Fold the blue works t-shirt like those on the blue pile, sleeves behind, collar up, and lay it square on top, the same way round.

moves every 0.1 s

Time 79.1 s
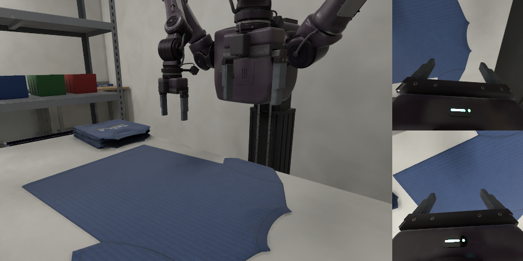C514 R480540448500600500562500422110e476423511 L527517370500600500563500422110e600435386

R500499501 L500499502
B498496503
B493485510
R500500503 B488470518
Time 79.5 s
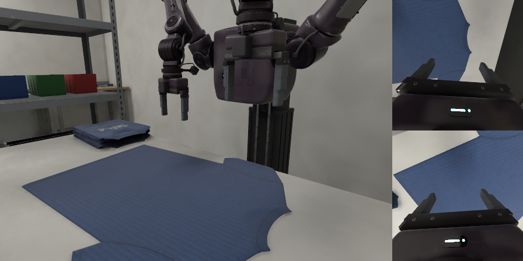C514 R480540450500600501564501423110e475423513 L528517373500600501564501423110e601435390

B483458525
B480452530
B479451531
B481455528
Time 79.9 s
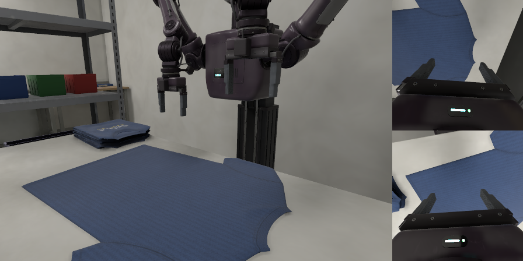C514 R477540467500600500571500429110e468423526 L532516394500600500571500429110e603435414

L502502496 B486465522
B491478515
hold
hold
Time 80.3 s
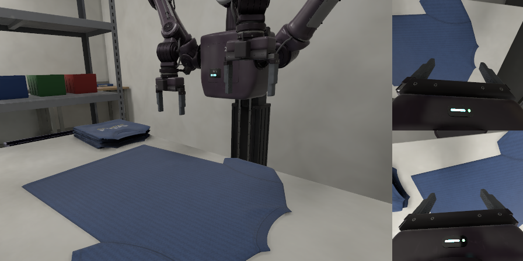C514 R476540472500600500573500432110e463423532 L533516401500600500573500432110e603435427

R503499499
hold
hold
hold
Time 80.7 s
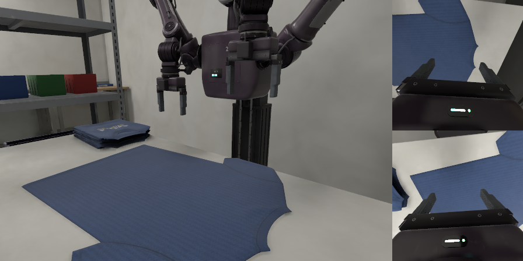C514 R477540471500600500573500432110e463423532 L534517400500600500573500432110e604435427

hold
hold
hold
hold
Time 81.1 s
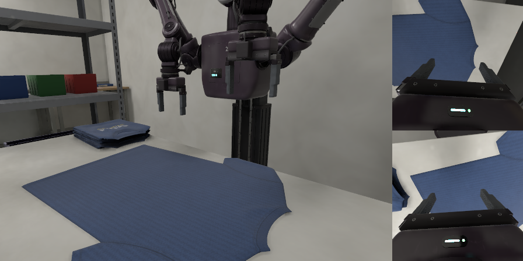C514 R476540471500600500573500432110e463423532 L534517400500600500573500432110e604435427

R500499502 L500498502
R500494502e500495499 L500493502e498494499
R500485502e500486498 L500485502e498485499
R500479501e499480498 L500478502e498479499
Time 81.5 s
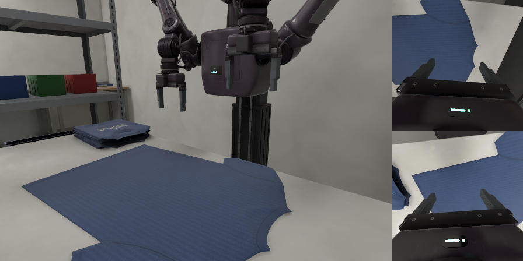C514 R476535471500600500573500432110e463419532 L534512400500600500573500432110e604432427

R500477501e499479499 L500477502e497478499
R500479501e500480498 L500479501e497479499
R500484501e499483497 L500484501e497482499
R500492501e499492497 L500492501e498491498
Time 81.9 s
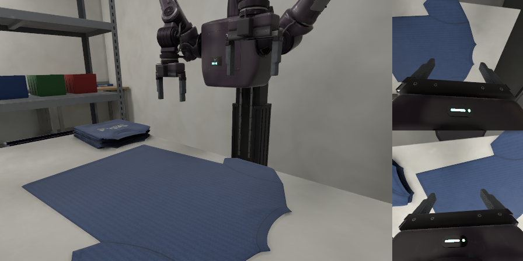C514 R477527471500600500573500432110e463411532 L534504400500600500573500432110e604423427

hold
hold
R500499502
hold
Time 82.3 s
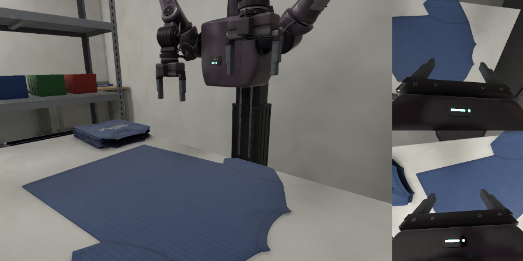C514 R476527471500600500573500432110e463410532 L534504400500600500573500432110e604423427

hold
L501499501
L504499499
L507500497499499500500
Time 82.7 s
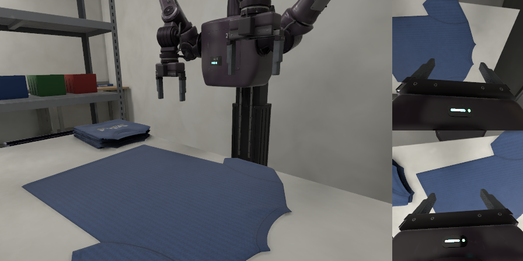C514 R476527471500600500573500432110e463410532 L535504399500600500574500432110e604423427

L511501495498498501500
L515501493e511502504
L519502491499498501500e512502505
L521504490498498501500e515505504
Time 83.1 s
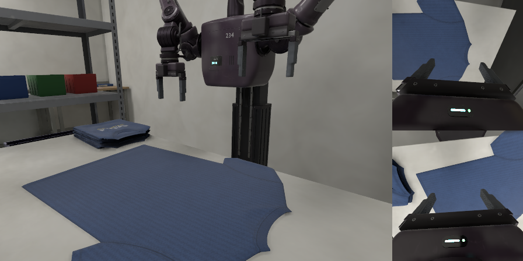C514 R477527471500600500573500432110e463410532 L542506395498600498576500435110e610424428

L523506490498498502500e517508504
L526509490e519509505
L528511492499499501500e520512504
L527514494499499502500e522515504
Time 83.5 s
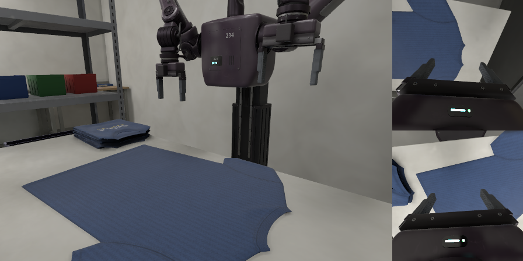C514 R476527471500600500573500432110e463410532 L553510390495600496577501436110e619429431

L526518497500500502500e522517504
L524522501501501502500e521520503
L521525504501502503500
L516529508502504503500
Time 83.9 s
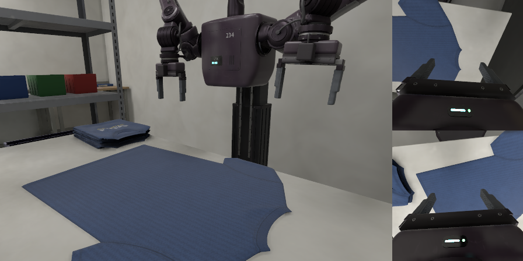C514 R477527471500600500573500432110e463410532 L563521390490600499575506434110e630439433

L511531512503506503500e514528498
L505533515503508503500e514533496
L499534519502510503500e509534494
L494533522502512503500e506534493
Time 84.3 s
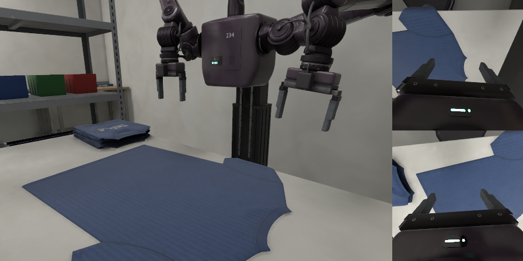C514 R477527471500600500573500432110e463410532 L565537397486599505565513425110e636452432

L488532525503514503500e503536490
L483531527502515503500e497533488
L480529529501517503500e493531487
L478525529501519502500e490529484
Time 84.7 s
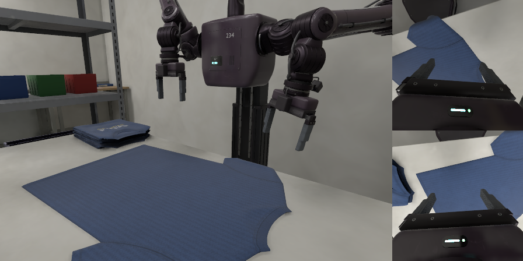C514 R476527471500600500573500432110e463410532 L557550409484598512543518412110e636466427

L477522529500521502500e486526482
L478520530499521502500e484525484
Re501500498 L479516529498522502500e482519484
L481513527497522501500e480514483
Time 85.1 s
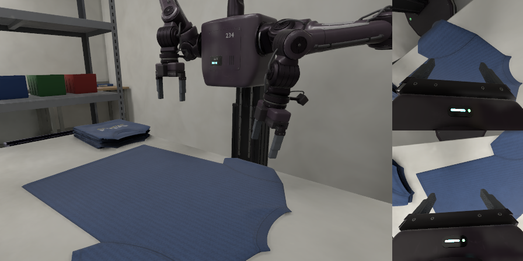C514 R476527471500600500573500432110e463410532 L548559420485598515514517402110e630476421

L481512526496525501500e476512481
L486511523496523499500e477507482
L491509519495521499500e477503485
L494506516495519499500e480502488
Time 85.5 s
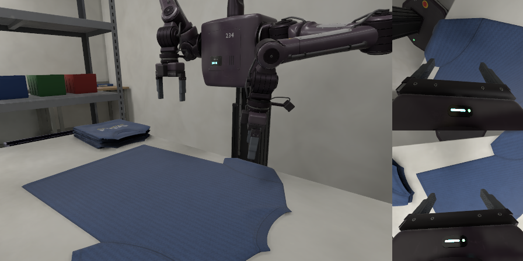C514 R476527471500600500573500432110e463410532 L542564430491599513478510403110e620479413

L496505513495518499500e481499489
L498505510495517498500e481498489
L499503507495515498500e482495490
L501502506495513498500e485493492
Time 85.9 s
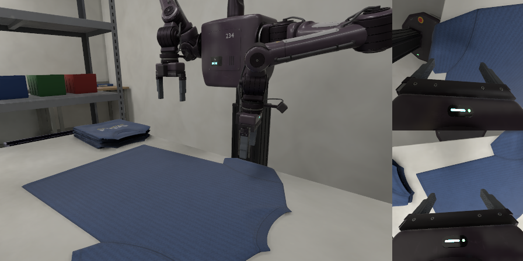C514 R476527471500600500573500432110e464410532 L541566433496600507455504411110e612478409

L501502503495512498500e488495493
L502502503496510498500
L502501502497507498500e491496495
L502500501498505499500
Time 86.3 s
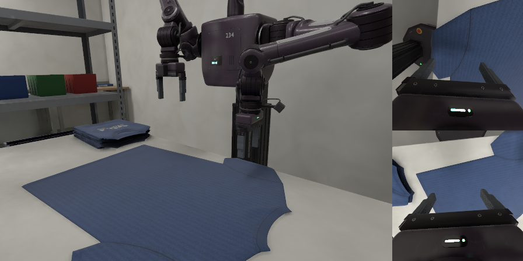C514 R476527471500600500573500432110e463410532 L542567434500600501443501418110e607476407

L501499500498503500500
L501499501499502500500
L500499502
hold
hold
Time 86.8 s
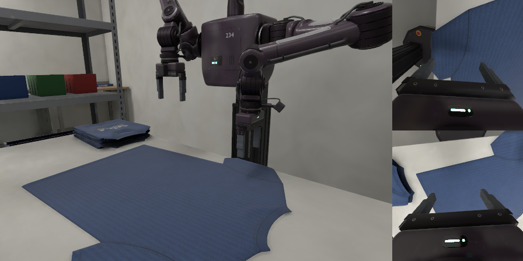C514 R476527471500600500573500432110e463410532 L542567434500600500441500419110e607476407

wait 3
L500499502
hold
hold
R496502504500502500460e493504501 L500500502500500500460
R493504508500505500460e487507503 L501501503500500500460
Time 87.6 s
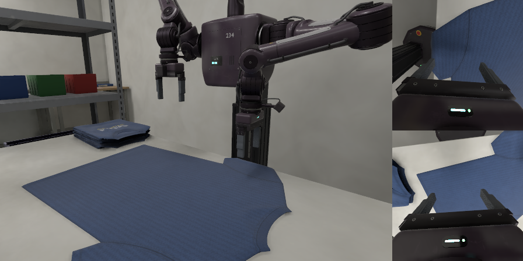C514 R475528472500600500572500430110e462411532 L542567434500600500441500419110e607476407

R489506512500507500460e483508506 L502501505500500500460
R485509515500509500500e482509507 L503502506499500500460
R482512518500511500460e476513510 L504503506499500499460
R480513520499513500460e469520513 L504503507500500499467
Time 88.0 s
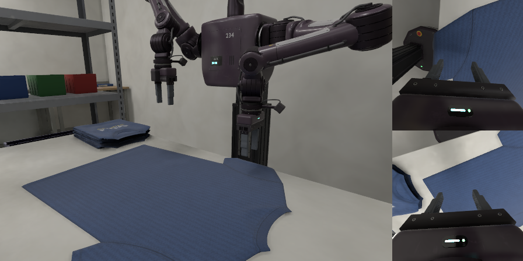C514 R469532478500600500560500420064e454415537 L544568436500600500441500419060e606477407

R478516522500516500500e466525516 L504504507
R476518523500517500500e467529518 L504505507
R477519523500518501500e468532520 L505506507
R478520522500519501500e471534521 L505506508
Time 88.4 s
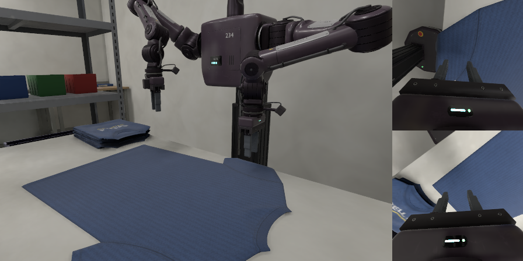C514 R458541488500600500536500407046e439427546 L546571439501600500441500419044e607478407

R479521521500518500500e475534521 L504506507
R480521519500518500500e479535521 L504505506
R481521517500519501500e482535520 L504506505
R483521517500518501500e485536520 L504506506
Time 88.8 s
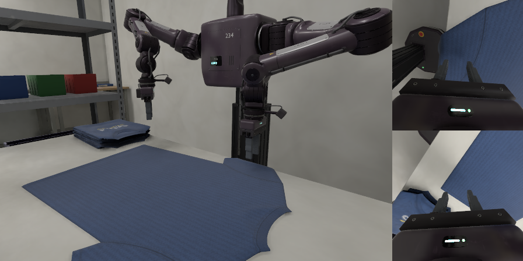C514 R449551496500600500509500400046e429443556 L547574441501600500441500419044e607479407

R485521515500518500500e488535519 L503506505
R487522514500519500500e491533517 L503506504
R488523512500519501500e494529513 L503506504
R489523511500518501500e496526511 L503506504
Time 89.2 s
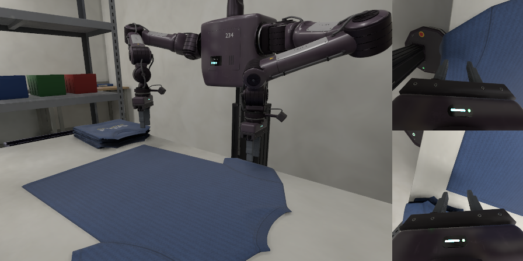C514 R443561502500600500480500402046e425458564 L548576443501600500441500419044e607481407

R491523509500518500500e497524510 L503506503
R492523508500518500500e498521507 L502506503
R494523507500518500500e499520504 L502507503
R495523506499518500500e499518504 L502506502e498501499
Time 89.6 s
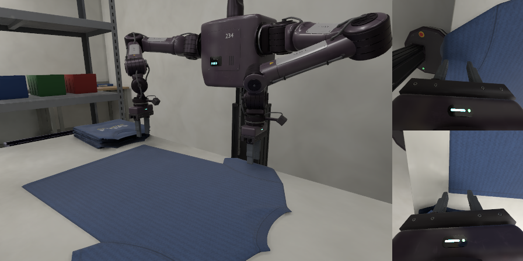C514 R440572505501600500453501412046e424468568 L549580444501600500441500419044e606482407

R496521504499515501500e499513501 L502505501e498499499
R498519503500511501500 L500505501
R499516502500506500500 L501505501
R500513501 L501503500
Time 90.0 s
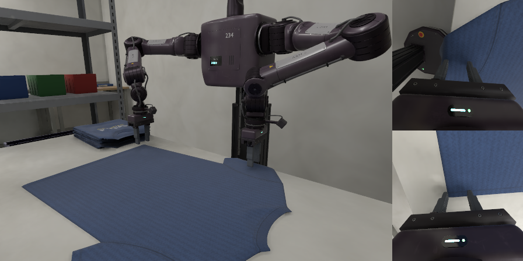C514 R439580506500600500441500419046e424472568 L549582444501600500441500419044e606483407

R501509501 L501502501
R501506501 L501501501
hold
hold
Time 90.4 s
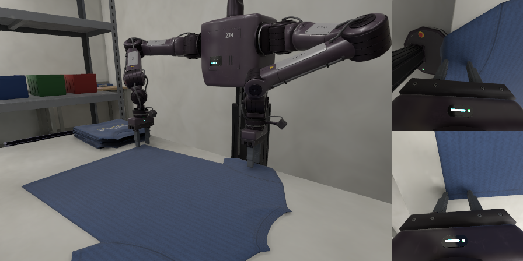C514 R439582506500600500441500419046e424473567 L549582444501600500441500419044e606483407

R501500501
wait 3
L501500500
R501498501
hold
L501500501
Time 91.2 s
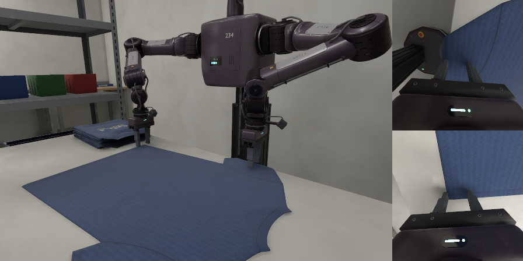C514 R439582506500600500441500419046e424473567 L550582444501600500441500419044e606483407

R500500501
hold
R500501500 L501501500
R500503499 L501503500
R501505499 L501504501
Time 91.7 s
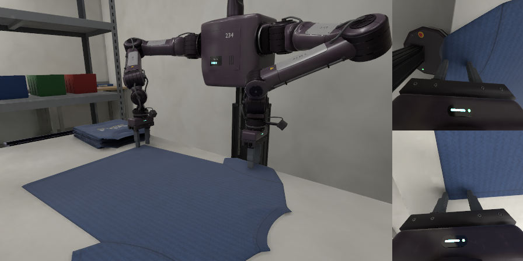C514 R439583506500600500441500419046e424474567 L550583444501600500441500419044e606483407

R501506500 L500505501
R500505500 L500504500
R500504500 L500502500500499501500
R500503500 L500502500
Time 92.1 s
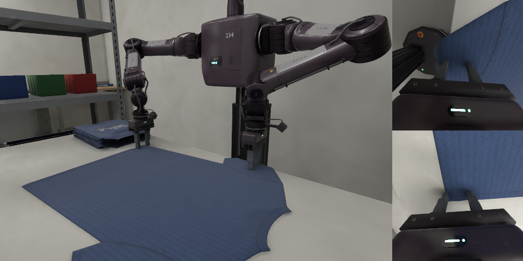C514 R439585506500600500441500419046e424474566 L550585444500600500441500419044e606484407

hold
R500502500
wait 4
L501501500
hold
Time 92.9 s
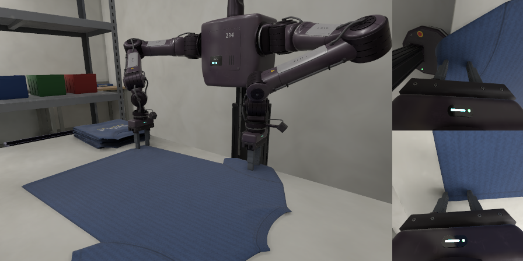C514 R439585506500600500441500419046e424474566 L550585444500600500442500419044e606484407

hold
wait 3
R500502500500501500497 L500501500499500500497
R499502499 L499502498
R498502497 L498502497500500500500
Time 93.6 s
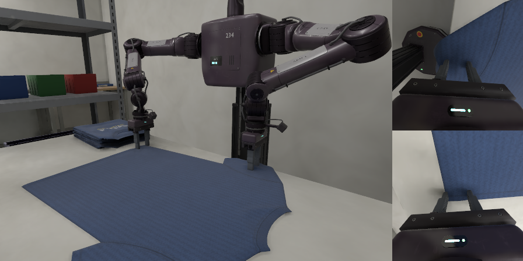C514 R438585505500600500441499419046e423474565 L549585444500600500442500419041e606484407

R497502496 L497501496500500500497
R497502496500500500497 L497501495
R498502496 L497502495500500500497
R498502497500500499497 L497502496
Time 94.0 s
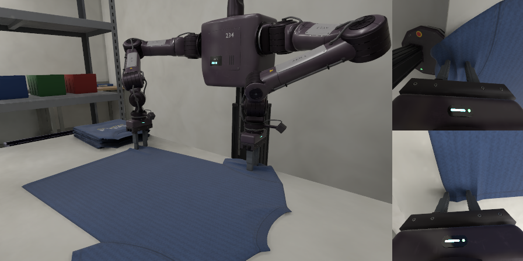C514 R437585503499600499441499419037e423475564 L548585442500600500441500419036e605484407

R497502497 L497502496499500500497
R497502497500500500497 L498502495
L499501497500500500497
R500502499500500500497
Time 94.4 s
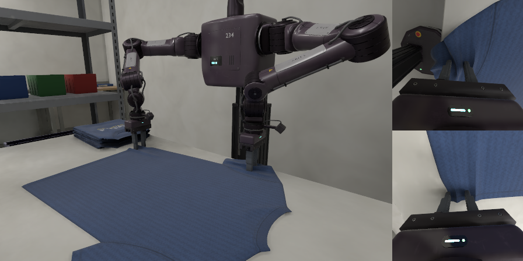C514 R436585502500600499441499419031e423474563 L547585441500600500441500419030e605483407

L500502500500500500497
R501502501501500500497
L500502500500500500497
R501502501500500499497
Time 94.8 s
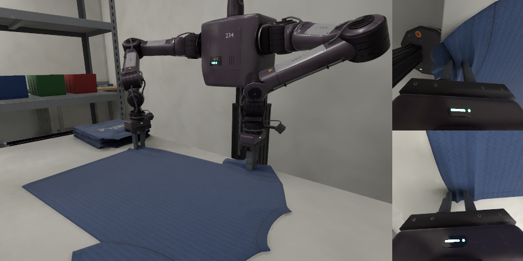C514 R436585502500600500441500419025e423474562 L547585441500600500441500419024e605483407

L501502500499500500497
R501503502500500500497
L501501501500500500497
R501502502501500500497
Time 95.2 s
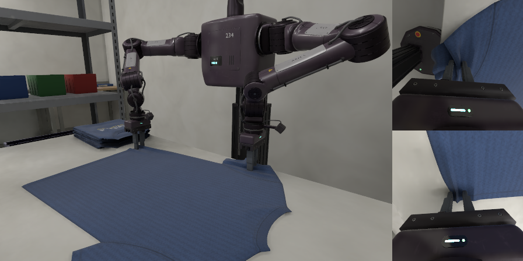C514 R436585502499600499441499419020e423475563 L547585441500600500441500419019e605484407

L500502500500500500497
R501503501500500499497
L501501501500500500497
R501503502500500500497
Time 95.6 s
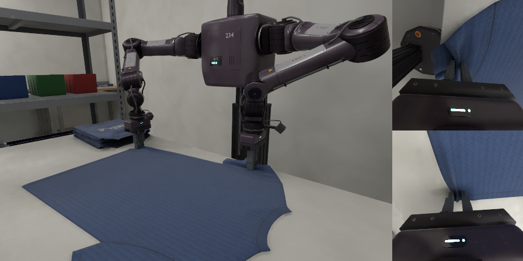C514 R436585502500600499441499419015e423475563 L547585441500600500441500419013e605483407

L500502501500500500497
R502503502501500499497
L501501501500500500497
R501503502500500500497
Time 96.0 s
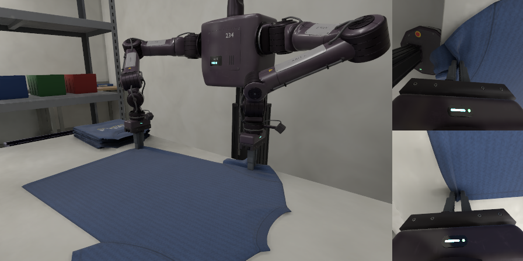C514 R436585501500600499441499419011e423475563 L547585441500600500442500419006e605484407

R501503502500500500500 L500502500500500500497
R501503502501500499497
hold
R501503502500500500497
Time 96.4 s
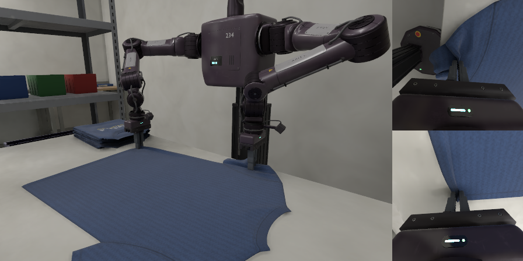C514 R436585502500600500441500419005e423475562 L547585440500600500442500419003e605484407

hold
L501501501500500500507
hold
hold
R501502502501500499490 L501501501500500500490
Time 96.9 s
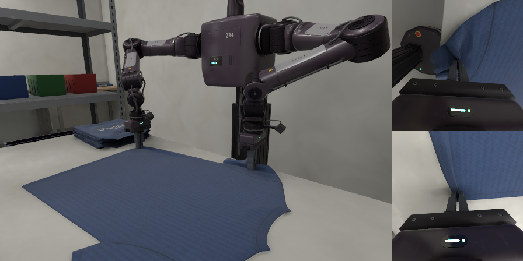C514 R436585502500600499441499419004e423475563 L547585441500600500442500419004e605484407

L500499500
R501500501502501499500 L500495500501501500500
R501498501503501498500 L500490500502501499500
R500495500502500498500 L499486499502500498500
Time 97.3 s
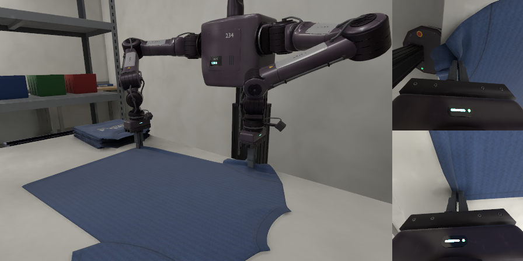C514 R436584502502600502441503420004e423474561 L547582440501600502441502419003e606483407

R499492499502500498500 L498482497502500498500
R499490498503500498500 L497479495503500498500
R497490497503500498500 L495479492504500497500
R496490495503500498500 L493479489504500497500
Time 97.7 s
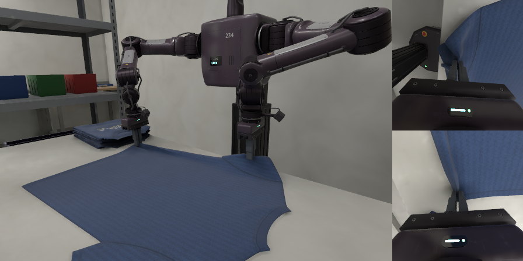C514 R435580500505600506441508420004e423473559 L545573437504600507441508420003e605479406

R496490494504500498500 L491480487503500497500e490489496
R496490494504500498500 L489481485503500497500e487482494
R495491492503500498500 L488482483504500497500e485478494
R494492492503500498500 L487483482504500498500e483480497
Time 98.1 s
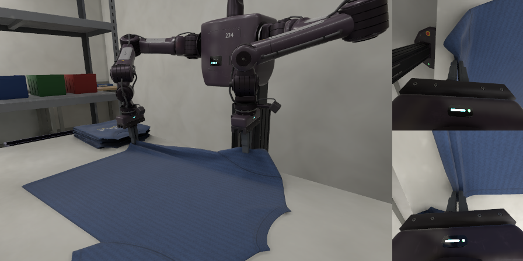C514 R432576497508599511441514420004e423471554 L539564430509599512442515420003e601472405

R493492491503500498500 L486486481503501498500e481477496
R494494491503500498500 L485488480503500497500e478479496
R493495490503499497500 L484490478504500497500e476485497
R493495490503500497500 L484492477504500497500e477491497
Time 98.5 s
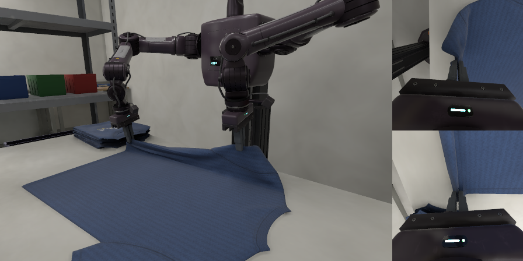C514 R429573492512598516442520421004e423470547 L532560420513598518442522421003e592464404

R493496490503500498500 L484495478503500498500e476491498
R494498492503500499500 L485497480503500498500e474490499
R495499493503500499500 L488499483502500498500e477494499
R496499494502500498500 L490500486501500499500e479497500
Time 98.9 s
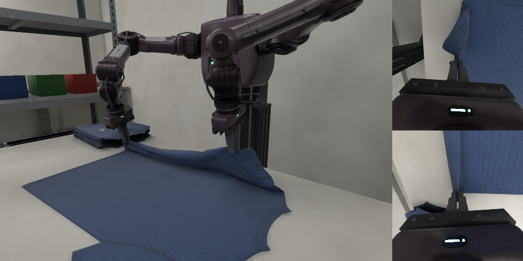C514 R426573488515597520443525422004e424470540 L526559411516596522443527422003e583460403

R497500496 L493500490501500499500e483500500
R498500498501500500500e503496488 L496500493501500499500
hold
hold
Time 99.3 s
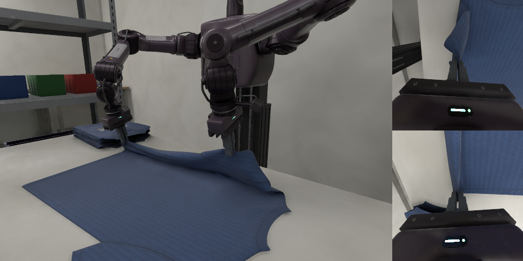C514 R425573487516596521443526422004e425469536 L524559409517596523443529423003e578460403

L501500501
hold
hold
hold
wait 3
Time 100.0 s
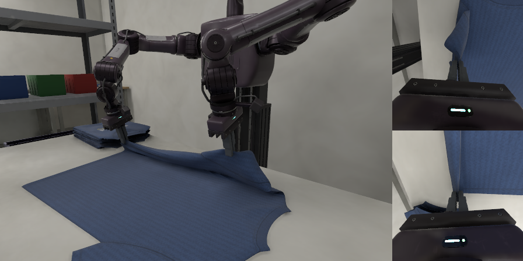C514 R425573487515596521443526422004e425469536 L524559409517596523443528423003e578460403

R499498499500499499500 L498499497501500500500
R498496497501499499500 L495499493502500499500
R496498496502500499500 L492502490502500498500
R495501495502500499500e506499481 L490505487502500498500
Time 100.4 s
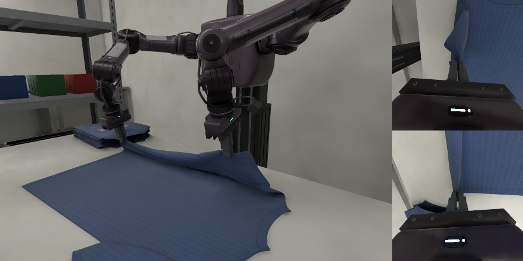C514 R424572485517596523444528422004e425469533 L521559406518595525444531423003e574460403

R495503494503500498500e508499476 L489507485503500498500
R496503492503500498500 L489510484503500498500
R496504493503500498500 L490512485503500498500
R496504494503500498500 L490513486503500498500
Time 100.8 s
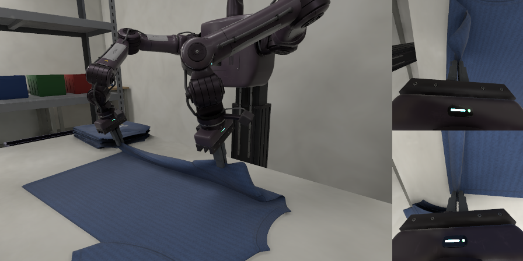C514 R421574482520594527445533424004e429469525 L516564398521593530445537425003e562464405

R496506496503500498500 L492515488503500497500
R497507497503500498500 L493516490503500497500
R498507497502500498500 L494517492503500498500
R499507498502500498500e512510479 L496518494503500498500
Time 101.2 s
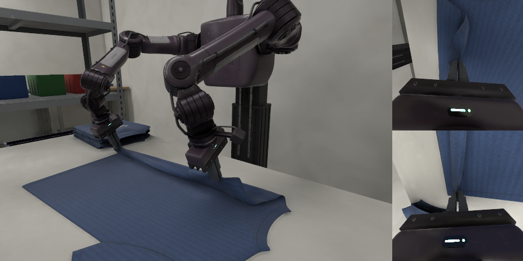C514 R420577480523592531446538425004e432474517 L512571393525590535447543427003e548472409

R500506499503500498500e514509478 L498517497502500498500e469521517
R501506500e513509481 L499515499502500499500e476517514
R501504501502500499500 L500511500502500499500e480516514
R501502501 L501507502e485515511
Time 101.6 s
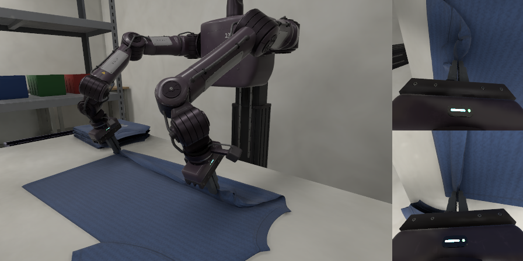C514 R419580479525591534447542427004e436476510 L511578391527588538448547429003e539479415

L502503502e492510506
Le495505503
hold
hold
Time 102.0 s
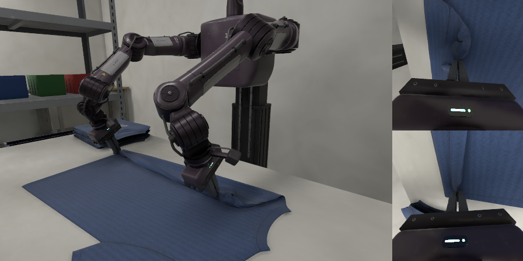C514 R419580479525591534447542427004e437477510 L511579391528588538448547429003e538480415

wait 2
R502500503 L502499503
L503498504
R502499503
L503499503
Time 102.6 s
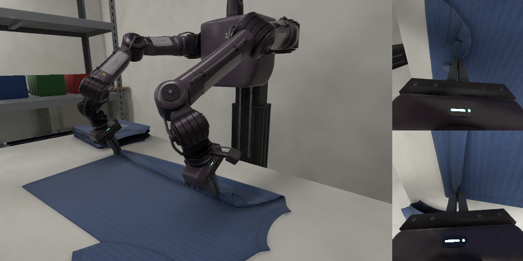C514 R419580479525591534447542427004e436477510 L511579392528588538448547429003e538480415

hold
hold
hold
L504500505
L505500507
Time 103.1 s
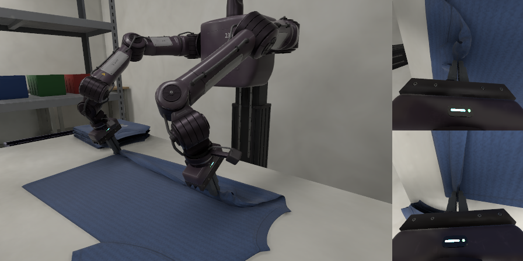C514 R419580479525591534447543427004e436476510 L512580392528588538448547429003e539479414

L507500508
L507501509
L506501508
L505500506
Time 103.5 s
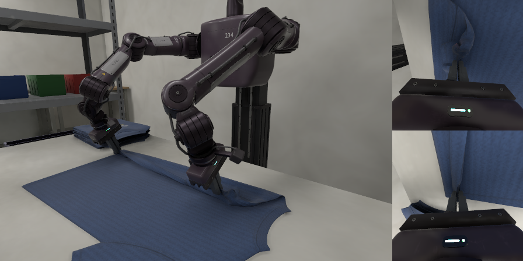C514 R419580479525591534447542427004e436477510 L514580395528588538448547429003e544478411

L503499504
L502499503
hold
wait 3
L501499501
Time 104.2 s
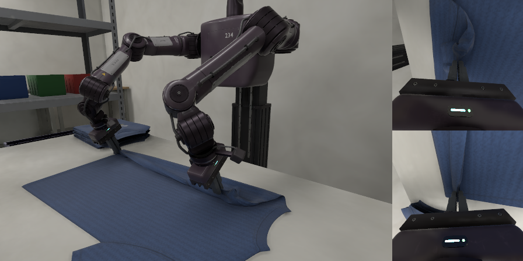C514 R419580479525591534447542427004e436477510 L514580395528588538448547429003e545477411

hold
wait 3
R501499502500500500540 L502499502500500500540
R501499502500500500540 L502499502500500500540
R501499502500500500540 L501499502500500500540
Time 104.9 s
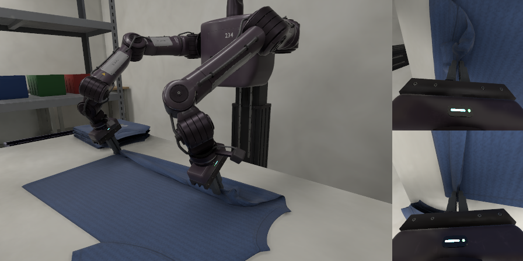C514 R419580479525591534447542427004e436477510 L514580395528588538448547429013e544478411

R501499502500500500540 L501499502500500500538
R501499502500500500540
R502499502500500500532
hold
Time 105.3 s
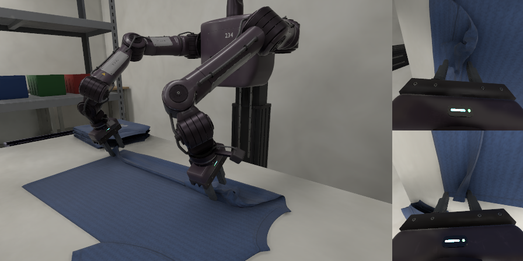C514 R419580479525590534447543427046e436476510 L514580395528588538448547429044e544478411

hold
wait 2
R501498501 L501498501
R500495500 L500495500
R498491498 L499491498
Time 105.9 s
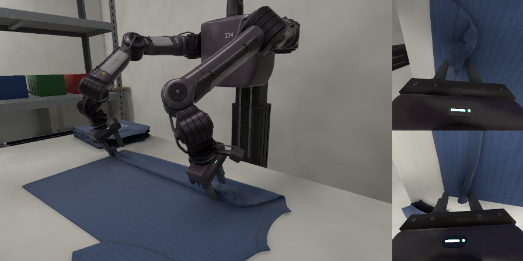C514 R419579479525590534447543427046e437476510 L513579395528588538448547429044e544477411

R497488496498500502500 L497488495498500501500
R496485494496500503500 L496485493496500503500
R495484493495500504500 L495484492494500504500
R494483491494500505500 L494483490493500505500
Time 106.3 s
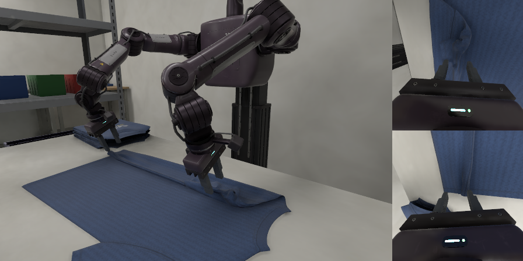C514 R416573475521594528445535424046e435471513 L511573391523592532446540426044e547472410

R493483490493500505500 L492483489493499505500
R492483489493500505500 L491483488493499505500
R492483488493500505500 L491483487493500505500
R492483487493500504500 L491483486493500505500
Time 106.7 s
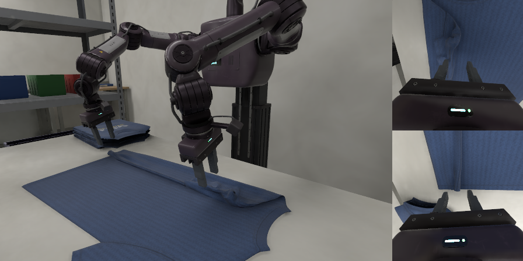C514 R412565469513597518443523421046e432465518 L506565385516596522444527422044e552466408

R492484488494500504500 L491484488493500505500
R493486490495500504500 L493486489494500504500
R495490493496500503500 L495490492496500502500
R497494496 L497494496498500501500
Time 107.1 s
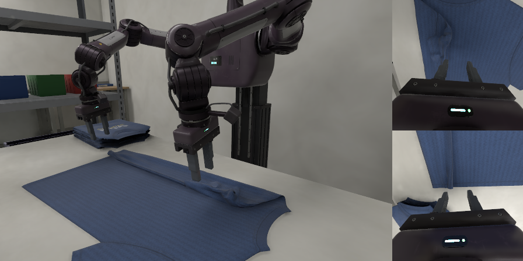C514 R409560465508599512442514420046e431461521 L503560380511598515442518420044e555463407

L499497499499500501500
hold
hold
L505500507500500500492
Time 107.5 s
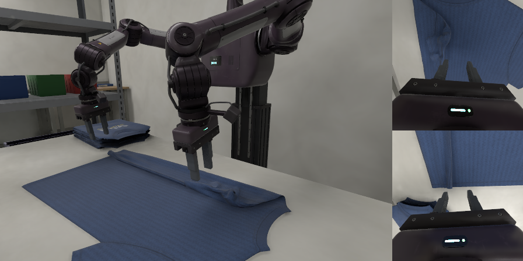C514 R409560465508599512442514420046e431461520 L503560380510598514442518420044e555462407

L509501514499500500500
L513503520499500501500
L515504525499500502500
L517507528498500502500e524500495
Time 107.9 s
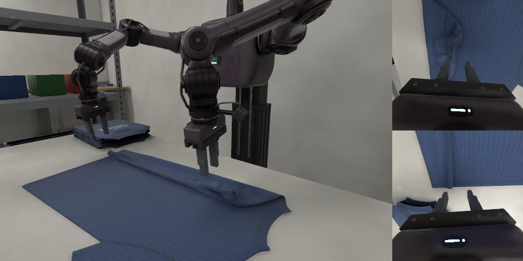C514 R409560465508599512442514420046e431461521 L509562389509599512442515420036e565461404

L517508528498500501500e520499497
L516509526498500501500
L513510523498500502500
L511511519498500502500
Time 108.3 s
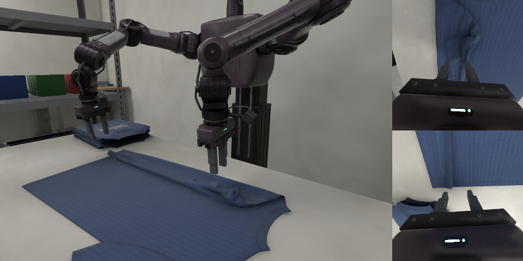C514 R409560465508599512442514420046e431461520 L515567400506599509442511419036e575462403

L510511516498500502500
L507512512498500502500
L506513509498500501500
L504514507497500501500
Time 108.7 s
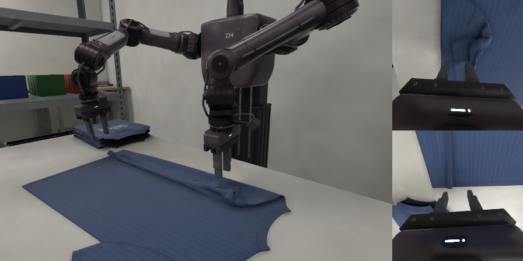C514 R409560465508599512442514420046e431461520 L518573404504600505441507419036e579465402

L503514505497500502500
L502515504498500502500
L502515502498500502500
L501514501498500502500
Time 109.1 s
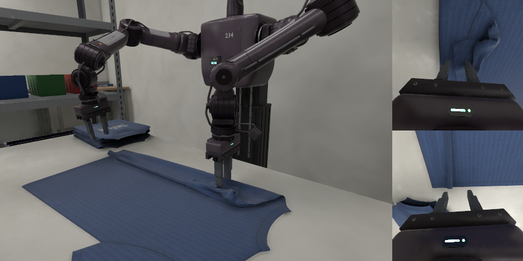C514 R409560465508599512442514420046e431461520 L519580405501600502441502419036e580468402

L501511501498500501500
L500508501e499509499
L500505501499500501500e499509500
Le499504500
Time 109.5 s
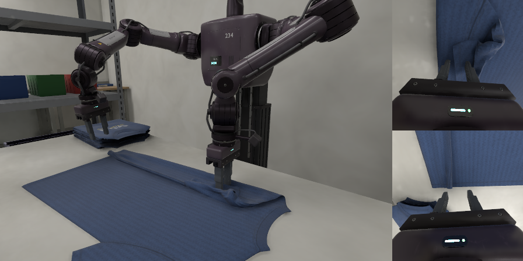C514 R409560465508599512442514420046e431461520 L519583405500600500441500419036e580471402

L501500500
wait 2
L500499501
hold
L499499501
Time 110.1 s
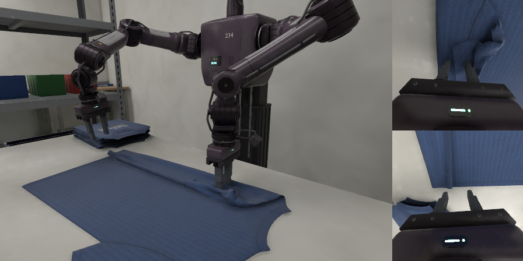C514 R409560465508599512442514420046e431461520 L518583405500600500441500419036e580472402

L499499500
hold
hold
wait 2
L499500499500500500490
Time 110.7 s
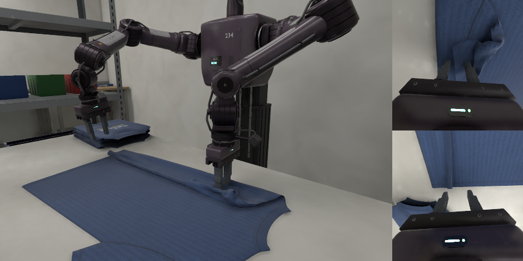C514 R409560465508599512442514420046e431461520 L518583405500600500441500419036e580472402

L498500497500500500490
L497500496500500500490
L497500497
L498499499
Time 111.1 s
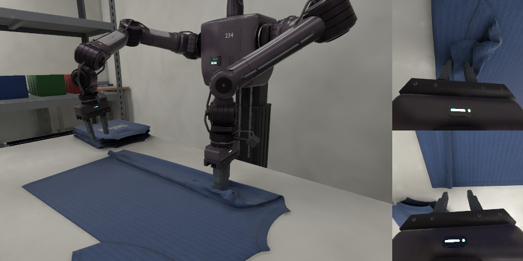C514 R409560465508599512442514420046e431461520 L517583403500600500441500419026e579472402

L500499500500500500490
L501499500500500500490
L501500501500500500492
L501500501499500500492
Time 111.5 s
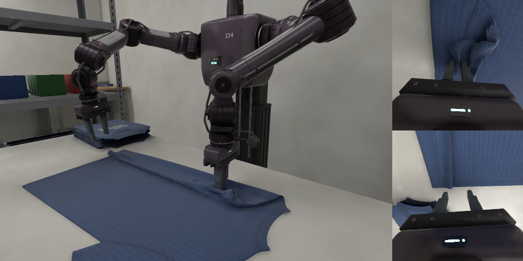C514 R409560465508599512442514420046e431461520 L517583403500600500441500419016e579472402

L501500501499500500492
hold
L500499501500500500494
hold
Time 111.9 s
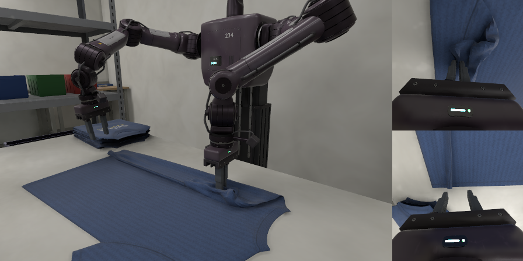C514 R409560465508599512442514420046e431461520 L517583403500600499441499419007e578472402

hold
hold
L501499501500500500495
hold
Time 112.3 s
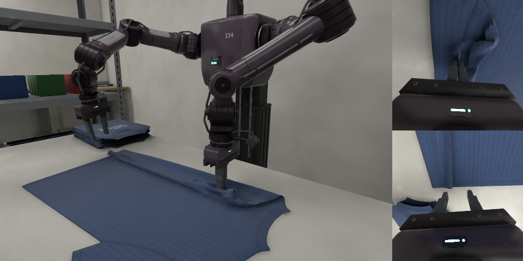C514 R409560465508599512442514420046e431461520 L517583403500600499441499419002e578472402

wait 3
L501500501
hold
L501500500
hold
L501500501
hold
L501498501501501500500
L501496501501502499500
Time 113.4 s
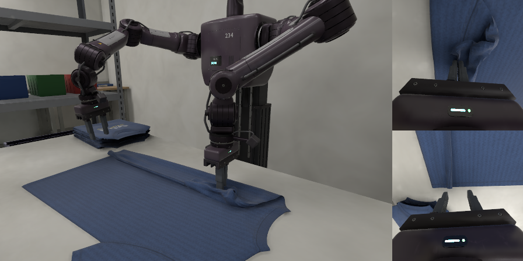C514 R409560465508599512442514420046e431461520 L517583403500600500441500419002e579472402

L500493500501503499500
L498491499501504499500
L497488497501505499500
L495486495502506498500
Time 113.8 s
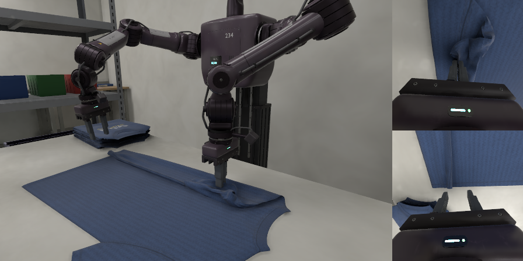C514 R409560465508599512442514420046e431461520 L516580402502600502436502423002e578470402

L493485493502507498500
L491485491502507498500
L489487489502507498500
L488489487502507498500
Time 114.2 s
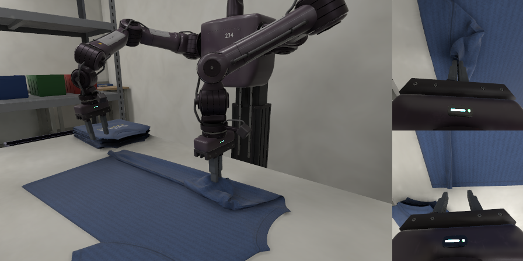C514 R409560465508599512442514420046e431461520 L512574398505600505429507430002e573467403

L486490486501507498500
L486493485501507498500
L486496485502508498500
L486498485502508498500
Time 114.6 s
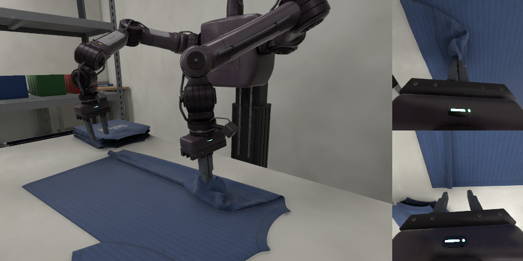C514 R409560465508599512442514420046e431461520 L505571391509599507421511439002e563466404

L485499485501507498500
L486502486501507498500
L489504488501506498500
L492504490500505499500
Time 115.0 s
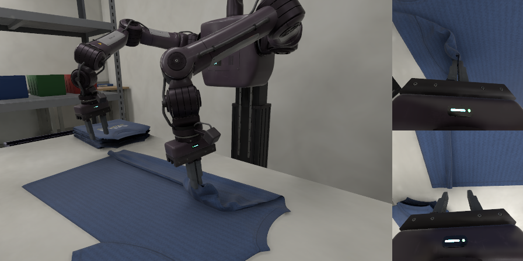C514 R409560465508599512442514420046e431461520 L499572384513599508416516448002e550469408

L494503493500504499500
L497503497500503499500
L498502499500502500500
hold
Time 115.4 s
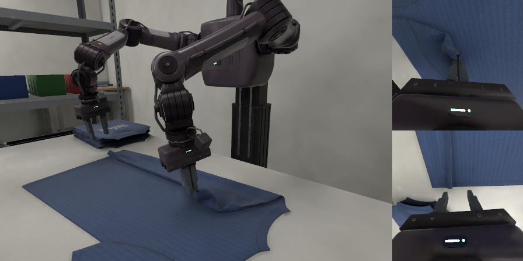C514 R409560465508599512442514420046e431461521 L496573382515599508414517452002e545471410

hold
L502499501
hold
hold
hold
L502499501
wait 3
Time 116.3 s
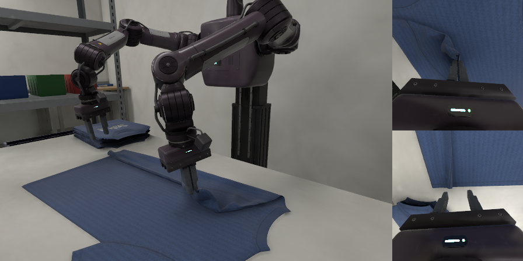C514 R409560465508599512442514420046e431461521 L497573381514599508414516452002e545471410

L500500499500501499500
L497502496501502499500
L495504494501503499500
L494506492500504499500
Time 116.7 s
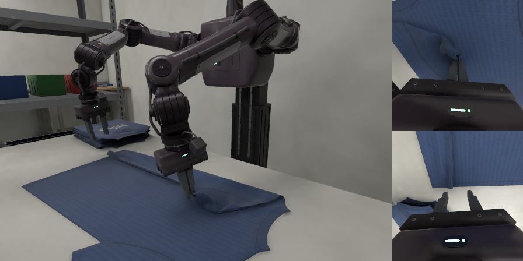C514 R409560465508599512442514420046e431461520 L495575379516598509412518456002e540473413

L494507493500504499500
L496508495500504499500
L498508496500504499500
L499508499500504499500e481527521
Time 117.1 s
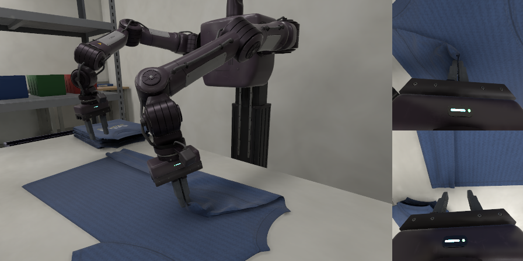C514 R409560465508599512442514420046e431461521 L492579376519598508410520461002e531481420

L500506501500503500500e487523516
L502503503e494514509
hold
hold
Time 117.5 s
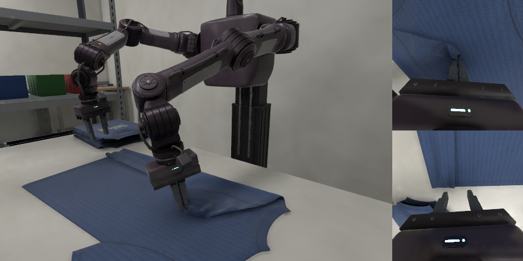C514 R409560465508599512442514420046e431461521 L491580376519598508409520463002e528487424

hold
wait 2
L504499502500500500540
L504499502500500500540
L503498503500500500540
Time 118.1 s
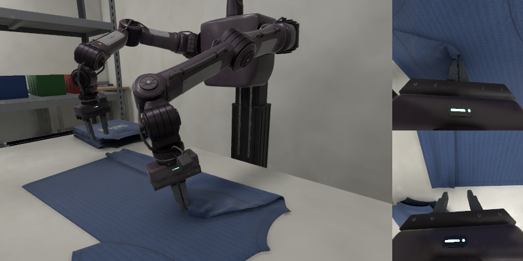C514 R409560465508599512442514420046e431461521 L492580375519598508410521463002e528487424

L503498503500500500540
L503498503500500500540
L503499503500500500533
hold
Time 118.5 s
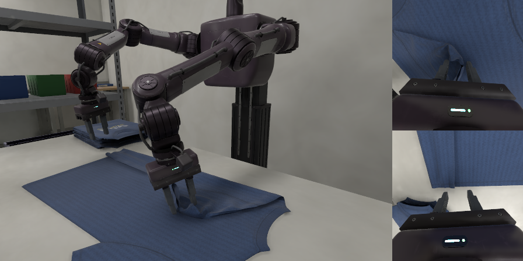C514 R409560465508599512442514420046e431461521 L492580376519598508410521463042e528487425

hold
hold
hold
L503498503
L503496503
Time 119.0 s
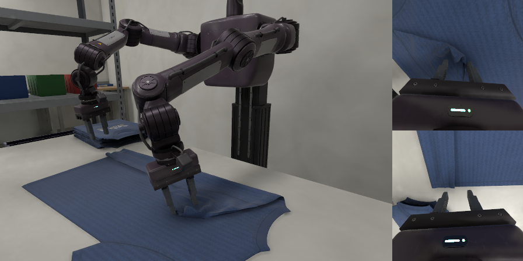C514 R409560465508599512442514420046e431461521 L491580376519598508410521463045e528487425

L503493503
L504490502
L505488502499499501500e507488491
L505486502498495502500e514481484
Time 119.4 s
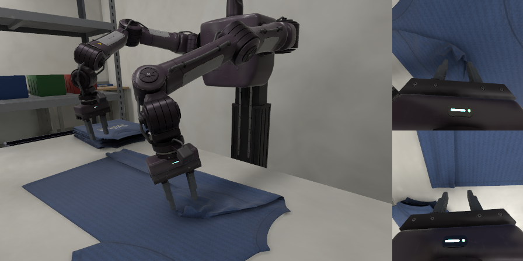C514 R409560465509599512442514420046e431461521 L492576375518598507410520461045e530483422

L505484502498490503500e519480482
L506485502497487504500
L506485501497486504500
L505485501497486504500
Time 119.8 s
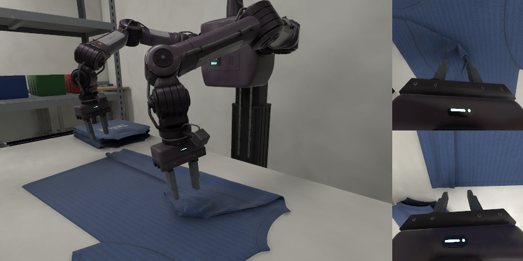C514 R409560465508599512442514420046e431461521 L493569375511599506419512443045e542474412

L505486500497486504500
L506487499497486504500
L506487499497486504500
L507488499497487504500
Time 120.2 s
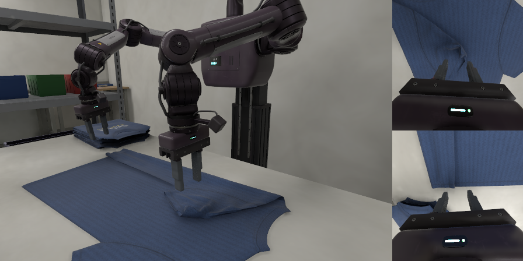C514 R409560465508599512442514420046e431461521 L495564374504600502432504427045e553470407

L507490499497489504500
L505493500498492502500
L503495500499495501500
L502497500
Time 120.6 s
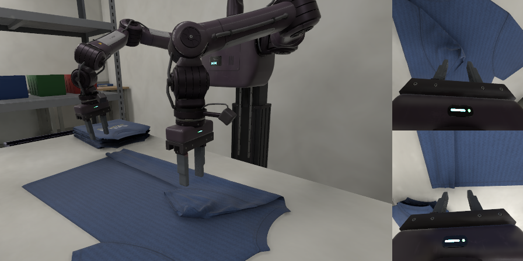C514 R409560465508599512442514420046e431461521 L497561373500600500441500419045e560468405

hold
L501499502500500500500
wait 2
B504501500
B510503500
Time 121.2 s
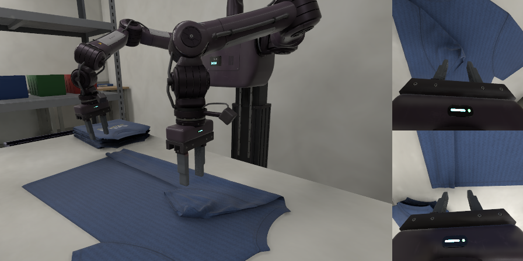C514 R409560464508599511442514420046e431461520 L497561373500600500441500419045e560468404

B518504500
B524506500
B530508500
B535509500
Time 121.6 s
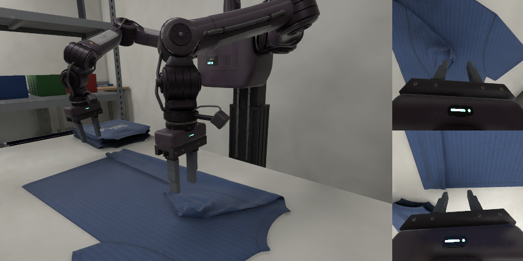C514 R403560455508599512442514420046e426461510 L491561364501600500441500420045e555469395

B539510500
B542510500
B543511500
B542511500
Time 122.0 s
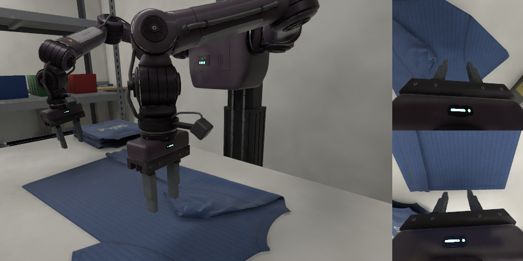C514 R394560438508599512442514420046e417461494 L482561347501600500441500419045e546468379

B541510500
B539510500
B535509500
B530508500
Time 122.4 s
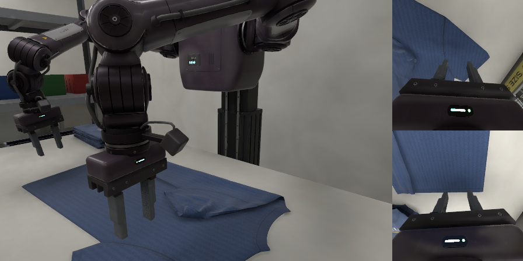C514 R386560423508599512442514420046e408461479 L474561331501600500441500420045e538468363

B525506500
B519505500
B512503500
hold
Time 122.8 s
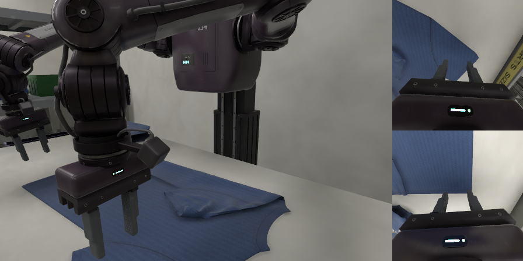C514 R382560414508599512442514420046e404461471 L469562323501600500441500420045e534468355

hold
hold
hold
hold
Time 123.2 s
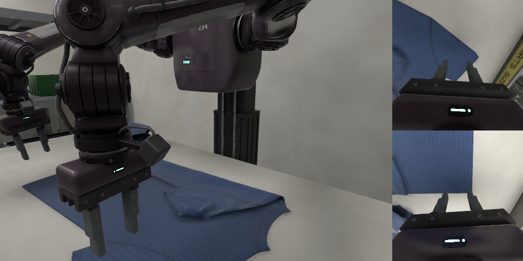C514 R382560415508599511442514420046e404461471 L470561324500600500441500420045e533468355

hold
hold
hold
hold
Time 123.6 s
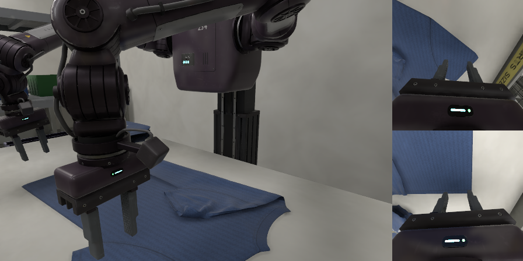C514 R382560415508599512442514420046e404461471 L470561324501600500441500420045e533468355

hold
L503499506500500500468
L506499511
L510499517
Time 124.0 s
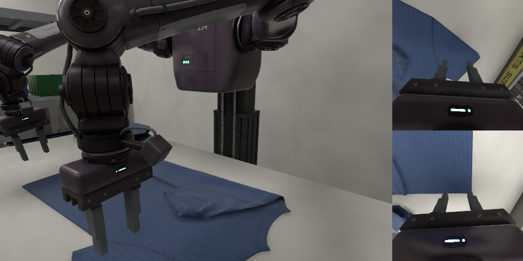C514 R381560415508599512442514420046e404461471 L471561326501600500441500420045e535468354

L513500522
L516500527e519497497
L517500531e519493498
L518502532e517493499
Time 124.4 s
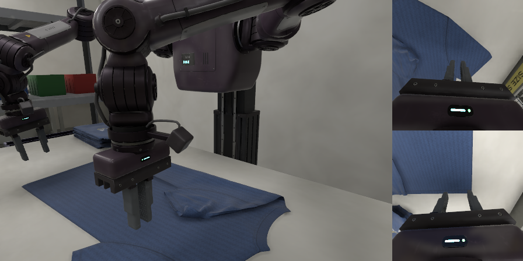C514 R382560415508599512442514420046e404461471 L477562337500600500441500420013e545466353

L518503532
L518503532
L517502531
L517503530
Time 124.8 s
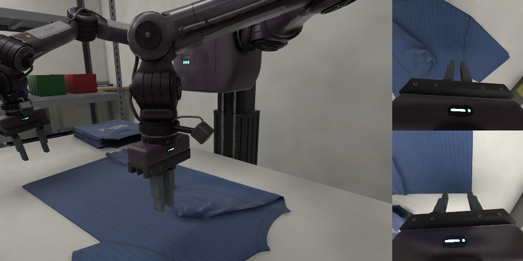C514 R382560415508599512442514420046e404461471 L485563351500600500441500420013e553466352

L516504529
L515505529
L515505528
L516506528e508502500
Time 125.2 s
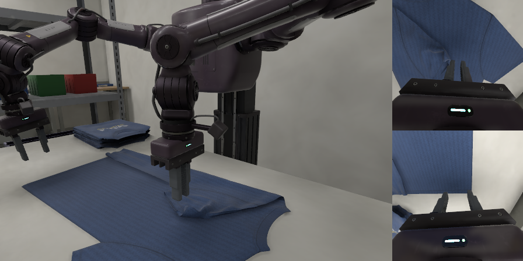C514 R382560415508599512442514420046e404461471 L492565363500600500441500420013e559468352

L516508529e505502500
L515511528
L514514527
L512515523
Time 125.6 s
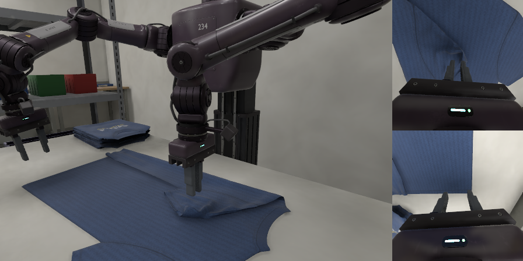C514 R382560415508599512442514420046e404461470 L498570375500600500441500419013e561470353

L509516516
L504518508
L500518502
L498516499
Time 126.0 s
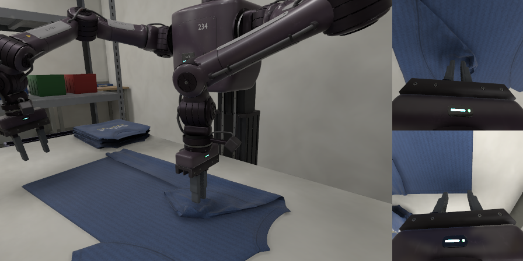C514 R382560415508599512442514420046e404461470 L501578379501600500441500420013e560475352

L498513497
L497507495500500501500
L495502493
L493500491
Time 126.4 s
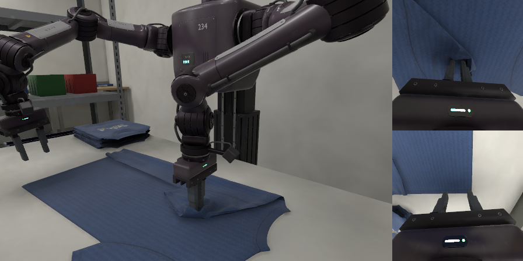C514 R382560415508599512442514420046e404461470 L499582377500600500441500420013e559477352

L492500489
L492500487
L492500486
L493500487
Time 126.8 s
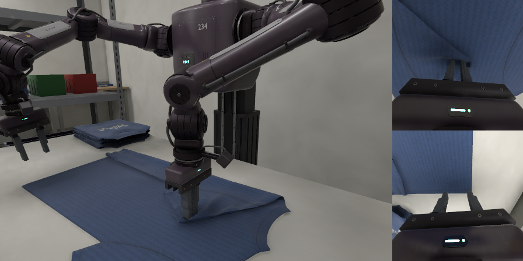C514 R382560415508599512442514420046e404461470 L495583371500600500441500420013e557477352

L494500489
L494500490
L495500490
L495500491
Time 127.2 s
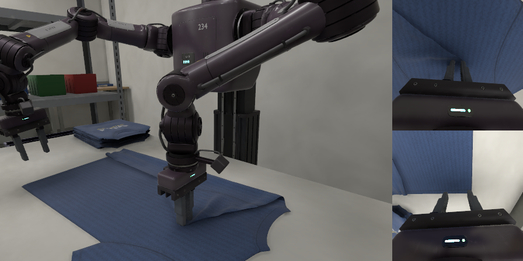C514 R382560415508599512442514420046e404461470 L492583366500600500441500420013e555477352

L495500491500499500500
L495500490
L496499490
L495499492
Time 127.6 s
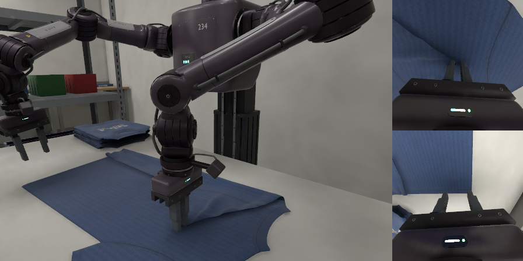C514 R382560415508599512442514420046e404461470 L490583361500600500441500419013e554477352

L495499492
L496499493
L497498494
L498498496
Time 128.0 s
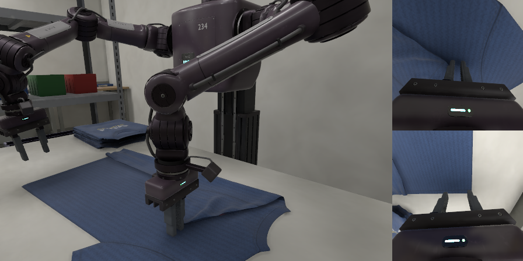C514 R382560415508599512442514420046e404461471 L488583358500600500441500419013e552477352

L499499497
hold
hold
L500499501
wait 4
L500499501
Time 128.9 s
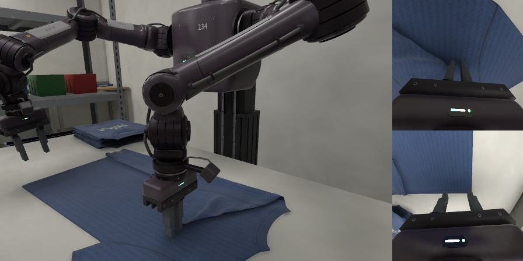C514 R382560415508599512442514420046e404461471 L487583357500600500441500419013e552477352

hold
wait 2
R500501502500500500492 L498498497500500500527
R498504502499500501500 L496496494
R496507502 L492494489
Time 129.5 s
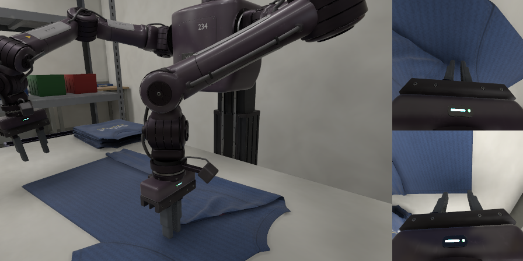C514 R381561415508599511442514420046e404462471 L486582355500600500441500419013e551476352

R494509503498500501500 L488493484
R494512504498500501500 L484492476
R494514504498500501500 L481492472e477495502
R493514503498500502500 L479493469
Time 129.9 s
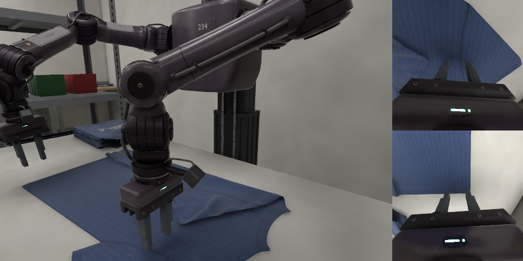C514 R378567416507599509442511419038e403465472 L479579345500600501441500419040e544475353

R493514503497500502500 L478495467
R495514503 L478497468
R496514503498500502500 L478498469
R497513502497500502500 L480501470
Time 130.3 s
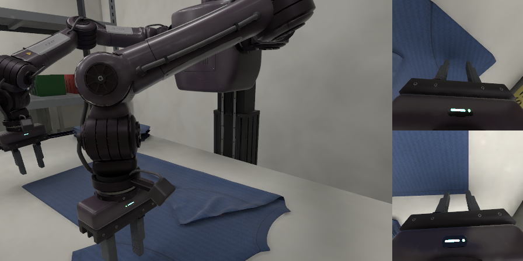C514 R375573417504600506442507419038e402468474 L468578330500600501441501419040e531476355

R497513502497500502500 L482503472
R498513501 L485505476
R499513501498500501500 L488506481
R500512501498500501500 L492507487
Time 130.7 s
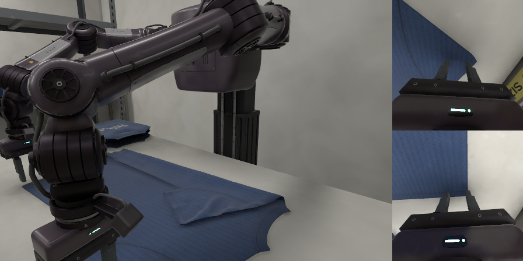C514 R374580417502600502441503419038e401471475 L461581319500600501441501419040e516482362

R500509502498500502500 L495506493
R500506501 L499504497
R501504501 L501502500
hold
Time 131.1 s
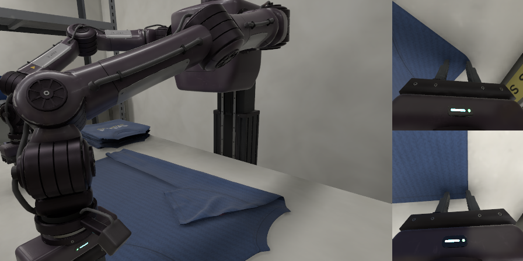C514 R373583417500600500441501419038e401473475 L459583316500600500441500419040e509487368

L503500503
hold
hold
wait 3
R501499500
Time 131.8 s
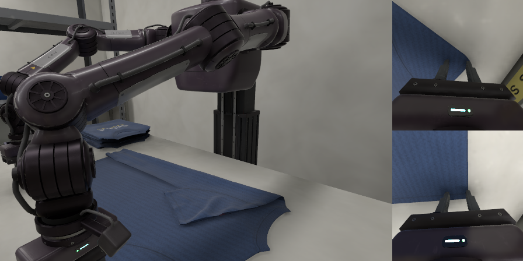C514 R374583417500600500441500419038e401473475 L459583316500600500441500419040e509487368

hold
hold
hold
R501500501 L503500503
R501503501499501500500 L504503504
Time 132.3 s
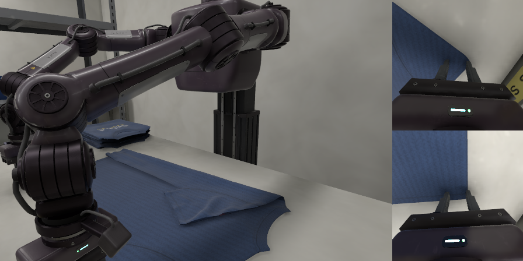C514 R374584417500600500441500419038e401473475 L459584316500600500441500419040e509487368

R501505501 L505505504
R500505502 L505505504499500500500
R501504502500500501500 L505504503
hold
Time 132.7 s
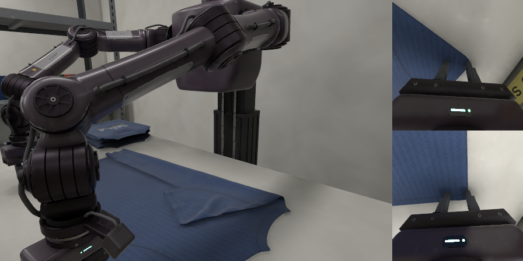C514 R373585417499600499441499419038e401474475 L459584317499600499441499419040e510487367

R501503501
L504503503
hold
hold
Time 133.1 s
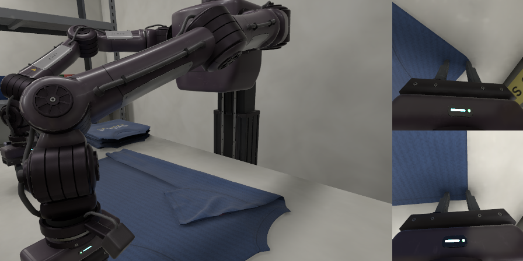C514 R373585417500600500441500419038e401474475 L459584317500600499441499419040e510487367

hold
hold
R501503502500500500497 L504503503500500500497
R502503503 L505502504
R503502504 L505502506
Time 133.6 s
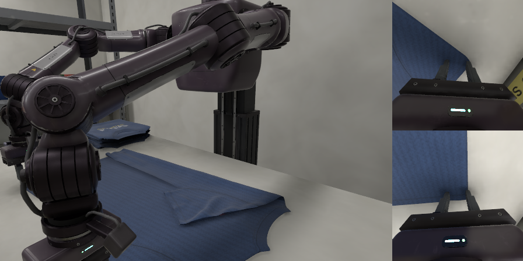C514 R374585417500600500441500419038e401474475 L460585317499600499441499419040e511486366

R504502505 L505503506
R504503505 L506502506
R503503505500500500497 L506502506500500500497
R504503505 L505502505
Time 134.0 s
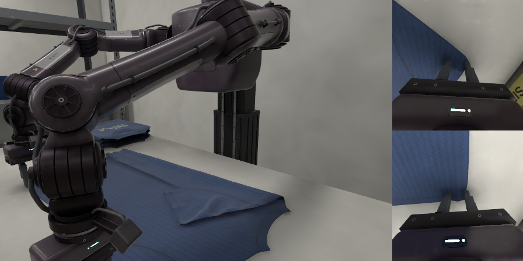C514 R374585418500600500441500419032e400474476 L461585319499600499441499419034e515485363

R503503505500500500497 L505502505501500499497
R504503505 L505503506
R503503505500500500497 L505503506500500500497
R503503505
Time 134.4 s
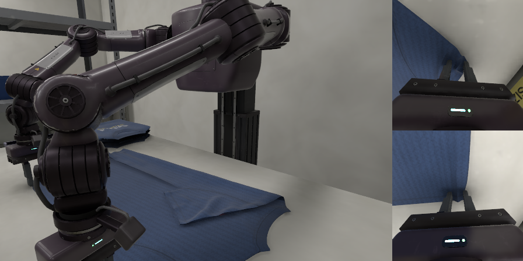C514 R375585419499600500441499419026e400473478 L462585320499600499441499419028e517484362

R503503503500500500497 L504503503500500500497
L503503503
R501503502500500500497 L502503502500500499497
hold
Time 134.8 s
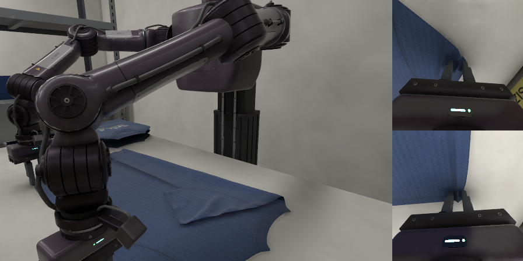C514 R376585420499600500441499420020e400473478 L462585320500600499441499419022e517484362

R501503501500500500497 L502503502500500500497
hold
R501503501500500500497 L503503502500500500497
hold
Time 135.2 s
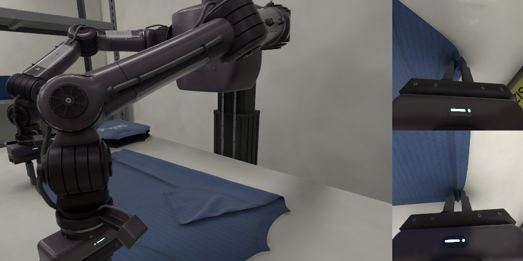C514 R376585420500600500440500420015e400473478 L462585320499600499441499419017e517484362

R501503501499500500497 L502503502501500499497
hold
R501503501500499500497 L502503502500501500497
hold
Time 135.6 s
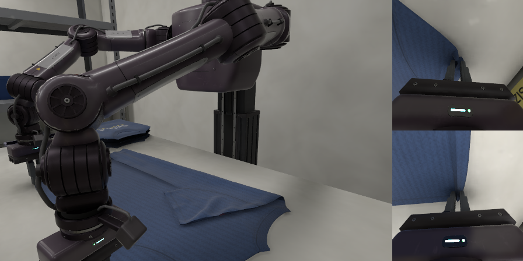C514 R376585420500600500441499419009e400473479 L462585320499600500441499419012e517484362

R501503501500500500497 L502503501500500500497
hold
L503503502500500499497
hold
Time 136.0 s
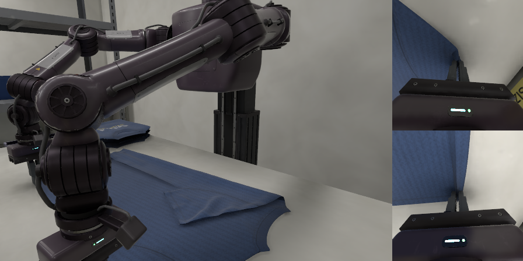C514 R376585420500600499441499420006e400473479 L462585320500600500441499419004e517484362

hold
R501503501500500500490
R501502501501499500500 L503502502500500499500
L503500502
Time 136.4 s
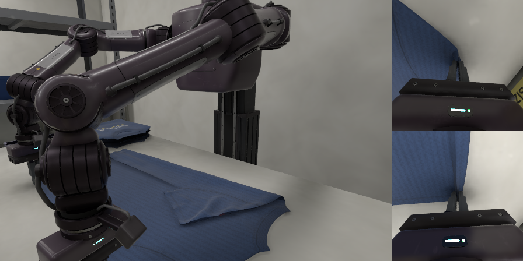C514 R376585420500600500441500419004e400473478 L462584320500600499441500419004e517484362

R501501501499500500500 L502497502
R502500501 L502494502
R502498502499500501500 L502490502499500501500
R502497502499499501500 L503486503
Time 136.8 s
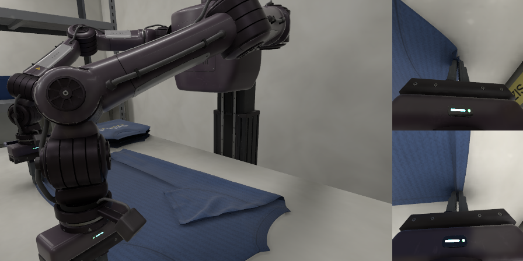C514 R376584420499600499441499419004e399473480 L462582321500600499441499419004e519482361

R502495502498500501500 L504484504499500501500
R502494502498500501500 L504483505499500501500
R502493502498500502500 L505482506498500501500
R502493503497500502500 L506480508498500501500
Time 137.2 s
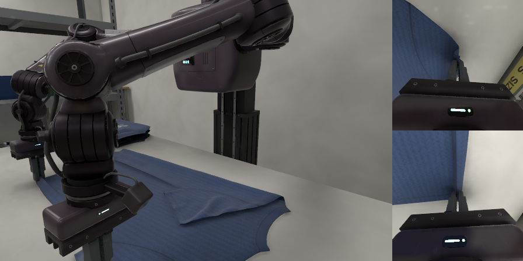C514 R376582421497600496441495419004e398471483 L464574323498600496441496419004e526477357

R503492503497500502500 L508478510499500501500
R503492505497500502500 L510476512498500501500
R504492506497500502500 L511476514498500501500
R505492507497500502500 L513477517498500501500
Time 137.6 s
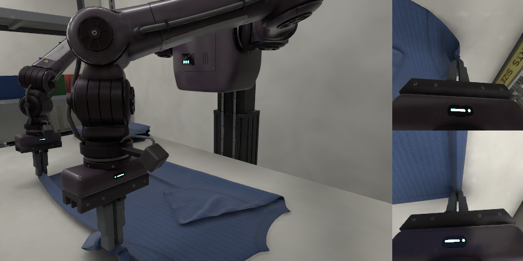C514 R378578422494599491441489420004e397469489 L468564328496600493441492419004e536471354

R505492507497500502500 L514478519498500502500
R505492508497500502500 L515480521498500502500
R506493508497500502500 L516481522e521488499
R507494509497500502500 L517483523499500501500e518482501
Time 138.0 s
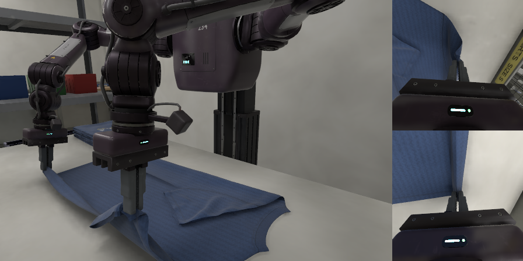C514 R380575426491599487442484420004e396467497 L474555337494599491441489420004e548466353

R506494509497500502500e499502515 L518485525498500501500e520485501
R507495510497500502500e499505516 L519487527498500502500e522494501
R507496510497500502500e499504516 L519489527498500502500e521496502
R507496509497500503500e500503516 L520492527498500501500
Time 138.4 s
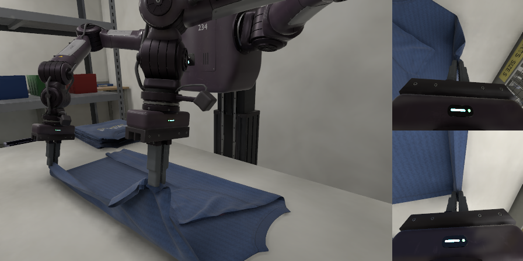C514 R383573430488598482442478421004e396467505 L483550349491599487442484420004e559462353

R507496509497500503500 L521494527498500501500
R507498510497499502500 L520497527498500501500
R507498510497499502500 L520499527499500501500
R507499510497500502500 L520502527499500501500
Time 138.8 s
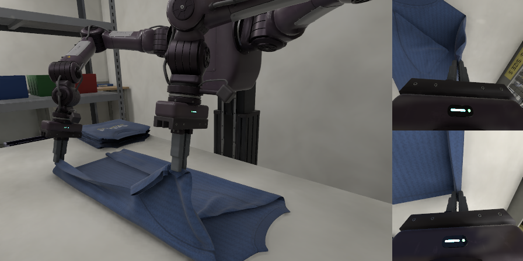C514 R386573434484596478444473422004e396468513 L491549360489598484442481421004e567462354

R507500510497501502500 L520504527498500502500
R507501510497500502500 L519506526498500502500
R507501509497500502500 L519509525498500501500
R506502508497500502500e503508515 L518512524498500501500
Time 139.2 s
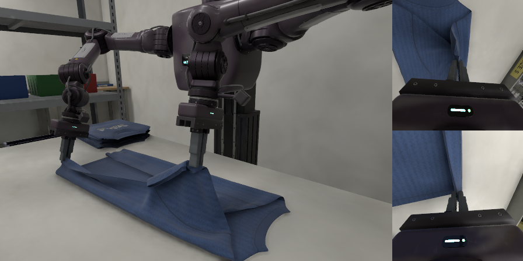C514 R389573438481595474444468423004e397469520 L500552372487597481443477421004e572465355

R506502508497500503500e502510514 L516513522498500501500
R505503508497500503500e502508513 L515515521498500501500
R505504507497500502500e502506511 L514517520498500502500
R505505506497500502500e504505509 L513518518498500502500
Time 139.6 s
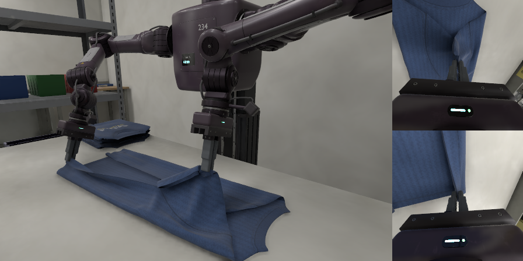C514 R391575441478593470446462425004e399473527 L506560380484596478444473422004e573468355

R504504505497500502500e503504508 L512519515498500501500
R504504505497500502500e502502507 L509520512498500501500
R503505504497500502500 L508520510498500501500
R502505502497500502500 L506518507499500502500
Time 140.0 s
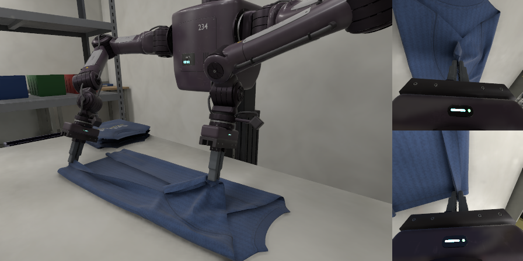C514 R392577442475591466447458427004e400474530 L510569385483595475444470423004e571473354

R502505502497500502500 L505516505499500502500
R502504502 L504515504
R502503502498500501500 L502513504499501501500
R501503501 L501512502
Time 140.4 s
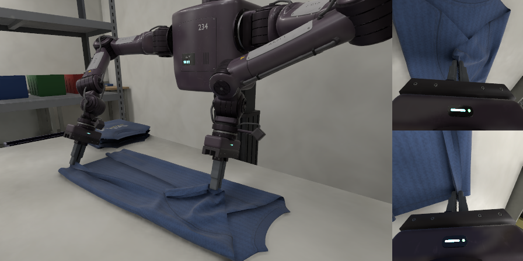C514 R392580443473589463448454428004e401475532 L511575387481595474444468424004e572478355

R501502501499500501500 L501510501499500501500e503509502
R501502501499500501500 L501507501e502507502
R501501500499500501500e502504501 L501505501e501504502
Re501503501 Le500501501
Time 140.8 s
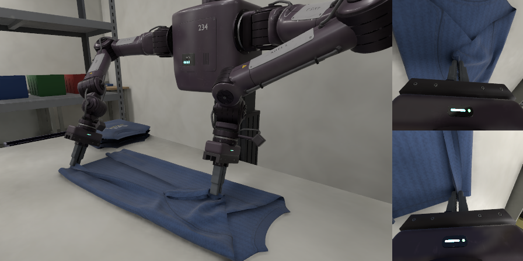C514 R392580443472588462448453429004e401477533 L511578387481594473444467424004e573481355

hold
hold
hold
L501500500499500500500
hold
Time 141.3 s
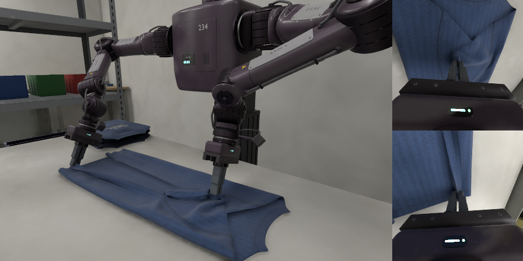C514 R392580443472588462448453429004e401477533 L511578387481594472444466424004e573481355

hold
hold
hold
L501499501
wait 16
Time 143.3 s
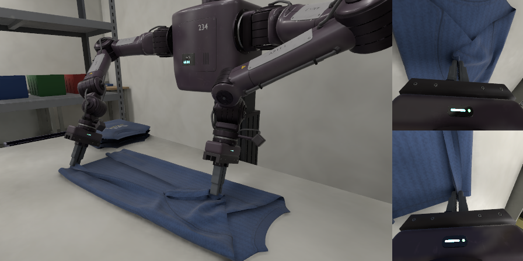C514 R392580443472588462448453429004e401477533 L511578387481594472444466424004e572481355

R501500501 L502500502
L503501503
R502500502 L504501505
R503499503 L504501506e506507501
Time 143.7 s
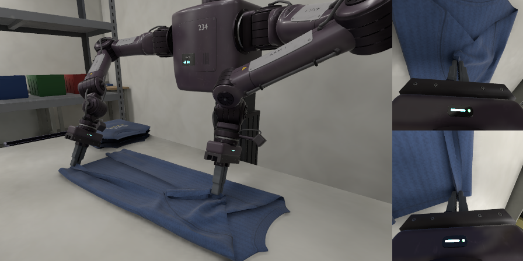C514 R393581443472588462448453429004e401477533 L512579388481594472444466424004e573481355

R502499503 L505501507e508509502
R502500503 L506502506e506507503
R502500503 L504501505e503504500
L503500504e501501499
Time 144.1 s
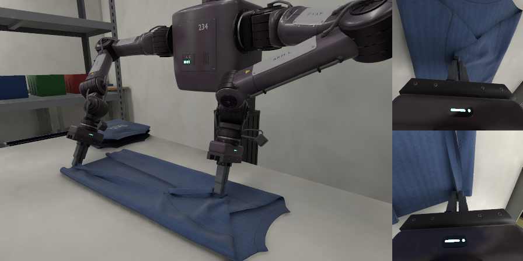C514 R393581444472588462448453429004e402477534 L514579391481594472444466424004e575484356

R501500501 Le500500499
L501500501
hold
hold
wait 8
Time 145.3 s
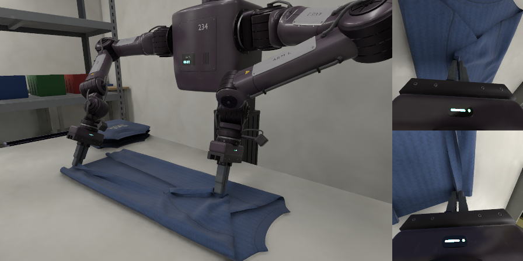C514 R393581444472588462448453429004e402477534 L514580391481594472444466424004e575484356

R501498500502500499540 L501500500502500499540
R501498500504500497540 L500500500504500498540
R500498500507500495540 L500499499505500497540
R500498500510500493540 L500499499506500496540
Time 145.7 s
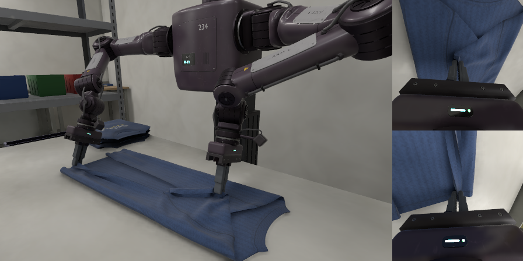C514 R393580444478593469446462425009e400476531 L514579391484596478443473422010e575484356

R500497499511500492540 L500498499507500495540
R500497500511500492530 L500498499508499495528
R500498499511500493500 L500499500508499495500
R501499499511500493500 L500499499508500495500
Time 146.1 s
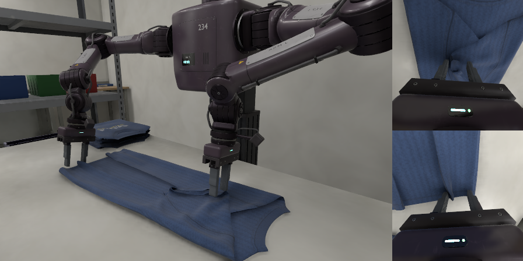C514 R393580444489598486442482420046e397474520 L513579390492599490442487419044e574482355

R500499499511500493500 L500499499508501494500
R499499499510500493500 L500499499507500495500
R500499499507500494500 L500499500505500497500
R500499500505500496500 L500498500503500498500
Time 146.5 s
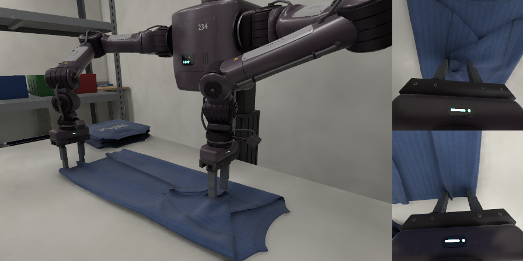C514 R393580443499600498441498419046e395474510 L513579390499600499441499419046e572481355

L501498501502500499500
hold
R501500501
hold
L500500500
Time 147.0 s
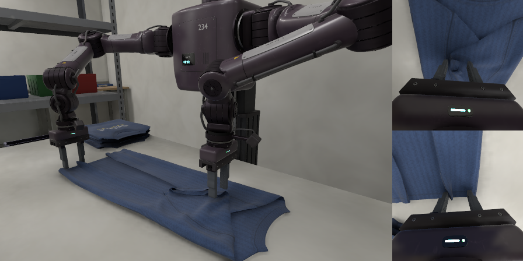C514 R393580443500600500441500419046e395474508 L513578390499600500441500419046e572480355

hold
hold
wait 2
R501500500 L500502501
R501502500 L500504501
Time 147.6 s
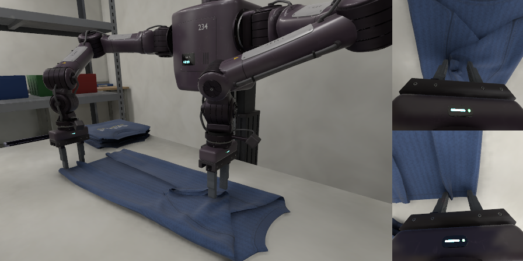C514 R393580443500600500441500419046e395474508 L513579390499600500441500419046e572481355

R502504501 L499504500499500499500
R502504501501500500500 L498504500
R502504501 L499505501
R502503501 L500504500
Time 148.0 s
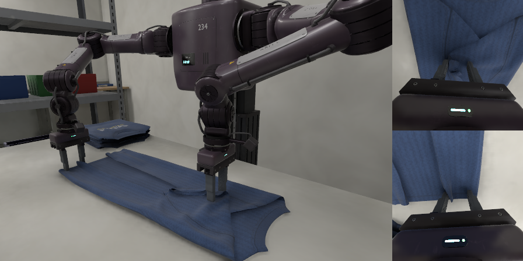C514 R393582443500600501441501419046e395475507 L512581390500600500441500419046e570482354

hold
L500500501
R500499500
hold
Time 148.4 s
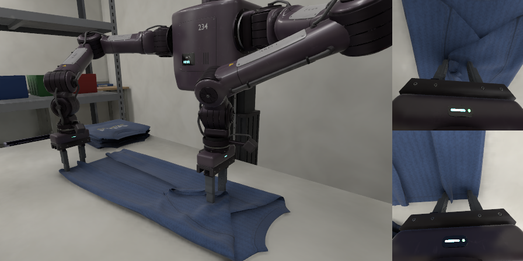C514 R393582443500600501441501419046e395475506 L512582390500600500441500419046e569482354

hold
B499500500
B491497500
B477491500
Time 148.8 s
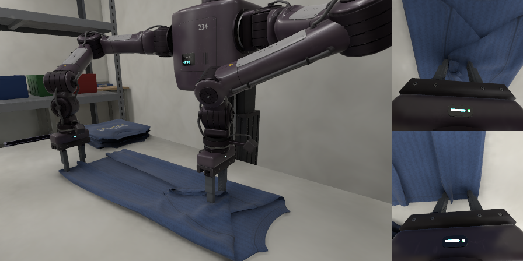C514 R393583444500600501441501419046e396475508 L512582390500600500441500419046e570482356

L502498503 B464486500
B458484500
B460485500
B470489500
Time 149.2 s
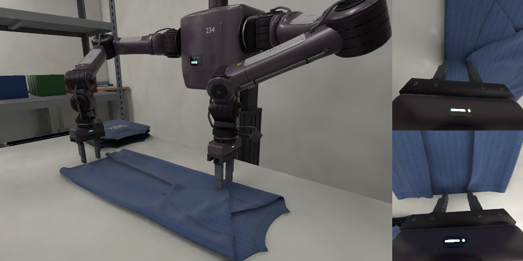C514 R401582462500600500441500419046e403475525 L520581409500600499441499419046e577482372

B486495500
hold
hold
hold
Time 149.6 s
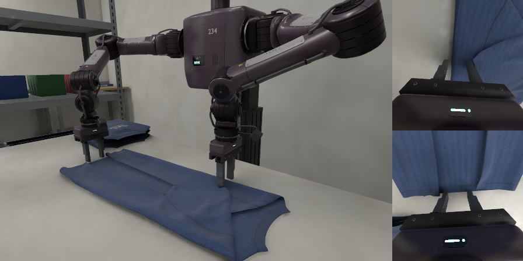C514 R402583464500600501441501419046e404475527 L521582410500600500441500419046e578482376

hold
hold
hold
hold
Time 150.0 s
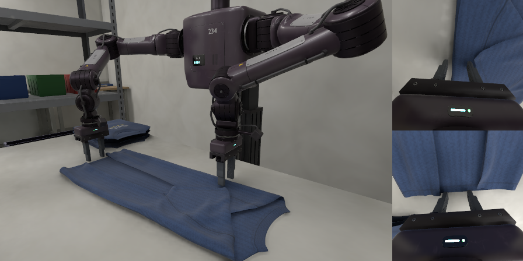C514 R402582465500600500441500419046e404475528 L521582411500600499441500419046e578482376

hold
hold
R501498501500500500496 L500498500500500500496
R501497501 L500496500
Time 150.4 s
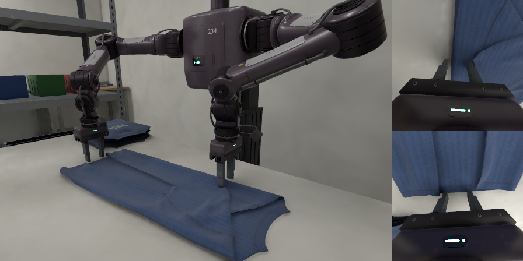C514 R402582464500600501441501419046e404475528 L521582411500600500441500419046e578482376

R501496501 L498494499
R501495501 L497493497
R501494501 L495492495500503500500
R501493501500501500500 L494491494500505500500
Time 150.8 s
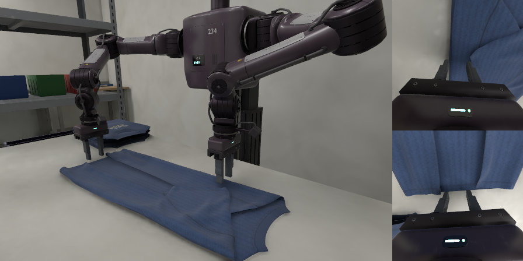C514 R402580465500600501441501419042e404474528 L519579409500600500440500420042e578481376

R502492501500506500500 L491490492500506500500
R502492502500512500500 L488489490500507500500
R503492502500515500500 L486489487500508500500
R504491503500515500500 L485489486500508500500
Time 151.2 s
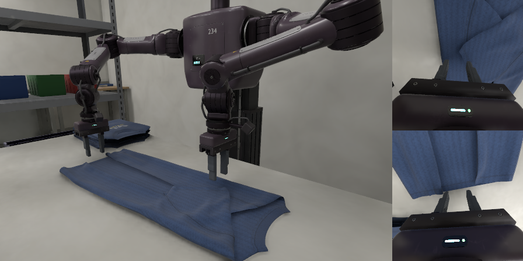C514 R403577465501600501429501429042e404474530 L514574405500600500432500427042e575478375

R504491503500515500500 L483489485500508500500
R503492503500515501500 L482490484500508500500
R504493504500515500500 L480490482499508501500
R505492504500515500500 L480491481499508500500e484491497
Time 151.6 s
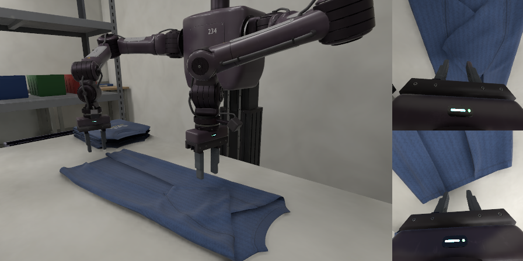C514 R404574466500600500415501448042e404473533 L505570397500600500423500436042e570476374

R506492505500515500500 L479491482500508500500
R506493506500515500500 L477491482500508500500e481489498
R507493505500515500500 L476492481500508500500e477485499
R507494506500515500500 L475493481500507500500e476489500
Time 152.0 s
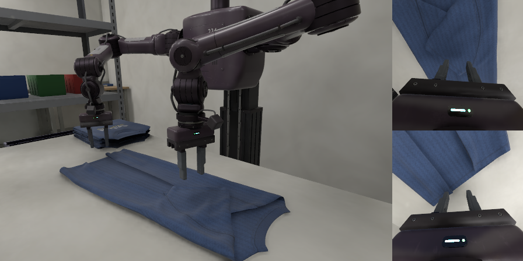C514 R407571468500600500405500469042e405473536 L495566389500600500416500446042e562471374

R507494507500515500500 L475493481500507500500e476494501
R508493507500515500500 L475493482500508500500e478495501
R509493506500515500500 L475494482500508501500e473489504
R509494507500515500500 L474495483499508501500e472488505
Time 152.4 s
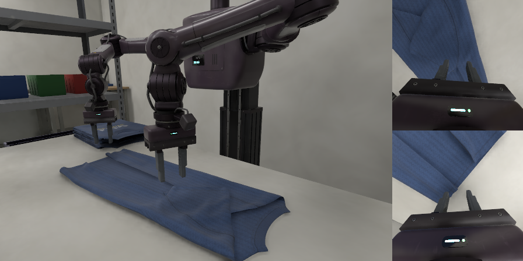C514 R410568471501600500400501492042e405473540 L483564380500600500410501457042e551467374

R509494508500515500500 L473494483499508501500e471493506
R509495508500515500500 L474495485500508500500
R510495508500514500500 L475496487500508500500
R511495509500514500500 L475496488500508500500
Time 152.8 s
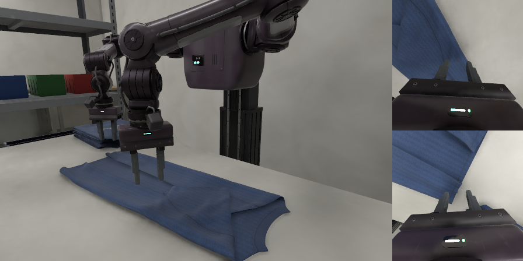C514 R413566474501600500401501515042e406473544 L471562373500600500405500468042e540465377

R512495509500515500500 L474497489500507501500
R512495510500515500500 L475497491500507501500
R512496510500515500500 L476497493499508500500
R512496509500514500500 L477497496499508500500
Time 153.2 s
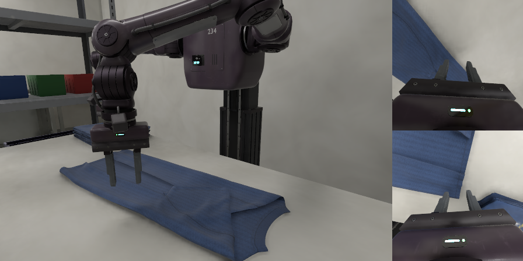C514 R418564478500600499407501538042e408473548 L459561369500600500402500480042e528465382

R511496509500513500500 L480498498500507501500
R510496508500511500500 L484499499500506501500
R509497507501509500500 L487499500500504500500
R508498505501508500500 L489499501500504500500
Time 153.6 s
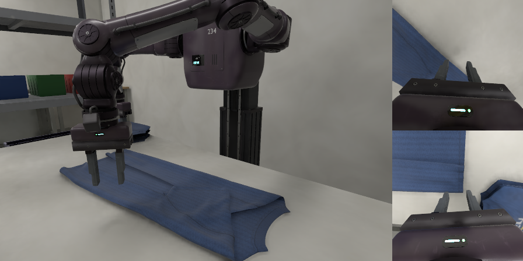C514 R422563482500600500415500553042e409474551 L451560369500600500401500489042e519466387

R506499504500506500500 L493500502
R505499504500504500500 L496500502500502501500
L499499501
hold
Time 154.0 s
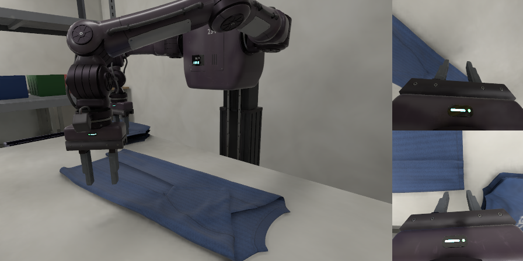C514 R424563483501600500419500559042e409474552 L448560369500600500400500492042e516467389

hold
R501499500
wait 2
L503499500
hold
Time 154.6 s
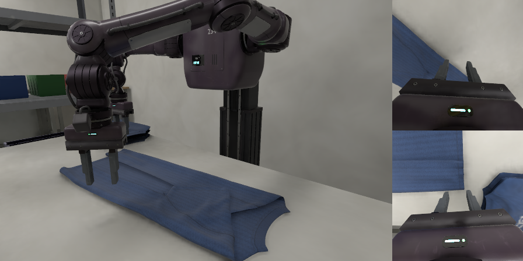C514 R424563483501600500419500559042e409474552 L448560369500600500400500492042e517466389

hold
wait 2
R501499499 B500500499
R501499498 B500500497
R502499498500499501500 B500501496
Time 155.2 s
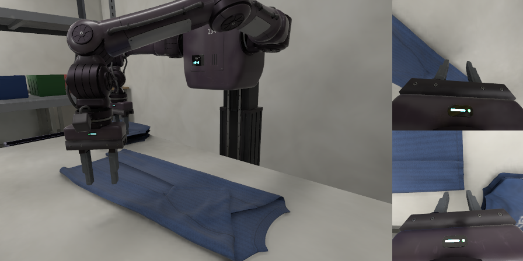C514 R424563483501600500419500559042e409474552 L448560369500600500400500493042e516466389

R502499497 B500501495
R502499496500499500500e497497493 B500501494
R501499495500498500500e497497494 B500502492
R501500495500498500500e498498492 B500502491
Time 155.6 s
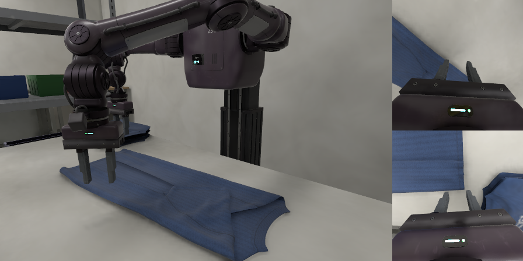C514 R424563483500600500419500559042e410473552 L445560370500600500400500495042e515466389

R501499494500498500500 B500502490
R501498493500498500500 B500502489
R501499492500497500500 B501502487
R501500492500497500500 B501503486
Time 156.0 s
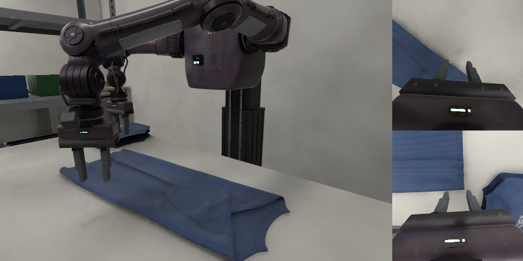C514 R424563483500600500419500558042e411473552 L442560373500600500400500498042e511466389

R501500491500497500500 B500503486
R502499490500497500500 B500503485
R502498490500497500500 B500503483
R501499490499497501500 B500503482
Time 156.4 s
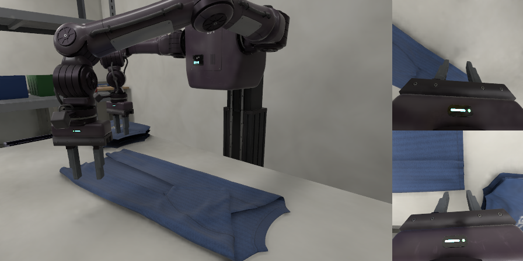C514 R424563483501600500419500559042e413472552 L437560376500600500400500503042e507466389

R501500489499496501500 B500504482
R501499488500496500500 B501504481
R502499487500496500500 B501504480
R501499487500496500500 B501504479
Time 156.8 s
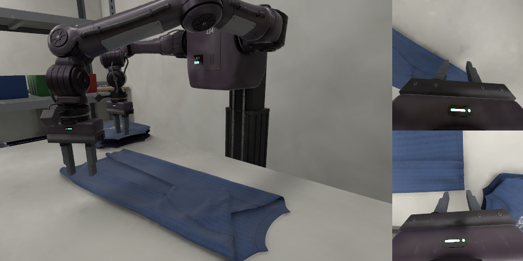C514 R424563483500600500419500559042e415472552 L430560381500600500400500509042e501466389

R501499488500496500500 B500504478
R502499487500495500500 B500504478
R502499487500495500500 B500504478
R502499486500496500500 B501504477
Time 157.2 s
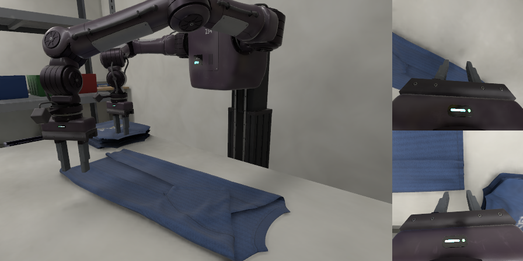C514 R424563483500600500419500558042e418472553 L424560387500600500401500516042e495466390

R501499485500496500500 B501505477
R501499485500495500500 B501505477
R501499485500495501500 B500505476
R502499486500495501500 B500504475
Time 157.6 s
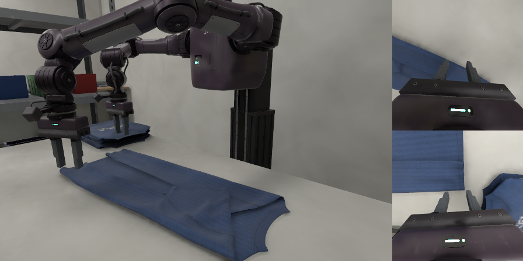C514 R424563483500600500419500558042e422472553 L417560393500600500403500523042e489466391

R502499486500495500500e496498483 L502499501499500500500 B500504475
R501499486500495500500e496497483 B501505476
R500499485500495500500e496498483 B501505476
R501500484500495500500 B501505476
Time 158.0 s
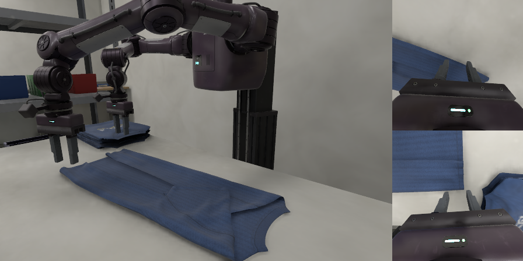C514 R424563483500600500419500558042e425471553 L411560401500600500405500530042e482466394

R502500485500495500500 B500505476
R502499486500496500500 L502499500 B500504476
R502498486499496500500 B500504477
R501499486499495500500 B501505477
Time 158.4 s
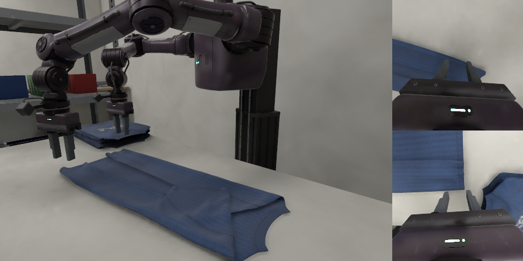C514 R424563483500600500419500559042e429471553 L405560409500600500407500537042e475466396

R501500486500495501500 B501505477
R501499486500496501500 B501504478
R501499487500496500500 B500504479
R501499488500496500500 B500504479
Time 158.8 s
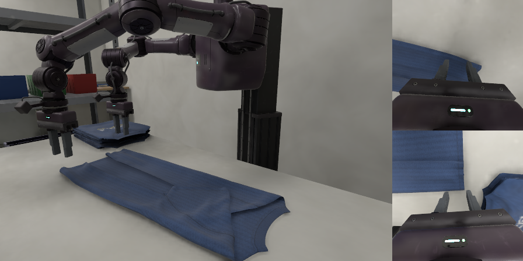C514 R424563483500600500419500559042e433471552 L400560416500600500410500543042e470466399

R502499488500496500500 B500504479
R501499488500496500500 B501504480
R501500489500496500500 B501503481
R501500489500496500500 B500503482
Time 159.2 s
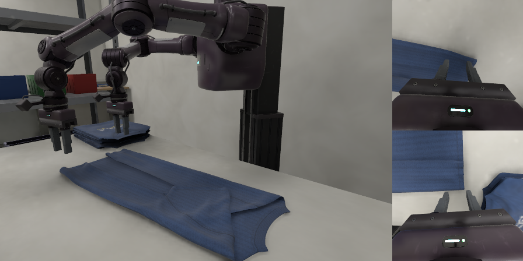C514 R424563483500600500419500559042e436471552 L396560423500600500413500549042e464466402

R501499490500497500500 B500503483
R502498490500497500500 B500503484
R501499491500497501500 B500503485
R501500492500497501500 B500503486
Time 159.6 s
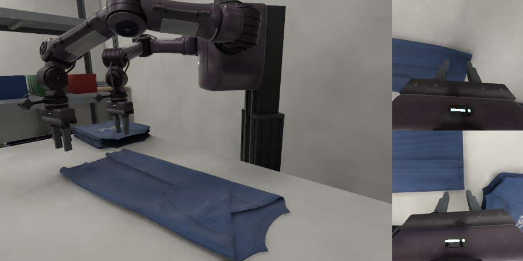C514 R424563483500600500419500559042e439471552 L394560429500600500415500553042e461466404

R501500493500498500500 B501503487
R501499493500498500500 B501502489
R501499493500498500500 B500502490
R501499494500498500500 B500502491
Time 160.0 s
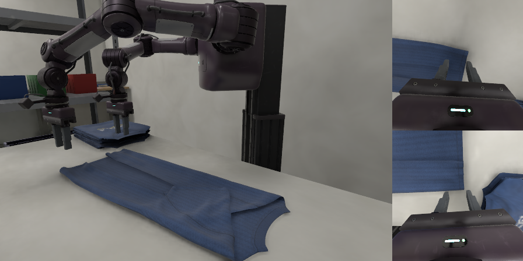C514 R424563483500600500419500559042e440471551 L392560433500600500417500556042e458466406

R501499496500498500500 B500502491
R501499496 B500501493
R501500497499499500500 B500501494
R501500498 B500501496
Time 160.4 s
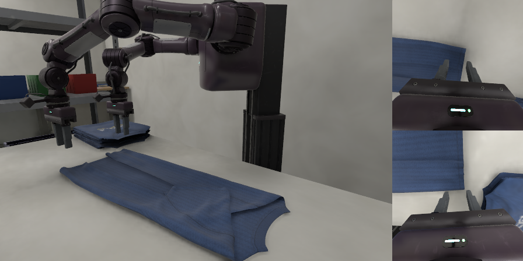C514 R424563483500600500419500559042e442471551 L391560436500600500419500558042e456466407

R501499499 B500501497
hold
R501499499
hold
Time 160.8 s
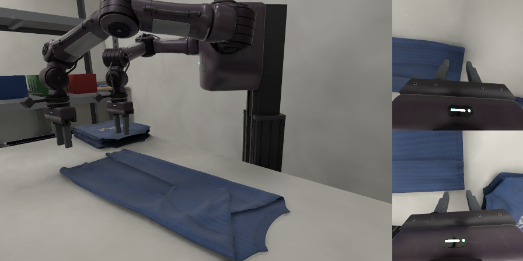C514 R424563483500600499419501559042e442471551 L391560437500600500419500559042e456466408

hold
R501503500 L502503501
R501507499e499499495 L503508502
R501511498e498496493 L505514502
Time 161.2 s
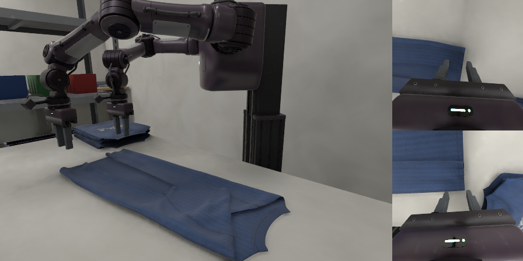C514 R424564483500600499419501559042e442471550 L391562437500600500419500559042e456467408

R501514498e499501491 L505518502
R502517499 L505521503
R501518499 L504521503
R501517499 L503519502
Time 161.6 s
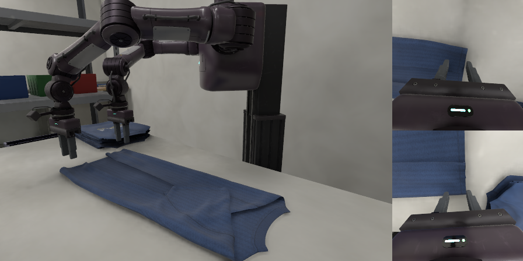C514 R424572482500600500419501559042e441473548 L392571438500600500419500559042e455472409

R502518499 L503519502
R501517499 L504518501
R501516500 L503517501
R501513500 L502513501
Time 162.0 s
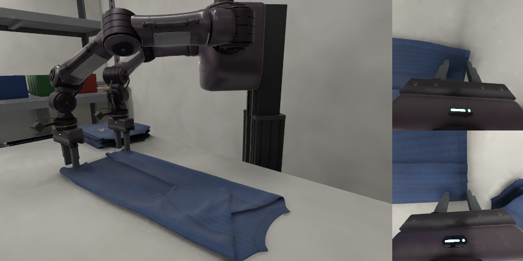C514 R424580482500600500419501559042e441478546 L393580439500600500419500559042e455478411

R501509500e500510496 L502508500
R501503500e500506498 L502503499
Re500503499
L501499500
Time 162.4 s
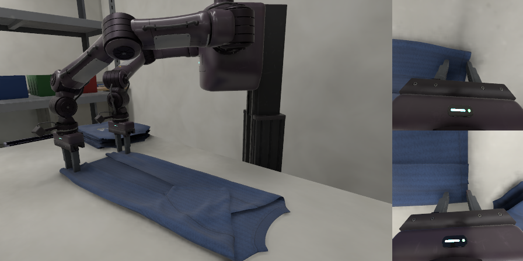C514 R424582482500600499419501559042e441480546 L393582439500600500419500559042e455479411

hold
hold
R501500500
R500504500501499501500 L502503500
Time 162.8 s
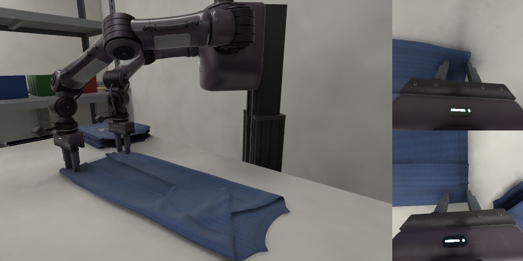C514 R424583482500600500419500559042e441480546 L393582439500600500419500559042e455479411

R500507500 L502505500501500500500
R501506500
R501504501
R501504501
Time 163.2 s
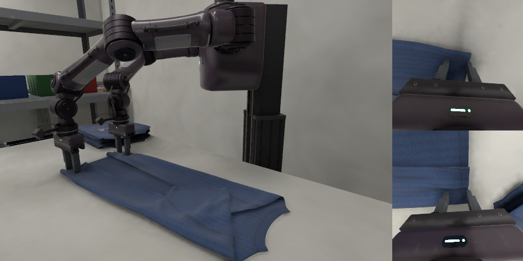C514 R424584482499600500419499558042e441481545 L393583439500600501419499559042e455480411

L501501500
R501503501 L501502500
R501502501 L502502500
hold
hold
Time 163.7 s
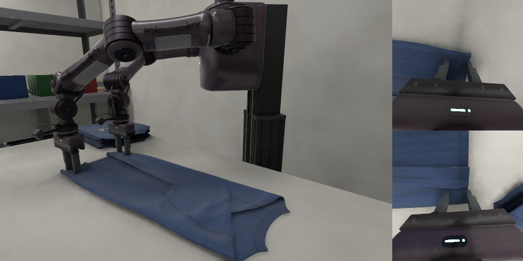C514 R424584482499600500419499558042e441481545 L393584439500600501419499559042e455481412

L502502499
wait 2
R501502501500500500497 L502502500500500499497
R502502500 L503502499
R504502499 L504502498
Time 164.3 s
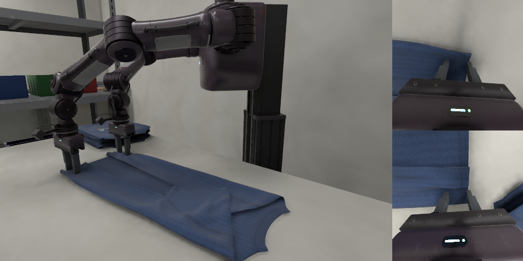C514 R424584481499600500419499558039e441481545 L393584439500600501419500559039e455481412

R505502498 L505502497
R505502498500500499497 L506502497499500500497
R505502498 L506502496
R505502498500500500497 L506502497500500499497
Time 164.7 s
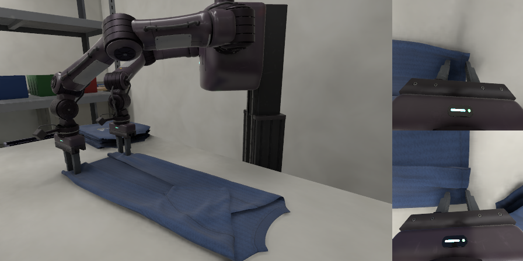C514 R425584481499600500419499558033e441481544 L394584438500600500419500559033e455480410

R506502498 L506502497
R505503498500500499497 L506502497500500500497
R505503498 L506502496
R505502498500500500497 L506502497499500499497
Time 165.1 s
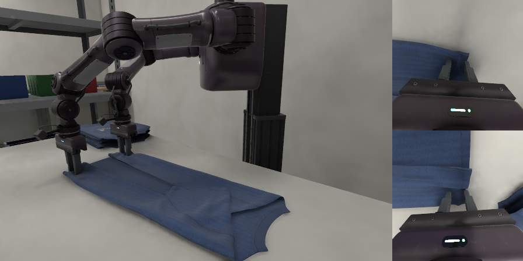C514 R427584480499600500419500558028e441481544 L396584437500600501419499559028e456480407

L504503498
R503503500500500499497 L503503499500500499497
L503502499
R502503500501500500497 L503502499500500500497
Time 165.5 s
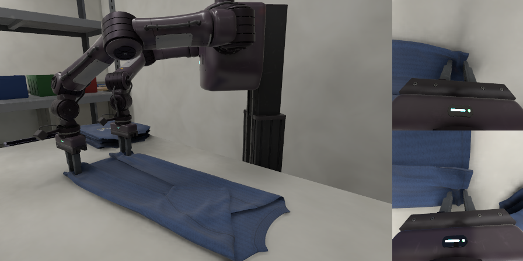C514 R427584479500600500419500558023e441482544 L396584437500600501419500559024e456480407

hold
R502503501500500500497 L503503499500500500497
L502503499
R501503501500500499497 L502502499499500499497
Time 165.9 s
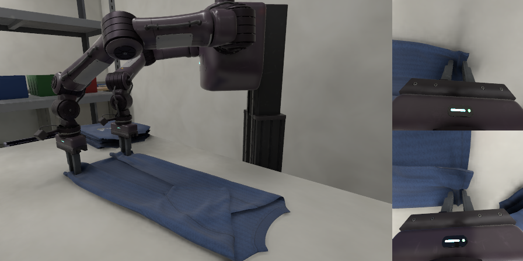C514 R427584479499600500419499558019e441482544 L396584437500600501419499559019e456480407

hold
R501503501500500500497 L502503499500500500497
hold
R502503501500500500497 L503502499500500500497
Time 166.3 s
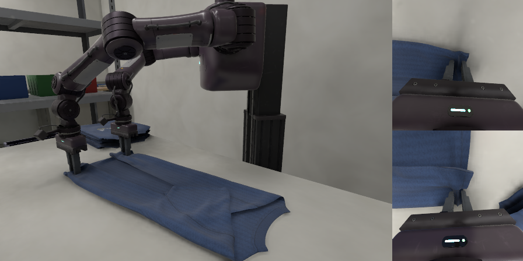C514 R427584479499600500419499558015e441482544 L396584437500600501419499559015e456480407

hold
R502503501501500499497 L502502500500500499497
hold
R501503501500500500497 L502502500500500500497
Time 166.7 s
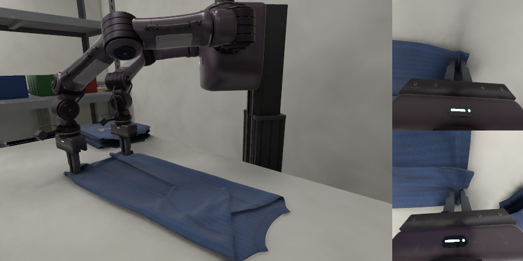C514 R427584479500600500419499558012e441482543 L396584437500600501419500559011e456480407

hold
R501503501500500500497 L502502499499500500497
R501503501500500500494 L502502499499500499494
R501503501500500500495
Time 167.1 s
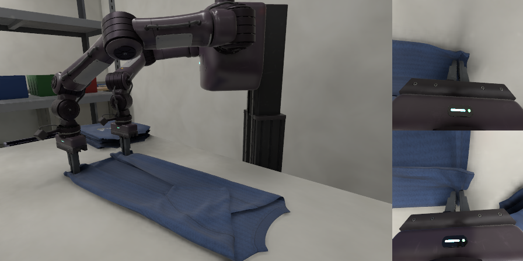C514 R427584479499600500419499558008e441482544 L396584436500600500419500559004e456480407

L502502500500500500500
hold
R502502501
R502499501 L502499500500500500490
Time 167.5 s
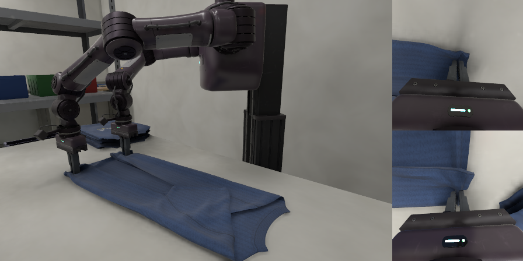C514 R427584479499600500419499558008e441482544 L396584437500600500419500559004e456480407

R502495501 L502494499
R502488500 L502488499
R503482499 L503481499
R504477498501501500500 L505476498
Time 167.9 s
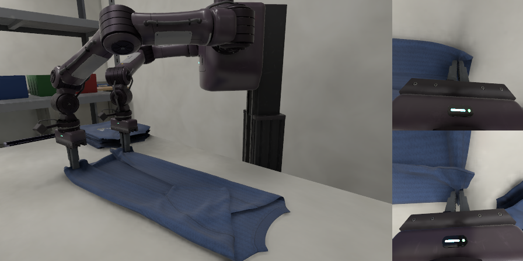C514 R428578479499600500419499558008e441479545 L397578436500600500419500559004e456477404

R505475497 L506474497
R505473496 L506473497
R506473496e499474497 L507473496
R508472495e500465494 L508473495
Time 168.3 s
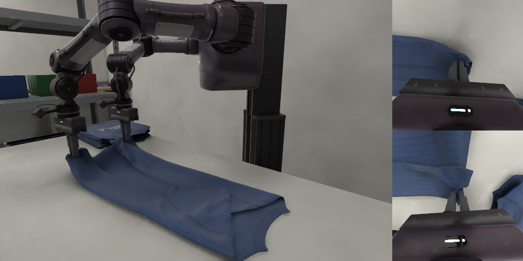C514 R430566477499600501419499559008e441471544 L399566434500600500419500559004e458469399

R509473494500500499500e502469492 L509473494
R510475494e503473493 L510474493
R511474493e503478494 L511474493
R512475492e504479493 L512474493e507482491
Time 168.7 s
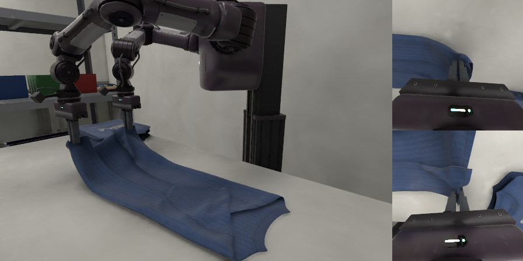C514 R434555474500600501419500559008e442458542 L403555431500600500419500559004e461463392

R513476492e505477491 L513476492e508478493
R514476491e505479492 L514476491e509480492
R515477490e504486493 L515476491
R515478490e504489493 L516478490e511485490
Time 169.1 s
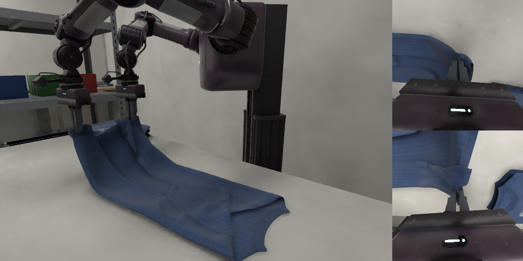C514 R440544469500600501419500559007e444450539 L409544427500600500419500559004e467454386

R515479490e505485492 L515479490e511482493
R513483492e507482491 L514482492499499500500
R511487494e505487494 L512486494
R509490495e503494495 L509490495
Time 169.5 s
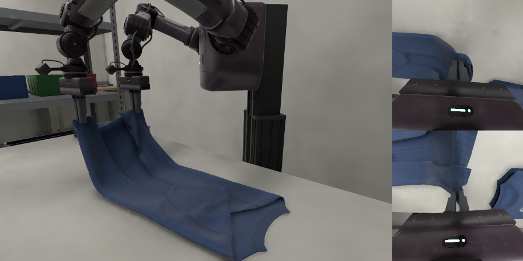C514 R445537465500600501419500559007e447443535 L414537423500600500419500558004e472448382

R507493496e501497497 L506493497
Re500499498 L504497499
hold
L501499501
R501499501
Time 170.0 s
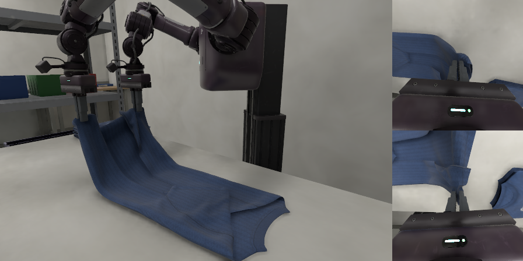C514 R446536465500600501419500559007e447442534 L415536422500600500419500558004e474447380

hold
hold
hold
L500499502
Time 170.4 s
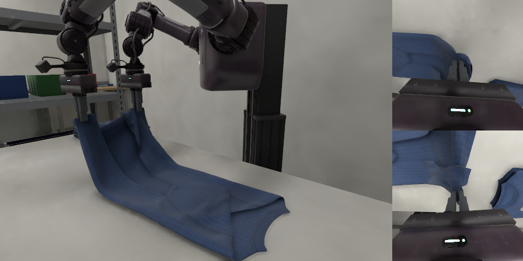C514 R446536464500600501419500559007e447442534 L415536422500600500419500558004e474447380

hold
L501499502
hold
hold
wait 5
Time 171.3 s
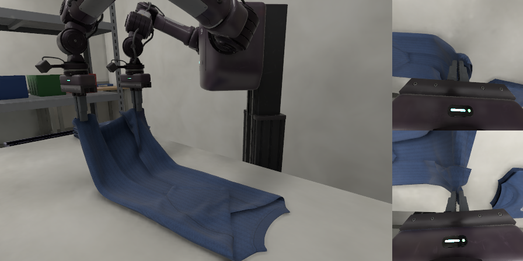C514 R446536464500600501419500559006e447442534 L415536422500600500419500558004e473447381

hold
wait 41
B495505500
B485515500
B474525500
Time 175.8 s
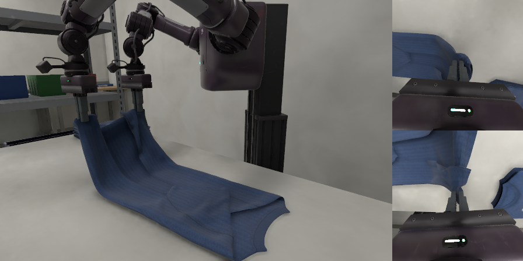C514 R448537463501600500419501559006e450442532 L417536421501600499419501559004e477447378

B467533500
B464536501
B465535501
B471528500
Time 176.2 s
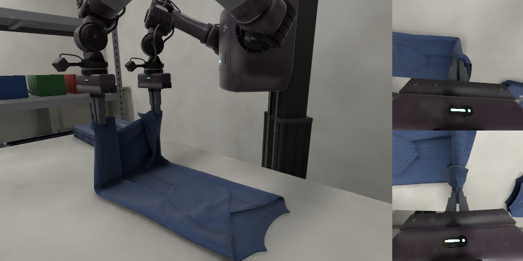C514 R467536448500600501419499559006e467442518 L436536406500600500419500558004e494447365

B482518499
hold
B500500500
B500499500
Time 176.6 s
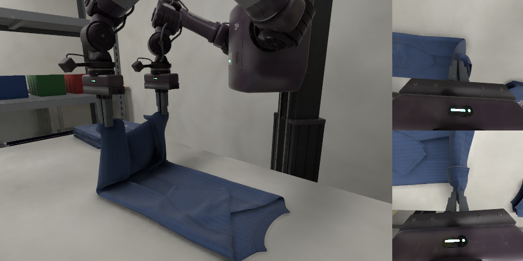C514 R471536445500600501419500559006e473442515 L440536403500600500419500558004e498447362

B499501500
B498503501
B496504501
B495504500
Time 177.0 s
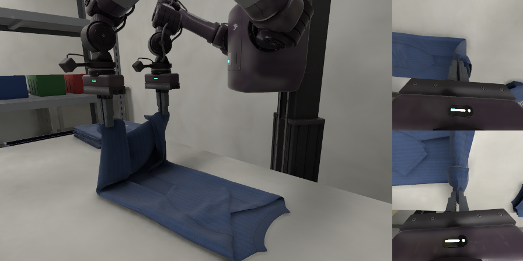C514 R473536444500600501419500559006e473442513 L442536402500600500419500558004e500447360

B496504499
B496504500
B495505500
B494506500
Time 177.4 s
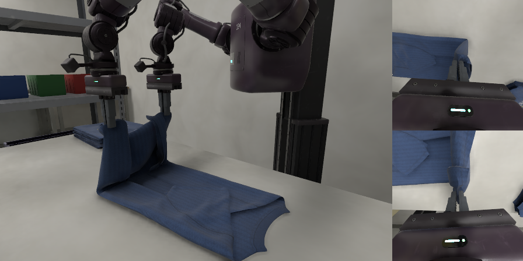C514 R474536443500600501419500559006e476442512 L443536400500600500419500558004e502447359

B494506500
B494506500
B493507500
B493507500
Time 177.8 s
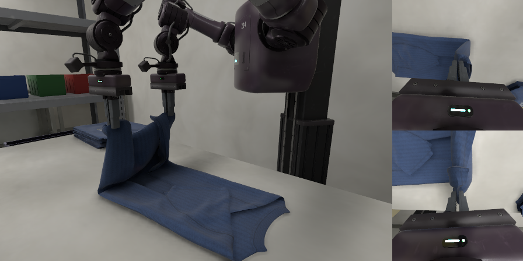C514 R478536440500600501419500559006e479442509 L447536398500600500419500558004e505447356

B493507500
B493507500
B492507500
B492507500
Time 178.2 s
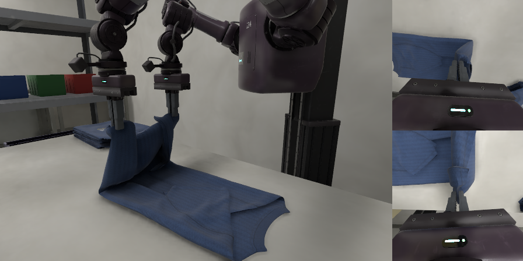C514 R481536437500600501419500559006e483442507 L450536395500600500419500558004e509447353

B493508500
B493508500
B493507500
B493507500
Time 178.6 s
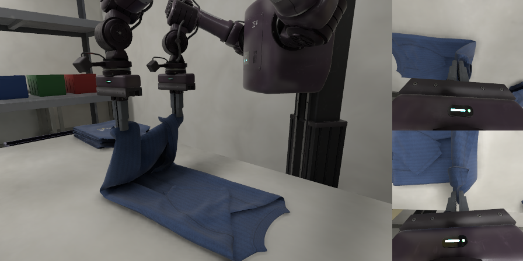C514 R485536434500600501419500559006e486442504 L454536392500600500419500558004e512447350

B493507500
B493506500
B494506500
B494506500
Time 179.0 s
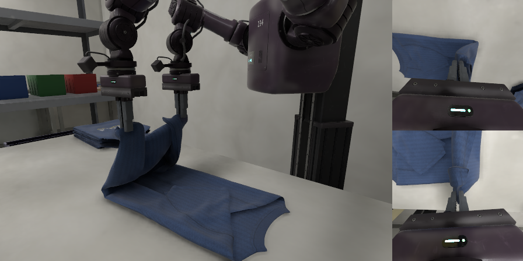C514 R489536432500600501419500559006e489442501 L458536389500600500419500558004e516447348

B494505500
B495505500
B496505500
B496504500
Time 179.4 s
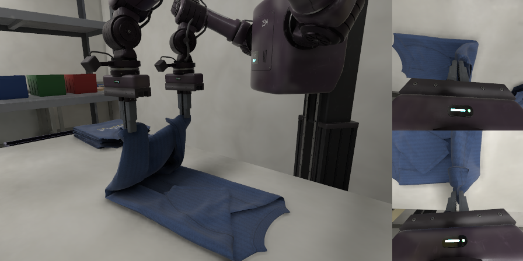C514 R491536430500600501419500559006e492442499 L460536387500600500419500558004e518447346

B497503501
B498502500
B498502500
hold
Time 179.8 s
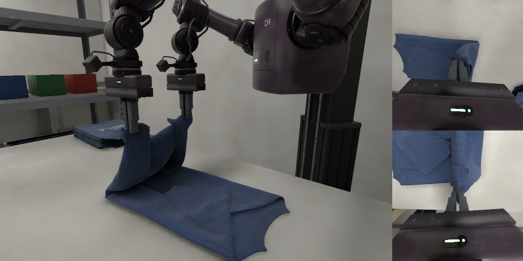C514 R492536429500600501419500559006e493442498 L461536386500600500419500558004e519447345

hold
hold
hold
hold
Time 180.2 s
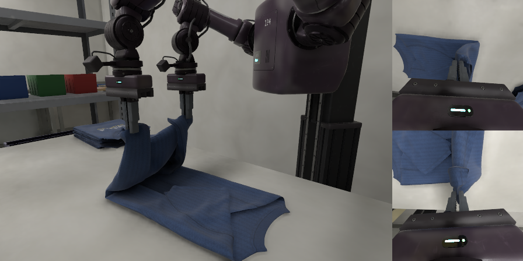C514 R492536428500600501419500559006e493442498 L461536386500600500419500558004e520447345

hold
hold
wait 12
R503496500 L503496500
R505492498 L505492498e504492500
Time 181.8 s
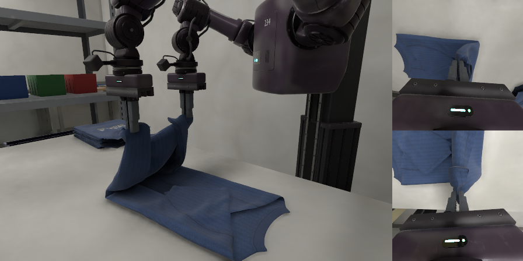C514 R493535428500600501419500559006e493441498 L462535386500600500419500558004e520446344

R509489496 L509488495e508487499
R512486494e506488494 L512486493e510489496
R514484492e510483491 L514485492
R515485490e508486491 L515484490
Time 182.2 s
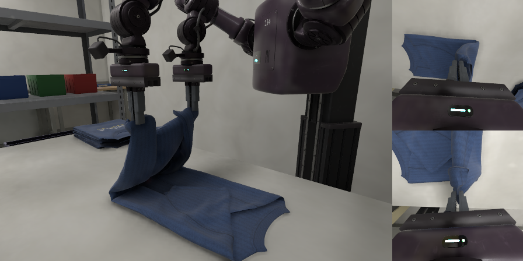C514 R498529425500600501419500559006e496436495 L467529382500600500419500558004e525442342

R515486490 L515486489e514491492
R516488490 L516488489e516488494
R517490490 L517490489e516492492
R518491490 L518491489e515497489
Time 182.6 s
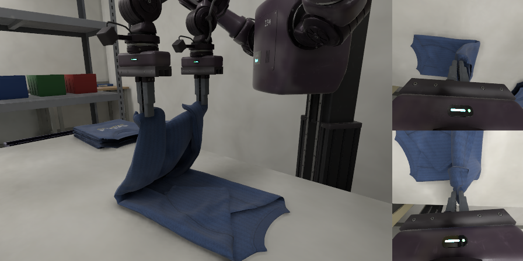C514 R505524419500600501419500559006e499433491 L474524377500600500419500558004e533438337

R518493488499500500500 L518493488e515500488
R519495488 L518495487500501500500e516502488
R518497489 L517497488
R516498490 L516497490
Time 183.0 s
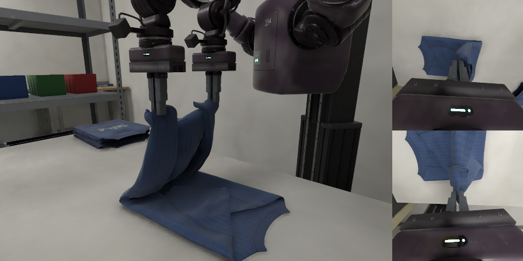C514 R512523414500600500419500559006e500433485 L481523371500600500419500559004e541438331

R512499493 L512499493
R508499496 L508499496
R504500499 L504499499
R502500501 L502499501
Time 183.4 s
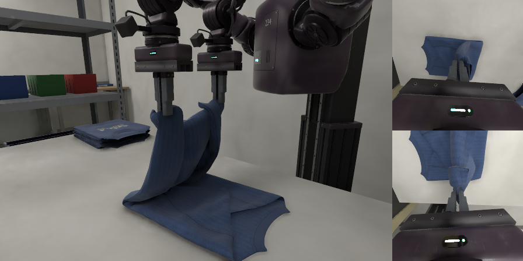C514 R515523412500600500419500559006e501433482 L484523369500600500419500559004e544439328

hold
hold
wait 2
R501499502
R501500503
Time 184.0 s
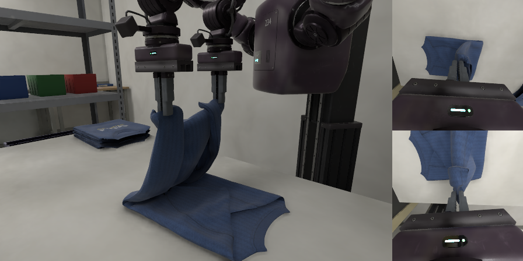C514 R515523412500600500419500559006e501433482 L484523369500600500419500559004e544439328

hold
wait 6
L500499501 B500500501
R501499502500501500500 L499499502 B500500502
R500499503 L499499504500501500500 B500500504
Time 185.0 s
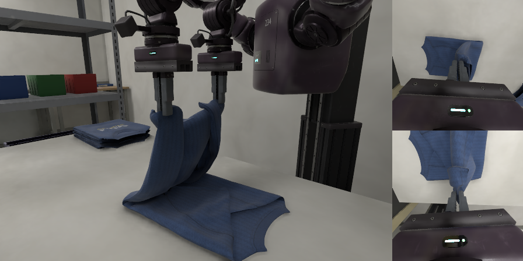C514 R515523412500600500419500559006e500433483 L484523369500600500419500559004e544439329

R499499503500501500500 L498499505 B500499505
R499499504 L498499505500501500500 B499499506
R499499505500502501500 L497499505500502500500 B499499507
R499499505 L496499506 B500499509
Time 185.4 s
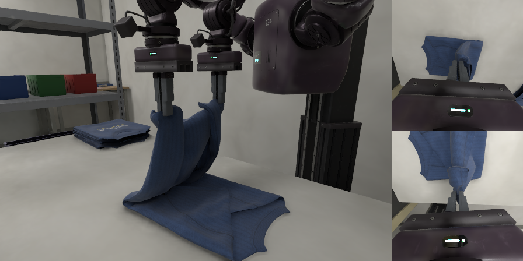C514 R515523412500600500419500559006e500433482 L484523369500600500419500559004e545439329

R498499504500502500500 L495499507500502500500 B500499510
R497500505500503500500 L494499508500502500500 B499499511
R497500506500503500500 L494499509500502500500 B499499512
R498499507500502500500 L494499510500503500500 B499499514
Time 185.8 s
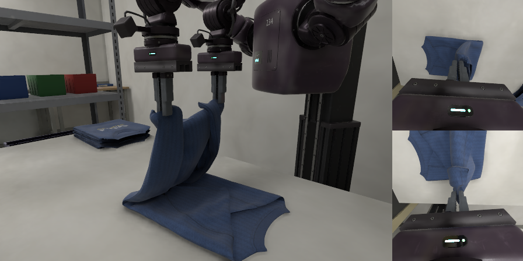C514 R515523412500600500419500559006e498433482 L484523369500600500419500559004e546438331

R497499507499503500500 L493499510500503500500 B499499515
R497500507499503500500 L492499510500503501500 B499499515
R496500507500503500500 L491499511500503501500 B499498516
R496499508500503500500 L491499512499504500500 B499498517
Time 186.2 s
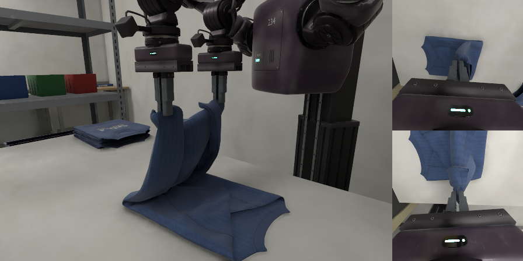C514 R515523412500600500419500559006e495433481 L484523369500600500419500559004e547437333

R496499509500504500500 L490499512500504500500 B499498518
R496499509500504500500 L490499513500504500500e487496512 B499498519
R496499508500504500500 L490500513500504500500e486495513 B499498520
R495499509500504500500 L489499514500504500500 B499498521
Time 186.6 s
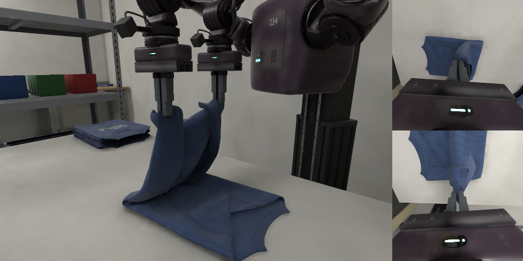C514 R515523412500600500419500559006e492434481 L484523369500600500419500559004e549435336

R495500509500504500500 L488499514500504501500 B499498521
R495500510500504500500 L488499514500504501500 B498498522
R494499510500505500500 L488499515500504500500 B498498523
R495499510500505500500 L489499515500505500500 B499498523
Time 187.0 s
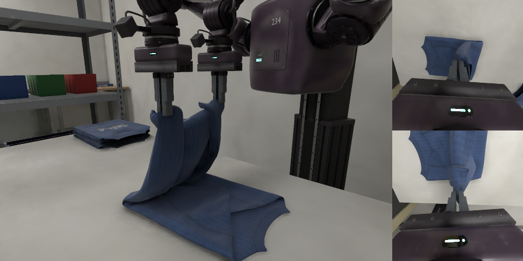C514 R515523412500600500419500559006e489434479 L484523369500600500419500559004e551435339

R495499511500504500500 L488499515500505500500 B499498523
R493499511500505500500 L486499515500504500500 B499498523
R494500510500505500500 L487499516500504500500 B499498524
R494500510500505500500 L487499517500505500500 B498497524
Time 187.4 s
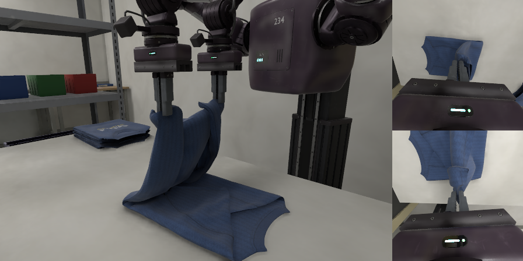C514 R515523412500600500419500559006e485435478 L484523368500600500419500559004e552435343

R494499510500505501500 L487499516500505501500 B498497524
R495499511500504501500 L487499516499505501500 B499498524
R495499511500504500500 L487499516499505500500 B499498525
R493500510500505500500 L487500515500505500500 B498498524
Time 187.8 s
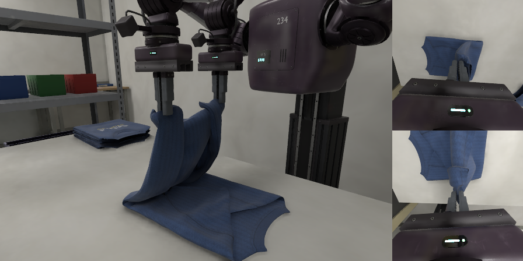C514 R515523412500600500419500558006e482436476 L484523369500600500419500559004e554435348

R493500510500505500500e497499512 L487500515500505500500 B498498524
R495499510500505500500 L488499515500505500500 B499497524
R495499510500505500500 L488499515500504500500 B499497524
R494500510500504500500 L488499515500504500500 B499498523
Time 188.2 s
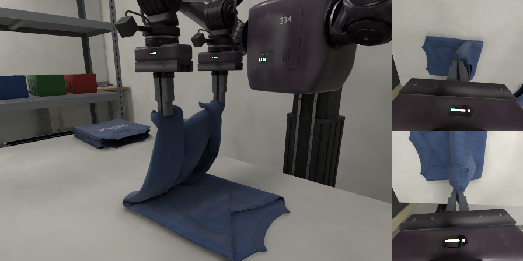C514 R515523412500600500419500559006e479436474 L484523369500600500419500559004e556435352

R494499509500504500500 L488499515500504500500 B498498522
R495499509500505500500 L489499514500504501500e487500515 B498498522
R496499509500505500500 L489499513500505501500 B499498522
R496499509500504500500 L489499513500505500500 B499498521
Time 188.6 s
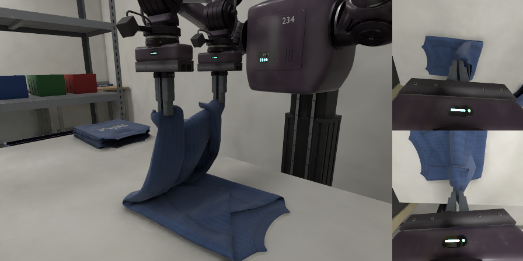C514 R515523412500600500419500559006e476437472 L484522369500600500419500559004e557435357

R495500508500504500500 L489501512500504500500 B499498520
R495500508500504500500 L490500512500503500500 B499498520
R496499507500503500500 L491498512500503500500 B499498519
R496499507500503501500 L491499511500504500500 B499498518
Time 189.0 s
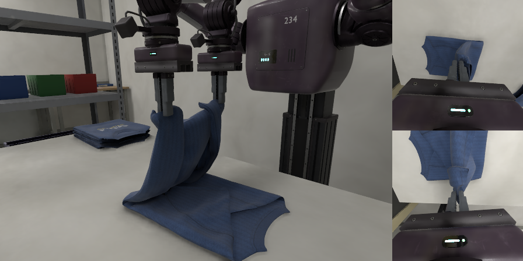C514 R515523412500600500419500558006e473437471 L484523368500600500419500558004e558436362

R497499507500504501500 L492499511500504501500 B499498517
R497499507500503500500 L492499510500503501500 B499499516
R497499506500503500500 L493500509500503500500 B499499515
R497500506501503500500 L494500508500503500500 B499499514
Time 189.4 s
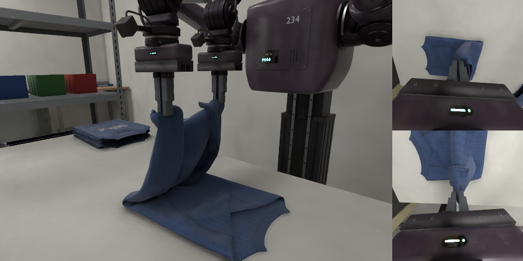C514 R515523412500600500419500559006e471438469 L484523368500600500419500559004e559437365

R498500505500502500500 L494499508500502500500 B499499513
R499499505500502500500 L495499508500502500500 B499499512
R499499504500502500500 L496500507500502500500 B499499511
R499499503500502500500 L496499506500502500500 B500499509
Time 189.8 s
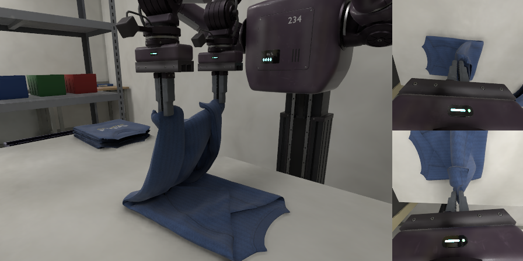C514 R516523412500600500419500558006e470439468 L484523368500600500419500558004e560438368

R499500503500502500500 L497499505 B500499508
R499500503 L498500503500501500500 B500499507
R500499503500501500500 L499500503 B499499506
R501499502 L499499503500501501500 B499499504
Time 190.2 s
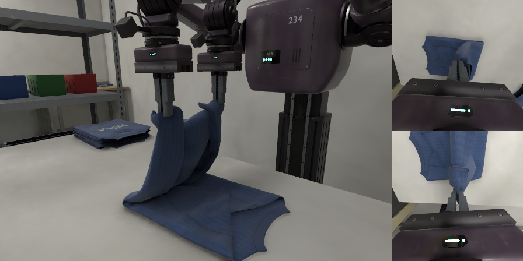C514 R515523412500600500419500558006e469439467 L484523368500600500419500558004e560438370

R501499501 B500500503
R501499501 L501499501
hold
hold
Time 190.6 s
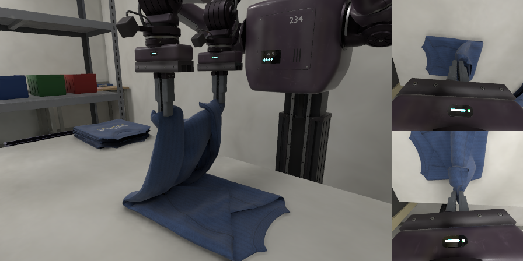C514 R515523412500600500418500558006e469439467 L484523368500600500419500558004e560438370

L502499501
hold
hold
hold
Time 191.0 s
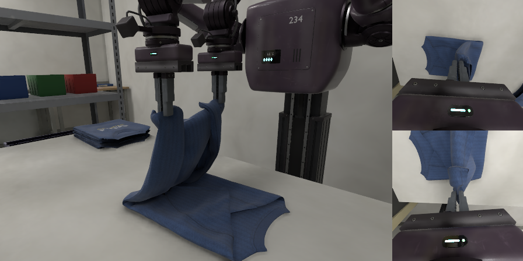C514 R515523412500600500419500558006e469439467 L484523368500600500419500558004e560438370

hold
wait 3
R504500499 L504500499
R507501497e506494493 L507501497
R510503494e510488490 L510503495
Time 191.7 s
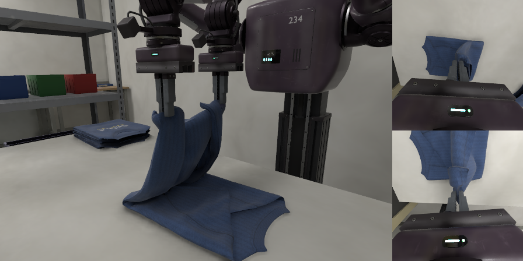C514 R516523411500600500418500558006e470438466 L485523368500600500419500558004e561438369

R512505492500500501500e512487487 L512505493501500501500
R514507491501500501500e514488483 L514507491
R515509490501500501500e512494479 L516509490501500501500
R517512488 L518512489
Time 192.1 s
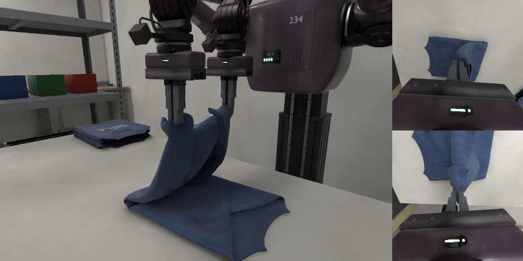C514 R522527407499600501419498558006e475433458 L490526364499600501419498558004e566438362

R519516487500500501500 L520516488500500501500
R518519487501500502500 L520519487501500502500
R519520488 L519520487
R519522488500500501500 L518522488501500501500
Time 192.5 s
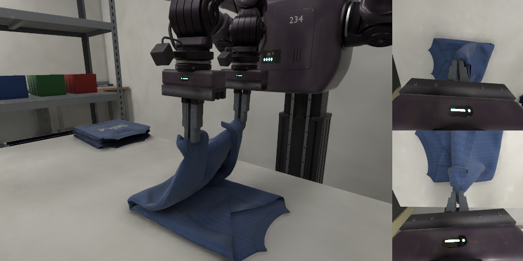C514 R529535401497600503418496558006e480436444 L498535358497600503419496558004e573441353

R517523490500501501500 L518523490
R515524491 L516524490500500502500
R514525490500500501500 L516525490
R514525491501500502500e518513476 L515525491501500501500
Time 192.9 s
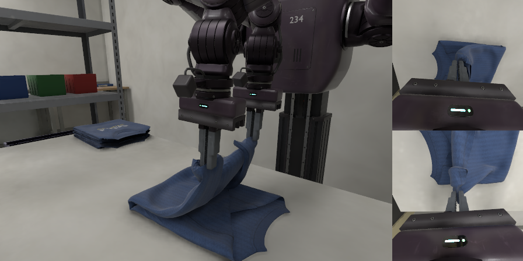C514 R536546396495600503419494558006e487443433 L506546353495600503419494558004e579446347

R514525492e518513478 L514525492501501501500
R512525492500500501500 L513525492501501501500
R511525493500500501500 L511525493501500502500
R510525495500500501500e512523484 L510525494
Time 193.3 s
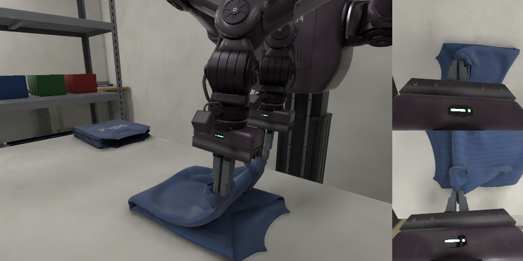C514 R542558392493600505419492558006e494449423 L511558349493600505420491559004e582452342

R509524495501500501500e510523486 L510524495500500501500
R507523496501500501500 L508522496501500501500e506520492
R506521497500500501500 L507521496501500501500
R505518498500500501500 L506518497501500501500
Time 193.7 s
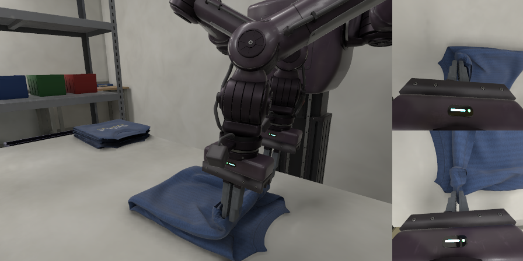C514 R545568390492599507419489558006e499458418 L515568346492599507420490559004e585460339

R504515498500500501500 L504514498500500502500
R503511499500500501500 L502511500
R502508500 L502508500e501511498
R500506501 L501506500e501512498
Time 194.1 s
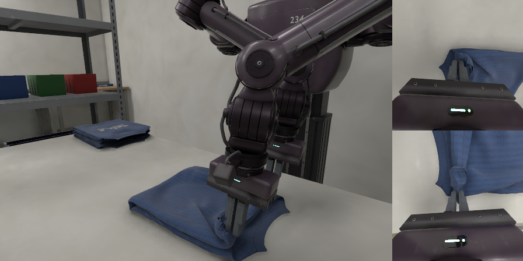C514 R546574389490599507420488558006e502462415 L516574345490599507420488559004e586464338

R501504501 L500504501e501510498
hold
hold
L501499501501500500500
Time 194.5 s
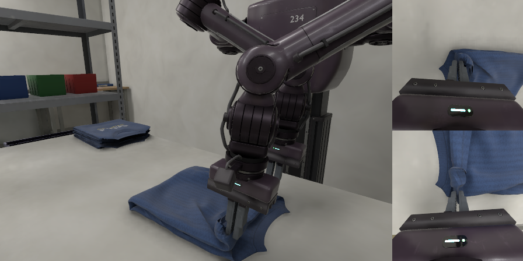C514 R547575388490599507420488558006e503463415 L516575345490599507420488559004e587466337

hold
hold
hold
R500501501 L500501502
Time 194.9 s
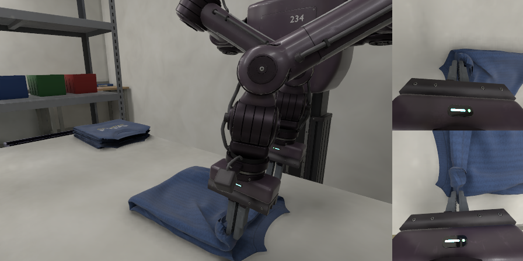C514 R547575388490599507420488558006e503463415 L516575345490599508420487558004e587466337

R501503502e498509500 L500502502
R502504502e497513500 L500503501
R502504502e498512500 L499504501
R501503502e499508500 L499504501
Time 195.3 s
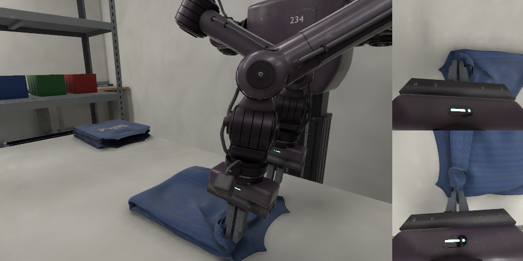C514 R547577389490599507419488558006e502466415 L516577345490599508420488558004e586468337

R501503502 L500502501
R501501501 L500500501
hold
hold
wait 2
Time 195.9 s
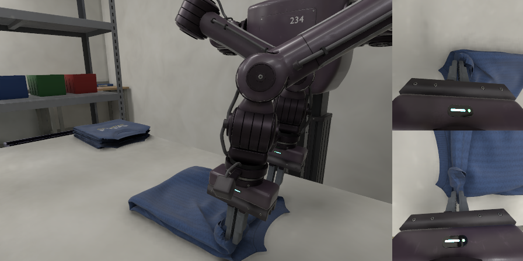C514 R548578389490599507420488558006e502468415 L516578345490599508420487558004e586468337

R500500502500500499540 L500499502499500499540
R499500502499500498540 L499499503498500498540
R498499503497500497540 L498499503497500497540
R498499503497501496540 L498498503497500496540
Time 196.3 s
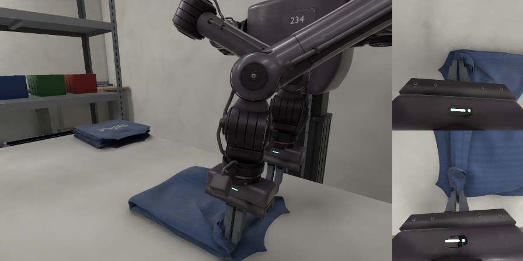C514 R547578389493600505419491558013e499467416 L516578345493600505420491559005e584468338

R498499503497501496540 L498498503497500496540
R499499503497500496539 L498499503497500496540
R499499502498500497500 L499499502497500497532
R499499502498500498500 L499499502498500498500
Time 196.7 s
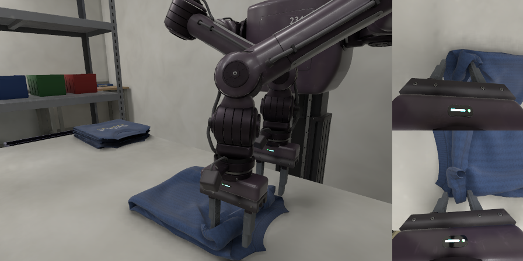C514 R547578390499600501419498559048e494467419 L515577346498600501419498559063e579467341

hold
hold
hold
hold
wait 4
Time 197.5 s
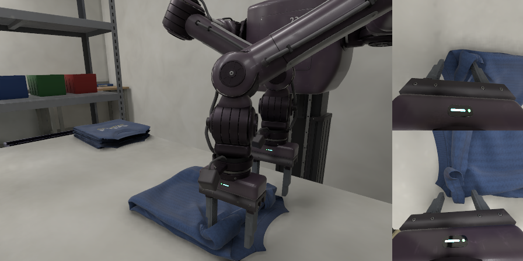C514 R546577390499600500419499559066e493467420 L515577346499600500419499559066e578467341

Re494513503 L500499501
Re488524506
Re490528507
Re490526508
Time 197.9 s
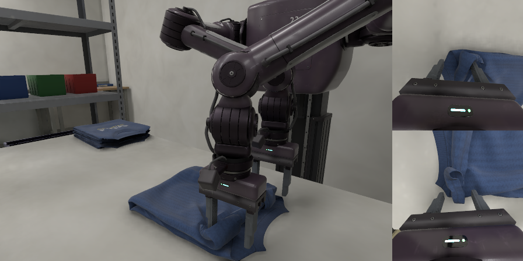C514 R546577390499600500419499559066e490476422 L515577346499600500419499559066e578467341

R501501500 L501500501
R502502500 L503500500
R504501498 L504499498
R505502497 L505501497
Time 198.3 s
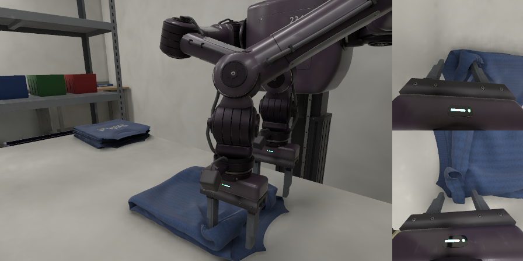C514 R547578389499600500419499559066e489480422 L515578346499600500419499559066e579467341

R507502496 L507502496499500499500
R508502496 L508501495
R508501495 L509501494
R509501495 L509501494
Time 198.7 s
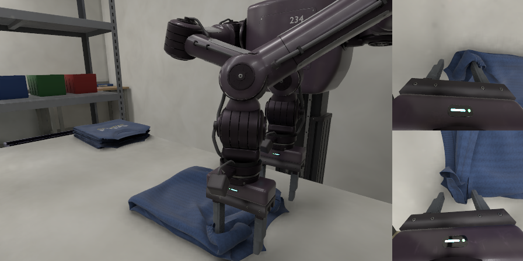C514 R550579387499600500419499559066e493481420 L519579343500600499419500559066e581467340

R509500494 L510501495
R510500494 L510500495
R510500495 L509500495
R509500495 L509501495
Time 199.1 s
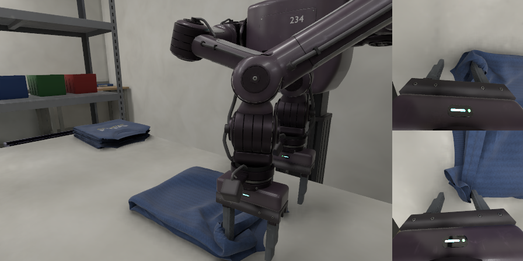C514 R555580384499600500419499559066e497481417 L523579340500600499419500559066e584467338

R508500495 L509501495
R509501495500500499500 L509501495
R509501495 L509500495
R509500495 L509500495
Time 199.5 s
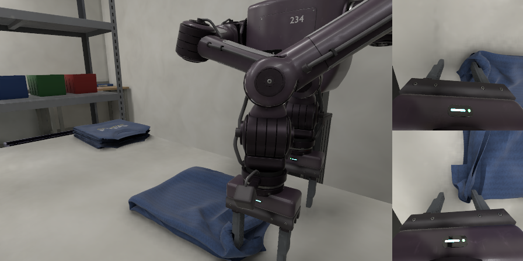C514 R558580381500600501419500559066e501482416 L527580337500600499419500559066e588467337

R509500495 L509501495
R509500495 L509501495e509508496
R509500495 L509500495e510508496
R508500494 L509500495e506502498
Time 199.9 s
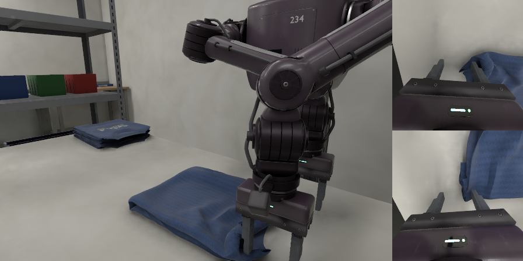C514 R563580378500600501419500559066e505483414 L531581334500600499419500559066e592469335

R508500495 L508499496
R507500497 L506499496
R505500498 L505499497
R503500499 L504499499
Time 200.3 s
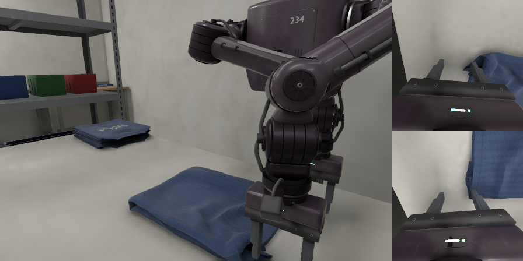C514 R566581376500600500419500559066e509484412 L534581332500600499419500559066e595468334

L502499500
R501499501
R500499501
hold
R500499501499499500476 L500499501500500500476
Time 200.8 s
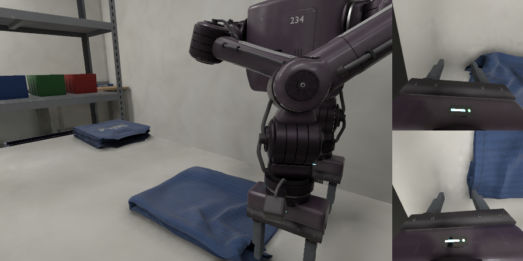C514 R566581375500600500419500559066e509484412 L534581332500600499419500559066e595468334

L502499500
R500498501500500500500 L503499500
R500496501 L505499498
R500494502 L507499497
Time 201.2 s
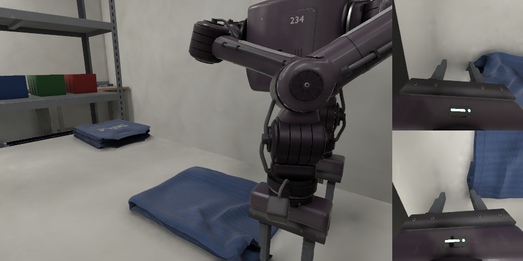C514 R566580375500600500419500559052e509483412 L535581331500600500419500559045e596468334

R499492502 L508499496
R500491501 L507498496
R500490501 L506498496e507507498
R499490502 L505497497e507508498
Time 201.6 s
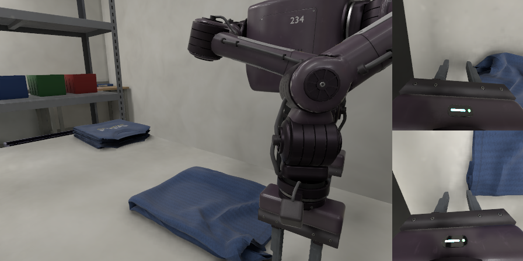C514 R566576376500600500419500559042e508481412 L538580329500600500419500559042e600468333

R499490502 L503492497500499500500
R499489502 L501484497
R499489502 L500477498
R499489502 L500473498
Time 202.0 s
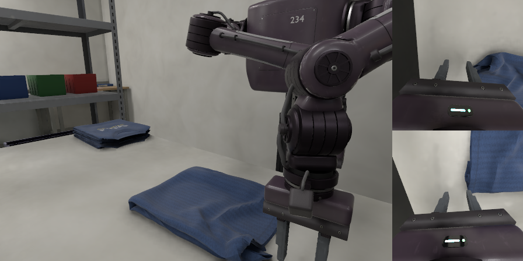C514 R566572376500600500419500559042e507479413 L539574327500600500419500558042e603466332

R498488503 L497475498
R495486504e495484501 L495480500
R491485506e493476502 L490484502e496498501
R487484508e490475505 L485485505e486494503
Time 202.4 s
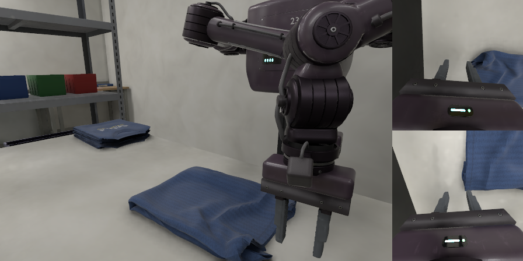C514 R563566377500600500419500559042e504472413 L537565326500600500419500558042e603463333

R485484509e487480507 L481486508e480491505
R484486510e486482508 L478488510
R484490509e488483508 L477491512
R484493509e489486508 L478493512
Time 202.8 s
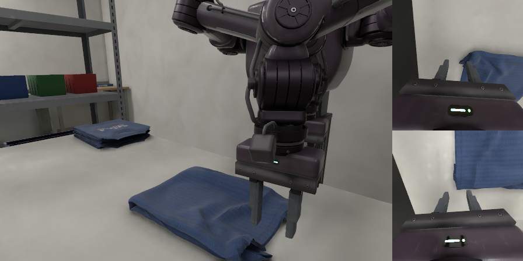C514 R556560381500600500419500559042e499463417 L527560330500600500419500558042e595460335

R485496509e488493508 L480496512
R485498509e486496509 L480497511
R484499510 L481499512
R484499510 L481499512
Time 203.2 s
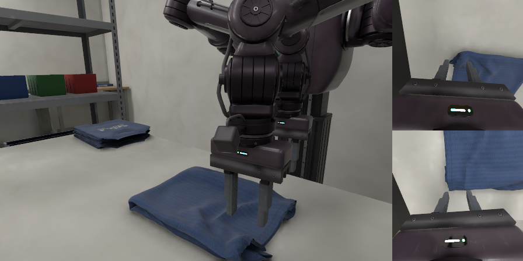C514 R550559384500600500419500559042e493461421 L518559335500600500419500558042e587460338

R484499510 L481499513
R484499511 L481499513
R483499511 L481499514
R483499511499499500500 L482499514500500500500e479500512
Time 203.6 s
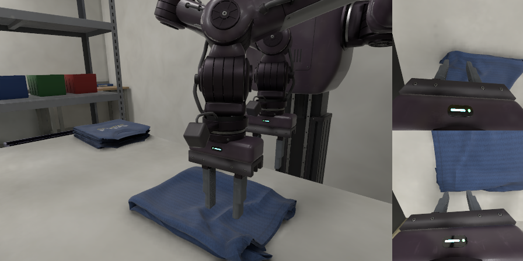C514 R542559389500600500419500559042e486460426 L510559340500600500419500558042e579462342

R485499510 L483500513e481499512
R487499509500500501500 L484499513e483502511
R490499507 L488499511e486504509
R493499505 L492499507e491503506
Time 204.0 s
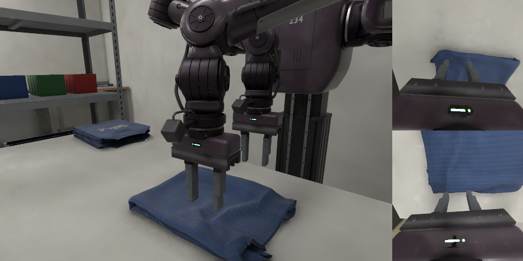C514 R536559392500600499419500558042e482459430 L503559345500600500419501558042e572462346

R497500503 L496500504e494502504
hold
L501499501
hold
R500499501
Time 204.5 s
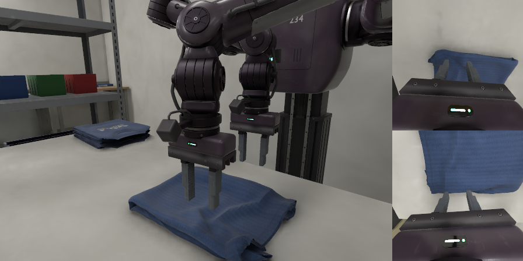C514 R535559393500600499419500558042e481458431 L501559346500600500419500558042e571462347

hold
hold
hold
R500499500
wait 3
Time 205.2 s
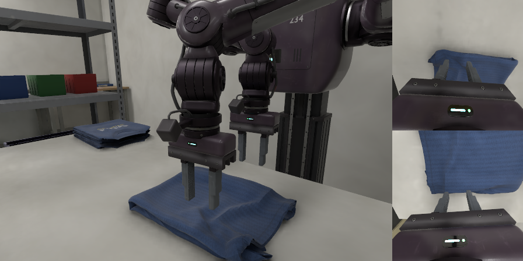C514 R535559393500600499419500558042e481458431 L501559346500600500419500558042e571462347

B500495500
B500485500
B501472500
B501460500
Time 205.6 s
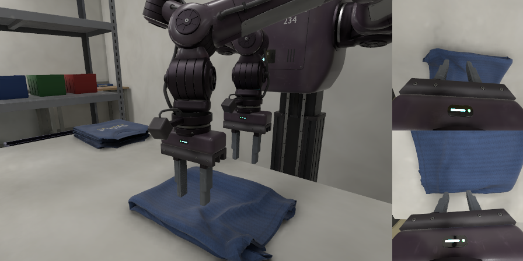C514 R529559398499600500419499558042e476458436 L496559351500600500419500558042e566462351

B501451500
B501445500
L501499501 B501442500
B500443500
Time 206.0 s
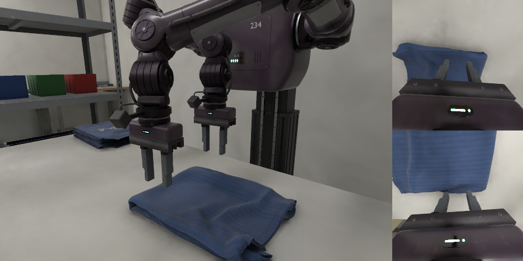C514 R510559415500600499419500558042e458458451 L476559369500600500419500558042e548462367

B500447500
B501455500
B501465500
B501476500
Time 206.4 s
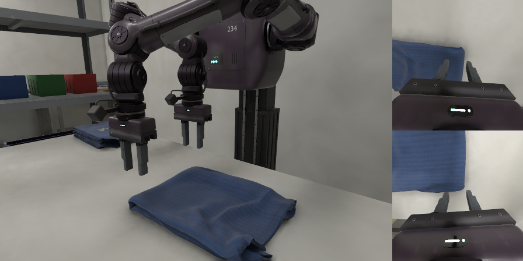C514 R496559428500600499419500558042e443458465 L462559382501600499419501558042e533462381

B500489500
hold
hold
hold
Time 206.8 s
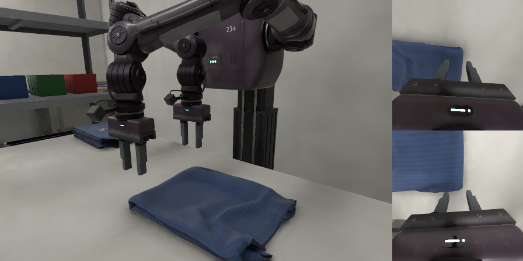C514 R496559428499600500419500558042e442458467 L462559381500600500419500558042e531462382

hold
hold
hold
hold
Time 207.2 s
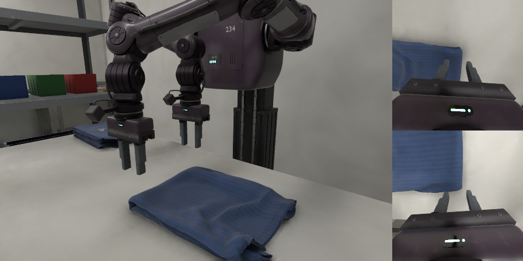C514 R495559428500600499419500558042e441458467 L462559382500600500419500558042e531462383

hold
R501502501500500500508 L501502501500500500508
R501506501 L501505502
R500510500 L502509502
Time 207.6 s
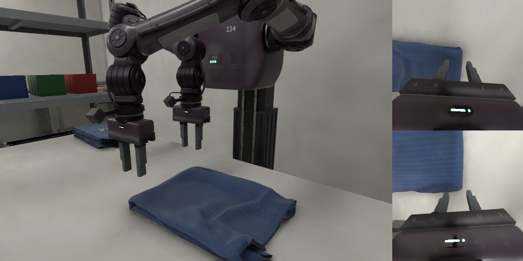C514 R495561428500600500419500558042e441459467 L462561382500600500419500558042e531462383

R500513500 L502513502
R501515500 L502516502
R501517500 L502517502
R501518500 L502517502
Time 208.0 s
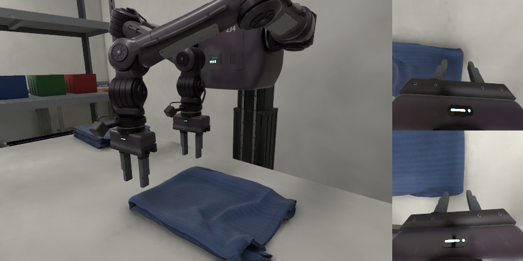C514 R495568428500600500419500558042e442463465 L462568383501600500419500558050e530466383

R501518501 L502518502
R501518501500501500500 L502518501
R501519501 L501519502
R500519501 L501519502
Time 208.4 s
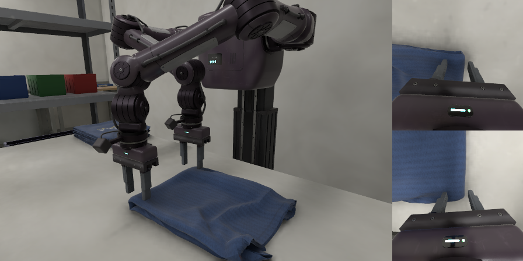C514 R496577428500600500419500559050e443469463 L463577383501600500419500559050e529472383

R500518500 L501517501
R501513501 L501513501
R500508501 L501508501500501501500
R500504501 L501504501
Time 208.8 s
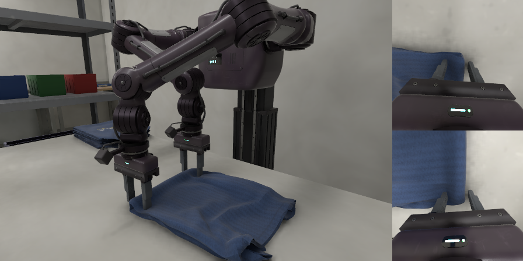C514 R495582428500600500419500559050e444473462 L463582383500600500419500559050e528475384

L501501501500500500500
hold
hold
R503500500500500500460 L503500500500500500460
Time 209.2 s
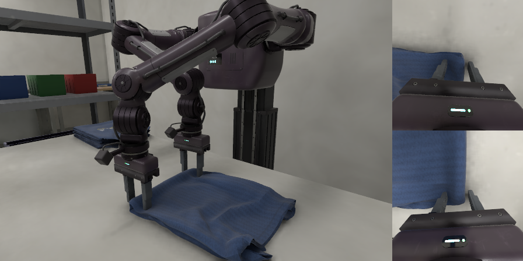C514 R496582428500600500419500559050e444473462 L463582383500600500419500559050e528476384

R505500498500500500460 L505500498500500500460
R505500497500500500460 L505499497500500500460
R505500497 L505499497500500500460
R503500499500500500460 L503500499500500501490
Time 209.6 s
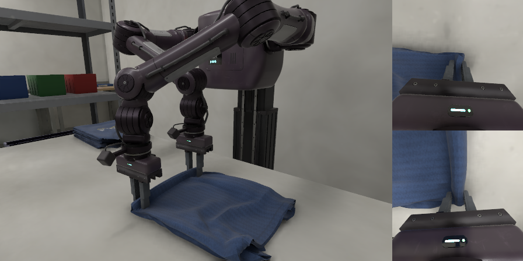C514 R498582426500600500419500559021e445474461 L465582381500600500419500559011e529475383

R501500501500500500490 L501500501500500501491
R500500501500500500493
L500501501500500500494
R500500501500500500494 L501500501500500500492
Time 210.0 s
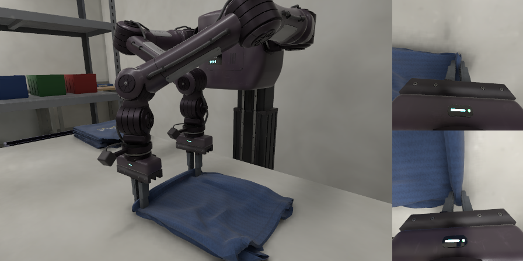C514 R498582426500600500419500559011e445474461 L465582382500600500419500559009e530475383

R500500501500500500491 L501499501500500500495
L501500501500500500495
L500500501500500500495
L500500501500500500495
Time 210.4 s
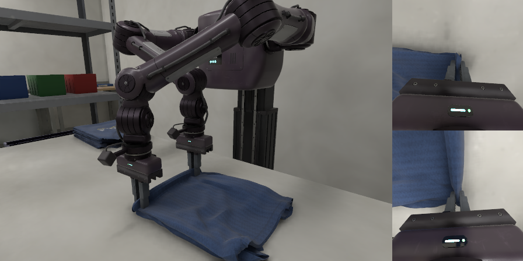C514 R498582426500600500419500559009e445474461 L465582382500600500419500559009e530475383

R501500501500500500495 L501500501500500500495
R501500501500500500495
R500500501500500500495
hold
hold
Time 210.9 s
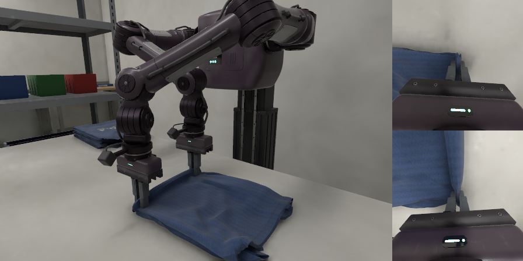C514 R497582426500600500419500559007e445474461 L465582382500600500419500559009e530475383

hold
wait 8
R501499501 L500499501
R501497501e502494498 L500496501e496497502
R501492500e502490498 L500492501e497492503
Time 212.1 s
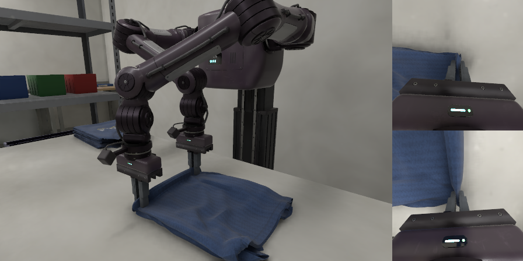C514 R498581426500600500419500559007e446473461 L465581382500600500419500559009e530474383

R500487500e501487499 L501487501e498488502
R500483501e500483500 L501482501e498484502
R501478502e500479500 L501478501e498481502
R501474501e500476500 L501474501e498478501
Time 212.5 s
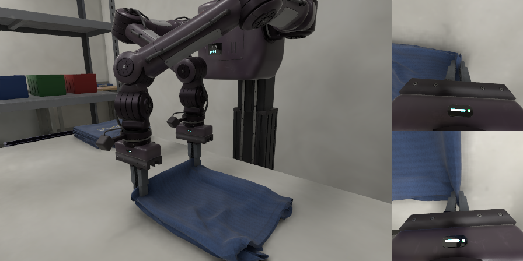C514 R498573426500600500419500559007e446465461 L465573382500600500419500559009e530467383

R500471501e499475501 L501471501e499476501
R500473501e499476501 L500472501e499476502
R500477501e500479500 L500476501e498479502
R500482501e500483500 L500481501e497484502
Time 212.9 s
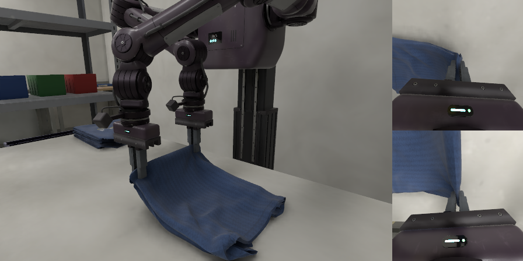C514 R498562426500600500419500559007e446454461 L465562382500600500419500559009e530455382

R500480501e500482500 L501480500e498483502
R500477501e500479500 L501478501e498480502
R501477501e500478500 L501477501e498480502
R501478501e500479500 L501477501e498481502
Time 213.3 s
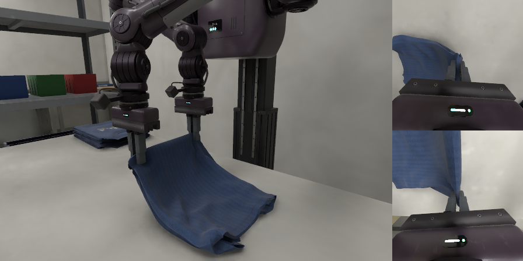C514 R498552426500600500419500559007e445445461 L465552382500600500419500559009e530446382

R500478501e500479500 L501477501e497480502
R500478501e500479500 L500478501e497479503
R500479501e500479500 L500478501e497481502
R501478501e500479500 L501477501e498481502
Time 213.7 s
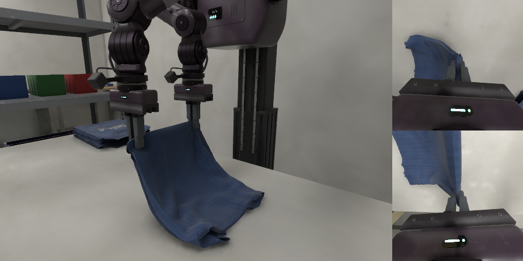C514 R497543426500600500419500559007e446435461 L465543381500600500419500559009e530437382

R501477501e500479500 L501477501e498480502
R501478502e500479500 L501477501e497480502
R501477502e500478500 L501476501e497479502
R500476501e500478500 L501476501e497479502
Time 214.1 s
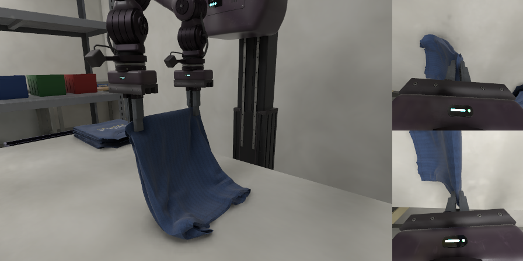C514 R498532426500600500419500559007e446425461 L465532381500600500419500559009e530427382

R500477501e500478500 L500478501e497480503
R500481501e501481500 L501481501e496483503
R501486501e501484499 L501485502e496486503
R501491501 L501490502e497492502
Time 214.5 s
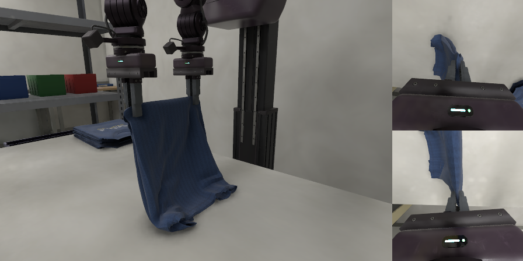C514 R498525426500600500419500559007e446416461 L465525382500600500419500559009e530418383

R500495502 Le496497502
L501498501
hold
R501499501
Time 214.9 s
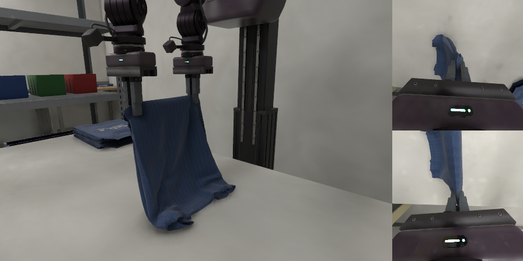C514 R497525426500600500419500559007e446415461 L465525381500600500419500559009e530417383

hold
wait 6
R501497501 L501496501
R501494501500499501500 L501494501
R500492501 L501492501
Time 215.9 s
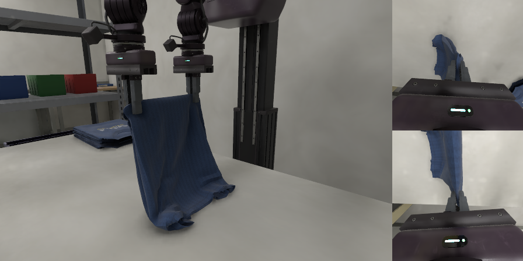C514 R498524426500600500419500558007e446415461 L465524381500600500419500559009e530416383

R501490502 L501489501
R500488502 L500487501
R500485501 L500485501
R501483501 L500483501
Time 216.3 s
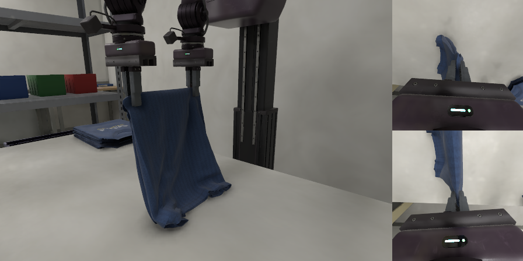C514 R498519426499600500419499558007e445412461 L465519381500600500419500559009e531413382

R501482502 L501481501
R501480502 L501480501
R501478502 L501478501
R501477501 L501477501
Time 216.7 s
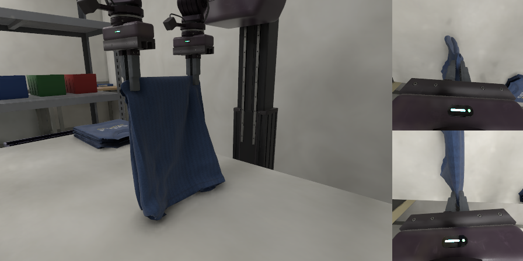C514 R498510426499600500419500558007e444407463 L465510381500600500419500559009e533408381

R501478501 L500477501
R500478501 L501477501
R500478502 L501477501
R500477502500499500500 L501478501500499499500
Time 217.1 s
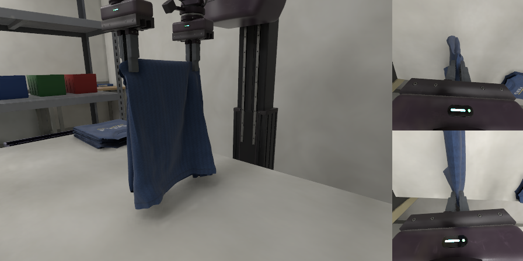C514 R498500426499600500419500558007e443401465 L465500381500600500419500559009e535403380

R499477503500498500500e498483507 L501478500500497500500
R496478503500497500500e499477509 L502477499500496500500
R495478504500495500500e500474511 L503477498500495500500
R493477505500493500500e497477513 L504477498500494500500
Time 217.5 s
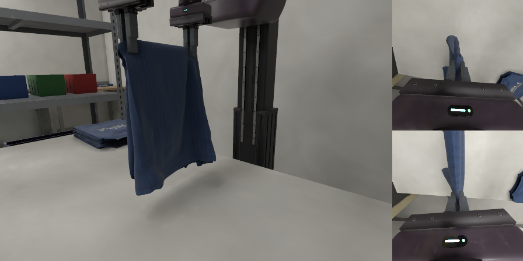C514 R496491427499600500416500554007e443392469 L465490380500600500416500554009e537398380

R491477505500492500500e494483515 L504477497500492500500e502485503
R489479505500491500500 L505478497500491500500e501482505
R487480506501490500500 L506480497500490499500e502486504
R485481506501489500500 L506481496500488500500e503488503
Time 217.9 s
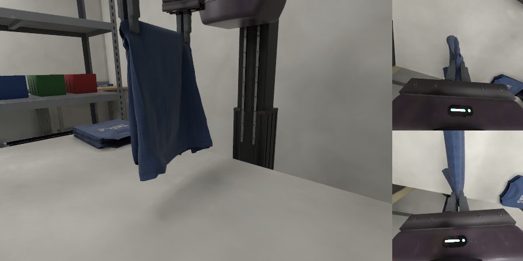C514 R491481429500600500409500542007e440385476 L467481378500600500409500542009e539391381

R484483506500487500500 L507484496500487500500e504488503
R483486505500486500500 L508486497500486500500e504491501
R482488504500485500500 L509487497500485500500e506492500
R481490504500485500500 L510490497500485500500e505492501
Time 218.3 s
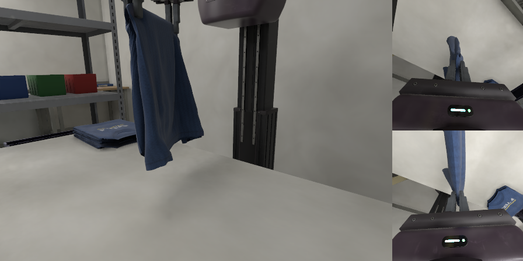C514 R483475431500600500402500522007e437380484 L470475376500600500402500522009e543386381

R480492503500485500500 L510492499500485499500e503495501
R480495502500485500500 L509494500500485499500
R480497501500485500500 L509497500500485500500
R480498500500485501500 L510499501500485500500e506499498
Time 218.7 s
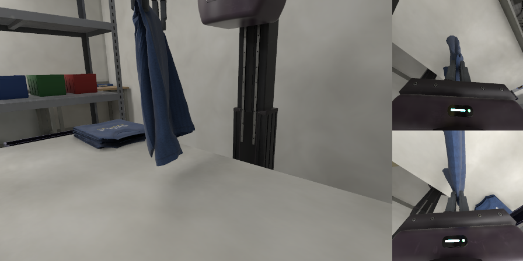C514 R474473432500600500400500499007e435379490 L474473376500600500400500499009e547385380

R480499499500485501500 L510499502500485500500e505495500
R481499499500485500500 L510499503500485500500e504497499
R480499498500485500500 L509499504500484500500
R480499497500485500500 L509499505500485500500
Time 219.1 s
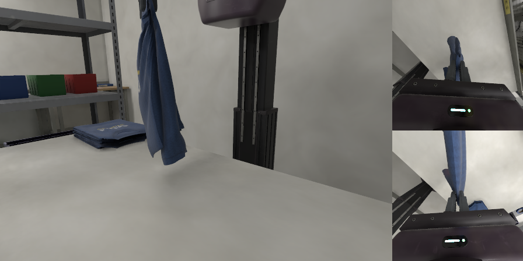C514 R465472431500600500403500476007e433378494 L478472376500600500403500476009e551383379

R481499496500485500500 L509499505500485500500
R482499496500485501500 L509499505500485500500e503498500
R482499495500485501500 L508499507500485499500e502494503
R483499494500485500500 L508499508500485499500e502497501
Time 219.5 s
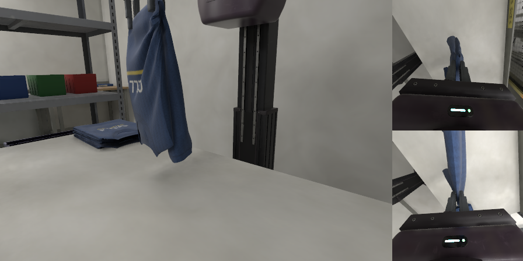C514 R456472428499600500411500454007e433377495 L481473378500600500411500454009e554382378

R484499494500486500500e499504497 L507499508500486500500
R486499494500488500500e499504497 L506499507500488500500
R488500494500489500500e501501496 L506500507500489500500
R489499495500490500500 L505499507500490500500
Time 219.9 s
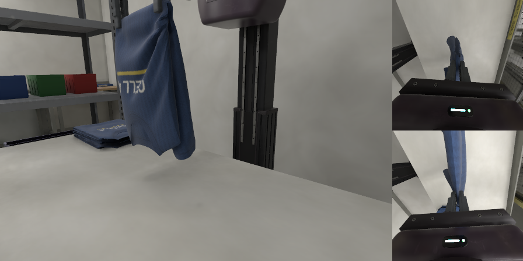C514 R449472425500600500422500438007e433378494 L484473381500600500422500438009e556383377

R491499496500491501500 L504499507500491500500
R493499496499492501500 L504499506500492500500e498499501
R494499497499494500500 L503499505500494500500e497496503
R496499498500496500500 L502499505500495500500e497495503
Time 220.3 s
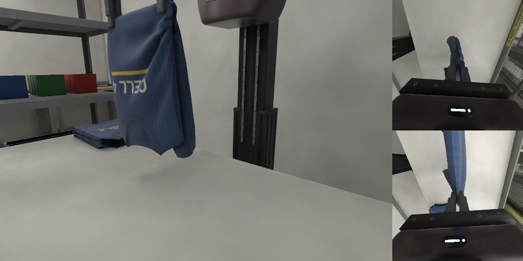C514 R445472423500600500430499429007e434377494 L485473383500600500430500429009e557382377

R497499499500497500500 L502499504500496500500e497496503
R499499500500498500500
hold
R501499501
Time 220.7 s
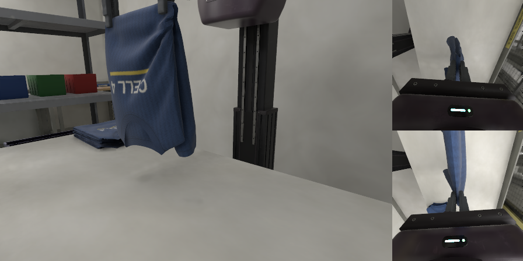C514 R444472422500600500432500427007e434377493 L485473384500600500432500427009e557381378

L501499501
hold
hold
R502499502
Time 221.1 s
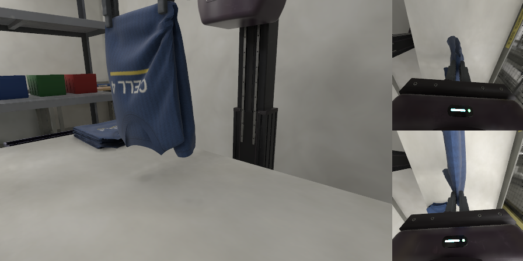C514 R444472422500600500432500427007e434377493 L485473384500600500432500427009e557381378

hold
hold
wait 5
B498498501
B495493503
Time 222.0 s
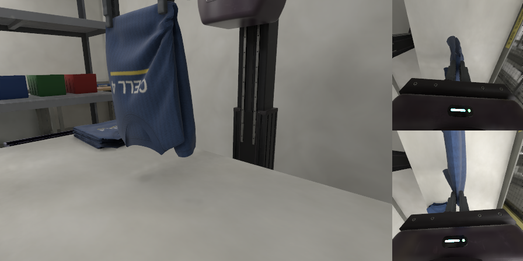C514 R444472422500600500432500427007e434377493 L485473384500600500432500427009e557381378

B492487507
B488481510
B483475512
B480469514
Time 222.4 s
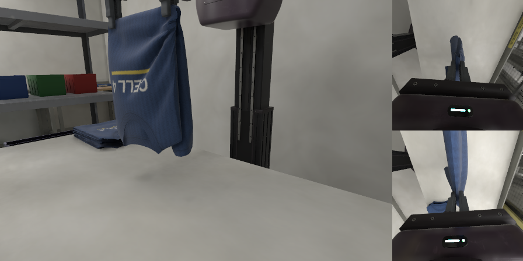C514 R444472428499600500434500425007e432377500 L486473391500600501434500425009e558381388

R500499504 B477464517
B474460520
B472456522
B470452524
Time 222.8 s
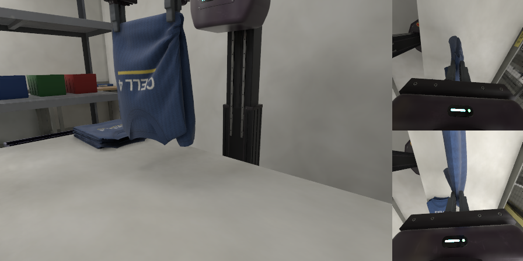C514 R443472443499600500439500421007e426377513 L487473408500600500439500421009e559381409

B468448526
B466446527
B464443528
B463441528
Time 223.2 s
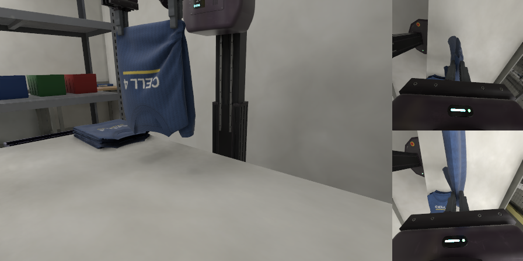C514 R440472462499600500445500416007e417377530 L486473431500600500445500416009e558381437

B463441529
B463441529
B463441529
B463441529
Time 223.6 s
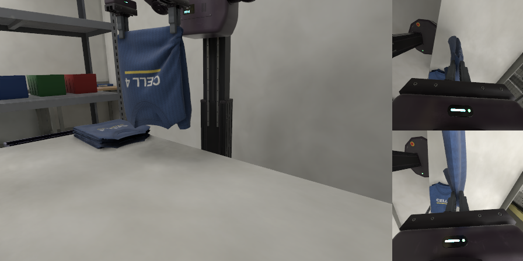C514 R434472482500600500453500412007e406377548 L483472456500600500453500412009e554381468

B464443528
B466445527
B467448526
B469451524
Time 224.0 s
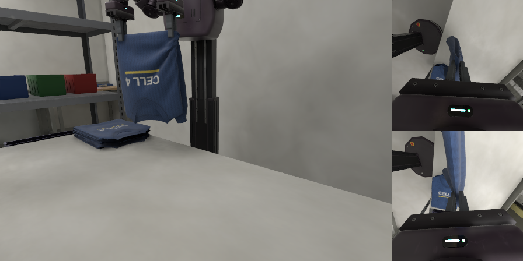C514 R427472501500600500461500408007e394377564 L478472479500600500461500408008e548381497

B471455522
B474459521
B477463518
B480469515
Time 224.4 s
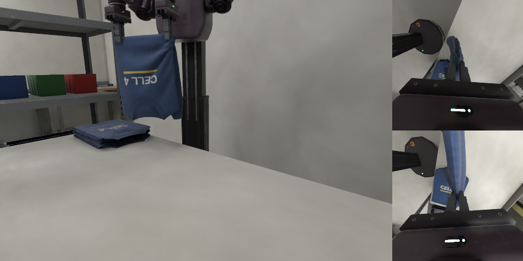C514 R421472515500600500467499406007e384377575 L473472496500600500467500406008e542381519

B483474513
B487479511
B491485508
B494492504
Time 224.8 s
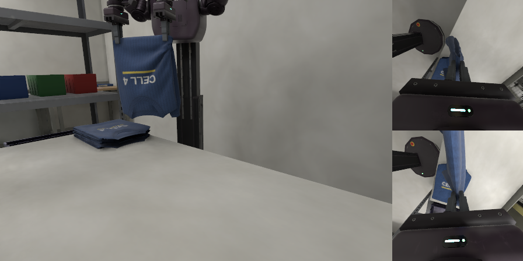C514 R417472522500600500470499405007e378377580 L470472505500600500470500405008e538381529

hold
B499499500
hold
B499498501
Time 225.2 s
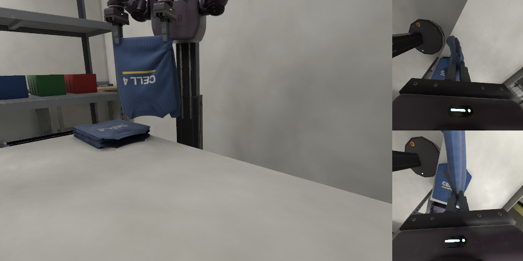C514 R418473522500600500470500404007e378377581 L471473505500600500470500404008e538381530

B498497502
B498496502
B497496502
B497495502
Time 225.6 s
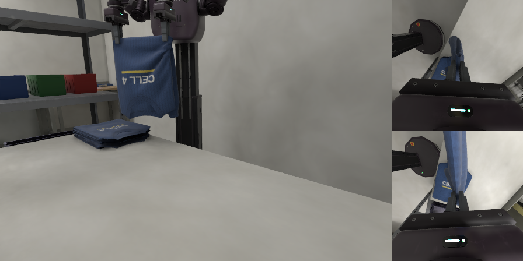C514 R417472523500600500471500404007e377377582 L470472507500600500471500404008e537381532

B496494503
B496494503
B496494503
B496493504
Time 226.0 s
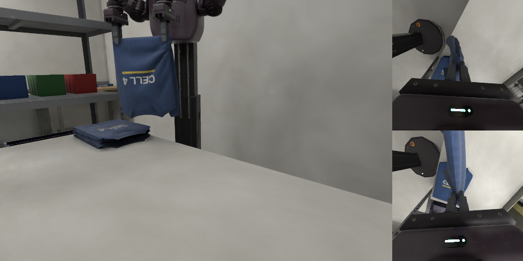C514 R416472525500600500472500404007e375377584 L469473509500600500472500404008e536381535

B495492504
B494492504
B494492504
B495492504
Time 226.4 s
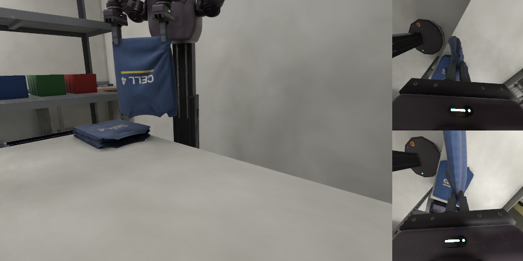C514 R414472527500600500473500404007e373377586 L468473512500600500473500404008e535381539

B495491504
B494491504
B494491505
B494492505
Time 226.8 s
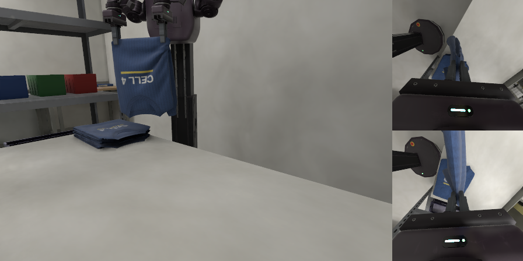C514 R413473530500600500474500403007e371377588 L467473515500600500474500403008e533381543

B494492504
B494491504
B495491504
B495492504
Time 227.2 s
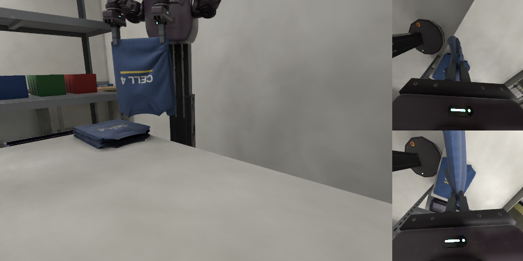C514 R411472533500600500476500403007e368377590 L465472519500600500476500403008e531381548

B495493504
B495493504
B495493503
B496493503
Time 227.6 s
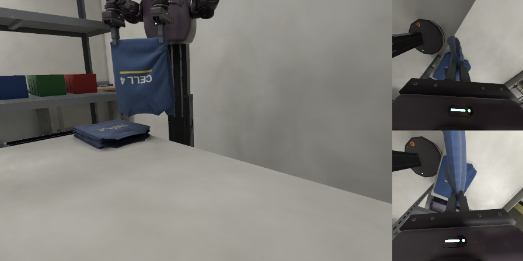C514 R410473535500600500477500403007e366377592 L464473522500600500477500403008e530381551

B496494503
B497495503
B497496502
B498496502
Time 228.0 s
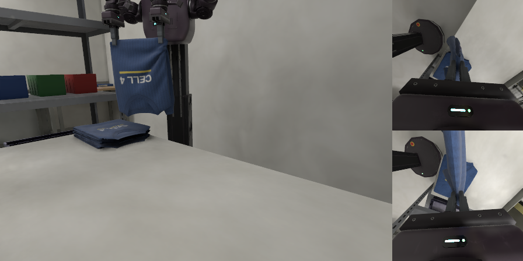C514 R409472537500600500477500403007e365377593 L463472524500600500477500403008e528381554

B498497502
B498498501
hold
B500499500
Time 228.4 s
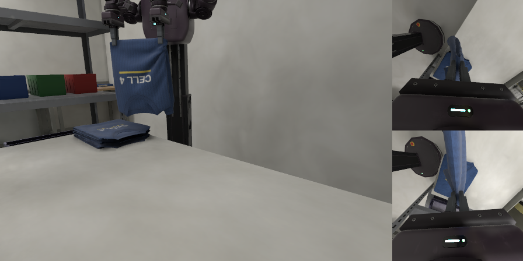C514 R408472537500600500478500403007e364377594 L463473525500600500478500402008e528381555

hold
hold
hold
hold
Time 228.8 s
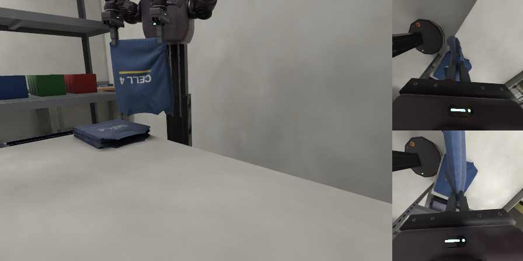C514 R408473537500600500478500403007e364377593 L463473524500600500478500402008e528381555

hold
hold
hold
hold
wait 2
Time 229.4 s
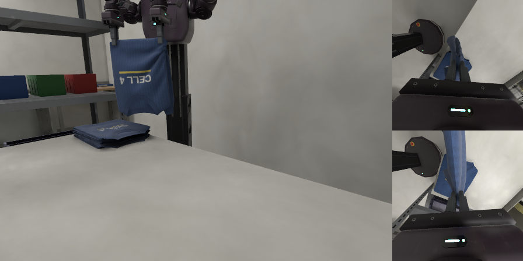C514 R408472537500600500478500403007e364377593 L463473524500600500478500402008e528381555

hold
hold
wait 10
B504501506
B512504516
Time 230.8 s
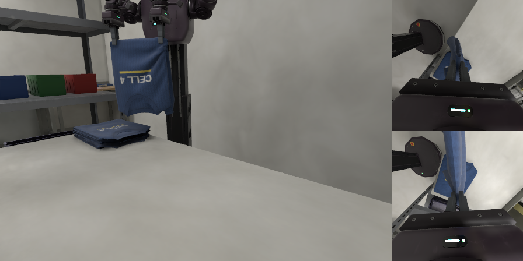C514 R409472536500600499479499402007e365377592 L464472524500600500479500402008e528381555

B520507528
B527510538
B533512546
B538514552
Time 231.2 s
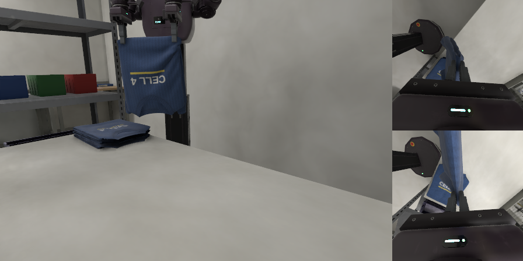C514 R426473516500600500491500400007e374377570 L482473511500600500491500400008e540381551

B540515555
B539515555
B536514552
B532513547
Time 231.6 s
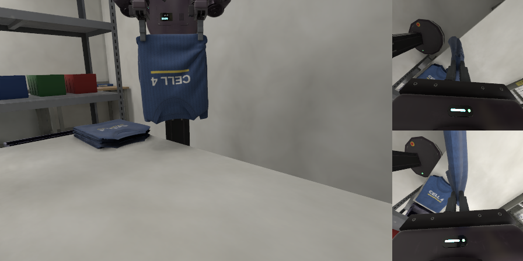C514 R452473494500600500508500400007e391377538 L508473498500600500508500400008e559381547

B527511539
B520507529
B512504517
B506501508
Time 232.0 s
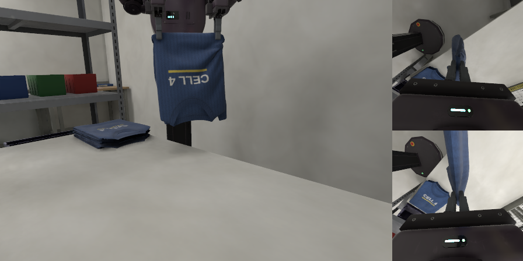C514 R466473486499600500516500401007e403377522 L522473494499600500516500401008e570381547

B506497508
B513491518
B522487530
B530484539
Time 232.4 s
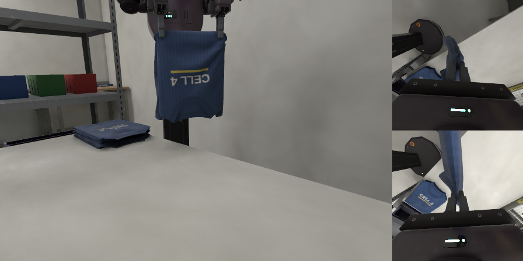C514 R470472480500600499522499403007e406377512 L525472492500600500522500403008e570381546

B536481546
B540480551
B541479553
B539480551
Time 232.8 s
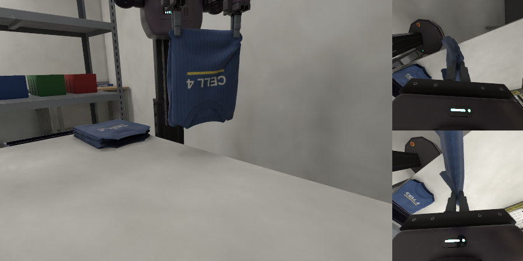C514 R486473459500600500537500407007e417377485 L538473480500600501537501407008e574381543

B535482547
B530484541
B523487532
B516491521
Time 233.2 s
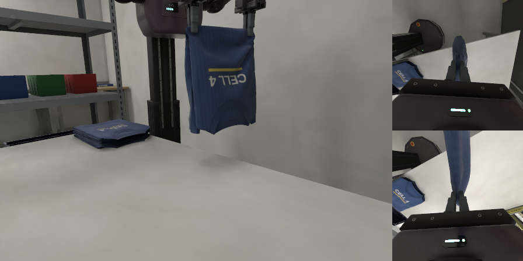C514 R499473449500600500548500412007e428377464 L548473476500600500548500412008e577381542

B507496509
hold
hold
hold
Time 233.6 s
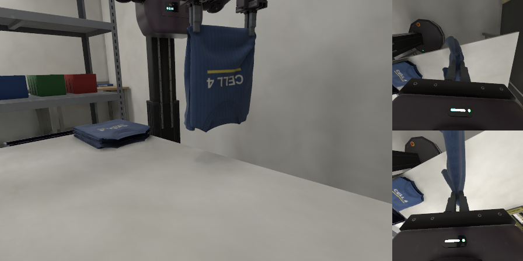C514 R499472450500600499548499413007e429377461 L548472476500600500549500413008e577381542

hold
hold
hold
hold
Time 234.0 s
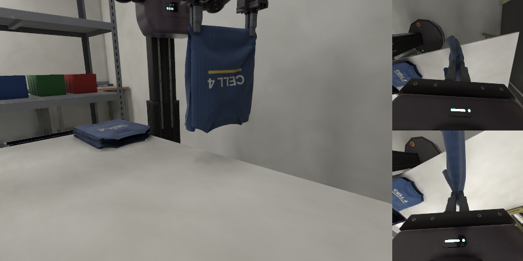C514 R500473448500600500548500412007e430377461 L549473475500600500549500413008e577381542

hold
hold
hold
hold
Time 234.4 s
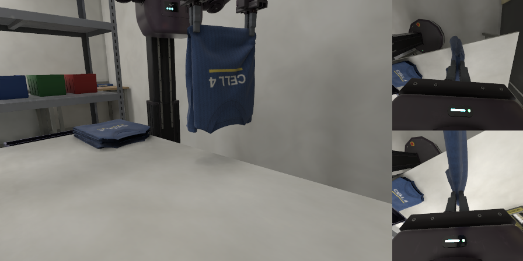C514 R500472449500600499548499413007e429377461 L549472476500600500549500413008e577381542

R500500500 L500500500
hold
hold
hold
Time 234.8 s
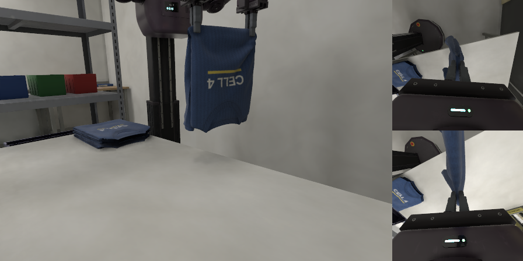C514 R500473449500600500548500413007e430377461 L549473475500600500549500413008e577381542

hold
hold
hold
hold
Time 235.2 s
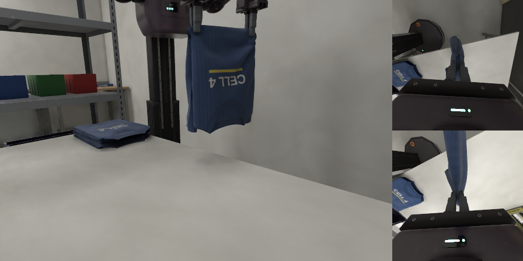C514 R500472449500600499548500413007e430377461 L549473476500600500549500413008e577381542

hold
hold
hold
hold
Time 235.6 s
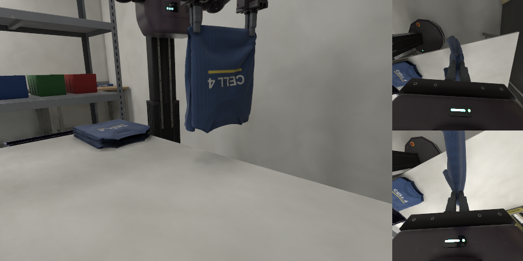C514 R500473449500600500548500413007e430377461 L549473476500600500549500413008e577381542

hold
hold
hold
hold
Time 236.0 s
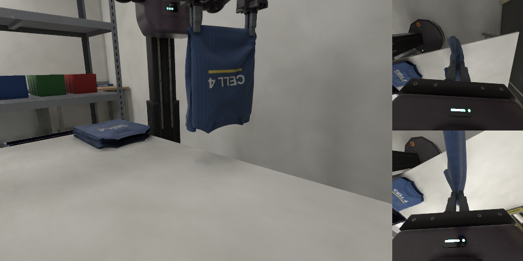C514 R500473449500600500548500413007e430377461 L549473476500600500549500413008e577381542

hold
hold
hold
hold
hold
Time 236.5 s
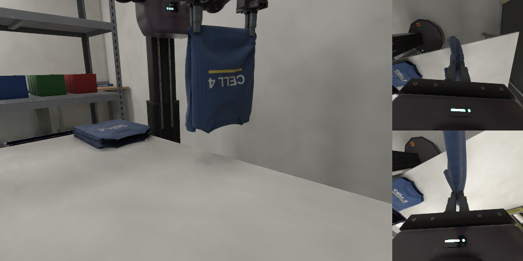C514 R500473449500600500548500413007e430377461 L549473476500600500549500413008e577381542

hold
hold
hold
R499500497 L499499499
R499500493 L498500495
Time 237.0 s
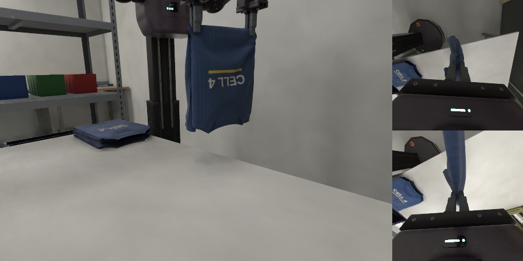C514 R500473448500600499548500413007e430377461 L549473475500600500549500413008e577381542

R499500490500499499500 L498500492499499499500
R500501486500498499500 L497501489499498499500
R499501483500497500500 L497501487500497499500
R499502480499497500500 L497502485500497500500
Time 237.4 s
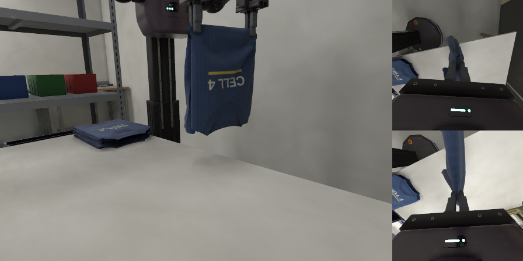C514 R500473441501600500551499414007e430378461 L548473469501600500551499414008e574382537

R500503478499497499500 L498503483499497500500
R501503476499496499500 L497504482499496499500
R501504474499496499500e510512495 L496505481499496499500
R501506474499496499500e511515494 L496506480499496499500
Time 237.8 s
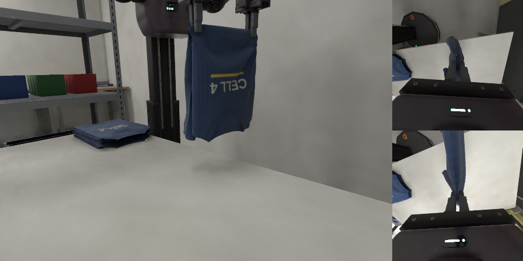C514 R501476429502600499556498417007e433381460 L547476460502600499556498417008e569384531

R501508474499495499500e513514495 L497508481499495499500
R501509475499495500500e514515496 L497509482499495499500
R501510477499496500500e514518495 L497510484498495499500
R502511479498496499500 L497510486498496500500
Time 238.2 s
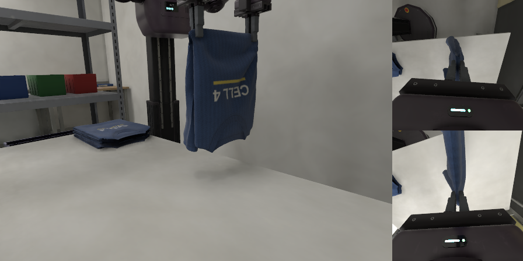C514 R501480417503600498561497421007e437387457 L545480451503600497562496421008e564388524

R503512481498495499500 L497512489499496500500
R502512483499495499500 L497513490499495499500
R503513485499495499500 L498514491499495499500
R503514486499496499500 L497514493499495499500
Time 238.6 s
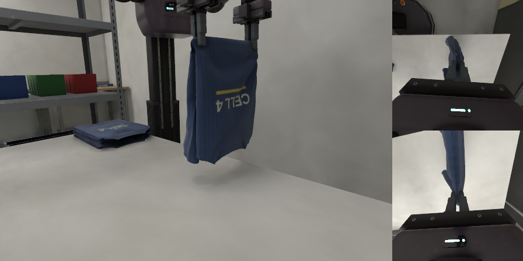C514 R503487409504600497567495426007e442392457 L544487446504600497567495426008e560393519

R503514489499496499500 L497514495499496499500
R502513491498496500500 L498514496499497500500
R502512494498497500500 L499512498499497500500
R502511496499497500500 L499511500499497500500
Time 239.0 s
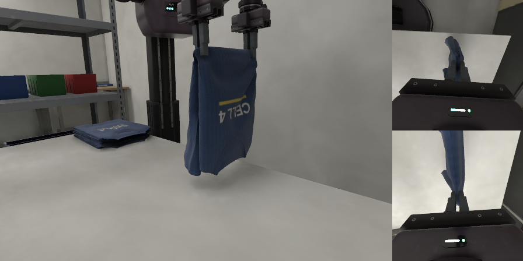C514 R504493404504600496571494429007e446397456 L543493444505600496570494429008e557398516

R502509497 L499509500499497500500
R501508498500498499500 L499508501499497500500
R500506499499498499500 L499506501
R500504501 L499504502
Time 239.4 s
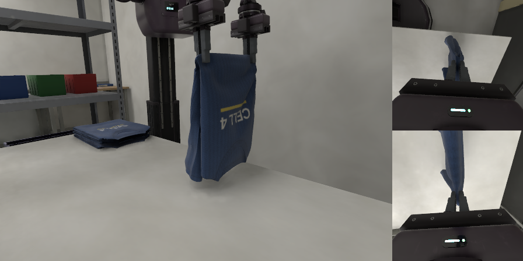C514 R505497403505600495573493432007e447400456 L543497443505600495572493431008e557400515

hold
hold
L500499502
R499499502
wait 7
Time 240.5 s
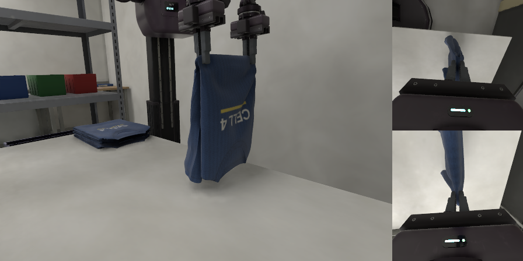C514 R505497403505600495573493432007e448400456 L543497443505600495572493431008e557401515

R497500504 L498500504500499499500
R494501506 L496502507
R492502508 L493503509500499500500
R491503509 L492504509e498500499
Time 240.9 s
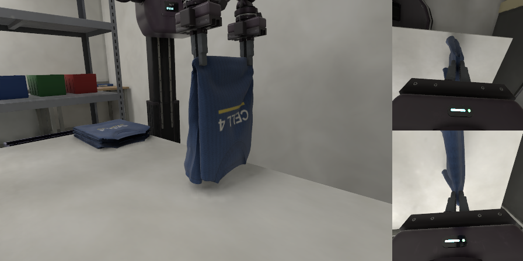C514 R502498405505600495573493432007e445400455 L540498445505600495573493432008e558401516

R489505511 L490505511e499502499
R487506513 L489506513e501503500
R486508514 L487508514
R485509515 L485509515
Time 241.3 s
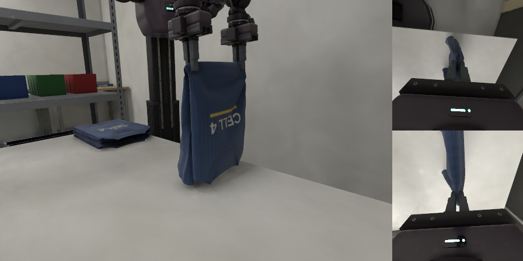C514 R497502410505600495573492432007e438399454 L535502450506600495573493432008e559401516

R484510516 L484511517
R484510517e485508496 L485511517
R484511517e484511496 L484511516
R483512516e485510497 L484512516
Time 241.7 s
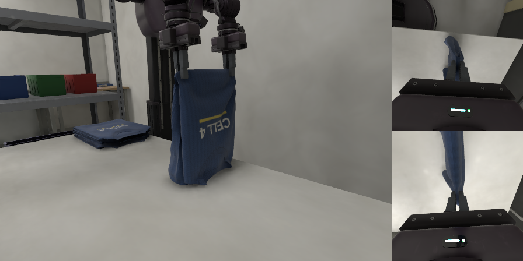C514 R490507417505600495573492432007e429401452 L528507457506600495573493432008e560403516

R483513516 L484513517
R483513517 L484513517
R484513518 L484514517
R484514517 L484514518
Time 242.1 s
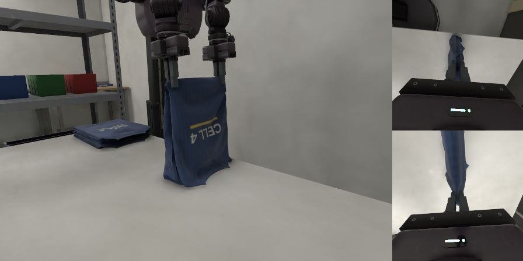C514 R482514423505600495573492432007e421403452 L521514464506600495573493432008e560407516

R483515517 L484514517
R483515517e487513499 L483515517499500500500
R483515517e483515500 L483516517
R483515517e485514501 L484516517e493510495
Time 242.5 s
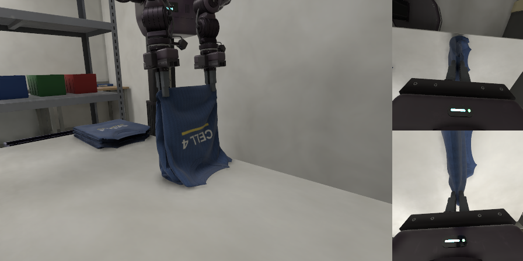C514 R475521430505600495573493432007e413408452 L513521471506600495573492432008e558412514

R484516517500499500500e485517501 L484516517
R484516516e484517502 L484516517
R483517517e488513502 L484518517
R484517517 L485517517
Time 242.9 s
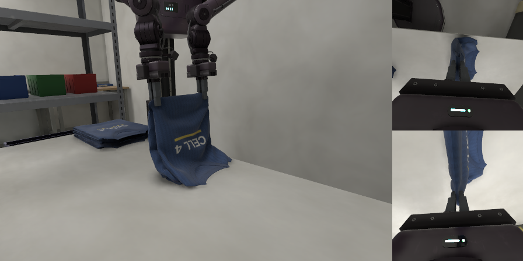C514 R467529437506600495573493432007e406414453 L506529478506600495573492432008e555417513

R485517516 L485517516
R484518516e486515504 L484519517
R484517516e484516505 L484518516
R484518516 L485518515
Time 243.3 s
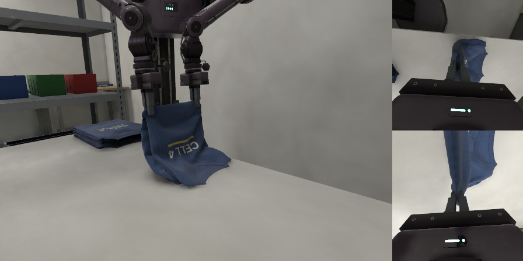C514 R460537444506600495573492432007e400419455 L499537484506600495573492432008e550423511

R485518515 L485518515
R485518515 L486519516
R486519515 L486519515e489524501
R486519515 L486519515e492528504
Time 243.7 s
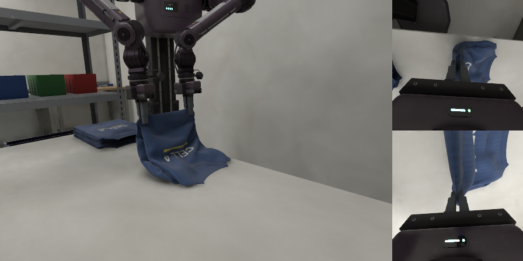C514 R454546450505600495573493432007e396424457 L492546491506600495573492432008e546432511

R486519514 L486519515e492527505
R486519514 L487519514e491527506
R486519514 L487520513e492528508
R487519513 L488520513e491529510
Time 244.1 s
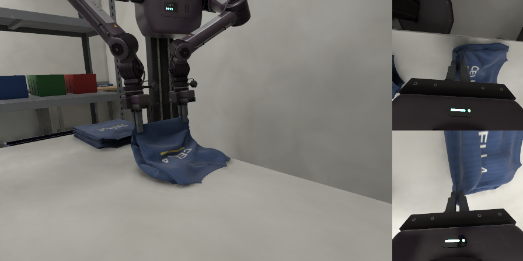C514 R447555456506600495573493432007e394428458 L486556496506600495573492432008e543444514

R488519513e493515506 L488520513499500499500e489523508
R489519512499500499500 L489520512e489521508
R489518511 L490518511e492522511
R491516510 L491515510e495520512
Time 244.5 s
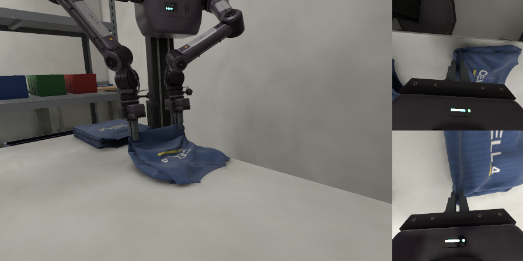C514 R442564461506600494573491432007e392433460 L481564501507600494573491432008e539454518

R494513508 L494513508e495516510
R495510506 L495511506e495512507
R496507505 L496508505e496508504
R497505504 L497505504
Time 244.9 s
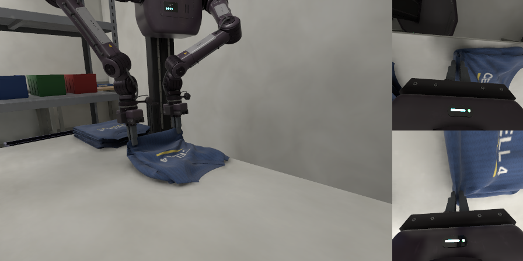C514 R440568463506600494573491432007e393436461 L479569503507600494573491432008e537460522

R498502503 L498502503
hold
hold
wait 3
R501499501 L502500502
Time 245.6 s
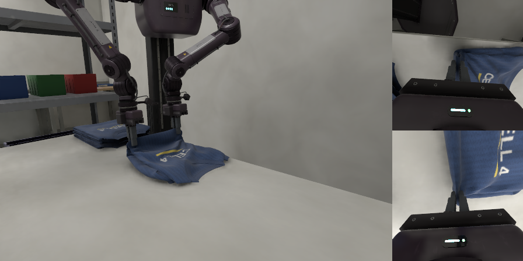C514 R440569463506600494573491432007e393437461 L479569503507600494573491432008e536460522

hold
hold
R501499501
hold
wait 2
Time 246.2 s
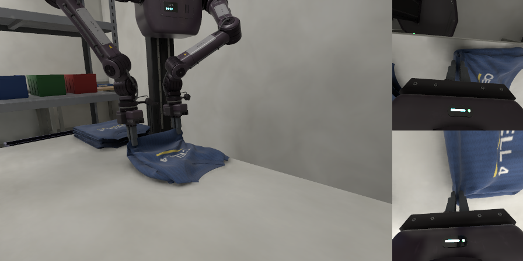C514 R440569463506600494573491432007e393437461 L479569503507600494573491432008e537460522

L500499501e504509509
Le508519519
L502500502500499500500e508522523
Le505522524
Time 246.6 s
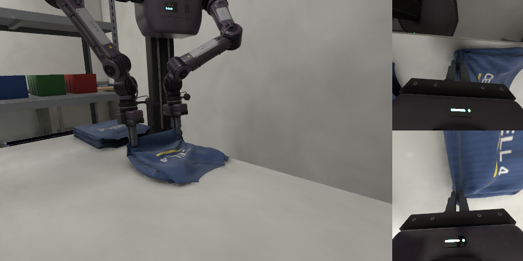C514 R440569463506600494573491432007e393437461 L479569503507600494573491432008e539467529

Le503521524
Le501519524
Le499518525
Le498515522
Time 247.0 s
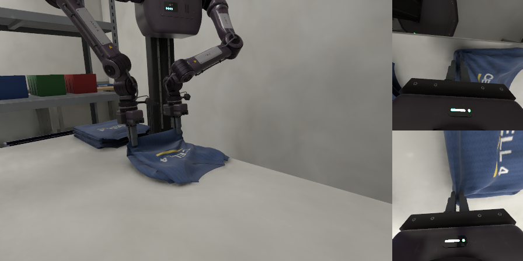C514 R440569463506600494573491432007e393437461 L479569504507600494573491432008e540476540

R498500503 L499499503499501500500
R496501505499501499500 L496499505
R494501507498501498500 L494499506498500499500
R492501508498500498500 L492500509498500498500
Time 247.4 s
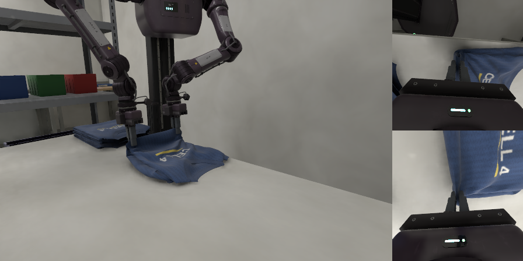C514 R439569465508599493572489431007e391437462 L478569505507599493572490432008e540478543

R491501509497499498500 L491501510497500497500
R492502510497499497500 L491502510497499497500
R492502509497500497500 L492503510498499498500
R493503508498500498500 L493503508498500498500
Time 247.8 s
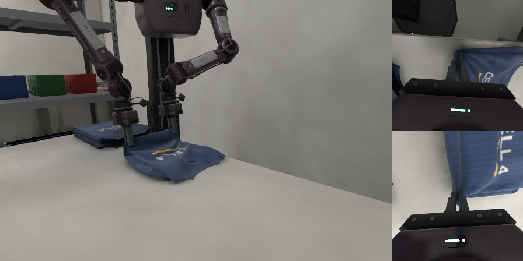C514 R435570468512599489572484432007e387437464 L474570509511599489572485432008e536480544

R493504508498500498500 L493504508497500497500
R494504507497500497500 L493505508497499497500
R495504506497499497500e501502500 L494505507497499497500
R495505506497499497500e507503497 L495505506497500498500
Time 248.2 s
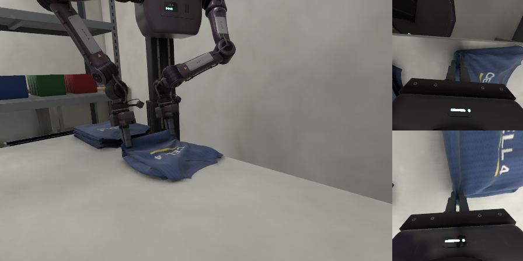C514 R432573471515598486571479433007e386438465 L470573512516598485571478433008e533480545

R497505505e507503497 L497505505498500498500
R497504504498500498500e506503498 L498505504498500498500
R498503503e505502498 L498503503
R499502502499500499500 L499502502
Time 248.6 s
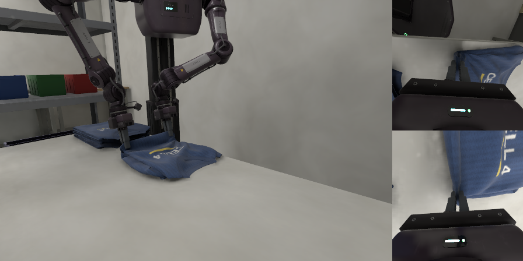C514 R431575472518597483571475434007e388439464 L469575513518597483571475434008e530480544

R500500501
L500500502
hold
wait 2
R500499501500500500540 L500499501500500500540
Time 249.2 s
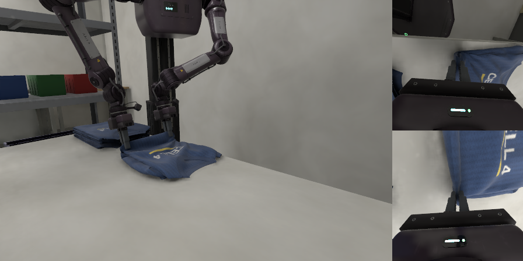C514 R431575472519597483570474434007e388439464 L469575513518597483571475434008e530480544

R500499501500500500540 L500499501500500499540
R500499501499500500540 L500500501500500500540
R500499501499500500540 L501500501499500500540
R500499502500500500540 L501499501499500500540
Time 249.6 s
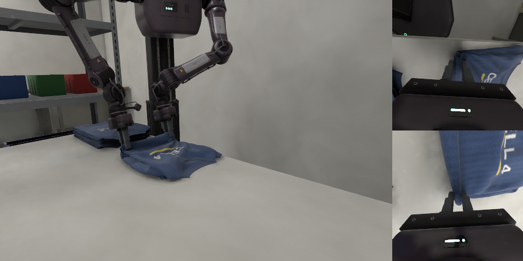C514 R430575472519597482570474434026e388439464 L469575513519597482570474434027e530480544

R501499501500500500540 L500499501500499500540
R501500501500500500540 L500500501500499500540
R500500501500500500533 L500500502500500500531
L501499501
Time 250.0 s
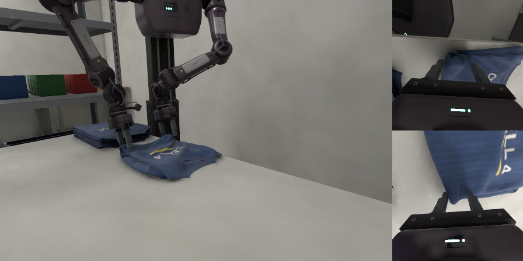C514 R430575472519597482570474434050e388440464 L469575513519597483571474434078e530481544

hold
hold
R501499501
hold
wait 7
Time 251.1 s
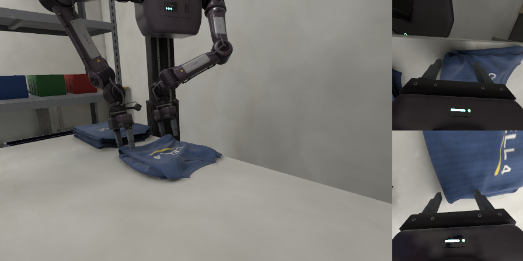C514 R431575472519597482570474434079e388440464 L469575513519597483571474434079e530481544

R500496501 L500498501
R500494501 L500496502500501500500
R500491501501503500500 L500494502
R501488501502507499500 L500492501
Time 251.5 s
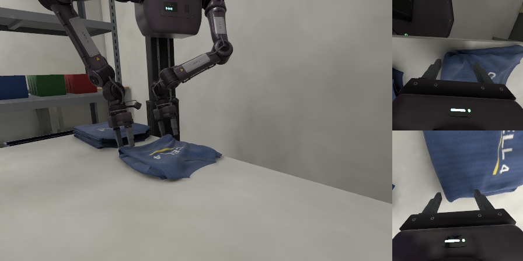C514 R430573472518597483569475432079e387438465 L469574513519597483570474433079e531481545

R502486501503511499500e484492507 L500491501
R502485500503514499500e481493510 L501490501
R502484499504516499500e482494511 L501488500
R503485498504517499500e484494510 L501488500
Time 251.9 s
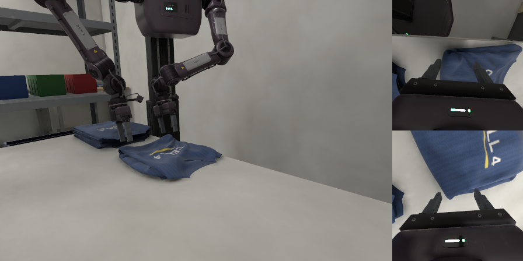C514 R431567472517597484553478418079e379434469 L469569513518597483570475433079e532481546

R505486497504517499500e488496508 L502487499
R506487496504517500500e493497505 L504487498501500501500
R507488495504517500500e497496501 L505487497502500502500
R507489495504517499500 L505488496
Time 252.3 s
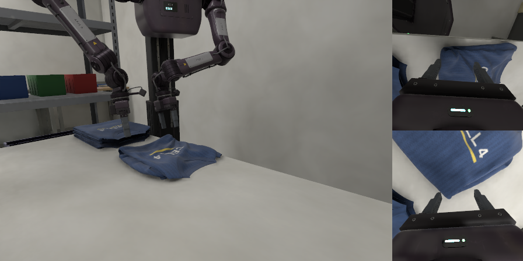C514 R434561470514598486529483406079e376433471 L470563512517597484571477433079e533482549

R508490495504517499500 L506489495501500501500
R508490494504517500500 L507489495501500502500
R510491493503517500500 L508489494502500502500
R510492493503517500500 L509491493502500502500
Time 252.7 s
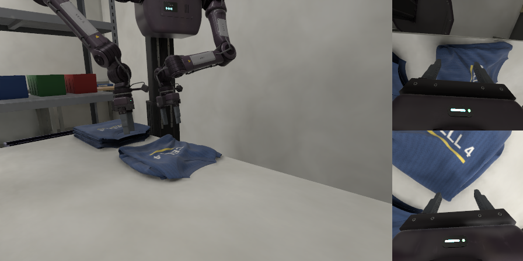C514 R437557466512599489503488401079e377432470 L473559509514598486571480433079e535483551

R510494493503517500500 L509492492
R511494492503517500500 L510493491501500501500e500503506
R512495491503517500500 L511494490502500502500e499505510
R512496491503517500500 L511495491502500502500e499504509
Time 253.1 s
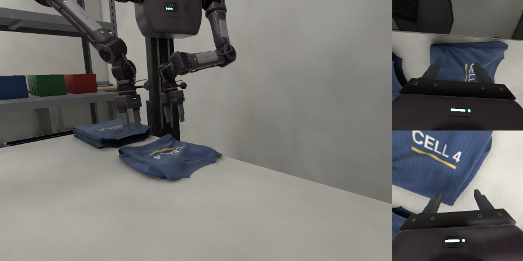C514 R442555462509599491477493403079e380433468 L477556504512599489572484432079e535484554

R512496491503517500500 L512495490e499502507
R512497490503517500500 L513496490501500501500e499502506
R513498490503517501500 L513497489501500502500e499501504
R513499490503517501500 L513498489501499502500e499501503
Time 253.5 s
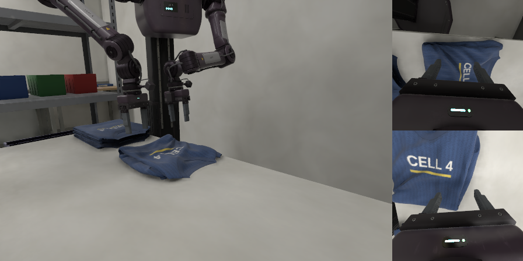C514 R447554457507600494452498412079e385435465 L483554499509599491572487432079e535485557

R513499489502517501500 L513499488501499502500e498501502
R513500490502517501500 L513500488502500502500e498500500
R514500490502518501500 L513500488e500498496
R514501489502518501500 L514500488501500501500
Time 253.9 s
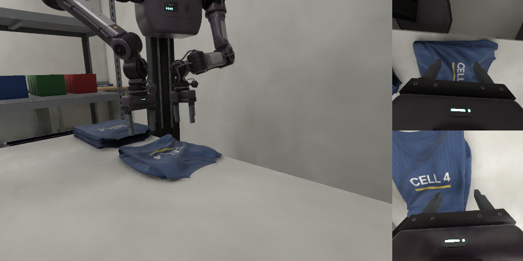C514 R453554452504600496430500428079e391438462 L488554493507600494572491432079e535486557

R514502489502517501500 L515501487501500502500
R514502489501517501500 L514502487501500502500
R513502490501517501500 L515503488501500502500
R513503490502517501500 L514503488501500502500
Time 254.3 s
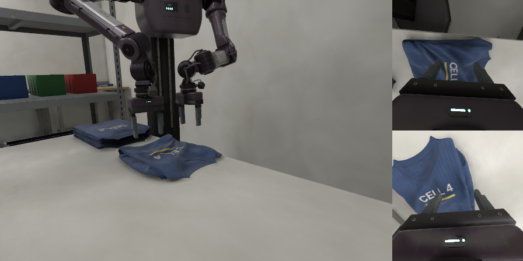C514 R459555447502600498414501450079e398442460 L495556487504600496573495431079e537484553

R514503489502517502500 L514503487502500502500
R514504489501517502500 L514504487
R514505489501517502500 L514505488501500501500
R513505490501517502500 L514505489501500502500
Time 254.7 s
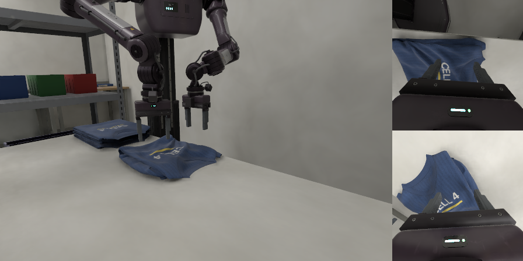C514 R465558441499600501403499474079e407446459 L501558481502600499573498431079e539481549

R513505490501517502500 L513506489501500502500
R512505490501517502500 L513506489501500502500
R513506490500517502500 L512506489501500502500
R512507491500517502500 L512507489502500502500
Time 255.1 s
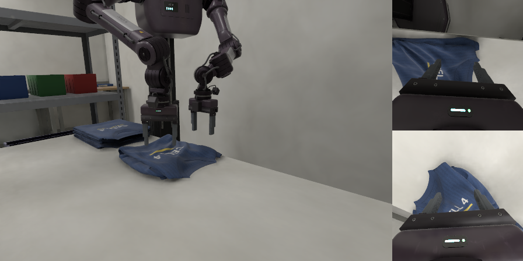C514 R471560436496600503400496501079e417450460 L506561475498600501573502431079e540478544

R512507491500517502500 L512508490
R511507491500518502500 L511508491501500501500
R511507492500517503500 L510507492501500502500
R510507493500517503500 L509507493501500502500
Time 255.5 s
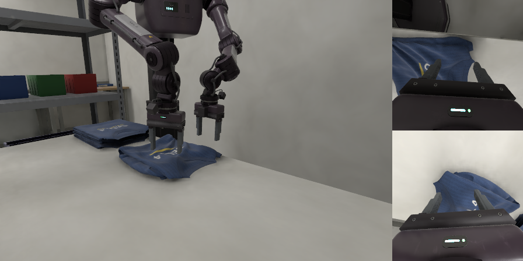C514 R475564431494600505404493527079e428453461 L511565470496600504573506431079e540475538

R510507493500517502500 L508507495501500501500
R509507493500517502500 L506505496501500501500
R507506495500515503500 L505504497
R503509502501512503500 L504504498500500501500
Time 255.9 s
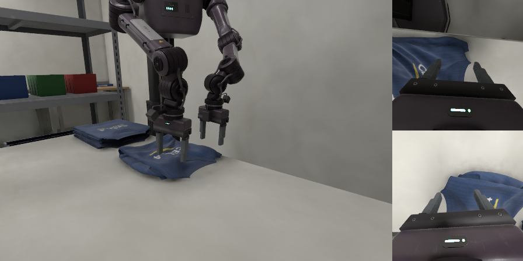C514 R480568427492599508415489551079e443456466 L514568467494600506573508432079e538472534

R505505499499510502500 L503503499
R507499495497508501500 L503502500
R502498498499507501500e513499506 L502501501501500500500e495493492
R496501501500507502500 L501501501
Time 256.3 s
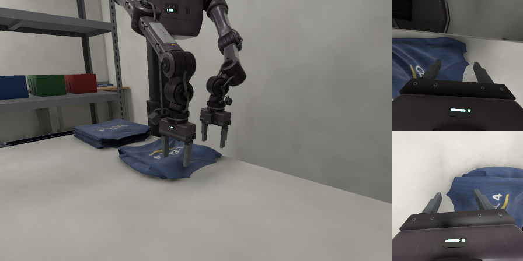C514 R483570424492599506422490561079e457457472 L515570467493600507572510432079e537472532

R494503506502507503500 L500500499
R492505507503507504500 L501502501500500501500
R495500504502505503500e501500501
hold
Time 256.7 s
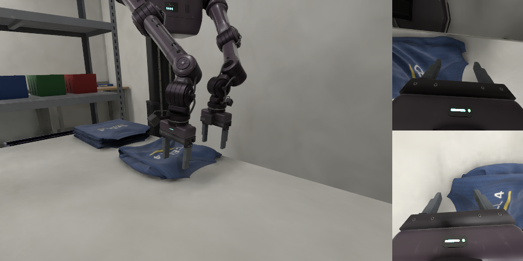C514 R483572425490599509427486567079e459457474 L516570466492599507572510432079e536470531

R497498503500501500500
hold
L500499502
R498498503499500500467 L500500502500500500467
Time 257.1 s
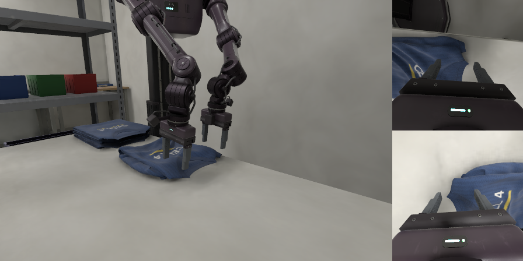C514 R482572425490599510428486568079e458457474 L516570466492599507572510432079e536470531

R498500503 L500502502
R498501503 L500505502
R499501504e499502501 L500508502
Re499500499 L500507502
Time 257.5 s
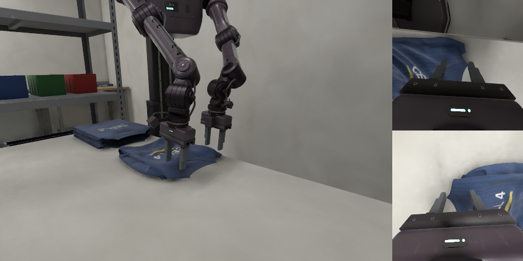C514 R482573425490599509428486568050e458458475 L516573466492599507572511432046e534469530

hold
R498497502
hold
hold
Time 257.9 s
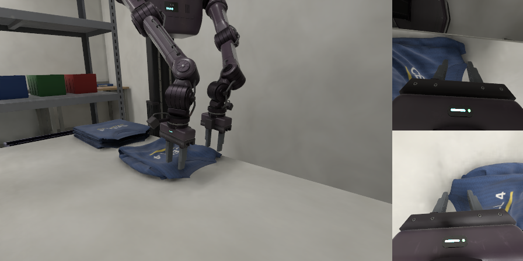C514 R482573425490599509428486568046e458458474 L516574466492599507572510432046e534469529

hold
hold
L500498502
L500497503
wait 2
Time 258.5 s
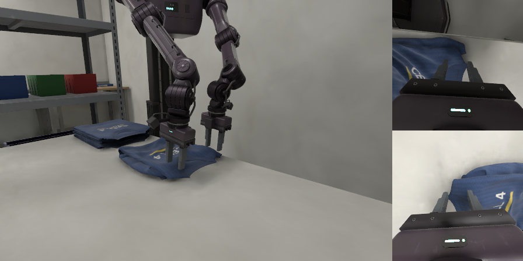C514 R482573425490599509428486568046e458458474 L516574466492599507572510432046e534470530

L499499502
hold
L500498502
Re499499495 Le501501498
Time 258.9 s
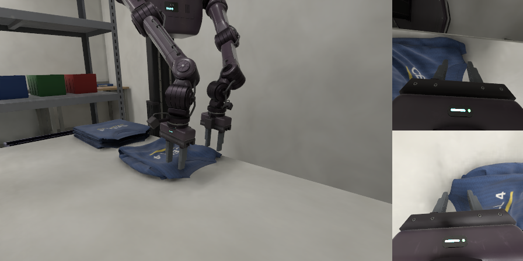C514 R482573425490599509428486568046e458458474 L516574466492599507572510432046e534470530

R498496503e496497489 L500498502e503507500
R498496503e492496484 Le505512501
Re489496481 Le506515502
Re488497482 Le507517502
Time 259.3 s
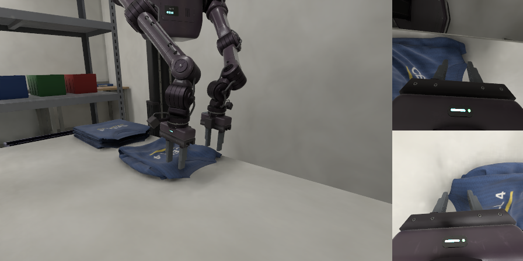C514 R482573425490599509428487568046e454455467 L516574466492599507572510432046e537475532

Re489500484 L500498502e506518501
R499497503501500500500e491502488 Le505518500
Re493504490 Le503517499
Re494505493 Le502515498
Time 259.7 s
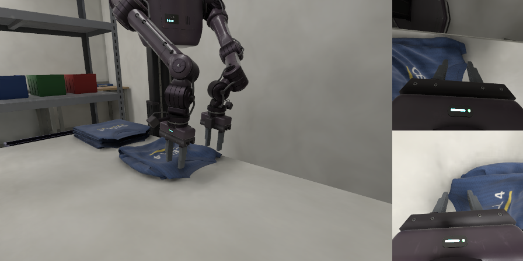C514 R482573425490599509428486568046e447455460 L515574466492599507572510432046e540484533

R499499502e496506495 L501500502e501512497
R500500502e499506497 Le501509497
Re502505500
hold
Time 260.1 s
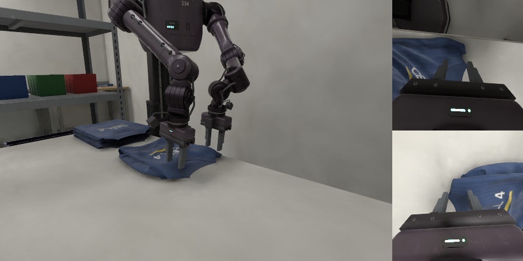C514 R482573425490599510428486568046e445456457 L516574466492599507572510432046e541490534

hold
hold
hold
R499503502 L500503501
R499507502 L500506501
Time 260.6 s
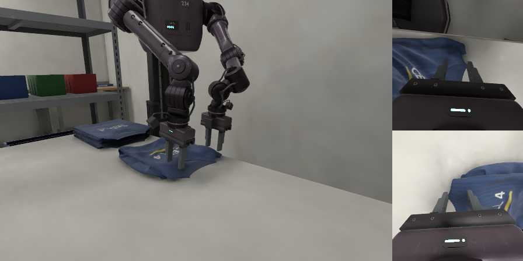C514 R482574425490599510428486568046e445457458 L516574466492599507572510432046e541489533

R499511501 L500509501
R499514501e510519511 L500511501
R500515502e511520513 L500513502
R499514502499500500500e512518513 L500512502
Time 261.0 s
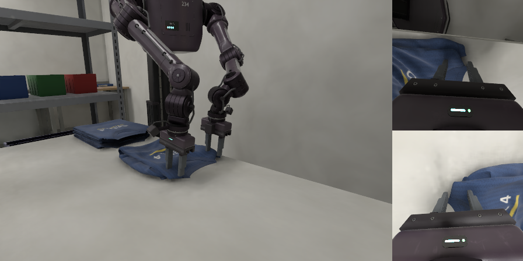C514 R482580425490599510428486568046e448463461 L516580466492599507572511432046e540490533

R499510501 L500509501
R499508502 L500507501
R499504502
hold
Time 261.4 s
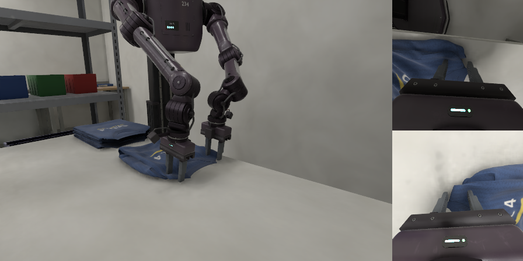C514 R482584425490599509428486568046e451467464 L516583466492599507572511432046e539489532

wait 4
L500500501
hold
hold
hold
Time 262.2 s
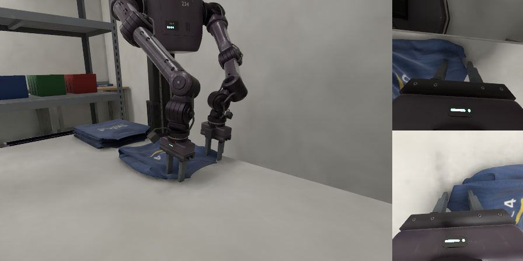C514 R482584425490599509428486568047e451467464 L516583466492599507572511432046e539489532

R497499504500500500490 L499501503500500500460
R495499506500500499490 L498503504500500500460
R493499508500500499490 L495502506500500500460
R493499508 L493500507
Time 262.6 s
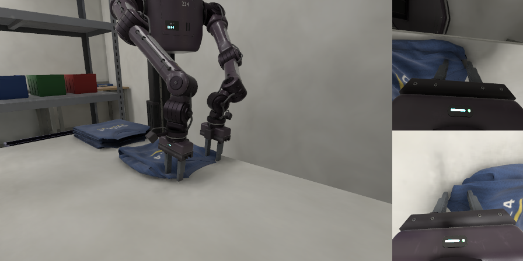C514 R480584427490599509428487568040e447465462 L514584467492599508572511432037e538490533

R495499506500500500490 L495499507500500499490
R497499504500500500490 L497498505500500500490
R499499503500500500490 L499499503499500500495
R500499502500500500490
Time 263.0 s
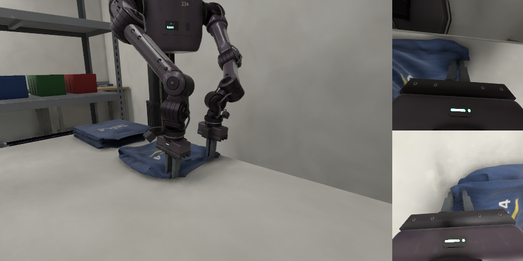C514 R479584428490599509428486568020e445465461 L513584469492599507572511432014e539491534

R500499501500500500490 L500499502500500500493
R499500501500500500491 L500499502500500500491
R499500502500500500494 L500499501500500500495
hold
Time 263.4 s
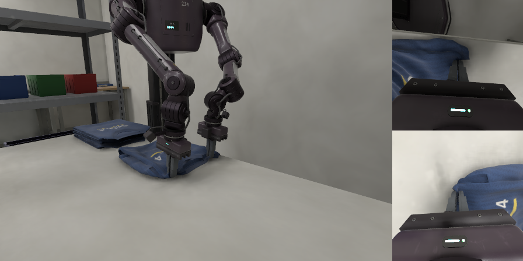C514 R479584428490599510428486568005e445465461 L513584469493599507572511432002e539491534

hold
hold
hold
R500500501499499500490
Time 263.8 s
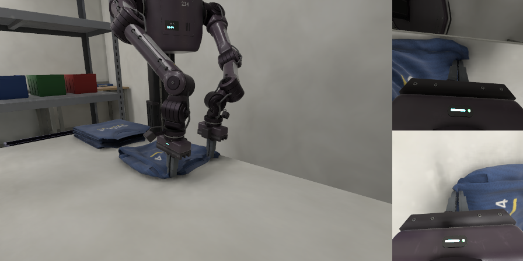C514 R479584428490599510428486568005e445465461 L513584469492599507572511432002e539491534

hold
R499500502500500500500
hold
hold
hold
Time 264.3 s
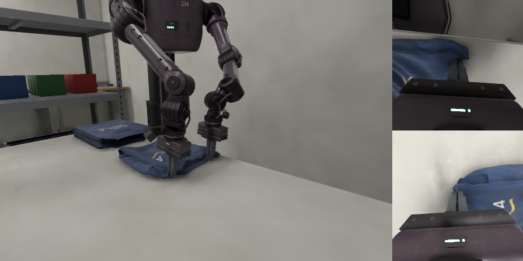C514 R479584428490599510428486568003e445465461 L513584469492599507572511432002e539491534

R499497502 L500495502
R499492502499501499500 L500491502499499500500
R498487502 L500486503
R498482503499500499500 L498483503500500499500
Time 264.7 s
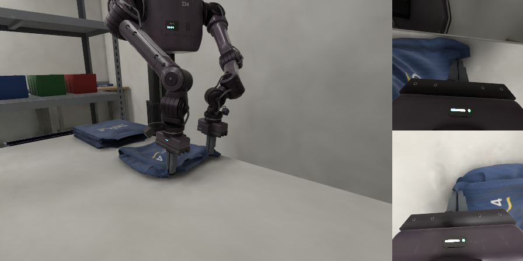C514 R478580428491599509428488568003e441462458 L513579469493600506573510432002e540492536

R498480504 L497481504
R496480505499500499500 L496481505
R496481505 L497481505499500500500
R496482505499500499500 L497482505499500499500
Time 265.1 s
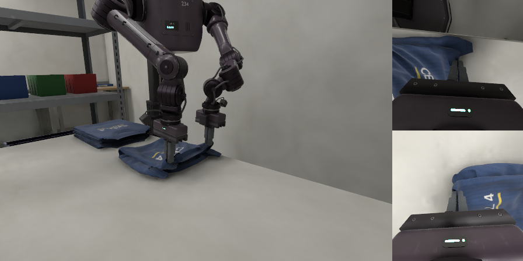C514 R477571430493599507428490568003e433455454 L511571470494600505573508432002e541493537

R496486505499500499500 L497486505
R497490504 L497490504
R498492503 L494489498498500500500e507491491
R498492503 L492489496497501500500e523475481
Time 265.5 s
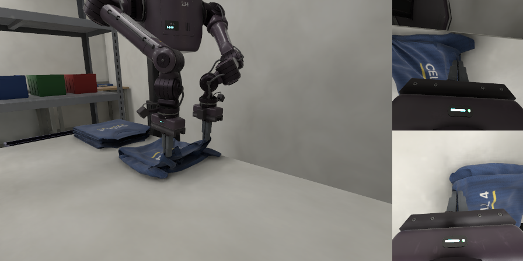C514 R476567431493600506428491568003e428452453 L508566470494600503573506432002e542492537

R497491504499500499500 L499492505500500500500e532465476
R496488505 L502492512502499500500e525472483
R494485507499500499500 L499488512e513484491
R495487507 L496487508e505490494
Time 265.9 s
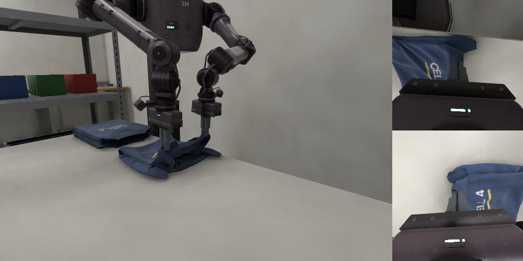C514 R474562433495600505427493569003e422448452 L508562473495600504573507432002e552481530

R496491505 L497491506e502493495
R498495503 L498495503e500496496
R500498501
hold
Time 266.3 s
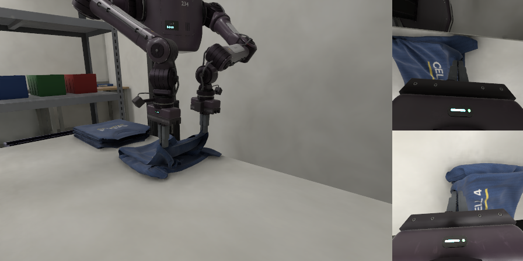C514 R473561433495600505428493569003e420447452 L507560474495600505573507432002e553479529

hold
hold
hold
hold
hold
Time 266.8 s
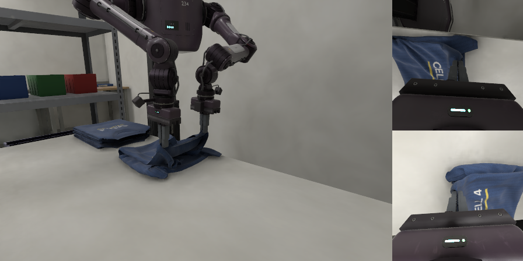C514 R473561434495600505428493569003e420447452 L507560474495600505573507432002e553479529

R499496503 L499496503500501500500
R497492504 L497492505e502492494
R495487506 L495488506501500500500e506485491
R493484508501500501500 L494485507501500501500e507483490
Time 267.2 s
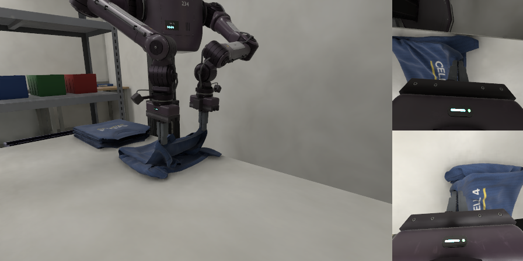C514 R472558435495600505428493569003e418445452 L506557475495600505573507432002e555476528

R491481509e493488499 L492481509501500501500e508480490
R490477510501500501500 L491479511502500501500e507477490
R488475513501500502500 L489476513502500502500e507476490
R486474515502500502500 L487474515502500502500e506477491
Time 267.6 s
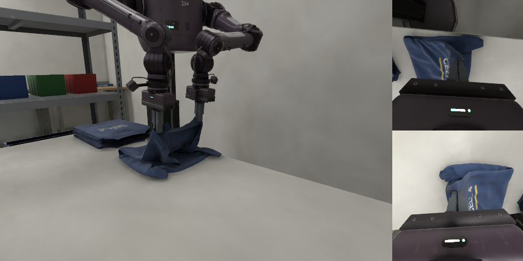C514 R467548439493600506428491568003e412439452 L501548479493599507572510432002e559467524

R484475516502499502500 L486475517502500502500e504479491
R483476517502500502500 L483477518502500502500e502480491
R481479519502500502500 L482480519502500502500e500480491
R479482520502500502500 L481482520502501502500e499478491
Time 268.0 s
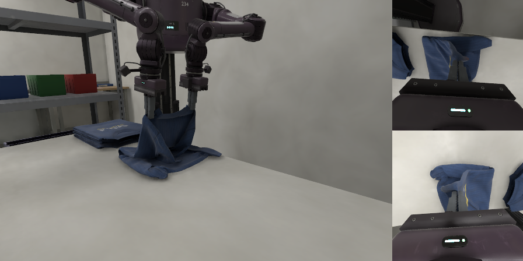C514 R459538446491599509428487568003e402434454 L494538487490599509572514432002e560458520

R477486522502500502500 L479485522502501502500e497479491
R476489523502500502500 L477489524502500502500e495480491
R475494524502500503500 L476494525502500502500e493481491
R475498525 L476497525502500502500e491483491
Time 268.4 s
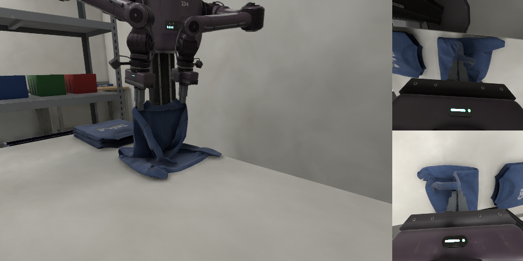C514 R449534456488599512428483567003e393433458 L484534496488599512571517432002e558449516

R475501524501500502500 L477501524502500502500e489490492
R475505524502500502500 L477505524502500502500e488501494
R476509523502500502500 L477510524502500502500e488510496
R477513523502500502500 L478513523502500502500e489515498
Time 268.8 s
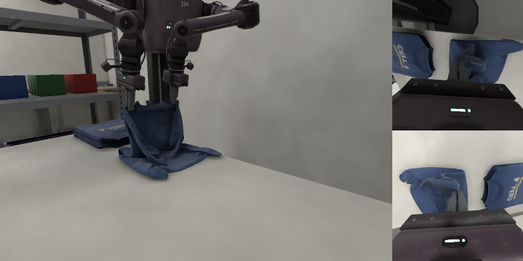C514 R438536466485598514429479567003e384434463 L474536507485598515571521433002e552448513

R478516522502500502500 L480516521502500502500e488516499
R479519520502500502500 L481519520501500502500e487516499
R481521519501500502500 L481521519501500502500
R482523519501500502500 L483523517502500502500e488525504
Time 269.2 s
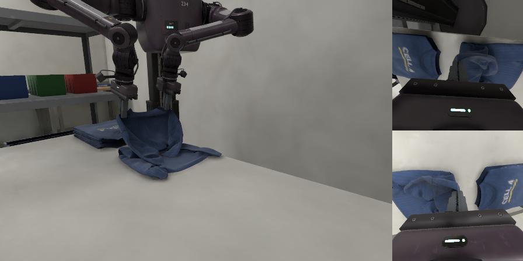C514 R428545475482597517429475567003e379437466 L465545515482597517570525433002e546456513

R483524517502500502500 L484525516502500502500
R484525516502500502500e497513503 L486526515501500502500
R486527515501500502500e500516502 L487527514501500502500
R486528514501500502500e501515501 L488527514502500502500
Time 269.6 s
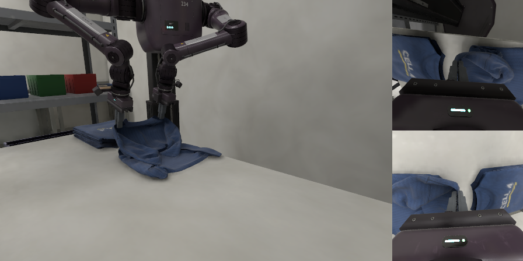C514 R421557482479596520430471566003e379443467 L458556522480596520570528434002e541466515

R487527512501500502500e502515501 L489527512502500502500
R489526512501500502500 L489527511501500502500
R491524511501500501500 L491525510501500502500
R492522509501500501500 L493522509501500502500
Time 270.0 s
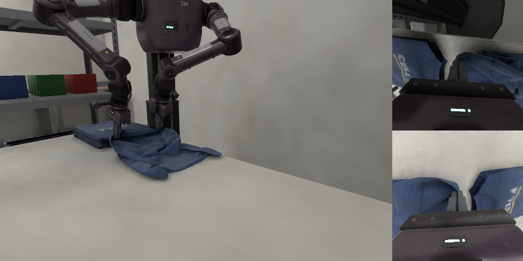C514 R416569487477595522431468565003e381449467 L453569526477595522569532435002e537473518

R493518507501500501500 L494518507
R495514506501500501500 L495514505501500501500
R496510505 L497510504e498512508
R497508504 L498507504e500512509
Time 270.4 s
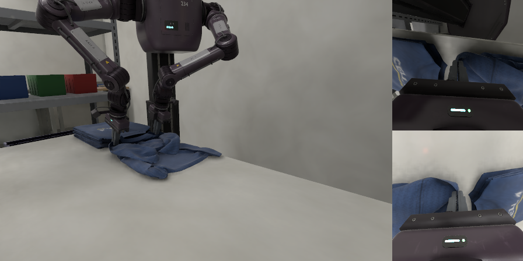C514 R413576489476594523431467565003e383453466 L451575528476594524568534435002e534478521

L500504503
R500500501
hold
hold
hold
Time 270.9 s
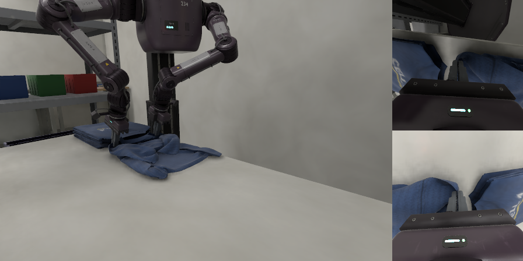C514 R413577489476594523431467565003e383454466 L451577529476594524568534435002e534480522

R500499501500500501540 L500500501500500500540
R500499501500500501540 L500500501500500500540
R500499501500500500540 L501499502500500501540
R500499501500500500540 L501499502500499501540
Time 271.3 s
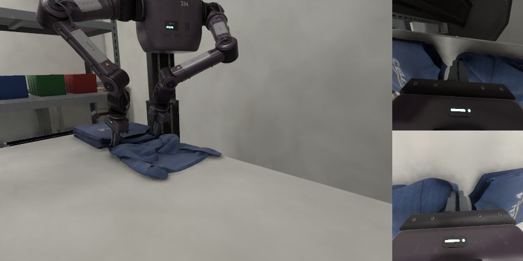C514 R413577489476594523432466565014e383454466 L451577529475594524568534435009e534480522

R501500502500500500540 L500500501500499500540
R501500501500500500528 L500500501500500500533
R500499501 L500499501
hold
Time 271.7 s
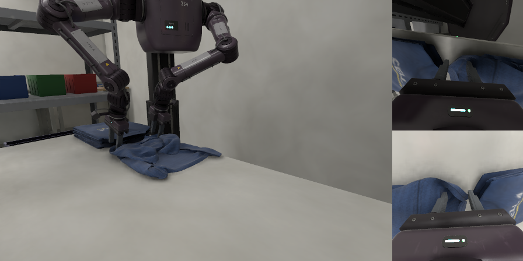C514 R413577489476594524432466564050e383454466 L450577529475594524568534436042e534480522

hold
hold
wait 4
R501497501 L501498501
R501494500 L501494500
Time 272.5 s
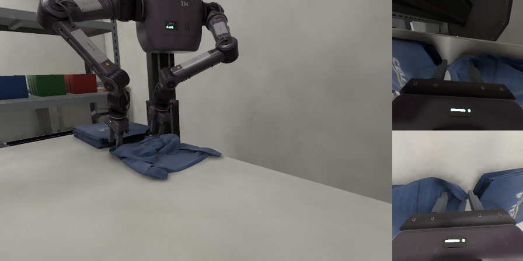C514 R413576489476594524432466564050e383454466 L451576529475594524568534436049e535480522

R501490499 L502490499
R502486499 L503486498
R503483497499500500500 L504483496499501499500
R502481495499501500500 L505481494
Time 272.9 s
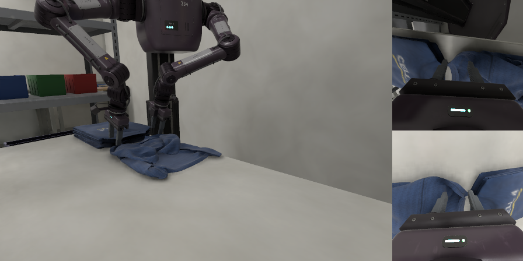C514 R414571488476594523432466565050e381451467 L452570527476594523568534435049e537477521

R503480493498503499500 L506481491498503499500
R503481492496505498500 L507482488496506498500
R502483490495507497500 L508484486496507497500
R502486489496507497500 L510486484496507496500
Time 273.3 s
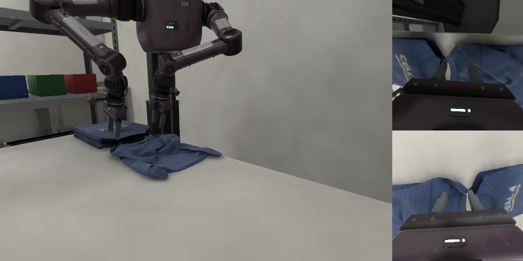C514 R415563484480596520436472571050e374445471 L455563521480596520564529429049e537472517

R502489488496507497500 L511489482495507496500e496482489
R501491487495507497500 L511491480495507497500
R501493486495507497500 L512493479495507497500
R500495486495507497500 L513495479495507497500
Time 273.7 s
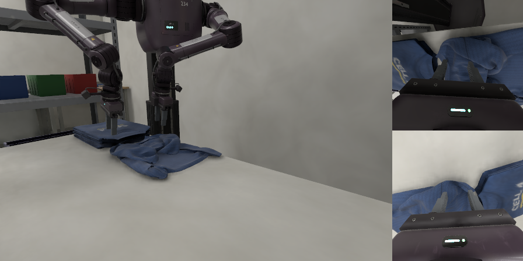C514 R415559477487598515443480579050e369442475 L459559512487598515557520420049e537465513

R498496486495508497500 L514497478495507497500
R497498486495507497500 L515499477495507497500
R497500486495507497500 L516500477495507497500
R496501486495507497500 L517502477495507497500
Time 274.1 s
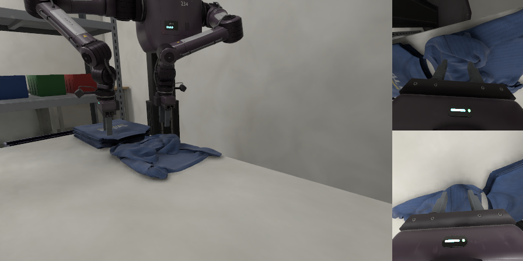C514 R414558471492599509451489587050e365440480 L466558501492599509549512413049e537460511

R496502487496507497500 L518502478495507497500
R495502488496507497500 L517503480495507497500
R495502490496506497500 L515503483496506497500e498491497
R495502493496504498500 L513502487497504498500
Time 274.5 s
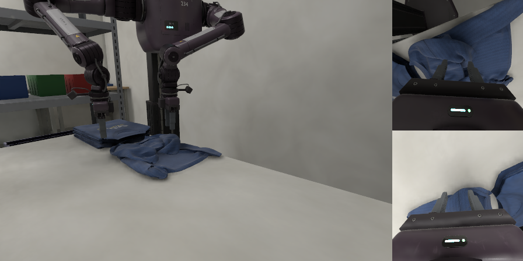C514 R412559465498600503460496592050e362439483 L473560492498600503540504408049e537457510

R496502495497503499500 L511501490497503498500
R497501497498503499500 L509501493498502499500
R499500498 L505501497499502499500
hold
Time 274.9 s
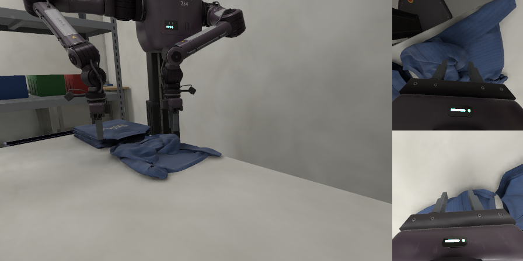C514 R410560463499600500464499593050e361438485 L477560488500600500536500407049e538455510

R500499501
hold
hold
B501501498
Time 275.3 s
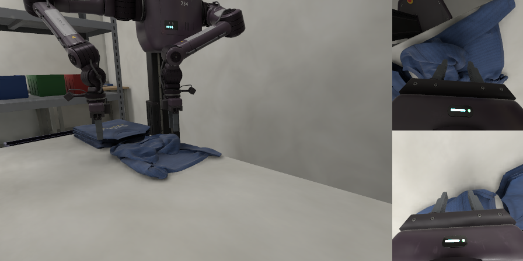C514 R410560463499600500464499593050e361438485 L476560488500600500536500407049e537455510

B503505492
B507510483
L502499501 B511516474
B514521466
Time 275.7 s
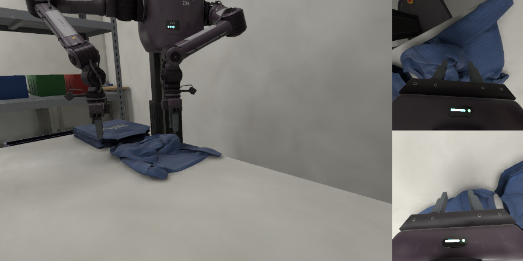C514 R409560465499600500468499595050e362438489 L477560487500600500531500405049e540455506

B517526459
B521529452
B524533444
B527537438
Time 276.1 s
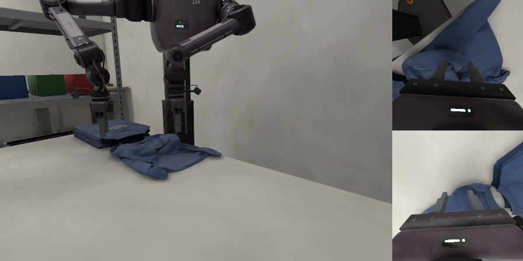C514 R411560472499600500483500599050e367438503 L481560484500600500517500401049e545455494

B530540433
B532542429
B533544425
B534545422
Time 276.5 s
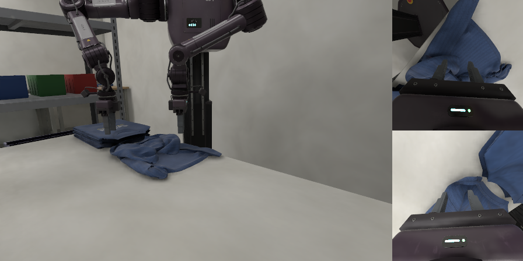C514 R414560482499600501505499600050e378438521 L485560478500600500495500400049e550455474

B535546421
L500500501 B535547420
B535547420
B535546422
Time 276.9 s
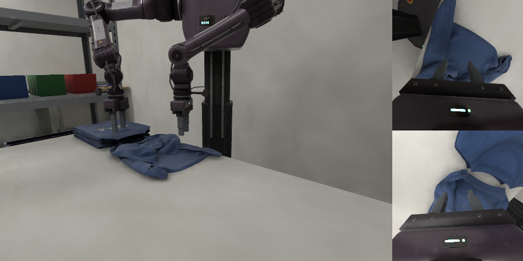C514 R420560492500600501529499596050e395438540 L488560471500600500471500404049e549455451

B534544424
B532542427
B530540431
B527538437
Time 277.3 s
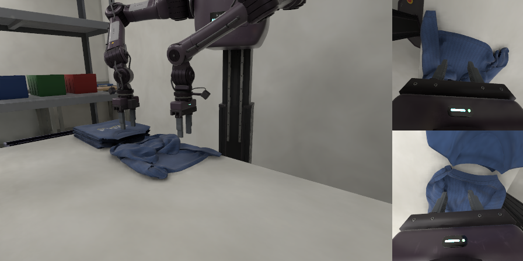C514 R427560500500600501550499587050e414438552 L488560464500600500450500414049e544455431

B525535442
B522531448
B519526456
B515522464
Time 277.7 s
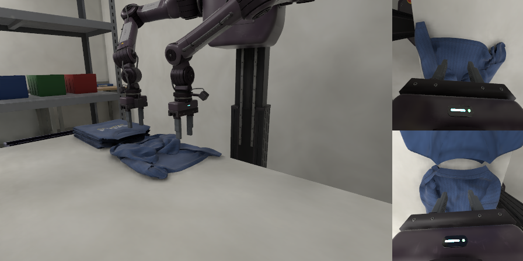C514 R434560504500600501563499577050e429438558 L488560459500600500436500423049e537455417

B512517472
B508512480
B504507489
hold
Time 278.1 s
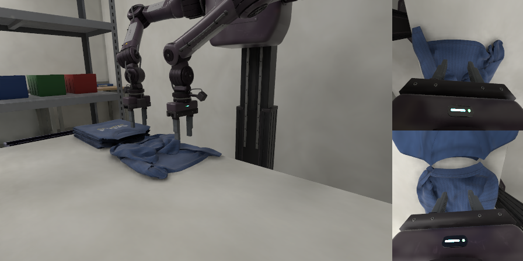C514 R436560506500600501568499573050e435438559 L488560457500600500431500427049e534455412

hold
hold
hold
hold
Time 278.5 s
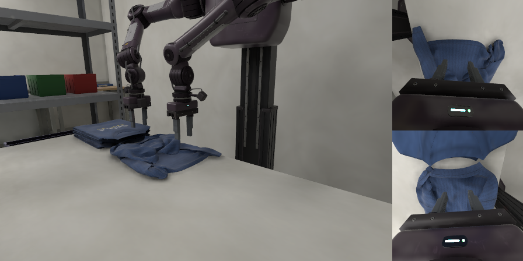C514 R436560506500600501568499573050e435438559 L488560457500600500431500427049e534455412

hold
hold
hold
R501503500500500500527 L501503500500500500540
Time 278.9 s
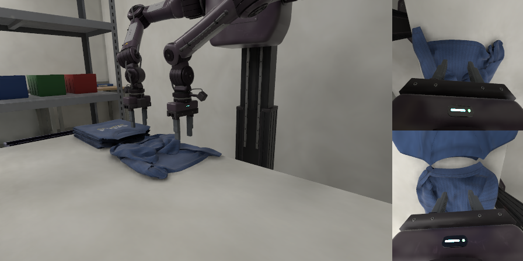C514 R436560506500600501568499573050e435438559 L488560457500600500431500427049e534455412

R502509500 L502508500500500500540
R502514500 L502514499500500500540
R502518500 L502518498500500501540e503514504
R502521500 L502521499500500501540e505520505
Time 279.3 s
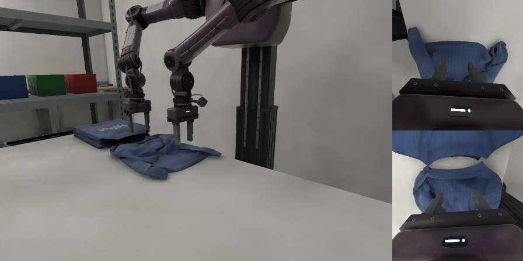C514 R436567506500600501568499573077e433441555 L488566457500600500431500427057e535459413

R503522500 L503522499500500500540e504521508
R502521499499500500500 L502521499500500500538e504519508
R502521500 L502521499e505518508
R502521500 L502520499e505517508
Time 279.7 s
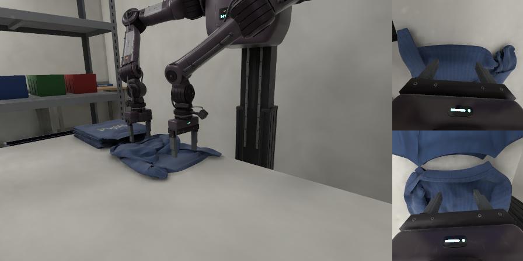C514 R437577505500600500568499573077e430445549 L489576456500600500431500427089e538468416

R502519499 L502519499e505515508
R502514500 L502515499e504513507
R502509500 L502509500e503510506
R502504500 L501504500
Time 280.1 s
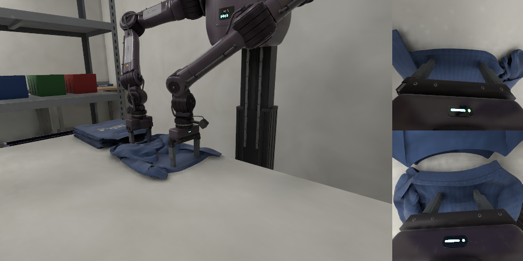C514 R437584505500600500568500573077e429449544 L489583456500600500431500427110e540474418

hold
hold
L502499501
hold
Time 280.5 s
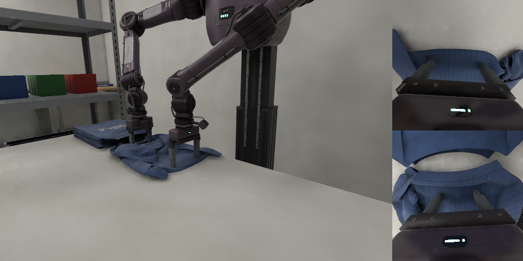C514 R437584505500600500568500573077e429449543 L489584456500600500431500427110e540474418

hold
R501500500 L501500500
R501501500 L501501500
R501502500 L501502501
R501502501 L501502501
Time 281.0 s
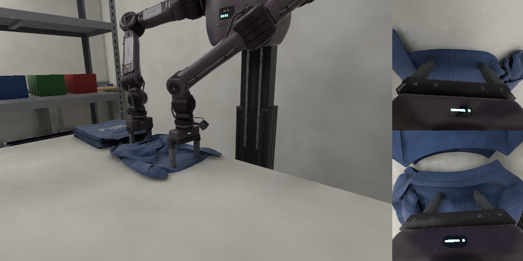C514 R437585505500600500568500573077e429450543 L489584456500600500431500427110e540474419

R501502501 L501502500
L502502500
L504502498
L506502495
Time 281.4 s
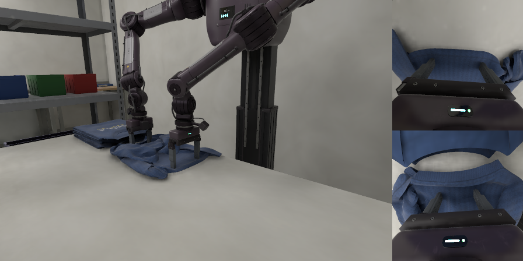C514 R437585505500600500568500573077e429450543 L489585455500600500431500427110e540475419

R501501501 L509502492
L512502489
L516502486
L519502484
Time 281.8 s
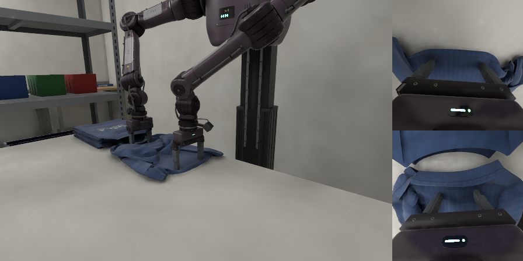C514 R437585505500600500568500573077e429450543 L493585452500600500431500427110e544474414

L521502482
L522502480
L522502479
L522503480
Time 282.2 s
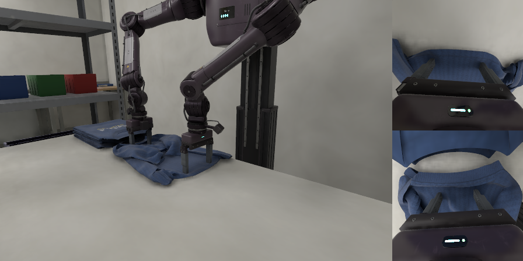C514 R437585505500600500568500573077e429450543 L501585444500600500431500427110e551473406

L523503480
R501502501 L524502479
L523502479
L523503480
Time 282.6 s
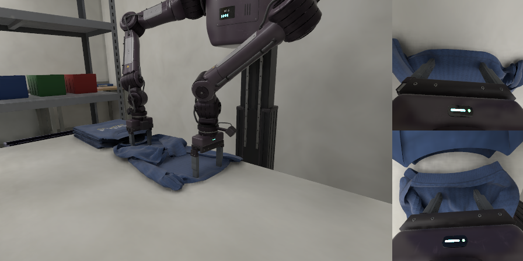C514 R437585505500600500568500573077e429450543 L510585436500600500431500427110e559471399

R501501501 L523503480
L523503480
L523502480
L523502480
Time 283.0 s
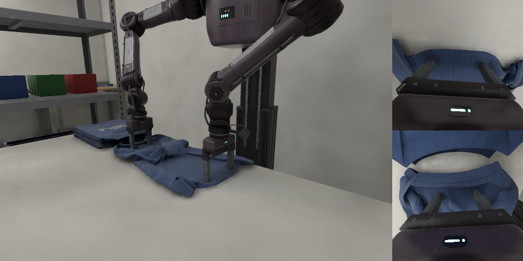C514 R437585505500600500568500573077e429450543 L519585428500600500431500427110e567468394

L523503480
R501502501 L523503480
L523502480
R501501501 L524502480
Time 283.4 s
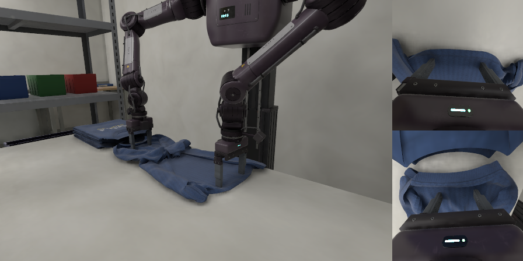C514 R437585505500600500568500573077e429450543 L527585419500600500431500427110e576466389

L523503480
L523503481
L523502480
R501502501 L523502481
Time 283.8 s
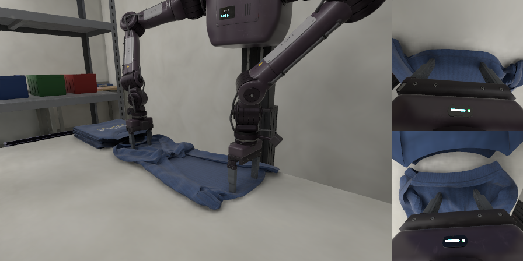C514 R437585505500600500568500573077e429450543 L536585411500600500431500427110e585463387

L521502482
L519502484499500500500
L517502486
R501501501 L515502488
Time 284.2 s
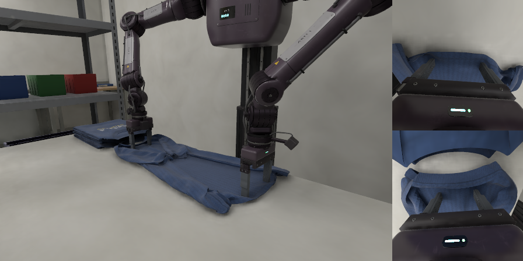C514 R437585505500600500568500573077e429450543 L543585405499600500431500427109e592460385

L512503490
L510502492
hold
hold
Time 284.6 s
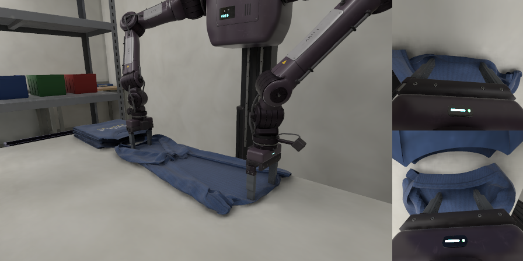C514 R437585505500600500568500573077e429450543 L546585402499600500431500427109e594459385

hold
hold
L503497499500500500500
L505493499e508499500
L507487502499500499500e515499501
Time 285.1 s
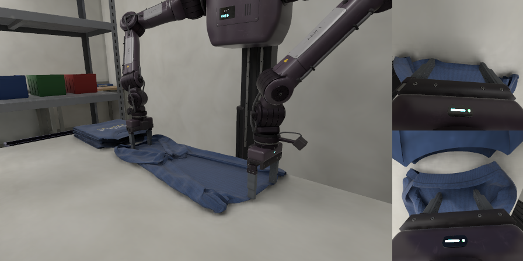C514 R437585505500600500568500573077e429450543 L546583402499600501431500427110e596459385

L510483506
L514481510
L519482514
L522485517
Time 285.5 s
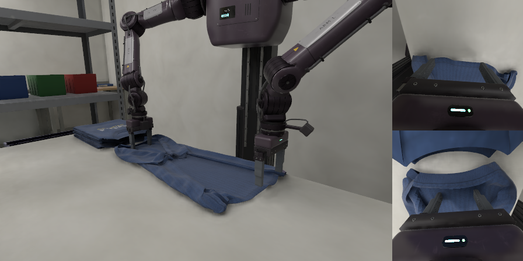C514 R437585505500600500568500573077e429450543 L552575406500600500431500427110e605455385

L525489518
L526491519
L525494519e526499508
L523497518e523503510
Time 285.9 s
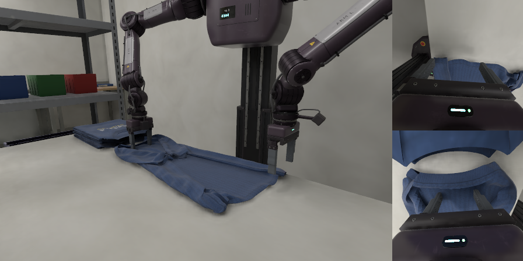C514 R437585505500600500568500573077e429450543 L563571414500600500431500427110e616453388

L520499515e517500507
L515500511
L510502507
L506503505
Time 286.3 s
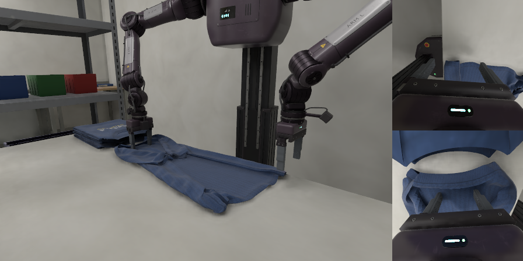C514 R437585505500600500568500573077e429450543 L570571419500600500431500427110e622453390

hold
hold
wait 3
L499500501
hold
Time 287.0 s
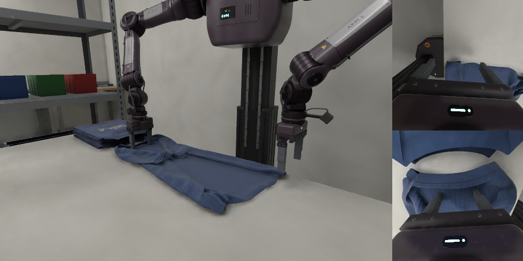C514 R437585505500600500568500573077e429450543 L571572419500600500431500427110e622454390

hold
L501500500
hold
L501500501499500500460
L500500501499500500460
L500500501500500500460
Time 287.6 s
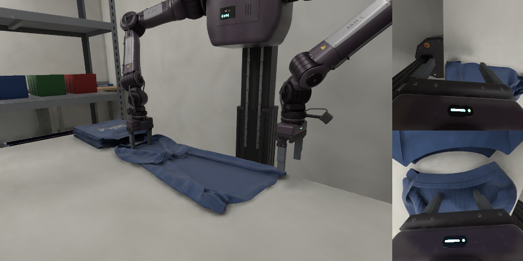C514 R437585505500600500568500573077e429450543 L571572419500600499431500427110e622454390

hold
L500500500500500500460
L500500500500500500460
L500499501500500500460
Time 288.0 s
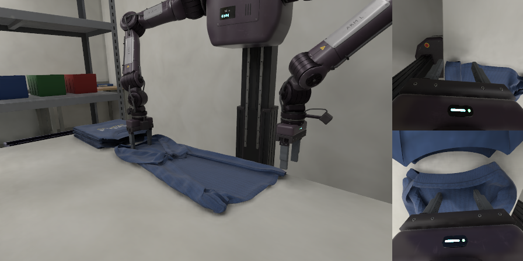C514 R437585505500600500568500573077e429450543 L570572419501600500431500427070e622454390

L501499501500500500460
L501500500500500500469
hold
hold
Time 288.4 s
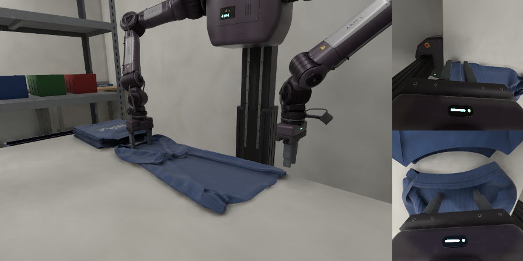C514 R437585505500600500568500573077e429450543 L571572419501600500432500427028e622454390

hold
hold
L500500502
L499501502
L497503502
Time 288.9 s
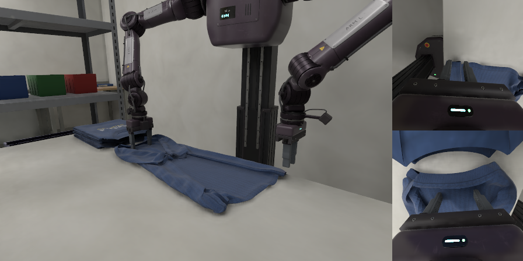C514 R437585505500600500568500573077e429450543 L570573420501600500432500427028e621454390

L496504502
L496505502
L497506503
L496508504
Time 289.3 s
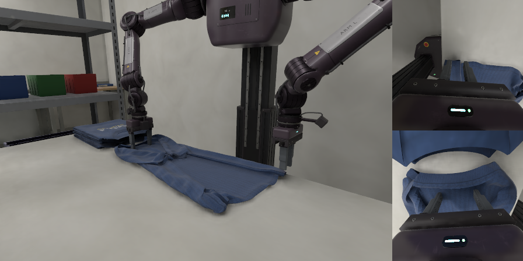C514 R437585505500600500568500573077e429450543 L568576421501600500431500427028e618457389

L496509503
L496510502
L497511503
L498512502
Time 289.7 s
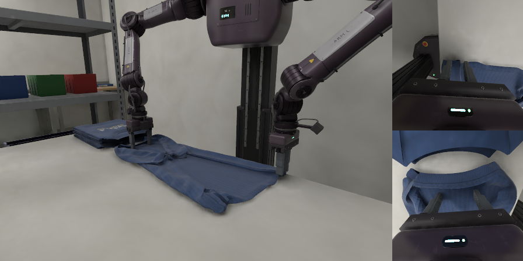C514 R437585505500600500568500573077e429450543 L566580422501600500431500427028e615460389

L499512501
L500509501
L500506501
hold
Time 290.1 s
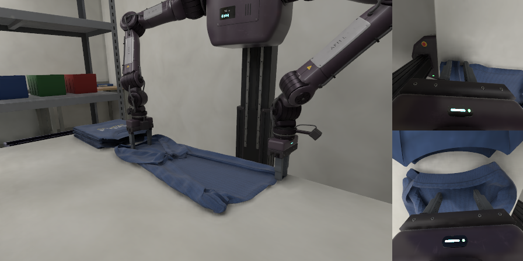C514 R437585505500600500568500573077e429450543 L566584422501600500431500427028e613463390

L501501500
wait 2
L502500502500500501490
L503500503500500501490
L504501504500500500490
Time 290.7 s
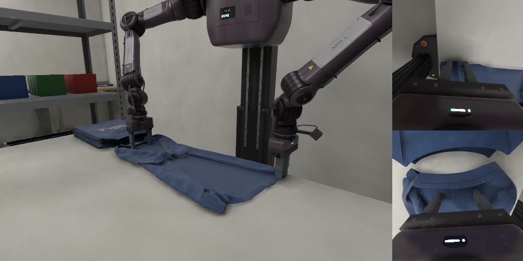C514 R437585505500600500568500573077e429450543 L566584422500600500431500427024e613462390

L503501504500500500490
L502500502500500500491
L501500501499500500493
hold
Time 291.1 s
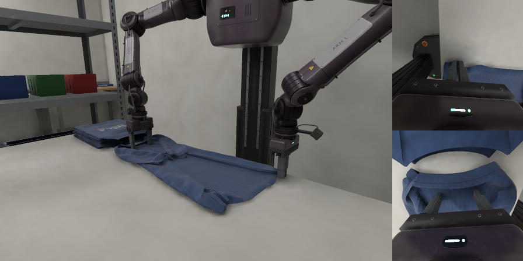C514 R437585505500600500568500573077e429450543 L567584423500600500431500427005e614463390

L501500500500500500495
L501500500
hold
hold
L500497500
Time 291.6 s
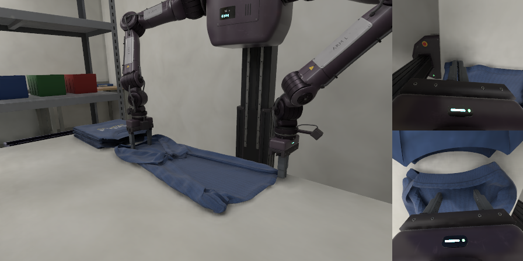C514 R437585505500600500568500573077e429450543 L567584423500600500431500427002e614463390

L500493500
L499488499
L498485498
L496484496
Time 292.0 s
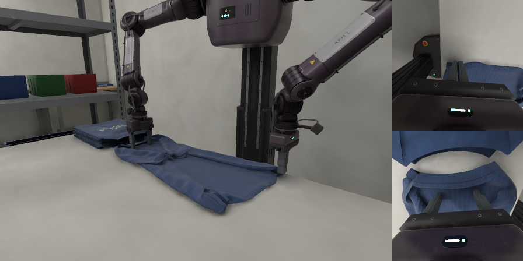C514 R437585505500600500568500573077e429450543 L566579422500600500432500427002e616460390

L494484495
L493486494
L492489493
L492492492
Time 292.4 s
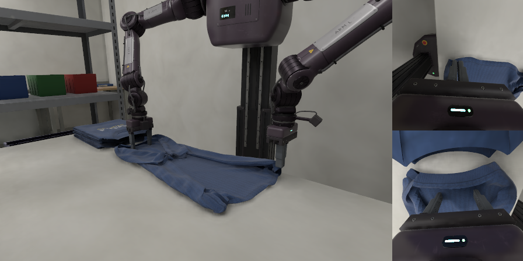C514 R437585505500600500568500573077e429450543 L563573419500600500431500427002e616458389

L491494492
L491497492
L491499491
L491502491
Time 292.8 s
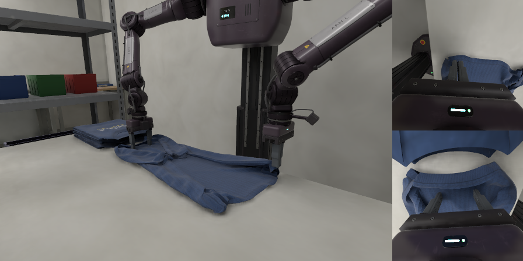C514 R437585505500600500568500573077e429450543 L559572416500600500431500427002e613457388

L491504492
L493505494500500501500
L495506495
L497505496
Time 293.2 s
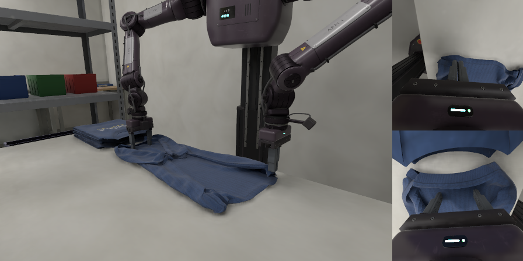C514 R437585505500600500568500573077e429450543 L555574412500600500432500427002e611458387

L498503497
hold
hold
L501500501
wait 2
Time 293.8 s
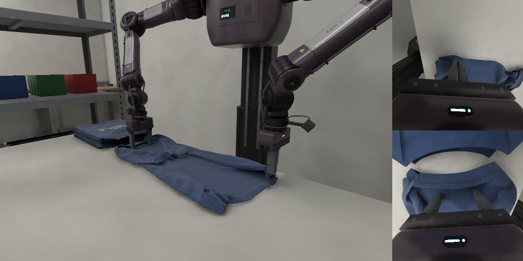C514 R437585505500600500568500573077e429450543 L555575412499600500432500427002e610459387

hold
L500502499
L499503498
L498505498
L498507498
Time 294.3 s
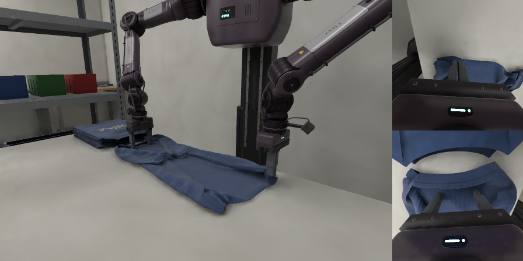C514 R437585505500600500568500573077e429450543 L554577411499600500432500427002e609460387

L498509498500500499500
L498510498
L499509499
L500507500
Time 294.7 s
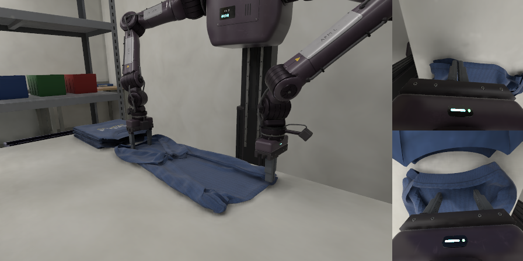C514 R437585505500600500568500573077e429450543 L553581410501600500432500427002e606462388

L500504500
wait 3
L501499500500500500530
hold
hold
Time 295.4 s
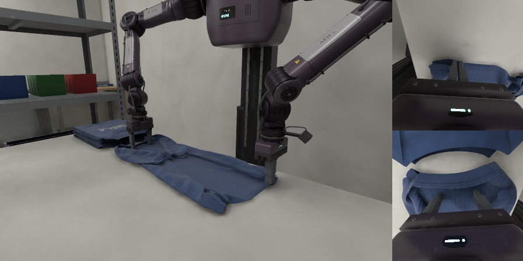C514 R437585505500600500568500573077e429450543 L553582410500600500432500427002e606463388

hold
hold
hold
hold
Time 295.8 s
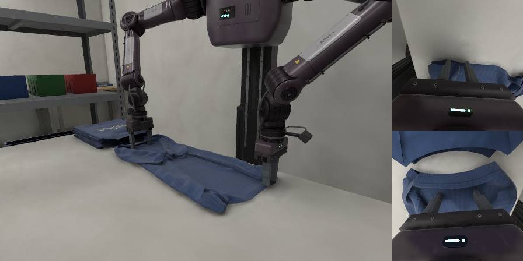C514 R437585505500600500568500573077e429450543 L553582410500600500432500427032e606463388

hold
hold
L500496500
L498492498
L496487495e498493497
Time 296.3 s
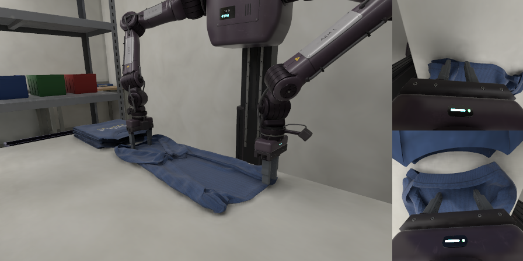C514 R437585505500600500568500573077e429450543 L552580409500600500432500427032e606462388

L493484493e497491496
L489482489e495490495
L485481484
L480482479
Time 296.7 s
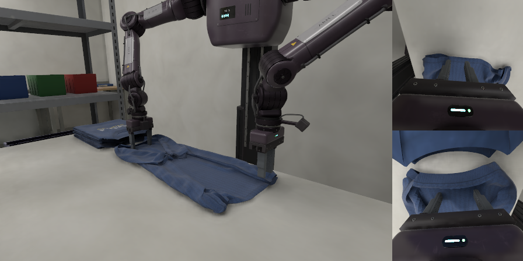C514 R437585505500600500568500573077e429450543 L547572403500600500432500427032e604458386

L478484476
L476487474
L475490473
L475492473
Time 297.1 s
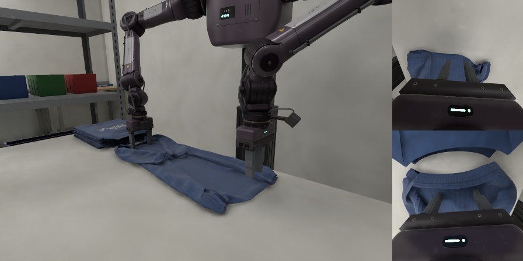C514 R437585505500600500568500573077e429450543 L535567391501600500432501427032e597456384

L475493474e477497498
L477496476e477498499
L479498477e477499500
L482499481e480500501
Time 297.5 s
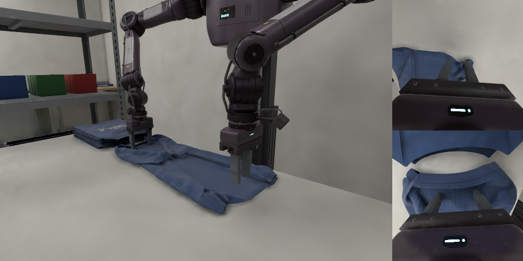C514 R437585505500600500568500573077e429450543 L525565380501600500432501427032e588455384

L486500485e484502502
L491501490e488502502
L495502494e492502502
L499501497499500501500e496500500
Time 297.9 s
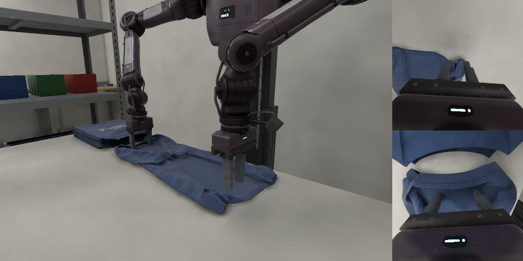C514 R437585505500600500568500573077e429450543 L521566376500600500432500427032e582455384

L500501500
hold
hold
L498501502500500500495
L495504503
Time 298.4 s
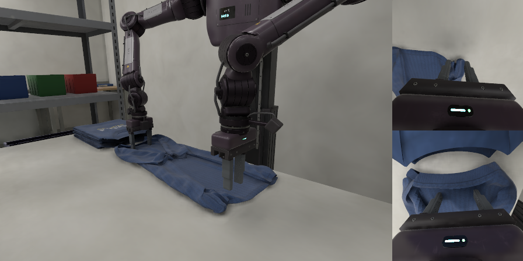C514 R437585505500600500568500573077e429450543 L520567376500600500432500427032e582455384

L492507505
L491510506
L490512506
L491514506500500500500
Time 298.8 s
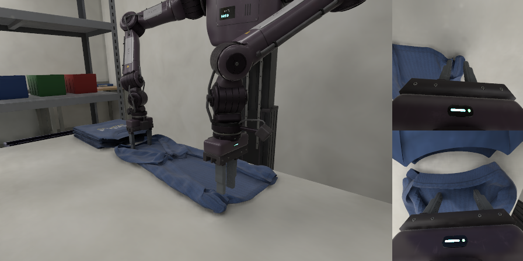C514 R437585505500600500568500573077e429450543 L516571378500600500432500427027e577459386

L493515505
L494516504
L496517504
L497516504
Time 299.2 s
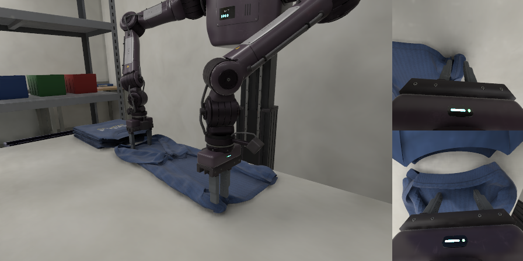C514 R437585505500600500568500573077e429450543 L513579380500600500432500427027e571464390

L498512502500500500500
L499509501
hold
L501501501
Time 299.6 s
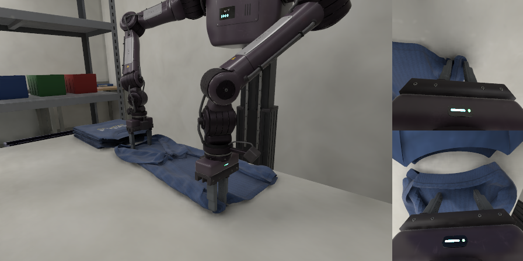C514 R437585505500600500568500573077e429450543 L512583381500600500432500427027e569466392

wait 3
L501499501500500500490
L501499501500500500490
L501499500500500500490
hold
L501499500500500500490
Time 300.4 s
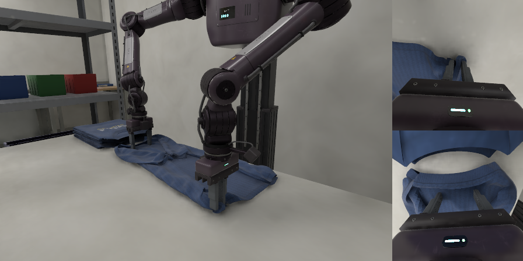C514 R437585505500600500568500573077e429450543 L512583381500600500432500427017e569466392

L501499501500500500491
L501500501500500500494
hold
hold
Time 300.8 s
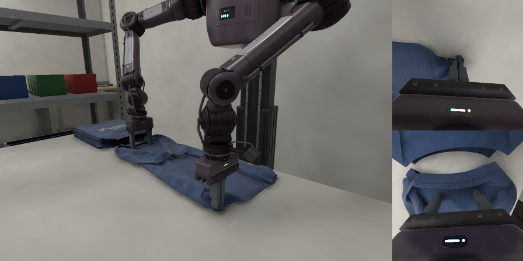C514 R437585505500600500568500573077e429450543 L512583381501600500432501427003e569466392

L501499500
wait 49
L502499501
hold
hold
L501500500
L501499500
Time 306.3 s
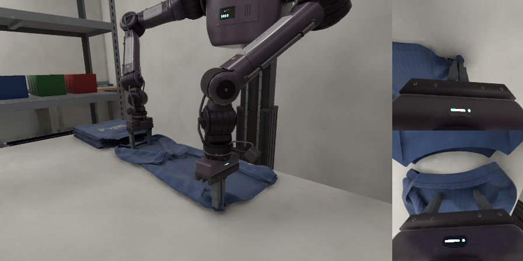C514 R437585505500600500568500573077e429450543 L512583381501600500432501427003e569466392

L501496499
L501491498
L501485496500500501500
L501481495
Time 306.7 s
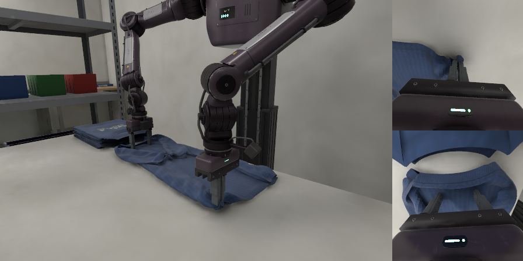C514 R437585505500600500568500573077e429450543 L512579380500600500431500427003e571464390

L502479495
L502478496
L502477496
L503478497
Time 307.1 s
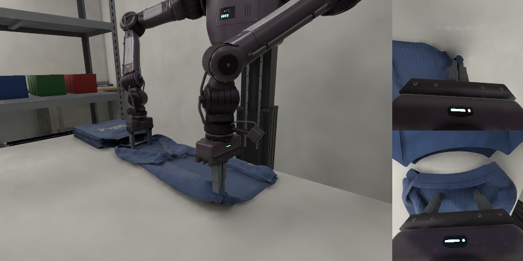C514 R437585505500600500568500573077e429450543 L513570378500600500432500427003e574459387

L504479498e505487495
L505480498e505487495
L503485499e504492497
L503490499e502494498
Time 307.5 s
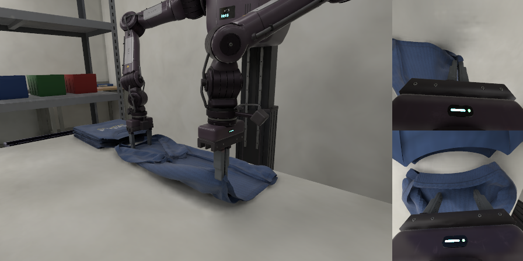C514 R437585505500600500568500573077e429450543 L514562377500600500432500427003e577454385

L502494500e500496499
hold
hold
hold
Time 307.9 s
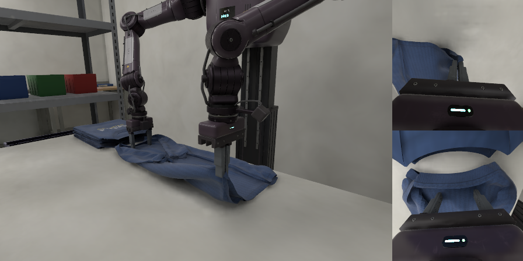C514 R437585505500600500568500573077e429450543 L514560376500600500432500427003e578453384

hold
hold
hold
hold
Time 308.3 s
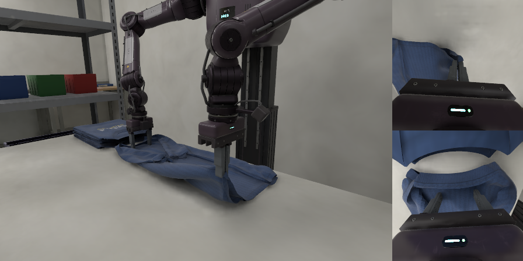C514 R437585505500600500568500573077e429450543 L514560376500600500432500427003e578453384

hold
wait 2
L499501497
L496503494
L494506493
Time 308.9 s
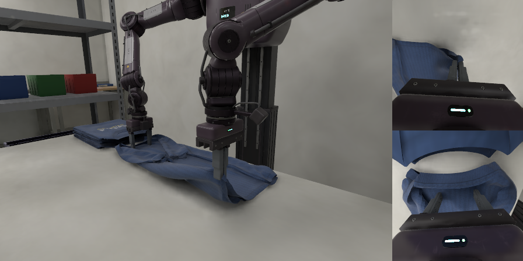C514 R437585505500600500568500573077e429450543 L512561375500600500432500427003e576454385

L494508492
L496510493
L499511496499501501500
L503511501
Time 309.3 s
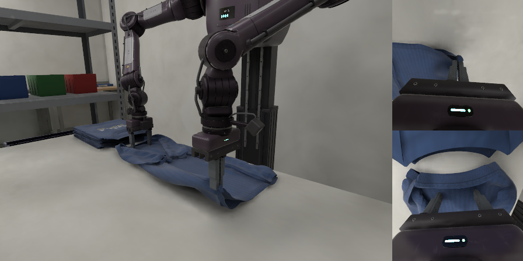C514 R437585505500600500568500573077e429450543 L511566372499600500431499428003e572456387

L507511505
L510511509500499500500
L511510511
L511509511
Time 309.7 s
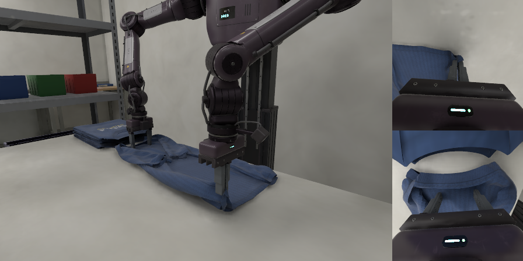C514 R437585505500600500568500573077e429450543 L515571376499600500431500427003e575459387

L512508511
L512507511
L511506512
L512506512
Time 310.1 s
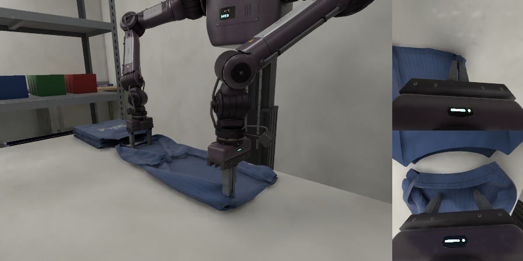C514 R437585505500600500568500573077e429450543 L519575381499600500431499427003e579460386

L512505512
L512504511
L511502511
L508501508
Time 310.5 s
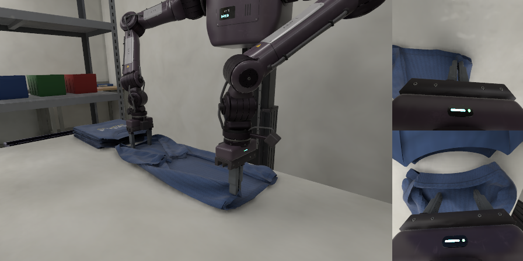C514 R437585505500600500568500573077e429450543 L524576386499600500431499427003e584461386

L506501505
hold
L502500502
L501499501
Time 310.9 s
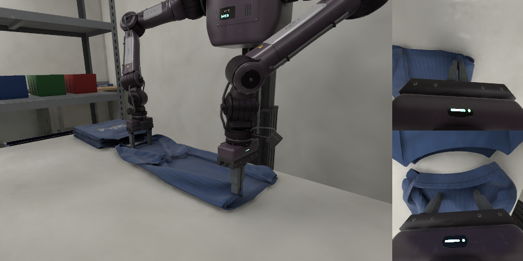C514 R437585505500600500568500573077e429450543 L525577387499600500431500427003e585462386

hold
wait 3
L503500501
L505500503
L508500505
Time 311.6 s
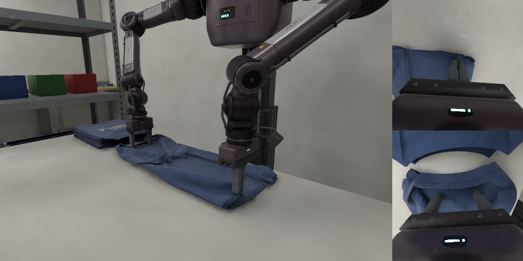C514 R437585505500600500568500573077e429450543 L526577387499600500431500427003e586462386

L509501506
L509502506e501497499
L508502506e501497499
L507503505e502502501
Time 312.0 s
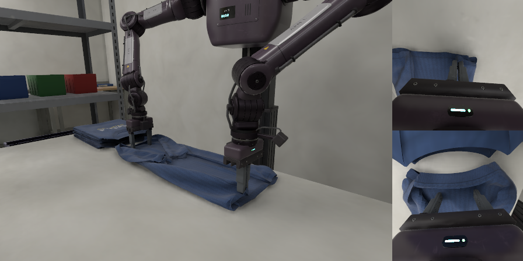C514 R437585505500600500568500573077e429450543 L529577389499600500431499427003e588461386

L508504505500500499500
L507505505
L505505505
L503504504
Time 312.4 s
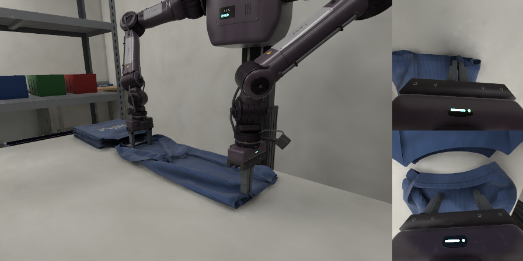C514 R437585505500600500568500573077e429450543 L532580391500600500431500427003e589462386

L503503503
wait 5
L501500500500500500530
hold
hold
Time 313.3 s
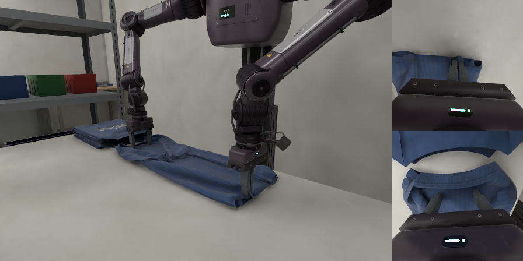C514 R437585505500600500568500573077e429450543 L532581392500600500431500427003e589463386

hold
hold
hold
hold
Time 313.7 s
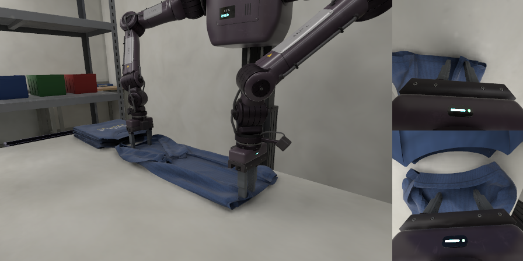C514 R437585505500600500568500573077e429450543 L533581392500600500431500427033e589463386

hold
R500500501 L500498501
R500495501 L500494501
R501489501 L500489500
R502481500 L500484500
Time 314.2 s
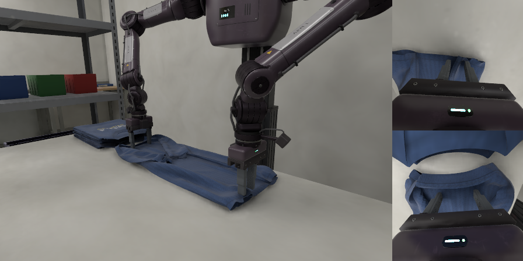C514 R437582505500600500568500573077e430448545 L532578392501600500431500427033e590461386

R502476500 L498481500
R502475499 L497481499
R502475499 L495483500
R503476499 L492484500
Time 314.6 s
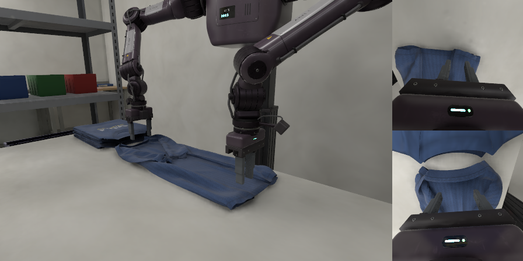C514 R438572505500600500568500573077e431443552 L530570392500600500431500427033e591458385

R503478498 L491486500
R504480498 L490488500
R504482497 L490490500
R503487498500501500500 L492493500
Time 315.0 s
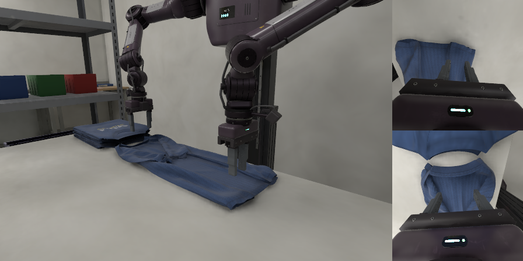C514 R439563504500600500568500573077e434440557 L525565392500600500431500427033e588456384

R503492499 L495496500
R502496499 L498498500500500501500
hold
hold
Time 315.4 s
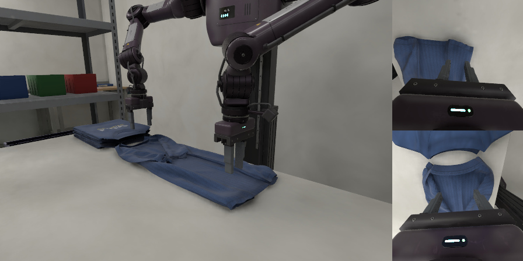C514 R439561503500600500569500572077e434439557 L524564392500600500431500427033e587456384

hold
L493499505500500500467
L483498511
L473498517e470503504
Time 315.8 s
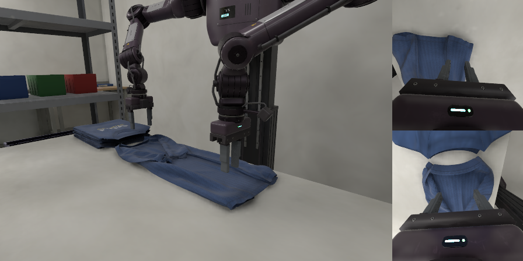C514 R439561503500600500569500572077e434439557 L520564394500600500432500427033e584457385

L466499522
L459500525
L456502528
L459504528
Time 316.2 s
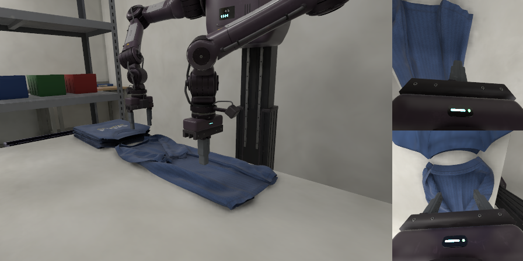C514 R439561503500600500569500572077e434439558 L502564405500600500431500427000e566460390

L463505526
L467507523
L471510522
L475511519
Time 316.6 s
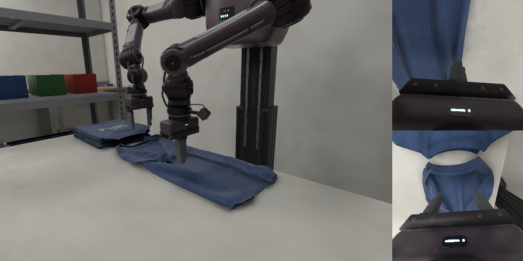C514 R439561503500600500569500572077e434439557 L486568416500600500432500427000e551465400

L479512516
L483513513
L487515512
L491516509500500500500
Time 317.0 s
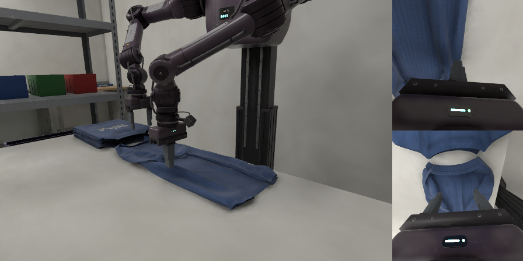C514 R439561503500600500569500572077e434439557 L478574422500600500431500427000e542468411

L494516507
L496513504
L499511502
L500508501
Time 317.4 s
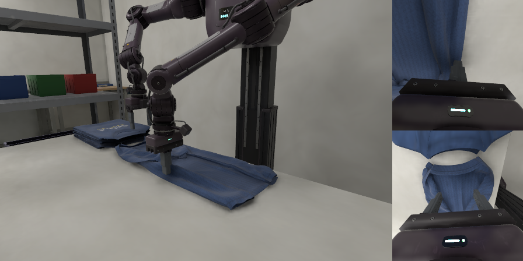C514 R439561503500600500569500572077e434439557 L475581424501600500432500427000e538472418

L502506502
L506502505
L509500509e504499495
L511499510e505499493
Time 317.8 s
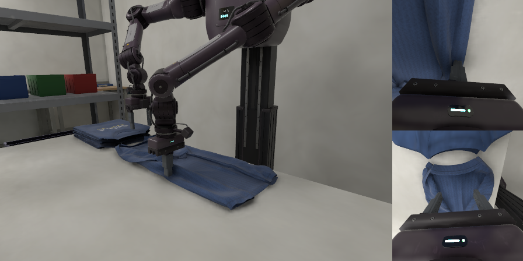C514 R439561503500600500569500572077e434439557 L477583426500600500431500427000e539472418

L512499511e506500493
L512499511
L511499511
L511499511
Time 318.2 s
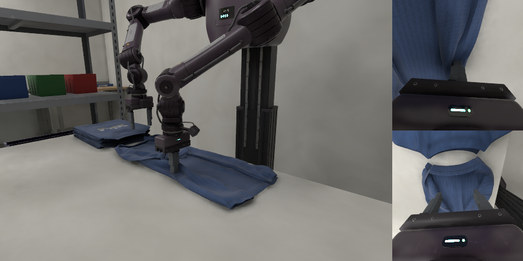C514 R439561503500600500569500573077e434439557 L482583431500600500432500427000e542473414

L511500512
L512500511
L512499511
L511499511
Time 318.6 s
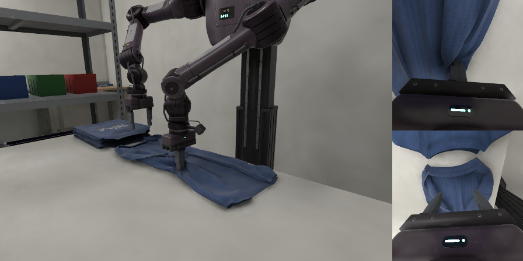C514 R439561503500600500569500572077e434439557 L486583436500600500431500427000e545474412

L511500510
L510498509
L509496507
L510492505
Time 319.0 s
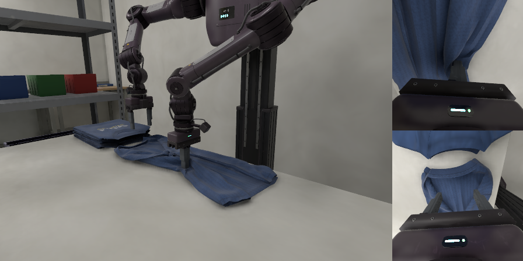C514 R439561503500600500569500572077e434439557 L490582439500600500431500427000e547475410

L512487505
L513482503
L513479500
L511479498
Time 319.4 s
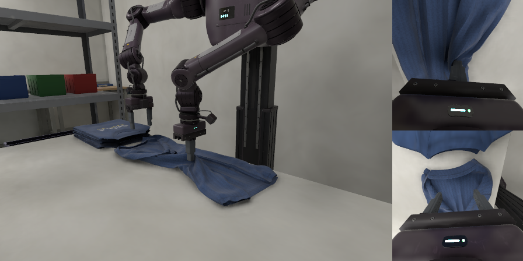C514 R439561503500600500569500572077e434439557 L495575441500600500432500427000e551472405

L509483497
L505490498
hold
hold
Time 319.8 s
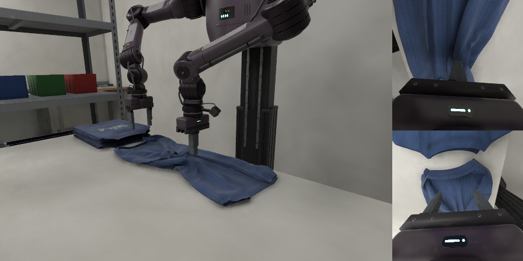C514 R439561503500600500569500572077e434439557 L497570440500600500432500427000e553470402

hold
hold
hold
hold
hold
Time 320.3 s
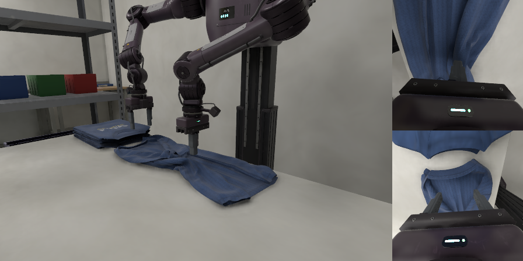C514 R439561503500600500569500572077e434439557 L497570440500600500431500427000e553471402

hold
hold
L497499500
L492498499
L488499497
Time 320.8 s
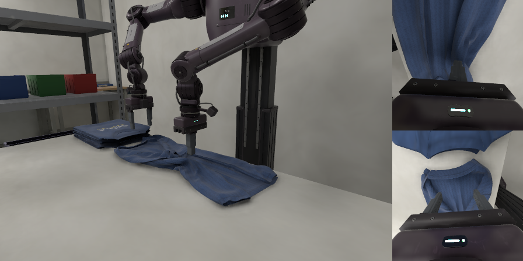C514 R439561503500600500569500572077e434439557 L494570439500600500431500427000e552470403

L485501496
L485504497
L487507498
L490510499e489500510
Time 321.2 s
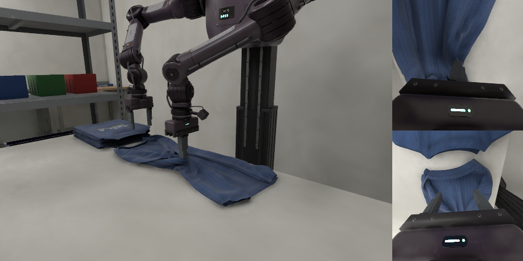C514 R439561503500600500569500572077e434439557 L488573438501600500432501427000e547471407

L493514500
L496517499
L498518500
L499515501
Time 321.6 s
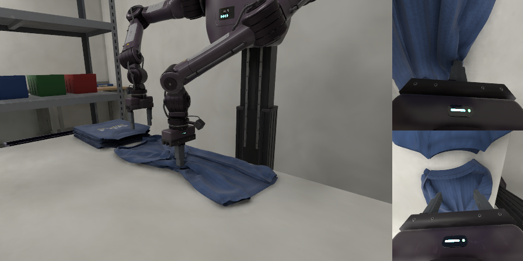C514 R439561503500600500569500572077e434439557 L485580438501600500431501427000e544473412

L501511501
L501505500
L502501500
hold
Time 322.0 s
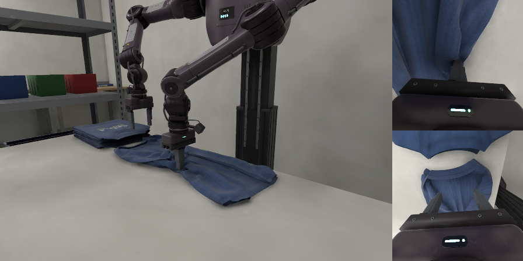C514 R439561503500600500569500572077e434439557 L485583438500600500431500427000e544474413

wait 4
L501500501
L501501500
hold
L500500499
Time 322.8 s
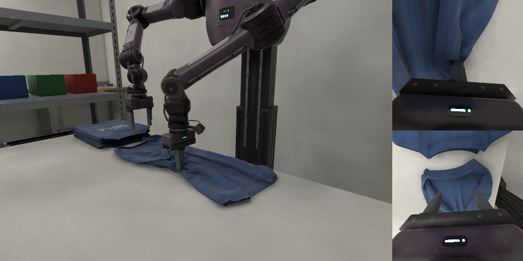C514 R439561503500600500569500572077e434439557 L485583438500600500431500427000e544474414

L499499498
L497500496
L494500493
L493500491
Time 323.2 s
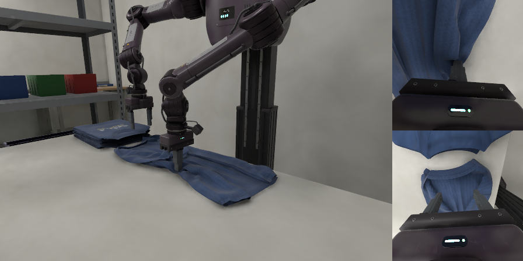C514 R439561503500600500569500572077e434439557 L483583436500600500431500427000e543474415

L492500490
L492500490
L492500490
L492500490
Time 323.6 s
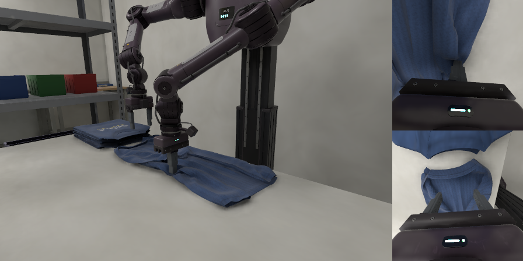C514 R439561503500600500569500572077e434439557 L479583432500600500431500427000e540474417

L493500490
L493500491
L493500492
L495501493
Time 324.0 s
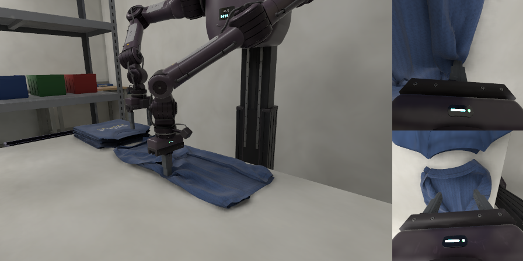C514 R439561503500600500569500572077e434439557 L475583428501600500431501427000e537473421

L497500495
L499500497
hold
hold
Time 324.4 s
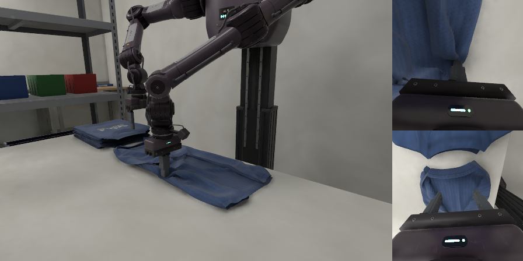C514 R439561503500600500569500572077e434439557 L474584426500600500431500427000e536473423

hold
R501499500500500501460 L502497500500500501530
R501499500500500501460 L503493499
R501499501500500500460 L505490498
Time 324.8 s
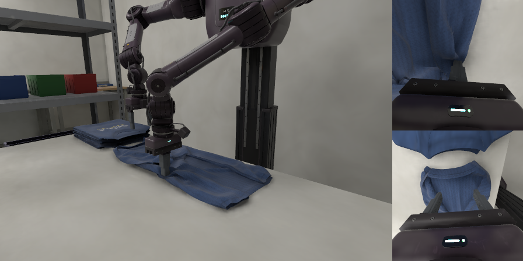C514 R439561503500600500569500573077e434440557 L474582426500600500431500427006e537472421

R501499501 L507487497
R502499501500500500460 L510484496
R502499499500500500470 L514482494
R504499493 L519482492
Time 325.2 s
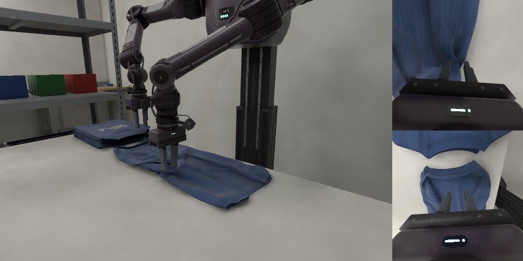C514 R439561503500600500569500572030e434439557 L479575423500600500431500427030e542469412

R506498484 L523483490
R510498475 L527485487
R513498468 L529486486
R516498462e487509461 L531488485e525490478
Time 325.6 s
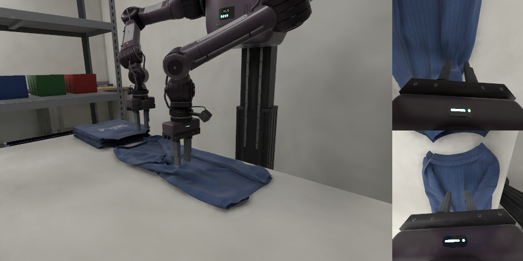C514 R444560490500600500569500572030e430443549 L490568417499600500431500427030e553466400

R518498458 L533490484
R519498458 L535492483
R520499461 L535494483
R520499464 L535495482
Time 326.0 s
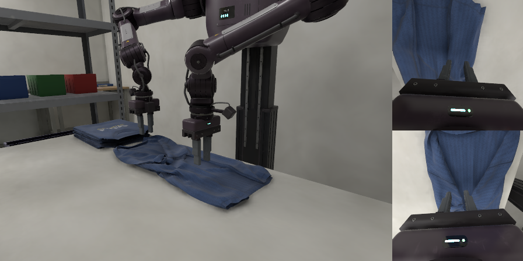C514 R452560472500600500569500572030e426448530 L505565409500600500431500427030e567462391

R519500466 L535496481
R519500468 L535498481
R520500470e504507463 L533500481e528491492
R520501474 L530502481
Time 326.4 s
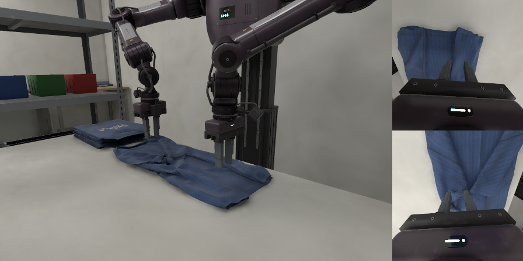C514 R460560458500600500569500572030e427452514 L520565400500600500431500427030e581459386

R518501476 L526503483
R516501481 L521503486
R514501486 L516502489499500500500
R511501490 L511502493
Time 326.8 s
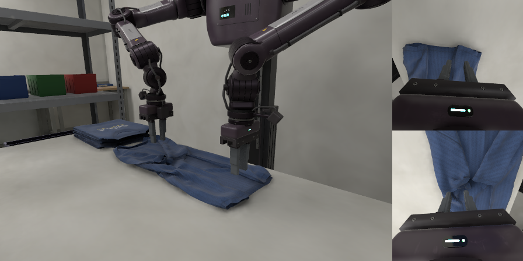C514 R466561450500600500569500573030e429455503 L528566394500600500431500427030e590457384

R507501494 L507501496
R503500498 L503500498
hold
hold
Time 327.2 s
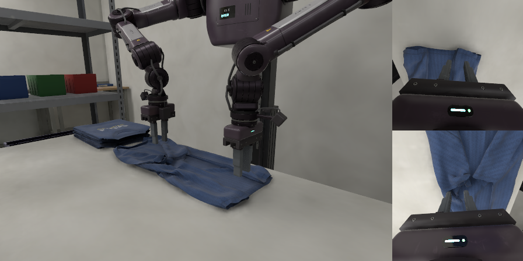C514 R468562448500600500569500572030e430456501 L529567393500600500431500427030e592457384

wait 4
R500500501 L501500501
hold
hold
hold
R502502500 L501501501
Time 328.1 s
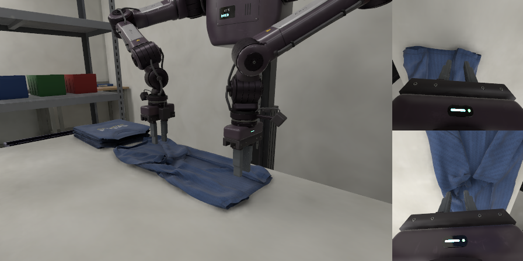C514 R467562448500600500569500572030e430456501 L529567393500600500431500427030e592457384

R504504498 L501503501
R506508496 L501506502
R508511494500499500500 L502509502
R508513494 L502511502
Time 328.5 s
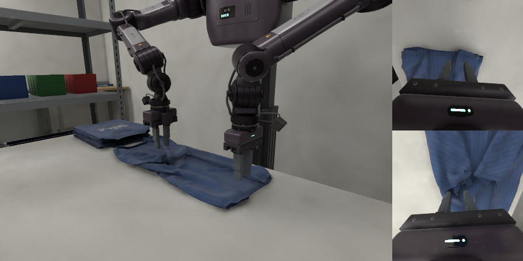C514 R470566446500600500568500573030e432458498 L530571394500600500431500427030e591459385

R508515494 L501511502
R507516495 L501512502
R506517496 L501513502
R504517497e507507490 L501513502
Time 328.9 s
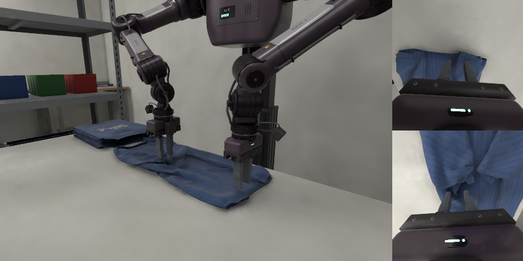C514 R472574444500600501568500573030e435463494 L530576394500600500431500427030e590462386

R503518498 L501513501e492505502
R503518498 L500513502501500500500
R502517500 L500511501
R501512500 L501509501
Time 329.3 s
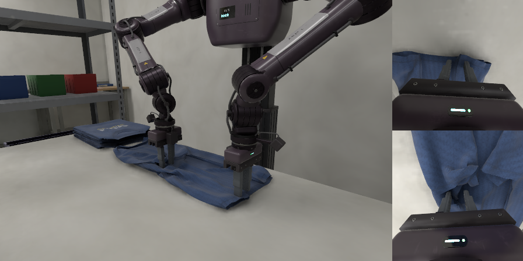C514 R473582443500600501568500573030e439466491 L530582394500600501431500427030e587464387

R501508501 L501506501
R500504501 L501503501
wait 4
L500499501
hold
hold
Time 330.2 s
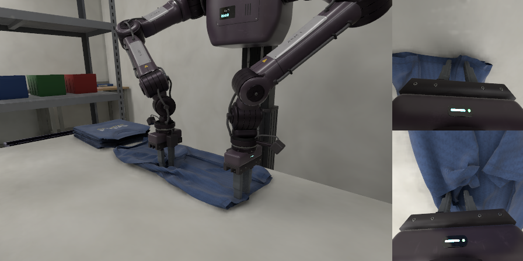C514 R473583443500600500568500573030e439468491 L530583394500600501431500427030e587465388

R501499500499500500470 L499499500499500500470
R500499500
R500500500 L499500500
R500500500
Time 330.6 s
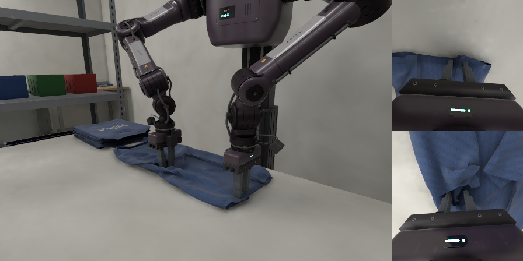C514 R473583442500600499568500573025e439468491 L529583394500600500431500427016e586465388

R500499500 L500499500
L501498500
hold
hold
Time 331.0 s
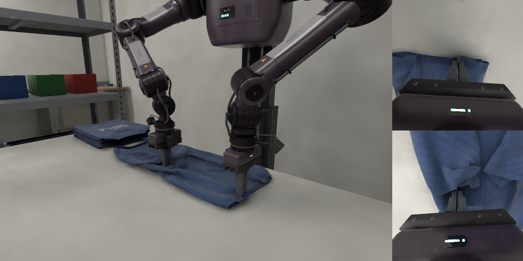C514 R473583442500600500568500573002e439468491 L529583394500600500431500427003e586465388

hold
hold
R501495501 L500496500
R501491502 L500491500
R501488503 L501487500
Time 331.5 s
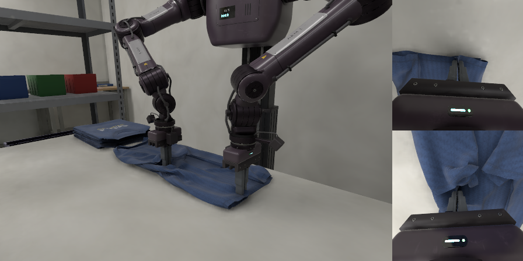C514 R473581443500600500568500573002e438467492 L529581394500600500431500427003e587464387

R500486503 L501486500
R500487504 L501487499
R501490506 L502489498
R500493507 L502491499
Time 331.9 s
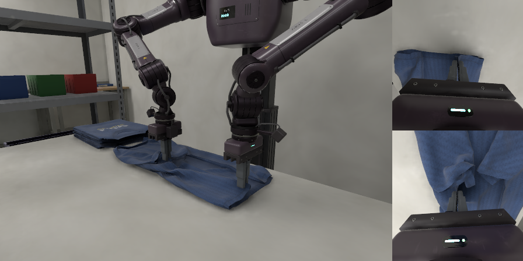C514 R473576444500600499568500573002e436464494 L530576393500600500431500427003e589462386

R500495507 L502493498
R500497506 L502495498
R500499505501501500500
hold
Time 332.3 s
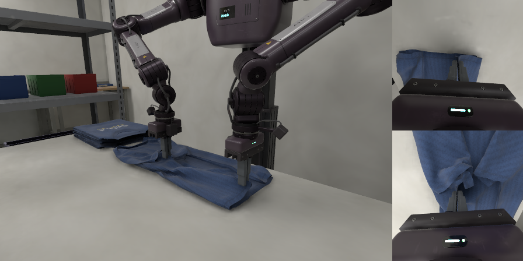C514 R473575447500600500569500573002e435464496 L530574392500600500431500427003e590460386

R501500501500500500500
hold
L501499501
hold
R500498501
R499496501 L500497499
R498493500 L499494498
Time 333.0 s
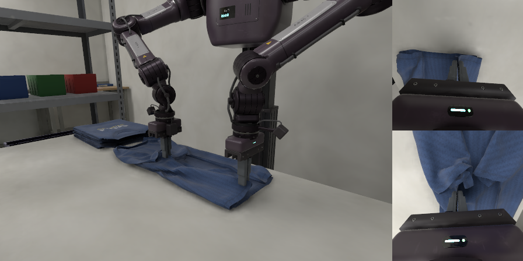C514 R473575447500600500569500573002e435463496 L530574392500600500431500427003e590460385

R497489499 L497490496
R495487498 L496488494
R493486497 L495488492
R492486496 L494488491
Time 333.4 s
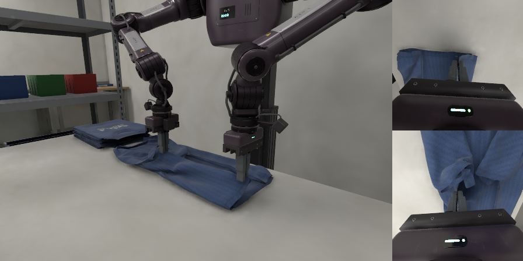C514 R470569445500600500569500573002e433461497 L528569389500600500431500427003e590458385

R492487496 L493489491
R492488495e498492497 L493490490
R491489494e498491496 L492491490
R491491494 L492492490500499499500
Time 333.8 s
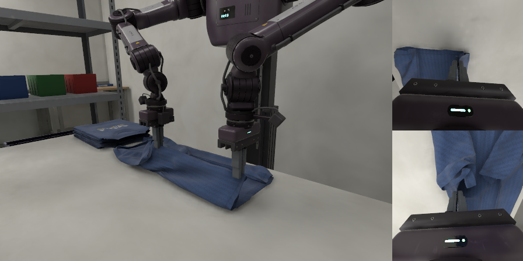C514 R467564443500600500569500573002e432457497 L525565384500600500431500427003e588456384

R492493495 L494494491
R495495496 L496496494500500500500
L499498498
hold
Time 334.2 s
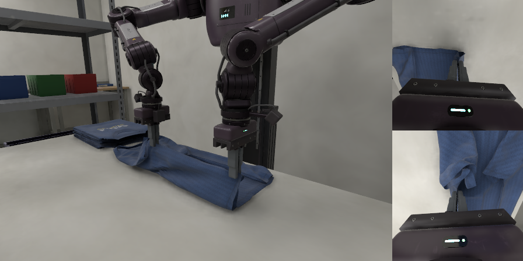C514 R464562441500600500569500573002e432456496 L522563381501600500432501427003e586455384

L501499501
hold
R500499501
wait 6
R498498498 L499498499
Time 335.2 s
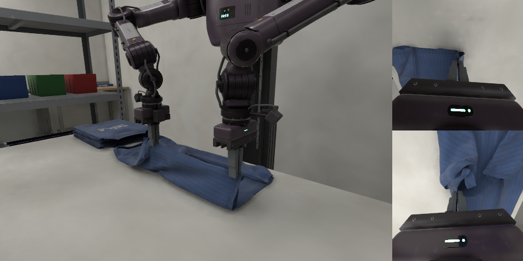C514 R464562441500600500569500573002e432456497 L522563381501600500432501427003e586455384

R496495496 L497497497
R494493493 L496497496e493497500
R493493492 L497497497e493497500
R494494493 L500499500e496499500
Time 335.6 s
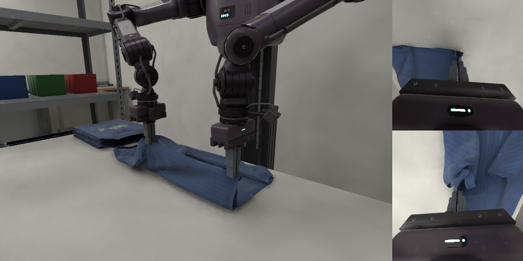C514 R461559437500600500569500573002e432454495 L521562380501600500432501427003e584454384

R496496496 L503502504
R501500501 L506506507
R505503506 L508508509
R509508510 L509509511
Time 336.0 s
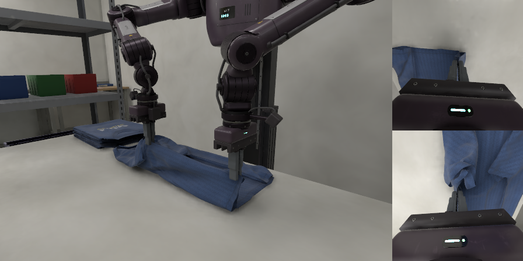C514 R461560438500600500569500573002e432454495 L523565383501600500432501427003e585455384

R511511512 L509510511
R512512513 L509510509
R511512513 L508509509500500501500
R511512512 L507509509
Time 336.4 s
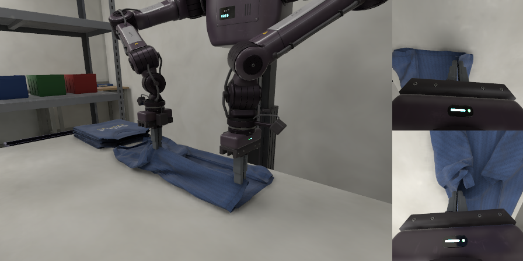C514 R466566443500600500569500573002e432458497 L527570386500600500432500427003e588458385

R510511510499500500500 L506509508
R509511510 L505509508
R508512509 L506509507
R508512509 L506509507
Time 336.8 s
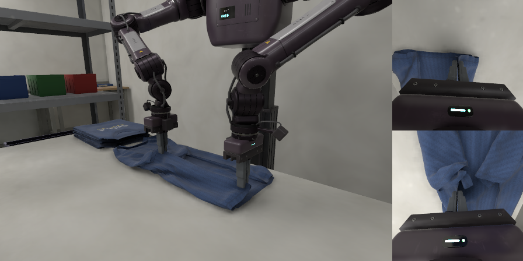C514 R470572447500600500569500573002e433461498 L529574389500600500432500427003e589460385

R508512508 L506509507
R508513508e504505496 L506510507
R508513507 L505510507
R506510506 L504508506
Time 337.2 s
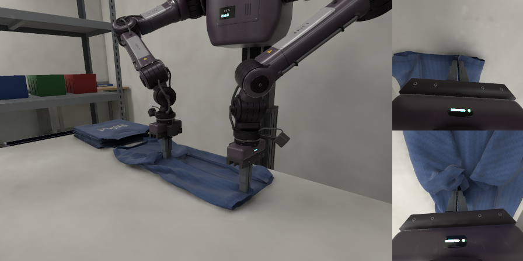C514 R474577450500600499569500573002e434464498 L531579392500600500432500427003e590462386

R505509506 L504507505
R504507504 L502505504
R503504503 L501503503
R502502502
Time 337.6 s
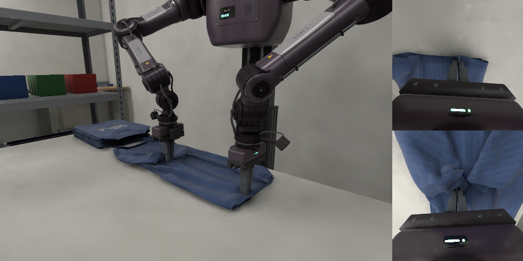C514 R475580451500600499569500573002e435466498 L532581393500600500432500427003e590464387

R501500501 L501500501
hold
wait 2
R499501499500500500531 L501500501500500500533
R497503498501500500500 L501502501
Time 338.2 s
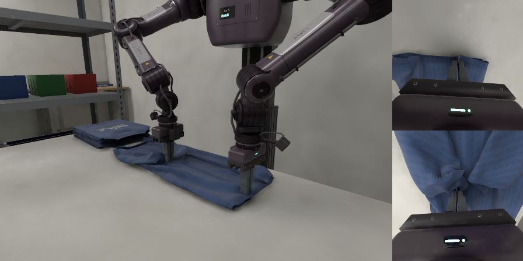C514 R474581451500600500569500573002e436466497 L532582393500600500432500427003e590464387

hold
R500499500 L500499501499501500500
R500492500 L500492501
R500486500 L500486501500500500500
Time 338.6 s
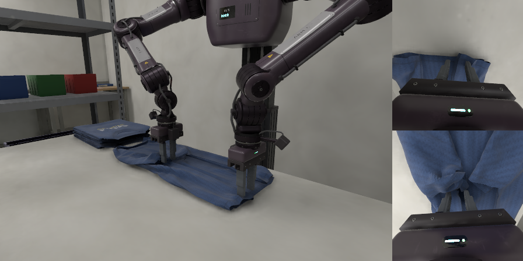C514 R474579450500600500569500573033e436466497 L532580394500600499431500427036e590464387

R500489501 L501489500
hold
hold
hold
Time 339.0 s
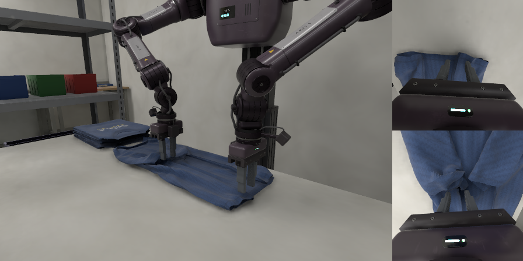C514 R474577450500600500569500573033e435464498 L532578393500600500431500427036e591463386

R501498501 L500497501e496496499
R501491501e500490498 L500490501e496489499
R500482501e500482498 L500482501e497483500
R500477501e500478499 L501477501e499479500
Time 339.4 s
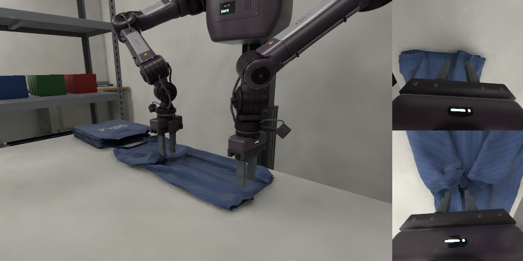C514 R474572450500600500569500573033e435460497 L532573393500600500431500427036e591458386

R501476501e500478500 L501476501e499479500
R501479500e501480499 L501480501e498480500
R501486501e502485498 L501487501e496485501
hold
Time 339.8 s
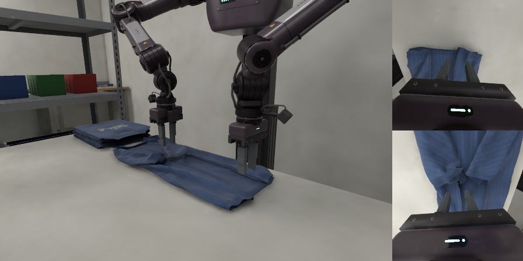C514 R474564451500600500569500573033e435451497 L532565393500600500431500427036e591449386

hold
hold
hold
hold
R500499501500497500500 L500498501
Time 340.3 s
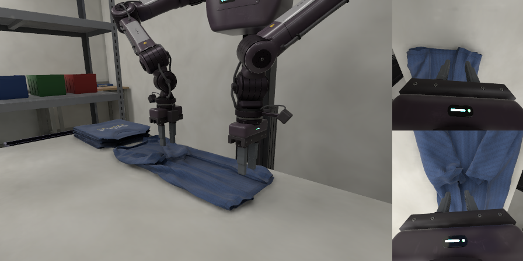C514 R474564451500600500569500573033e435451497 L532565393500600500431500427036e591449386

R500498501500494500500 L500498501500501500500
R500498500500492500500 L500498501
R501498500500490500500 L501498501500501500500
R501497500499486500500 L501497500500502500500
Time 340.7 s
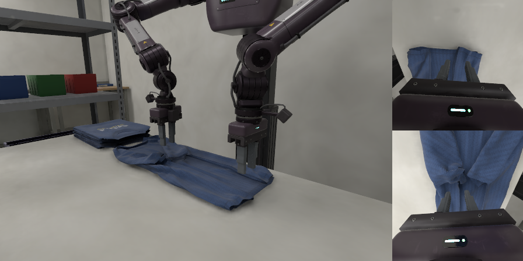C514 R474564450500600501559499580033e435450497 L532565393500600500430500428036e591449386

R501497500499483500500 L500496500500503500500
R501497500500483500500 L500496500
R502497500500482500500 L500497500500502500500
R502497499500482500500 L500497500500503500500
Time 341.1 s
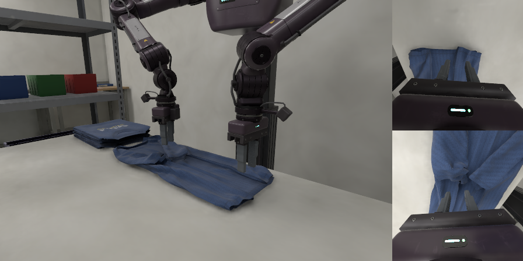C514 R474563450500600500536500593033e434448495 L532564393500600500428500431036e591448386

R503497499500482500500e501493490 L500497500500503500500
R502497499500482500500 L500497499499502500500
R502497499500482500500 L499497498499502500500
R503497499500482500500 L499497499500502500500
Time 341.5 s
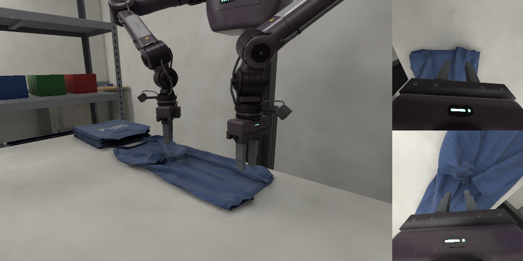C514 R475562449500600500508500600033e434446492 L532563392500600499425500434036e590447385

R503498498500482500500 L499498499500502500500
R503498497500482500500 L499498498500503500500
R503498497500482500500 L499497498500503500500
R504498497500482500500 L498497498500502500500
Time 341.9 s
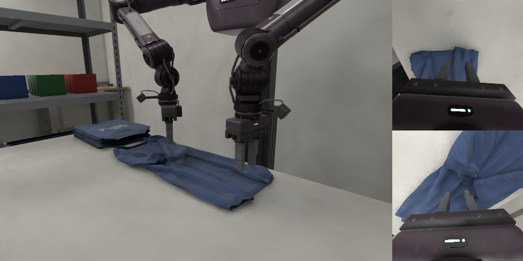C514 R476561448500600500480500598033e435444489 L531562391500600500423500437036e590446385

R504498497500482500500e504494489 L498498498500502500500
R504497497499482500500e504493489 L498498498500502500500
R504498497499482500500 L498497498500502500500
R504499497500482500500 L498497497500503500500
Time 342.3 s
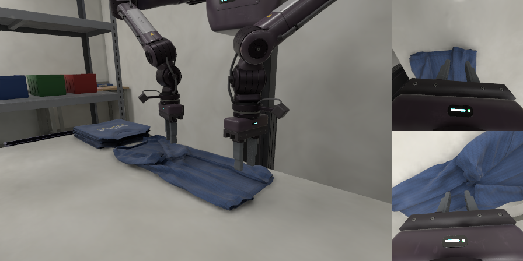C514 R478560446500600500454500589033e437441485 L530561390500600500421500439036e589446385

R505498495500483500500 L498498497500503500500
R505498495500483500500e504502495 L498499497500502500500
R505498496500482500500e503504497 L498498497500502501500
R506499497500482500500 L498498497500502501500
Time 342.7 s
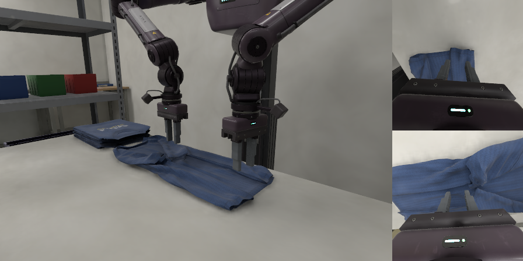C514 R480560444500600500431500573033e438441482 L529561388500600500418500442036e588445385

R506498495500482500500 L498498497500502500500
R506498494500482500500 L497498496499503500500
R506499494499482500500 L497498495499503500500
R506500494499482500500 L497499495500502500500
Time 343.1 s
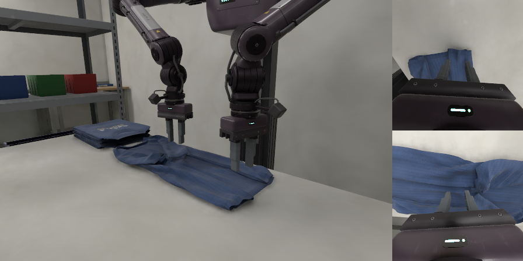C514 R483560441500600500414500551033e441440478 L528560386500600500416500445036e587445385

R506499494500482500500e506505495 L497499496500502500500
R507499494500482500500 L497498496500502500500
R507499495500482500500 L496498495500503500500
R507499493500482500500 L496499495500503500500
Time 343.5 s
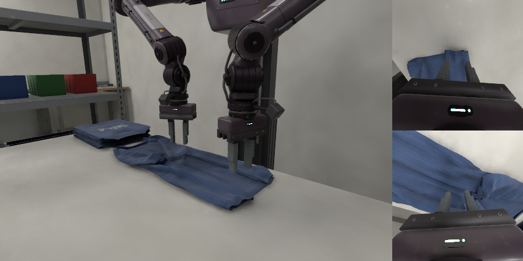C514 R485559438500600500403500524033e443440475 L526560383500600500414500449036e585444385

R507499493500482500500 L497499495500502500500
R508500492499482500500 L497499495500502500500
R509500492499482500500e507506495 L496499494499502500500
R508500493500482500500e507507495 L496499494499502500500
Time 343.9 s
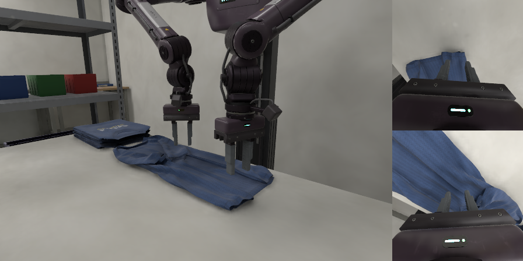C514 R489560433500600500400500496033e447440471 L524560380500600500413500452036e583444385

R508500493500482500500e510503491 L495499494500503500500
R508499491500483500500e509502492 L495499494
R508499492500484500500e508505495 L496499494500502500500
R507500494500486500500e507503495 L497499495500502500500
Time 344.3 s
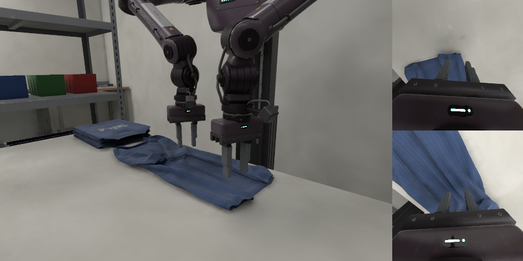C514 R492560429500600500405500470033e450442468 L522560377500600500411500455036e580444385

R506500495499488500500e508501493 L497499496500502500500
R504500496499491500500 L498500498
R503499498500494500500 L499499499
R502499500 L500499500
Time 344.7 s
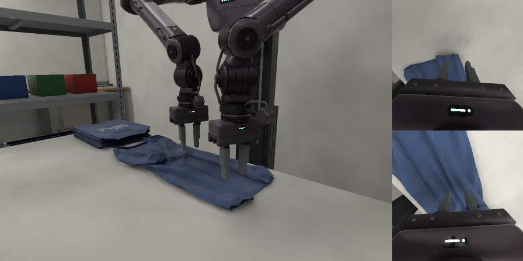C514 R494560427500600500410500456033e453441466 L521560376500600500410500456036e579444385

hold
hold
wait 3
R499500502 L500499502
hold
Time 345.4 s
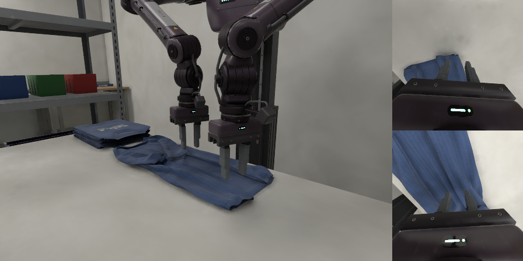C514 R494560427500600500410500456033e453441466 L521560375500600500410500456036e579444385

hold
hold
B500500498
B501500492
B501500484
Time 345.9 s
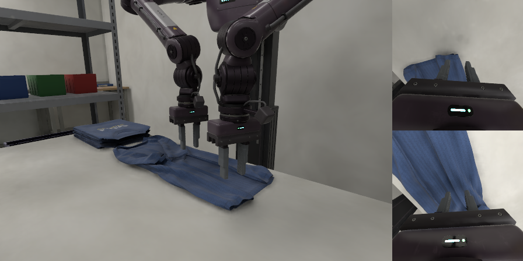C514 R494560428500600500410500457033e452442467 L520560376500600500410500457036e578444385

B502501476
B502501468
B503500460
B503500452
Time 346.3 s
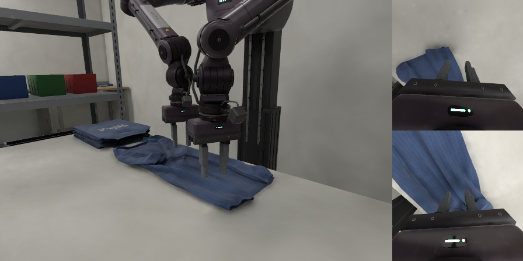C514 R486560433500600500406500466033e449442476 L507560379500600500406500466036e566444383

B504501446
B504501440
B505501435
B505501430
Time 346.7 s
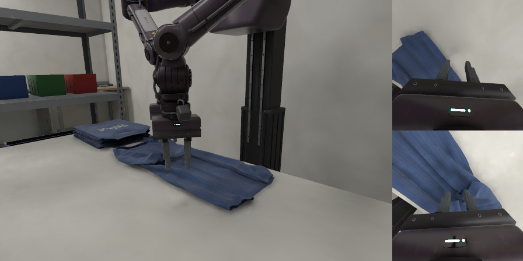C514 R474560445500600500401500484033e445442494 L484560388500600500401500484036e543444381

B505501427
B505501424
B505501421
B506501419
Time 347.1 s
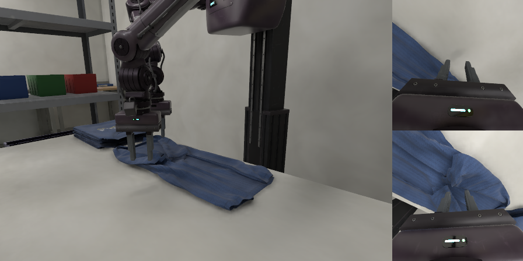C514 R462560464500600500400500507033e445442518 L459560406500600500400500507036e514444385

B506501419
B506501420
B505501421
B505501424
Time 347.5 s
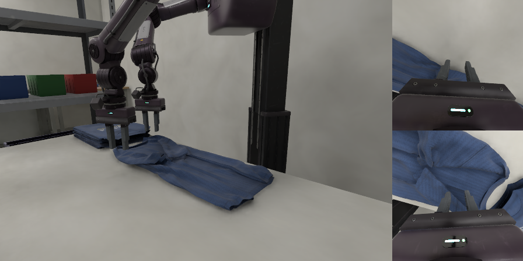C514 R454560486500600500405500532033e451442543 L436560430500600500405500532036e485444397

B505501427
B505501430
B505501435
B504501441
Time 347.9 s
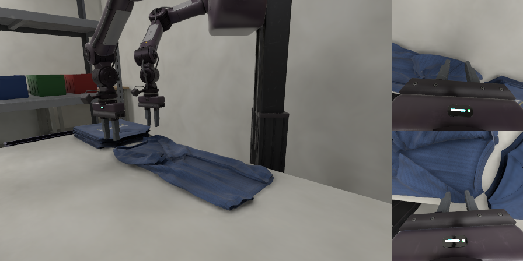C514 R452560506500600500414500551033e461441562 L423560456500600500414500552036e463444413

B504501447
B503501453
B503500460
B502500468
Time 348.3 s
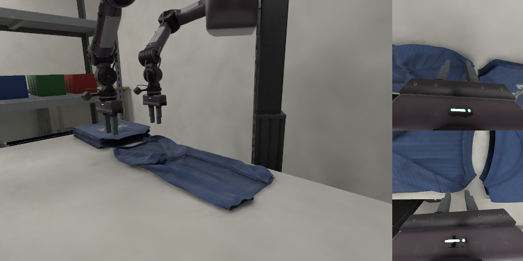C514 R453560520500600500423500564033e470442574 L417560475500600500423500564036e450444426

B502501476
B501501485
B501500493
hold
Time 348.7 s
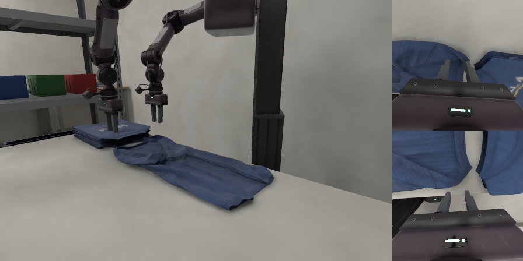C514 R453560525500600500426500568033e474442578 L415560482500600500426500568036e445444431

hold
hold
R501500500500503500503 L501500501500498500500
R500501500500506500500 L501501501500495500500
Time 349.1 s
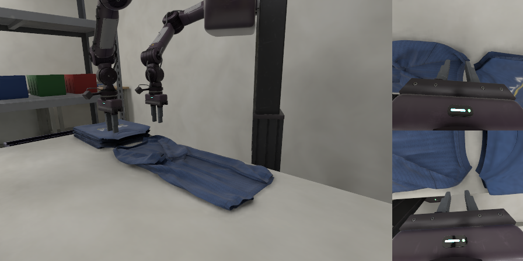C514 R453560525500600500428500569033e474442578 L415560481500600500425500567036e445444431

R500502500500509500500 L501502502500491500500
R500502500500512500500 L501503502500488500500
R500503500500514500500 L501504502500487500500
R500504500500515500500 L501505502500486500500
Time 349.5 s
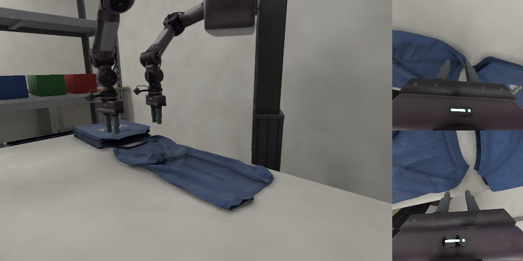C514 R453561525500600500441500580036e475444578 L415562482500600500415500553036e446447432

R500505500500516500500 L501506502500485500500
R499506501500516501500 L501507501500485500500
R500506500500516501500 L501507502500486501500
R500506500500516500500 L501508501500486501500
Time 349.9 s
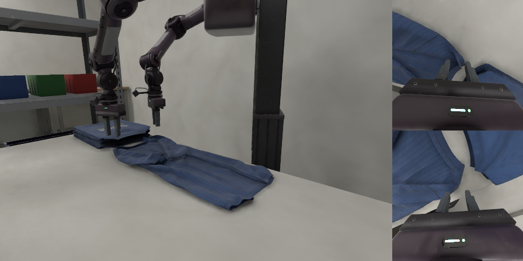C514 R452564525500600500462500593036e476449578 L415565483500600500406500533036e448451433

R500507500500515500500 L501508502500485500500
R500508500500515500500 L501509501500485500500
R501509499500516500500 L501509502500486500500
R500509500500516501500 L501510501500486500500
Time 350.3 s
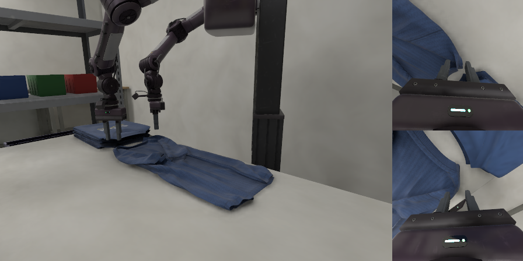C514 R452568525500600500486500599036e478453578 L415570483500600500401500511036e449455435

R500509500500515500500 L501510501500486500500
R500509500500515500500 L502511501500488500500
R501510500500511500500 L501511501500493500500
R501512501500506500500 L501511500
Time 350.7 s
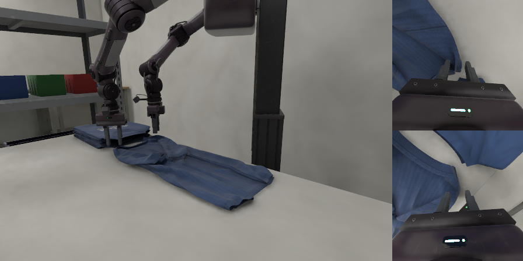C514 R451573525500600500507500600036e480458576 L415575484501600500400501493036e451459438

R500512500 L501512501
R501512500 L501513500
R501511500 L501512500
R501510501 L501511500
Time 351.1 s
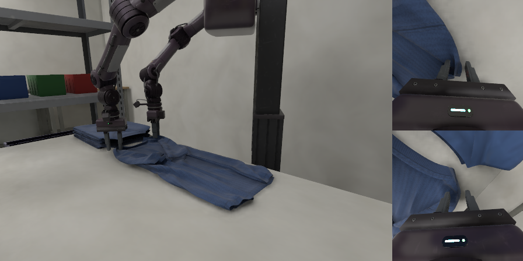C514 R451578524500600500509500600036e481461573 L414581484501600500400501493036e453462442

R502508501 L502509501
R501506500 L502505500
hold
L501500500
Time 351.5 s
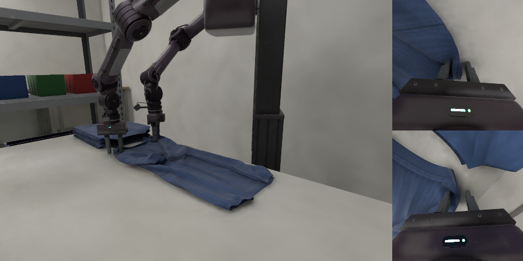C514 R451581524500600500509500600036e482462572 L414584484501600500400501494036e454464444

hold
hold
hold
R501501501500501501464 L501499500499500501464
R501503501
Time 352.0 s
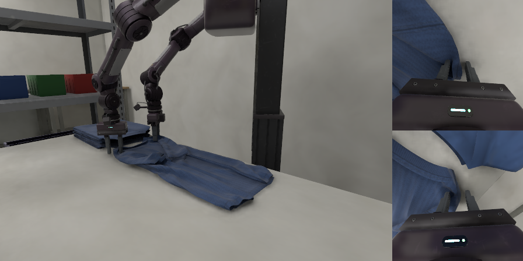C514 R451581524500600500509500600036e482462572 L414584484500600500400500494036e454464445

hold
R501501500
hold
hold
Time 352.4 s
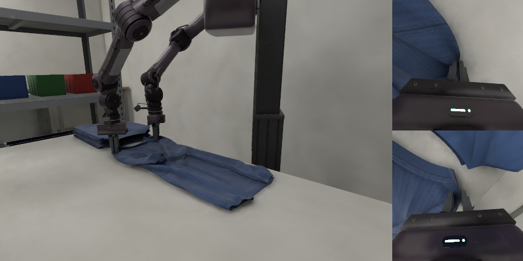C514 R451583525500600500510500600011e482463571 L414584484500600499400500494002e454464445

hold
hold
hold
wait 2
R501496500 L501495499
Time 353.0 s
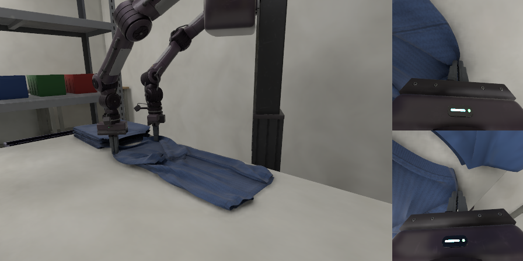C514 R451582525500600500510500600002e482463571 L414584484500600499400500494002e454464445

R501492500500499500500 L501491500
R501488501500496500500 L500487501500503501500
R501485502500493500500 L500483501500506500500e493488495
R500483502500490500500 L500481500500509500500
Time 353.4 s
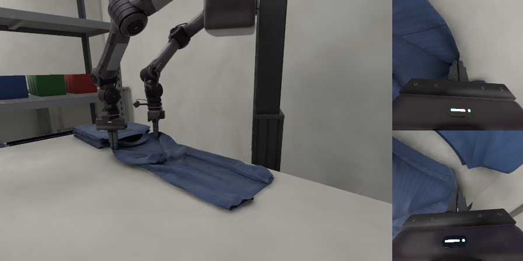C514 R451577525499600500502500600002e481460574 L414578484499600500400499500002e452461441

R501483502500487500500 L500481502500512500500
R501482502500485500500 L500481501500514500500
R501482502500485500500 L500480500500514500500
R502482502500485500500e493483504 L499480499500513500500
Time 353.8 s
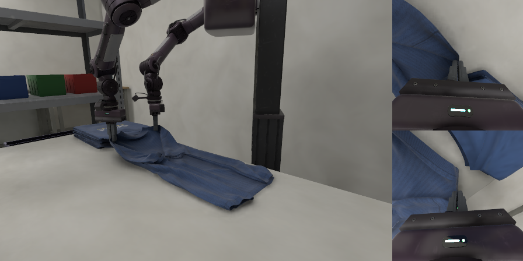C514 R451569526499600500480500598002e479454577 L413570484499600500402499520002e449455437

R502482502500485500500 L499481500500513500500
R502482503500485499500 L499481500500514500500
R502481503500485499500 L499480500500514500500
R502481503500485500500 L499480499500513500500
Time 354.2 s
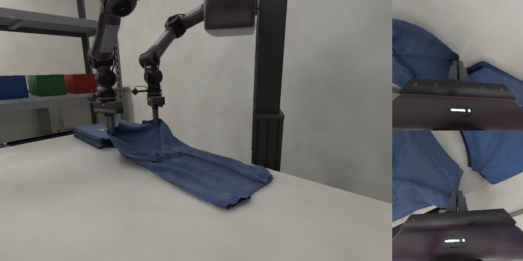C514 R451561526500600500457500590002e476446580 L412561484499600500408499540002e447449434

R503481503500485500500 L499481499500513500500
R503481503500485500500 L499481499500514500500
R503481503500485500500 L499480499500513500500
R503482504500485500500 L499480499500513500500
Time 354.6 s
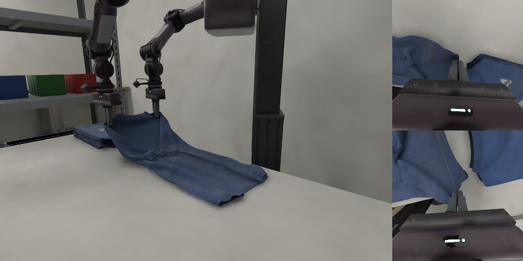C514 R452553528500600500438500578002e475439583 L411553484499600501419499558002e445443431

R503483504500487500500 L499482498499512500500
R503486503500490500500 L499486498499509500500e496488503
R503491502501493499500 L500490499500507500500
R502495502501496499500 L500494500
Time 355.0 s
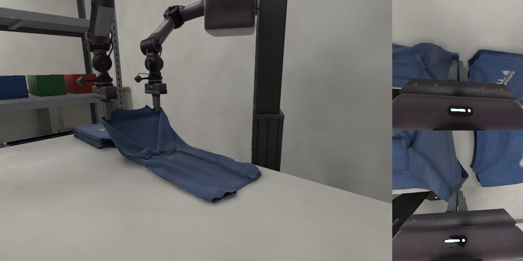C514 R453548529500600500427500569002e474434584 L410548483499600500427499568002e444438430

hold
hold
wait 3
R502496500 L501495500
R502491500 L501491500
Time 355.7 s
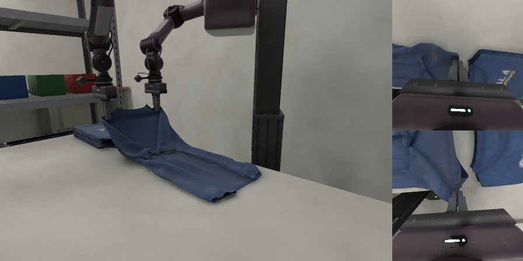C514 R453547529501600500427500568002e474433584 L410547483499600500427499568002e444437429

R501486501 L501486500
R502482500 L502482499
R502478500 L501477500
R503476501500500500500 L502475500
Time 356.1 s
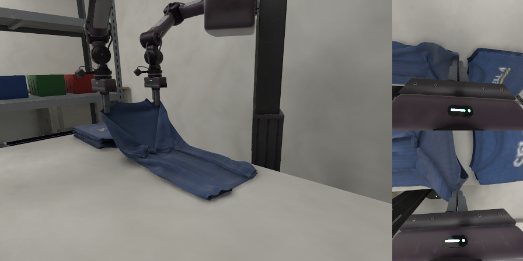C514 R453540529500600500427500568002e475429586 L410540483499600500427499568002e444433427

R502476500 L502475500
R502476501e501483505 L501476500
R502475501 L501475500
R502475500 L502475499
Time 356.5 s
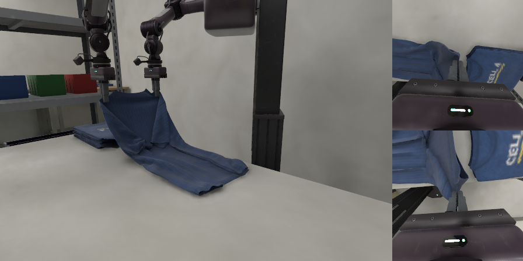C514 R453529529500600500427500569002e475422589 L411529483499600501427499568002e444428424

R503476500500500500500 L501475499
R502476501 L501476500499500499500
R502478500 L502478500e498483504
R503481500 L502480500e498480503
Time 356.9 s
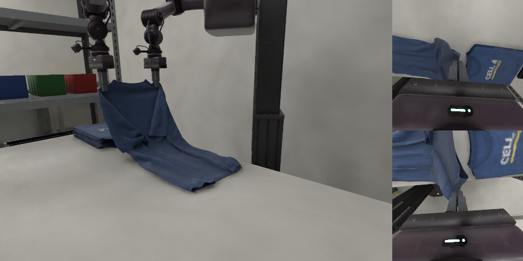C514 R454518528500600500427500569002e476416591 L411519482500600500427500568002e444422422

R502486501 L501485500e499486503
R502491501 L501490500e499495501
R501494500 Le499499502
L501498500
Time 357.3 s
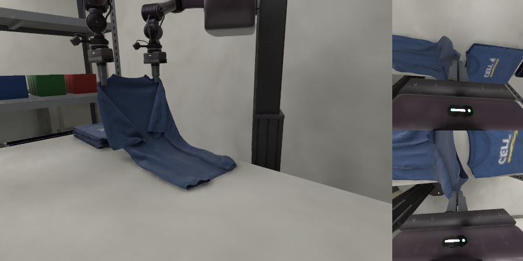C514 R454514528500600500427500569002e477414591 L411514482500600500427500568002e444418422

hold
hold
hold
hold
R502497501e500496500 L501497500e499498503
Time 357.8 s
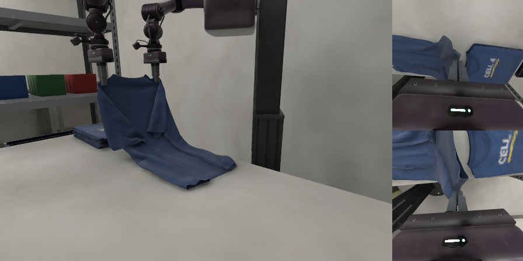C514 R454514528500600500427500569002e477414591 L411514482500600500427500568002e444418422

R502491501e500490500 L501490500e499492503
R501485501e499486499 L502485500e499487502
R502486501e499487499 L502485500e499486503
R502493500 L502492500
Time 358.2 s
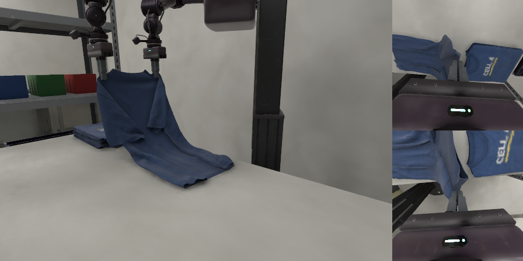C514 R454509528500600500427500569002e477409591 L411508482500600500427500568002e444413422

hold
R501499501
L500499500
hold
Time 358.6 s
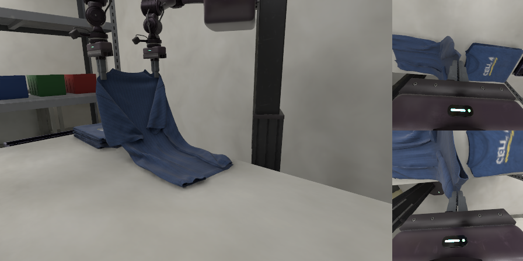C514 R454509528500600500427500569002e477408591 L410509482500600500427500568002e444413422

hold
hold
hold
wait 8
R503499500 L503499499501499499500
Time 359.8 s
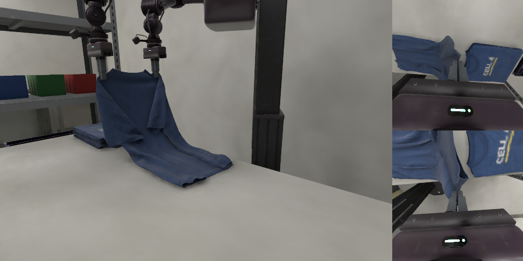C514 R454509528500600500427500569002e477408591 L411509482500600500427500568002e444413422

R504499498 L504499498503498497500
R506499496 L506499497505496494500
R507500495 L507499495506495492500
R508500495 L507500494507494491500
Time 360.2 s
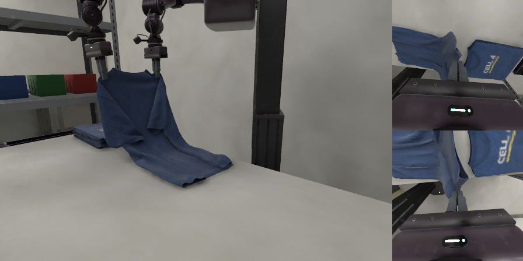C514 R456509527500600500427500569002e476409591 L413509481509599507423502564002e445414418

R508499494 L508500494507494491500
R508499494 L508500495507494491500
R508500495 L508499495507493491500
R508500495 L509500495507493490500
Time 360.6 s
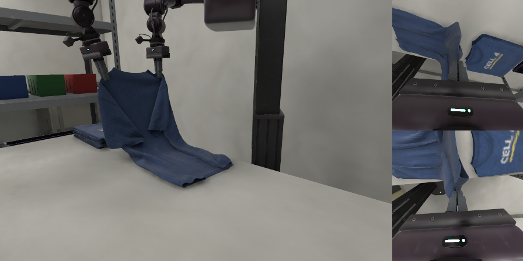C514 R458509524500600500427500569002e476409589 L416509478521596519418507557002e448417413

R508499495 L509500495508494490500
R509499495 L508499495508494491500
R509500495 L508499495507493491500
R508500495 L508500495506493491500
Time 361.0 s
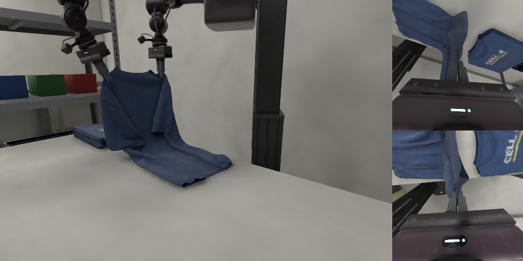C514 R461509521500600500427500569002e475410587 L419509476532589532414514549002e450420408

R507500496 L508500495506494492500
R506499497 L506499497505496494500
R505499498 L504499498504497495500
hold
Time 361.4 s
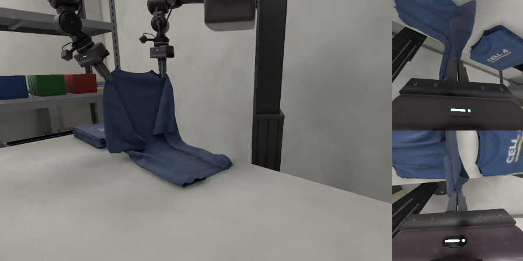C514 R463509519500600500427500569002e474410586 L421510474539582541413519545002e452423406

L502499500
hold
hold
hold
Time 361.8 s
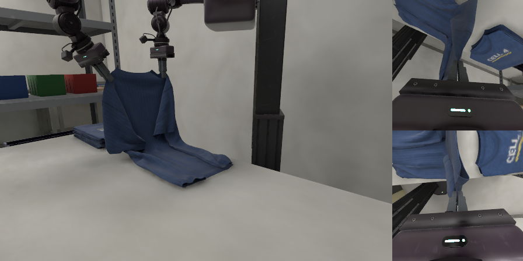C514 R463509519500600500427500569002e474410586 L421510474539582542412519544002e452423406

hold
hold
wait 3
L502499501499497500500
R503500500 L502499500497494500500
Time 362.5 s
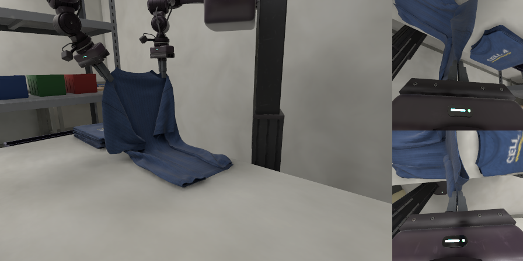C514 R463509519500600500427500569002e474410586 L421510474538582542412520543002e452423405

L503499499495491500500
R504499499 L503498499495488500500
R504499499501500500500 L503498499494486500500
R504499499 L503498499493486500500
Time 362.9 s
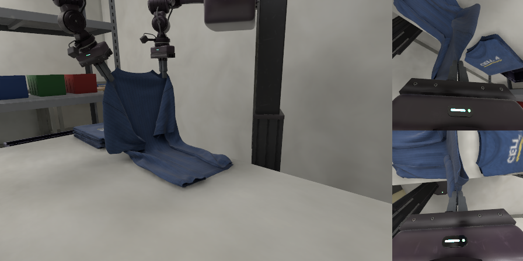C514 R464509518500600500427500569002e473410585 L422510473531586541406522525002e455423401

R503499500 L503498499493485500500
R503499500 L503498499493485500500
R504499500 L504499499493485500500e504497495
R504500499 L503499499493485501500
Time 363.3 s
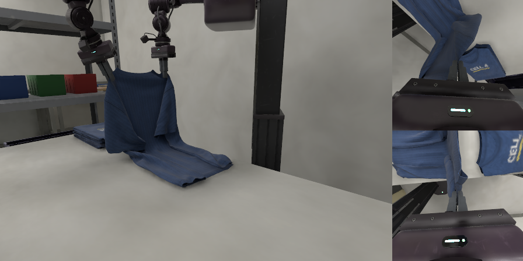C514 R465509518500600500427500569002e473410584 L423509472522590538403524501002e458423397

R504500499 L503498498493485501500
R504499499 L504499498493485500500
R504499499 L503499499493486500500
L503498499493486500500
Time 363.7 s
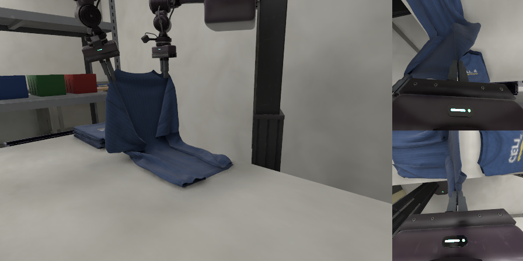C514 R466509516500600500427500569002e473411583 L423509471514594532405522476002e460423395

R503499500 L503498499493485500500
R504499499 L503499499493485500500
R505499499 L503499499493485500500
R504500500 L503498499493485501500
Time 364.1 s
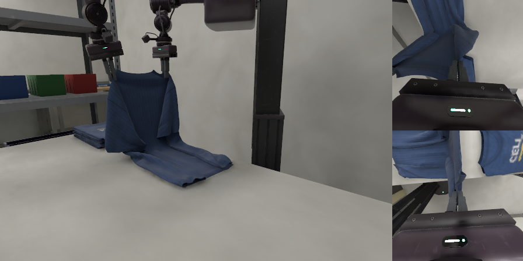C514 R467509516500600500427500569002e473411583 L424509471508597524414518453002e460423395

R504500500 L503498499493485501500
R504499500 L503498498493485500500
R504499500 L503499498493485500500
R504499500 L503499499493485500500
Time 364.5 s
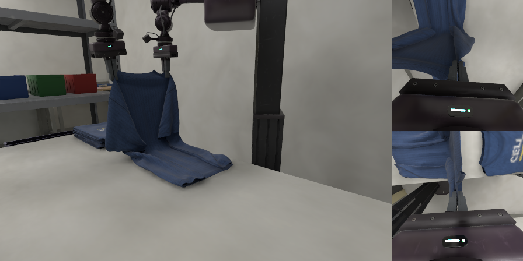C514 R468509515500600500427500569002e472411582 L425509470503599515427512433002e458423397

R504499499 L503499498493485500500e490496512
R504500500 L502498498493485500500
R504500500 L502498499493486500500e490492512
R504499500 L503499499493487500500e490488512
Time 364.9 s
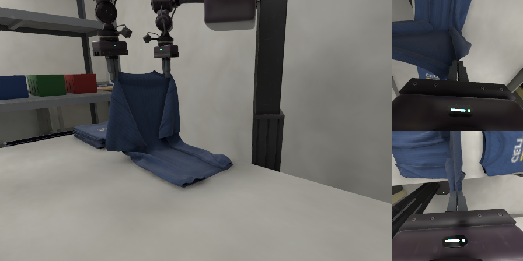C514 R468509514500600500427500569002e472411581 L426509469501600506443505418002e455421401

R504499501 L502499498495490501500
R504500501 L502499498496493501500e494494508
hold
hold
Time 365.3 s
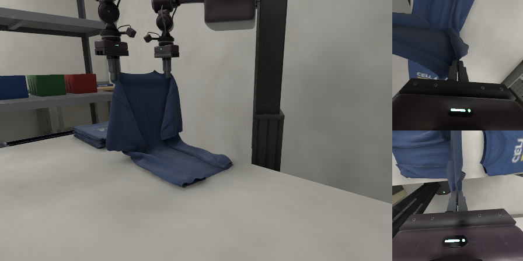C514 R469509514500600500427500569002e472411581 L427509469500600500453500412002e453418404

hold
hold
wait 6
R500500504501499500500 L498500502499502501500
R497501507 L496501504499504501500e494495509
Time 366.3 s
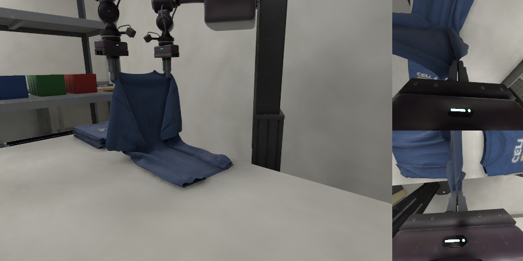C514 R469509514499600500427499568002e472411581 L426509469499600500452500412002e452418405

R494503510502500501500 L493503506499507502500e492490511
R492504512503500502500 L490503509499510503500
R490504514503500502500 L488504511499513504500
R488505515503500503500 L486505513499514505500
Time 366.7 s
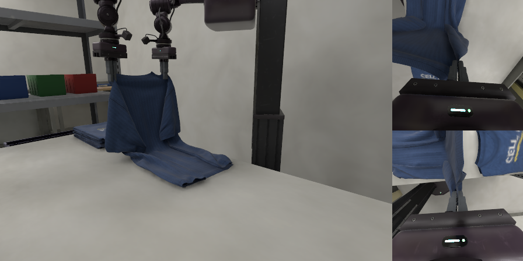C514 R464510518497600503427496568002e472411582 L422510473496600499440497420002e449415409

R487506516503500503500 L486506513499515505500
R486506517503500503500 L485506513499516506500
R486506516503500503500 L485506514499516506500
R487507516504500503500 L485507514499515505500
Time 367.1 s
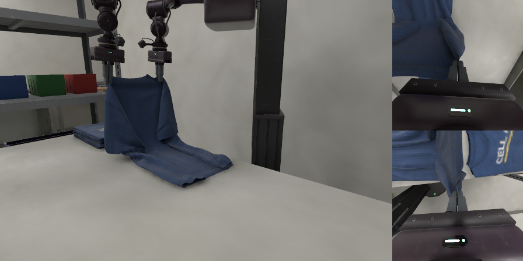C514 R458513524492599507427490568002e473411584 L415513479488599500424491436002e447416415

R487508516504500503500 L486508513499516505500
R487508515503500503500 L486508513499516505500
R487508515503500503500 L487508513499516505500
R487509515503500503500 L487509513499516506500
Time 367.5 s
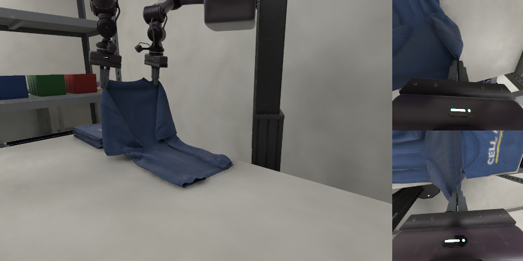C514 R451517530488599512428483567002e473412584 L409517485482598503412485456002e445418420

R488510515503500504500 L487510512499516506500
R488511514503500504500 L487511512499516505500
R488512514503500503500 L487511512499515505500
R488512513503500503500e498503496 L488512511499515505500
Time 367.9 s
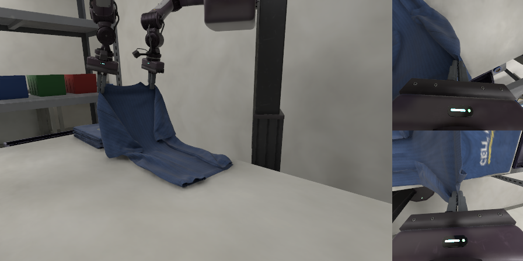C514 R446522536484597516429477567002e473414585 L403522491475597507405478478002e443420425

R488512513504500503500 L489513511499516505500
R489513512504499504500 L489513511499516506500
R490515512503500504500 L490514510499515506500
R490515512503500503500 L490514510499515505500
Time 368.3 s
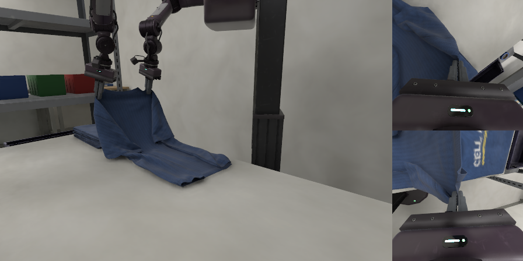C514 R440529541479596521430470565002e472416583 L397529496470595512405470501002e442422429

R490515511503500503500 L490515510499515505500
R490515511503500504500 L491515510500515505500
R491516511503500504500e501517499 L492516509499515505500
R491517510503500503500e503522503 L491516509499516505500
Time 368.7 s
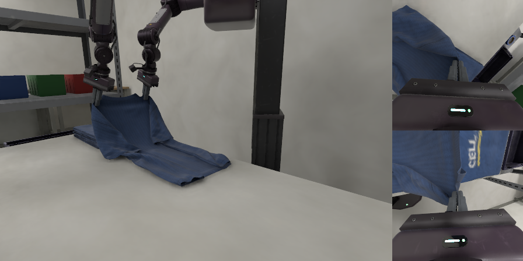C514 R435536546474593525432464564002e472422581 L392536500467593518410464523002e442426433

R493517510503500503500 L492517508499516505500
R493517509503500504500e502518498 L493517508500515505500
R493518508503500504500e504521499 L493517507500515505500e502517509
R493518508503500503500e503519497 L494517507499515505500e504521508
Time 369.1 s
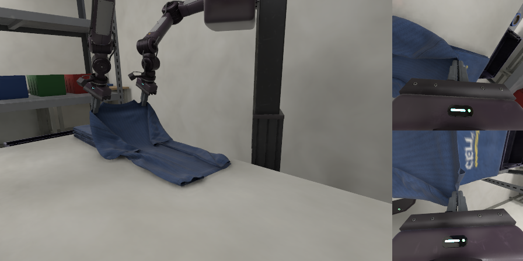C514 R432544550470591529433459562002e474430581 L389544504466591525421458544002e442431437

R494518507503500503500 L494517507499515505500
R494518506503500503500e503518495 L494518506499514505500
R494518507e505520498 L495518506500510504500e506522513
R495519507501500501500e505517497 L495518506500505502500e507524514
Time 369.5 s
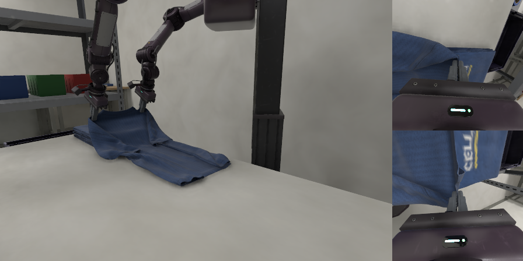C514 R428553552467589532435454560002e475438580 L385553507466589531434454559002e444439441

R495518507 L495518505500502501500e507521520
R496518506e505515496 L495517505
R497516505e507516499 L497516504
R498513505500500501500 L498513503
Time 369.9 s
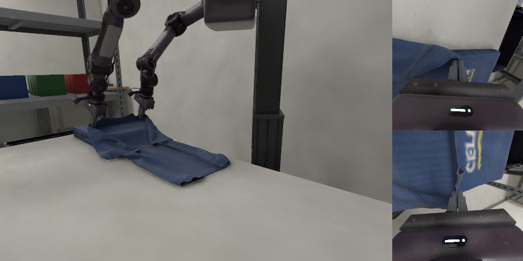C514 R426561555467589532435454560002e477445578 L383561509466589532435453561002e447447449

R498509503 L498508502
R499506501 L499505501
hold
hold
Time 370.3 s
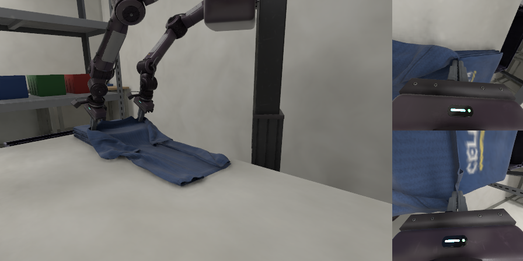C514 R425564556466588532435453560002e478447577 L382564510466588532435453561002e449451453

hold
hold
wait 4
R502499501500500500536 L501498499500500500536
hold
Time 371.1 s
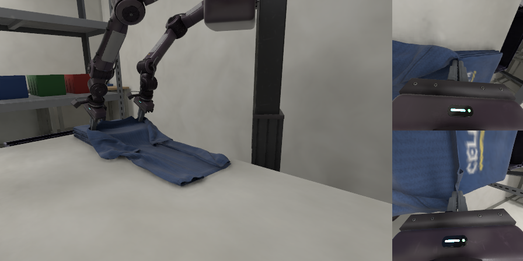C514 R425564556466588532435453560002e478447577 L382564510466589532435453560002e449450453

hold
hold
hold
hold
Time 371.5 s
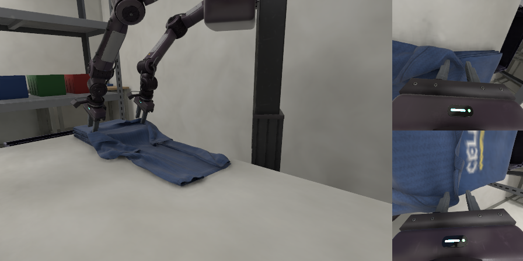C514 R425564556466588532435453560038e478447578 L382564510466589532435453560038e449450453

hold
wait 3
R501498500 L502497499
R501496499 L503494499
R501492499 L503491498
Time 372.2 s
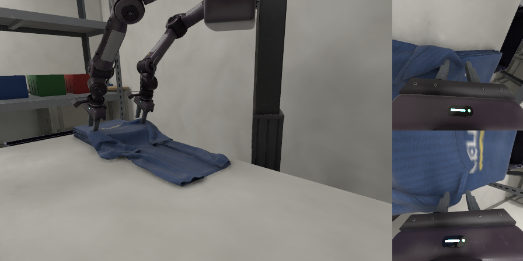C514 R425563556466588532435453560038e478446578 L382563510466589532435453560038e449450452

R502488499 L503488497
R504486498499500499500 L505485497
R506485496497500497500 L506482496499500500500
R507485495496500495500 L508483494498500498500
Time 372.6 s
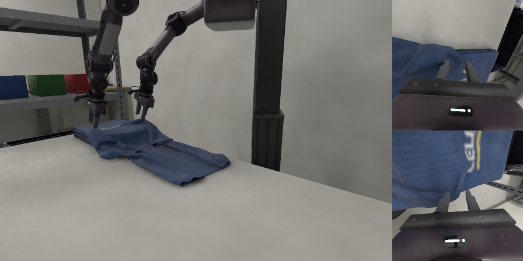C514 R426558555468590530434456561038e477443581 L383557508466589531435454561038e446444446

R508487493495500495500 L509485493497500497500
R510489493495500495500 L512488491497500496500
R510491492495500495500 L515491489496500496500
R512493491495500495500 L519493487496500496500
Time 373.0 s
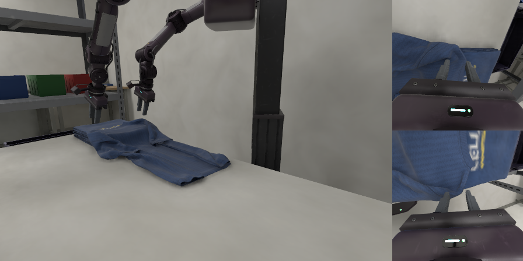C514 R430553552475594523431466564038e478439585 L388552504471592527433460563038e444438441

R515493489495500495500 L522493486497500496500
R518493487496500494500 L525494484497500496500e498489488
R521494485496500494500 L529495483496500496500
R524494483495501495500 L532496481496500496500
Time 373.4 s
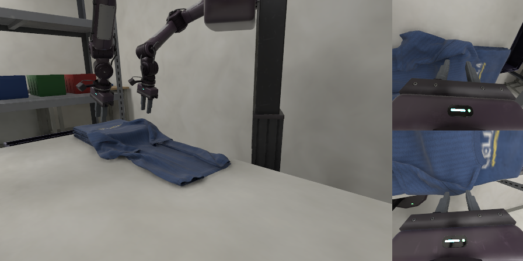C514 R437550546483597516429476566038e478438587 L399550497476595522431468564038e443433434

R527495482495500495500 L534496480496500496500
R530496480495500495500 L536496480496500496500
R532496478495500495500 L537496480497500496500e507501477
R534497478495500495500 L538497479497501496500
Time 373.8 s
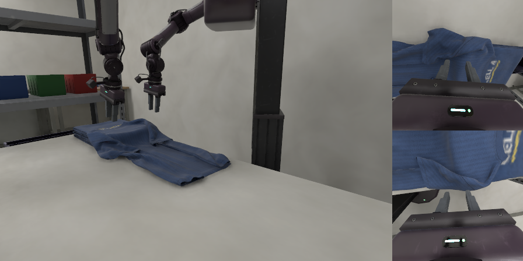C514 R449548537490599509428487568038e480439589 L414548488482597517429475566038e445431423

R536497476496500495500 L539498479496501496500
R534498477496500495500 L539498479496500496500
R530499480496500496500 L539498479496500496500
R525499484497500496500 L538498480496500496500
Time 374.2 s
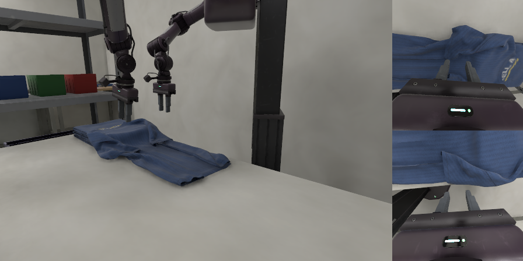C514 R464548526497600502427496568038e481442588 L431548478488599511428483568038e449430414

R518499488498500497500 L536499481496500496500e504497491
R511499493 L535499482496500496500
L534499483497500496500e509505487
R502500500499500500500 L534501483497500496500e511509486
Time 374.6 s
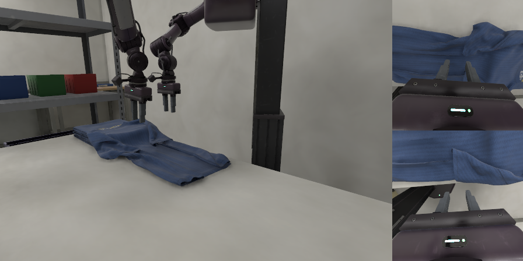C514 R469548523500600501427499568038e481444587 L446547470493600506427491568038e452430408

L535503483496500496500
L536505482496500496500
L538507482497500497500e512510488
L538509483498500498500e516513484
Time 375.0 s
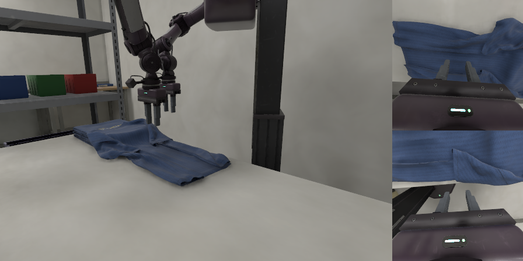C514 R469548523500600500427500568038e481444587 L462550462499600500427499568038e456433402

L538510483
L538512483e519511483
L537513483e520510483
L536514484e519509485
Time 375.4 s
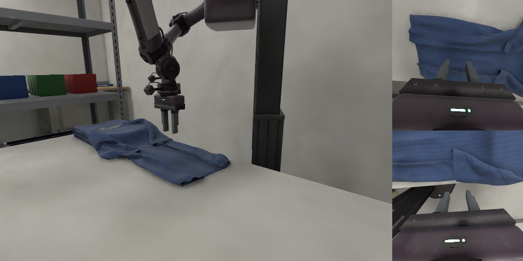C514 R469548523500600500427500568038e481444587 L478555454500600500427500569038e465438395

L534515485e520510487
L531516486e519510488
L528516487e518510491
L525517488e514509494
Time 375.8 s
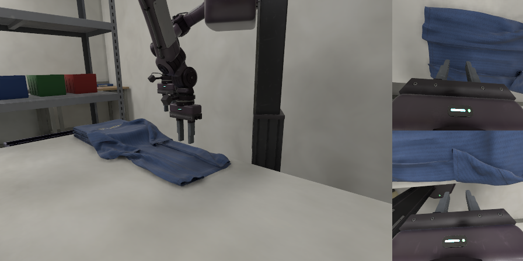C514 R469548523500600500427500568038e481444588 L492563447500600499427500569038e473443389

L522517490e513509496
L518517492e510510498
L513516493
L509516495
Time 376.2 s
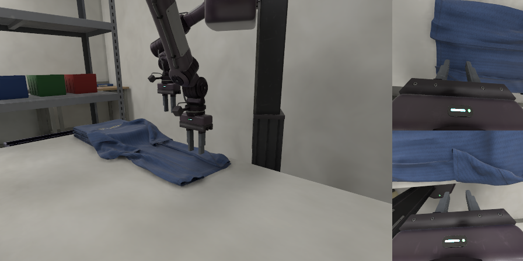C514 R469548523500600500427500568038e481444587 L499570443500600499427500569038e477447389

L507517496
L506517496
L505516497
L504514499
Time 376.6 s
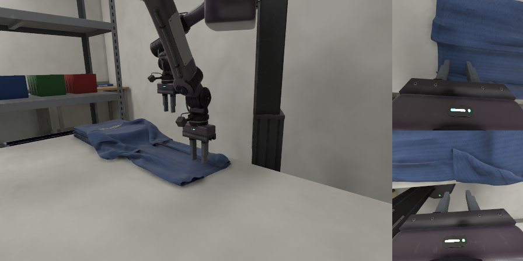C514 R469548523500600500427500568038e481444587 L502578441500600500427500569038e478452392

L502512500
L501509500
L501507500
L501504500
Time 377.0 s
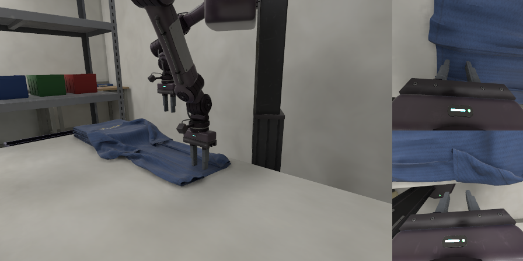C514 R469548523500600500427500568038e481444587 L502583440500600500427500569038e478455394

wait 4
L501500501
hold
L501500501
hold
hold
hold
L501501500
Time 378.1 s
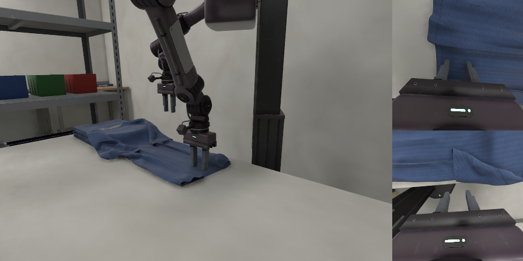C514 R469548523500600500427500568038e481444587 L502583441500600500427500569038e478455394

hold
L501501501
L501502501
L504502498
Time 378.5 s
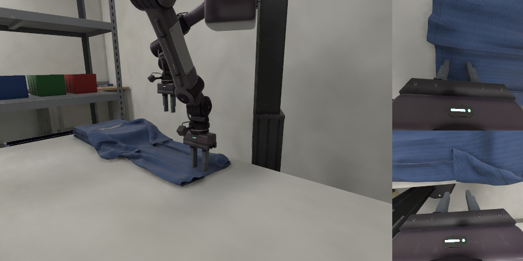C514 R469548523500600500427500568038e481444587 L502584440500600500427500569038e478456395

L507501495
L510502491
L513502488
L517501484
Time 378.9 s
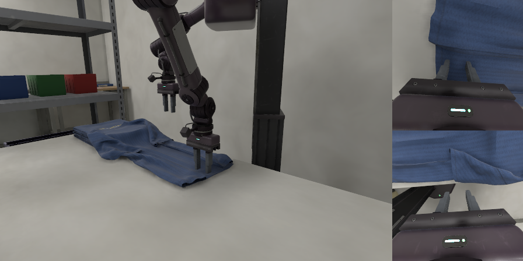C514 R469548523500600500427500568038e481444587 L505585437500600500427500569038e479456393

L519501481
L520502480
L520502481
L520501481
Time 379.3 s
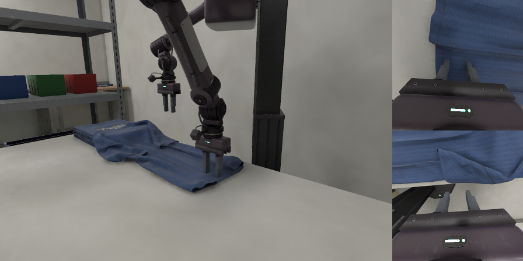C514 R469548523500600500427500568038e481444587 L513585429500600500427500569038e482455390

L519501480
L519502480
L519502481
L520501481
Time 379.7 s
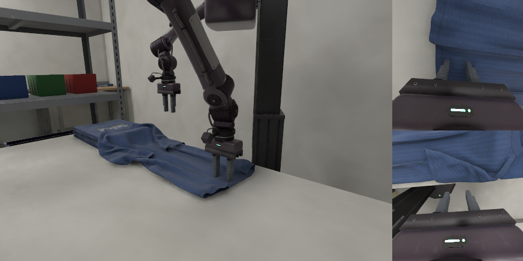C514 R469548523500600500427500568038e481444587 L521585421500600500427500569038e486454388

L520501481
L520502480
L519502481
L519502481
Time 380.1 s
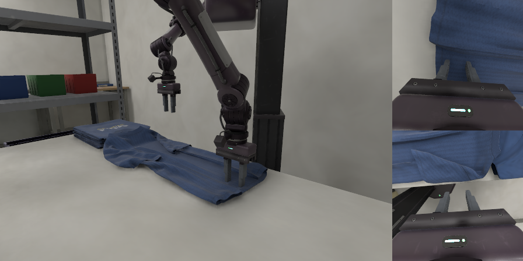C514 R469548523500600500427500568038e481444587 L529585413500600500427500569038e489455387

L519502481
L517502483
L515502486
L512502490
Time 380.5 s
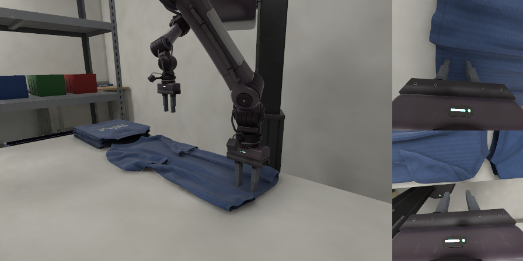C514 R469548523500600500427500568038e481444587 L536585406500600500427500569038e492456386

L508502493
hold
L502502499
hold
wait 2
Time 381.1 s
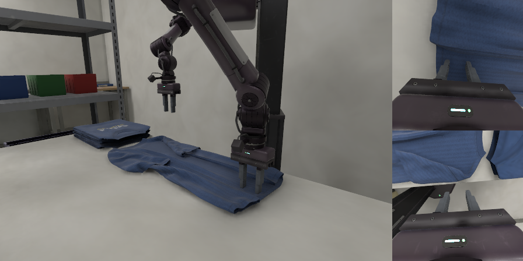C514 R469548523500600500427500568038e481444587 L538585404500600500427500569038e493456386

R501499501500502500494 L500498501500499500493
R502500501500504500500 L499495502e502493495
R502500500500506500500 L497490503e504488491
R501500500500507500500 L497484504500501500500e504483489
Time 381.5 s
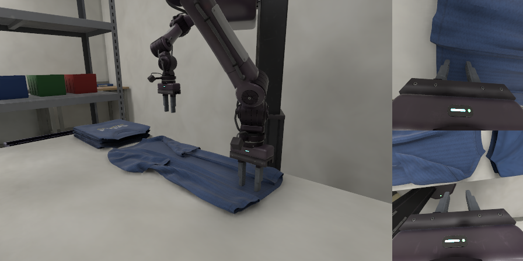C514 R469548523500600500431500572038e481444588 L537582404500600500427500568036e494453384

R501501501500509500500 L495480507500505500497e504480488
R501501501500511500500 L492478509500509500500e503478488
R501501501500513500500 L491480510500512501500e503480489
R502501500500513501500 L490483510500515501500e503483492
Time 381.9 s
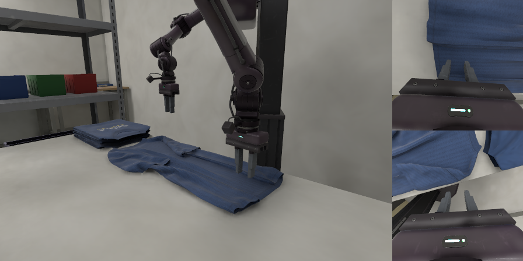C514 R469548523500600500444500583032e482446588 L533573408500600500436500577031e496444379

R502501500500513501500 L490489511500517500500e503487494
R501501500500513500500 L488494512500517500500e499493498
R502501500500513500500 L486498514500517500500
R502501500500513500500 L483499517500517500500
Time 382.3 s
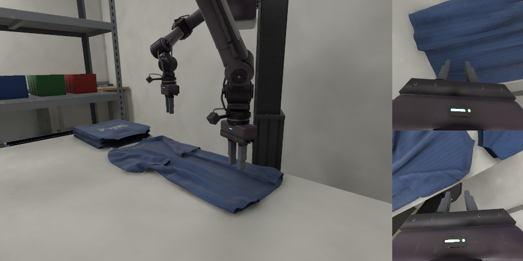C514 R469549522500600500462500592032e483448588 L528570413500600500458500591033e495440378

R501501500500512500500 L481500520500516500500
R501501500500512500500 L480500522500516500500
R502501500500513500500 L477500524500517500500
R502501500500513500500 L476499525500517500500
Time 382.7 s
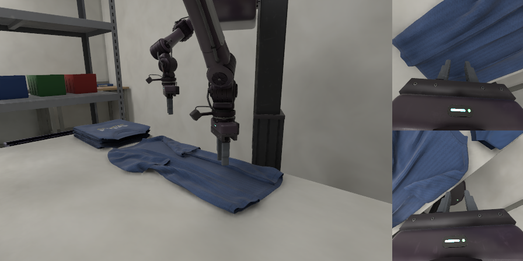C514 R469550522500600500481500598032e485450588 L518570422500600500483500599033e492441379

R502501500500513501500 L475499526500516500500
R502501501500513501500 L475500526500516500500
R502501500500513500500 L475500526500517500500
R501501500500513500500 L475499526500517500500
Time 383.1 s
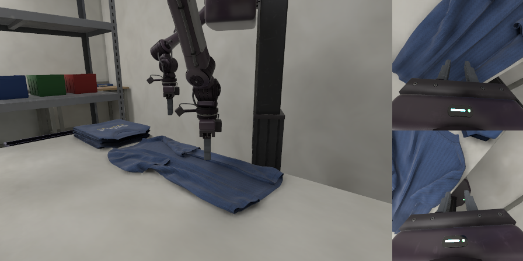C514 R470550522500600500501500600032e486452588 L507570434500600500509500600033e487444382

R501501500500512500500 L475499526500516500500
R502502501500512500500 L477500524500516500500
R502501501500513500500 L479500522500517500500
R502501500500513500500 L480499521500517500500e483508514
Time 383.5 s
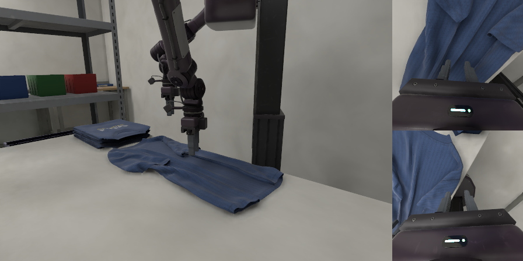C514 R470551522500600500521500598032e488454588 L496570445500600500534500594033e482448387

R502501500500513500500 L483499518500517500500
R502501500500513500500 L485500516500516500500
R501501500500513501500 L488502513500516500500
R502501500500513501500 L490504511500516500500
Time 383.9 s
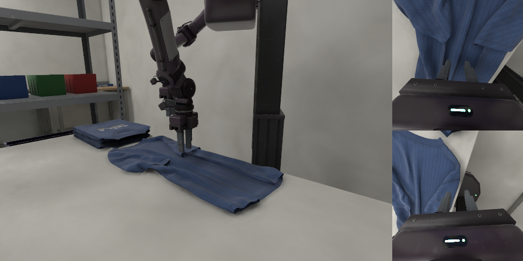C514 R470552521500600500540500592032e489457588 L489571452500600500557500582033e476451392

R502501500500512500500 L492509510500513500500
R502501500500512500500 L492514509500509500500
R501500500500512500500 L493517508
R502501500500512500500 L494518507
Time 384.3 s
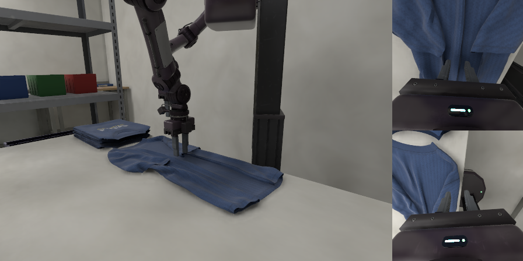C514 R470552521500600500557499582032e491458588 L484577455500600500568500573033e473455398

R502501500500510500500 L496517505
R501500501500508500500 L497514504
R501500501500506501500 L499510503
R502500500500504501500 L500506502
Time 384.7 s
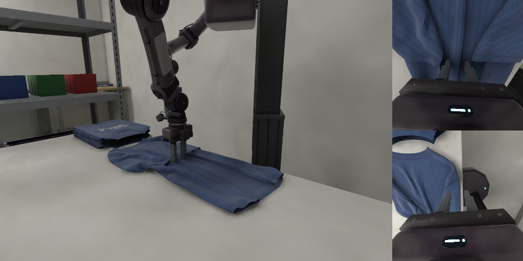C514 R470553521500600501567500574032e492460588 L483583457501600500568500573033e472459403

R502500500499502500500 L500503501
hold
R501500501500500500500 L501499500
hold
R501499500
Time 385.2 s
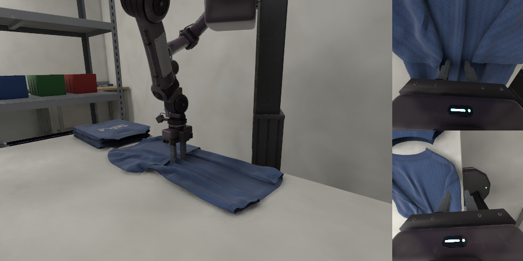C514 R470553521500600500568500573032e492460589 L483584457501600500568500573033e472460403

hold
L501501500
hold
L501501501
L501501501
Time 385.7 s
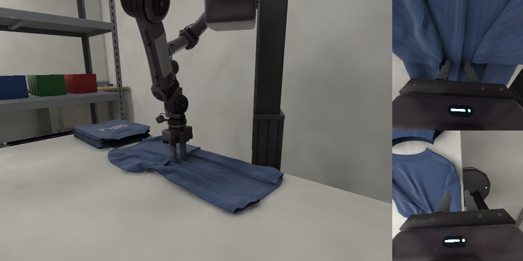C514 R470553521500600500568500573032e492460588 L483585457500600500568500573033e472460403

L501501501
L501502501
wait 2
L501500500
hold
L501500501
hold
L501500500
hold
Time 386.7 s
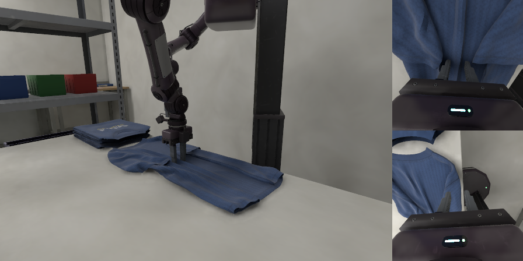C514 R470553521500600500568500573032e492460588 L483585457500600500568500573033e472460403

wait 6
L501499500500500500518
hold
L501500501
hold
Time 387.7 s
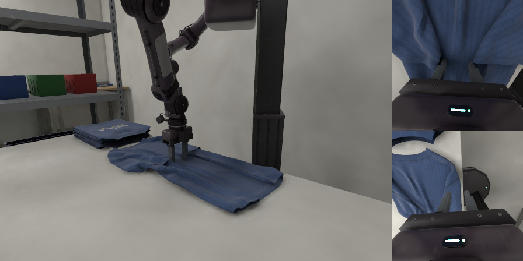C514 R470553521500600500568500573032e492460588 L483585457501600500568500573051e472460403

hold
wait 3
L501497501500500500490
L500495500500500501490
L499491499500500501490
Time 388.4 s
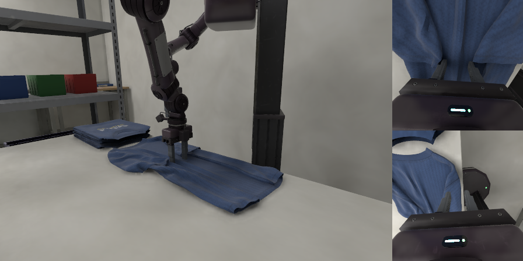C514 R470553521500600500568500573032e492460588 L482583457500600500568500573049e472459403

L499486498
L496482497500500500489
L493481496
L489481493
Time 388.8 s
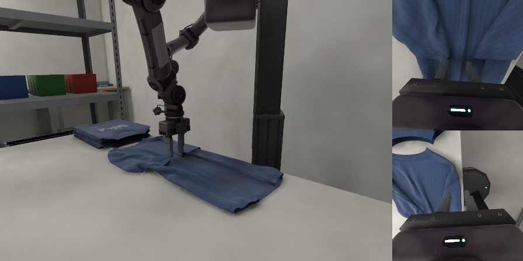C514 R470553521500600500568500573032e492460588 L480575455500600500568500573041e472455398

R502500500 L487482491
R506501496 L484484489
R511502491 L482486487499501500500
R517503485 L479487485
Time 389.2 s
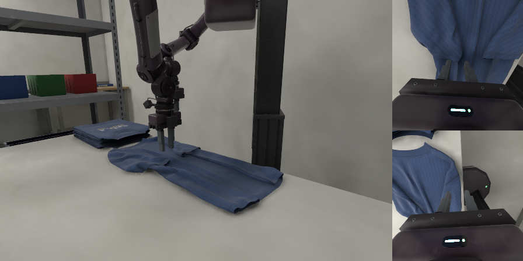C514 R473554518500600500568500573032e492461587 L472569450500600500569500573031e472448393

R521505481 L478489484
R525506477 L476491483
R526507477 L475493482
R525508478 L474495481
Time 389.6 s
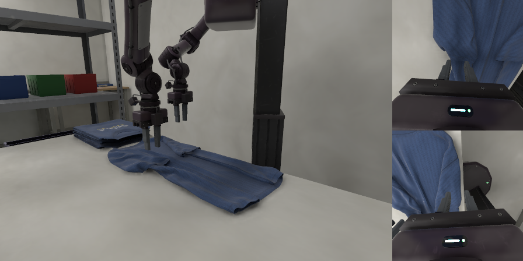C514 R484557508500600500568500573032e493466580 L460565442500600500569500573031e473442390

R523508479 L474496480
R522508480 L473497480
R520508482 L473499480
R518509485 L476500481
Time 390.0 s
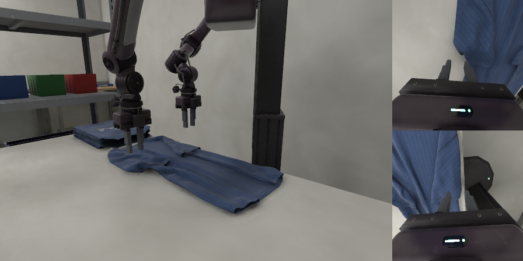C514 R493561499500600500569500573032e495471572 L448565433500600500569500573031e473439388

R517509486 L479501483
R514508488 L482501486
R512507491 L486501490
R509505494 L490501493
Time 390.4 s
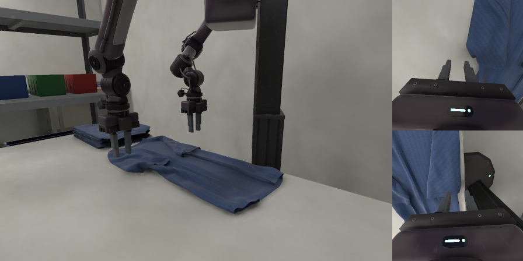C514 R498564494500600500568500573032e497474567 L440566427500600500569500573031e472439389

R506504497 L494500495
L497500497
R501500500
hold
hold
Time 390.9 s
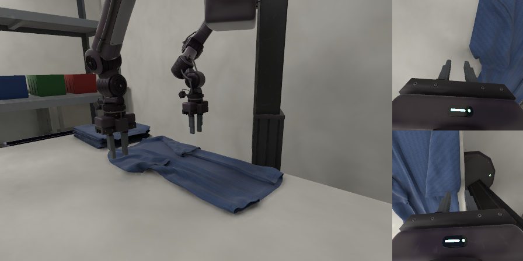C514 R499565493500600500568500573032e497474566 L439566426500600500569500573031e472439389

R502502501499500501500
R503505501497500502500
R504509501496500503500
R504511500495500505500
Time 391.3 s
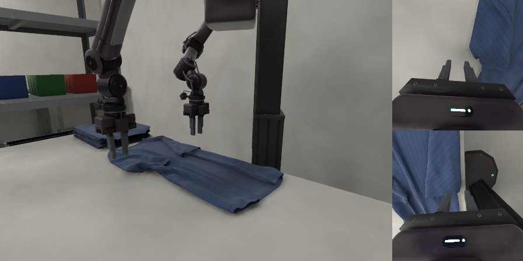C514 R500568493497600497568504573032e498474569 L439566426500600500569500573031e472439389

R504512500494500505500
R504513501494500505500
R504513500494500506500
R503513500494500506500
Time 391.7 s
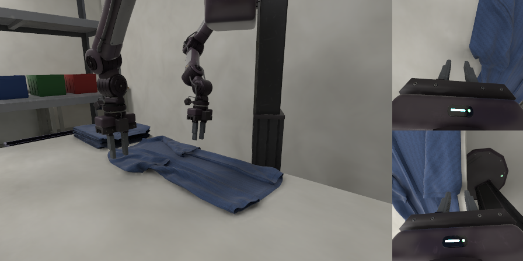C514 R501574493489599488568516572032e498473573 L439566426500600500569500573031e472439389

R502513500494500505500
R501513500494500504500
R501513499496500503500
R501512499
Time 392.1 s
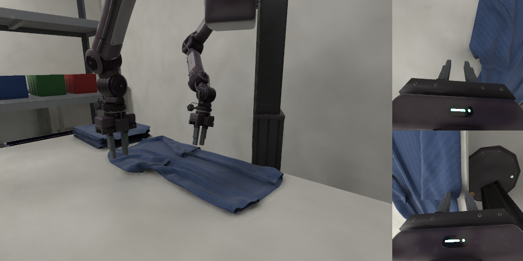C514 R501580492483597481566526570032e497473573 L439566426500600500569500573031e472439389

R501509500
R501506500
R502503500
hold
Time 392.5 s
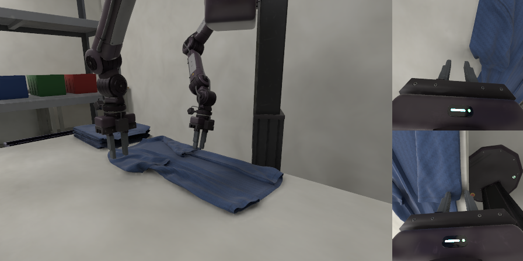C514 R501583492483597481566526570032e498474571 L439566426500600500569500573031e472439389

hold
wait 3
R499500499500500500467
R497499498
R497498497
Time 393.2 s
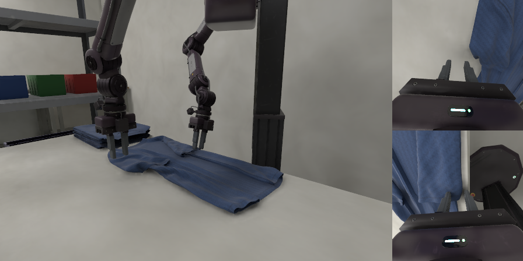C514 R500583491483597481566526570032e498474571 L439566426500600500569500573031e472439389

R497498497
R498498497
R499499498
R500499499
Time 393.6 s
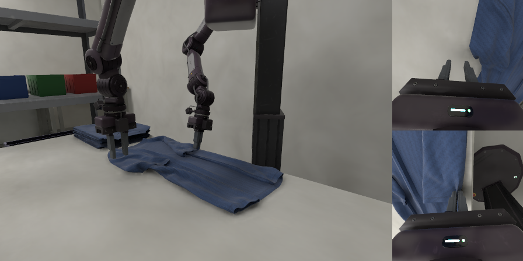C514 R499582490483597481566526570003e498474570 L439566426500600500569500573031e472439389

hold
hold
hold
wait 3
R499496500
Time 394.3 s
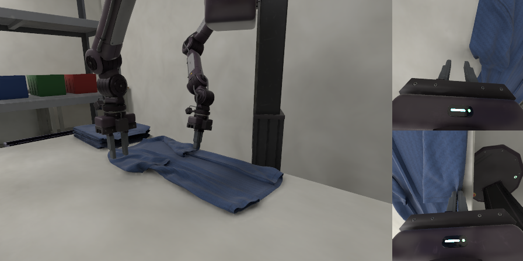C514 R499582490483597481566526570003e498474570 L439566426500600500569500573031e472439389

R496491499500501500500
R492486498501503499500
R490482497502506498500
R488481496503508497500e500501497
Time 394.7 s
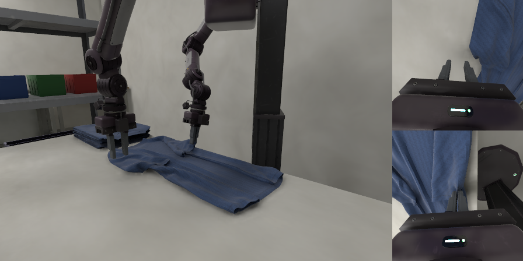C514 R495575488484597484571523566003e497473571 L439566426500600500569500573031e472439389

R487481495503509496500
R484482495503510495500
R483485495504510495500
R482487495504510496500
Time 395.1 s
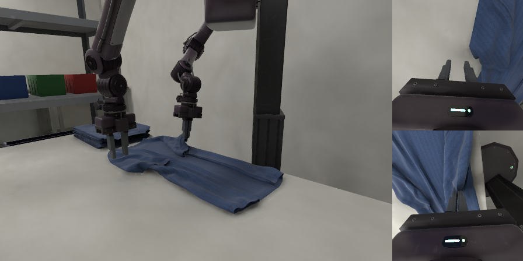C514 R487568486489599491582514556003e498475568 L439566426500600500569500573031e472439389

R480487494504510496500
R480488493503510495500
R479489493503510496500
R480491493503509496500
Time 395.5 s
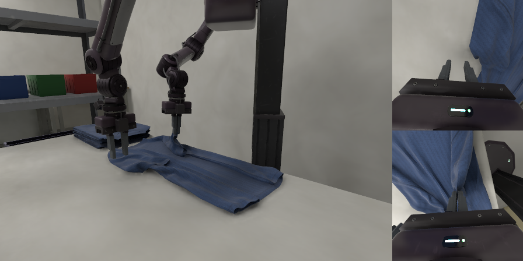C514 R477563483495600497590506543003e498476559 L439566426500600500569500573031e472439389

R481492494503508496500
R485493496503507497500
R491495497502505498500
R496497499
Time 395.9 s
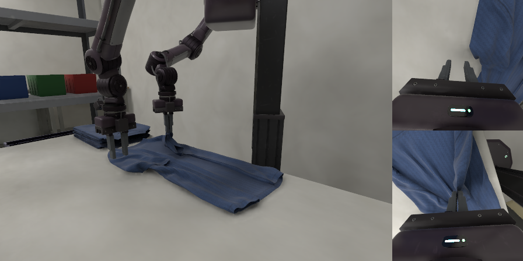C514 R471561481500600501594500535003e496474551 L439566426500600500569500573031e472439389

hold
hold
hold
hold
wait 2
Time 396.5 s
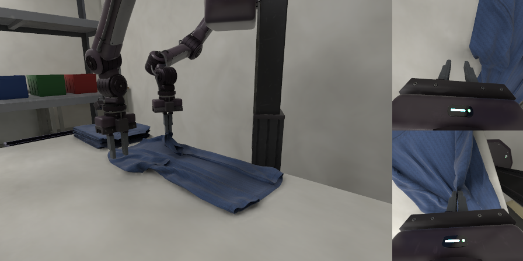C514 R471561481500600501594500535003e496474551 L439566426500600500569500573031e472439389

hold
hold
R497500499500503499500
R491502497500505498500
R488503496500506497500
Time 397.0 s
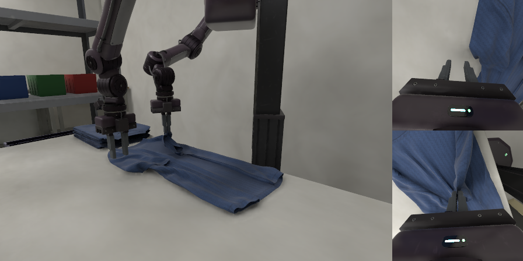C514 R469561480501600501595499532003e495474549 L439566426500600500569500573031e472439389

R492501497500505498500
hold
R501499501 L502498501
hold
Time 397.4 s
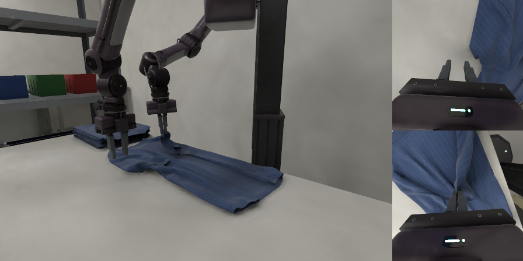C514 R467562479503600501596497528003e494473546 L439566426500600500569500573031e472439389

hold
hold
Re492493498
Re487488497
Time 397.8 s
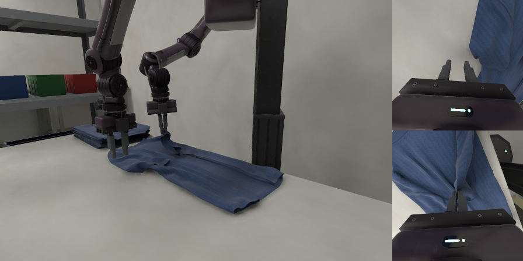C514 R467562479503600501596497528003e493472546 L439566426500600500569500573031e472439389

Re486486497
Re487486496
R499500500498501500500
R495501498496503501500
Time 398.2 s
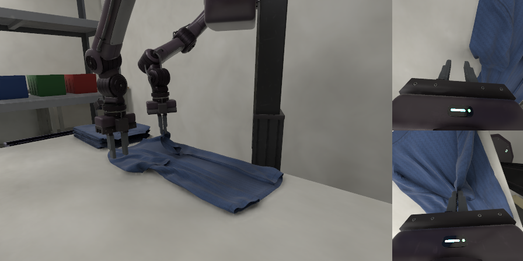C514 R466562479503600500596497527003e488467546 L439566426500600500569500573031e472439389

R490503497493506501500
R485504496490509502500
R482506495488510503500
R481507494487511503500e502502514
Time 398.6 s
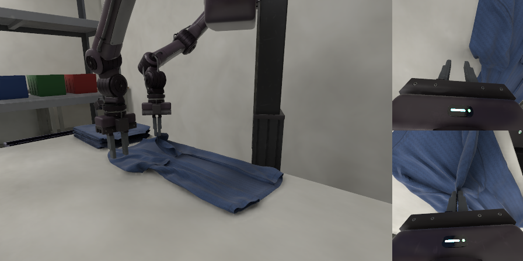C514 R460564477499599486599503516003e489469552 L439566426500600500569500573031e472439389

R482508494487511503500
R482509494487511504500
R483511495487512504500
R484512495487512503500
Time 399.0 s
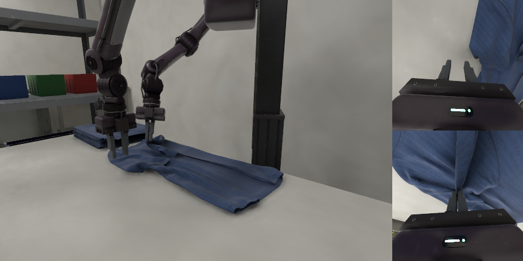C514 R451569474491594468600509497003e492471557 L439566426500600500569500573031e472439389

R485514495487511503500
R485515495487511503500
R486515496490508503500
R487515496
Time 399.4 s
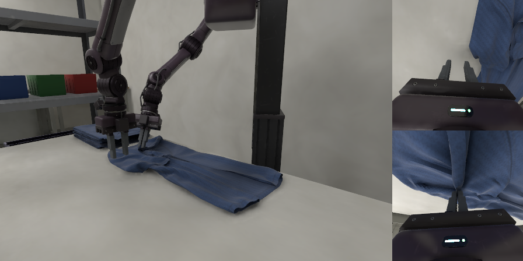C514 R444576472481587454598511481003e496475555 L439566426500600500569500573031e472439389

R491513496
R494509498
R497504500500501500500
R500501501
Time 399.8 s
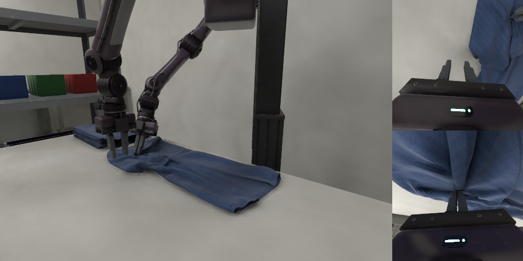C514 R440580471481586453597511480003e496474547 L439566425500600500569500573031e472439389

hold
L501499501
hold
R501499500500500500523
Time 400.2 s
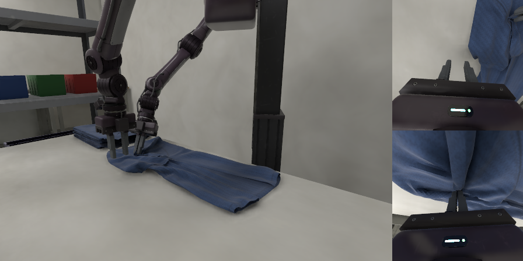C514 R440580471480586453597511479003e496474546 L439566426500600500569500573031e472439389

hold
hold
hold
hold
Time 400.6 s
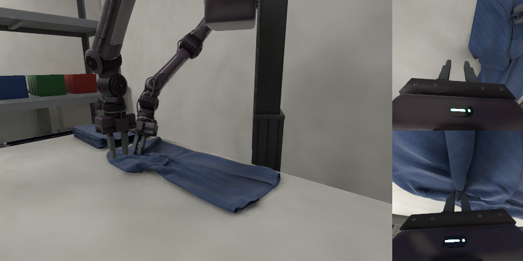C514 R440580471481586453597511479020e496474546 L439566426500600500569500573031e472439389

hold
hold
hold
R502498501
R502496502
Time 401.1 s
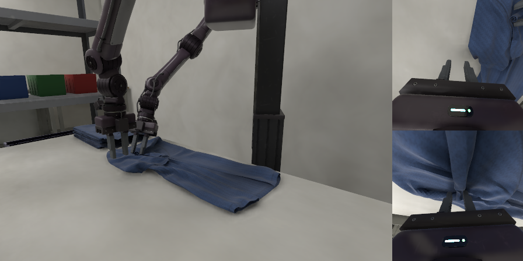C514 R440580471481586454597511479026e496474546 L439566426500600500569500573031e472439389

R503493504
R504489506
R504484509
R504480512
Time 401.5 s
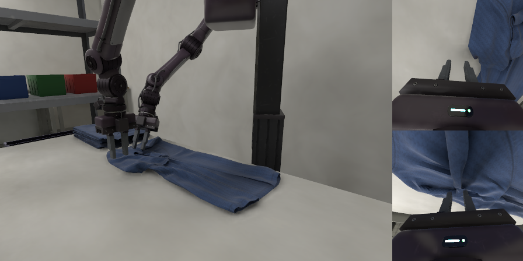C514 R441575474480586454597511479026e496474555 L439566426500600500569500573031e472439389

R505478515
R506478518501498500500
R506478520503495500500
R505479521506492500500
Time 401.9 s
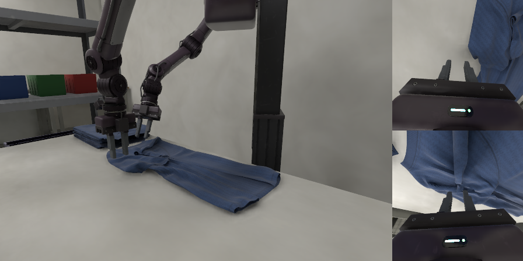C514 R444565482483588456598512485026e496473568 L439566426500600500569500573031e472439389

R504481522508490500500e486485514
R503483524509488500500
R504485526509487499500
R504486527510487499500
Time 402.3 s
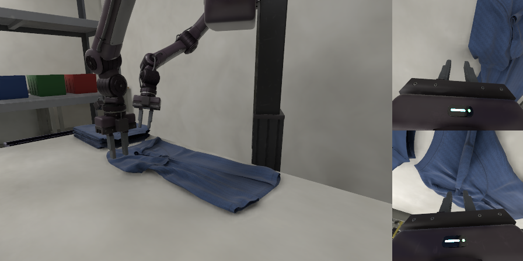C514 R445558492490593466599512504026e491466575 L439566426500600500569500573031e472439389

R504487528510488500500
R505489528509488500500
R505491528509487499500
R504492529510487499500
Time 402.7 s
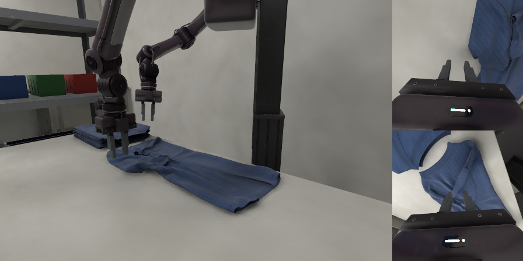C514 R447554505496598478596509525026e487460579 L439566426500600500569500573031e472439389

R504492529510488500500
R505493528509488500500
R505495528509488499500
R504495526509489499500
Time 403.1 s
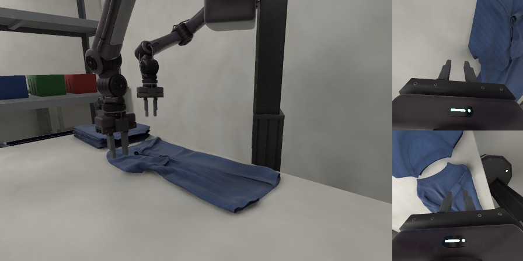C514 R448551517499600492590504543026e485455582 L439566426500600500569500573031e472439389

R503496522508490500500
R503497517506493500500
R503498513504495500500
R503499508502497500500
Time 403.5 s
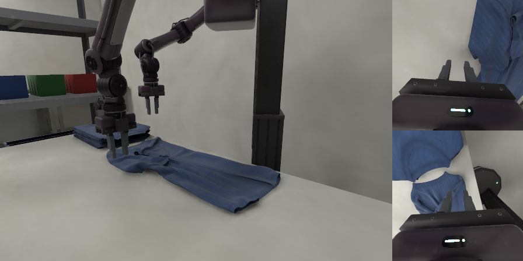C514 R449550524500600500585500552026e484453583 L439566426500600500569500573031e472439389

R502499503
hold
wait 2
R501502500
R501505501e497503498 L501498501e499501499
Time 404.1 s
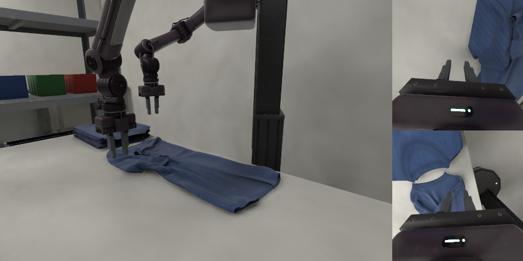C514 R449550524500600500585500553026e483453583 L439566426500600500569500573031e472439389

R501509501e497508498 Le500504497
R501512500e498513499 Le502506495
R501515500e499516498 Le503508495
R501517501e499518498 Le504509494
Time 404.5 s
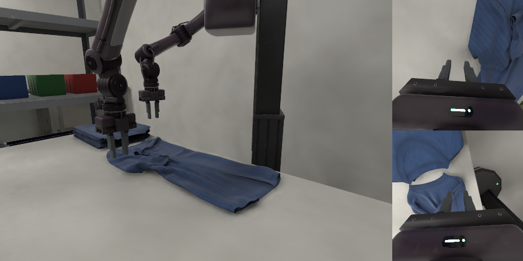C514 R449556524500600500585500553026e483458583 L439566426500600500569500573031e473441387

R502518501e499519499 Le504510494
R502518501e499519499 Le504510495
R501517501e499518498 Le504510495
R501516501e499517498 Le504510496
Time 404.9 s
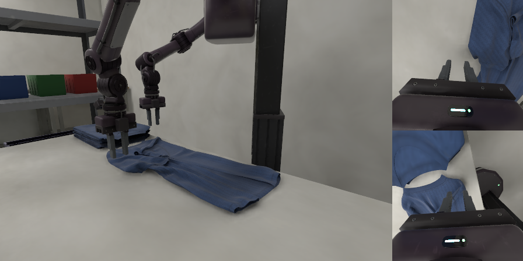C514 R449564524500600500585500553026e483466583 L439565426500600500569500573031e475446384

R501514500e499515498 L501500500e503509497
R501510500e499512498 Le502507498
R501507501e500508499
hold
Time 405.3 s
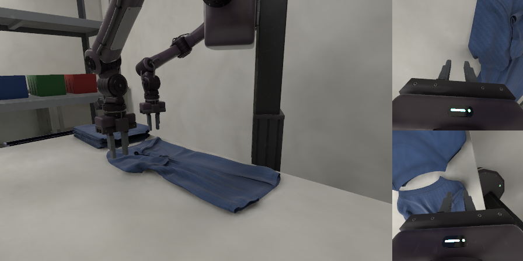C514 R449570524500600500585500553026e483471583 L439566426500600500569500573031e477448382

hold
R501499496500497501540
R501499491501494501540
R501497486502490502540
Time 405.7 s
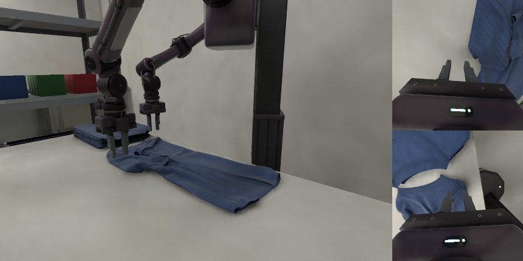C514 R449570522499600501583500556026e482471582 L439566426500600500569500573031e477448382

R501496482502487503540
R501497478502485503540
R501498477502484503537
R501498478502484503500
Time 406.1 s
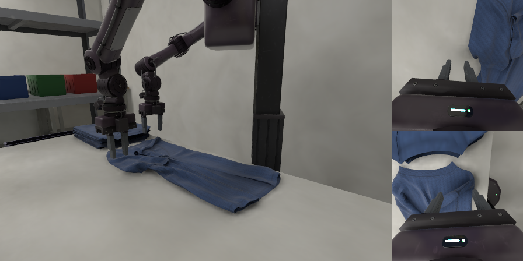C514 R449569513495600503568501573079e479471574 L439566426500600500568500573031e477448382

R501499479502483503500
R501502480502483503500
R500505480502484504500
R501508482502484504500
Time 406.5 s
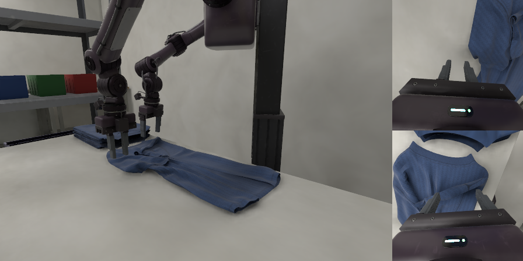C514 R448570503489599505547501588087e476470565 L439566426500600500569500573031e477449382

R501510483502484503500
R501512485502485503500
R500514486501488502500
R500515488500494501500
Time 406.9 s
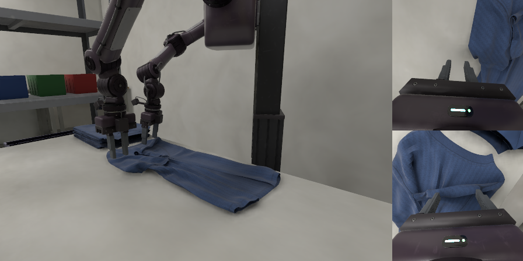C514 R448575496484599505526500597087e476471557 L439566426500600500569500573031e477449382

R500515490500498501500
R501512492
R501507495
R501503498
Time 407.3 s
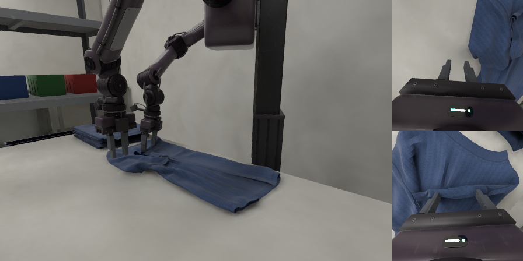C514 R448581492483598505524500597087e478474551 L439566426500600500568500573031e477449382

hold
hold
hold
hold
R498499502
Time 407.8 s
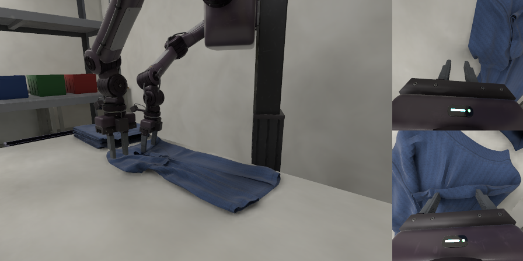C514 R448581492483598504524500597087e478474551 L439566426500600500569500573031e477449382

R495500503
R493500503
R492500503
R491500504499501500500
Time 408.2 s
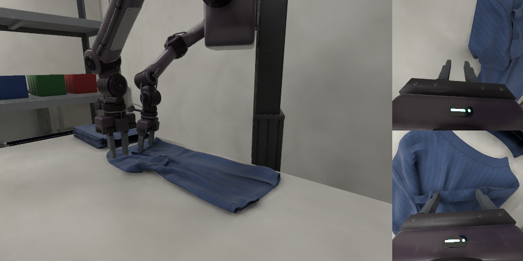C514 R444581493483598504524500597087e478474550 L439566426500600500569500573031e477449382

R492500504
R493500504
R495499502
hold
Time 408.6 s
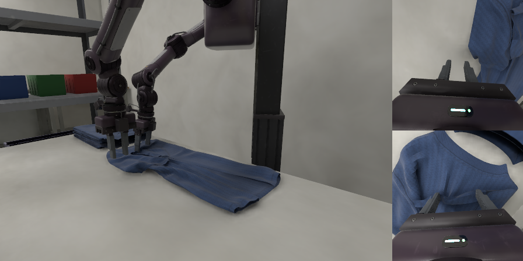C514 R441582494483599504525501597087e478473550 L439566426500600500568500573031e477449382

hold
R501500501
R501500501
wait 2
R499499501
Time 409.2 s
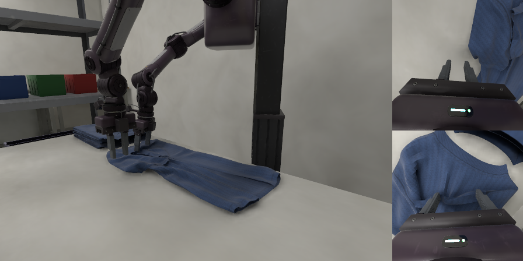C514 R440582494483599504525501597087e478473550 L439566426500600500568500573031e477449382

R496500502
R493500502
R492500503
R492500503
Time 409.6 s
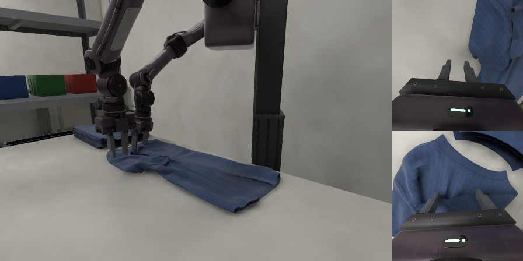C514 R437582495483599504525501597087e478473549 L439566426500600500568500573031e477449382

R492500503
R494500502501499500500
R495500502
hold
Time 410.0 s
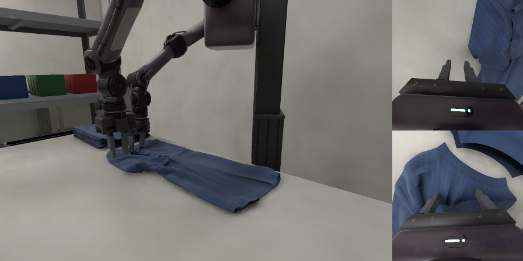C514 R434583495483599505524500597087e478473546 L439566426500600500569500573031e477449382

hold
hold
R502493503500500501463 L502500502500499501500
R502486504 L504501503500497500500
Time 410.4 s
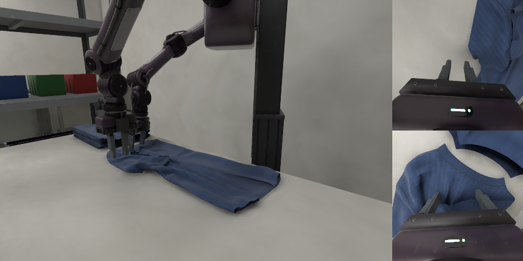C514 R434581496483598505524500597087e477472548 L439566426499600500568501574031e477449382

R503479506 L506501504500494500500
R504473508 L507501505500492500500
R506467512500501499500 L508503506500490500500
R509465517499502498500e491481524 L509504507500489500500
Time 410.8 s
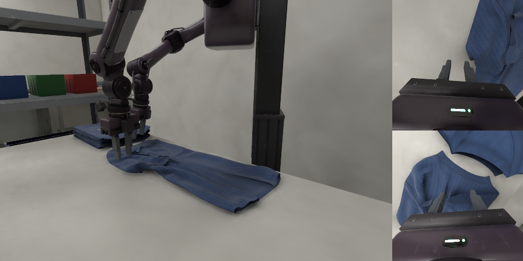C514 R436568500483599504525500597053e474467557 L442568428500600500557500582031e477449382

R510466523499504498500e494482530 L510504507500489500500
R512468527499505498500 L509504508500488501500
R514472531499505497500 L509505508500488501500
R516475534499504497500 L509506507500488500500
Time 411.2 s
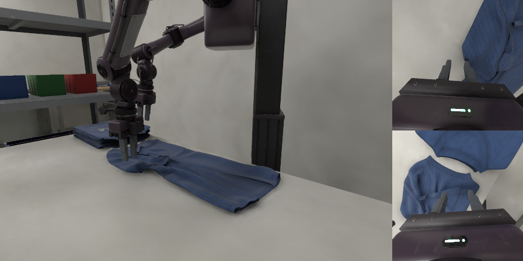C514 R441555512486599504532501595050e473460573 L446570431500600500541500591031e477451383

R517478537499504497500 L508506506500488500500
R517481539499505497500e509482537 L506507505500488500500
R518483539499505497500e510477536 L506508505500489500500
R519485539499505497500e514481535 L505508505500489500500
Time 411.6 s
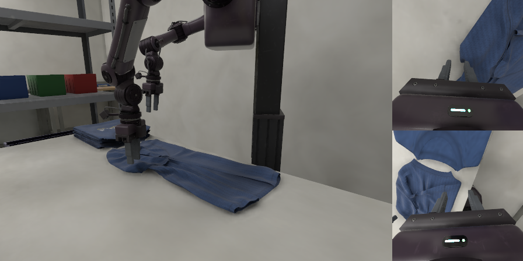C514 R449546529490600502538501592050e478452590 L448574433500600500524500597031e476454384

R520487540499505497500 L505509504500488500500
R520488539499504497500 L503510504500489500500
R520490539499504497500 L502510503500494500500
R520491538499505497500 L502510503
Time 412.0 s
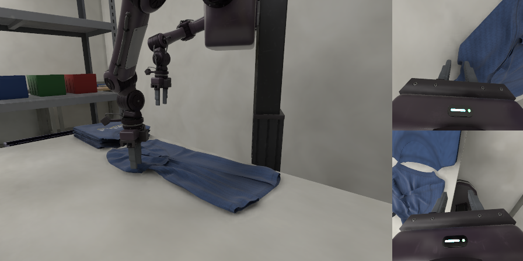C514 R457542546495600501545501589050e489447606 L449578435500600500512500599031e475457386

R520492537499505497500 L502511502
R520493535499504497500 L502510501
R518495531499504498500 L501509500
R515496527500503498500 L501507501
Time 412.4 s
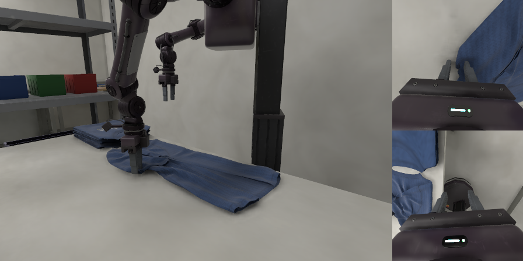C514 R465539561498600500551501586050e503445618 L449583435500600500512500599031e474459388

R511497520500502499500 L501505501
R508497513500502499500 L501503501
hold
R502499501
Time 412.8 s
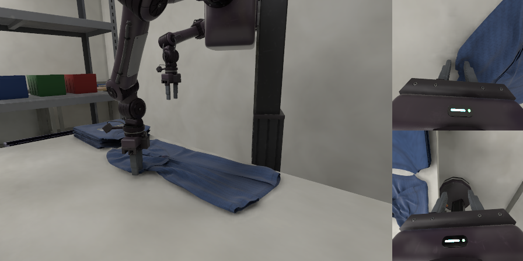C514 R468538565499600500553501585050e509443621 L449584435500600500512500599031e473460388

hold
hold
L501501500500499501469
L500502500
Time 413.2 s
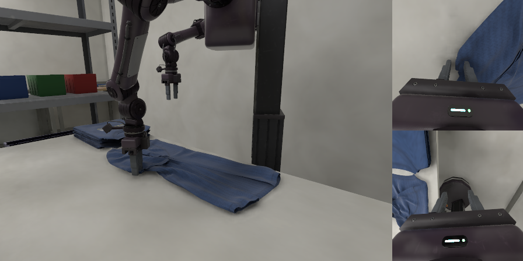C514 R468538565500600500553500585050e508443621 L449584435499600500511500599031e473460388

L500502499500499500500
hold
L501502499
hold
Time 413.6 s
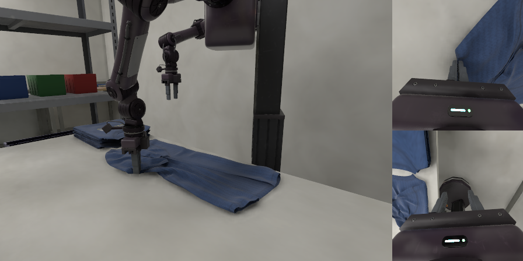C514 R468538565500600500553500585050e508443621 L449584436500600501511499599002e473460388

hold
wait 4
L500497499
L498492499
L496485501
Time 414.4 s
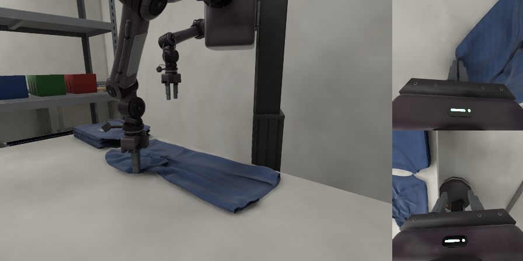C514 R468538565500600500553500585050e508443621 L448583435500600500510500599002e474460388

L495479503
L493477504
L492477505
L492477506
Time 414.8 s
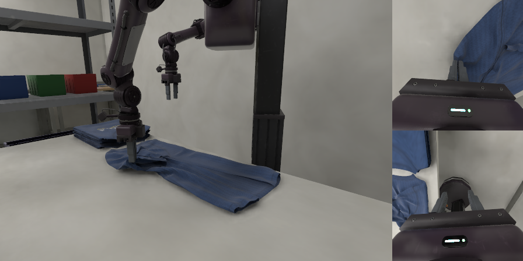C514 R468538565500600500553500585050e508443621 L445573437499600500511500599002e474456386

L491478506
L490478507
L491479507
L491480508
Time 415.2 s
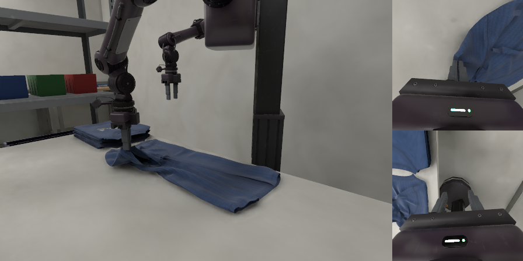C514 R468538565500600500553500585050e508443621 L441564440500600500511500599002e473453386

L491481508
L493485507
L496490504
L498495502
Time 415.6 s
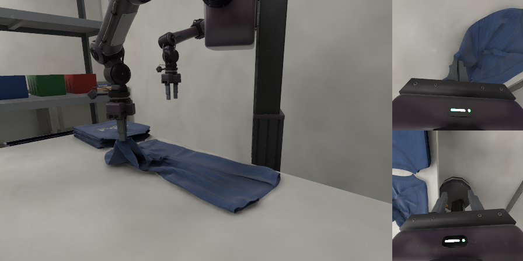C514 R468538565500600500553500585050e508443621 L437557443500600500511500599002e471452387

L500498501
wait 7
L501499500
hold
hold
L499495502
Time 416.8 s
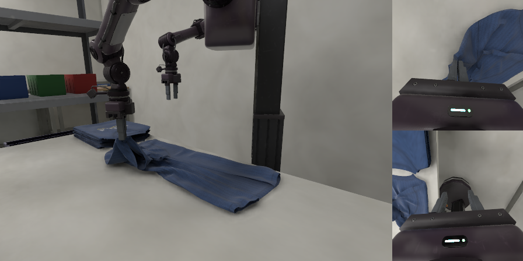C514 R468538565500600500553500585050e509443621 L437557443500600500510500599002e471452387

L496489503e493496505
L494484505499501500500
L492481506
L491479506
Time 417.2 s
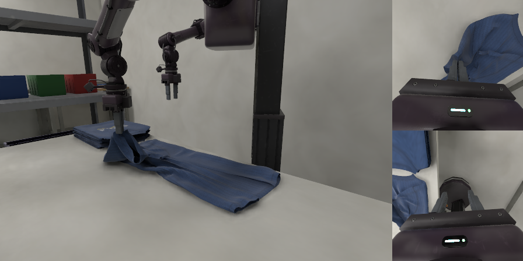C514 R468538565500600500553500585050e509443621 L434551445500600500511500599002e469450388

L491478506
L491478505
L492479505
L491479505
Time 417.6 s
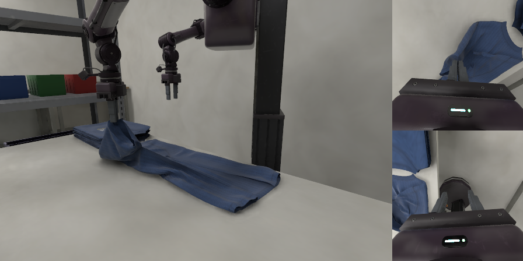C514 R468538565500600500553500585050e509443621 L430541447500600500511500599002e467448389

L492480505e492492505
L493483504e492490505
L496488502e494493504
L498494501
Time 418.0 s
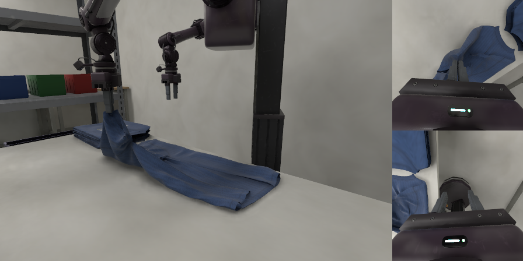C514 R468538565500600500553500585050e509443621 L426534449500600499511501599002e465444390

hold
L501499500
hold
hold
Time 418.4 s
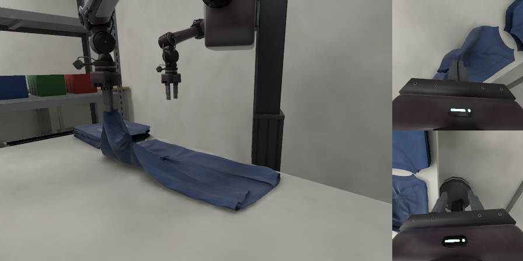C514 R468538565500600500553500585050e509443621 L426534449500600499511501599002e465444391

L501499500
hold
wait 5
L504500503
L507501507
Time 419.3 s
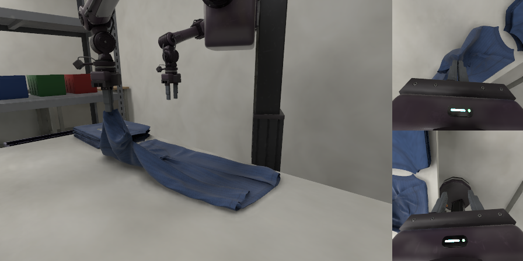C514 R468538565500600500553500585050e509443621 L426534449500600499511501599002e465444391

L510503511499499500500e491499509
L512505515497498500500e485498515
L515506519495496500500e479496522
L518507521493495500500e476495526
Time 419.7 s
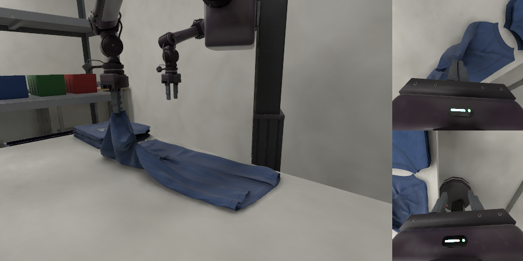C514 R468538565500600500553500585050e509443621 L431537456500600495508505600002e459443396

L518508521493495500500e474493533
L519510521493494500500e474491536
L519511521493494500500e475493541
L519512520493494499500e477493545
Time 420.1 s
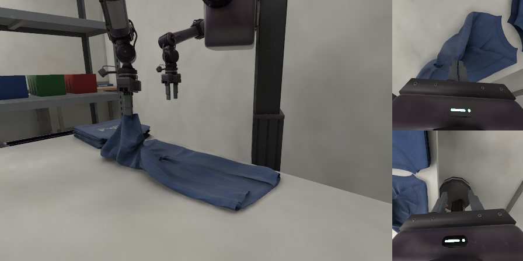C514 R468538565500600500553500585050e509444621 L439541465501599484499516599002e448440411

L517514519493494499500e481499545
R501500500 L516515519493495500500e485503544
L516518517493495500500e488504546
L515519516493494500500
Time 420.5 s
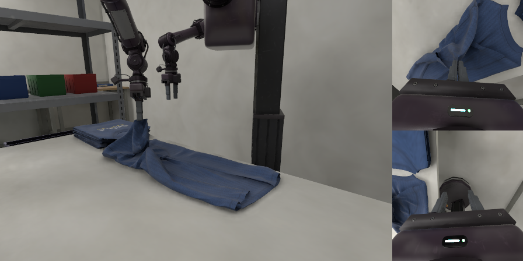C514 R468538566500600500553500585050e509443621 L446548474503596474491527596002e442440432

L514520514493494500500
L513521513493494500500e499515539
L512523512493494500500e501512541
Re498497499 L510524511493495500500e505519537
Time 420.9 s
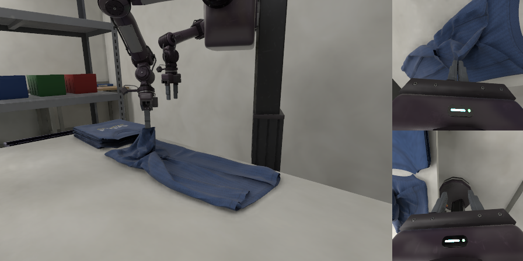C514 R468538566500600500553500585050e509444621 L452558480506593463482537591002e441447449

L509525509493495500500e508523532
L509525508494495501500
L507523506495496501500
L506518505497497500500
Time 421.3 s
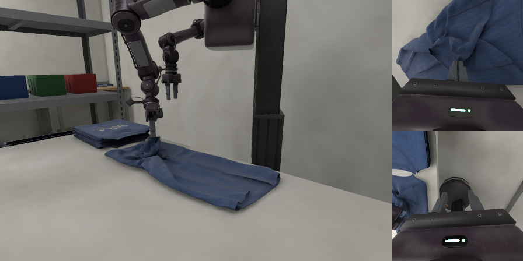C514 R468538566500600500553500585050e508443621 L455569484509589455475546585002e445457462

L505513503499498500500
L503509501
hold
L501501499
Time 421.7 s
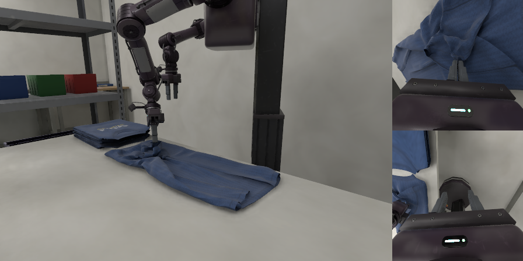C514 R468538566500600500553500585050e508443621 L456574485510588454474547584002e447461465

hold
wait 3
L500499498
hold
L500500498
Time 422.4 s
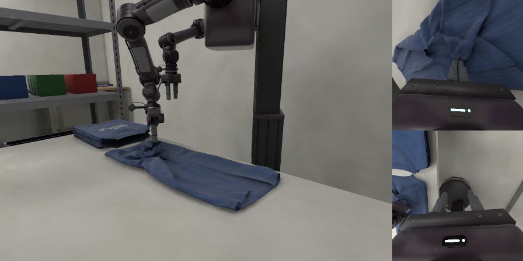C514 R468538566500600500553500585050e508443621 L456574485510588454474547585002e447461465

hold
hold
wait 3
L502496499
L504491500500500501500
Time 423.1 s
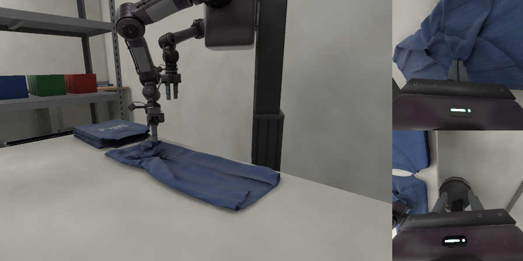C514 R468538566500600500553500585050e508443621 L456573485509588454474546585002e447461464

L505486500500501502500
L506483500501501502500
L507481501501501502500
L507481501501501502500e496484503
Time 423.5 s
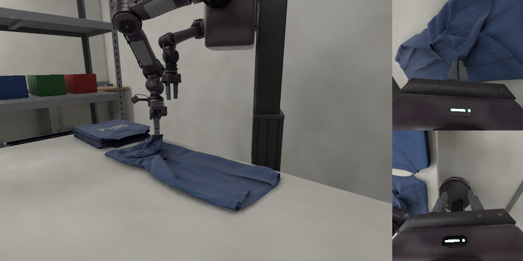C514 R468538566500600500553500585050e508443621 L459565486506589455474544586002e445456462

L507481500501501502500e496480506
L507481500501502502500e497482505
L507481500501501502500e497481503
L507481500501501503500e498479506
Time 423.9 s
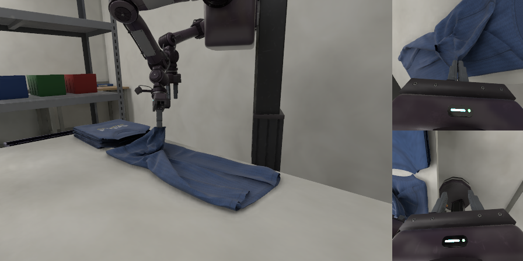C514 R468538566500600500553500585050e508443621 L462557486501590457474542587002e444447464

L507481499e499477508
L507482500500501502500e500479508
L506486500e501485507
L504491499500501501500
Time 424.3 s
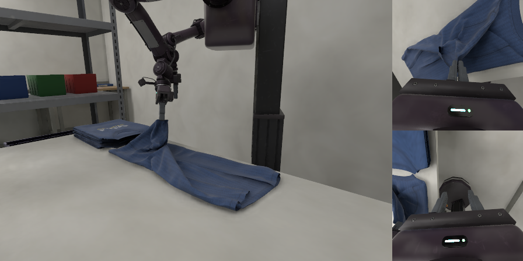C514 R468538566500600500553500585050e508443621 L464550487498590457474541587002e443439467

L502496499
hold
hold
hold
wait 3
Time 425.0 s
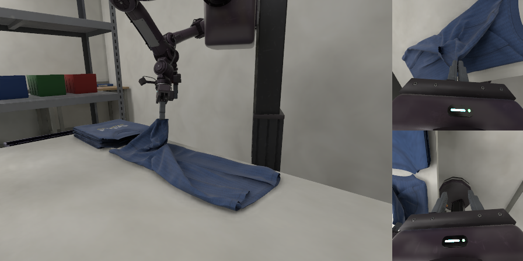C514 R468538566500600500553500585050e508442621 L464550486498590457474541588002e443438467

hold
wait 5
L499498497501501500500
L497496495501502500500
L495494493501503499500
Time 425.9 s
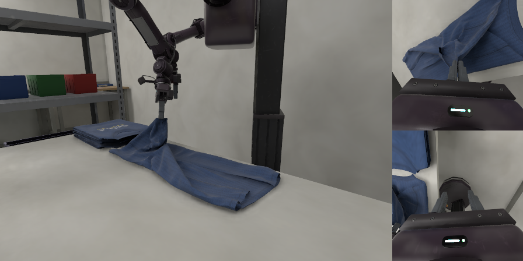C514 R468538566500600500553500585050e508442621 L463549485497591458477540589002e443437466

L494493491501504499500
L492492489501505499500
L490491488502506499500
L489489486502507498500
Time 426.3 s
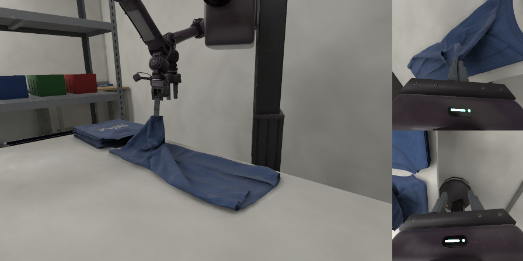C514 R468538566500600500553500585050e508442621 L459545481496592461485538591002e442432460

L487488484502508498500
L484488482502509498500
L483488481503510498500
L483488480503511498500
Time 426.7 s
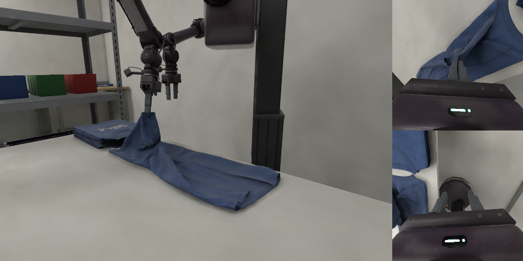C514 R468538566500600500553500585050e508442621 L451540473493593465500535594002e441425449

L483489479503511498500
L482491479502510498500e504492465
L482492479502510498500e505498462
L481493479503510498500e507502459
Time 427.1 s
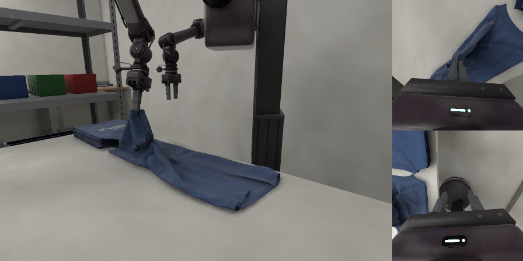C514 R468538566500600500553500585050e508443621 L443536464491595470516531594002e443421434

L481495478503510498500e509503460
L481497477502511498500e511507461
L481498478502511498500e512508464
L481500478503510498500e513510468
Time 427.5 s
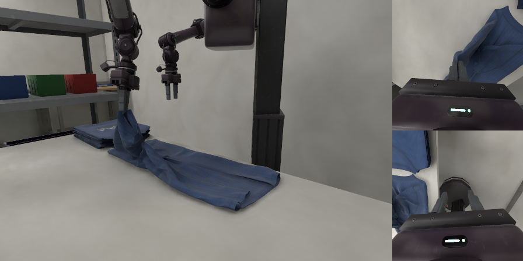C514 R468538566500600500553500585050e508443621 L434535455491596475532527591002e447423416

L480502479503510498500e514510469
L481504479503511498500e514513473
L481506478502511498500e513512477
L481508479502511498500e511514482
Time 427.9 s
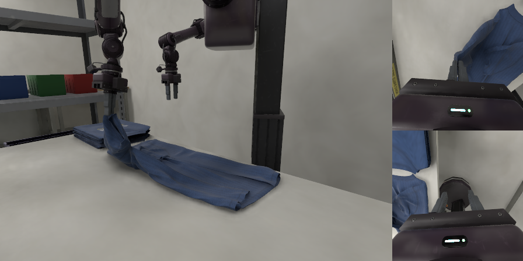C514 R468538565500600500553500585050e508443621 L425537445491598480547522585002e454428403

L482509480503510498500e510513485
L483511481503510498500e510514486
L483512482503511498500e507514490
Re499501499 L484515483503511498500e505515493
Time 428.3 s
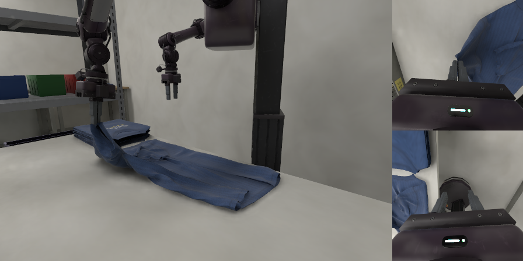C514 R468538565500600500553500585050e508443621 L417543437492599486561516577002e458434396

L485516484503510498500e503512497
L486518484502510498500e500509500
L487519486502511498500
L488521488503511498500
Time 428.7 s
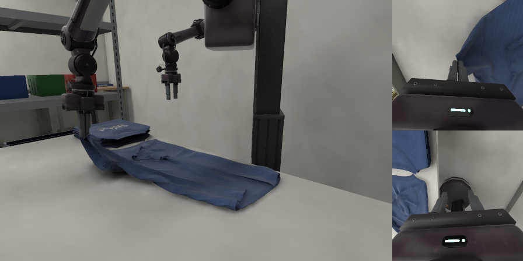C514 R468538565500600500553500585050e509444621 L410552430494599491573511567002e459438396

L489522488503510498500
L490522489503510498500
L491523489503511498500e496516508
L491524489502511499500
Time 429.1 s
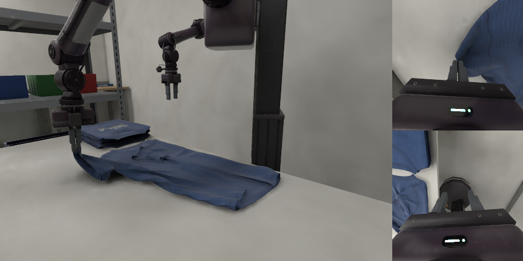C514 R468538565500600500553500585050e509443621 L405563425497600496584505555002e457444398

L491524490502510499500
L492521491502509498500
L493519491502508498500
L494517492502506499500
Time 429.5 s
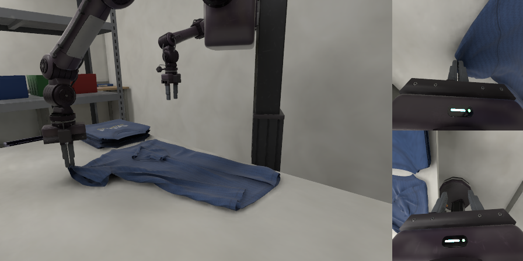C514 R468538565500600500553500585050e509443621 L401573421499600500590501543002e454450404

L494514493501505500500
L495511494
L497509495
L498507496
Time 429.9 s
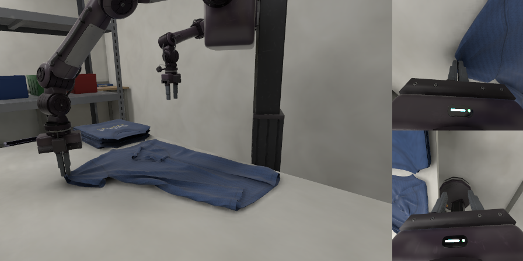C514 R468538565500600500553500585050e509443621 L399578418500600500592500540002e453455409

L498505497500500500500
hold
hold
hold
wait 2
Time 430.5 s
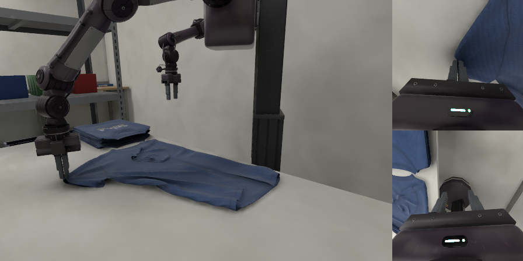C514 R468538565500600500553500585050e509443621 L398579417500600500592500540002e452456410

L502498501
hold
hold
hold
L500502500
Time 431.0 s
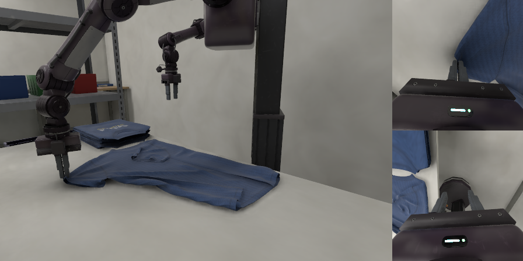C514 R468538565500600500553500585050e509443621 L398579418500600500592500540002e452456410

L499504499
L498506498
L498506498
L498505498500500500500
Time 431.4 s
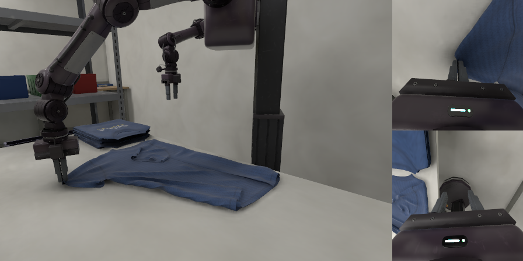C514 R468538565500600500553500585050e509443621 L396582417500600500591500540002e452459413

L499504498
L500502499
hold
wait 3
L501499500500500500530
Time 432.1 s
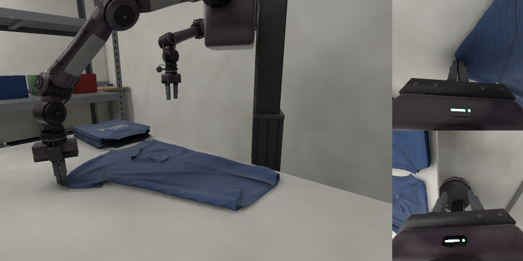C514 R468538565500600500553500585050e509443621 L396583416500600500591500540002e452461415

hold
hold
hold
L502499501
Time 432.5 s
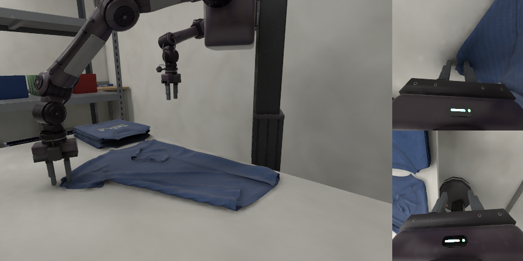C514 R468538565500600500553500585050e509443621 L396583416500600500591500540032e452461415

hold
hold
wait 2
L502496500
L502493500
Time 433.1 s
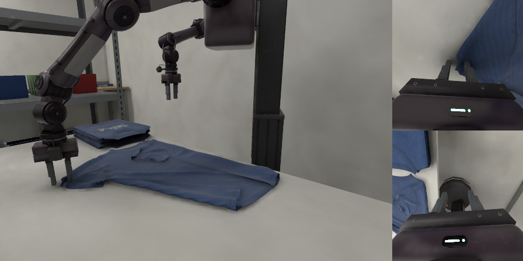C514 R468538565500600500553500585050e509443621 L396583416500600500591500540032e452460415

L501488501
L502484501
L503482501500497500500
L504481502500493500500
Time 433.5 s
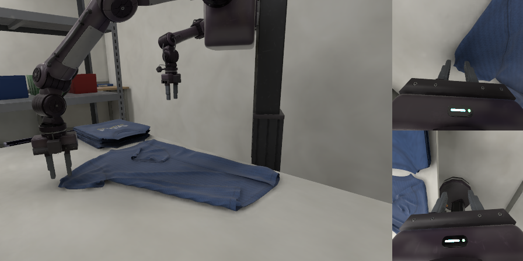C514 R468538565500600500553500585050e509443621 L396577417500600500591500542032e452455410

L506481503500489500500
L508482503500485500500
L509483503500483499500
L511484504500482499500
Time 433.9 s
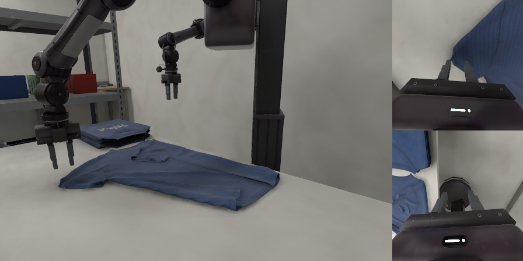C514 R468538565500600500553500585050e509443621 L399569418500600500580500560032e455450404

L512484505500482500500
L514485505500482500500
L516486505500482500500
L516487506500483500500
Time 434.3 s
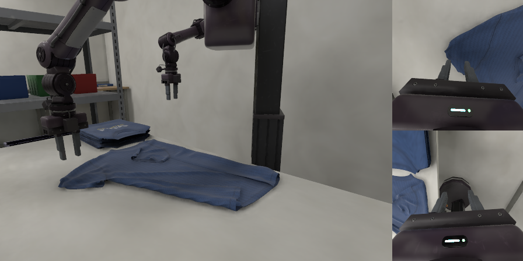C514 R468538565500600500553500585050e509443621 L405563420500600500560500580032e459447397

L517489506500483500500
L518489506500482500500
L518490506500482500500
L518491506500483500500
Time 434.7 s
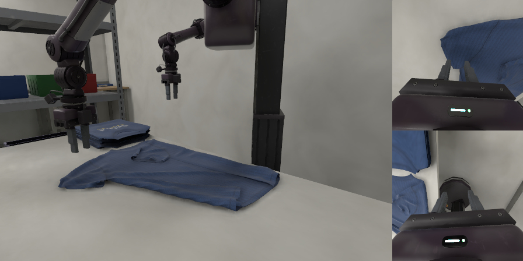C514 R468538565500600500553500585050e509443621 L412559422499600500536500593032e465445391

L519492506500483499500
L519493505500482499500
L519494506500482500500
L520494506500482500500
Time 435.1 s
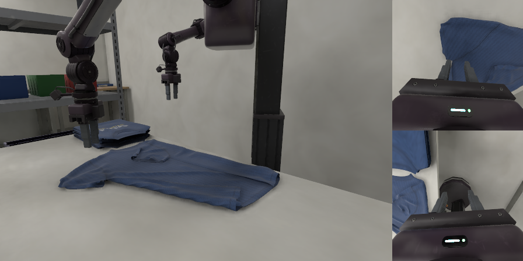C514 R468538565500600500553500585050e508443621 L420556425500600500509500600032e469445387

L519495505500482500500
L518495505500483500500
L519496506500483500500
L519497506500482500500
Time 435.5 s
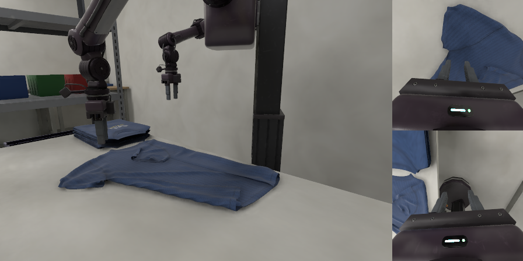C514 R468538565500600500553500585050e508443621 L428554427500600500482500598032e474444384

L519497505500482500500
L519497505500483500500
L518498505500484499500
L516498504500485499500
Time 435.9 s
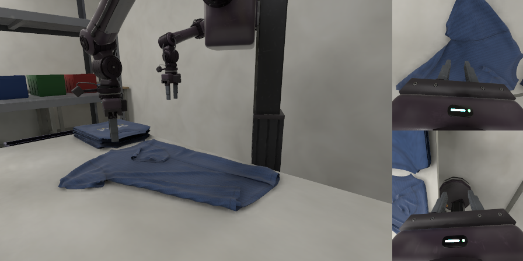C514 R468538565500600500553500585050e508443621 L436553429500600500456500590032e477444381

L512498503500489500500
L509499503500493500500
L506499502500496500500
hold
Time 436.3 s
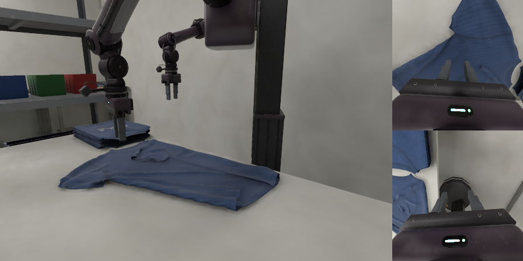C514 R468538565500600500553500585050e508443621 L440553430500600500445500584032e479444380

L501499500
hold
hold
B500500505
B500500514
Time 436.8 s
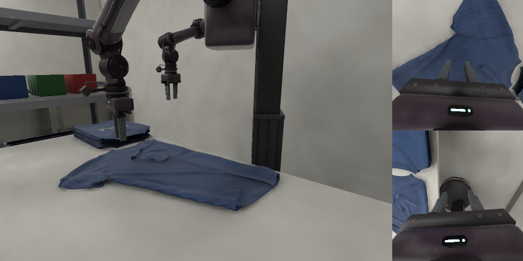C514 R467538565500600500552500586050e508443621 L440553429500600500444500583032e479444380

B500500526
B500500538
B500500549
B500500557
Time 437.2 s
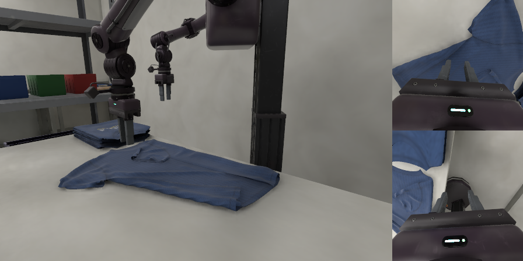C514 R459538554500600500540500592050e494443616 L450553416500600500434500575032e493444373

B500500564
B500500570
B500500573
B500500574
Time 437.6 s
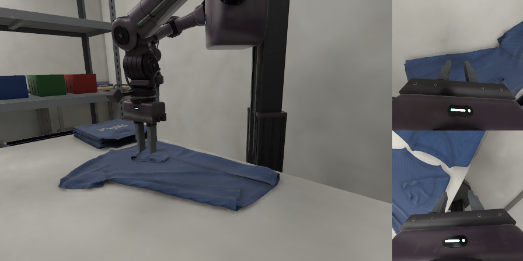C514 R448538534500600500520500598050e470443603 L469553397500600500419500559032e520444365

B500500575
B500500573
B500500568
B500500562
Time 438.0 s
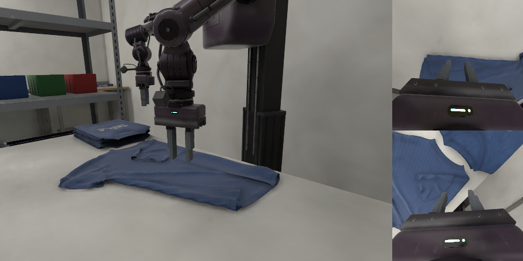C514 R443538511500600500498500600050e448443583 L493553383500600500408500540032e550444362

B500500555
B500500546
B500500535
B500500524
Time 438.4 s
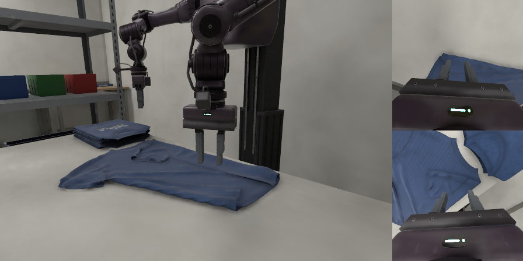C514 R442538498500600500485500599050e436443568 L508553377500600500404500528032e569444364

B500500512
hold
hold
B500500500
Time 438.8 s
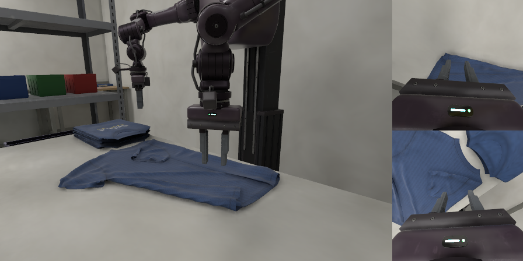C514 R441538497500600500483500599050e435443566 L510553376500600500404500527032e572444365

L500499501 B500500501
L499499501 B500500502
L498499502500501500500 B500500504
L497500502 B500500505
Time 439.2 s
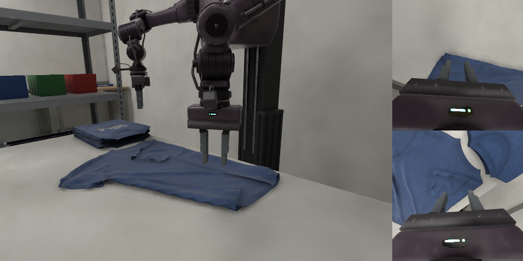C514 R441538496500600500483500598050e434443565 L510553376500600500404500526032e572444365

L496500502500501500500 B500500506
L494499503500502500500 B500500507
L493499504 B500500508
L493499504500502500500 B500500509
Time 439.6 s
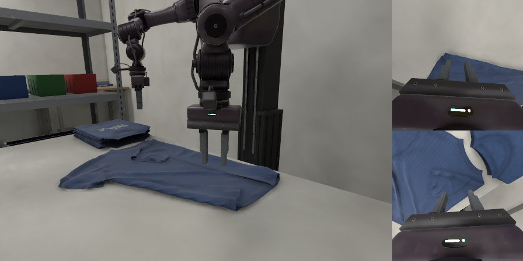C514 R441538493500600500480500598050e433443562 L510553377500600500404500526032e572445365

L493499503500502500500 B500500511
L491499504500502500500 B501500512
L490500504500503500500 B501500513
L489500505500503500500 B500500513
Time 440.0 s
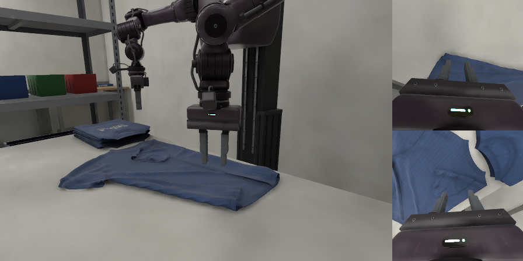C514 R441538489500600500477500597050e430443558 L510553376501600501404500527032e572446365

L489499505500503500500 B500500515
L488498505499503501500 B500500516
L487499505499503501500 B500500517
L486499506500504500500 B500500518
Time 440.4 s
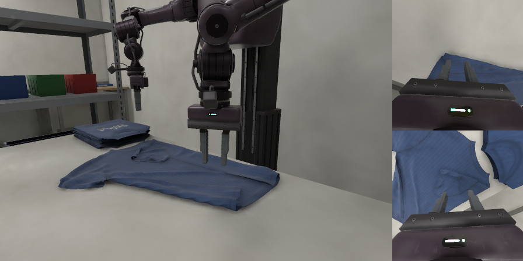C514 R442538484500600500472500596050e428443553 L510553376500600500404500527032e574447366

L485499506500504500500 B501500518
L484500506500504500500 B501501519
L484500506500504500500 B500501520
L484499506500504500500 B500500521
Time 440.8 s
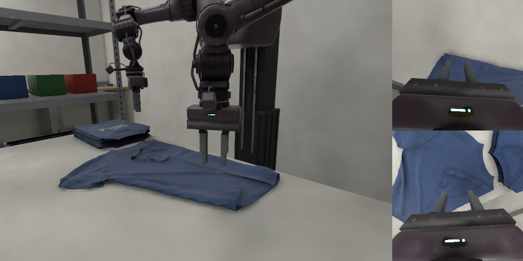C514 R442538477500600500466500594050e424443545 L510553376500600500404500527032e574449367

L484498507500504500500 B500500522
L483499508500504500500 B500500522
L482500507500504500500 B501500522
L481499507500505500500 B501500523
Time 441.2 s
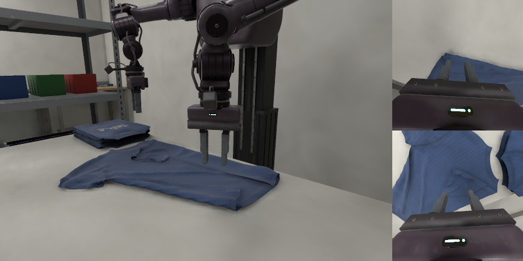C514 R444538471500600500460500591050e421443537 L510553376500600500404500526032e575450368

L481499507500505500500 B500500524
L482499507500505500500 B500500524
L482499508500505501500e479499499 B501500524
L481499508500504501500e478501500 B501500524
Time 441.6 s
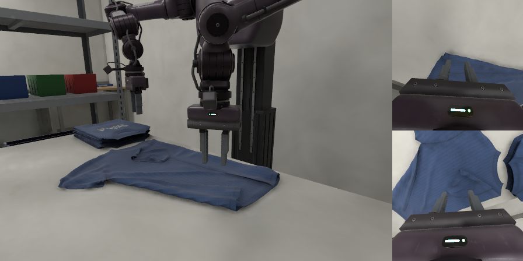C514 R446538463500600500453500588050e418443527 L510553376500600501404500527032e576451370

L481499507499504500500e478502500 B500500524
L481500507499505500500 B500500524
L481499507500505500500 B500501524
L482499508500505500500 B501501524
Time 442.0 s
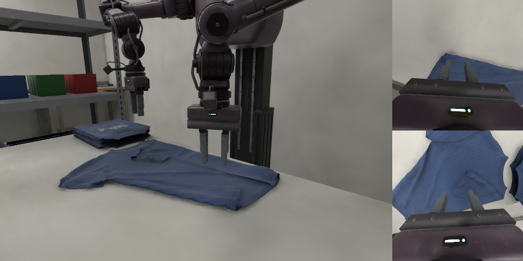C514 R449538455500600500446500584050e416443517 L510553376500600500404500526032e577452372

L482499508500505500500 B501500524
L481500507500505500500 B500500524
L481499507500505500500 B500500524
L482499508500504500500 B500500523
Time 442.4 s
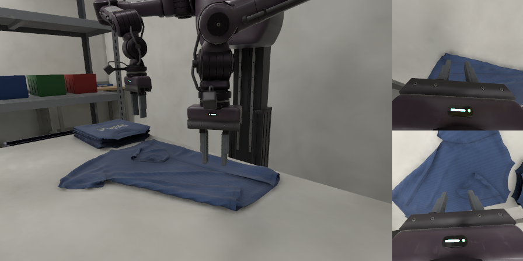C514 R452538448500600500440500580050e415443507 L510553376501600500404501526032e577453375

L483499507500504501500 B501500523
L483499507500505501500 B501500522
L483500506500504500500 B500500522
L483500506500504500500 B500500521
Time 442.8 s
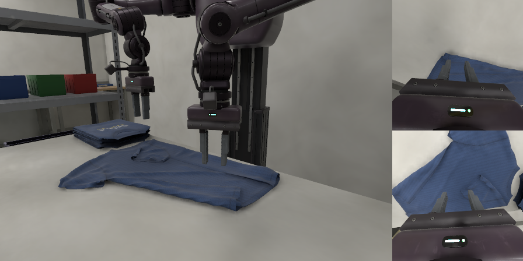C514 R455538441500600500435500576050e414443498 L510553376500600501403500526032e577454378

L485499507500504500500 B500500521
L485499506500504500500 B500500520
L485499506499504500500 B501500519
L487499505499504500500 B501500518
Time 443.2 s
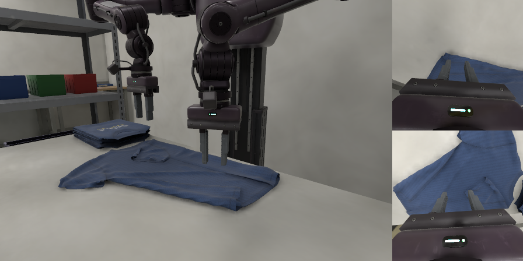C514 R458538436500600500430500572050e414443490 L510553376500600500404500526032e577455380

L487499505500503500500 B500500517
L488499505500503501500 B500500516
L489499506500503501500 B500501516
L490499505500503500500 B500501515
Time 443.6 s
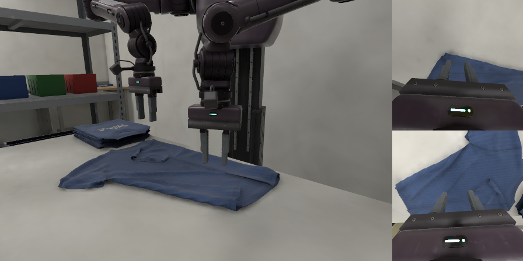C514 R462538432500600500427500568050e415443483 L510553376500600500403500526032e578455383

L490500504500503500500 B500500514
L491500503500503500500 B501500512
L492499504500502500500 B501500511
L493499503500502500500 B500500510
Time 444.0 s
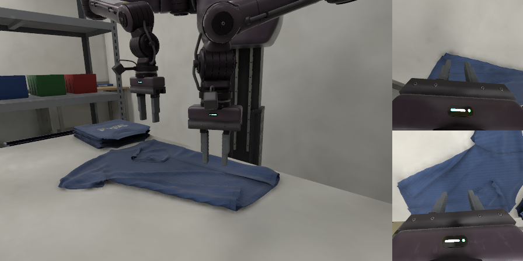C514 R464538428500600500424500565050e415443478 L510553376500600500404500526032e578455385

L494499503 B500500509
L495499503500501500500 B500500508
L496499502 B500500507
L497499502500501500500 B500500505
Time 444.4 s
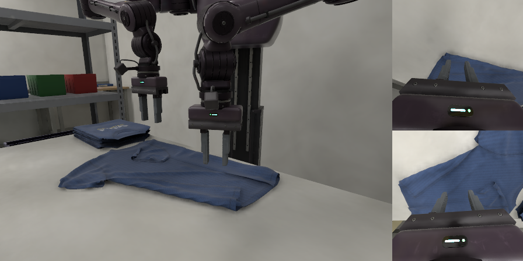C514 R466538426500600500423500563050e416443474 L510553376501600501403500526032e577455386

L498499502 B500500504
L499499501499501501500
L500499501 B500500501
L501499501500500500500
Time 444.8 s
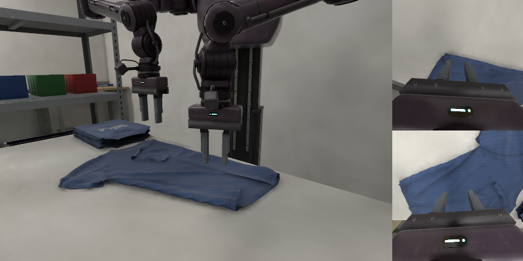C514 R466538426500600500422500563050e416443473 L510553376500600500403500526032e578455386

hold
hold
R497500500500503500486 L502500502500498500497
R492502500500506500500 L504501504500495500500
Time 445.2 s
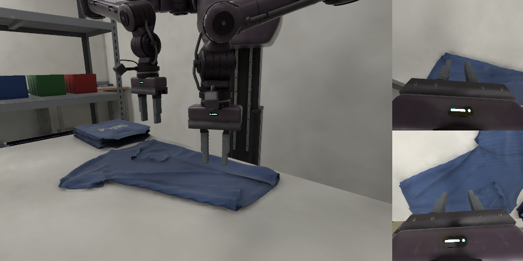C514 R465538426500600500424500565050e416443474 L510553377500600500403500524032e578455386

R487503500500509500500 L505503507500492501500
R483504499500513500500 L506505508500490501500
R479506499500515500500 L506506510500488500500
R477507499501516500500 L507505510499486500500
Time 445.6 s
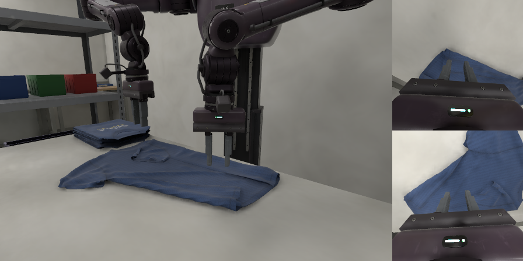C514 R456541425501600500439500579036e414444479 L512555380500600500400500507029e580458387

R476507499501517501500 L507505510499486501500
R477507498500517501500 L507506510500486501500
R477507498500517500500 L508506510500486500500
R477507499500517500500 L508506511500486500500
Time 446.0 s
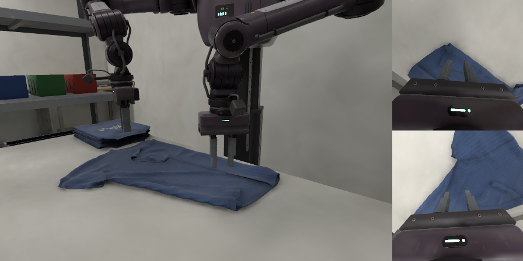C514 R445545424501600501462499593036e413445483 L515558384499600499401499485029e584462388

R476507499500517501500 L506506510500486501500
R476507498500517501500 L507506510500486501500
R478508498500517500500 L507506509499486500500
R478509499500517500500 L507507510500486500500
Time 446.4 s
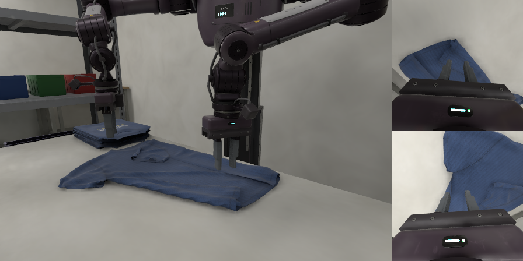C514 R434549423501600501488499599036e413446485 L518561389499600498407498464029e588465389

R477509499500517500500 L507507510500486501500
R478509498501517500500 L507507510500486501500
R479509498501516500500e502503492 L506506510500486501500
R479510498500516501500e502503493 L506507509499486501500
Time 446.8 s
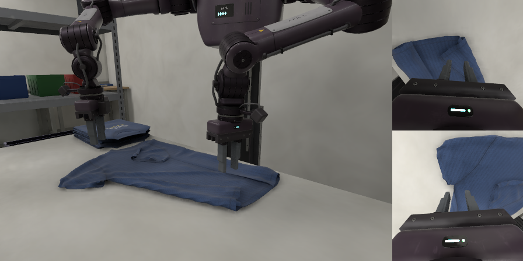C514 R424553423501600502514498599036e413447485 L520564393498600498417497444029e591469390

R479511498500517501500e502504494 L506507509499486500500
R479511498500517500500 L507507510500487500500
R479511498500517500500 L506507509500487501500
R480512498500517501500 L506508509500486501500
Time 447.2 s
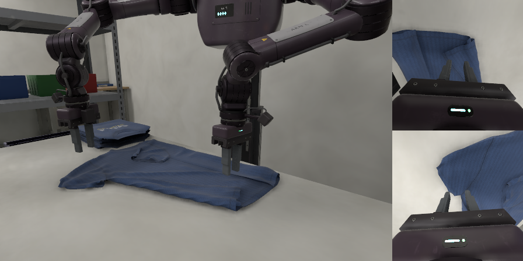C514 R414559421502600502540497592036e414449483 L523568396498600497431496428029e593472392

R481513498500516501500 L506508509500486501500
R480513497500516500500 L506508510500486500500
R480513498500517500500 L506507509499486500500
R480513498500517501500 L506508509500486501500
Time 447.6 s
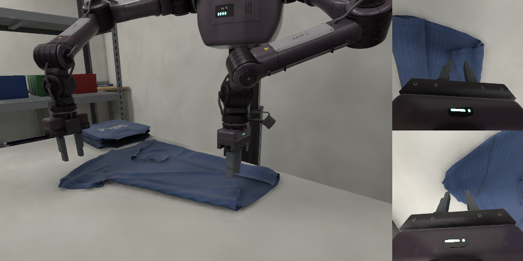C514 R404565420502600502562497579036e416453480 L525571400498600496448495415029e595476395

R481514498501517501500 L506508509500486501500
R481513497500517500500 L506508509500486500500
R483512498500515500500 L505507508499487500500
R485511499500513501500 L504506508499489501500e501504502
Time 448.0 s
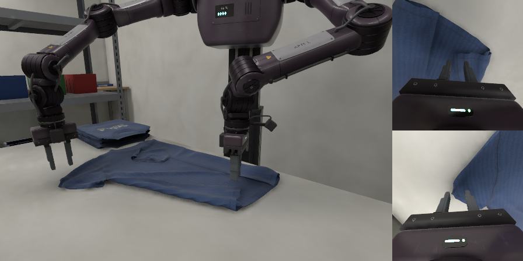C514 R396572419503600503579496561036e419458474 L527575404499600495467495406029e597480397

R489508499500510501500 L503505506500492501500
R493504499500507500500 L503503504500495500500
R497501500
L501500501500499500500
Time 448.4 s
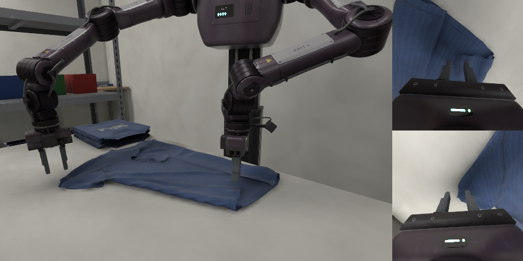C514 R392574418503600502584496554036e422462470 L527577405499600495473495404029e598480398

hold
L501499501
hold
R502499501
R503499501 L502500500
R504499501 L502500499
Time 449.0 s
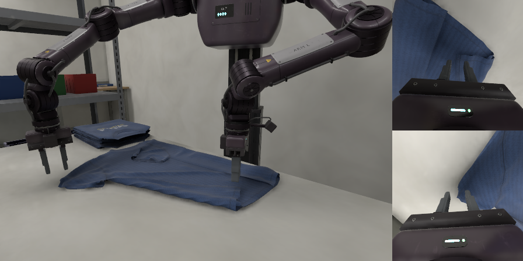C514 R393574418503600502584496554036e422462470 L527577405499600495474495404029e598481398

R503498501
hold
hold
R502501501500501500500 L501501501
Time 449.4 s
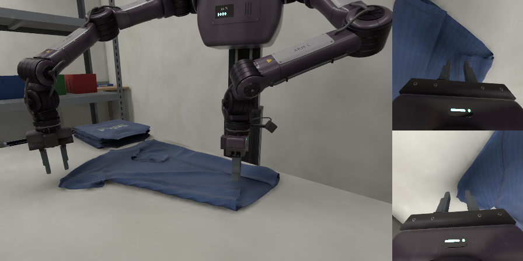C514 R393574418503600502584496554036e421461471 L527577405499600495474495404029e598480398

R502505501 L501504501
R502508501500502500500 L501506501
R502509501501502500500 L501507501
R503509501501502500500 L501507501
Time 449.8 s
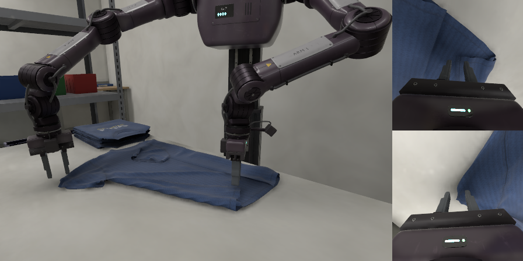C514 R393578418503600503586495552036e424464468 L527580405499600495474495404029e598481398

R503509501500502501500 L501507501
R503510501500503501500 L501507501500500501500
R503509502 L501507501
R503507502500502500500 L501506500
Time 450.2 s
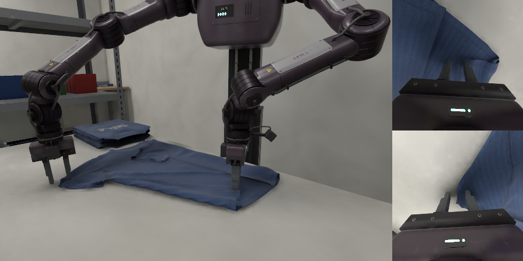C514 R394583419503600504587496549036e427468465 L527583405498600495474495404029e597482399

R502505501 L500504501
hold
R502499501500500500500
hold
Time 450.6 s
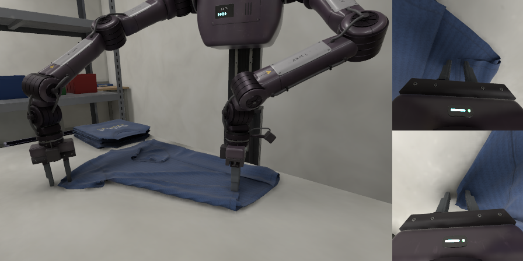C514 R394584418503600504588495548036e429469464 L527584405498600495474495404029e597483400

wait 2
R502499502 L501500500
R502499502500500500464 L501500500500500500471
R502499503 L501500500
R503500503 L501501499
R503500503
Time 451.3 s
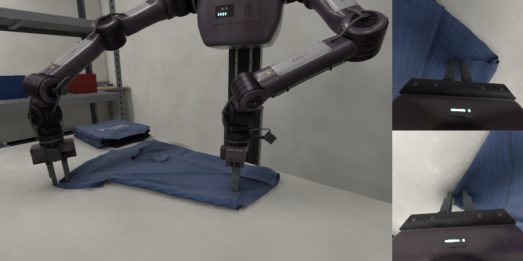C514 R394584419504600504588495548017e429469464 L527584405498600495474495404007e597483400

hold
hold
hold
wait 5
R502497502 L500497499
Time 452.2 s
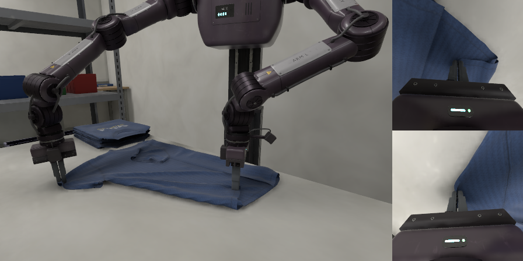C514 R394584419504600504588495548002e428469464 L527584405498600495474495404002e597483400

R502493502501500500500 L500493497
R501489502 L499489495
R502486501 L500488493500500499500
R502485502 L500488493
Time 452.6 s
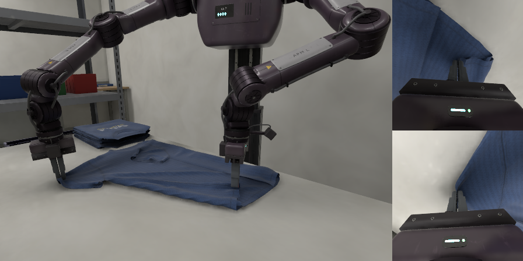C514 R394581419504600505588495548002e426466467 L526580402499600495473495404002e597481398

R502486502 L499488494
R502488502 L500489494
R502490501 L500491496
hold
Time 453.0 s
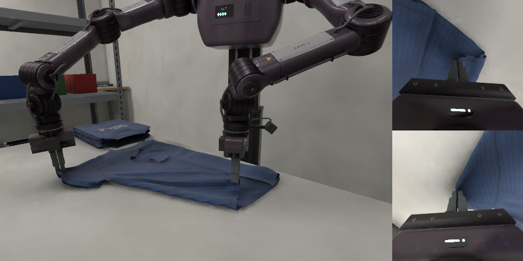C514 R394576420504600505588495548002e422463470 L526576400499600495473495404002e597480397

L501499500
hold
hold
hold
R502496501 L500495498500501500500
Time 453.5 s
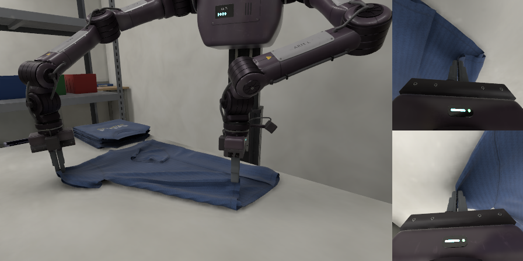C514 R395576420504600505588494548002e422463470 L526575400499600495473495404002e596480397

R502493502499499501500 L500490495500503500500
R502491502 L499484490501505500500
R502489503499499501500e495491504 L498480487501506500500
R503486503499499501500 L497477485500506500500
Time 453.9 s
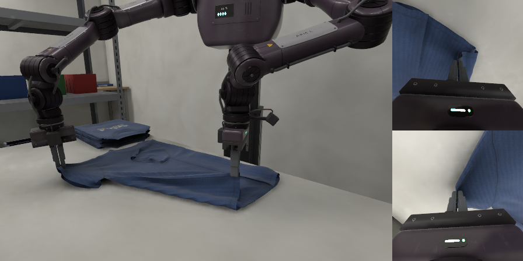C514 R395572420502600503587496549002e420460473 L524568395499600496466496406002e596476395

R503485503498498501500 L496477483500507500500
R504485503 L495478482501508500500
R504485503499499501500 L494480482501508499500e489481489
R504486504499498501500 L494484481501508499500e486477488
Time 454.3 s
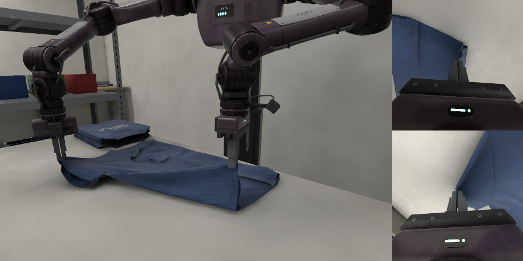C514 R396566421501600501586499551002e417456479 L522559386499600497455497411002e594470391

R504487505498498501500 L493487480501508500500e485477489
R505486505498498501500 L491492480501508500500e483481492
R506486505499498501500 L490496479500508500500e481488496
R505487505499499501500 L489500479500508500500
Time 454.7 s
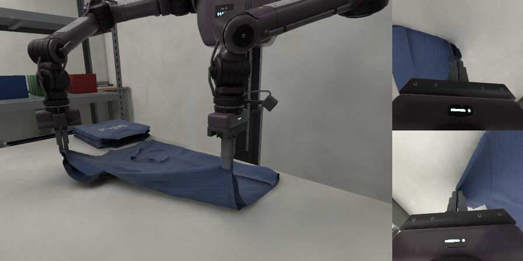C514 R398560423499600499584501554002e414452485 L517556377499600499444499417002e587462387

R506487506499499501500 L488503478501508500500
R506488507499498502500 L487507477501507500500
R506488507498498502500 L486508477500507500500
R506488506 L487509479500506500500
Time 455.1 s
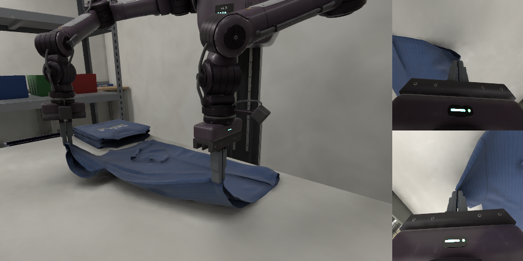C514 R400555426497600497583504556002e413449492 L510560366500600500435500424002e576461389

R505490505499499500500 L488508482
R504493504 L492507487
R504494503500499501500 L496505491
L499502496
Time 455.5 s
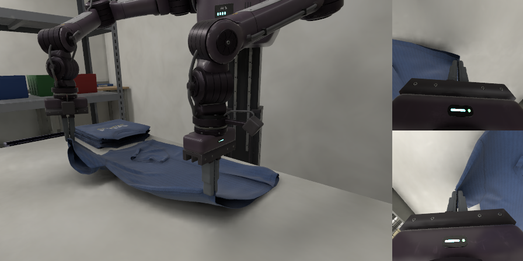C514 R401553427497600496582505557002e412447495 L506563361500600501434500424002e567462392

hold
hold
L502499501500501500500
hold
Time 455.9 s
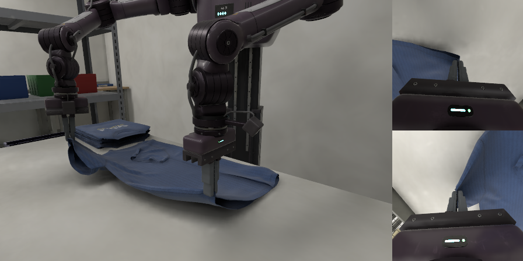C514 R401553427496600496582505557002e412447495 L506563361500600500434500425002e566462392

R501499501
R500499501
hold
hold
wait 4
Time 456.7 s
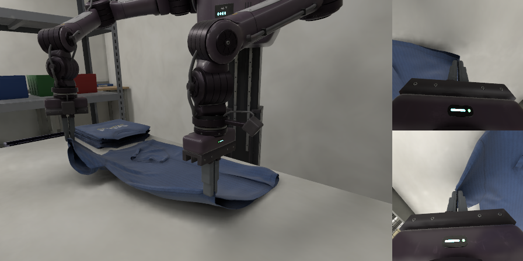C514 R401553427497600496582505557002e412447495 L506563361500600500434500425002e566462392

R504496503 L503498502
R507492506 L504497504
R509489509 L505496505
R511486512 L507496506
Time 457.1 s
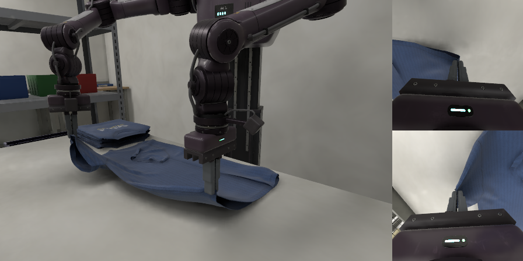C514 R403550429496600496582505557002e412446498 L507562362500600500434500425002e568461391

R514483514499499500500 L509495508499500501500
R517482517499498501500 L510495510
R520480520499497502500 L511495511498500502500
R521480522498496503500 L512495511497500503500
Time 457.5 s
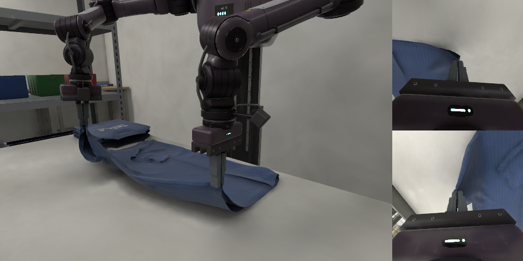C514 R410542436495600495581507559002e412442508 L511560365498600498434498425002e577461389

R523482524498496503500 L512495512497501504500
R524485525498496503500 L512496512496501503500
R524488526498496503500 L512498512496500503500
R524492527499495503500 L511499512497500503500
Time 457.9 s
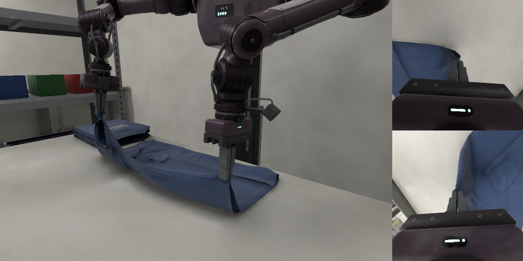C514 R420536447490599491576513563002e415437521 L516559370493599492434490426002e588462387

R525495528499495503500 L512500512497501503500
R526498528498496503500 L512501512496501504500
R527502529498496503500 L512502512496500504500
R526505529498495503500e510494522 L512503512497500503500
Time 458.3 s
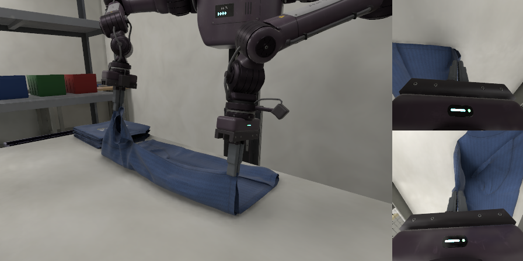C514 R431535460486598488571518568002e419432531 L521559375488598487434482427002e598462388

R525509528498495503500e511493519 L512505512497501503500
R525512526497495503500 L511506511496501503500
R524515525498495503500 L510507510496500503500
R523518523498496503500 L509509510496500504500
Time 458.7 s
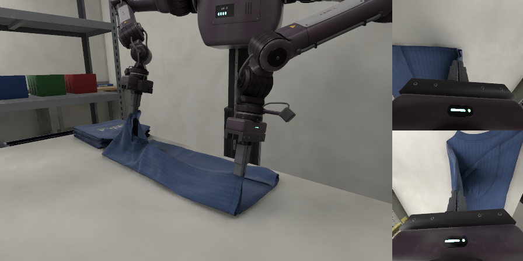C514 R442541471483597484565524573002e423429538 L525562380484597482435476428002e606464390

R521521521497496503500 L508510509496500504500
R518524520497495503500 L508511508497500503500
R515527517498495503500 L507511507497501503500
R513529514498495504500 L506513505496501503500
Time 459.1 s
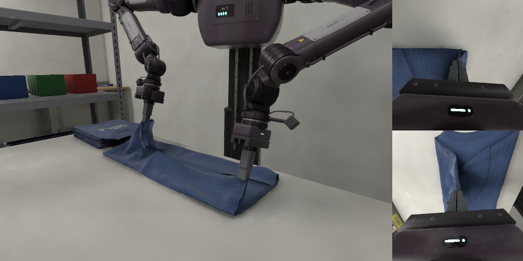C514 R450552480480596480558528576002e420431533 L528567384479595477436469430002e611466392

R510531512497496504500 L504514504496500504500
R509532510497496503500 L504514504496500504500
R508531508498496503500e497539478 L504513504497501503500
R507528506498496503500e501535485 L503512503497501503500
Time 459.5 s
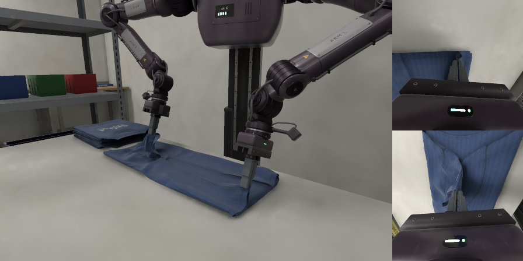C514 R454566484477594475552534579002e416447521 L530574385474593472437462432002e614469394

R506524505498497503500e503530489 L503510502497500503500
R504520502498498502500e503523490 L503508502497500502500
R503515503499498501500 L502506501
R502510502 L500504501499500501500
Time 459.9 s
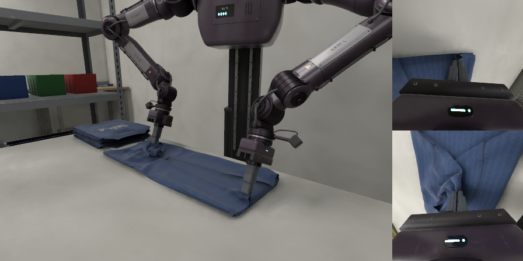C514 R456575486475593472548537580002e417458517 L531578386472591469438458434002e614470395

R501505501500499501500
L501500501
R501499501
hold
hold
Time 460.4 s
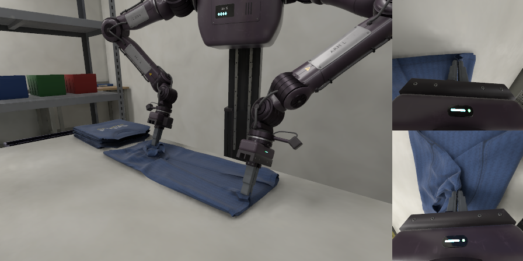C514 R456577486474593472547537580002e417459516 L530578386471591469438458434002e614470395

R503499502 L501500501
R505498504499498500500 L502501501
R507497506499496499500 L502502502
R508497507499495499500 L502502502
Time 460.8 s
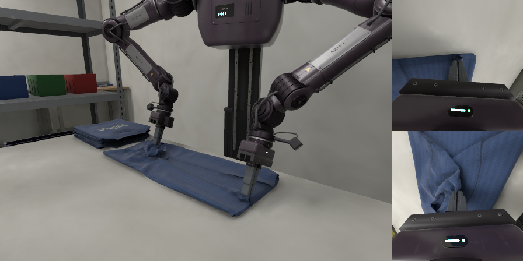C514 R457576487476593471545537581002e418459517 L531579386471591469438458434002e614471395

R509498508499495499500 L503502502
R509499507499496498500e502500506 L503502502
R508500507499496499500 L502502502500500501500
R508501508499495499500 L502502502
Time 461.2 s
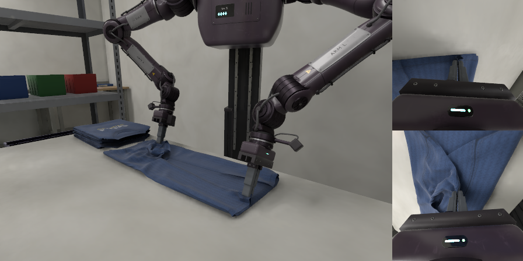C514 R461576490480593468540537584002e418460519 L531580387471590469438457434002e615471396

R509503507499495499500 L503502502
R508504507500495499500 L502502502
R507503506500496499500 L502502502
R505502504499498499500
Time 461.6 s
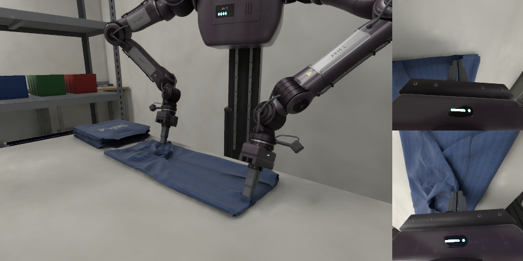C514 R464577493484593466534537586002e419462519 L532581387471590469438457434002e615471396

hold
R501500502500499500500
hold
hold
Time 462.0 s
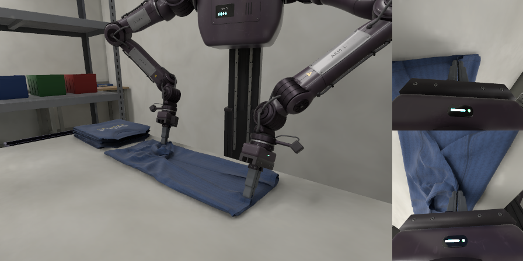C514 R464578493485593465534538586002e419462519 L532581388471590469438457434002e615471396

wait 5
R501499500500500500528
hold
hold
R501500501
hold
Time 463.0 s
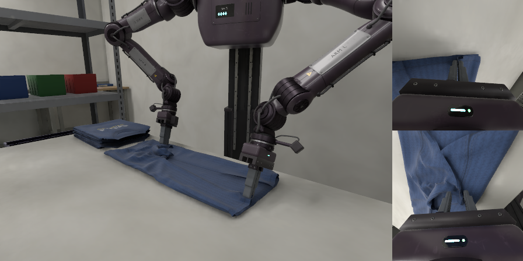C514 R464578493485593465534538586030e419462519 L532581388471590469438457434002e615471396

hold
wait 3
R501498501
R502495502
R503492504
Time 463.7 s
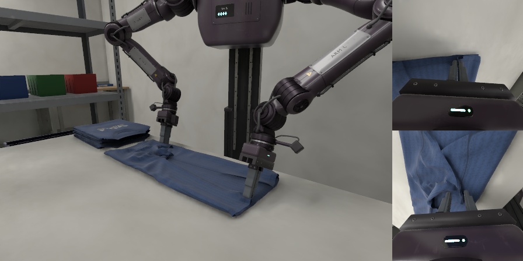C514 R465576494485593465534538586030e419461519 L532581388471590469438457434002e615471396

R503490505
R502488505503500499500
R502487505506500497500
R502487503508500497500 L501500500
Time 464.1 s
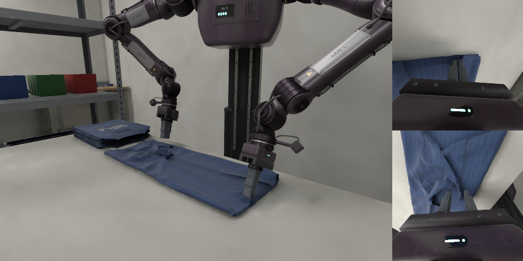C514 R465571496488595471535531589030e418455521 L532581388471590469438457434002e615471396

R501488503509500497500
R500487503509500496500
R499486502508500496500
R499487501509500496500
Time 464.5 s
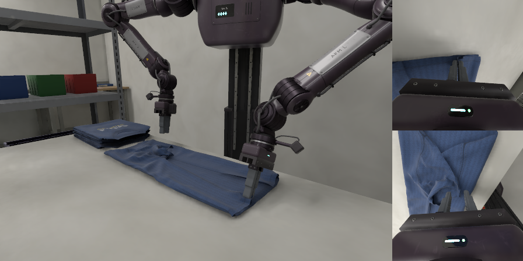C514 R465566497493599484536517592030e416443524 L532581387471590469438457434002e615471396

R499487501509500496500
R498487500508500496500
R497488500508500496500
R498490501507500497500
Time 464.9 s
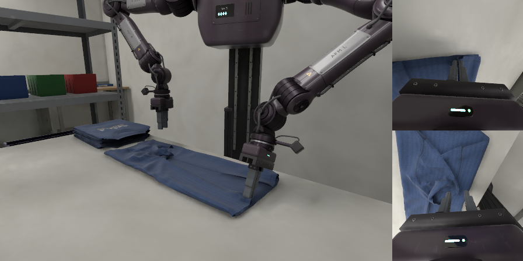C514 R463560496499600496537504593030e417435527 L532581387471590469438457434002e615471396

R498492502505500498500
R500495502503500499500
hold
hold
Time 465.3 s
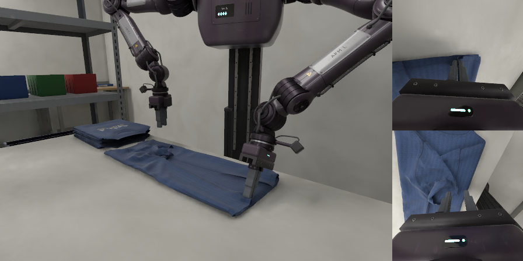C514 R463559496500600500537500593030e417433528 L532581387471590469438457434002e615471396

R501501497500498500508
R502501492500496500500
R502501486500494500500
R502501482500492500500
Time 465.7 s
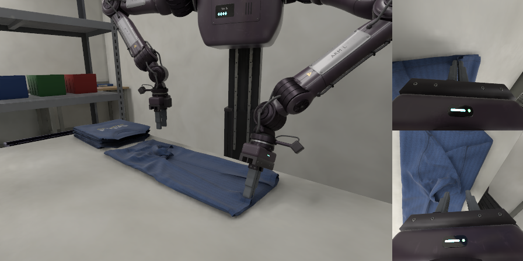C514 R463559492500600500530500595038e417436526 L532581387471590469438457434002e615471396

R503502480500491501500
R503503478500490501500
R503505477500490500500
R503506479500490500500
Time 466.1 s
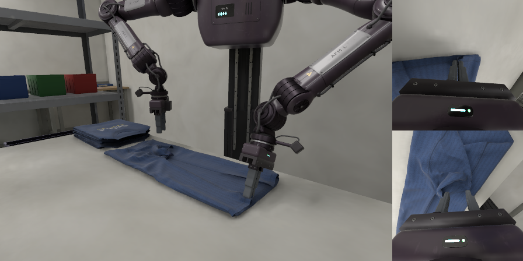C514 R464561482500600500515500599038e415443520 L532581387471590469438457434002e615471396

R503508480500490500500
R503510480500490500500
R502512480500490500500
R502514482500491500500
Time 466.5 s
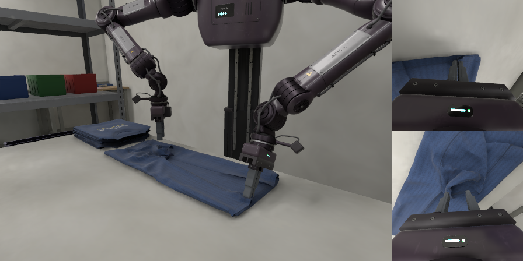C514 R465566473500600500500500600038e414452512 L532581387471590469438457434002e615471396

R502517485
R502519488
R501519493
R501517497
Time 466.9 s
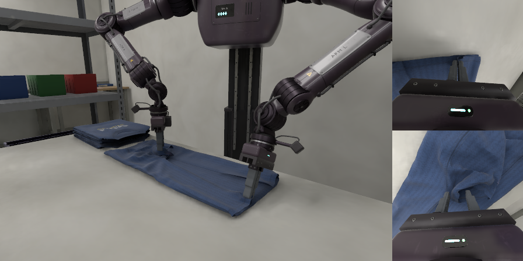C514 R465575468500600501497499600038e415459506 L532581387471590469438457434002e615471396

R501514500500499501500
R501509501
R501504501
hold
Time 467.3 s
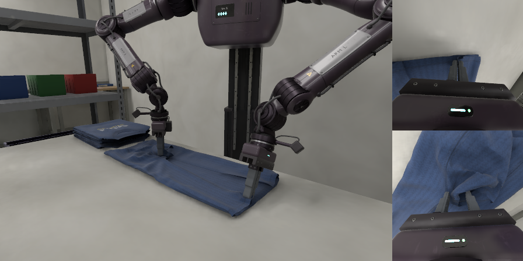C514 R465578468499600501497499600038e416462504 L532581387471590469438457434002e615471396

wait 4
R501499499499501499462
R501499498
R501499498
hold
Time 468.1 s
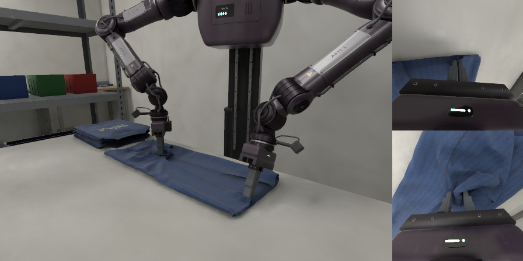C514 R465578467500600500497500600019e416461504 L532581387471590469438457434002e615471396

hold
hold
hold
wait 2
R503498500501500501500
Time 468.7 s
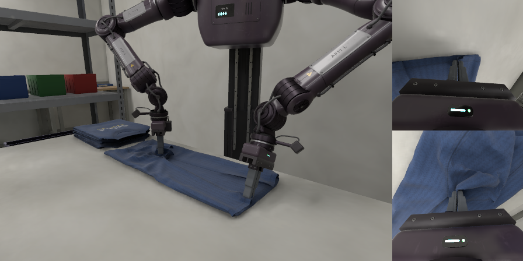C514 R465578467500600500497500600002e416461504 L532581387471590469438457434002e615471396

R505495498501500502500
R507492496502500503500
R508491495504500504500
R509492495505500505500
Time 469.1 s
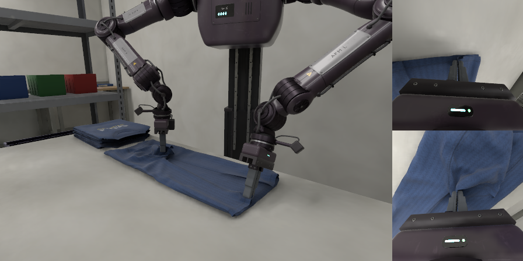C514 R468575465496600503497497600002e417464500 L532581387471590469438457434002e615471396

R510493495504500505500
R510497496504500505500
R510500495504500505500
R511503496504500504500e513516472
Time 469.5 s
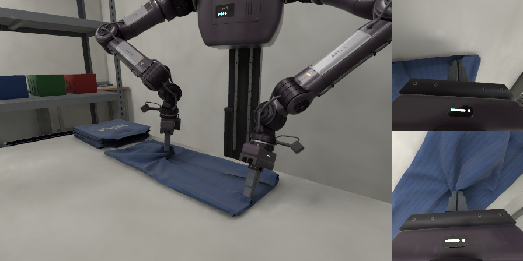C514 R472574463489599509498490600002e421471490 L532581387471590469438457434002e615471396

R511506497504500504500e515516473
R511508497504500505500
R511509498504500504500
R509507499503499503500
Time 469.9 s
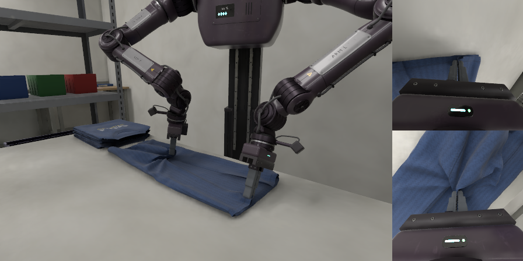C514 R476577461483597516499484599002e428479480 L532581387471590469438457434002e615471396

R506505500502500502500e509505485
R503503501501500501500
hold
hold
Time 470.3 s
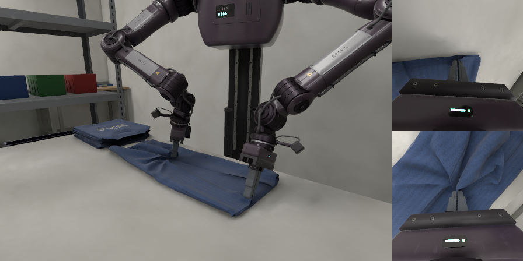C514 R478579461481597517499482598002e430480476 L532581387471590469438457434002e615472396

R500499501
hold
hold
R499500500
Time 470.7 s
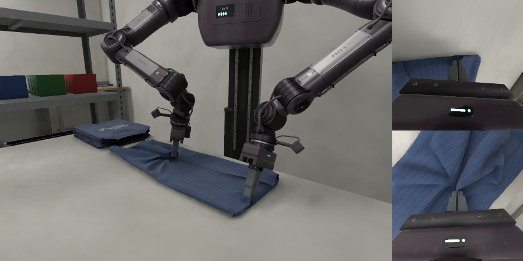C514 R478579461481597517499482598002e430480476 L532581387471590469438457434002e615472396

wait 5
R501499501500500500523
hold
R500500501
R500500501
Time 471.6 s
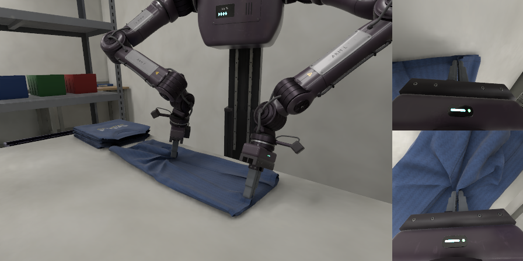C514 R478579461481597517499482598011e430480476 L532581387471590469438457434002e615472396

hold
hold
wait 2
R501499500
R501495499
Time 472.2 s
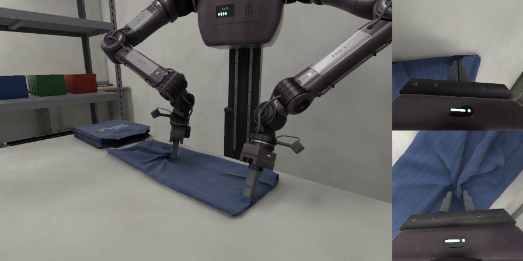C514 R478579460481597517499482598025e430480476 L532581387471590469438457434002e615472396

R502490498e499494491
R503484498e499490485
R504481498e497488486
R503481502498499498500e492487498
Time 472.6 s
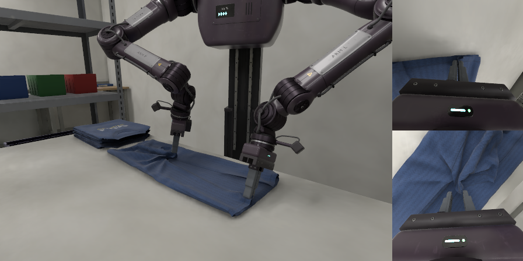C514 R479572459482597517498483599025e429476472 L532581387471590469438457434002e615471396

R500482506497498496500
R497485511496497495500
R495488514496497495500
R493490519496497495500
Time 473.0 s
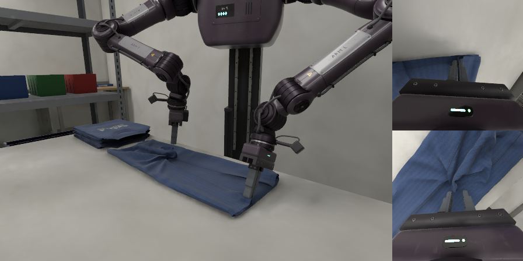C514 R477565464488599510493489599025e422470480 L532581387471590469438457434002e615471396

R492491521496497495500
R491493524496497495500
R490494526496497495500
R489495526496497495500
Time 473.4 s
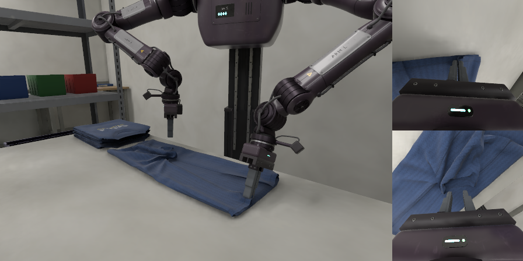C514 R473563475495600504488495599025e415459499 L532581387471590469438457434002e615471396

R490496525496497495500
R492497519497498497500
R495497512498499498500
R498498506
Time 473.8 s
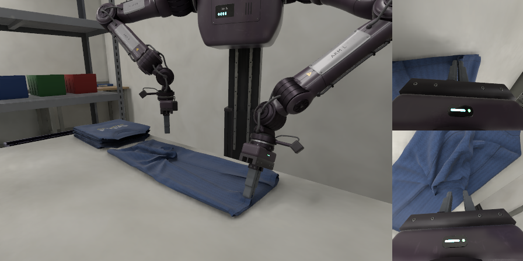C514 R470561482500600500485500599025e414448515 L532581388471590469438457434002e615471396

hold
hold
hold
R501500501
R502500501
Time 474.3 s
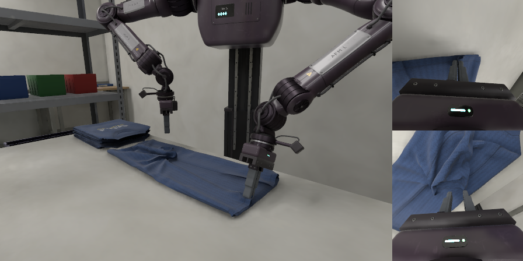C514 R470561482500600500485500599025e414447516 L532581387471590469438457434002e615471396

hold
hold
R501500501500500500504
R500501501500502500500
R500502501500506500500
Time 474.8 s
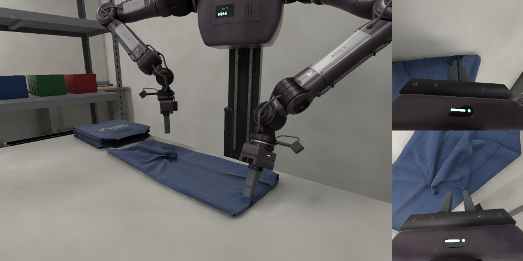C514 R470562482500600500486500599025e414448515 L532581387471590469438457434002e615471396

R499503501500510500500
R498504500500512500500
R497506500500515500500
R497507501500517500500
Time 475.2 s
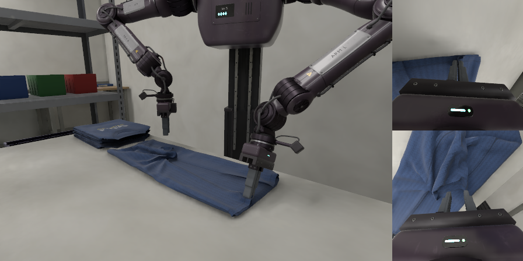C514 R469564482500600500505500600029e414448515 L532581387471590469438457434002e615471396

R498506501499518500500
R497506501499518501500
R497507501500518501500
R498507501500518500500
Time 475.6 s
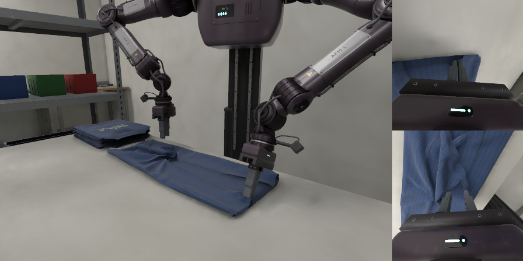C514 R467567482500600500533500594029e414449515 L532581387471590469438457434002e615471396

R498506501500518500500
R498506501500518500500
R498507501500518500500
R498507501500517500500
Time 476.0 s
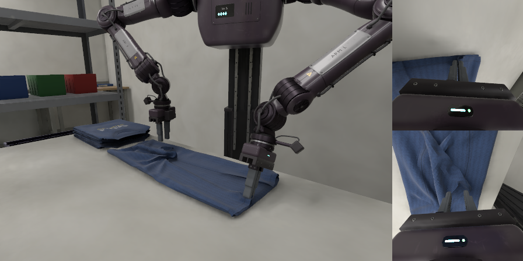C514 R466570483500600500558500582029e415451515 L532581387471590469438457434002e615471396

R499507500500517500500
R500507500500518500500
R500507501500518500500
R500507501500518500500e499503495
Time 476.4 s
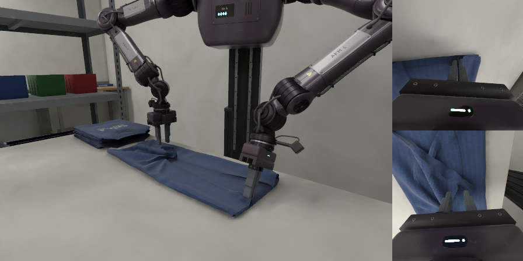C514 R465574483500600500578500563029e415453514 L532581387471590469438457434002e615471396

R500507501500518500500e500504494
R500507500499518500500e501505496
R501507501500517500500
R501507501500516500500
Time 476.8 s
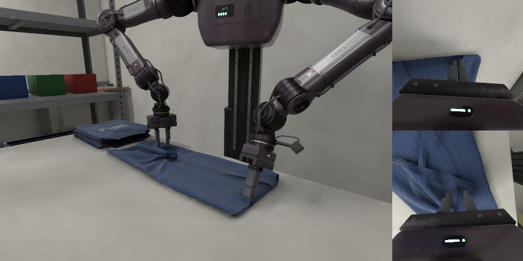C514 R465577483500600500592500539029e415455512 L532581387471590469438457434002e615472396

R501507501500512500500
R501507501500507500500
R501506500
R502505500
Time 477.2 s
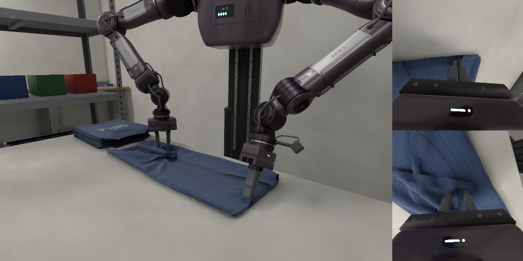C514 R465580483500600500596500527029e415457511 L532581387471590469438457434002e615472396

R502504501
R501502501
hold
hold
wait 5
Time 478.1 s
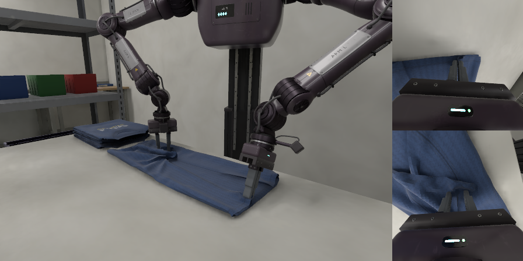C514 R465582482500600500596500527029e416458510 L532581387471590469438457434002e615472396

R500501500500500501490
R500501500500500501490
R500501500500500500490
hold
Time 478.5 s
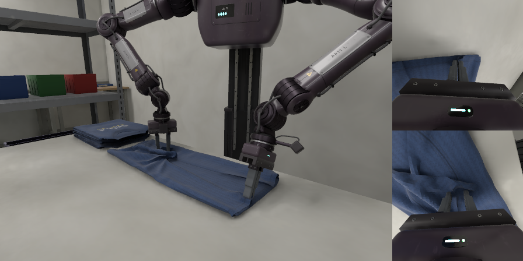C514 R465582482500600500596500527023e416458510 L532581387471590469438457434002e615472396

hold
R501499501499500500490
R501499501499500500490
R501499501500500500490
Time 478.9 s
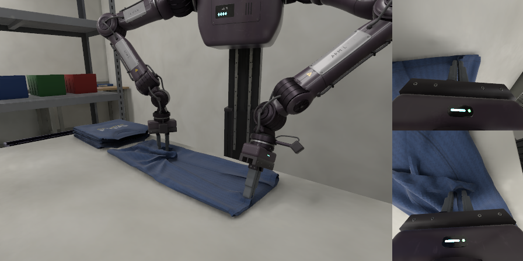C514 R465582482500600499596500527019e416458510 L532581387471590469438457434002e615472396

hold
hold
R501500500500500500495
R501500501500500500495
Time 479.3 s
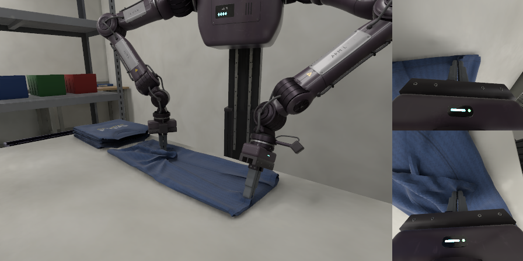C514 R465582482500600500596500527002e416458510 L532581387471590469438457434002e615472396

hold
hold
hold
R498495500 L500499501501500500500
R495490500 L500499500
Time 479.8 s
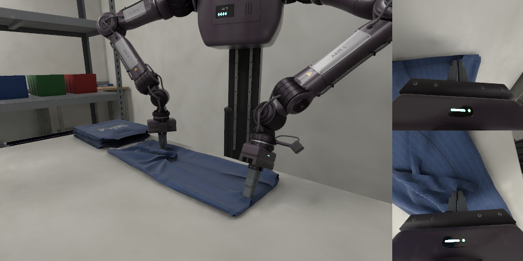C514 R464581482500600500596500527002e416458511 L532581388471591470438458434002e615472396

R492485500 L500498499501500499500
R490481500 L500497499501501498500
R488479499 L499497499501500498500
R486480498 L500498500502500498500
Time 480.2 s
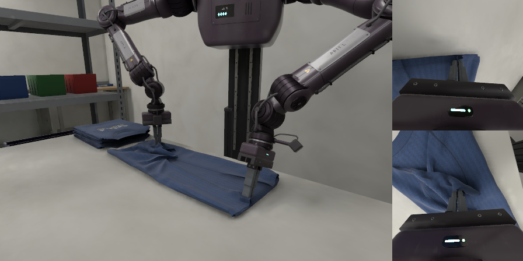C514 R459573482500600500596500527002e415450516 L532580387473592472437461433002e614471396

R484481497 L500498500
R483481496500501501500 L500497499502500499500
R482482494 L500497500502500498500
R482484493 L500498500502500498500
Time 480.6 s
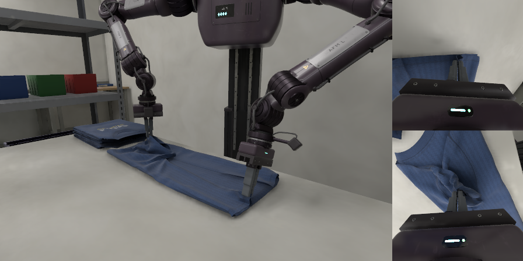C514 R451565479499600500596501527002e415442521 L531579387476594474436465432002e613471395

R481485493 L499498499502500499500
R480485493 L499497499502500499500
R481486492 L500497500501500498500
R482488492 L500498500501500498500
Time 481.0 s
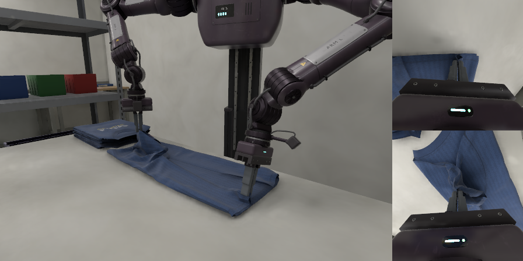C514 R442558476500600500596500527002e416437524 L531579386478595477435468431002e611471394

R486491494 L500498499501500499500
R491493496
R496496499
hold
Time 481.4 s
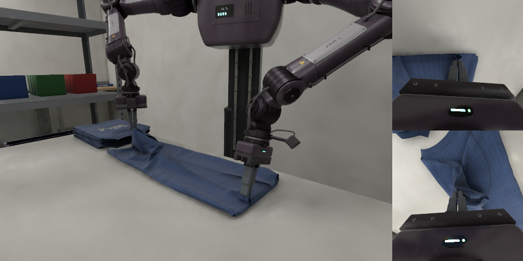C514 R438556474500600500596501527002e416436526 L530578386479595478435469431002e611471394

hold
hold
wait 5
R499497498500499500500 L499496498501500499500
R496493496 L497493496502500498500
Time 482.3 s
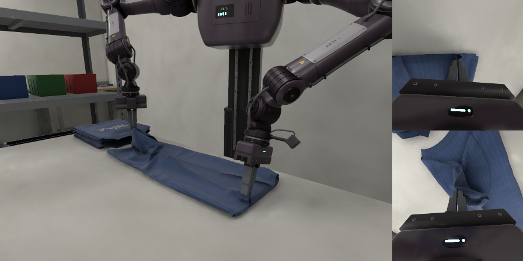C514 R438556474500600500596500527002e416436526 L530578385479595478435470431002e610471394

R492489493500498500500 L495489494503500497500
R489486491500497500500 L493486492504500497500
R488484490 L493485491505500496500
R488484489501498500500 L492485490505500495500
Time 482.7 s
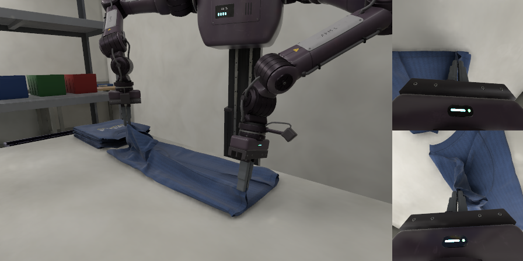C514 R433550470500600500595500530002e417434527 L527572382484597484433477429002e606469392

R487485488501497500500 L491486489504500495500
R487486488500497500500 L490487488504500496500e477492493
R486487488500497500500 L489489488504500496500
R486487487500497501500 L489489488504500496500
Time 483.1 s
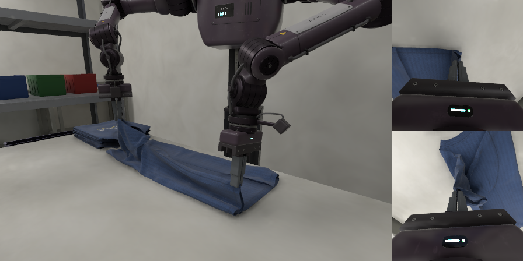C514 R427544464500600500594500534002e416434526 L522567376490599490432486428002e596466389

R486488486500497501500 L489491488505500496500
R486490487500497500500 L489492486505500496500
R486491487500497500500 L489493487504500496500
R487491487500498500500 L489493488503500496500
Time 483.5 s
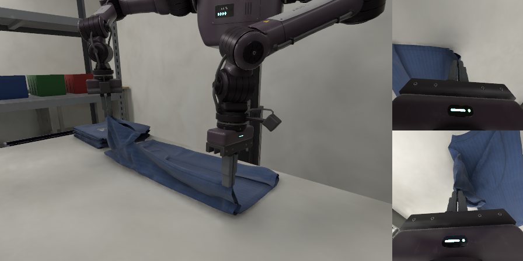C514 R420540458500600500592500539002e416436523 L516563371497600497431496427002e585464389

R490493490500498500500 L492495491503500497500
R494495494 L495497494502500498500
R498497498 L498498497
L501498500
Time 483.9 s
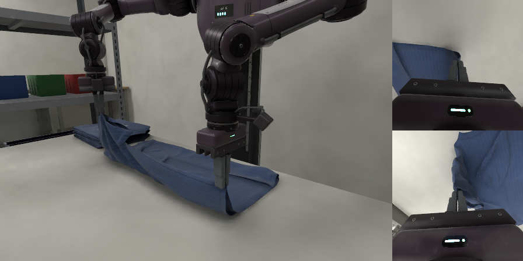C514 R416538455500600500592500540002e415437522 L513562367500600500432501427002e577463389

hold
hold
hold
hold
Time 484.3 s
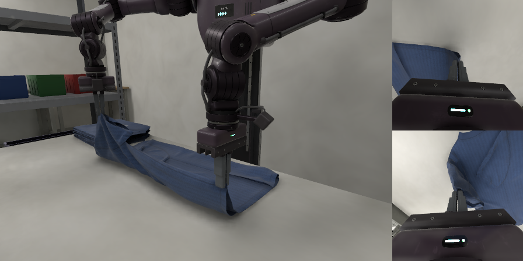C514 R416538455500600500592500540002e415437522 L513562367500600500432500427002e577463389

hold
hold
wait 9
R504499504 L504500503499500501500
R507500507 L506501506498500502500
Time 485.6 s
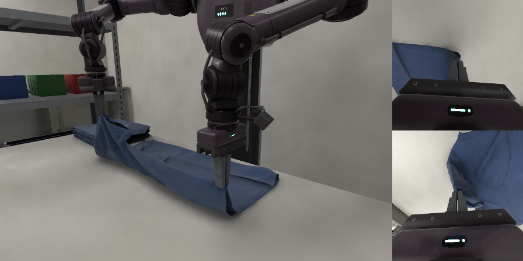C514 R416538455500600500592500540002e415436522 L513562368500600500431500427002e579463389

R510501511 L510501509497500503500
R513502514500501500500 L512502512496500504500
R515504516 L513504513495500505500
R515506517 L513507513495501505500
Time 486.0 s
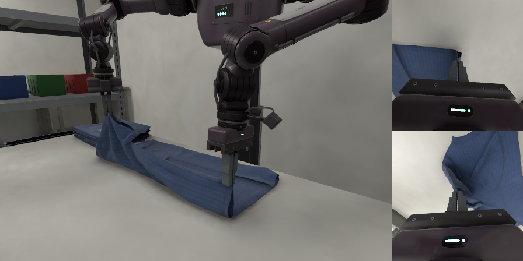C514 R421540461500600500592500539002e416434526 L518564372494600493432491427002e590465388

R514509515500501500500 L512509513494500505500
R513512514 L512510513494500506500
R513514514499501500500 L512511512495500506500
R513515514 L511512511495500506500
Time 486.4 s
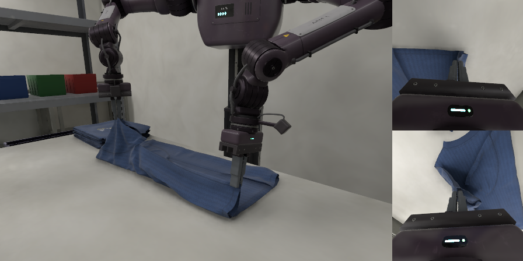C514 R427545467500600500593500538002e417433528 L523568378486598485433480429002e601467390

R513515513500501500500 L511513511494500505500
R513515513 L511514511494500505500
R513515513 L510513511494500506500
R512515513500501501500 L510513511494500506500e515502505
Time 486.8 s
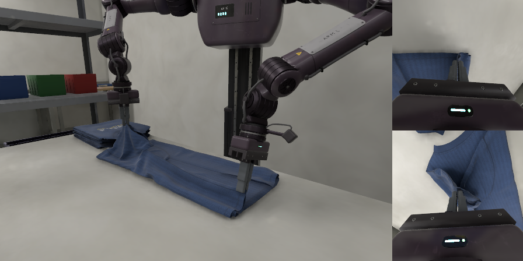C514 R432552473500600500593500537002e417433527 L527574382478595477435468431002e609470393

R511513513 L511511510495500505500
R511512511500501500500 L509510509495500505500
R509509508 L507508507496500504500
R506506506 L505505505
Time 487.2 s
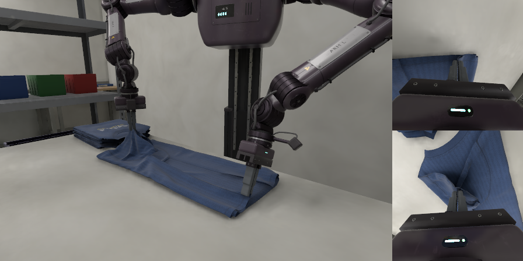C514 R437558477500600500593500536002e417435526 L531579386472591470437459434002e614471395

L503502502499500501500
hold
hold
hold
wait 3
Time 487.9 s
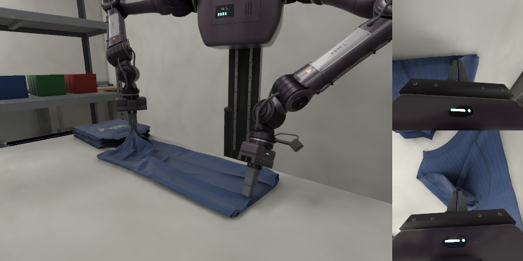C514 R437559478500600500593500536002e417435526 L531580386471591470438458434002e615471396

hold
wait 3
R504502503499500501500 L501500501
R507506506499501502500
R510509509499501502500 L502501502
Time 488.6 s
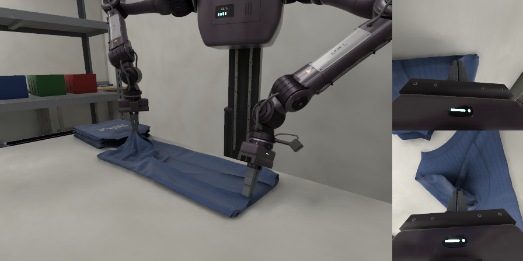C514 R439561479498600499594502535002e417435526 L531580387471591470438458434002e615471396

R512512511499501503500 L502501502
R513513512498502504500 L502501501
R514513512498502504500 L502501501
R515513514499501504500 L502501502
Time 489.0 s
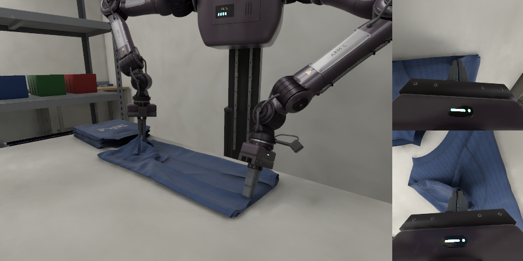C514 R444567484493600497594508532002e416438525 L532581387471591470438458434002e615471396

R515513514499501504500 L502501501
R514513513498502504500 L502501501
R514514512498502503500 L502501502499500501500
R512515511499502503500
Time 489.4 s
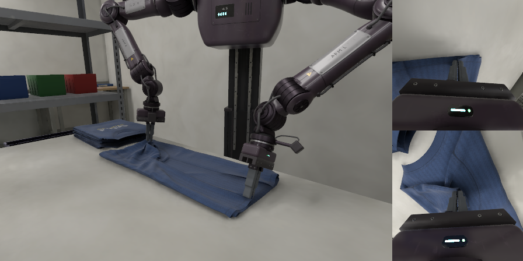C514 R450573490487599496595513530002e416444522 L532581388471591469438457434002e615472396

R509516509499501504500e498517487 L502501501
R506513505498501503500e499514489
R503509502
R503505504500500501500 L501500501
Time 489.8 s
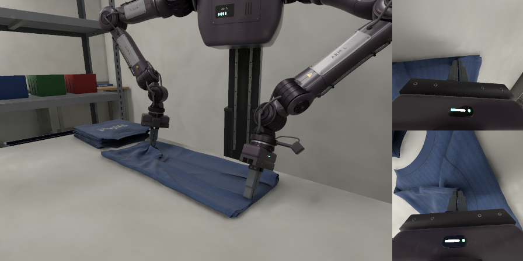C514 R452579492484599494594517528002e415450518 L533582388471590469438457434002e615472396

R501501501500500501500
hold
L501499501
R501499501500500500524 L501499501500500500524
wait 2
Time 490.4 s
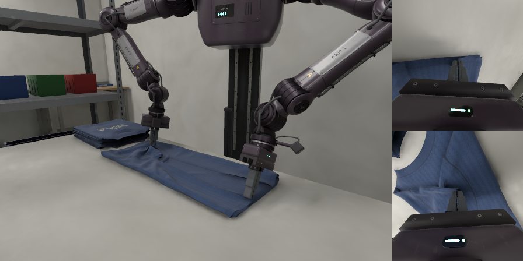C514 R452579492483598494594517528002e415450518 L533582388471591469438457434002e615472396

hold
hold
hold
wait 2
R501499500
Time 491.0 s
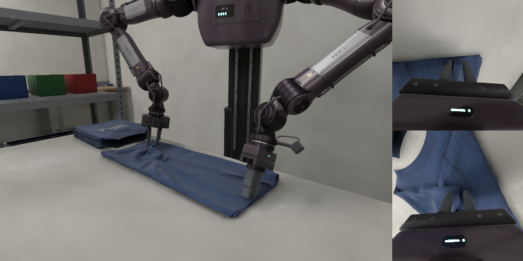C514 R452579492483598495594517528026e415450518 L533582388471590469438457434026e615472396

R502497500 L502497502
R502494500 L503494503
R502490501 L504489504
R503486501 L505486505500501500500
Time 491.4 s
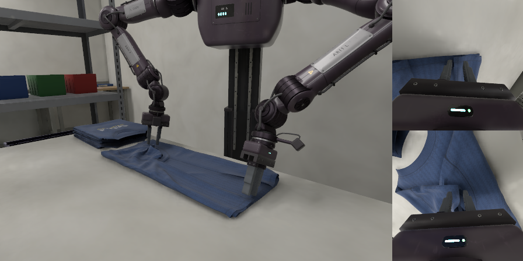C514 R453576492483598495594517528026e415449519 L533579389471591469438457434026e617471396

R503485502500497499500 L505485504502502497500
R504485502501494498500 L505484503504504495500
R503485503502492497500 L504484501506506493500
R502485504502491496500 L503484500507507491500
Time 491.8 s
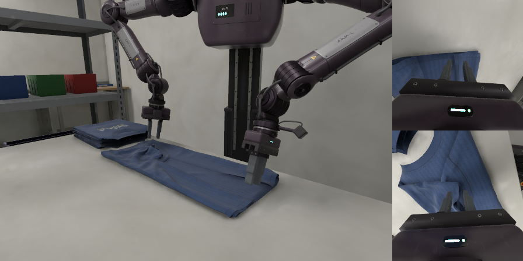C514 R454570492487599495592514536026e416442523 L535572390475594476431465436026e618467395

R502486506502490496500 L502483498507507491500
R502486507502490496500 L503483496507507491500
R501486507502490496500 L503483495508507490500
R501486508503490496500 L502483495508507490500
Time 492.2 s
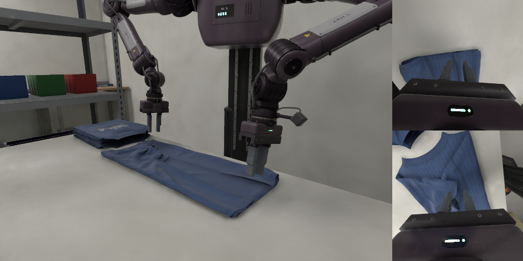C514 R454563495494600497586507550026e417434528 L536565388487598488421483441026e613463391

R501487508503491496500 L501484494507507491500e479488489
R501488507502492497500 L501485494506507492500
R501490507501493498500 L501487495505505494500
R502493505501495498500 L502491497504503496500
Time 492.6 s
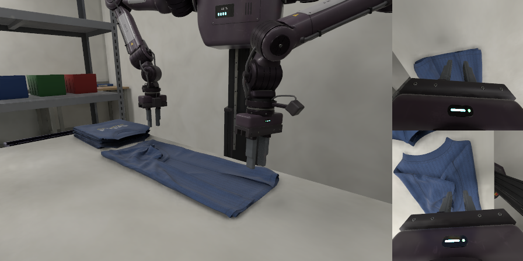C514 R454558498499600499579501561026e420428532 L536559386498600498414498448026e605459387

hold
R501499501
hold
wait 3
L500500501
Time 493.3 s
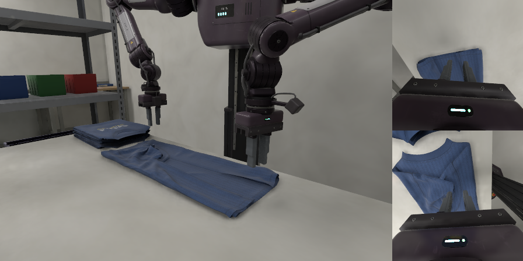C514 R454558498500600500578500562026e420427532 L536558385500600500414500449026e604458387

hold
hold
hold
R502500498500499500488
R503501495
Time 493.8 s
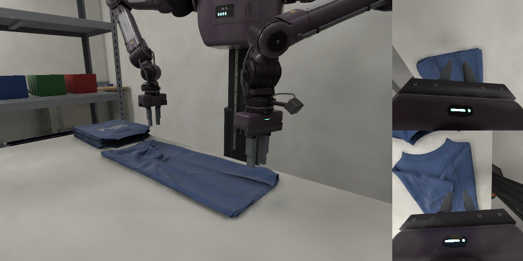C514 R454558498500600500578500563026e420428532 L536558385500600500414500449026e604458387

R503502491500499500500
R503503488500499500500
R504504485500498500500
R505505483500497500500
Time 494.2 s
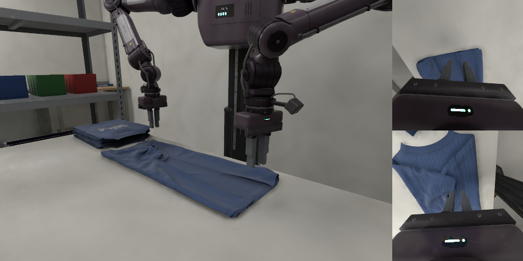C514 R455559493500600500577500564014e418432529 L536558385500600500414500449026e604458387

R506507483500497500500
R506508484500498501500
R506510484500498501500
R505512484499497500500
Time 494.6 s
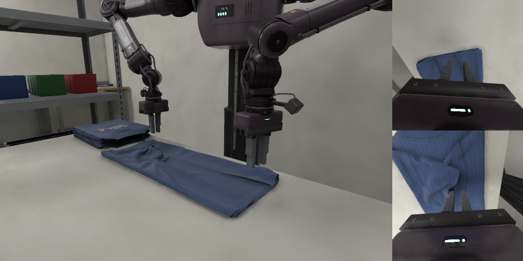C514 R458563485500600500574500567014e415441523 L536558385500600500414500449026e604458387

R505514485500497500500
R505516487500498500500
R504518489500498500500
R502519491500497500500
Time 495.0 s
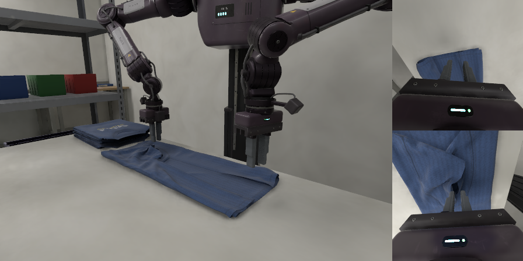C514 R459571479500600500571500570014e414449516 L536558385500600500414500449026e604458387

R499518496500497500500
R497515501500498500500
R493511508499498500500
R490508513499497500500
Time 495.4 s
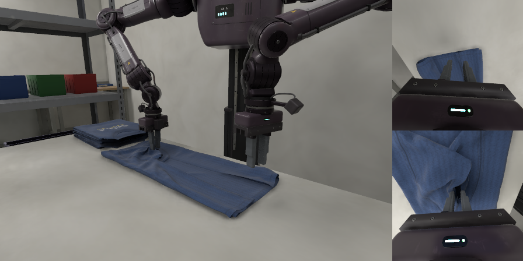C514 R457578479501600500568500573014e415453513 L536558385500600500414500449026e604458387

R490505513
R492503511500498500500
R494501509
R496500506
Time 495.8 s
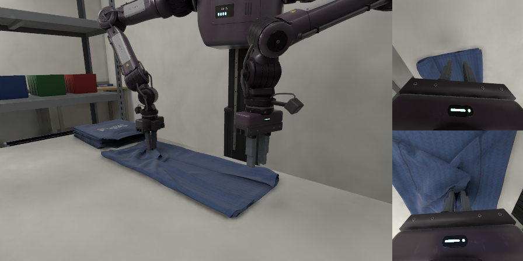C514 R453580483501600500566500575014e415451516 L536558385500600500414500449026e604458387

R498500504
R500500502
hold
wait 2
R501500500
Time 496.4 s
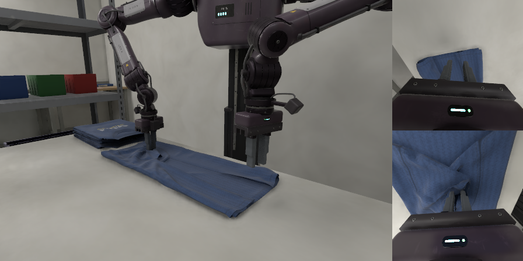C514 R452580484501600500566500575014e415450516 L536558385500600500414500449026e604458387

R501501500
R501503501
R501504501500499501500
R501504501
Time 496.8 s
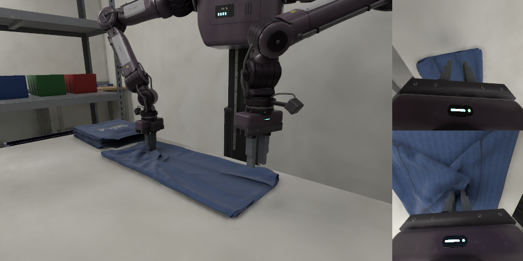C514 R452582484500600500566500575014e415451516 L536558385500600500414500449026e604458387

R501504501
R501504501
R501503501
R500502501
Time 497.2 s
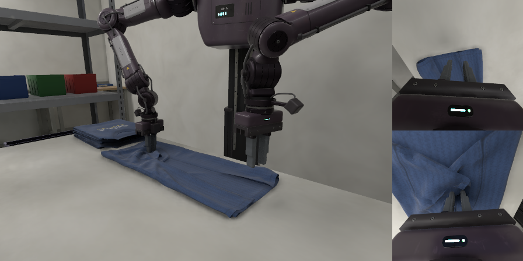C514 R452583484500600500566500575014e415453515 L536558385500600500414500449026e604458387

hold
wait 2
R500503501501501500500
R500504502
R500504502
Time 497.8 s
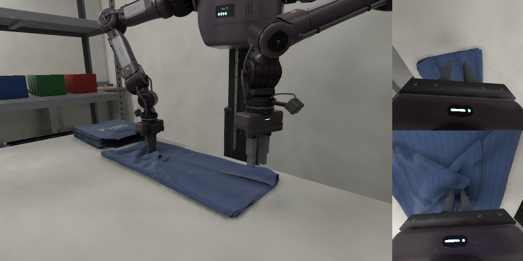C514 R452583484500600500566500575014e415453514 L536558385500600500414500449026e604458387

hold
hold
R500500501500500500526 L501500500500501499514
R500496501
R500490501 L500499500500502500500
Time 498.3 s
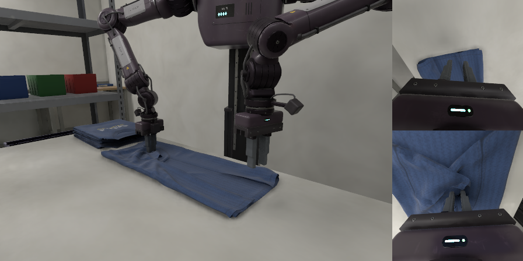C514 R452583484500600500566500575014e415452515 L536558385501600500413501450026e603458387

R501483501
R503479499500498500500 L501499500500503501500
R504477497500496500500 L501499500500504500500
R506478495500491500500 L501499499500504500500
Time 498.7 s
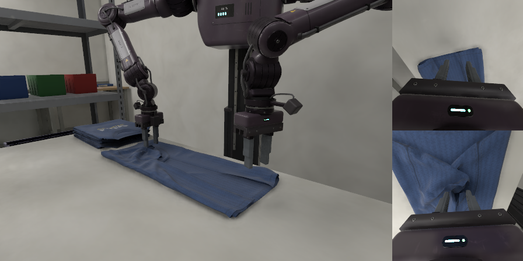C514 R453574484500600500564500577040e415447518 L536558385500600500411500454040e603458387

R509481494500485500500 L500500499500504500500
R511483492500483500500 L500500499500504500500
R513485490500483500500 L500499499500505500500
R516487489500483500500 L501499498499505500500
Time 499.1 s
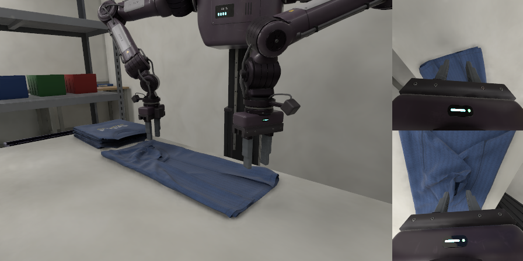C514 R457566480500600500543500590040e415445519 L536558384501600500408501460040e602458387

R519489487500482500500 L501500498499505500500
R520491486500482501500e497512479 L500500499500505501500
R521492485500483500500e498514476 L500499499500505501500
R521494483500483500500 L501499498500505500500
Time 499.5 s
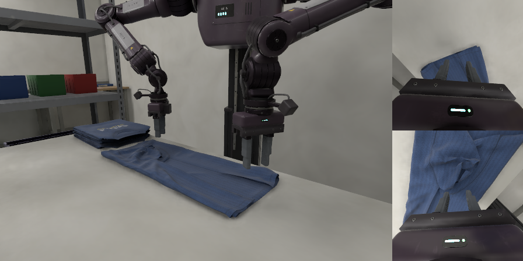C514 R465562473500600500517500598040e414450512 L535558383500600500405500467040e602457386

R524495484500483500500 L501500499500505500500
R524496483500483500500 L500500499500505500500
R525497482500483500500 L501499499500505500500
R525498481500483500500 L501499499500505500500
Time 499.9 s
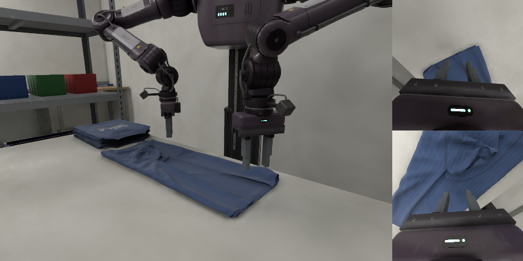C514 R475561465500600500491500600040e415459499 L535558382500600500403500475040e602457386

R525498482500483500500 L501500499500505500500
R524498482500482501500 L500500499500505500500
R524499482500482500500 L500499499500505500500
R524499483500483500500 L500499499500505500500
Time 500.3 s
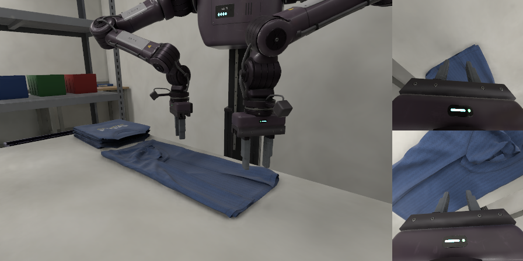C514 R486560457500600500464500593040e420467483 L535558382500600500402500483040e601456386

R523499483500483500500 L500499499500505500500
R523499483500483500500 L500499499500505500500
R523499484500483500500e518505468 L500500499500505500500
R522498485500483500500e518499466 L500500499500505500500
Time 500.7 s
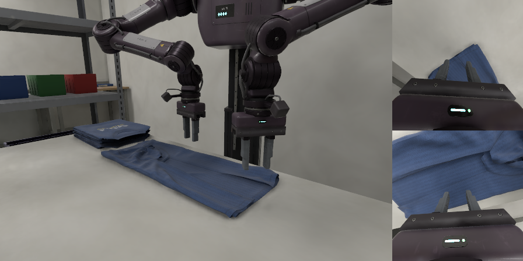C514 R496560449500600500441500580040e427471469 L535558381501600500400501490040e600455386

R521499485500483500500e518494465 L500499499500505500500
R521499485500483500500e519491465 L499499499500505500500
R520498486500482500500e519490468 L499499499500505500500
R519498486500482500500e519494474 L500499500500505500500
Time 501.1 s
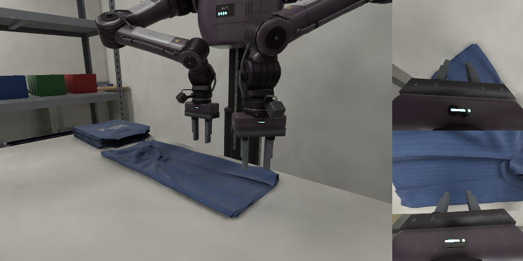C514 R505559442500600501421499561040e436468453 L534558380501600500400501498040e599455385

R519499486499483500500e519497479 L500499500499505500500
R520499487500483500500e519493478 L500499499499504500500
R519499486500483500500e520488476 L499499499500504500500
R519499486500483499500e519490480 L500500500500504500500
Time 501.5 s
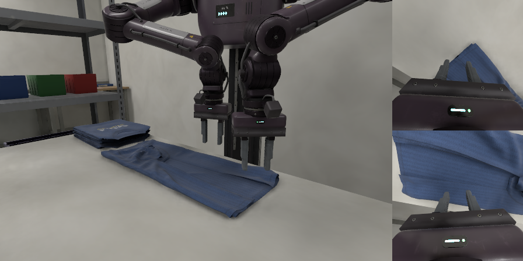C514 R513559435499600500408499538040e445465443 L534558379501600500400501505040e599454385

R517499487500484500500 L500500500500503500500
R515498489500486500500 L500499500500503500500
R513498492500488499500 L499499500500503500500
R509499494499491499500
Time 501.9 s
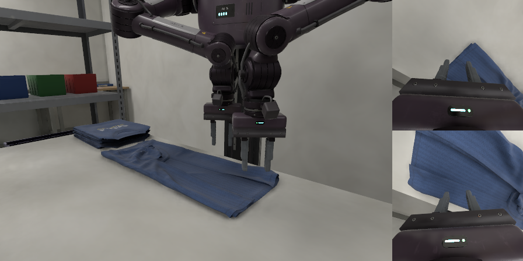C514 R520559430500600501401500517040e452463437 L534558379501600500401501510040e599454385

R506499496499494500500 L499499501500501500500
R503499499 L500499501
hold
R499500501500500500500 L500499501
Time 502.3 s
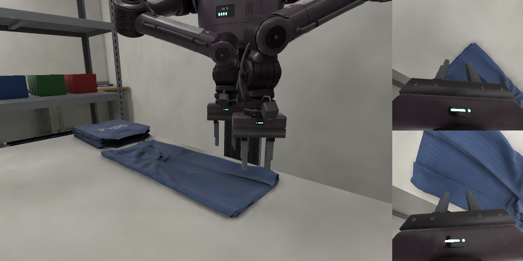C514 R522559428500600500401500511040e454463436 L534558378501600500401501511040e599454385

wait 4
R499500502 L499498502
hold
hold
hold
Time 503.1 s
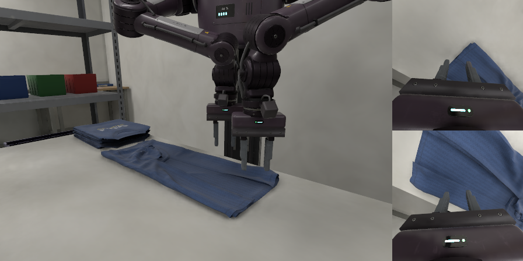C514 R522559428500600500401500511040e454463436 L534558379501600500401501511040e598454385

B499502497
B497508488
B495517476
B493527463
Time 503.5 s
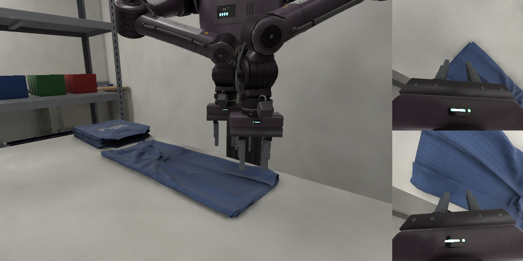C514 R522559429500600500401500515040e455463440 L532558379501600500401501515040e598454383

B491535452
R503499500 B489541442
B488546435
B487550430
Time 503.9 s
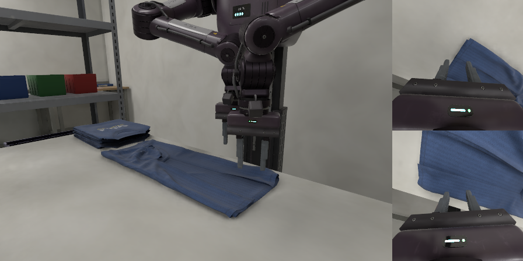C514 R530559431500600500405500532040e465463453 L532557380501600500405501532040e596454373

B487553427
B488553426
B488551428
L500500500 B488548432
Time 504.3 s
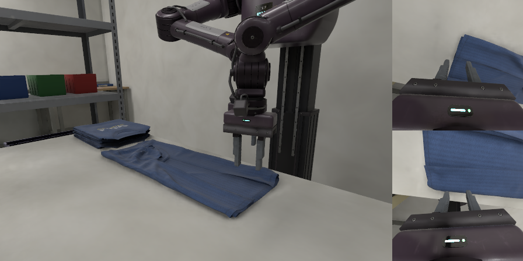C514 R540559432500600500415500552040e482463468 L530558382501600500415501552040e591454360

B489544438
B490538446
B492530457
B494522469
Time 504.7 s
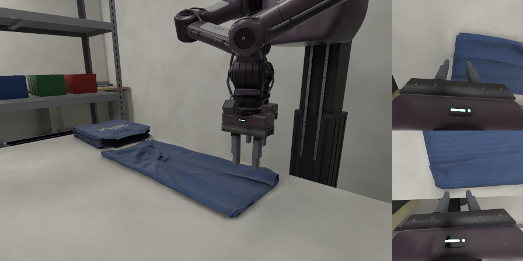C514 R547559431500600500425500566040e496463477 L529558383501600500425500566040e585454352

B496513481
B498505492
hold
hold
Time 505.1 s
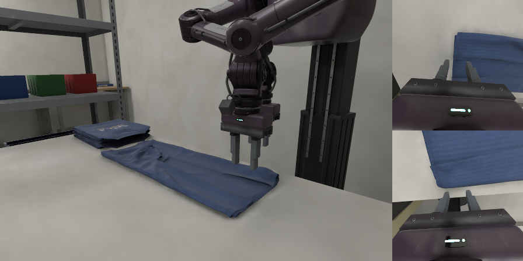C514 R548559431500600500427500568040e499463478 L528558384501600500427501568040e584454350

hold
hold
hold
hold
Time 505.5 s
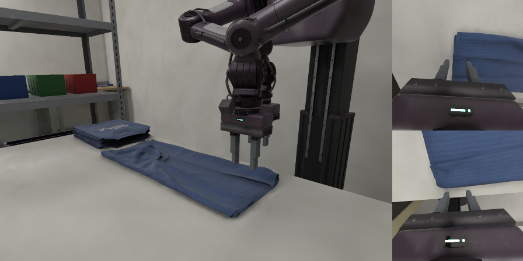C514 R548559431500600500427500568040e499463478 L528558384501600500427501568040e584454350

hold
R500500501500500500490 L500500501500500500490
R502500498 L500501501
R504501495 L501504500
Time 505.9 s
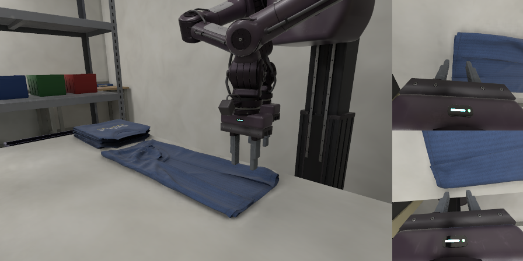C514 R549559430500600500427500568040e499463477 L528558384501600500427500568040e584454350

R505503491 L501507499500500501500
R507505488500500501500 L500510499
R508506485501500501500 L500512498501500501500
R508507484501500501500 L500513498501500501500
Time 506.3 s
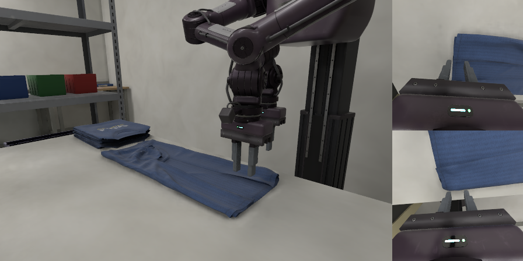C514 R551561425499600501427499568030e503465472 L528563383500600501427499568030e584456351

R508508484 L500514498501500501500
R507509486500500501500 L500514499501500501500
R506511487 L500514500
R506512488501500501500 L499513499500500502500
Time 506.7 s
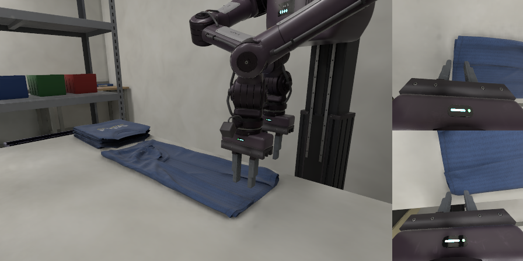C514 R554566418498600502427497568030e509468465 L528569381499600502427497568030e585459352

R505513489 L500513500
R505515491500500501500 L500514499501500501500
R504516493500500501500 L500514500501500501500
R502517494 L500514501
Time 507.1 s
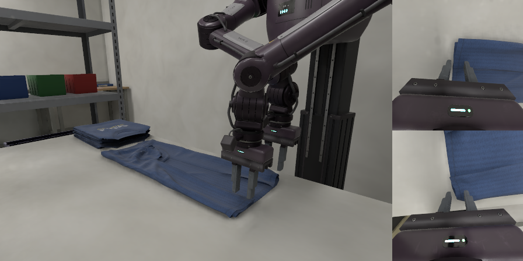C514 R556573413496600504427495568030e515471461 L528576381497600503427495568030e585463353

R502518496 L500513501500500501500
R501518499 L500513502
R501517501 L501512501
R500515501 L501510501
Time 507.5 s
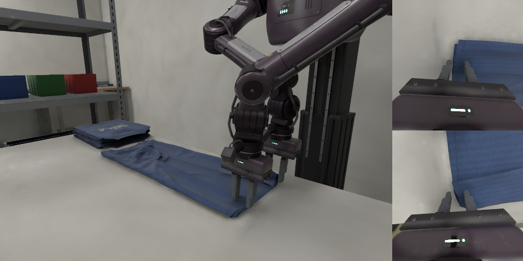C514 R557581411496600504427495568030e520475460 L527582381496600504427494568030e584466355

R500511501 L501508501
R500507502 L500505501
R500503502 L500502501
hold
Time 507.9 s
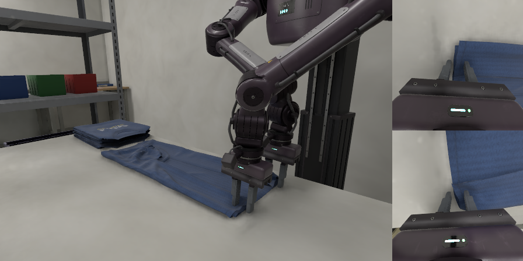C514 R557584411496600503427495568030e521476460 L528584381496600504427494568030e584468356

hold
hold
hold
R500503502503500503500 L501501501502500502500
R500505502505500505500 L501502501504500504500
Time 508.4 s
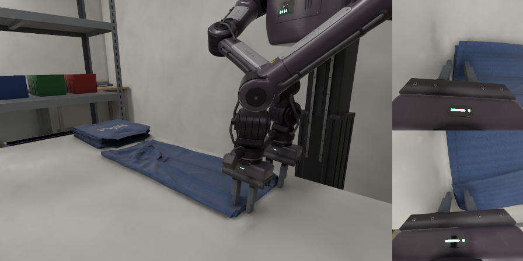C514 R557584411493600506427491568030e523476458 L527585381494600506427491568030e585468355

R500504502503501504500 L501502501504500503500
hold
R500504502500500500500
hold
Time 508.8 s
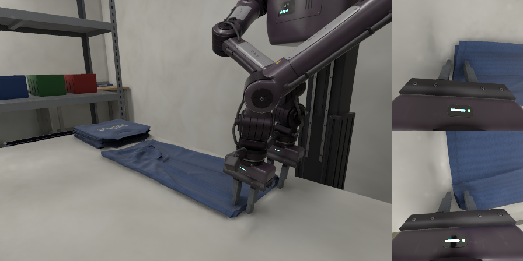C514 R557584411491599508428488568030e526476456 L527585381492599508428488568030e587468354

hold
R499505504501500500470 L500502502500500501470
R498506505 L499503503
R496506506 L498503504
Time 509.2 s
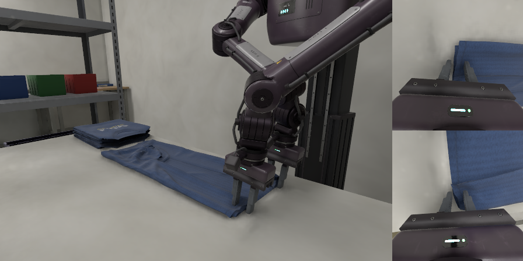C514 R556584412491599508428488568019e526476456 L528585381492599508428489568028e587468354

R494506508 L497503505
R497506505 L496502506
R497506504
R497506504
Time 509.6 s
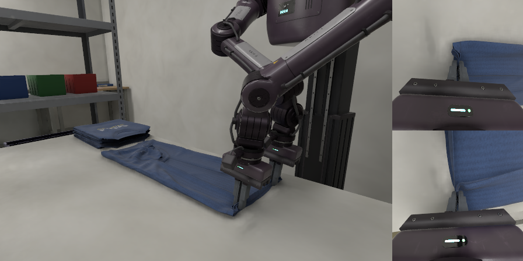C514 R556584413491599509428488568004e525476457 L526584382491599509428487568004e586468355

hold
hold
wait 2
R496503505 L500500502
R494500507 L499496503
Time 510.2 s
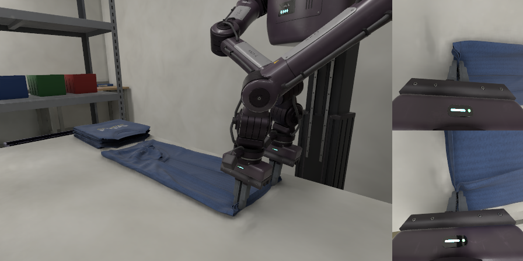C514 R555584413491599509428487568003e524476457 L526584382491599508428488568004e586468355

R493495508 L497492505
R493490508 L495489506
R494487507 L495487507
R494486507 L495486507
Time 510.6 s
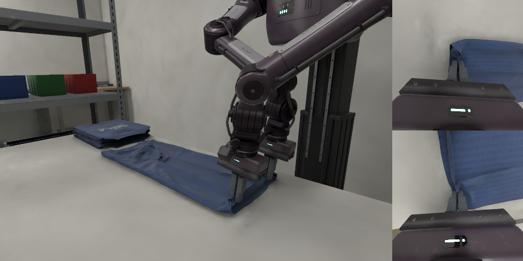C514 R552581416491599509428487568003e519474460 L524580385491599508428488568003e585466355

R495487507 L496486506
R494488506 L496487506
R495490506499500500500 L496490505
R497492505 L497492504
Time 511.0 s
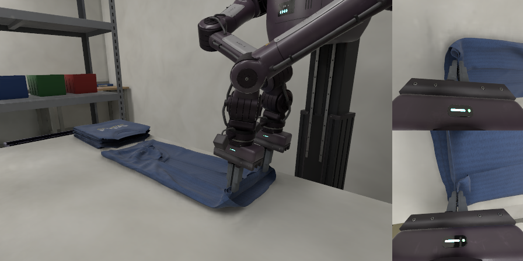C514 R550576418491599508428488568003e514472462 L522575387491599508428488568003e584464354

hold
hold
R500500501
hold
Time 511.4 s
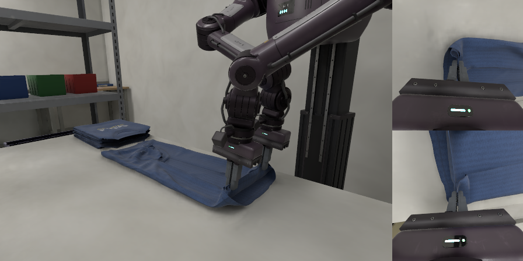C514 R549574418491599508428488568003e514471463 L521574387491599508428488568003e584464354

hold
L500499502499500500500
R502500500 L501500501
R504502498 L503503499
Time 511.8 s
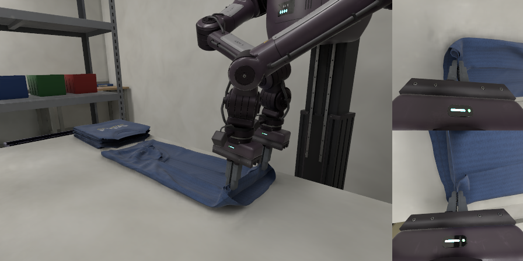C514 R549575418491599508428488568003e514471462 L521574387491599508428488568003e584464354

R507504496 L506506496e499500500
R509506494 L507507495
R509507493 L507508495
R508508494 L506509495
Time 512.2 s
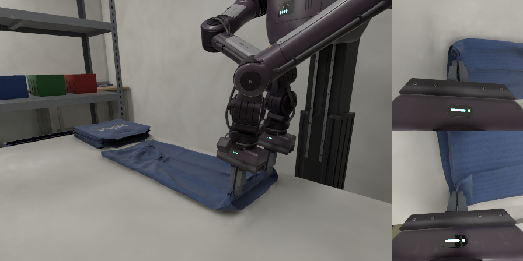C514 R553577415491599508428488568003e518473460 L524577384491599508428488568003e585464354

R507509495500500500500 L506510496
R506511496 L506511497
R505511497 L504510497
R504508498 L503507498
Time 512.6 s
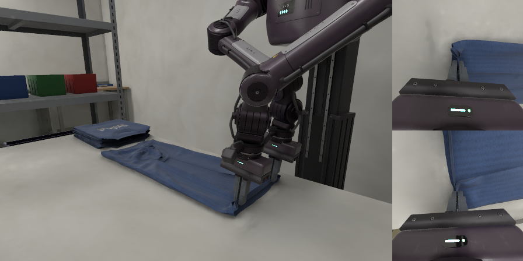C514 R555582413491599509428488568003e523475457 L526582382491599508428488568003e586466354

R502505500 L502504500
R501502501 L502502500
hold
L500501501
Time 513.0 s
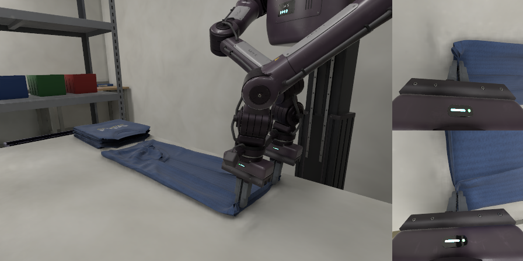C514 R556583412491599508428488568003e524476457 L526583382491599508428488568003e586467354

hold
hold
L500499501
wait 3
R501500501500500500539 L501500501500500500538
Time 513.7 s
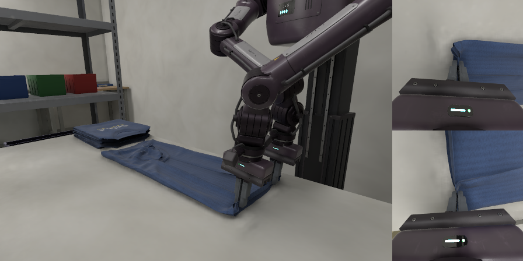C514 R556583412491599508428488568003e524476457 L526583382491599508428488568003e586467354

hold
hold
R500499501
hold
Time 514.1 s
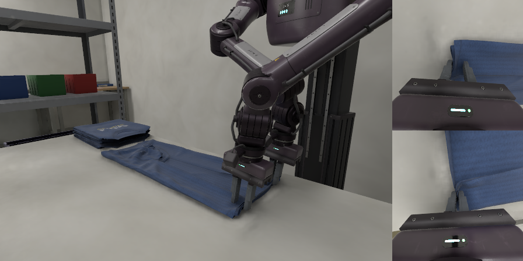C514 R556583412491599509428488568013e524476457 L527583382491599508428488568034e586467354

hold
hold
L500499501
hold
R500498502 L500498501
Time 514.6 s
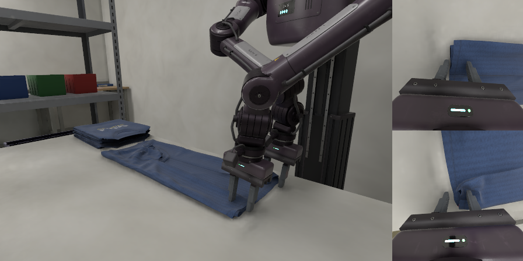C514 R556583412491599509428488568042e524476457 L526583382491599508428488568041e586467354

R499495502499500499500 L499496502499500499500
R498492503498500498500 L498493503498500498500
R496491504497500497500 L497492504497500497500
R495491504497500497500 L496492505497500497500
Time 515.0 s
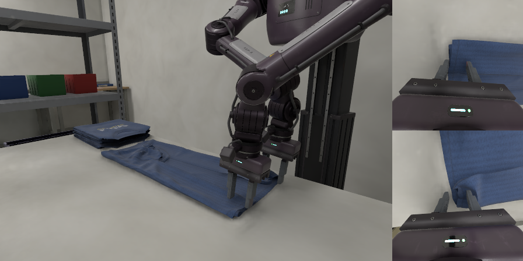C514 R555581413494600506427491568042e519475460 L526581383494600505428492568041e584466355

R495492505497500497500 L495492505497500497500
R495493507497500497500 L495492506497500497500
R494493508498500497500 L495493507498500497500
R494495507498500497500 L496495507498500497500
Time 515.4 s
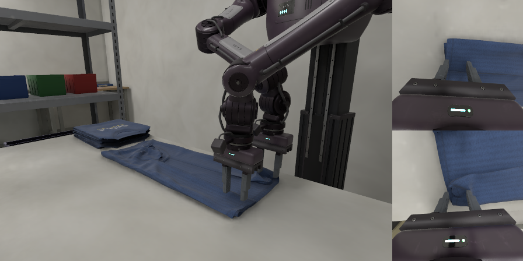C514 R552577416498600502427497568042e513473465 L523578385498600502427497569041e579465358

R495496505498500498500 L497496505498500498500
R498497503 L498497503
hold
hold
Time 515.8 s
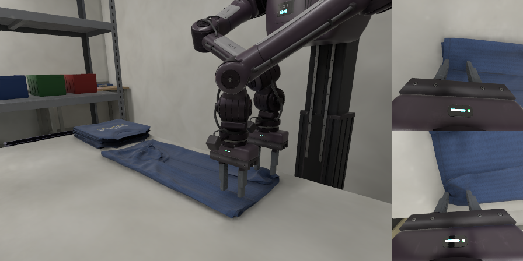C514 R551576417500600500427500569042e510472468 L522577386500600500427500569041e577465360

hold
R500502502 L500502501
R499505502 L501504501
R499507502 L502506501
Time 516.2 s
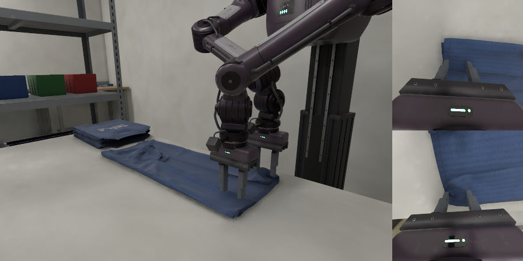C514 R551578417500600500427500568042e510472468 L522578386500600500427500569041e577465360

R500508501 L502508501
R501509500 L502508501
R501509500 L502508500
R501508500 L502508499
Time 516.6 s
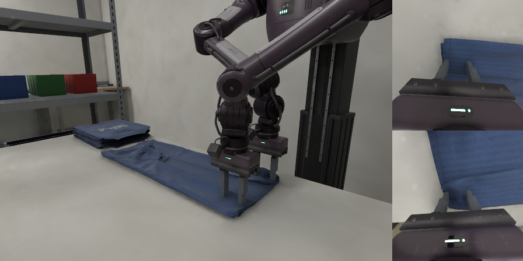C514 R551582417500600500427500568042e512474467 L522582386500600500427500569041e577467361

R501507499 L502507500
R501506499 L502506500
R501505500 L502504500
R501503500
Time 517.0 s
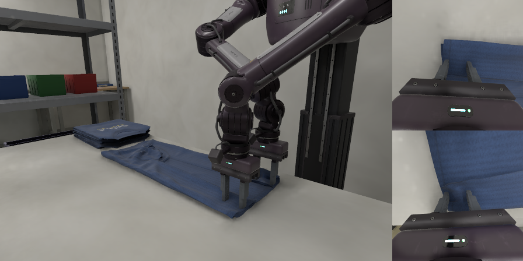C514 R551584416500600500427500568042e513475467 L523584385500600500427500569041e577469362

L501503500500500499500
hold
hold
hold
R500504501500500500497 L501503501500500500497
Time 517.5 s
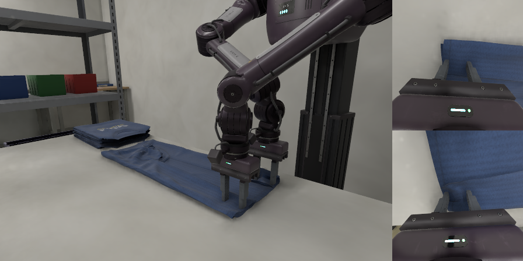C514 R551584416500600500427500568042e513475467 L523584385501600500427500569041e576469363

R500505502 L500504501
R499505502 L500504502500500501500
R498505503 L499504502
R497505504500501500497 L499504502500500500497
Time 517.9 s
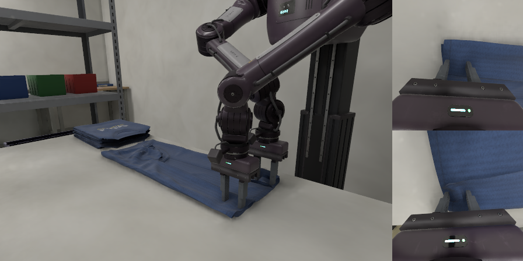C514 R551584416500600499427500568037e513475467 L522584386500600500427500569037e576469363

R497505504 L499504503
R496505505501500500497 L499504503500500500497
R496505505 L498504503
R496505505500500500497 L499504503501500500497
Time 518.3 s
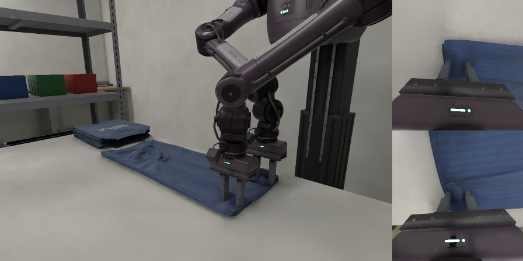C514 R550584416501600499427501568033e512475468 L522584386500600499427501569032e575469364

R496505506 L498504504
R496505506501500501497 L498504504500500500497
R496505505
R496505505501500500497 L499504504500500501497
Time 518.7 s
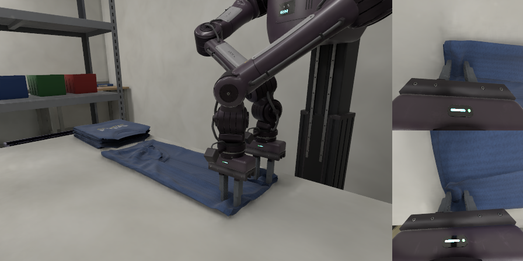C514 R550584417500600499427501568029e512475468 L521584387500600499427501569027e575469365

R496505506 L499504504
R496505505501500501497 L500504503501500500497
hold
R498505504500500500497 L501504502500500500497
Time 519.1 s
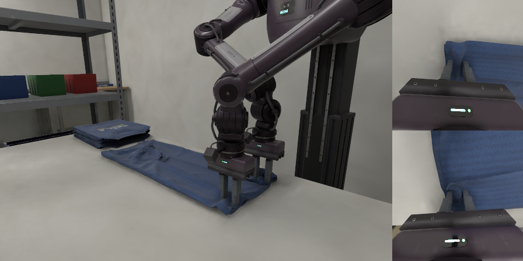C514 R549584418500600499427501568025e511475469 L520584387500600499427500569022e574469365

hold
R498505503501501500497 L501504502501500500497
hold
R499505503501500501497 L501504501500500500497
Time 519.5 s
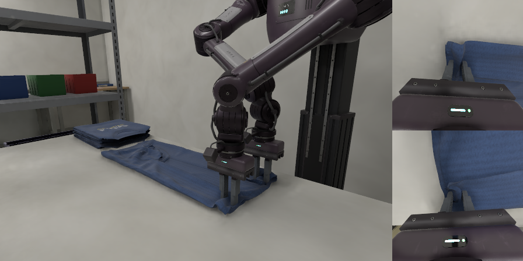C514 R549584418500600500427501569022e511475469 L520584388500600500427500568018e574469365

hold
R499505503500500500497 L502504501500500500497
R498505503500500500490 L502504501501500500491
R497506504501500500490 L501505502501500500492
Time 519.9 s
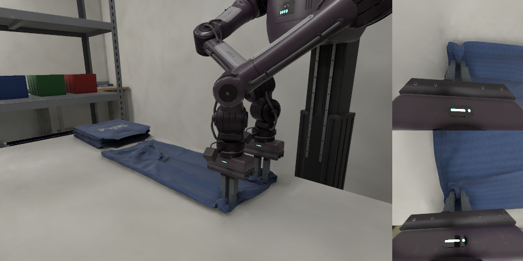C514 R549584418500600499427501568013e511475469 L520584388500600500427500569009e574469365

R497507505501500501493 L502506502501500500495
R497507505501500501494 L502506502500500500495
hold
hold
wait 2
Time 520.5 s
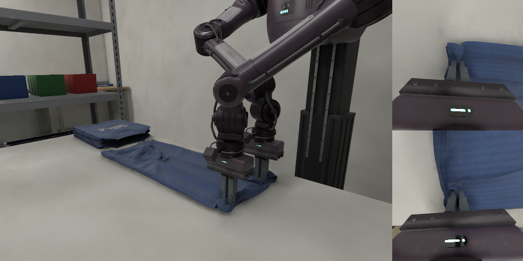C514 R549584418500600500427500568007e511475469 L520584388499600500427500568006e574469365

R496504505 L501503503501500499500
R495501507 L499500504
R493496508 L497495506
R492490509 L495490508
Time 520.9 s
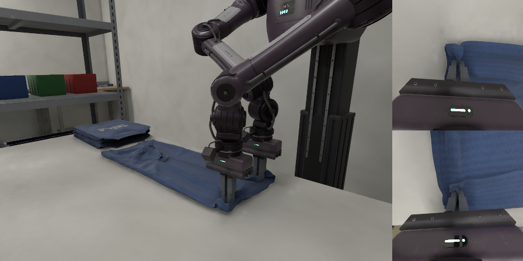C514 R547583420500600500427500568005e509474470 L519583389501600500427500568006e574469365

R493487508 L494486509
R495486508 L494485508
R495486507 L494486507
R493487507 L495486507
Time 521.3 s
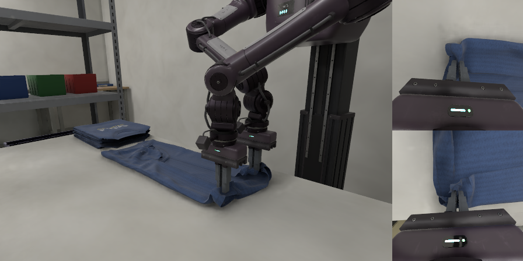C514 R544577423500600500427500568005e505471474 L516578392500600500427500568006e572467365

R493487507 L494486507
R494487506 L494488506
R496490506 L496490505
R497493504 L498492504
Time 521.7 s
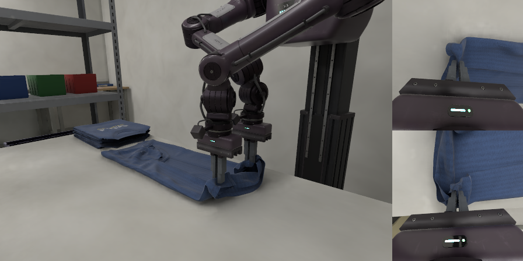C514 R541572425500600500427499568005e501468477 L514572394500600500427500568006e571465366

L499496502
R500499501 L500499501
hold
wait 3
R501500501
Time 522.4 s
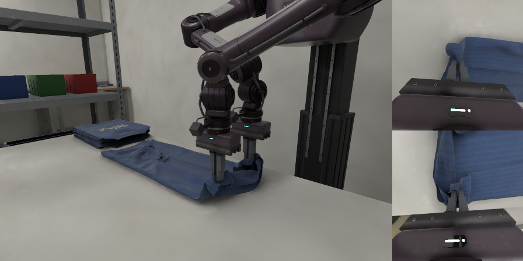C514 R541571426500600500427499568005e501467477 L513571395500600500427500568006e570464366

hold
R503502498 L503502499
R506504495 L505504497
R509505493 L508506494
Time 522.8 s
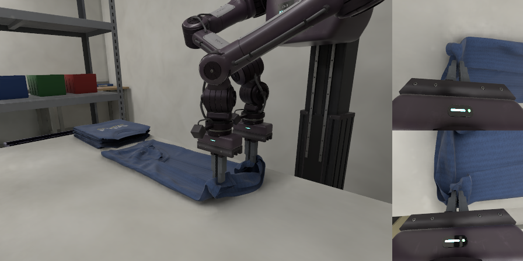C514 R542573424500600501427499568005e502468476 L514573394500600501427500568006e571465366

R511506491 L509508492
R510507490 L509509492
R510508490500500499500 L508510494
R509509491 L508510494
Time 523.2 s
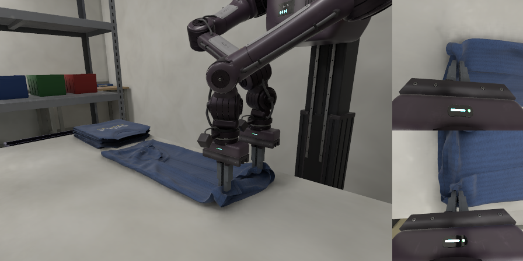C514 R546576419500600501427500569005e506471471 L518577390501600501427500568006e573466364

R508510491 L507511494
R508511492 L507511495
R507510492 L507511496
R505508494 L505508497
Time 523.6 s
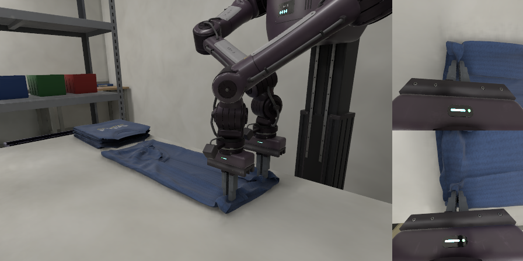C514 R549581415501600501427500568005e511474467 L521582388501600501427500568006e575468363

R504506497499500500500 L503505498
R501503499 L502502500
hold
hold
R501499501500500500540
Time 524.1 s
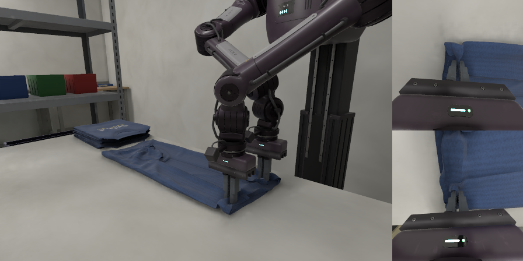C514 R550582415501600500427500568005e513475467 L521583387500600500427500568006e576469363

R501499501500500500540
R501499501500500500540
R500500501500500500540
R500500501500500500540
R501499501500500500540
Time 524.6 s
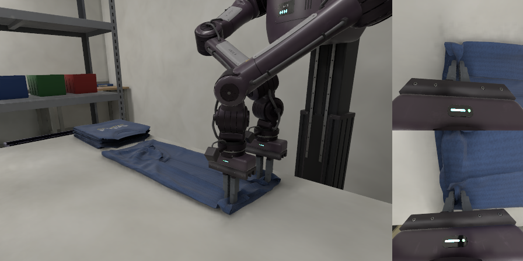C514 R550582415501600501427500568023e513475467 L521583387500600501427500568006e576469363

R501499501500500500538
hold
hold
hold
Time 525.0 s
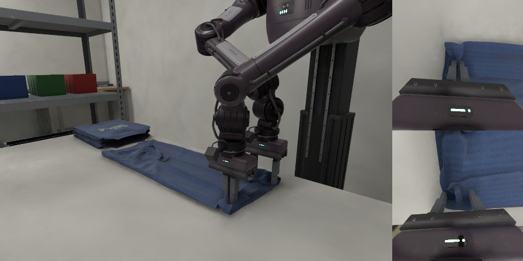C514 R550582415501600501427500568054e513475466 L521583387500600501427500568006e576469363

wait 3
R500497501
R500494501
R500492501
R500490501499500501500
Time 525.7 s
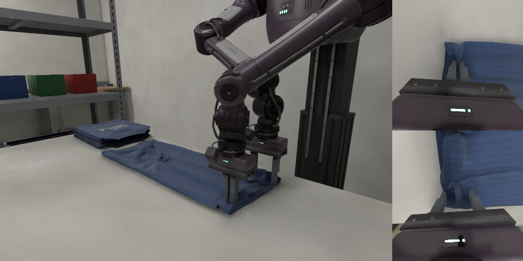C514 R550580415501600501427500568054e512474467 L521583387500600501427500568006e576469363

R500489502
R499489503
R499490503e495493500
R499492503e496493499
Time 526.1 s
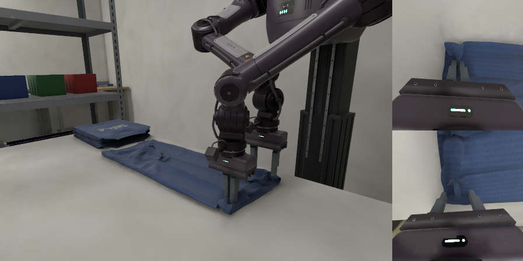C514 R549576415500600500427500568054e510471467 L521583387500600501427500568006e576469363

R499495503
hold
hold
R501500501500500500492 L500499501500500500540
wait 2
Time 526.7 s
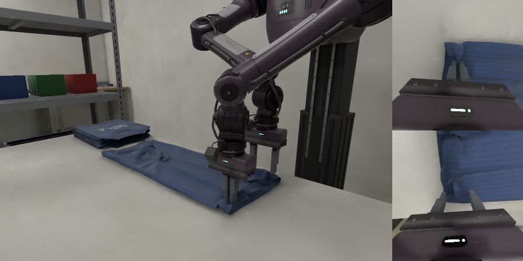C514 R549575416500600500427500568054e509471467 L521583387500600501427500568006e576469364

R500499501
L501500501
hold
hold
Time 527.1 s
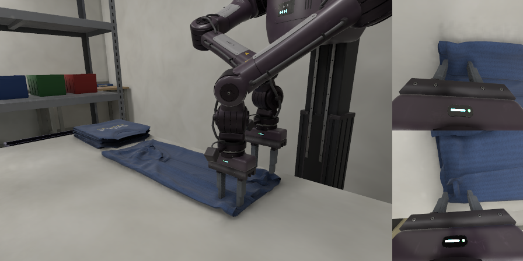C514 R549575416500600500427500568046e509470467 L521584387500600501427500568046e576469364

hold
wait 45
R501499501 L501497501
R503499502 L501494501
R504499504 L500491500
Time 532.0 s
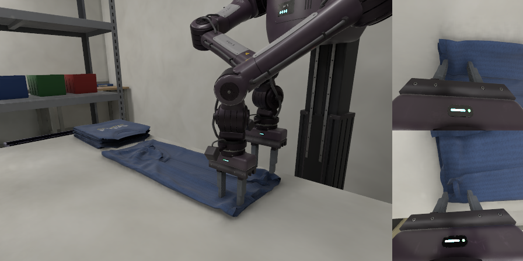C514 R550575416500600500427500568046e509471467 L521583387500600501427500568046e576469363

R506499506 L500488499499500500500
R506498506 L500487498e499491496
R506498506 L499488497e497491497
R506498506 L497490496
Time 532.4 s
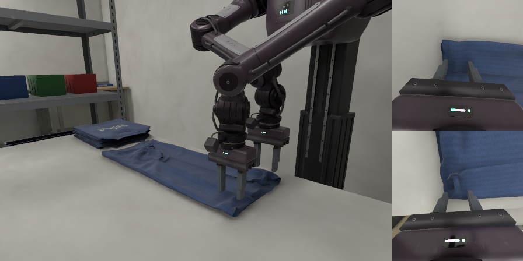C514 R552574418500600500427500568046e509471468 L521577386500600500427500568046e576465361

R507499506 L496492494
R507499506 L494492492
R506498506 L493493490
R505498505 L494494492
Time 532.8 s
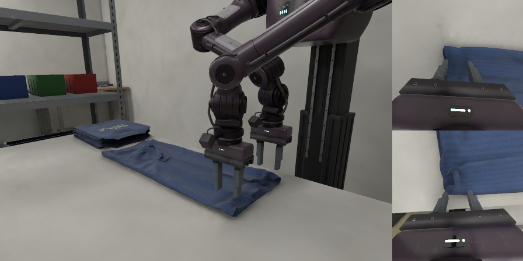C514 R555574420500600500427500568046e509472468 L518574382500600500427500568046e575463360

R504499504 L495496495
R503499503 L497497497
hold
hold
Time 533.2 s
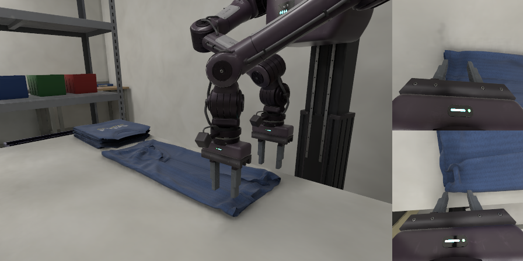C514 R556573421500600500427500568046e509472469 L516573380501600500427500568046e575463360

R501500500500501500494 L501500501500500501494
R501502500 L501502500
R502504501500500500500 L501504499
R502507501 L500506498
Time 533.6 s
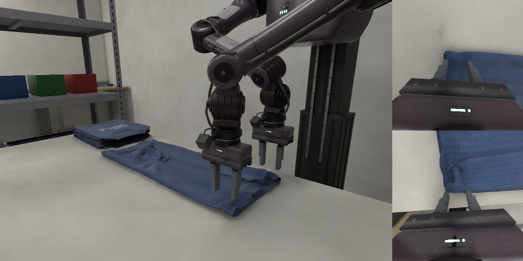C514 R556575421500600500428500569040e510473468 L516575380500600500427500568040e575463360

R502508500 L500508498
R503509501 L501509498
R503510501 L501509498
R502510500 L501509499
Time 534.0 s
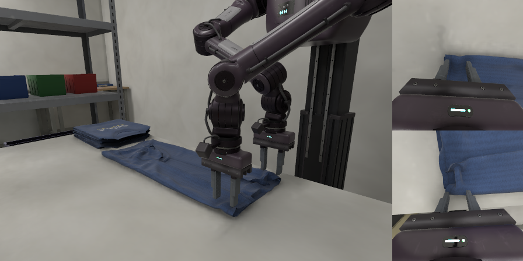C514 R557579421500600500428500569040e512475468 L516579378500600500427500568040e575465362

R501509500 L501509499
R501509501 L501510500
R501509501 L501509500
R501507501 L501507501
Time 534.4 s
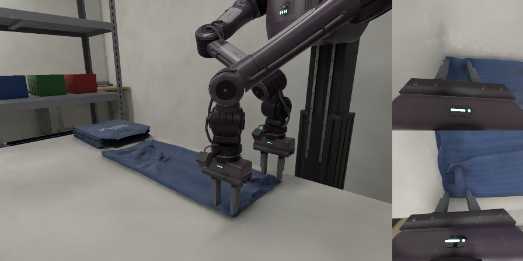C514 R557583420500600500427500569040e513477467 L516583378500600500427500568040e574468364

R500505501 L501504501
L501502501
hold
R500502501
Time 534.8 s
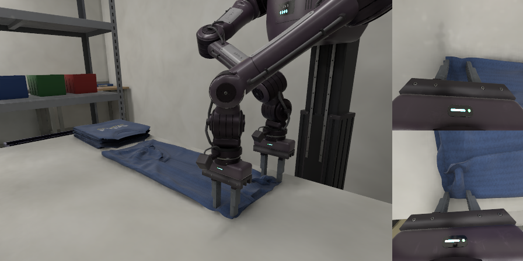C514 R557584420500600500428500569040e514477467 L516584378500600500427500568040e574468365

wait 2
R499503503500500499490 L501503502500500500490
R498504504500499499490 L500503503500501500490
R497504505500499500490 L499503504500501500490
R495504506500500500500 L497503505
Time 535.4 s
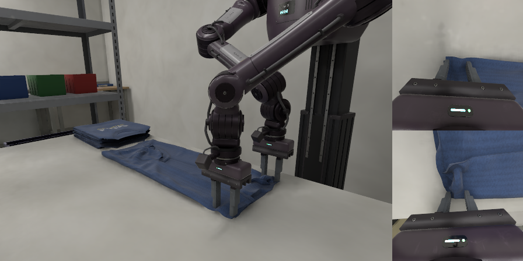C514 R557584421500600500427500568031e513477468 L516584378500600500428500569034e573469366

R496504505499501499490 L498503505500500500490
R496504505500500500490 L498503505500500500490
R498504504500500500490 L499503504500500501490
R499504503500500499490 L500503503501500501490
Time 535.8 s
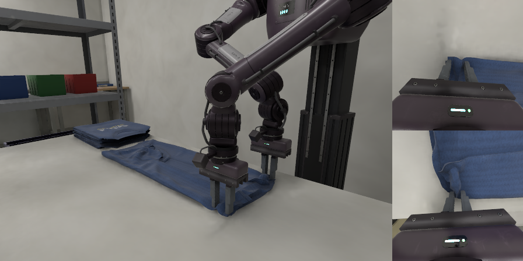C514 R556584422500600500427500568014e512477469 L515584379500600499428500569030e572469367

R499504502500500499493
R499504501500500500494
L501503502500500500490
R500504501 L501503502500500500490
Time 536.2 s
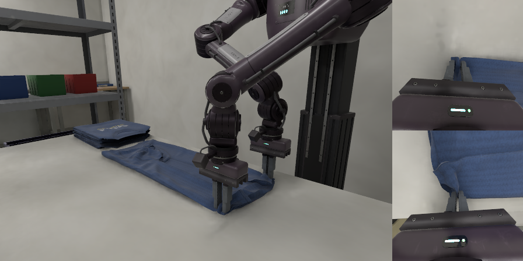C514 R555584422500600500427500568005e512476469 L515584380500600500428500569012e572469367

L501503502500500500494
R500504501500501500490 L501503502500500500494
L502503502500500500494
hold
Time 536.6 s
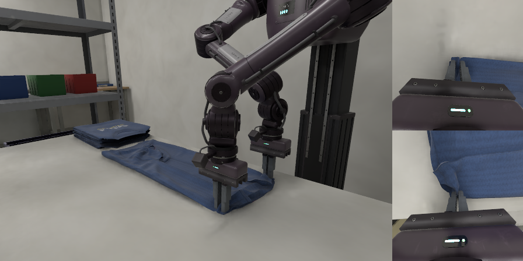C514 R555584422500600500427500569004e512477469 L514584380500600500428500569007e572469367

hold
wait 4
R498501503 L501500502
R496497505 L499496504
R494492506 L496491506
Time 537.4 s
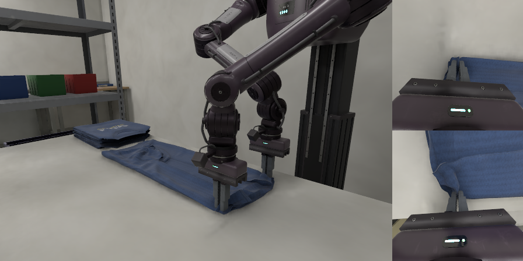C514 R555584423500600500427500569004e511476470 L514584380500600500428500569006e572469367

R493486508 L494486508
R493484509 L493484509
R493485508499499500500 L493483508
R493485508 L493484508
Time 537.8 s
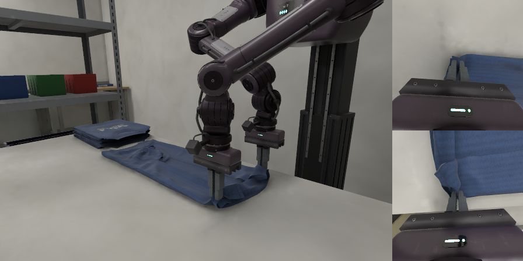C514 R551578426500600500427500568004e506473474 L511577383500600500428500569006e570466367

R492485507 L494485508
R493485507 L493485507501499500500
R493486508 L494485507
R495489507 L495488506
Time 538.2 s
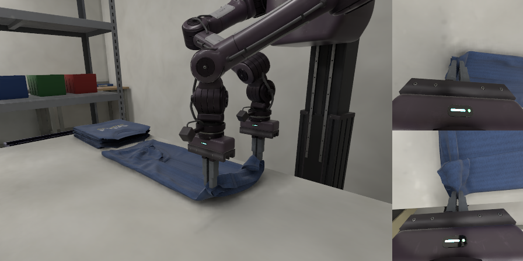C514 R548571429500600499427501568004e501469478 L508571386500600501427499568006e568463367

R497492505 L497491504
L499495503
R500499501
hold
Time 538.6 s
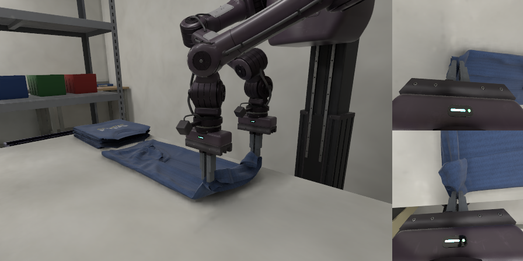C514 R547569430500600499427501568004e500467479 L506569388500600501427500568006e568462367

hold
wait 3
R500499501 L501499501
R498496503 L498496503
R496491506 L495491505
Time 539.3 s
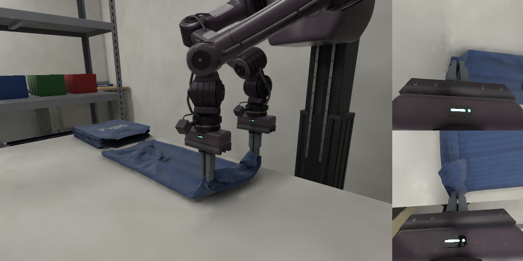C514 R546568431500600500427500568004e500467479 L506568388500600501427499568006e567462368

R492486511 L491486509
R489482514e488485513 L487482512
R488480516e487483516 L485479513499500500500
R487480517e488484518 L485479513
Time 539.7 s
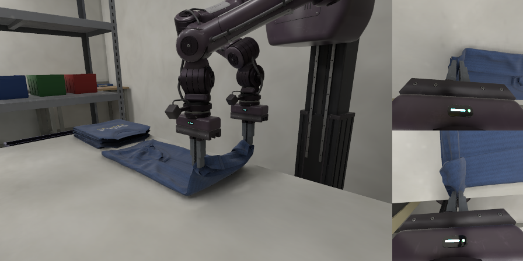C514 R541560437500600499427501568004e495461485 L499560393500600500427500568006e563459371

R486480517 L485480514
R486480516501501500500 L484480514
R486480516 L484479515
R486480516 L484479515
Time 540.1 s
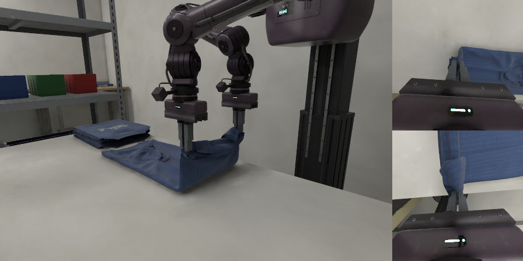C514 R534551444500600500427500569004e490454495 L492551400500600500427500568006e558455378

R486481516 L485481514
R485481516 L485481514
R486482516 L486481514
R488483514 L487483513
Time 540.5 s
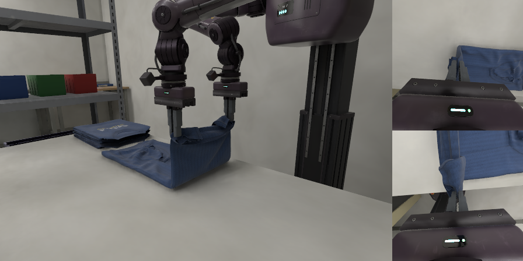C514 R527543452500600500428500569004e488448506 L484543406500600500427500568006e553451387

R490487511 L491487510
R494492507 L495491507e492493519
R498495502 L498495503e495495513
R501498500
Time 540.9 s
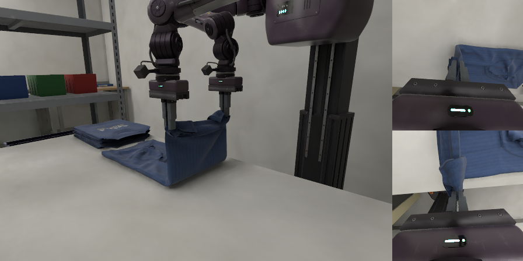C514 R525540454500600500427500569004e487445511 L481540409500600500427500568006e550448393

hold
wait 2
L503499500
hold
R502500499
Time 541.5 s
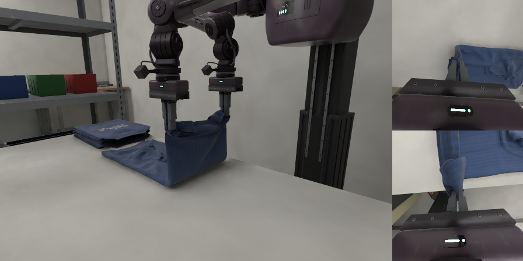C514 R525540454500600500427500569004e487445512 L481540409500600500427500568006e550448393

hold
hold
hold
hold
B501497500
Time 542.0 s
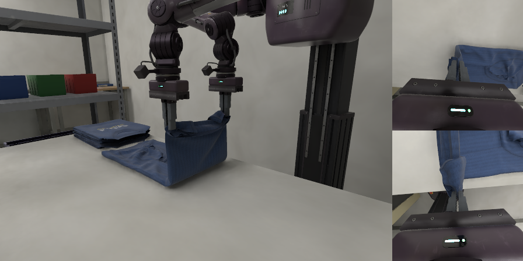C514 R525540454500600500427500569004e487445511 L481540409500600500427500568006e550448393

B503489500
B506478500
B509467500
B512458500
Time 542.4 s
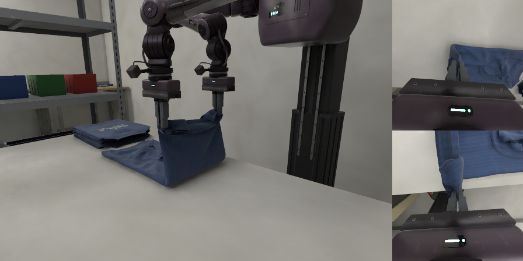C514 R517540461500600500427500569004e481445517 L473540416500600500427500568006e543448400

B514452500
B515449500
B515449500
B514452501
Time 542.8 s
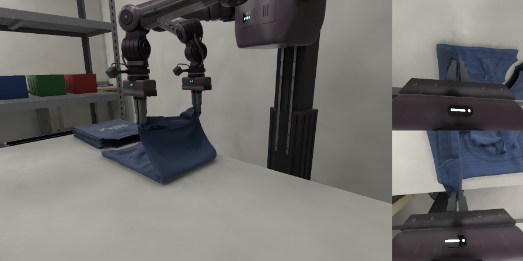C514 R498540478501600500427501569004e463445533 L455540432500600500427500568006e526448415

B512457501
L504498498500500500500 B510464500
B507474500
B504485500
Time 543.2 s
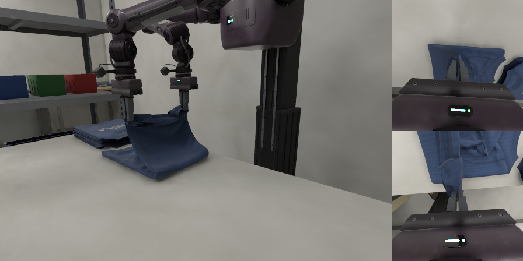C514 R487540488501600500427501569004e451445543 L444540442501600499427501568006e514448426

hold
hold
L505499499
hold
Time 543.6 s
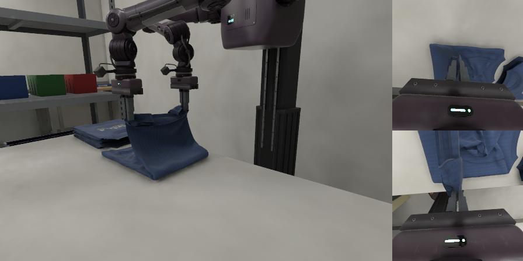C514 R488540487500600500427500569004e450445544 L445540441500600500427500568006e513448426

hold
hold
hold
hold
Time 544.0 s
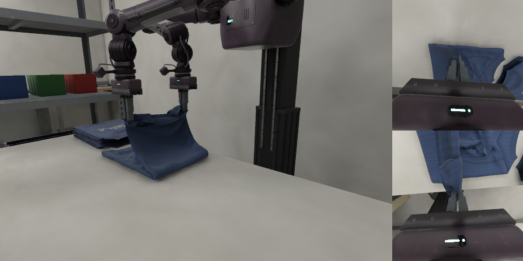C514 R487540488500600500427500569004e450445545 L444540443501600500427501568006e513448428

hold
hold
hold
L502499501
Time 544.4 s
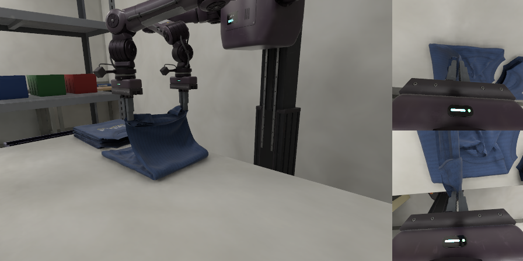C514 R487540488500600500427500569004e450445545 L444540442500600500427501568006e513448427

hold
L503499499
R502499499 L504499498 B500500498
R503499498 L505499497 B501500497
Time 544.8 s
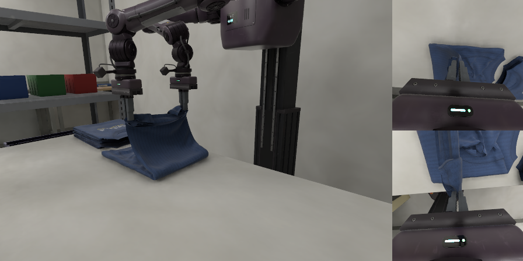C514 R487540488500600500428500569004e450445545 L444540442500600500427501568006e513448427

R503499497500499500500 L506499496500499500500 B501500495
R503500497500498500500 L506499495500498500500 B501499494
R504500497 L507499494 B501499493
R504499496500499500500 L508499493500498500500 B502499492
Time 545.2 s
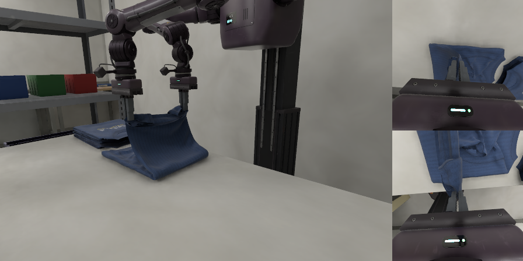C514 R487540488500600500428500569004e450445545 L444540442501600500427501568006e512448424

R505499494500498500500 L509499492500498500500 B502499491
R505499494500497500500 L510499490500498500500 B502499489
R506499494500497500500 L510499490500498500500 B503499488
R506499493500498500500 L511499490500497500500 B503499487
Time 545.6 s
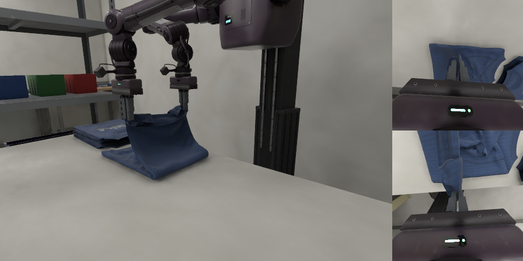C514 R487540488501600500427501569004e450446546 L444540442501600499427501568006e510448419

R506500492500497500500 L511499488500497500500 B503499486
R506500492500497500500 L512499487500497500500 B503499485
R507499491500497501500 L513499487500497500500 B504499483
R508499491500497501500 L514499486500497500500 B504499482
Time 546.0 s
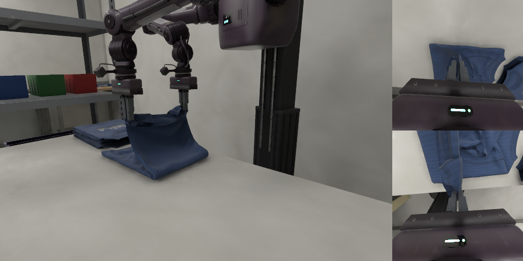C514 R487540488500600500427500569004e451446546 L444540442501600499427501568006e508448414

R508499490500496500500 L514499484500496500500 B504498482
R508499490500496500500 L515499484500496500500 B504498481
R508499490500496500500 L515499484500496500500 B504498480
R508500490500496500500 L515499484500496500500 B504498479
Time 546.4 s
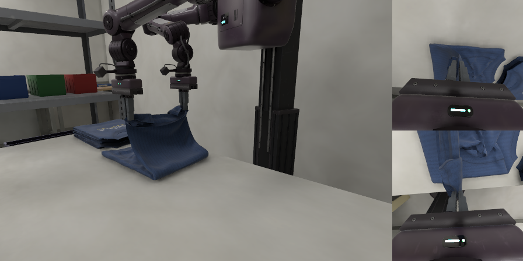C514 R487540488500600500427500569004e452447546 L444540442500600499427501568006e505448408

R508500489500496500500 L516499483500496500500 B504498479
R509499489500495500500 L517499482500495500500 B505498478
R509499489500495500500 L517499481500495500500 B505498477
R509499488500496500500 L516500482500495500500 B505498477
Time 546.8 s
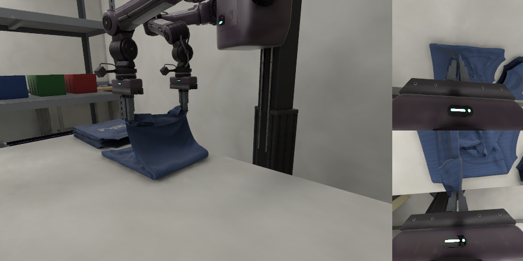C514 R487540488500600500427500569004e453448547 L445540442500600499427501568006e502448403

R509500488500496500500 L516500482500496500500 B505498477
R510500489500495500500 L517499481500496500500 B505498476
R510499488500495500500 L518499481500495500500 B505498476
R510499488500495500500 L518499482500495500500 B505498476
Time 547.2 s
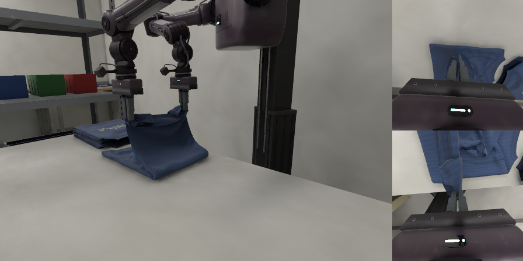C514 R487540487500600500427500569004e454449548 L445540442500600500427500568006e499449398

R509499488500495500500 L517499481500495500500 B505498476
R509499489500495500500 L517499481500495500500 B505498476
R509499489500495500500 L517499481500495500500 B505498476
R509500489499495500500 L517499482500495500500 B505498476
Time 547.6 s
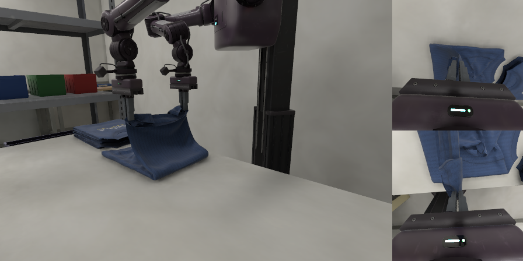C514 R487540487501600500427500568004e456449549 L445540442500600500427500568006e496449394

R509500489499495500500 L517499482500495500500 B505498476
R509499489500496500500 L517499482500495500500 B505498476
R509499489500496501500 L517499482500496499500e514495486 B505498477
R509500490500495501500 L516499483500496499500 B505498478
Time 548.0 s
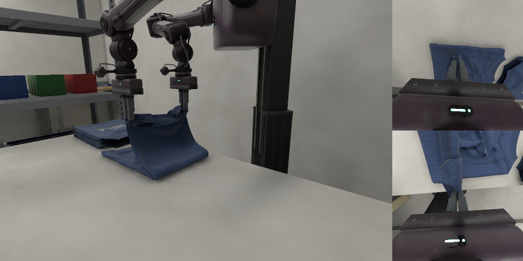C514 R487540487500600500427500569004e458450550 L445540442501600500427501568006e493448392

R509500490500495500500 L515499484500496500500 B505498478
R509499490500496500500 L515500484500496500500 B504498478
R508499490500496500500 L515499484499496500500 B504498479
R508499491500496500500 L515499485499496500500 B504498480
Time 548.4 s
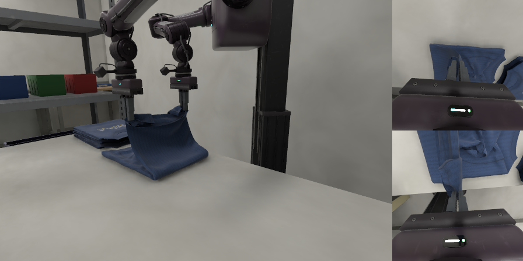C514 R487540487500600500427500568004e459450551 L445540442500600499427501568006e490447390

R508499491500496500500 L514499486500496500500 B504499481
R507500492499496500500 L513499486500496500500 B504499481
R507500492500497500500 L513499486500496500500 B504499482
R507499493500497500500 L512499488500497500500 B504498483
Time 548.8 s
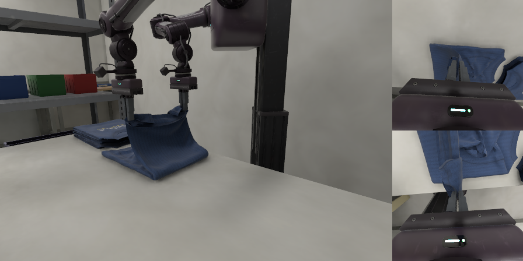C514 R487540487500600500427500569004e461451552 L445540442501600500427500568006e488446389

R507499493500497500500 L512499488500497500500 B503498484
R506499494500497500500 L511499489500497500500 B503499485
R506499495500497500500 L510499491500497500500 B503499487
R505500494500498500500 L509499491 B503499488
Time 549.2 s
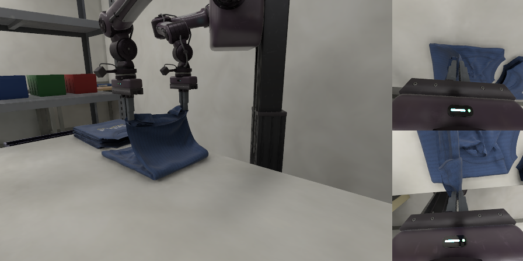C514 R487540487500600500427500569004e462451553 L445540442501600500427500568006e487445388

R505500495500498500500 L508499492500498500500 B502499489
R504499496500498500500 L507499493500498500500 B502499490
R504499497499498500500 L507499494499498500500 B502499491
R504499498 L506499495 B502500493
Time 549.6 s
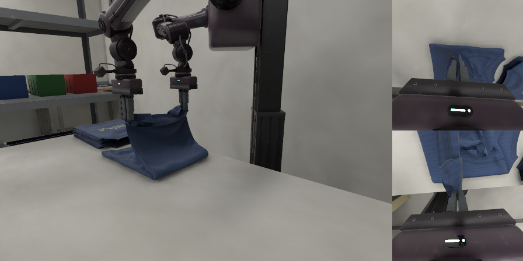C514 R487540488501600500427501569004e463451554 L444540442501600499427501568006e486445388

R503500498500499500500 L505499496500499500500 B501500494
L504500497 B501499495
R502499499500499500500 L504499498500499500500 B501499497
L503499499 B500500498
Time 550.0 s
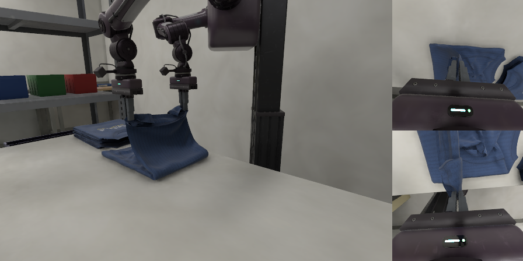C514 R487540488501600500427501569004e464451554 L445540442501600500427501568006e486444388

R501499501
hold
hold
hold
hold
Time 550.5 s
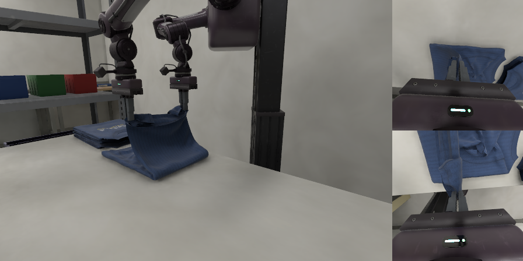C514 R487540487501600500427501569004e464451554 L445540442501600500427501568006e486444388

hold
R499502504 L498502503
R495506506499500499500e498495507 L495505506499500499500
R491510510498500498500e497491511 L492509510498500498500
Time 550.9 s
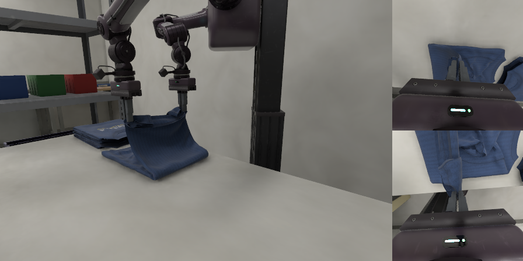C514 R486542489502600499427502569004e464451555 L443542443502600499427502568006e484445390

R487512513498500498500e497494517 L488512514498500498500
R485515515497500498500 L485515516498500498500
R484517517497500498500 L483516517497500498500
R484518517497500497500 L484517517497500498500
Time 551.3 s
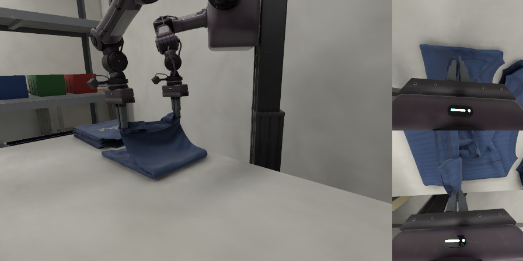C514 R478549496505600495428507569004e463450564 L435549450506600495427508568006e473449399

R484518517497500497500e504513524 L484517517498500498500
R484518517497500498500 L484518516498500498500
R484519516497500498500 L484518516497500498500
R485519516498500497500 L484519516497500498500
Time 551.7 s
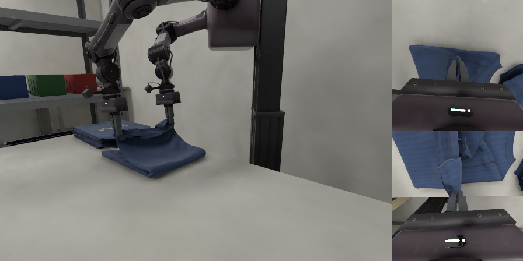C514 R471558503510599491428513568004e465455574 L428558457510599491428513568006e464455412

R485519516498500497500 L484519516497500498500
R485520516497500498500 L485519516497500498500
R485521516497500498500 L486520516498500498500
R485521515497500497500 L487521515498500498500
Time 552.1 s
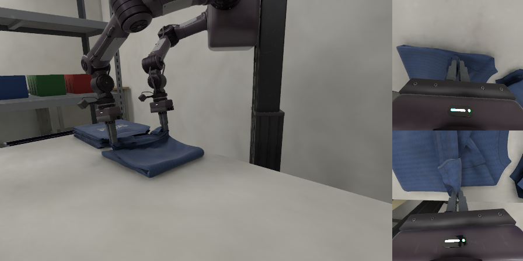C514 R463567510514598487429519567004e467458579 L421567464514598487428519567006e458460428

R487521514497500497500 L487521514497500498500
R489520513498500498500 L489520512497500498500
R490518511498500499500 L491517510498500498500
R493513507498500499500 L494512507
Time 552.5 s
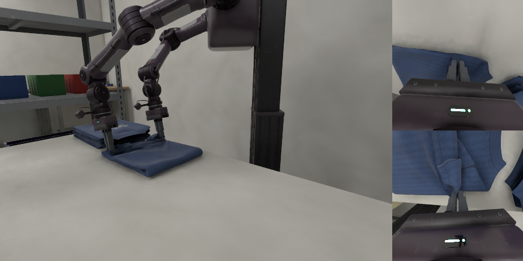C514 R458576515517597484429523567004e468462580 L416576469518597484429524566006e456467448

R496508505 L496507505499500500500
R499504503 L499503502
R501501501500500500500
R501499500
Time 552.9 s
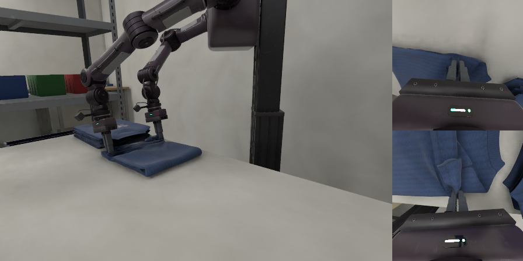C514 R457578516517597483429524566004e469463581 L415578470518597483429524566006e457469455

hold
L502498500
hold
hold
R501499501 L503497500
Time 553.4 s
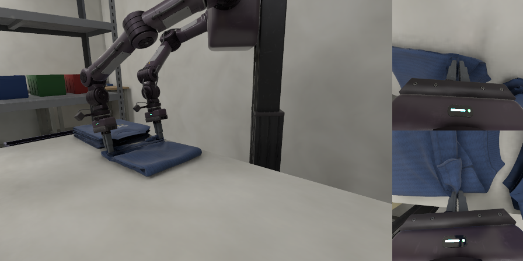C514 R457578516517597483429524567004e469463580 L414578470518597483429524566006e457469455

hold
hold
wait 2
R500501501500500500520 L503500500500500500518
R500502500 L502502500
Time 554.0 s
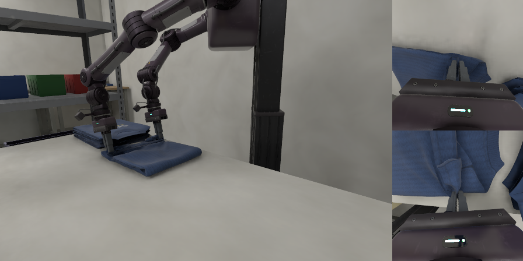C514 R457578516517597483429524567004e469463580 L415578470518597483429524566006e457469455

R501502500 L502502500
R500502501 L502501500500501500500
hold
hold
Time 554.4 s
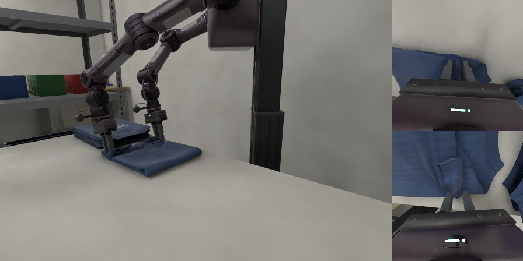C514 R457579516517597483429524567024e469464580 L414579470518597483430524567024e458470457

hold
hold
hold
L504498499
hold
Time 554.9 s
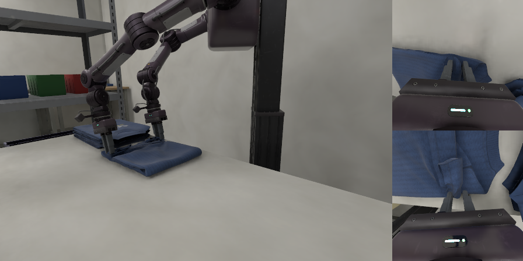C514 R457579516517597483429524567024e469464580 L415579470518597483430524567024e458470456

hold
hold
hold
R501496501501500501500 L502496500501500501500
R500492502502500502500 L500492501502500502500
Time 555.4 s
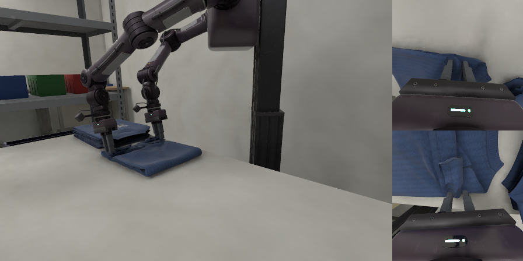C514 R457578516517597484429523567024e469463580 L414578471517597484429523567024e457469454

R499489502503500503500 L499487501503500504500
R499486502504500504500 L499485502504499504500
R497485502504500505500 L499484503505499504500
R498485503504500505500 L499484504505500505500
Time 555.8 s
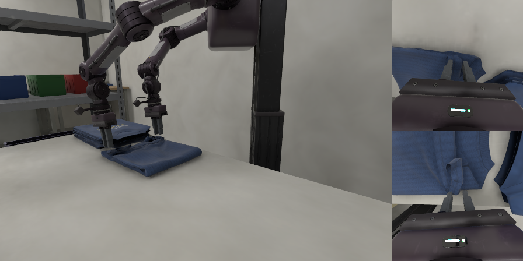C514 R455572517510599490428514568024e468459581 L413572472511599491428514568024e456465442

R498485503504500505500 L499484503504500505500
R498485502505500504500 L499484504504500505500
R497485501505500504500 L499484504504500505500
R497485501504500504500 L500485503504500504500
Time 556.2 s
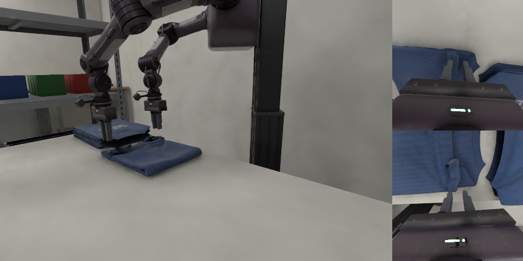C514 R454566518504600497427505569024e466455580 L412565473503600497427504568024e457461431

R498488501503500504500 L501488502504500503500
R499492501502500503500 L501491502503500502500
R501496501
L501498502500500501500
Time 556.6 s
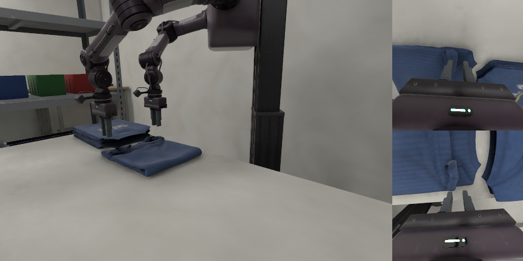C514 R453563518500600500427501569024e465453579 L412563474500600500427500568024e458460426

L501499501
hold
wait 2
L501500501
L500500501
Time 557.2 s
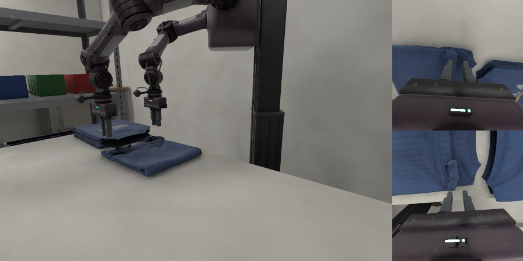C514 R453563518500600499427501569024e465453579 L412563474500600500427500568024e458460426

hold
hold
hold
R502500498500500500476 L504500499500500500476
R505500496 L506500498
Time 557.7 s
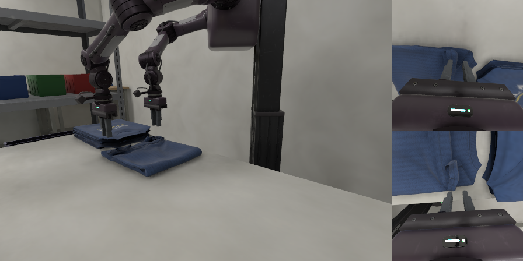C514 R454563517501600499427501569024e465453579 L412563473500600500427500568024e458460426

R508501493 L510501496
R509502490 L513503495
R510503489 L516504494
R512504488 L517504493
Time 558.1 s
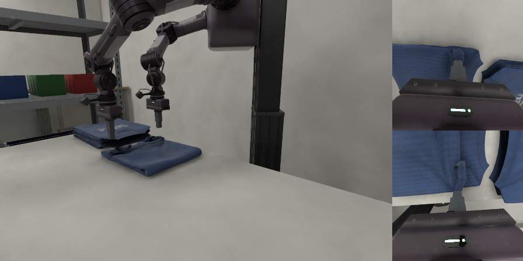C514 R457564512501600500427501569000e465455576 L418565471500600500427500568000e461460422

R512505488501500501500 L516505494e504499492
R511506488 L516506494
R511508488 L517507494
R512509488 L518509495
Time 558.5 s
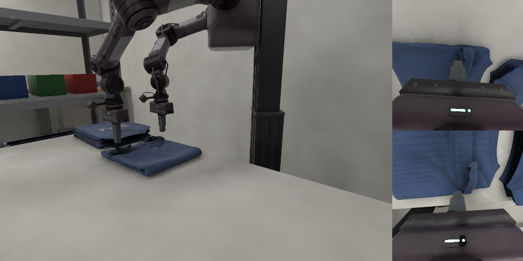C514 R462568507500600501427500569000e465458570 L425568468500600500427500568000e463461417

R511511488 L517510495
R510512489 L516511496
R508513492 L513512497
R505514495 L510513498
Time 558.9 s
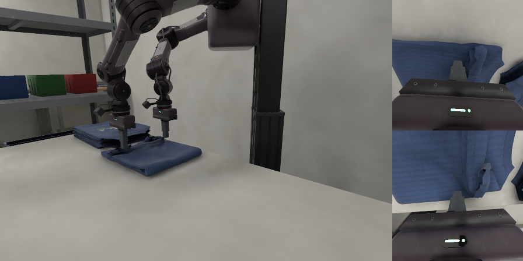C514 R466573502500600501427499569000e467463564 L431574466500600500427500568000e466463414

R502514498 L505513501
R499513502 L501513503
R498509503 L498510504
R498506503 L498506504
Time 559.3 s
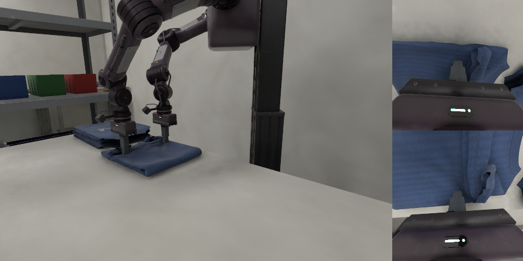C514 R465579502500600500427500569000e468466562 L431579467500600500427500568000e466466417

R497503505 L497502505
R495500507 L495500506
R493499508 L494499507
R493499508 L493499508
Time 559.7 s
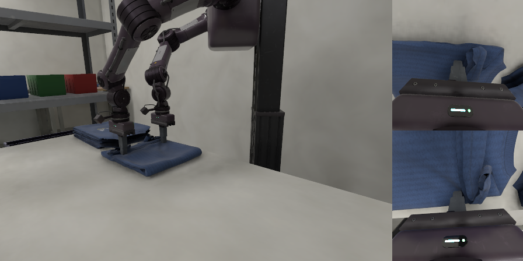C514 R462579505500600500427500569000e468466564 L428580469500600500427500568000e465467420

R493499508 L493499508
R494499507 L494498508
R494499507 L494498507
R494499508 L494499507
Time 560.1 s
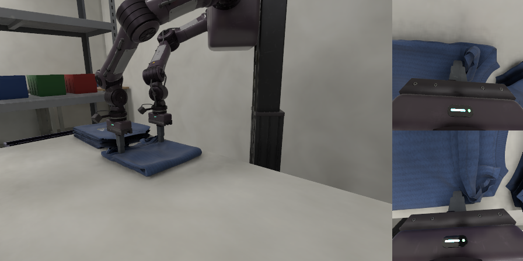C514 R459579508500600500427500569000e468465566 L425579472500600500427500568000e463467424

R493500508 L494499507
R494500507 L494499507
R497499505 L496499505
hold
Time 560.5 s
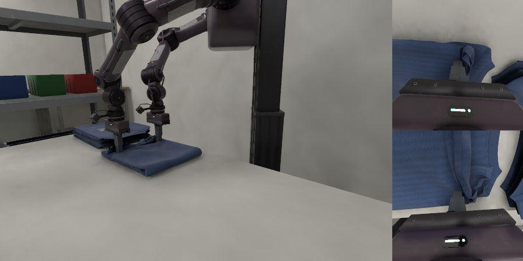C514 R457579510500600500427500569000e467464568 L422579475500600500427500568000e462468427

R501499500
hold
hold
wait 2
R500499501
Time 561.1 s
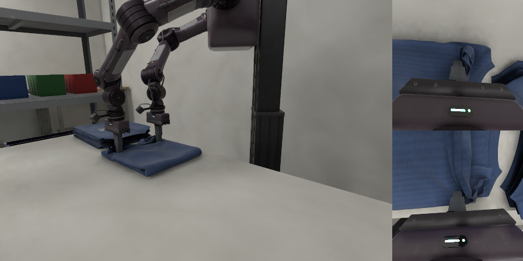C514 R457579510500600500427500569000e467464568 L422579475500600500427500568000e462468427

R498499503 L499499503
R495500506 L496500505
R494500507 L494499506
R494500507 L494499506
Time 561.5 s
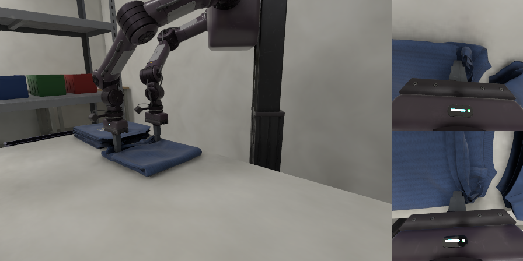C514 R454579512500600500427500569000e467463569 L420580476500600500427500568000e461468429

R495500507 L495499507
R495500507500499500500 L495499506
R495499506 L495499506
R495499506 L495499506
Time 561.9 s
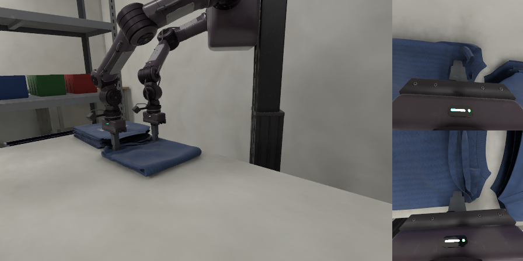C514 R451579515500600500427500568000e467463570 L417580479500600500427500568000e460469433

R494500507 L495499506
R494500507 L495499507
R494500507 L495500506
R495499506 L496499506
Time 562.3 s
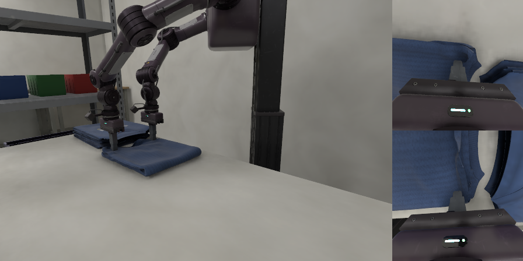C514 R448580518500600501427500568000e467462571 L415580482500600500427500568000e459469437

R498499504 L498499503
hold
hold
hold
R500500501499501500500 L498499503
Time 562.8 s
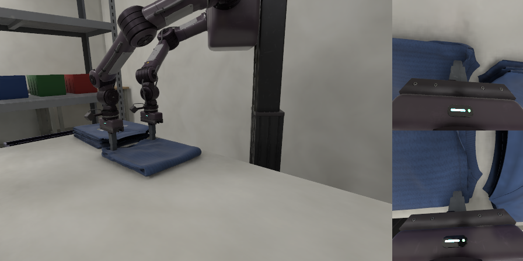C514 R448580518500600500427500568000e467462572 L414580482500600500427500568000e459469439

R499500503 L496499505
R498499504 L494500506
R498499504 L494500506
R498499504 L494500505
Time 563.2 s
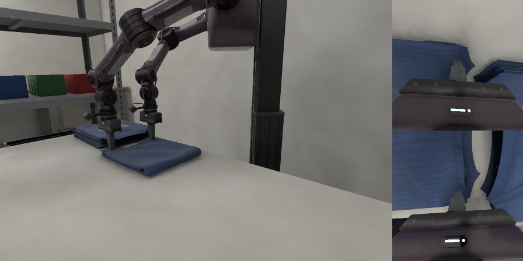C514 R447580520500600500427500569000e467462573 L411580485500600500427500568000e458469443

R499499505 L494499504
R499497505 L495498503
R500496504e498495501 L496496502
R501494503 L496493499
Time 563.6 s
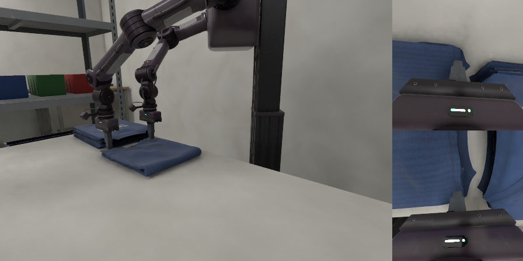C514 R446579521500600499427500569000e467460574 L408579486500600500427500568000e458469447

R502492503 L498491498
L500493498
hold
L501499500
hold
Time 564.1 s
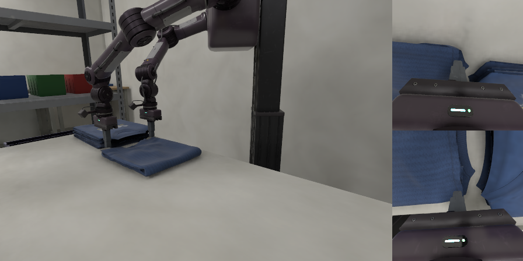C514 R446577522500600500427500569000e466459575 L407577485500600500427500568000e457468446

R501499500500500500540 L502499500500501500540
R501497500499500499540 L502497499499501499540
R501495501498500498540 L501494497498500499540
R501495502498500498540 L501493496497500498540
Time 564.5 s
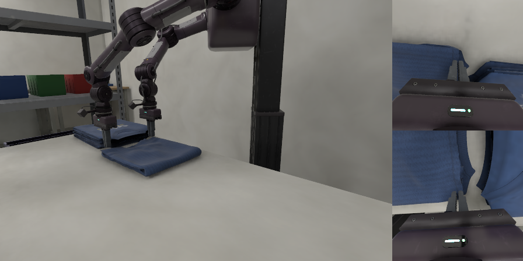C514 R446576522502600498427502569012e466458576 L407577485501600499428502569010e457468447

R501495502498500498532 L502494495497500497534
R502497502497500497500 L502496496497500497500
R502499502497500497500 L502498494497500497500
R502501503498500497500 L502500495498500498500
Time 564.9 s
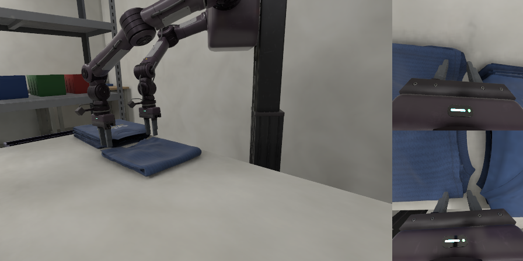C514 R446575523506600494427508568044e466458579 L407575482506600494428508569044e456467452

R502501502498500498500 L502500495498500498500
R501501501499500499500
hold
hold
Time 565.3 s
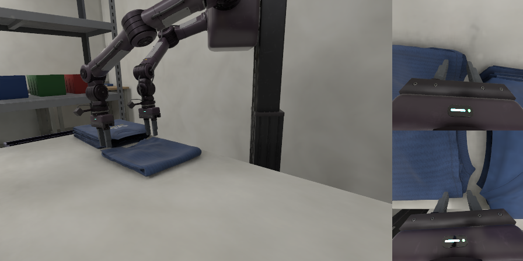C514 R447576523508599493428511568044e467458579 L407576481508599492428511569044e456467455

hold
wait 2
L504499499
hold
hold
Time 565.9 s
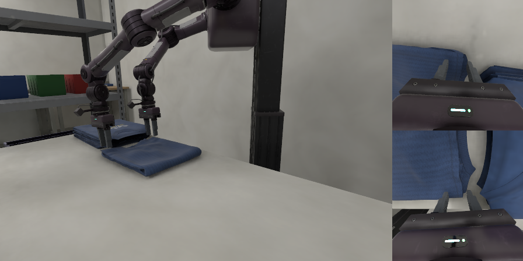C514 R447576523508599493428511568044e467458579 L407576481507599492428511569044e456468454

hold
hold
Le503505505
Le505509504
Le505510504
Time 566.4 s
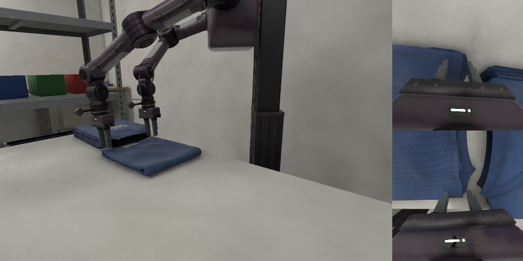C514 R447576523508599493428511568044e467458579 L407576481507599493428511569044e457469454

Le505509504
Le505508504
L502499500e506507503
Le506508502
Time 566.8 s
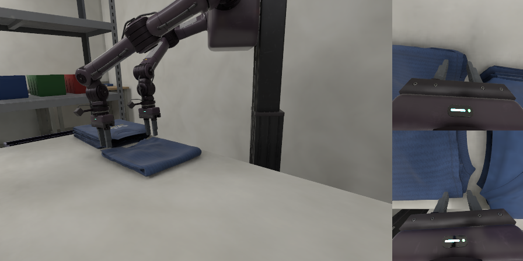C514 R446576523508599493428511568044e467458579 L407576481507599493428511569044e460473453

Le505508502
Le505508501
Le506508501
L501498500500500501500e509512500
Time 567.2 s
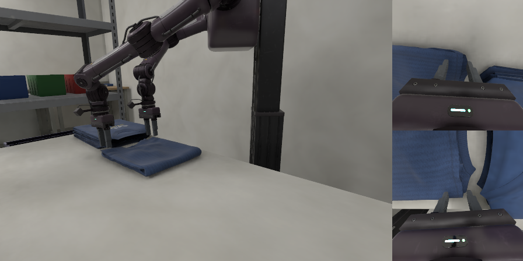C514 R447576523508599493428511568044e467458579 L407576481507599493428511569044e462478452

Le508511500
Le507509502
Le508510502
Le508510503
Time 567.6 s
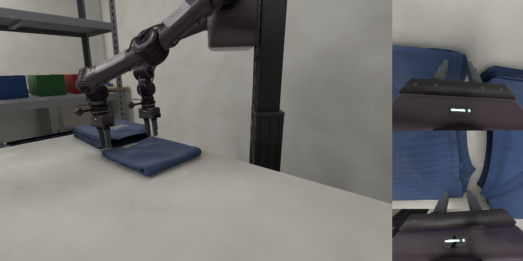C514 R446576523508599493428511568044e467458579 L407576481507599493428510569044e466483451

Le509511503
Le510512503
Le511512504
R501500500 L502500500e508508505
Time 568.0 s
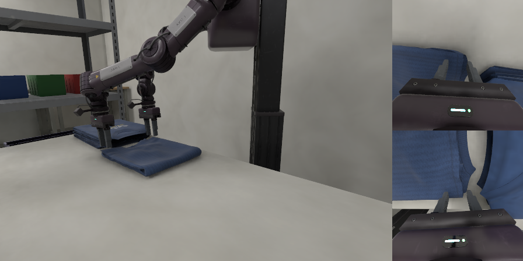C514 R447576523508599493428511568044e467458579 L407576481507599493428510569044e472489451

R501502501 L501502500499500500500e501501505
R501506501499500499500 L500504500499499499500
R500508501498500498500 L500506501499499499500
R500508501 L501507502499500499500
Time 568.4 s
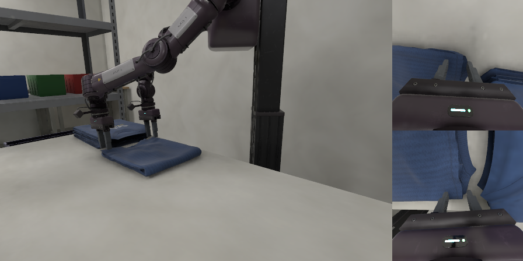C514 R446578523509599491428513568044e467460579 L407578481509599492428512568044e472489453

R501507501499500499500 L501507501499500499500
R501507501498500499500 L501507500499500499500
R501506501 L501505500499500499500
R500505501 L501503501
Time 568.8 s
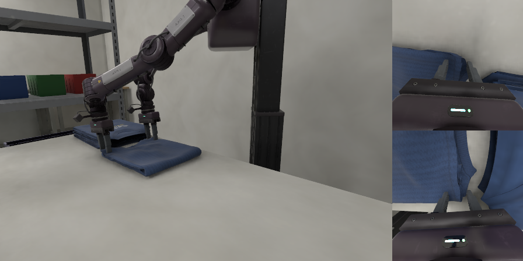C514 R446582524511599489428515568044e468462578 L406582481511599490428515568044e469486456

R500504500 L502503501499500500500
R501504500 L501503500
R501503500500500500500 L502503499
R501502501 L502502500
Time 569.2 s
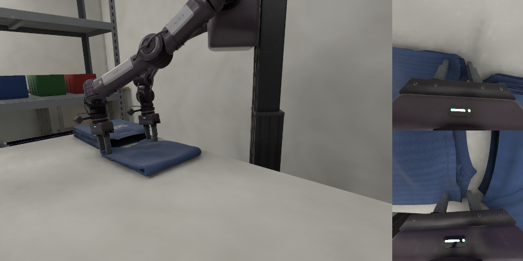C514 R446584524511599489428515568044e468464577 L406584481511599489428516568044e468485458

R501502501
R501502500 L502500500
hold
hold
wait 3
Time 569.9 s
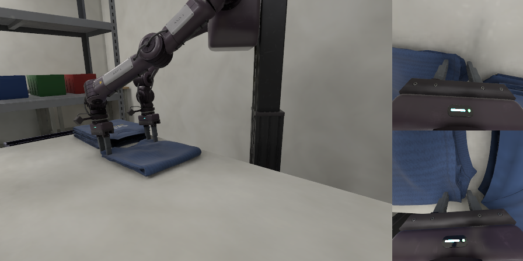C514 R446584524511599489428516568044e468464577 L406584481511599489428516568044e468485458

R503502499500500500490 L504501499501500500490
R504503498500500500490 L506502497501500500490
R506503496500500500490 L507502496500500500490
R506502496501500500490 L508502495
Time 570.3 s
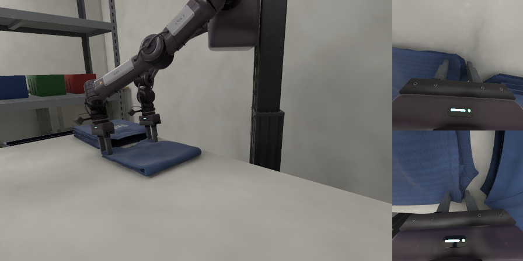C514 R447584523511599489428516568034e468464577 L407584481511599489428516568037e469486457

R505502497501500500490 L508501495
R505502497500500500490 L506501496501499500490
R504502498500500500490 L505502497501500500490
R503502499500500500490 L503502499500500500490
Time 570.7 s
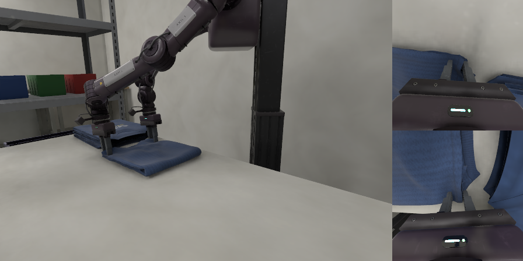C514 R448584521511599489428516568021e468464576 L409584479511599490428515568019e470487455

R502503501501500500490 L503502499500500500490
R501503501501500500490 L502502500500500500491
R501503502501500500491 L502502500500500500492
R501504502500500500493
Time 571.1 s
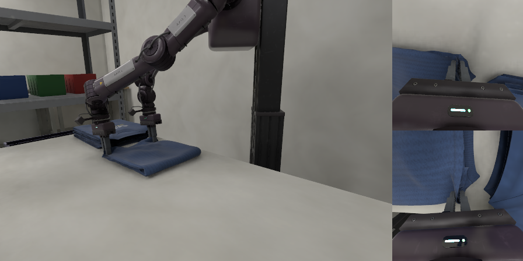C514 R448583521511599489428516567008e468464576 L409584479511599489428516568009e470487455

R502504502500500500495
hold
R501504502
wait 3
R502502502 L503500499501499501500
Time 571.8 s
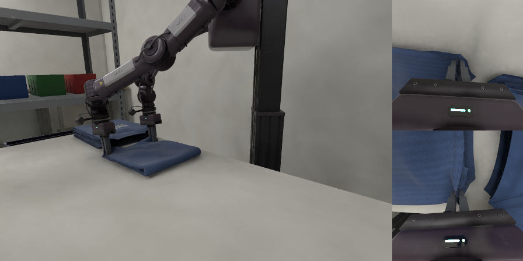C514 R448583521512599488428516567007e468464576 L409584479511599489428516568008e470487455

R502499501502500501500 L503497499
R503496500503500502500 L504495498502500501500
R504493500503500502500 L504492497502500502500
R504490499503500502500 L504489497502500503495
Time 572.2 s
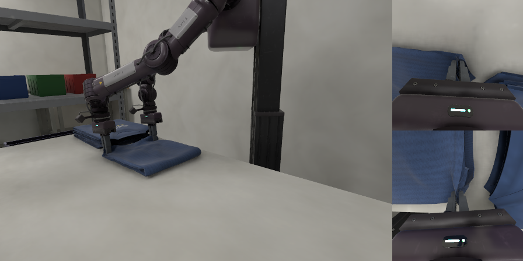C514 R449581521509599492428512568006e468463577 L409581479509599492427512568007e473490451

R503489498502500503500 L505488498502500502500
R503490498502500503490 L505489498502500502500
R503491500502500502500 L503490498502500502500
R503492499502500501500 L503492499
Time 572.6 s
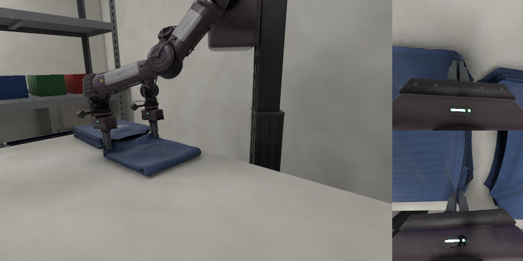C514 R450577520506600495427507568005e467460577 L410577478506600495427508568004e477493447

R502494500 L502493499501500501500
hold
hold
R501499500
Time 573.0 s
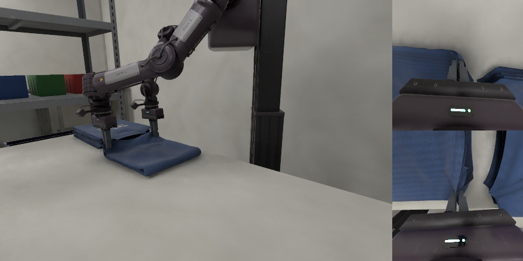C514 R450576520506600496427507568005e467459577 L410576477505600496427507568004e478494446

R501499500500500501500
hold
hold
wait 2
L501499501
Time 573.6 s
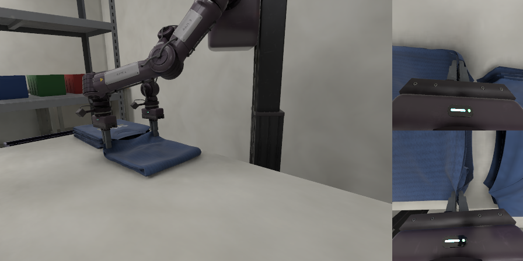C514 R450576520505600496427506568005e467459577 L410576477505600496427507568004e478494446

hold
hold
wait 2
L501499501e494495500
Le489490497
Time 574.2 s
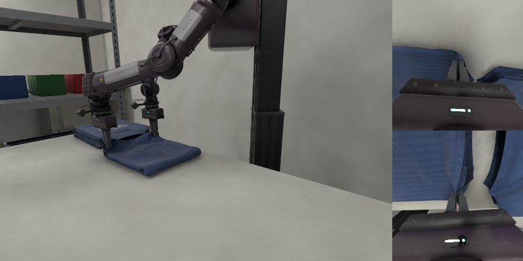C514 R450576520505600496427506568005e467459577 L410576478505600496427507568004e477493446

Le485486496
Le484485496
Le485485497
Le486485498
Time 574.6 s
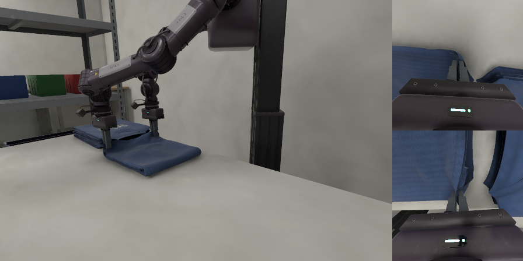C514 R450576520505600496427506568005e467459577 L410576478505600496427507568004e471488443

Le486484499
Le487485500
L502498501e488485501
Le488485501
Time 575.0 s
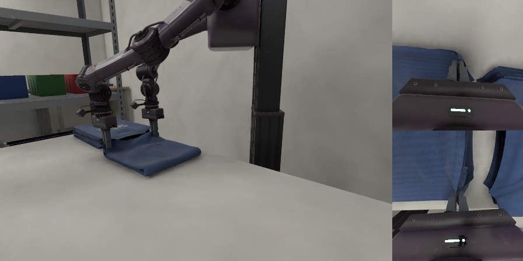C514 R450576520505600496427506568005e467459577 L410576478505600496427507568004e467482442

Le488486502
Le489486504
Le490485505
Le490486505
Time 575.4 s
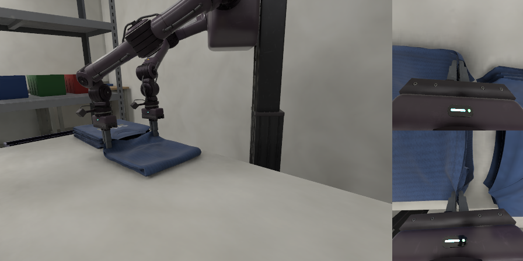C514 R450576520505600496427506568005e467459577 L410576478505600496427507568004e462476441

Le490486505
Le491486506
Le491486507
Le491486508
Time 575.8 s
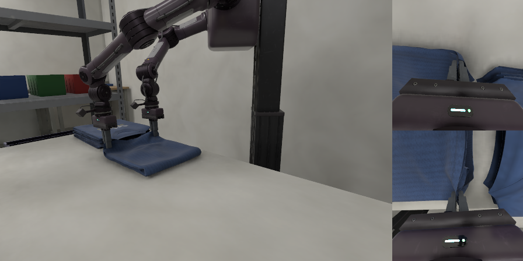C514 R450576520505600496427506568005e467459577 L410576478505600496427506568004e458470442

Le492487508
L502499501e493487509
Le493487509
R502497500 L503496499
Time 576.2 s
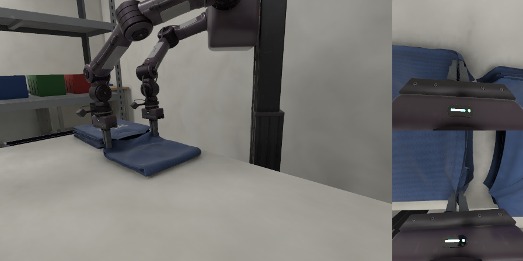C514 R450576520505600496427506568005e467459577 L410576478505600496427506568004e455463443

R504493498 L504492498
R506489496 L506489496
R507486495501500501500 L508486494501500501500
R508483494 L509483493
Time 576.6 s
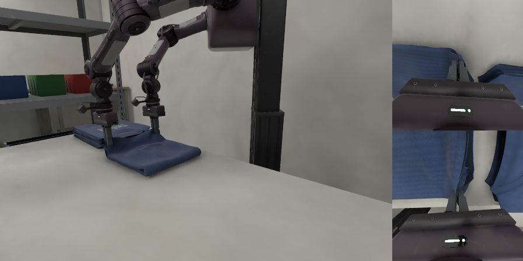C514 R452572518504600497427505568005e466457578 L412572476504600496427505568004e455460437

R509482492 L509481493
R510482493501500500500 L510480493501500500500
R509481493501500501500 L510481493501500501500
R509481493 L509481492
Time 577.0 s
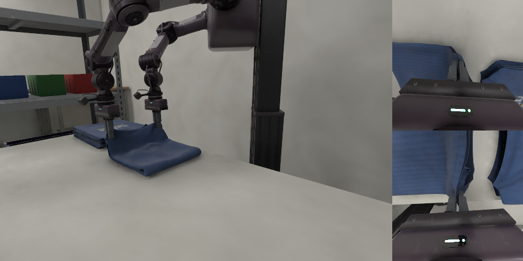C514 R456564515503600498427504568005e465454578 L416563473503600498427504568004e456455427

R510481493 L509481492e503486486
R509480492501500501500 L509480493501500501500
R509481493 L510480494
R509481493 L510481493
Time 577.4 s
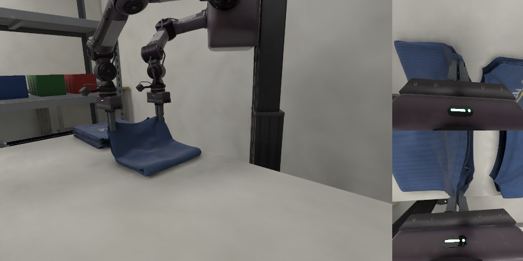C514 R459555511502600499427503568005e464450576 L419555469502600499427502568004e459450419

R509481493501500501500 L509481493500500501500
R510481493 L509481493
R509481494 L509481493
R508482494 L508482494501500500500
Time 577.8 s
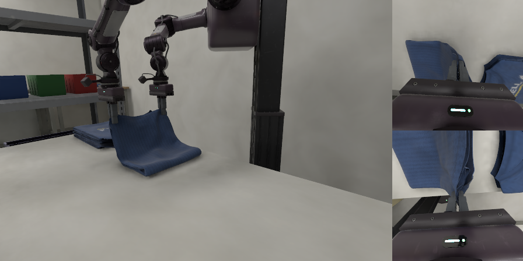C514 R463547508501600499427501568005e463446575 L423547465500600499427501568004e462446412

R508484495501500501500e498491494 L508484495
R507488496e498491494 L507488496500500501500
R505492497 L504491498500500501500
L503495500
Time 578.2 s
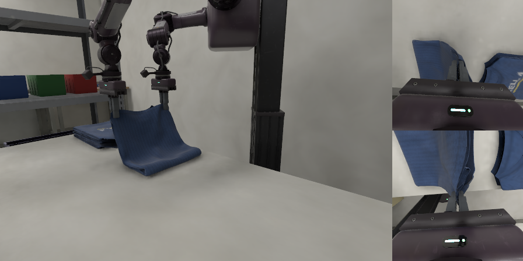C514 R465542505500600500427500569005e462443572 L425542463500600500427500568004e464443408

R501498501
hold
hold
hold
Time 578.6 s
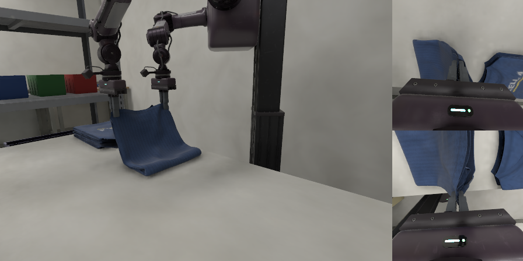C514 R465541505501600500427500569005e462443572 L426541463500600500427500568004e464443408

L501499500
hold
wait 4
R502497500 L502497500
R503495499 L504495499
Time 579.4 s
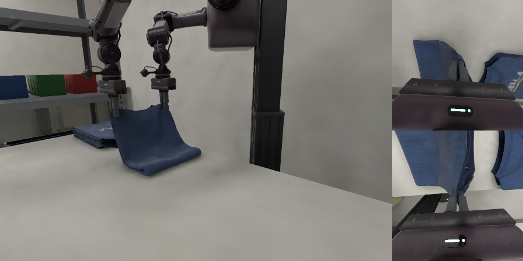C514 R465541505501600500427500569005e462443572 L426541463500600500427500568004e464443408

R505492498 L505492497
R506490497 L506489496
R507488496e499489493 L507487496
R508486495e498480491 L507486495
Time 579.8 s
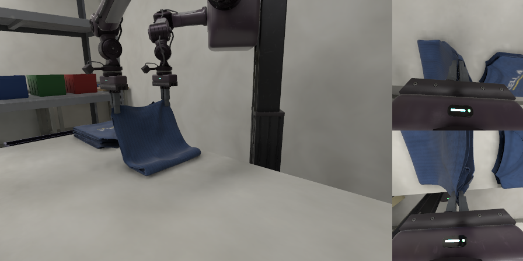C514 R467537504500600500427500568005e462440571 L428537461500600500427500568004e467441405

R508485495 L507485494
R508485495 L508484494e505493494
R507483495e500485494 L507483496e504484495
R508485496e500481494 L507485496e504484495
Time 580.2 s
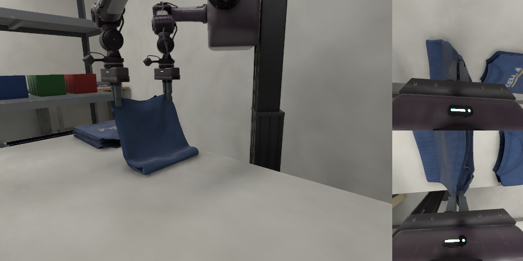C514 R470530501500600500427500568005e462433568 L430530459500600500427500568004e469437401

R507485496e501484494 L507485496e503486495
R506483496e502482494 L507483496e503484496
R506483496e502479495 L506483496e503483498
R506484497499500501500e502483496 L506484496e505484498
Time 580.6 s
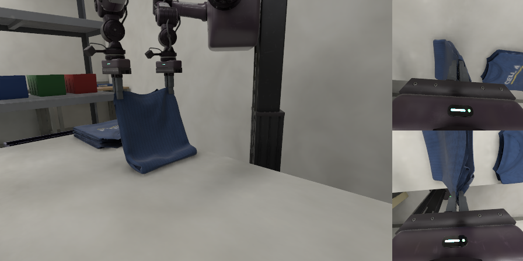C514 R473524499500600500427500568005e462424565 L433524456500600500427500568004e472430399

R506484498 L505483497e504484498
R505483498 L505483498e503485500
R504482498e503484497 L504483499e504489499
R504483499e505478496 L503482498e505492498
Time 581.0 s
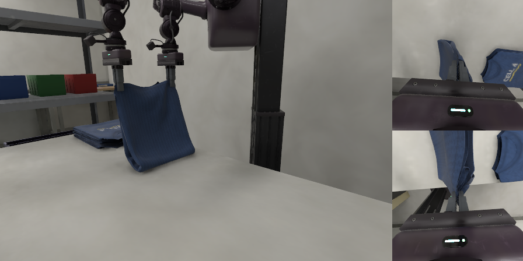C514 R474516497500600500427500569005e464418564 L434516455500600500427500568004e474424398

R504483499e505482498 L504482498e504490499
R504483498 L504483499e503487501
R503485499 L503485500e503490500
R502488500 L502487500e502494500
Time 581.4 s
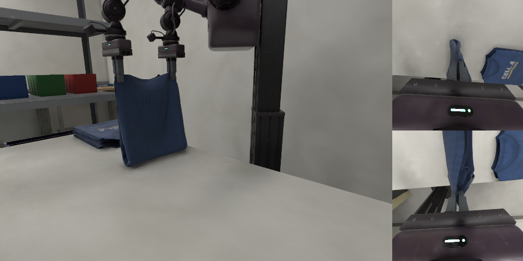C514 R476509496500600499427500569005e465412564 L435509454500600500427500568004e476419397

R502491501 L502490500e501494501
R502493500 L502493500e501494501
R502496500
hold
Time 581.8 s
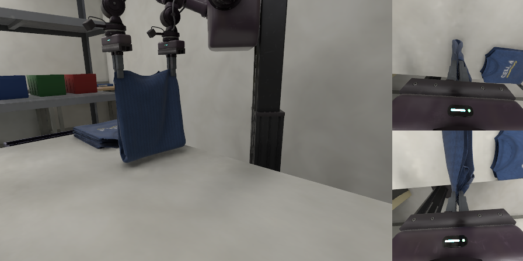C514 R476506496500600500427500569005e466411564 L436507454500600500427500568004e477417397

hold
hold
hold
hold
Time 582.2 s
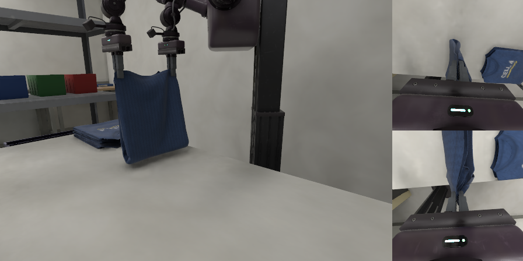C514 R476507496500600500427500569005e466411564 L436507454500600500427500568004e477417397

R502499502
hold
hold
hold
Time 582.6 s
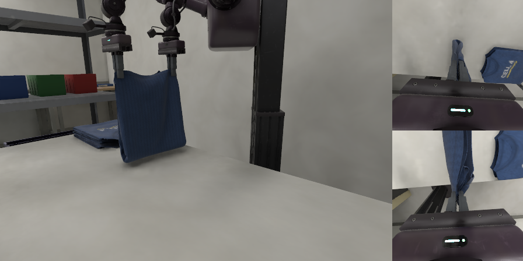C514 R476506496500600500427500569005e466411565 L436507454500600500427500568004e477417397

hold
L501498501
R501494501e500494500 L501493501e499494501
R501485501e500486500 L501485501e499486501
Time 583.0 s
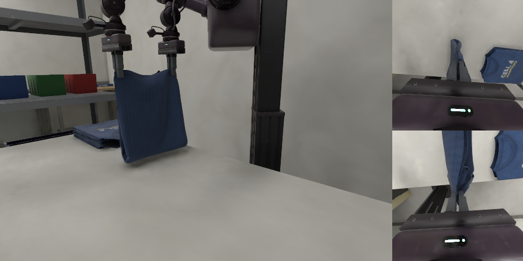C514 R476506496500600500427500569005e466410565 L435505454500600500427500568004e477416397

R502478501e500481500 L502478501e499481501
R502475501e500479501 L502475501e499479501
R502476501e500478501 L502475501e499479501
R501478501e500479500 L501477501e499479501
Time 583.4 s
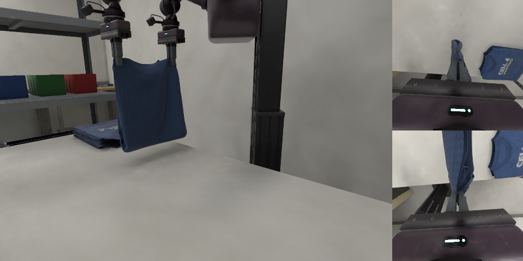C514 R476495496500600499427500569005e466400565 L436495454500600500427500568004e478407396

R501480501e500480500 L501480501e498480501
R501480501e500481500 L501480501e498480502
R501484501e499483499 L501483501e498482502
R501491502e499489499 L502491501e497487501
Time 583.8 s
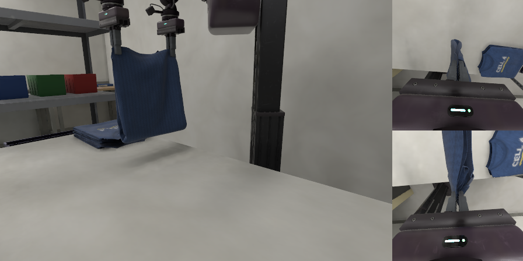C514 R476487496500600500427500569005e466392565 L435487453500600500427500568004e478398397

hold
L501499501
hold
hold
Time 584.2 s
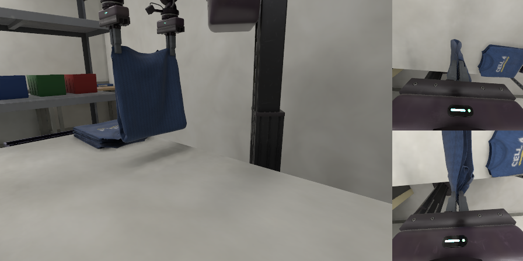C514 R476487496500600500427500569005e466391565 L435487454500600500427500568004e477397397

hold
hold
R502499501
hold
hold
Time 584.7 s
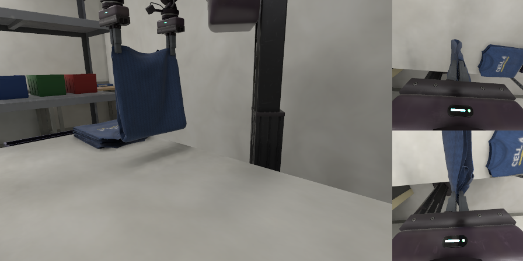C514 R476487496500600500427500569005e466391565 L436487454500600500427500568004e477397397

hold
hold
hold
B502499499
B509495495
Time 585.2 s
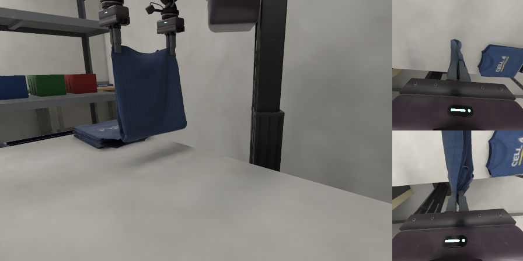C514 R476487496499600500427500569005e466391565 L435486454500600500427500568004e477397397

B519489488
B529484483
B536481479
B539479477
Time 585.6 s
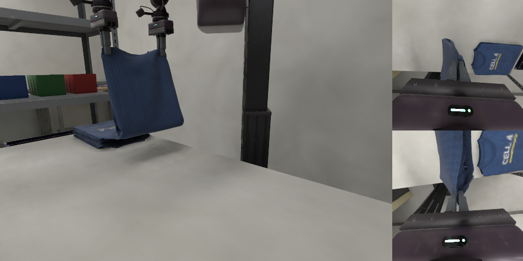C514 R462487510500600500431500573005e458391577 L419487470500600500431500572004e460397409

B539478477
B536480479
B529484483
B519489488
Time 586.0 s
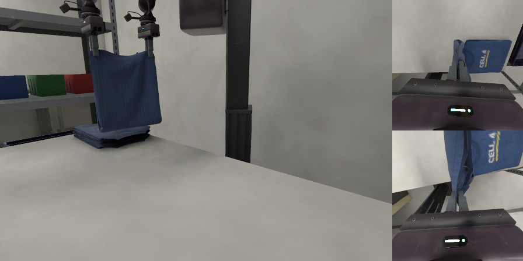C514 R448487526500600499436501577005e448391592 L403487488500600500435500576004e441397424

B509495494
hold
hold
hold
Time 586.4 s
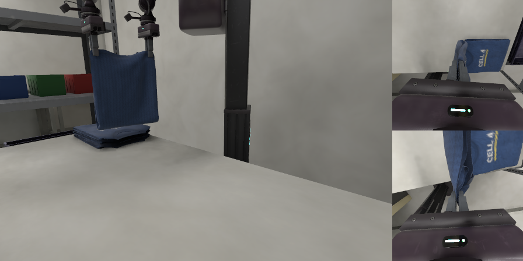C514 R449486525499600500436500577005e447391595 L404486488500600500436500577004e438397427

hold
hold
hold
hold
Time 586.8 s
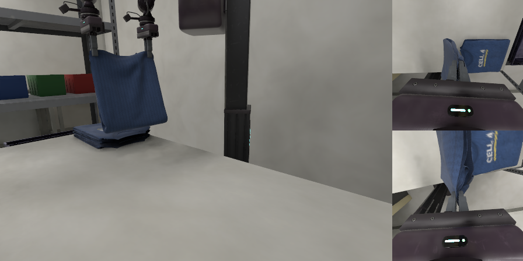C514 R448487527500600499436500577005e447391595 L402487489500600500436500577004e437397427

hold
hold
L502499500
hold
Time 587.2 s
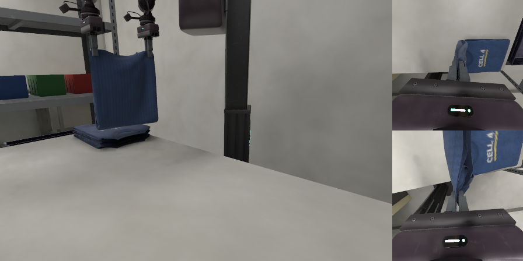C514 R448487526500600500436500577005e447391595 L403487489500600500436500577004e437397427

hold
hold
hold
hold
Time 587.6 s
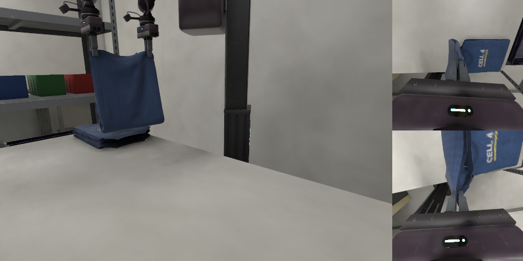C514 R448487526500600500436500577005e447391595 L403487489500600500436500577004e437397427

hold
hold
hold
hold
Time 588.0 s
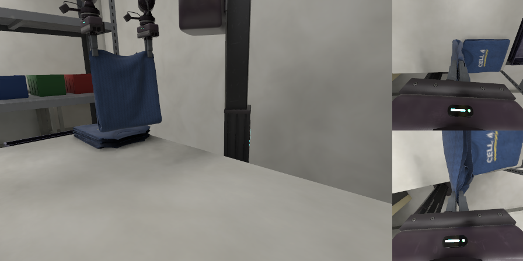C514 R448487526500600500436500577005e447391595 L403487489500600500436500577004e437397427

hold
hold
hold
hold
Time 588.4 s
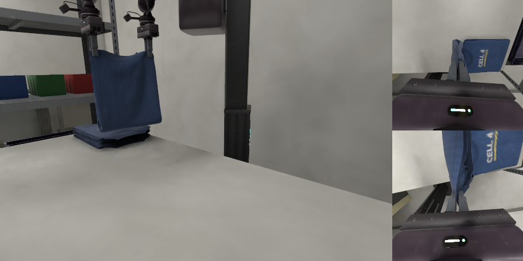C514 R448487526500600500436500577005e447391595 L403487489500600500436500577004e437397427

hold
hold
hold
hold
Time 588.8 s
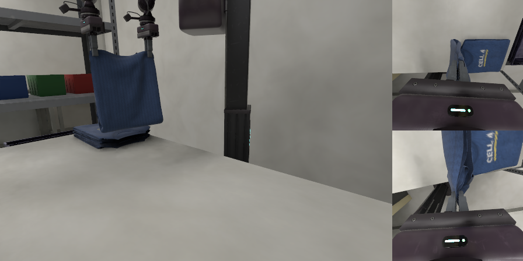C514 R448487526500600500436500577005e447391595 L403487489500600500436500577004e437397427

hold
hold
hold
hold
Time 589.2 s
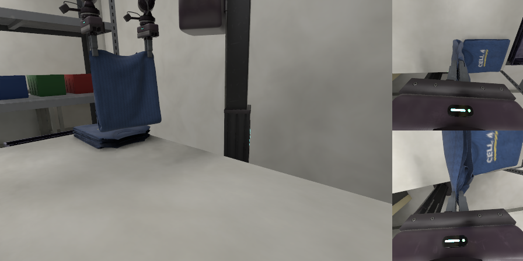C514 R448487526500600500436500577005e447391595 L403487489500600500436500577004e437397427

R500500503 L500499503
R497500506 L498499505
R495499508501500501500 L496499507501500501500
R493499510 L494500509
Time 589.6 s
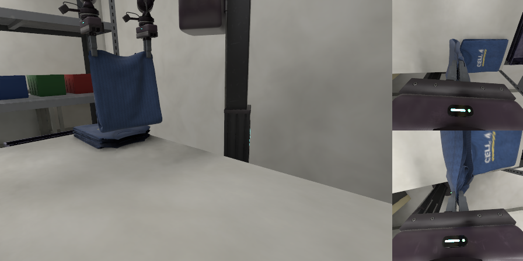C514 R446487528499600501436499577005e447391597 L401487491499600501436499577004e436397428

R492500511501499501500 L492500510501499501500
R490500513501499501500 L491499512501499501500
R488500515501500502500 L489499514501499502500
R487500517502500502500 L488500516501499502500
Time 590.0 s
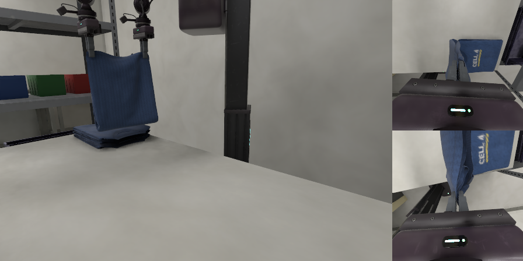C514 R441487534497600502435497576005e448390600 L396487496498600502435497576004e433396433

R485500519502499502500 L486500518502500502500
R483500521502499502500 L484500519502500502500
R482500521502499502500 L484500519502499502500
R481500522502499502500 L484500520502499503500
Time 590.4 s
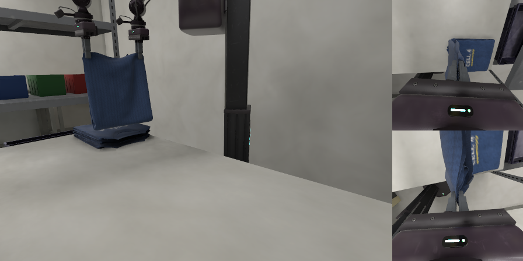C514 R432488543495600505434493575005e449389605 L388488505495600505434493575004e428397439

R482500522502499502500 L483500520502499503500
R482501522502499502500 L483500520502499502500e490499519
R482500521502499503500 L483499521502499502500e491498520
R482500522502499503500 L484500520502499502500
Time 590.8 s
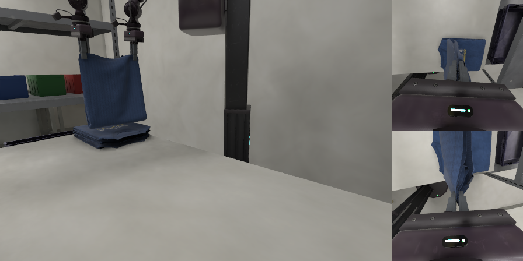C514 R424488553491599508433489573005e451388610 L380488513492599508433489574004e424396447

R481500522502499502500 L484500520502499503500
R481500522502499502500 L484500520502499503500
R482500521503499502500e502497503 L483500520503499502500
R482501522503499502500e502497503 L483500520503499502500
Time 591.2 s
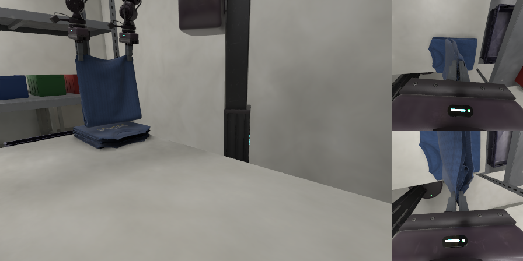C514 R415489562489599511432484572005e453387613 L372489522489599511432484572004e421398455

R482501521502499502500 L483500519502499503500
R482500521502499503500 L484500520502499503500
R482500522502499503500 L484500521502499502500
R482500522502499502500 L484499520502499502500
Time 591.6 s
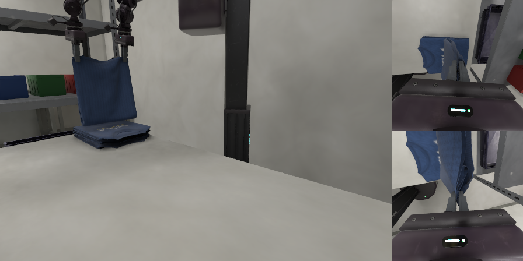C514 R406489572486598514432480570005e454387616 L364489531486598514432480571004e419400464

R482500522502499502500 L483499520502499503500
R482500521502499502500 L483500519502498503500
R481500521502499502500 L484500519502498502500
R481500521502499503500 L484500519502499502500
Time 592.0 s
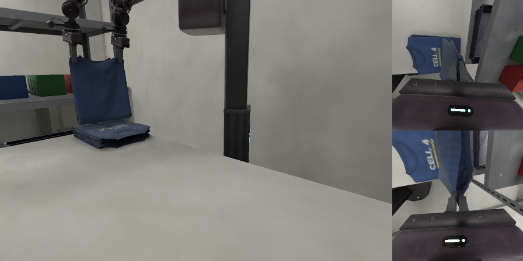C514 R397490581483597516431476568005e455388618 L356490540483597516431477568004e417402473

R483500521502499503500 L484500519502499503500
R484500520502499502500 L484500518502499503500
R484500518502499502500 L486500517502499502500
R486500516502499502500 L488500515502499502500
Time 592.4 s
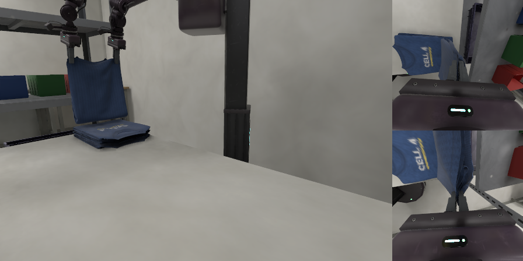C514 R389490590480596519431473567005e455389619 L348490548480596519431473567004e417405484

R488500514502499502500 L489500512502499502500
R490500512 L491500510
R491499510501500501500 L493499509501500502500
R493499508501500501500 L495499507501500502500
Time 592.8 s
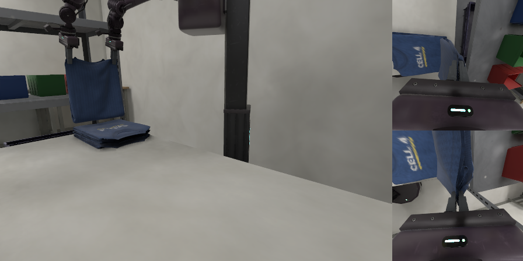C514 R384491596479596520431470566005e454390619 L344491553478595521431470566004e418408492

R496499506501500501500 L497499504501499501500
R497499504 L498499503
R499499502501500501500
hold
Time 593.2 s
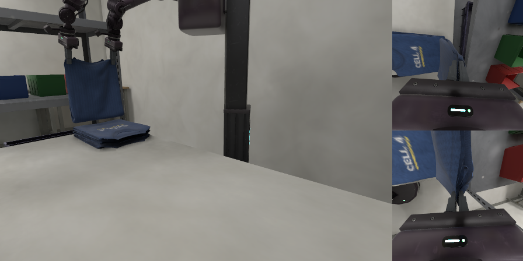C514 R382491598478595521431469565005e454390619 L342491555478595521431470565004e419409496

hold
hold
hold
hold
R501498499 L504499497
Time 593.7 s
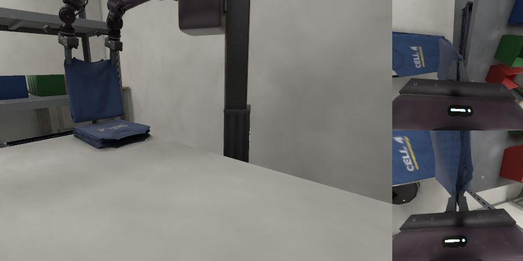C514 R382491597478595521431469565005e454390619 L342491555478595521431469565004e419409496

R501498498
R502498498
Re498499495 L503499498
hold
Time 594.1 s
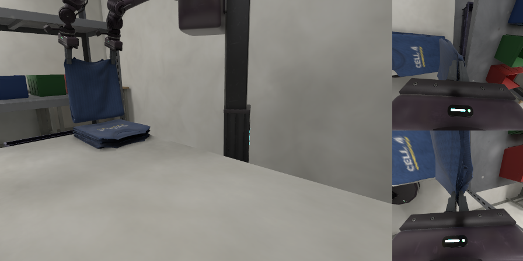C514 R382490597477595521431469565005e454390618 L342491555478595521431469565004e418409495

R501499499500499500500
hold
hold
R502499500
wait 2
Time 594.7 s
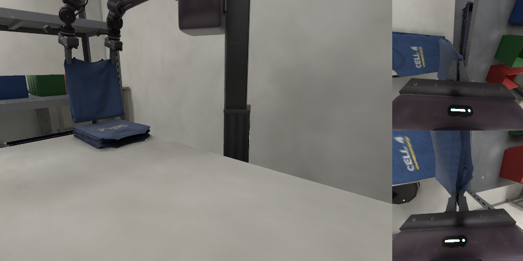C514 R382491597478595521430469565005e454389618 L342491555478595521431469565004e418409495

hold
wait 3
R501499500501500501500 L503500498501500501500
R500500500 L502500499
R500501501502500502500 L502501499502500502500
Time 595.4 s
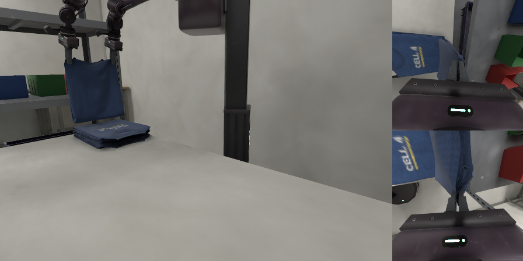C514 R382491597477595522431468565005e454389618 L342491555477595522431468565004e418409494

R499501502503500503500e497508500 L502502499503500503500
R498502502503500504500 L501503499503500504500
R497502503504500504500e496511500 L501502500504500504500
R497502504504500504500 L501503500504500504500
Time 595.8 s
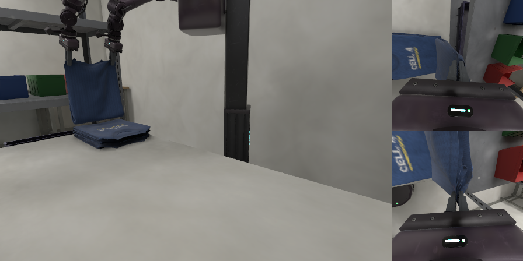C514 R381492599472592526432462563005e454392619 L342492555472592526433462563004e417410488

R497503504504500505500 L501503500504500504500
R497503503504500505500e496510499 L501503501504500505500
R497503504504500505500 L500503500504500505500
R496502504504500505500e496511499 L500503500504500505500
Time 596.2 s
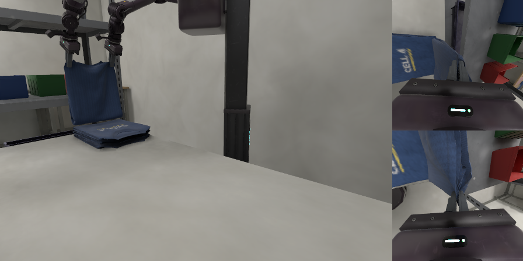C514 R379494600466589531435454561005e453395619 L341494555466589531435454561004e416411481

R497502504504500504500e496512499 L501503501505500504500
R497503504504500504500e496512499 L501503501505500504500e500504494
R497502503504500504500e497509498 L500503501504500504500
R498502503504500504500 L500501501503500504500
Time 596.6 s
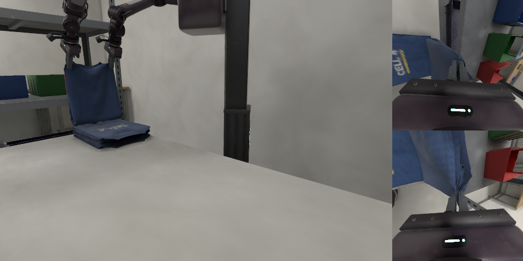C514 R376495602461585536438447558005e452399620 L341496556461584537439446558004e416412476

R499501503503500503500 L502501500502500503500
R500501502502500502500 L501500500502500502500
R500500501501500502500 L501501500502500502500
hold
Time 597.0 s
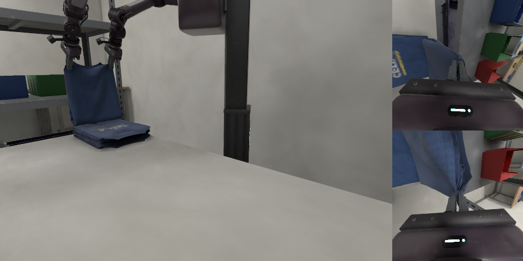C514 R375496603458582539440443556005e451400619 L340497556458582539440443556004e416414474

hold
hold
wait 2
L500498500
hold
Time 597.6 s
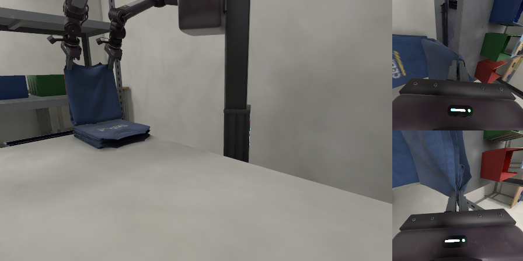C514 R375496603458582539440443556005e451400619 L340497557458582540441442556004e416414474

hold
hold
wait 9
R501500501 L501499501
R500501502 L500500502
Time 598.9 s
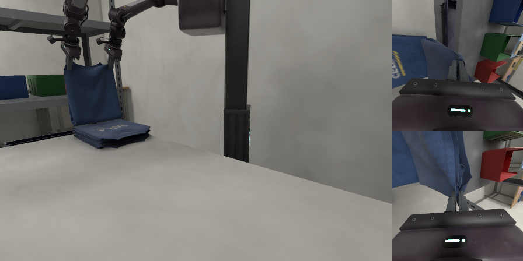C514 R375496604458582539440443556005e451400619 L340497557458582540441442556004e416414475

R499502503 L499501503
R498502503 L499502502500499500500
R499503502 L500503502
R500503501 L500503501500500500500
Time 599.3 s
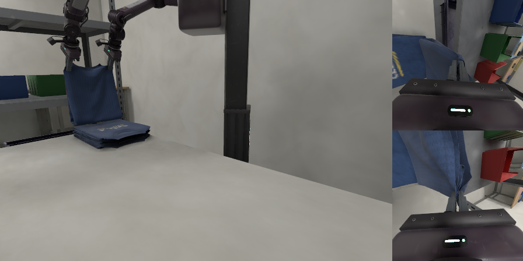C514 R374498605458582539440443556005e451401619 L339499558458582539440443556004e416415477

R502503500 L501504500
R503504499 L502504499
R504504497 L503504498
R505504496 L503504497
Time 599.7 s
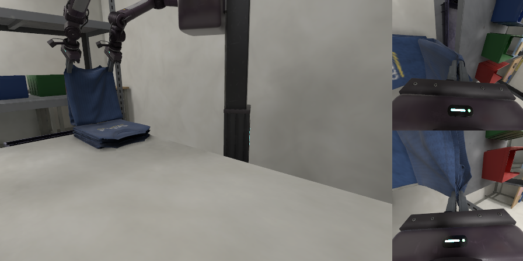C514 R375500604458582539440443556005e451402619 L339501558458582539440443556004e416416478

R507503494 L505504496
R509503492 L507503494
R512503490 L510504493
R514504489 L511504491
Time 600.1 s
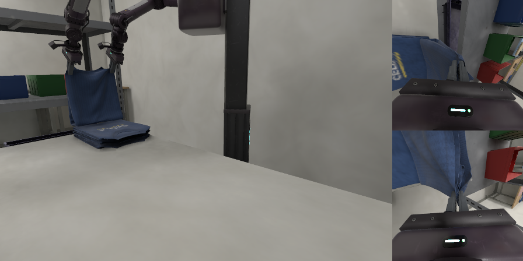C514 R379502600458582539440443556005e450403618 L342503556458582539440443556004e416417474

R515505488 L512505490
R517506486 L513506488
R518508484 L515509487
R519510483 L515510487
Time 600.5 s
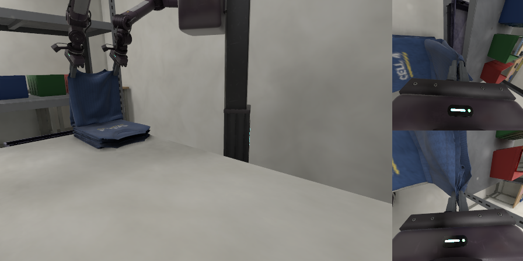C514 R386506594458582539440443556005e449404616 L347507550458582539440443556004e416418467

R519511484 L516511487
R518511485 L515511487
R516511486 L514510488
R514510489 L513510490e501502495
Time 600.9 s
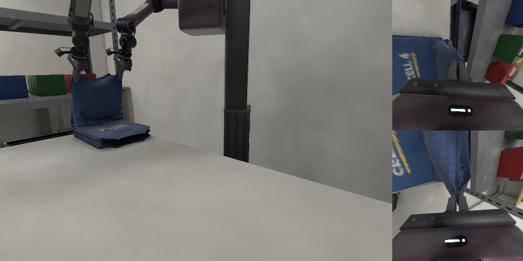C514 R393511587458582539440443556005e447408613 L353512545458582539440443556004e418419461

R511507492 L510508492
R508506495 L506505496
R505503498 L504503498
hold
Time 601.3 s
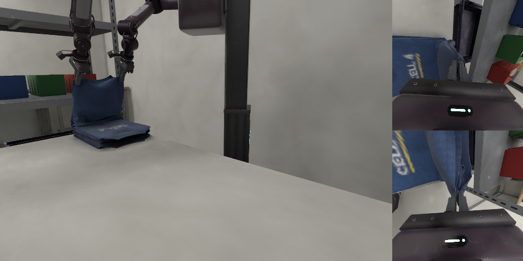C514 R395513585458582539440443556005e446410611 L355515543458582539440443556004e418420459

hold
hold
hold
hold
R501499501
L501499501
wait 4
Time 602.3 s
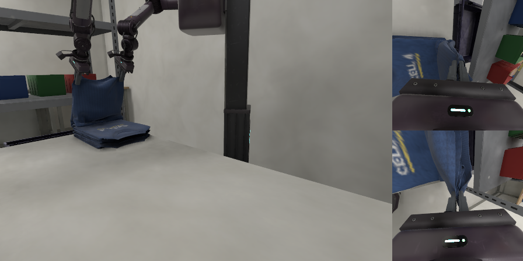C514 R395513585458582539440443556005e446410611 L355515543458582539440443556004e418420459

hold
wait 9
R504498499 L504497498
R506496497501501500500 L507496495
R508495494 L509495493
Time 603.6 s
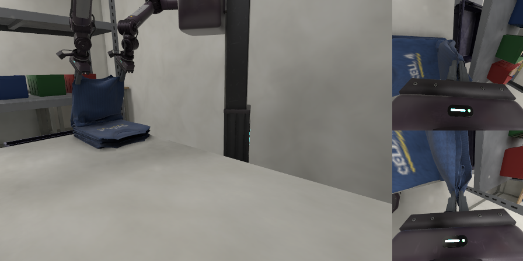C514 R396513585458582540440443556005e446410611 L356514542458582539440443556004e418419457

R510495492500500500500 L510495492
R511495491 L511494491
R512495491 L512494491
R512496490 L512495491
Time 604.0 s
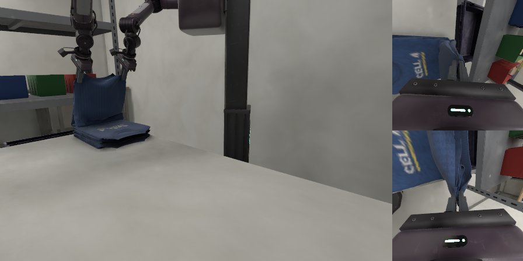C514 R400511581458582539440443556005e446409609 L360512538458582539440443556004e420417452

R512496491e497494488 L511496491
R511497492e497491486 L510497492
R509498493e498495490 L509498493
R506499497e499498495 L506498496
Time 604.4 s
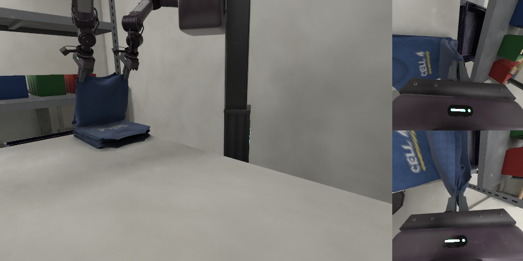C514 R404510576458582540440443556005e445406604 L364511534458582539440443556004e422417447

hold
hold
hold
hold
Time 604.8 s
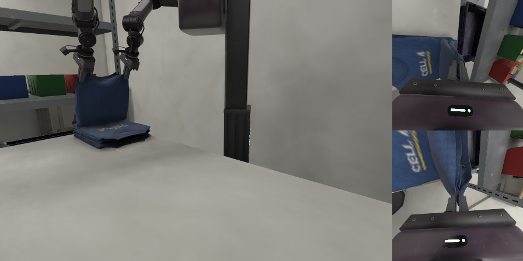C514 R404510577459582540440443556005e445406604 L365511534458582539440443556004e422416447

hold
hold
hold
hold
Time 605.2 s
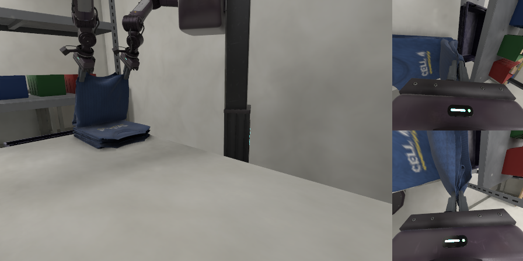C514 R404510576459582540440443556005e445406604 L365511534458582539440443556004e422416446

hold
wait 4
R500497502 L500497502
R498495503 L498496503
R496494505 L497494505
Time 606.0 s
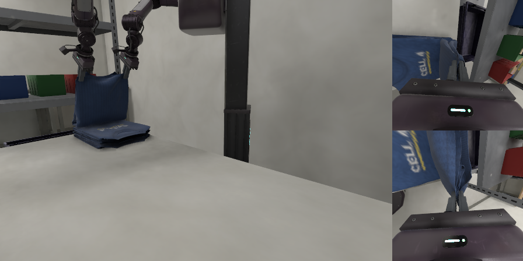C514 R403509577459582540440443556005e445405605 L364510534458582539440443556004e422416447

R494492507 L496492506
R492490509 L493490508
R491489511 L492489509
R490488513 L491488510
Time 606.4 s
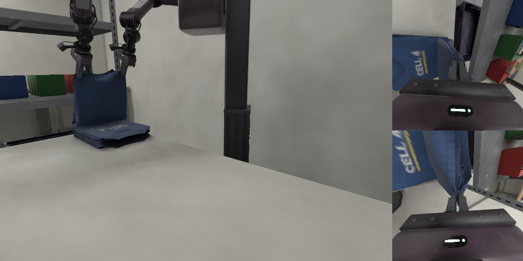C514 R399505581459582540440443556005e446403608 L360506538458582539440443556004e421415450

R488487514 L489487512
R486488514 L489487513
R485488515 L488488513
R485489516 L487489513
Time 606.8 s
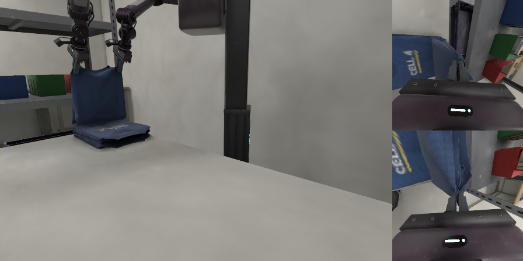C514 R392500588459582540440443556005e448399612 L354501543458582539440443556004e419414455

R485490516 L487490514e495495521
R485492516 L487491515e495498522
R485493517 L486492515e496500522
R484493516500500501500 L487493514e496503522
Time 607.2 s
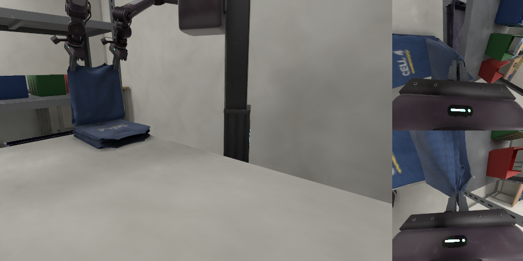C514 R385497595459582539440443556005e450398616 L347498550458582539440443556004e417412464

R484494516 L486493514e497503522
R484496516 L487495514
R485497516 L487497513
R486497514e500507503 L488497512500500501500
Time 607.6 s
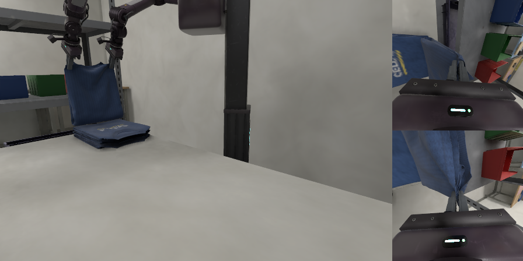C514 R377495602458582539440443556005e451398618 L341496556458582539440443556004e416413473

R488497512e500511505 L489497511
R491497510e499510503 L492497508
R493498508 L494497506
R495499505 L496498504
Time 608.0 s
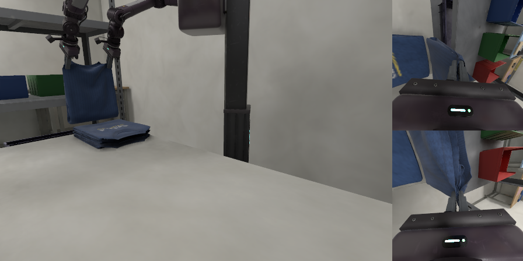C514 R372495606458582539440443556005e452400620 L336496560458582539440443556004e416414480

R497498504 L498498503
L499499501
hold
R501499499
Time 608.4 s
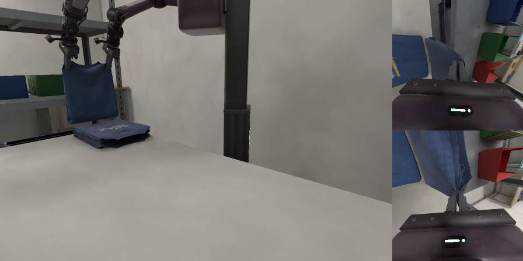C514 R372495607458582539440443556005e452401620 L336496561458582539440443556004e416415482

hold
hold
hold
L502499498
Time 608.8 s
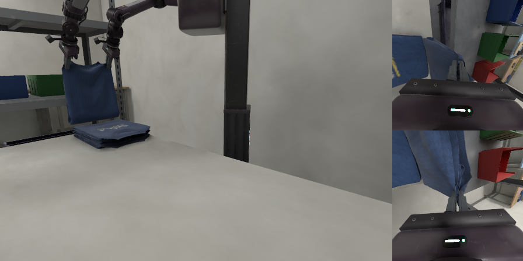C514 R371495607458582539440443556005e452401620 L336496561458582539440443556004e416415482

hold
R502499499 L502498498
hold
hold
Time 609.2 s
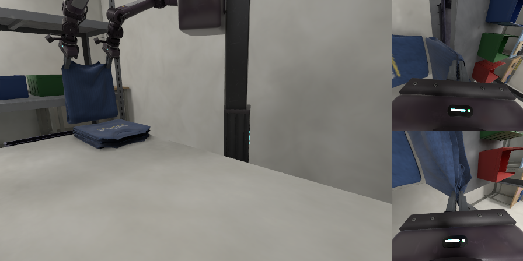C514 R371495607458582539440443556005e452401620 L336496561458582539440443556004e416415481

hold
hold
hold
hold
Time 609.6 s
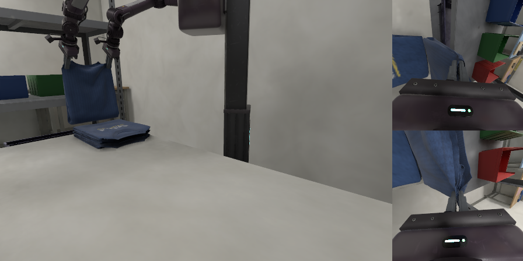C514 R371495607458582539440443556005e452401620 L336496561458582539440443556004e416415481

hold
hold
hold
hold
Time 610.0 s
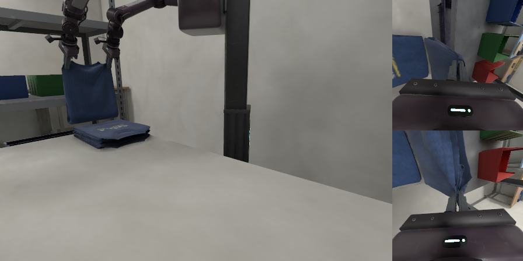C514 R371495607458582539440443556005e452401620 L336496561458582539440443556004e416415481

hold
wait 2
R502499500 L503501499
R503500499 L504503499
R504503498 L504504498
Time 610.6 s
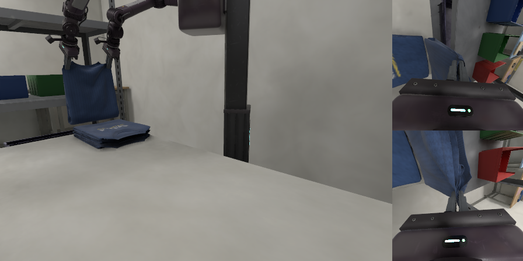C514 R372495607458582539440443556005e452401620 L336497561458582539440443556004e416415481

R504504497 L504504497
R505505496 L505505496
R507505495 L505506495
R508506494 L506506494
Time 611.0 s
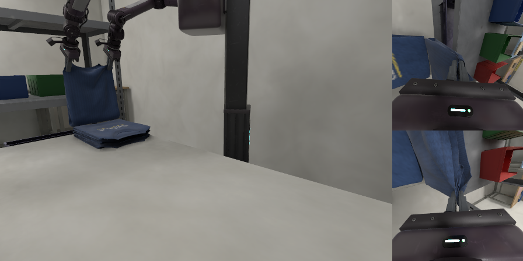C514 R373498605458582539441443556005e451402620 L337499559458582539440443556004e416416479

R508506493 L508505494
R510505492 L509504493
R512503490 L510503492
R514502488 L512503490
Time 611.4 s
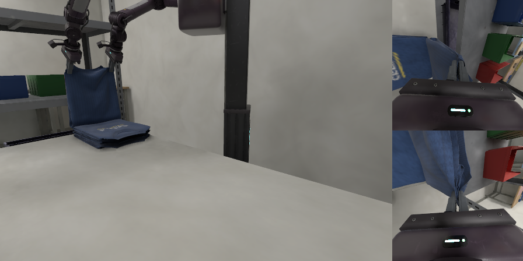C514 R377500602458582539441443556005e451403619 L340502557458582539440443556004e416417475

R516502486 L513502488
R518503484 L515503486
R520504482 L518503485
R522504481 L519504483e502497483
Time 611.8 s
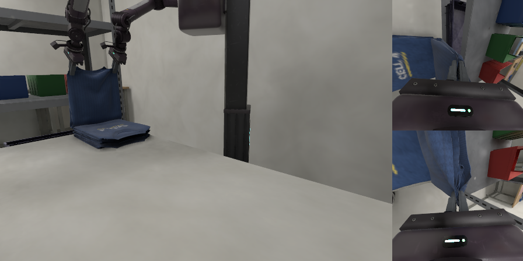C514 R384502595458582539441442556005e450404617 L347504551458582539440442556004e416417466

R523505480 L519505483
R522508481 L519507484
R522509482 L519509483
R520510483 L518510485
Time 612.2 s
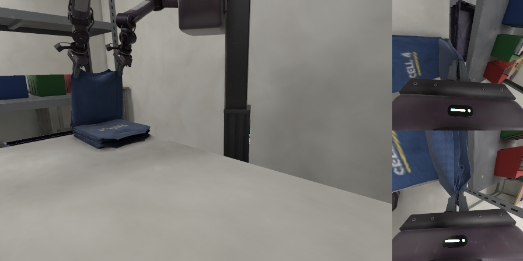C514 R394506586458582539441442556005e448406614 L354507543458582539440443556004e418416457

R518510485 L516510487
R515509488 L513509489
R511507492 L510507492
R507504496 L506503496
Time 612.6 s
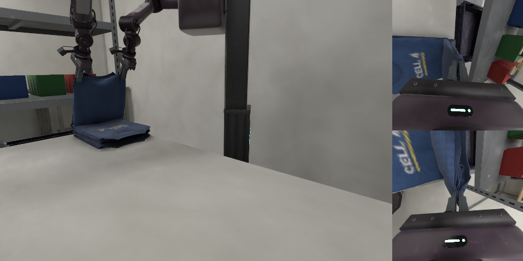C514 R400510580458582540441442556005e446409610 L360511538458582539440442556004e420418452

hold
L502499501
hold
hold
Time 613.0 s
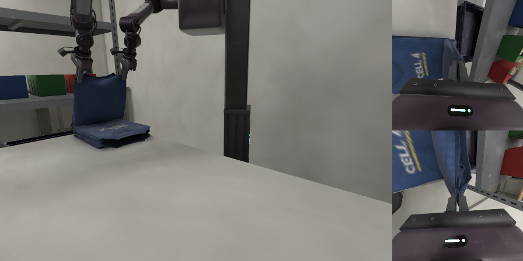C514 R400510580458582539440443556005e446410609 L360512538458582539440443556004e420418451

hold
L501499501
R501499501 L501499502
hold
hold
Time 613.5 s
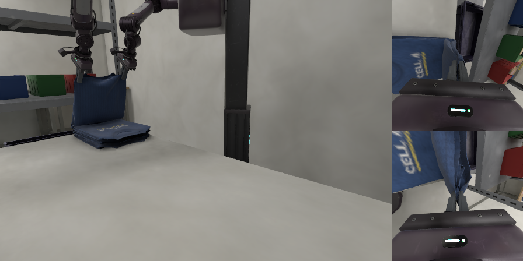C514 R400510580458582540440442556005e446410609 L360512538458582539440443556004e420418452

hold
hold
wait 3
R503501499 L503501499
R505503498 L505503497
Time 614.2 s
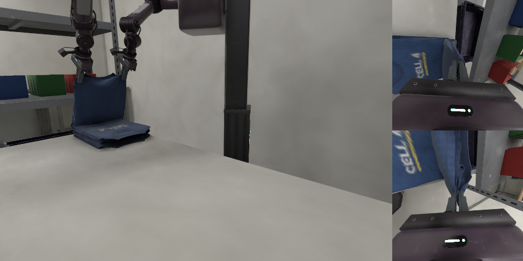C514 R400511580458582539440443556005e446410609 L360513538458582539440443556004e420418451

R507506496 L507506495
R509508494 L509508494
R511511492 L510510492
R513513491 L511512490
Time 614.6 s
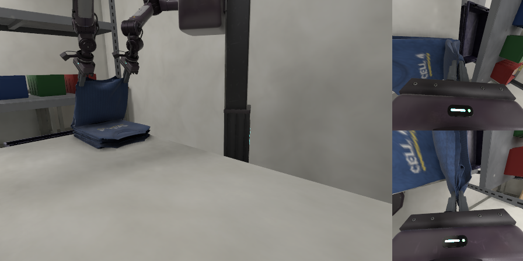C514 R404515577458582540441442556005e445413607 L364517534458582539440443556004e421420449

R513515491 L513515490e502505496
R513516490 L513516490
R513517490 L512516491
R512517491 L512517491
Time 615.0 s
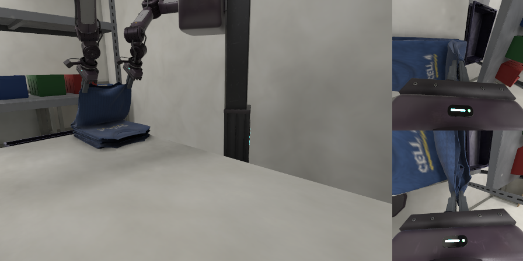C514 R409523572458582540441442556005e443419602 L369525530458582539440443556004e423422446

R512517491 L512517490
R512517491 L512517491
R512517491 L512517491
R512518491 L512517491
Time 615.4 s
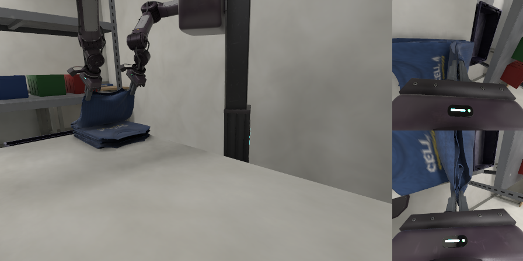C514 R414531568458582540441442556005e443425596 L374533525458582539440443556004e424426443

R512518491 L512517491
R512517491 L511518491e506516495
R511517492 L511518491500500500500
R512518492 L511517491
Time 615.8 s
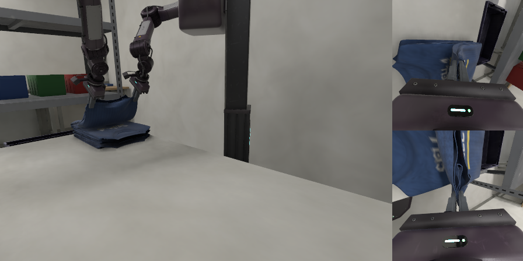C514 R418539564458582540441442556005e444432591 L378541521458582539440443556004e427432441

R512518491 L511517491
R511517491 L512518492
R511517491 L511518492
R512518491 L511517492
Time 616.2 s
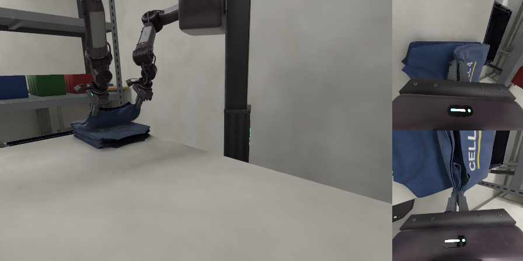C514 R422548559458582540441442556005e446439586 L382549517458582539440443556004e428436440

R511517492e507520497 L511517492e507514497
R510516493e509522502 L510516492e507514497
R509514495e508518501 L509513494e504510500
R507511495e506513500 L507510496
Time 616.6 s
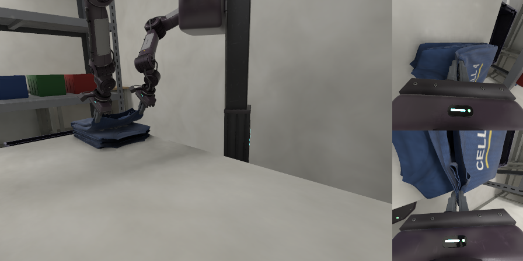C514 R426555556458582540440443556005e449448584 L386556513458582539440443556004e431441439

R505508496e505510501 L505508497
R504505498e504508502 L504505498
R503502500 L503502499
hold
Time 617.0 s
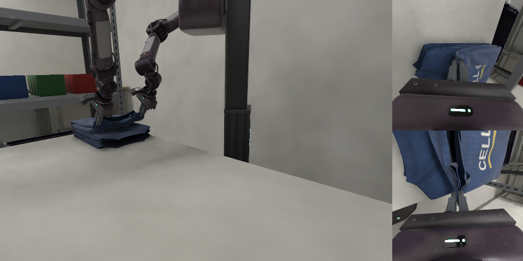C514 R427557555458582540441442556005e451452584 L387559512458582539440443556004e432442439

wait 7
R502500499 L502500499
R503501498 L503501498
R505502497 L505502497
R506503496e504507501 L506502496
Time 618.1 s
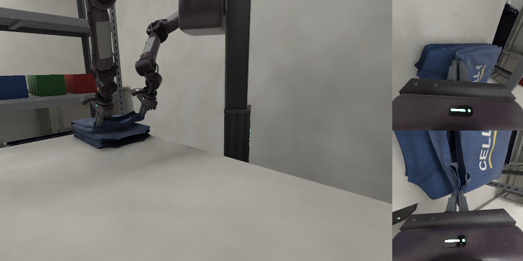C514 R428558554458582540441442556005e452453583 L388559512458582539440443556004e432443438

R507503495499499500500e505509502 L506503495
R507504495e505508501 L507504495
R506505495e506509499 L507505495
R506505496e506509498 L505506496
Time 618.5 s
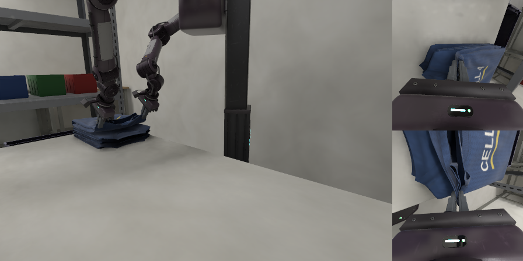C514 R430560552458582539440443556005e454457584 L390561509458582539440443556004e433443437

R506505496e506508498 L505506496
R505506497e506508499 L505506497e505507499
R505507498e506508499 L505506498e506509498
R505507498e505508499 L504506497e505508499
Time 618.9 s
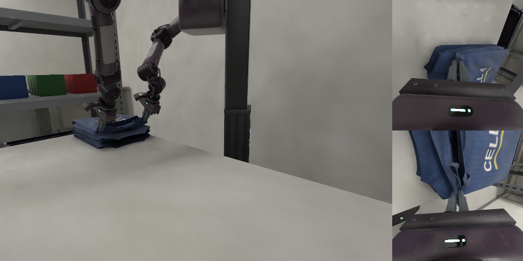C514 R432563550458582539440443556005e457461583 L392565508458582539440443556004e435446437

R504507498e505507499 L503506498
R503507498e505506500 L503507499
R502505499e505505501 L503505500
R502503500e504504502 L502503499500500500500
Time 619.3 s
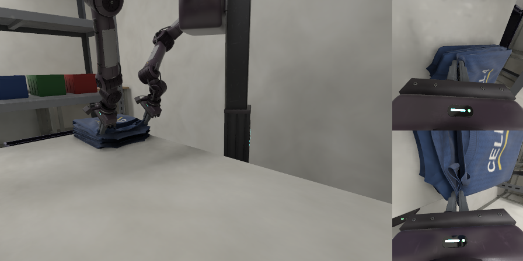C514 R433566549458582539440443556005e459464583 L393567507458582540441442556004e436448437

R502501500
L502501500
hold
hold
hold
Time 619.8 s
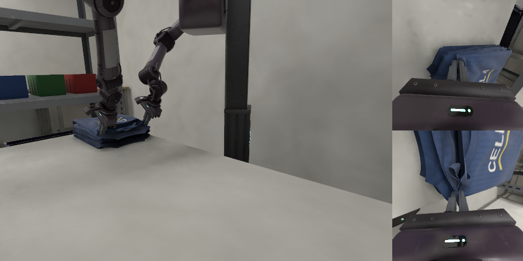C514 R433566549458582539440443556005e460464584 L393568507458582540441442556004e436448438

R501500501
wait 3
Re503505505
R501500500e510512513
Re514515517
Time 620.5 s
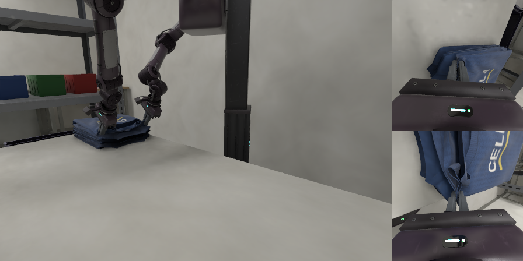C514 R433567549458582539440443556005e462467586 L393568507458582540441442556004e436449437

R502500501e515515517
Re516513517
Re516512516
Re514510515
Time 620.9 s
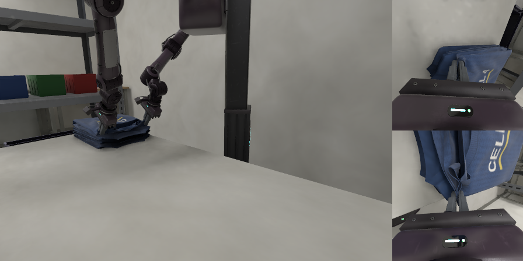C514 R433567549458582539440443556005e469473594 L393568507458582540441442556004e436448437

R501499501500500500515e511508511 L502500500499500499515
R502499500e507504505 L503500499
R502499500500501500500e503502501 L504499498
R503498499 L504499498
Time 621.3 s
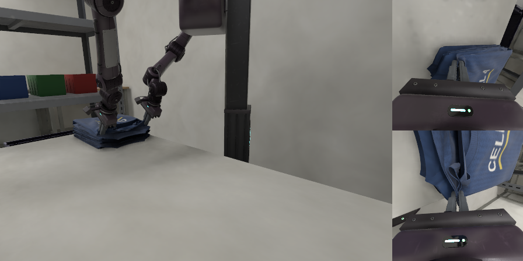C514 R433566549459582540440443556005e473476597 L393568506459582539440443556009e436448437

R504498498 L504498498
R504498498 L503497498
R503498499 L503498499
R503498499 L503498500
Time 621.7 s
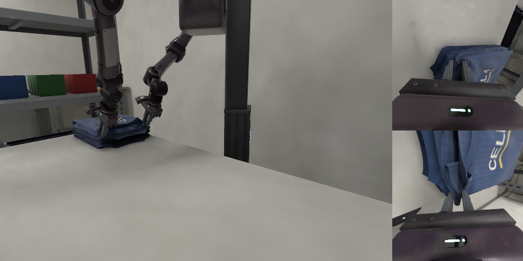C514 R435566548459582540440443557020e474476596 L394567505459582539440443556019e436448436

R503498499 L503498499
R503497498 L504497498
R504497497 L505496497
R506495496 L505495496
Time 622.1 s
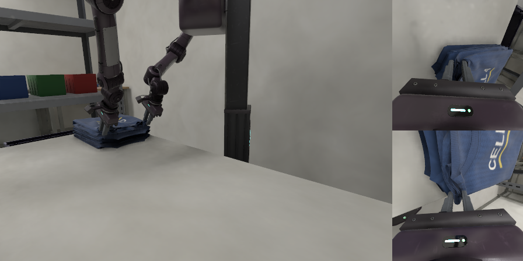C514 R436565547459582539440443556020e475477596 L396566504459582539440443556019e437447434

R507493495 L506493496
R507492496 L507491496
R507491496 L508490495
R507490495 L508490494
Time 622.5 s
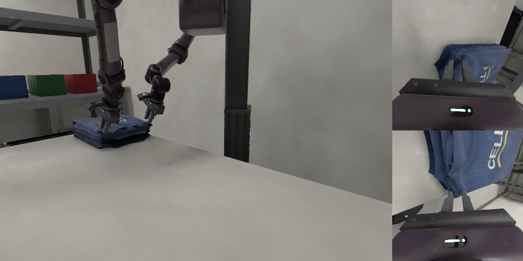C514 R438562544459582539440443557020e477479596 L398563502459582539440443556019e438444431

R507489495 L507489494
R507489495 L507489496
R506490497 L506490497
R504492498 L504491497
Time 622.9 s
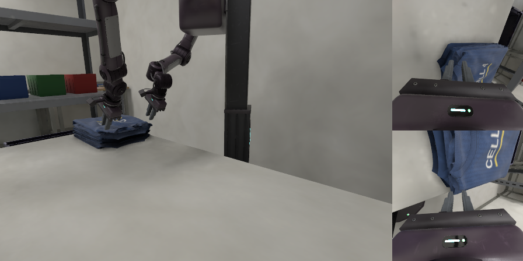C514 R441557542459582539440443557020e482481595 L401559499459582539440443556019e441441427

R503494499 L503494499
hold
L501499501
L501499501
hold
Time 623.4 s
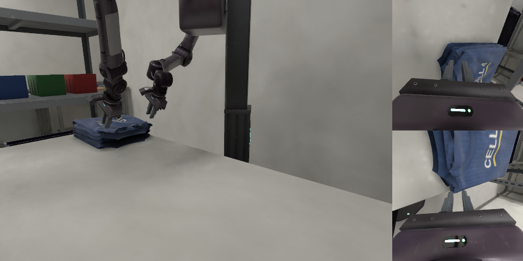C514 R441556542459582539440443557020e483482595 L401557499459582539440443556019e441440425

hold
R499500502499500499500 L500499502499500499500
R497500504498500497500 L498499504497500498500
R494499506496500496500 L495499508496500496500
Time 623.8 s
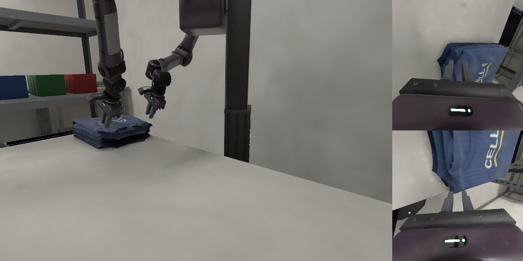C514 R440556542461584538439446558020e483482596 L400557500461584537439446558019e440440426

R492499507495500495500 L493499510495500495500
R489500508494500494500 L492499511494500494500
R488500509493500493500 L491499511493500493500
R488501509493499493500 L491499513493500493500
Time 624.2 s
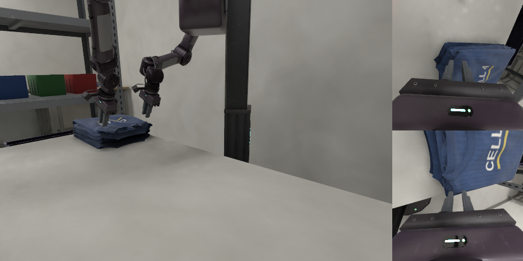C514 R435556546470591529434458562020e482480601 L396557505469591529434458562019e435440432

R489502510493500493500 L491500513493500493500
R488502509493500493500 L491501513493500493500e482500528
R488503509493500493500 L491502513493500493500
R487504509493500493500 L491503514493500493500
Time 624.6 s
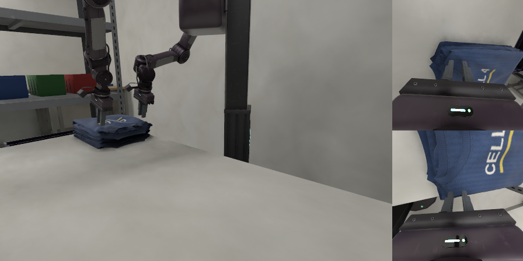C514 R429558550480596519430472566020e479478605 L392558510479596519430472566019e428440444

R488506509493500493500 L492505513493500492500
R490508508493500493500 L493506512493500493500
R492509507493500493500 L494508510493500493500
R494511505494500494500 L496510508494500493500
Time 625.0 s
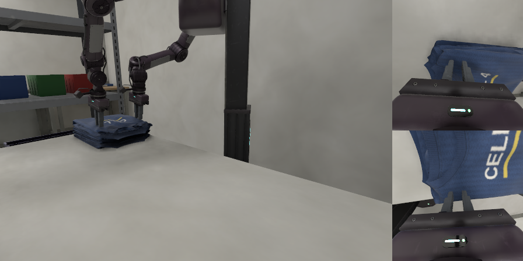C514 R424562553491599509428487568020e476475607 L388562515491599509428487568019e423443458

R497512503494500495500 L498511506494500494500
R499512502496500497500 L500512503
R500511502499500499500 L501511501
R501509500 L501508499
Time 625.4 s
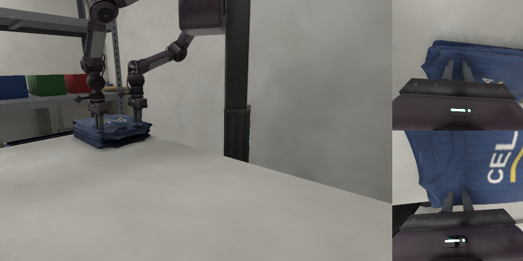C514 R423567554495600505427493568020e475475606 L387567517495600505428493569019e423447468

R502506500 L501506499500500500500
hold
hold
R502502499 L502501498
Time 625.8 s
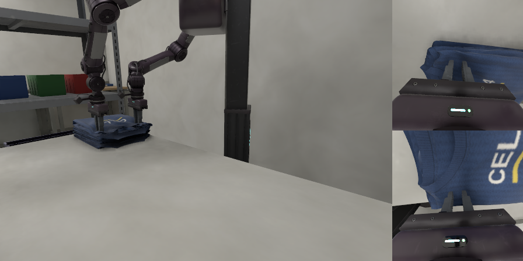C514 R423568554495600505427493568020e475475606 L387568517495600505428493569019e424448469

R504501498 L503501497
R505501497 L504501496
R506501497 L505501496
R507501496 L506501495
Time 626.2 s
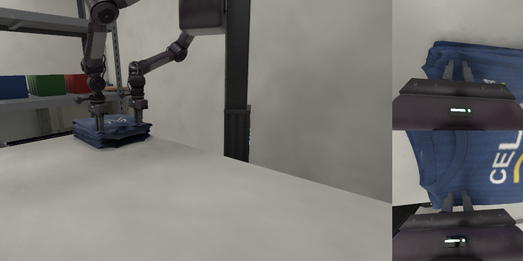C514 R424568553494600505427493568020e476475606 L388568516495600505428493569019e424448467

R507501496 L506501495
R506501496 L506501495
L505501496
hold
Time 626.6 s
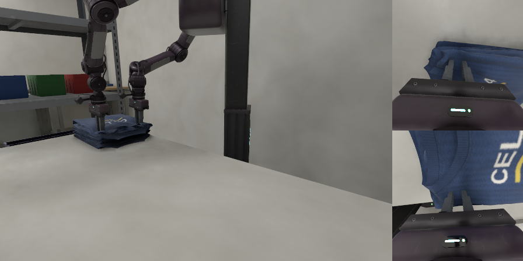C514 R425568552494600505427493568020e476475606 L389568515495600505428493569019e424447466

R503501499
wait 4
R504501498 L503501498
R505501498500500499500 L504501497
R505501497 L505501496499499499500
R505501497 L505501496
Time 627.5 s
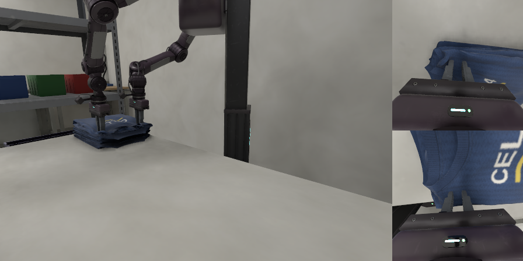C514 R426568551495600505428493569020e476476605 L390568514495600504427493568019e424447465

R506501497 L505501496500500500500
R506501497 L505501496
R505501497 L504501496
L503501497
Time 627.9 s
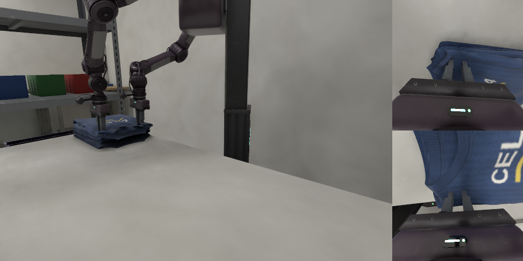C514 R427568551495600505428493569020e476476605 L391568513495600505427493568019e424447464

L503501498
hold
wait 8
R503498499 L503498498
R503495499 L503494498
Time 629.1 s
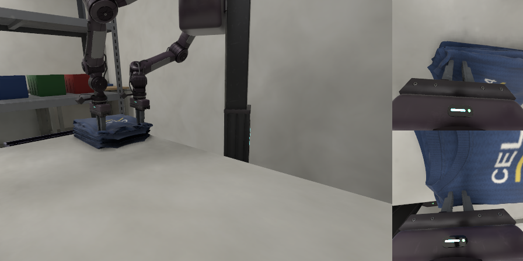C514 R427567550495600505427493568020e476476605 L391568513495600505427493568019e424447463

R502491499 L502490499
R502487499 L501487500
R501485501 L501486500
R502486502500499500500e501501500 L502486501
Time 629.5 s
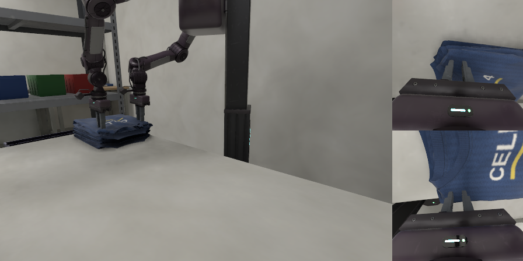C514 R427562550495600505427493568020e477476606 L391562513495600505427493568019e423444460

R503486502 L503486502
R504487502 L503487502e497491500
R504486503 L502486502
R504487503 L503487501
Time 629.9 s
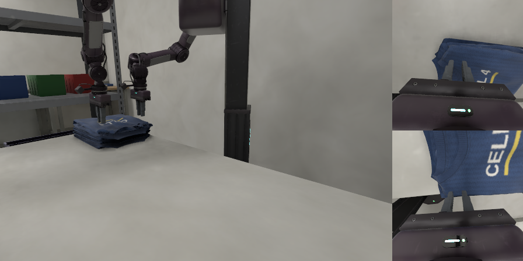C514 R429556551495600504427493568020e478476607 L392557513495600505427493568019e422440459

R503490502 L503490501
R502493501 L503493501
R502496501 L502496501
hold
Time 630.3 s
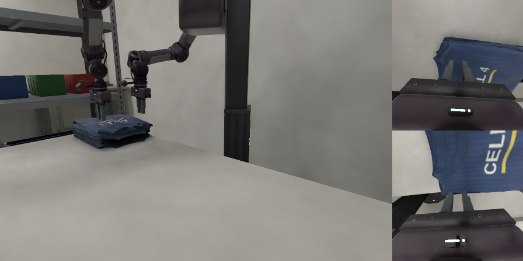C514 R429554551495600505427493568020e478476608 L393554513495600504427493568019e422439457

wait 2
R501499500
R502499501 L502499501500500500480
R503497504 L503499502
R506496507 L504499503
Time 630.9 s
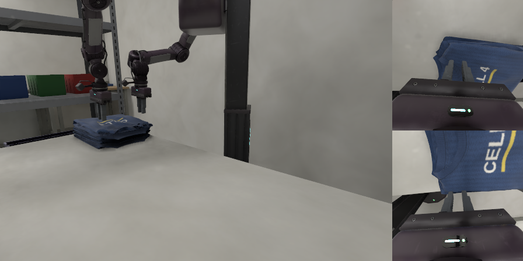C514 R430553552495600505427493568020e478476608 L393554514495600505427493568014e422439457

R509494511 L506500505
R511492515 L508500507
R512490517e500493518 L510500509
R512490517e496488521 L511500510
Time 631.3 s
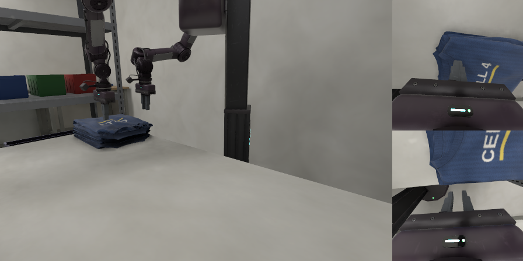C514 R434549559495600505427493568020e480474615 L396555517495600505427493568000e422440458

R511489517e494484522 L511501510
R511488516e493482522 L511502510
R510487516e493481521 L511503510
R509486516e495481519 L511503510500501500500
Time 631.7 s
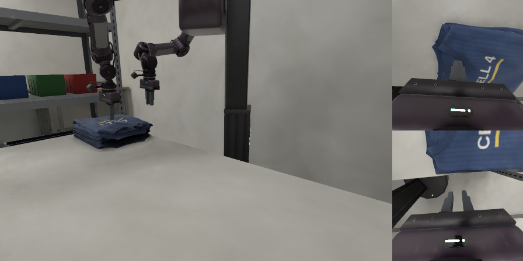C514 R438544566495600505427493568020e478467625 L401556521495600504427493568000e422441461

R508485516e495481518 L511504510
R508485516500501500500e496481517 L511506509
R507485515e497481516 L510507508
R506486513e497482513 L509507507
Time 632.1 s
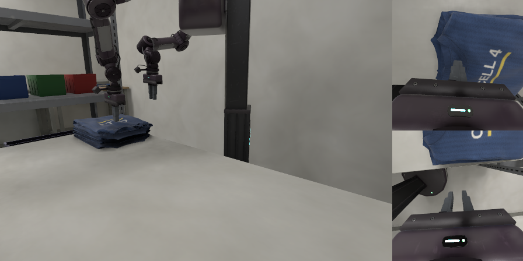C514 R441538573495600504428493569020e477459633 L405559525495600504428494569000e422444464

R505489509e497486509 L508509506
R504492506e498491505 L506510504
R502496503 L504511502
L503512502
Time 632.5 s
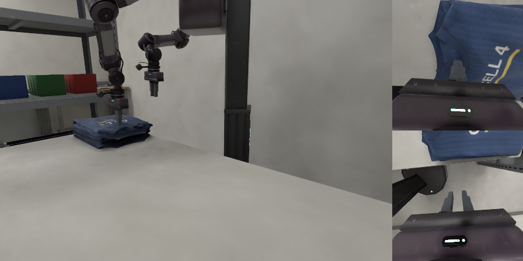C514 R442535575495600504427493569020e477454637 L407564527495600504428494569000e423447467

L502512500
L502510499
L501507499
L501505499
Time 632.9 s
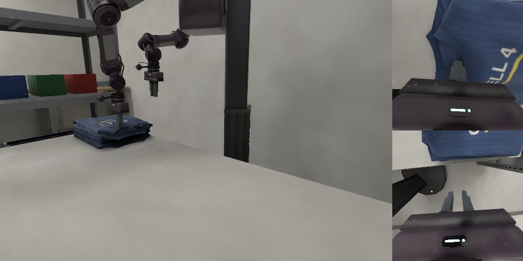C514 R442535575495600504427493569020e477454637 L407568527495600504428494569000e424450469

R501499500
hold
L502499499
L503499498
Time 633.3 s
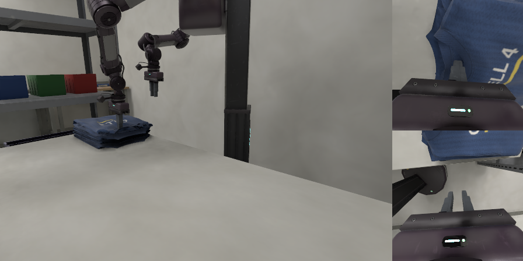C514 R442535575495600504427493569020e477454637 L408569527495600504428494569000e424450469

L504499497
L504499496
L504499497
L503499498
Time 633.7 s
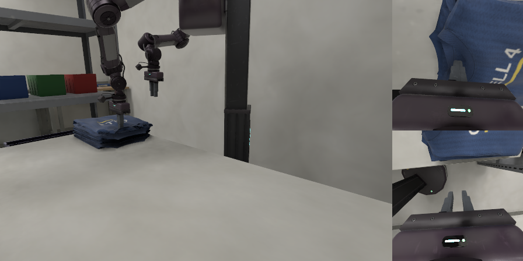C514 R442535575495600505427493569020e477454637 L409569526495600504428493569000e425450467

L503500498
L502500498
hold
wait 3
R501500499 L500499499
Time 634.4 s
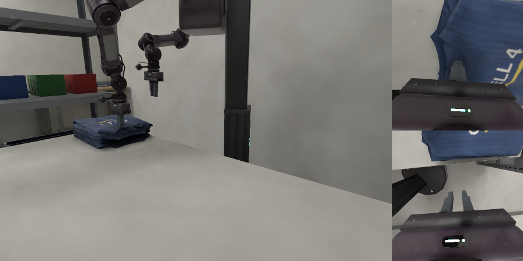C514 R442535575495600505427493569020e477454637 L409569525495600504428494569000e425450467

R501500498
hold
hold
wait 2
L501501499
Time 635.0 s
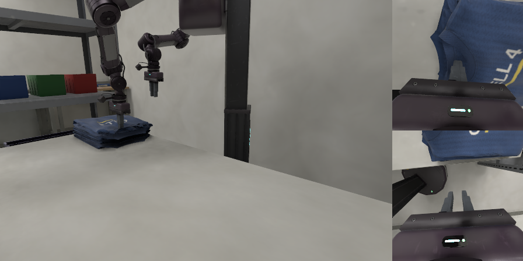C514 R442535575495600505427493569020e477454636 L409569525495600504428494569000e425450467

L501503499501499501500
L501503499
L501502499500500500500
L502501499
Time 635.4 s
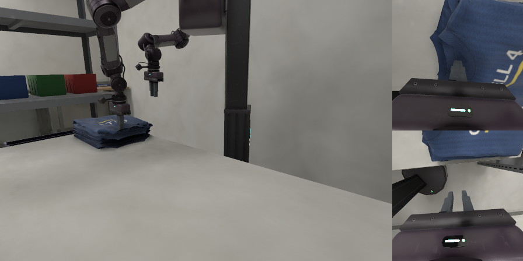C514 R442535575495600505427493568020e477454636 L409570525495600505427493568000e425450466

L503501498
L503501497
L504501496
L505501496
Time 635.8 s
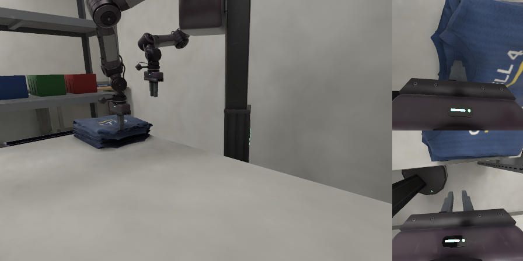C514 R442535575495600504427493569020e477454636 L409570525495600505427492568000e425450466

L505501496
L505501496
L505501496
hold
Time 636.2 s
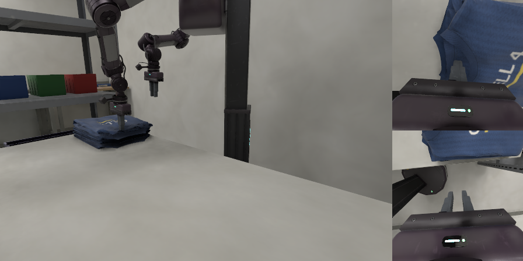C514 R442535575495600504427493569020e477454636 L410570524494600505427492568000e425450465

hold
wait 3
L504502497
L505502497499500499500
L506502496
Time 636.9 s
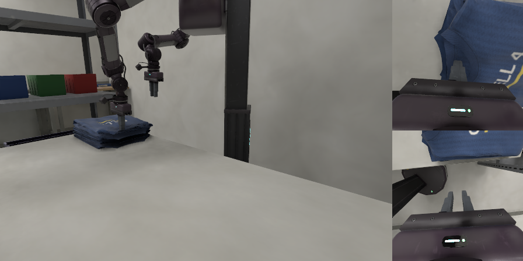C514 R442535575495600504427493569020e477454636 L411570524495600505427493568000e425450464

L506502495
L506502495
L506502495
L506502495
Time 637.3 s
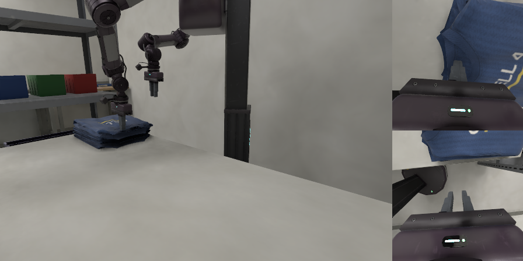C514 R442535575495600504427493569020e477454636 L412570523495600505427493568000e425450463

L506502495
hold
L504503496
hold
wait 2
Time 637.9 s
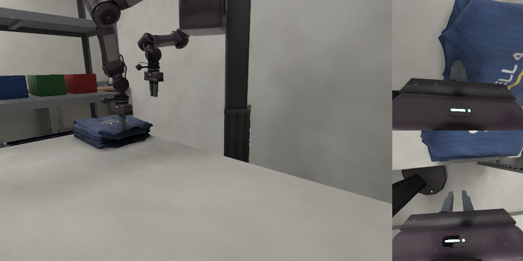C514 R442535575495600504427493569020e477454636 L412570522495600505427493568000e426450463

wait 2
L504500496
L504498497
L503496498499501500500
L501493499
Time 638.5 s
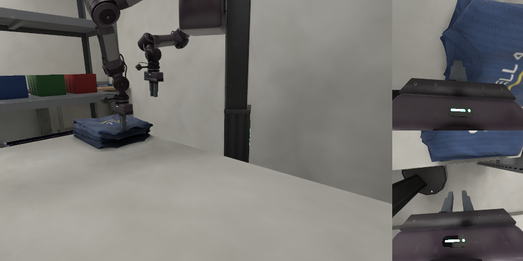C514 R442535575495600505427493569020e477454636 L413569521495600504427493568000e425450462

L501493500e497494502
L501494500
hold
hold
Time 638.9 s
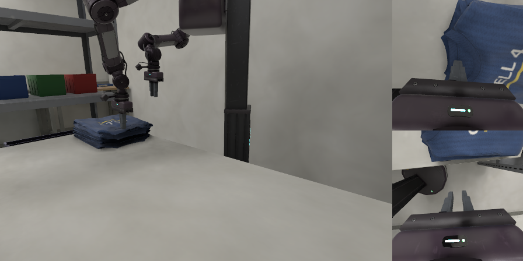C514 R442535575495600505427493568020e477454636 L413567521495600504428494569000e425448462

hold
hold
R501499500501500500540 L500495500500500500540
R501499500501500500540 L499490501500500500540
R501500500500500500540 L497484502500500500540
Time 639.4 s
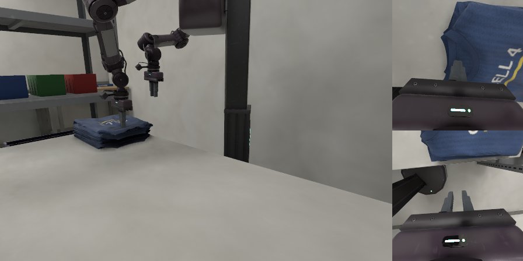C514 R442535575495600505427493568020e477454636 L413564522495600504428494569000e424447461

R501500500500500500540 L496479502500500500540
R501499500500500500540 L495474503500500500540
R501499500500500500529 L493471504500500500540
L493471505500500500540
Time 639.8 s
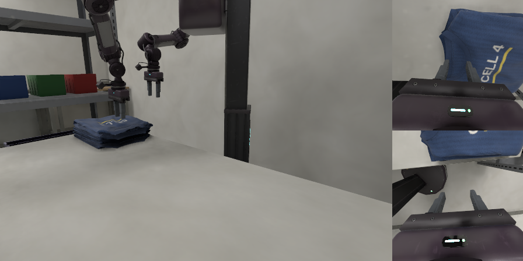C514 R442535575495600505427493568061e477454636 L410552523495600504428494569047e423441459

L493471505
L492471505
L491471506e494484503
L491472507e494484505
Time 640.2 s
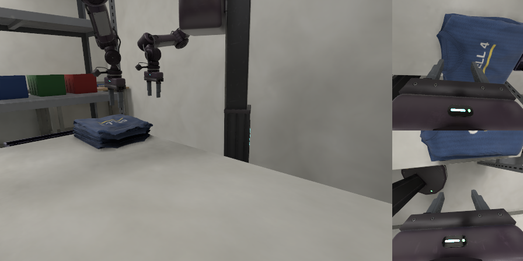C514 R442535575495600505427493568066e477454636 L405539526495600504428493569066e420435459

L490472508
L489472509
L489473509
L489473509
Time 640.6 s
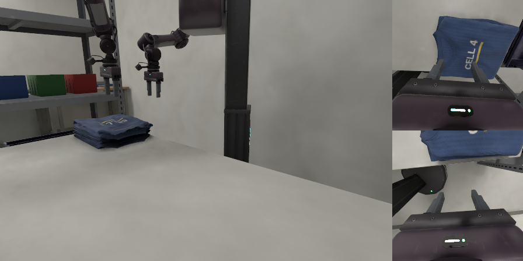C514 R442535575495600505427493568066e477454636 L400527530495600504428494569066e419429460

L489473508
L488473509501500500500
L489474509
L490477508
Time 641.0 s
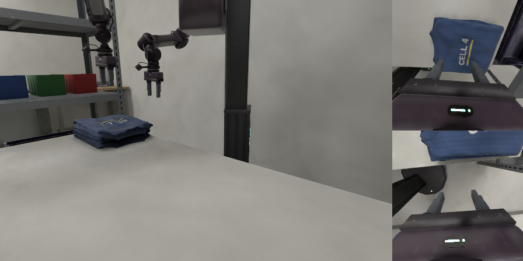C514 R442535575495600505427493568066e477454636 L395516534495600505428493569066e417424463

L492481507
L494485506
L496490503
L498495501
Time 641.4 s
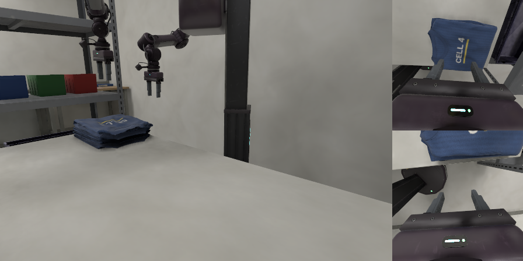C514 R442535575495600505427493568066e477454636 L392510536495600505428493569066e417421465

hold
L501499499
hold
hold
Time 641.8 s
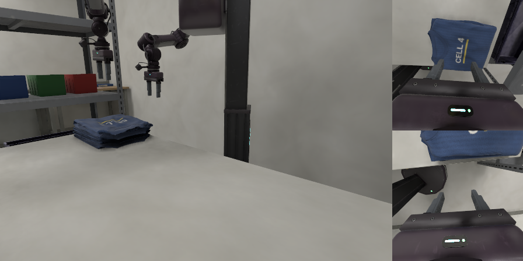C514 R442535575495600505427493568066e477454636 L392510536495600505428493569066e417421465

hold
hold
hold
hold
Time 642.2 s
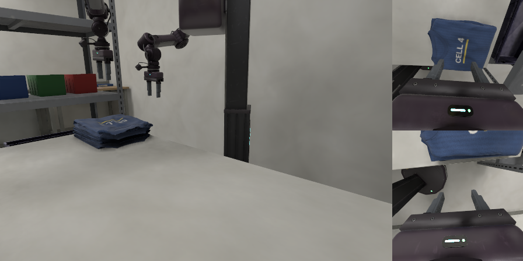C514 R442535575495600505427493568066e477454636 L392510536495600505428493569066e417421465

done
